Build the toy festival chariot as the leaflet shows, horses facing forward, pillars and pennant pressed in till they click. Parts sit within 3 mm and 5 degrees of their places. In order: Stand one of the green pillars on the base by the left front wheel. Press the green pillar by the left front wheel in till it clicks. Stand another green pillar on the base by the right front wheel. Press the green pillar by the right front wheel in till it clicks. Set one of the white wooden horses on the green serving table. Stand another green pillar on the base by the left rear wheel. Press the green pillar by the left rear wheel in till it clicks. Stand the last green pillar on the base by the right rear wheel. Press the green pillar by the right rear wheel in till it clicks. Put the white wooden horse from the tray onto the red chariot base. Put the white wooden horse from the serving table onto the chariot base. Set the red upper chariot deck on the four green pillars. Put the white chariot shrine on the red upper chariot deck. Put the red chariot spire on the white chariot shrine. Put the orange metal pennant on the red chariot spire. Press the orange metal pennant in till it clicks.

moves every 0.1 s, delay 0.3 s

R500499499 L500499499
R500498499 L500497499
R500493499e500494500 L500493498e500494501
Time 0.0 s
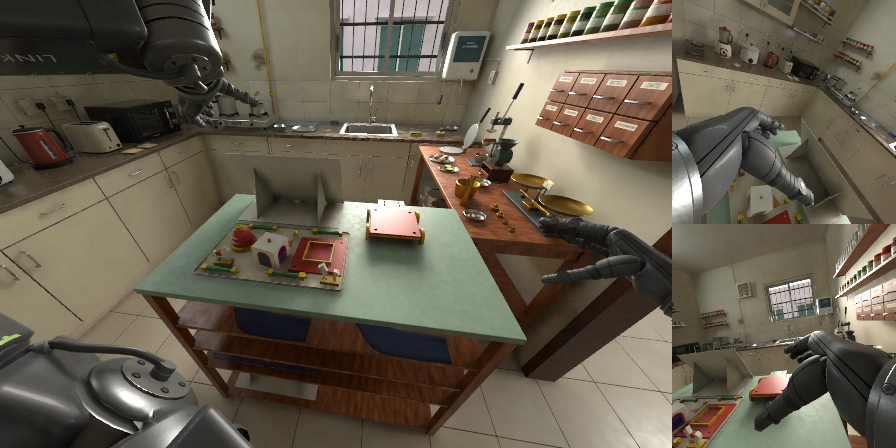C536 R581558314430546555537458583081t513490603i518589604m503590605r489590602l476588586e605606222 L453515364531548582595487472081t513510603i518411604m503410605r489410602l476412586e407500271

R500487499e500487500 L499487498e500487500
R499479498e500480500 L499480498e500479500
R499473498e500475501 L499473498e501475500
R499468498e501471503 L500468499e502473501
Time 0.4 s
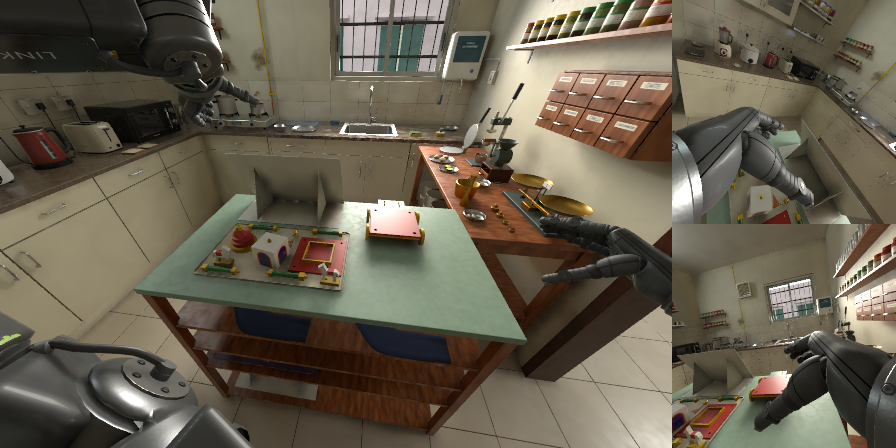C536 R581558314430546555537458583081t513490603i518589604m503590605r489590602l476588586e605606222 L453515364531548582595487472081t513510603i518411604m503410605r489410602l476412586e407500271

R500468499e502471503 L500468499e502472501
R500471499e501472502 L500471499e501473501
R500473499e500473501 L500472499e501473500
R500475499e499475500 L499474498e500474501
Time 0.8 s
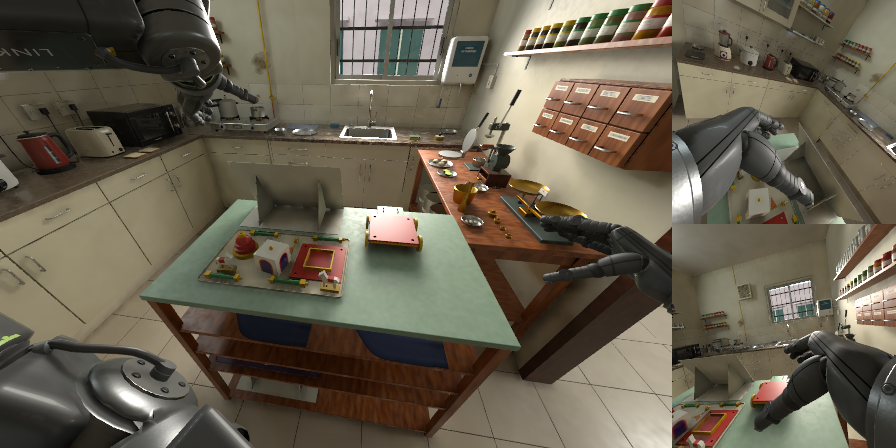C536 R581557314430546555537458583081t513490603i518589604m503590605r489590602l476588586e605606222 L453514364531548582595487472081t513510603i518411604m503410605r489410602l476412586e408501271

R500474499e500474500 L499474498e500474501
R500474499e500474500 L499474498e500474501
R499473499e500473500 L500473499e501473501
R499473499e500474500 L500473499e501473501
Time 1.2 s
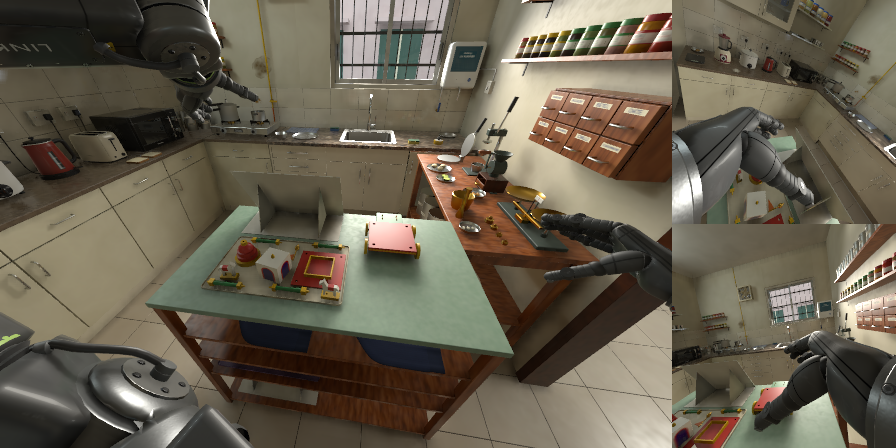C536 R581556314430546555537458583081t513490603i518589604m503590605r489590602l476588586e605606222 L453514364531549582595487472081t513510603i518411604m503410605r489410602l476412586e408500270

R500473498e500474500 L500473499e501473501
R500473498e500474500 L499473498e501474500
R500475498e499475500 L499474498e500474500
R499475499e499475500 L499474498e500474501
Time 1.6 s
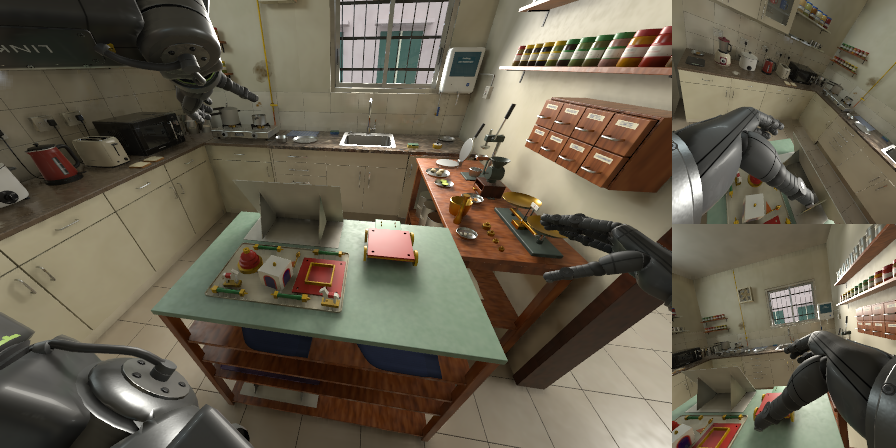C536 R581556314430546555537458583081t513490603i518589604m503590605r489590602l476588586e605606222 L453514364531548582595487472081t513510603i518411604m503410605r489410602l476412586e408501271

R499474499e499474500 L500474499e500473501
R500475499e499474499 L500475499e500473501
R500479499e498477497 L500480499e500475502
R500487499e498485497 L500487498e499483501
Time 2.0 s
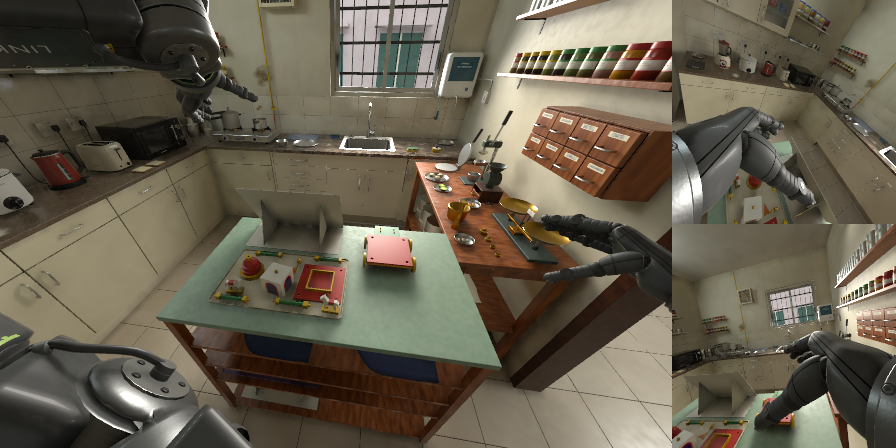C536 R581557314430546555537458583081t513490603i518589604m503590605r489590602l476588586e605606222 L452514364531548582595487472081t513510603i518411604m503410605r489410602l476412586e408501270

hold
hold
hold
hold
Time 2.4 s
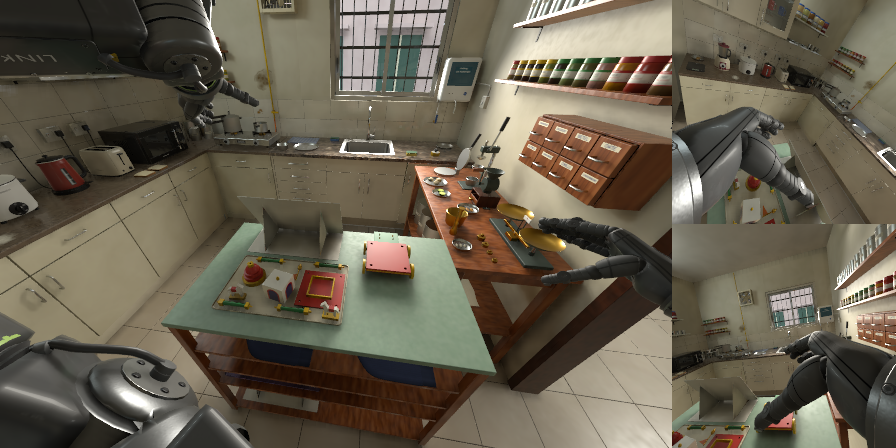C536 R581558314430546555537458583081t513490603i518589604m503590605r489590602l476588586e605606221 L453515364531548582595487472081t513510603i518411604m503410605r489410602l476412586e407500271

B505497501
B513493504
B524487507
R505501501 B535482509
B544477511
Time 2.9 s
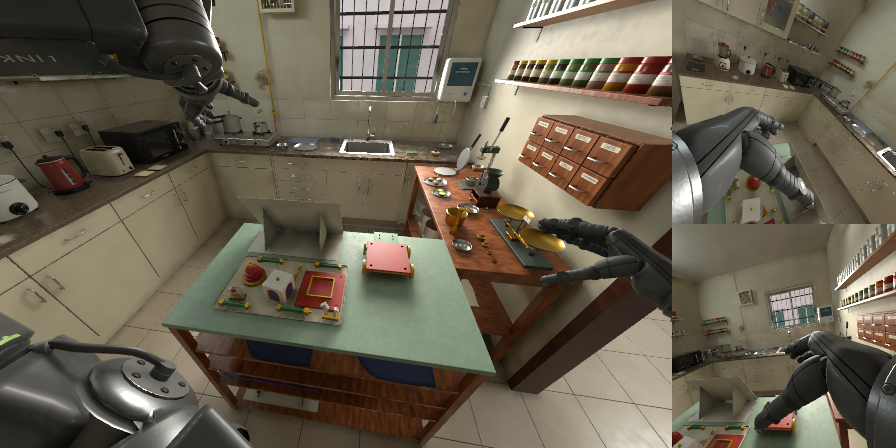C536 R581558314430546555537458583081t513490603i518589604m503590605r489590602l476588586e605606222 L453516364531548582595487472081t513510603i518411604m503410605r489410602l476412586e408500271

B551473513
L503500502 B555471514
B558470515
B557470515
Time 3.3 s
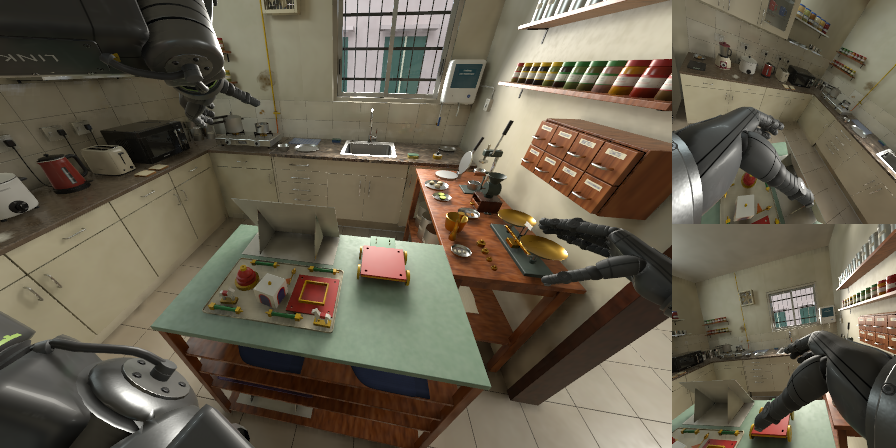C536 R582558314430546555537458583081t513490603i518589604m503590605r489590602l476588586e606606222 L453515364531548582595487472081t513510603i518411604m503410605r489410602l476412586e409500272

B555470515
B551473514
B545476512
B537481509
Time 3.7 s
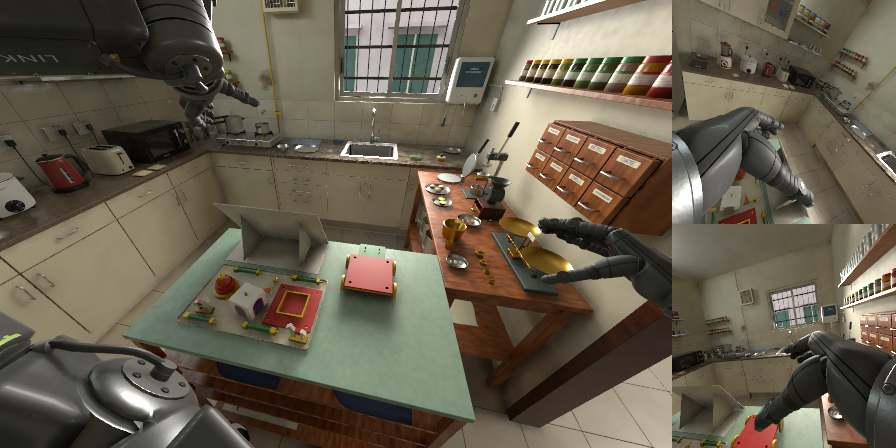C536 R581558314430546555537458583081t513490603i518589604m503590605r489590602l476588586e604606221 L453515364531549582595487472081t513510603i518411604m503410605r489410602l476412586e407500271

B527486507
B516492504
hold
hold
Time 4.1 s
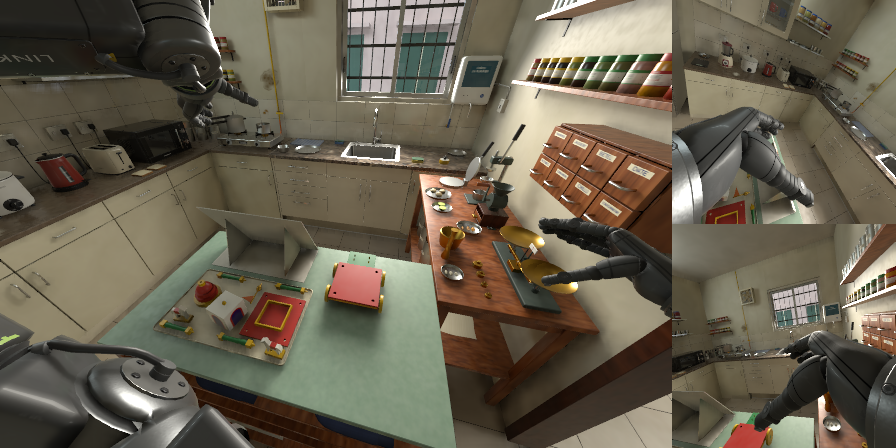C536 R581558313430546555537458583081t513490603i518589604m503590605r489590602l476588586e605605222 L452515364531549582595487472081t513510603i518411604m503410605r489410602l476412586e407500270

hold
hold
hold
hold
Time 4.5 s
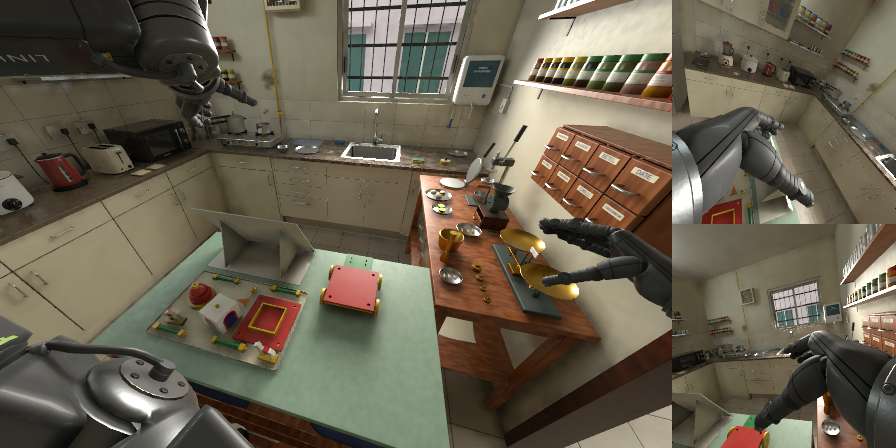C536 R580558313430546555537458583081t513490603i518589604m503590605r489590602l476588586e604606221 L452515363531548582595487472081t513510603i518411604m503410605r489410602l476412586e406500270

hold
hold
hold
hold
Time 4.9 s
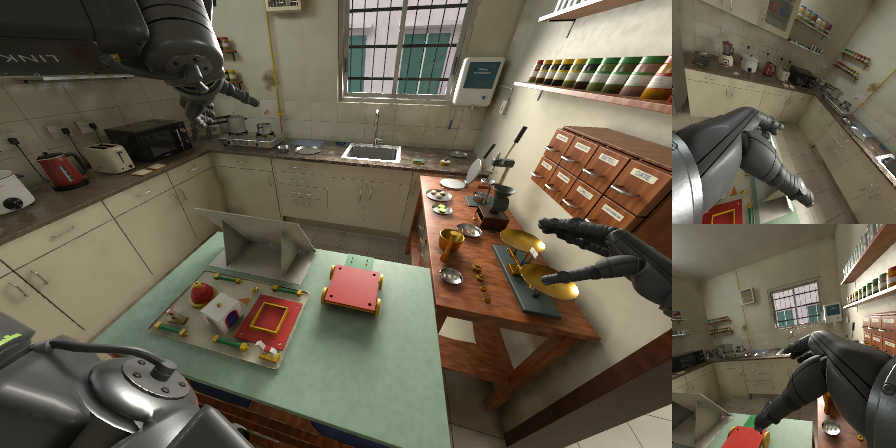C536 R581558314430546555537458583081t513490603i518589604m503590605r489590602l476588586e604606221 L453516364531549582595487472081t513510603i518411604m503410605r489410602l476412586e407500271

hold
hold
hold
L499501499499500496500
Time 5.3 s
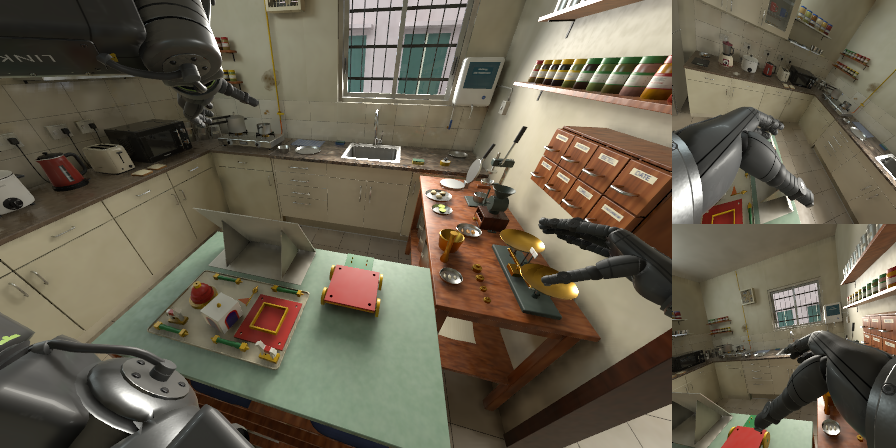C536 R581558314430546555537458583081t513490603i518589604m503590605r489590602l476588586e605606222 L453515364531548582595487472081t513510603i518411604m503410605r489410602l476412586e407500271

L497504500498501490500e494506501
L496508503496503480500e488511501
L497511507494505469500e483517501
L499511509492506458500e477524503
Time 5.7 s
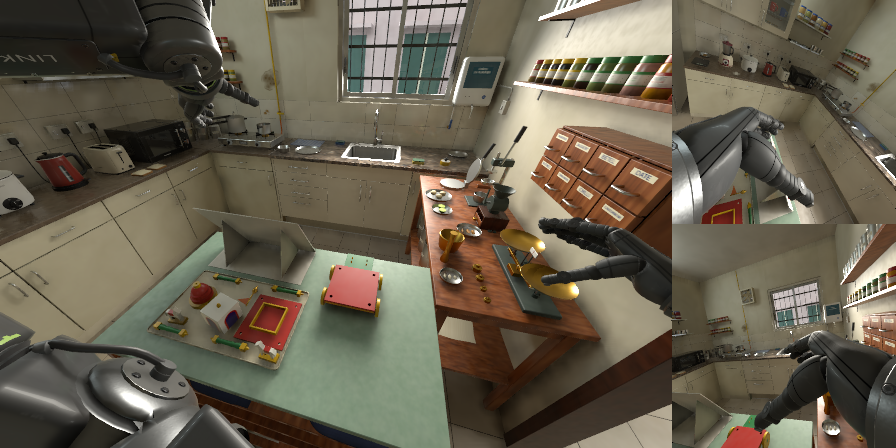C536 R581558314430546555537458583081t513490603i518589604m503590605r489590602l476588586e604606221 L453516364531548582595486472081t513510603i518411604m503410605r489410602l476412586e407500271

L501508512492507447500e473531506
L503500515492507436500e471538509
L502489519493506426500e470545512
L497476524494505416500e472551517
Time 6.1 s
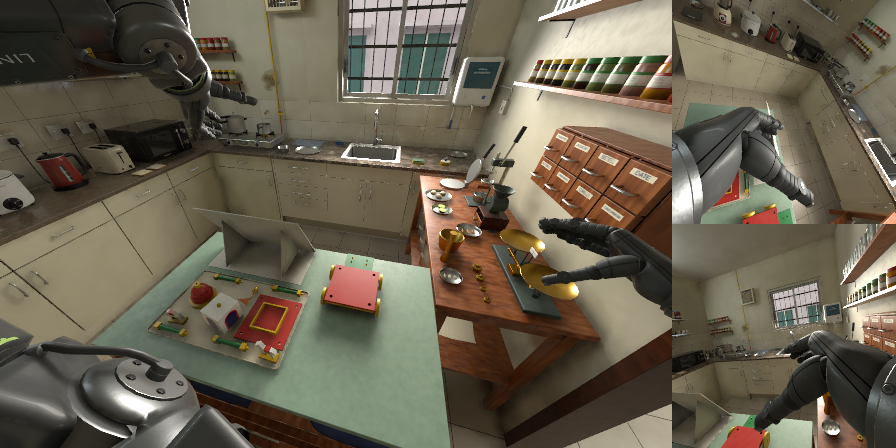C536 R581558314430546555537458583081t513490603i518589604m503590605r489590602l476588586e605606221 L453519366549541577584455470081t513510603i518411604m503410605r489410602l476412586e402505271

L486465532494502408500e475556522
L469459541493498402500e481559529
L451463553490494398500e488560535
L435478564485490396500e496559541
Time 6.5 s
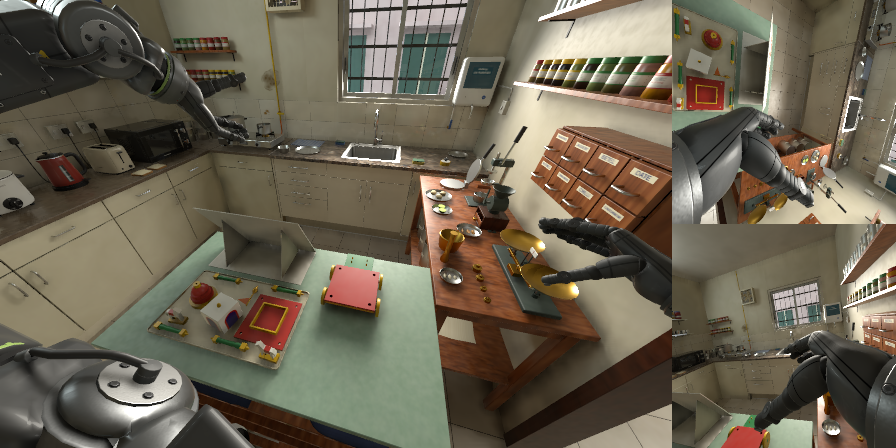C536 R581558314430546555537458583081t513490603i518589604m503590605r489590602l476588586e605606221 L455515372571495570521406473081t513510603i518411604m503410605r489410602l476412586e392519275

L427503575479486397500e505555546
L431534583471483400500
L448566586464481406500
L474594584456480414500
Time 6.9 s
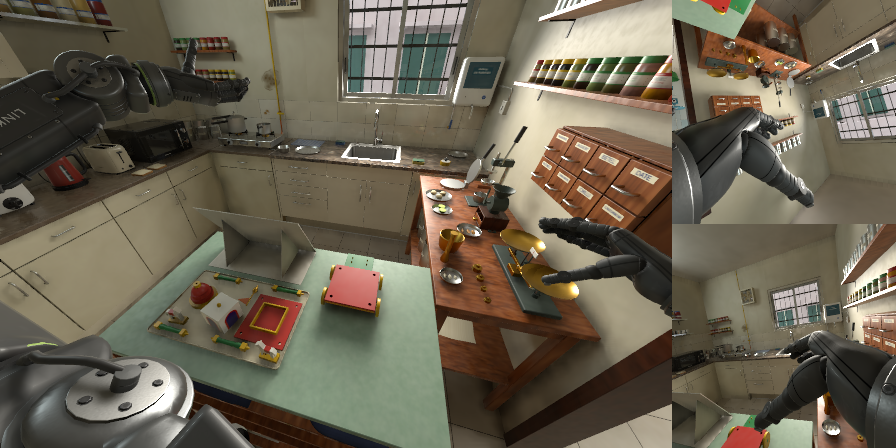C536 R581558314430546555537458583081t513490603i518589604m503590605r489590602l476588586e605605221 L440501390524442578420442481081t513510603i518411604m503410605r489410602l476412586e387539286

Re500500501 L504616577448478425500e547525563
Re500500501 L532625563443478440500e559513565
Re500500501 L552614544443479459500e568499561
L558593523447481478500e574491555
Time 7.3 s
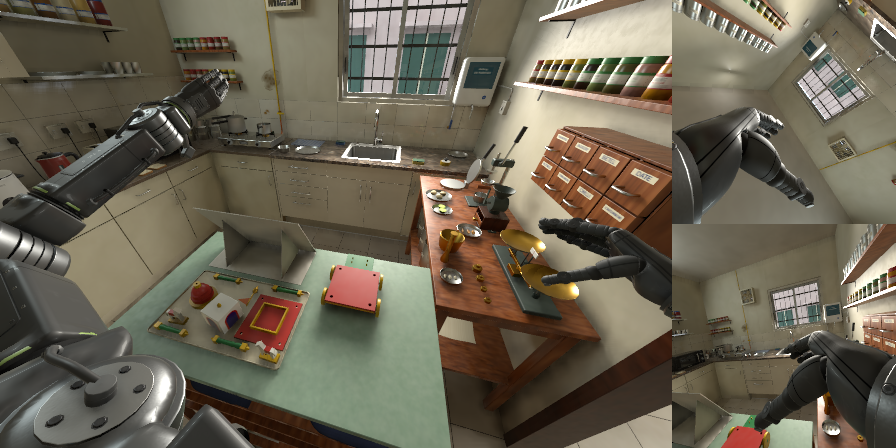C536 R581558314430546555537458583081t513490603i518589604m503590605r489590602l476588586e605606221 L417520420459490591414537465081t513510603i518411604m503410605r489410602l476412586e394554304

L554568506453485492500e574488544
L547547494461488500500e570485535
L540530487467491504500e565482524
L534517483473493505500
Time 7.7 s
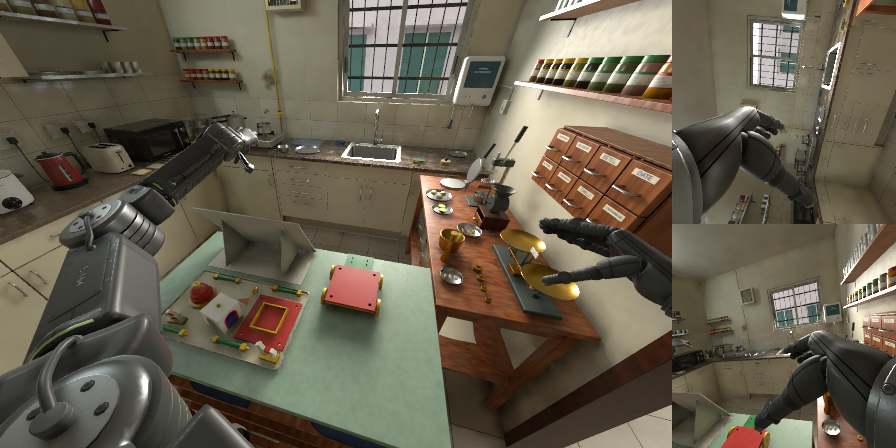C536 R581558313430546555537458583081t513490603i518589604m503590605r489590602l476588586e605605220 L430563437456569558453538420081t513510603i518411604m503410605r489410602l476412586e415557323

L529507481478495505500
L524501481482496504500
L518499484487497503500
L512497488491498502500
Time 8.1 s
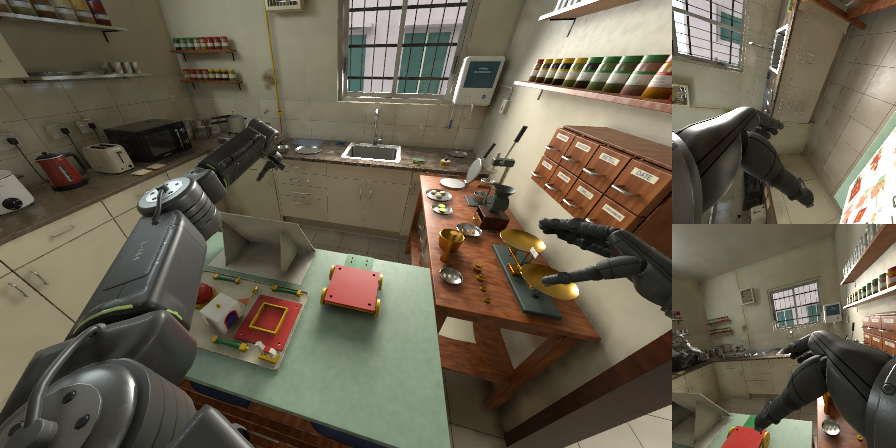C536 R581558313430546555537458583081t513490603i518589604m503590605r489590602l476588586e604606221 L444577434450584519464500407081t513510603i518411604m503410605r489410602l476412586e436551333

L507498492
hold
hold
L499499497
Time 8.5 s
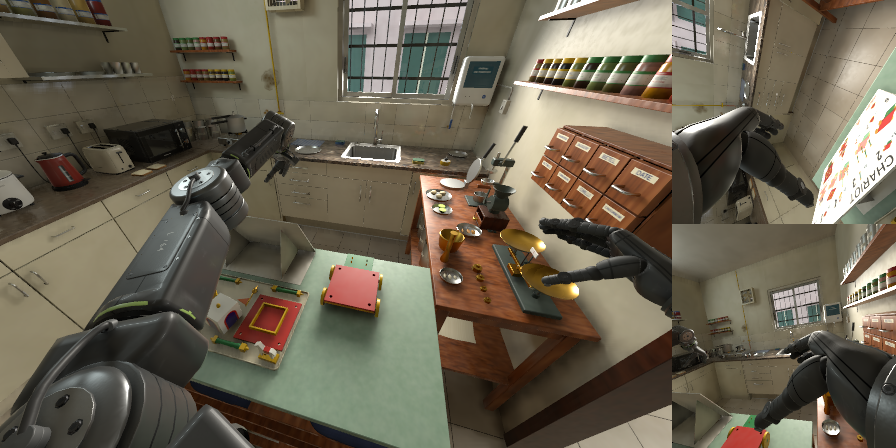C536 R581558313430546555537458583081t513490603i518589604m503590605r489590602l476588586e604606221 L450577428446584502468482407081t513510603i518411604m503410605r489410602l476412586e447548335

hold
hold
hold
Li501500500r500509501l500502501
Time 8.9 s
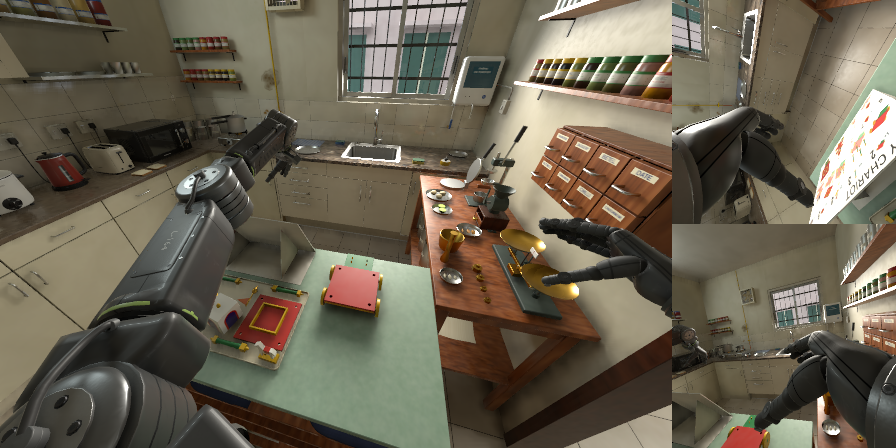C536 R581558313430546555537458583081t513490603i518589604m503590605r489590602l476588586e605606221 L451577428446584500468480407081t513510603i518411604m503410605r489410602l476412586e449548335

Lm501500500r500536495l502521506
Li502500500m502500500r502553473l505545497
Lr502542456l506550473
Lr502518462l503530462
Ll501509472
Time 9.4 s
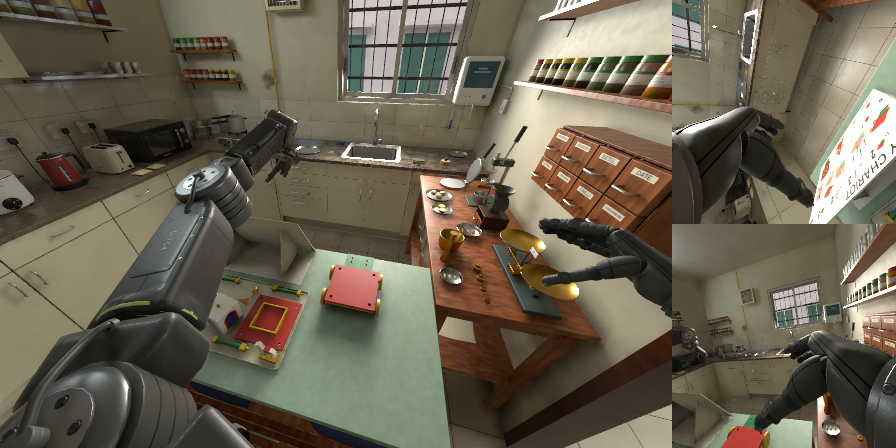C536 R581558313430546555537458583081t513490603i518589604m503590605r489590602l476588586e604606221 L451577428446584500468480407081t513510603i518411604m504410605r489425603l477419589e448548335

Ll501500489
Li500501500m500501500r500499498l501500495
Rt500506501i500494501m500494500r500494500l500496502 L499503496500501499500t500494501i500509501m500506500
Rt500511501i500489501m500488500r500488500l500491504 L497508495501502497500t500489501i500514501m500512500r500500499
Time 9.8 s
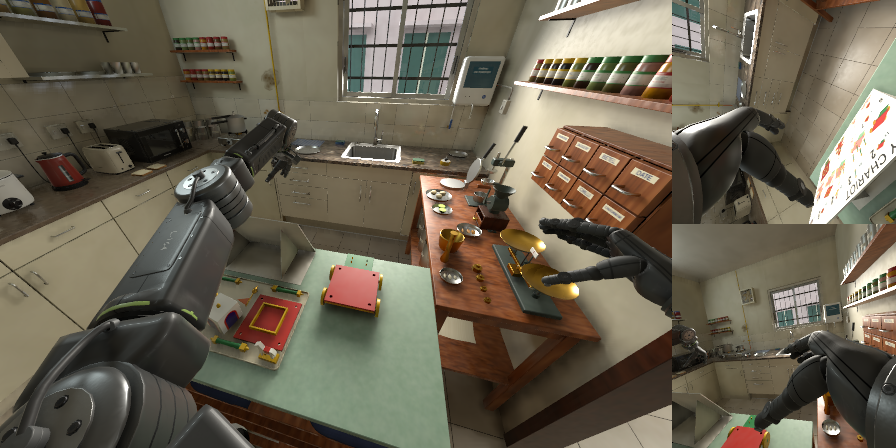C536 R581558313430546555537458583081t513490603i518589604m503590605r489590602l476588586e604606221 L451577428446584500468480407081t513511603i520411604m505410605r491467558l482468555e448548335

R498503500t500511501i500487501m500488500r500488500 L492518491502506494500t500488501i500513500m500512500e462512495
R494508504500500499500t500512500i500489500m500488500r500488500l500495502 L485527485503509491500t500488500i500512500m500512500e443517488
R488518510499500497500t500512500i500489500m500488500r500488500l500493502 L476530477504511489500t500488500i500512500m500512500
R482528516499501496500t500511500i500490500m500488500r500488500l500488502 L468527469505510489500t500488500i500512500m500512500
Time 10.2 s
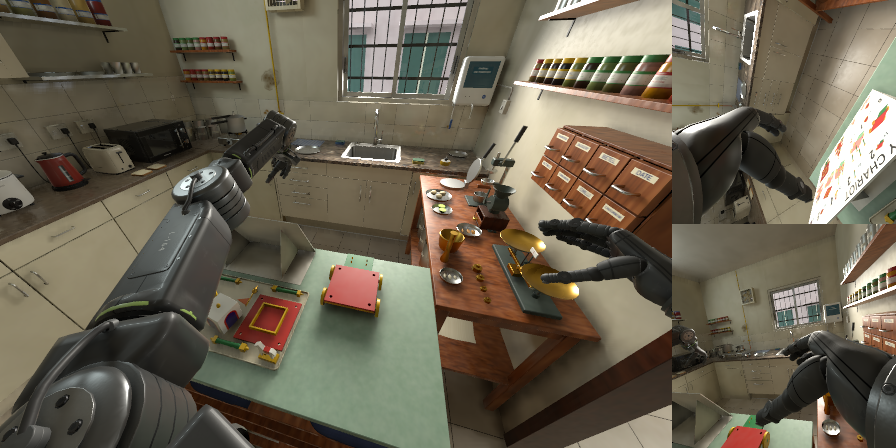C536 R581558313430546555537458583074t513496604i518582606m503583605r490583602l476583588e604606221 L451578427446584501467480408074t513505604i520420605m505417605r492466556l482468551e446549335

R478538522498501495500t500511500i500489500m500488500r500488500l500485501 L461516462506508491500t500488500i500512500m500512500
R476545526498500494500t500510500i500488500m500488500r500488500l500486500 L457503457506504494500t500489500i500505500m500511500
R475549529498499493500t500510500m500489500r500492500l500488500 L454494456506499497500t500492500i500504500m500505500
R475550529498499492500t500509500i500493500m500494500r500494500l500494500 L453490456505494500500t500497500m500504500
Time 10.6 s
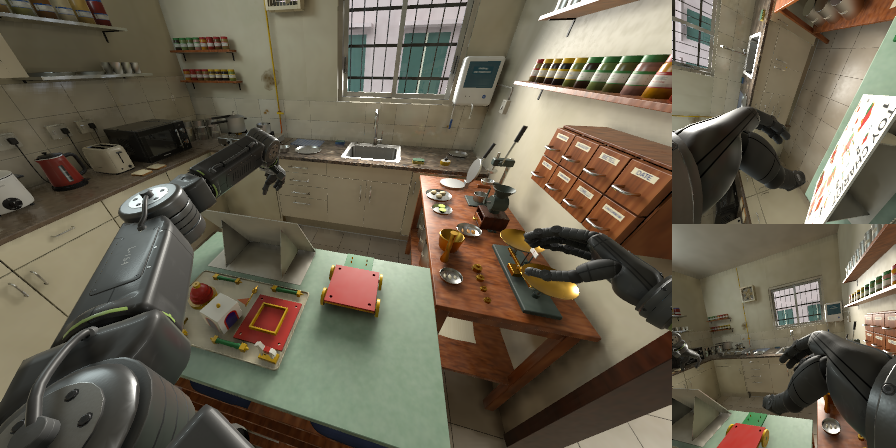C536 R579562316431547554537458583048t513509605i518569606m503570605r490569602l476575591e602608221 L446587423455589509457487411047t513491605i520434605m505431605r492466555l482468551e424555329

R475550530497499491500t500504500m500497500l501496500 L452495459505491502500t500497499i500503499m500503499
R474550530496498490500t500501499i500498499 L452504463505489502500t501485496i499509498m500509497r500499498l500500498
R474550530496497490500t501508498i500495498m500497499 L455518469505489501500t500496499i500502500m500502499r500499500l500499499
R474550530496496490500t500502500i500499500m500499500 L459532475505489499500t501490497i499504499m500504499r500500499l500499498
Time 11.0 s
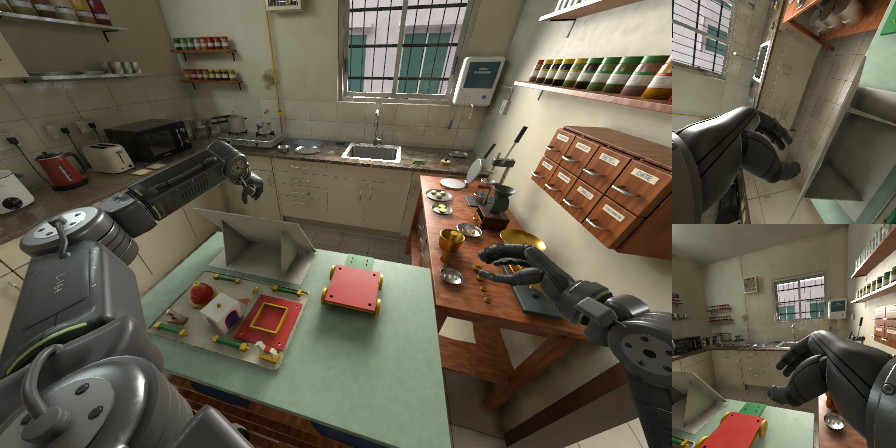C536 R570580327435554553533457584020t513522605i518555606m503554605r490556602l476557592e596613225 L430588409460590518454498411024t513479605i520443605m505442605r492466555l482468551e403557314

R474551529496495490500i500501501 L466544481504491498500t499507502i501495501m500496502r500500501l500500501
R475551530496495489500m500501500 L472553487503493496500
R475551530496495489500i500501500 L478558491503495495500r500500501
R475550530495495488500 L481561495503496494500
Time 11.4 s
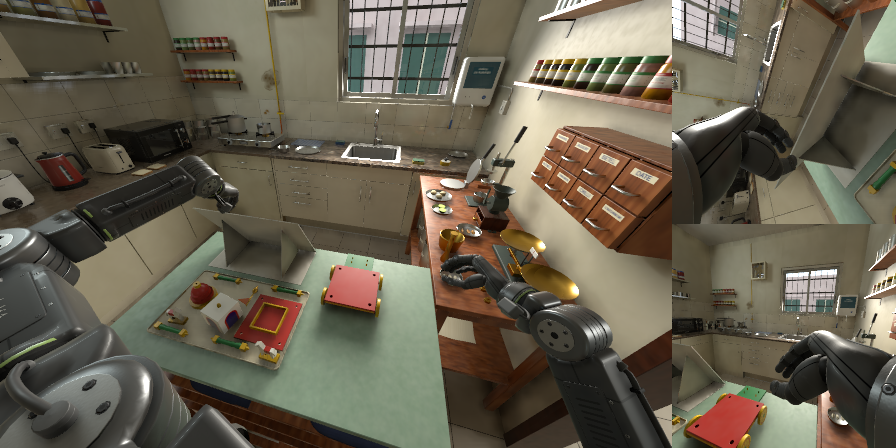C536 R561597338439564548525458587011t513528604i518551605m503552605r490554602l477555591e590616231 L414593398457588519466503406010t513470602i519448604m505448604r492466555l482467549e392557301

R475550530495495488500e488489530 L485562497503498494500m500499500
R475550530495494488500e488486532 L487562498503499494500
R477551529495494488500 L489562499502499494500
R477551528495495488500 L491563501502499493500
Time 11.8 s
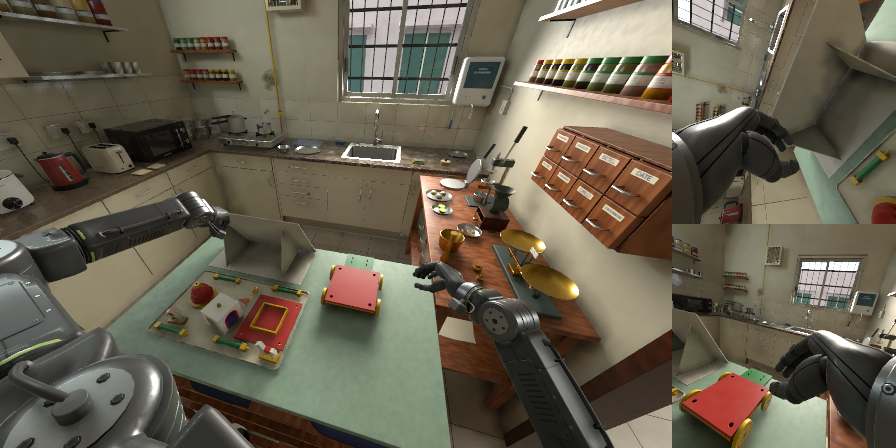C536 R552616348445573540514460591014t513526604i518553605m503553605r490554602l477555591e584616238 L406613395460590519473508404020t512477604i520444605m505444605r492466555l482467550e390557296

R479549526495496488500 L491562502502500493500
R480547523496496490500 L492561503503501494500
R484543517497497493500e475484528 L493556502502501495500
R488537511499499496500e480485523 L496550502502501496500
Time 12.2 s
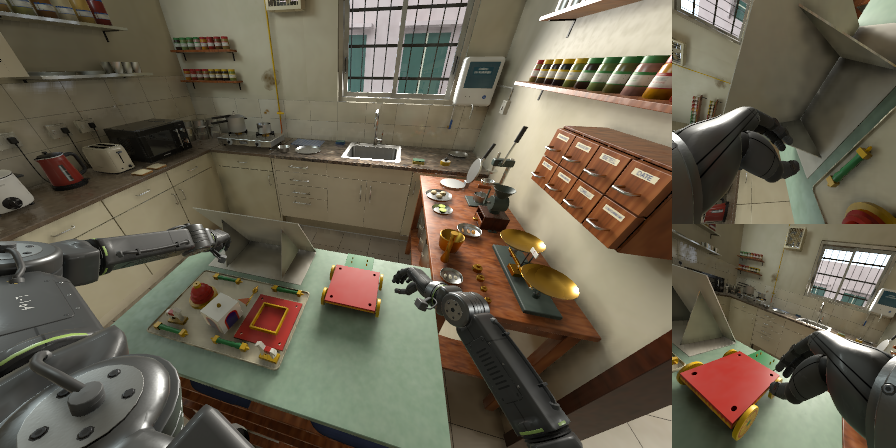C536 R544633358453582532502465594015t513526604i518553605m503553605r490554602l477555591e579611249 L401634395466592521476513404021t512477605i520444605m505444605r492466555l482467550e392560301

R493530506e485487517 L497538501501500497500
R496523502e487490513 L499527500
R498517500500500499500e490493510 L499514499
R499512498500500499500e492495507
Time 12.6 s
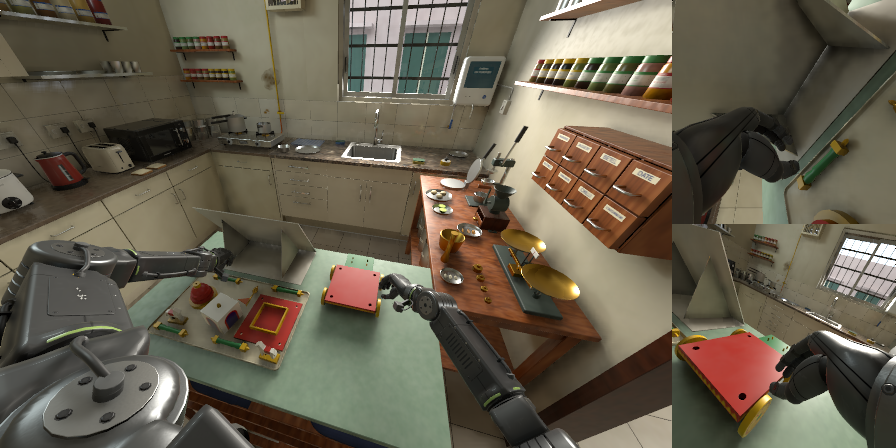C536 R538649365460588526495469595015t513526605i518553605m503553605r490554602l477555591e571607259 L399655397473593523476517404021t512477605i520444605m505444605r492466555l482467550e399567308

R500508498e495497505
R501505497e497497503 L500499499
R500504497t500495501e498498502
Rt499492502
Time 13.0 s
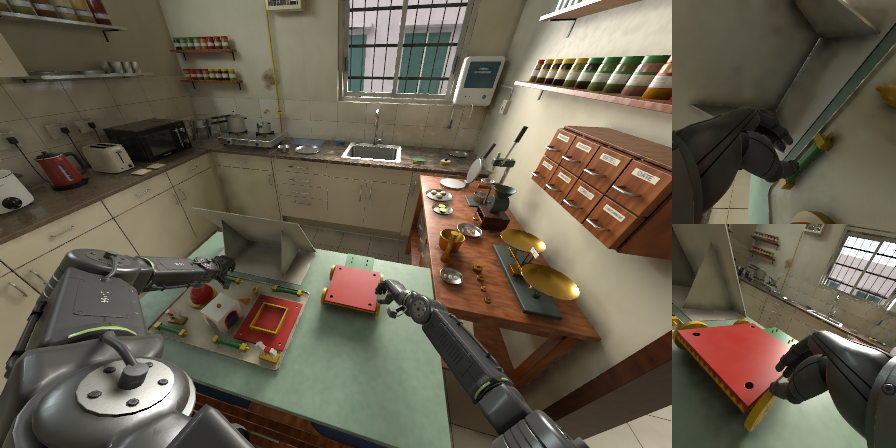C536 R537656366461588527495469595014t513526604i518553605m503553605r490554602l477555591e567604262 L398662397474594523476517404021t512477605i520444605m505444605r492466555l482467550e402573310

Rt499491502
Rt499489503
Rt498487503
Rt498486503
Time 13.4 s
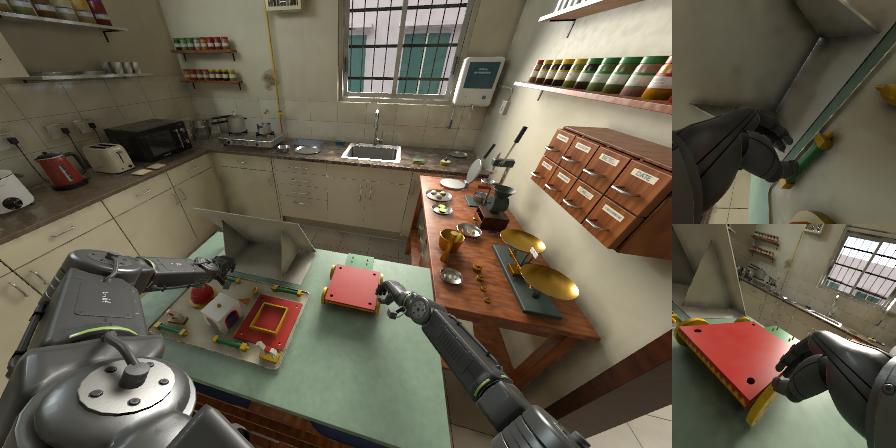C536 R537658366461588527495469595008t514532603i518553605m503553605r490554602l477555591e567604263 L398662397474594524476518404021t512477605i520444605m505444605r492466555l482467550e402573311

Rt498485503
Rt498484503
Rt498483503 L501498498
Rt498482503
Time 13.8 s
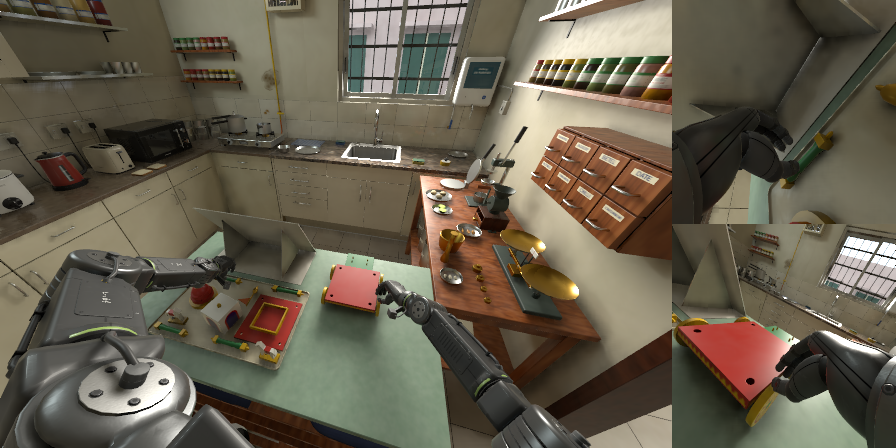C536 R537658367461588527495469595009t513532603i518553605m503553605r490554602l477555591e567603263 L398662397474594524476518404021t512477605i520444605m505444605r492466555l482467550e402573311

Rt497482503
Rt497481503
hold
Rt496481502
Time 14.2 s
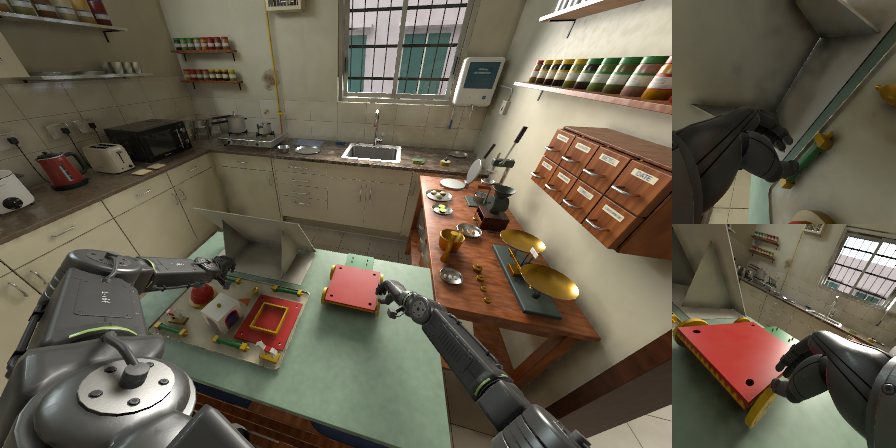C536 R537657367461588527495469595011t514530603i518553605m503553605r490554602l477555591e567603263 L398662397474594524476518404021t512477605i520444605m505444605r492466555l482467550e402573311

Rt496481502
L501500500
Rt495481502 L501503500
L500508500
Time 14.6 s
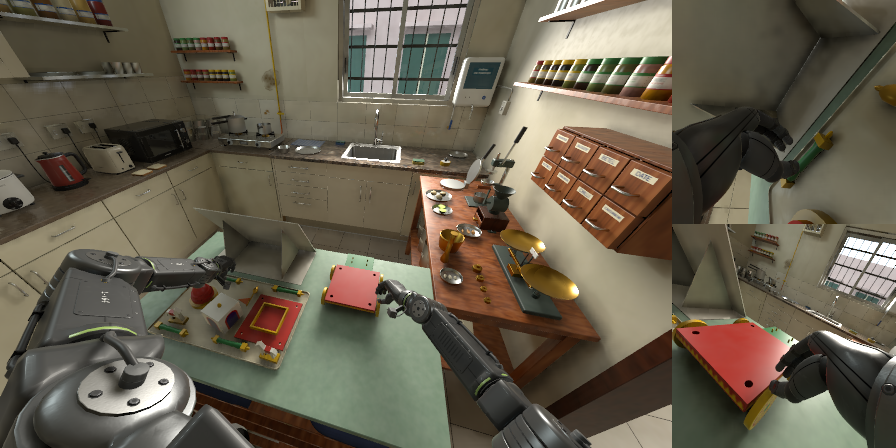C536 R537657367461588527495469595013t514528604i518553605m503553605r490554602l477555591e568603264 L398662397474594524476518404021t512477605i520444605m505444605r492466555l482467550e402573311

L500514501
Rt494481501 L499519501
L499519502499501500500
Rt493482501 L498516501
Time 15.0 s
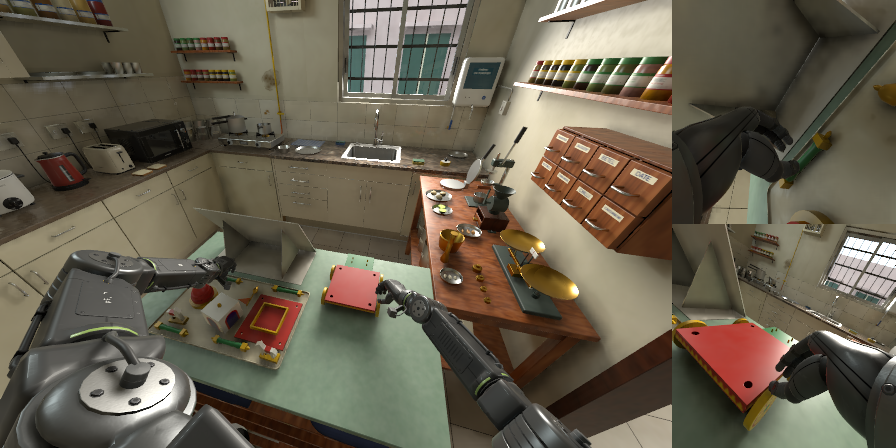C536 R537657367461588527495469595014t514526605i518553605m503553605r490554602l477555591e568603264 L399663398474594524476518404021t512477605i520444605m505444605r492466555l482467550e403574312

Rt493482501 L498510500500500501500
Lt500496500i500503500m500504500
Rt492482501 L500502500t500495500i500505500m500505500
Rt492483501 L500501501500500500500t501495500m500505500
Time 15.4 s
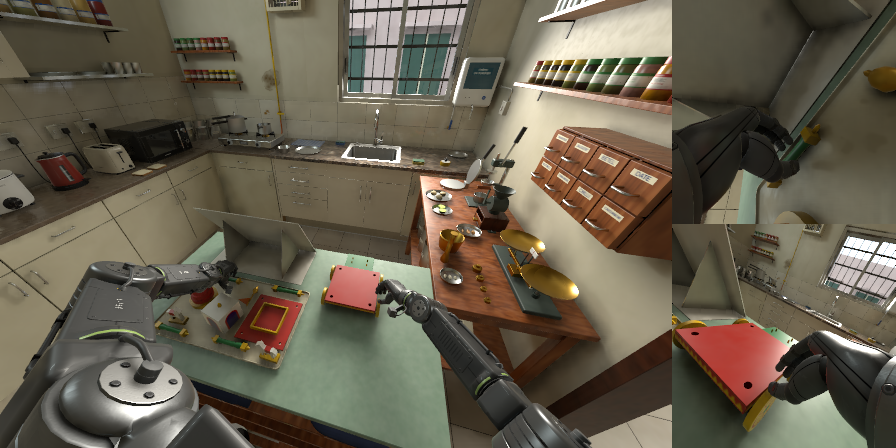C536 R537657367461588527495469595015t514525604i518553605m503553605r490554602l477555591e568603264 L398670398475594523475517405021t512477605i520444605m505444605r492466555l482467550e406581312

Lt501495500i500505500m500505500
L501500501t501497500i500505500m500505500
Rt491484501 Lt501499499i499501499m500501499
Lt501493498i499502499m500503498r500500499l500500499
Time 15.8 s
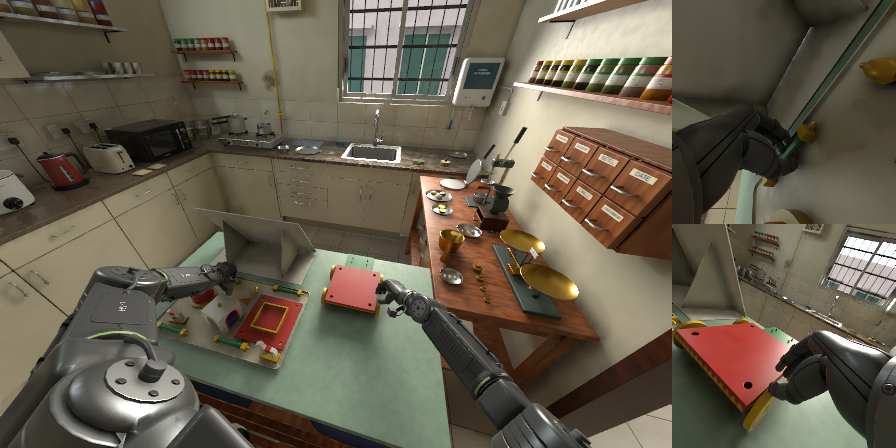C536 R537657367461588527495469595015t514525604i518553605m503553605r490554602l477555591e567603264 L397671399474594523476517405013t512473604i520448605m505448605r492466555l482467550e407583312

Lt502488496i499504498m500504497r500500497l501500498
Rt491484501 Lt502486495i499505498m500506497
Lt502487496i499506498r500500498l501500498
Rt491484501 Lt502491498i499504499m499505499r500500498l501500498
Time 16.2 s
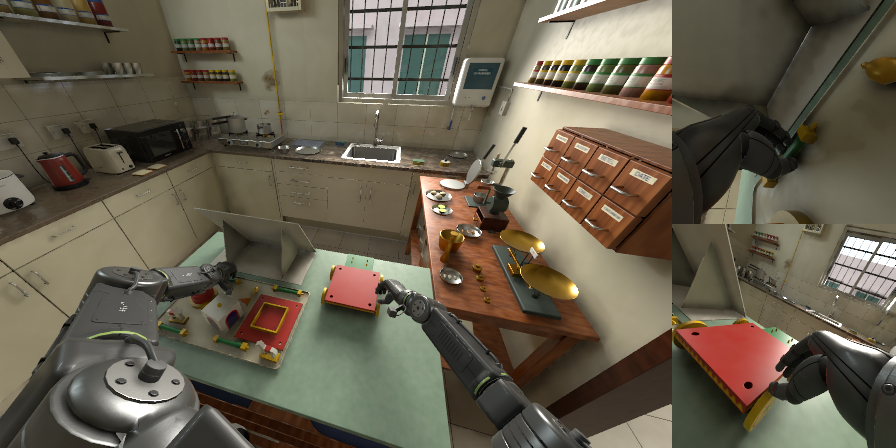C536 R537657367461588527495469595015t514525604i518553605m503553605r490554602l477555591e567603264 L397671399474594523476517404011t512473605i520449605m505450606r492466555l482467550e407583312

Rt491484501 Lt502492498r500500498
L501499500t502490497i499505499m499505498r500500498l500500498
L501496500t502489496i499506498m500506497r500500498l500500498
Rt491484501 L502492500t502488496r500500498
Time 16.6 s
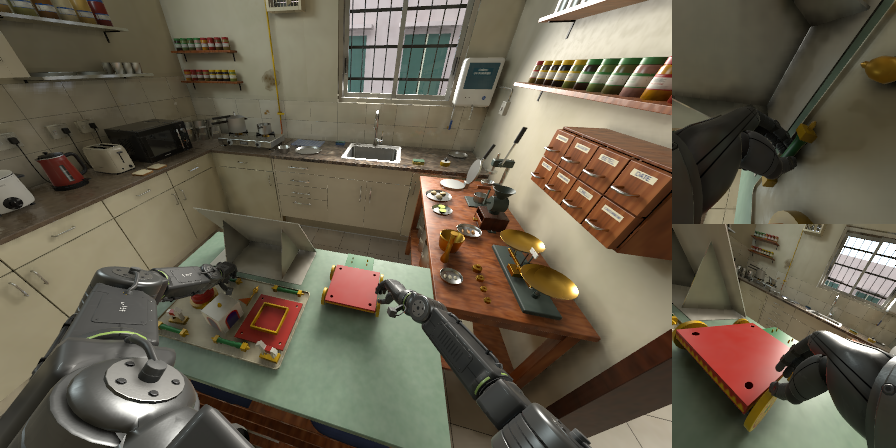C536 R537657367461588527495469595014t513526604i518553605m503553605r490554602l477555591e568603264 L398671399474594523476517404010t512471604i520449605m506449605r492466552l483467547e407583312

L504485499501500499500t502491497i499505498m500505498r500500498l500499498
L511480497502500498500t501492498i500504499m499504499r500499498
Rt492483501 L522477493503500495500
L536478490504501491500m500504498l500499499
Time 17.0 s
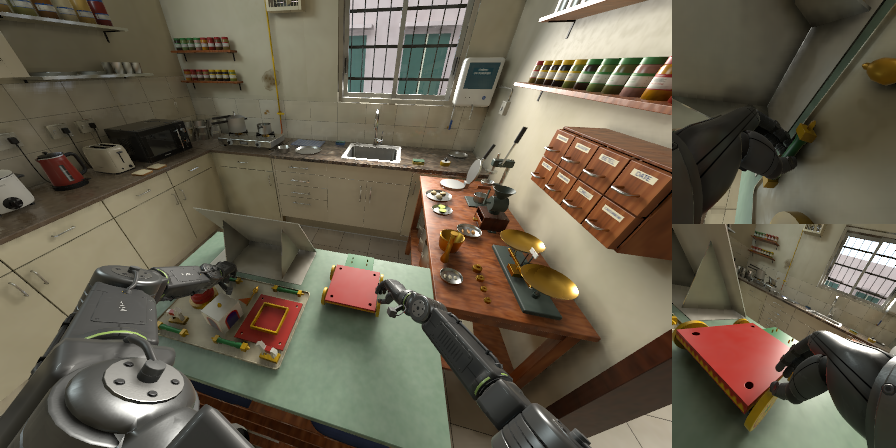C536 R537657367461588527495469595014t512527604i518553605m503553605r490554602l477555591e568603264 L398670399474594523476517404009t512472604i520450605m506450605r492466550l482467545e407582312

L549480487505501488500t501490497r499499499
L558482486506500485500t501489496i499505498m500505497
Rt493481501 L563483486505500484500t501488496r500499499l500499500
L564482486504500483500m499506498
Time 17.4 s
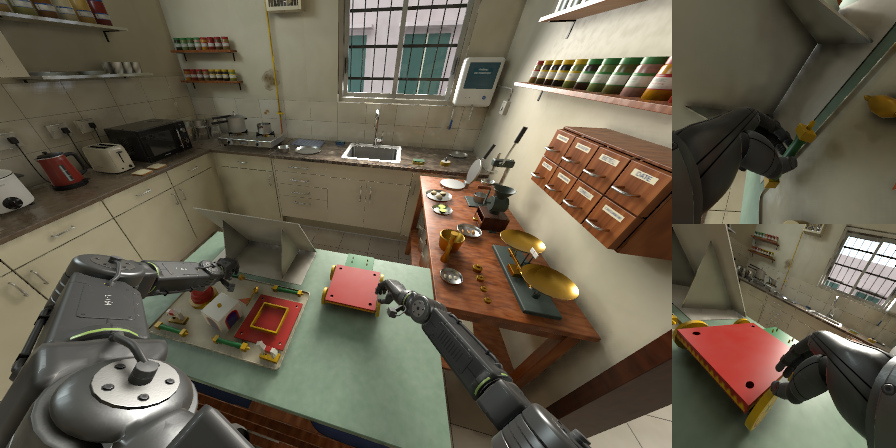C536 R537657367461588527495469595013t512528604i518553605m503553605r490554602l477555591e568603264 L404664397479594526477521405010t512472604i520449605m505450605r492465548l482466543e402575311

L564480487503500483500
L564478487501499483500
L563477487500499483500
L562476488498498483500
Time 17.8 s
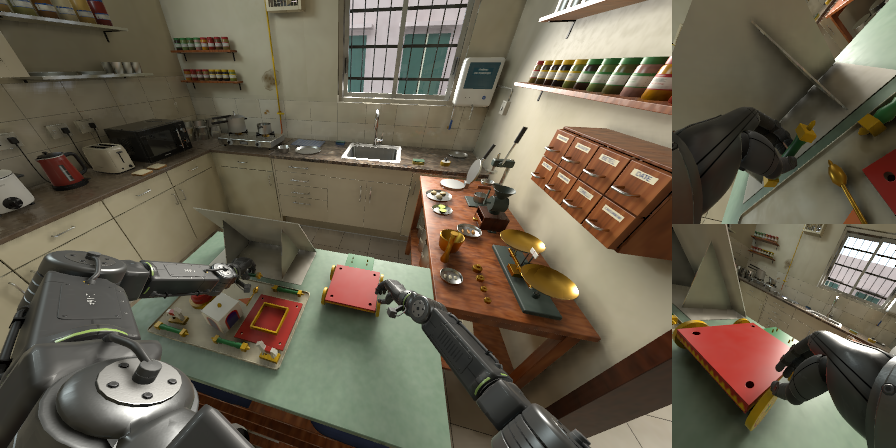C536 R537657367461588527495469595013t512527603i518553605m503553605r490554602l477555591e568603264 L424658393495595532481530407009t512471604i520450605m505450605r492464547l482465543e399571308

L561474489497498483500
Rt493482502 L561473490495498483500
L561472491494499483500e508501509
L561472492493499483500e510502511
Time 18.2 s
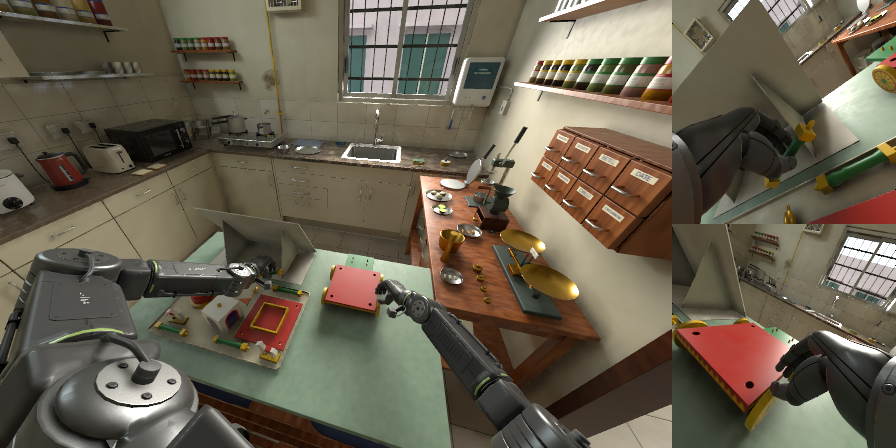C536 R537657367461588527495469595014t513527603i518553605m503553605r490554602l477555591e568603264 L446650388513594532489534406009t512471604i520450605m505450605r492464547l482465543e399570309

L560471494492499482500e513504513
L560472495491499481500e513504513
L560472496490500481500
L559473498489500481500
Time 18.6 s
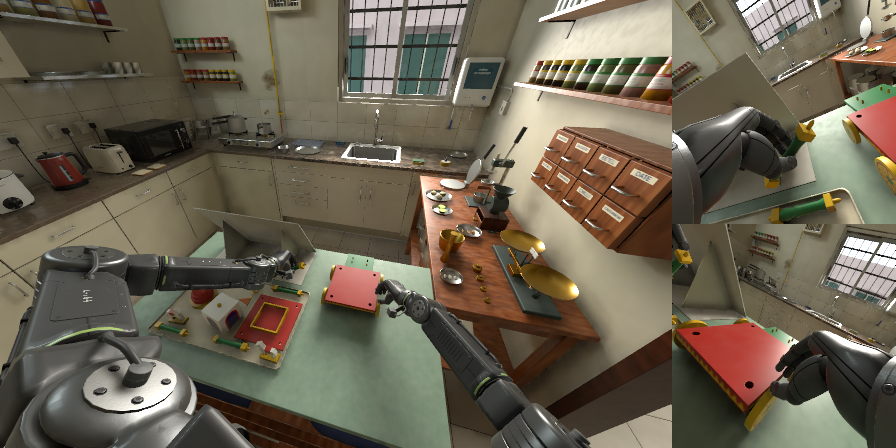C536 R537657367461588527495469595014t513527604i518553605m503553605r490554602l477555591e567603264 L467641385531591527498529404009t512471604i520450605m505450605r492464547l482465543e401570311

L559474500488501480500
L557477502488501479500
L556481504489502479500
L554487506490503479500
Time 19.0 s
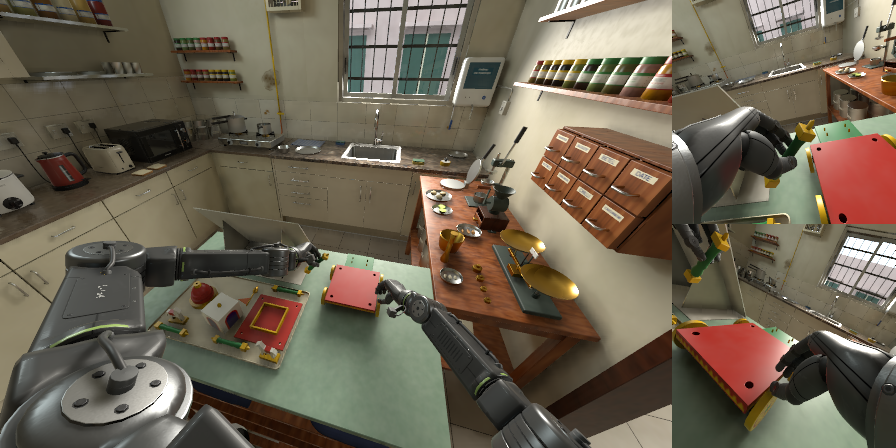C536 R537657367461588527495469595014t513527604i518553605m503553605r490554602l477555591e567603264 L485632383548586518503519402009t512471604i520450605m505450605r492464547l482465543e407572316

L552494509491503479500
L550501513493504478500
L547509516496505477500
L543518518498505477500
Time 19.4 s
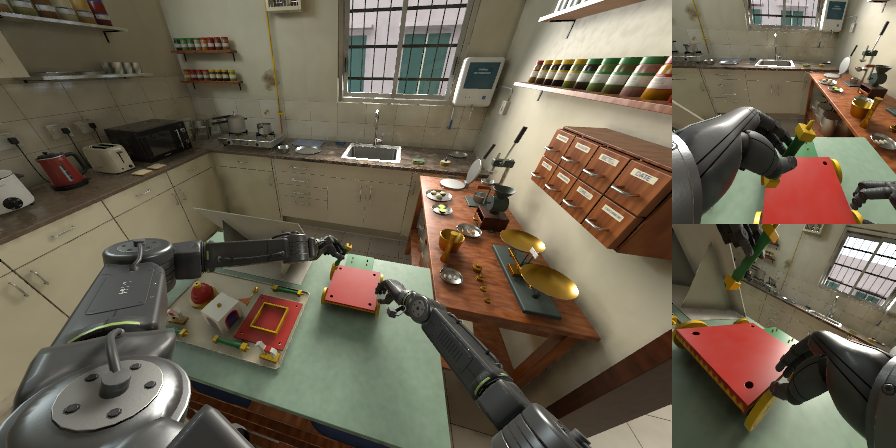C536 R537657367461588527495469595014t513527604i518553605m503553605r490554602l477555591e567603264 L508624384569572504504502400009t512471604i520450605m505450605r492464547l482465543e415575322

L539527520501505478500
L533534519503505480500
L525537516505504485500
L516535511504502489500
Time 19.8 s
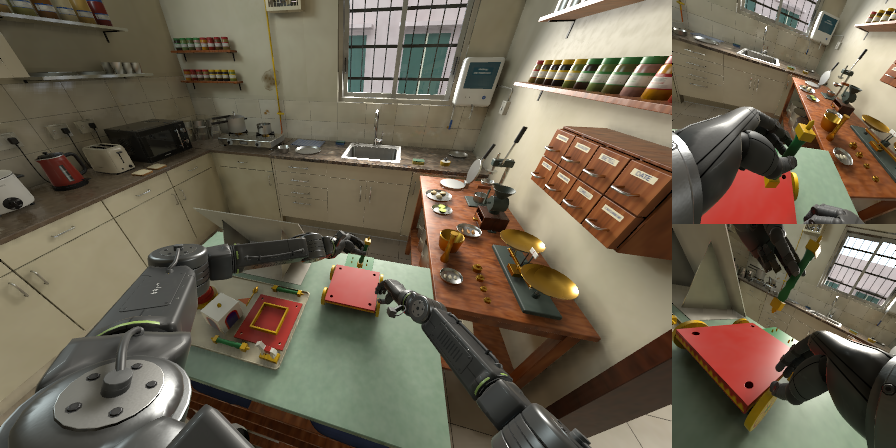C536 R537657367461588527495469595014t513527604i518553605m503553605r490554602l477555591e567603264 L525625388586551495498494400009t512471604i520450605m505450605r492464547l482465543e427583326

L508527506
L503519502
Rt493481502 L501510500501500500500
Lt500491498i499504499m500504498
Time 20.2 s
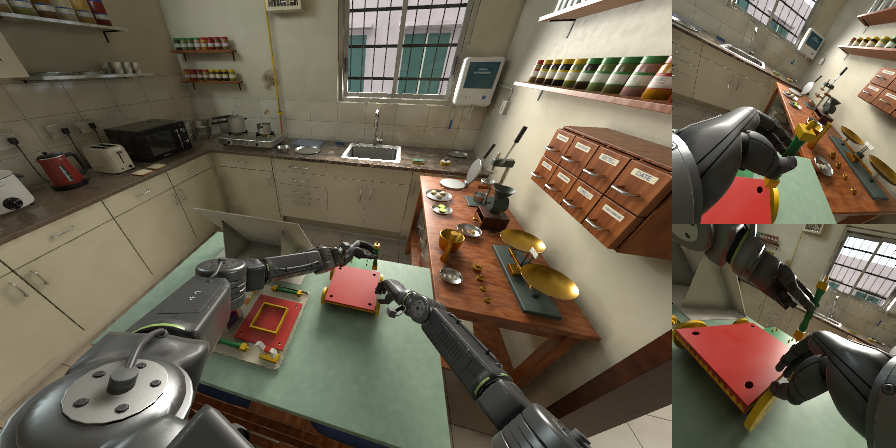C536 R537657367461588527495469595014t513527604i518553605m503553605r490554602l477555591e567603263 L535636394594533491491499400009t512471604i520450605m505450605r492464547l482465543e443593326

Lt500492498
L500500499
hold
L500500499
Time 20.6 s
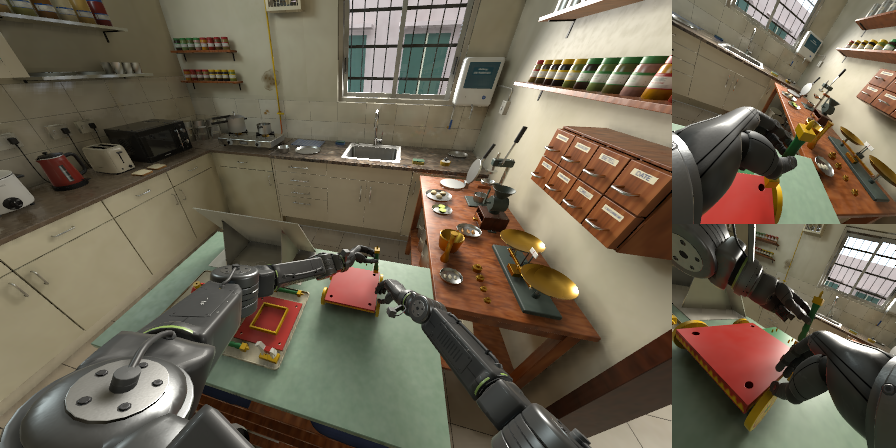C536 R537657367461588527495469595013t513527604i518553605m503553605r490554602l477555591e567603264 L536641395595531491491500400009t512472604i520450605m505450605r492464547l482465543e448596326

L501503500501502502500
L501505501501504504500
L501505501501504504500
Rt493480501 L500506501501503503500
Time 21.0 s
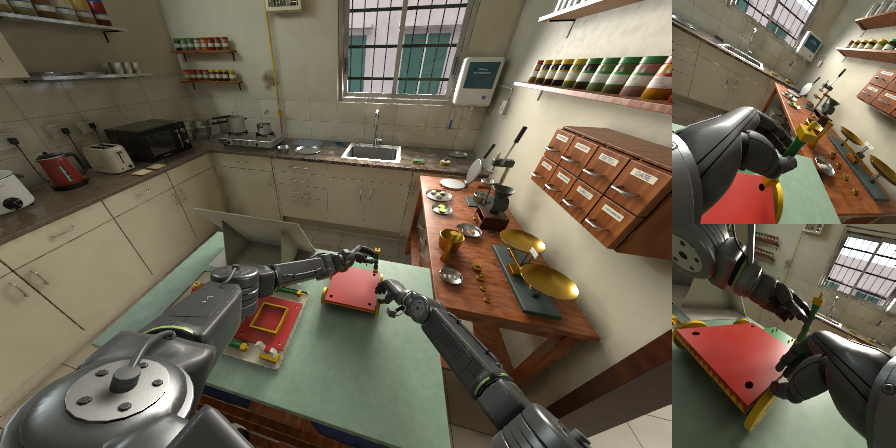C536 R537657367461588527495469595013t513527604i518553605m503553605r490554602l477555591e567603264 L536641395595531491491500400010t511472604i520450605m505450605r492464547l482465543e448596326

R500506496 L500506500
L501506499
L501506499
L501505499
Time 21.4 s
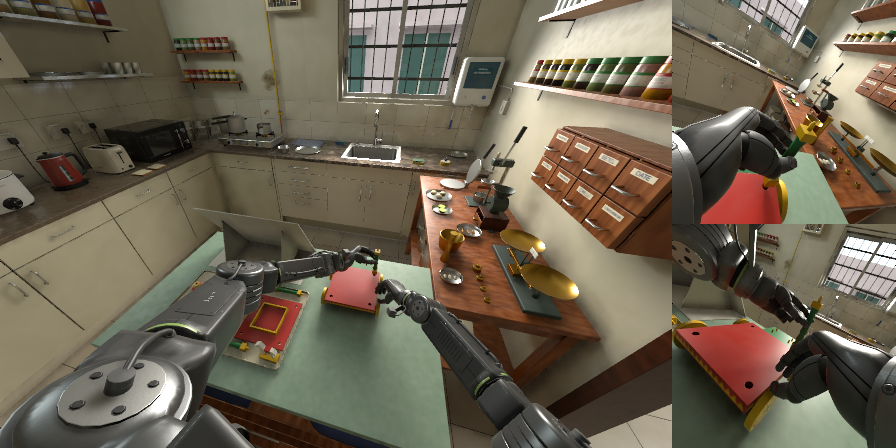C536 R537657367461588527495469595013t513527604i518553605m503553605r490554602l477555591e567603264 L536642395593534488487501401010t511472604i520450605m505450605r492464547l482465543e450594327

hold
hold
hold
hold
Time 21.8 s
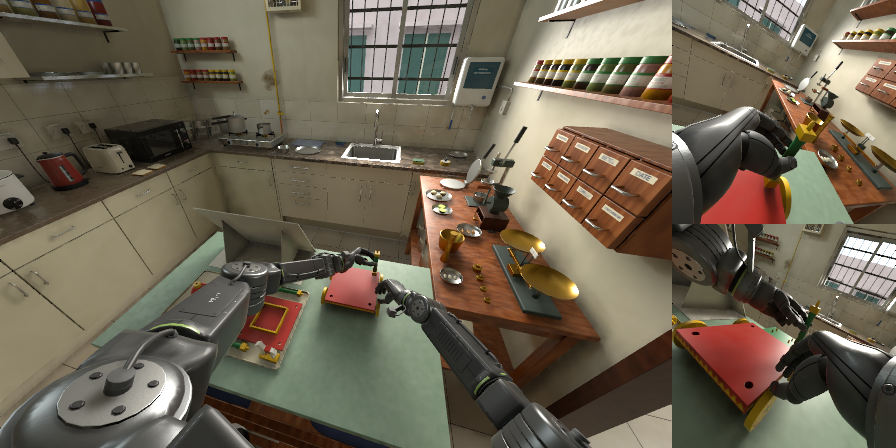C536 R537657367461588527495469595014t513527604i518553605m503553605r490554602l477555591e567603264 L536645395593535488486501401010t511472604i520450605m505450605r492464547l482465543e452595327

hold
L500501499
hold
Rt493479501
Lt499490497
Lt500489496i499505498
Lt500488496m500505498
Lt500489496
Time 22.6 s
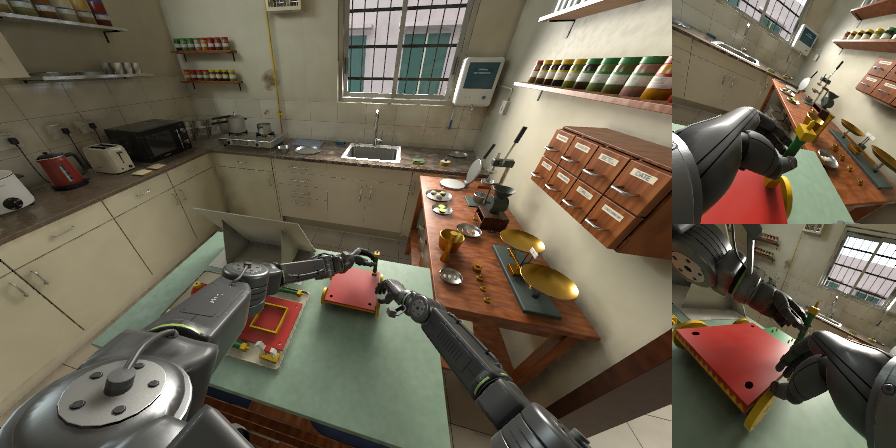C536 R537657367461588527495469595014t513527604i518553605m503553605r490554602l477555591e567603264 L536645395593535488486501401010t512472605i520450605m505450605r492464547l482465543e452596327

Lt500495498i500502499m500502499
Lt500501500i500500501m499500500
Lt500501500i500499500m500499500
Rt492481501 L501500499t500502500i500498500m500498500
Lt500502500i500498500m500497500
Lt500504500i500496500m500496500
Lt500508500i500492500m500492500r500500503l500502502
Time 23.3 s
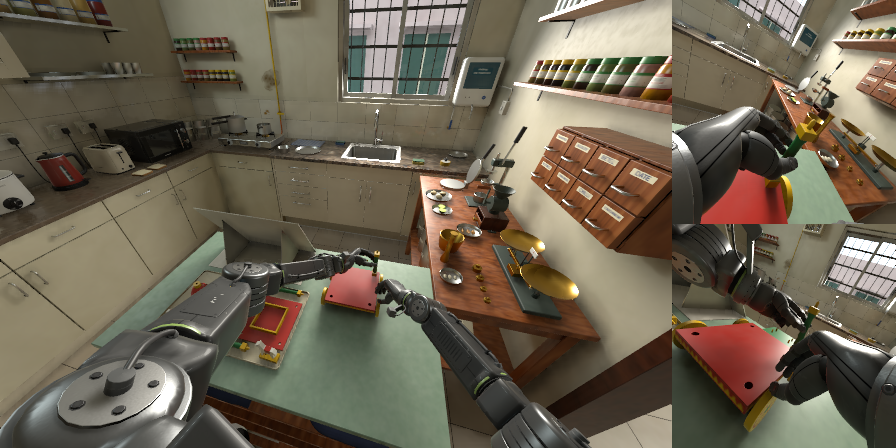C536 R537657367461588527495469595015t513526604i518553605m503553605r490554602l477555591e567603264 L536645395593535488486501401012t512473604i520448606m505449605r492464547l482465543e452596327

Lr500501503l500501502
Li500496500r500502506l500501504
Lt501502500r500500503
Lr500500503
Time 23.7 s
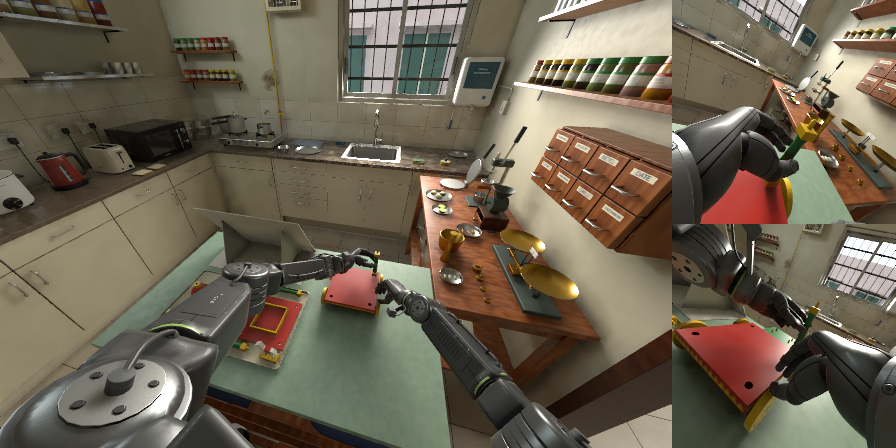C536 R537657367461588527495469595014t513526604i518553605m503553605r490554602l477555591e567603264 L536645395593535488486501401022t512478604i520444605m505444605r492464548l482465544e452596327

Ll500500501
L500493499r500501503l501501503
Rt492482501 L499484499
L498473500l500500501
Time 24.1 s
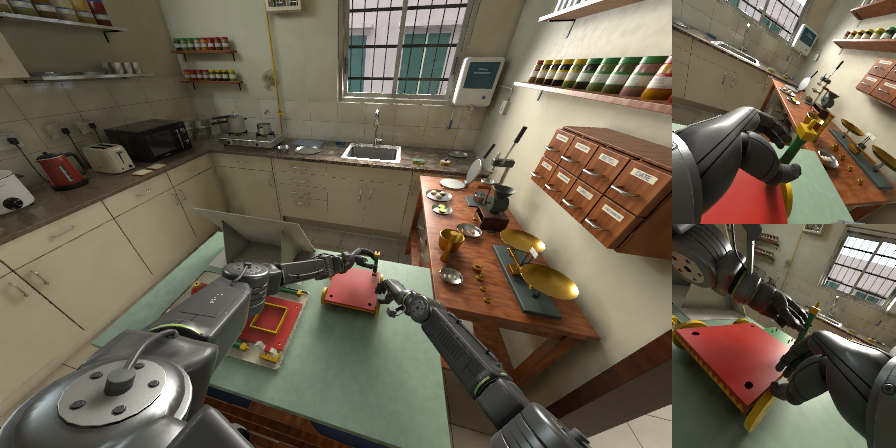C536 R537657367461588527495469595014t513526604i518553605m503553605r490554602l477555591e567603264 L536645395593535488486501401030t513482604i520440605m505440605r492465553l482466547e452596327

Rt491482501 L497465500
L498464498
L499468494
Rt492481502 L500479491l501500501
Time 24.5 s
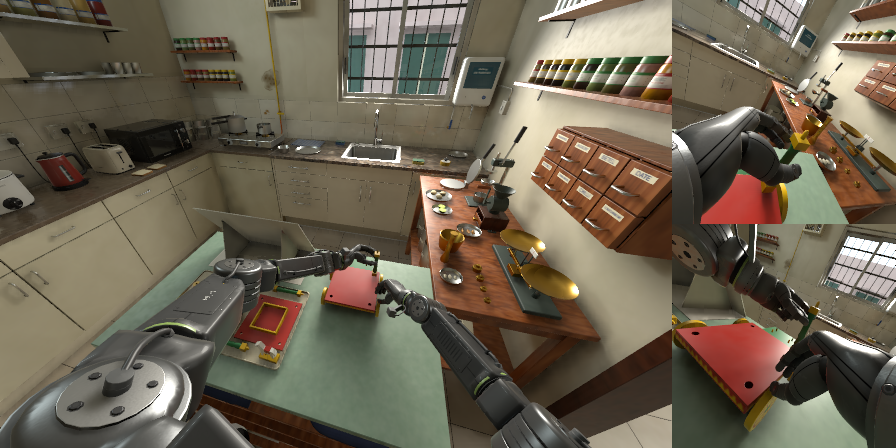C536 R536657367461588527495469595014t513526604i518553605m503553605r490554602l477555591e567603264 L535640395593535488487501401030t513482604i520440605m505440605r492466555l482467550e449594327

L501489489
L501497490
hold
hold
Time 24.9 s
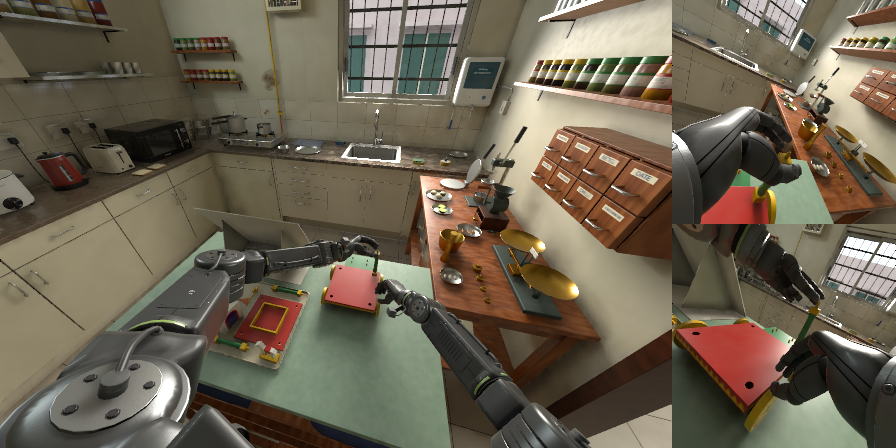C536 R537657367461588527495469595013t512527604i518553605m503553605r490554602l477555591e567603264 L535630394593535488487501401030t513482604i520440605m505440605r492466556l482467550e441588329

hold
L501502499
L501504499
Rt493480501 L501507499
L501508499
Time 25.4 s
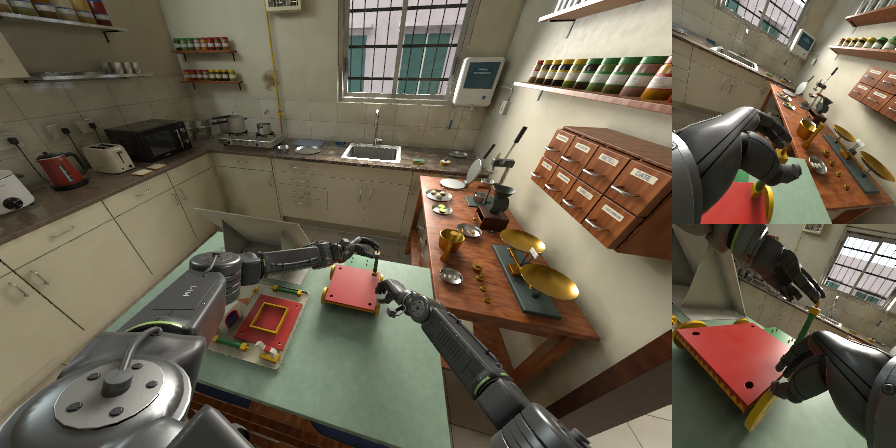C536 R537657367461588527495469595013t512527604i518553605m503553605r490554602l477555591e567603264 L535630392593535488486501401030t513482604i520440605m505440605r492466556l483467550e439589328

Rt493479501 L501509499499500501500
L500511499499500501500
L500512500
L501513500
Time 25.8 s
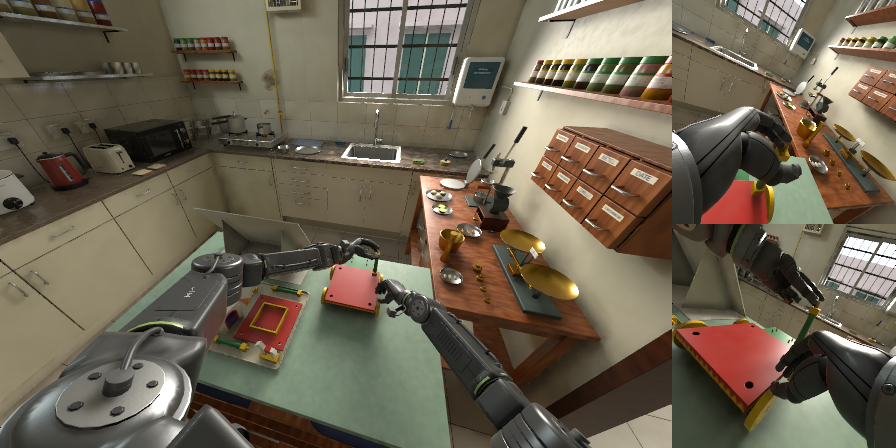C536 R537657367461588527495469595013t513527604i518553605m503553605r490554602l477555591e567603264 L535631392593535487486501401030t513482604i520440605m505440605r492466556l483467550e440590328

hold
Rt492483500
Lm496500501
Rt491485500
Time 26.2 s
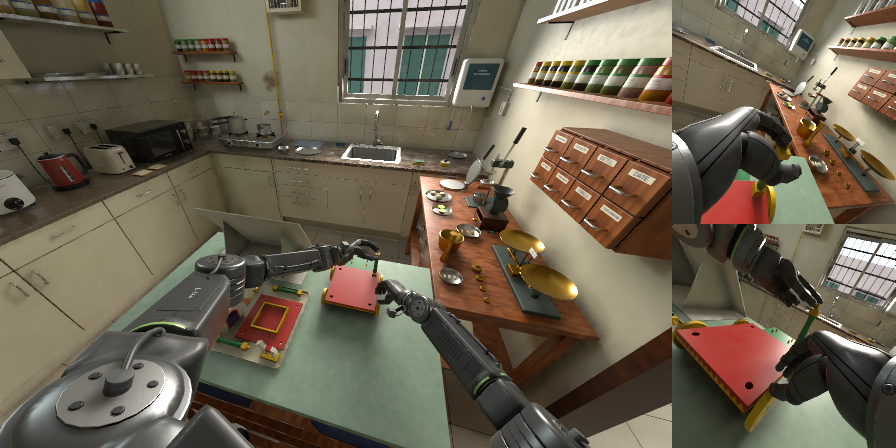C536 R537657368461588527495468595016t513525604i518553605m503553605r490554602l477555591e567603265 L535632393593534487486502401031t513482604i520440605m508439605r492466556l483467550e442591329

Rt491487501 Lm495500502
Rt491488501 Lm495499502
Rt491489501 L501507501m495499502
Rt490490501 L501502501m495499502
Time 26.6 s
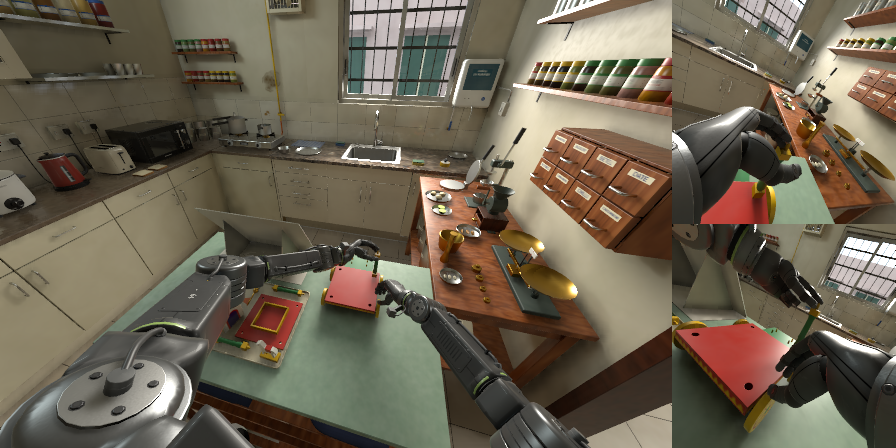C535 R537657368461588527495469595018t514522604i518553605m503553605r490554602l477555591e567603265 L535632393593534488486502401030t513482604i520440605m508440604r492466556l483467550e442591329

Rt490490501 L499493500
Rt490490501 L497483499499501502500m495499501
L490480496502502501500
L482481492505504501500m500499499
Rt492483502 L471496486510507502500m502500499
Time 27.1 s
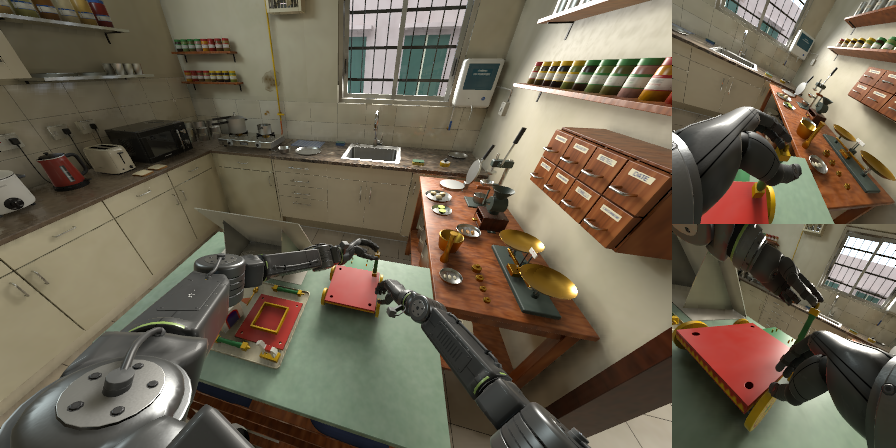C536 R537657368461588527495469595016t513525604i518553605m503553605r490554602l477555591e567603265 L535632393593534488486502401030t513482604i520440605m506440606r492466556l483467550e441590329

Rt493482502 L462512483513509503500m503500499
Rt493481502 L455526481516508504500
Rt494480502 L450530481517506504500t500498500i500503500m501503500
L447531481516502505500i500501500m501501500
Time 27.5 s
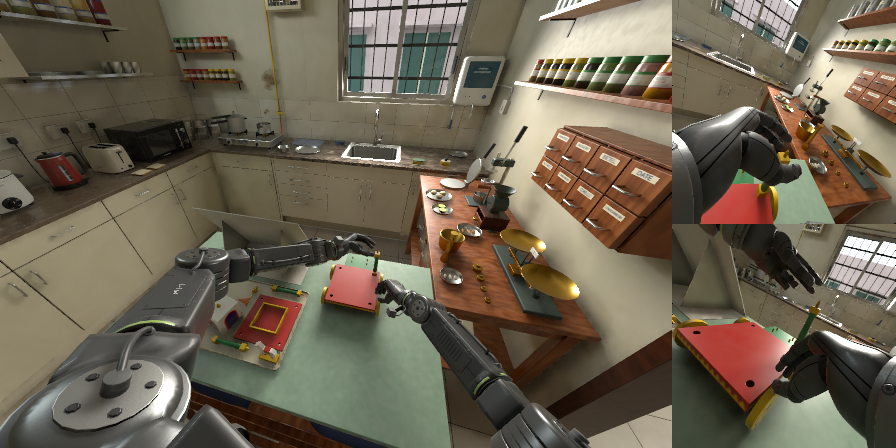C536 R536657367461588527495469595010t511530603i518553605m503553605r490554602l477555591e567603263 L529626390592537486483506402031t513482604i520440605m503439606r492466556l483467550e433586327

Rt494480502 L445529481516499506500t500493499i499503499m500503499r500500499l500500499
Rt494479502 L443526481515496507500t500497500i500503500m500503500r499500500l500501500
Rt495479502 L442523481514493508500t500498500i500502500m500502500e465511464
L441520482513490509500i500500501
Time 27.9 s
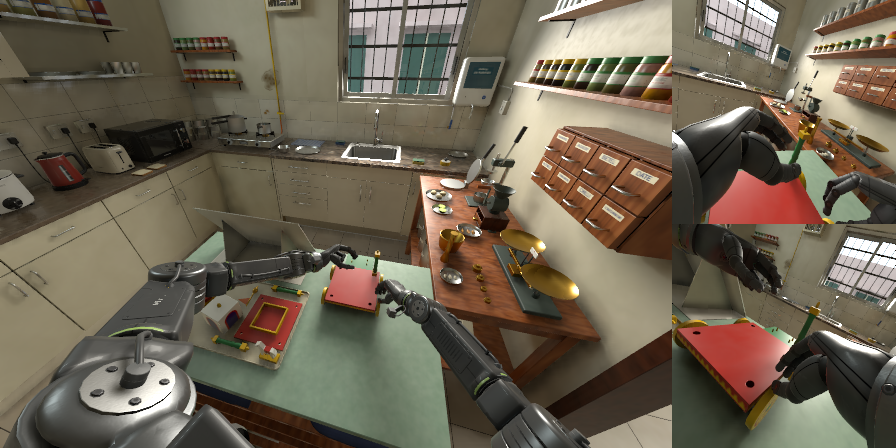C536 R537657367461588527495469595011t512529603i518553605m503553605r490554602l477555591e567603263 L515634385589543486475521406028t513481604i520441605m505440605r492466556l483467550e422590320

Rt495479502 L440518482512488510500t500498500i500501500m500501500
L440516481511487511500t500493499i500504499m500504499r501500498l500499498
Rt494479501 L441514480509486512500t500500501i500501500m500501500r501500500l500499500
Rt494479501 L442512478508485513500
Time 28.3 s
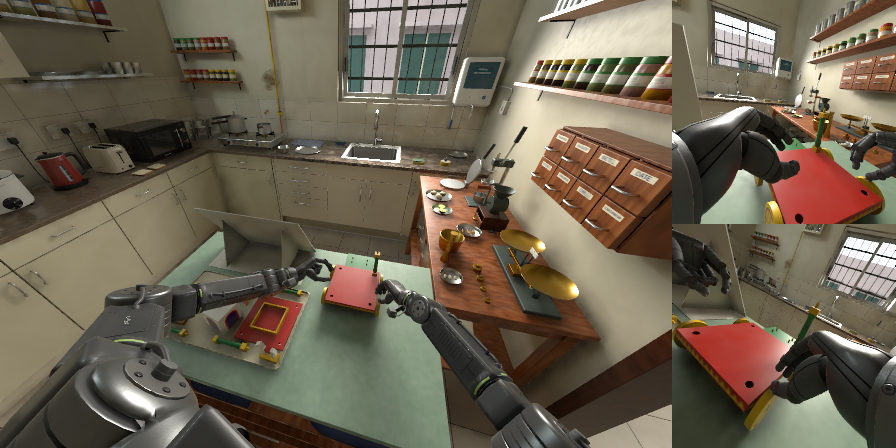C536 R537657367461588527495469595013t513528604i518553605m503553605r490554602l477555591e567603264 L492644379585553502479537410022t513478604i520443605m505443605r491466556l482468550e410594308

L442510477506484514500t500504501r500500501l500500501
L443509475505485516500i500499500
L444507474504486518500
L446506472502487519500
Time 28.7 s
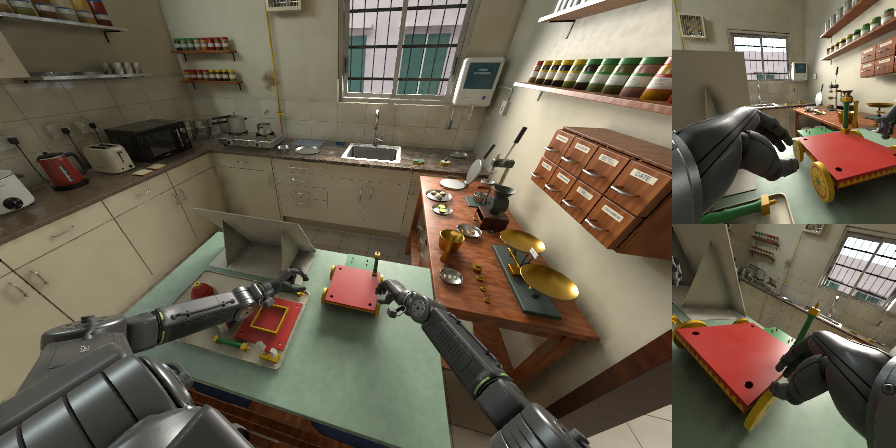C536 R537657367461588527495469595014t513526604i518553605m503553605r490554602l477555591e567603264 L474649374576562519486545412018t513475604i520445605m505445605r492467555l482467550e399595293

L448506471500488520500
Rt493483502 L451505469498490521500
L455505469496492522500
Rt493484501 L459504468495494522500
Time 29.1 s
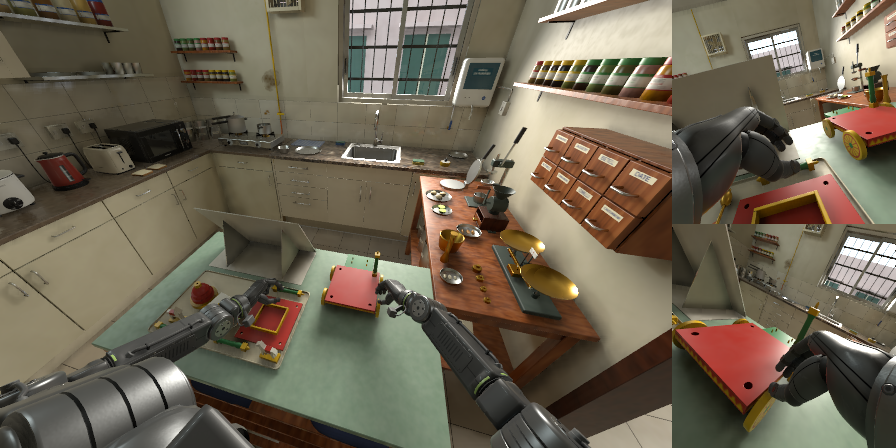C536 R537657367461588527495469595016t514524604i518553605m503553605r490554602l477555591e567603264 L452652366556575536492548413021t513478605i520444605m505444605r492467556l482467550e394599271

Rt493485501 L463504468494496522500
L467504468492498521500
L471504468491499521500
Rt492486501 L474505469490500520500
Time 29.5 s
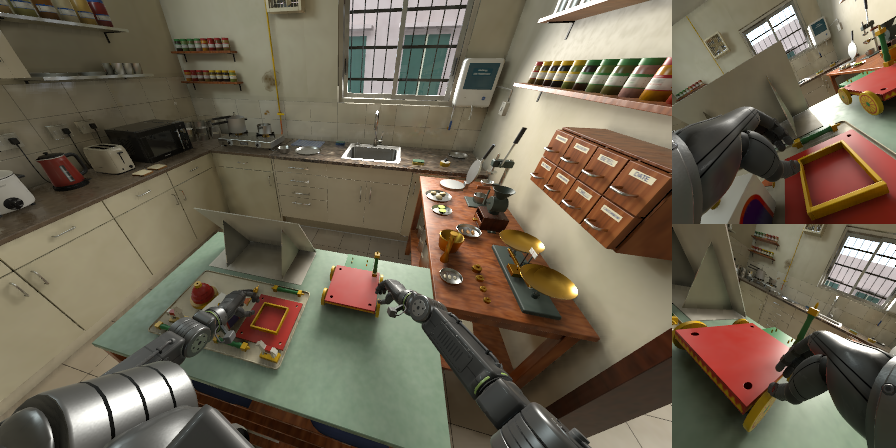C536 R537657367461588527495469595016t514524605i518553605m503553605r490554602l477555591e567603265 L435654356532587538489543411022t513478605i520444605m505444605r492467556l482467550e395602252

L478507472491501519500
L483512478492501515500
Rt492486501 L488516485494501511500
Rt492487501 L493517492496501507500
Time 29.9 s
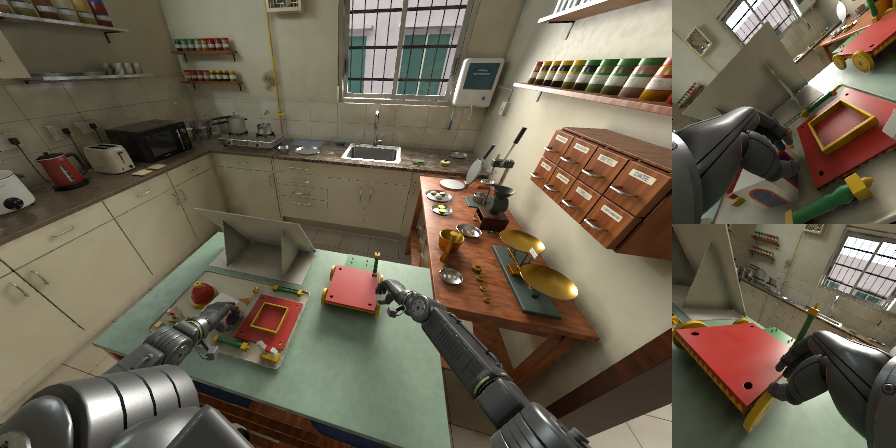C536 R537657367461588527495469595016t514525604i518553605m503553605r490554602l477555591e567603265 L424655346511594532482533407022t513478605i520444605m505444605r492467556l482467550e395598242

L497514498
L500509500
Rt493486502
hold
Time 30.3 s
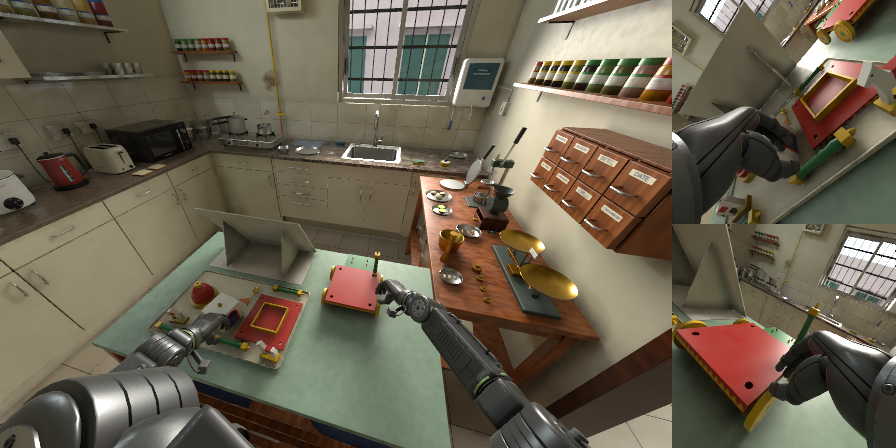C536 R537657367461588527495469595015t513525604i518553605m503553605r490554602l477555591e567603265 L417660338494597523475521405022t513478605i520444605m505444605r492467556l482467550e395597239

Rt494485502
Rt494484502
Rt494483502
hold
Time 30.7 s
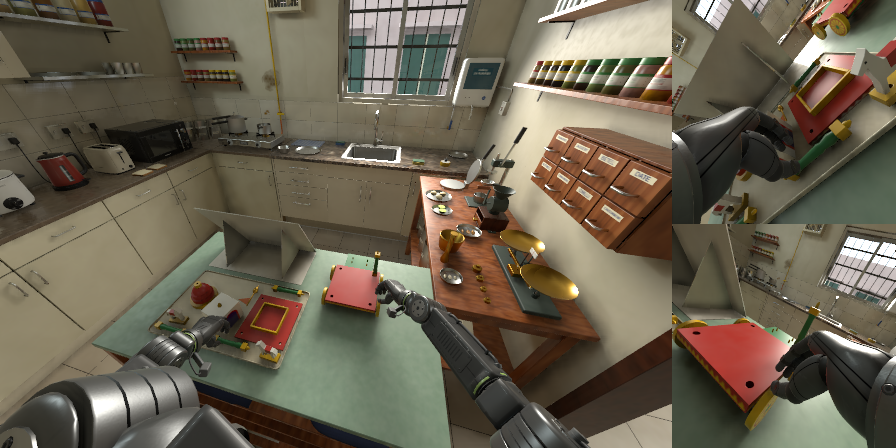C536 R537657367461588527495469595012t512528604i518553605m503553605r490554602l477555591e567603264 L417663338493597522475520405022t513478605i520444605m505444605r492467556l482467550e395598239

Rt495482501
L501499501
Rt495481501
hold
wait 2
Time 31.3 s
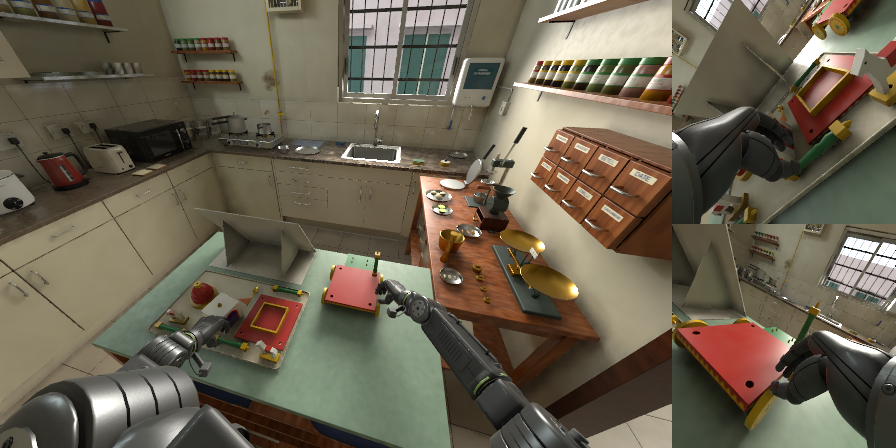C536 R537657367461588527495469595013t513527603i518553605m503553605r490554602l477555591e567603264 L417662338493597522475520405022t513478605i520444605m505444605r492467556l482467550e395598239

hold
Rt494483502
L501502500
L501505500
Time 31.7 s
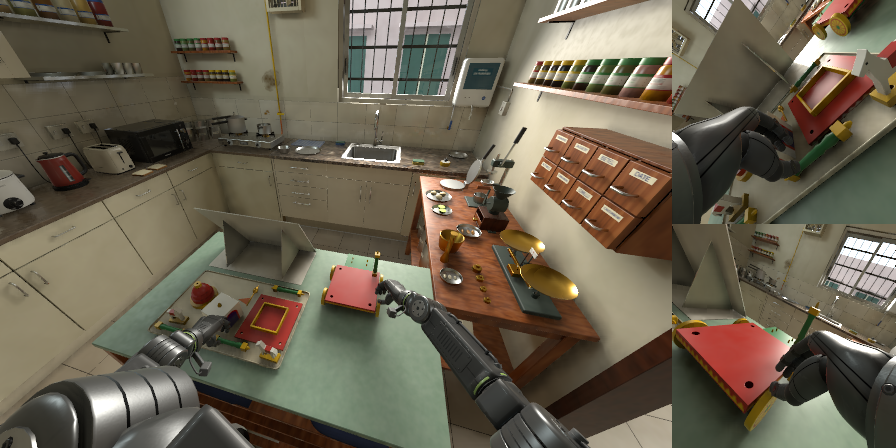C536 R537657367461588527495469595014t513526603i518553605m503553605r490554602l477555591e567603264 L417662338493597522475520405022t513478605i520444605m505444605r492467556l482467550e395598239

L501510500
Rt494484502 L501515501
L501518502
L500518502
L500514501
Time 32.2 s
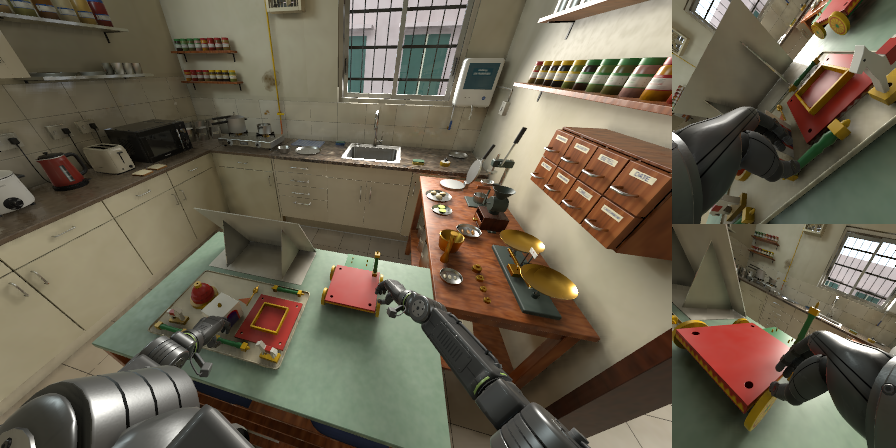C536 R537657367461588527495469595015t513526604i518553605m503553605r490554602l477555591e567603264 L417664338493597522475520405022t513478605i520444605m505444605r492467556l482467550e396598240

L500509501
Lt500493499i500505500m500504500
L500502501
L500502502t500494500i500505500m500505500
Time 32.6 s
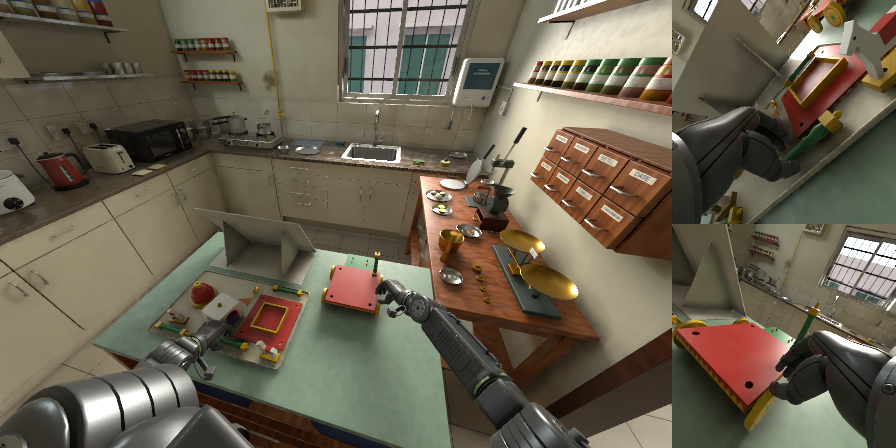C536 R537657367461588527495469595014t513526604i518553605m503553605r490554602l477555591e567603264 L417669339493597523475520405022t513478605i520444605m505444605r492467556l482467550e397601241

Lt500496500i500506500m500505500
Lt500501500i500501500m500501500
Lt501495498i499503499m500502499r500500499l500500499
Lt501490497i499504498m500503498r500500498l500500498
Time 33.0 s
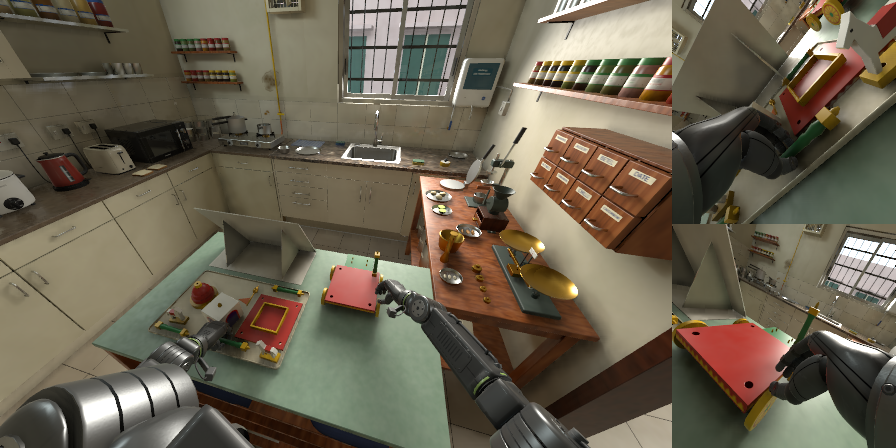C536 R537657367461588527495469595014t513526604i518553605m503553605r490554602l477555591e567603265 L416671339493597522475520405012t513472604i520448606m505448605r492467556l482467550e397602242

Lt501487496i499506498m500505498r500500497l501500498
Ll501500498
Lt501488496i499507498m500506498r500500498l501500498
L501500500r500500498
L501497500r500500498l500500498
L501492499
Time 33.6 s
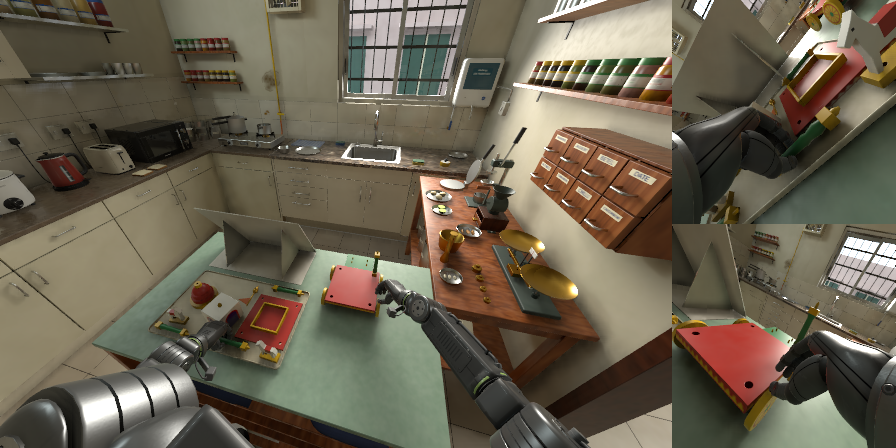C536 R537657367461588527495469595014t513526604i518553605m503553605r490554602l477555591e567603265 L416671339493597522475520405010t513471604i520449605m505449605r492467553l482467548e397602242

L502484499501500500500r500500498l500500498
L503476498503501502500
L504470497506503505500
Rt493484502 L506466498509505508500t502488496r500499498l500499499
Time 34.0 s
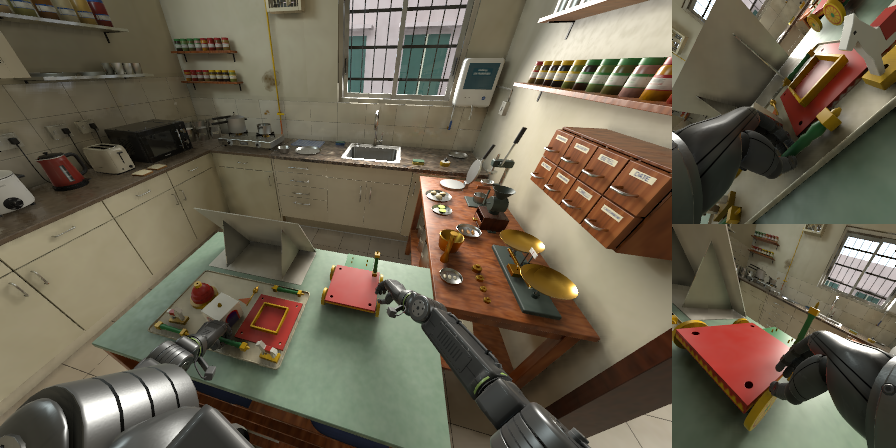C536 R537657367461588527495469595014t513526604i518553605m503553605r490554602l477555591e567603264 L416670339493597522475520405009t512471604i520450606m506449605r492467550l482467546e397601241

L508466499512507511500
L511466501515509513500
L513468504516510514500
Rt494483501 L516470507516511513500r499499499l500499499
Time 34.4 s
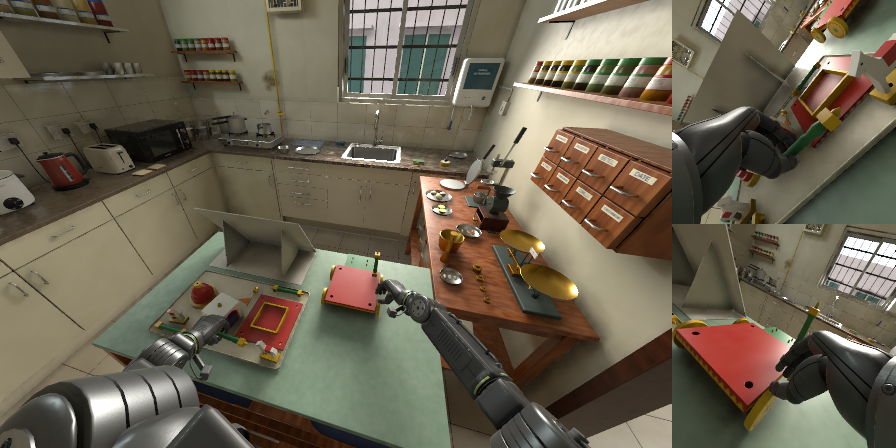C536 R537657367461588527495469595014t513527604i518553605m503553605r490554602l477555591e567603264 L417659338489595530470525408009t513471604i520450606m506449605r492466548l482466544e397599237

L518473510516511513500
L521475513517512512500
Rt494482501 L524478517517512512500
L527480520516513511500
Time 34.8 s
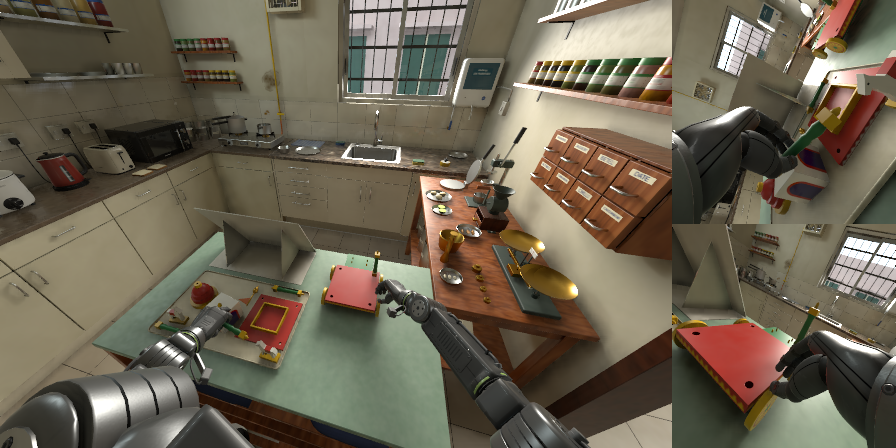C536 R537657367461588527495469595013t513527604i518553605m503553605r490554602l477555591e567603265 L421648340479585548455536418009t513471604i520450606m506450605r492465547l482465543e400600232

L529483523516514511500
L532485527515514511500
L535489530515515511500
L537491533515515510500
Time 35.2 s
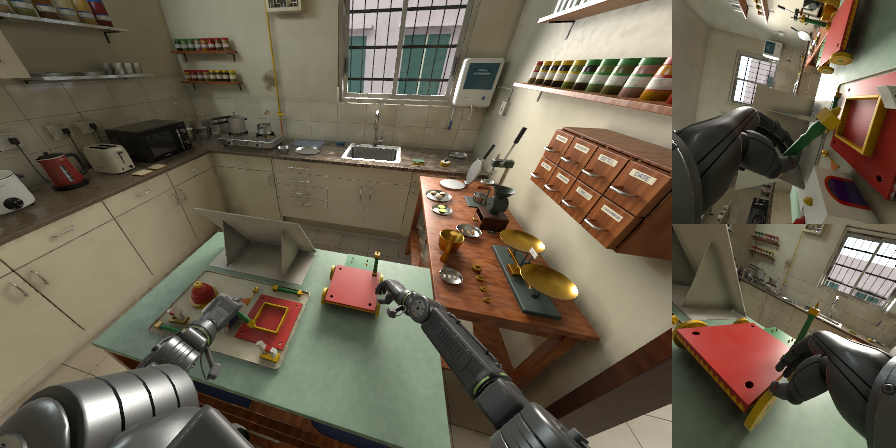C536 R537657367461588527495469595014t513527604i518553605m503553605r490554602l477555591e567603265 L429640347476570567439543434009t513471604i520450606m506450605r491465547l482465543e403604232

Rt495483502 L540493535515516509500
L542496537514517509500
L544498538514517509500
L545500539514517509500
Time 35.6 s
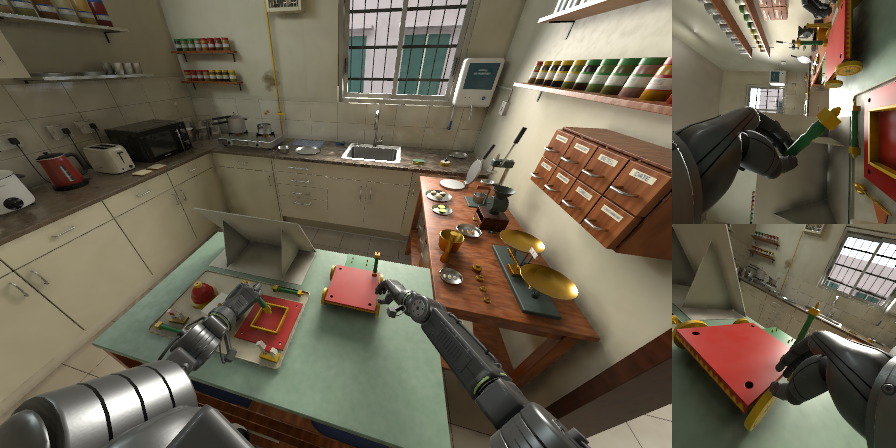C536 R537657367461588527495469595014t513526604i518553605m503553605r490554602l477555591e567603264 L441636357482554582423544454009t513471604i520450606m506450605r491465547l482465543e404609241

L546501540514517509500
L547502540514517509500
Rt494482502 L548503539513517509500
L547504537513517509500
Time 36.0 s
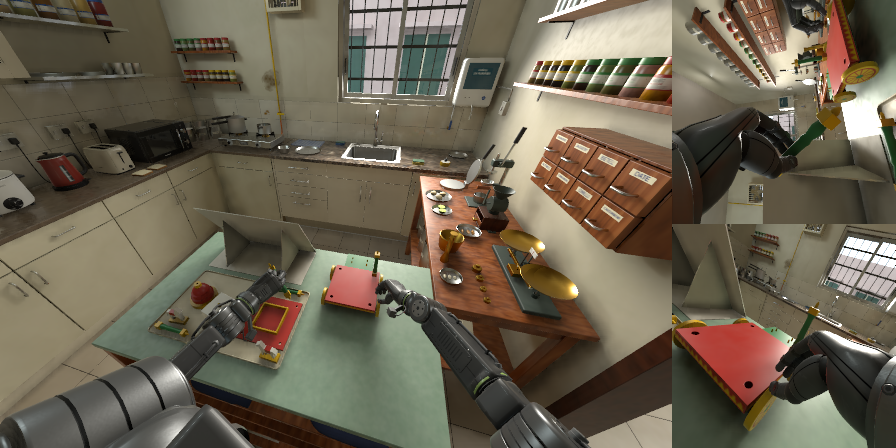C536 R537657367461588527495469595014t513526604i518553605m503553605r490554602l477555591e567603264 L456635371494537593412541477009t513471604i520450606m506450605r491465547l482465543e406615257

L547504535514517509500
Rt494482501 L545504534514516510500
L544503531515516510500
L543502529515516510500
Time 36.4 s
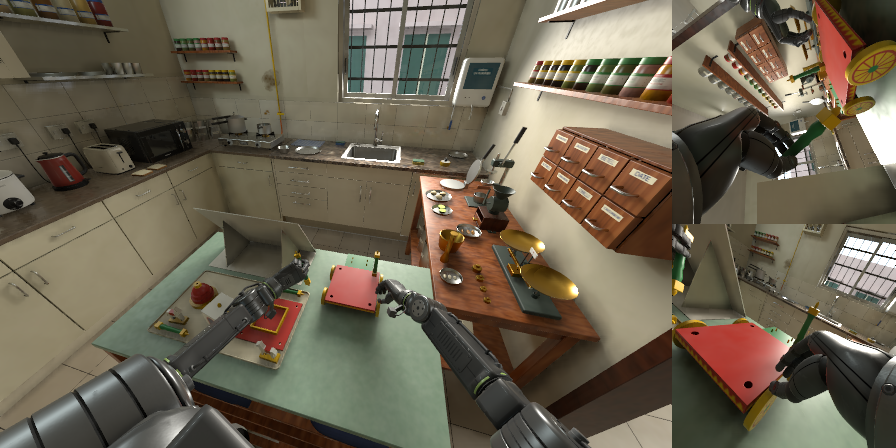C536 R537657367461588527495469595013t513527605i518553605m503553605r490554602l477555591e567603264 L473635384509521597406533502009t513471604i520450606m506450605r491465547l482465543e411617276

L542501525515515509500
Rt493481501 L540500522515514509500
L537500519515513509500
L533502515514512509500
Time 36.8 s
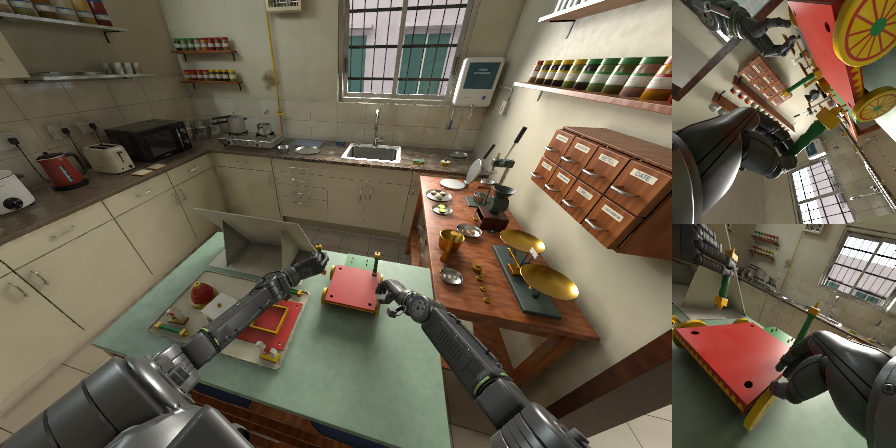C536 R537657367461588527495469595013t513527604i518553605m503553605r490554602l477555591e567603264 L489636395526505596405520525009t513471604i520450606m506450605r491465547l482465543e421618293

L526506511511509507500
L518510506508506505500
L510511503
L505509500
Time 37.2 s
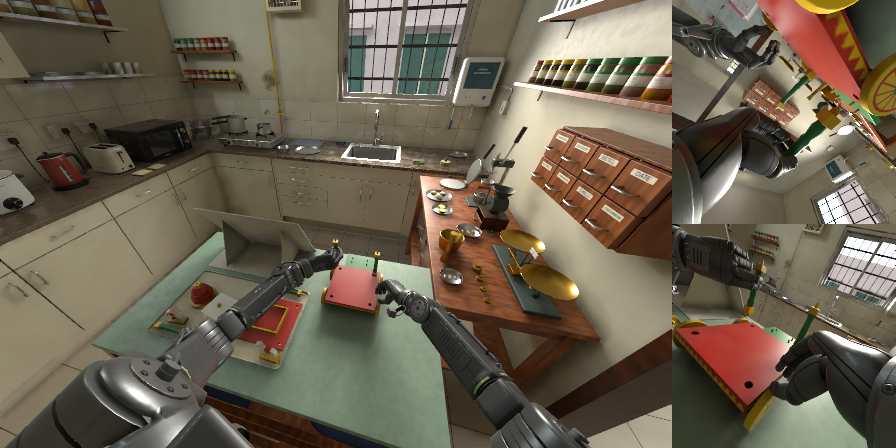C536 R537657367461588527495469595014t513527604i518553605m503553605r490554602l477555591e567603264 L500636400539492592408506539009t513471604i520450606m506450605r491465547l482465543e434616305

L502505500
Rt493481502
hold
L500500499
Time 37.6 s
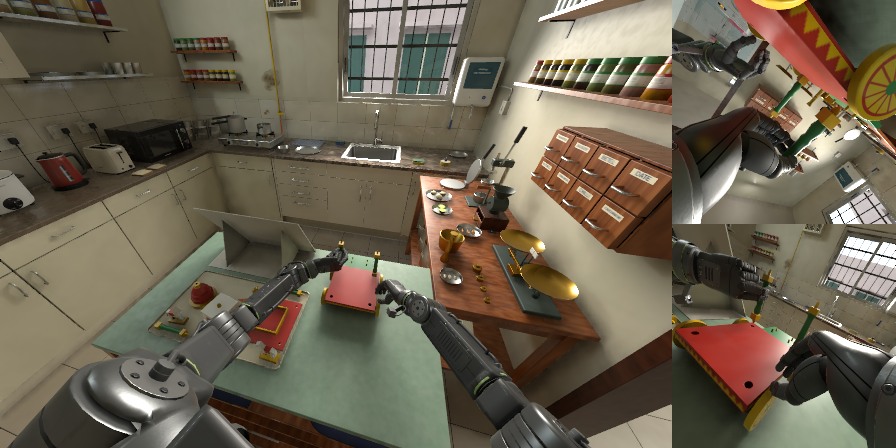C536 R537657367461588527495469595014t513527603i518553605m503553605r490554602l477555591e567603264 L505639402544487589410500545009t513471604i520450606m506450605r491465547l482465543e441615309

hold
L500501499500501500500i499506498m499506497r500499500
L499503500500504499500
L499505500500506498500
L499506500
L499506500500503499500
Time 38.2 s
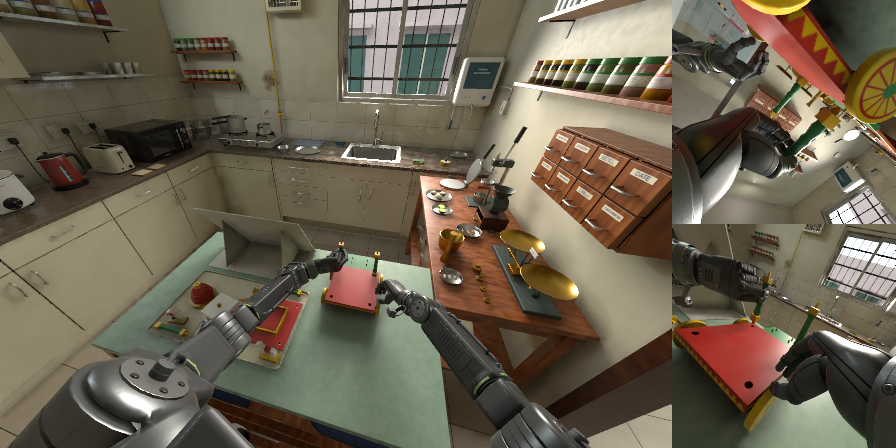C536 R537657367461588527495469595014t513527604i518553605m503553605r490554602l477555591e567603264 L505640402544488589410500545009t513471604i520450606m506450605r491465547l482465543e441615309

L500506499
L500506499
L501505499
L501504499
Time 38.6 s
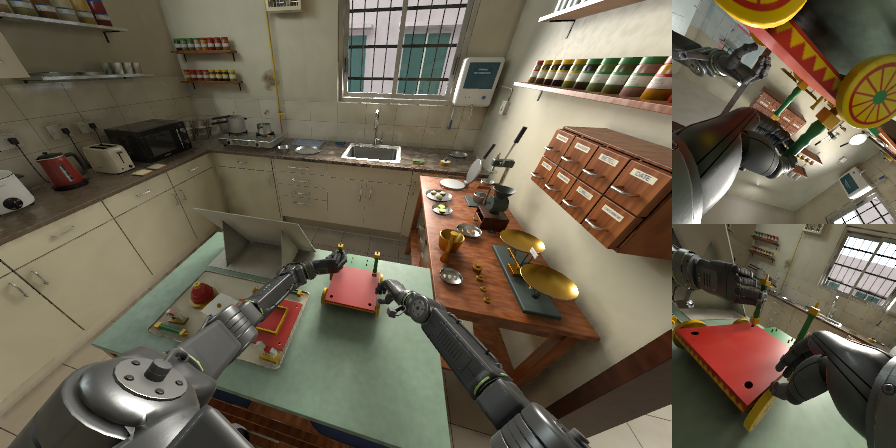C536 R537657367461588527495469595014t513527604i518553605m503553605r490554602l477555591e567603264 L505642402549487586413501549009t513471604i520450606m505450605r491464547l482465543e445613311

hold
hold
hold
Lt501493498i499504499m500504498
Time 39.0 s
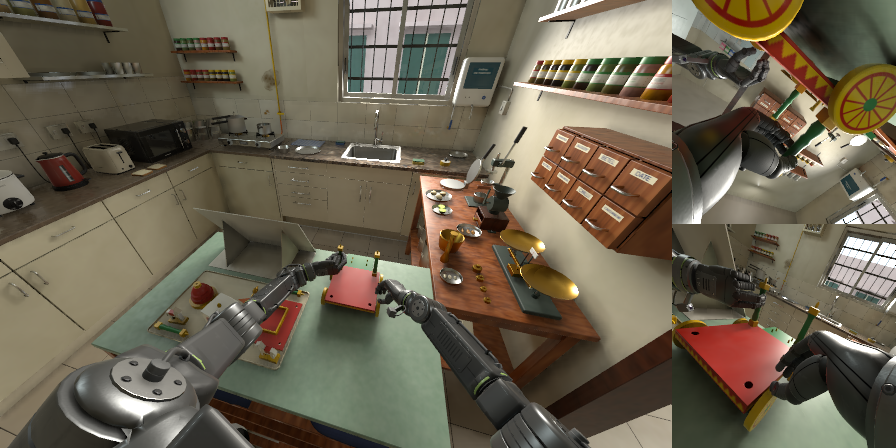C536 R537657367461588527495469595014t513527604i518553605m503553605r490554602l477555591e567603264 L505644402549487586413501550009t513471604i520450606m505450605r491464547l482465543e447613312

Lt500499500i500501500m500501500
Lt500501500i500499500m500499500
Lt500501500i500498500m500498500
Lt500501500i500498500m500498500
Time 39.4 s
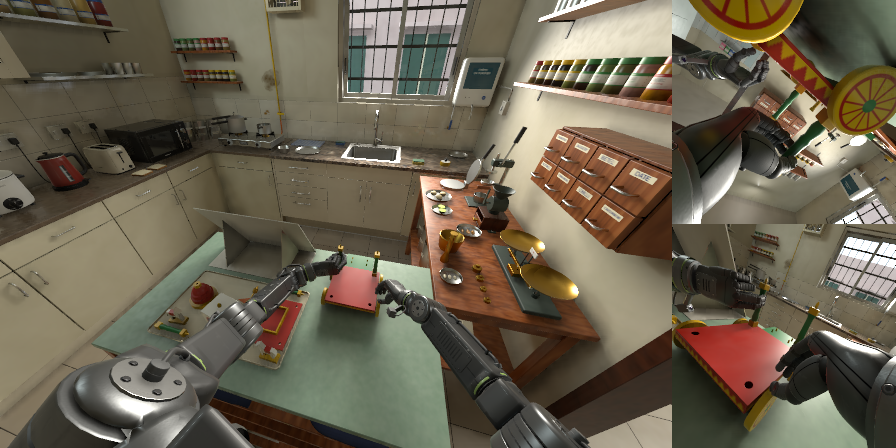C536 R537657367461588527495469595014t513527604i518553605m503553605r490554602l477555591e567603264 L505644402549487586413501550010t512471604i520450606m505449605r491464547l482465543e447613313

Rt494481502 Lt500502500i500497500m500497500
Lt501507500i500492500m500493500r500500501l500501502
Lt501508500m500493500r500501503l501502503
Lr500503504l500502505
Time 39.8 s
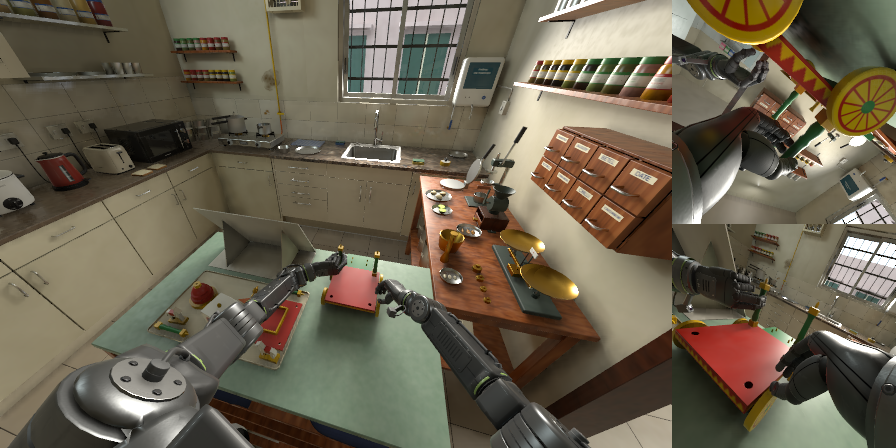C536 R537657367461588527495469595014t513527604i518553605m503553605r490554602l477555591e567603264 L505644402549487586413501550014t512474604i520447606m505447605r491464547l482465543e447613312

Lt500503500r500501505l500500503
Ll500500502
Lr500499503l501500501
L500497499r500500502l500500501
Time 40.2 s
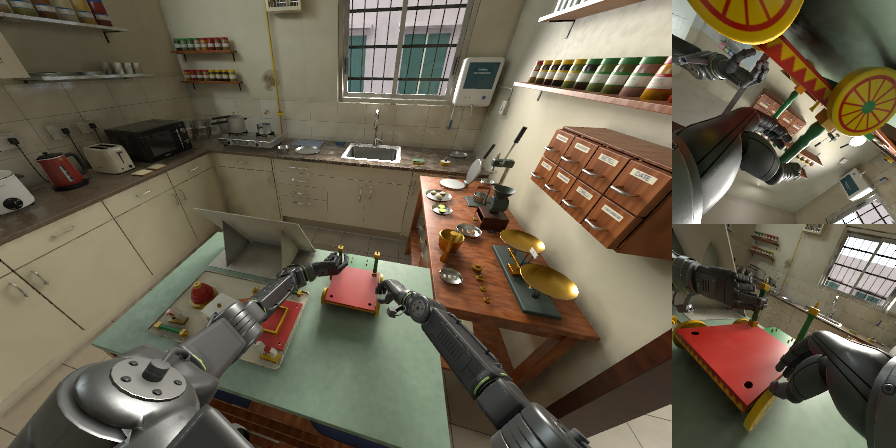C536 R537657367461588527495469595014t513527604i518553605m503553605r490554602l477555591e567603264 L505644402549487586413501550029t513481604i520440606m505440605r492466551l482467547e447613313

L500490498r500500502l500500501
L499482498l500500501
L499472496
Rt494480501 L498468497
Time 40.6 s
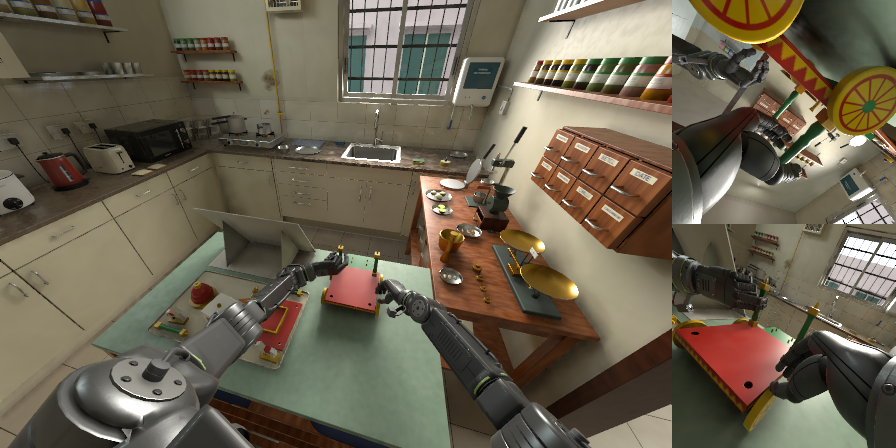C536 R537657367461588527495469595013t513527604i518553605m503553605r490554602l477555591e567603264 L505644402549487586413501550030t513482604i520440606m505440605r492466554l482467548e447613312

L497470499l501500501
L494478502
L493488503
L494495503
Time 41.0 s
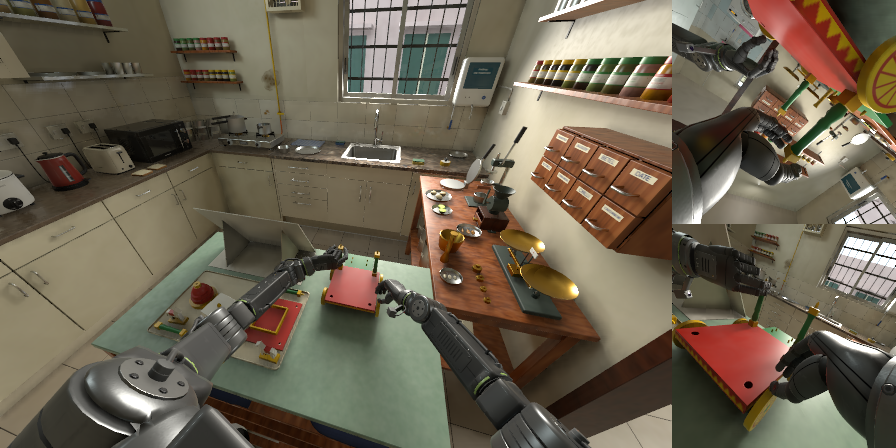C536 R537657367461588527495469595014t513527604i518553605m503553605r490554602l477555591e567603264 L504635401549487586413501550030t513482604i520440606m505440605r492466555l482467549e439613310

L496498502
hold
hold
hold
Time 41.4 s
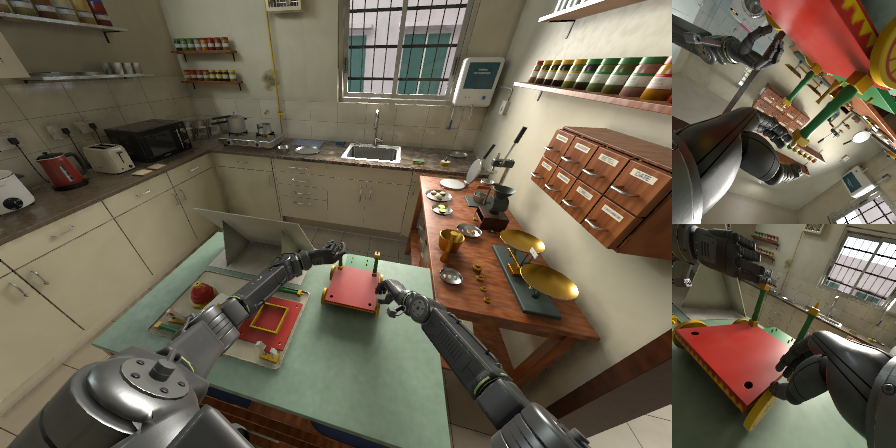C536 R537657367461588527495469595014t513526604i518553605m503553605r490554602l477555591e567603264 L502631402549487586413501550030t513482604i520440606m505440605r492466555l482467550e435612310

L500502499
L500504499
L500506500
L500507500
L500508500
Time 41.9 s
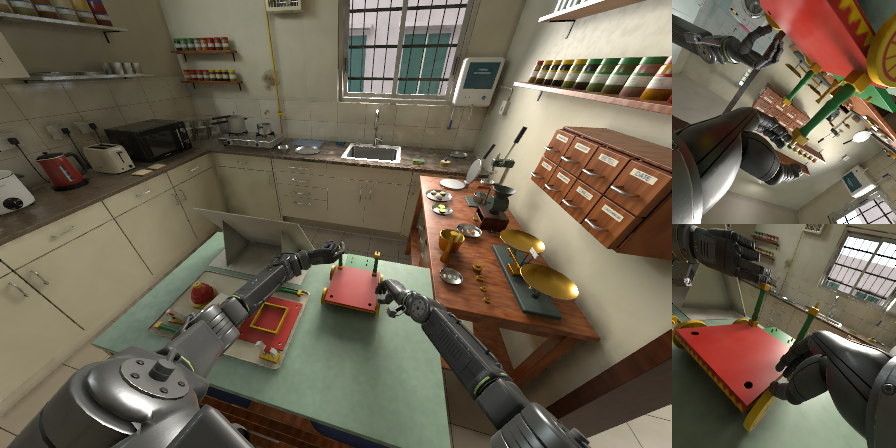C536 R537657367461588527495469595014t513526604i518553605m503553605r490554602l477555591e567603264 L501630403549487586413501550030t513482604i520440606m505440605r492466555l482467550e435612310

Rt493481501 L501509500i500500499
Rt493482501 L501509500
L501510501500500501500
hold
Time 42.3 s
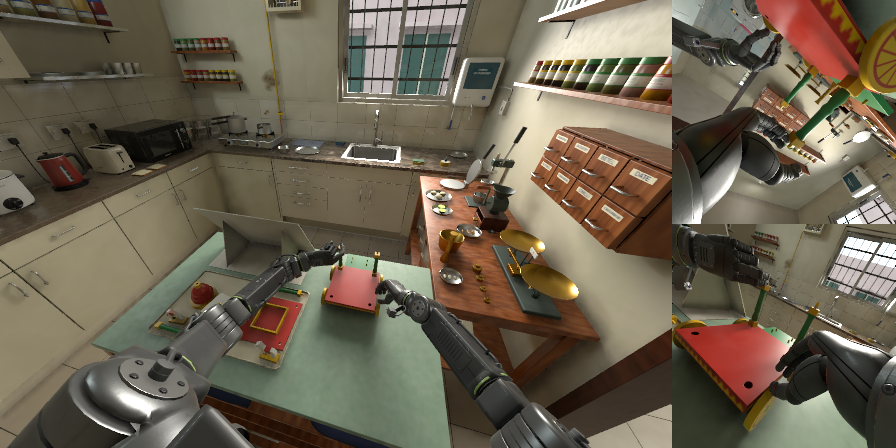C536 R537657367461588527495469595014t513526604i518553605m503553605r490554602l477555591e567603264 L501633403549486586413502550030t513482604i519439606m505440605r492466555l482467550e437612311

L500508501i504501500
Rt493484501 Li504502500
Li505502500
Rt493485502 Li505503500
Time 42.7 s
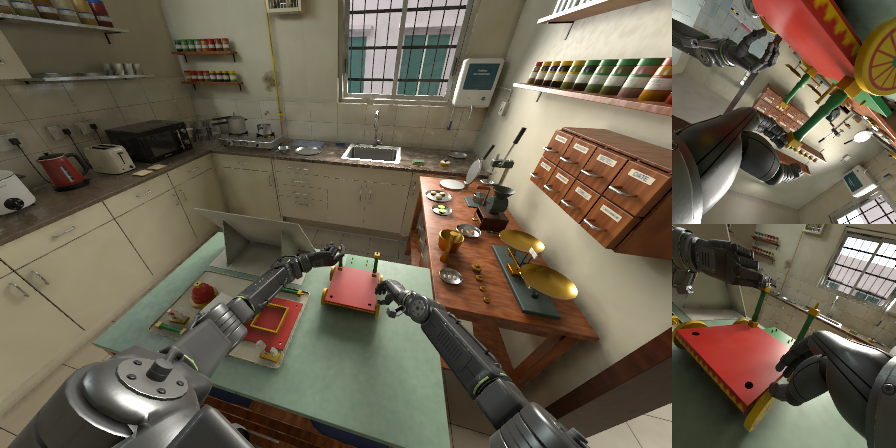C536 R537657368461588527495469595016t513525604i518553605m503553605r490554602l477555591e567603265 L501634404549486586414502550031t513482604i517438605m505440605r492466555l482467550e439612312

L500506501
L500503500i505503500
Rt493485501 L499499500
L498489499
L497479497500499501500i504501500
L496472494498496499500
L495471489496493497500i499500500
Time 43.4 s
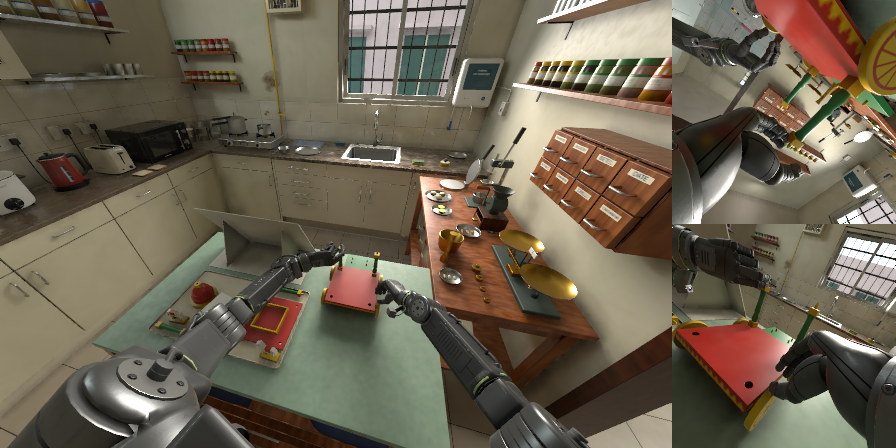C536 R537657368461588527495469595014t513526605i518553605m503553605r490554602l477555591e567603265 L501633404549486586413502550030t513482604i519440605m505440605r492466555l482467550e438612312

L493477486494490494500i497499500
Rt494481502 L491485486492487492500
L489492487490484491500
Rt494481502 L487496488488483490500
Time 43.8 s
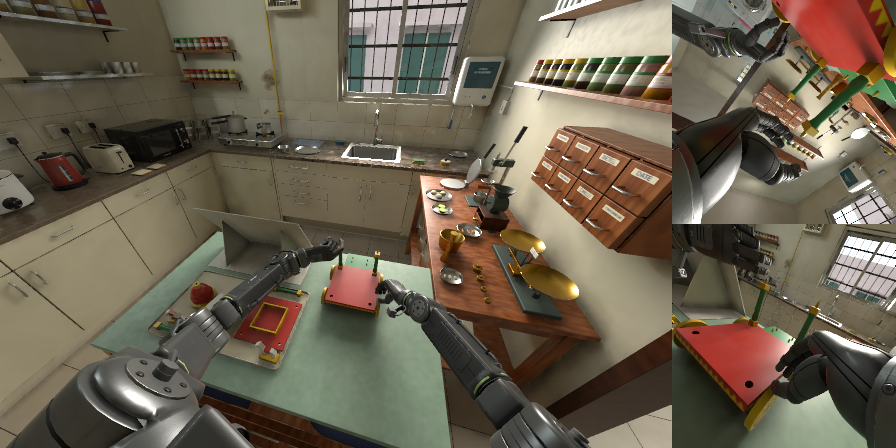C536 R537657367461588527495469595012t512528603i518553605m503553605r490554602l477555591e567603263 L500625401546488588411504546029t513482604i523441605m505440605r492466555l482467550e430612307

Rt494480502 L485497488488483490500
L483498488488483490500
L481498488487483491500
Rt494479502 L478499488487483491500
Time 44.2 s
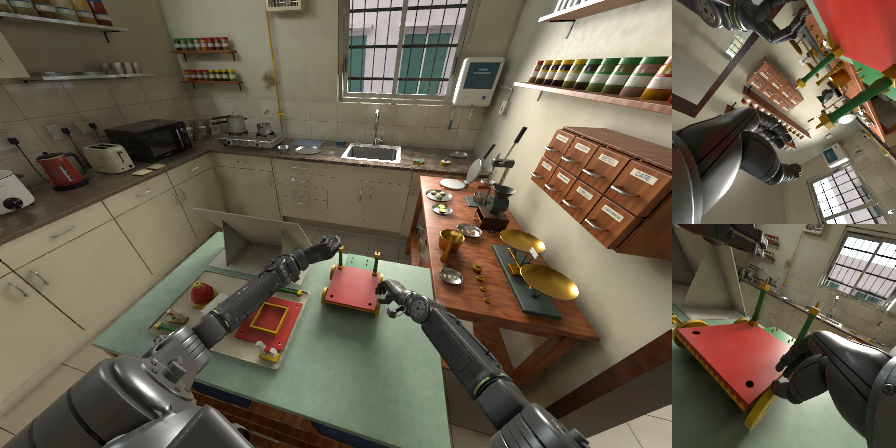C536 R537657367461588527495469595012t512528604i518553605m503553605r490554602l477555591e567603264 L495622397529496596406517529030t513482605i520440605m505440605r492466555l482467550e424615299

Rt495479502 L476499487486483491500
L473500487486483491500t500498500i500502500m500502500
L471500488486484492500t500495499m500503499
L469501489486484492500t500498500m500502500
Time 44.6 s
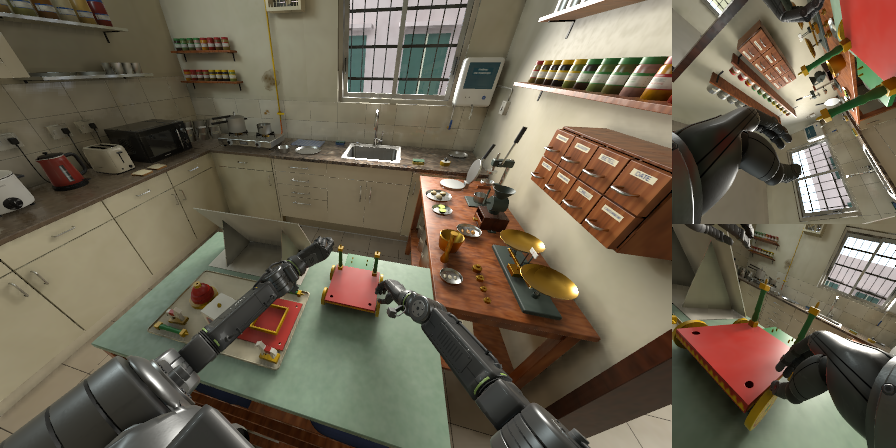C536 R537657367461588527495469595013t513528604i518553605m503553605r490554602l477555591e567603264 L488621394510509599405530507030t513482605i520440605m505440605r492466555l482467550e421619290

Rt494480501 L467502489485484492500t500496500i500502500m500502500
L465503488485485492500t500501500i500501500m500500501
L462503488484485492500t500501500i500499500
L460503488484485492500i500499500m500499500
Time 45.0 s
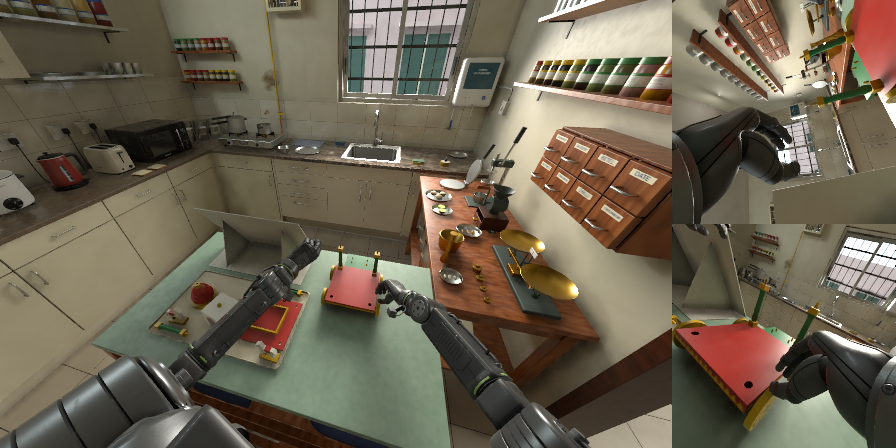C536 R537657367461588527495469595014t513527604i518553605m503553605r490554602l477555591e567603264 L477622390493526596409539483025t513479604i520442605m505442605r492466555l482467550e419621282

L458504489484485492500
L456505489483486492500
L454506489483487491500
Rt493482501 L452507489482487491500
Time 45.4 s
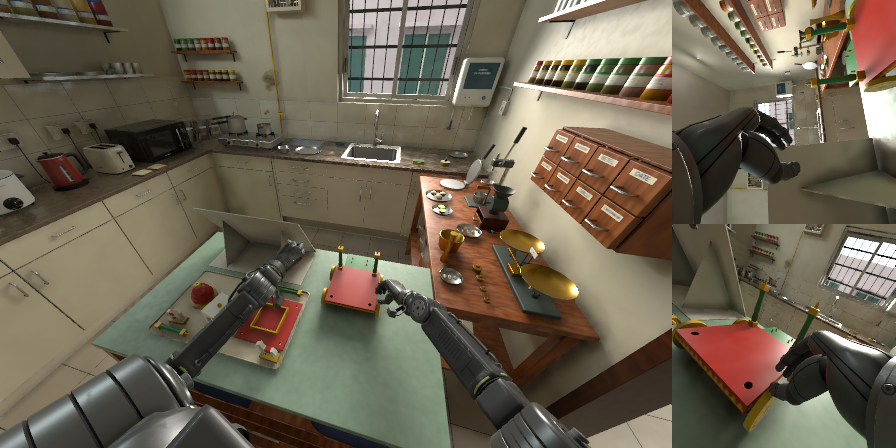C536 R537657367461588527495469595015t513525604i518553605m503553605r490554602l477555591e567603264 L464624386480545587419542460025t513479604i520442605m505442606r492466555l482467550e414619276

L450507489483487491500
Rt493483501 L449507489482488491500
L447508488482488490500
Rt493484502 L446509488482489490500
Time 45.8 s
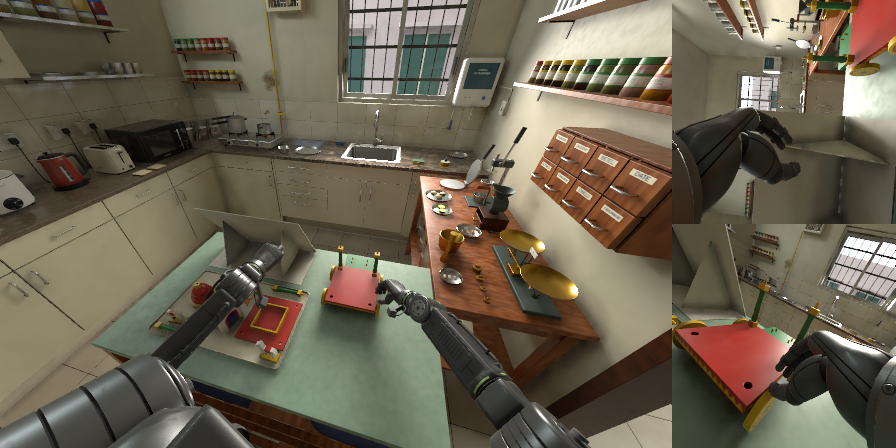C536 R537657367461588527495469595015t514525604i518553605m503553605r490554602l477555591e567603264 L450626382473561574429540442025t513479604i520442605m505442605r492466555l482467550e406614272

L444510488482489489500
L443511488482490489500
L443511488483490489500
Rt493483501 L443512487483490488500
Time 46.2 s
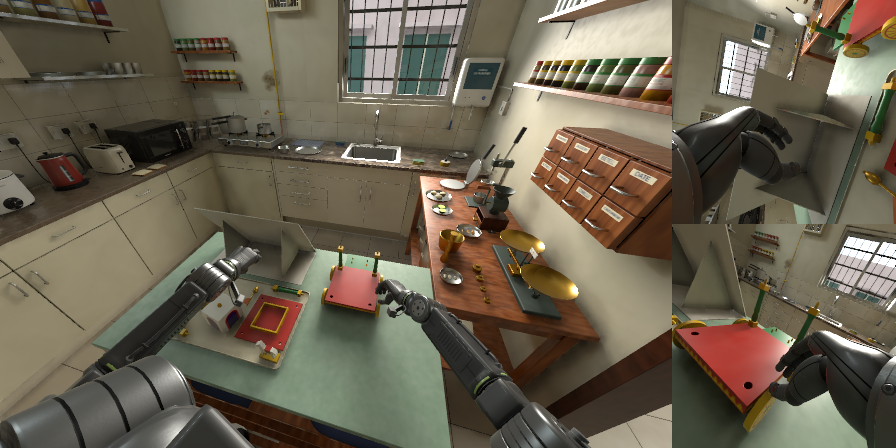C536 R537657367461588527495469595015t514525604i518553605m503553605r490554602l477555591e567603264 L430630377473580553444532423025t513479604i520442605m505442605r492466555l482467550e398605269

L442513487483490487500e490483496
Rt493483501 L442513486484491486500e494490499
L443514486485492485500e497495502
L444515484485492484500
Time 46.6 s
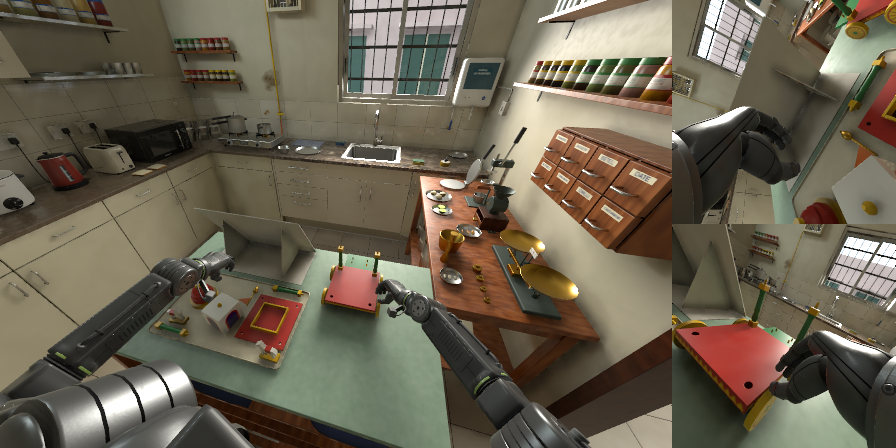C536 R537657367461588527495469595014t513526604i518553605m503553605r490554602l477555591e567603264 L410635372480593532458521412025t513479604i520442605m505442605r492466555l482467550e390594267

L445515484486493483500
L447516483487493482500
L451517484489493482500
L457519484491493483500
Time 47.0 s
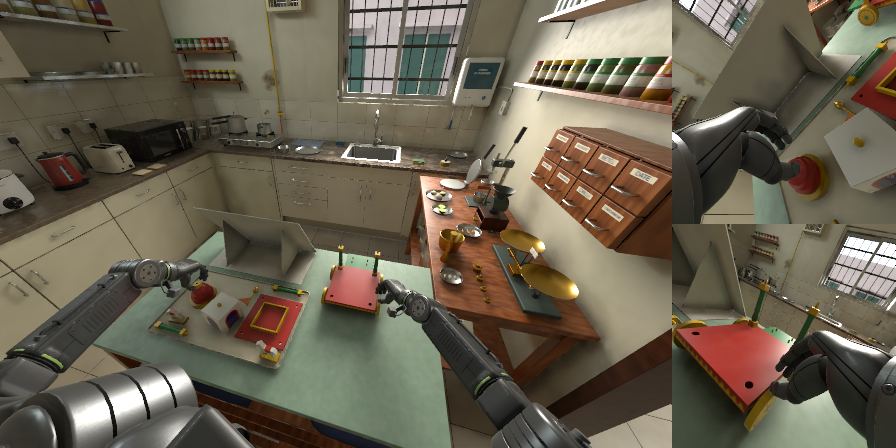C536 R537657367461588527495469595014t513527604i518553605m503553605r490554602l477555591e568603264 L391640367494599512469510405025t513479604i520442605m505442605r492466555l482467550e388591267

L467521487494494486500
L478522489496496490500
Rt494482501 L489520493498498494500
L496516496
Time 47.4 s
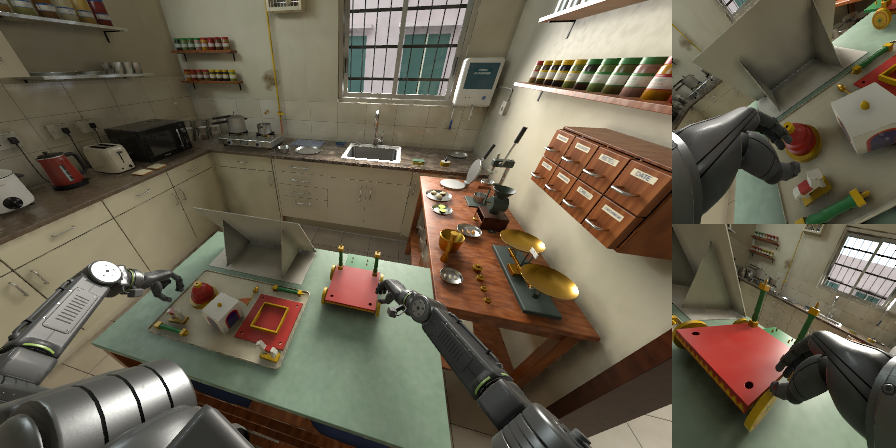C536 R537657367461588527495469595014t513527604i518553605m503553605r490554602l477555591e568603264 L374646361516599499478502402025t513479604i520442605m505442605r492466555l482467550e390591273

L500509499
Rt495482502
hold
hold
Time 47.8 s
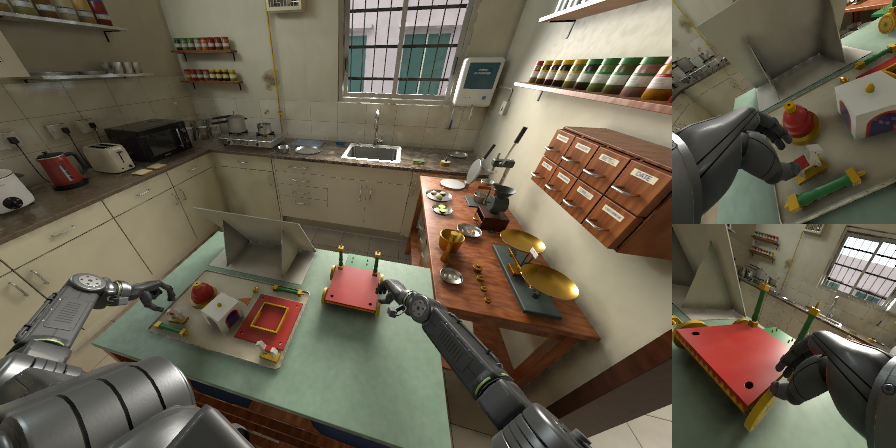C536 R537657367461588527495469595014t513526604i518553605m503553605r490554602l477555591e568603264 L368653358526596496482501402025t513479604i520442605m505442605r492466555l482467550e392593279

L502503499
Rt494483502 L503508499499500501500
L503514499
L504519499
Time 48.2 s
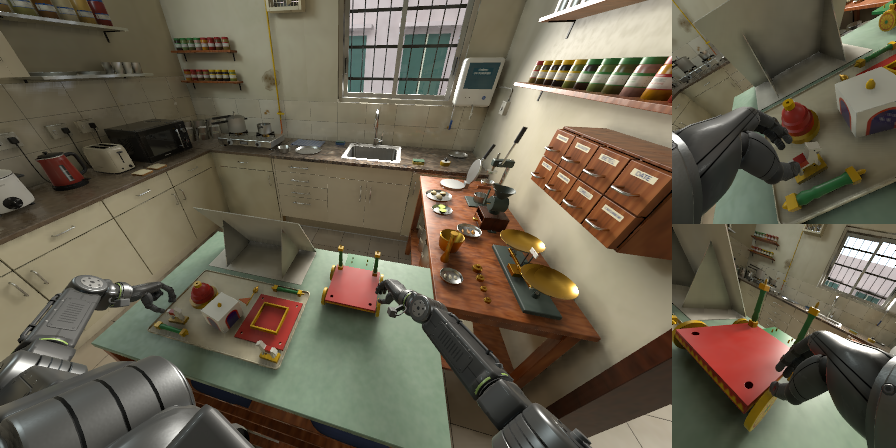C536 R537657367461588527495469595014t513526604i518553605m503553605r490554602l477555591e568603264 L368654358526597496482501402025t513479604i520442605m505442605r492466555l482467550e393594280

L504518499500499500500
L504516499
L502510499
L501506499t500498500i500503500m500503500
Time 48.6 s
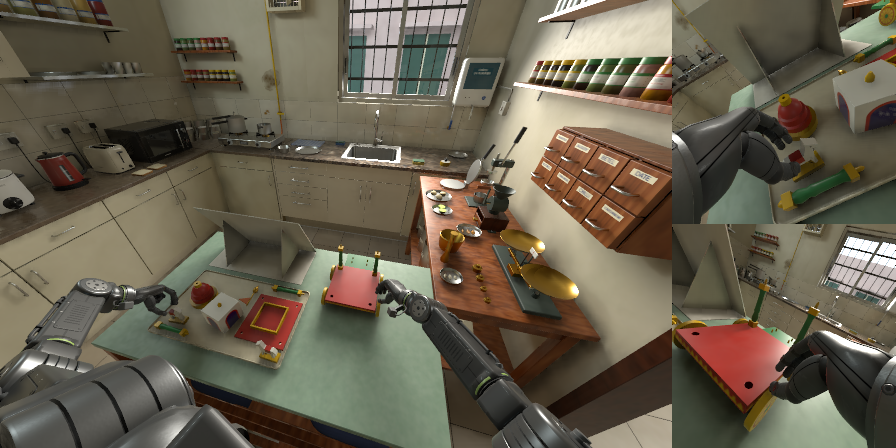C536 R537656367461588527495469595014t513526604i518553605m503553605r490554602l477555591e568603264 L369658358525597495482500402025t513479604i520442605m505442605r492466555l482467550e394595281

L501502499t500495500i500505500m500505500
L502500499i500505500m500505500
Lt500496500i500505500m500506500
Lt500497500i500505500m500506500
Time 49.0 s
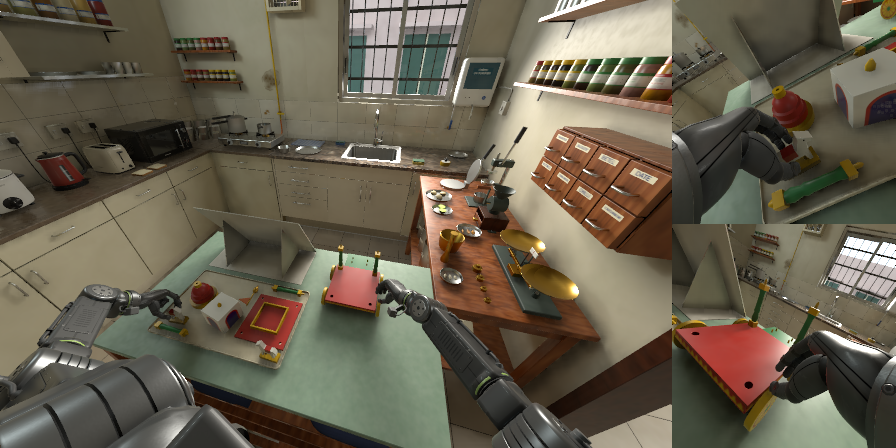C536 R537656367461588527495469595014t513527604i518553605m503553605r490554602l477555591e568603264 L369663358525597495483500402024t513479604i520442605m505442605r492466555l482467550e395597283

Rt494482501 Lt500496500i500505500m500506500
Lt500496500i500505500m500506500
Lt500501500m500501499
Lt500494498i499503499m500503498
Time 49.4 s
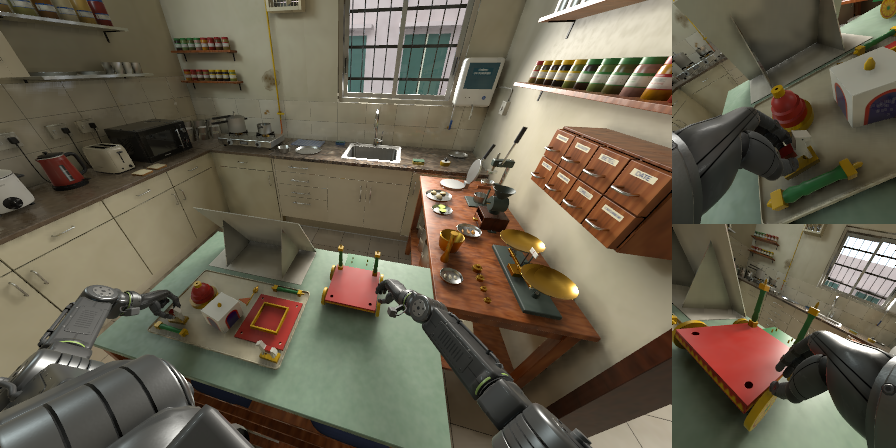C536 R537656367461588527495469595014t513527604i518553605m503553605r490554602l477555591e568603264 L370663358525597495483500402012t513474604i520449605m505450606r492466555l482467550e395597282

Lt501487496i499504498m500505497r500500497l500500498
Lt502483494i498506497m499507497
L501497500l500500498
Rt495482501 L502493500i498507497m499508496r500500498l501500498
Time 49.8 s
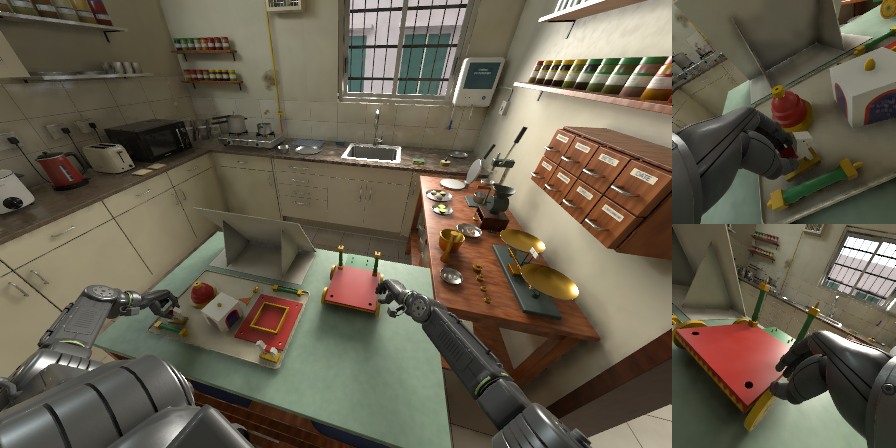C536 R537657367461588527495469595014t513526604i518553605m503553605r490554602l477555591e568603264 L370663358525597495483500402010t513474605i520452606m505452605r492466555l482467550e395597282

L503485499t501486495i499508497r500500498
L507477498r500500498l500500498
L515468498
Rt494483502 L525461497499499500500r500500498l500500498e486485467
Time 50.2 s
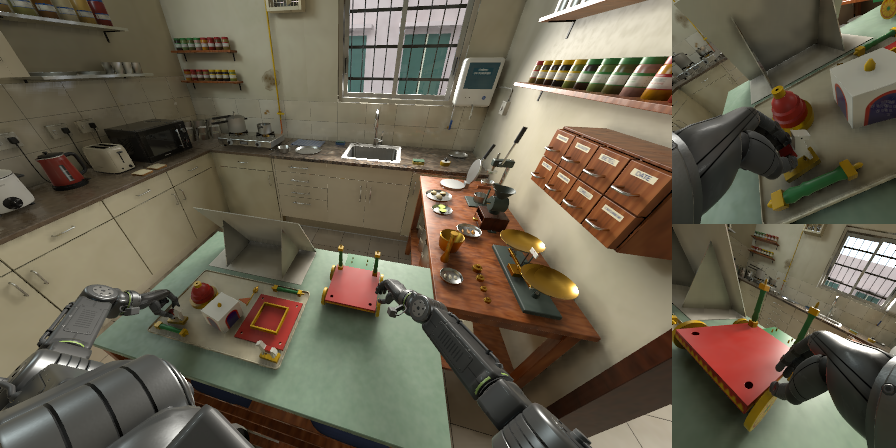C536 R537657367461588527495469595014t513526604i518553605m503553605r490554602l477555591e568603264 L370662358525597495483500402007t513471604i519451605m505452605r492466552l482467547e395597282

L538459495499498500500
Rt494484502 L549460493499498500500e490489464
L557465492499498500500r500499498l500499499e497499468
L561471492499498500500e503508475
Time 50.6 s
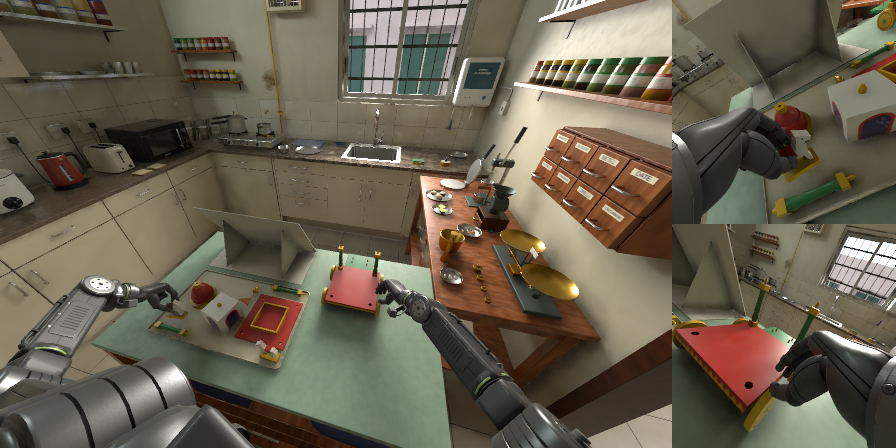C536 R537657367461588527495469595015t513525604i518553605m503553605r490554602l477555591e568603264 L374653357525597495483500401007t513472604i520452605m505452605r492466550l482467545e392594274

Rt494484502 L564479492e507514481
L566486492499499499500e507514486
Rt494484502 L567494492499499499500m500508497r500499499l500499499e506511491
L568501492499499499500
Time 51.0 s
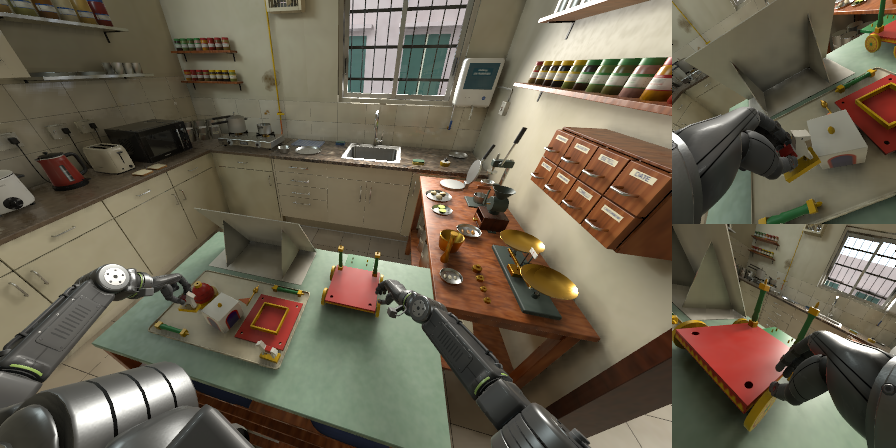C536 R537657367461588527495469595015t513526604i518553605m503553605r490554602l477555591e568603264 L389642355524597495485498401007t513472604i520452605m505452605r492466548l482466544e389592262

L568507492500499498500
L567511492500499498500
L566515492500498498500
Rt493484501 L566517492
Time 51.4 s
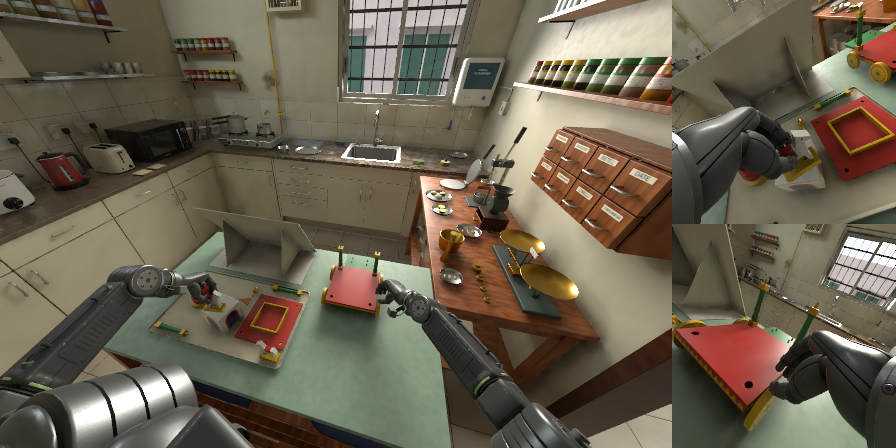C536 R537657367461588527495469595014t513527604i518553605m503553605r490554602l477555591e567603264 L410637352524597494487497401007t513472604i520452605m505452606r492465547l482465543e391596258

L565520491500498499500
L564522491500498499500
Rt494483502 L564522491501497499500
L564522491501496499500
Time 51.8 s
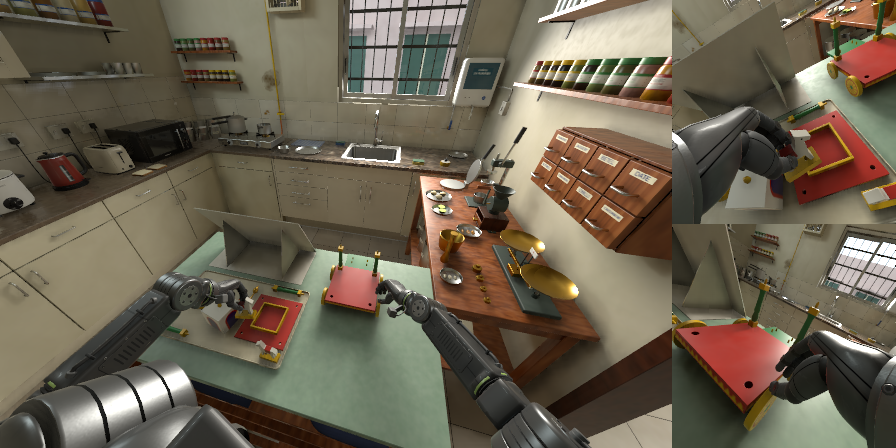C536 R537657367461588527495469595014t513527604i518553605m503553605r490554602l477555591e567603264 L436642349525597494490497401007t513472604i520452605m505452606r492464547l482465543e395602259

L565520491501495499500
L565518490501493500500
L563513490501492500500
Rt494482501 L560508491501490500500
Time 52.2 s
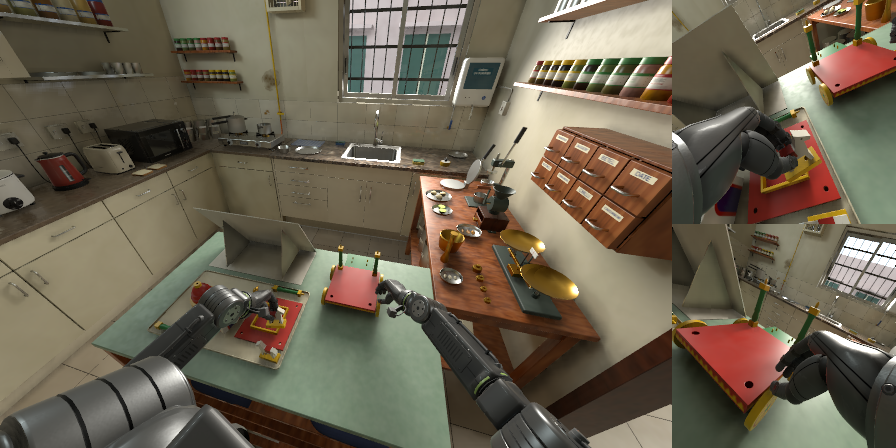C536 R537657367461588527495469595013t513527604i518553605m503553605r490554602l477555591e567603264 L457650346526597496493497400007t513472604i520452605m505452606r492464547l482465543e403612261

L549506493501491500500
Rt494481501 L537507494501492500500
Rt494481502 L521508496
L510509497501498500500
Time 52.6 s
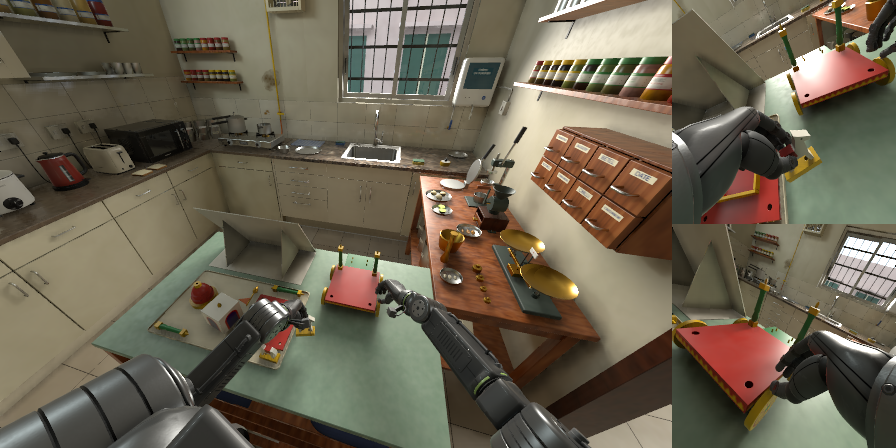C536 R537657367461588527495469595013t513527604i518553605m503553605r490554602l477555591e567603264 L479655343526597499502498400007t513472604i520452605m505452606r492464547l482465543e420625262

L503506499
hold
hold
hold
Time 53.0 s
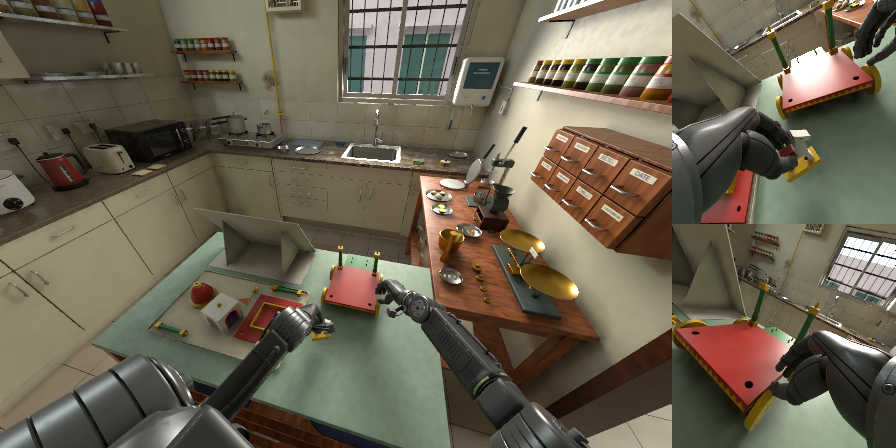C536 R537657367461588527495469595014t513527604i518553605m503553605r490554602l477555591e567603264 L488658341526597502509499400007t513472604i520452605m505452606r492464547l482465543e429630261

L500503500503501502500
L500505500505502504500
L501507500506502504500
L501507500
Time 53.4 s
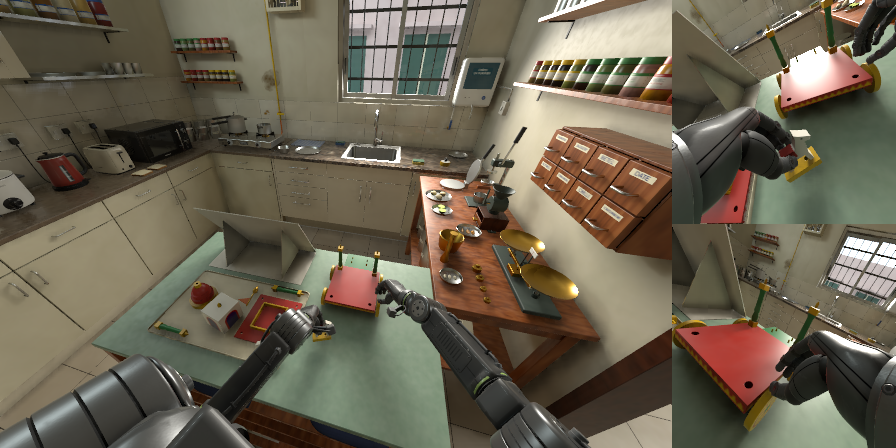C536 R537657367461588527495469595014t513526604i518553605m503553605r490554602l477555591e567603264 L488659341526597502509500400007t513472604i520452605m505452606r492464547l482465543e430630261

L501508500502501501500
L500508499
L500507499
L500506499
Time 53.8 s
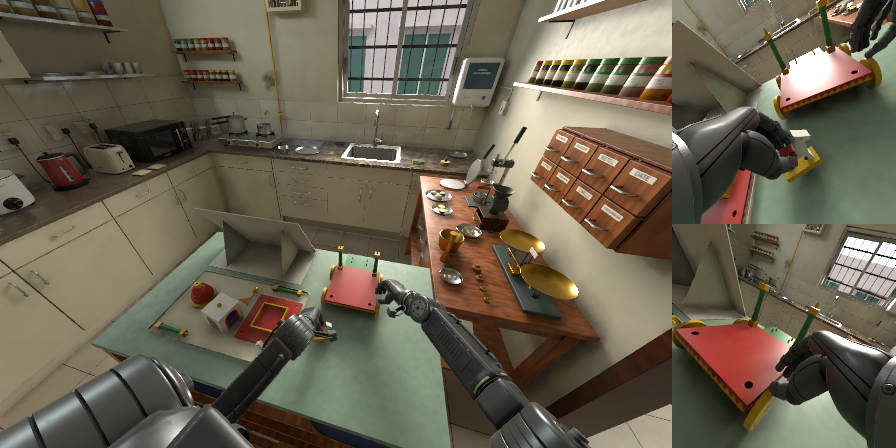C536 R537657367461588527495469595014t513526604i518553605m503553605r490554602l477555591e567603264 L488661342522597507507506400007t513472604i520452605m505452606r492464547l482465543e430630260

hold
hold
hold
Rt493483502 Lt500490497i499506498m499506497
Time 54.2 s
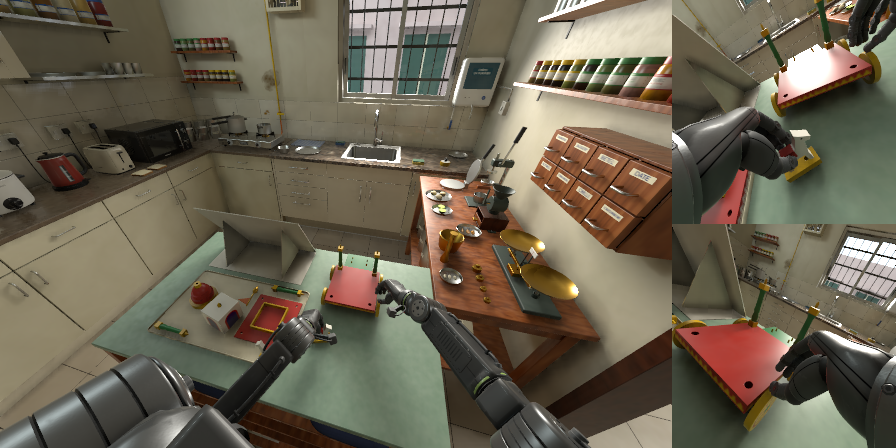C536 R537657367461588527495469595014t513526604i518553605m503553605r490554602l477555591e567603264 L488664342522597507507506400007t513472604i520452605m505452606r492464547l482465543e430630259

Lt500496499i500502499m500502499
Lt500501500i500499500m500499500
Lt500501500m500499500
Lt500502500i500498500m500498500
Lt500502500i500498500m500498500
Lt500505500i500494500m500493500r500500501l500501501
Lt500505500i500493500m500492499r500502503l500500502
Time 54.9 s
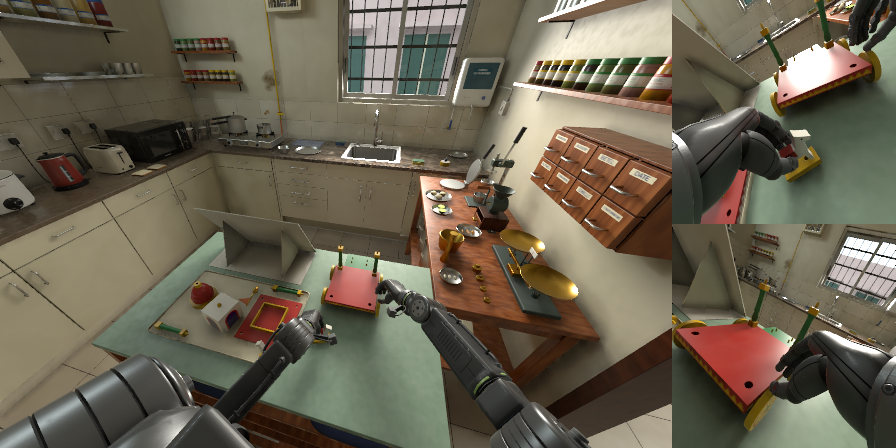C536 R537657367461588527495469595013t513527604i518553605m503553605r490554602l477555591e567603264 L488664342522597507507506400011t513474604i520450605m505451606r492464547l482465543e430630259

Lt500503500r500501505l500501503
Lr500501503l501502503
Rt494481501 Li499499500r500500502l501502504
Lr500500502
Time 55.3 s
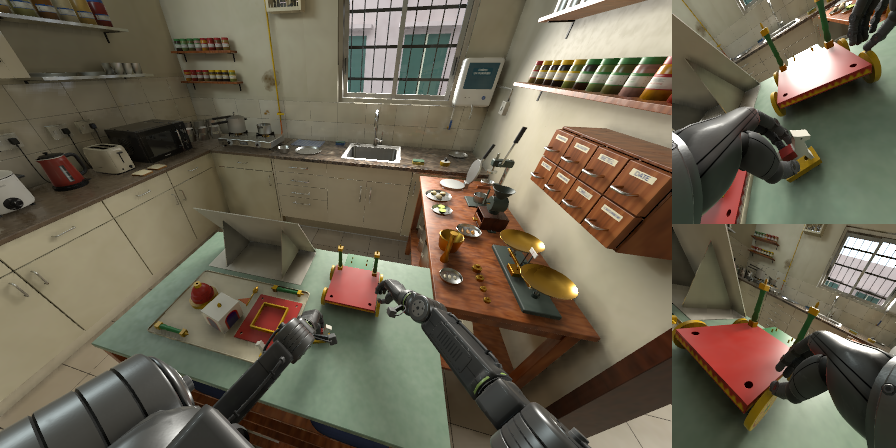C536 R537657367461588527495469595013t513527604i518553605m503553605r490554602l477555591e567603264 L488664342522597507507506400023t513479604i521444605m505443605r492466549l481465544e430630259

Ll500500503
Lr500500502
hold
Rt494482502 Lr500500502
L500499500
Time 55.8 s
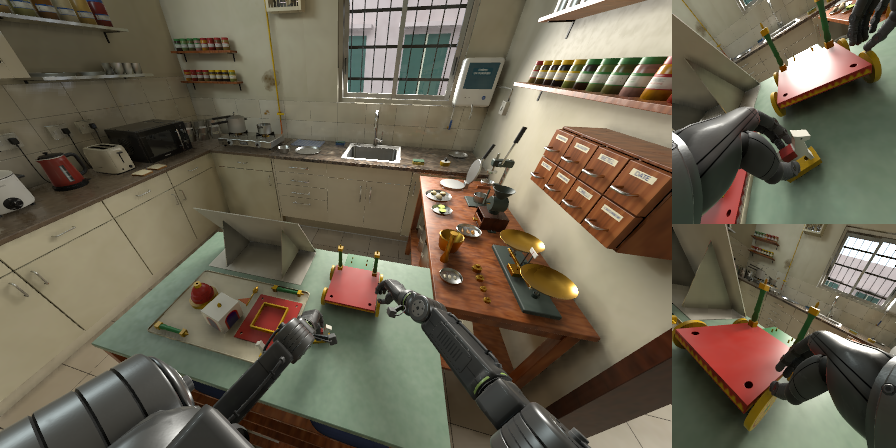C536 R537657367461588527495469595014t513526604i518553605m503553605r490554602l477555591e567603264 L488664342522597507507506400025t513479604i520442605m505442605r492466553l482467549e430630259

L500496500
L499492500
L494485500
L487479500499501501500
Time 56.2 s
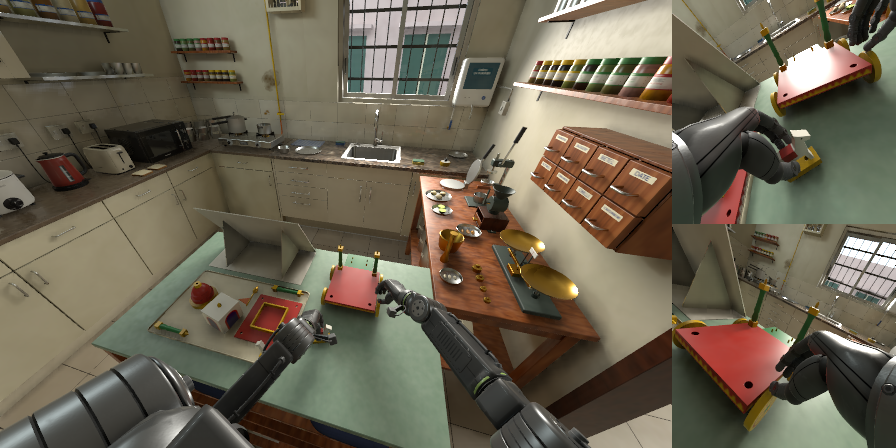C536 R537657367461588527495469595014t513526604i518553605m503553605r490554602l477555591e567603264 L488664342522597507507506400025t513479604i520442605m505442605r492466555l482467550e430630259

L474477501497502503500e475489509
L462479503496504504500m500501500e465483511
L450483505495505506500e456476510
L442487506495506506500t500498500i500502500m500502500
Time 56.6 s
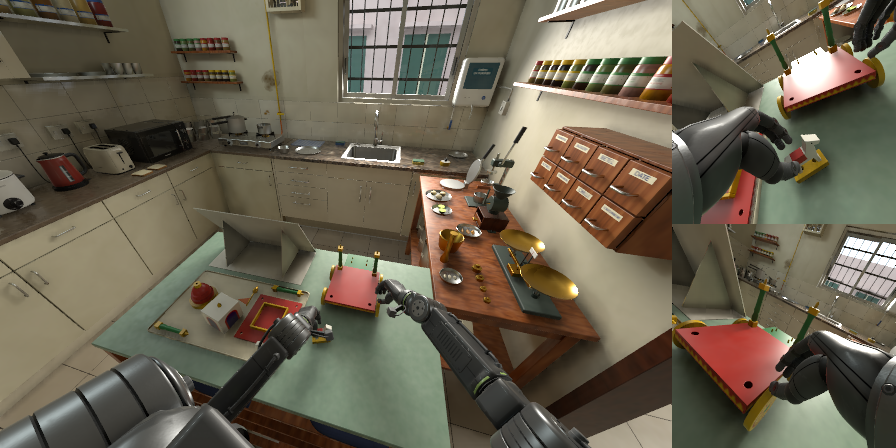C536 R537657367461588527495469595014t513526604i518553605m503553605r490554602l477555591e567603264 L486660342522597507507506400025t513479604i520442605m505442605r492466555l482467550e428629260

L437489506495505507500t500496500
L436489505495505506500t500499500
Rt493482501 L436489504495504506500t500496499i500502499m500502499
L436489504495504506500t500501500i501500500m500500501
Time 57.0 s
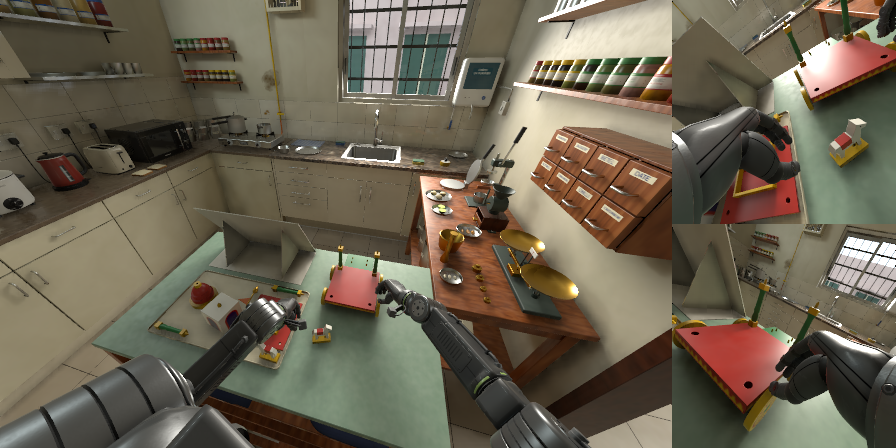C536 R537657367461588527495469595014t513526604i518553605m503553605r490554602l477555591e567603264 L468653343515599500500500400022t513478604i520443605m505443605r492466555l482467550e415622263

L436489504496503506500i500499500
L436488503497503506500m500499501
L435490503498503506500
L435492502499503506500
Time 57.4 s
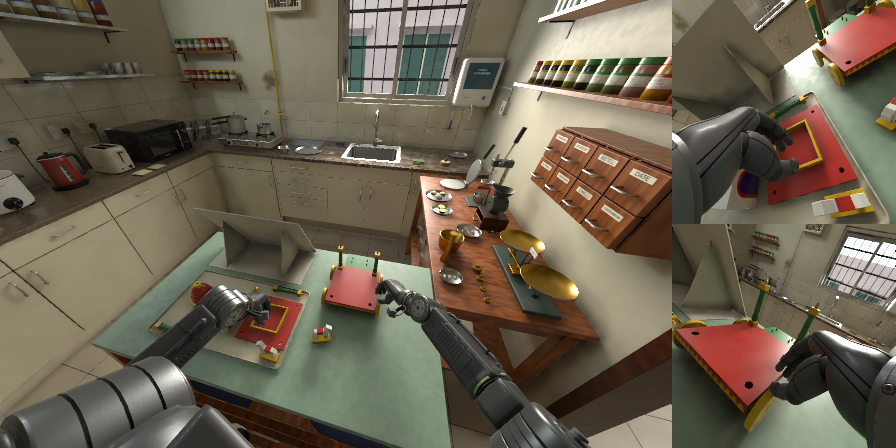C536 R537657367461588527495469595014t513526604i518553605m503553605r490554602l477555591e567603264 L446650345509599494495494400019t513476604i520445605m505444605r492466555l482467550e401610262

L435495502500503506500
Rt494483502 L435498502501503506500e495491487
L436502502501504507500e499498490
L436506502501506507500e505507493
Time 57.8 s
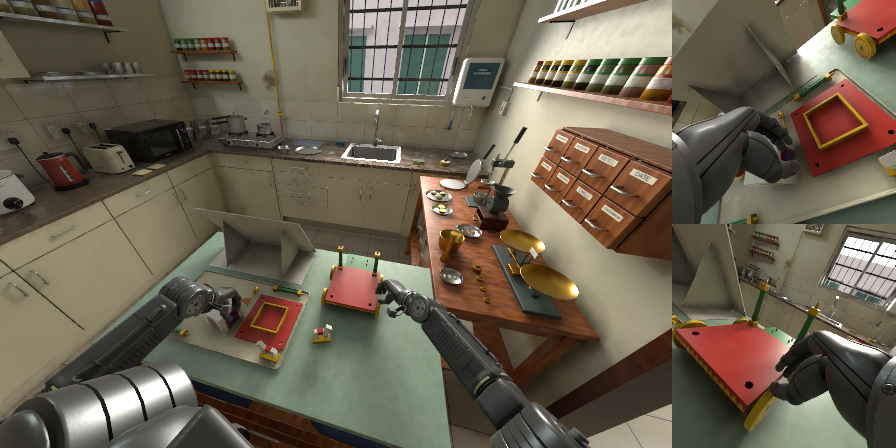C536 R537657367461588527495469595014t513526604i518553605m503553605r490554602l477555591e567603264 L423647346502600491492492401021t513477604i520444605m505444606r492466555l482467550e393600258

L437512502501507508500e503504499
L438516502501508508500
L440520503501508509500
L444522503501508509500
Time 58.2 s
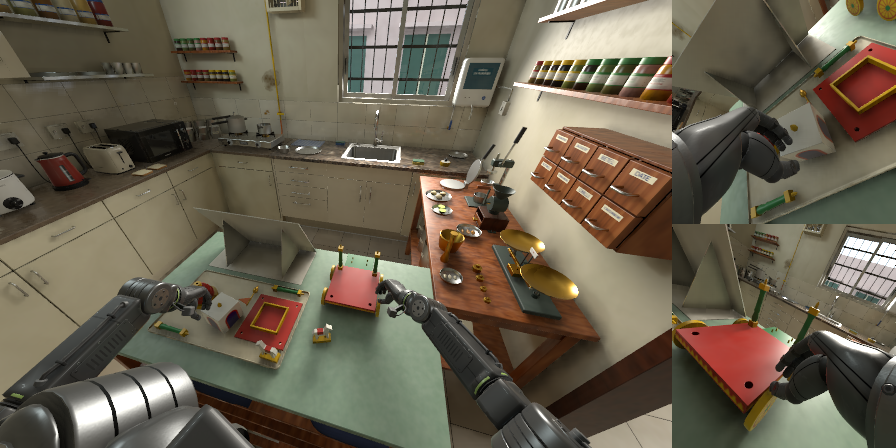C536 R537657367461588527495469595014t513526604i518553605m503553605r490554602l477555591e567603264 L401647347495600493487492401021t513477604i520444605m505444606r492466555l482467550e392598254

L455525503501507508500
L467526502501506506500
L481523501
L491518500
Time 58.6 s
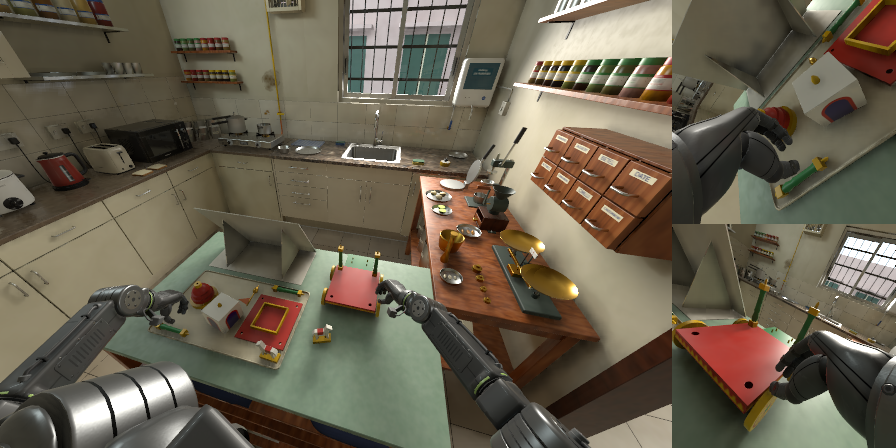C536 R537657367461588527495469595014t513526604i518553605m503553605r490554602l477555591e567603264 L382653348487599495479492403021t513477604i520444605m505444606r492466555l482467550e392597256

hold
L500504500500500501500
L501501500
hold
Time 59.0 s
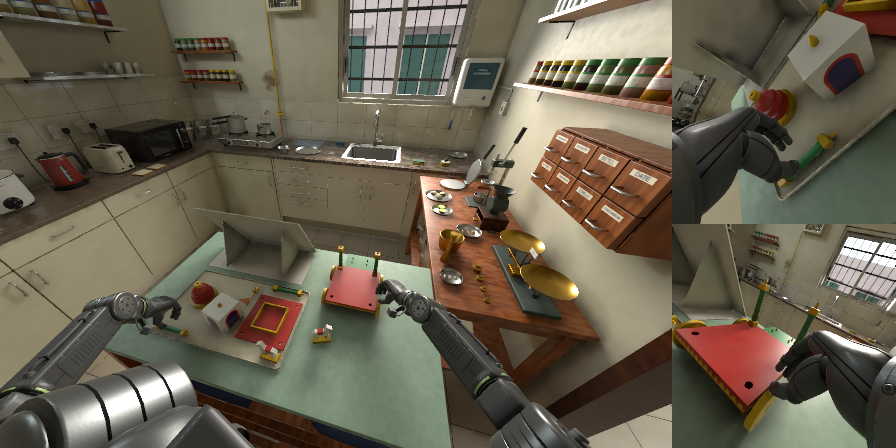C536 R537657367461588527495469595014t513526604i518553605m503553605r490554602l477555591e567603264 L373662349482598496474492404021t513477604i520444605m505444606r492466555l482467550e392598260

hold
L502503500
L502507500
L501514499
L500519499
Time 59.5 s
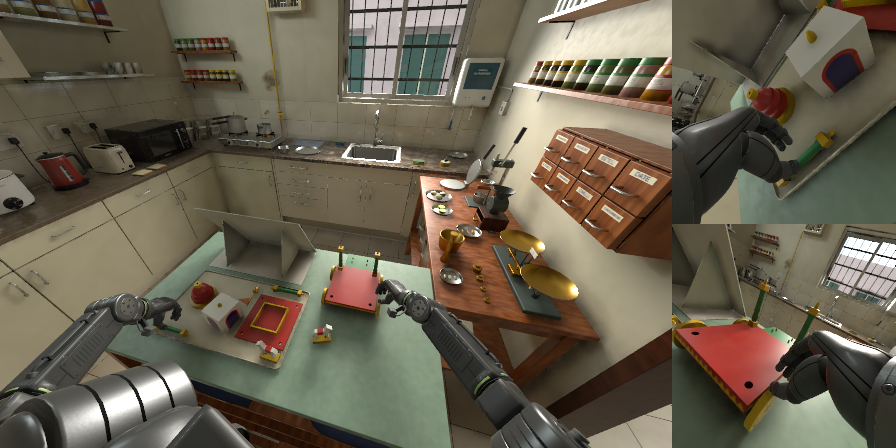C536 R537657367461588527495469595014t513527604i518553605m503553605r490554602l477555591e567603264 L372663349481598496474491404021t513477604i520444605m505444606r492466555l482467550e393599260

L500519499
L500516499
Rt494482501 L500510499
L500506500t500498500i500502500m500504499
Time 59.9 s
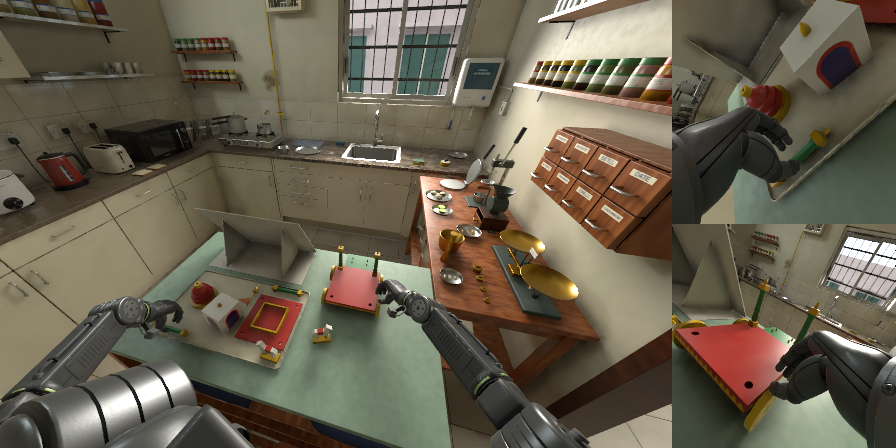C536 R537657367461588527495469595014t513527604i518553605m503553605r490554602l477555591e567603264 L373667349481598496474491404021t513477604i520444605m505444606r492466555l482467550e394600261

L500502500t500496500i500504500m500506499
L500501500t500496500
Lt500496500i500504500m500505500
Lt500496500i500504500m500504500
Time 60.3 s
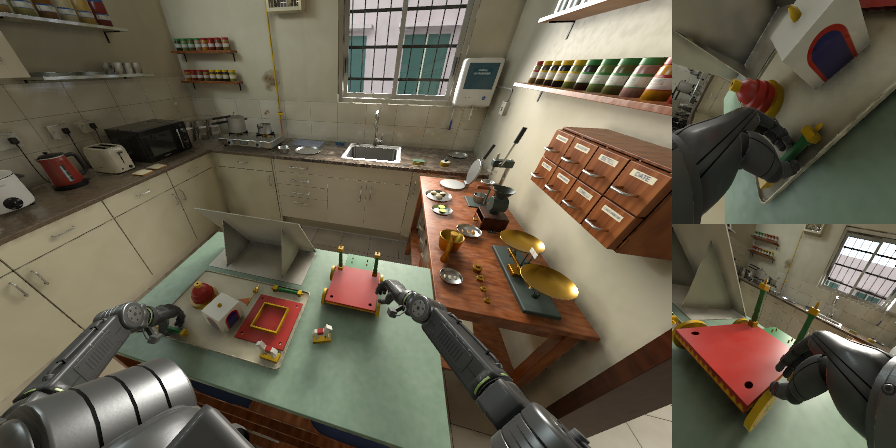C536 R537657367461588527495469595014t513526604i518553605m503553605r490554602l477555591e567603264 L372671349481598496474491404020t513477604i520444605m505445606r492466555l482467550e395602262

Lt500501500i500504500m500499500
Li500504500
Rt494483502 Lt500496499i500500499m500503499
Lt501489497i500501499m500506498r500500499l500500499
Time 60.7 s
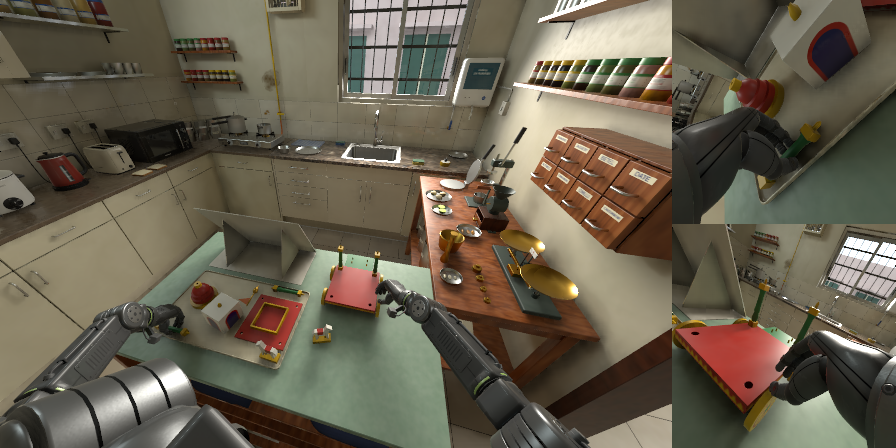C536 R537657367461588527495469595014t513526604i518553605m503553605r490554602l477555591e567603264 L372671349481598497474492404012t513473605i520449605m505450606r492466555l482467550e395602263

Lt501485496i499503499m500507498r500500497l501500498
Li499505499
L501497499m499507497r500500498l501500498
L501494500r500500498l500500498
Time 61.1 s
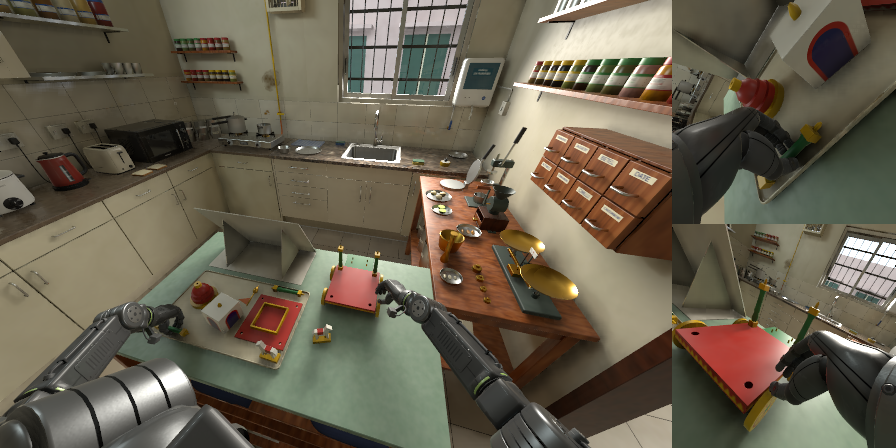C536 R537657367461588527495469595014t513526604i518553605m503553605r490554602l477555591e567603264 L372671349481598496474492404011t513473604i520450605m505450605r492466555l482467550e395602263

L503486500499500500500r500500498l500500498
L507478500499500498500r499500498l500500498
L516469499498500495500
L527464499497500491500r500500498l500500498
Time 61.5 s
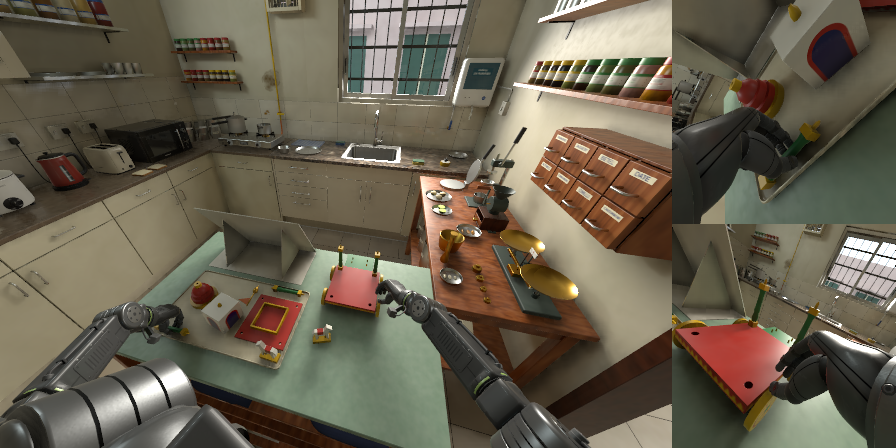C536 R537657367461588527495469595014t513526604i518553605m503553605r490554602l477555591e567603264 L372671349481598496474491404009t513472604i519450605m505450605r492466552l483467547e395602262

L539461499496500487500
L548461500495500483500
L554463500495499481500r500499499l500499499
L557465501494499479500
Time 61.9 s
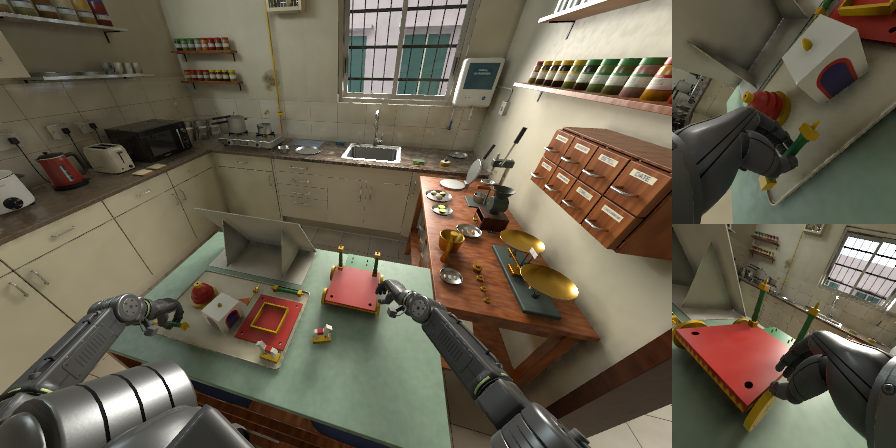C536 R537657367461588527495469595014t513526604i518553605m503553605r490554602l477555591e567603264 L377662349486599494474491404009t513472604i519450605m505451605r492466550l482467545e393599260

L559468502494500479500
L561472502494500478500i499506498r499499499l500499499e500501508
L562476504494500478500
L563480505494500477500
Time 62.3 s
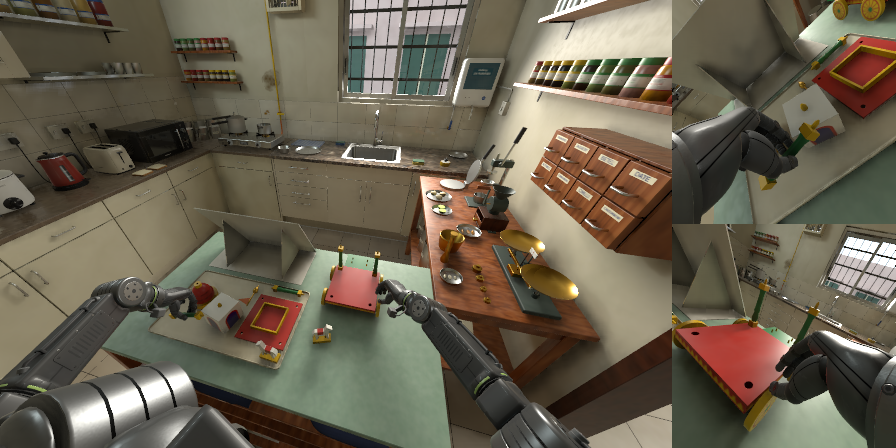C536 R537657367461588527495469595014t513526604i518553605m503553605r490554602l477555591e567603264 L394649348506599489473491404009t513472604i519450605m505451605r492466548l482466544e391597258

Rt494483501 L564484506494501476500
L565488507495500476500
L566492508495500476500
L567497509495500477500
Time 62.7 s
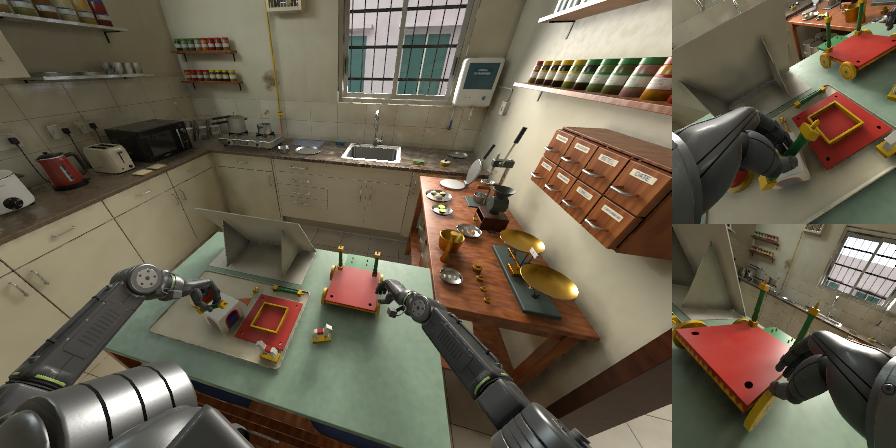C536 R537657367461588527495469595014t513526604i518553605m503553605r490554602l477555591e567603264 L415640349530594482471491405009t513472604i519450605m505451605r491465547l482465543e392597261

L567500510496500477500
L567504510496500478500
L567506511496500479500
L567507511496500479500
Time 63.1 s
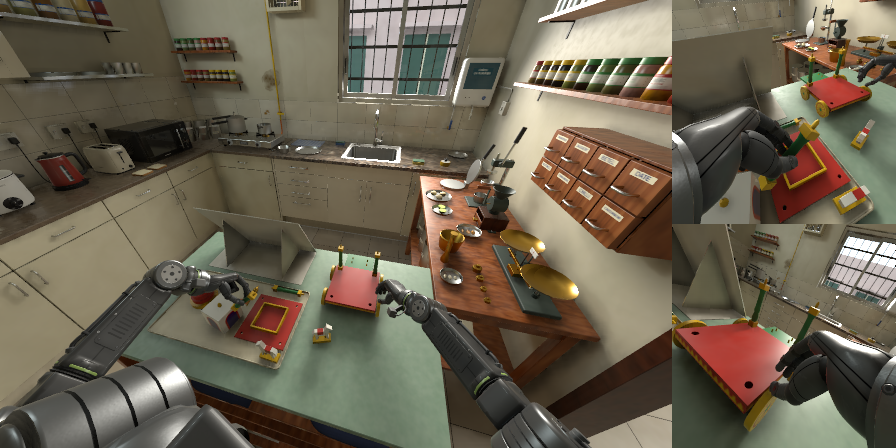C536 R537657367461588527495469595014t513526604i518553605m503553605r490554602l477555591e567603264 L438637351553581476468493406009t513472604i519450605m505451605r491465547l482465543e396603267

L567508512496499480500
L567508512496499481500
L567508512496499482500
L568507512497499483500
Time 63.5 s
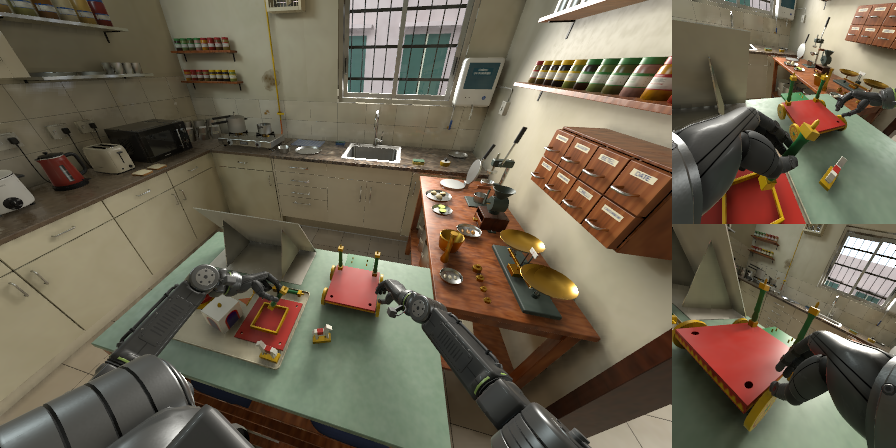C536 R537657367461588527495469595014t513526604i518553605m503553605r490554602l477555591e567603264 L461638354571564471466496406009t513472604i519450605m505451605r491465547l482465543e404611273

L568505511497499484500
Rt493483502 L569502510497499485500
L568499510496500487500
L568497510496500488500
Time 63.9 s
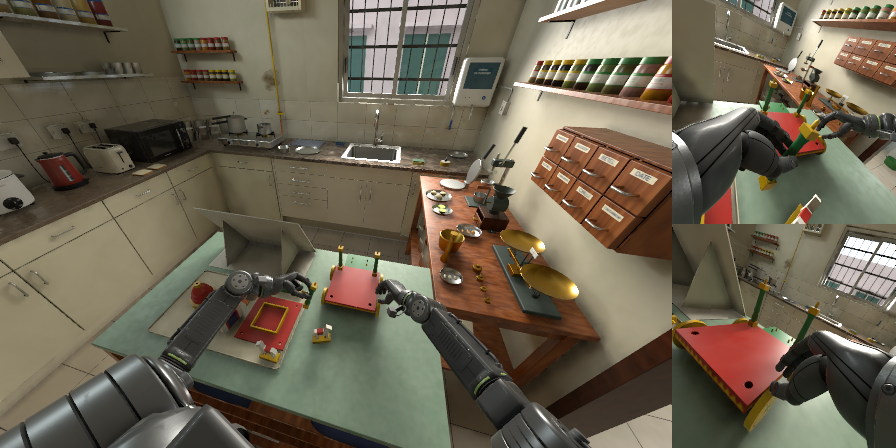C536 R537657367461588527495469595014t513526604i518553605m503553605r490554602l477555591e567603264 L484640358583546469466498406009t513472604i519450605m505451605r491465547l482465543e417620279

L566495509496499489500
L563495508497499490500t500489496m500507497r500499499
L552499506497499492500
L539504504498500494500
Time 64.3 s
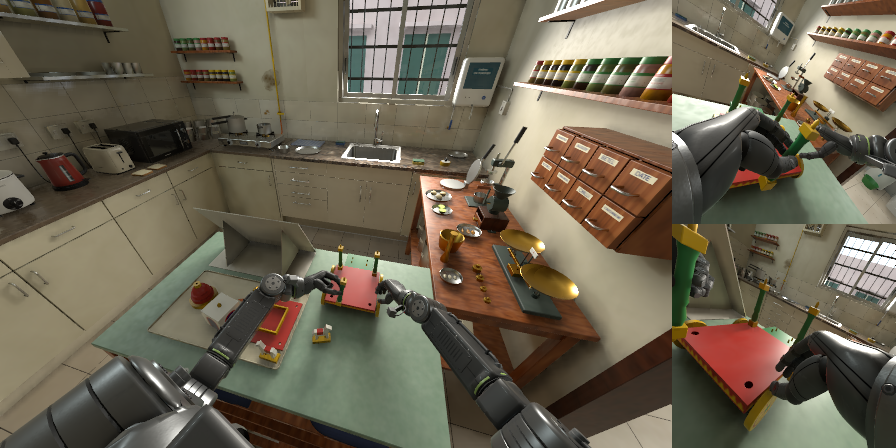C536 R537657367461588527495469595013t513527604i518553605m503553605r490554602l477555591e567603264 L507640361590530467465499406009t513472604i519450605m505451605r491465547l482465543e432626285

Rt494482502 L523508502
L512509501
L504507500
Rt494481502 L501503499500499500500
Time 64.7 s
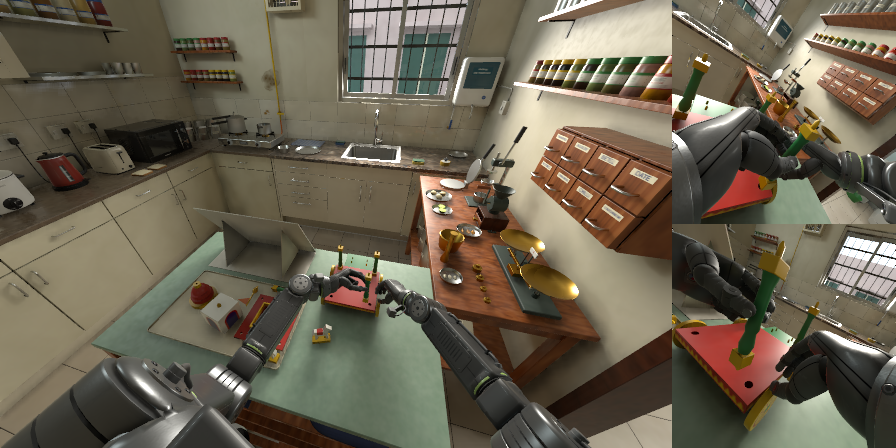C536 R537657367461588527495469595013t513527604i518553605m503553605r490554602l477555591e567603264 L524639363592520466466499406009t513472604i519450605m505451605r491464547l482465543e446628289

hold
hold
hold
Rt494480502 L501502500503499500500
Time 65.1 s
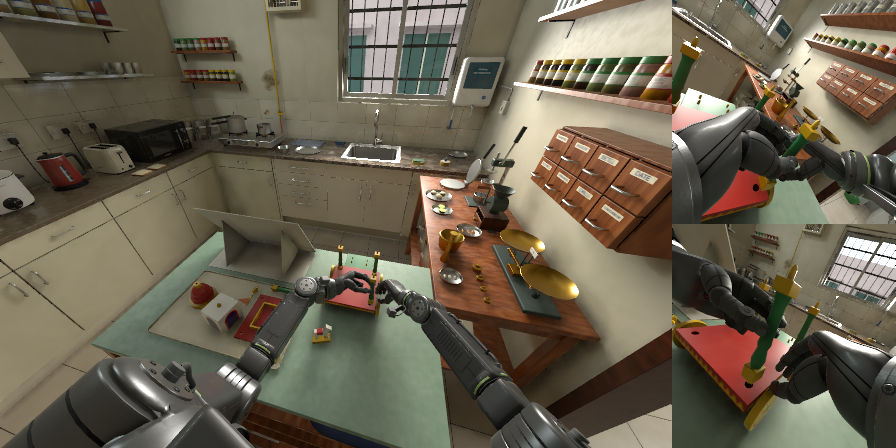C536 R537657367461588527495469595013t513528604i518553605m503553605r490554602l477555591e567603264 L528642364592518466466499406009t513472604i519450605m505451605r491464547l482465543e449629289

L500505500505497501500
L500506500505497501500
Rt494480501 L500507500504498501500
L500507500502499500500
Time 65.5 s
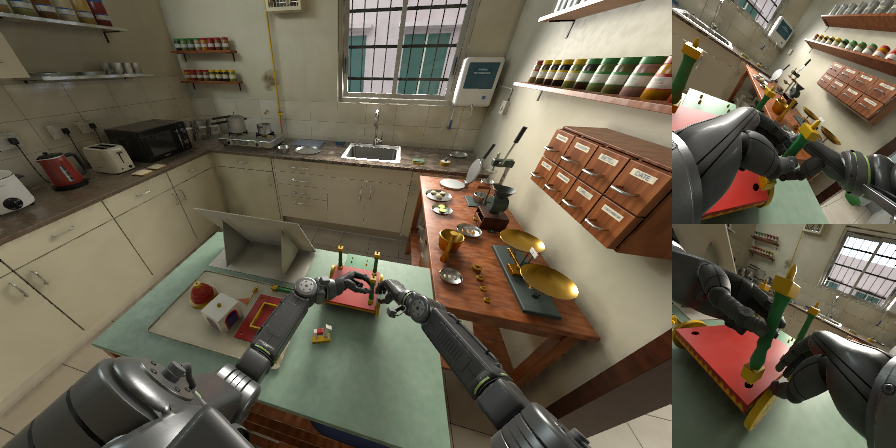C536 R537657367461588527495469595013t513527604i518553605m503553605r490554602l477555591e567603264 L528642364593518467466500406009t513472604i519450605m505451605r491464547l482465543e449629289

L500507499
Rt494480501 L500506499
L501505499
Rt494480501
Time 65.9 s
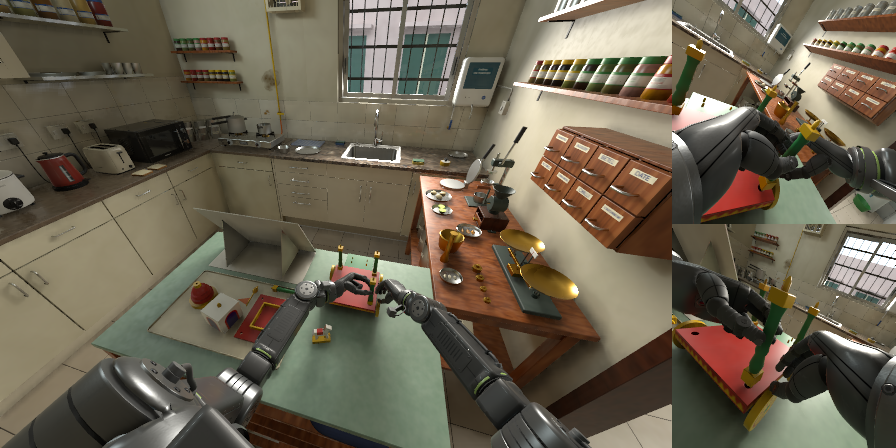C536 R537657367461588527495469595013t513527604i518553605m503553605r490554602l477555591e567603264 L528644364593520470469505405009t513472604i519450605m505451605r491464547l482465543e450630287

hold
hold
hold
Rt494481502
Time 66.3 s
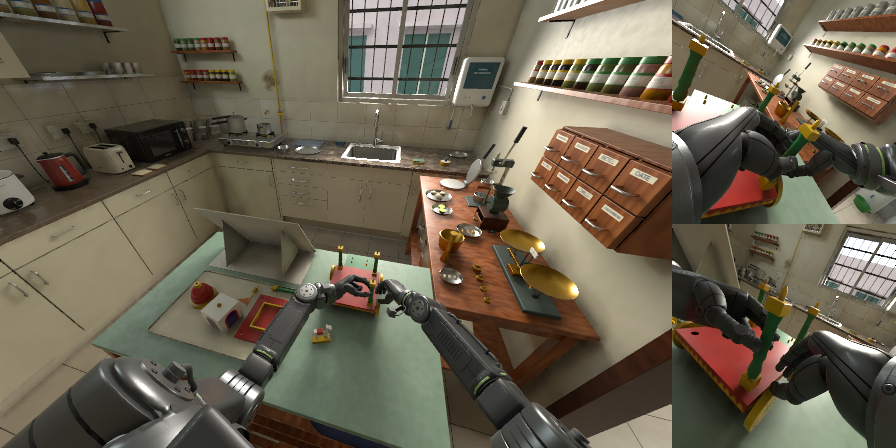C536 R537657367461588527495469595014t513526604i518553605m503553605r490554602l477555591e567603264 L528646364594520471469505405009t513472604i519450605m505451605r491464547l482465543e451630287

Lt500492498i500504499m499505498
Lt500498500i500501500m500502500
Lt500501500i500499500m500499500
Rt494482501 Lt500501500i500498500m500498500
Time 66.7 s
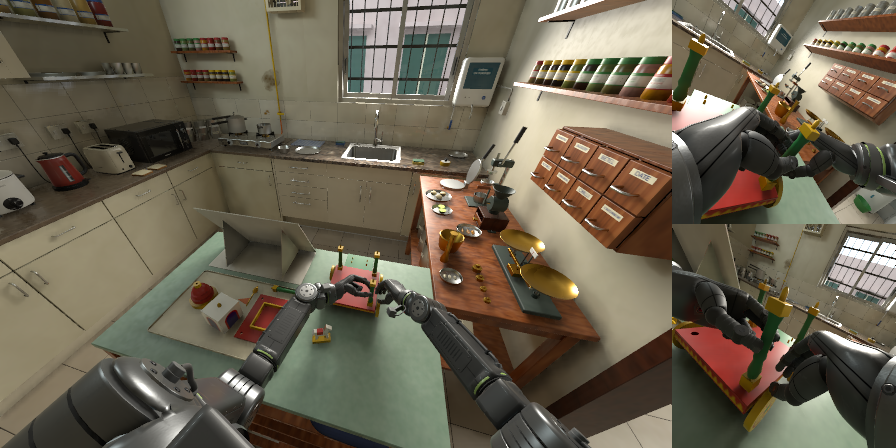C536 R537657367461588527495469595015t513526604i518553605m503553605r490554602l477555591e567603264 L528646364594520471469505405009t513472604i519450605m505451605r491464547l482465543e451630287

Lt500501500i500498500m500498500
Lt500502500i500497500m500497500
Lt500506500i500494500m500493500r500500501l500500501
Rt493483502 Lt499507500i500493500m500491500r500501503l500501503
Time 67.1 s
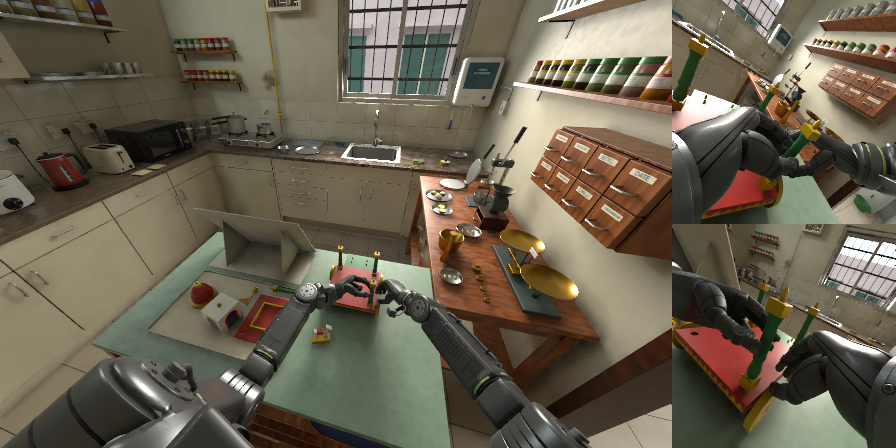C536 R537657367461588527495469595015t514526604i518553605m503553605r490554602l477555591e567603264 L528646364594520471469505405012t513474605i520449605m505450606r491464547l482465543e451630287

Li500494500l501502505
Lr500502505l500501503
Lr500500503
Lr500500503l500500501
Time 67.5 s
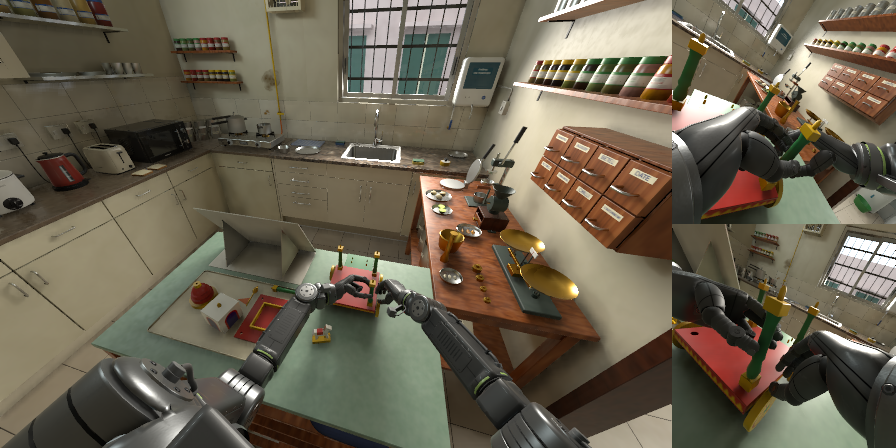C536 R537657367461588527495469595015t514526604i518553605m503553605r490554602l477555591e567603264 L528646364594520471469505405021t513478605i520444605m505444605r491464547l481465543e451630287

L500498500r500500502
L499489500l501500501
L498479500r500500502l501500501
L497467500l500500501
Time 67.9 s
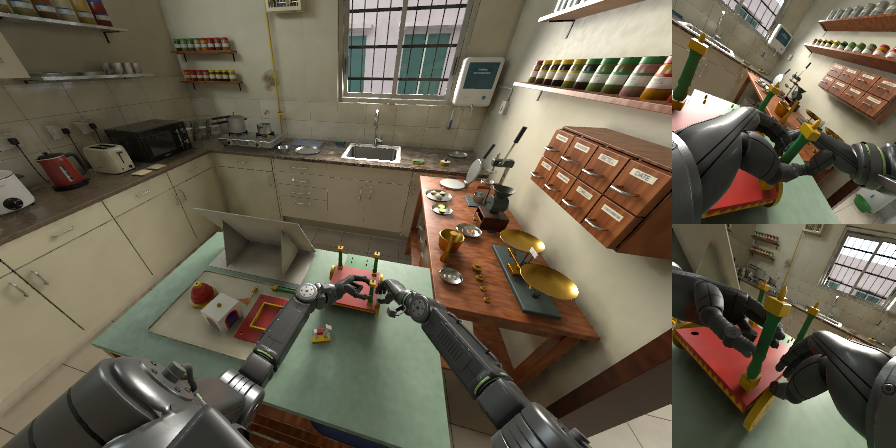C536 R537657367461588527495469595014t513527604i518553605m503553605r490554602l477555591e567603264 L528646364594520471469505405030t512482605i520440605m505439606r491465552l481467547e451630287

L497462500r500500501l500500501
L497464497l500500501
L497472493
L497484489l501500501e487499496
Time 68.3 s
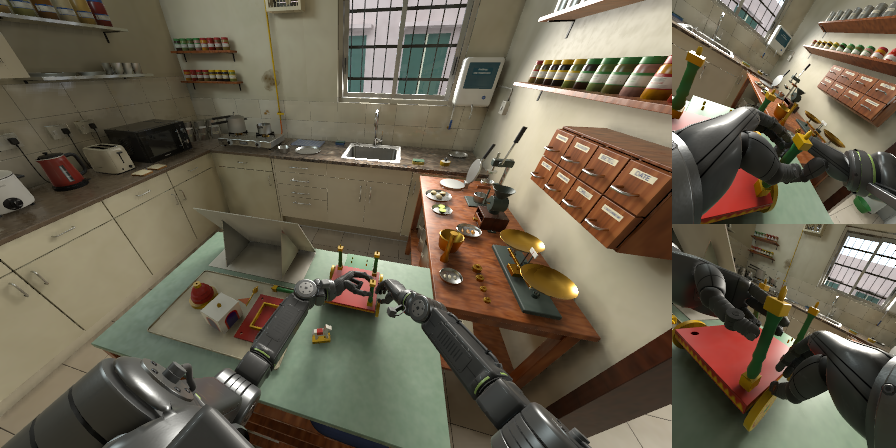C536 R537657367461588527495469595014t513527604i518553605m503553605r490554602l477555591e567603264 L527640364594520471469505405030t512482605i520439605m505439606r491466555l482467548e449629287

L497493489
L498498492
hold
hold
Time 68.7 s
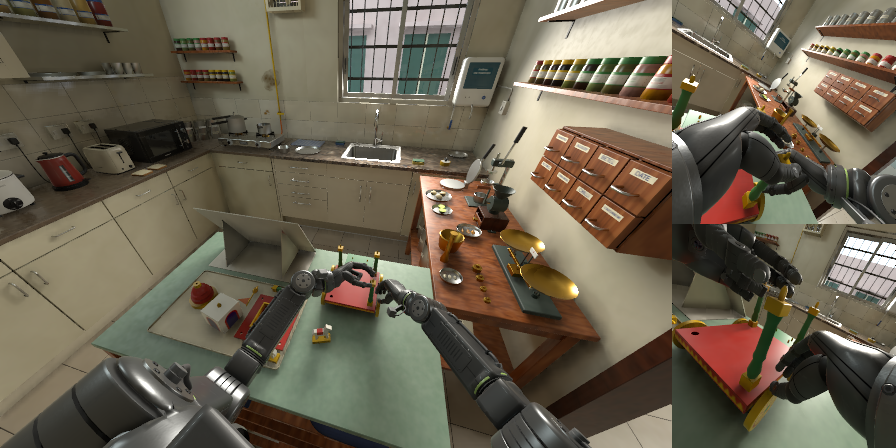C536 R537657367461588527495469595013t513527604i518553605m503553605r490554602l477555591e567603264 L526630362594520471470505405030t512482605i520439605m505439606r491466555l482467549e444629287

hold
L501502499
Rt494481501 L500505499
L500507499
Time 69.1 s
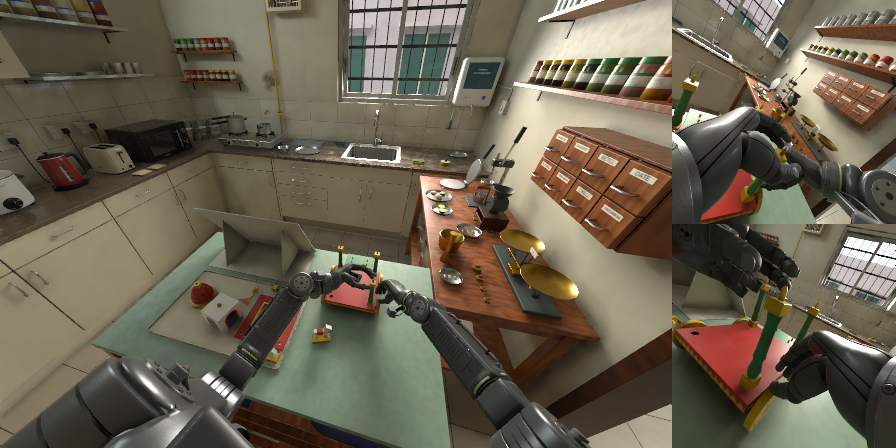C536 R537657367461588527495469595013t513527604i518553605m503553605r490554602l477555591e567603264 L525630361594520471469505405030t512482605i520439605m505439606r491466555l482467550e442629286

L500509499
L501509499
L501509499
L501510500
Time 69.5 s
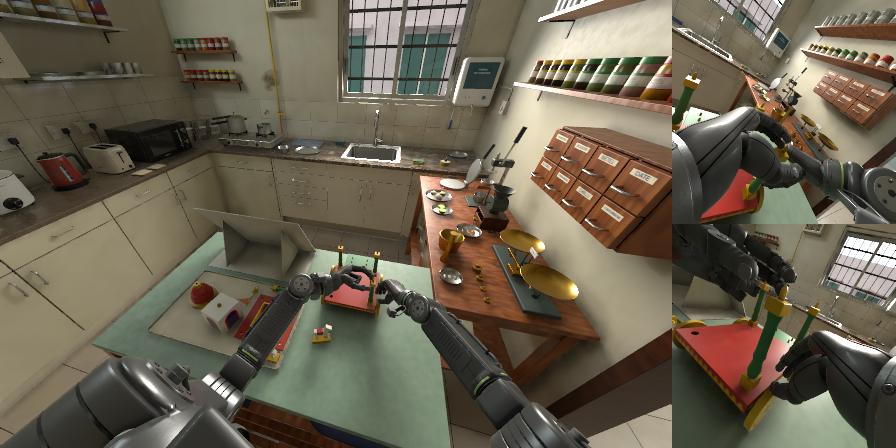C536 R537657367461588527495469595014t513527604i518553605m503553605r490554602l477555591e567603264 L525631360594520471469505405030t512482605i520439605m505439606r491466555l482467550e442629285

L501511501m498502499
Lm497504499
Lm496505499
Lm495505499
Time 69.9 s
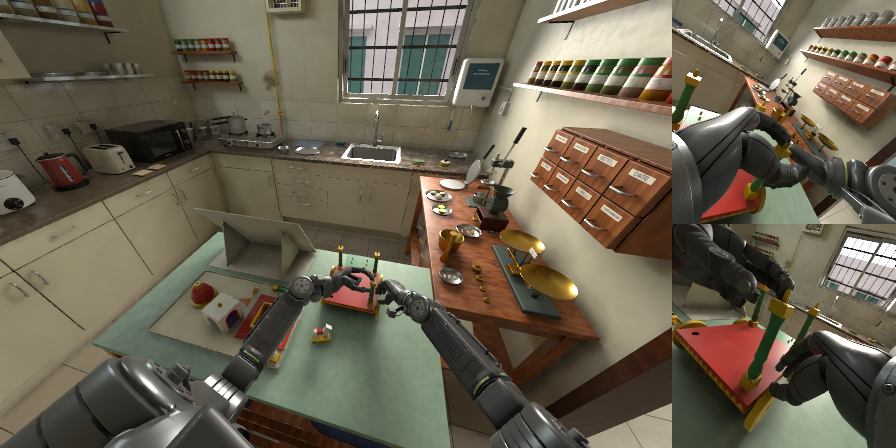C536 R537657368461588527495469595016t513525604i518553605m503553605r490554602l477555591e567603265 L525633361594519471469506405032t512482605i520439605m508436606r491466555l482467550e444629286

Rt493484501
Rt493485501 Lm494506499
L501507500
Rt493486502 L501504500m494507498
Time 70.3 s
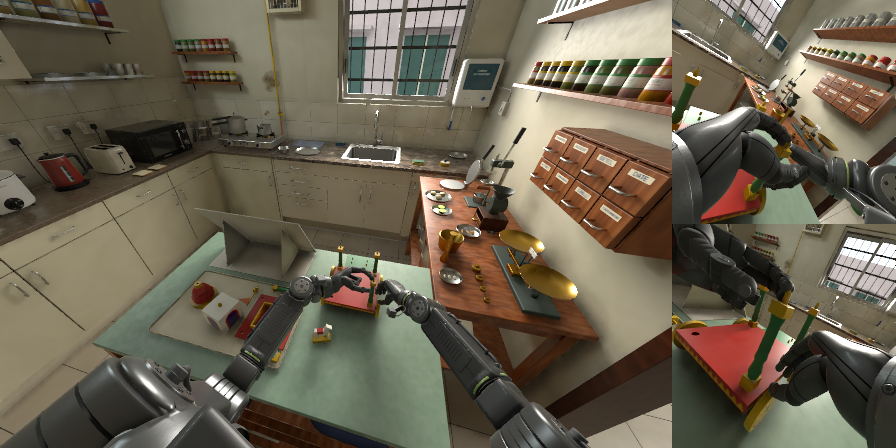C536 R537657368461588527495469595016t513524604i518553605m503553605r490554602l477555591e567603265 L525633361594519471469507405031t512482605i520439605m509437606r491466555l482467550e444630286

L500499500
Rt493487502 L499489501m495506498
L496479502498500503500m496505499
L491473503500499505500
L487473503503499508500m500499501
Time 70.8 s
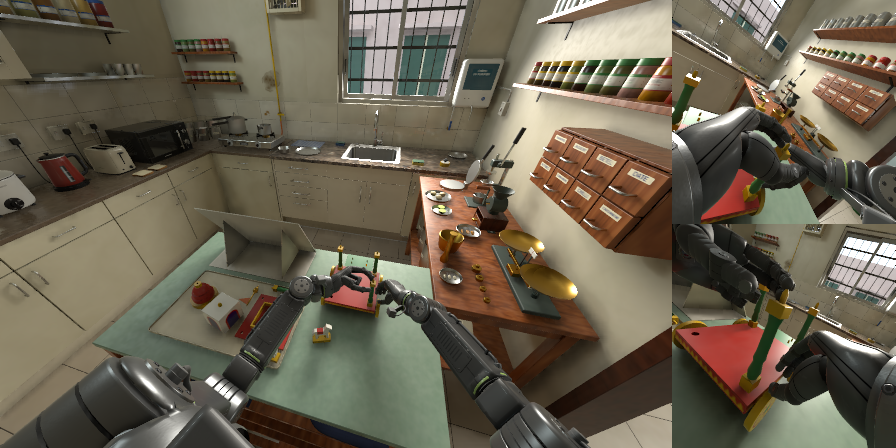C536 R537657368461588527495469595015t514525605i518553605m503553605r490554602l477555591e567603265 L525632361594519471469507405030t512482605i520439605m506439605r491466555l482467550e444629286

Rt493482501 L483483504505498513500m503496501
Rt494481501 L480493506507497518500m503496501
Rt494480501 L477503508507496521500
L474508509508496522500
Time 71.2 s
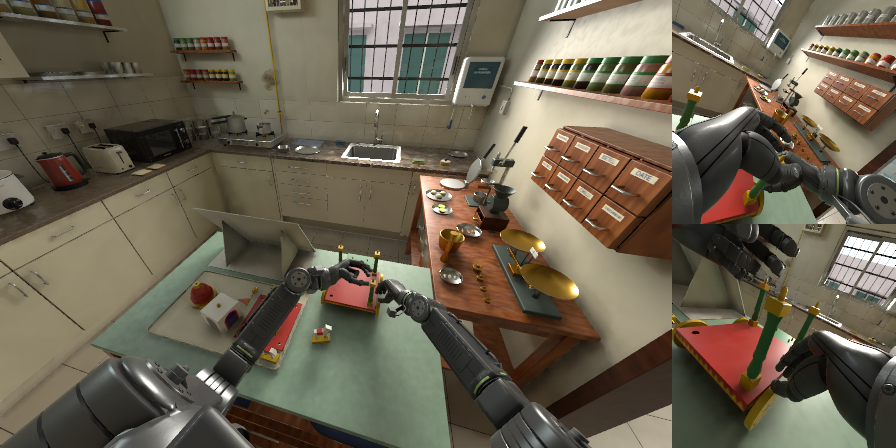C536 R537657367461588527495469595011t512529604i518553605m503553605r490554602l477555591e567603264 L523625361593524472470505405028t512482605i520439605m502444604r491466555l482467550e438627287

L472511509508497522500
Rt495481502 L469513510508497523500t500496500i500503500m500502500
L466514511508497523500i500501500m500501500
Rt495481502 L463517511508496523500t501492498i500503499m500503499r500500499l500500499
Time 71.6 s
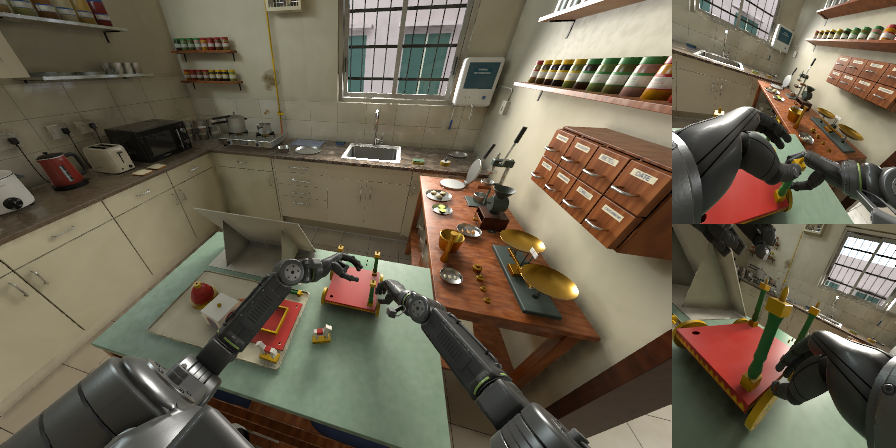C536 R537657367461588527495469595013t512528603i518553605m503553605r490554602l477555591e567603264 L515625364586546478473506404030t512482605i520439605m505440605r491466555l482467550e429623291

L460519512508496523500t500499500i500501500m500501500r500501500l500500501
L458521512508496523500t500496499i500502500m500502500l500501500
Rt495480502 L457522513508497523500t500502501i500500501r500500501l500500501
L456523513507497523500t500499500i500501500
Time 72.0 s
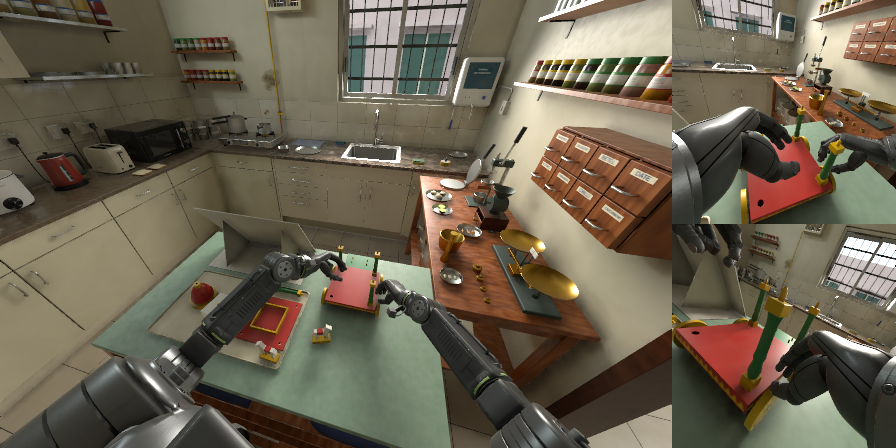C536 R537657367461588527495469595013t513527603i518553605m503553605r490554602l477555591e567603264 L503631368571569487474509404023t513477604i520442605m505441605r492466555l482467550e422618292

L457523513507497523500t500494499i500503499m500503499r500500499l500499499
L457523512508496523500t500501500i500501500m500501500r500500499l501500500
L460522511508496523500r500501500
L463522510508496523500r500500501
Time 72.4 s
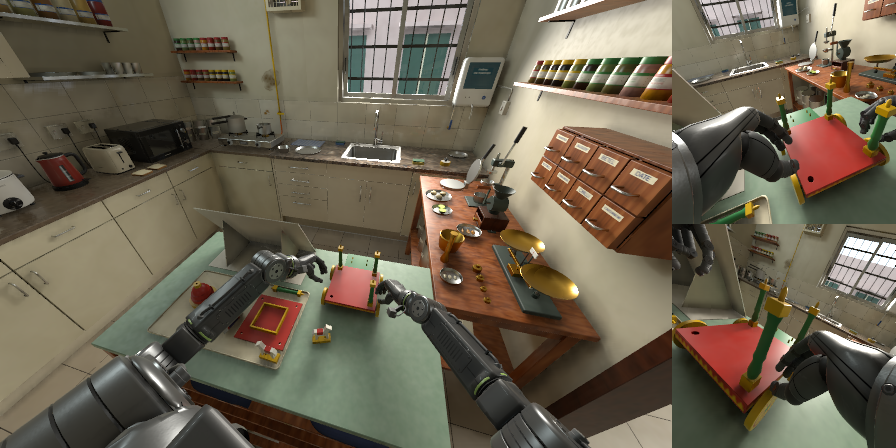C536 R537657367461588527495469595013t513527603i518553605m503553605r490554602l477555591e567603264 L487639373551586497476511404021t513476604i520443606m505443605r492466556l482467550e415614292

Rt494481502 L466520510508496523500
L469519509509496523500
L473518508509496522500
Rt494482502 L477518508509496521500
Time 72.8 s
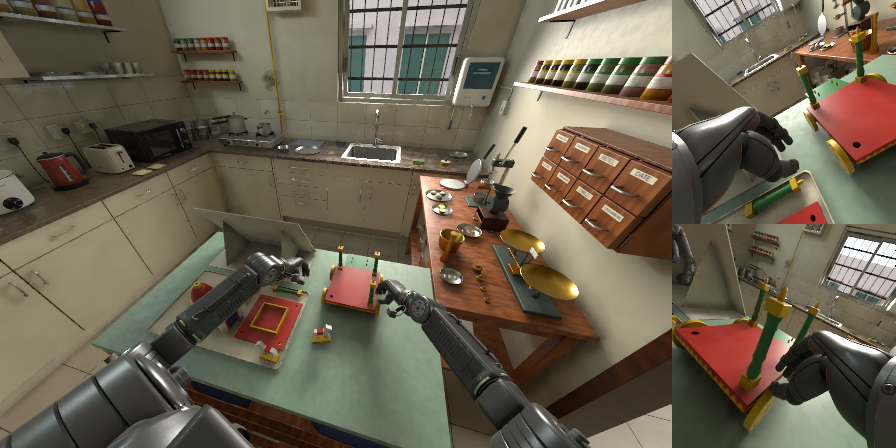C536 R537657367461588527495469595014t513527604i518553605m503553605r490554602l477555591e567603264 L472647378526596507477514404020t513476604i520444605m505444605r492467555l483467550e412611291

L482521507507497517500
L487522505505498513500
L493521503
L497517502502499504500
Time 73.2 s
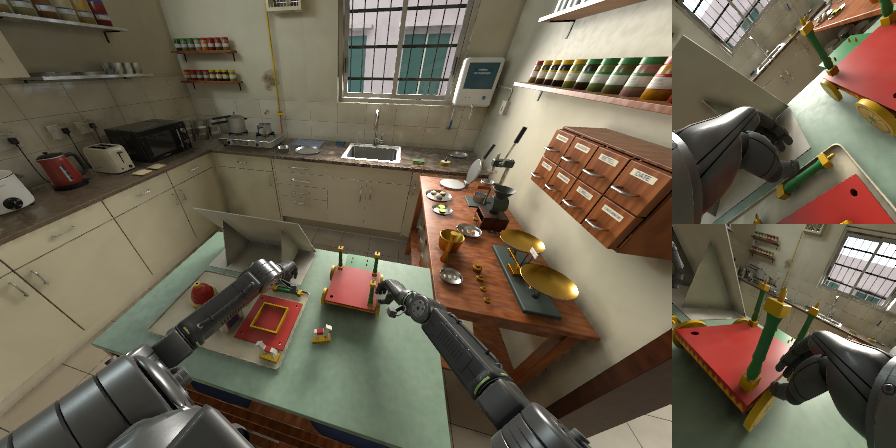C536 R537657367461588527495469595014t513526604i518553605m503553605r490554602l477555591e567603264 L461654382500598518477518404021t513477604i520444605m505444605r492466556l483467550e412613290

hold
L500504500
L501500499500500500500
L501500499
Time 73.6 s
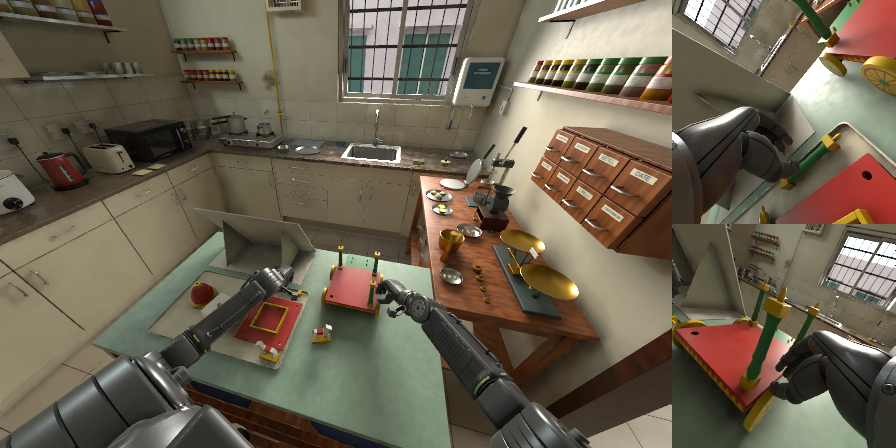C536 R537657367461588527495469595014t513527604i518553605m503553605r490554602l477555591e567603264 L457661384488597523476519405021t513477604i520444605m505444605r492466556l483467550e415615289

hold
L501500500
L501503500
L501508499
L500514499
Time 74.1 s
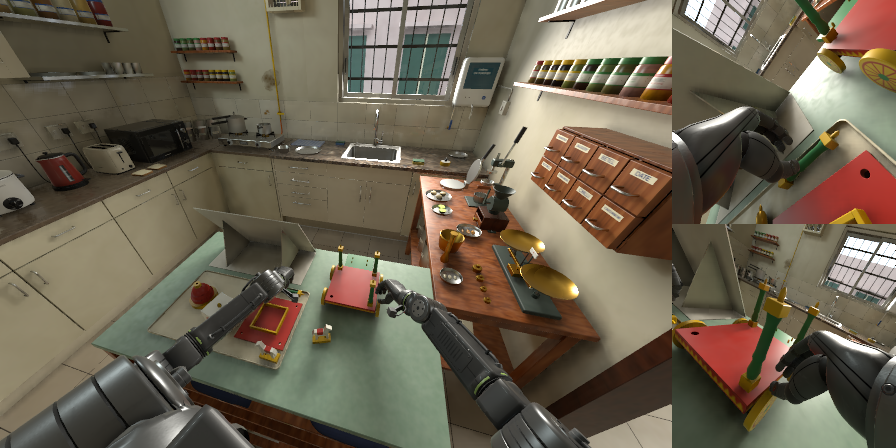C536 R537657367461588527495469595014t513527604i518553605m503553605r490554602l477555591e567603264 L457662384488597523477520405021t513477604i520444605m505444605r492466556l483467550e416616289

L500519500
L500519500
L500516500
L500510500
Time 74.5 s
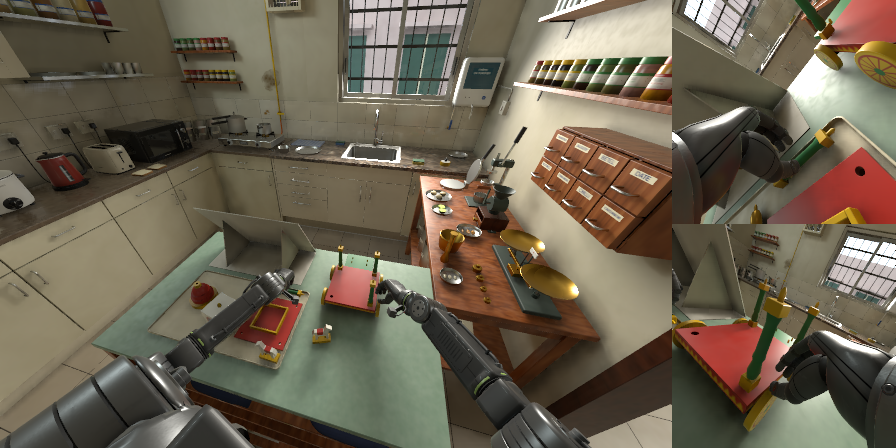C536 R537657367461588527495469595014t513527604i518553605m503553605r490554602l477555591e567603264 L457665384488597523477520405021t513477604i520444605m505444605r492466556l483467550e417617289

L500506501t500497500i500503500m500502500
L500503501t500495500i500506500m500504500
L499502501
Lt500496500i500506499m500504500
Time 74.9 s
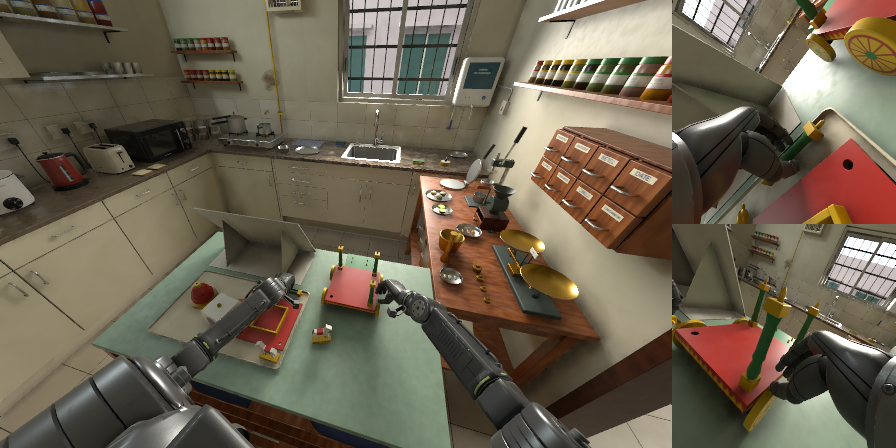C536 R537657367461588527495469595014t513527604i518553605m503553605r490554602l477555591e567603264 L457671384488597523477520405021t513477604i520444605m505444605r492466556l483467550e419618288

Lt500496500i500508499m500504500
Lt500496500m500504500
Lt500501500i500508499m500499500
Li499509499
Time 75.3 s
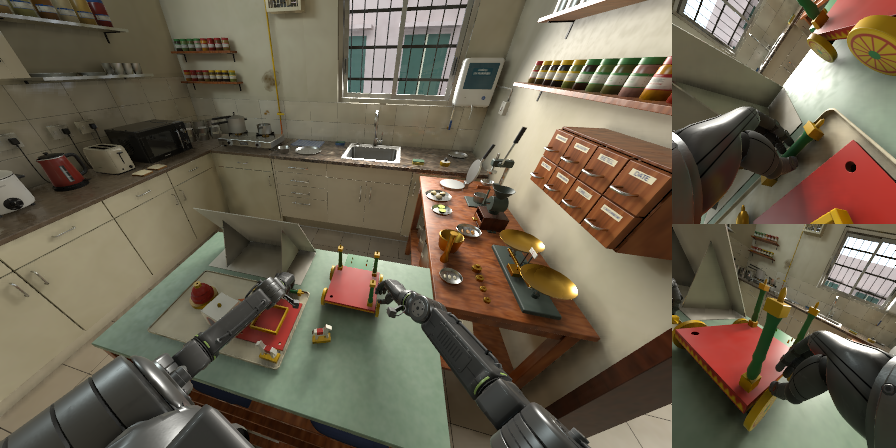C536 R537657367461588527495469595014t513526604i518553605m503553605r490554602l477555591e567603264 L457670385488596524477520405012t513472604i520447606m505449605r492466556l483467550e419618289

Lt500495498i499506498m500503499r500500499l500500499
Lt501488497i498507497m500506498r500500498l500500498
Lt501488496i498508496r500500497
L500502499t501492498i498508497m500504499l500500498
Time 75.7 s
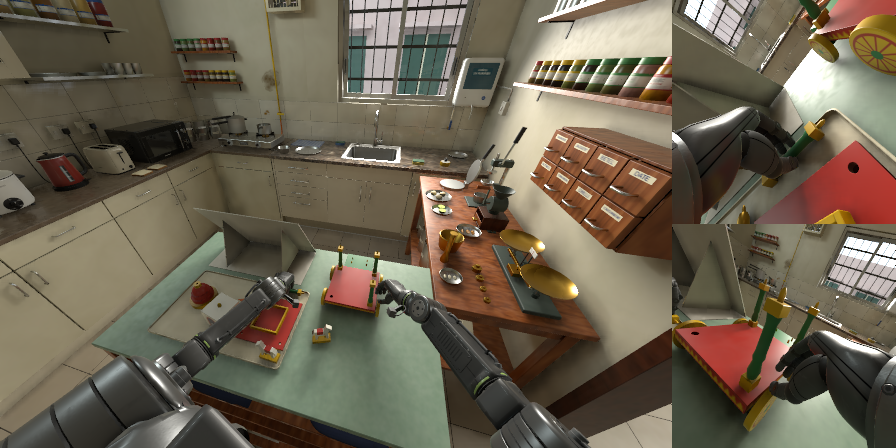C536 R537657367461588527495469595014t513526604i518553605m503553605r490554602l477555591e567603264 L457670385488596524477521405012t513473605i521449607m505449605r492466556l483467550e419618289

L500500499r500500498l500500498
L500499497i499507498r500500498l500500498
L499499495r500500498
L499500493t501491497i499507498m500504498r500499498l500499498
L499501493t501492498i499505499r500500499
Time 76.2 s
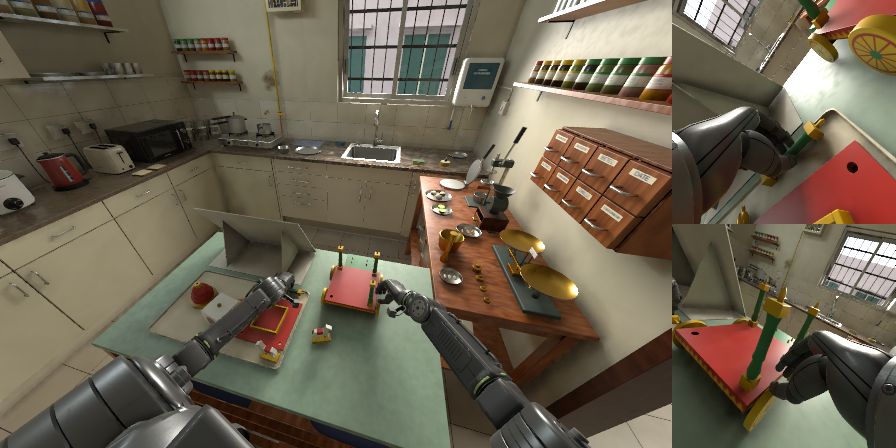C536 R537657367461588527495469595014t513526604i518553605m503553605r490554602l477555591e567603264 L457670385488596523477520405008t513470604i520449606m505450605r492466553l482467548e419618289

L499501495t500497500i500501500m500501500l501500500
Lt500501500i500499500m500499500r500500501l500500501
Lt500502500i500499500m500499500r500500501
Lt500502500i500498500m500498500l500501501
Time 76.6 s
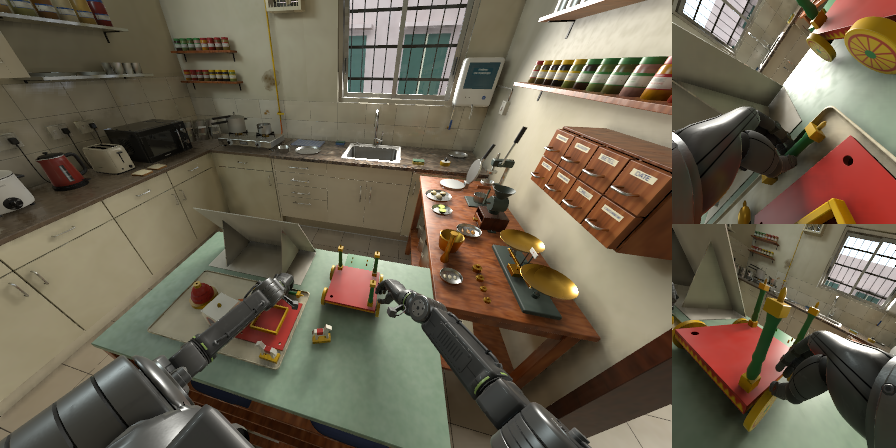C536 R537657367461588527495469595014t513526604i518553605m503553605r490554602l477555591e567603264 L456670383488597523477520405008t512471604i521450606m505451605r492466550l482466545e418618287

Lt500503500i500497500m500498500
L501500499t501505500i500495499m500495500r500500501
Li499497499r500500502l500500501
Lt500502500r500500503l500500502
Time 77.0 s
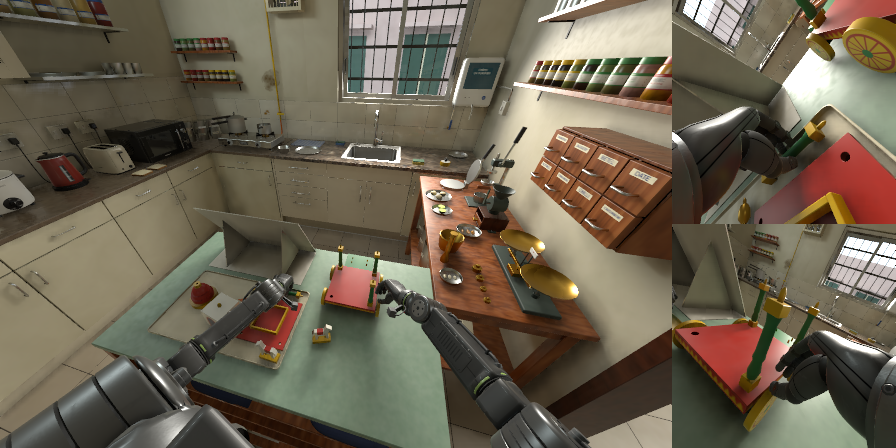C536 R537657367461588527495469595014t513526604i518553605m503553605r490554602l477555591e567603264 L456670383488597523477520405012t512473605i521448606m505449605r492466551l482467546e418618287

Lr500500502l500500502
Lr500500502
Ll501500501
hold
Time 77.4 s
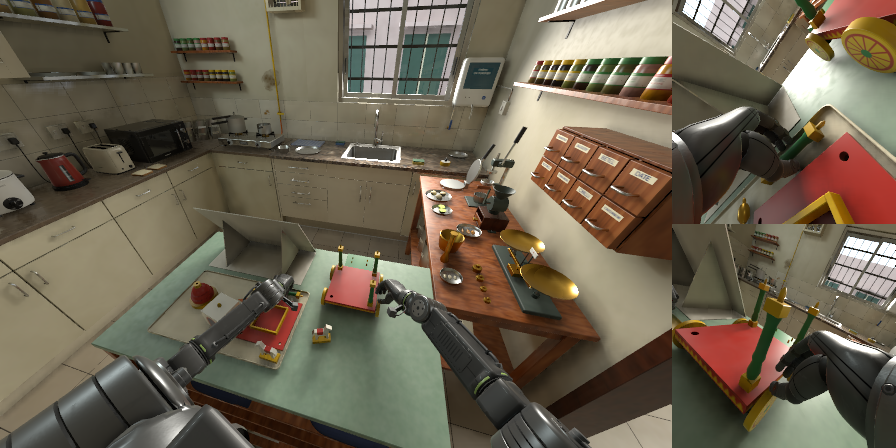C536 R537657367461588527495469595014t513526604i518553605m503553605r490554602l477555591e567603264 L456670383488597523477520405021t513477605i520444605m505444605r492467554l482468549e418618287

Ll500500501
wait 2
L500501501499501500500
L500502501497502501500t500496500i500503500m500503500
L501502502t500494500i500505500m500505500
Li500505500m500505500
L501501501500501500500t500495500i500505500m500505500
Lt501499500i500502500m500506500
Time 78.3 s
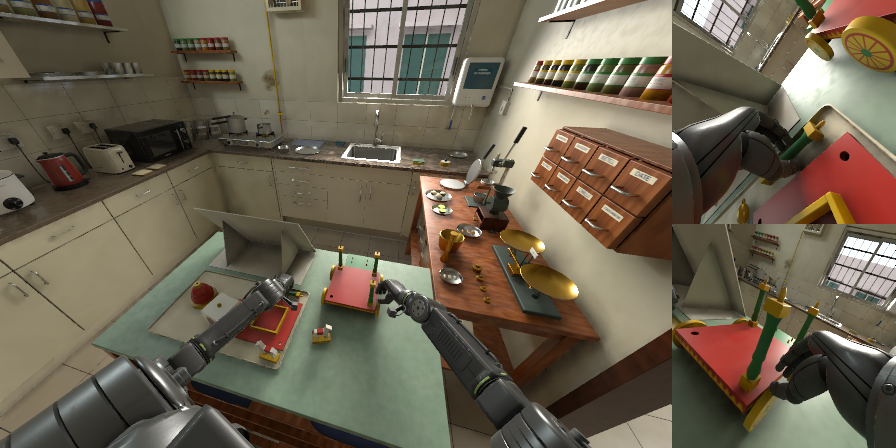C536 R537657367461588527495469595014t513526604i518553605m503553605r490554602l477555591e567603264 L456671383488597522476518405019t512476605i520445605m505444605r492467555l482468550e418618288

Rt493482501 Lt501495498i500502499m500502499
Lt501490496i499504498m499503497r500499499l500499499
Lt502485495i499506498m499505497r500500497l501500498
Ll501500498
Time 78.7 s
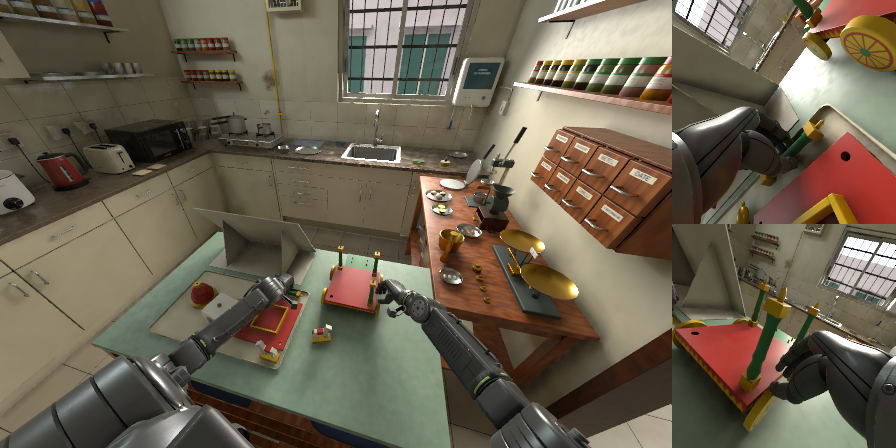C536 R537657367461588527495469595014t513526604i518553605m503553605r490554602l477555591e567603264 L456671383487597521474517405011t512473605i520449606m506450606r492467555l482468550e418617289

Lt502487496r500500498l501500498
Lr500500498l501500498
Lm500506497r500500498l500500498
hold
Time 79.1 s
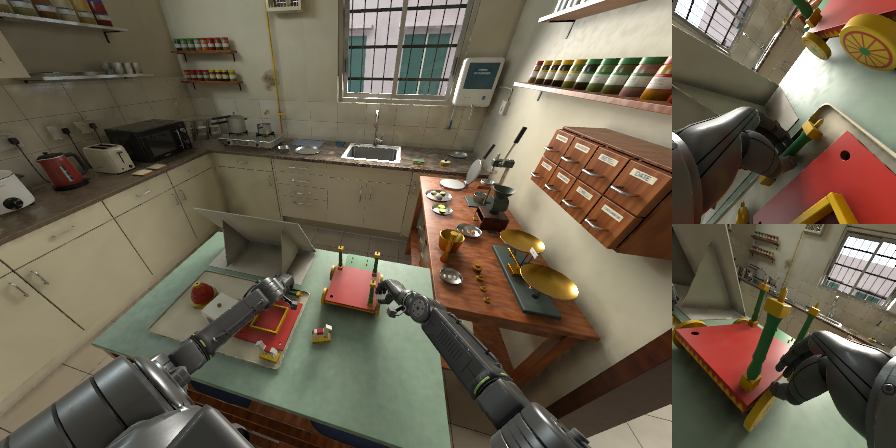C536 R537657367461588527495469595014t513526604i518553605m503553605r490554602l477555591e567603264 L456671383488597521474517405009t512471604i520449605m505449605r492466553l482467548e418617289

Lr500500498l500500498
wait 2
L501498500t501488496r500499498l500499499
Rt494482502 L501494500
L501487499500500499500
L502481499499500497500
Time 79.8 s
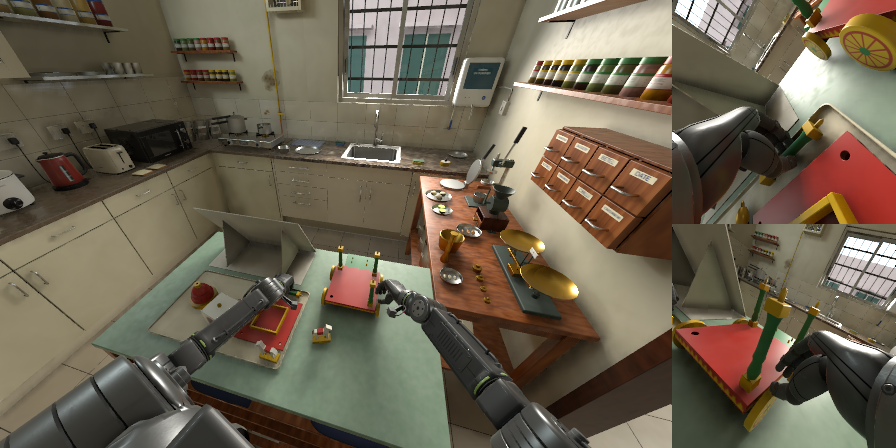C536 R537657367461588527495469595014t513526604i518553605m503553605r490554602l477555591e567603264 L456671383488597521474517405009t512471604i520449605m505449605r492467549l482467545e418617289

L505479498498500493500r499499499l500499499
L508480497497500489500
L511485495496500484500
L513487494495499480500
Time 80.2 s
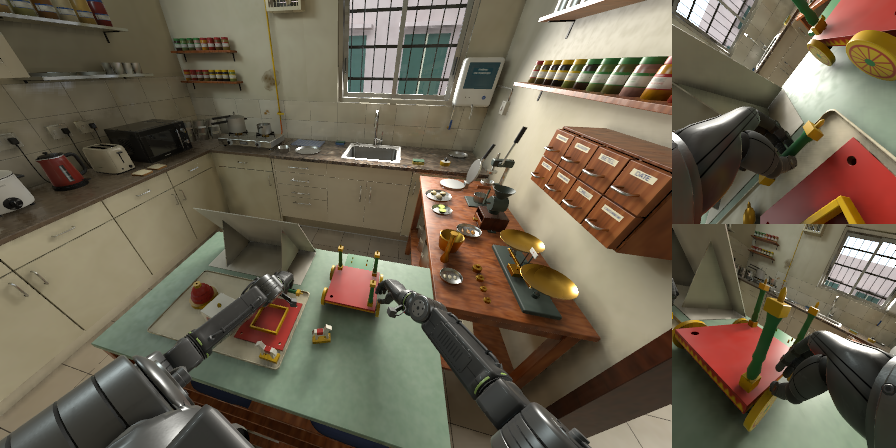C536 R537657367461588527495469595014t513527604i518553605m503553605r490554602l477555591e567603264 L456667383489597520475517405009t512471604i520449605m505449605r492466548l482466544e416616289

L516489494495499478500
L517489494495499477500
Rt494481501 L518490494495500477500
L518490494495500477500
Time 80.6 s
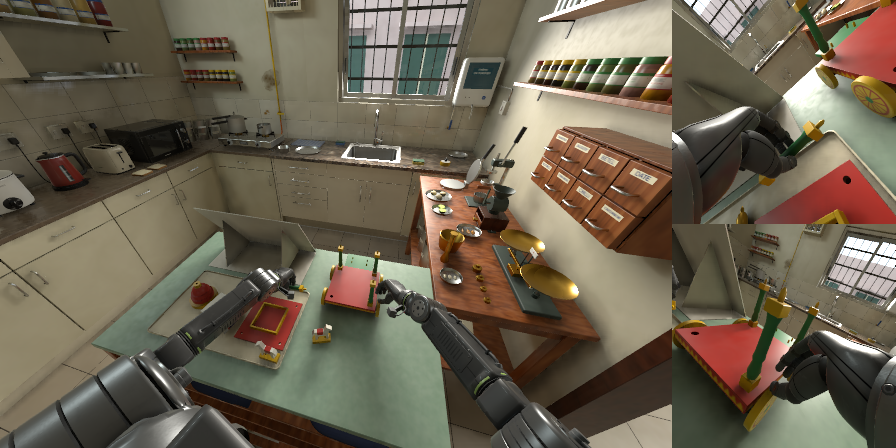C536 R537657367461588527495469595014t513527604i518553605m503553605r490554602l477555591e567603264 L461662381508598515478517404009t512471604i520449605m505449605r491465547l482465543e413614289

L518488494495500477500
L519487494494500476500
L520487494494500476500
L520487495494500476500
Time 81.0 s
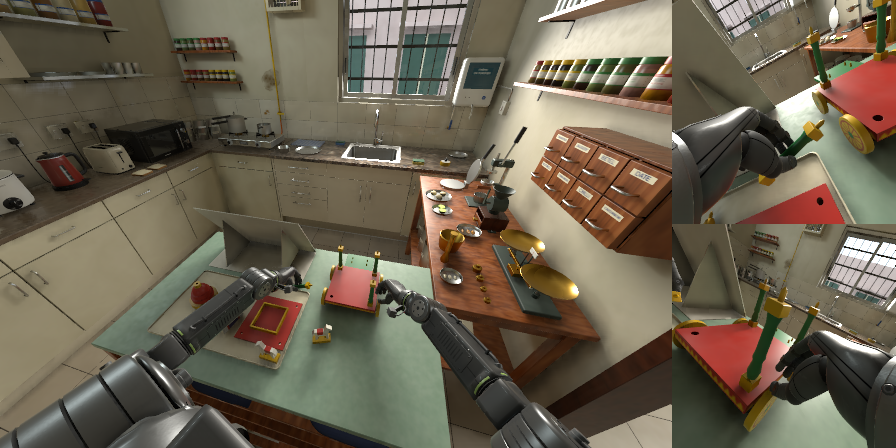C536 R537657367461588527495469595014t513526604i518553605m503553605r490554602l477555591e567603264 L468658379534594510483516403009t512471604i520449605m505449605r491465547l482465543e411613288

L520487495495499477500
L520486495495499477500
Rt494482502 L521486494495499477500
L521486494495500477500
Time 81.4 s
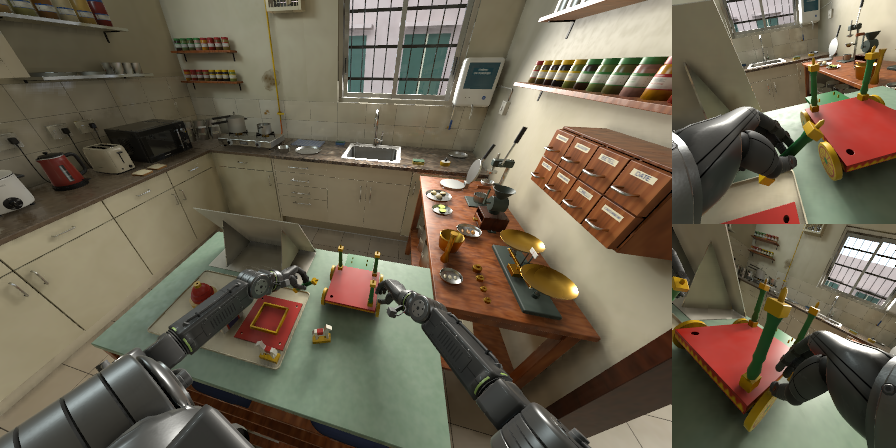C536 R537657367461588527495469595014t513526604i518553605m503553605r490554602l477555591e567603264 L474654377556583504487513402009t512471604i520449605m505449605r491465547l482465543e410612288

L522485494495500477500
L521485494494500477500
L521486494494500477500
L521486494494500477500
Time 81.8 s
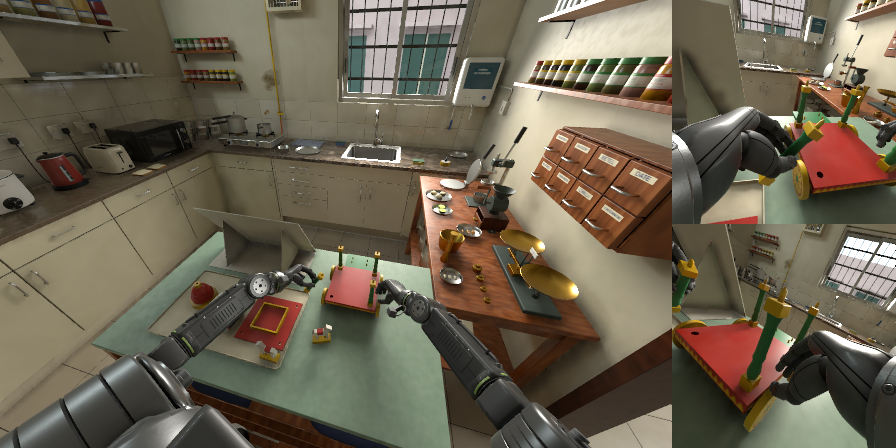C536 R537657367461588527495469595014t513526604i518553605m503553605r490554602l477555591e567603264 L483648375578562499492510401009t512471604i520449605m505449605r491465547l482465543e412613287

L521487495495500477500
L519490494495499479500
L515497495496499483500
L511503496497499487500
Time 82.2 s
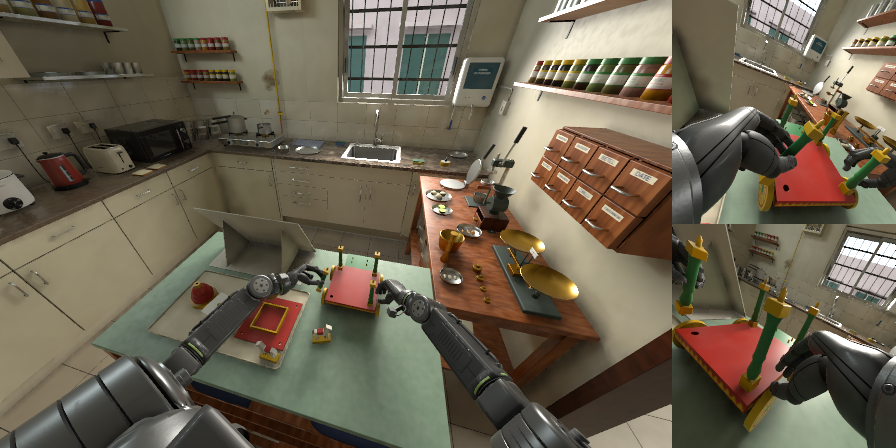C536 R537657367461588527495469595014t513527604i518553605m503553605r490554602l477555591e567603264 L490642373592539496494504400009t512471604i520449605m505449605r491465547l482465543e417619285

L507507498498500492500
L504509498i499507497m500505498r500499500
L502506499
hold
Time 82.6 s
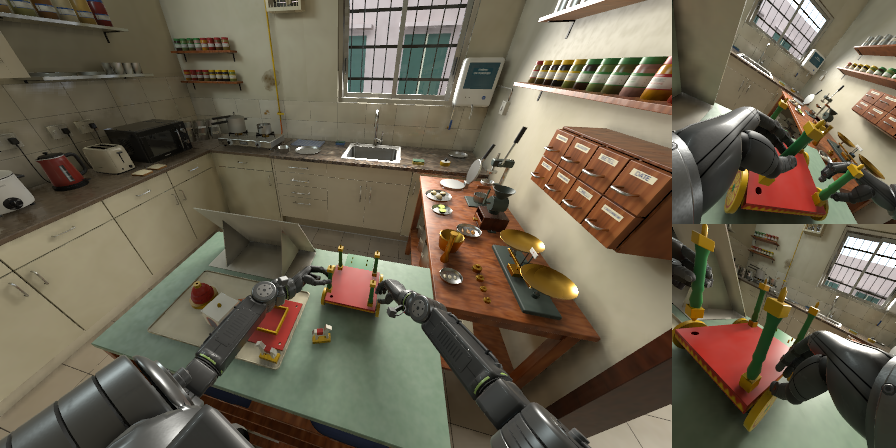C536 R537657367461588527495469595014t513527604i518553605m503553605r490554602l477555591e567603264 L495640372598520495495500400009t512471604i520449605m505449605r491465547l482465543e426625281

hold
hold
L501503500
L500506499499499501500
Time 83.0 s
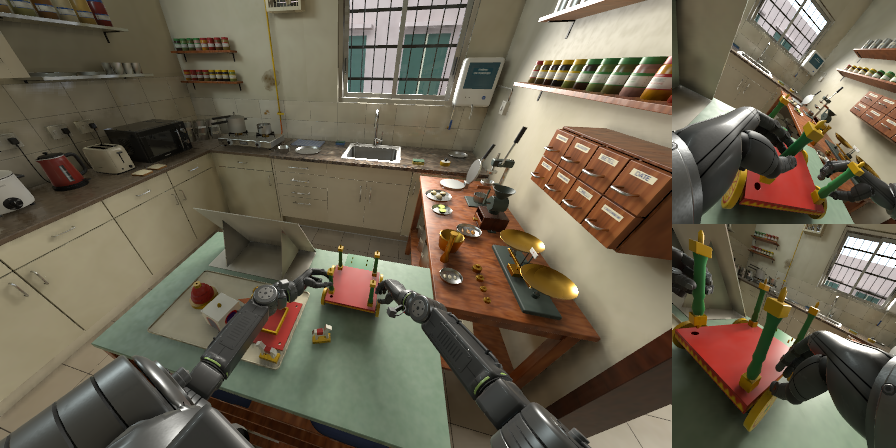C536 R537657367461588527495469595014t513527604i518553605m503553605r490554602l477555591e567603264 L496642372598518495495500400009t512471604i520450605m506449605r491464547l482465543e429626281

L500508499
L500508499
L501507499499500500500
L501507500
L501506499
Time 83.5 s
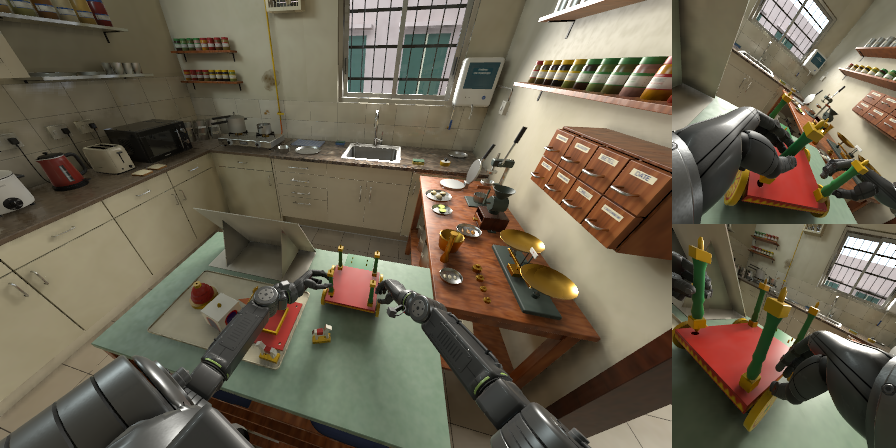C536 R537657367461588527495469595014t513527604i518553605m503553605r490554602l477555591e567603264 L496644372598518495496499400009t512471604i520450605m506449605r491464547l482465543e429626280

L500505500
hold
hold
L501501499
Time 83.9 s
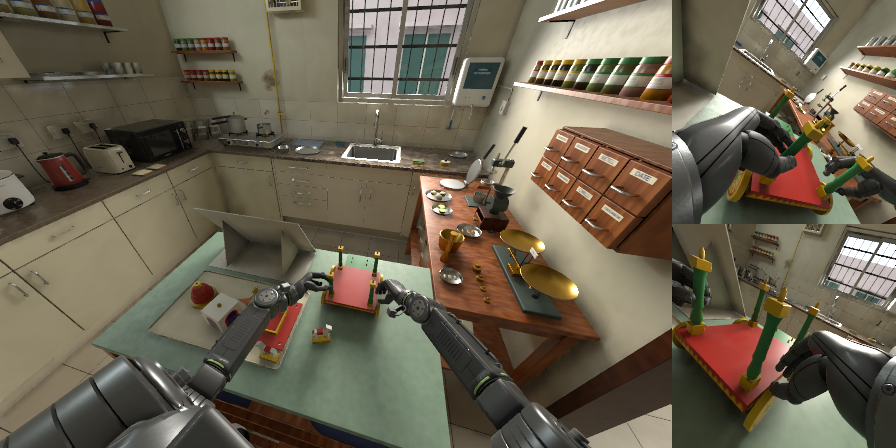C536 R537657367461588527495469595014t513527604i518553605m503553605r490554602l477555591e567603264 L496647372598518495495498400009t512471604i520450605m506449605r491464547l482465543e431627280

hold
Rt495481502
Lt501491497i499505498m499505498
Lt500497499i500502499m500502499
Lt500501500i500499500m500499500
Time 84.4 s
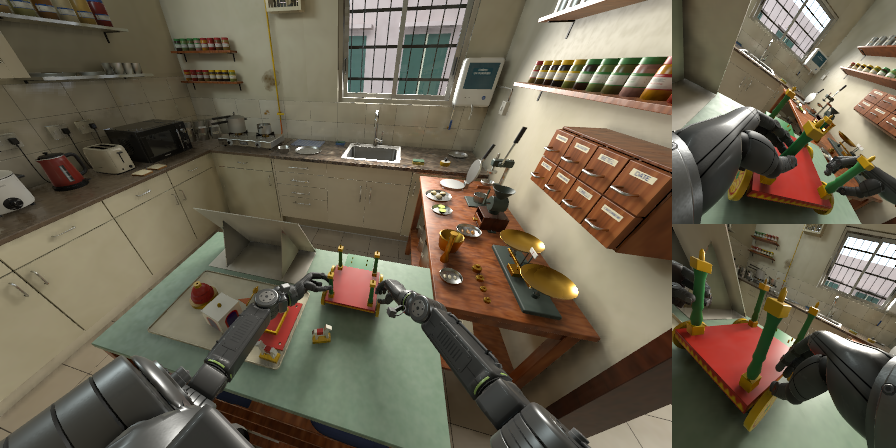C536 R537657367461588527495469595014t513527604i518553605m503553605r490554602l477555591e567603264 L496647372598518495495498400009t512471604i520450605m506449605r491464547l482465543e431627281

Lt500501500i500499500
Lt500502500i500498500m500498500
Lt500502500i500498500m500497500
Rt494482501 Lt500506500i500494500m500494500r500501501l500500501
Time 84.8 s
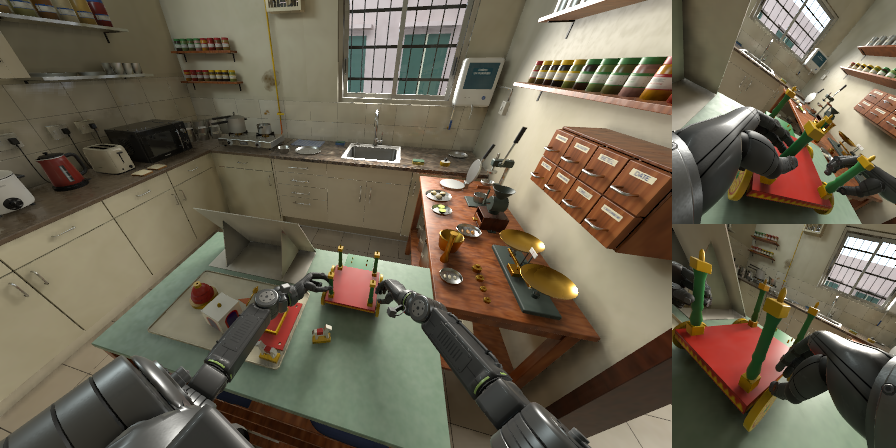C536 R537657367461588527495469595014t513526604i518553605m503553605r490554602l477555591e567603264 L496647372598518495495498400012t513473604i521448605m506448605r491464547l482465543e431627281

Lt500508500i500493500m500493500r500501504l501502502
Lr500501503l500502504
Lr500501505l500501503
Lr500501504
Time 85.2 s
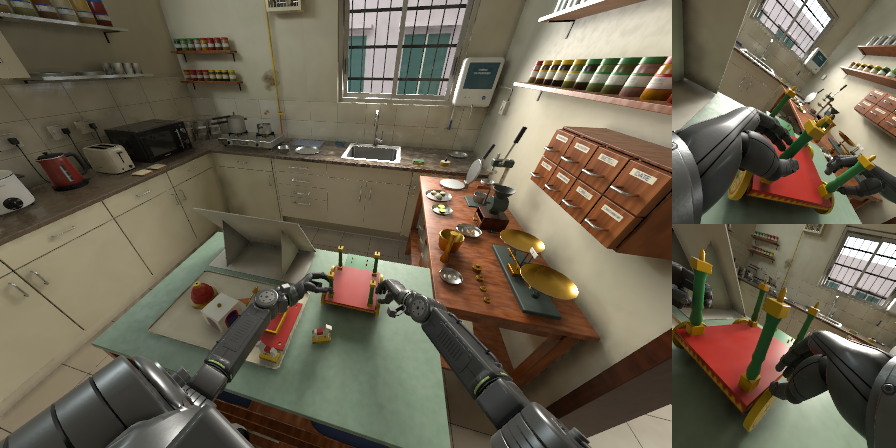C536 R537657367461588527495469595014t513526604i518553605m503553605r490554602l477555591e567603264 L496647372598518495495498400021t512477604i521444605m506443605r492465548l482465543e431627280

Li499499500r500501504l501500501
L500498500r500500502l501500501
L499490500l500500501
L498480500r500500501l500500501
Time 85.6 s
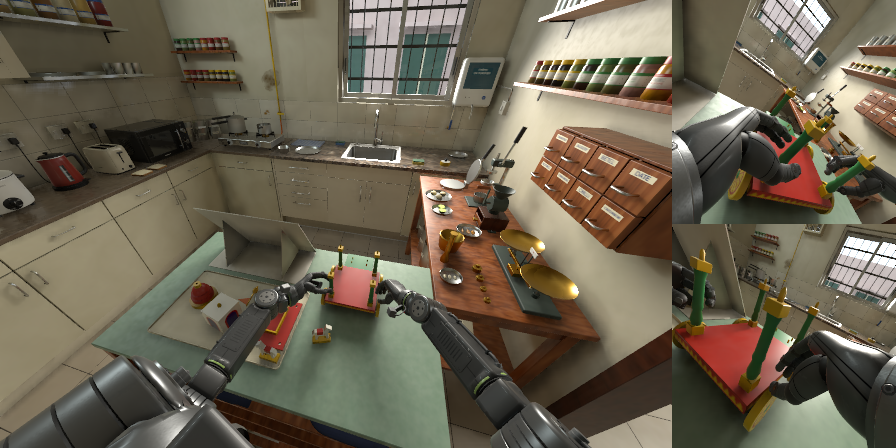C536 R537657367461588527495469595014t513526604i518553605m503553605r490554602l477555591e567603264 L496647372598518495495498400029t512482604i521440605m506440605r492466554l482467547e431627280

Rt493482502 L498469499l500500501
L498462499l500500501e474487504
L499461498l500500502e473485505
L500466496e476485504
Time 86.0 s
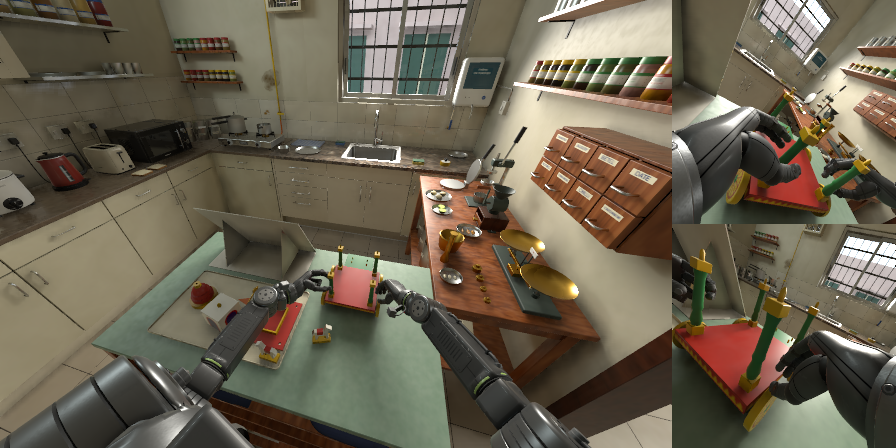C536 R537657367461588527495469595014t513526604i518553605m503553605r490554602l477555591e567603264 L495644372598518495496498400030t512482604i520439605m506440605r492466555l482467548e429626280

L501477492500500499500e483490500
L502488490
Rt494481501 L502496492
hold
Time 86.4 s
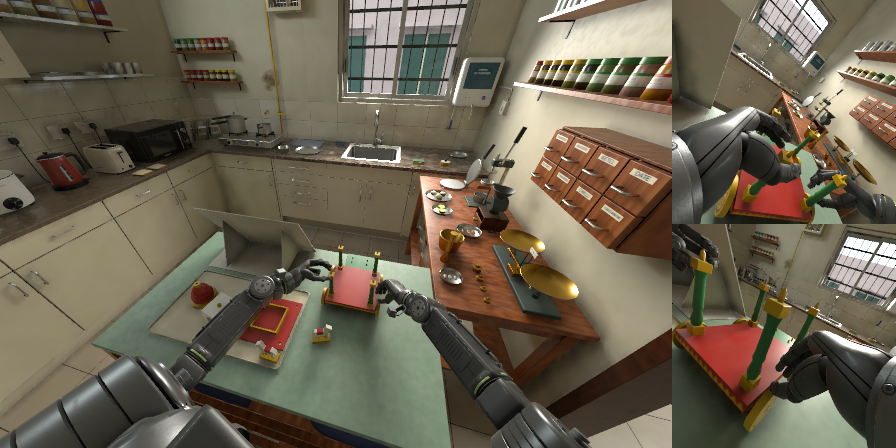C536 R537657367461588527495469595014t513527604i518553605m503553605r490554602l477555591e567603264 L495631371598518495496498400030t512482604i520439605m506439605r492466556l482467550e420622282

hold
hold
L501501498
Rt495481501 L501504497
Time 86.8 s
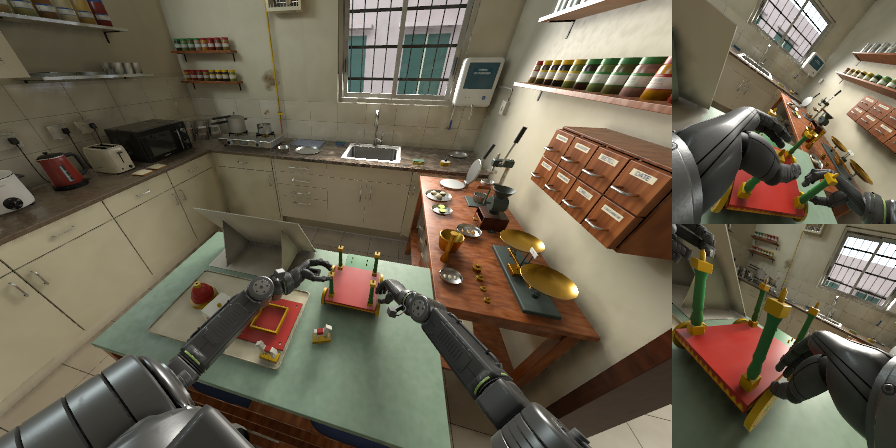C536 R537657367461588527495469595013t513527604i518553605m503553605r490554602l477555591e567603264 L495629369598518496496498400030t512482604i520439605m506439605r492466556l482467550e417620281

L502506497
L501508498
L501509499
L501509500
Rt494482502 L501509500m499500500
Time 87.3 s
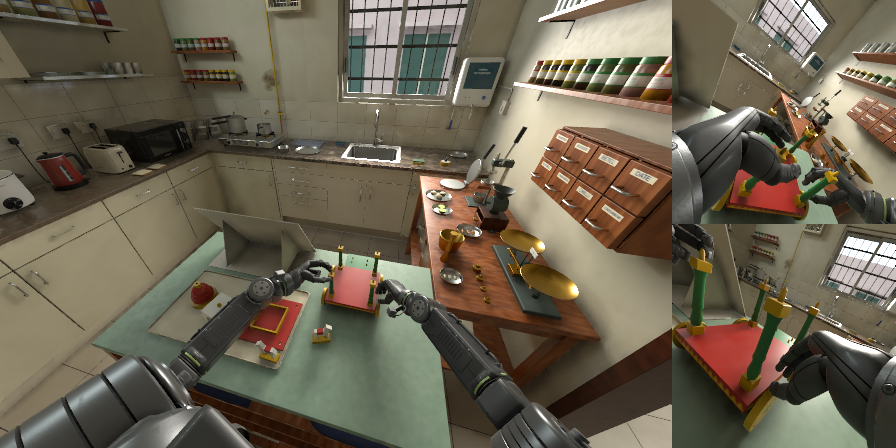C536 R537657367461588527495469595014t513526604i518553605m503553605r490554602l477555591e567603264 L495631368598518496496498400030t512482604i520439605m506439605r492466556l482467550e418621280

L501510500
Lm497502500
Rt493484501 Li500501501m497503500
Rt493485501 Lm496503500
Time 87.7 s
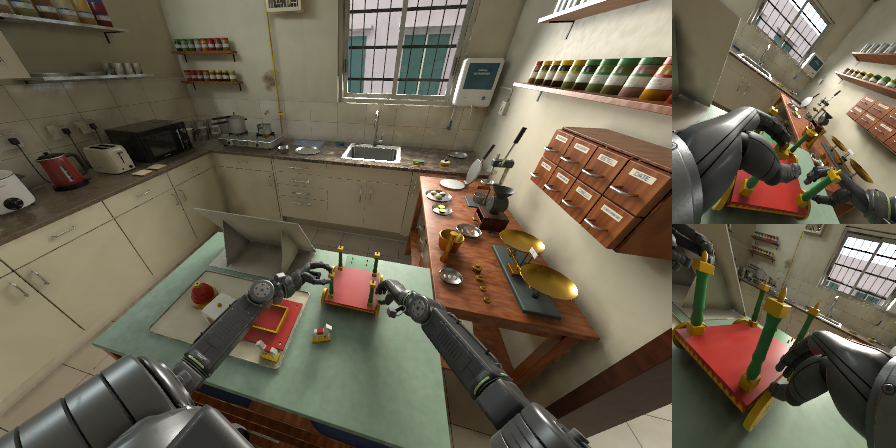C536 R537657367461588527495469595015t514525604i518553605m503553605r490554602l477555591e567603265 L495632369598517496496499400031t512482604i520439605m508437605r492466556l482467550e420623280

hold
Rt493486501 Lm495504499
hold
Rt493487501 L501504500
L501499500m495504499
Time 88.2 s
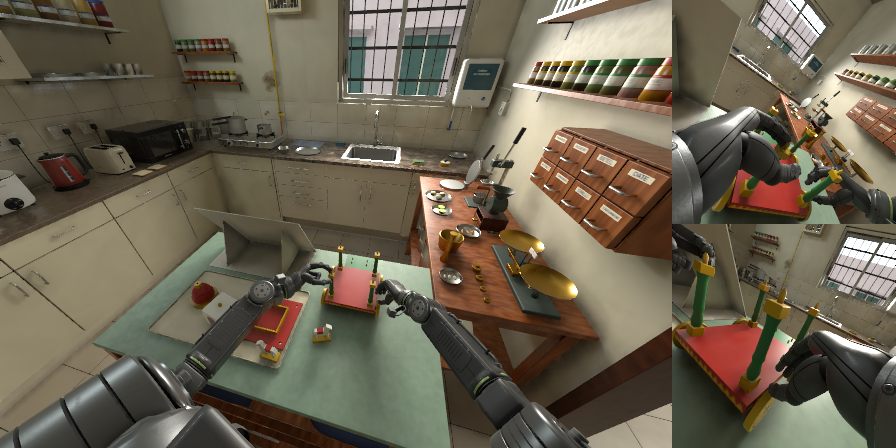C536 R537657368461588527495469595016t514524604i518553605m503553605r490554602l477555591e567603265 L495633369599517496496500400031t512482604i520439606m508438605r492466556l482467550e421623280

Rt493488501 L499489500m495504500
L497479499498501502500m495503500
Rt492487502 L494473497499501505500
Rt493486502e502498500 L491474492501501509500
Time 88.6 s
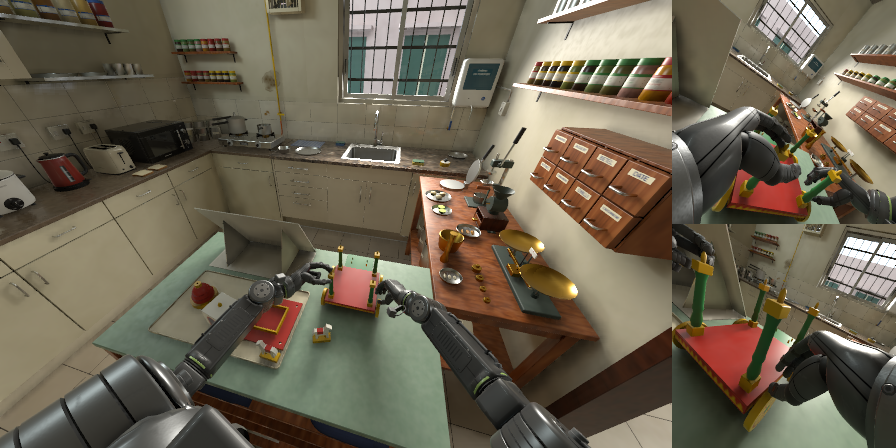C536 R537657368461588527495469595016t514525604i518553605m503553605r490554602l477555591e567603265 L495632369598517496496500400030t512482604i520440606m506439605r492466556l482467550e421623280

L489485487502502514500m502498500
R500503496t494483502 L488497484503503518500
R500501496t495482502 L488506483503503521500m503498500
R500499496e507496500 L487510482504503522500
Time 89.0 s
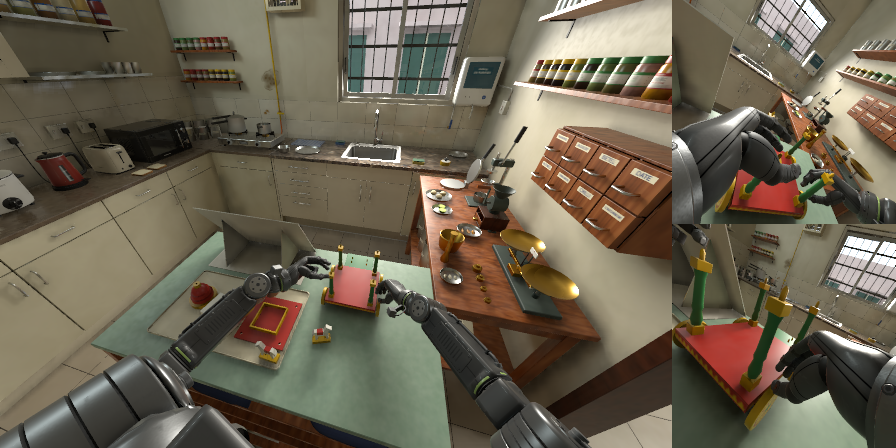C536 R537657367461588527495469595011t512529603i518553605m503553605r490554602l477555591e567603264 L493625367597522495495498400028t512482604i520440606m501442605r492466556l482467550e411616281

R501495496t495482502 L486512481504503523500
R503490495t496484502 L486514481504503523500
R507481491 L485515481504503524500
R511473486t498495500 L484516481504503524500
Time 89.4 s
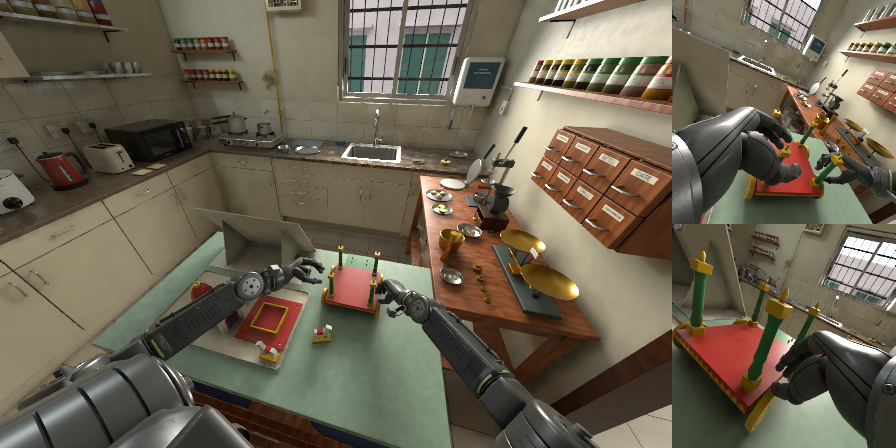C536 R537657367461588527495469595014t512526604i518553605m503553605r490554602l477555591e569602264 L488626362590544494493501400030t512482604i520440606m505440605r492466556l482467550e401604283

R517466477t503510499 L483516480504504524500
R522464467t504513499 L483516480504504523500t500498500i500502499m500502500
R527463460t504512499 L483517481504504523500t500496499i500504499m500501500
R530462456t502506499 L483517481504503523500t500498500i500501500
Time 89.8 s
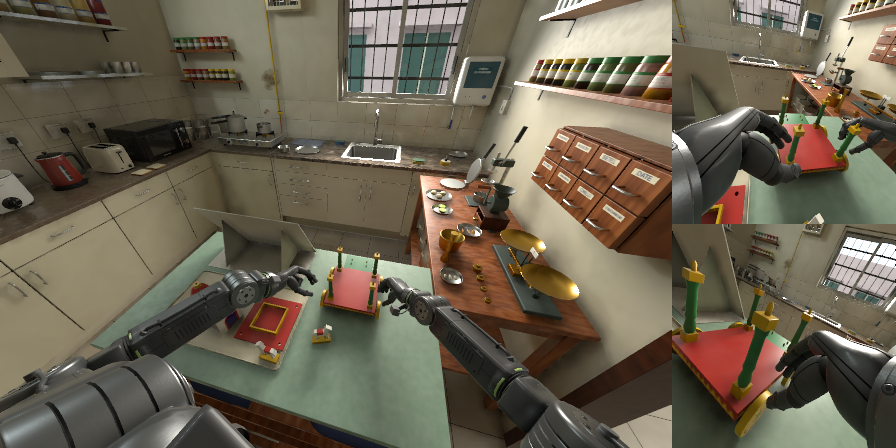C536 R538653365461588527495469595029t508511606i518553605m503553605r490554602l477555591e577599262 L483632356576564494489503401030t512482604i520440606m505440605r492466556l482467550e397601279

R532460455 L482518481503503524500t500497500i500501500m500501500
R532459456e545483461 L482517481503503524500t501493499i500503499m500503499r500500498l501500498
R532459456 L481517481504503524500t500499500i500501500m500501500r500500499l501500500
R532460456 L481516480504504523500t500503501i500499501r500500501
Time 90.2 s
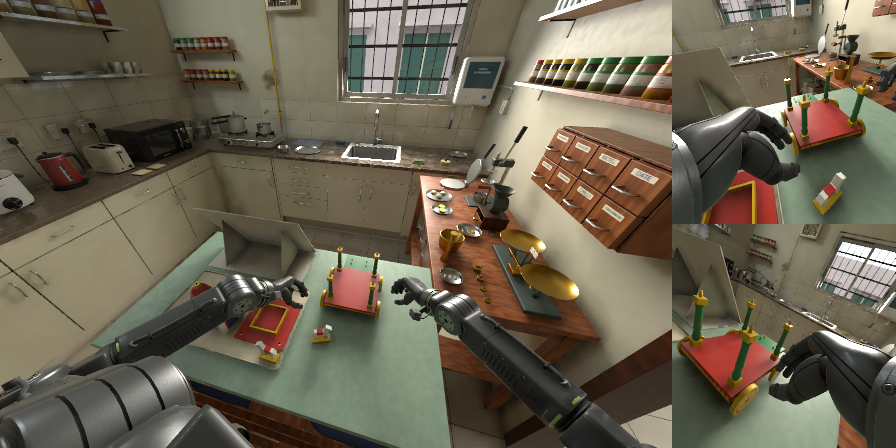C536 R545641355462588527495469595017t512524605i518553605m503553605r490554602l477555591e593599250 L476638350556583495484504401025t512479604i520443605m505441605r492466556l482467550e394599275

R531463457 L481516479504504523500i500498501r500500501l500500501
R530468459 L482514478504504523500i500499500
R524476467 L483512478504503524500t500501500e498497497
R517484476 L483509477504503524500e498496498
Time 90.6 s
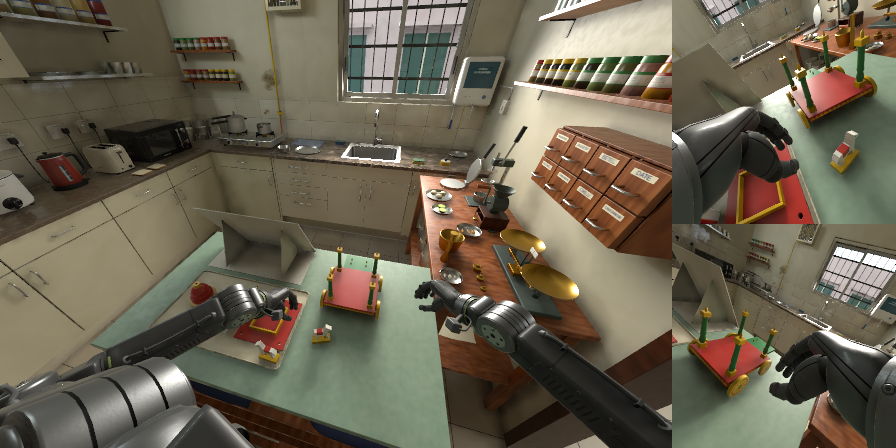C536 R557626339462588527495468595015t512525605i518553605m503553605r490554602l477555591e607594237 L467645344527596498479504402022t513477604i520443605m505443605r492467555l483467550e393598273

R509492486 L484505475504503523500e498496498
L485502474503503521500e498497496
L488502477503502517500e499499495
R500499499 L491505481502501513500e500502495
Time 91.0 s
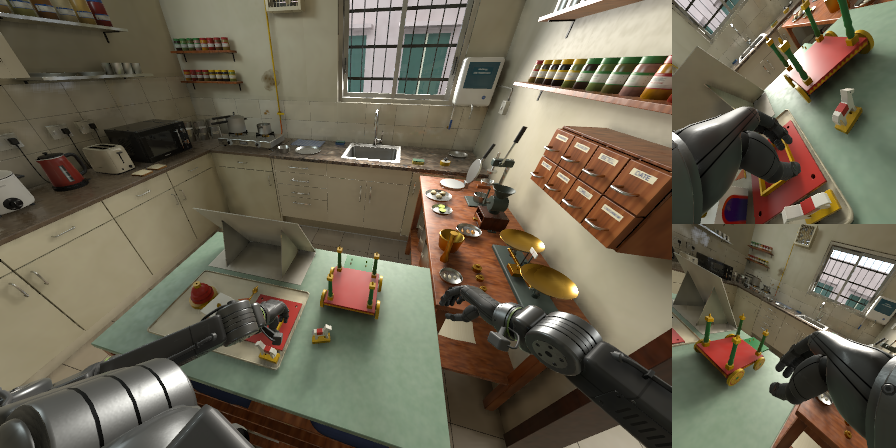C536 R566617328461588527495469595015t512525605i518553605m503553605r490554602l477555591e615588225 L460650337500600502474502403025t513480605i520442605m505442605r492467556l482467550e392597271

L494508488e501503496
L497510493501500504500
L498507497
hold
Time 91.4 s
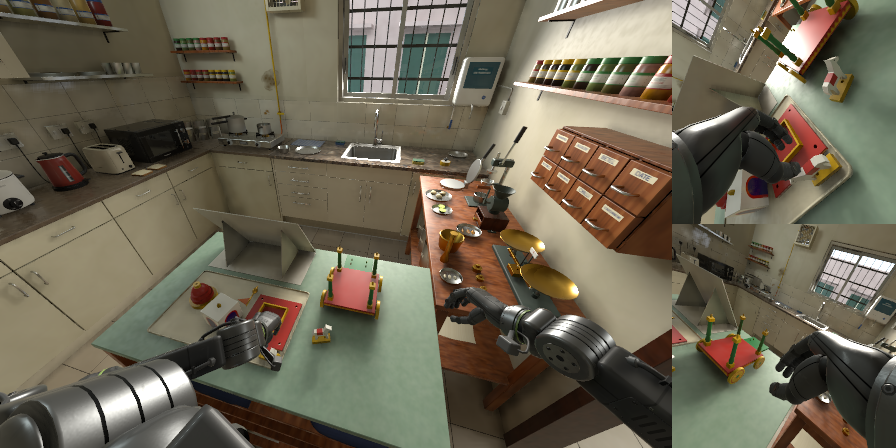C536 R567616326461588527495469595015t512525605i518553605m503553605r490554602l477555591e616587223 L455651329479597507471500404025t513480605i520442605m505442605r492467556l482467550e391596269

hold
L500500499
hold
hold
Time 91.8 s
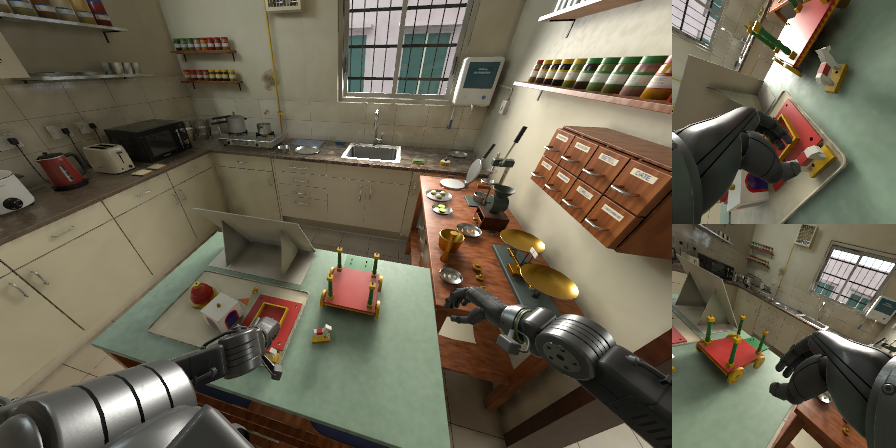C536 R567616326461588527495469595015t512525605i518553605m503553605r490554602l477555591e616587224 L454654328475597508471500404025t513480605i520442605m505442605r492467556l482467550e391597267

hold
R500499498
L499500498
hold
R500499498
hold
L500499499
hold
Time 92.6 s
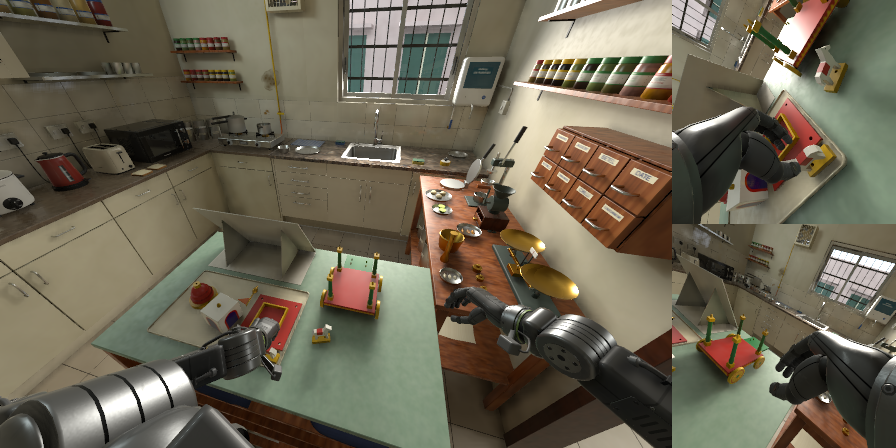C536 R567616326461588527495469595015t512525605i518553605m503553605r490554602l477555591e616587223 L454654328475597508471500404025t513480605i520442605m505442605r492467556l482467550e391597267

L500501499
L499505499
L499511499
L498516499500501500500
L498518499
L497517499
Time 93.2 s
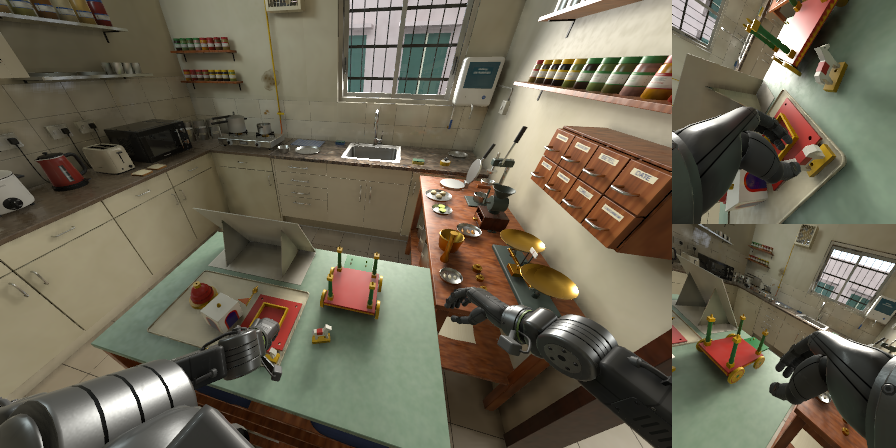C536 R567616326461588527495469595015t512525605i518553605m503553605r490554602l477555591e616586223 L454654328475597508471500404025t513480605i520442605m505442605r492467556l482467550e391598267

L498513499
L499508500
L499504500t500494500i500505500m500504501
hold
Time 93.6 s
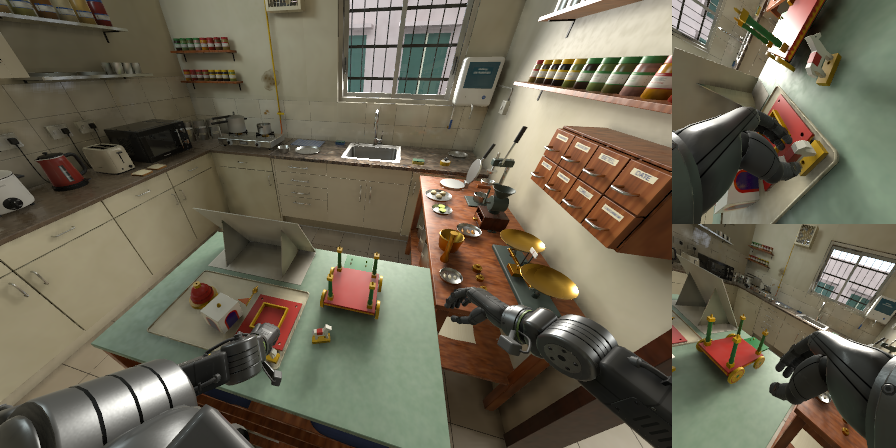C536 R567616326461588527495469595015t512525605i518553605m503553605r490554602l477555591e616586223 L453661328475597508470500405025t513480605i520442605m505442605r492467556l482467550e393599266

L499500499t500494500i500505500m500505500
Lt500495500i500505500m500506500
Lt500495500i500505500m500506500
Lt500495500i500506500m500505500
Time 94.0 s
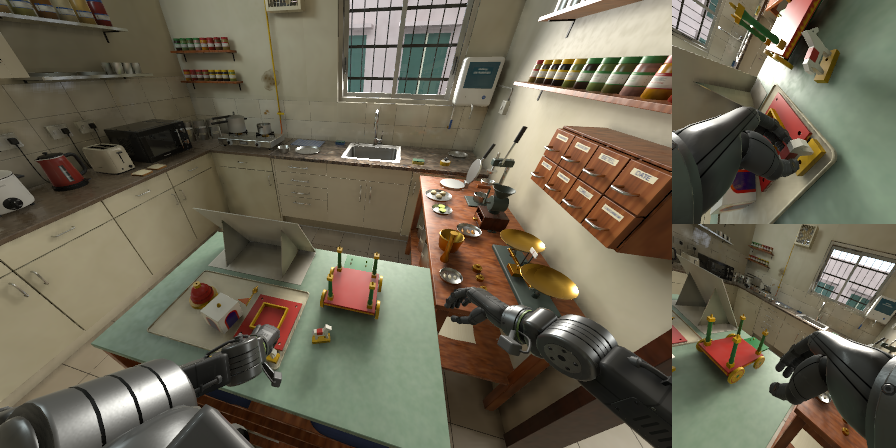C536 R567616326461588527495469595015t512525605i518553605m503553605r490554602l477555591e616586223 L453663328475597508470500405018t513476605i520446605m505445606r492467556l482467550e393600265

Lt500497499i500502499m500502499
Lt501491496i499503498m500504497r500500499l500500499
Lt501485494i499505497m500506496r500500497l500500498
Lt501484494i499507498m500507497l501500498
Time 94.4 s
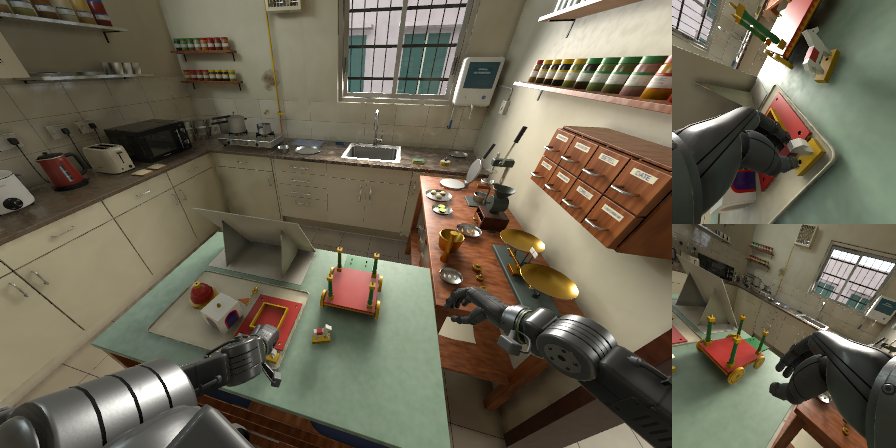C536 R567616326461588527495469595015t512525605i518553605m503553605r490554602l477555591e616587223 L453663328475597508470500405009t513472605i520451606m505451606r492467556l482467550e393600265

L500498499r500500497l501500498
L500496499l501500498
L500491500i498507497r500500498l500500498
L500486501499500500500
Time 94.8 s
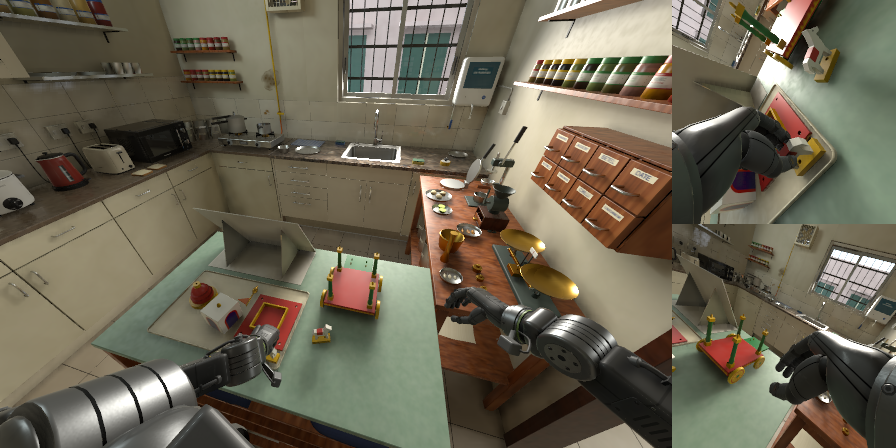C536 R567616326461588527495469595015t512525605i518553605m503553605r490554602l477555591e616587223 L453663328475597508470500405008t513470604i520450605m505451605r492467553l482467548e393600265

L499480507498502501500t502486495r500500498l500500498e494487517
L499476515496504502500e492480529
L498471524494508503500r500500498l500499498e491472540
L496468533492512504500e492464545
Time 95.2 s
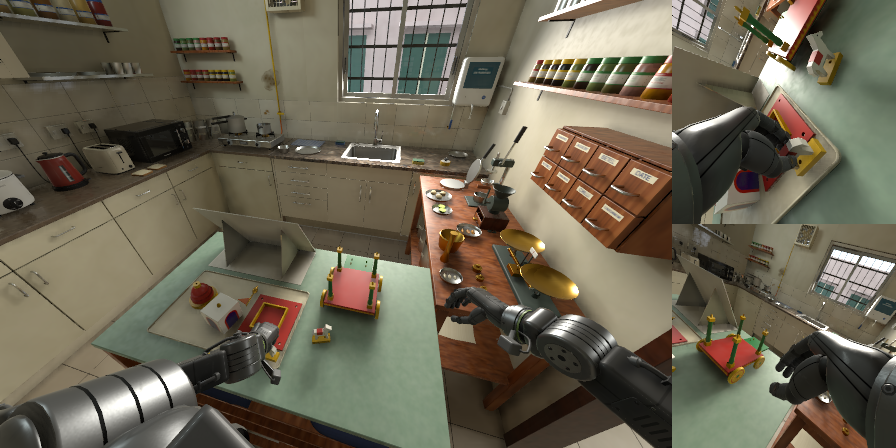C536 R567616326461588527495469595015t512525605i518553605m503553605r490554602l477555591e616586223 L453660328475597507470500405007t513470604i520451605m506451605r492467551l482467546e392599266

L495462536493516503500e492459540
L494455535495518502500r500499499l500499499e493460529
L494449531498518500500e494472513
L494445527501518499500e496491498
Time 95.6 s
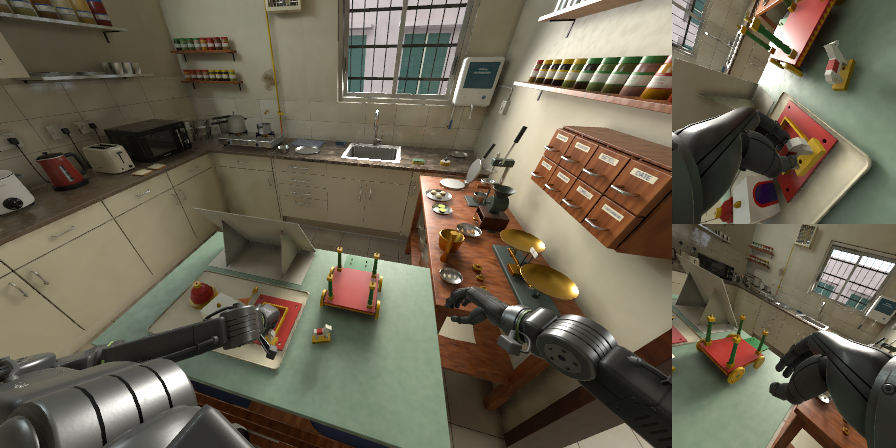C536 R567616326461588527495469595015t512525605i518553605m503553605r490554602l477555591e616587223 L452650337472596503461491408007t513471604i520451605m506451605r492467549l482466544e390591277

L494444525503517498500e498499495
L494444524504517497500m499507496r499499499
L495446524505515496500
L496450523505514496500
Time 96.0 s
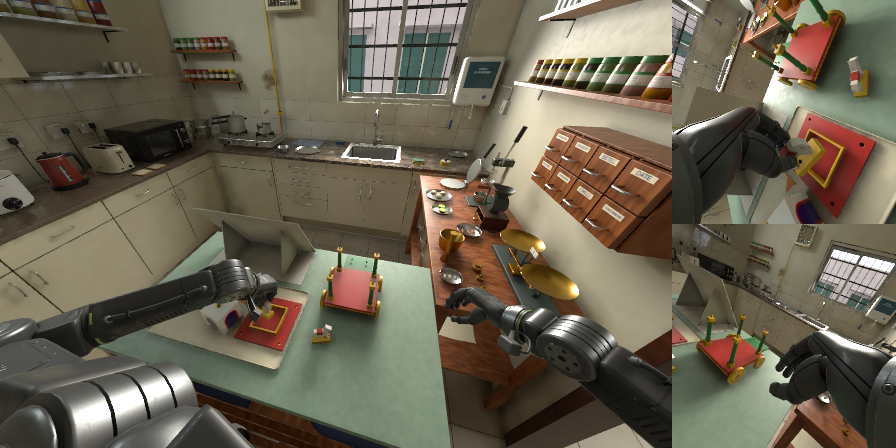C536 R567616326461588527495469595015t512525605i518553605m503553605r490554602l477555591e616587223 L450633348473596506442489419007t513471604i520451605m506451605r492466548l482465543e387580283

L497458520505511496500
L498468515504508497500
L499480509502505498500
L500490503
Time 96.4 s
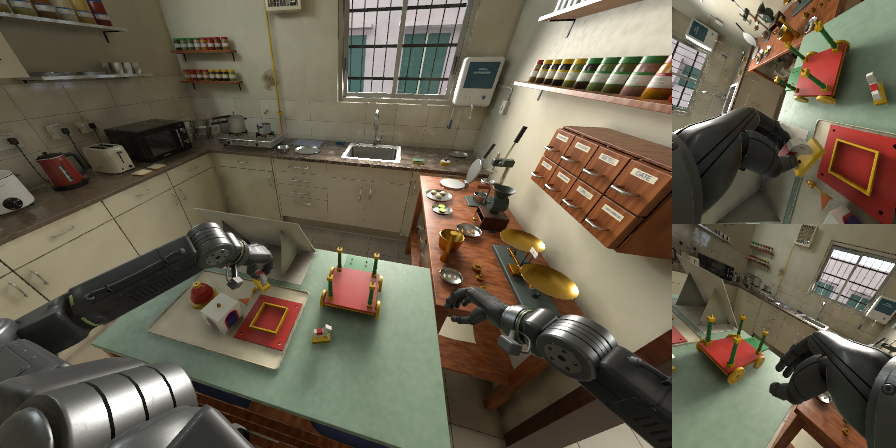C536 R567616326461588527495469595015t512525605i518553605m503553605r490554602l477555591e616586223 L448615357479597516428496431007t513471604i520451605m505451605r491465547l482465543e387580283

hold
hold
hold
hold
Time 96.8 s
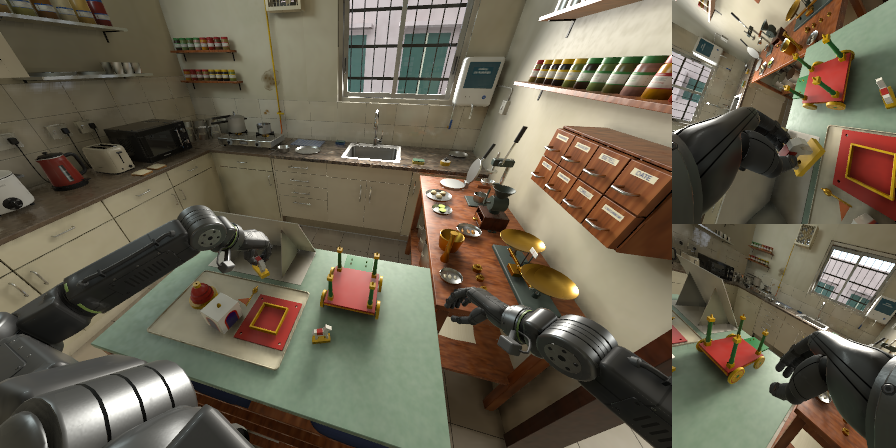C536 R567616326461588527495469595015t512525605i518553605m503553605r490554602l477555591e616586223 L448609361483597519424499435007t513471604i520451605m505451605r491465547l482465543e387579285

hold
L500499498
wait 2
B499501497
B497504489
B493509477
B489515464
B486520452
B483524442
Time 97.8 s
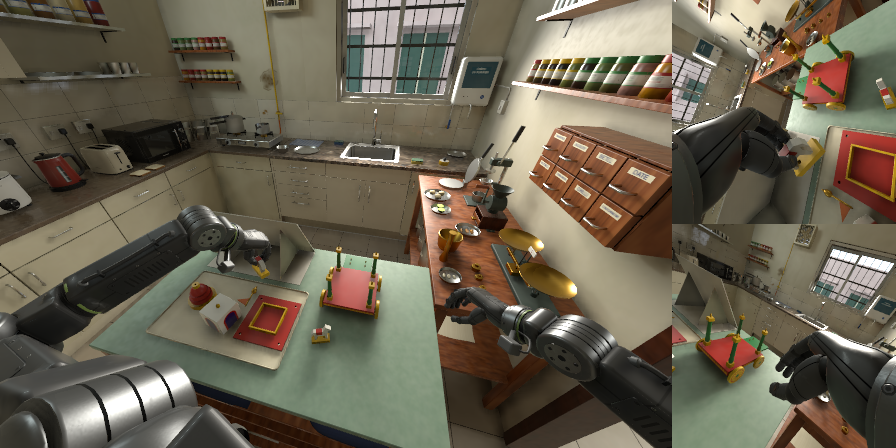C536 R567616326461588527495469595015t512525605i518553605m503553605r490554602l477555591e615586223 L448609360483597519424499435007t513471604i520451605m505451605r491465547l482465543e387579284

B480528433
B479531426
L500499499 B478533421
B477534419
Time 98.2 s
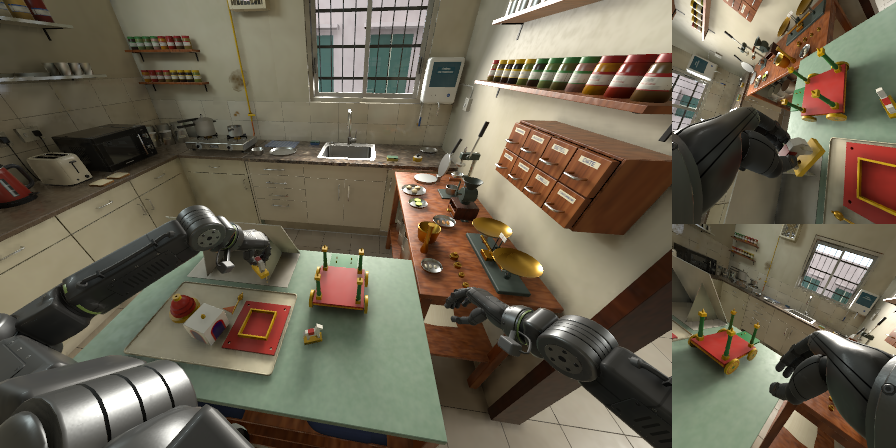C536 R567616325461588527495469595015t512525605i518553605m503553605r490554602l477555591e615586223 L448608360483597519424499435007t513471604i520451605m505451605r491465547l482465543e387579284

B477534418
B477534419
B478532423
B480530429
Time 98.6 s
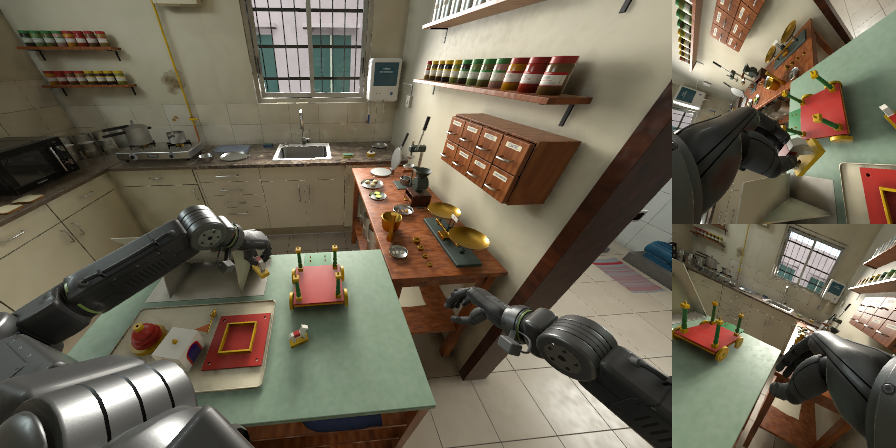C536 R567616326461588527495469595015t512525605i518553605m503553605r490554602l477555591e616587223 L448608360483597519424499435007t513471604i520451605m505451605r491465547l482465543e387579285

B482526437
B484522446
B487518456
B491513468
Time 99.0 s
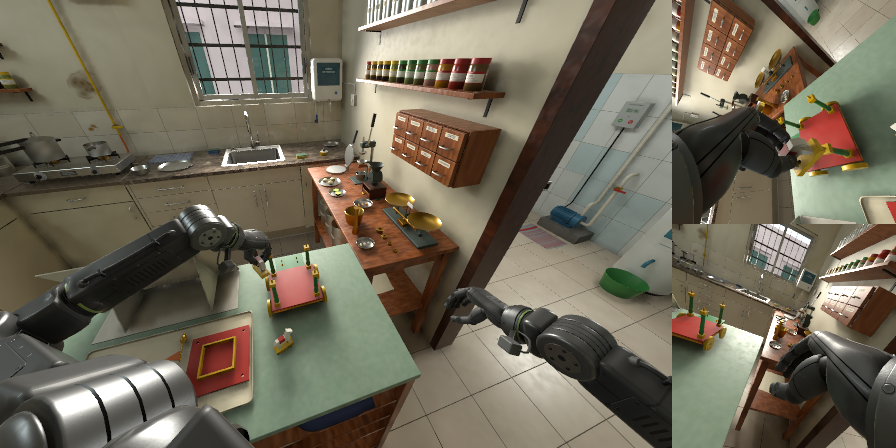C536 R567616326461588527495469595015t512525605i518553605m503553605r490554602l477555591e614587220 L448608361483597519424499435007t513471604i520451605m505451605r491465547l482465543e388579287

B495508481
hold
Lt500486495m500506498r500499500
hold
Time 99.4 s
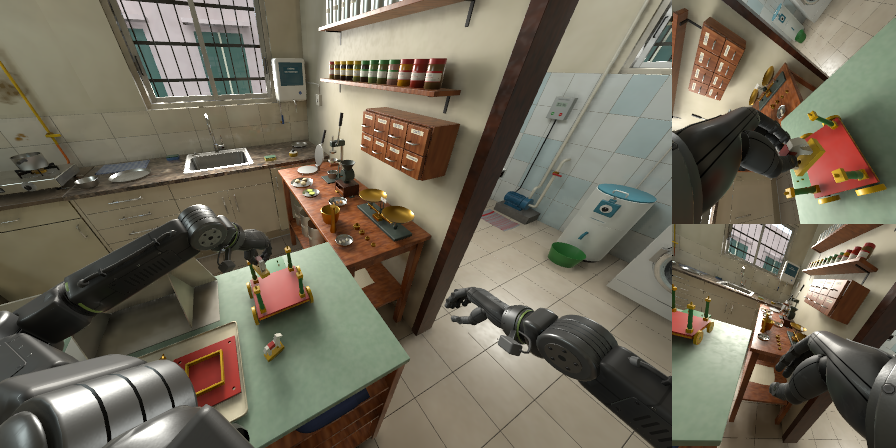C536 R567616326461588527495469595015t512525605i518553605m503553605r490554602l477555591e616587223 L449608361483597519424499435007t513471604i520451605m505451605r491465547l482465543e388579285

hold
hold
hold
hold
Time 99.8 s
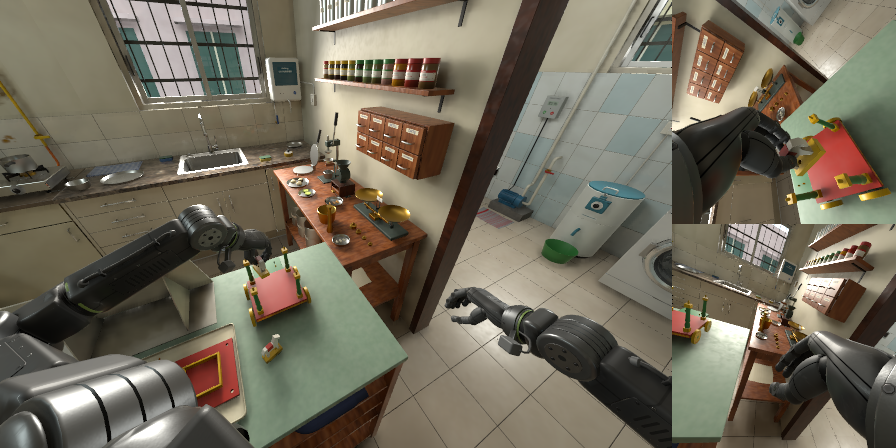C536 R567616326461588527495469595015t512525605i518553605m503553605r490554602l477555591e616586223 L448609360483597519424499435008t512470604i520451605m505450605r491464547l482465543e387579285

hold
hold
Le502506501
Lt502486495m499508496e505515501
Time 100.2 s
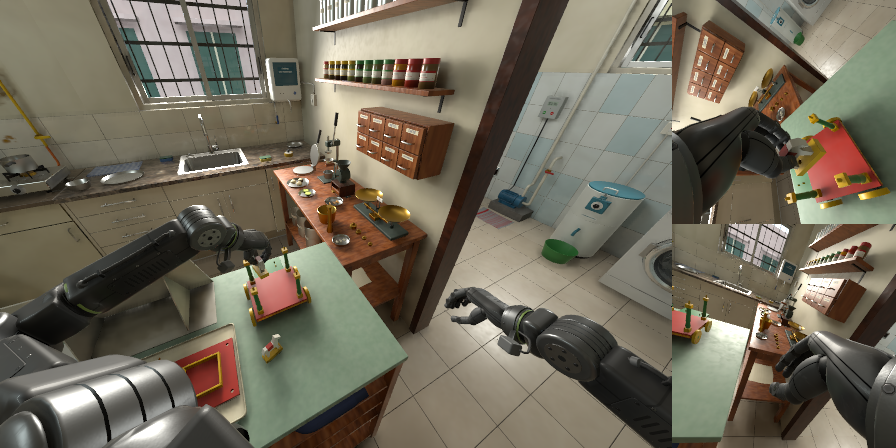C536 R567616326461588527495469595015t512525605i518553605m503553605r490554602l477555591e616587223 L448609360483597519424499435008t512470604i520451605m506450605r491464547l482465543e388579285

Le509524501
Le512528502
L499500501
L498502507500502500500
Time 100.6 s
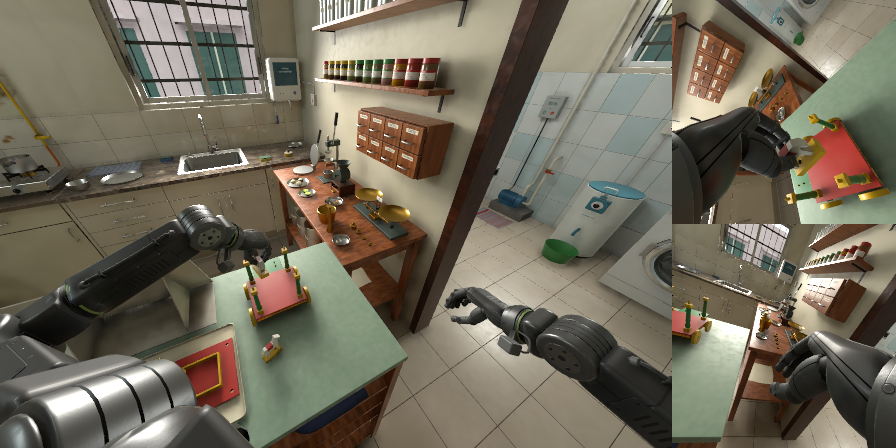C536 R567616326461588527495469595015t512525605i518553605m503553605r490554602l477555591e616586223 L448608360483597519424499435007t512470604i520451605m505450605r491464547l482465543e388581285

L496505517501504500500
L493509530501506499500
L491513542502508499500
L489515552502510498500
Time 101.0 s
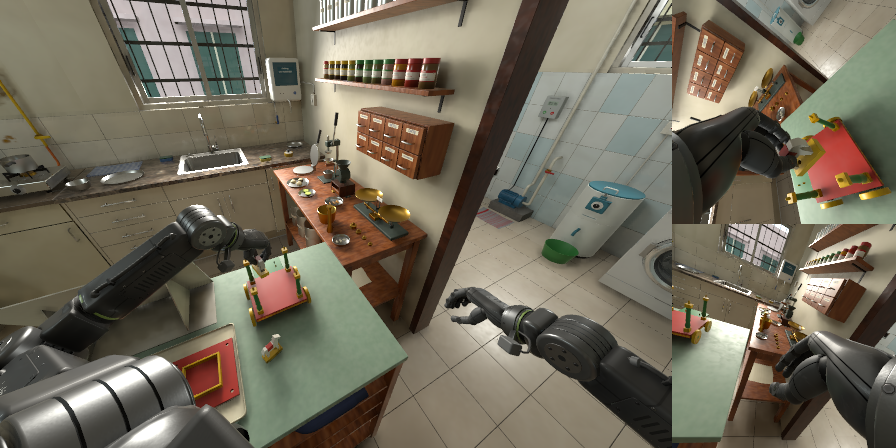C536 R567616326461588527495469595015t512525605i518553605m503553605r490554602l477555591e616586223 L448609361483597519424499435007t512471604i520451605m505451605r491464547l482465543e391588285

L488516554503511499500
L489515550503510499500
L489514545503508499500
L487514541503506499500e516487529
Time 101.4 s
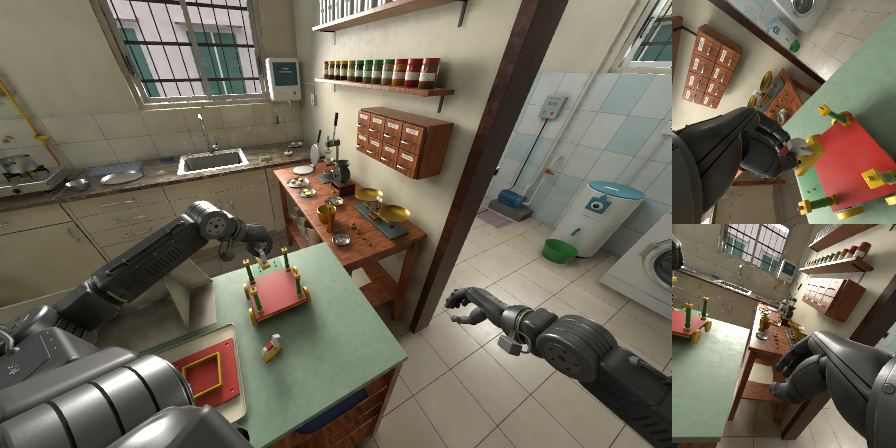C536 R567616326461588527495469595015t512525605i518553605m503553605r490554602l477555591e616586223 L446612372485597521419500441007t512471604i520451605m505451605r491464547l482465543e392583292

L486517540503504499500
L490522539502504499500
L495530537
L499536534
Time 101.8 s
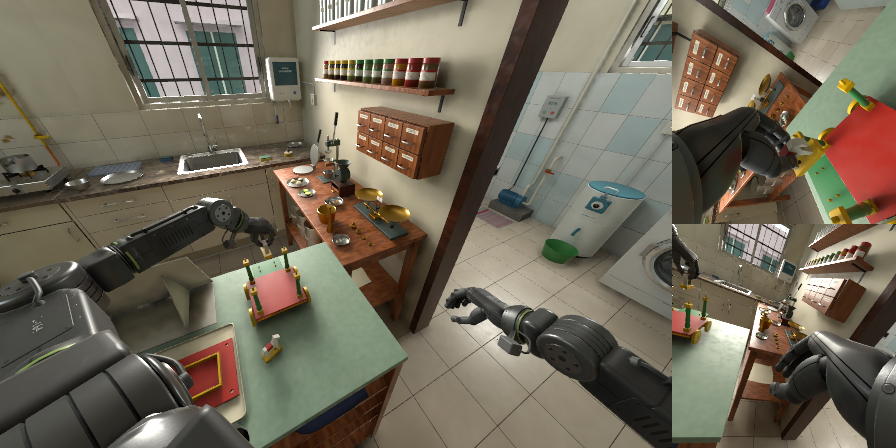C536 R567616325461588527495469595015t512525605i518553605m503553605r490554602l477555591e616586223 L442619391490596524412502452007t512471604i520451605m505451605r491464547l482465543e395573303

L502542525
L503543516
L503541507
L503535501
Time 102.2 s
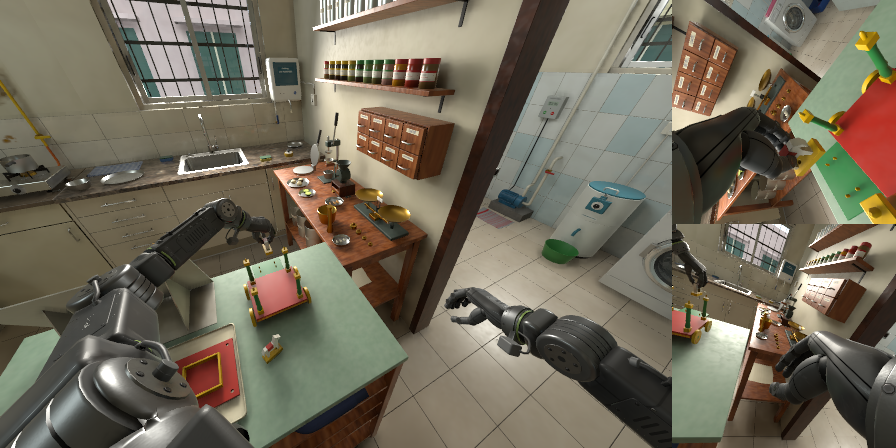C536 R567616325461588527495469595015t512525605i518553605m503553605r490554602l477555591e616587223 L439629404492596525411504455007t512471604i520451605m505451605r491464547l482465543e408585312

L503526498
L503517498
hold
hold
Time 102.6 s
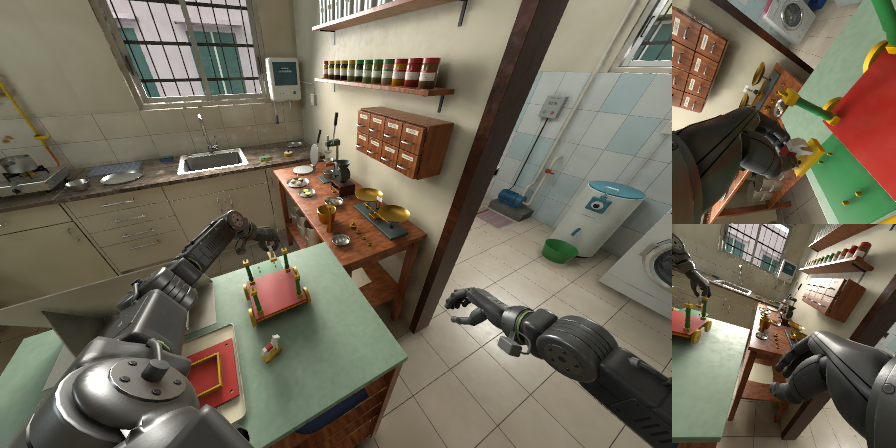C536 R567616325461588527495469595015t512525605i518553605m503553605r490554602l477555591e616587222 L439641409492596526411504455007t512471604i520451605m505451605r491464547l482465543e417592316

hold
hold
hold
hold
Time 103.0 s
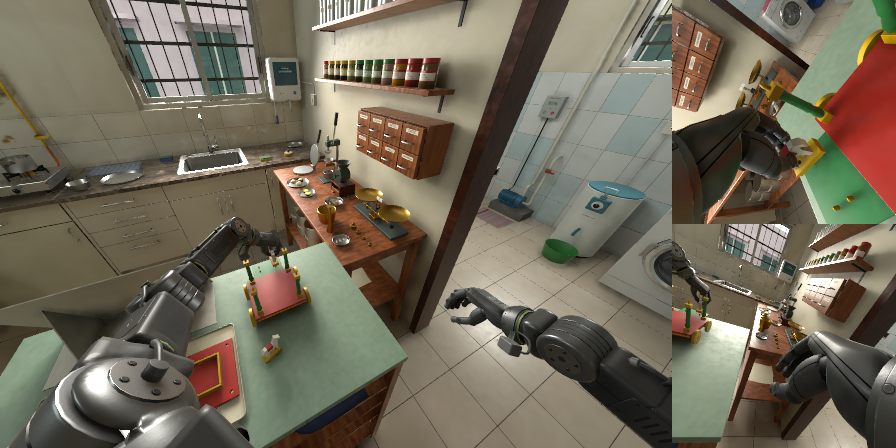C536 R567616325461588527495469595015t512525605i518553605m503553605r490554602l477555591e616587223 L440648409491596526411504455007t512471604i520451605m505451605r491464547l482465543e420593316

L500498498
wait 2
L501501498500501501500
L501504498499502501500
L502507498
L501507498
L501507498
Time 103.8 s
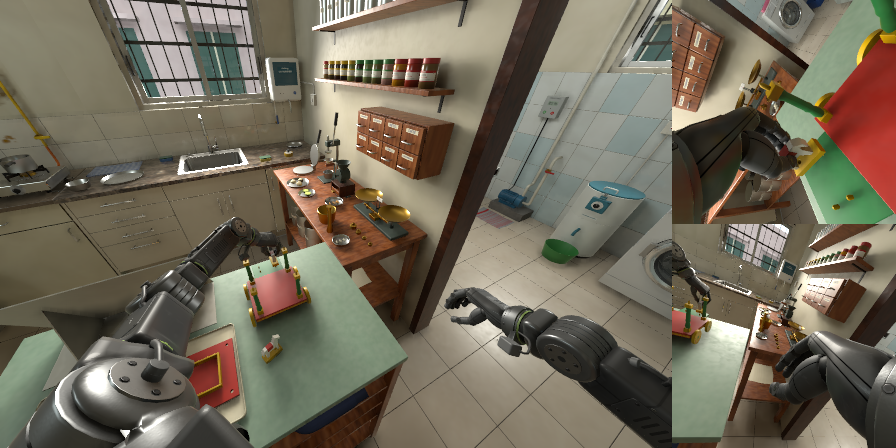C536 R567616325461588527495469595015t512525605i518553605m503553605r490554602l477555591e616587223 L440648409491596526410504456007t512471604i520451605m505451605r491464547l482465543e420593316

L500506498
L500505498
L500504499
L501502499
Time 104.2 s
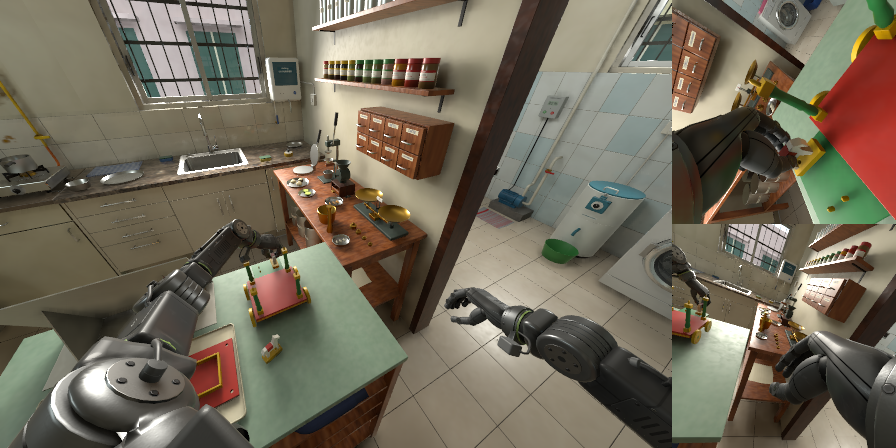C536 R567616325461588527495469595015t512525605i518553605m503553605r490554602l477555591e616587223 L441651409491596525410503457007t512471604i520451605m505451605r491464547l482465543e422594317

hold
hold
hold
Lt502489497i500505499m500505498
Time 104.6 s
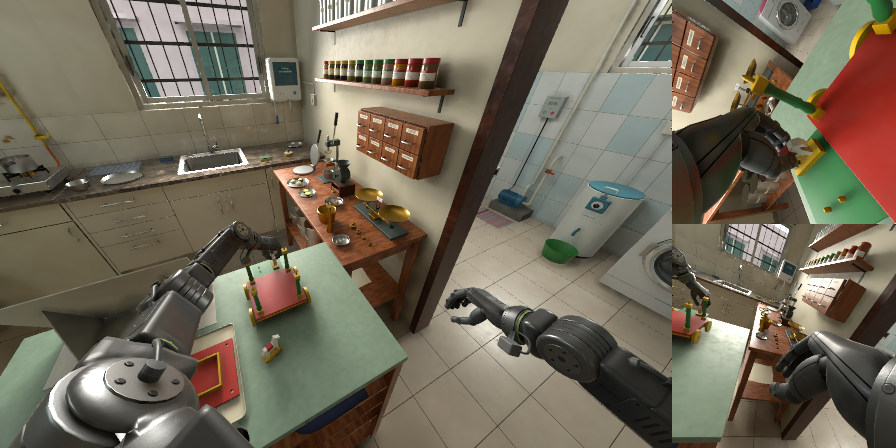C536 R567616325461588527495469595015t512525605i518553605m503553605r490554602l477555591e616587223 L440652409491596525410503457007t512471604i520451605m505451605r491464547l482465543e423594318

Lt501496499i500502499m500502499
Lt500501500i500499500m500499500
Lm500499500
Lt500502500i499498500m500498500
Lt500502500i500498500m500498500
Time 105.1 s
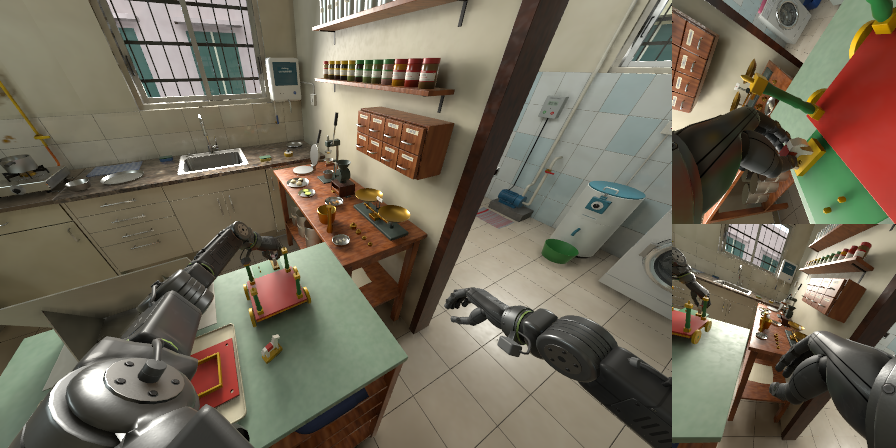C536 R567616325461588527495469595015t512525605i518553605m503553605r490554602l477555591e616587223 L441652409491596525410503457008t513471604i520450605m505451605r491464547l482465543e423595318

Lt500506500i500494500m500494500r500501501l500500501
Lr500501504l500501503
Lm500496500r500501503
Lr500501506l501501504
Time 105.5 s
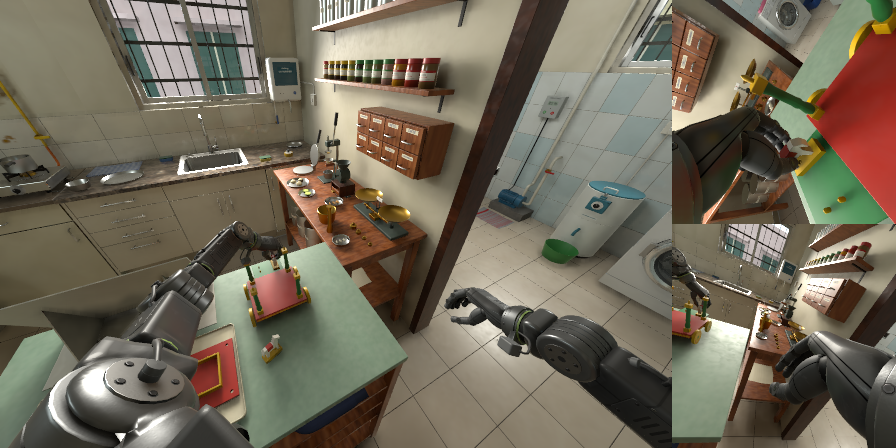C536 R567616325461588527495469595015t512525605i518553605m503553605r490554602l477555591e616587223 L441652409491596525410503457014t513474604i520448605m505448605r491464547l482465543e423595318

hold
Ll500501503
hold
Lr500500501
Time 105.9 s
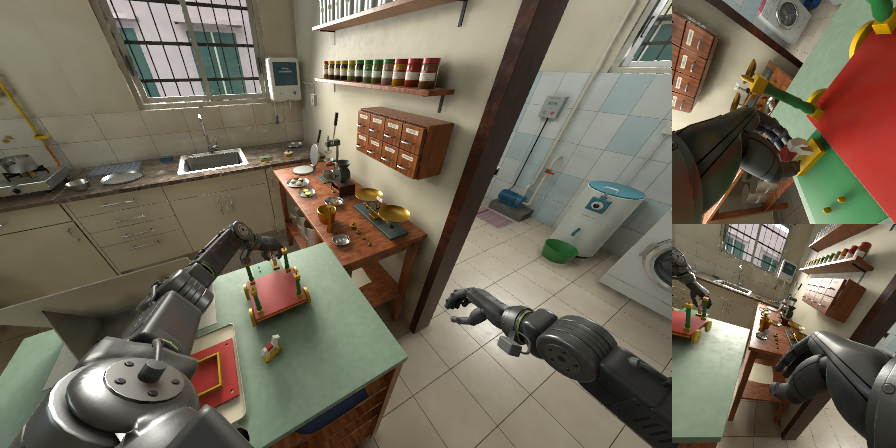C536 R567616325461588527495469595015t512525605i518553605m503553605r490554602l477555591e616587223 L441652409491596525410503457023t513478604i520443605m505443605r492466553l482467547e423595318

hold
Ll501500501
hold
L501495497
L501490496
L499481494500501499500
L497473491501503498500
L493467485502508496500
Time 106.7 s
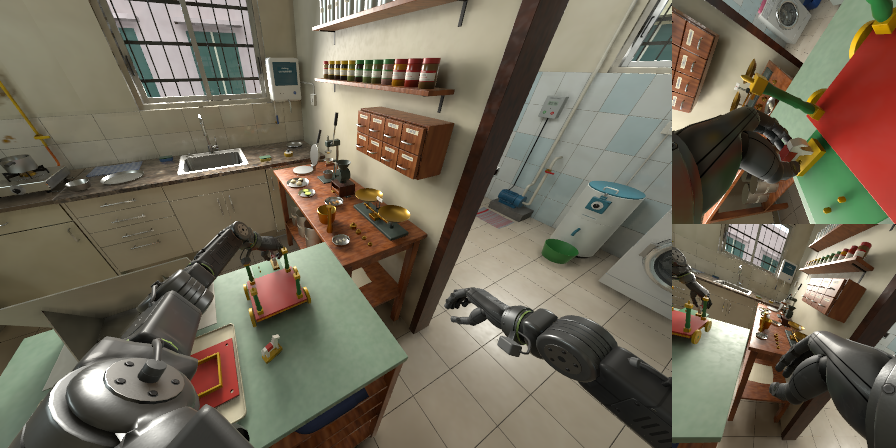C536 R567616325461588527495469595015t512525605i518553605m503553605r490554602l477555591e616587223 L441652409491596525410503457024t513479604i520443605m505443605r492466555l482467550e423595318

L490465478502512494500
L491466469502517492500
L494468461502520493500t500501500i500499500m500499500
L503472452502522495500e465485474
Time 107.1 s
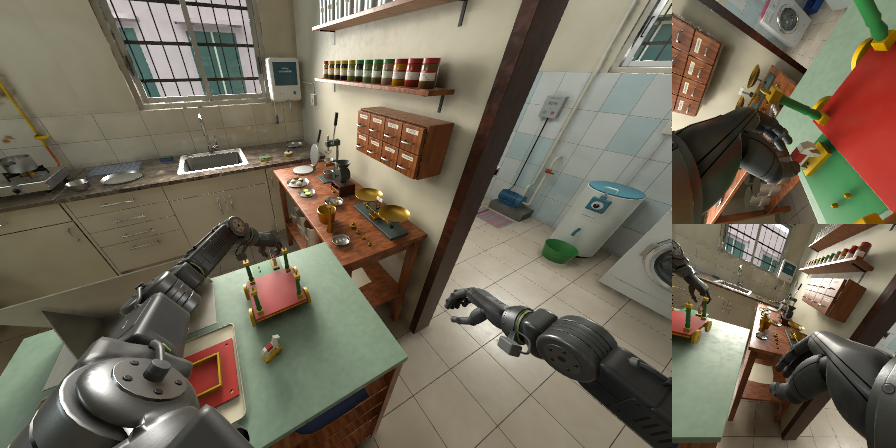C536 R567616325461588527495469595015t512525605i518553605m503553605r490554602l477555591e616587223 L440645407493596526409505460024t513479604i520443605m505443605r492466555l482467550e417593315

L512477446502523499500
L522484441501523503500
L528490439500523506500
L531497438500522508500
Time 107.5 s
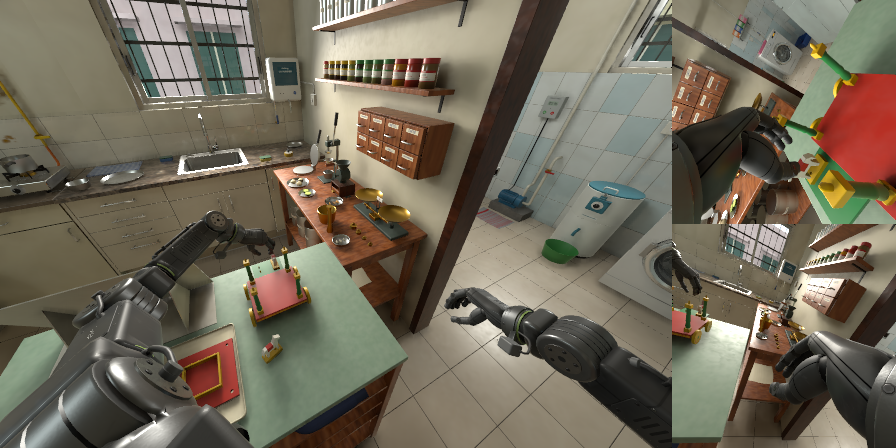C536 R567616325461588527495469595015t512525605i518553605m503553605r490554602l477555591e616587223 L438634396506595529403513480025t513479604i520442605m505442605r492466556l482467550e405589307

L531502438500522509500
L529508438500521510500
L525513439501522511500
L519517441501522511500
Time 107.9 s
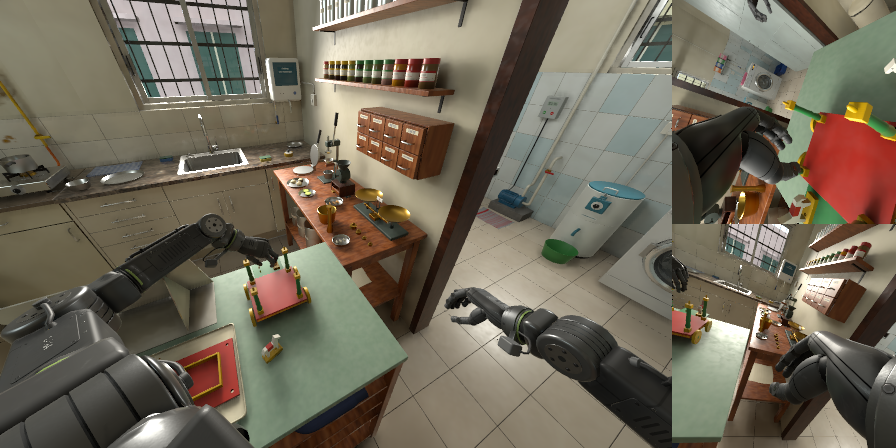C536 R567616326461588527495469595015t512525605i518553605m503553605r490554602l477555591e616587223 L446630376508595529400507506025t512480604i520442605m505442605r492466556l482467550e395583298

L514520442502522510500
L508522444502522509500e493502483
L502524447502522508500e493502482
L496527451502522507500e494502482
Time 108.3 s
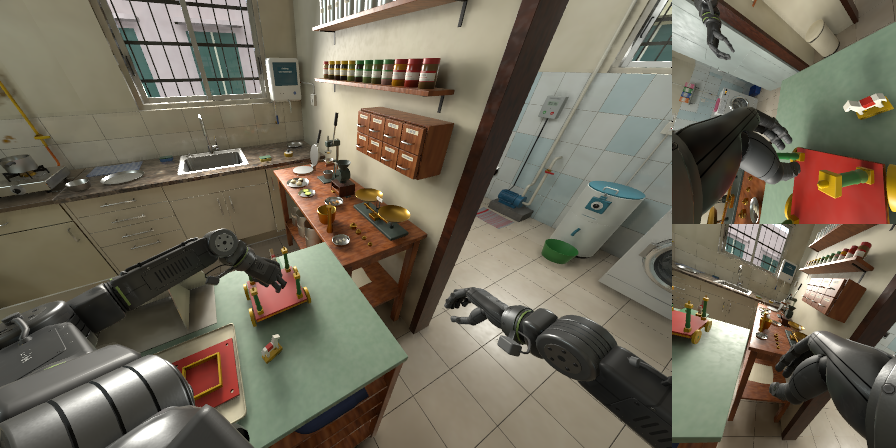C536 R567616326461588527495469595015t512525605i518553605m503553605r490554602l477555591e616587223 L454634356503596529405494530025t512480604i520442605m505442605r492466556l482467550e392583291

L492528456501521505500
L491530465501518504500
L492529475501514503500
L495524486
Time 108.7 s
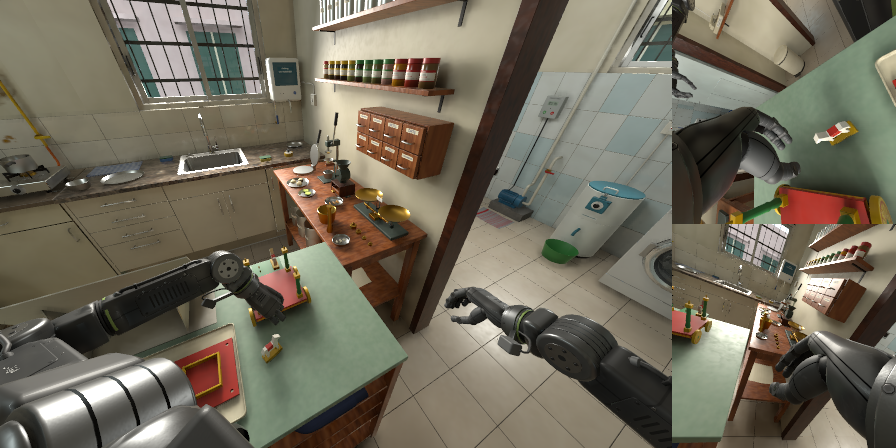C536 R567616326461588527495469595015t512525605i518553605m503553605r490554602l477555591e616586223 L456640340501595532415484550025t512480604i520442605m505442605r492466556l482467550e389584284

L497518494500504501500
L499510498
hold
hold
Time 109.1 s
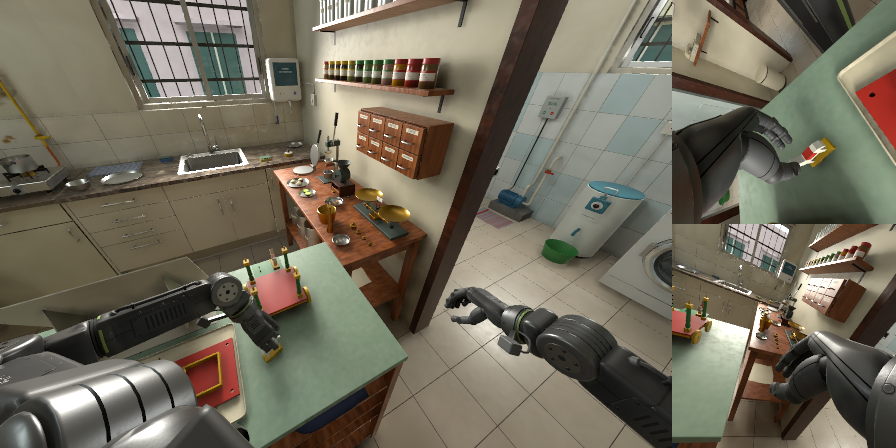C536 R567616326461588527495469595015t512525605i518553605m503553605r490554602l477555591e616586223 L453652329503594533429479567025t512480604i520442605m505442605r492466556l482467550e388586280

hold
L500503499
L500507500
L500514501
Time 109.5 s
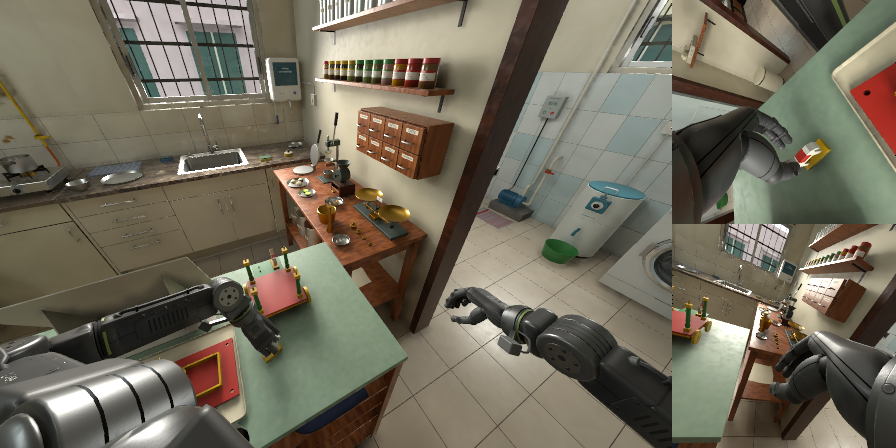C536 R567616326461588527495469595015t512525605i518553605m503553605r490554602l477555591e616586223 L453655328503594533429479568025t512480604i520442605m505442605r492466556l482467550e389586280

L500519502
L500519501
L500516501
L500510500
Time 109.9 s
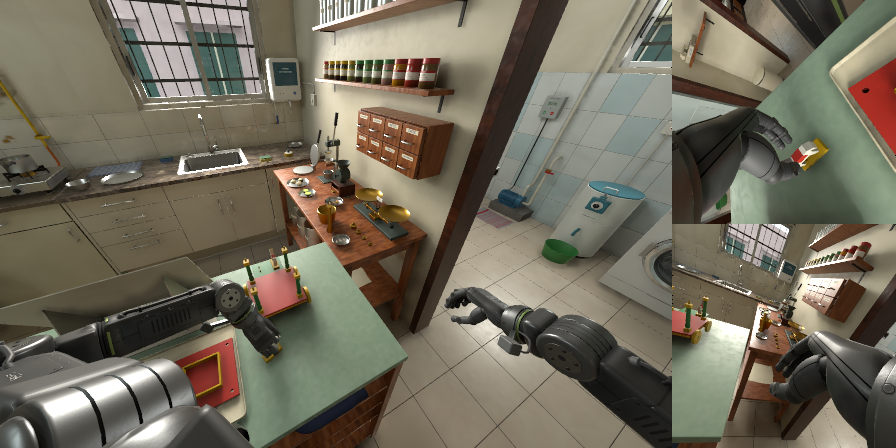C536 R567616326461588527495469595015t512525605i518553605m503553605r490554602l477555591e616586223 L453658329503595532429479568025t512480604i520442605m505442605r492466556l482467550e389587281

L501506500t500497500i500503500m500503500
Lt500495500i500505500m500505500
L501500500t500495500i500505500m500505500
Lt500496500i500505500m500505500
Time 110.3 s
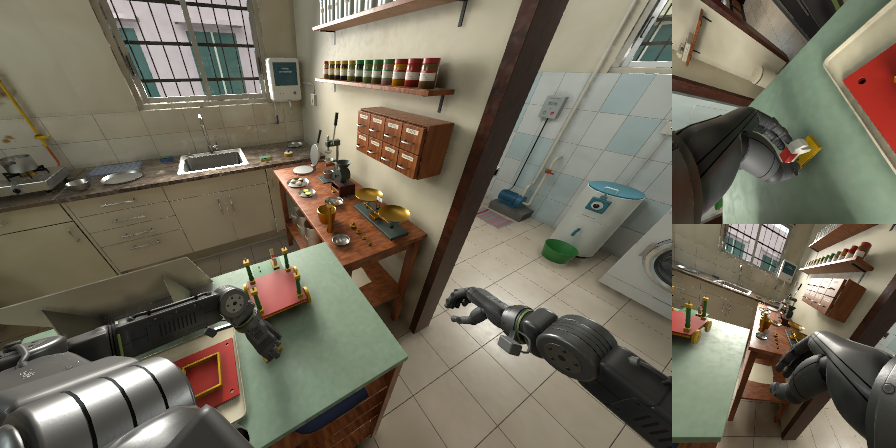C536 R567616326461588527495469595015t512525605i518553605m503553605r490554602l477555591e616586223 L453663330503595532429479568025t512480604i520442605m505442605r492466556l482467550e391590282

Lt500496500i500505500m500505500
Lt500496500i500505500m500505500
Lt500495500i500505500m500505500
Lt500497499i500502499m500501499
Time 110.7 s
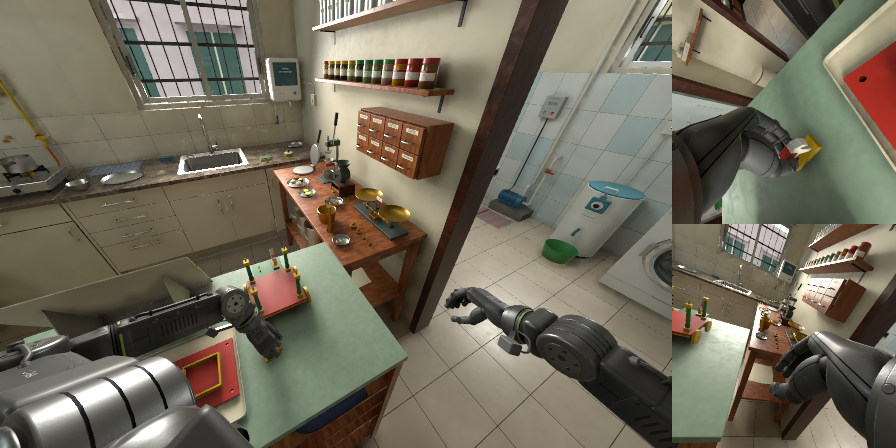C536 R567616326461588527495469595015t512525605i518553605m503553605r490554602l477555591e616586223 L453664330503594533429479568013t513474604i520448605m505448605r492466556l482467550e391590283

Lt501491497i499504498m500503498r500500499l500500499
Lt501485495i499506498m500506497r500500497l500500498
Lt502485494i498507497m500507496
Li498508497m499508496l501500498
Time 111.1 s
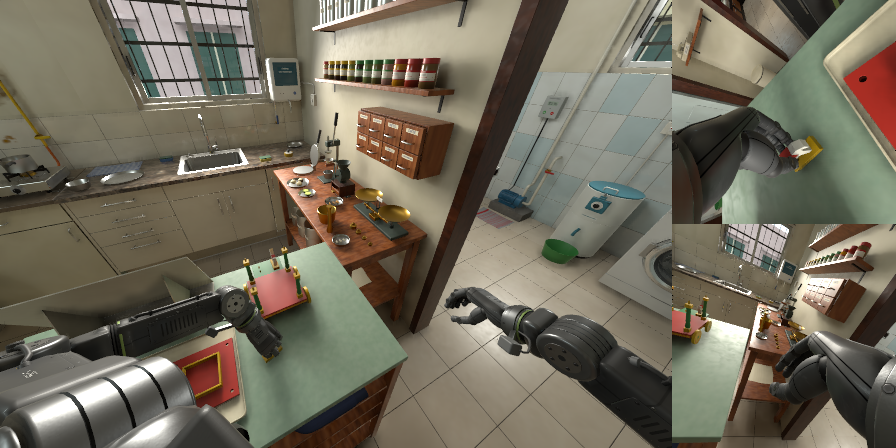C536 R567616326461588527495469595015t512525605i518553605m503553605r490554602l477555591e616586223 L453664330503594533429479568010t513473605i520451606m505451606r492466555l482467550e391590283

Lt501485495r500500498l501499498
L500500499r500500498
Lr500500498l500500498
hold
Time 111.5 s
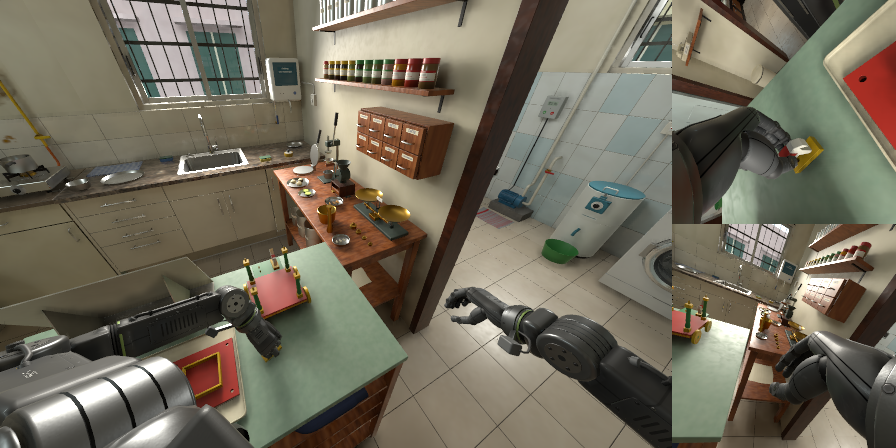C536 R567616326461588527495469595015t512525605i518553605m503553605r490554602l477555591e616586223 L453664330504595533429479568008t513471604i519451605m505451605r492466553l483467548e391590283

Lm500507497r500500498l500500498
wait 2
L501495499r500499498l500499499
L501489501500499500500
L504476506499496500500
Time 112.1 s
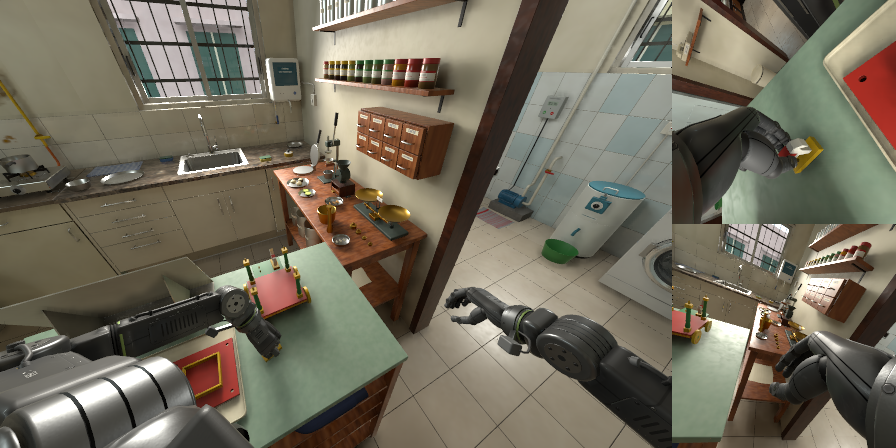C536 R567616326461588527495469595015t512525605i518553605m503553605r490554602l477555591e616586223 L453664330503594533429479568008t512471604i519451605m505451605r492466549l482467544e391590283

L507464513498492501500
L511455523497487501500
L513452532496482502500
L512454541496479502500e507480533
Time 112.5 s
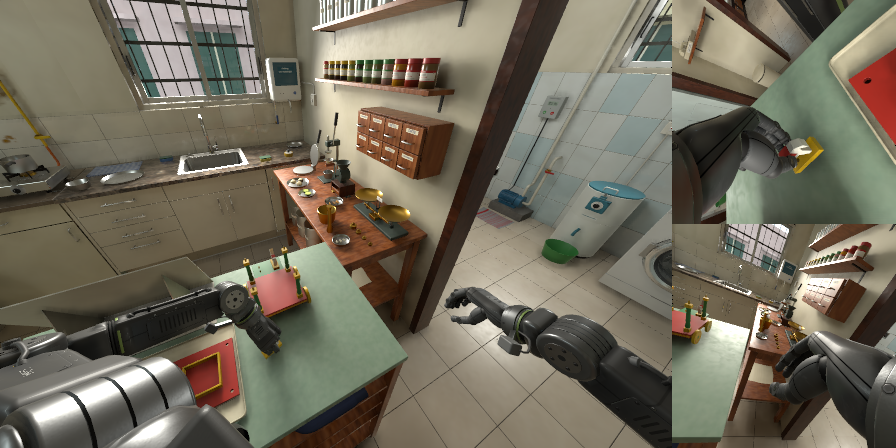C536 R567616326461588527495469595015t512525605i518553605m503553605r490554602l477555591e616586223 L454661331503595532428480567008t512471604i519451605m505451605r492466548l482466544e391589283

L508457547497477501500e509477535
L500463551498477501500
L493469553499476500500
L486475555501476500500
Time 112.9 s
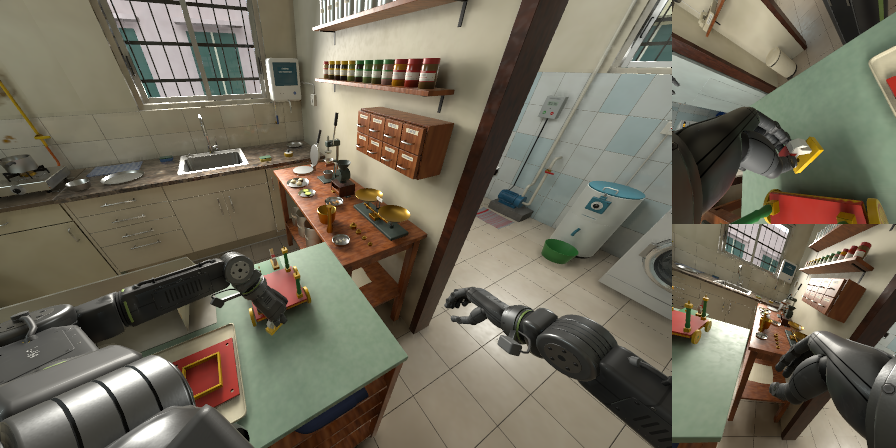C536 R567616326461588527495469595015t512525605i518553605m503553605r490554602l477555591e616587223 L458644343494596527416480551008t512471604i519451605m505451605r492466548l482466544e392584291

L481481556502476500500
L476487557503476500500
L472491557503476500500
L469495556504476500500
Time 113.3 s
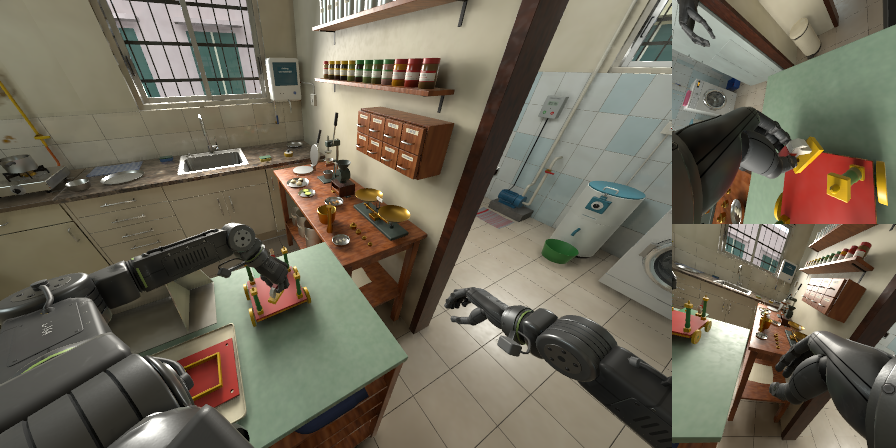C536 R567616325461588527495469595015t512525605i518553605m503553605r490554602l477555591e616587223 L455634361486596523405481525008t512471604i519451605m505451605r492466548l482466544e395577301

L467498554504477501500
L466503551504477501500
L466509546504477501500
L468518539504477502500
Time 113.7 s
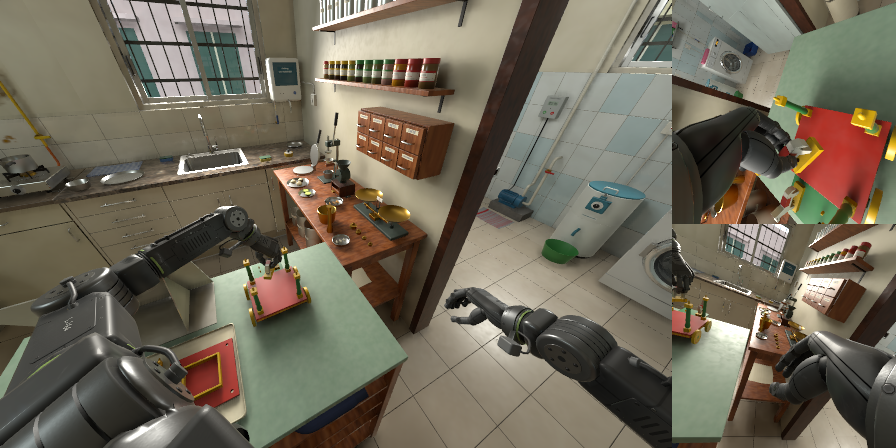C536 R567616325461588527495469595015t512525605i518553605m503553605r490554602l477555591e616587223 L445631381481596520402481497008t512471604i519451605m505451605r492466548l482466544e400580306

L471526532503479502500
L477532522502483503500
L484534513501488502500
L491530506501493502500
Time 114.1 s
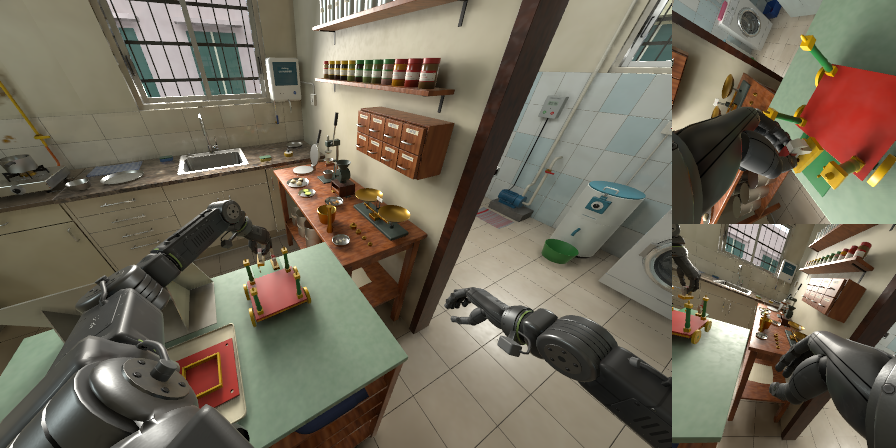C536 R567616325461588527495469595015t512525605i518553605m503553605r490554602l477555591e616587223 L434634397475595517407481470008t512471604i519451605m505451605r492466548l482466544e408585312

L495523501
L498513499
L500506498501500501500
hold
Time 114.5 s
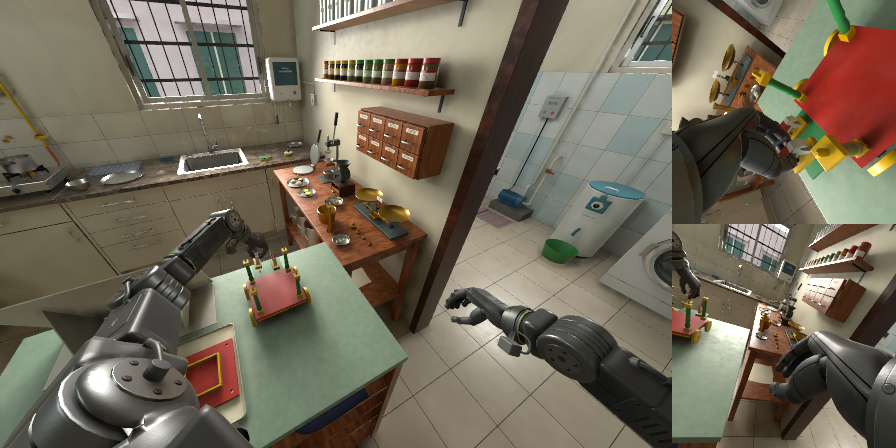C536 R567616325461588527495469595015t512525605i518553605m503553605r490554602l477555591e616587223 L428644402472595514412480457008t512471604i519451605m505451605r492466548l482466544e414589315

hold
hold
L500501498502499497500
L500502497504498494500
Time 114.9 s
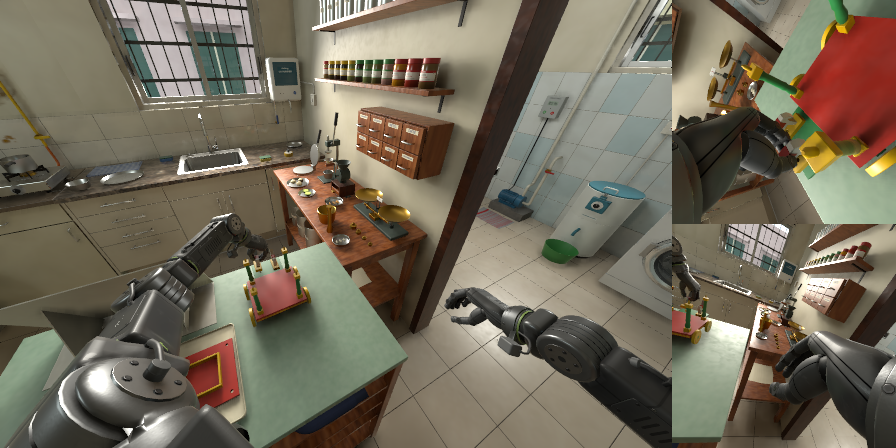C536 R567616325461588527495469595015t512525605i518553605m503553605r490554602l477555591e616587223 L428648403471595514412479457008t512471604i519451605m505451605r492466548l482466544e416591315

L499504497504498493500
L499505496504498494500
L500506497
L500505498
L501505499
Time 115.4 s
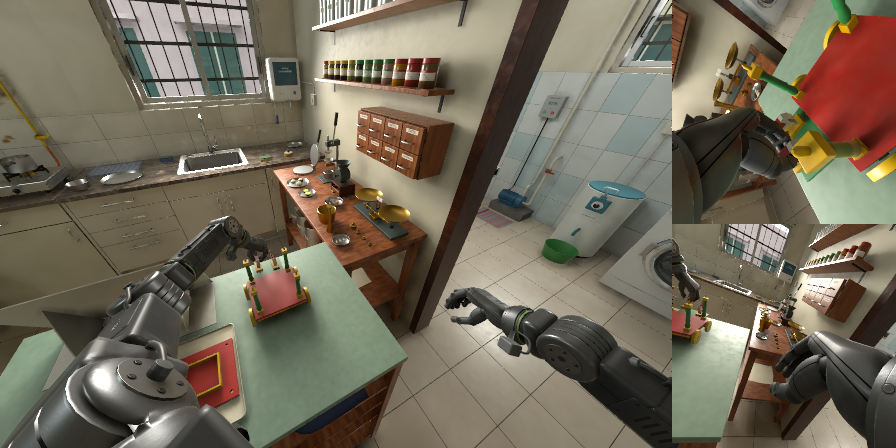C536 R567616325461588527495469595015t512525605i518553605m503553605r490554602l477555591e616587223 L428648402475596517412485455008t512471604i519451605m505451605r492466548l482466544e414592314

L501505499
L501505498
L500504498
hold
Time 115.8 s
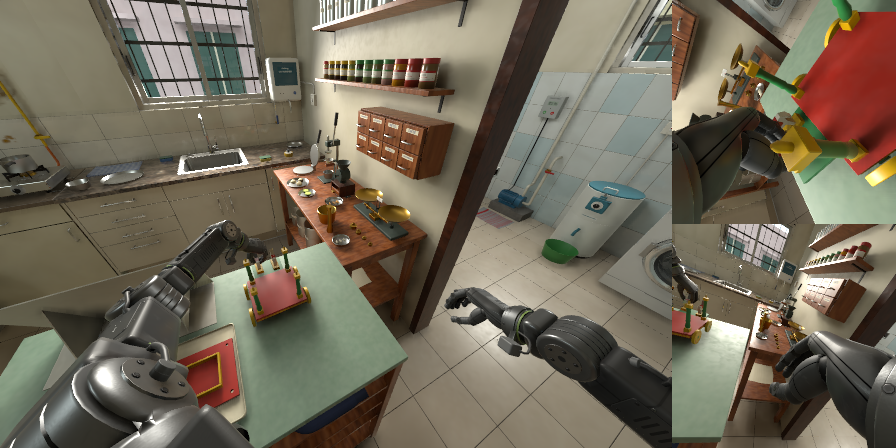C536 R567616325461588527495469595015t512525605i518553605m503553605r490554602l477555591e616587223 L428651402478596518412489453008t512471604i519451605m505451605r492466548l482466544e414593313

L500500498
hold
hold
hold
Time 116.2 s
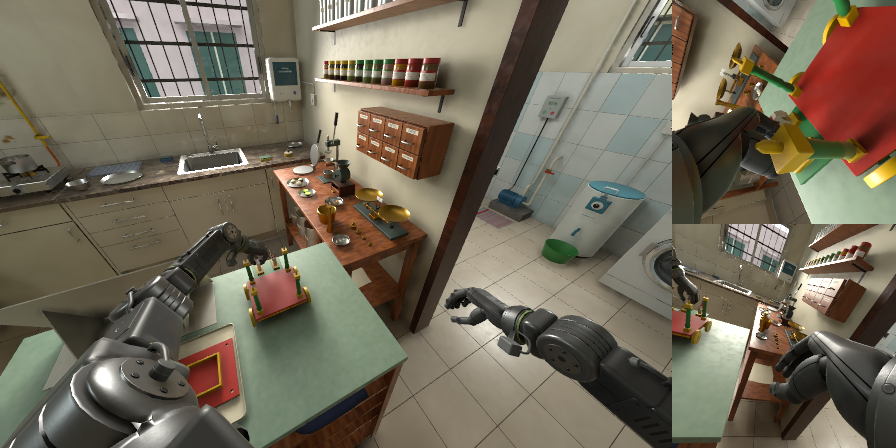C536 R567616325461588527495469595015t512525605i518553605m503553605r490554602l477555591e616587223 L428653402478596518412489453008t512471604i519451605m505451605r492466548l482466544e415594313

Lt502489496i500506498m500506497r500499500l500499499
Lt501496499i500502499m500502499l500499500
Lt500501500i500499500m500499500r500501500l500501500
Lt500501500i499499500m500499500r500501500l500501500
Lt500502500i499498500m500498500
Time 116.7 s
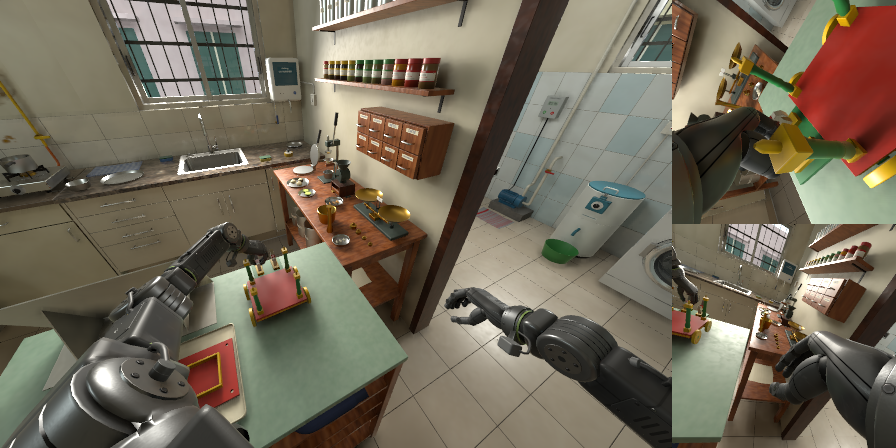C536 R567616325461588527495469595015t512525605i518553605m503553605r490554602l477555591e616587223 L428653402478596518412489453008t512471604i520451605m505451605r492465548l482465543e415594313

Lt500502500i500498500m500498500
Lt500505500i500494500m500494500r500500501l500500501
Lt500505500m500494500r500500503l500500503
Li500496500r500501503
Lr500500505l501501504
Ll501501503
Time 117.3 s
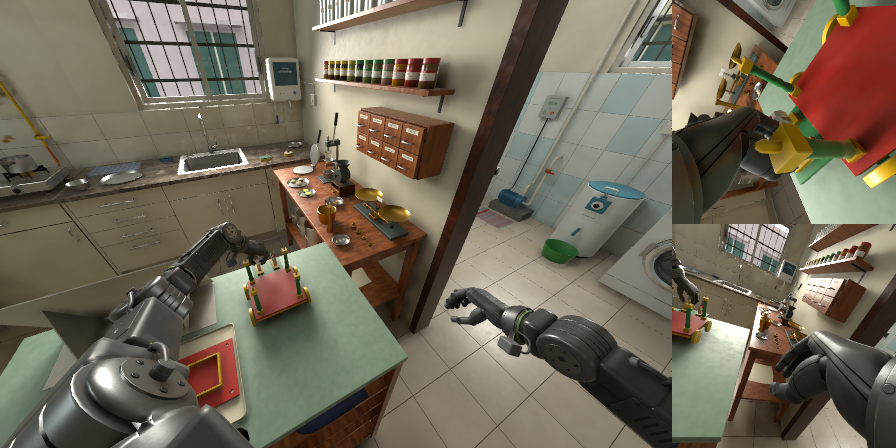C536 R567616325461588527495469595015t512525605i518553605m503553605r490554602l477555591e616587223 L427653402478596518412489453016t512475604i519447605m505447605r492466548l481466543e415594313

Ll501501503
Lr500500502
hold
Ll500500501
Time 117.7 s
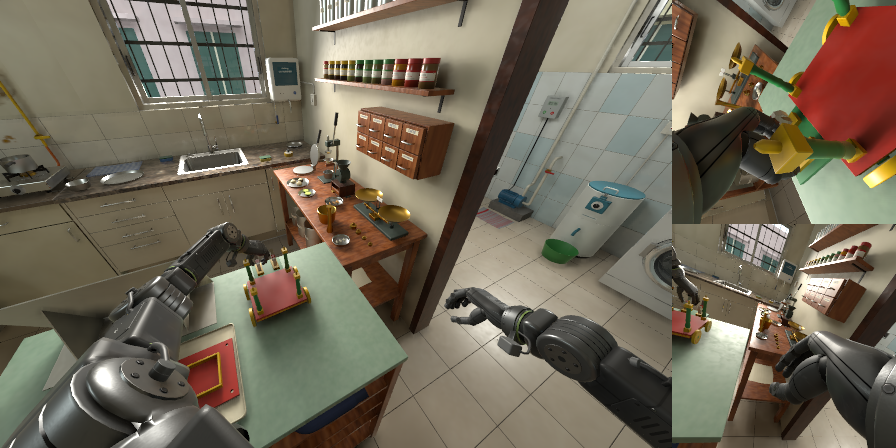C536 R567616325461588527495469595015t512525605i518553605m503553605r490554602l477555591e616587223 L428653402478596518412489453024t512479604i519443605m505442605r492466553l482467548e415594313

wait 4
L501498498
hold
hold
hold
L501495498
L501490497
L503481495500500499500
L505472493499501498500
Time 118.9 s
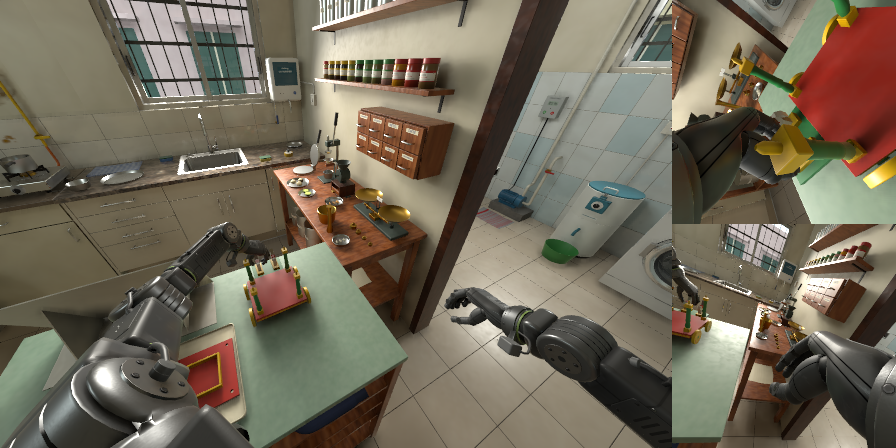C536 R567616325461588527495469595015t512525605i518553605m503553605r490554602l477555591e616587223 L428653402478596518412489453024t512479604i519443605m505442605r492466555l482467550e415594313

L512464488498502496500
L519460482497504494500
L527460473495506492500
L532461465494507489500t500497500i500503500m500503500
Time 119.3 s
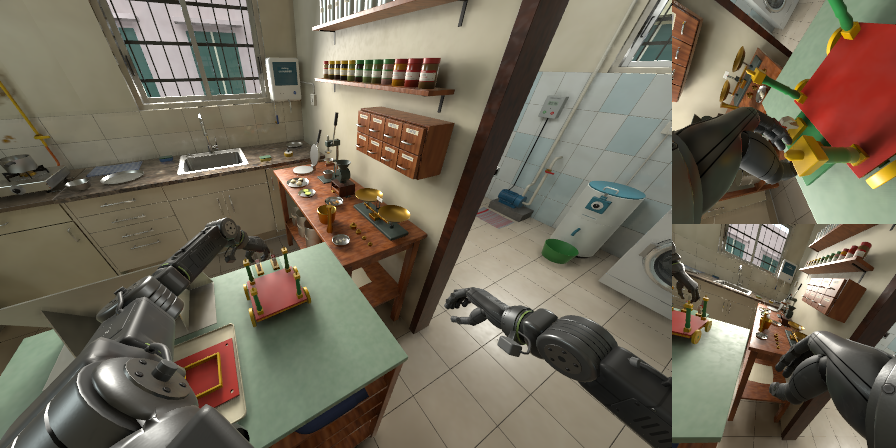C536 R567616325461588527495469595015t512525605i518553605m503553605r490554602l477555591e616587223 L429646401479596518412490454024t512479604i519443605m505442605r492466555l482467550e412592312

L532463458493508488500t501496499i500502499m500502499e475481483
L530466452493508488500t501492498i500504499m500504498r500500499l500500498e474481480
L526470447494507489500t501500500i501500500m500501500r499500500l500499500e474486474
L522474442495507490500t500496500i500502500m500503500l500500499e479500469
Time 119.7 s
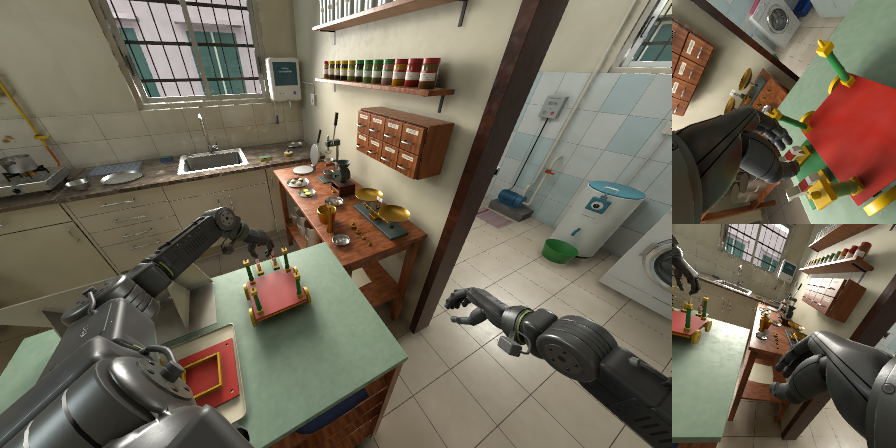C536 R567616325461588527495469595015t512525605i518553605m503553605r490554602l477555591e616587223 L438633392490598514408496460021t512477604i519444605m505444605r492466555l482467550e405587308

L516480438495506491500t500492498i499504499m500504499r500500498l500500498
L511486436496505492500t499502501i500500501m500500501r500500501l500500501
L504496435496504493500m500498501e487521451
L499505436497503494500e489520447
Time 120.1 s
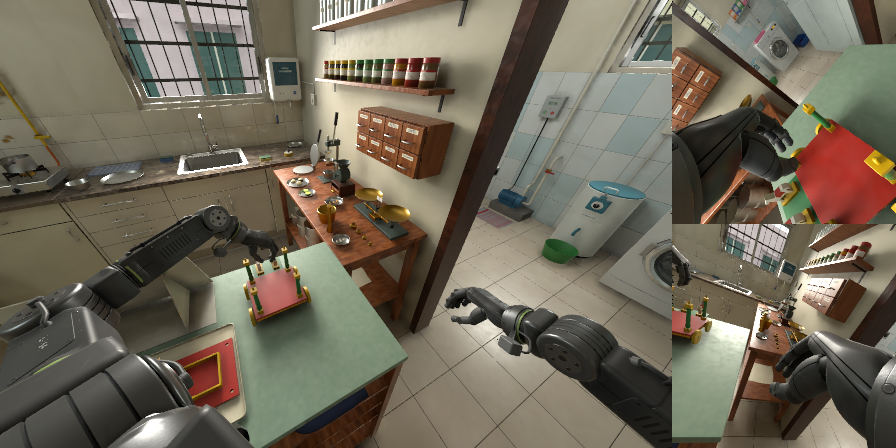C536 R567616325461588527495469595015t512525605i518553605m503553605r490554602l477555591e616586223 L447623375502600508405505468013t513473604i520447605m505447605r491466555l482467549e396582299

L493517439498503495500e493520444
L489528443498502496500e499523443
L486539450e503521445
L484546457
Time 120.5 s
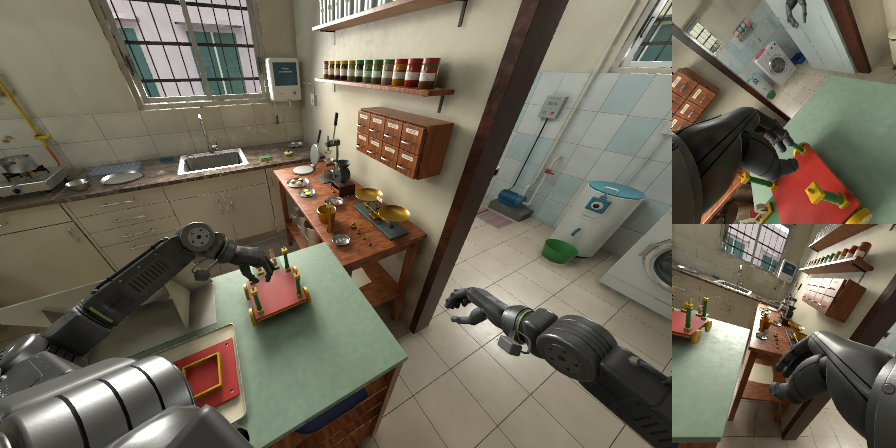C536 R567616326461588527495469595015t512525605i518553605m503553605r490554602l477555591e616586223 L449622353510599505405511472017t512475605i520446606m505446605r491466556l482467550e391590283

L483548465
L483547473500499500500
L487539480
L490528487
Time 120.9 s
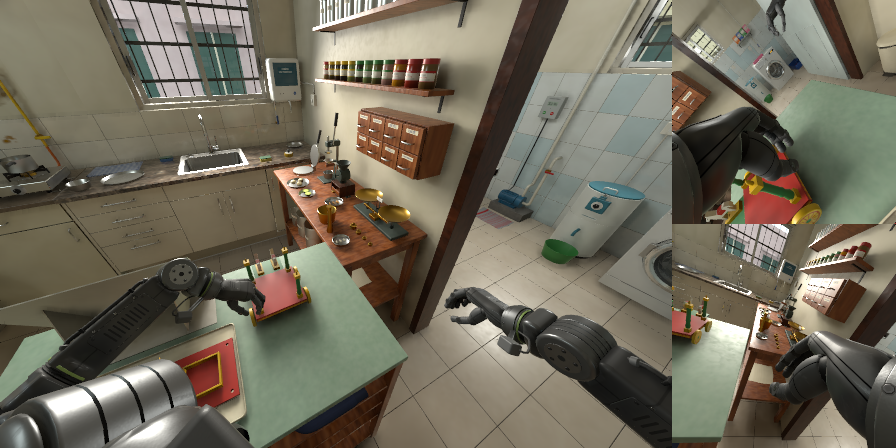C536 R567616326461588527495469595015t512525605i518553605m503553605r490554602l477555591e616587223 L444635337513599504405514473017t512476605i520446606m505446605r491466556l482467550e391598264

L495515492
hold
hold
hold
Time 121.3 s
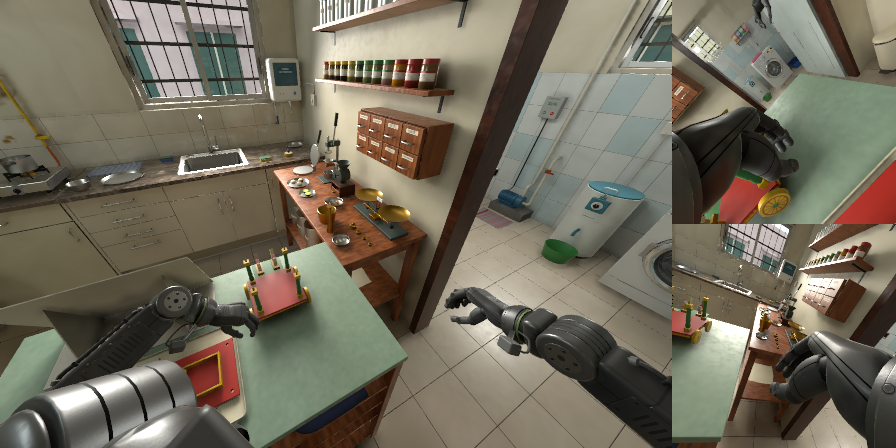C536 R567616326461588527495469595015t512525605i518553605m503553605r490554602l477555591e616587223 L440648331514599504405514472017t512476605i520446606m505446605r491466556l482467550e394602254

B499501501
B492506511
B480515528
B467523544
B461527552
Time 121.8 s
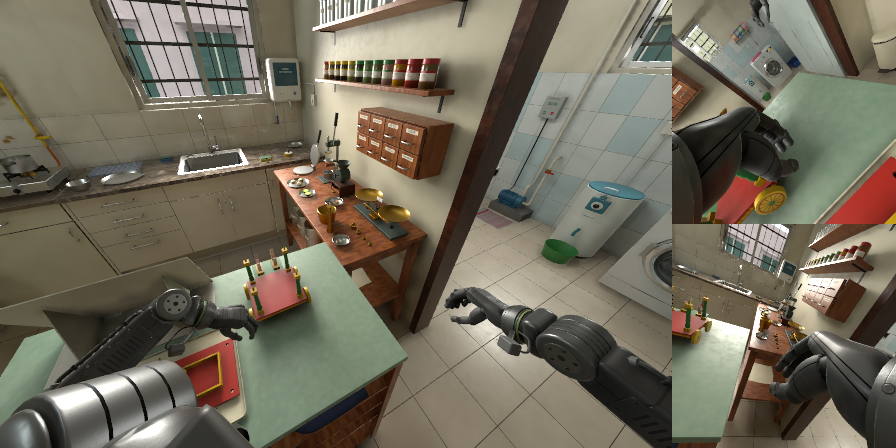C536 R567616326461588527495469595015t512525605i518553605m503553605r490554602l477555591e616587223 L439649330513599504405514472017t512476605i520446606m505446605r491466556l482467550e394602253

L493501498 B463526550
B473519537
B487509518
hold
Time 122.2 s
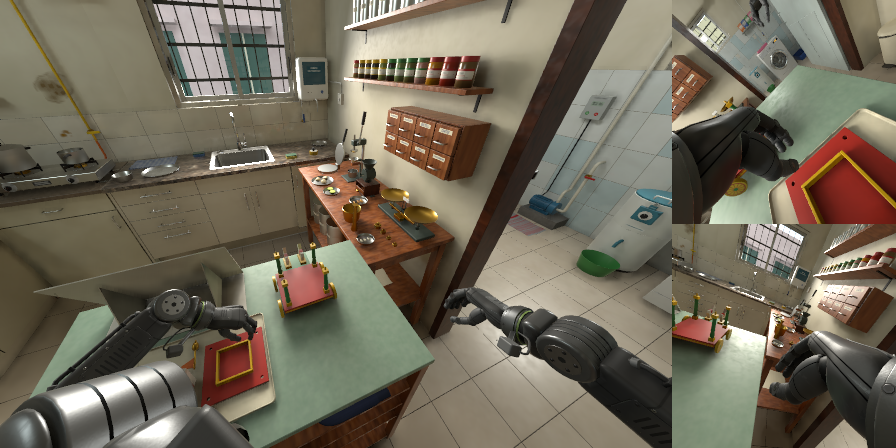C536 R566616325461588527494469595015t512525605i518553605m503553605r490554602l477555591e614587222 L438649329513599504405514472017t512476605i520446606m505446605r491466556l482467550e393602252

hold
hold
hold
hold
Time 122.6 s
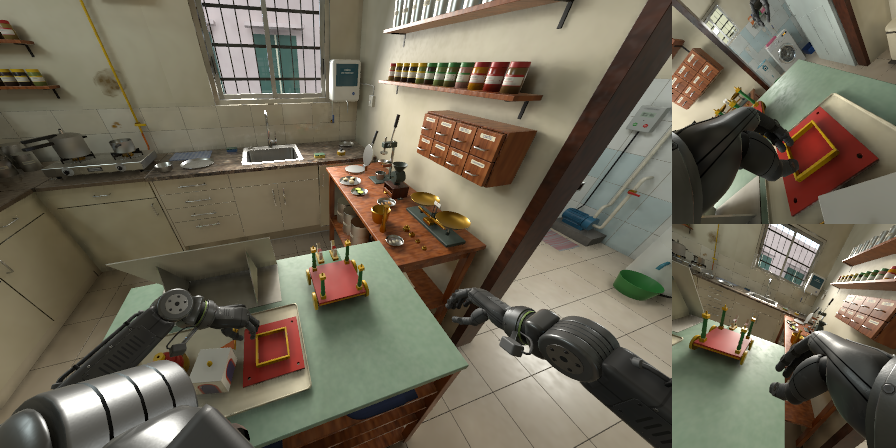C536 R569615326461588527495469595015t512525605i518553605m503553605r490554602l477555591e618587224 L441649331514599504405514472017t512476605i520446606m505446605r491466556l482467550e397602254

hold
hold
hold
hold
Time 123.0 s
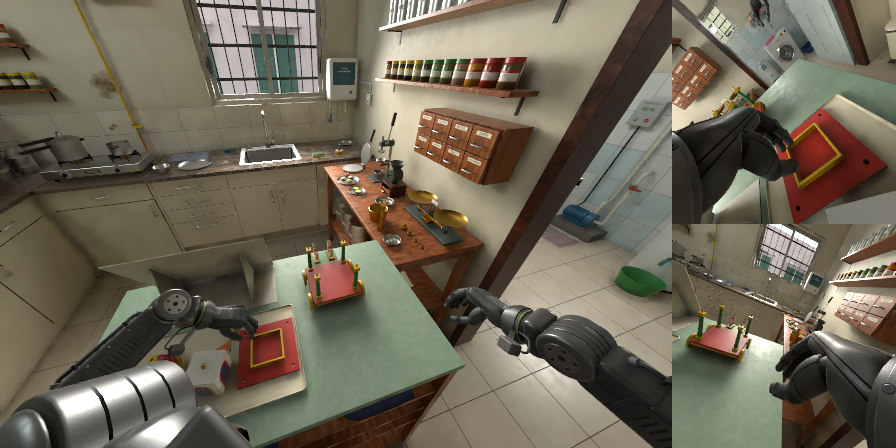C536 R567616326461588526495469595015t512525605i518553605m503553605r490554602l477555591e615587223 L439649330513599504405514472017t512476605i520446606m505446605r491466556l482467550e394602253

hold
hold
hold
L500503499
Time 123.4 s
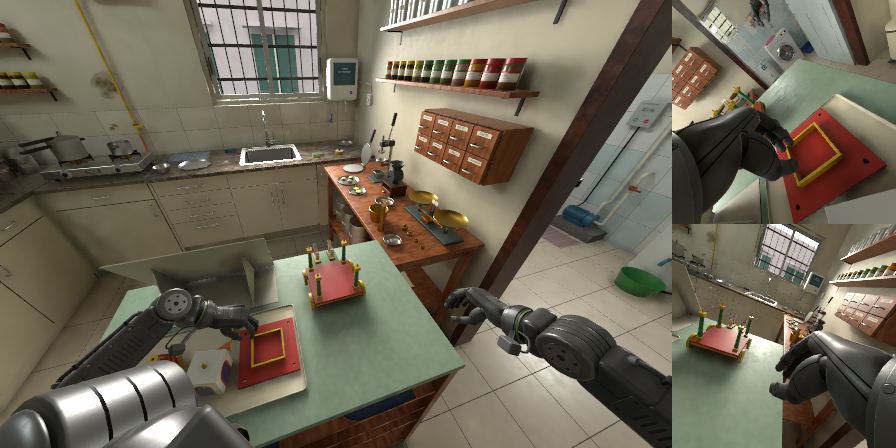C536 R567616326461588526495469595015t512525605i518553605m503553605r490554602l477555591e615587223 L439649330513599504405514472017t512476605i520446606m505446605r491466556l482467550e394602253

L500508499
L499516499
L498523498
L498528498
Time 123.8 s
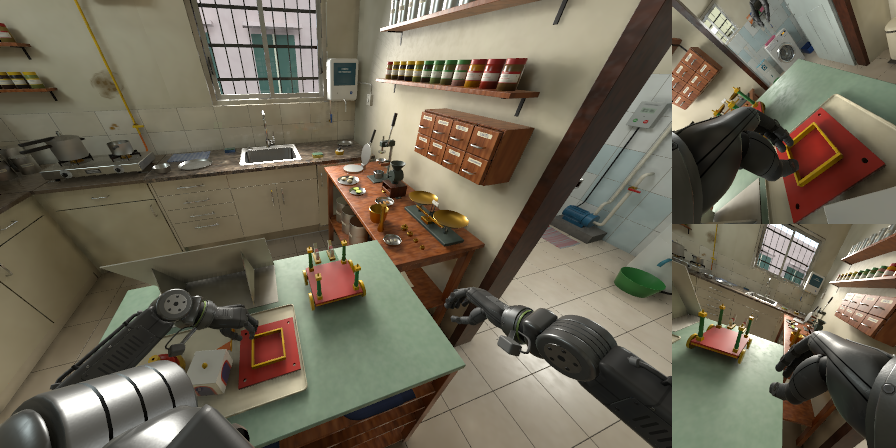C536 R567616326461588527495469595015t512525605i518553605m503553605r490554602l477555591e616587223 L439649330513599504405514472017t512476605i520446606m505446605r491466556l482467550e395602253

L499530498
L500530499
L501528499
L502523499
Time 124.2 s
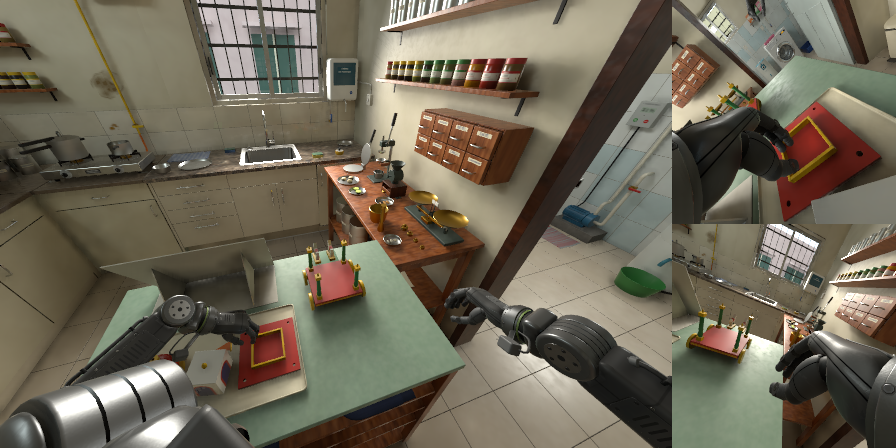C536 R567616326461588527495469595015t512525605i518553605m503553605r490554602l477555591e616587223 L439656330514599504405514472017t512476605i520446606m505446605r491466556l482467550e396604253

L502517499
L501511499
L500506499t501496500i500504500m500503500
Lt501494500i500507500m500505500
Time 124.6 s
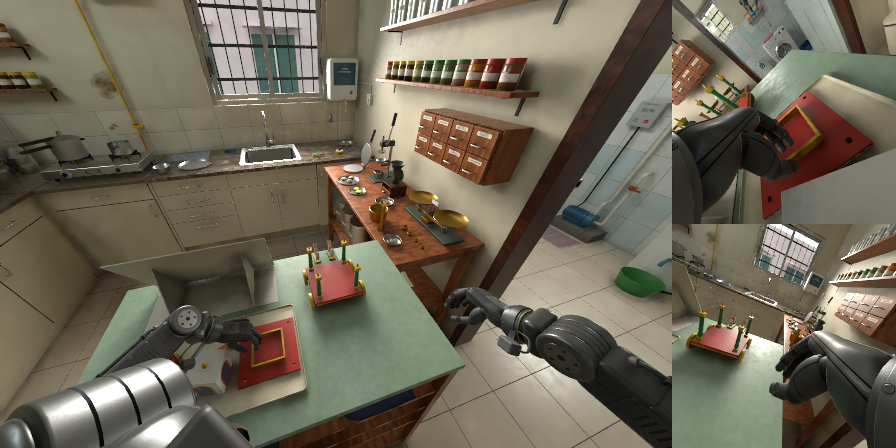C536 R567616326461588527495469595015t512525605i518553605m503553605r490554602l477555591e616587223 L439666330514599504405514472017t512476605i520446606m505446605r491466556l482467550e399608254

L500502498i500507500m500505500
Lt500495500i500504499m500505500
Lt500493500i499502499m500500499
Lt501489497i499508498m499505498r500500499l500500499
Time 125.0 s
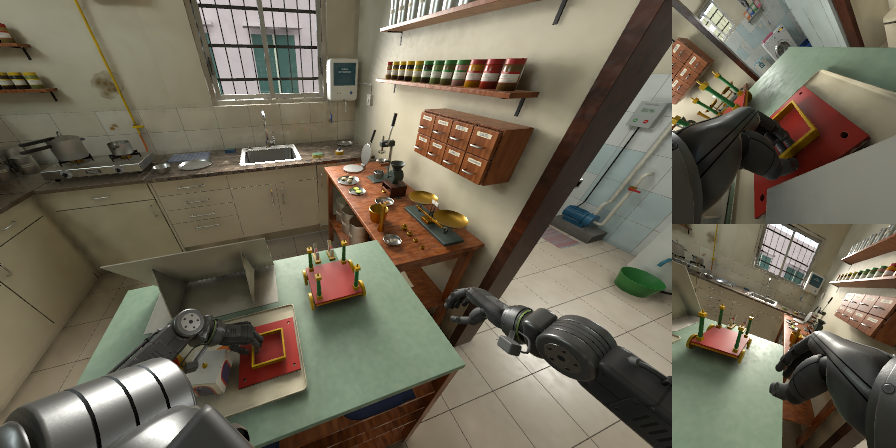C536 R567616326461588527495469595015t512525605i518553605m503553605r490554602l477555591e616587224 L439669331513599504405514472012t512473605i520449606m505448605r491466556l482467550e400609255

Li499508498r500500498
Lt501488496i498510498m500507498l501500498
Lt501488496i498509497m500506498
hold
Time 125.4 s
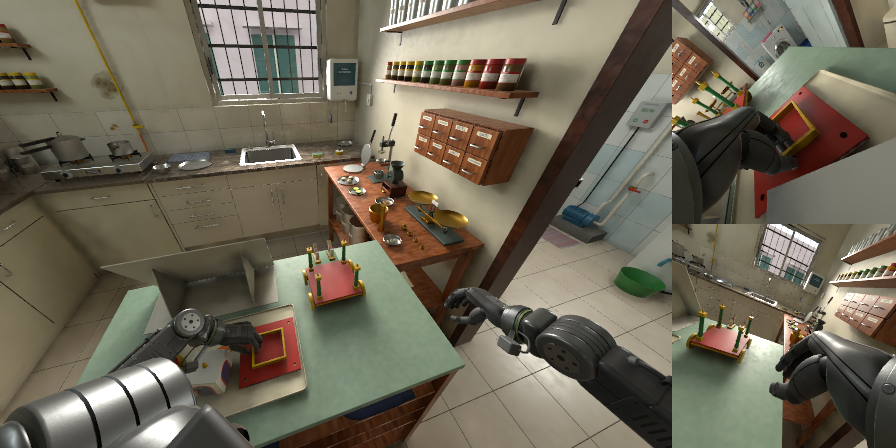C536 R567616326461588527495469595015t512525605i518553605m503553605r490554602l477555591e616587224 L439669331513599504405513472010t512472606i520450606m505450606r491466556l482467550e400609255

Li499506498m500503499r500499499l500500499
Lt501491497
Lt501490497i498508497m500504498r500500499
Lt501489497m499505498r500500499
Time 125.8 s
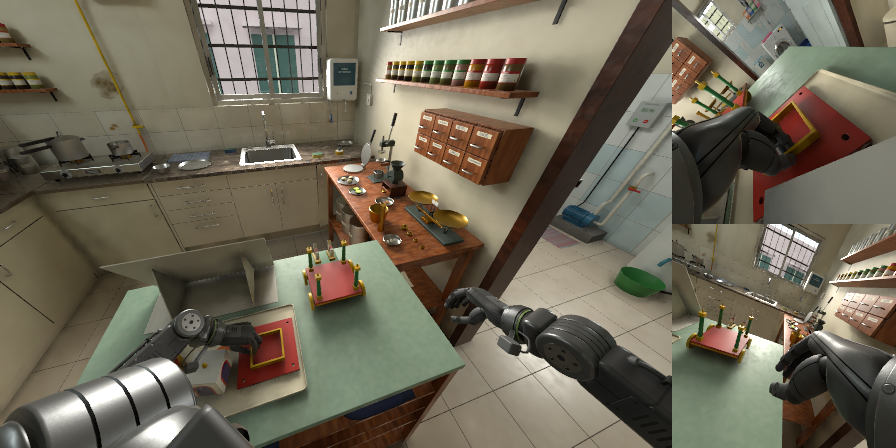C536 R567616326461588527495469595015t512525605i518553605m503553605r490554602l477555591e616587224 L439669330513599504405514472001t512468604i520454606m505454605r491466554l482467548e400609255

Lt502488496i498509497l500500499
Lt502486495
Lt502485494i498510496m500506497r500500499
hold
L500500499t502483493i497511495m500507496
L500498499
L500494499t502481492i497512495m499508496r500499499l500499499
L501486500t503480491
L502476501
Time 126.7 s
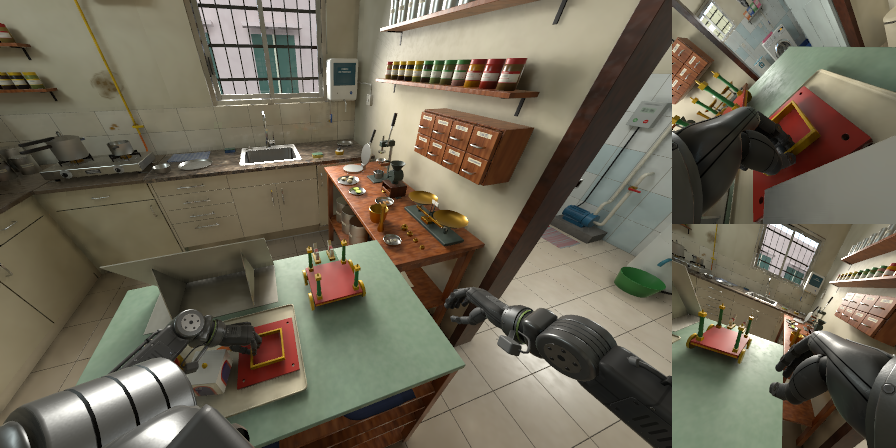C536 R567616326461588527495469595015t512525605i518553605m503553605r490554602l477555591e616587223 L439669330513599504405514472000t512467604i520455606m506454605r492466552l482467547e400609255

L505466505t503478489i495513494m499510494r500500499
L508458510501499498500
L511454516502498497500t504477489i495514493m500513492l501500499
L513454519502497496500
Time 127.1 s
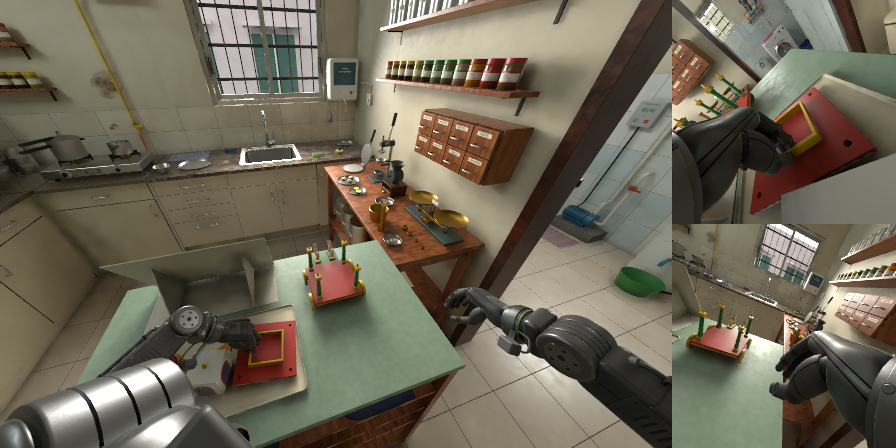C536 R567616326461588527495469595015t512525605i518553605m503553605r490554602l477555591e616587223 L440664331513599504405514472000t512467604i522456606m505453605r492465551l482466546e399608254

L512462516502498496500t505476488i496516492
L510472512502498497500t505474487m496515492r500499499
L506484506t506473486m496516491
Lt508473486
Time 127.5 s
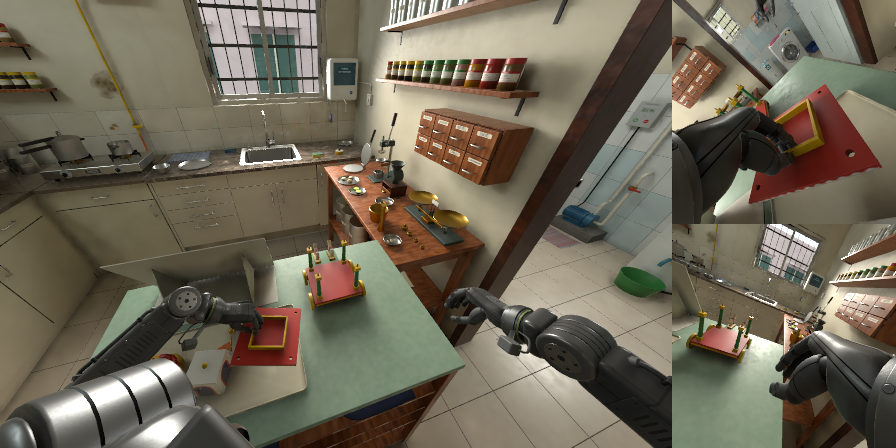C536 R567616326461588527495469595015t512525605i518553605m503553605r490554602l477555591e616587223 L443649336516599506406517470000t511466603i523458605m508453605r492465550l482466545e396605257

Lt509472485i497515493m497517490
L500499499500500499500t509471484i497516492m499518489r500500499l500500499
Lt509470483i496518491
Lt508470482i496520490
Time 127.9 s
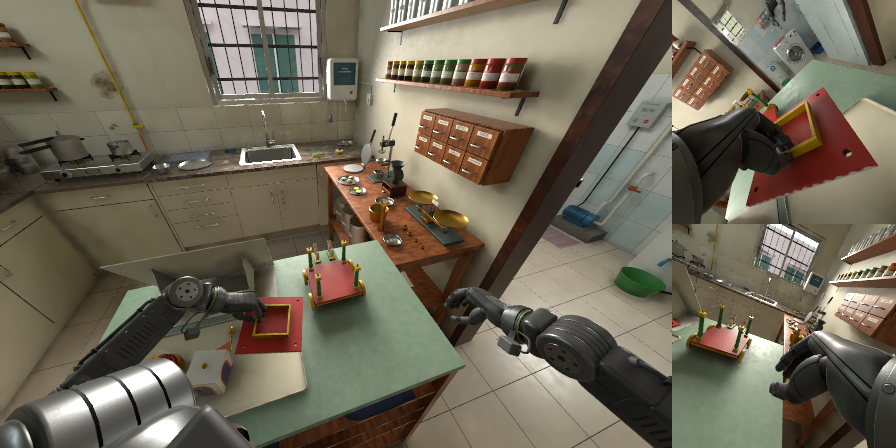C536 R567616326461588527495469595015t512525605i518553605m503553605r490554602l477555591e616587223 L445644339517598507407519469000t510466603i519456605m504453605r492464549l482466545e396604260

hold
Lt508468480i494520489m498519487l500499500
hold
Lt509467479i494521488m498520487r500499499l500499499
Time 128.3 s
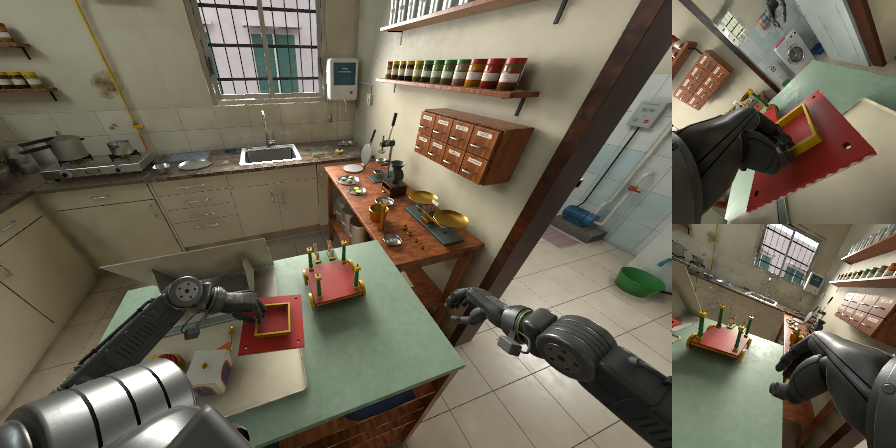C536 R567616326461588527495469595015t512525605i518553605m503553605r490554602l477555591e616587223 L445644339518598507407519469000t511465603i520456606m505453605r492465549l482466544e396604260

Lt509466478i494521488m498521486
L500498499t509465477
L501493499500499499500t510465476i494522487m498521485
L502487500500498498500
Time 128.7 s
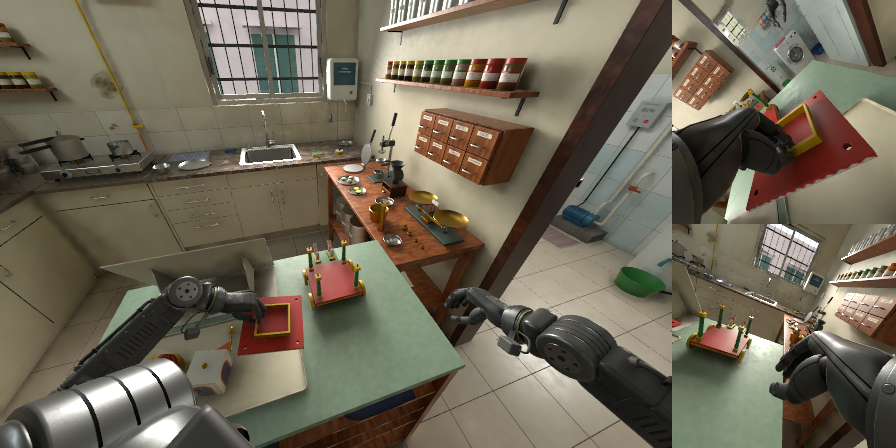C536 R567616326461588527495469595015t512525605i518553605m503553605r490554602l477555591e616587223 L445644339518598507407519469000t511465603i520456606m506453605r492464548l482465543e396604260

L504476503501497497500
L507467506501496495500
L513457512501495494500
L519452517500494493500e496493521
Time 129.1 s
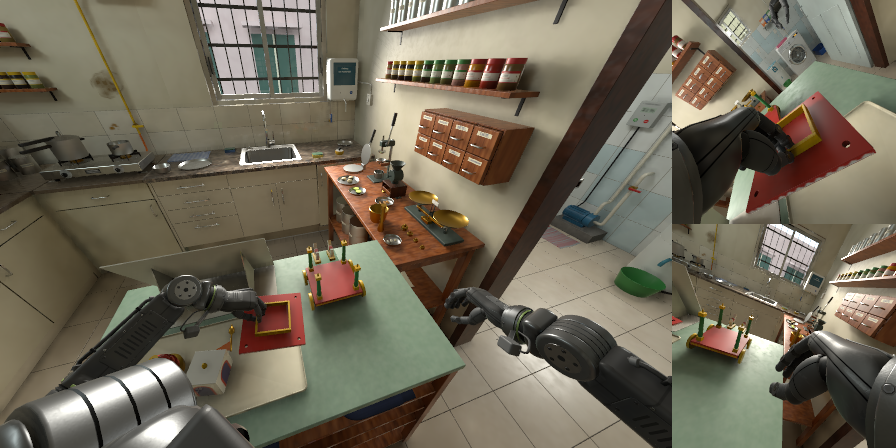C536 R567616326461588527495469595015t512525605i518553605m503553605r490554602l477555591e616587223 L446642339519598507408521468000t511465603i520455606m505453605r492464548l482465543e396604260

L527453525500494493500e496491532
L533459530500495494500
L538469537501496495500
L541477542
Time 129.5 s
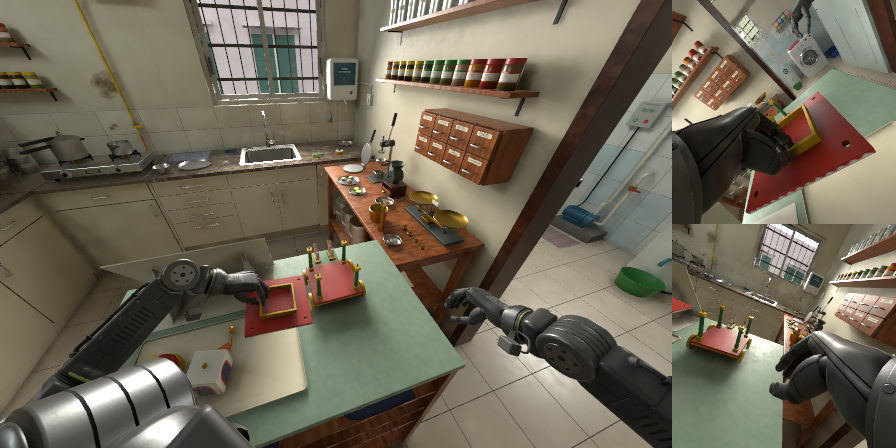C536 R567616326461588527495469595015t512525605i518553605m503553605r490554602l477555591e616587223 L451628344525596509411526462000t511465603i520455606m505453605r492464548l482465543e395603263

L543486546
L543492548501499499500i494523486m498522484r499500499
L541497548
L538500548
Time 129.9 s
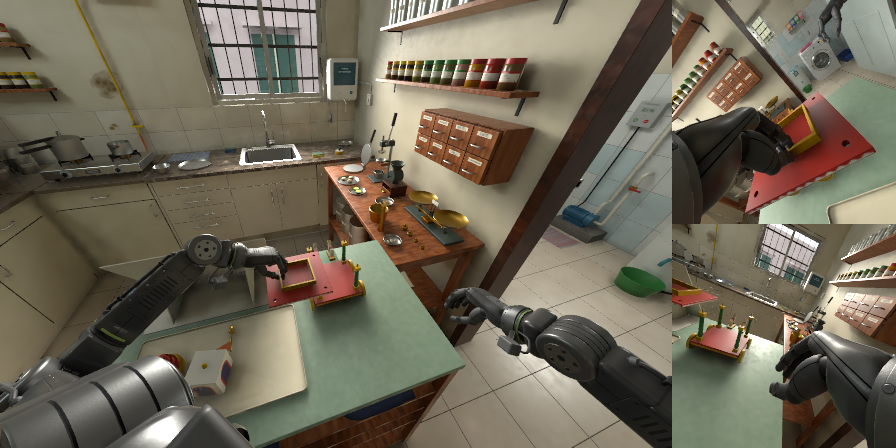C536 R567616326461588527495469595015t512525605i518553605m503553605r490554602l477555591e616587223 L464618357529595510414531459000t511465603i520455606m505453605r492464548l482465543e395599279

L533504545
L528507541
L522510532
L517511524
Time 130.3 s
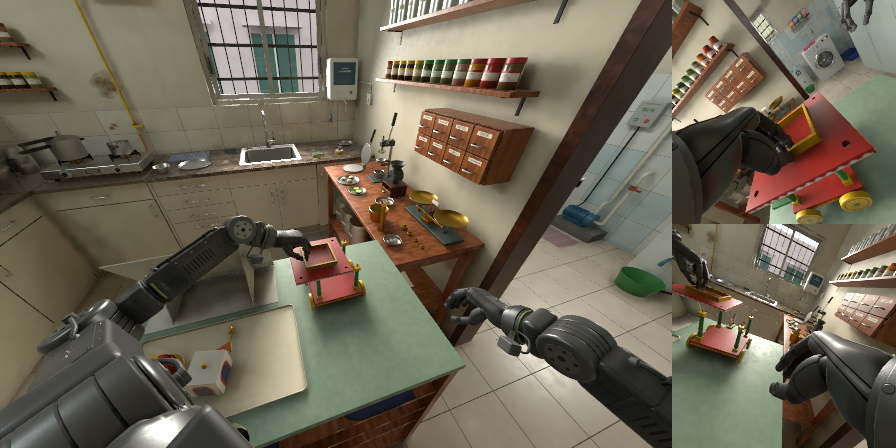C536 R567616325461588527495469595015t512525605i518553605m503553605r490554602l477555591e616587223 L478617373529595509414531458000t512465603i520456605m505453605r491464547l482465543e401592299

L511510515
L507508508
L503505503
hold
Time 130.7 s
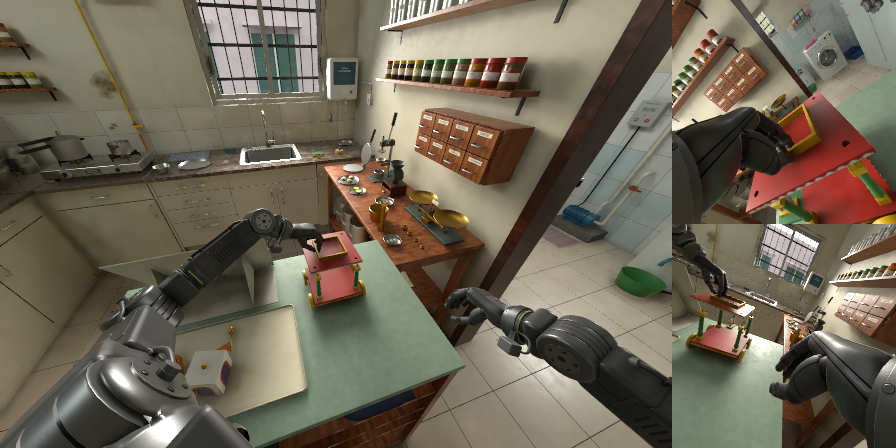C536 R567616325461588527495469595015t512525605i518553605m503553605r490554602l477555591e615587223 L485620385530595510415531458000t512465603i520455606m505453605r491464547l482465543e412596309

hold
hold
L500503498501500499500
L500507498501501499500
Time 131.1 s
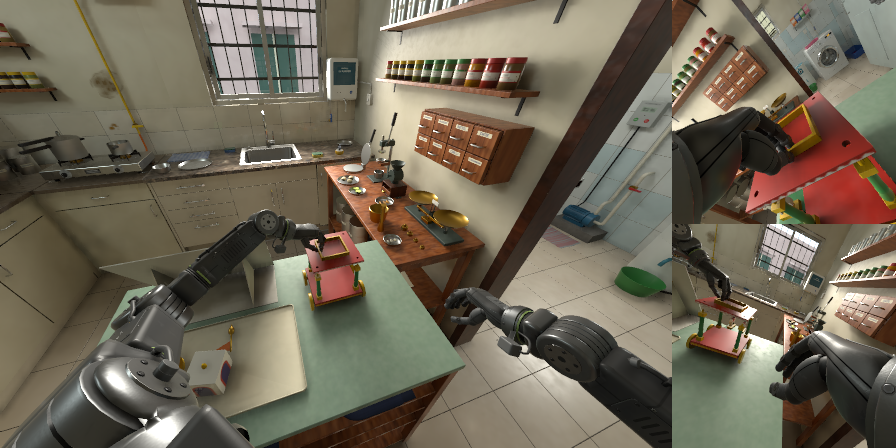C536 R567616325461588527495469595015t512525605i518553605m503553605r490554602l477555591e616587223 L486622387530595510415531458000t512465603i520455606m505453605r491464547l482465543e415597311

L500510498501502499500
L500510498501502499500
L500509498
L500508498
L500507498t511465477m498523483
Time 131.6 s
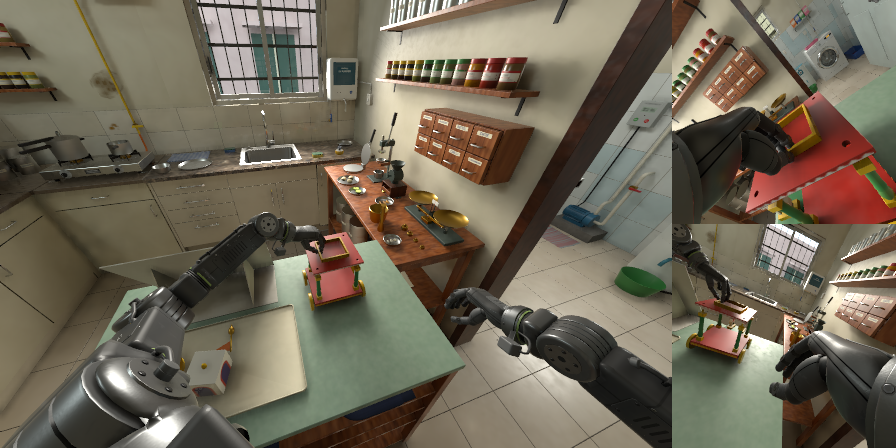C536 R567616325461588527495469595015t512525605i518553605m503553605r490554602l477555591e616587223 L486625387530595511415532459000t512465603i520455606m505453605r491464547l482465543e416598310

L500506499
L500505499
L500504499
hold
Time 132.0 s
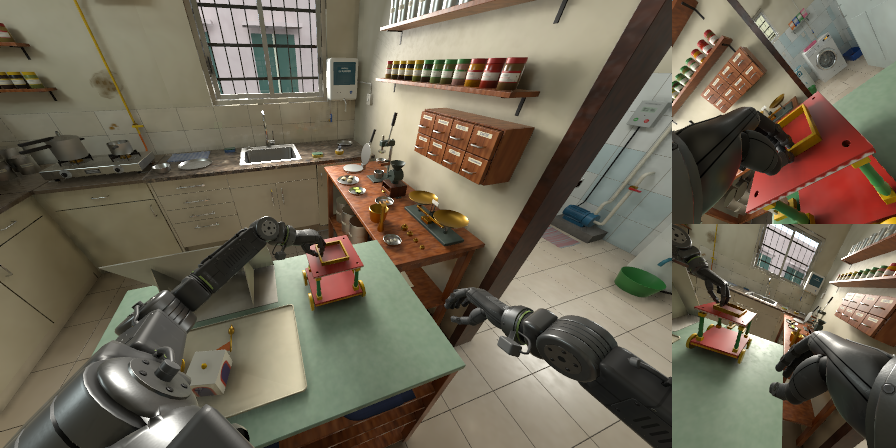C536 R567616325461588527495469595015t512525605i518553605m503553605r490554602l477555591e616587223 L486628387531594511414533460000t512465603i520455605m505453605r491464547l482465543e417600309

L500501498
hold
hold
Lt506481491i497513494m499513492
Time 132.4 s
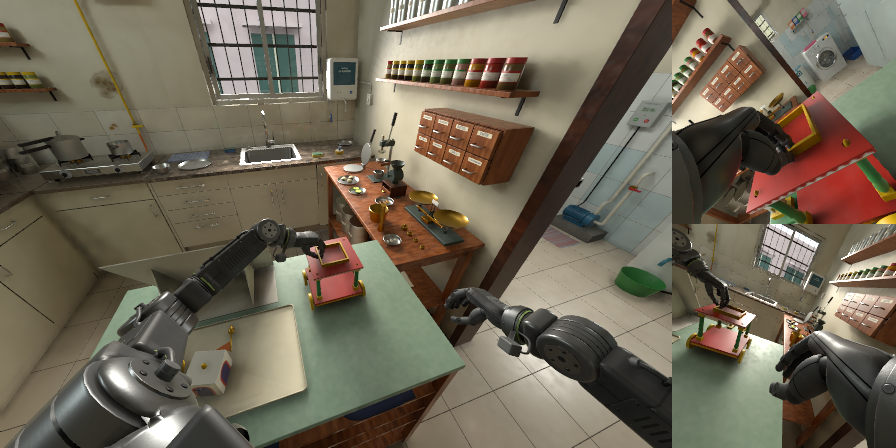C536 R567616325461588527495469595015t512525605i518553605m503553605r490554602l477555591e616587223 L486630387531594511414533460000t512465603i520455606m505453605r491464547l482465543e417601309

Lt500501500i500501500m500501500
Li499499500m500499500
Lt500501500i498499500m501499500
Lt500502500i499498499m500499499
Lt501503500i499498499m500498499
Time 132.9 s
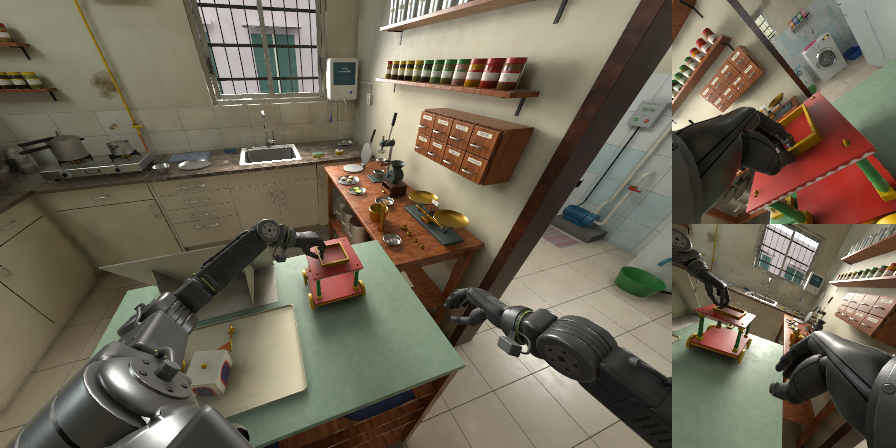C536 R567616325461588527495469595015t512525605i518553605m503553605r490554602l477555591e616587223 L486630387531594511414533460000t512466603i523455606m504452605r491464547l482465543e417601309

Lt501508501i499493499m500495499r500502502l500502502
Lt501509502i499494500r501502503l500501502
Lt501510502i500497500m500498500r500501505l501501505
Lt501510502m500501500l500500503
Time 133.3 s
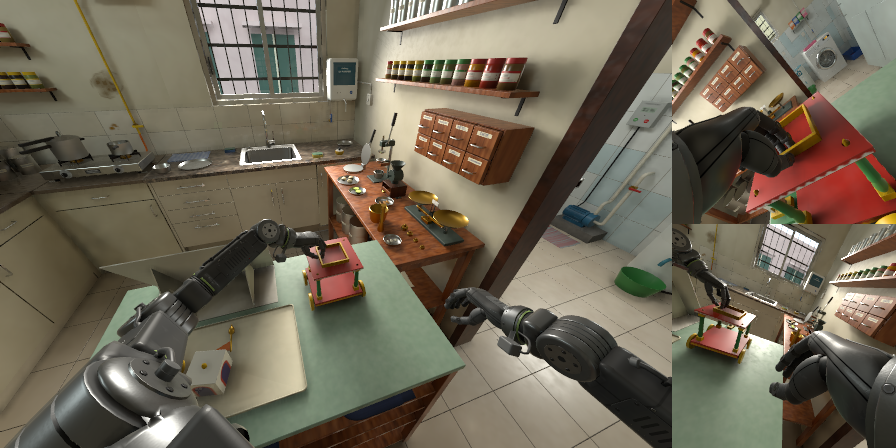C536 R567616325461588527495469595015t512525605i518553605m503553605r490554602l477555591e616587223 L486630387531594511414533460003t511467603i521452606m505450605r491464547l482465543e417601309

Lt502511502r500500502
Lr500500502l500500501
Lt501511503
L500499498t501511503r500500502l500500501
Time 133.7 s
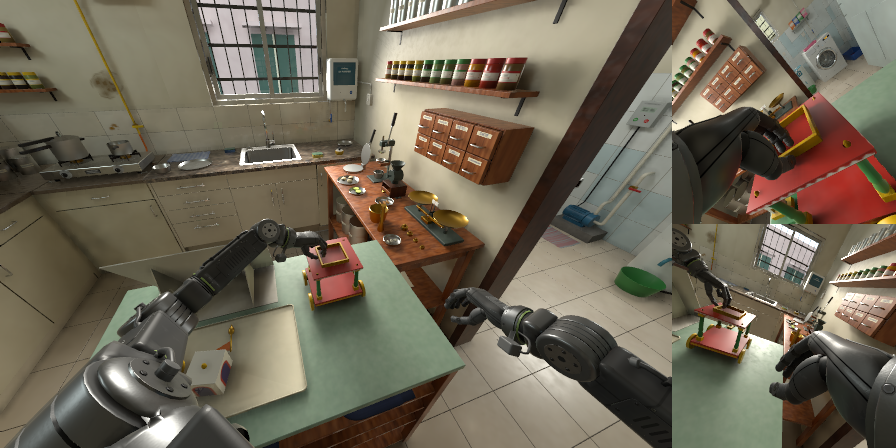C536 R567616325461588527495469595015t512525605i518553605m503553605r490554602l477555591e615587223 L486630387531594511414533460011t512470603i520447605m505446605r491466552l482466547e417601309

L500499498t501511503m500500501l500500501
Lr500500501
Lt500510502r500500501l501500501
hold
Lt500509501
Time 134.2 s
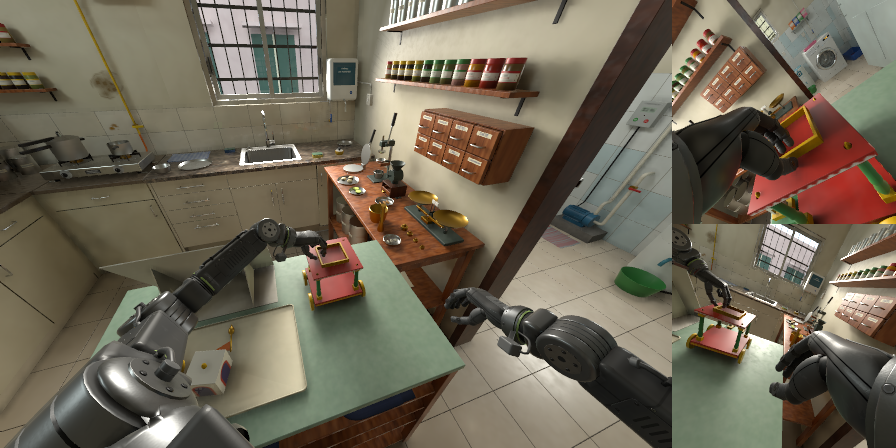C536 R567616325461588527495469595015t512525605i518553605m503553605r490554602l477555591e615587223 L486629387531594511414533460014t513474604i520447605m505447605r491466554l481466549e417601310

Lt500508501l500501501
L499500499
L499496499
L497490497499500500500
L493481495499499500500t499505501
L486475490497496501500t499497499
L477472483494492501500t500493499
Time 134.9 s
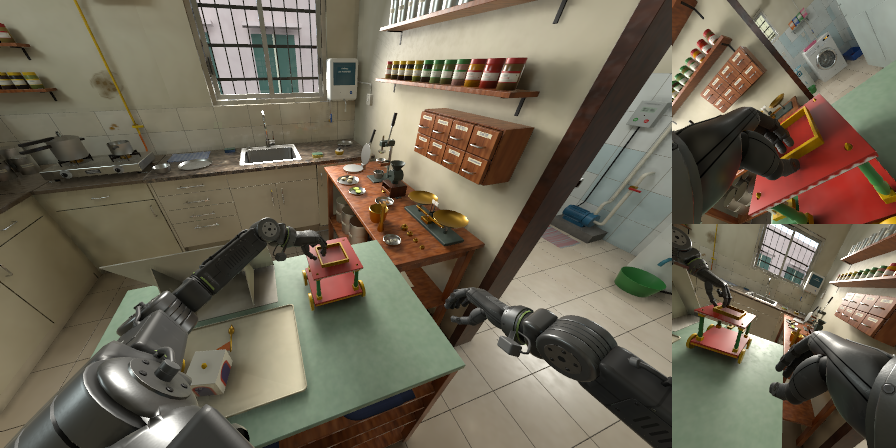C536 R567616325461588527495469595015t512525605i518553605m503553605r490554602l477555591e615587223 L486628387531594511414533460018t513477605i520447605m505447606r491466555l482467550e417600310

L467474474492488501500t500493499
L459479467490486501500
L455484462489484501500t500504499i500494500m500494499
L453489459490483500500t500511499i500489500m500488499e465489455
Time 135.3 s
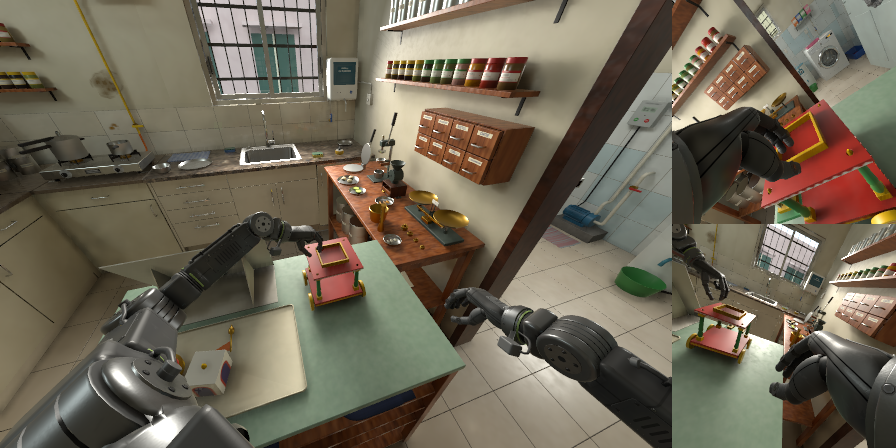C536 R567616325461588527495469595015t512525605i518553605m503553605r490554602l477555591e615587223 L482622384530595509416531456019t513478605i520447605m505447606r491466555l482467550e411596308

L453493458492482499500t500516500i500484500m500484500
L451498457494482499500t500517500i500483500m500483500
L450502457496481499500t500518500i499483500m500483500
L449506455497481498500t500518499i499483500m500483500
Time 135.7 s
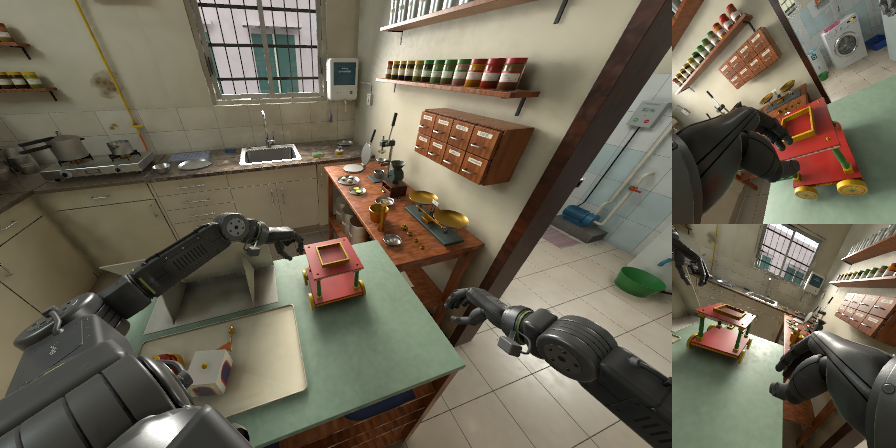C536 R567616325461588527495469595015t512525605i518553605m503553605r490554602l477555591e616587223 L468616373528596504426524438026t513480604i520442605m505441605r491466555l482467550e396587296

L451510454499480498500t500515499i500486499m500486500
L452514453500480498500m500491500
L455518453502480498500
L458521452503479498500
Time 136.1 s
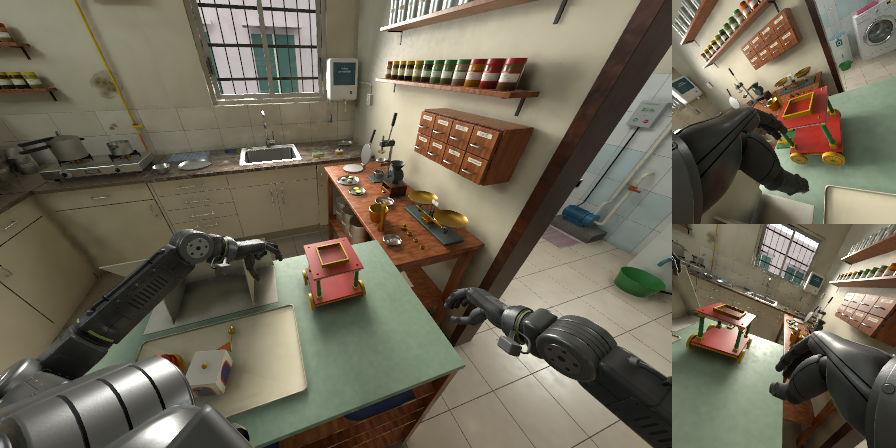C536 R567616326461588527495469595015t512525605i518553605m503553605r490554602l477555591e616587223 L451616359530595506442523422071t513502605i520418606m505419605r491466555l482467550e392597274

L460524451503479499500
L463526450503478499500
L466528450502478500500e547508429
L469529450501478500500e552506436
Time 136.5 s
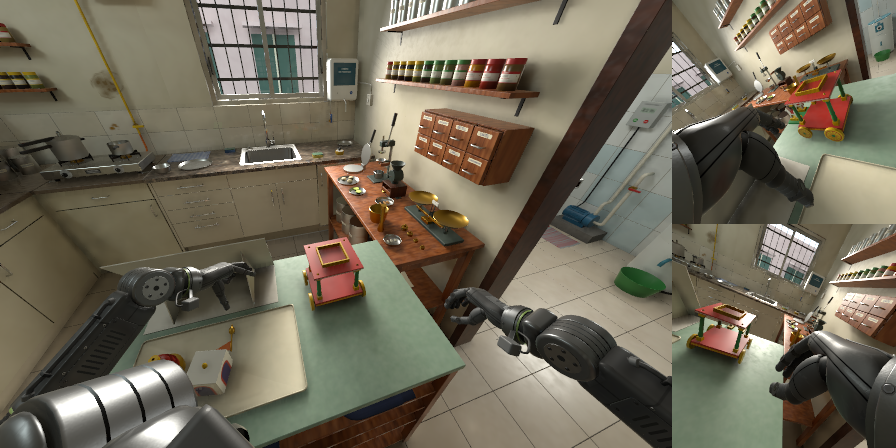C536 R567616326461588527495469595015t512525605i518553605m503553605r490554602l477555591e616587223 L436621344530594515463526411081t513510603i520411604m505410605r491466555l482467550e397604247

L474529452500478501500e551501446
L478529455498479502500e542491452
L484529463497482502500e528484462
L488528472497486502500e516484475
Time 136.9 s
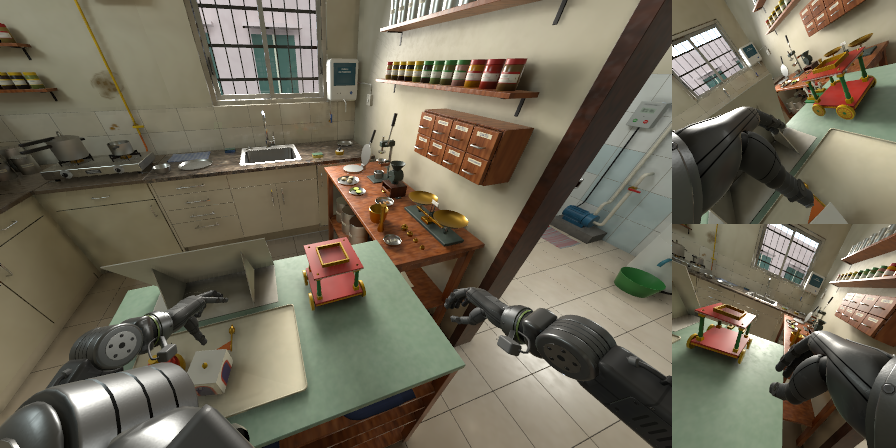C536 R567616326461588527495469595015t512525605i518553605m503553605r490554602l477555591e616587224 L423630328526593525487529405081t513511603i520411604m505410605r491466555l482467550e411607223

L493525483497491501500e506488486
L497520492e499493494
L499513498e496496499
L500507500e497498500
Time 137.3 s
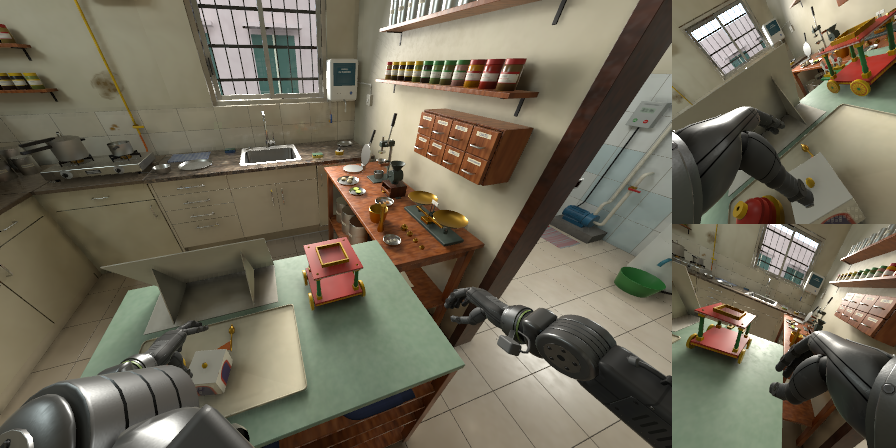C536 R567616326461588527495469595015t512525605i518553605m503553605r490554602l477555591e615587224 L417640316518594528508527404081t513511603i520411604m505410605r491466555l482467550e423603208

hold
L500500499
hold
hold
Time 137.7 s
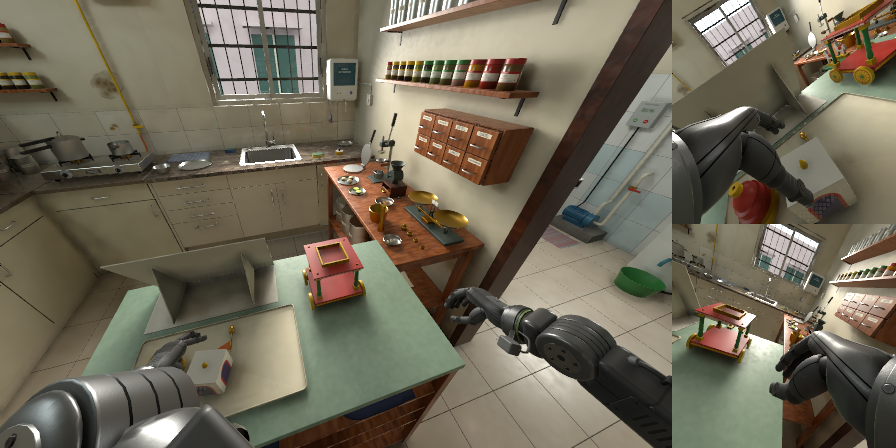C536 R567616326461588527495469595015t512525605i518553605m503553605r490554602l477555591e616587224 L416646314516595527511526404081t513511603i520411604m505410605r491466555l482467550e422601207

hold
hold
L498500500
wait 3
L500500500
Lt500503499i500496498m500499499r500500501
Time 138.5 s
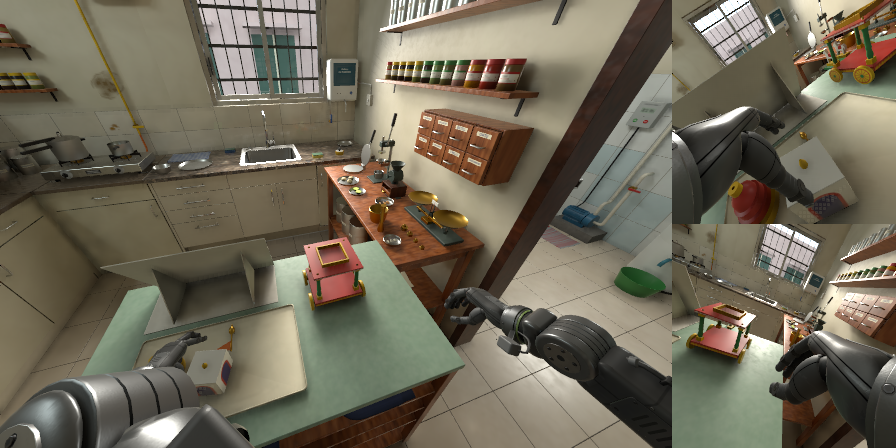C536 R567616326461588527495469595015t512525605i518553605m503553605r490554602l477555591e616587224 L416646314516595527511525404081t513511603i520411604m505410605r491466555l482467550e422601207

Lt500509495i499489494m499493496r500499513l501501503
Lt499515491i498483489m499485491r498480536l499494525
Lt499515489i498483488m498483489r495445538l495465537
Lt498511491i499487490r496432518l490434519
Li500491492m499493494r501450498l492439496
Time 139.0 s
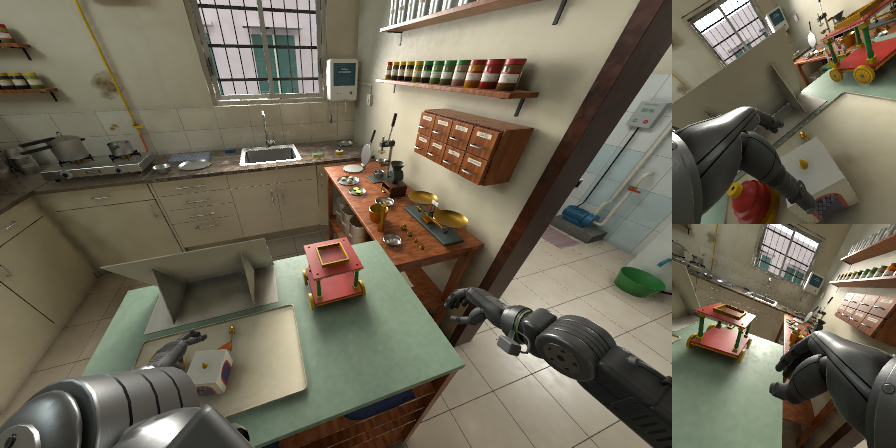C536 R567616326461588527495469595015t512525605i518553605m503553605r490554602l477555591e616587224 L416646314516595527511525404081t513517600i519406602m505406603r492466565l483468553e422601207

Li500497496r502474490l497463482
Lr502488494l501487489
Lt502498502i500508506m500504503r500500502l503501501
L499501499t502492506i500512509m500510507r500509508l503509509e497498500
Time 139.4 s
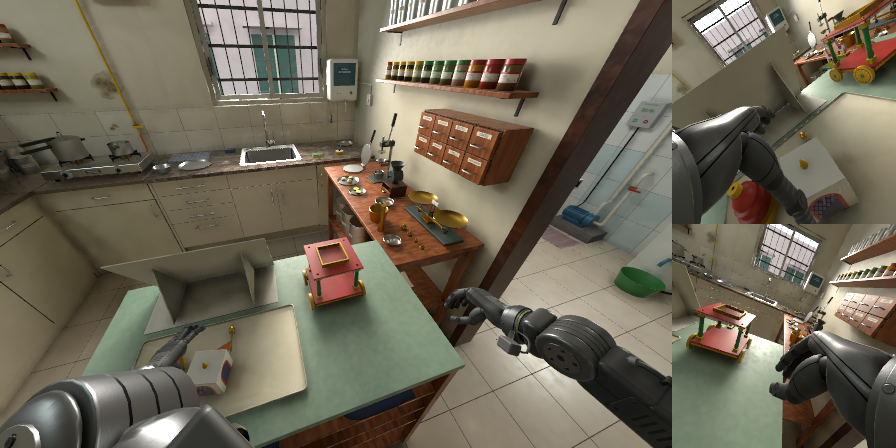C536 R567616326461588527495469595015t512525605i518553605m503553605r490554602l477555591e616587224 L416646314516595527511525404081t511530590i518389590m503391592r489398593l473404578e422601207

L500503499t502489508i500512509m500512509r500511508l502508508e495497500
L500505500t501490507i500506504m500505504r500506504l501503503e496498500
L501507500i500503502m500504503r500503502l500501501e499501501
L500508501t500502499i500503501m500501500e501503502
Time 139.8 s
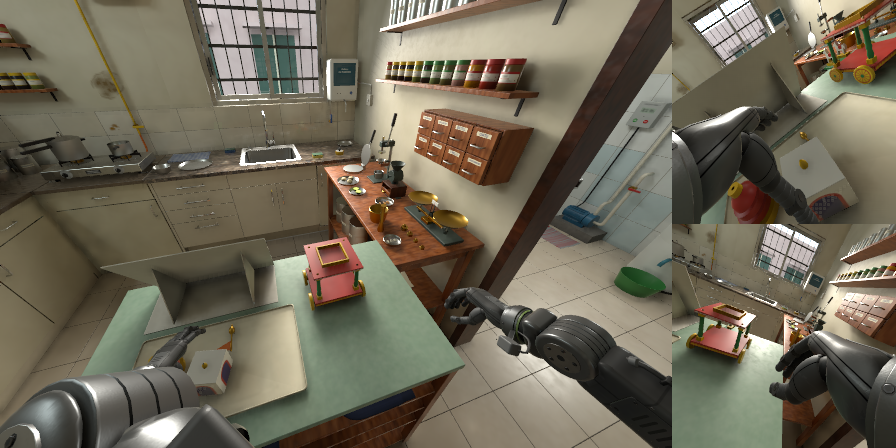C536 R567616326461588527495469595015t512525605i518553605m503553605r490554602l477555591e616587224 L416646314516595527511525404081t512528592i518396595m503394595r489395593l475401577e422601207

L500509500t500506496i500501500m500502501e501504502
L500510501t500501500e502504502
L501511501t500496502i499500500e502505502
L502516502t500491504i500504502m500502501
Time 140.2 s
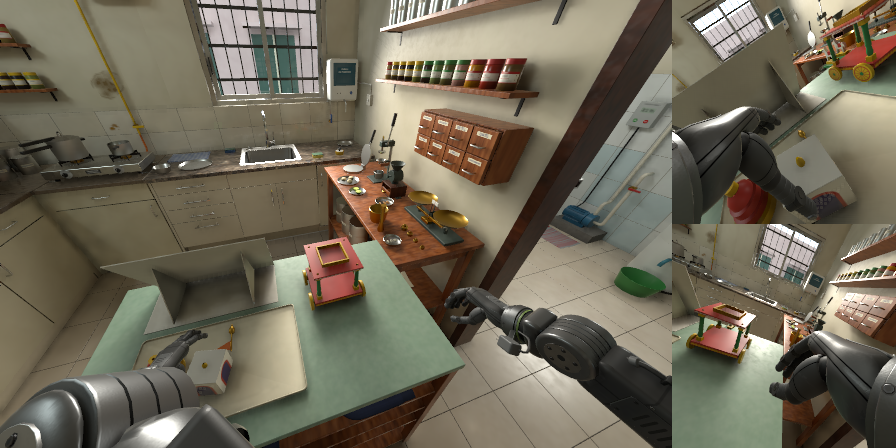C536 R567616326461588527495469595015t512525605i518553605m503553605r490554602l477555591e616587224 L416648314516595527511525404081t513520598i518404600m503402600r489402598l476405580e421601208

L502520502t500499500i500500501m500500501
L502522502t500498501i501500500m500501501e498505506
L501520502t500502499i500498499m500499500e496503505
L500514501t500501500
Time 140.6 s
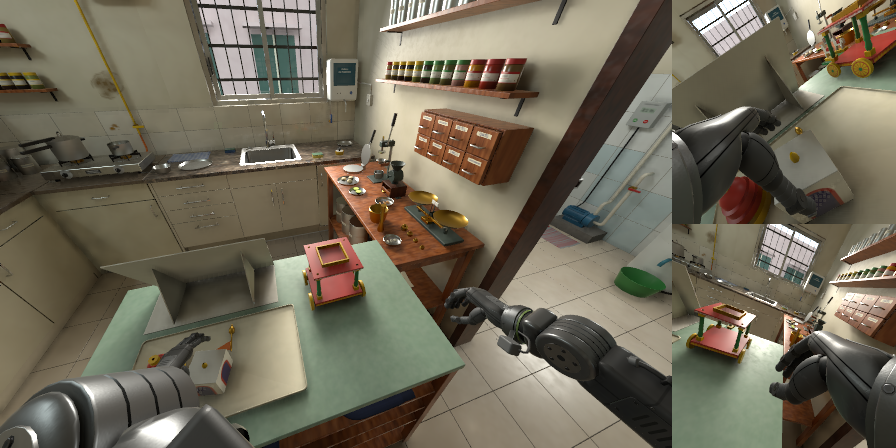C536 R567616326461588527495469595015t512525605i518553605m503553605r490554602l477555591e616587224 L416653315516595527511526404081t513516600i518406601m503403601r489402598l476405580e422603209

L500508500t500499501i500502502m500503502r500504502l500502501
L501504500t500496503i500504503m500506503r500506503l500504503
Lt500495503i500506504m500506503r500506503l500504503
Lt500493503i500508503m500506502r500505502l500505504
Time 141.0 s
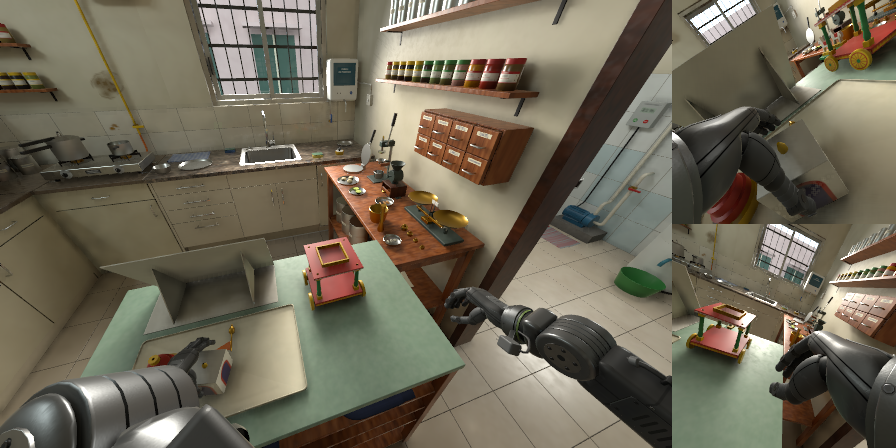C536 R567616326461588527495469595015t512525605i518553605m503553605r490554602l477555591e616587224 L417659316516595527511525404081t513518599i518404600m503403601r489402598l476405581e421604211

Lt500492503i500508503m500505501r500505501l500505503
Lt500498501i500501501m500505501l501505503
Li500499499m500506500r500506500
Lm500505500r500506500l500501501
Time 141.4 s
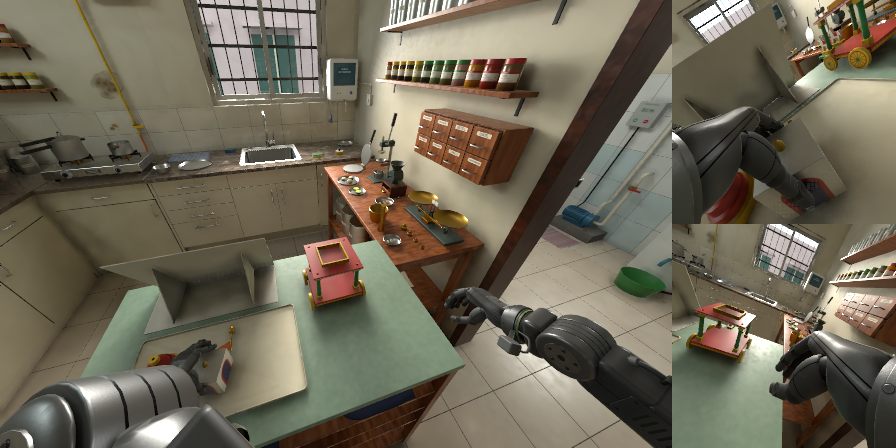C536 R567616326461588527495469595015t512525605i518553605m503553605r490554602l477555591e616587224 L417660316516595527511525404081t513512603i518412605m503410605r490410602l476411585e421605211

Lm500505500r500506500
Lt500495502i500502501m500501500r500502501l500503501
Lt500486504i500505502m500502501r500502501l500505502
Lt500478504i500509502m500504500r500503501
Lt500478504i500511503m500506500
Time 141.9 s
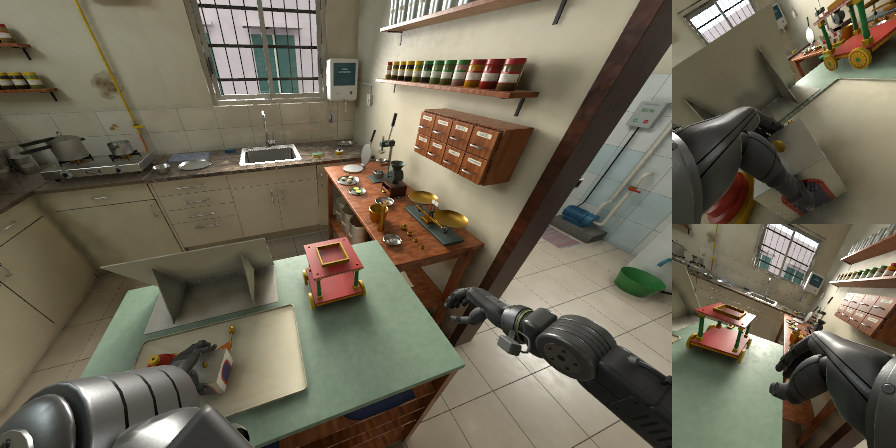C536 R567616326461588527495469595015t512525605i518553605m503553605r490554602l477555591e616587224 L417660316516595527511526404081t513513602i518413605m503417605r490417602l476414587e421605211

Lt499481503m500507500
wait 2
L500498499
L500494499
L500487501
L502479504499502499500
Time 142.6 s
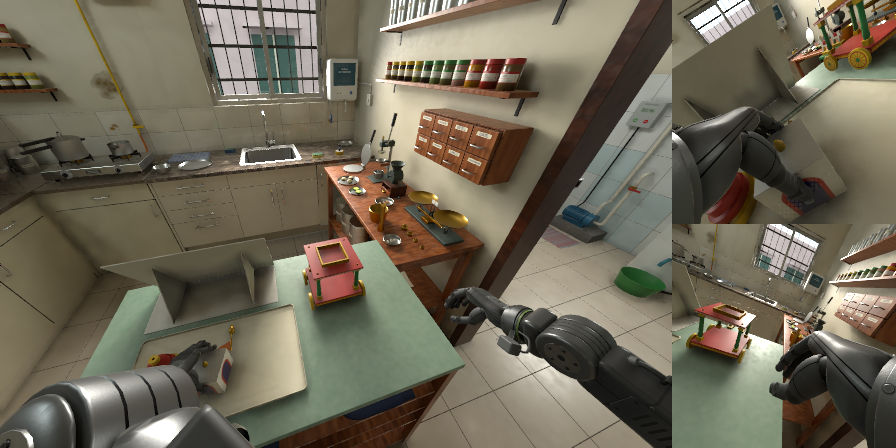C536 R567616326461588527495469595015t512525605i518553605m503553605r490554602l477555591e616587224 L417660316516595527511526404080t513508604i518414605m503417605r489416602l476418588e421605211

L505471511498505499500
L510464519496509498500
L516460529495514498500
L522458537494518497500t498482503r501504501e459503547
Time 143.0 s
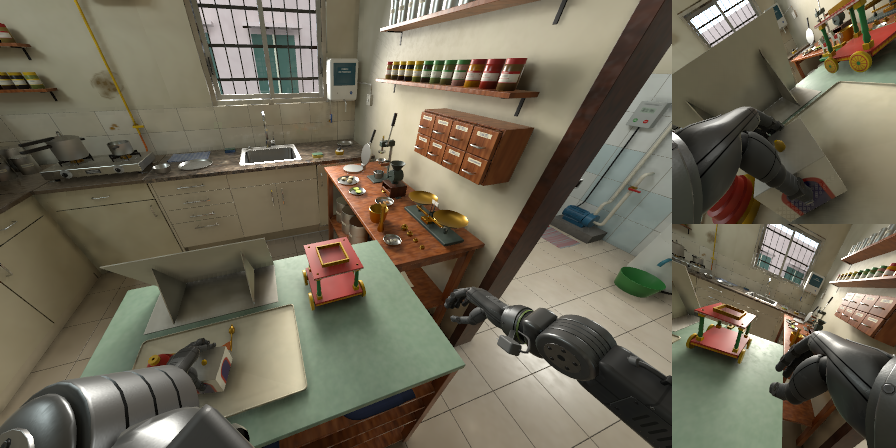C536 R567616326461588527495469595015t512525605i518553605m503553605r490554602l477555591e616587224 L418658316516595527511525404080t513508604i518414605m503417605r489416602l476418588e421604211

L527459542494520498500e462508558
L530459544494521497500e464506567
L533460544496522498500
L536461543497522497500
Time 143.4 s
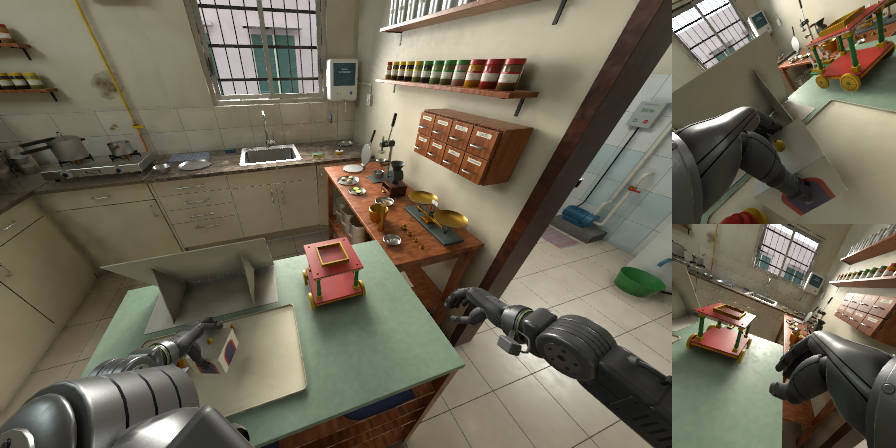C536 R567616326461588527495469595015t512525605i518553605m503553605r490554602l477555591e616587224 L421646323521596520500521402080t513508604i518414605m503417605r489416602l476418588e410603220

L538465541498522497500
L540468541499522497500
L541471540500521497500
L544472540501521497500
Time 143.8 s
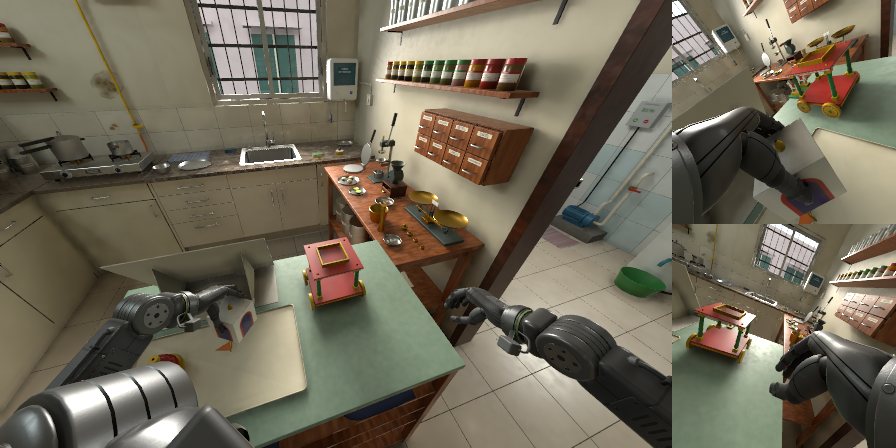C536 R567616326461588527495469595015t512525605i518553605m503553605r490554602l477555591e616587223 L434631339528596506473514405080t512508604i518414605m503417605r490416602l476418588e398604243

L545474539502521497500
L547476539503521497500
L548478538504521497500
L549479537505520497500
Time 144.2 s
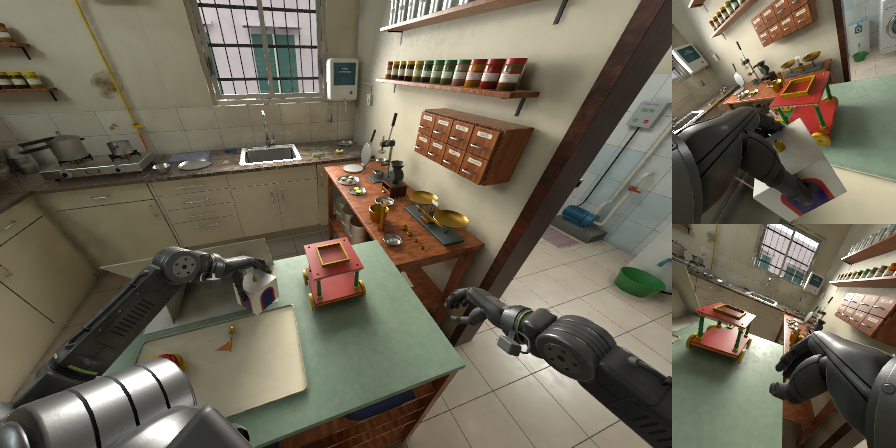C536 R567616326461588527495469595015t512525605i518553605m503553605r490554602l477555591e616587223 L448621353531595497450513415080t512508604i518414605m503417605r490416602l476418588e393599269

L548481537505519497500
L546484536505517498500
L546486536506517498500
L549488536507517498500t500482503i499510502r500503500
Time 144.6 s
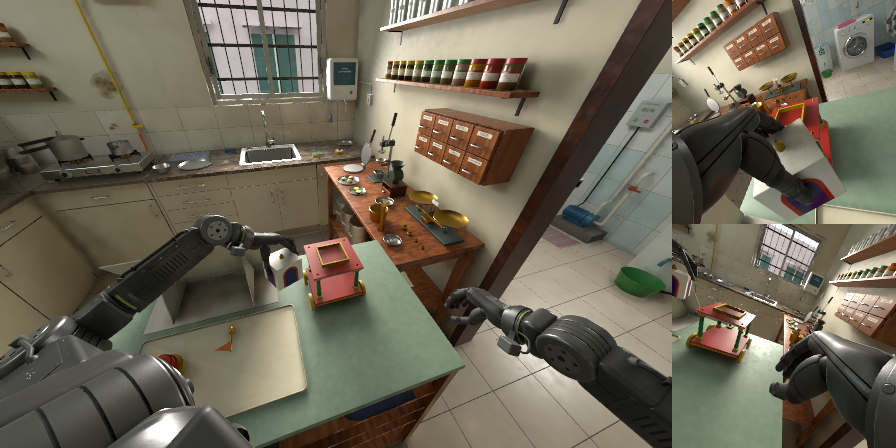C536 R567616326461588527495469595015t512525605i518553605m503553605r490554602l477555591e616587223 L465613366532594491430517431080t512508604i518414605m503417605r490416602l476418588e395589293

L552491534507518498500
L552495531507517499500
L545502524506514500500
L535507517505510500500t500483503r501504501
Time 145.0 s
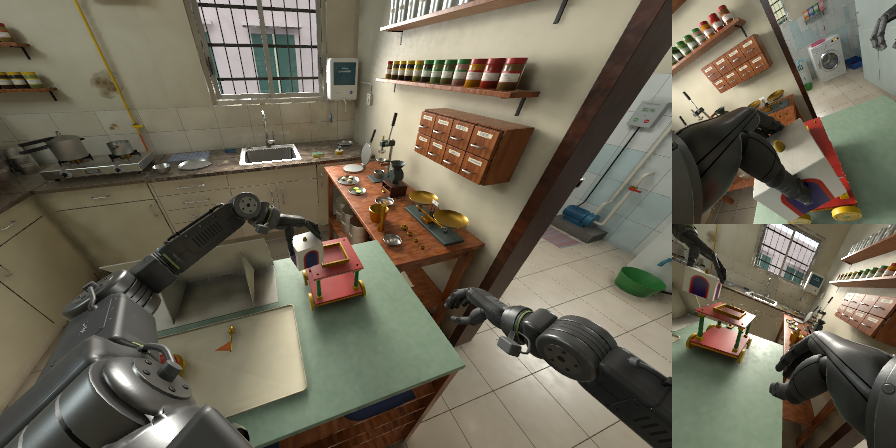C536 R567616325461588527495469595015t512525605i518553605m503553605r490554602l477555591e616587223 L480608379532594489417522448080t512508604i518414605m503417605r489416602l476418588e408586311

L521510508504505500500
L511510503
L504507499
L501504499
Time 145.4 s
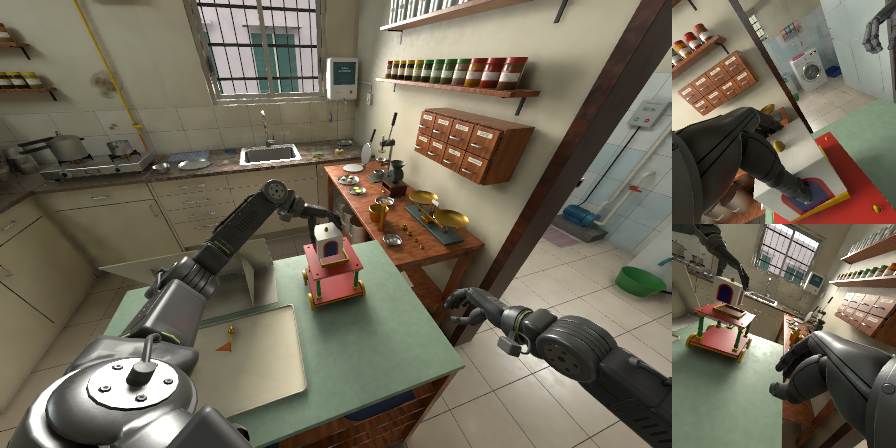C536 R567616325461588527495469595015t512525605i518553605m503553605r490554602l477555591e615587222 L495608388531595489410525465080t513508604i517414605m503417605r489416602l476418589e427590322

hold
hold
Lt498483503m501507500
hold
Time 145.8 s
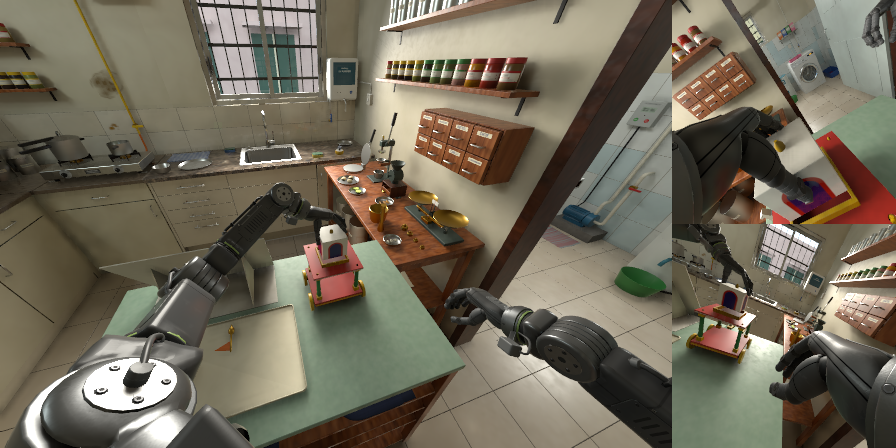C536 R567616325461588527495469595015t512525605i518553605m503553605r490554602l477555591e616587223 L497611390531595490409526467080t513508604i517415605m503417605r489416602l476418589e430591323

hold
L500498497
L501498497
hold
hold
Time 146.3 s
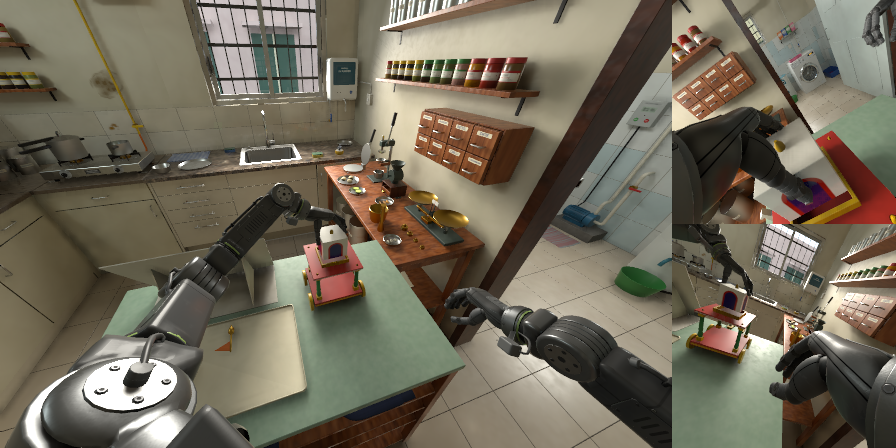C536 R567616325461588527495469595015t512525605i518553605m503553605r490554602l477555591e615587222 L498611390531595490409526467080t513508604i517415605m504417605r490416602l476418589e430591323

hold
L500502499500501500500
L499506499
L499509499500502500500
L500510499
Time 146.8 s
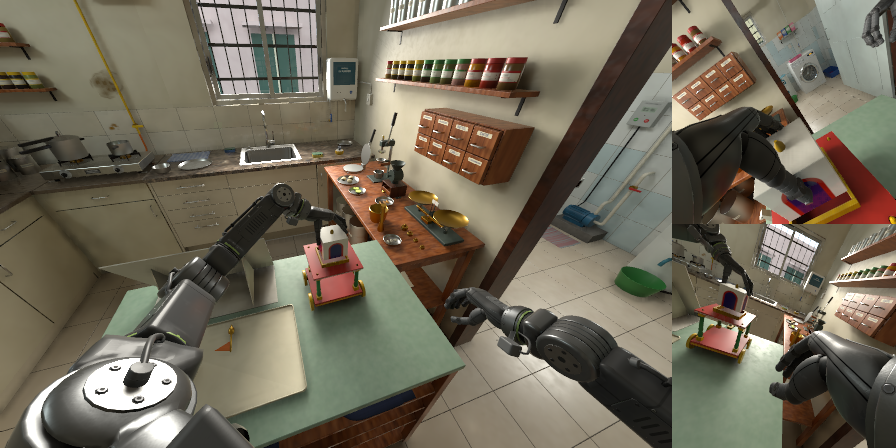C536 R567616325461588527495469595015t512525605i518553605m503553605r490554602l477555591e615587223 L498611389531595490409526467080t512508604i517415605m504417605r490416602l476418589e430591323

L500508499
L500507499
L500506498
L500507498
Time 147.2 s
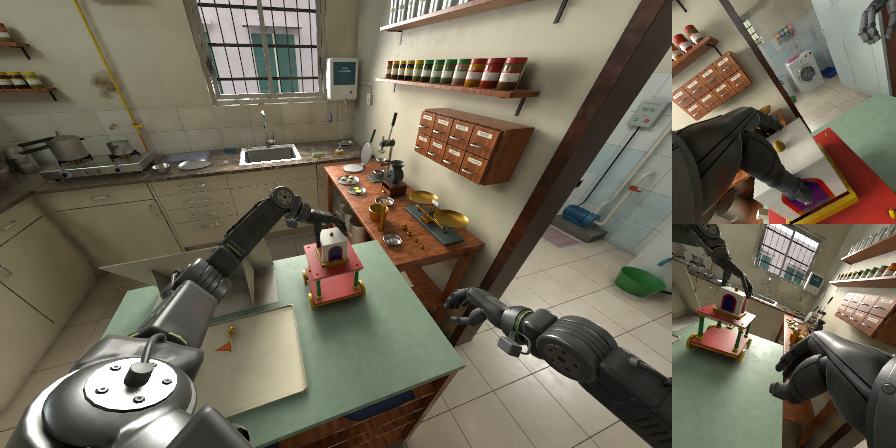C536 R567616325461588527495469595015t512525605i518553605m503553605r490554602l477555591e615587222 L498615390530595490409526468080t512508604i517415605m504417605r490416602l476418589e431592323

L500506498
L500505498
hold
hold
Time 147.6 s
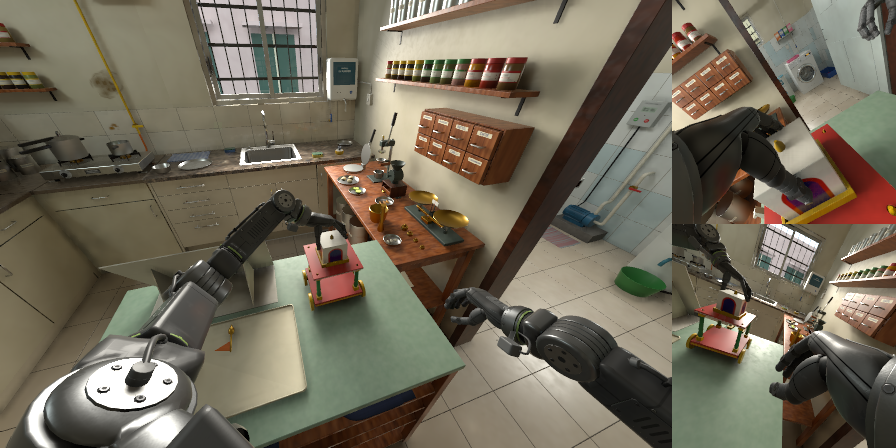C536 R567616325461588527495469595015t512525605i518553605m503553605r490554602l477555591e615587223 L498617390530595490409526469080t512508604i517415605m504417605r490416602l476418589e431593323

hold
hold
hold
L500500499t499488503i500507502m500505501r500502500l500500501
Lt500496501i500502501m500502500r500501500
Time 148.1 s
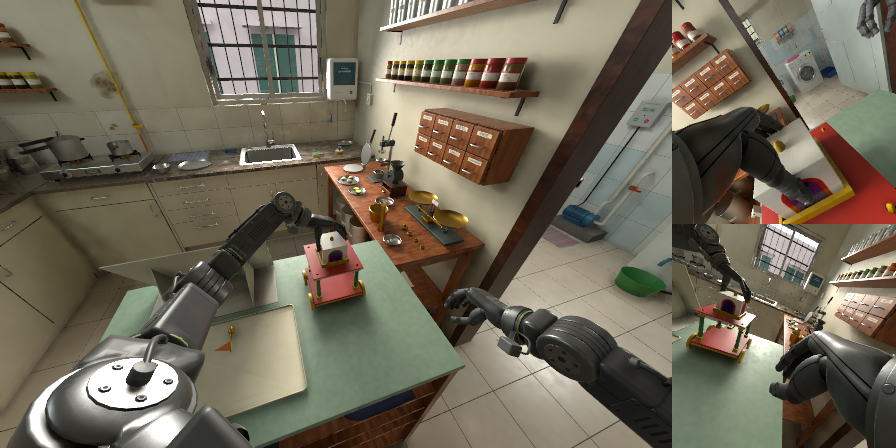C536 R567616325461588527495469595015t512525605i518553605m503553605r490554602l477555591e615587223 L498618390531595490409526469081t512509604i518414605m504417606r490415602l476418588e431593323

Lt500501500i499500500m500499500r500499500l500499500
Li499500500
Lt500501500i500499500m500498500r500498500l500499499
Lt500501500i500499500m500498500r500498500l500498499
Lt500504498i500495497m500493498r500494499l500496498
Lt500508495i500490494m500490496r500491496l500493496
Lt500506496i500492496l500491494
Lt500502498i500496498l500494496
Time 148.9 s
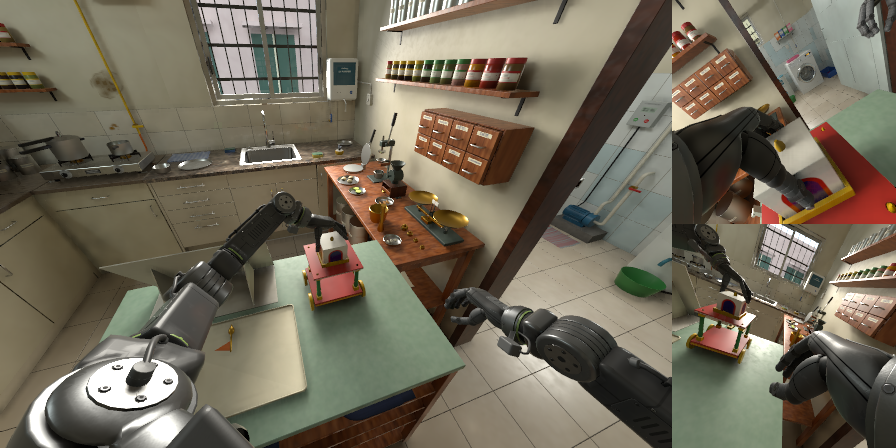C536 R567616325461588527495469595015t512525605i518553605m503553605r490554602l477555591e615587223 L498619390531595490409526469081t513512603i518412604m503414606r489412602l477416588e431593323

Lr500498499
Lt500499501r500499500l499498499
hold
Li500501500
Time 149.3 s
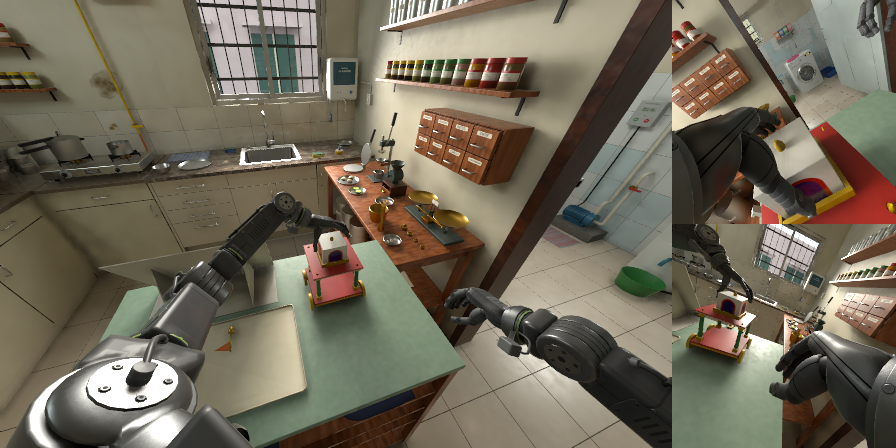C536 R567616325461588527495469595015t512525605i518553605m503553605r490554602l477555591e615587223 L498619390530595490409526468081t513518599i518403600m503405602r489404599l477407583e431593323

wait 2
L499495498
L498490499
L497481499
L495472499e493485505
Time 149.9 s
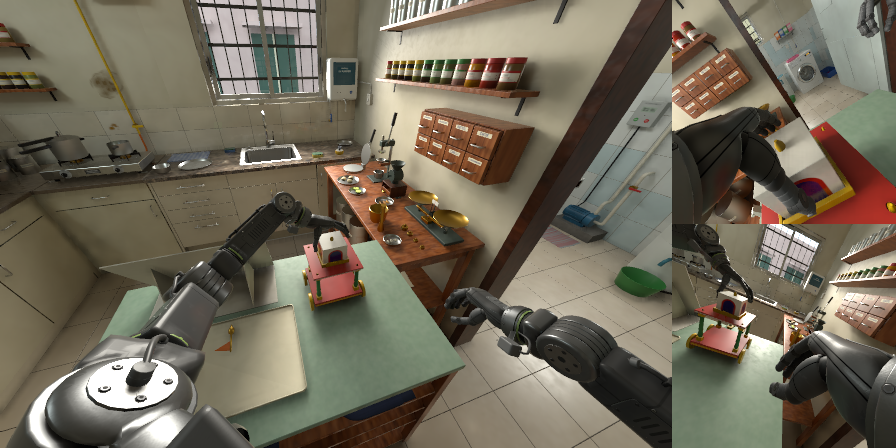C536 R567616325461588527495469595015t512525605i518553605m503553605r490554602l477555591e615587223 L498619390530595490409526468081t513517600i517405600m503404602r489403598l476407582e431593323

L489466494499497499500e481480502
L482465488497494498500e470481495
L471472479495489497500
L461480471493486496500t500497502i500500501m500502502r500503502l500505504
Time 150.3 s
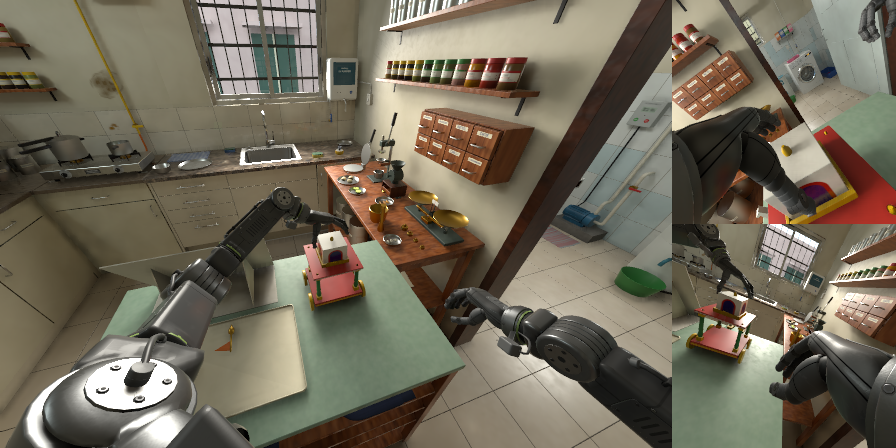C536 R567616325461588527495469595015t512525605i518553605m503553605r490554602l477555591e615587223 L497614390530595490409526468081t513517600i517405600m503404602r489403598l476407582e430591323

L454488464492483495500t500495503i500502502m500505503r500505503
L451494461492482495500t500494503i500504503m500505503r500505503e432454455
L460498466492484497500i500504502m500501500r500504502
L473499473493488498500t500491503i500505502m500502501e466463472
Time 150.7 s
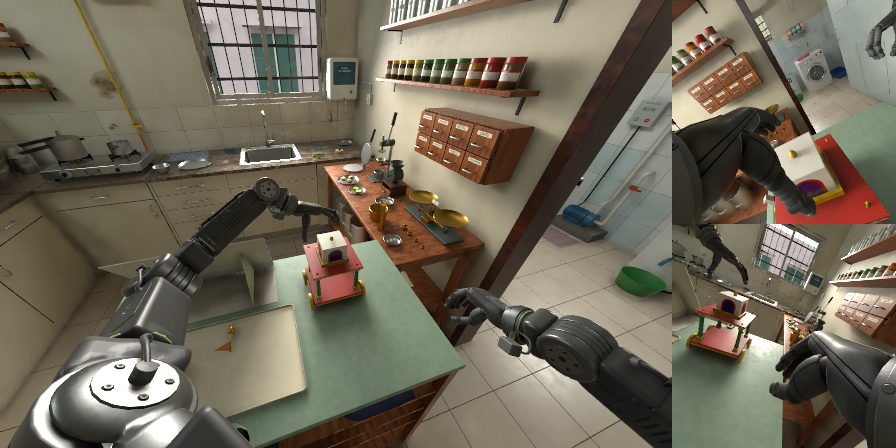C536 R567616325461588527495469595015t512525605i518553605m503553605r490554602l477555591e615586222 L488603385534593489413527457081t513517600i517404600m503404602r489404599l476408583e416585319

L480501479495491499500t500499500e482502475
L479502481495491499500
L470504479495489500500t500503499
L459506473494485500500
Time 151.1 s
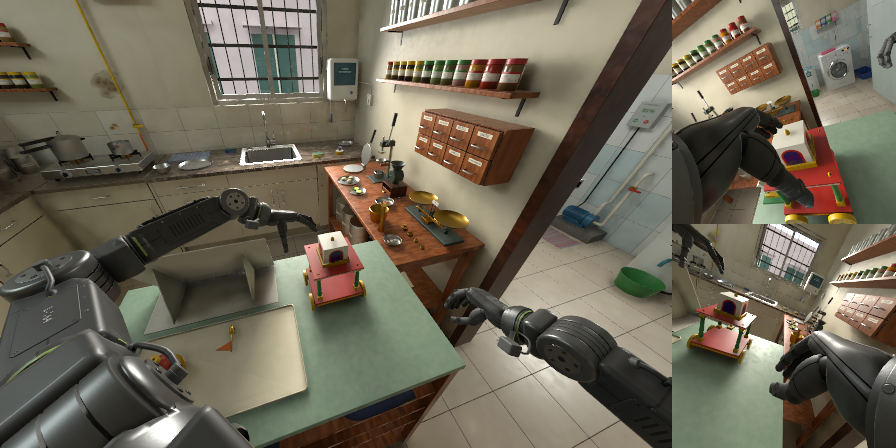C536 R567616326461588527495469595015t512525605i518553605m503553605r490554602l477555591e616587223 L475602374540591489425526439081t513510604i517409603m503408604r489410602l477413586e397570306

L450510467493482500500
L445513463492479500500
L444516464491478501500e494528440
L445519465491478502500e496520441
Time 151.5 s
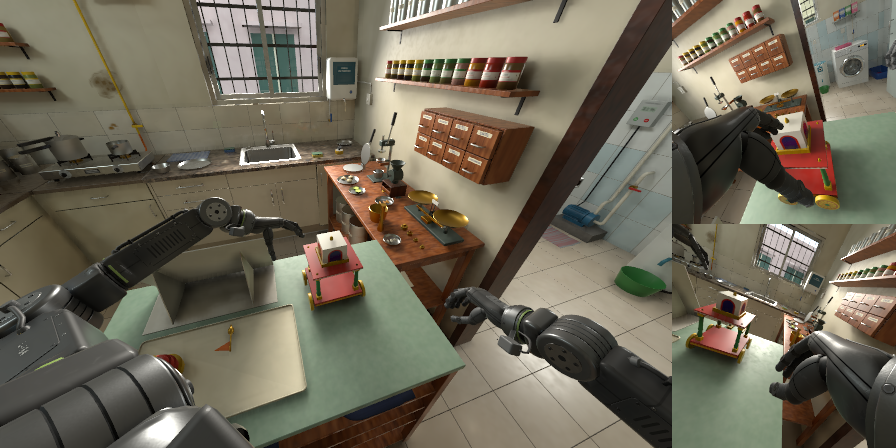C536 R567616325461588526495469595015t512525605i518553605m503553605r490554602l477555591e615586222 L465603367543590489434523429081t513511603i517411604m503410605r489410602l477413586e392581293

L446521467491479502500e499514443
L446523467492479502500e502512444
L446524467493479502500
L446526467493479503500
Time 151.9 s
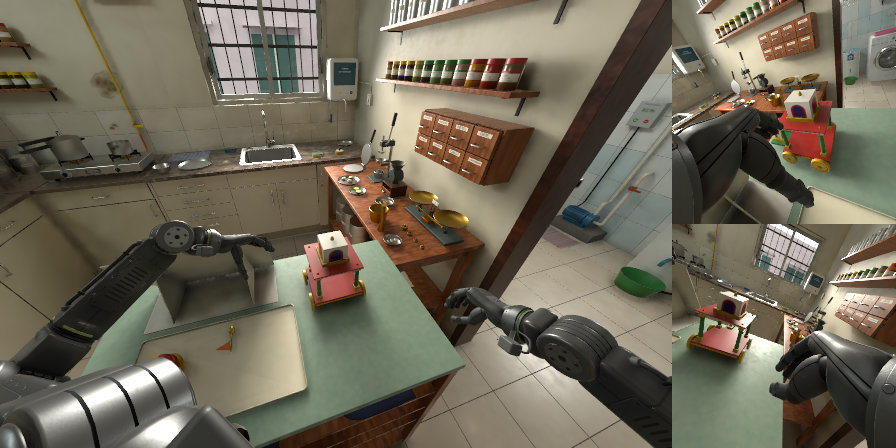C536 R567616326461588527495469595015t512525605i518553605m503553605r490554602l477555591e616586223 L447608356545589492454515413081t513511603i517411604m503410605r489410602l477413586e390593273

L447527468493479503500
L448528468493478503500e514510456
L449529469494478503500e520516460
L450531469495478503500e522516463
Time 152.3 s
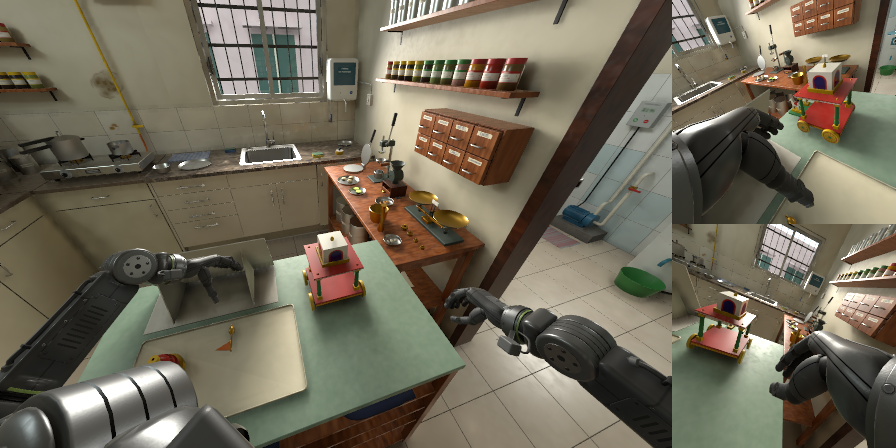C536 R567616326461588527495469595015t512525605i518553605m503553605r490554602l477555591e616587223 L428616346545589496477507403081t513511603i517411604m503410605r489410602l477413586e391597254

L450532469496478503500e522512465
L451532468496477504500e521509467
L453531468497477504500e528517473
L455530468498477503500e531520477
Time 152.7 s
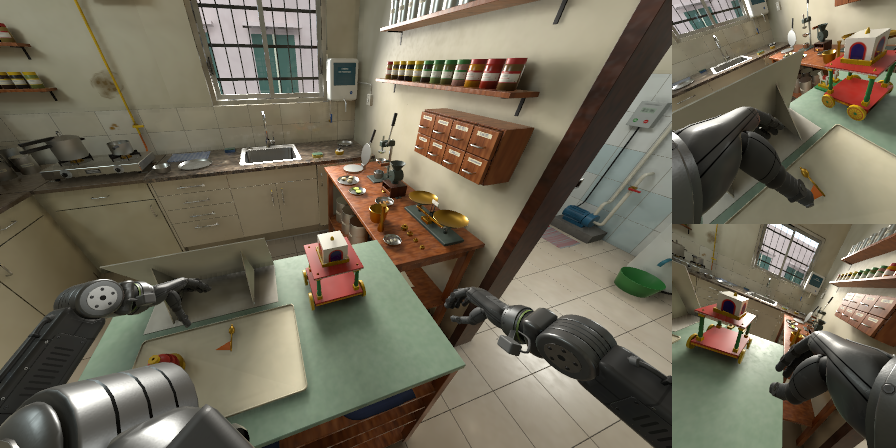C536 R567616326461588527495469595015t512525605i518553605m503553605r490554602l477555591e616587223 L413625338543590500500501400081t513511603i517411604m503410605r489410602l477413586e397601240

L459530469500478502500
L463530470501478502500
L470530473501481502500
L478529479501485502500
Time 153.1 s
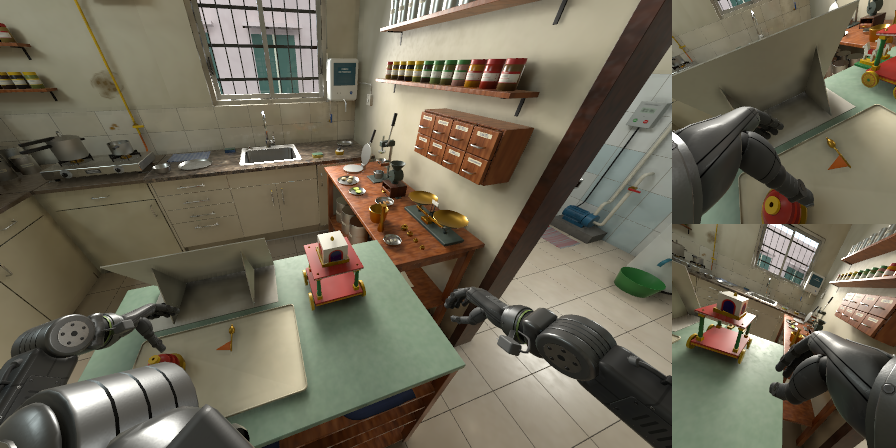C536 R567616326461588527495469595015t512525605i518553605m503553605r490554602l477555591e616587224 L394636327538592509529497404081t513511603i517411604m503410605r489410602l477413586e405606230

L487527486501490502500e513505492
L495522494501494501500e507503496
L499515498e503502498
Le502502500
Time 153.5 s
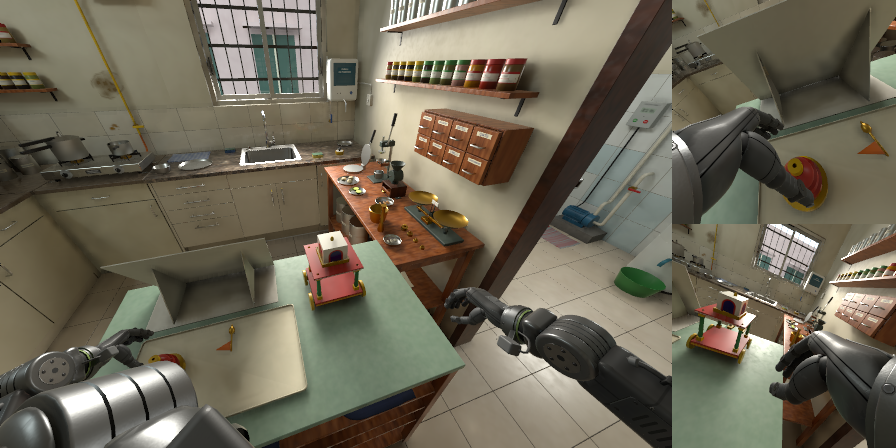C536 R567616326461588527495469595015t512525605i518553605m503553605r490554602l477555591e616587224 L382646318533592519550499414081t513511603i517411604m503410605r489410602l477413586e413610224

hold
hold
hold
hold
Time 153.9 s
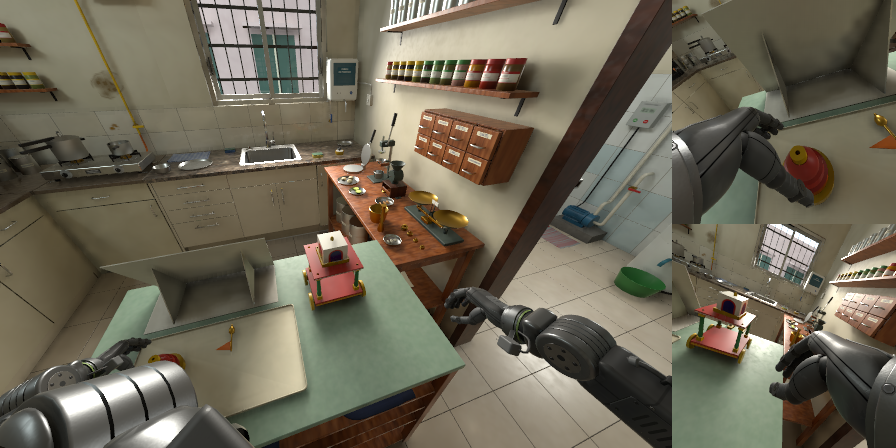C536 R567616326461588527495469595015t512525605i518553605m503553605r490554602l477555591e616587224 L381652317532593521555500416081t513511603i517411604m503410605r489410602l477413586e415611223

L500500499
hold
L500501500
hold
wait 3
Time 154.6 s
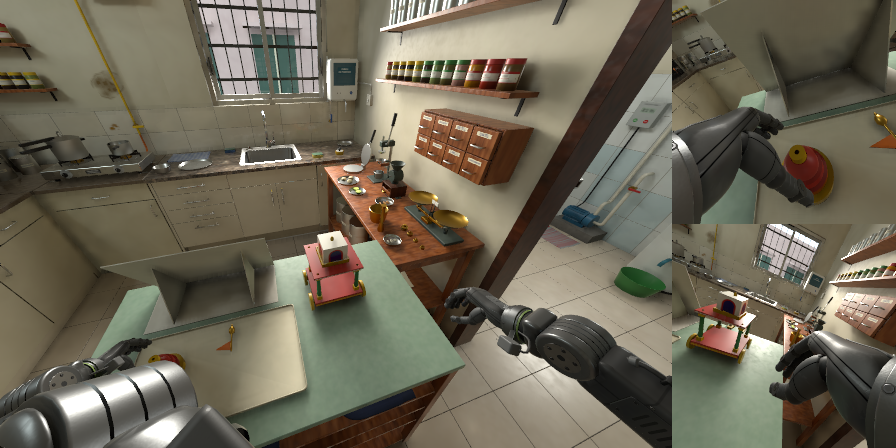C536 R567616326461588527495469595015t512525605i518553605m503553605r490554602l477555591e616587224 L381652317531593521555500416081t513511603i517411604m503410605r489410602l477413586e415611223

Lr500501500
Li501500500r500516501l500504502
Li502500500m501500500r501541492l502525505
Li502500500m502500500r502552467l505549490
Lr502535458l505547466
Lr501514468l504523462
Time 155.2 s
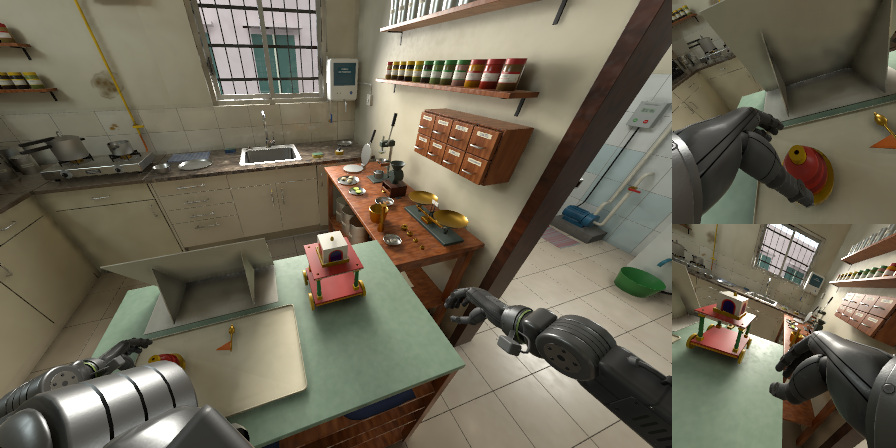C536 R567616326461588527495469595015t512525605i518553605m503553605r490554602l477555591e616587224 L381653317531593521555500416081t513511603i518411604m503410605r490421603l477417588e415611223

Lr501502487l500504478
Ll500500493
Lr500500496l500500496
Lr500499496
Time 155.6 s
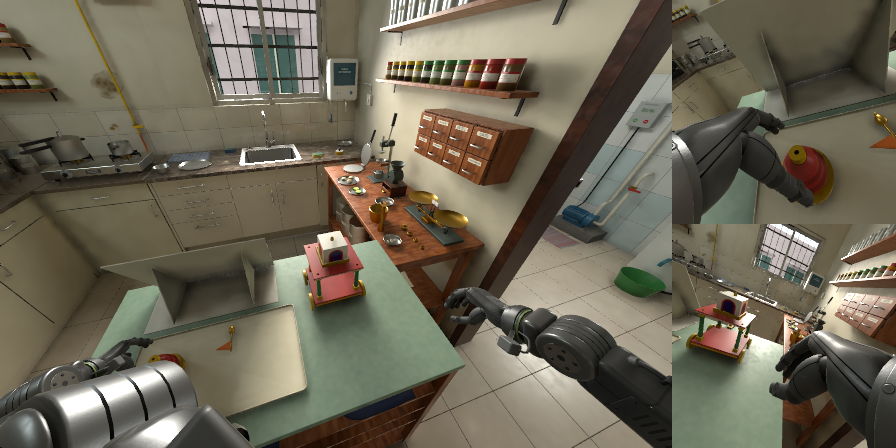C536 R567616326461588527495469595015t512525605i518553605m503553605r490554602l477555591e616587224 L381653317531593521555500416081t513511603i520411604m505410605r491467561l482467556e415611223

hold
hold
hold
hold
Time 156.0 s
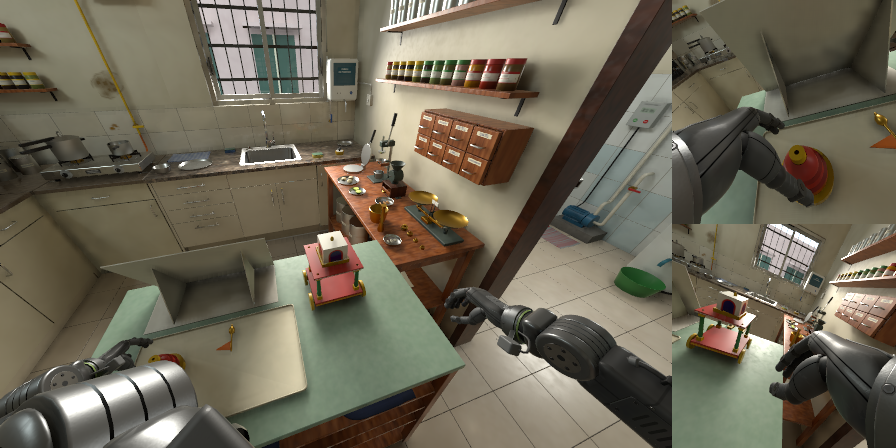C536 R567616326461588527495469595015t512525605i518553605m503553605r490554602l477555591e616587224 L381653317531593521555500416081t513511603i520411604m505410605r492466556l482467551e415611223

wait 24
L500504499t500495501i500505501m500503500
L501510499m500505500
L503518500t500496501m500505500
L504523501t500495501i500503501m500501500
L504524501t500499500i500501500m500502500
L504521501
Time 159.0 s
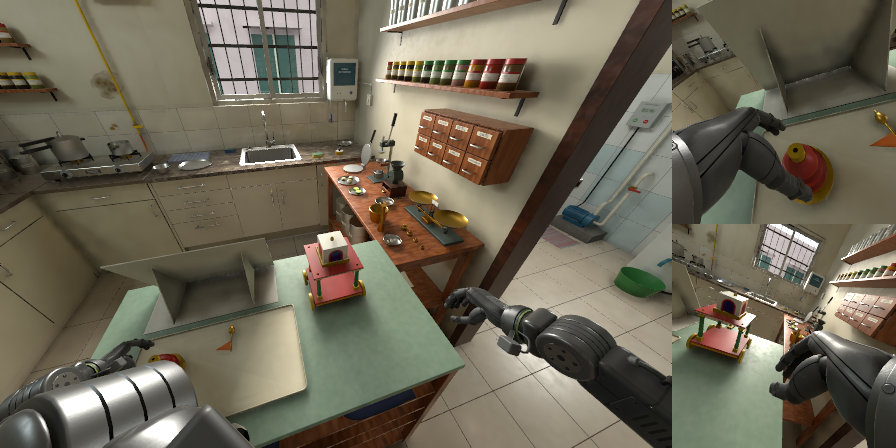C536 R567616326461588527495469595015t512525605i518553605m503553605r490554602l477555591e616587224 L381655317532593521555500416079t513506604i520416605m505414605r492466556l482467550e416611224

L502514500
L502507500t500497500i500503500m500502500
L501503500t500494500i500506500m500505500
Li500506500m500505500
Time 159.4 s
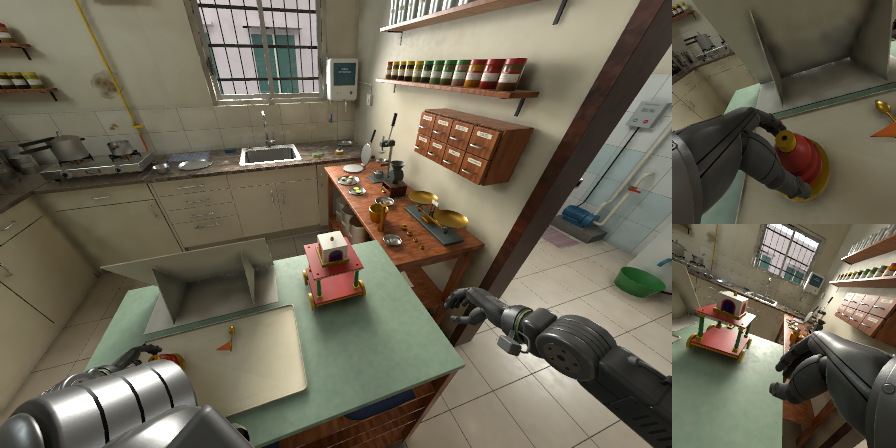C536 R567616326461588527495469595015t512525605i518553605m503553605r490554602l477555591e616587224 L382662318532593521555500416075t513504604i520417605m505416605r492466556l482467550e418614225

Lt500495500i500506500m500505500
Lt500495500i500506500m500505500
Lt500494500i500506500m500505500
Lt500495500i500501500m500505500
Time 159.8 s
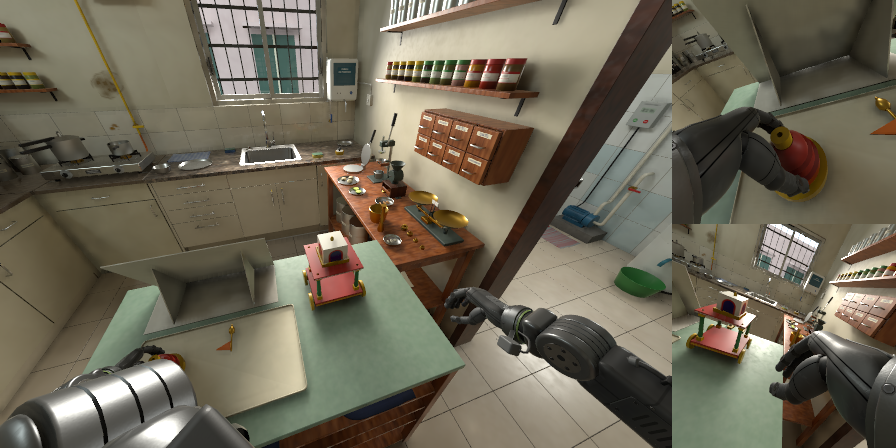C536 R567616326461588527495469595015t512525605i518553605m503553605r490554602l477555591e616587224 L383664318532593521555500416064t513499604i519423605m505421605r492466556l482467550e419615226

Lt499500500m500505500
Lt500496500i500503500m500502500
Lt500487500i500507500m500505499r500500498l500500498
L500499499t501479499i500510500m500508499l501500498
L500497499t501477498i499510500m500510499r500500497l501500498
L501493500i499511500l501500498
L502486500500501500500m500512498r500500498
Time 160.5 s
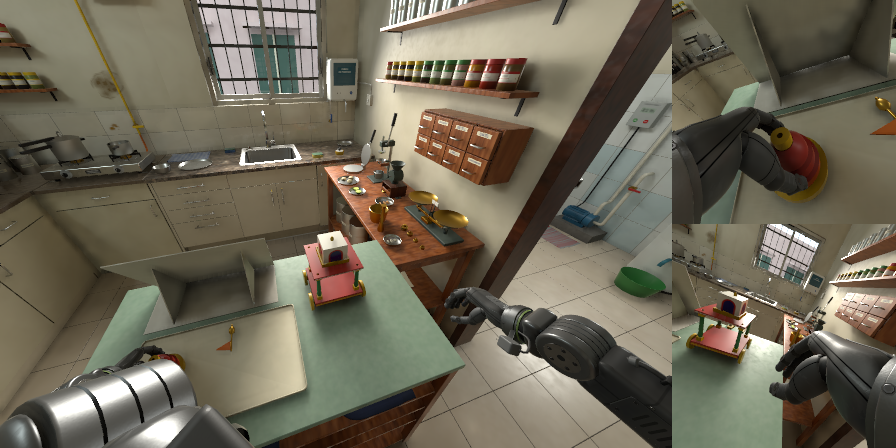C536 R567616326461588527495469595015t512525605i518553605m503553605r490554602l477555591e616587224 L383664318531593521555500416057t513496604i520427605m505426605r492466555l482467550e419615226

L505478502500503500500t502479498r500500498l500500498
L513470506500507499500r500500498l500500498
L522465512500512499500
L533463518500516498500r500500498l500500498
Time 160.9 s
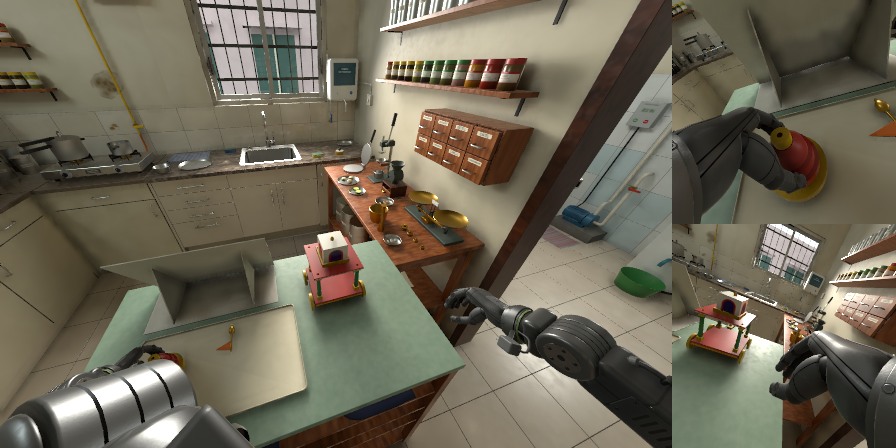C536 R567616326461588527495469595015t512525605i518553605m503553605r490554602l477555591e616587224 L383662318531593521555500416056t512494605i520427605m505425606r492466552l483467547e418614225

L540462523500520498500
L545462527501521498500
L547461529502522498500r499499498l500499499
L548461530503521497500
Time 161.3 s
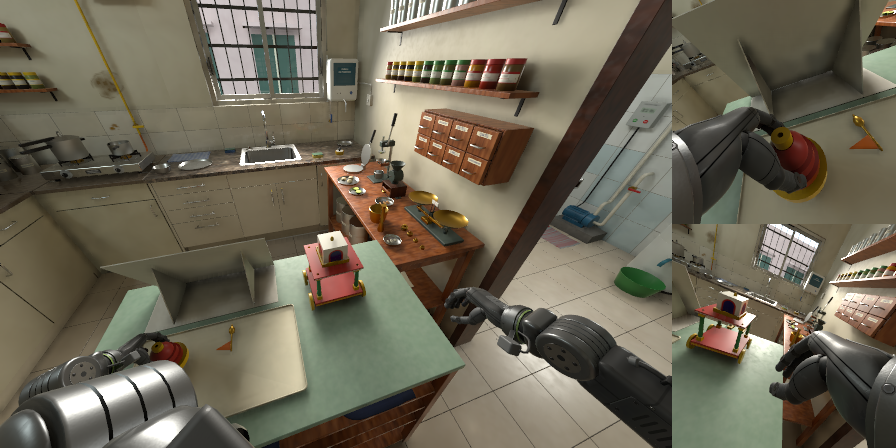C536 R567616326461588527495469595015t512525605i518553605m503553605r490554602l477555591e616587224 L390651322534592517545500411056t513495605i520428605m505425606r492466550l482467545e414611225

L548462530504520497500
L548463531504519497500
L548463532504518497500
L548464533504518497500
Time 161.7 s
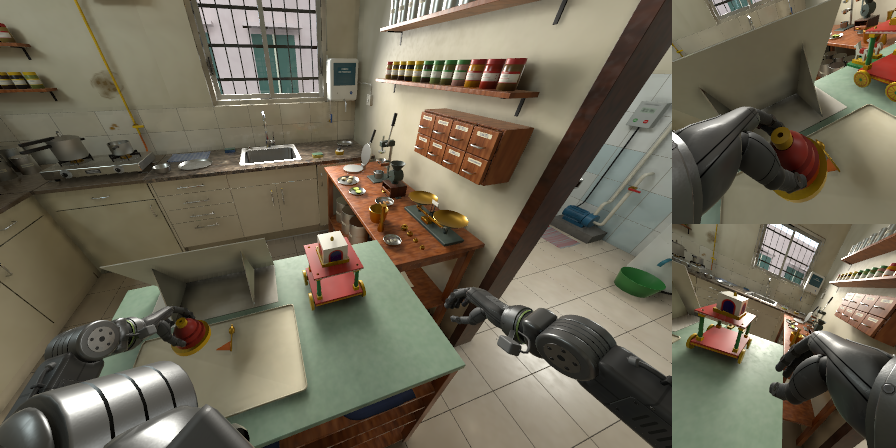C536 R567616326461588527495469595015t512525605i518553605m503553605r490554602l477555591e616587224 L405639331539592509521500402056t513495605i520428605m505425606r491466548l482466544e407609232

L549464533504517498500
L549465533504516498500
L549466533504516498500
L549467534504515498500
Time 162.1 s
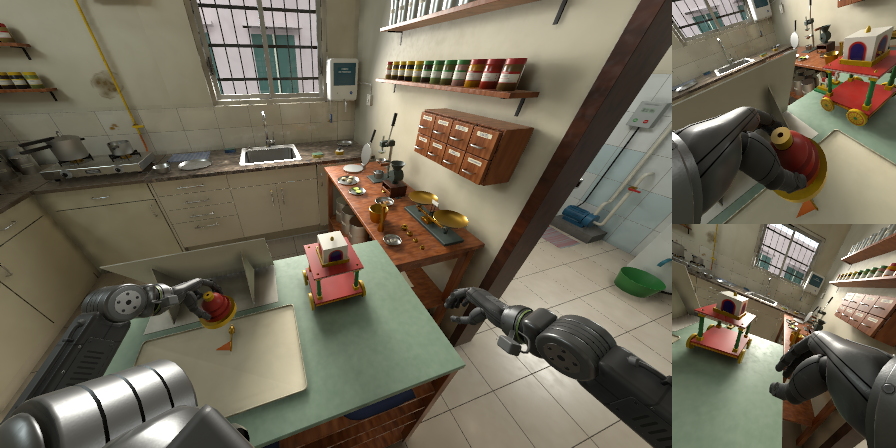C536 R567616326461588527495469595015t512525605i518553605m503553605r490554602l477555591e616587223 L422627342543590503500504400056t513495605i520428605m505425606r491465548l482466543e400607245

L550468534504515498500
L551469534503513499500
L552470534503513499500t503479498r500499499l500499499
L553472535502512500500
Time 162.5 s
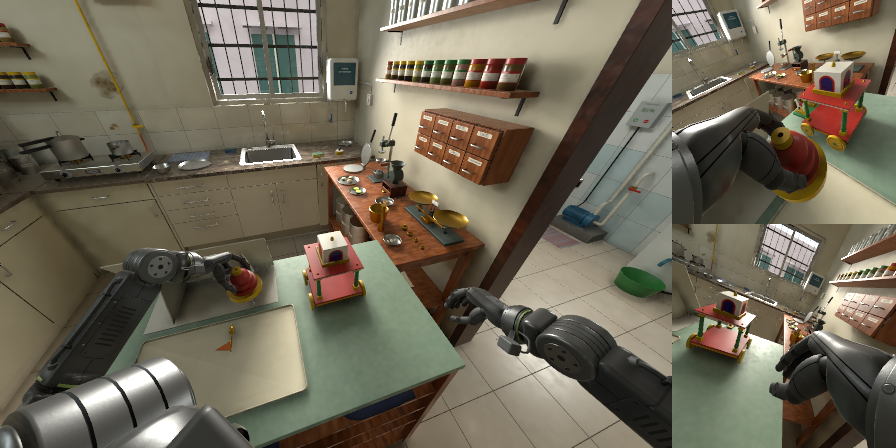C536 R567616326461588527495469595015t512525605i518553605m503553605r490554602l477555591e616587223 L439615353545589498481508402056t513495605i520428605m505425606r491465548l482466543e396604263

L553473535502512500500
L552476534501511501500
L551478532501509502500e510446557
L545481530500507502500e518458551
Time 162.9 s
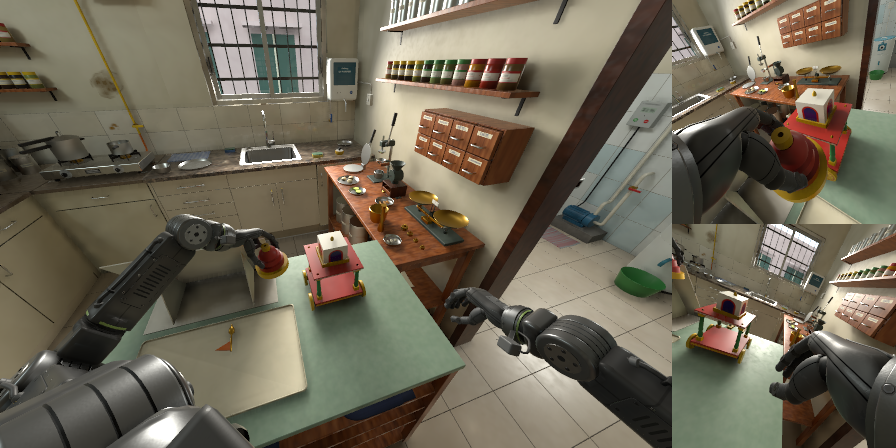C536 R567616326461588527495469595015t512525605i518553605m503553605r490554602l477555591e616587223 L456606365545589493465510407056t514495605i520428605m505426605r491465547l482465543e395596284

L539484527500505502500e530487544
L537486526499504502500
L542489526499505504500
L548491528498505505500e559509544
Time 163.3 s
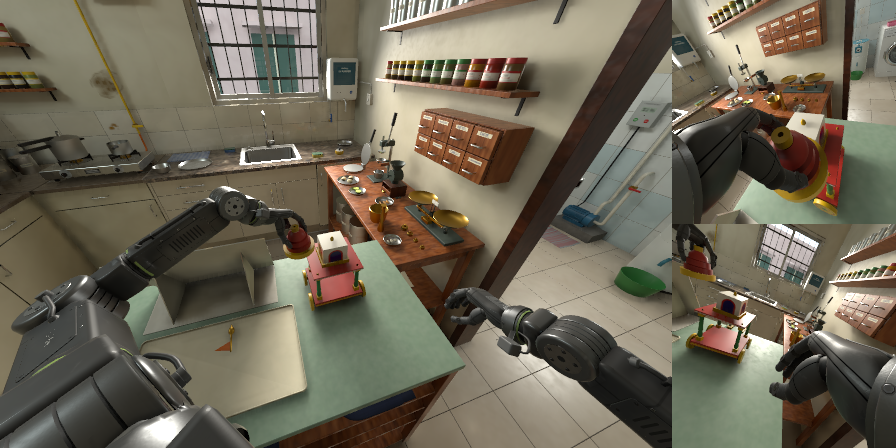C536 R567616325461588527495469595015t512525605i518553605m503553605r490554602l477555591e616587223 L474599376541590487454509412056t514495605i520428606m505426605r491465547l482465542e398579304

L545496524498505505500t500478497m500511498r500499500e551498537
L537502518498503504500
L522506510
L510508504
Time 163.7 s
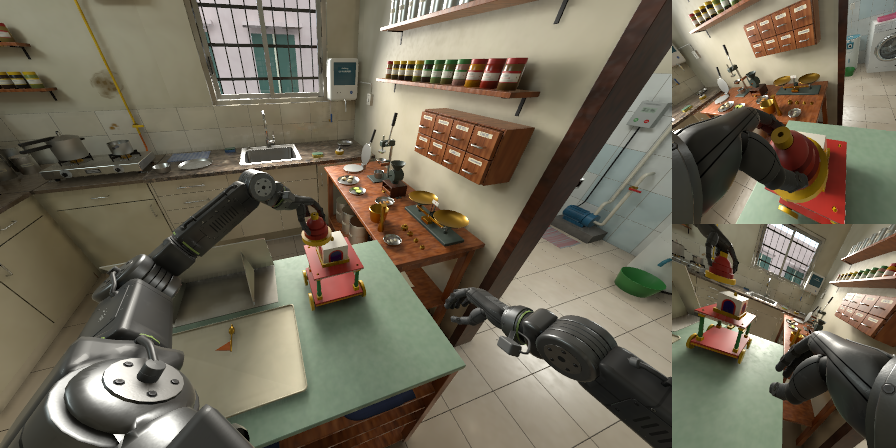C536 R567616325461588527495469595015t512525605i518553605m503553605r490554602l477555591e616587223 L487596385536592483448504415056t514495605i520428606m505426605r491465547l482465542e415583318

L503506500501500500500
L500503499
hold
hold
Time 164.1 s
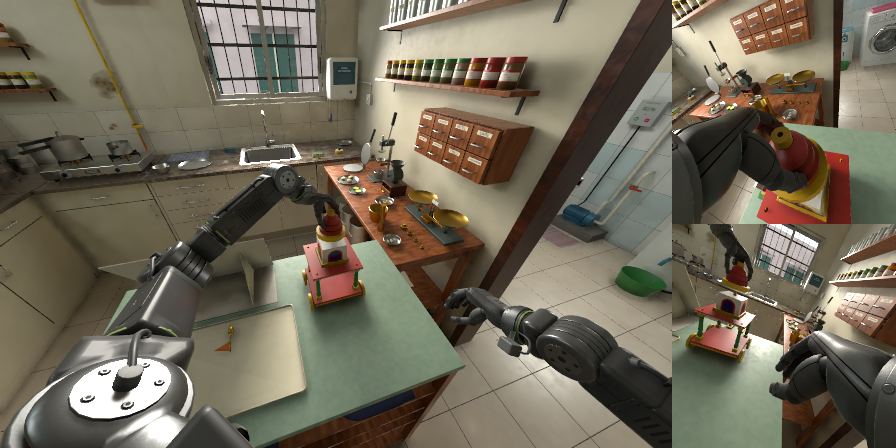C536 R567616325461588527495469595015t512525605i518553605m503553605r490554602l477555591e615587222 L496598390532592479445500416056t513495604i520428606m505425605r492464547l482465542e424582324

hold
hold
hold
L500498498
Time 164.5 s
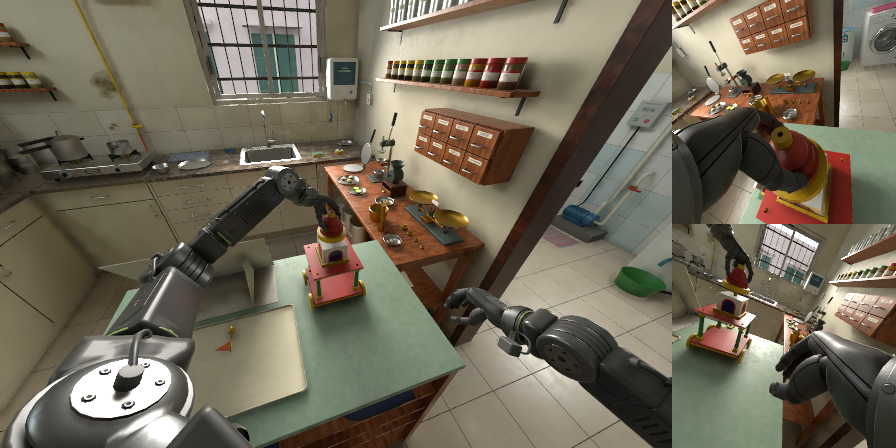C536 R567616325461588527495469595015t512525605i518553605m503553605r490554602l477555591e616587223 L497599390532592480445501416056t513495604i520428606m505425605r492464547l482465542e425583325

L500497497
hold
hold
hold
L499501499
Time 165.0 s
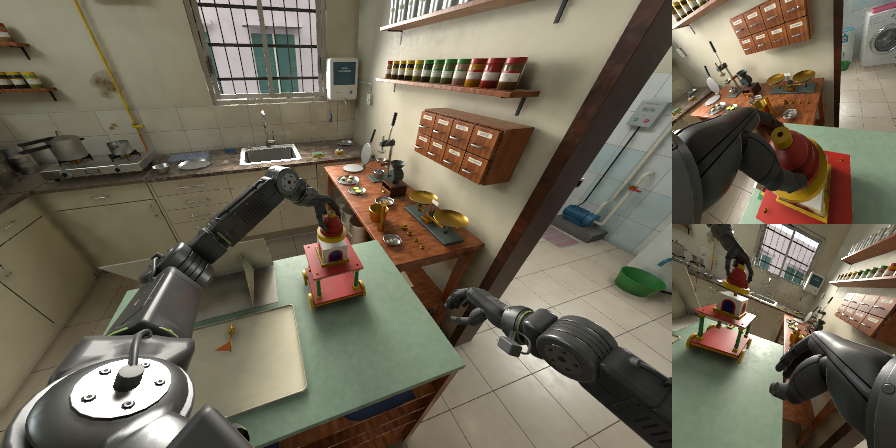C536 R567616325461588527495469595015t512525605i518553605m503553605r490554602l477555591e616587222 L497599390532592480445501416056t513495604i520428606m505425605r492464547l482465542e424583325

L499504499500500499500
L499506499
L500507499
L500506499
L500506499
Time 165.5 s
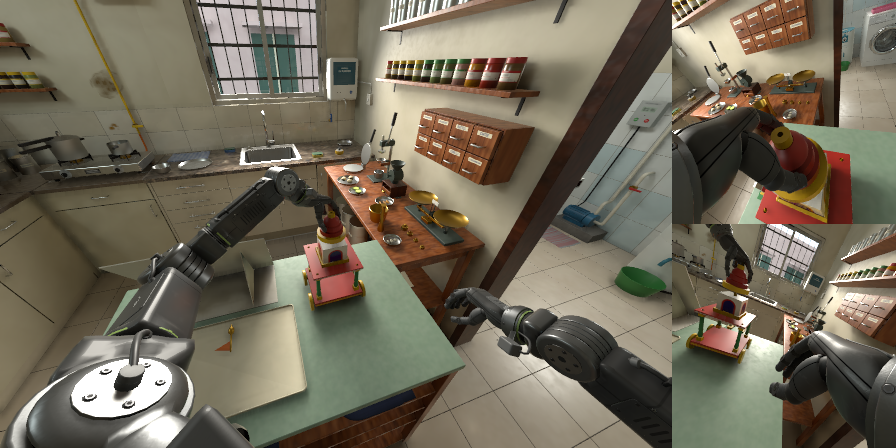C536 R567616325461588527495469595015t512525605i518553605m503553605r490554602l477555591e615587223 L497599390532592480445501416056t513495604i520428606m505425605r492464547l482465542e424583324

L500506498
L500506498
L500505498
L500503498
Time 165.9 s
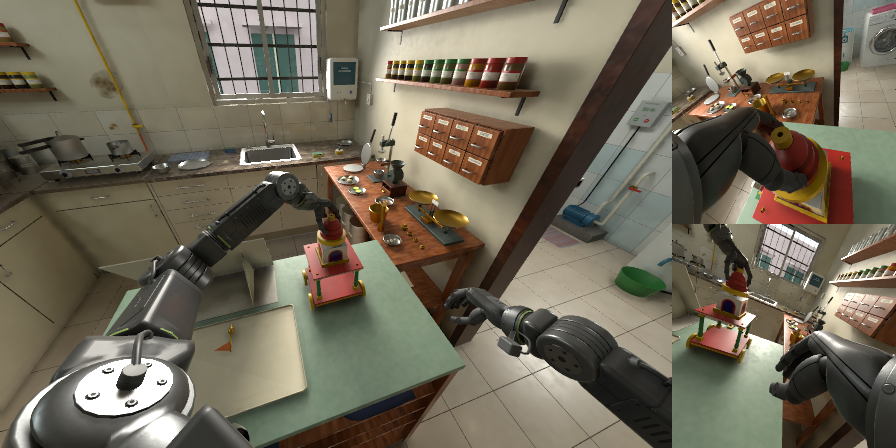C536 R567616325461588527495469595015t512525605i518553605m503553605r490554602l477555591e615587222 L497602390533592480445501416056t513495604i520428606m505425605r492464547l482465542e424584324

hold
hold
hold
L500499499t500484499i499508500m501508499
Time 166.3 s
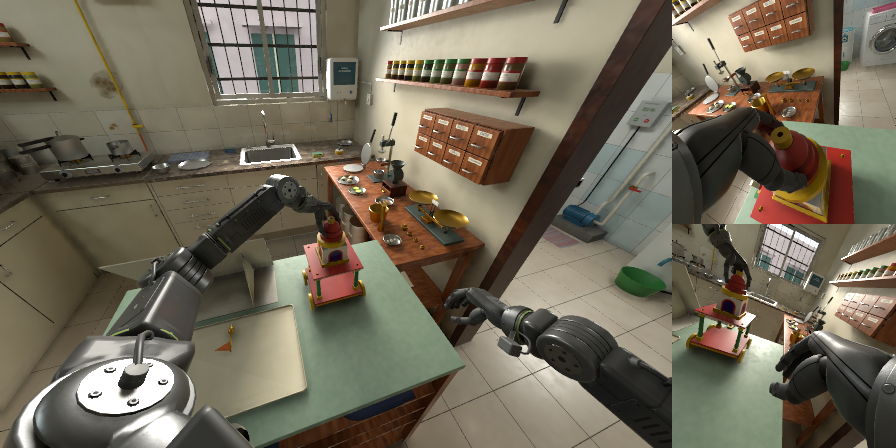C536 R567616325461588527495469595015t512525605i518553605m503553605r490554602l477555591e616587222 L497604390533592480445501416056t513495604i520428606m505425605r492464547l482465542e424585323

Lt500495500i499503500m500503500
Lt500501500i500499500m500499500
L500499498i500499500
Lt501501500i500498500m500497500
Lt501502500i500498500m500497500
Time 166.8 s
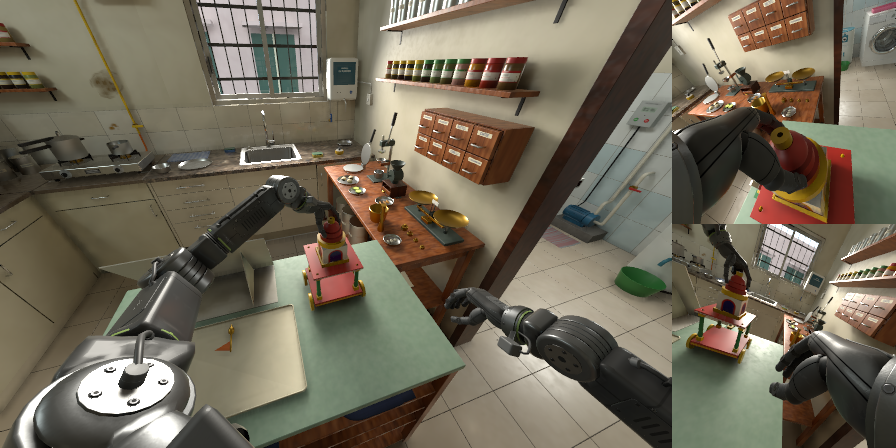C536 R567616325461588527495469595015t512525605i518553605m503553605r490554602l477555591e615587223 L497605390533592480445501416057t513495604i520427606m505425606r492464547l482465542e424585323

Lt500506500i500495500m500494500r500501501l500500501
Lt500508500i500493500m500493500
Lt499506500i500494500m500496500r500502505l500501503
Lr500501504l501502505
hold
Lr500500502l500500503
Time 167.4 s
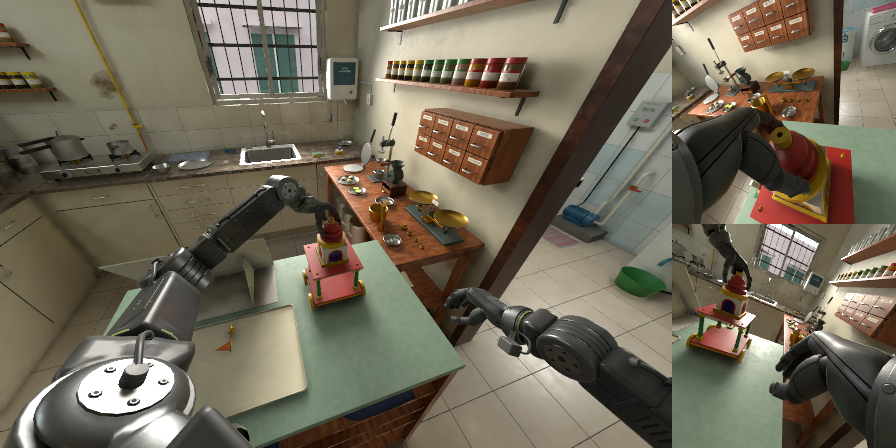C536 R567616325461588527495469595015t512525605i518553605m503553605r490554602l477555591e615587223 L497605390533592480445501416070t513502604i520420606m505418606r492465548l481465543e424585323

Ll500500501
Lr500500502l500500501
Ll500500501
Lr500500502
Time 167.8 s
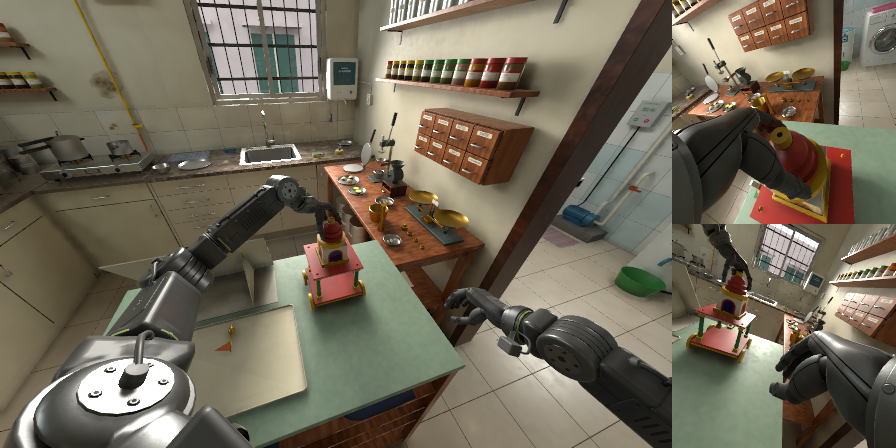C536 R567616325461588527495469595015t512525605i518553605m503553605r490554602l477555591e615587223 L497605390533592480445501416076t513505604i520417606m505417606r492466553l482467548e424585323

L500498498
L500495499l501500501
L499491499r500500501
L497482500
L494473500500500499500
L488467498501501497500
L481468494501503495500e484485496
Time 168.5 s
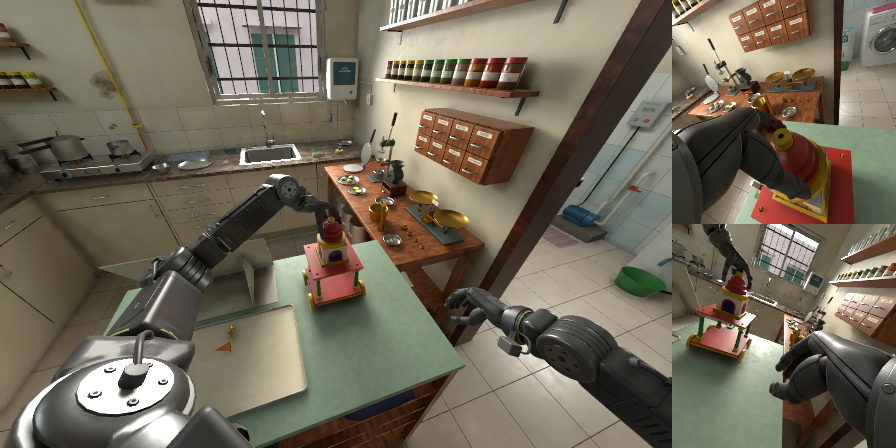C536 R567616325461588527495469595015t512525605i518553605m503553605r490554602l477555591e616587223 L497603391533592480445501416076t513505604i520417606m505417606r492466555l482467550e424584324

L470477485503506492500
L461489477504509489500
L456504470505513489500
L455516467505516492500t500497500i500502500m500502500
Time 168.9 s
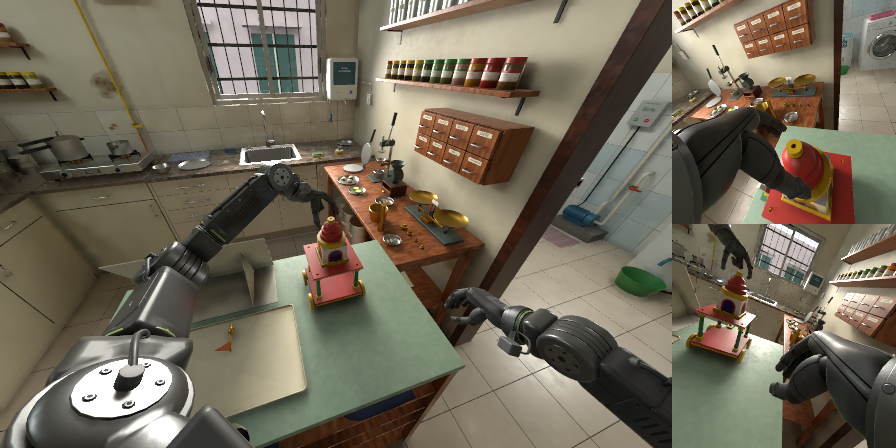C536 R567616325461588527495469595015t512525605i518553605m503553605r490554602l477555591e615587222 L493594390535591480445503417076t513505604i520417606m505417606r492466556l482467550e421581324

L459528466506518497500t500491500i500508500m500508500
L463536466507519502500t500488500i500511500m500511500
L468543467508518507500t500488500i500510500m500511500
L470547468508517511500t500488500i500510500m500512500
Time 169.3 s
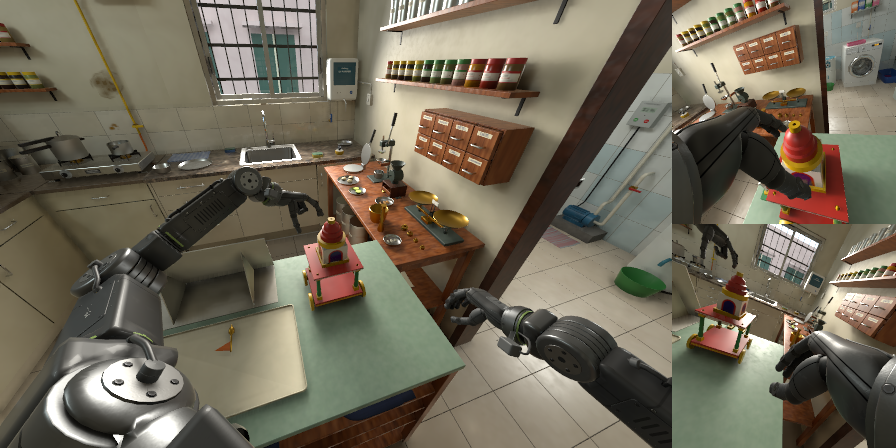C536 R567616325461588527495469595015t512525605i518553605m503553605r490554602l477555591e616587223 L480594382543588480435515425074t513504604i520418606m505418606r492466556l482467550e406577314

L471550469509514513500t500488500i500511500m500512500
L470550469510512514500t500494500m500505500
L468550470511510514500t500495499i500502499m500503499r500500499l500500499
L466548470511508515500t500501500i500503500m500503500r500501500l500501500
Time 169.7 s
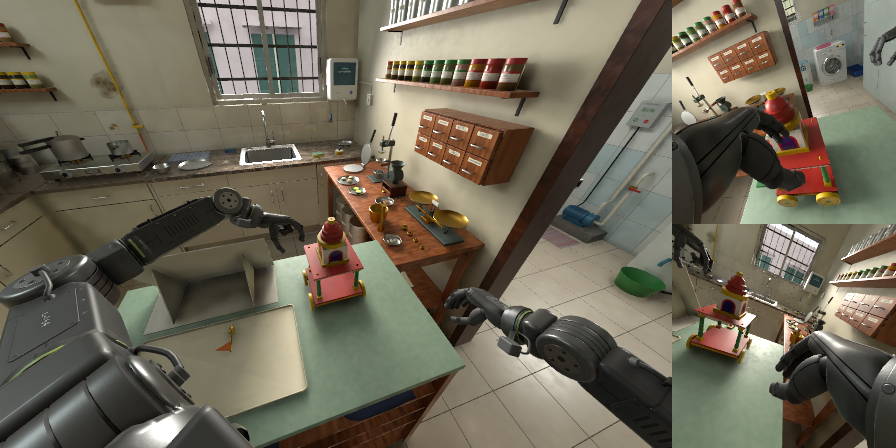C536 R567616325461588527495469595015t512525605i518553605m503553605r490554602l477555591e616587223 L468607372535592480421517441046t513490605i520431606m505431606r492466556l482467550e396572304

L464547471511506514500t500501500i500502500m500501500r500501500
L462546471512504514500t500493499i499505499m500504499r500500499l500500499
L459544471513502512500t500498500i500502500m500502500r500499500l500499500e491521453
L456542471513501511500t500497500i500502500m500502500
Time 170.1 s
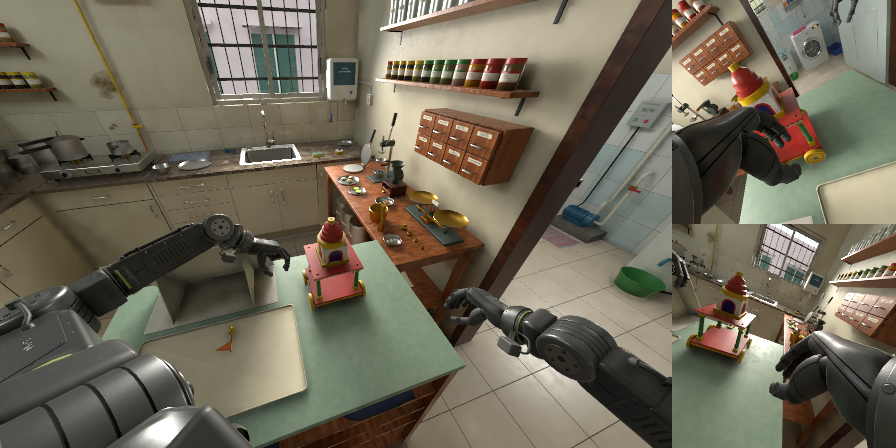C536 R567616325461588527495469595015t512525605i518553605m503553605r490554602l477555591e616587223 L457624363518598489412511454031t513482604i520438605m505439605r492466555l482467550e392581294

L454540471513500510500t501491498i500505499m500505498r500500499l500500499
L453538471513498509500t500500501i500499500m500499500r500500501l500501500
L453536473513497507500t500503501m500498501r500500501
L455534475513497506500i500497501r500500501l500500501
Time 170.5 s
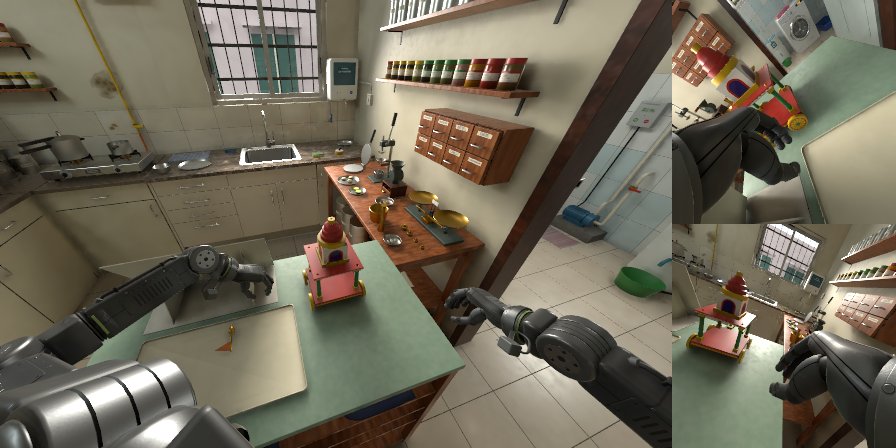C536 R567616326461588527495469595015t512525605i518553605m503553605r490554602l477555591e616587223 L443640355504600504409505458026t513480604i520442605m505442605r492466555l482467550e389589278

L463532480510497505500
L472530486508498504500
L484525492
L492518497
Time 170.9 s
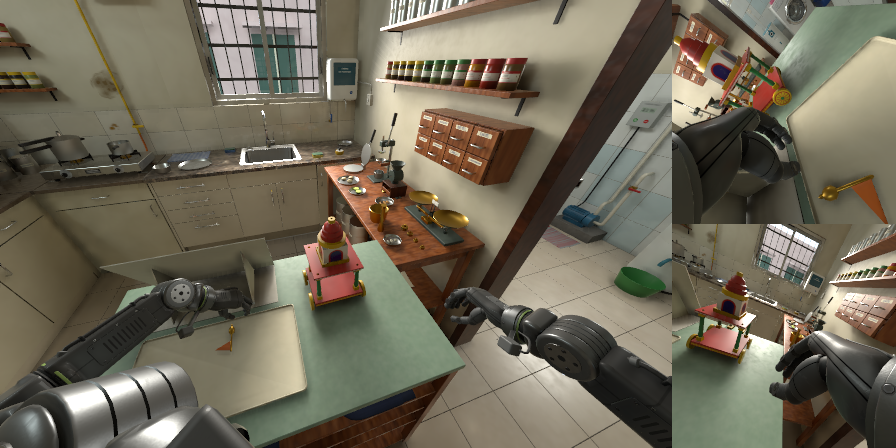C536 R567616326461588527495469595015t512525605i518553605m503553605r490554602l477555591e616587223 L427652347496598519410505456026t513479605i520441605m505441605r492466556l482468550e390595260

L498510499
hold
hold
hold
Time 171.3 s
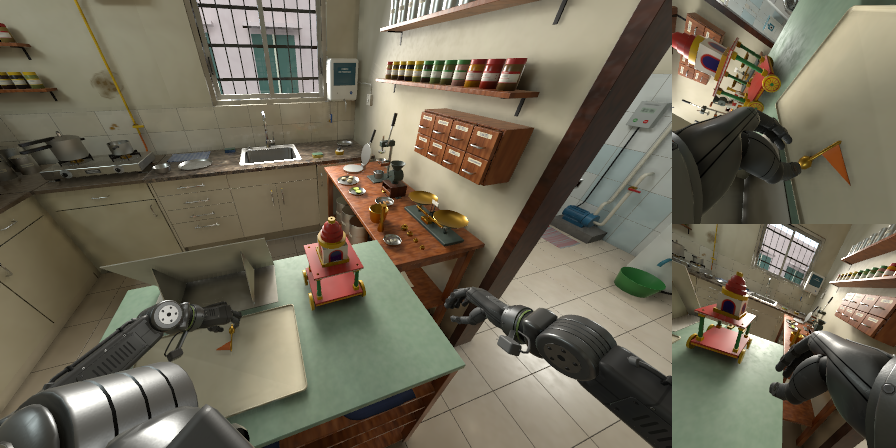C536 R567616326461588527495469595015t512525605i518553605m503553605r490554602l477555591e616587223 L419661344492596526411505455027t513480605i520441606m505441606r492466556l482467550e392599254

L500502499
L500507499
L500514500
L500519501
L500519501
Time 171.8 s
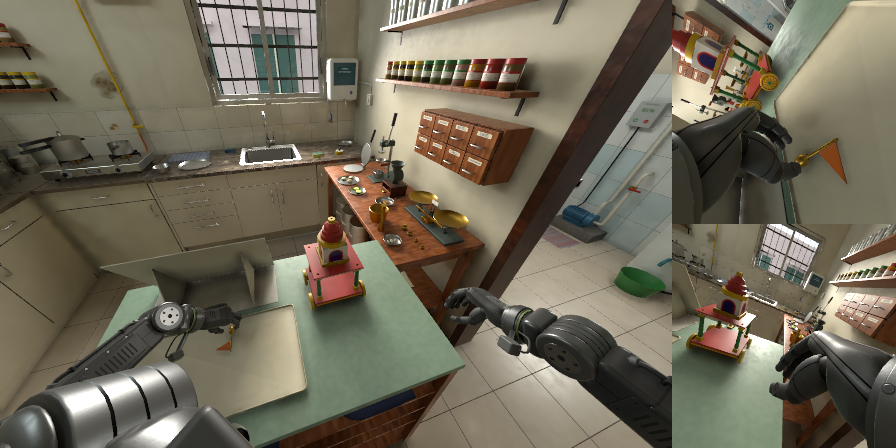C536 R567616326461588527495469595015t512525605i518553605m503553605r490554602l477555591e616587223 L419662344492596526411505455027t513480605i520441606m505441606r492466556l482467550e393599254

L500516501
L499510500
Lt500495500i500504500m500503500
L500501500t500493500i500506500m500506500
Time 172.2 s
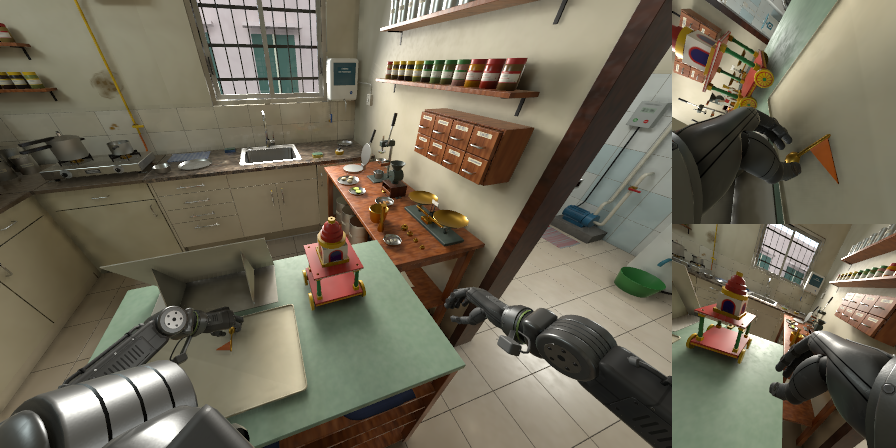C536 R567616326461588527495469595015t512525605i518553605m503553605r490554602l477555591e616587223 L419668344492596526411505455027t513480605i520441606m505441606r492466556l482467550e394602256

L500500500i500506500
Lt500494500i500506500m500506500
Lt500495500i500507500m500506500
Lt500500499i500507499m500501499
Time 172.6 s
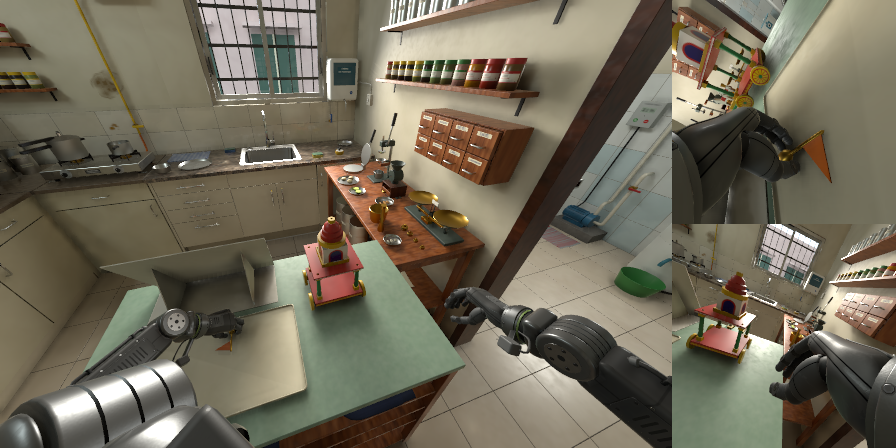C536 R567616326461588527495469595015t512525605i518553605m503553605r490554602l477555591e616587223 L419671345492596526411505455020t513477605i520444606m505444606r492466556l482467550e395604256

Li500508499
Li500507499
Lt500498500i500503500m500501500
Lt500491498i499502498m500504498r500500499l501500499
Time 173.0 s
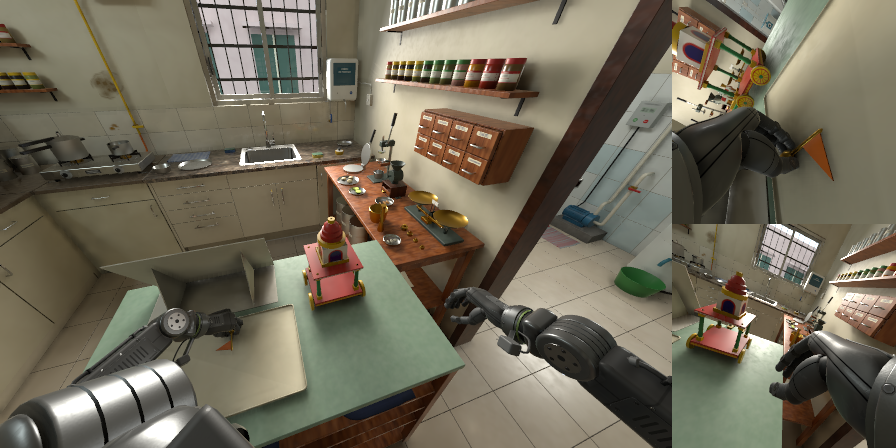C536 R567616326461588527495469595015t512525605i518553605m503553605r490554602l477555591e616587223 L419671345492596526411505455012t513474605i520451606m505448606r492466556l482467550e395604257

Lt501485495i498504497m499507497r500500497l501500498
Lt501482493i498506496m499509496
L500497499t501489497i499504499m500506498r500500497l501500498
L500492499t500491497l500500498
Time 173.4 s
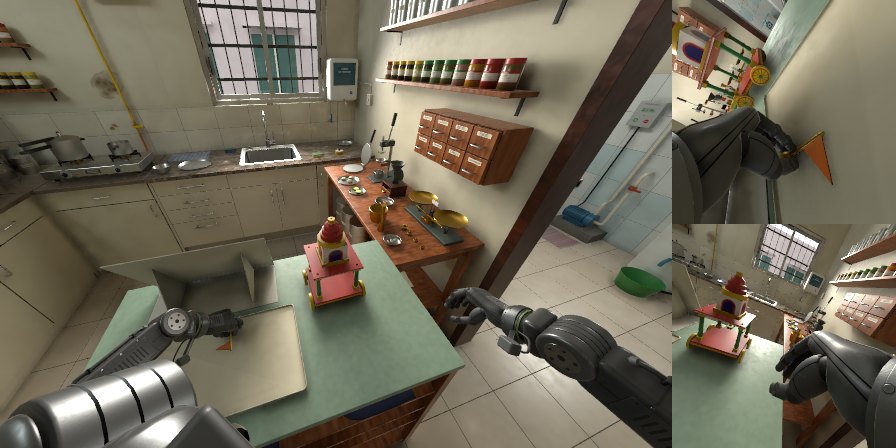C536 R567616326461588527495469595015t512525605i518553605m503553605r490554602l477555591e616587223 L419671345492596526411505455009t513473604i520456605m505448605r492466556l482467550e395604257

L501486499500499500500r500500498l500500498
L504477500498499498500t500490497i499505498m499508497r500500498l500500498e491487501
L508471500496498497500
L511471501494498495500r500500498l500499498
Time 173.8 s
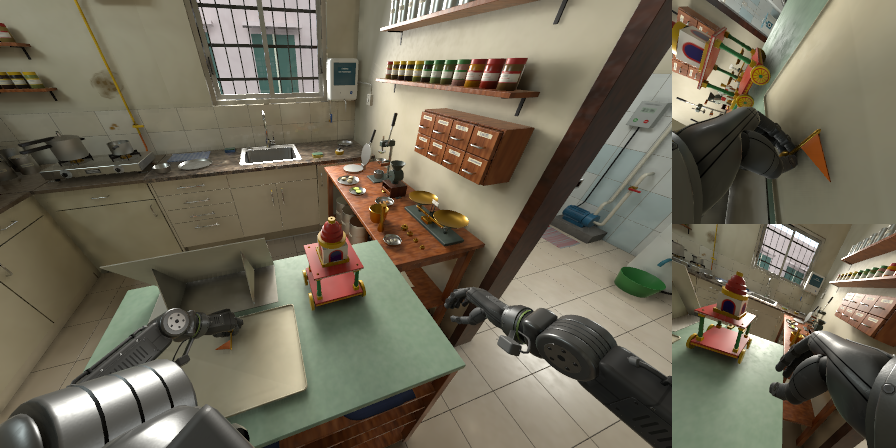C536 R567616326461588527495469595015t512525605i518553605m503553605r490554602l477555591e616587223 L419671345492596526411505455007t513471604i519456605m505448605r492466552l483467547e395603256

L512477501494498495500
L509485501495499496500t500488497i500503499m500506498r500499498l500499498
hold
Ll500499499
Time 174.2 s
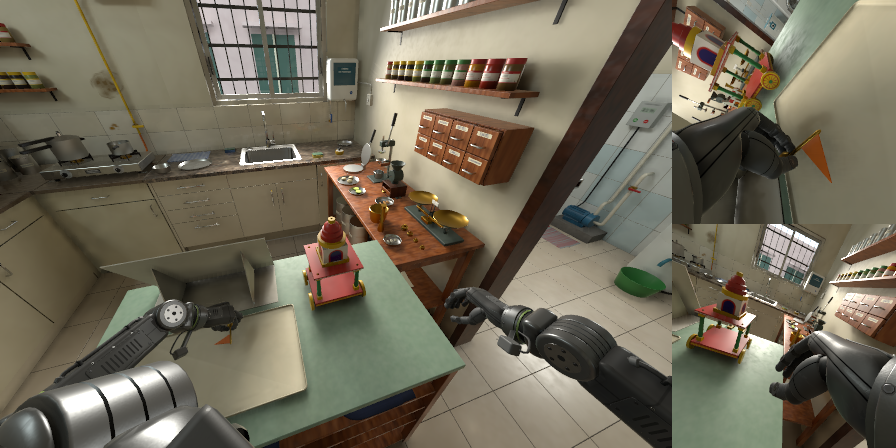C536 R567616326461588527495469595015t512525605i518553605m503553605r490554602l477555591e616587223 L421662345494597522412505453007t513472604i519457605m505449605r492466550l482467545e392599257

Lt500489496i499504498m500507497r499499499
hold
hold
hold
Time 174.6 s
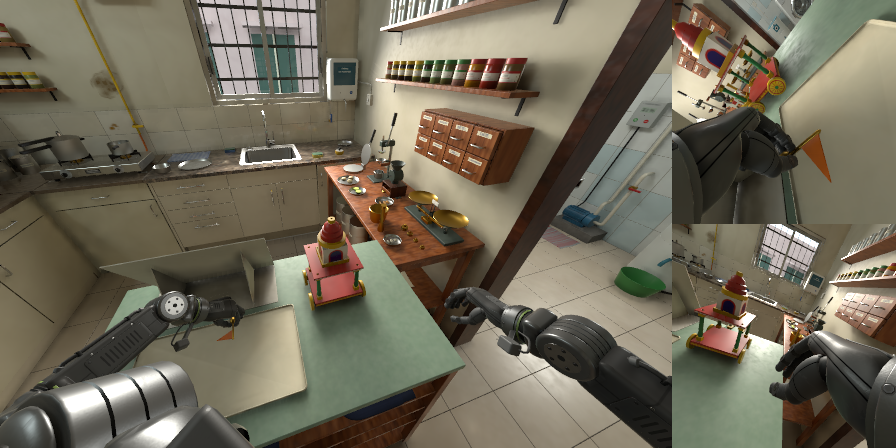C536 R567616326461588527495469595015t512525605i518553605m503553605r490554602l477555591e616587223 L423659346497598517412506452007t513471604i520456605m505448605r492465548l482466543e391597259

L500500499
L501500500
hold
hold
hold
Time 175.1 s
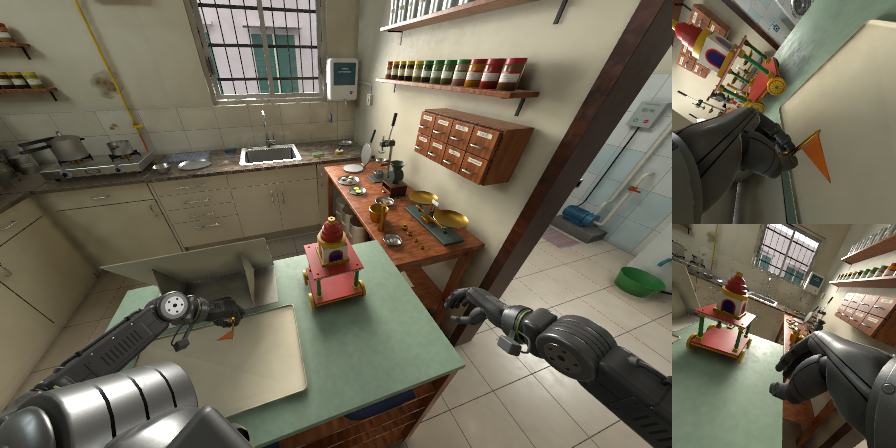C536 R567616326461588527495469595015t512525605i518553605m503553605r490554602l477555591e616587223 L423659346498598517412506452007t513471604i519456604m505448605r491465547l482465543e391597259

L504495500499499498500
L510489502496499496500
L519480505492498493500
L527472508489497490500t499489496i500503499m500508497r500499499
L534465512486496487500
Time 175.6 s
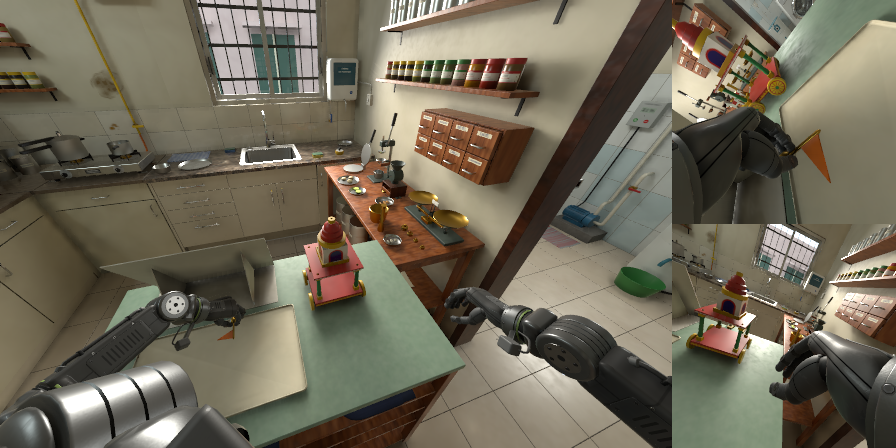C536 R567616326461588527495469595015t512525605i518553605m503553605r490554602l477555591e616587223 L424658346498599517413507451007t513471604i519456604m505448605r491465547l482465543e391597259

L538461514484495485500t499488496
L541459516483495484500t500486495i499504498m499509495
L541458517483494484500t500485494m499510495e501487539
L541457519483494485500t500484494i499505498m499511495
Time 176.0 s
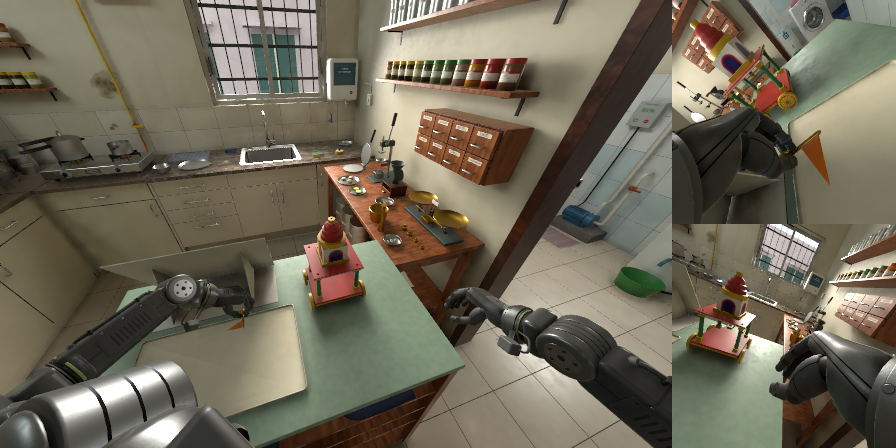C536 R567616326461588527495469595015t512525605i518553605m503553605r490554602l477555591e616587223 L432651348508600506415510448007t513471604i520456605m506448606r491464547l482465543e390595265

L540457519483493485500
L540457520483493485500
L540457521483493485500
L539458523483492486500
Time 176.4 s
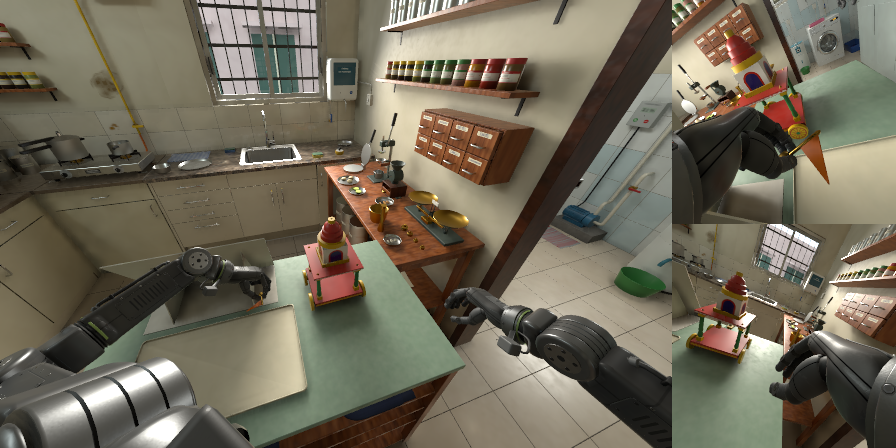C536 R567616326461588527495469595015t512525605i518553605m503553605r490554602l477555591e616587223 L448635354528595484422513439006t513471604i520457604m505448605r491464547l482465543e390592278

L539458523483492486500
L538458524483492486500e513480537
L537458524483492486500e517486535
L536458525483491486500e522496534
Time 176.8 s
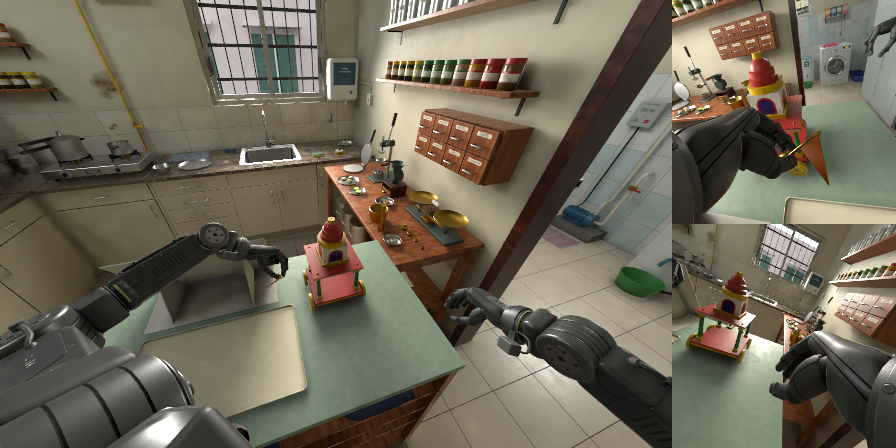C536 R567616326461588527495469595015t512525605i518553605m503553605r490554602l477555591e616587223 L461622360542585470428512432006t513471604i520457604m505448605r491464547l482465543e393586292

L536459526482491486500
L536459526482491486500
L535460527482491487500
L534460528483492487500
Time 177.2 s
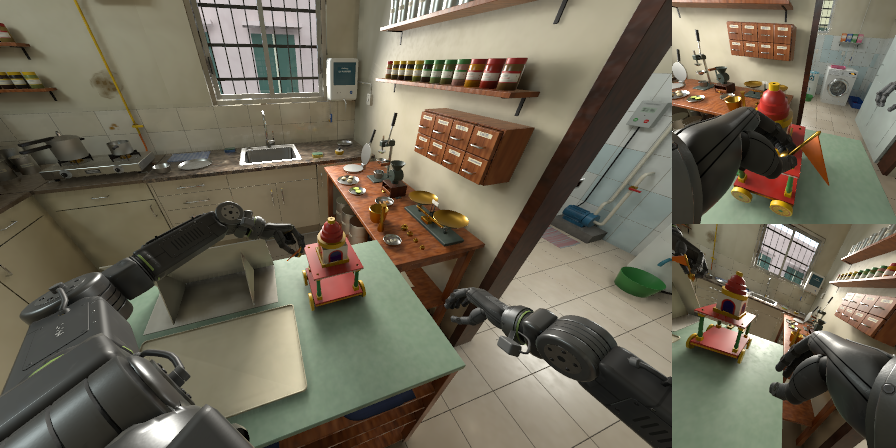C536 R567616325461588527495469595015t512525605i518553605m503553605r490554602l477555591e616587223 L474608368558570458436506423006t513471604i520457604m505448605r491464547l482465543e399581304

L532461529483492487500
L529464530483492487500
L524470529484493488500t501484494i498504499
L518481525487494490500
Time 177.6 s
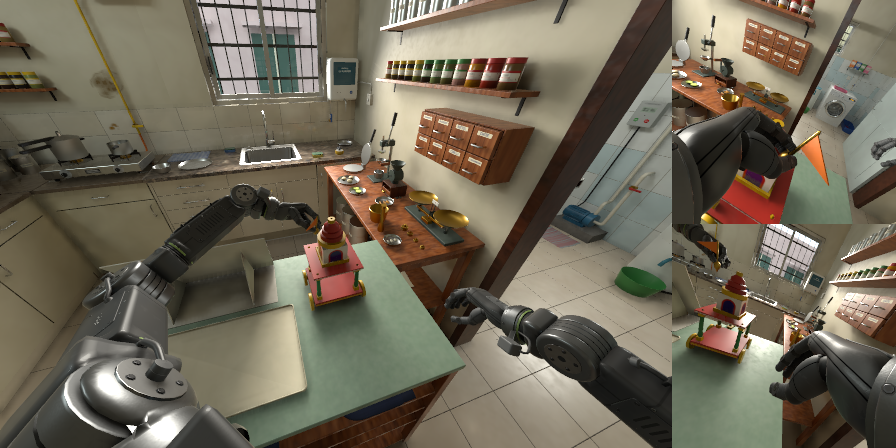C536 R567616325461588527495469595015t512525605i518553605m503553605r490554602l477555591e616587223 L487592379573547450445497417006t512471604i520457604m505448605r491464547l482465543e409584314

L512491519490496493500
L506501511494497496500
L503506504497498498500
Lt501489497i500502499m500508497
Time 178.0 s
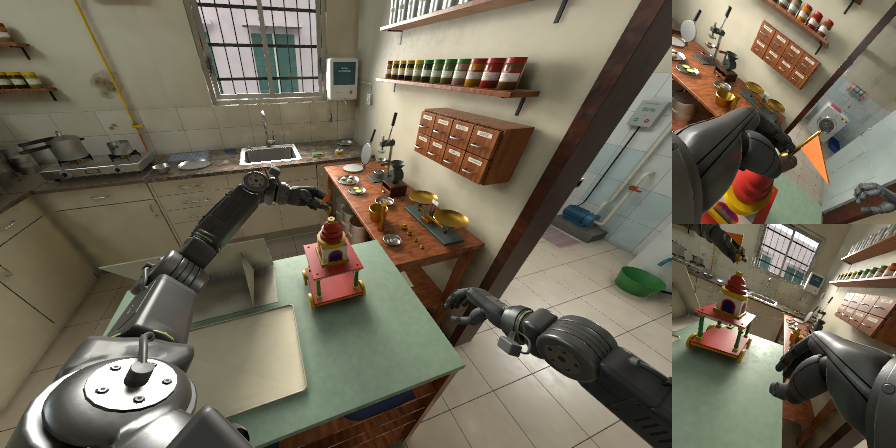C536 R567616325461588527495469595015t512525605i518553605m503553605r490554602l477555591e615587223 L495582389581528449450488414006t513471604i519457605m505448605r491464547l482465543e421585322

hold
Lm499509496
Lt500489496
hold
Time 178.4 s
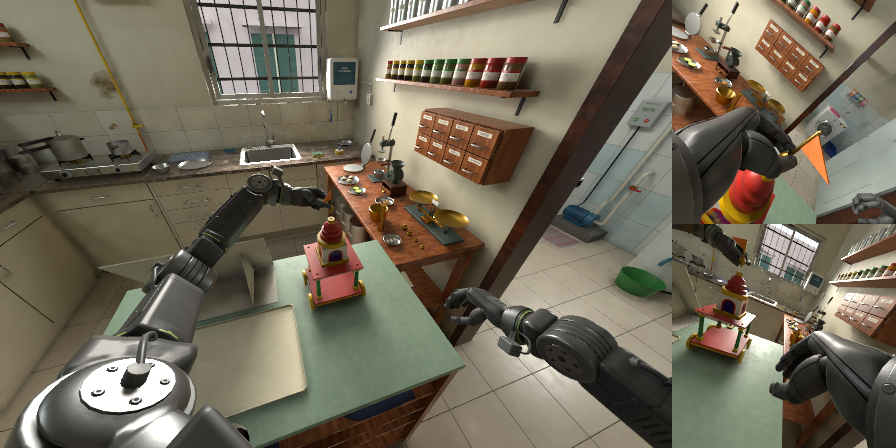C536 R567616325461588527495469595015t512525605i518553605m503553605r490554602l477555591e616587223 L496583391583523449451485414006t513471604i520456605m506448605r491464547l482465543e425586323

L500500498
L500503498500500499500
L500506498499501499500
L500508499
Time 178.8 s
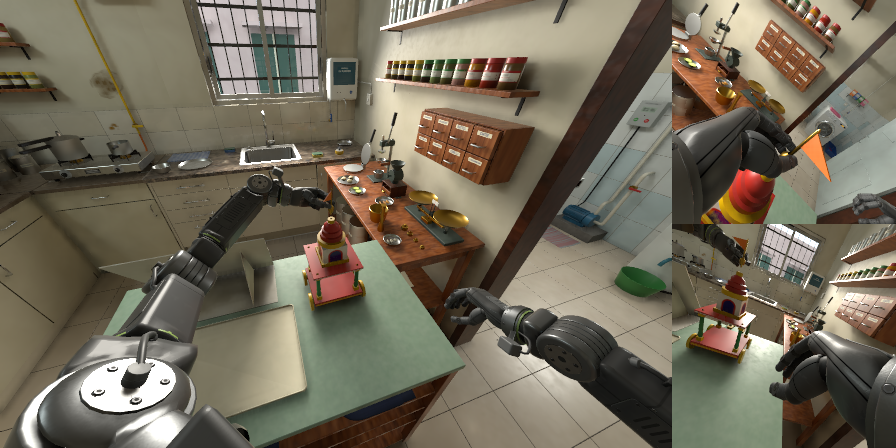C536 R567616325461588527495469595015t512525605i518553605m503553605r490554602l477555591e616587223 L496583391583524449452485414006t513471604i520456605m505448605r491464547l482465543e425586323

L500509499
L500508499
L500507498
L500506497
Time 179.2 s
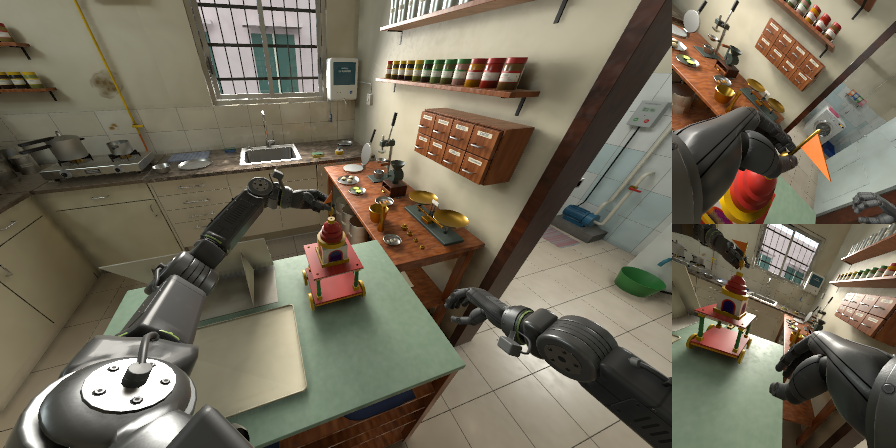C536 R567616325461588527495469595015t512525605i518553605m503553605r490554602l477555591e616587223 L496586391583522448451485414006t513471604i520456605m505448605r491464547l482465543e426587323

L500505497
hold
hold
hold
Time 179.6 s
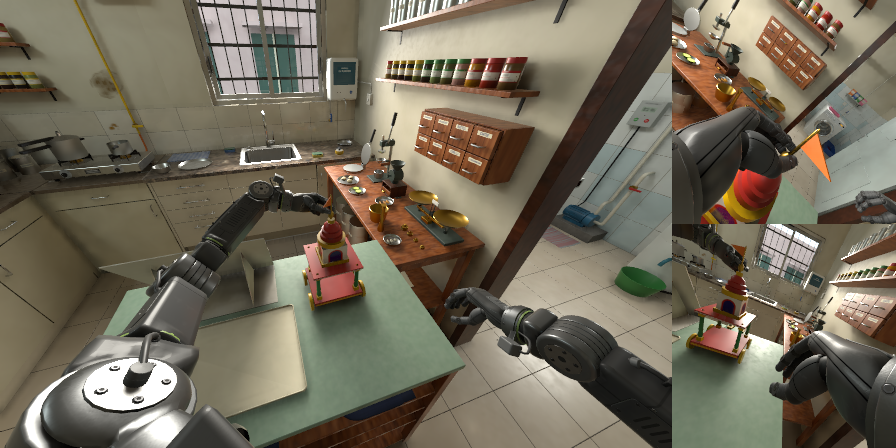C536 R567616325461588527495469595015t512525605i518553605m503553605r490554602l477555591e616587223 L496589391583522448451485414006t513471604i520456605m505448605r491464547l482465543e426588323

Lt500492497i499502499m500506497
Lt500497499i500501500m500502499
Lt500501500i500499500m500499500
Lt500501500i500498500m500499500
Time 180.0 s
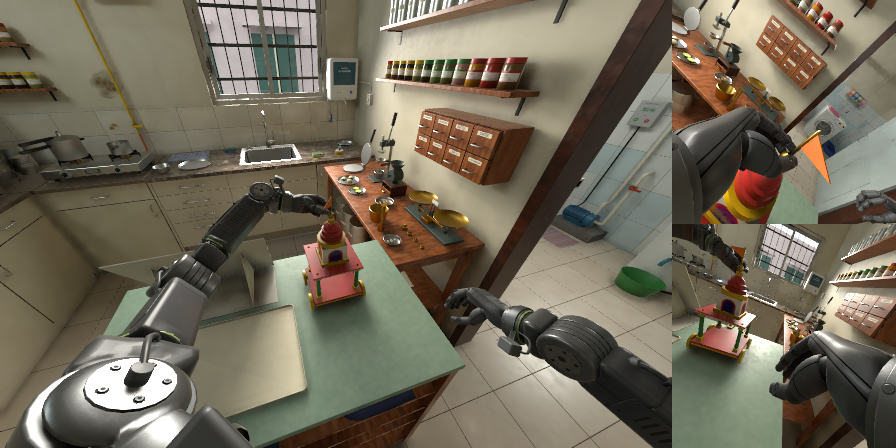C536 R567616325461588527495469595015t512525605i518553605m503553605r490554602l477555591e616587223 L496589391583522448451485414006t513471604i520456605m505448605r491464547l482465543e426589323

Lt500501500i500498500m500498500
Lt500502500i500497500m500498500
Lt500506500i500493500m500495500r500501501l500500501
Lt500509500i500486500m500492500l501502502
Lt500507500m500494500r500501505l500502504
Lm500498500r500501504l500501503
Lt500501500
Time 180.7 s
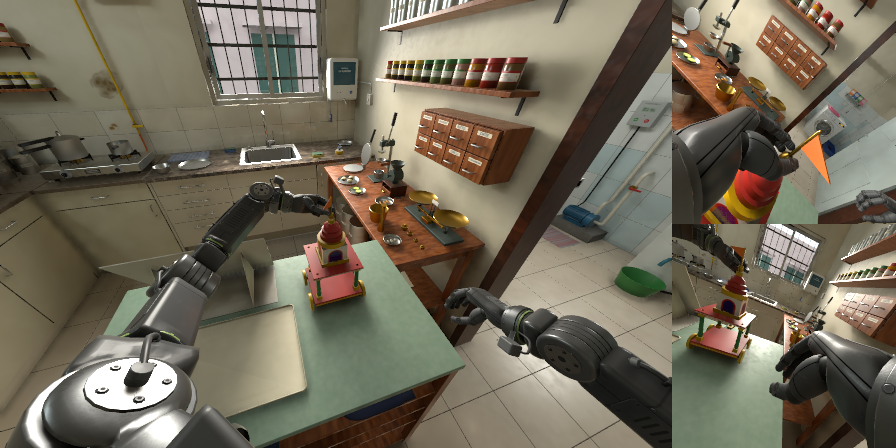C536 R567616325461588527495469595015t512525605i518553605m503553605r490554602l477555591e616587223 L496589391583522448451485414015t513475604i520452605m505444605r491464547l482465543e426589323

Lr500501503l501500501
Ll501500501
L500499498500497500500r500501502l500500501
L500499498499493501500r500500502l500500501
L499500497499488502500l500500501
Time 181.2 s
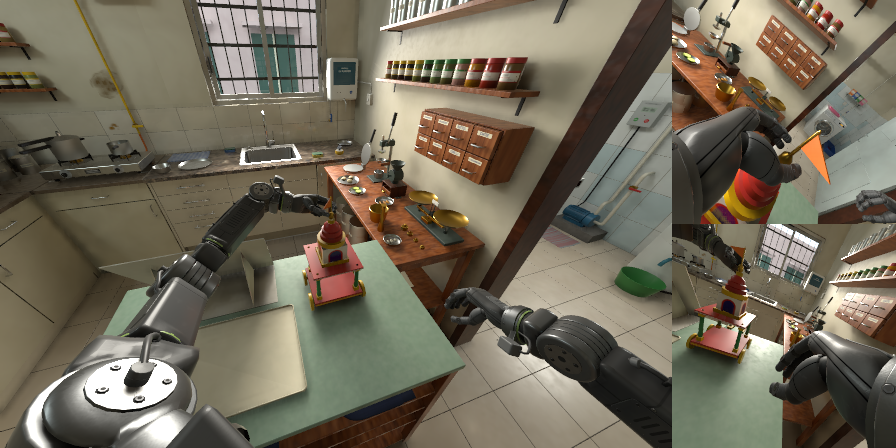C536 R567616325461588527495469595015t512525605i518553605m503553605r490554602l477555591e616587223 L496589391583522448451485414030t513482604i520440605m505439605r492466552l482467547e426589323

L499499496499484502500l500500501
L499499495499481502500l500500501e469494483
L499498494500479502500e468488484
L499499494500479503500l501500501
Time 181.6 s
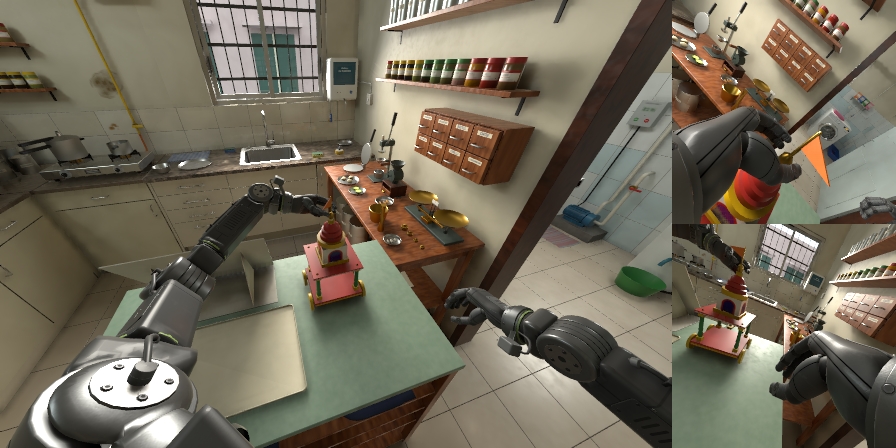C536 R567616325461588527495469595015t512525605i518553605m503553605r490554602l477555591e615586222 L496589391586523454457484411030t513482604i520440605m505439605r492467555l482467548e423589321

L499499495501480503500
L500499495501483502500
L500498496501485501500
L500499496500487501500
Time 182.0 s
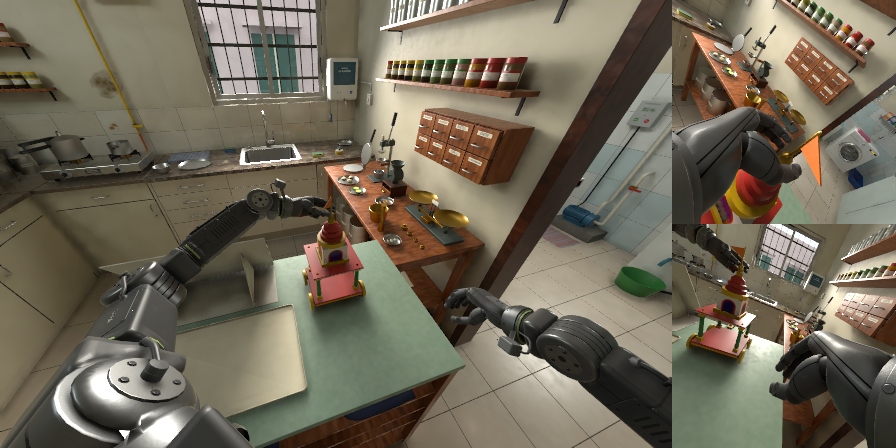C536 R567616325461588527495469595015t512525605i518553605m503553605r490554602l477555591e616586223 L496589391593526475479482404030t513482604i520440605m505440605r492467555l482467549e412586315

L500498496500488500500
L500499496500490500500
L500498496500491499500
L501499496500491499500
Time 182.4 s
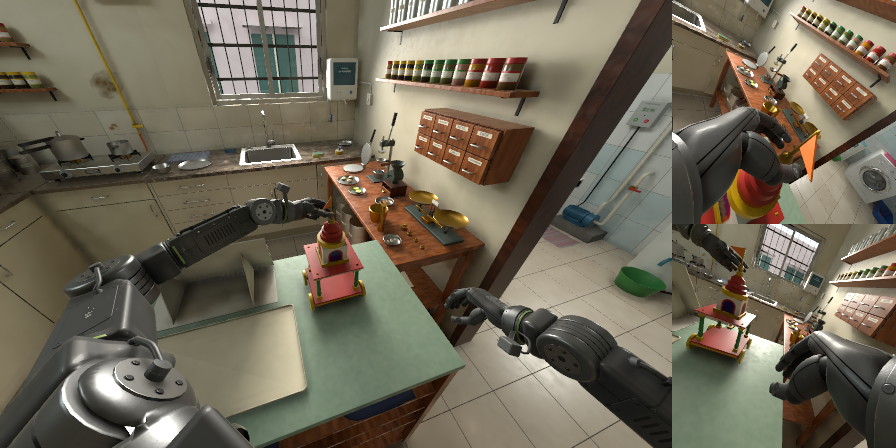C536 R567616325461588527495469595015t512525605i518553605m503553605r490554602l477555591e616587223 L496590391596528494499483402030t513482604i520440605m505440605r492467555l482467550e405578313

L501499497500490499500e500505498
L501500496500488499500
L501499496500486498500
L501500496501484498500
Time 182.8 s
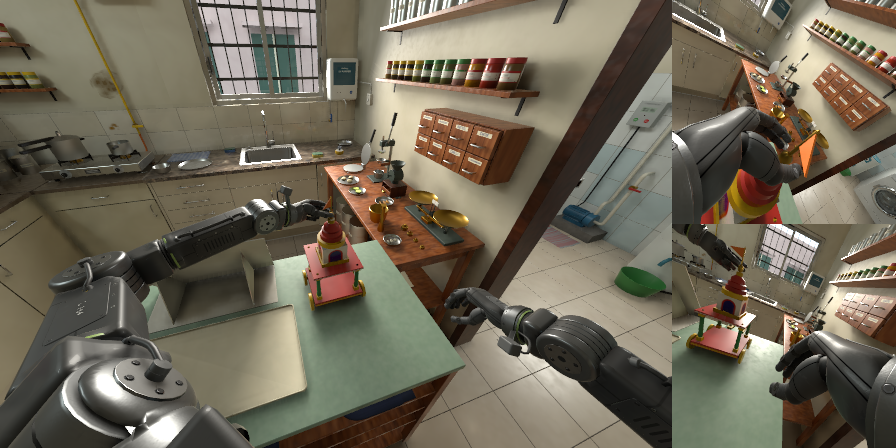C536 R567616325461588527495469595015t512525605i518553605m503553605r490554602l477555591e616587223 L496589391596528504509482402030t513482604i520440605m505440605r492467555l482467550e403576312

L500500496501481497500t500498500i500502500m501502500
L500501496501480497500t500496499i500501500e516539494
L500500496501479497500t500498500e519538495
L500500496501483498500t500496499i500501500m500502499
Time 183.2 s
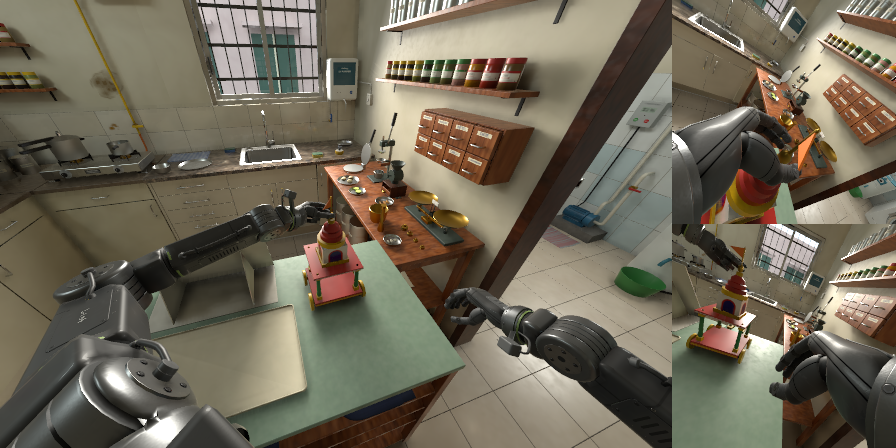C536 R567616325461588527495469595015t512525605i518553605m503553605r490554602l477555591e616587223 L496590390595526519524482405030t513482604i520440605m505440605r492467555l482467550e404581310

L501500497501487499500t501490498i500505499m499505498r500500498l500500498
L501500498500492500500t500501500i500500501m500499500r500499500l500500501
Lm500498501r500500501l500500501
Lr500500501
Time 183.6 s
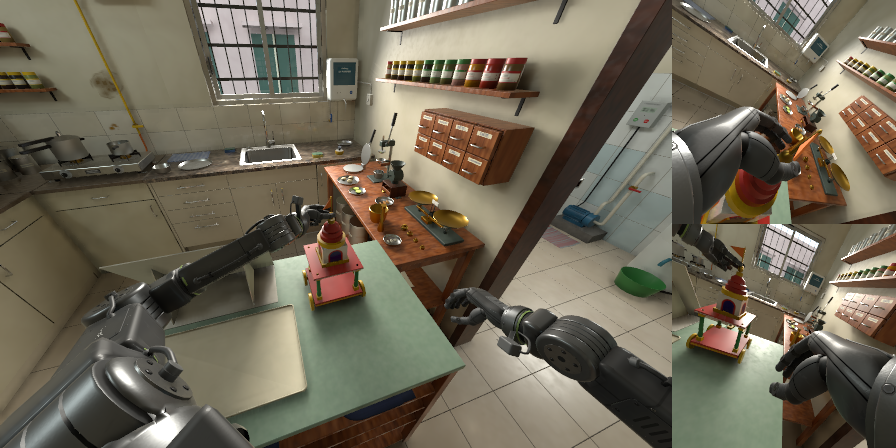C536 R567616325461588527495469595015t512525605i518553605m503553605r490554602l477555591e616587223 L496590390588523541545482413025t513479604i520441605m506442605r492467555l482467550e409593308

Lt500503501
Li500500499
L500499498501500499500t500498500i500505499m500503500
L499500498502500498500t500495500i500506500m500505500
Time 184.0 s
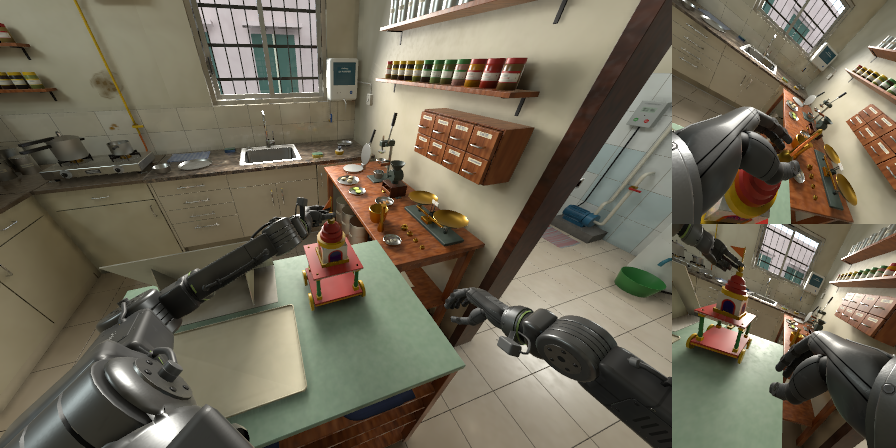C536 R567616325461588527495469595015t512525605i518553605m503553605r490554602l477555591e615587223 L496590390585523547551482416026t513480604i520441606m505442605r492466556l482467550e412597308

L499500498502500497500m500505500
L499500499t500496500i500505500m500505500
Lt500497500i500506500m500505500
Lt500496500i500506500m500503500
Lt500501500i500506500m500500499
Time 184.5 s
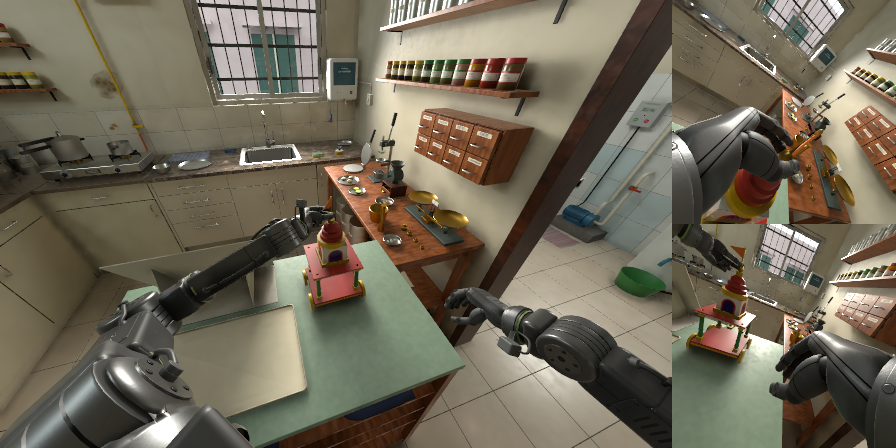C536 R567616325461588527495469595015t512525605i518553605m503553605r490554602l477555591e615587223 L496590390586521547551482416018t513476604i520446606m505446605r492466556l482467550e411598307

Li500506500
Lt500495499i500502499m500504499
Lt500487497i499504497m499507498r500500498l500500498
Lt501481494i498507495m499510496
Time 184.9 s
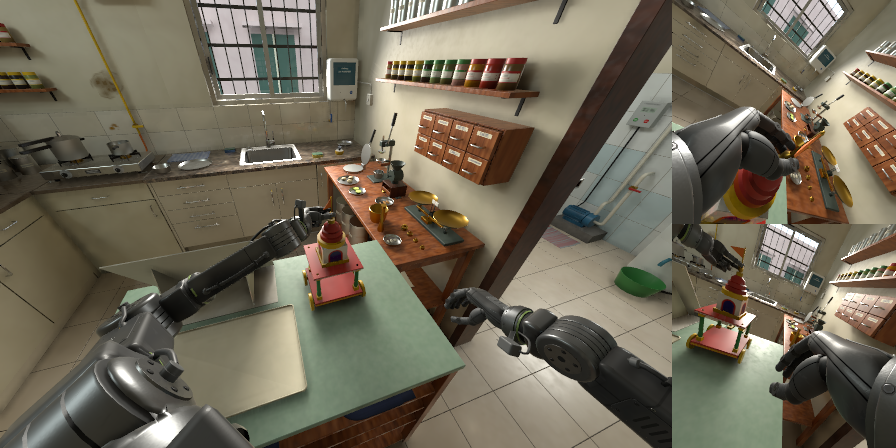C536 R567616325461588527495469595015t512525605i518553605m503553605r490554602l477555591e616587223 L496590390586520547551482416012t513475605i520453606m506448606r492466556l482467550e412598307

L500499499500503500500t501482494m499510496r500500497l501500498
L500499499500505500500t501482493i498506497m500511495l501500498
L499499500500510500500t501483494r500500498
L499499501500514500500r500500498l500500498
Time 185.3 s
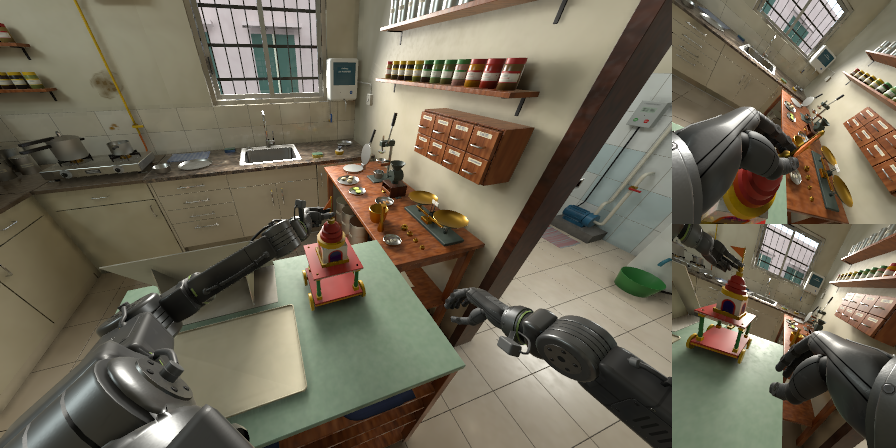C536 R567616325461588527495469595015t512525605i518553605m503553605r490554602l477555591e615587223 L496590390586520547551482416008t513473604i520457605m505449605r492466554l482467549e412598307

L499499501500517500500i499506498m499512495r500500498l500500498
L499498501500517500500
L500498501500516499500r500500498l500500498
L500499501500515500500
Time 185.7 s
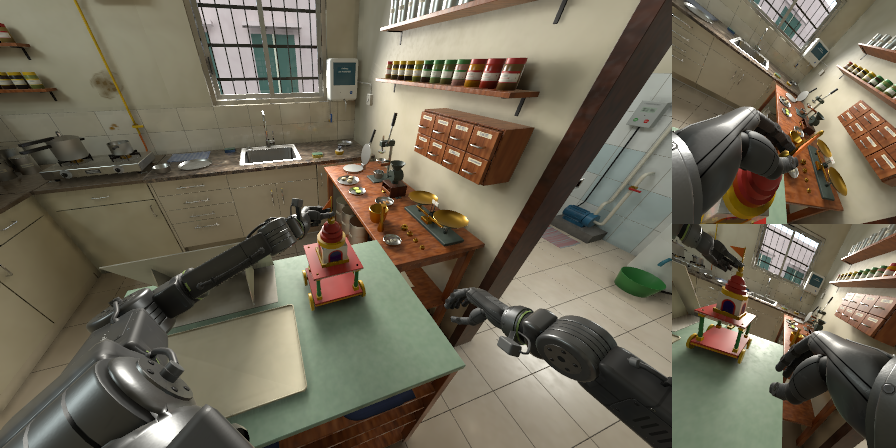C536 R567616325461588527495469595015t512525605i518553605m503553605r490554602l477555591e616587223 L496590390590520539542482411007t513472604i519457604m506449605r492466552l482467546e409594307

L500499500500514500500
L499499500500511500500i499504498r500499499l500499499
L499499500500509500500
L499498500500507500500
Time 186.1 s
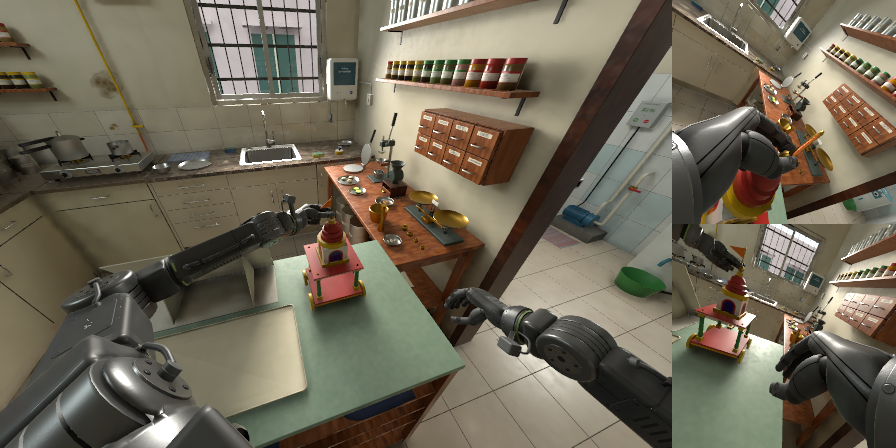C536 R567616325461588527495469595015t512525605i518553605m503553605r490554602l477555591e616587223 L497590391596519520524482405007t513473604i519457605m506449605r492467549l482467544e404584309

L499499499500506500500r500499499l500499499
L499499499500505500500
L500499499500504500500
L500499499500503500500
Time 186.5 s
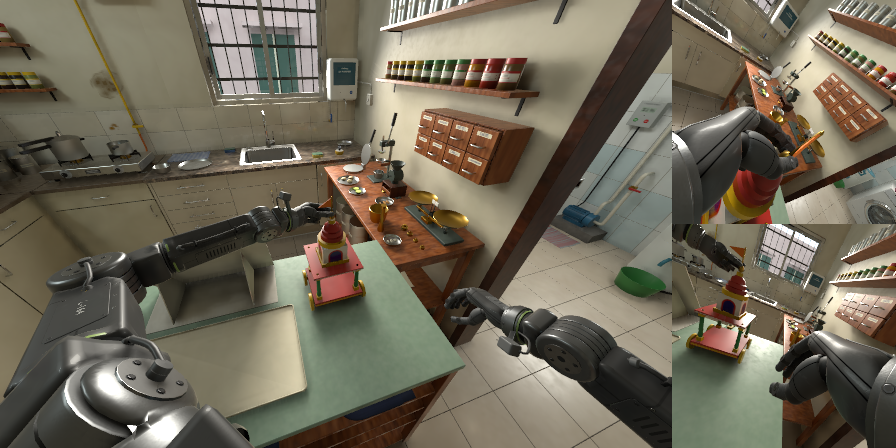C536 R567616325461588527495469595015t512525605i518553605m503553605r490554602l477555591e616587223 L496590391598519509512482402007t513472604i519457604m506449605r492466548l482466543e403575312

L500499499500503500500t500483494i499504499r499499499
Le502496503
L500499499500503500500
L500499499500503500500
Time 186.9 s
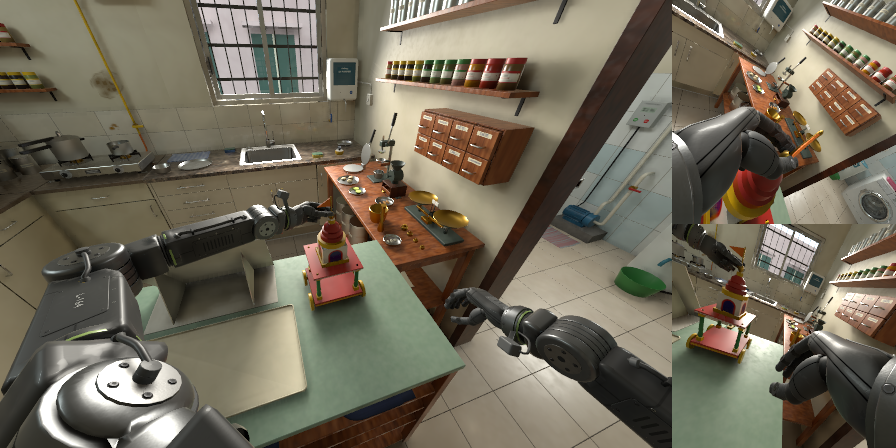C536 R567616325461588527495469595015t512525605i518553605m503553605r490554602l477555591e616587223 L496590391598519504507482402007t513473604i519457604m506449605r492465548l482465543e403571313

L500499499500504500500
L500499499501505500500
L501499499500506501500m499513494
L500499500500508500500
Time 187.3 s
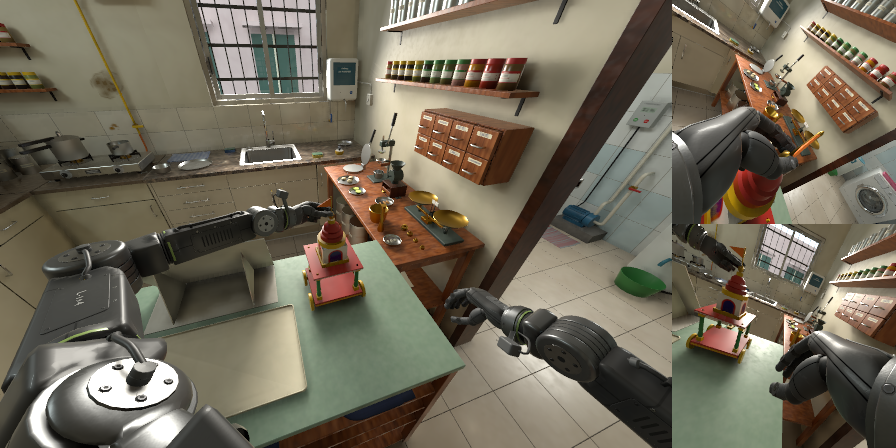C536 R567616325461588527495469595015t512525605i518553605m503553605r490554602l477555591e616587223 L496590391598519501504482402007t513472604i520457605m506449605r491464547l482465542e403571313

L500499500500510500500
L501499500500512500500e512518506
L501499501501515500500i499503499
L501499501501516500500
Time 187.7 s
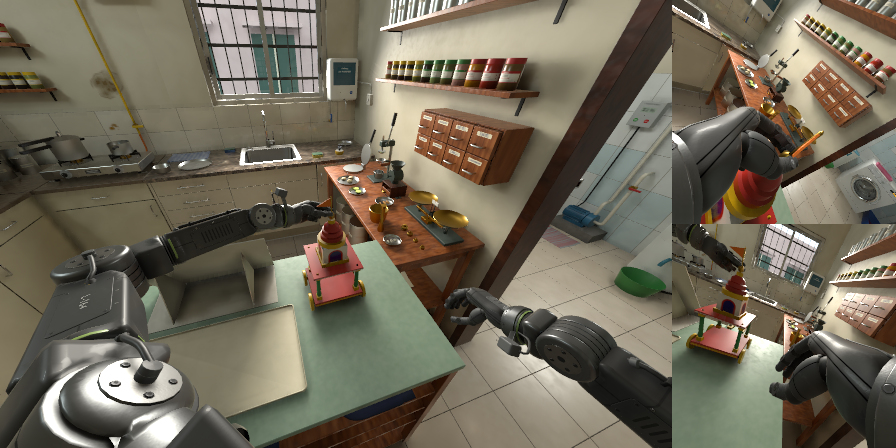C536 R567616325461588527495469595015t512525605i518553605m503553605r490554602l477555591e616587223 L496590391598520494497482402007t513473604i519457605m506449605r491464547l482465542e404574313

L501500501500517500500
L501500501500516500500
L501501501500514500500
L501500500500510500500
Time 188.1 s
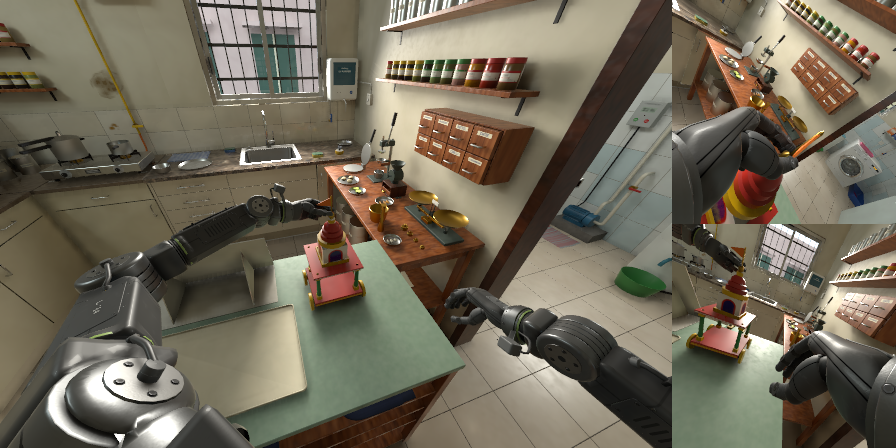C536 R567616325461588527495469595015t512525605i518553605m503553605r490554602l477555591e616587223 L496590391596520478481482403007t513473604i519457605m506449605r491464547l482465542e409580315

L501500499500506500500
hold
Li500502499
hold
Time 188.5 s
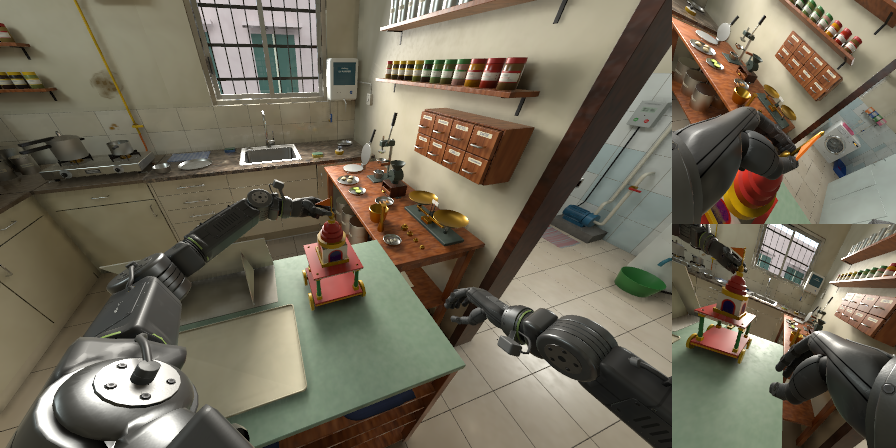C536 R567616325461588527495469595015t512525605i518553605m503553605r490554602l477555591e616586223 L496590392590519462465482408007t513473604i519457605m506449605r491464547l482465542e416584319

hold
L500500498500495500500
L499499497500492500500m498513493
L499500497500492500500
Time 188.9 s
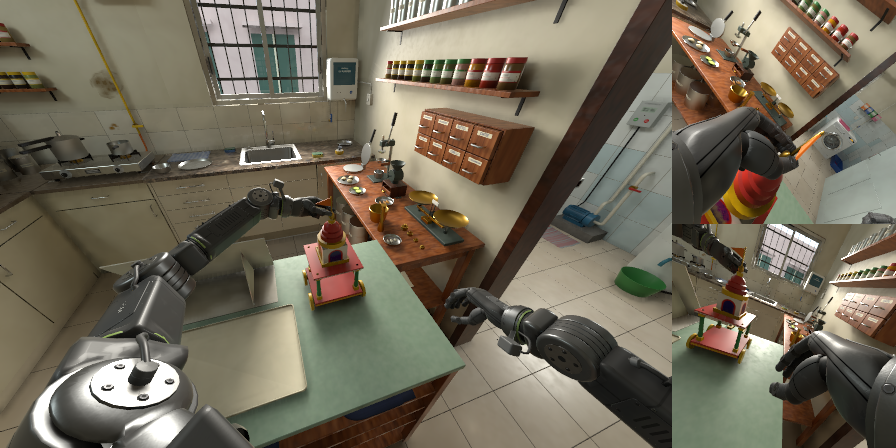C536 R567616325461588527495469595015t512525605i518553605m503553605r490554602l477555591e616587223 L497590391589519460463482409007t513473604i520457605m506449605r491464547l482465542e417584320

L499501498
L500503500
L500505500
L500505500
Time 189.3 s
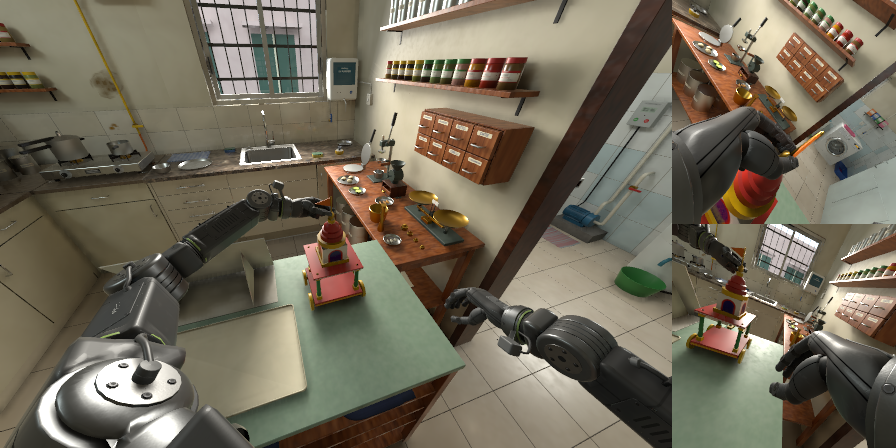C536 R567616325461588527495469595015t512525605i518553605m503553605r490554602l477555591e616587223 L496590391592519465469482407007t513473604i520457605m506449605r491464547l482465542e414583318

hold
hold
L500505500
L500507500500498501500
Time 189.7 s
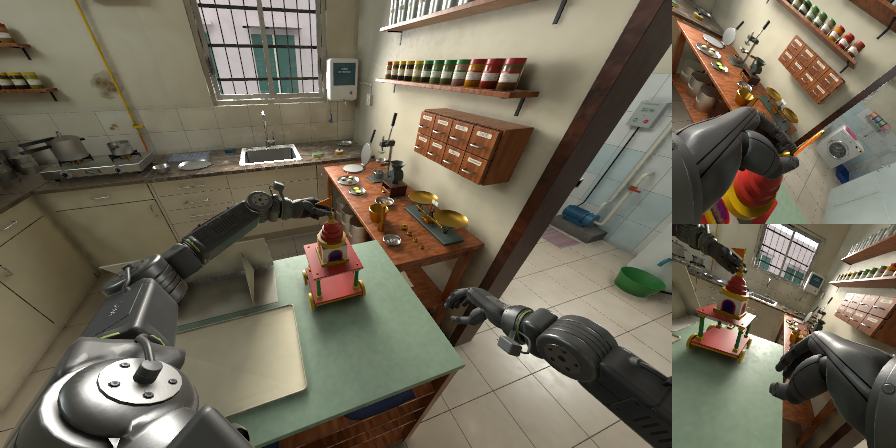C536 R567616326461588527495469595015t512525605i518553605m503553605r490554602l477555591e616587223 L496590392592519467470483406007t514473604i520457605m506449605r491464547l482465542e414584318

L500508500
L500509501499497501500t498482493
hold
hold
Lt495481493
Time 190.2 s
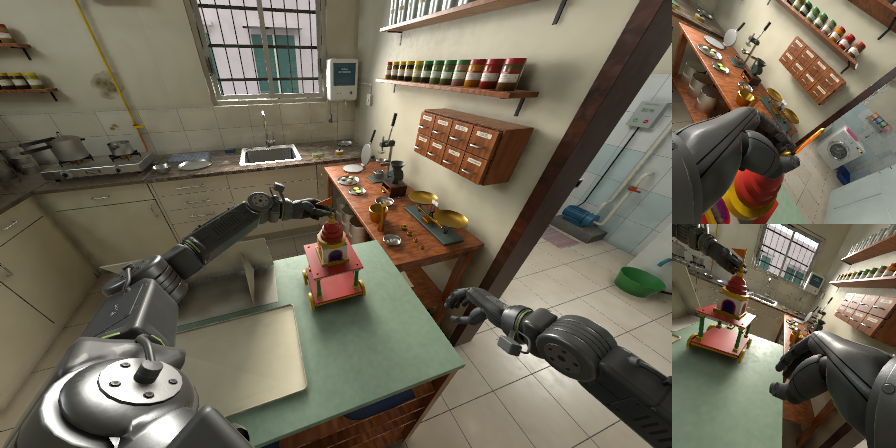C536 R567616326461588527495469595015t512525605i518553605m503553605r490554602l477555591e616587224 L496591392593519468471483406008t516473604i520456605m506450605r491464547l482465542e414584318

hold
Lt499481494i498507497m499509497
Lt499486496i498506498m499507498
L499504500t499495499i499502499m500502499
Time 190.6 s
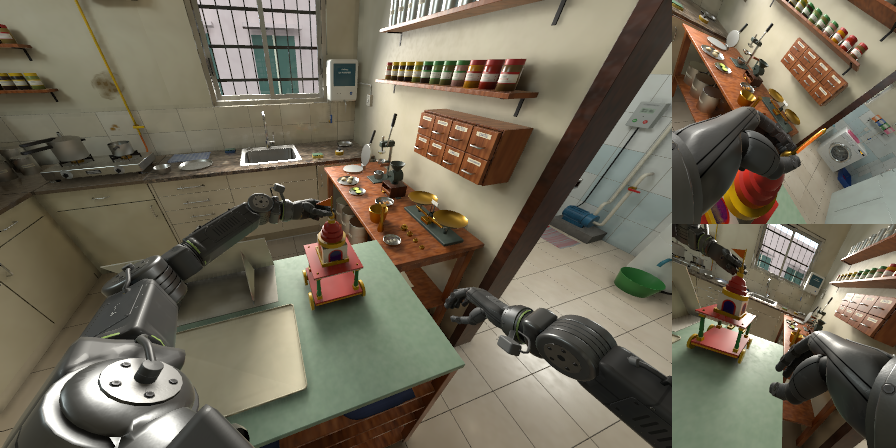C536 R567616326461588527495469595015t512525605i518553605m503553605r490554602l477555591e616587224 L497591393593519469472483406008t516474604i520456605m506450605r491464547l482465542e414584319

L500501499t499500500i500499500m500500499
L500498498t499500500i500498500m500498500
L500496497t498500499i500498500m500498500
L500495496t498501499i500498500m500497500
L500495496t498504499i500493500m500494500r500501501l500500501
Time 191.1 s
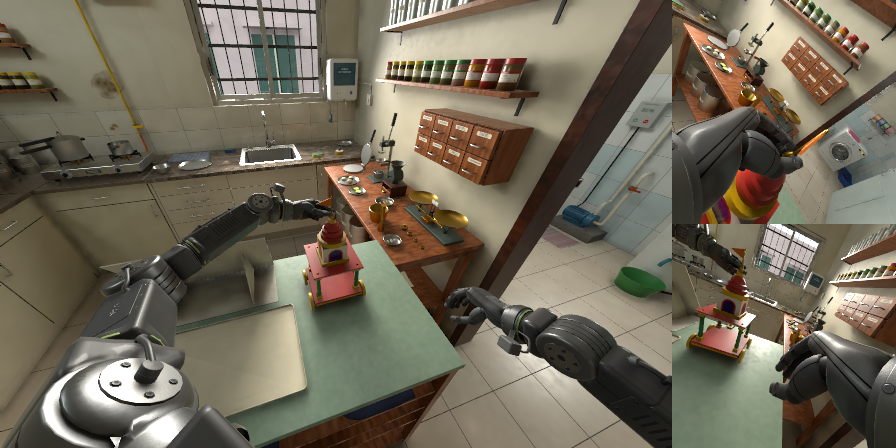C536 R567616326461588527495469595015t512525605i518553605m503553605r490554602l477555591e616587223 L497591392593519469472482406012t518476605i520454605m506449605r491464547l482465542e413584318

Lt497508500i500487500m500491500r500502503l501502502
Lt497505500i500488500m500494500r500501505l500501503
Lt498502500l501502503
Lr500500502l500501504
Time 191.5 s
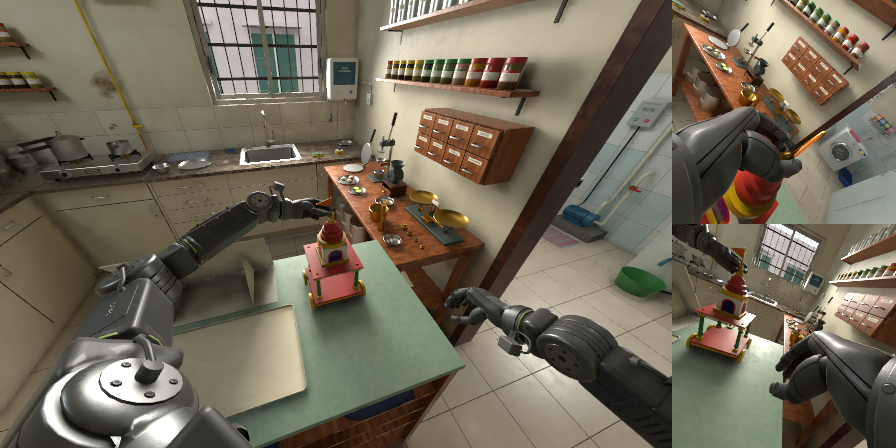C536 R567616325461588527495469595015t512525605i518553605m503553605r490554602l477555591e616586223 L496590391593519469473482406020t516479604i520449605m506444605r491465548l481465543e412583317

Lt499499500r500500502
Ll500500502
Lr500500502
Ll501500501
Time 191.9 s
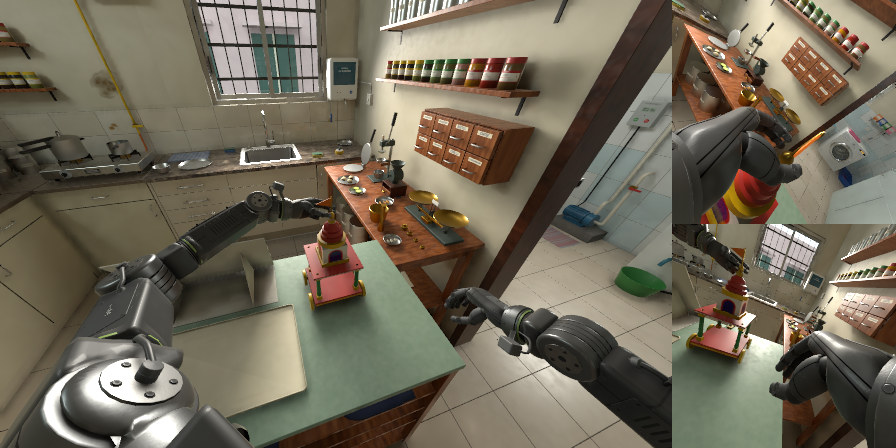C536 R567616325461588527495469595015t512525605i518553605m503553605r490554602l477555591e616586223 L496590391593519469473482406031t513483604i520439605m506440605r491466552l482468547e412583317

L500499497r500500502l501500501
hold
Ll500500501
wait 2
L497499499
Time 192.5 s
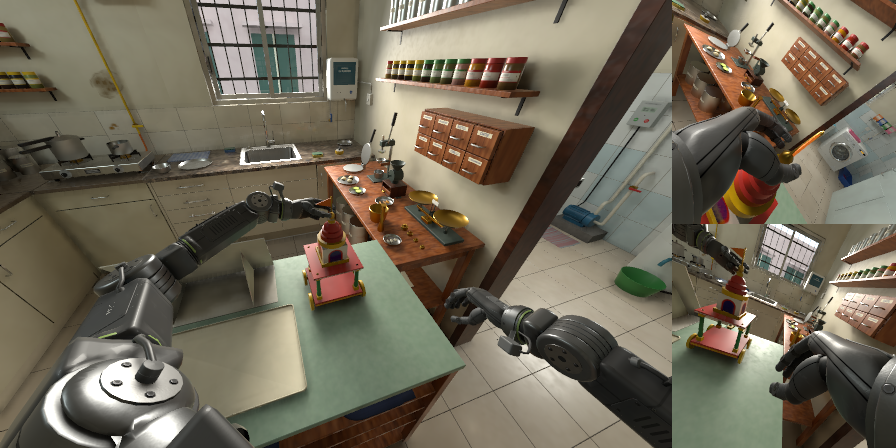C536 R567616325461588527495469595015t512525605i518553605m503553605r490554602l477555591e616586223 L496590391593519469473482406030t513482604i520439605m506440605r491466555l482468550e412583317

L493498501
L485497503e498496500
L477496505t500503500i499497500m500497500e496494499
L467494504500500501500t500509500i499492500m500491500
L461491501499499504500t500513500i500488500m500487500
L458486493497499507500t500510500
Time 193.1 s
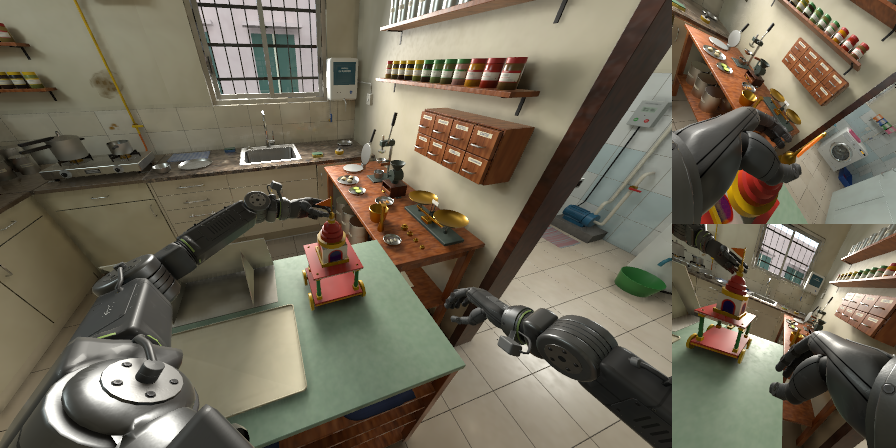C536 R567616325461588527495469595015t512525605i518553605m503553605r490554602l477555591e616586223 L494590392593519469473482406030t513482604i520439605m506440605r491466555l482468550e411582316

L459482485495498510500
L464478475494497513500
L470475467493497515500
L478474461493497516500
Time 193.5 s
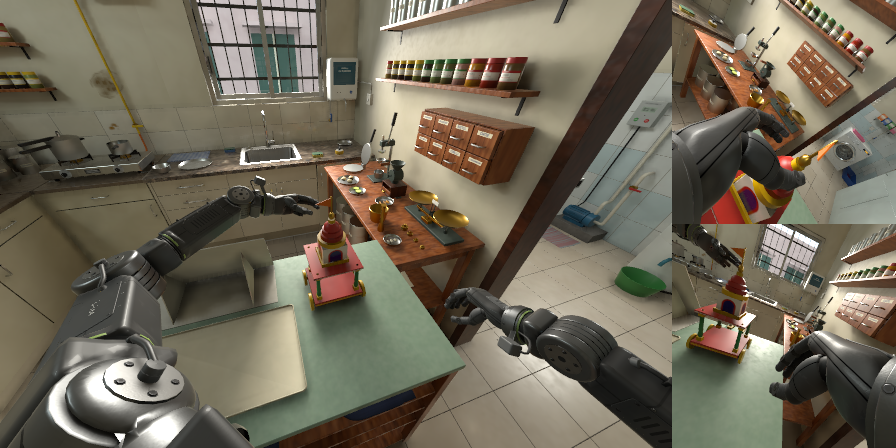C536 R567616325461588527495469595015t512525605i518553605m503553605r490554602l477555591e616586222 L482587393593522470474479406053t513493605i520428605m506428605r491466555l482468550e406577314

L485475460493497515500
L491480466494497512500
L494485474495498509500
L497492484497499505500
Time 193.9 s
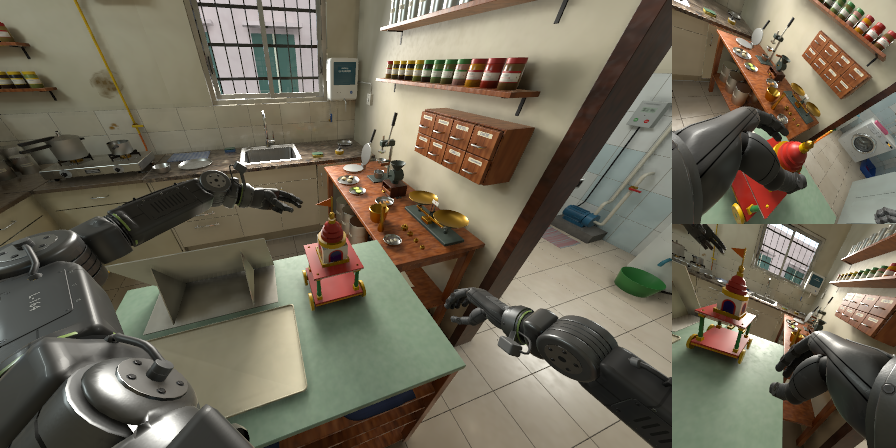C536 R567616325461588527495469595015t512525605i518553605m503553605r490554602l477555591e616587223 L472581386590533471481470406056t513495604i520427605m506426605r491466555l482468550e396558306

hold
hold
hold
hold
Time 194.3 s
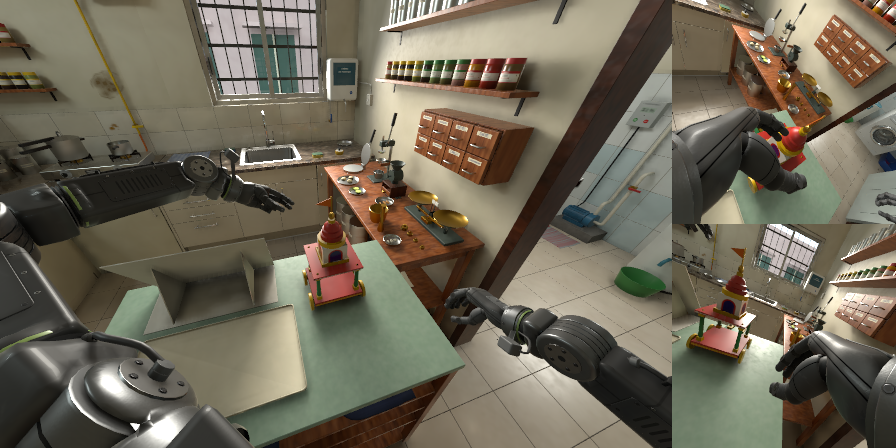C536 R567616326461588527495469595015t512525605i518553605m503553605r490554602l477555591e616587223 L468575375586544472490461408056t513495604i520427605m506426605r491466555l482468550e392542299

L500498498
hold
L500499498
hold
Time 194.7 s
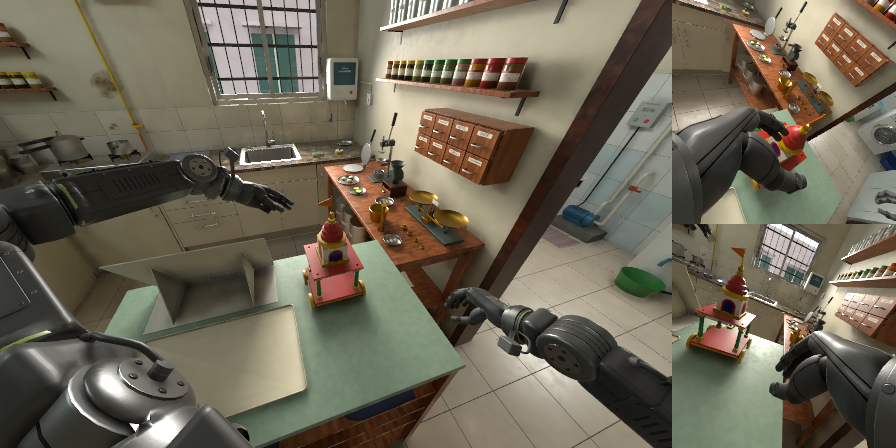C536 R567616325461588527495469595015t512525605i518553605m503553605r490554602l477555591e616587223 L468575375585544472490461408056t513495604i520427605m506426605r491466555l482468550e393542298

hold
hold
hold
hold
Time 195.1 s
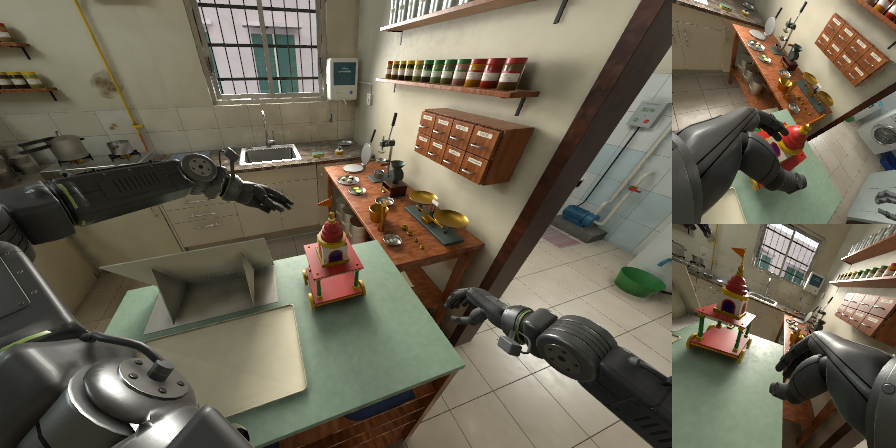C536 R567616326461588527495469595015t512525605i518553605m503553605r490554602l477555591e616587223 L467575375585544472490461408056t513495604i520427605m506426605r491466555l482468550e393542298

hold
hold
hold
hold
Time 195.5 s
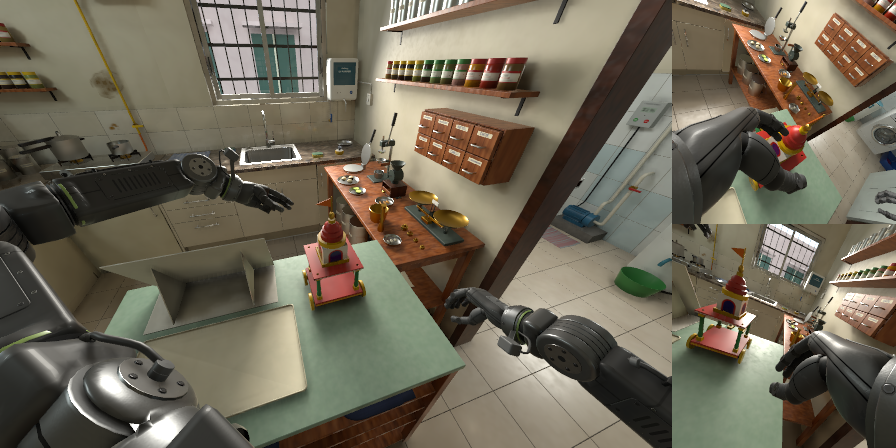C536 R567616326461588527495469595015t512525605i518553605m503553605r490554602l477555591e616587223 L467575375585544472490461408056t513495604i520427605m506426605r491466555l482468550e393542298

done
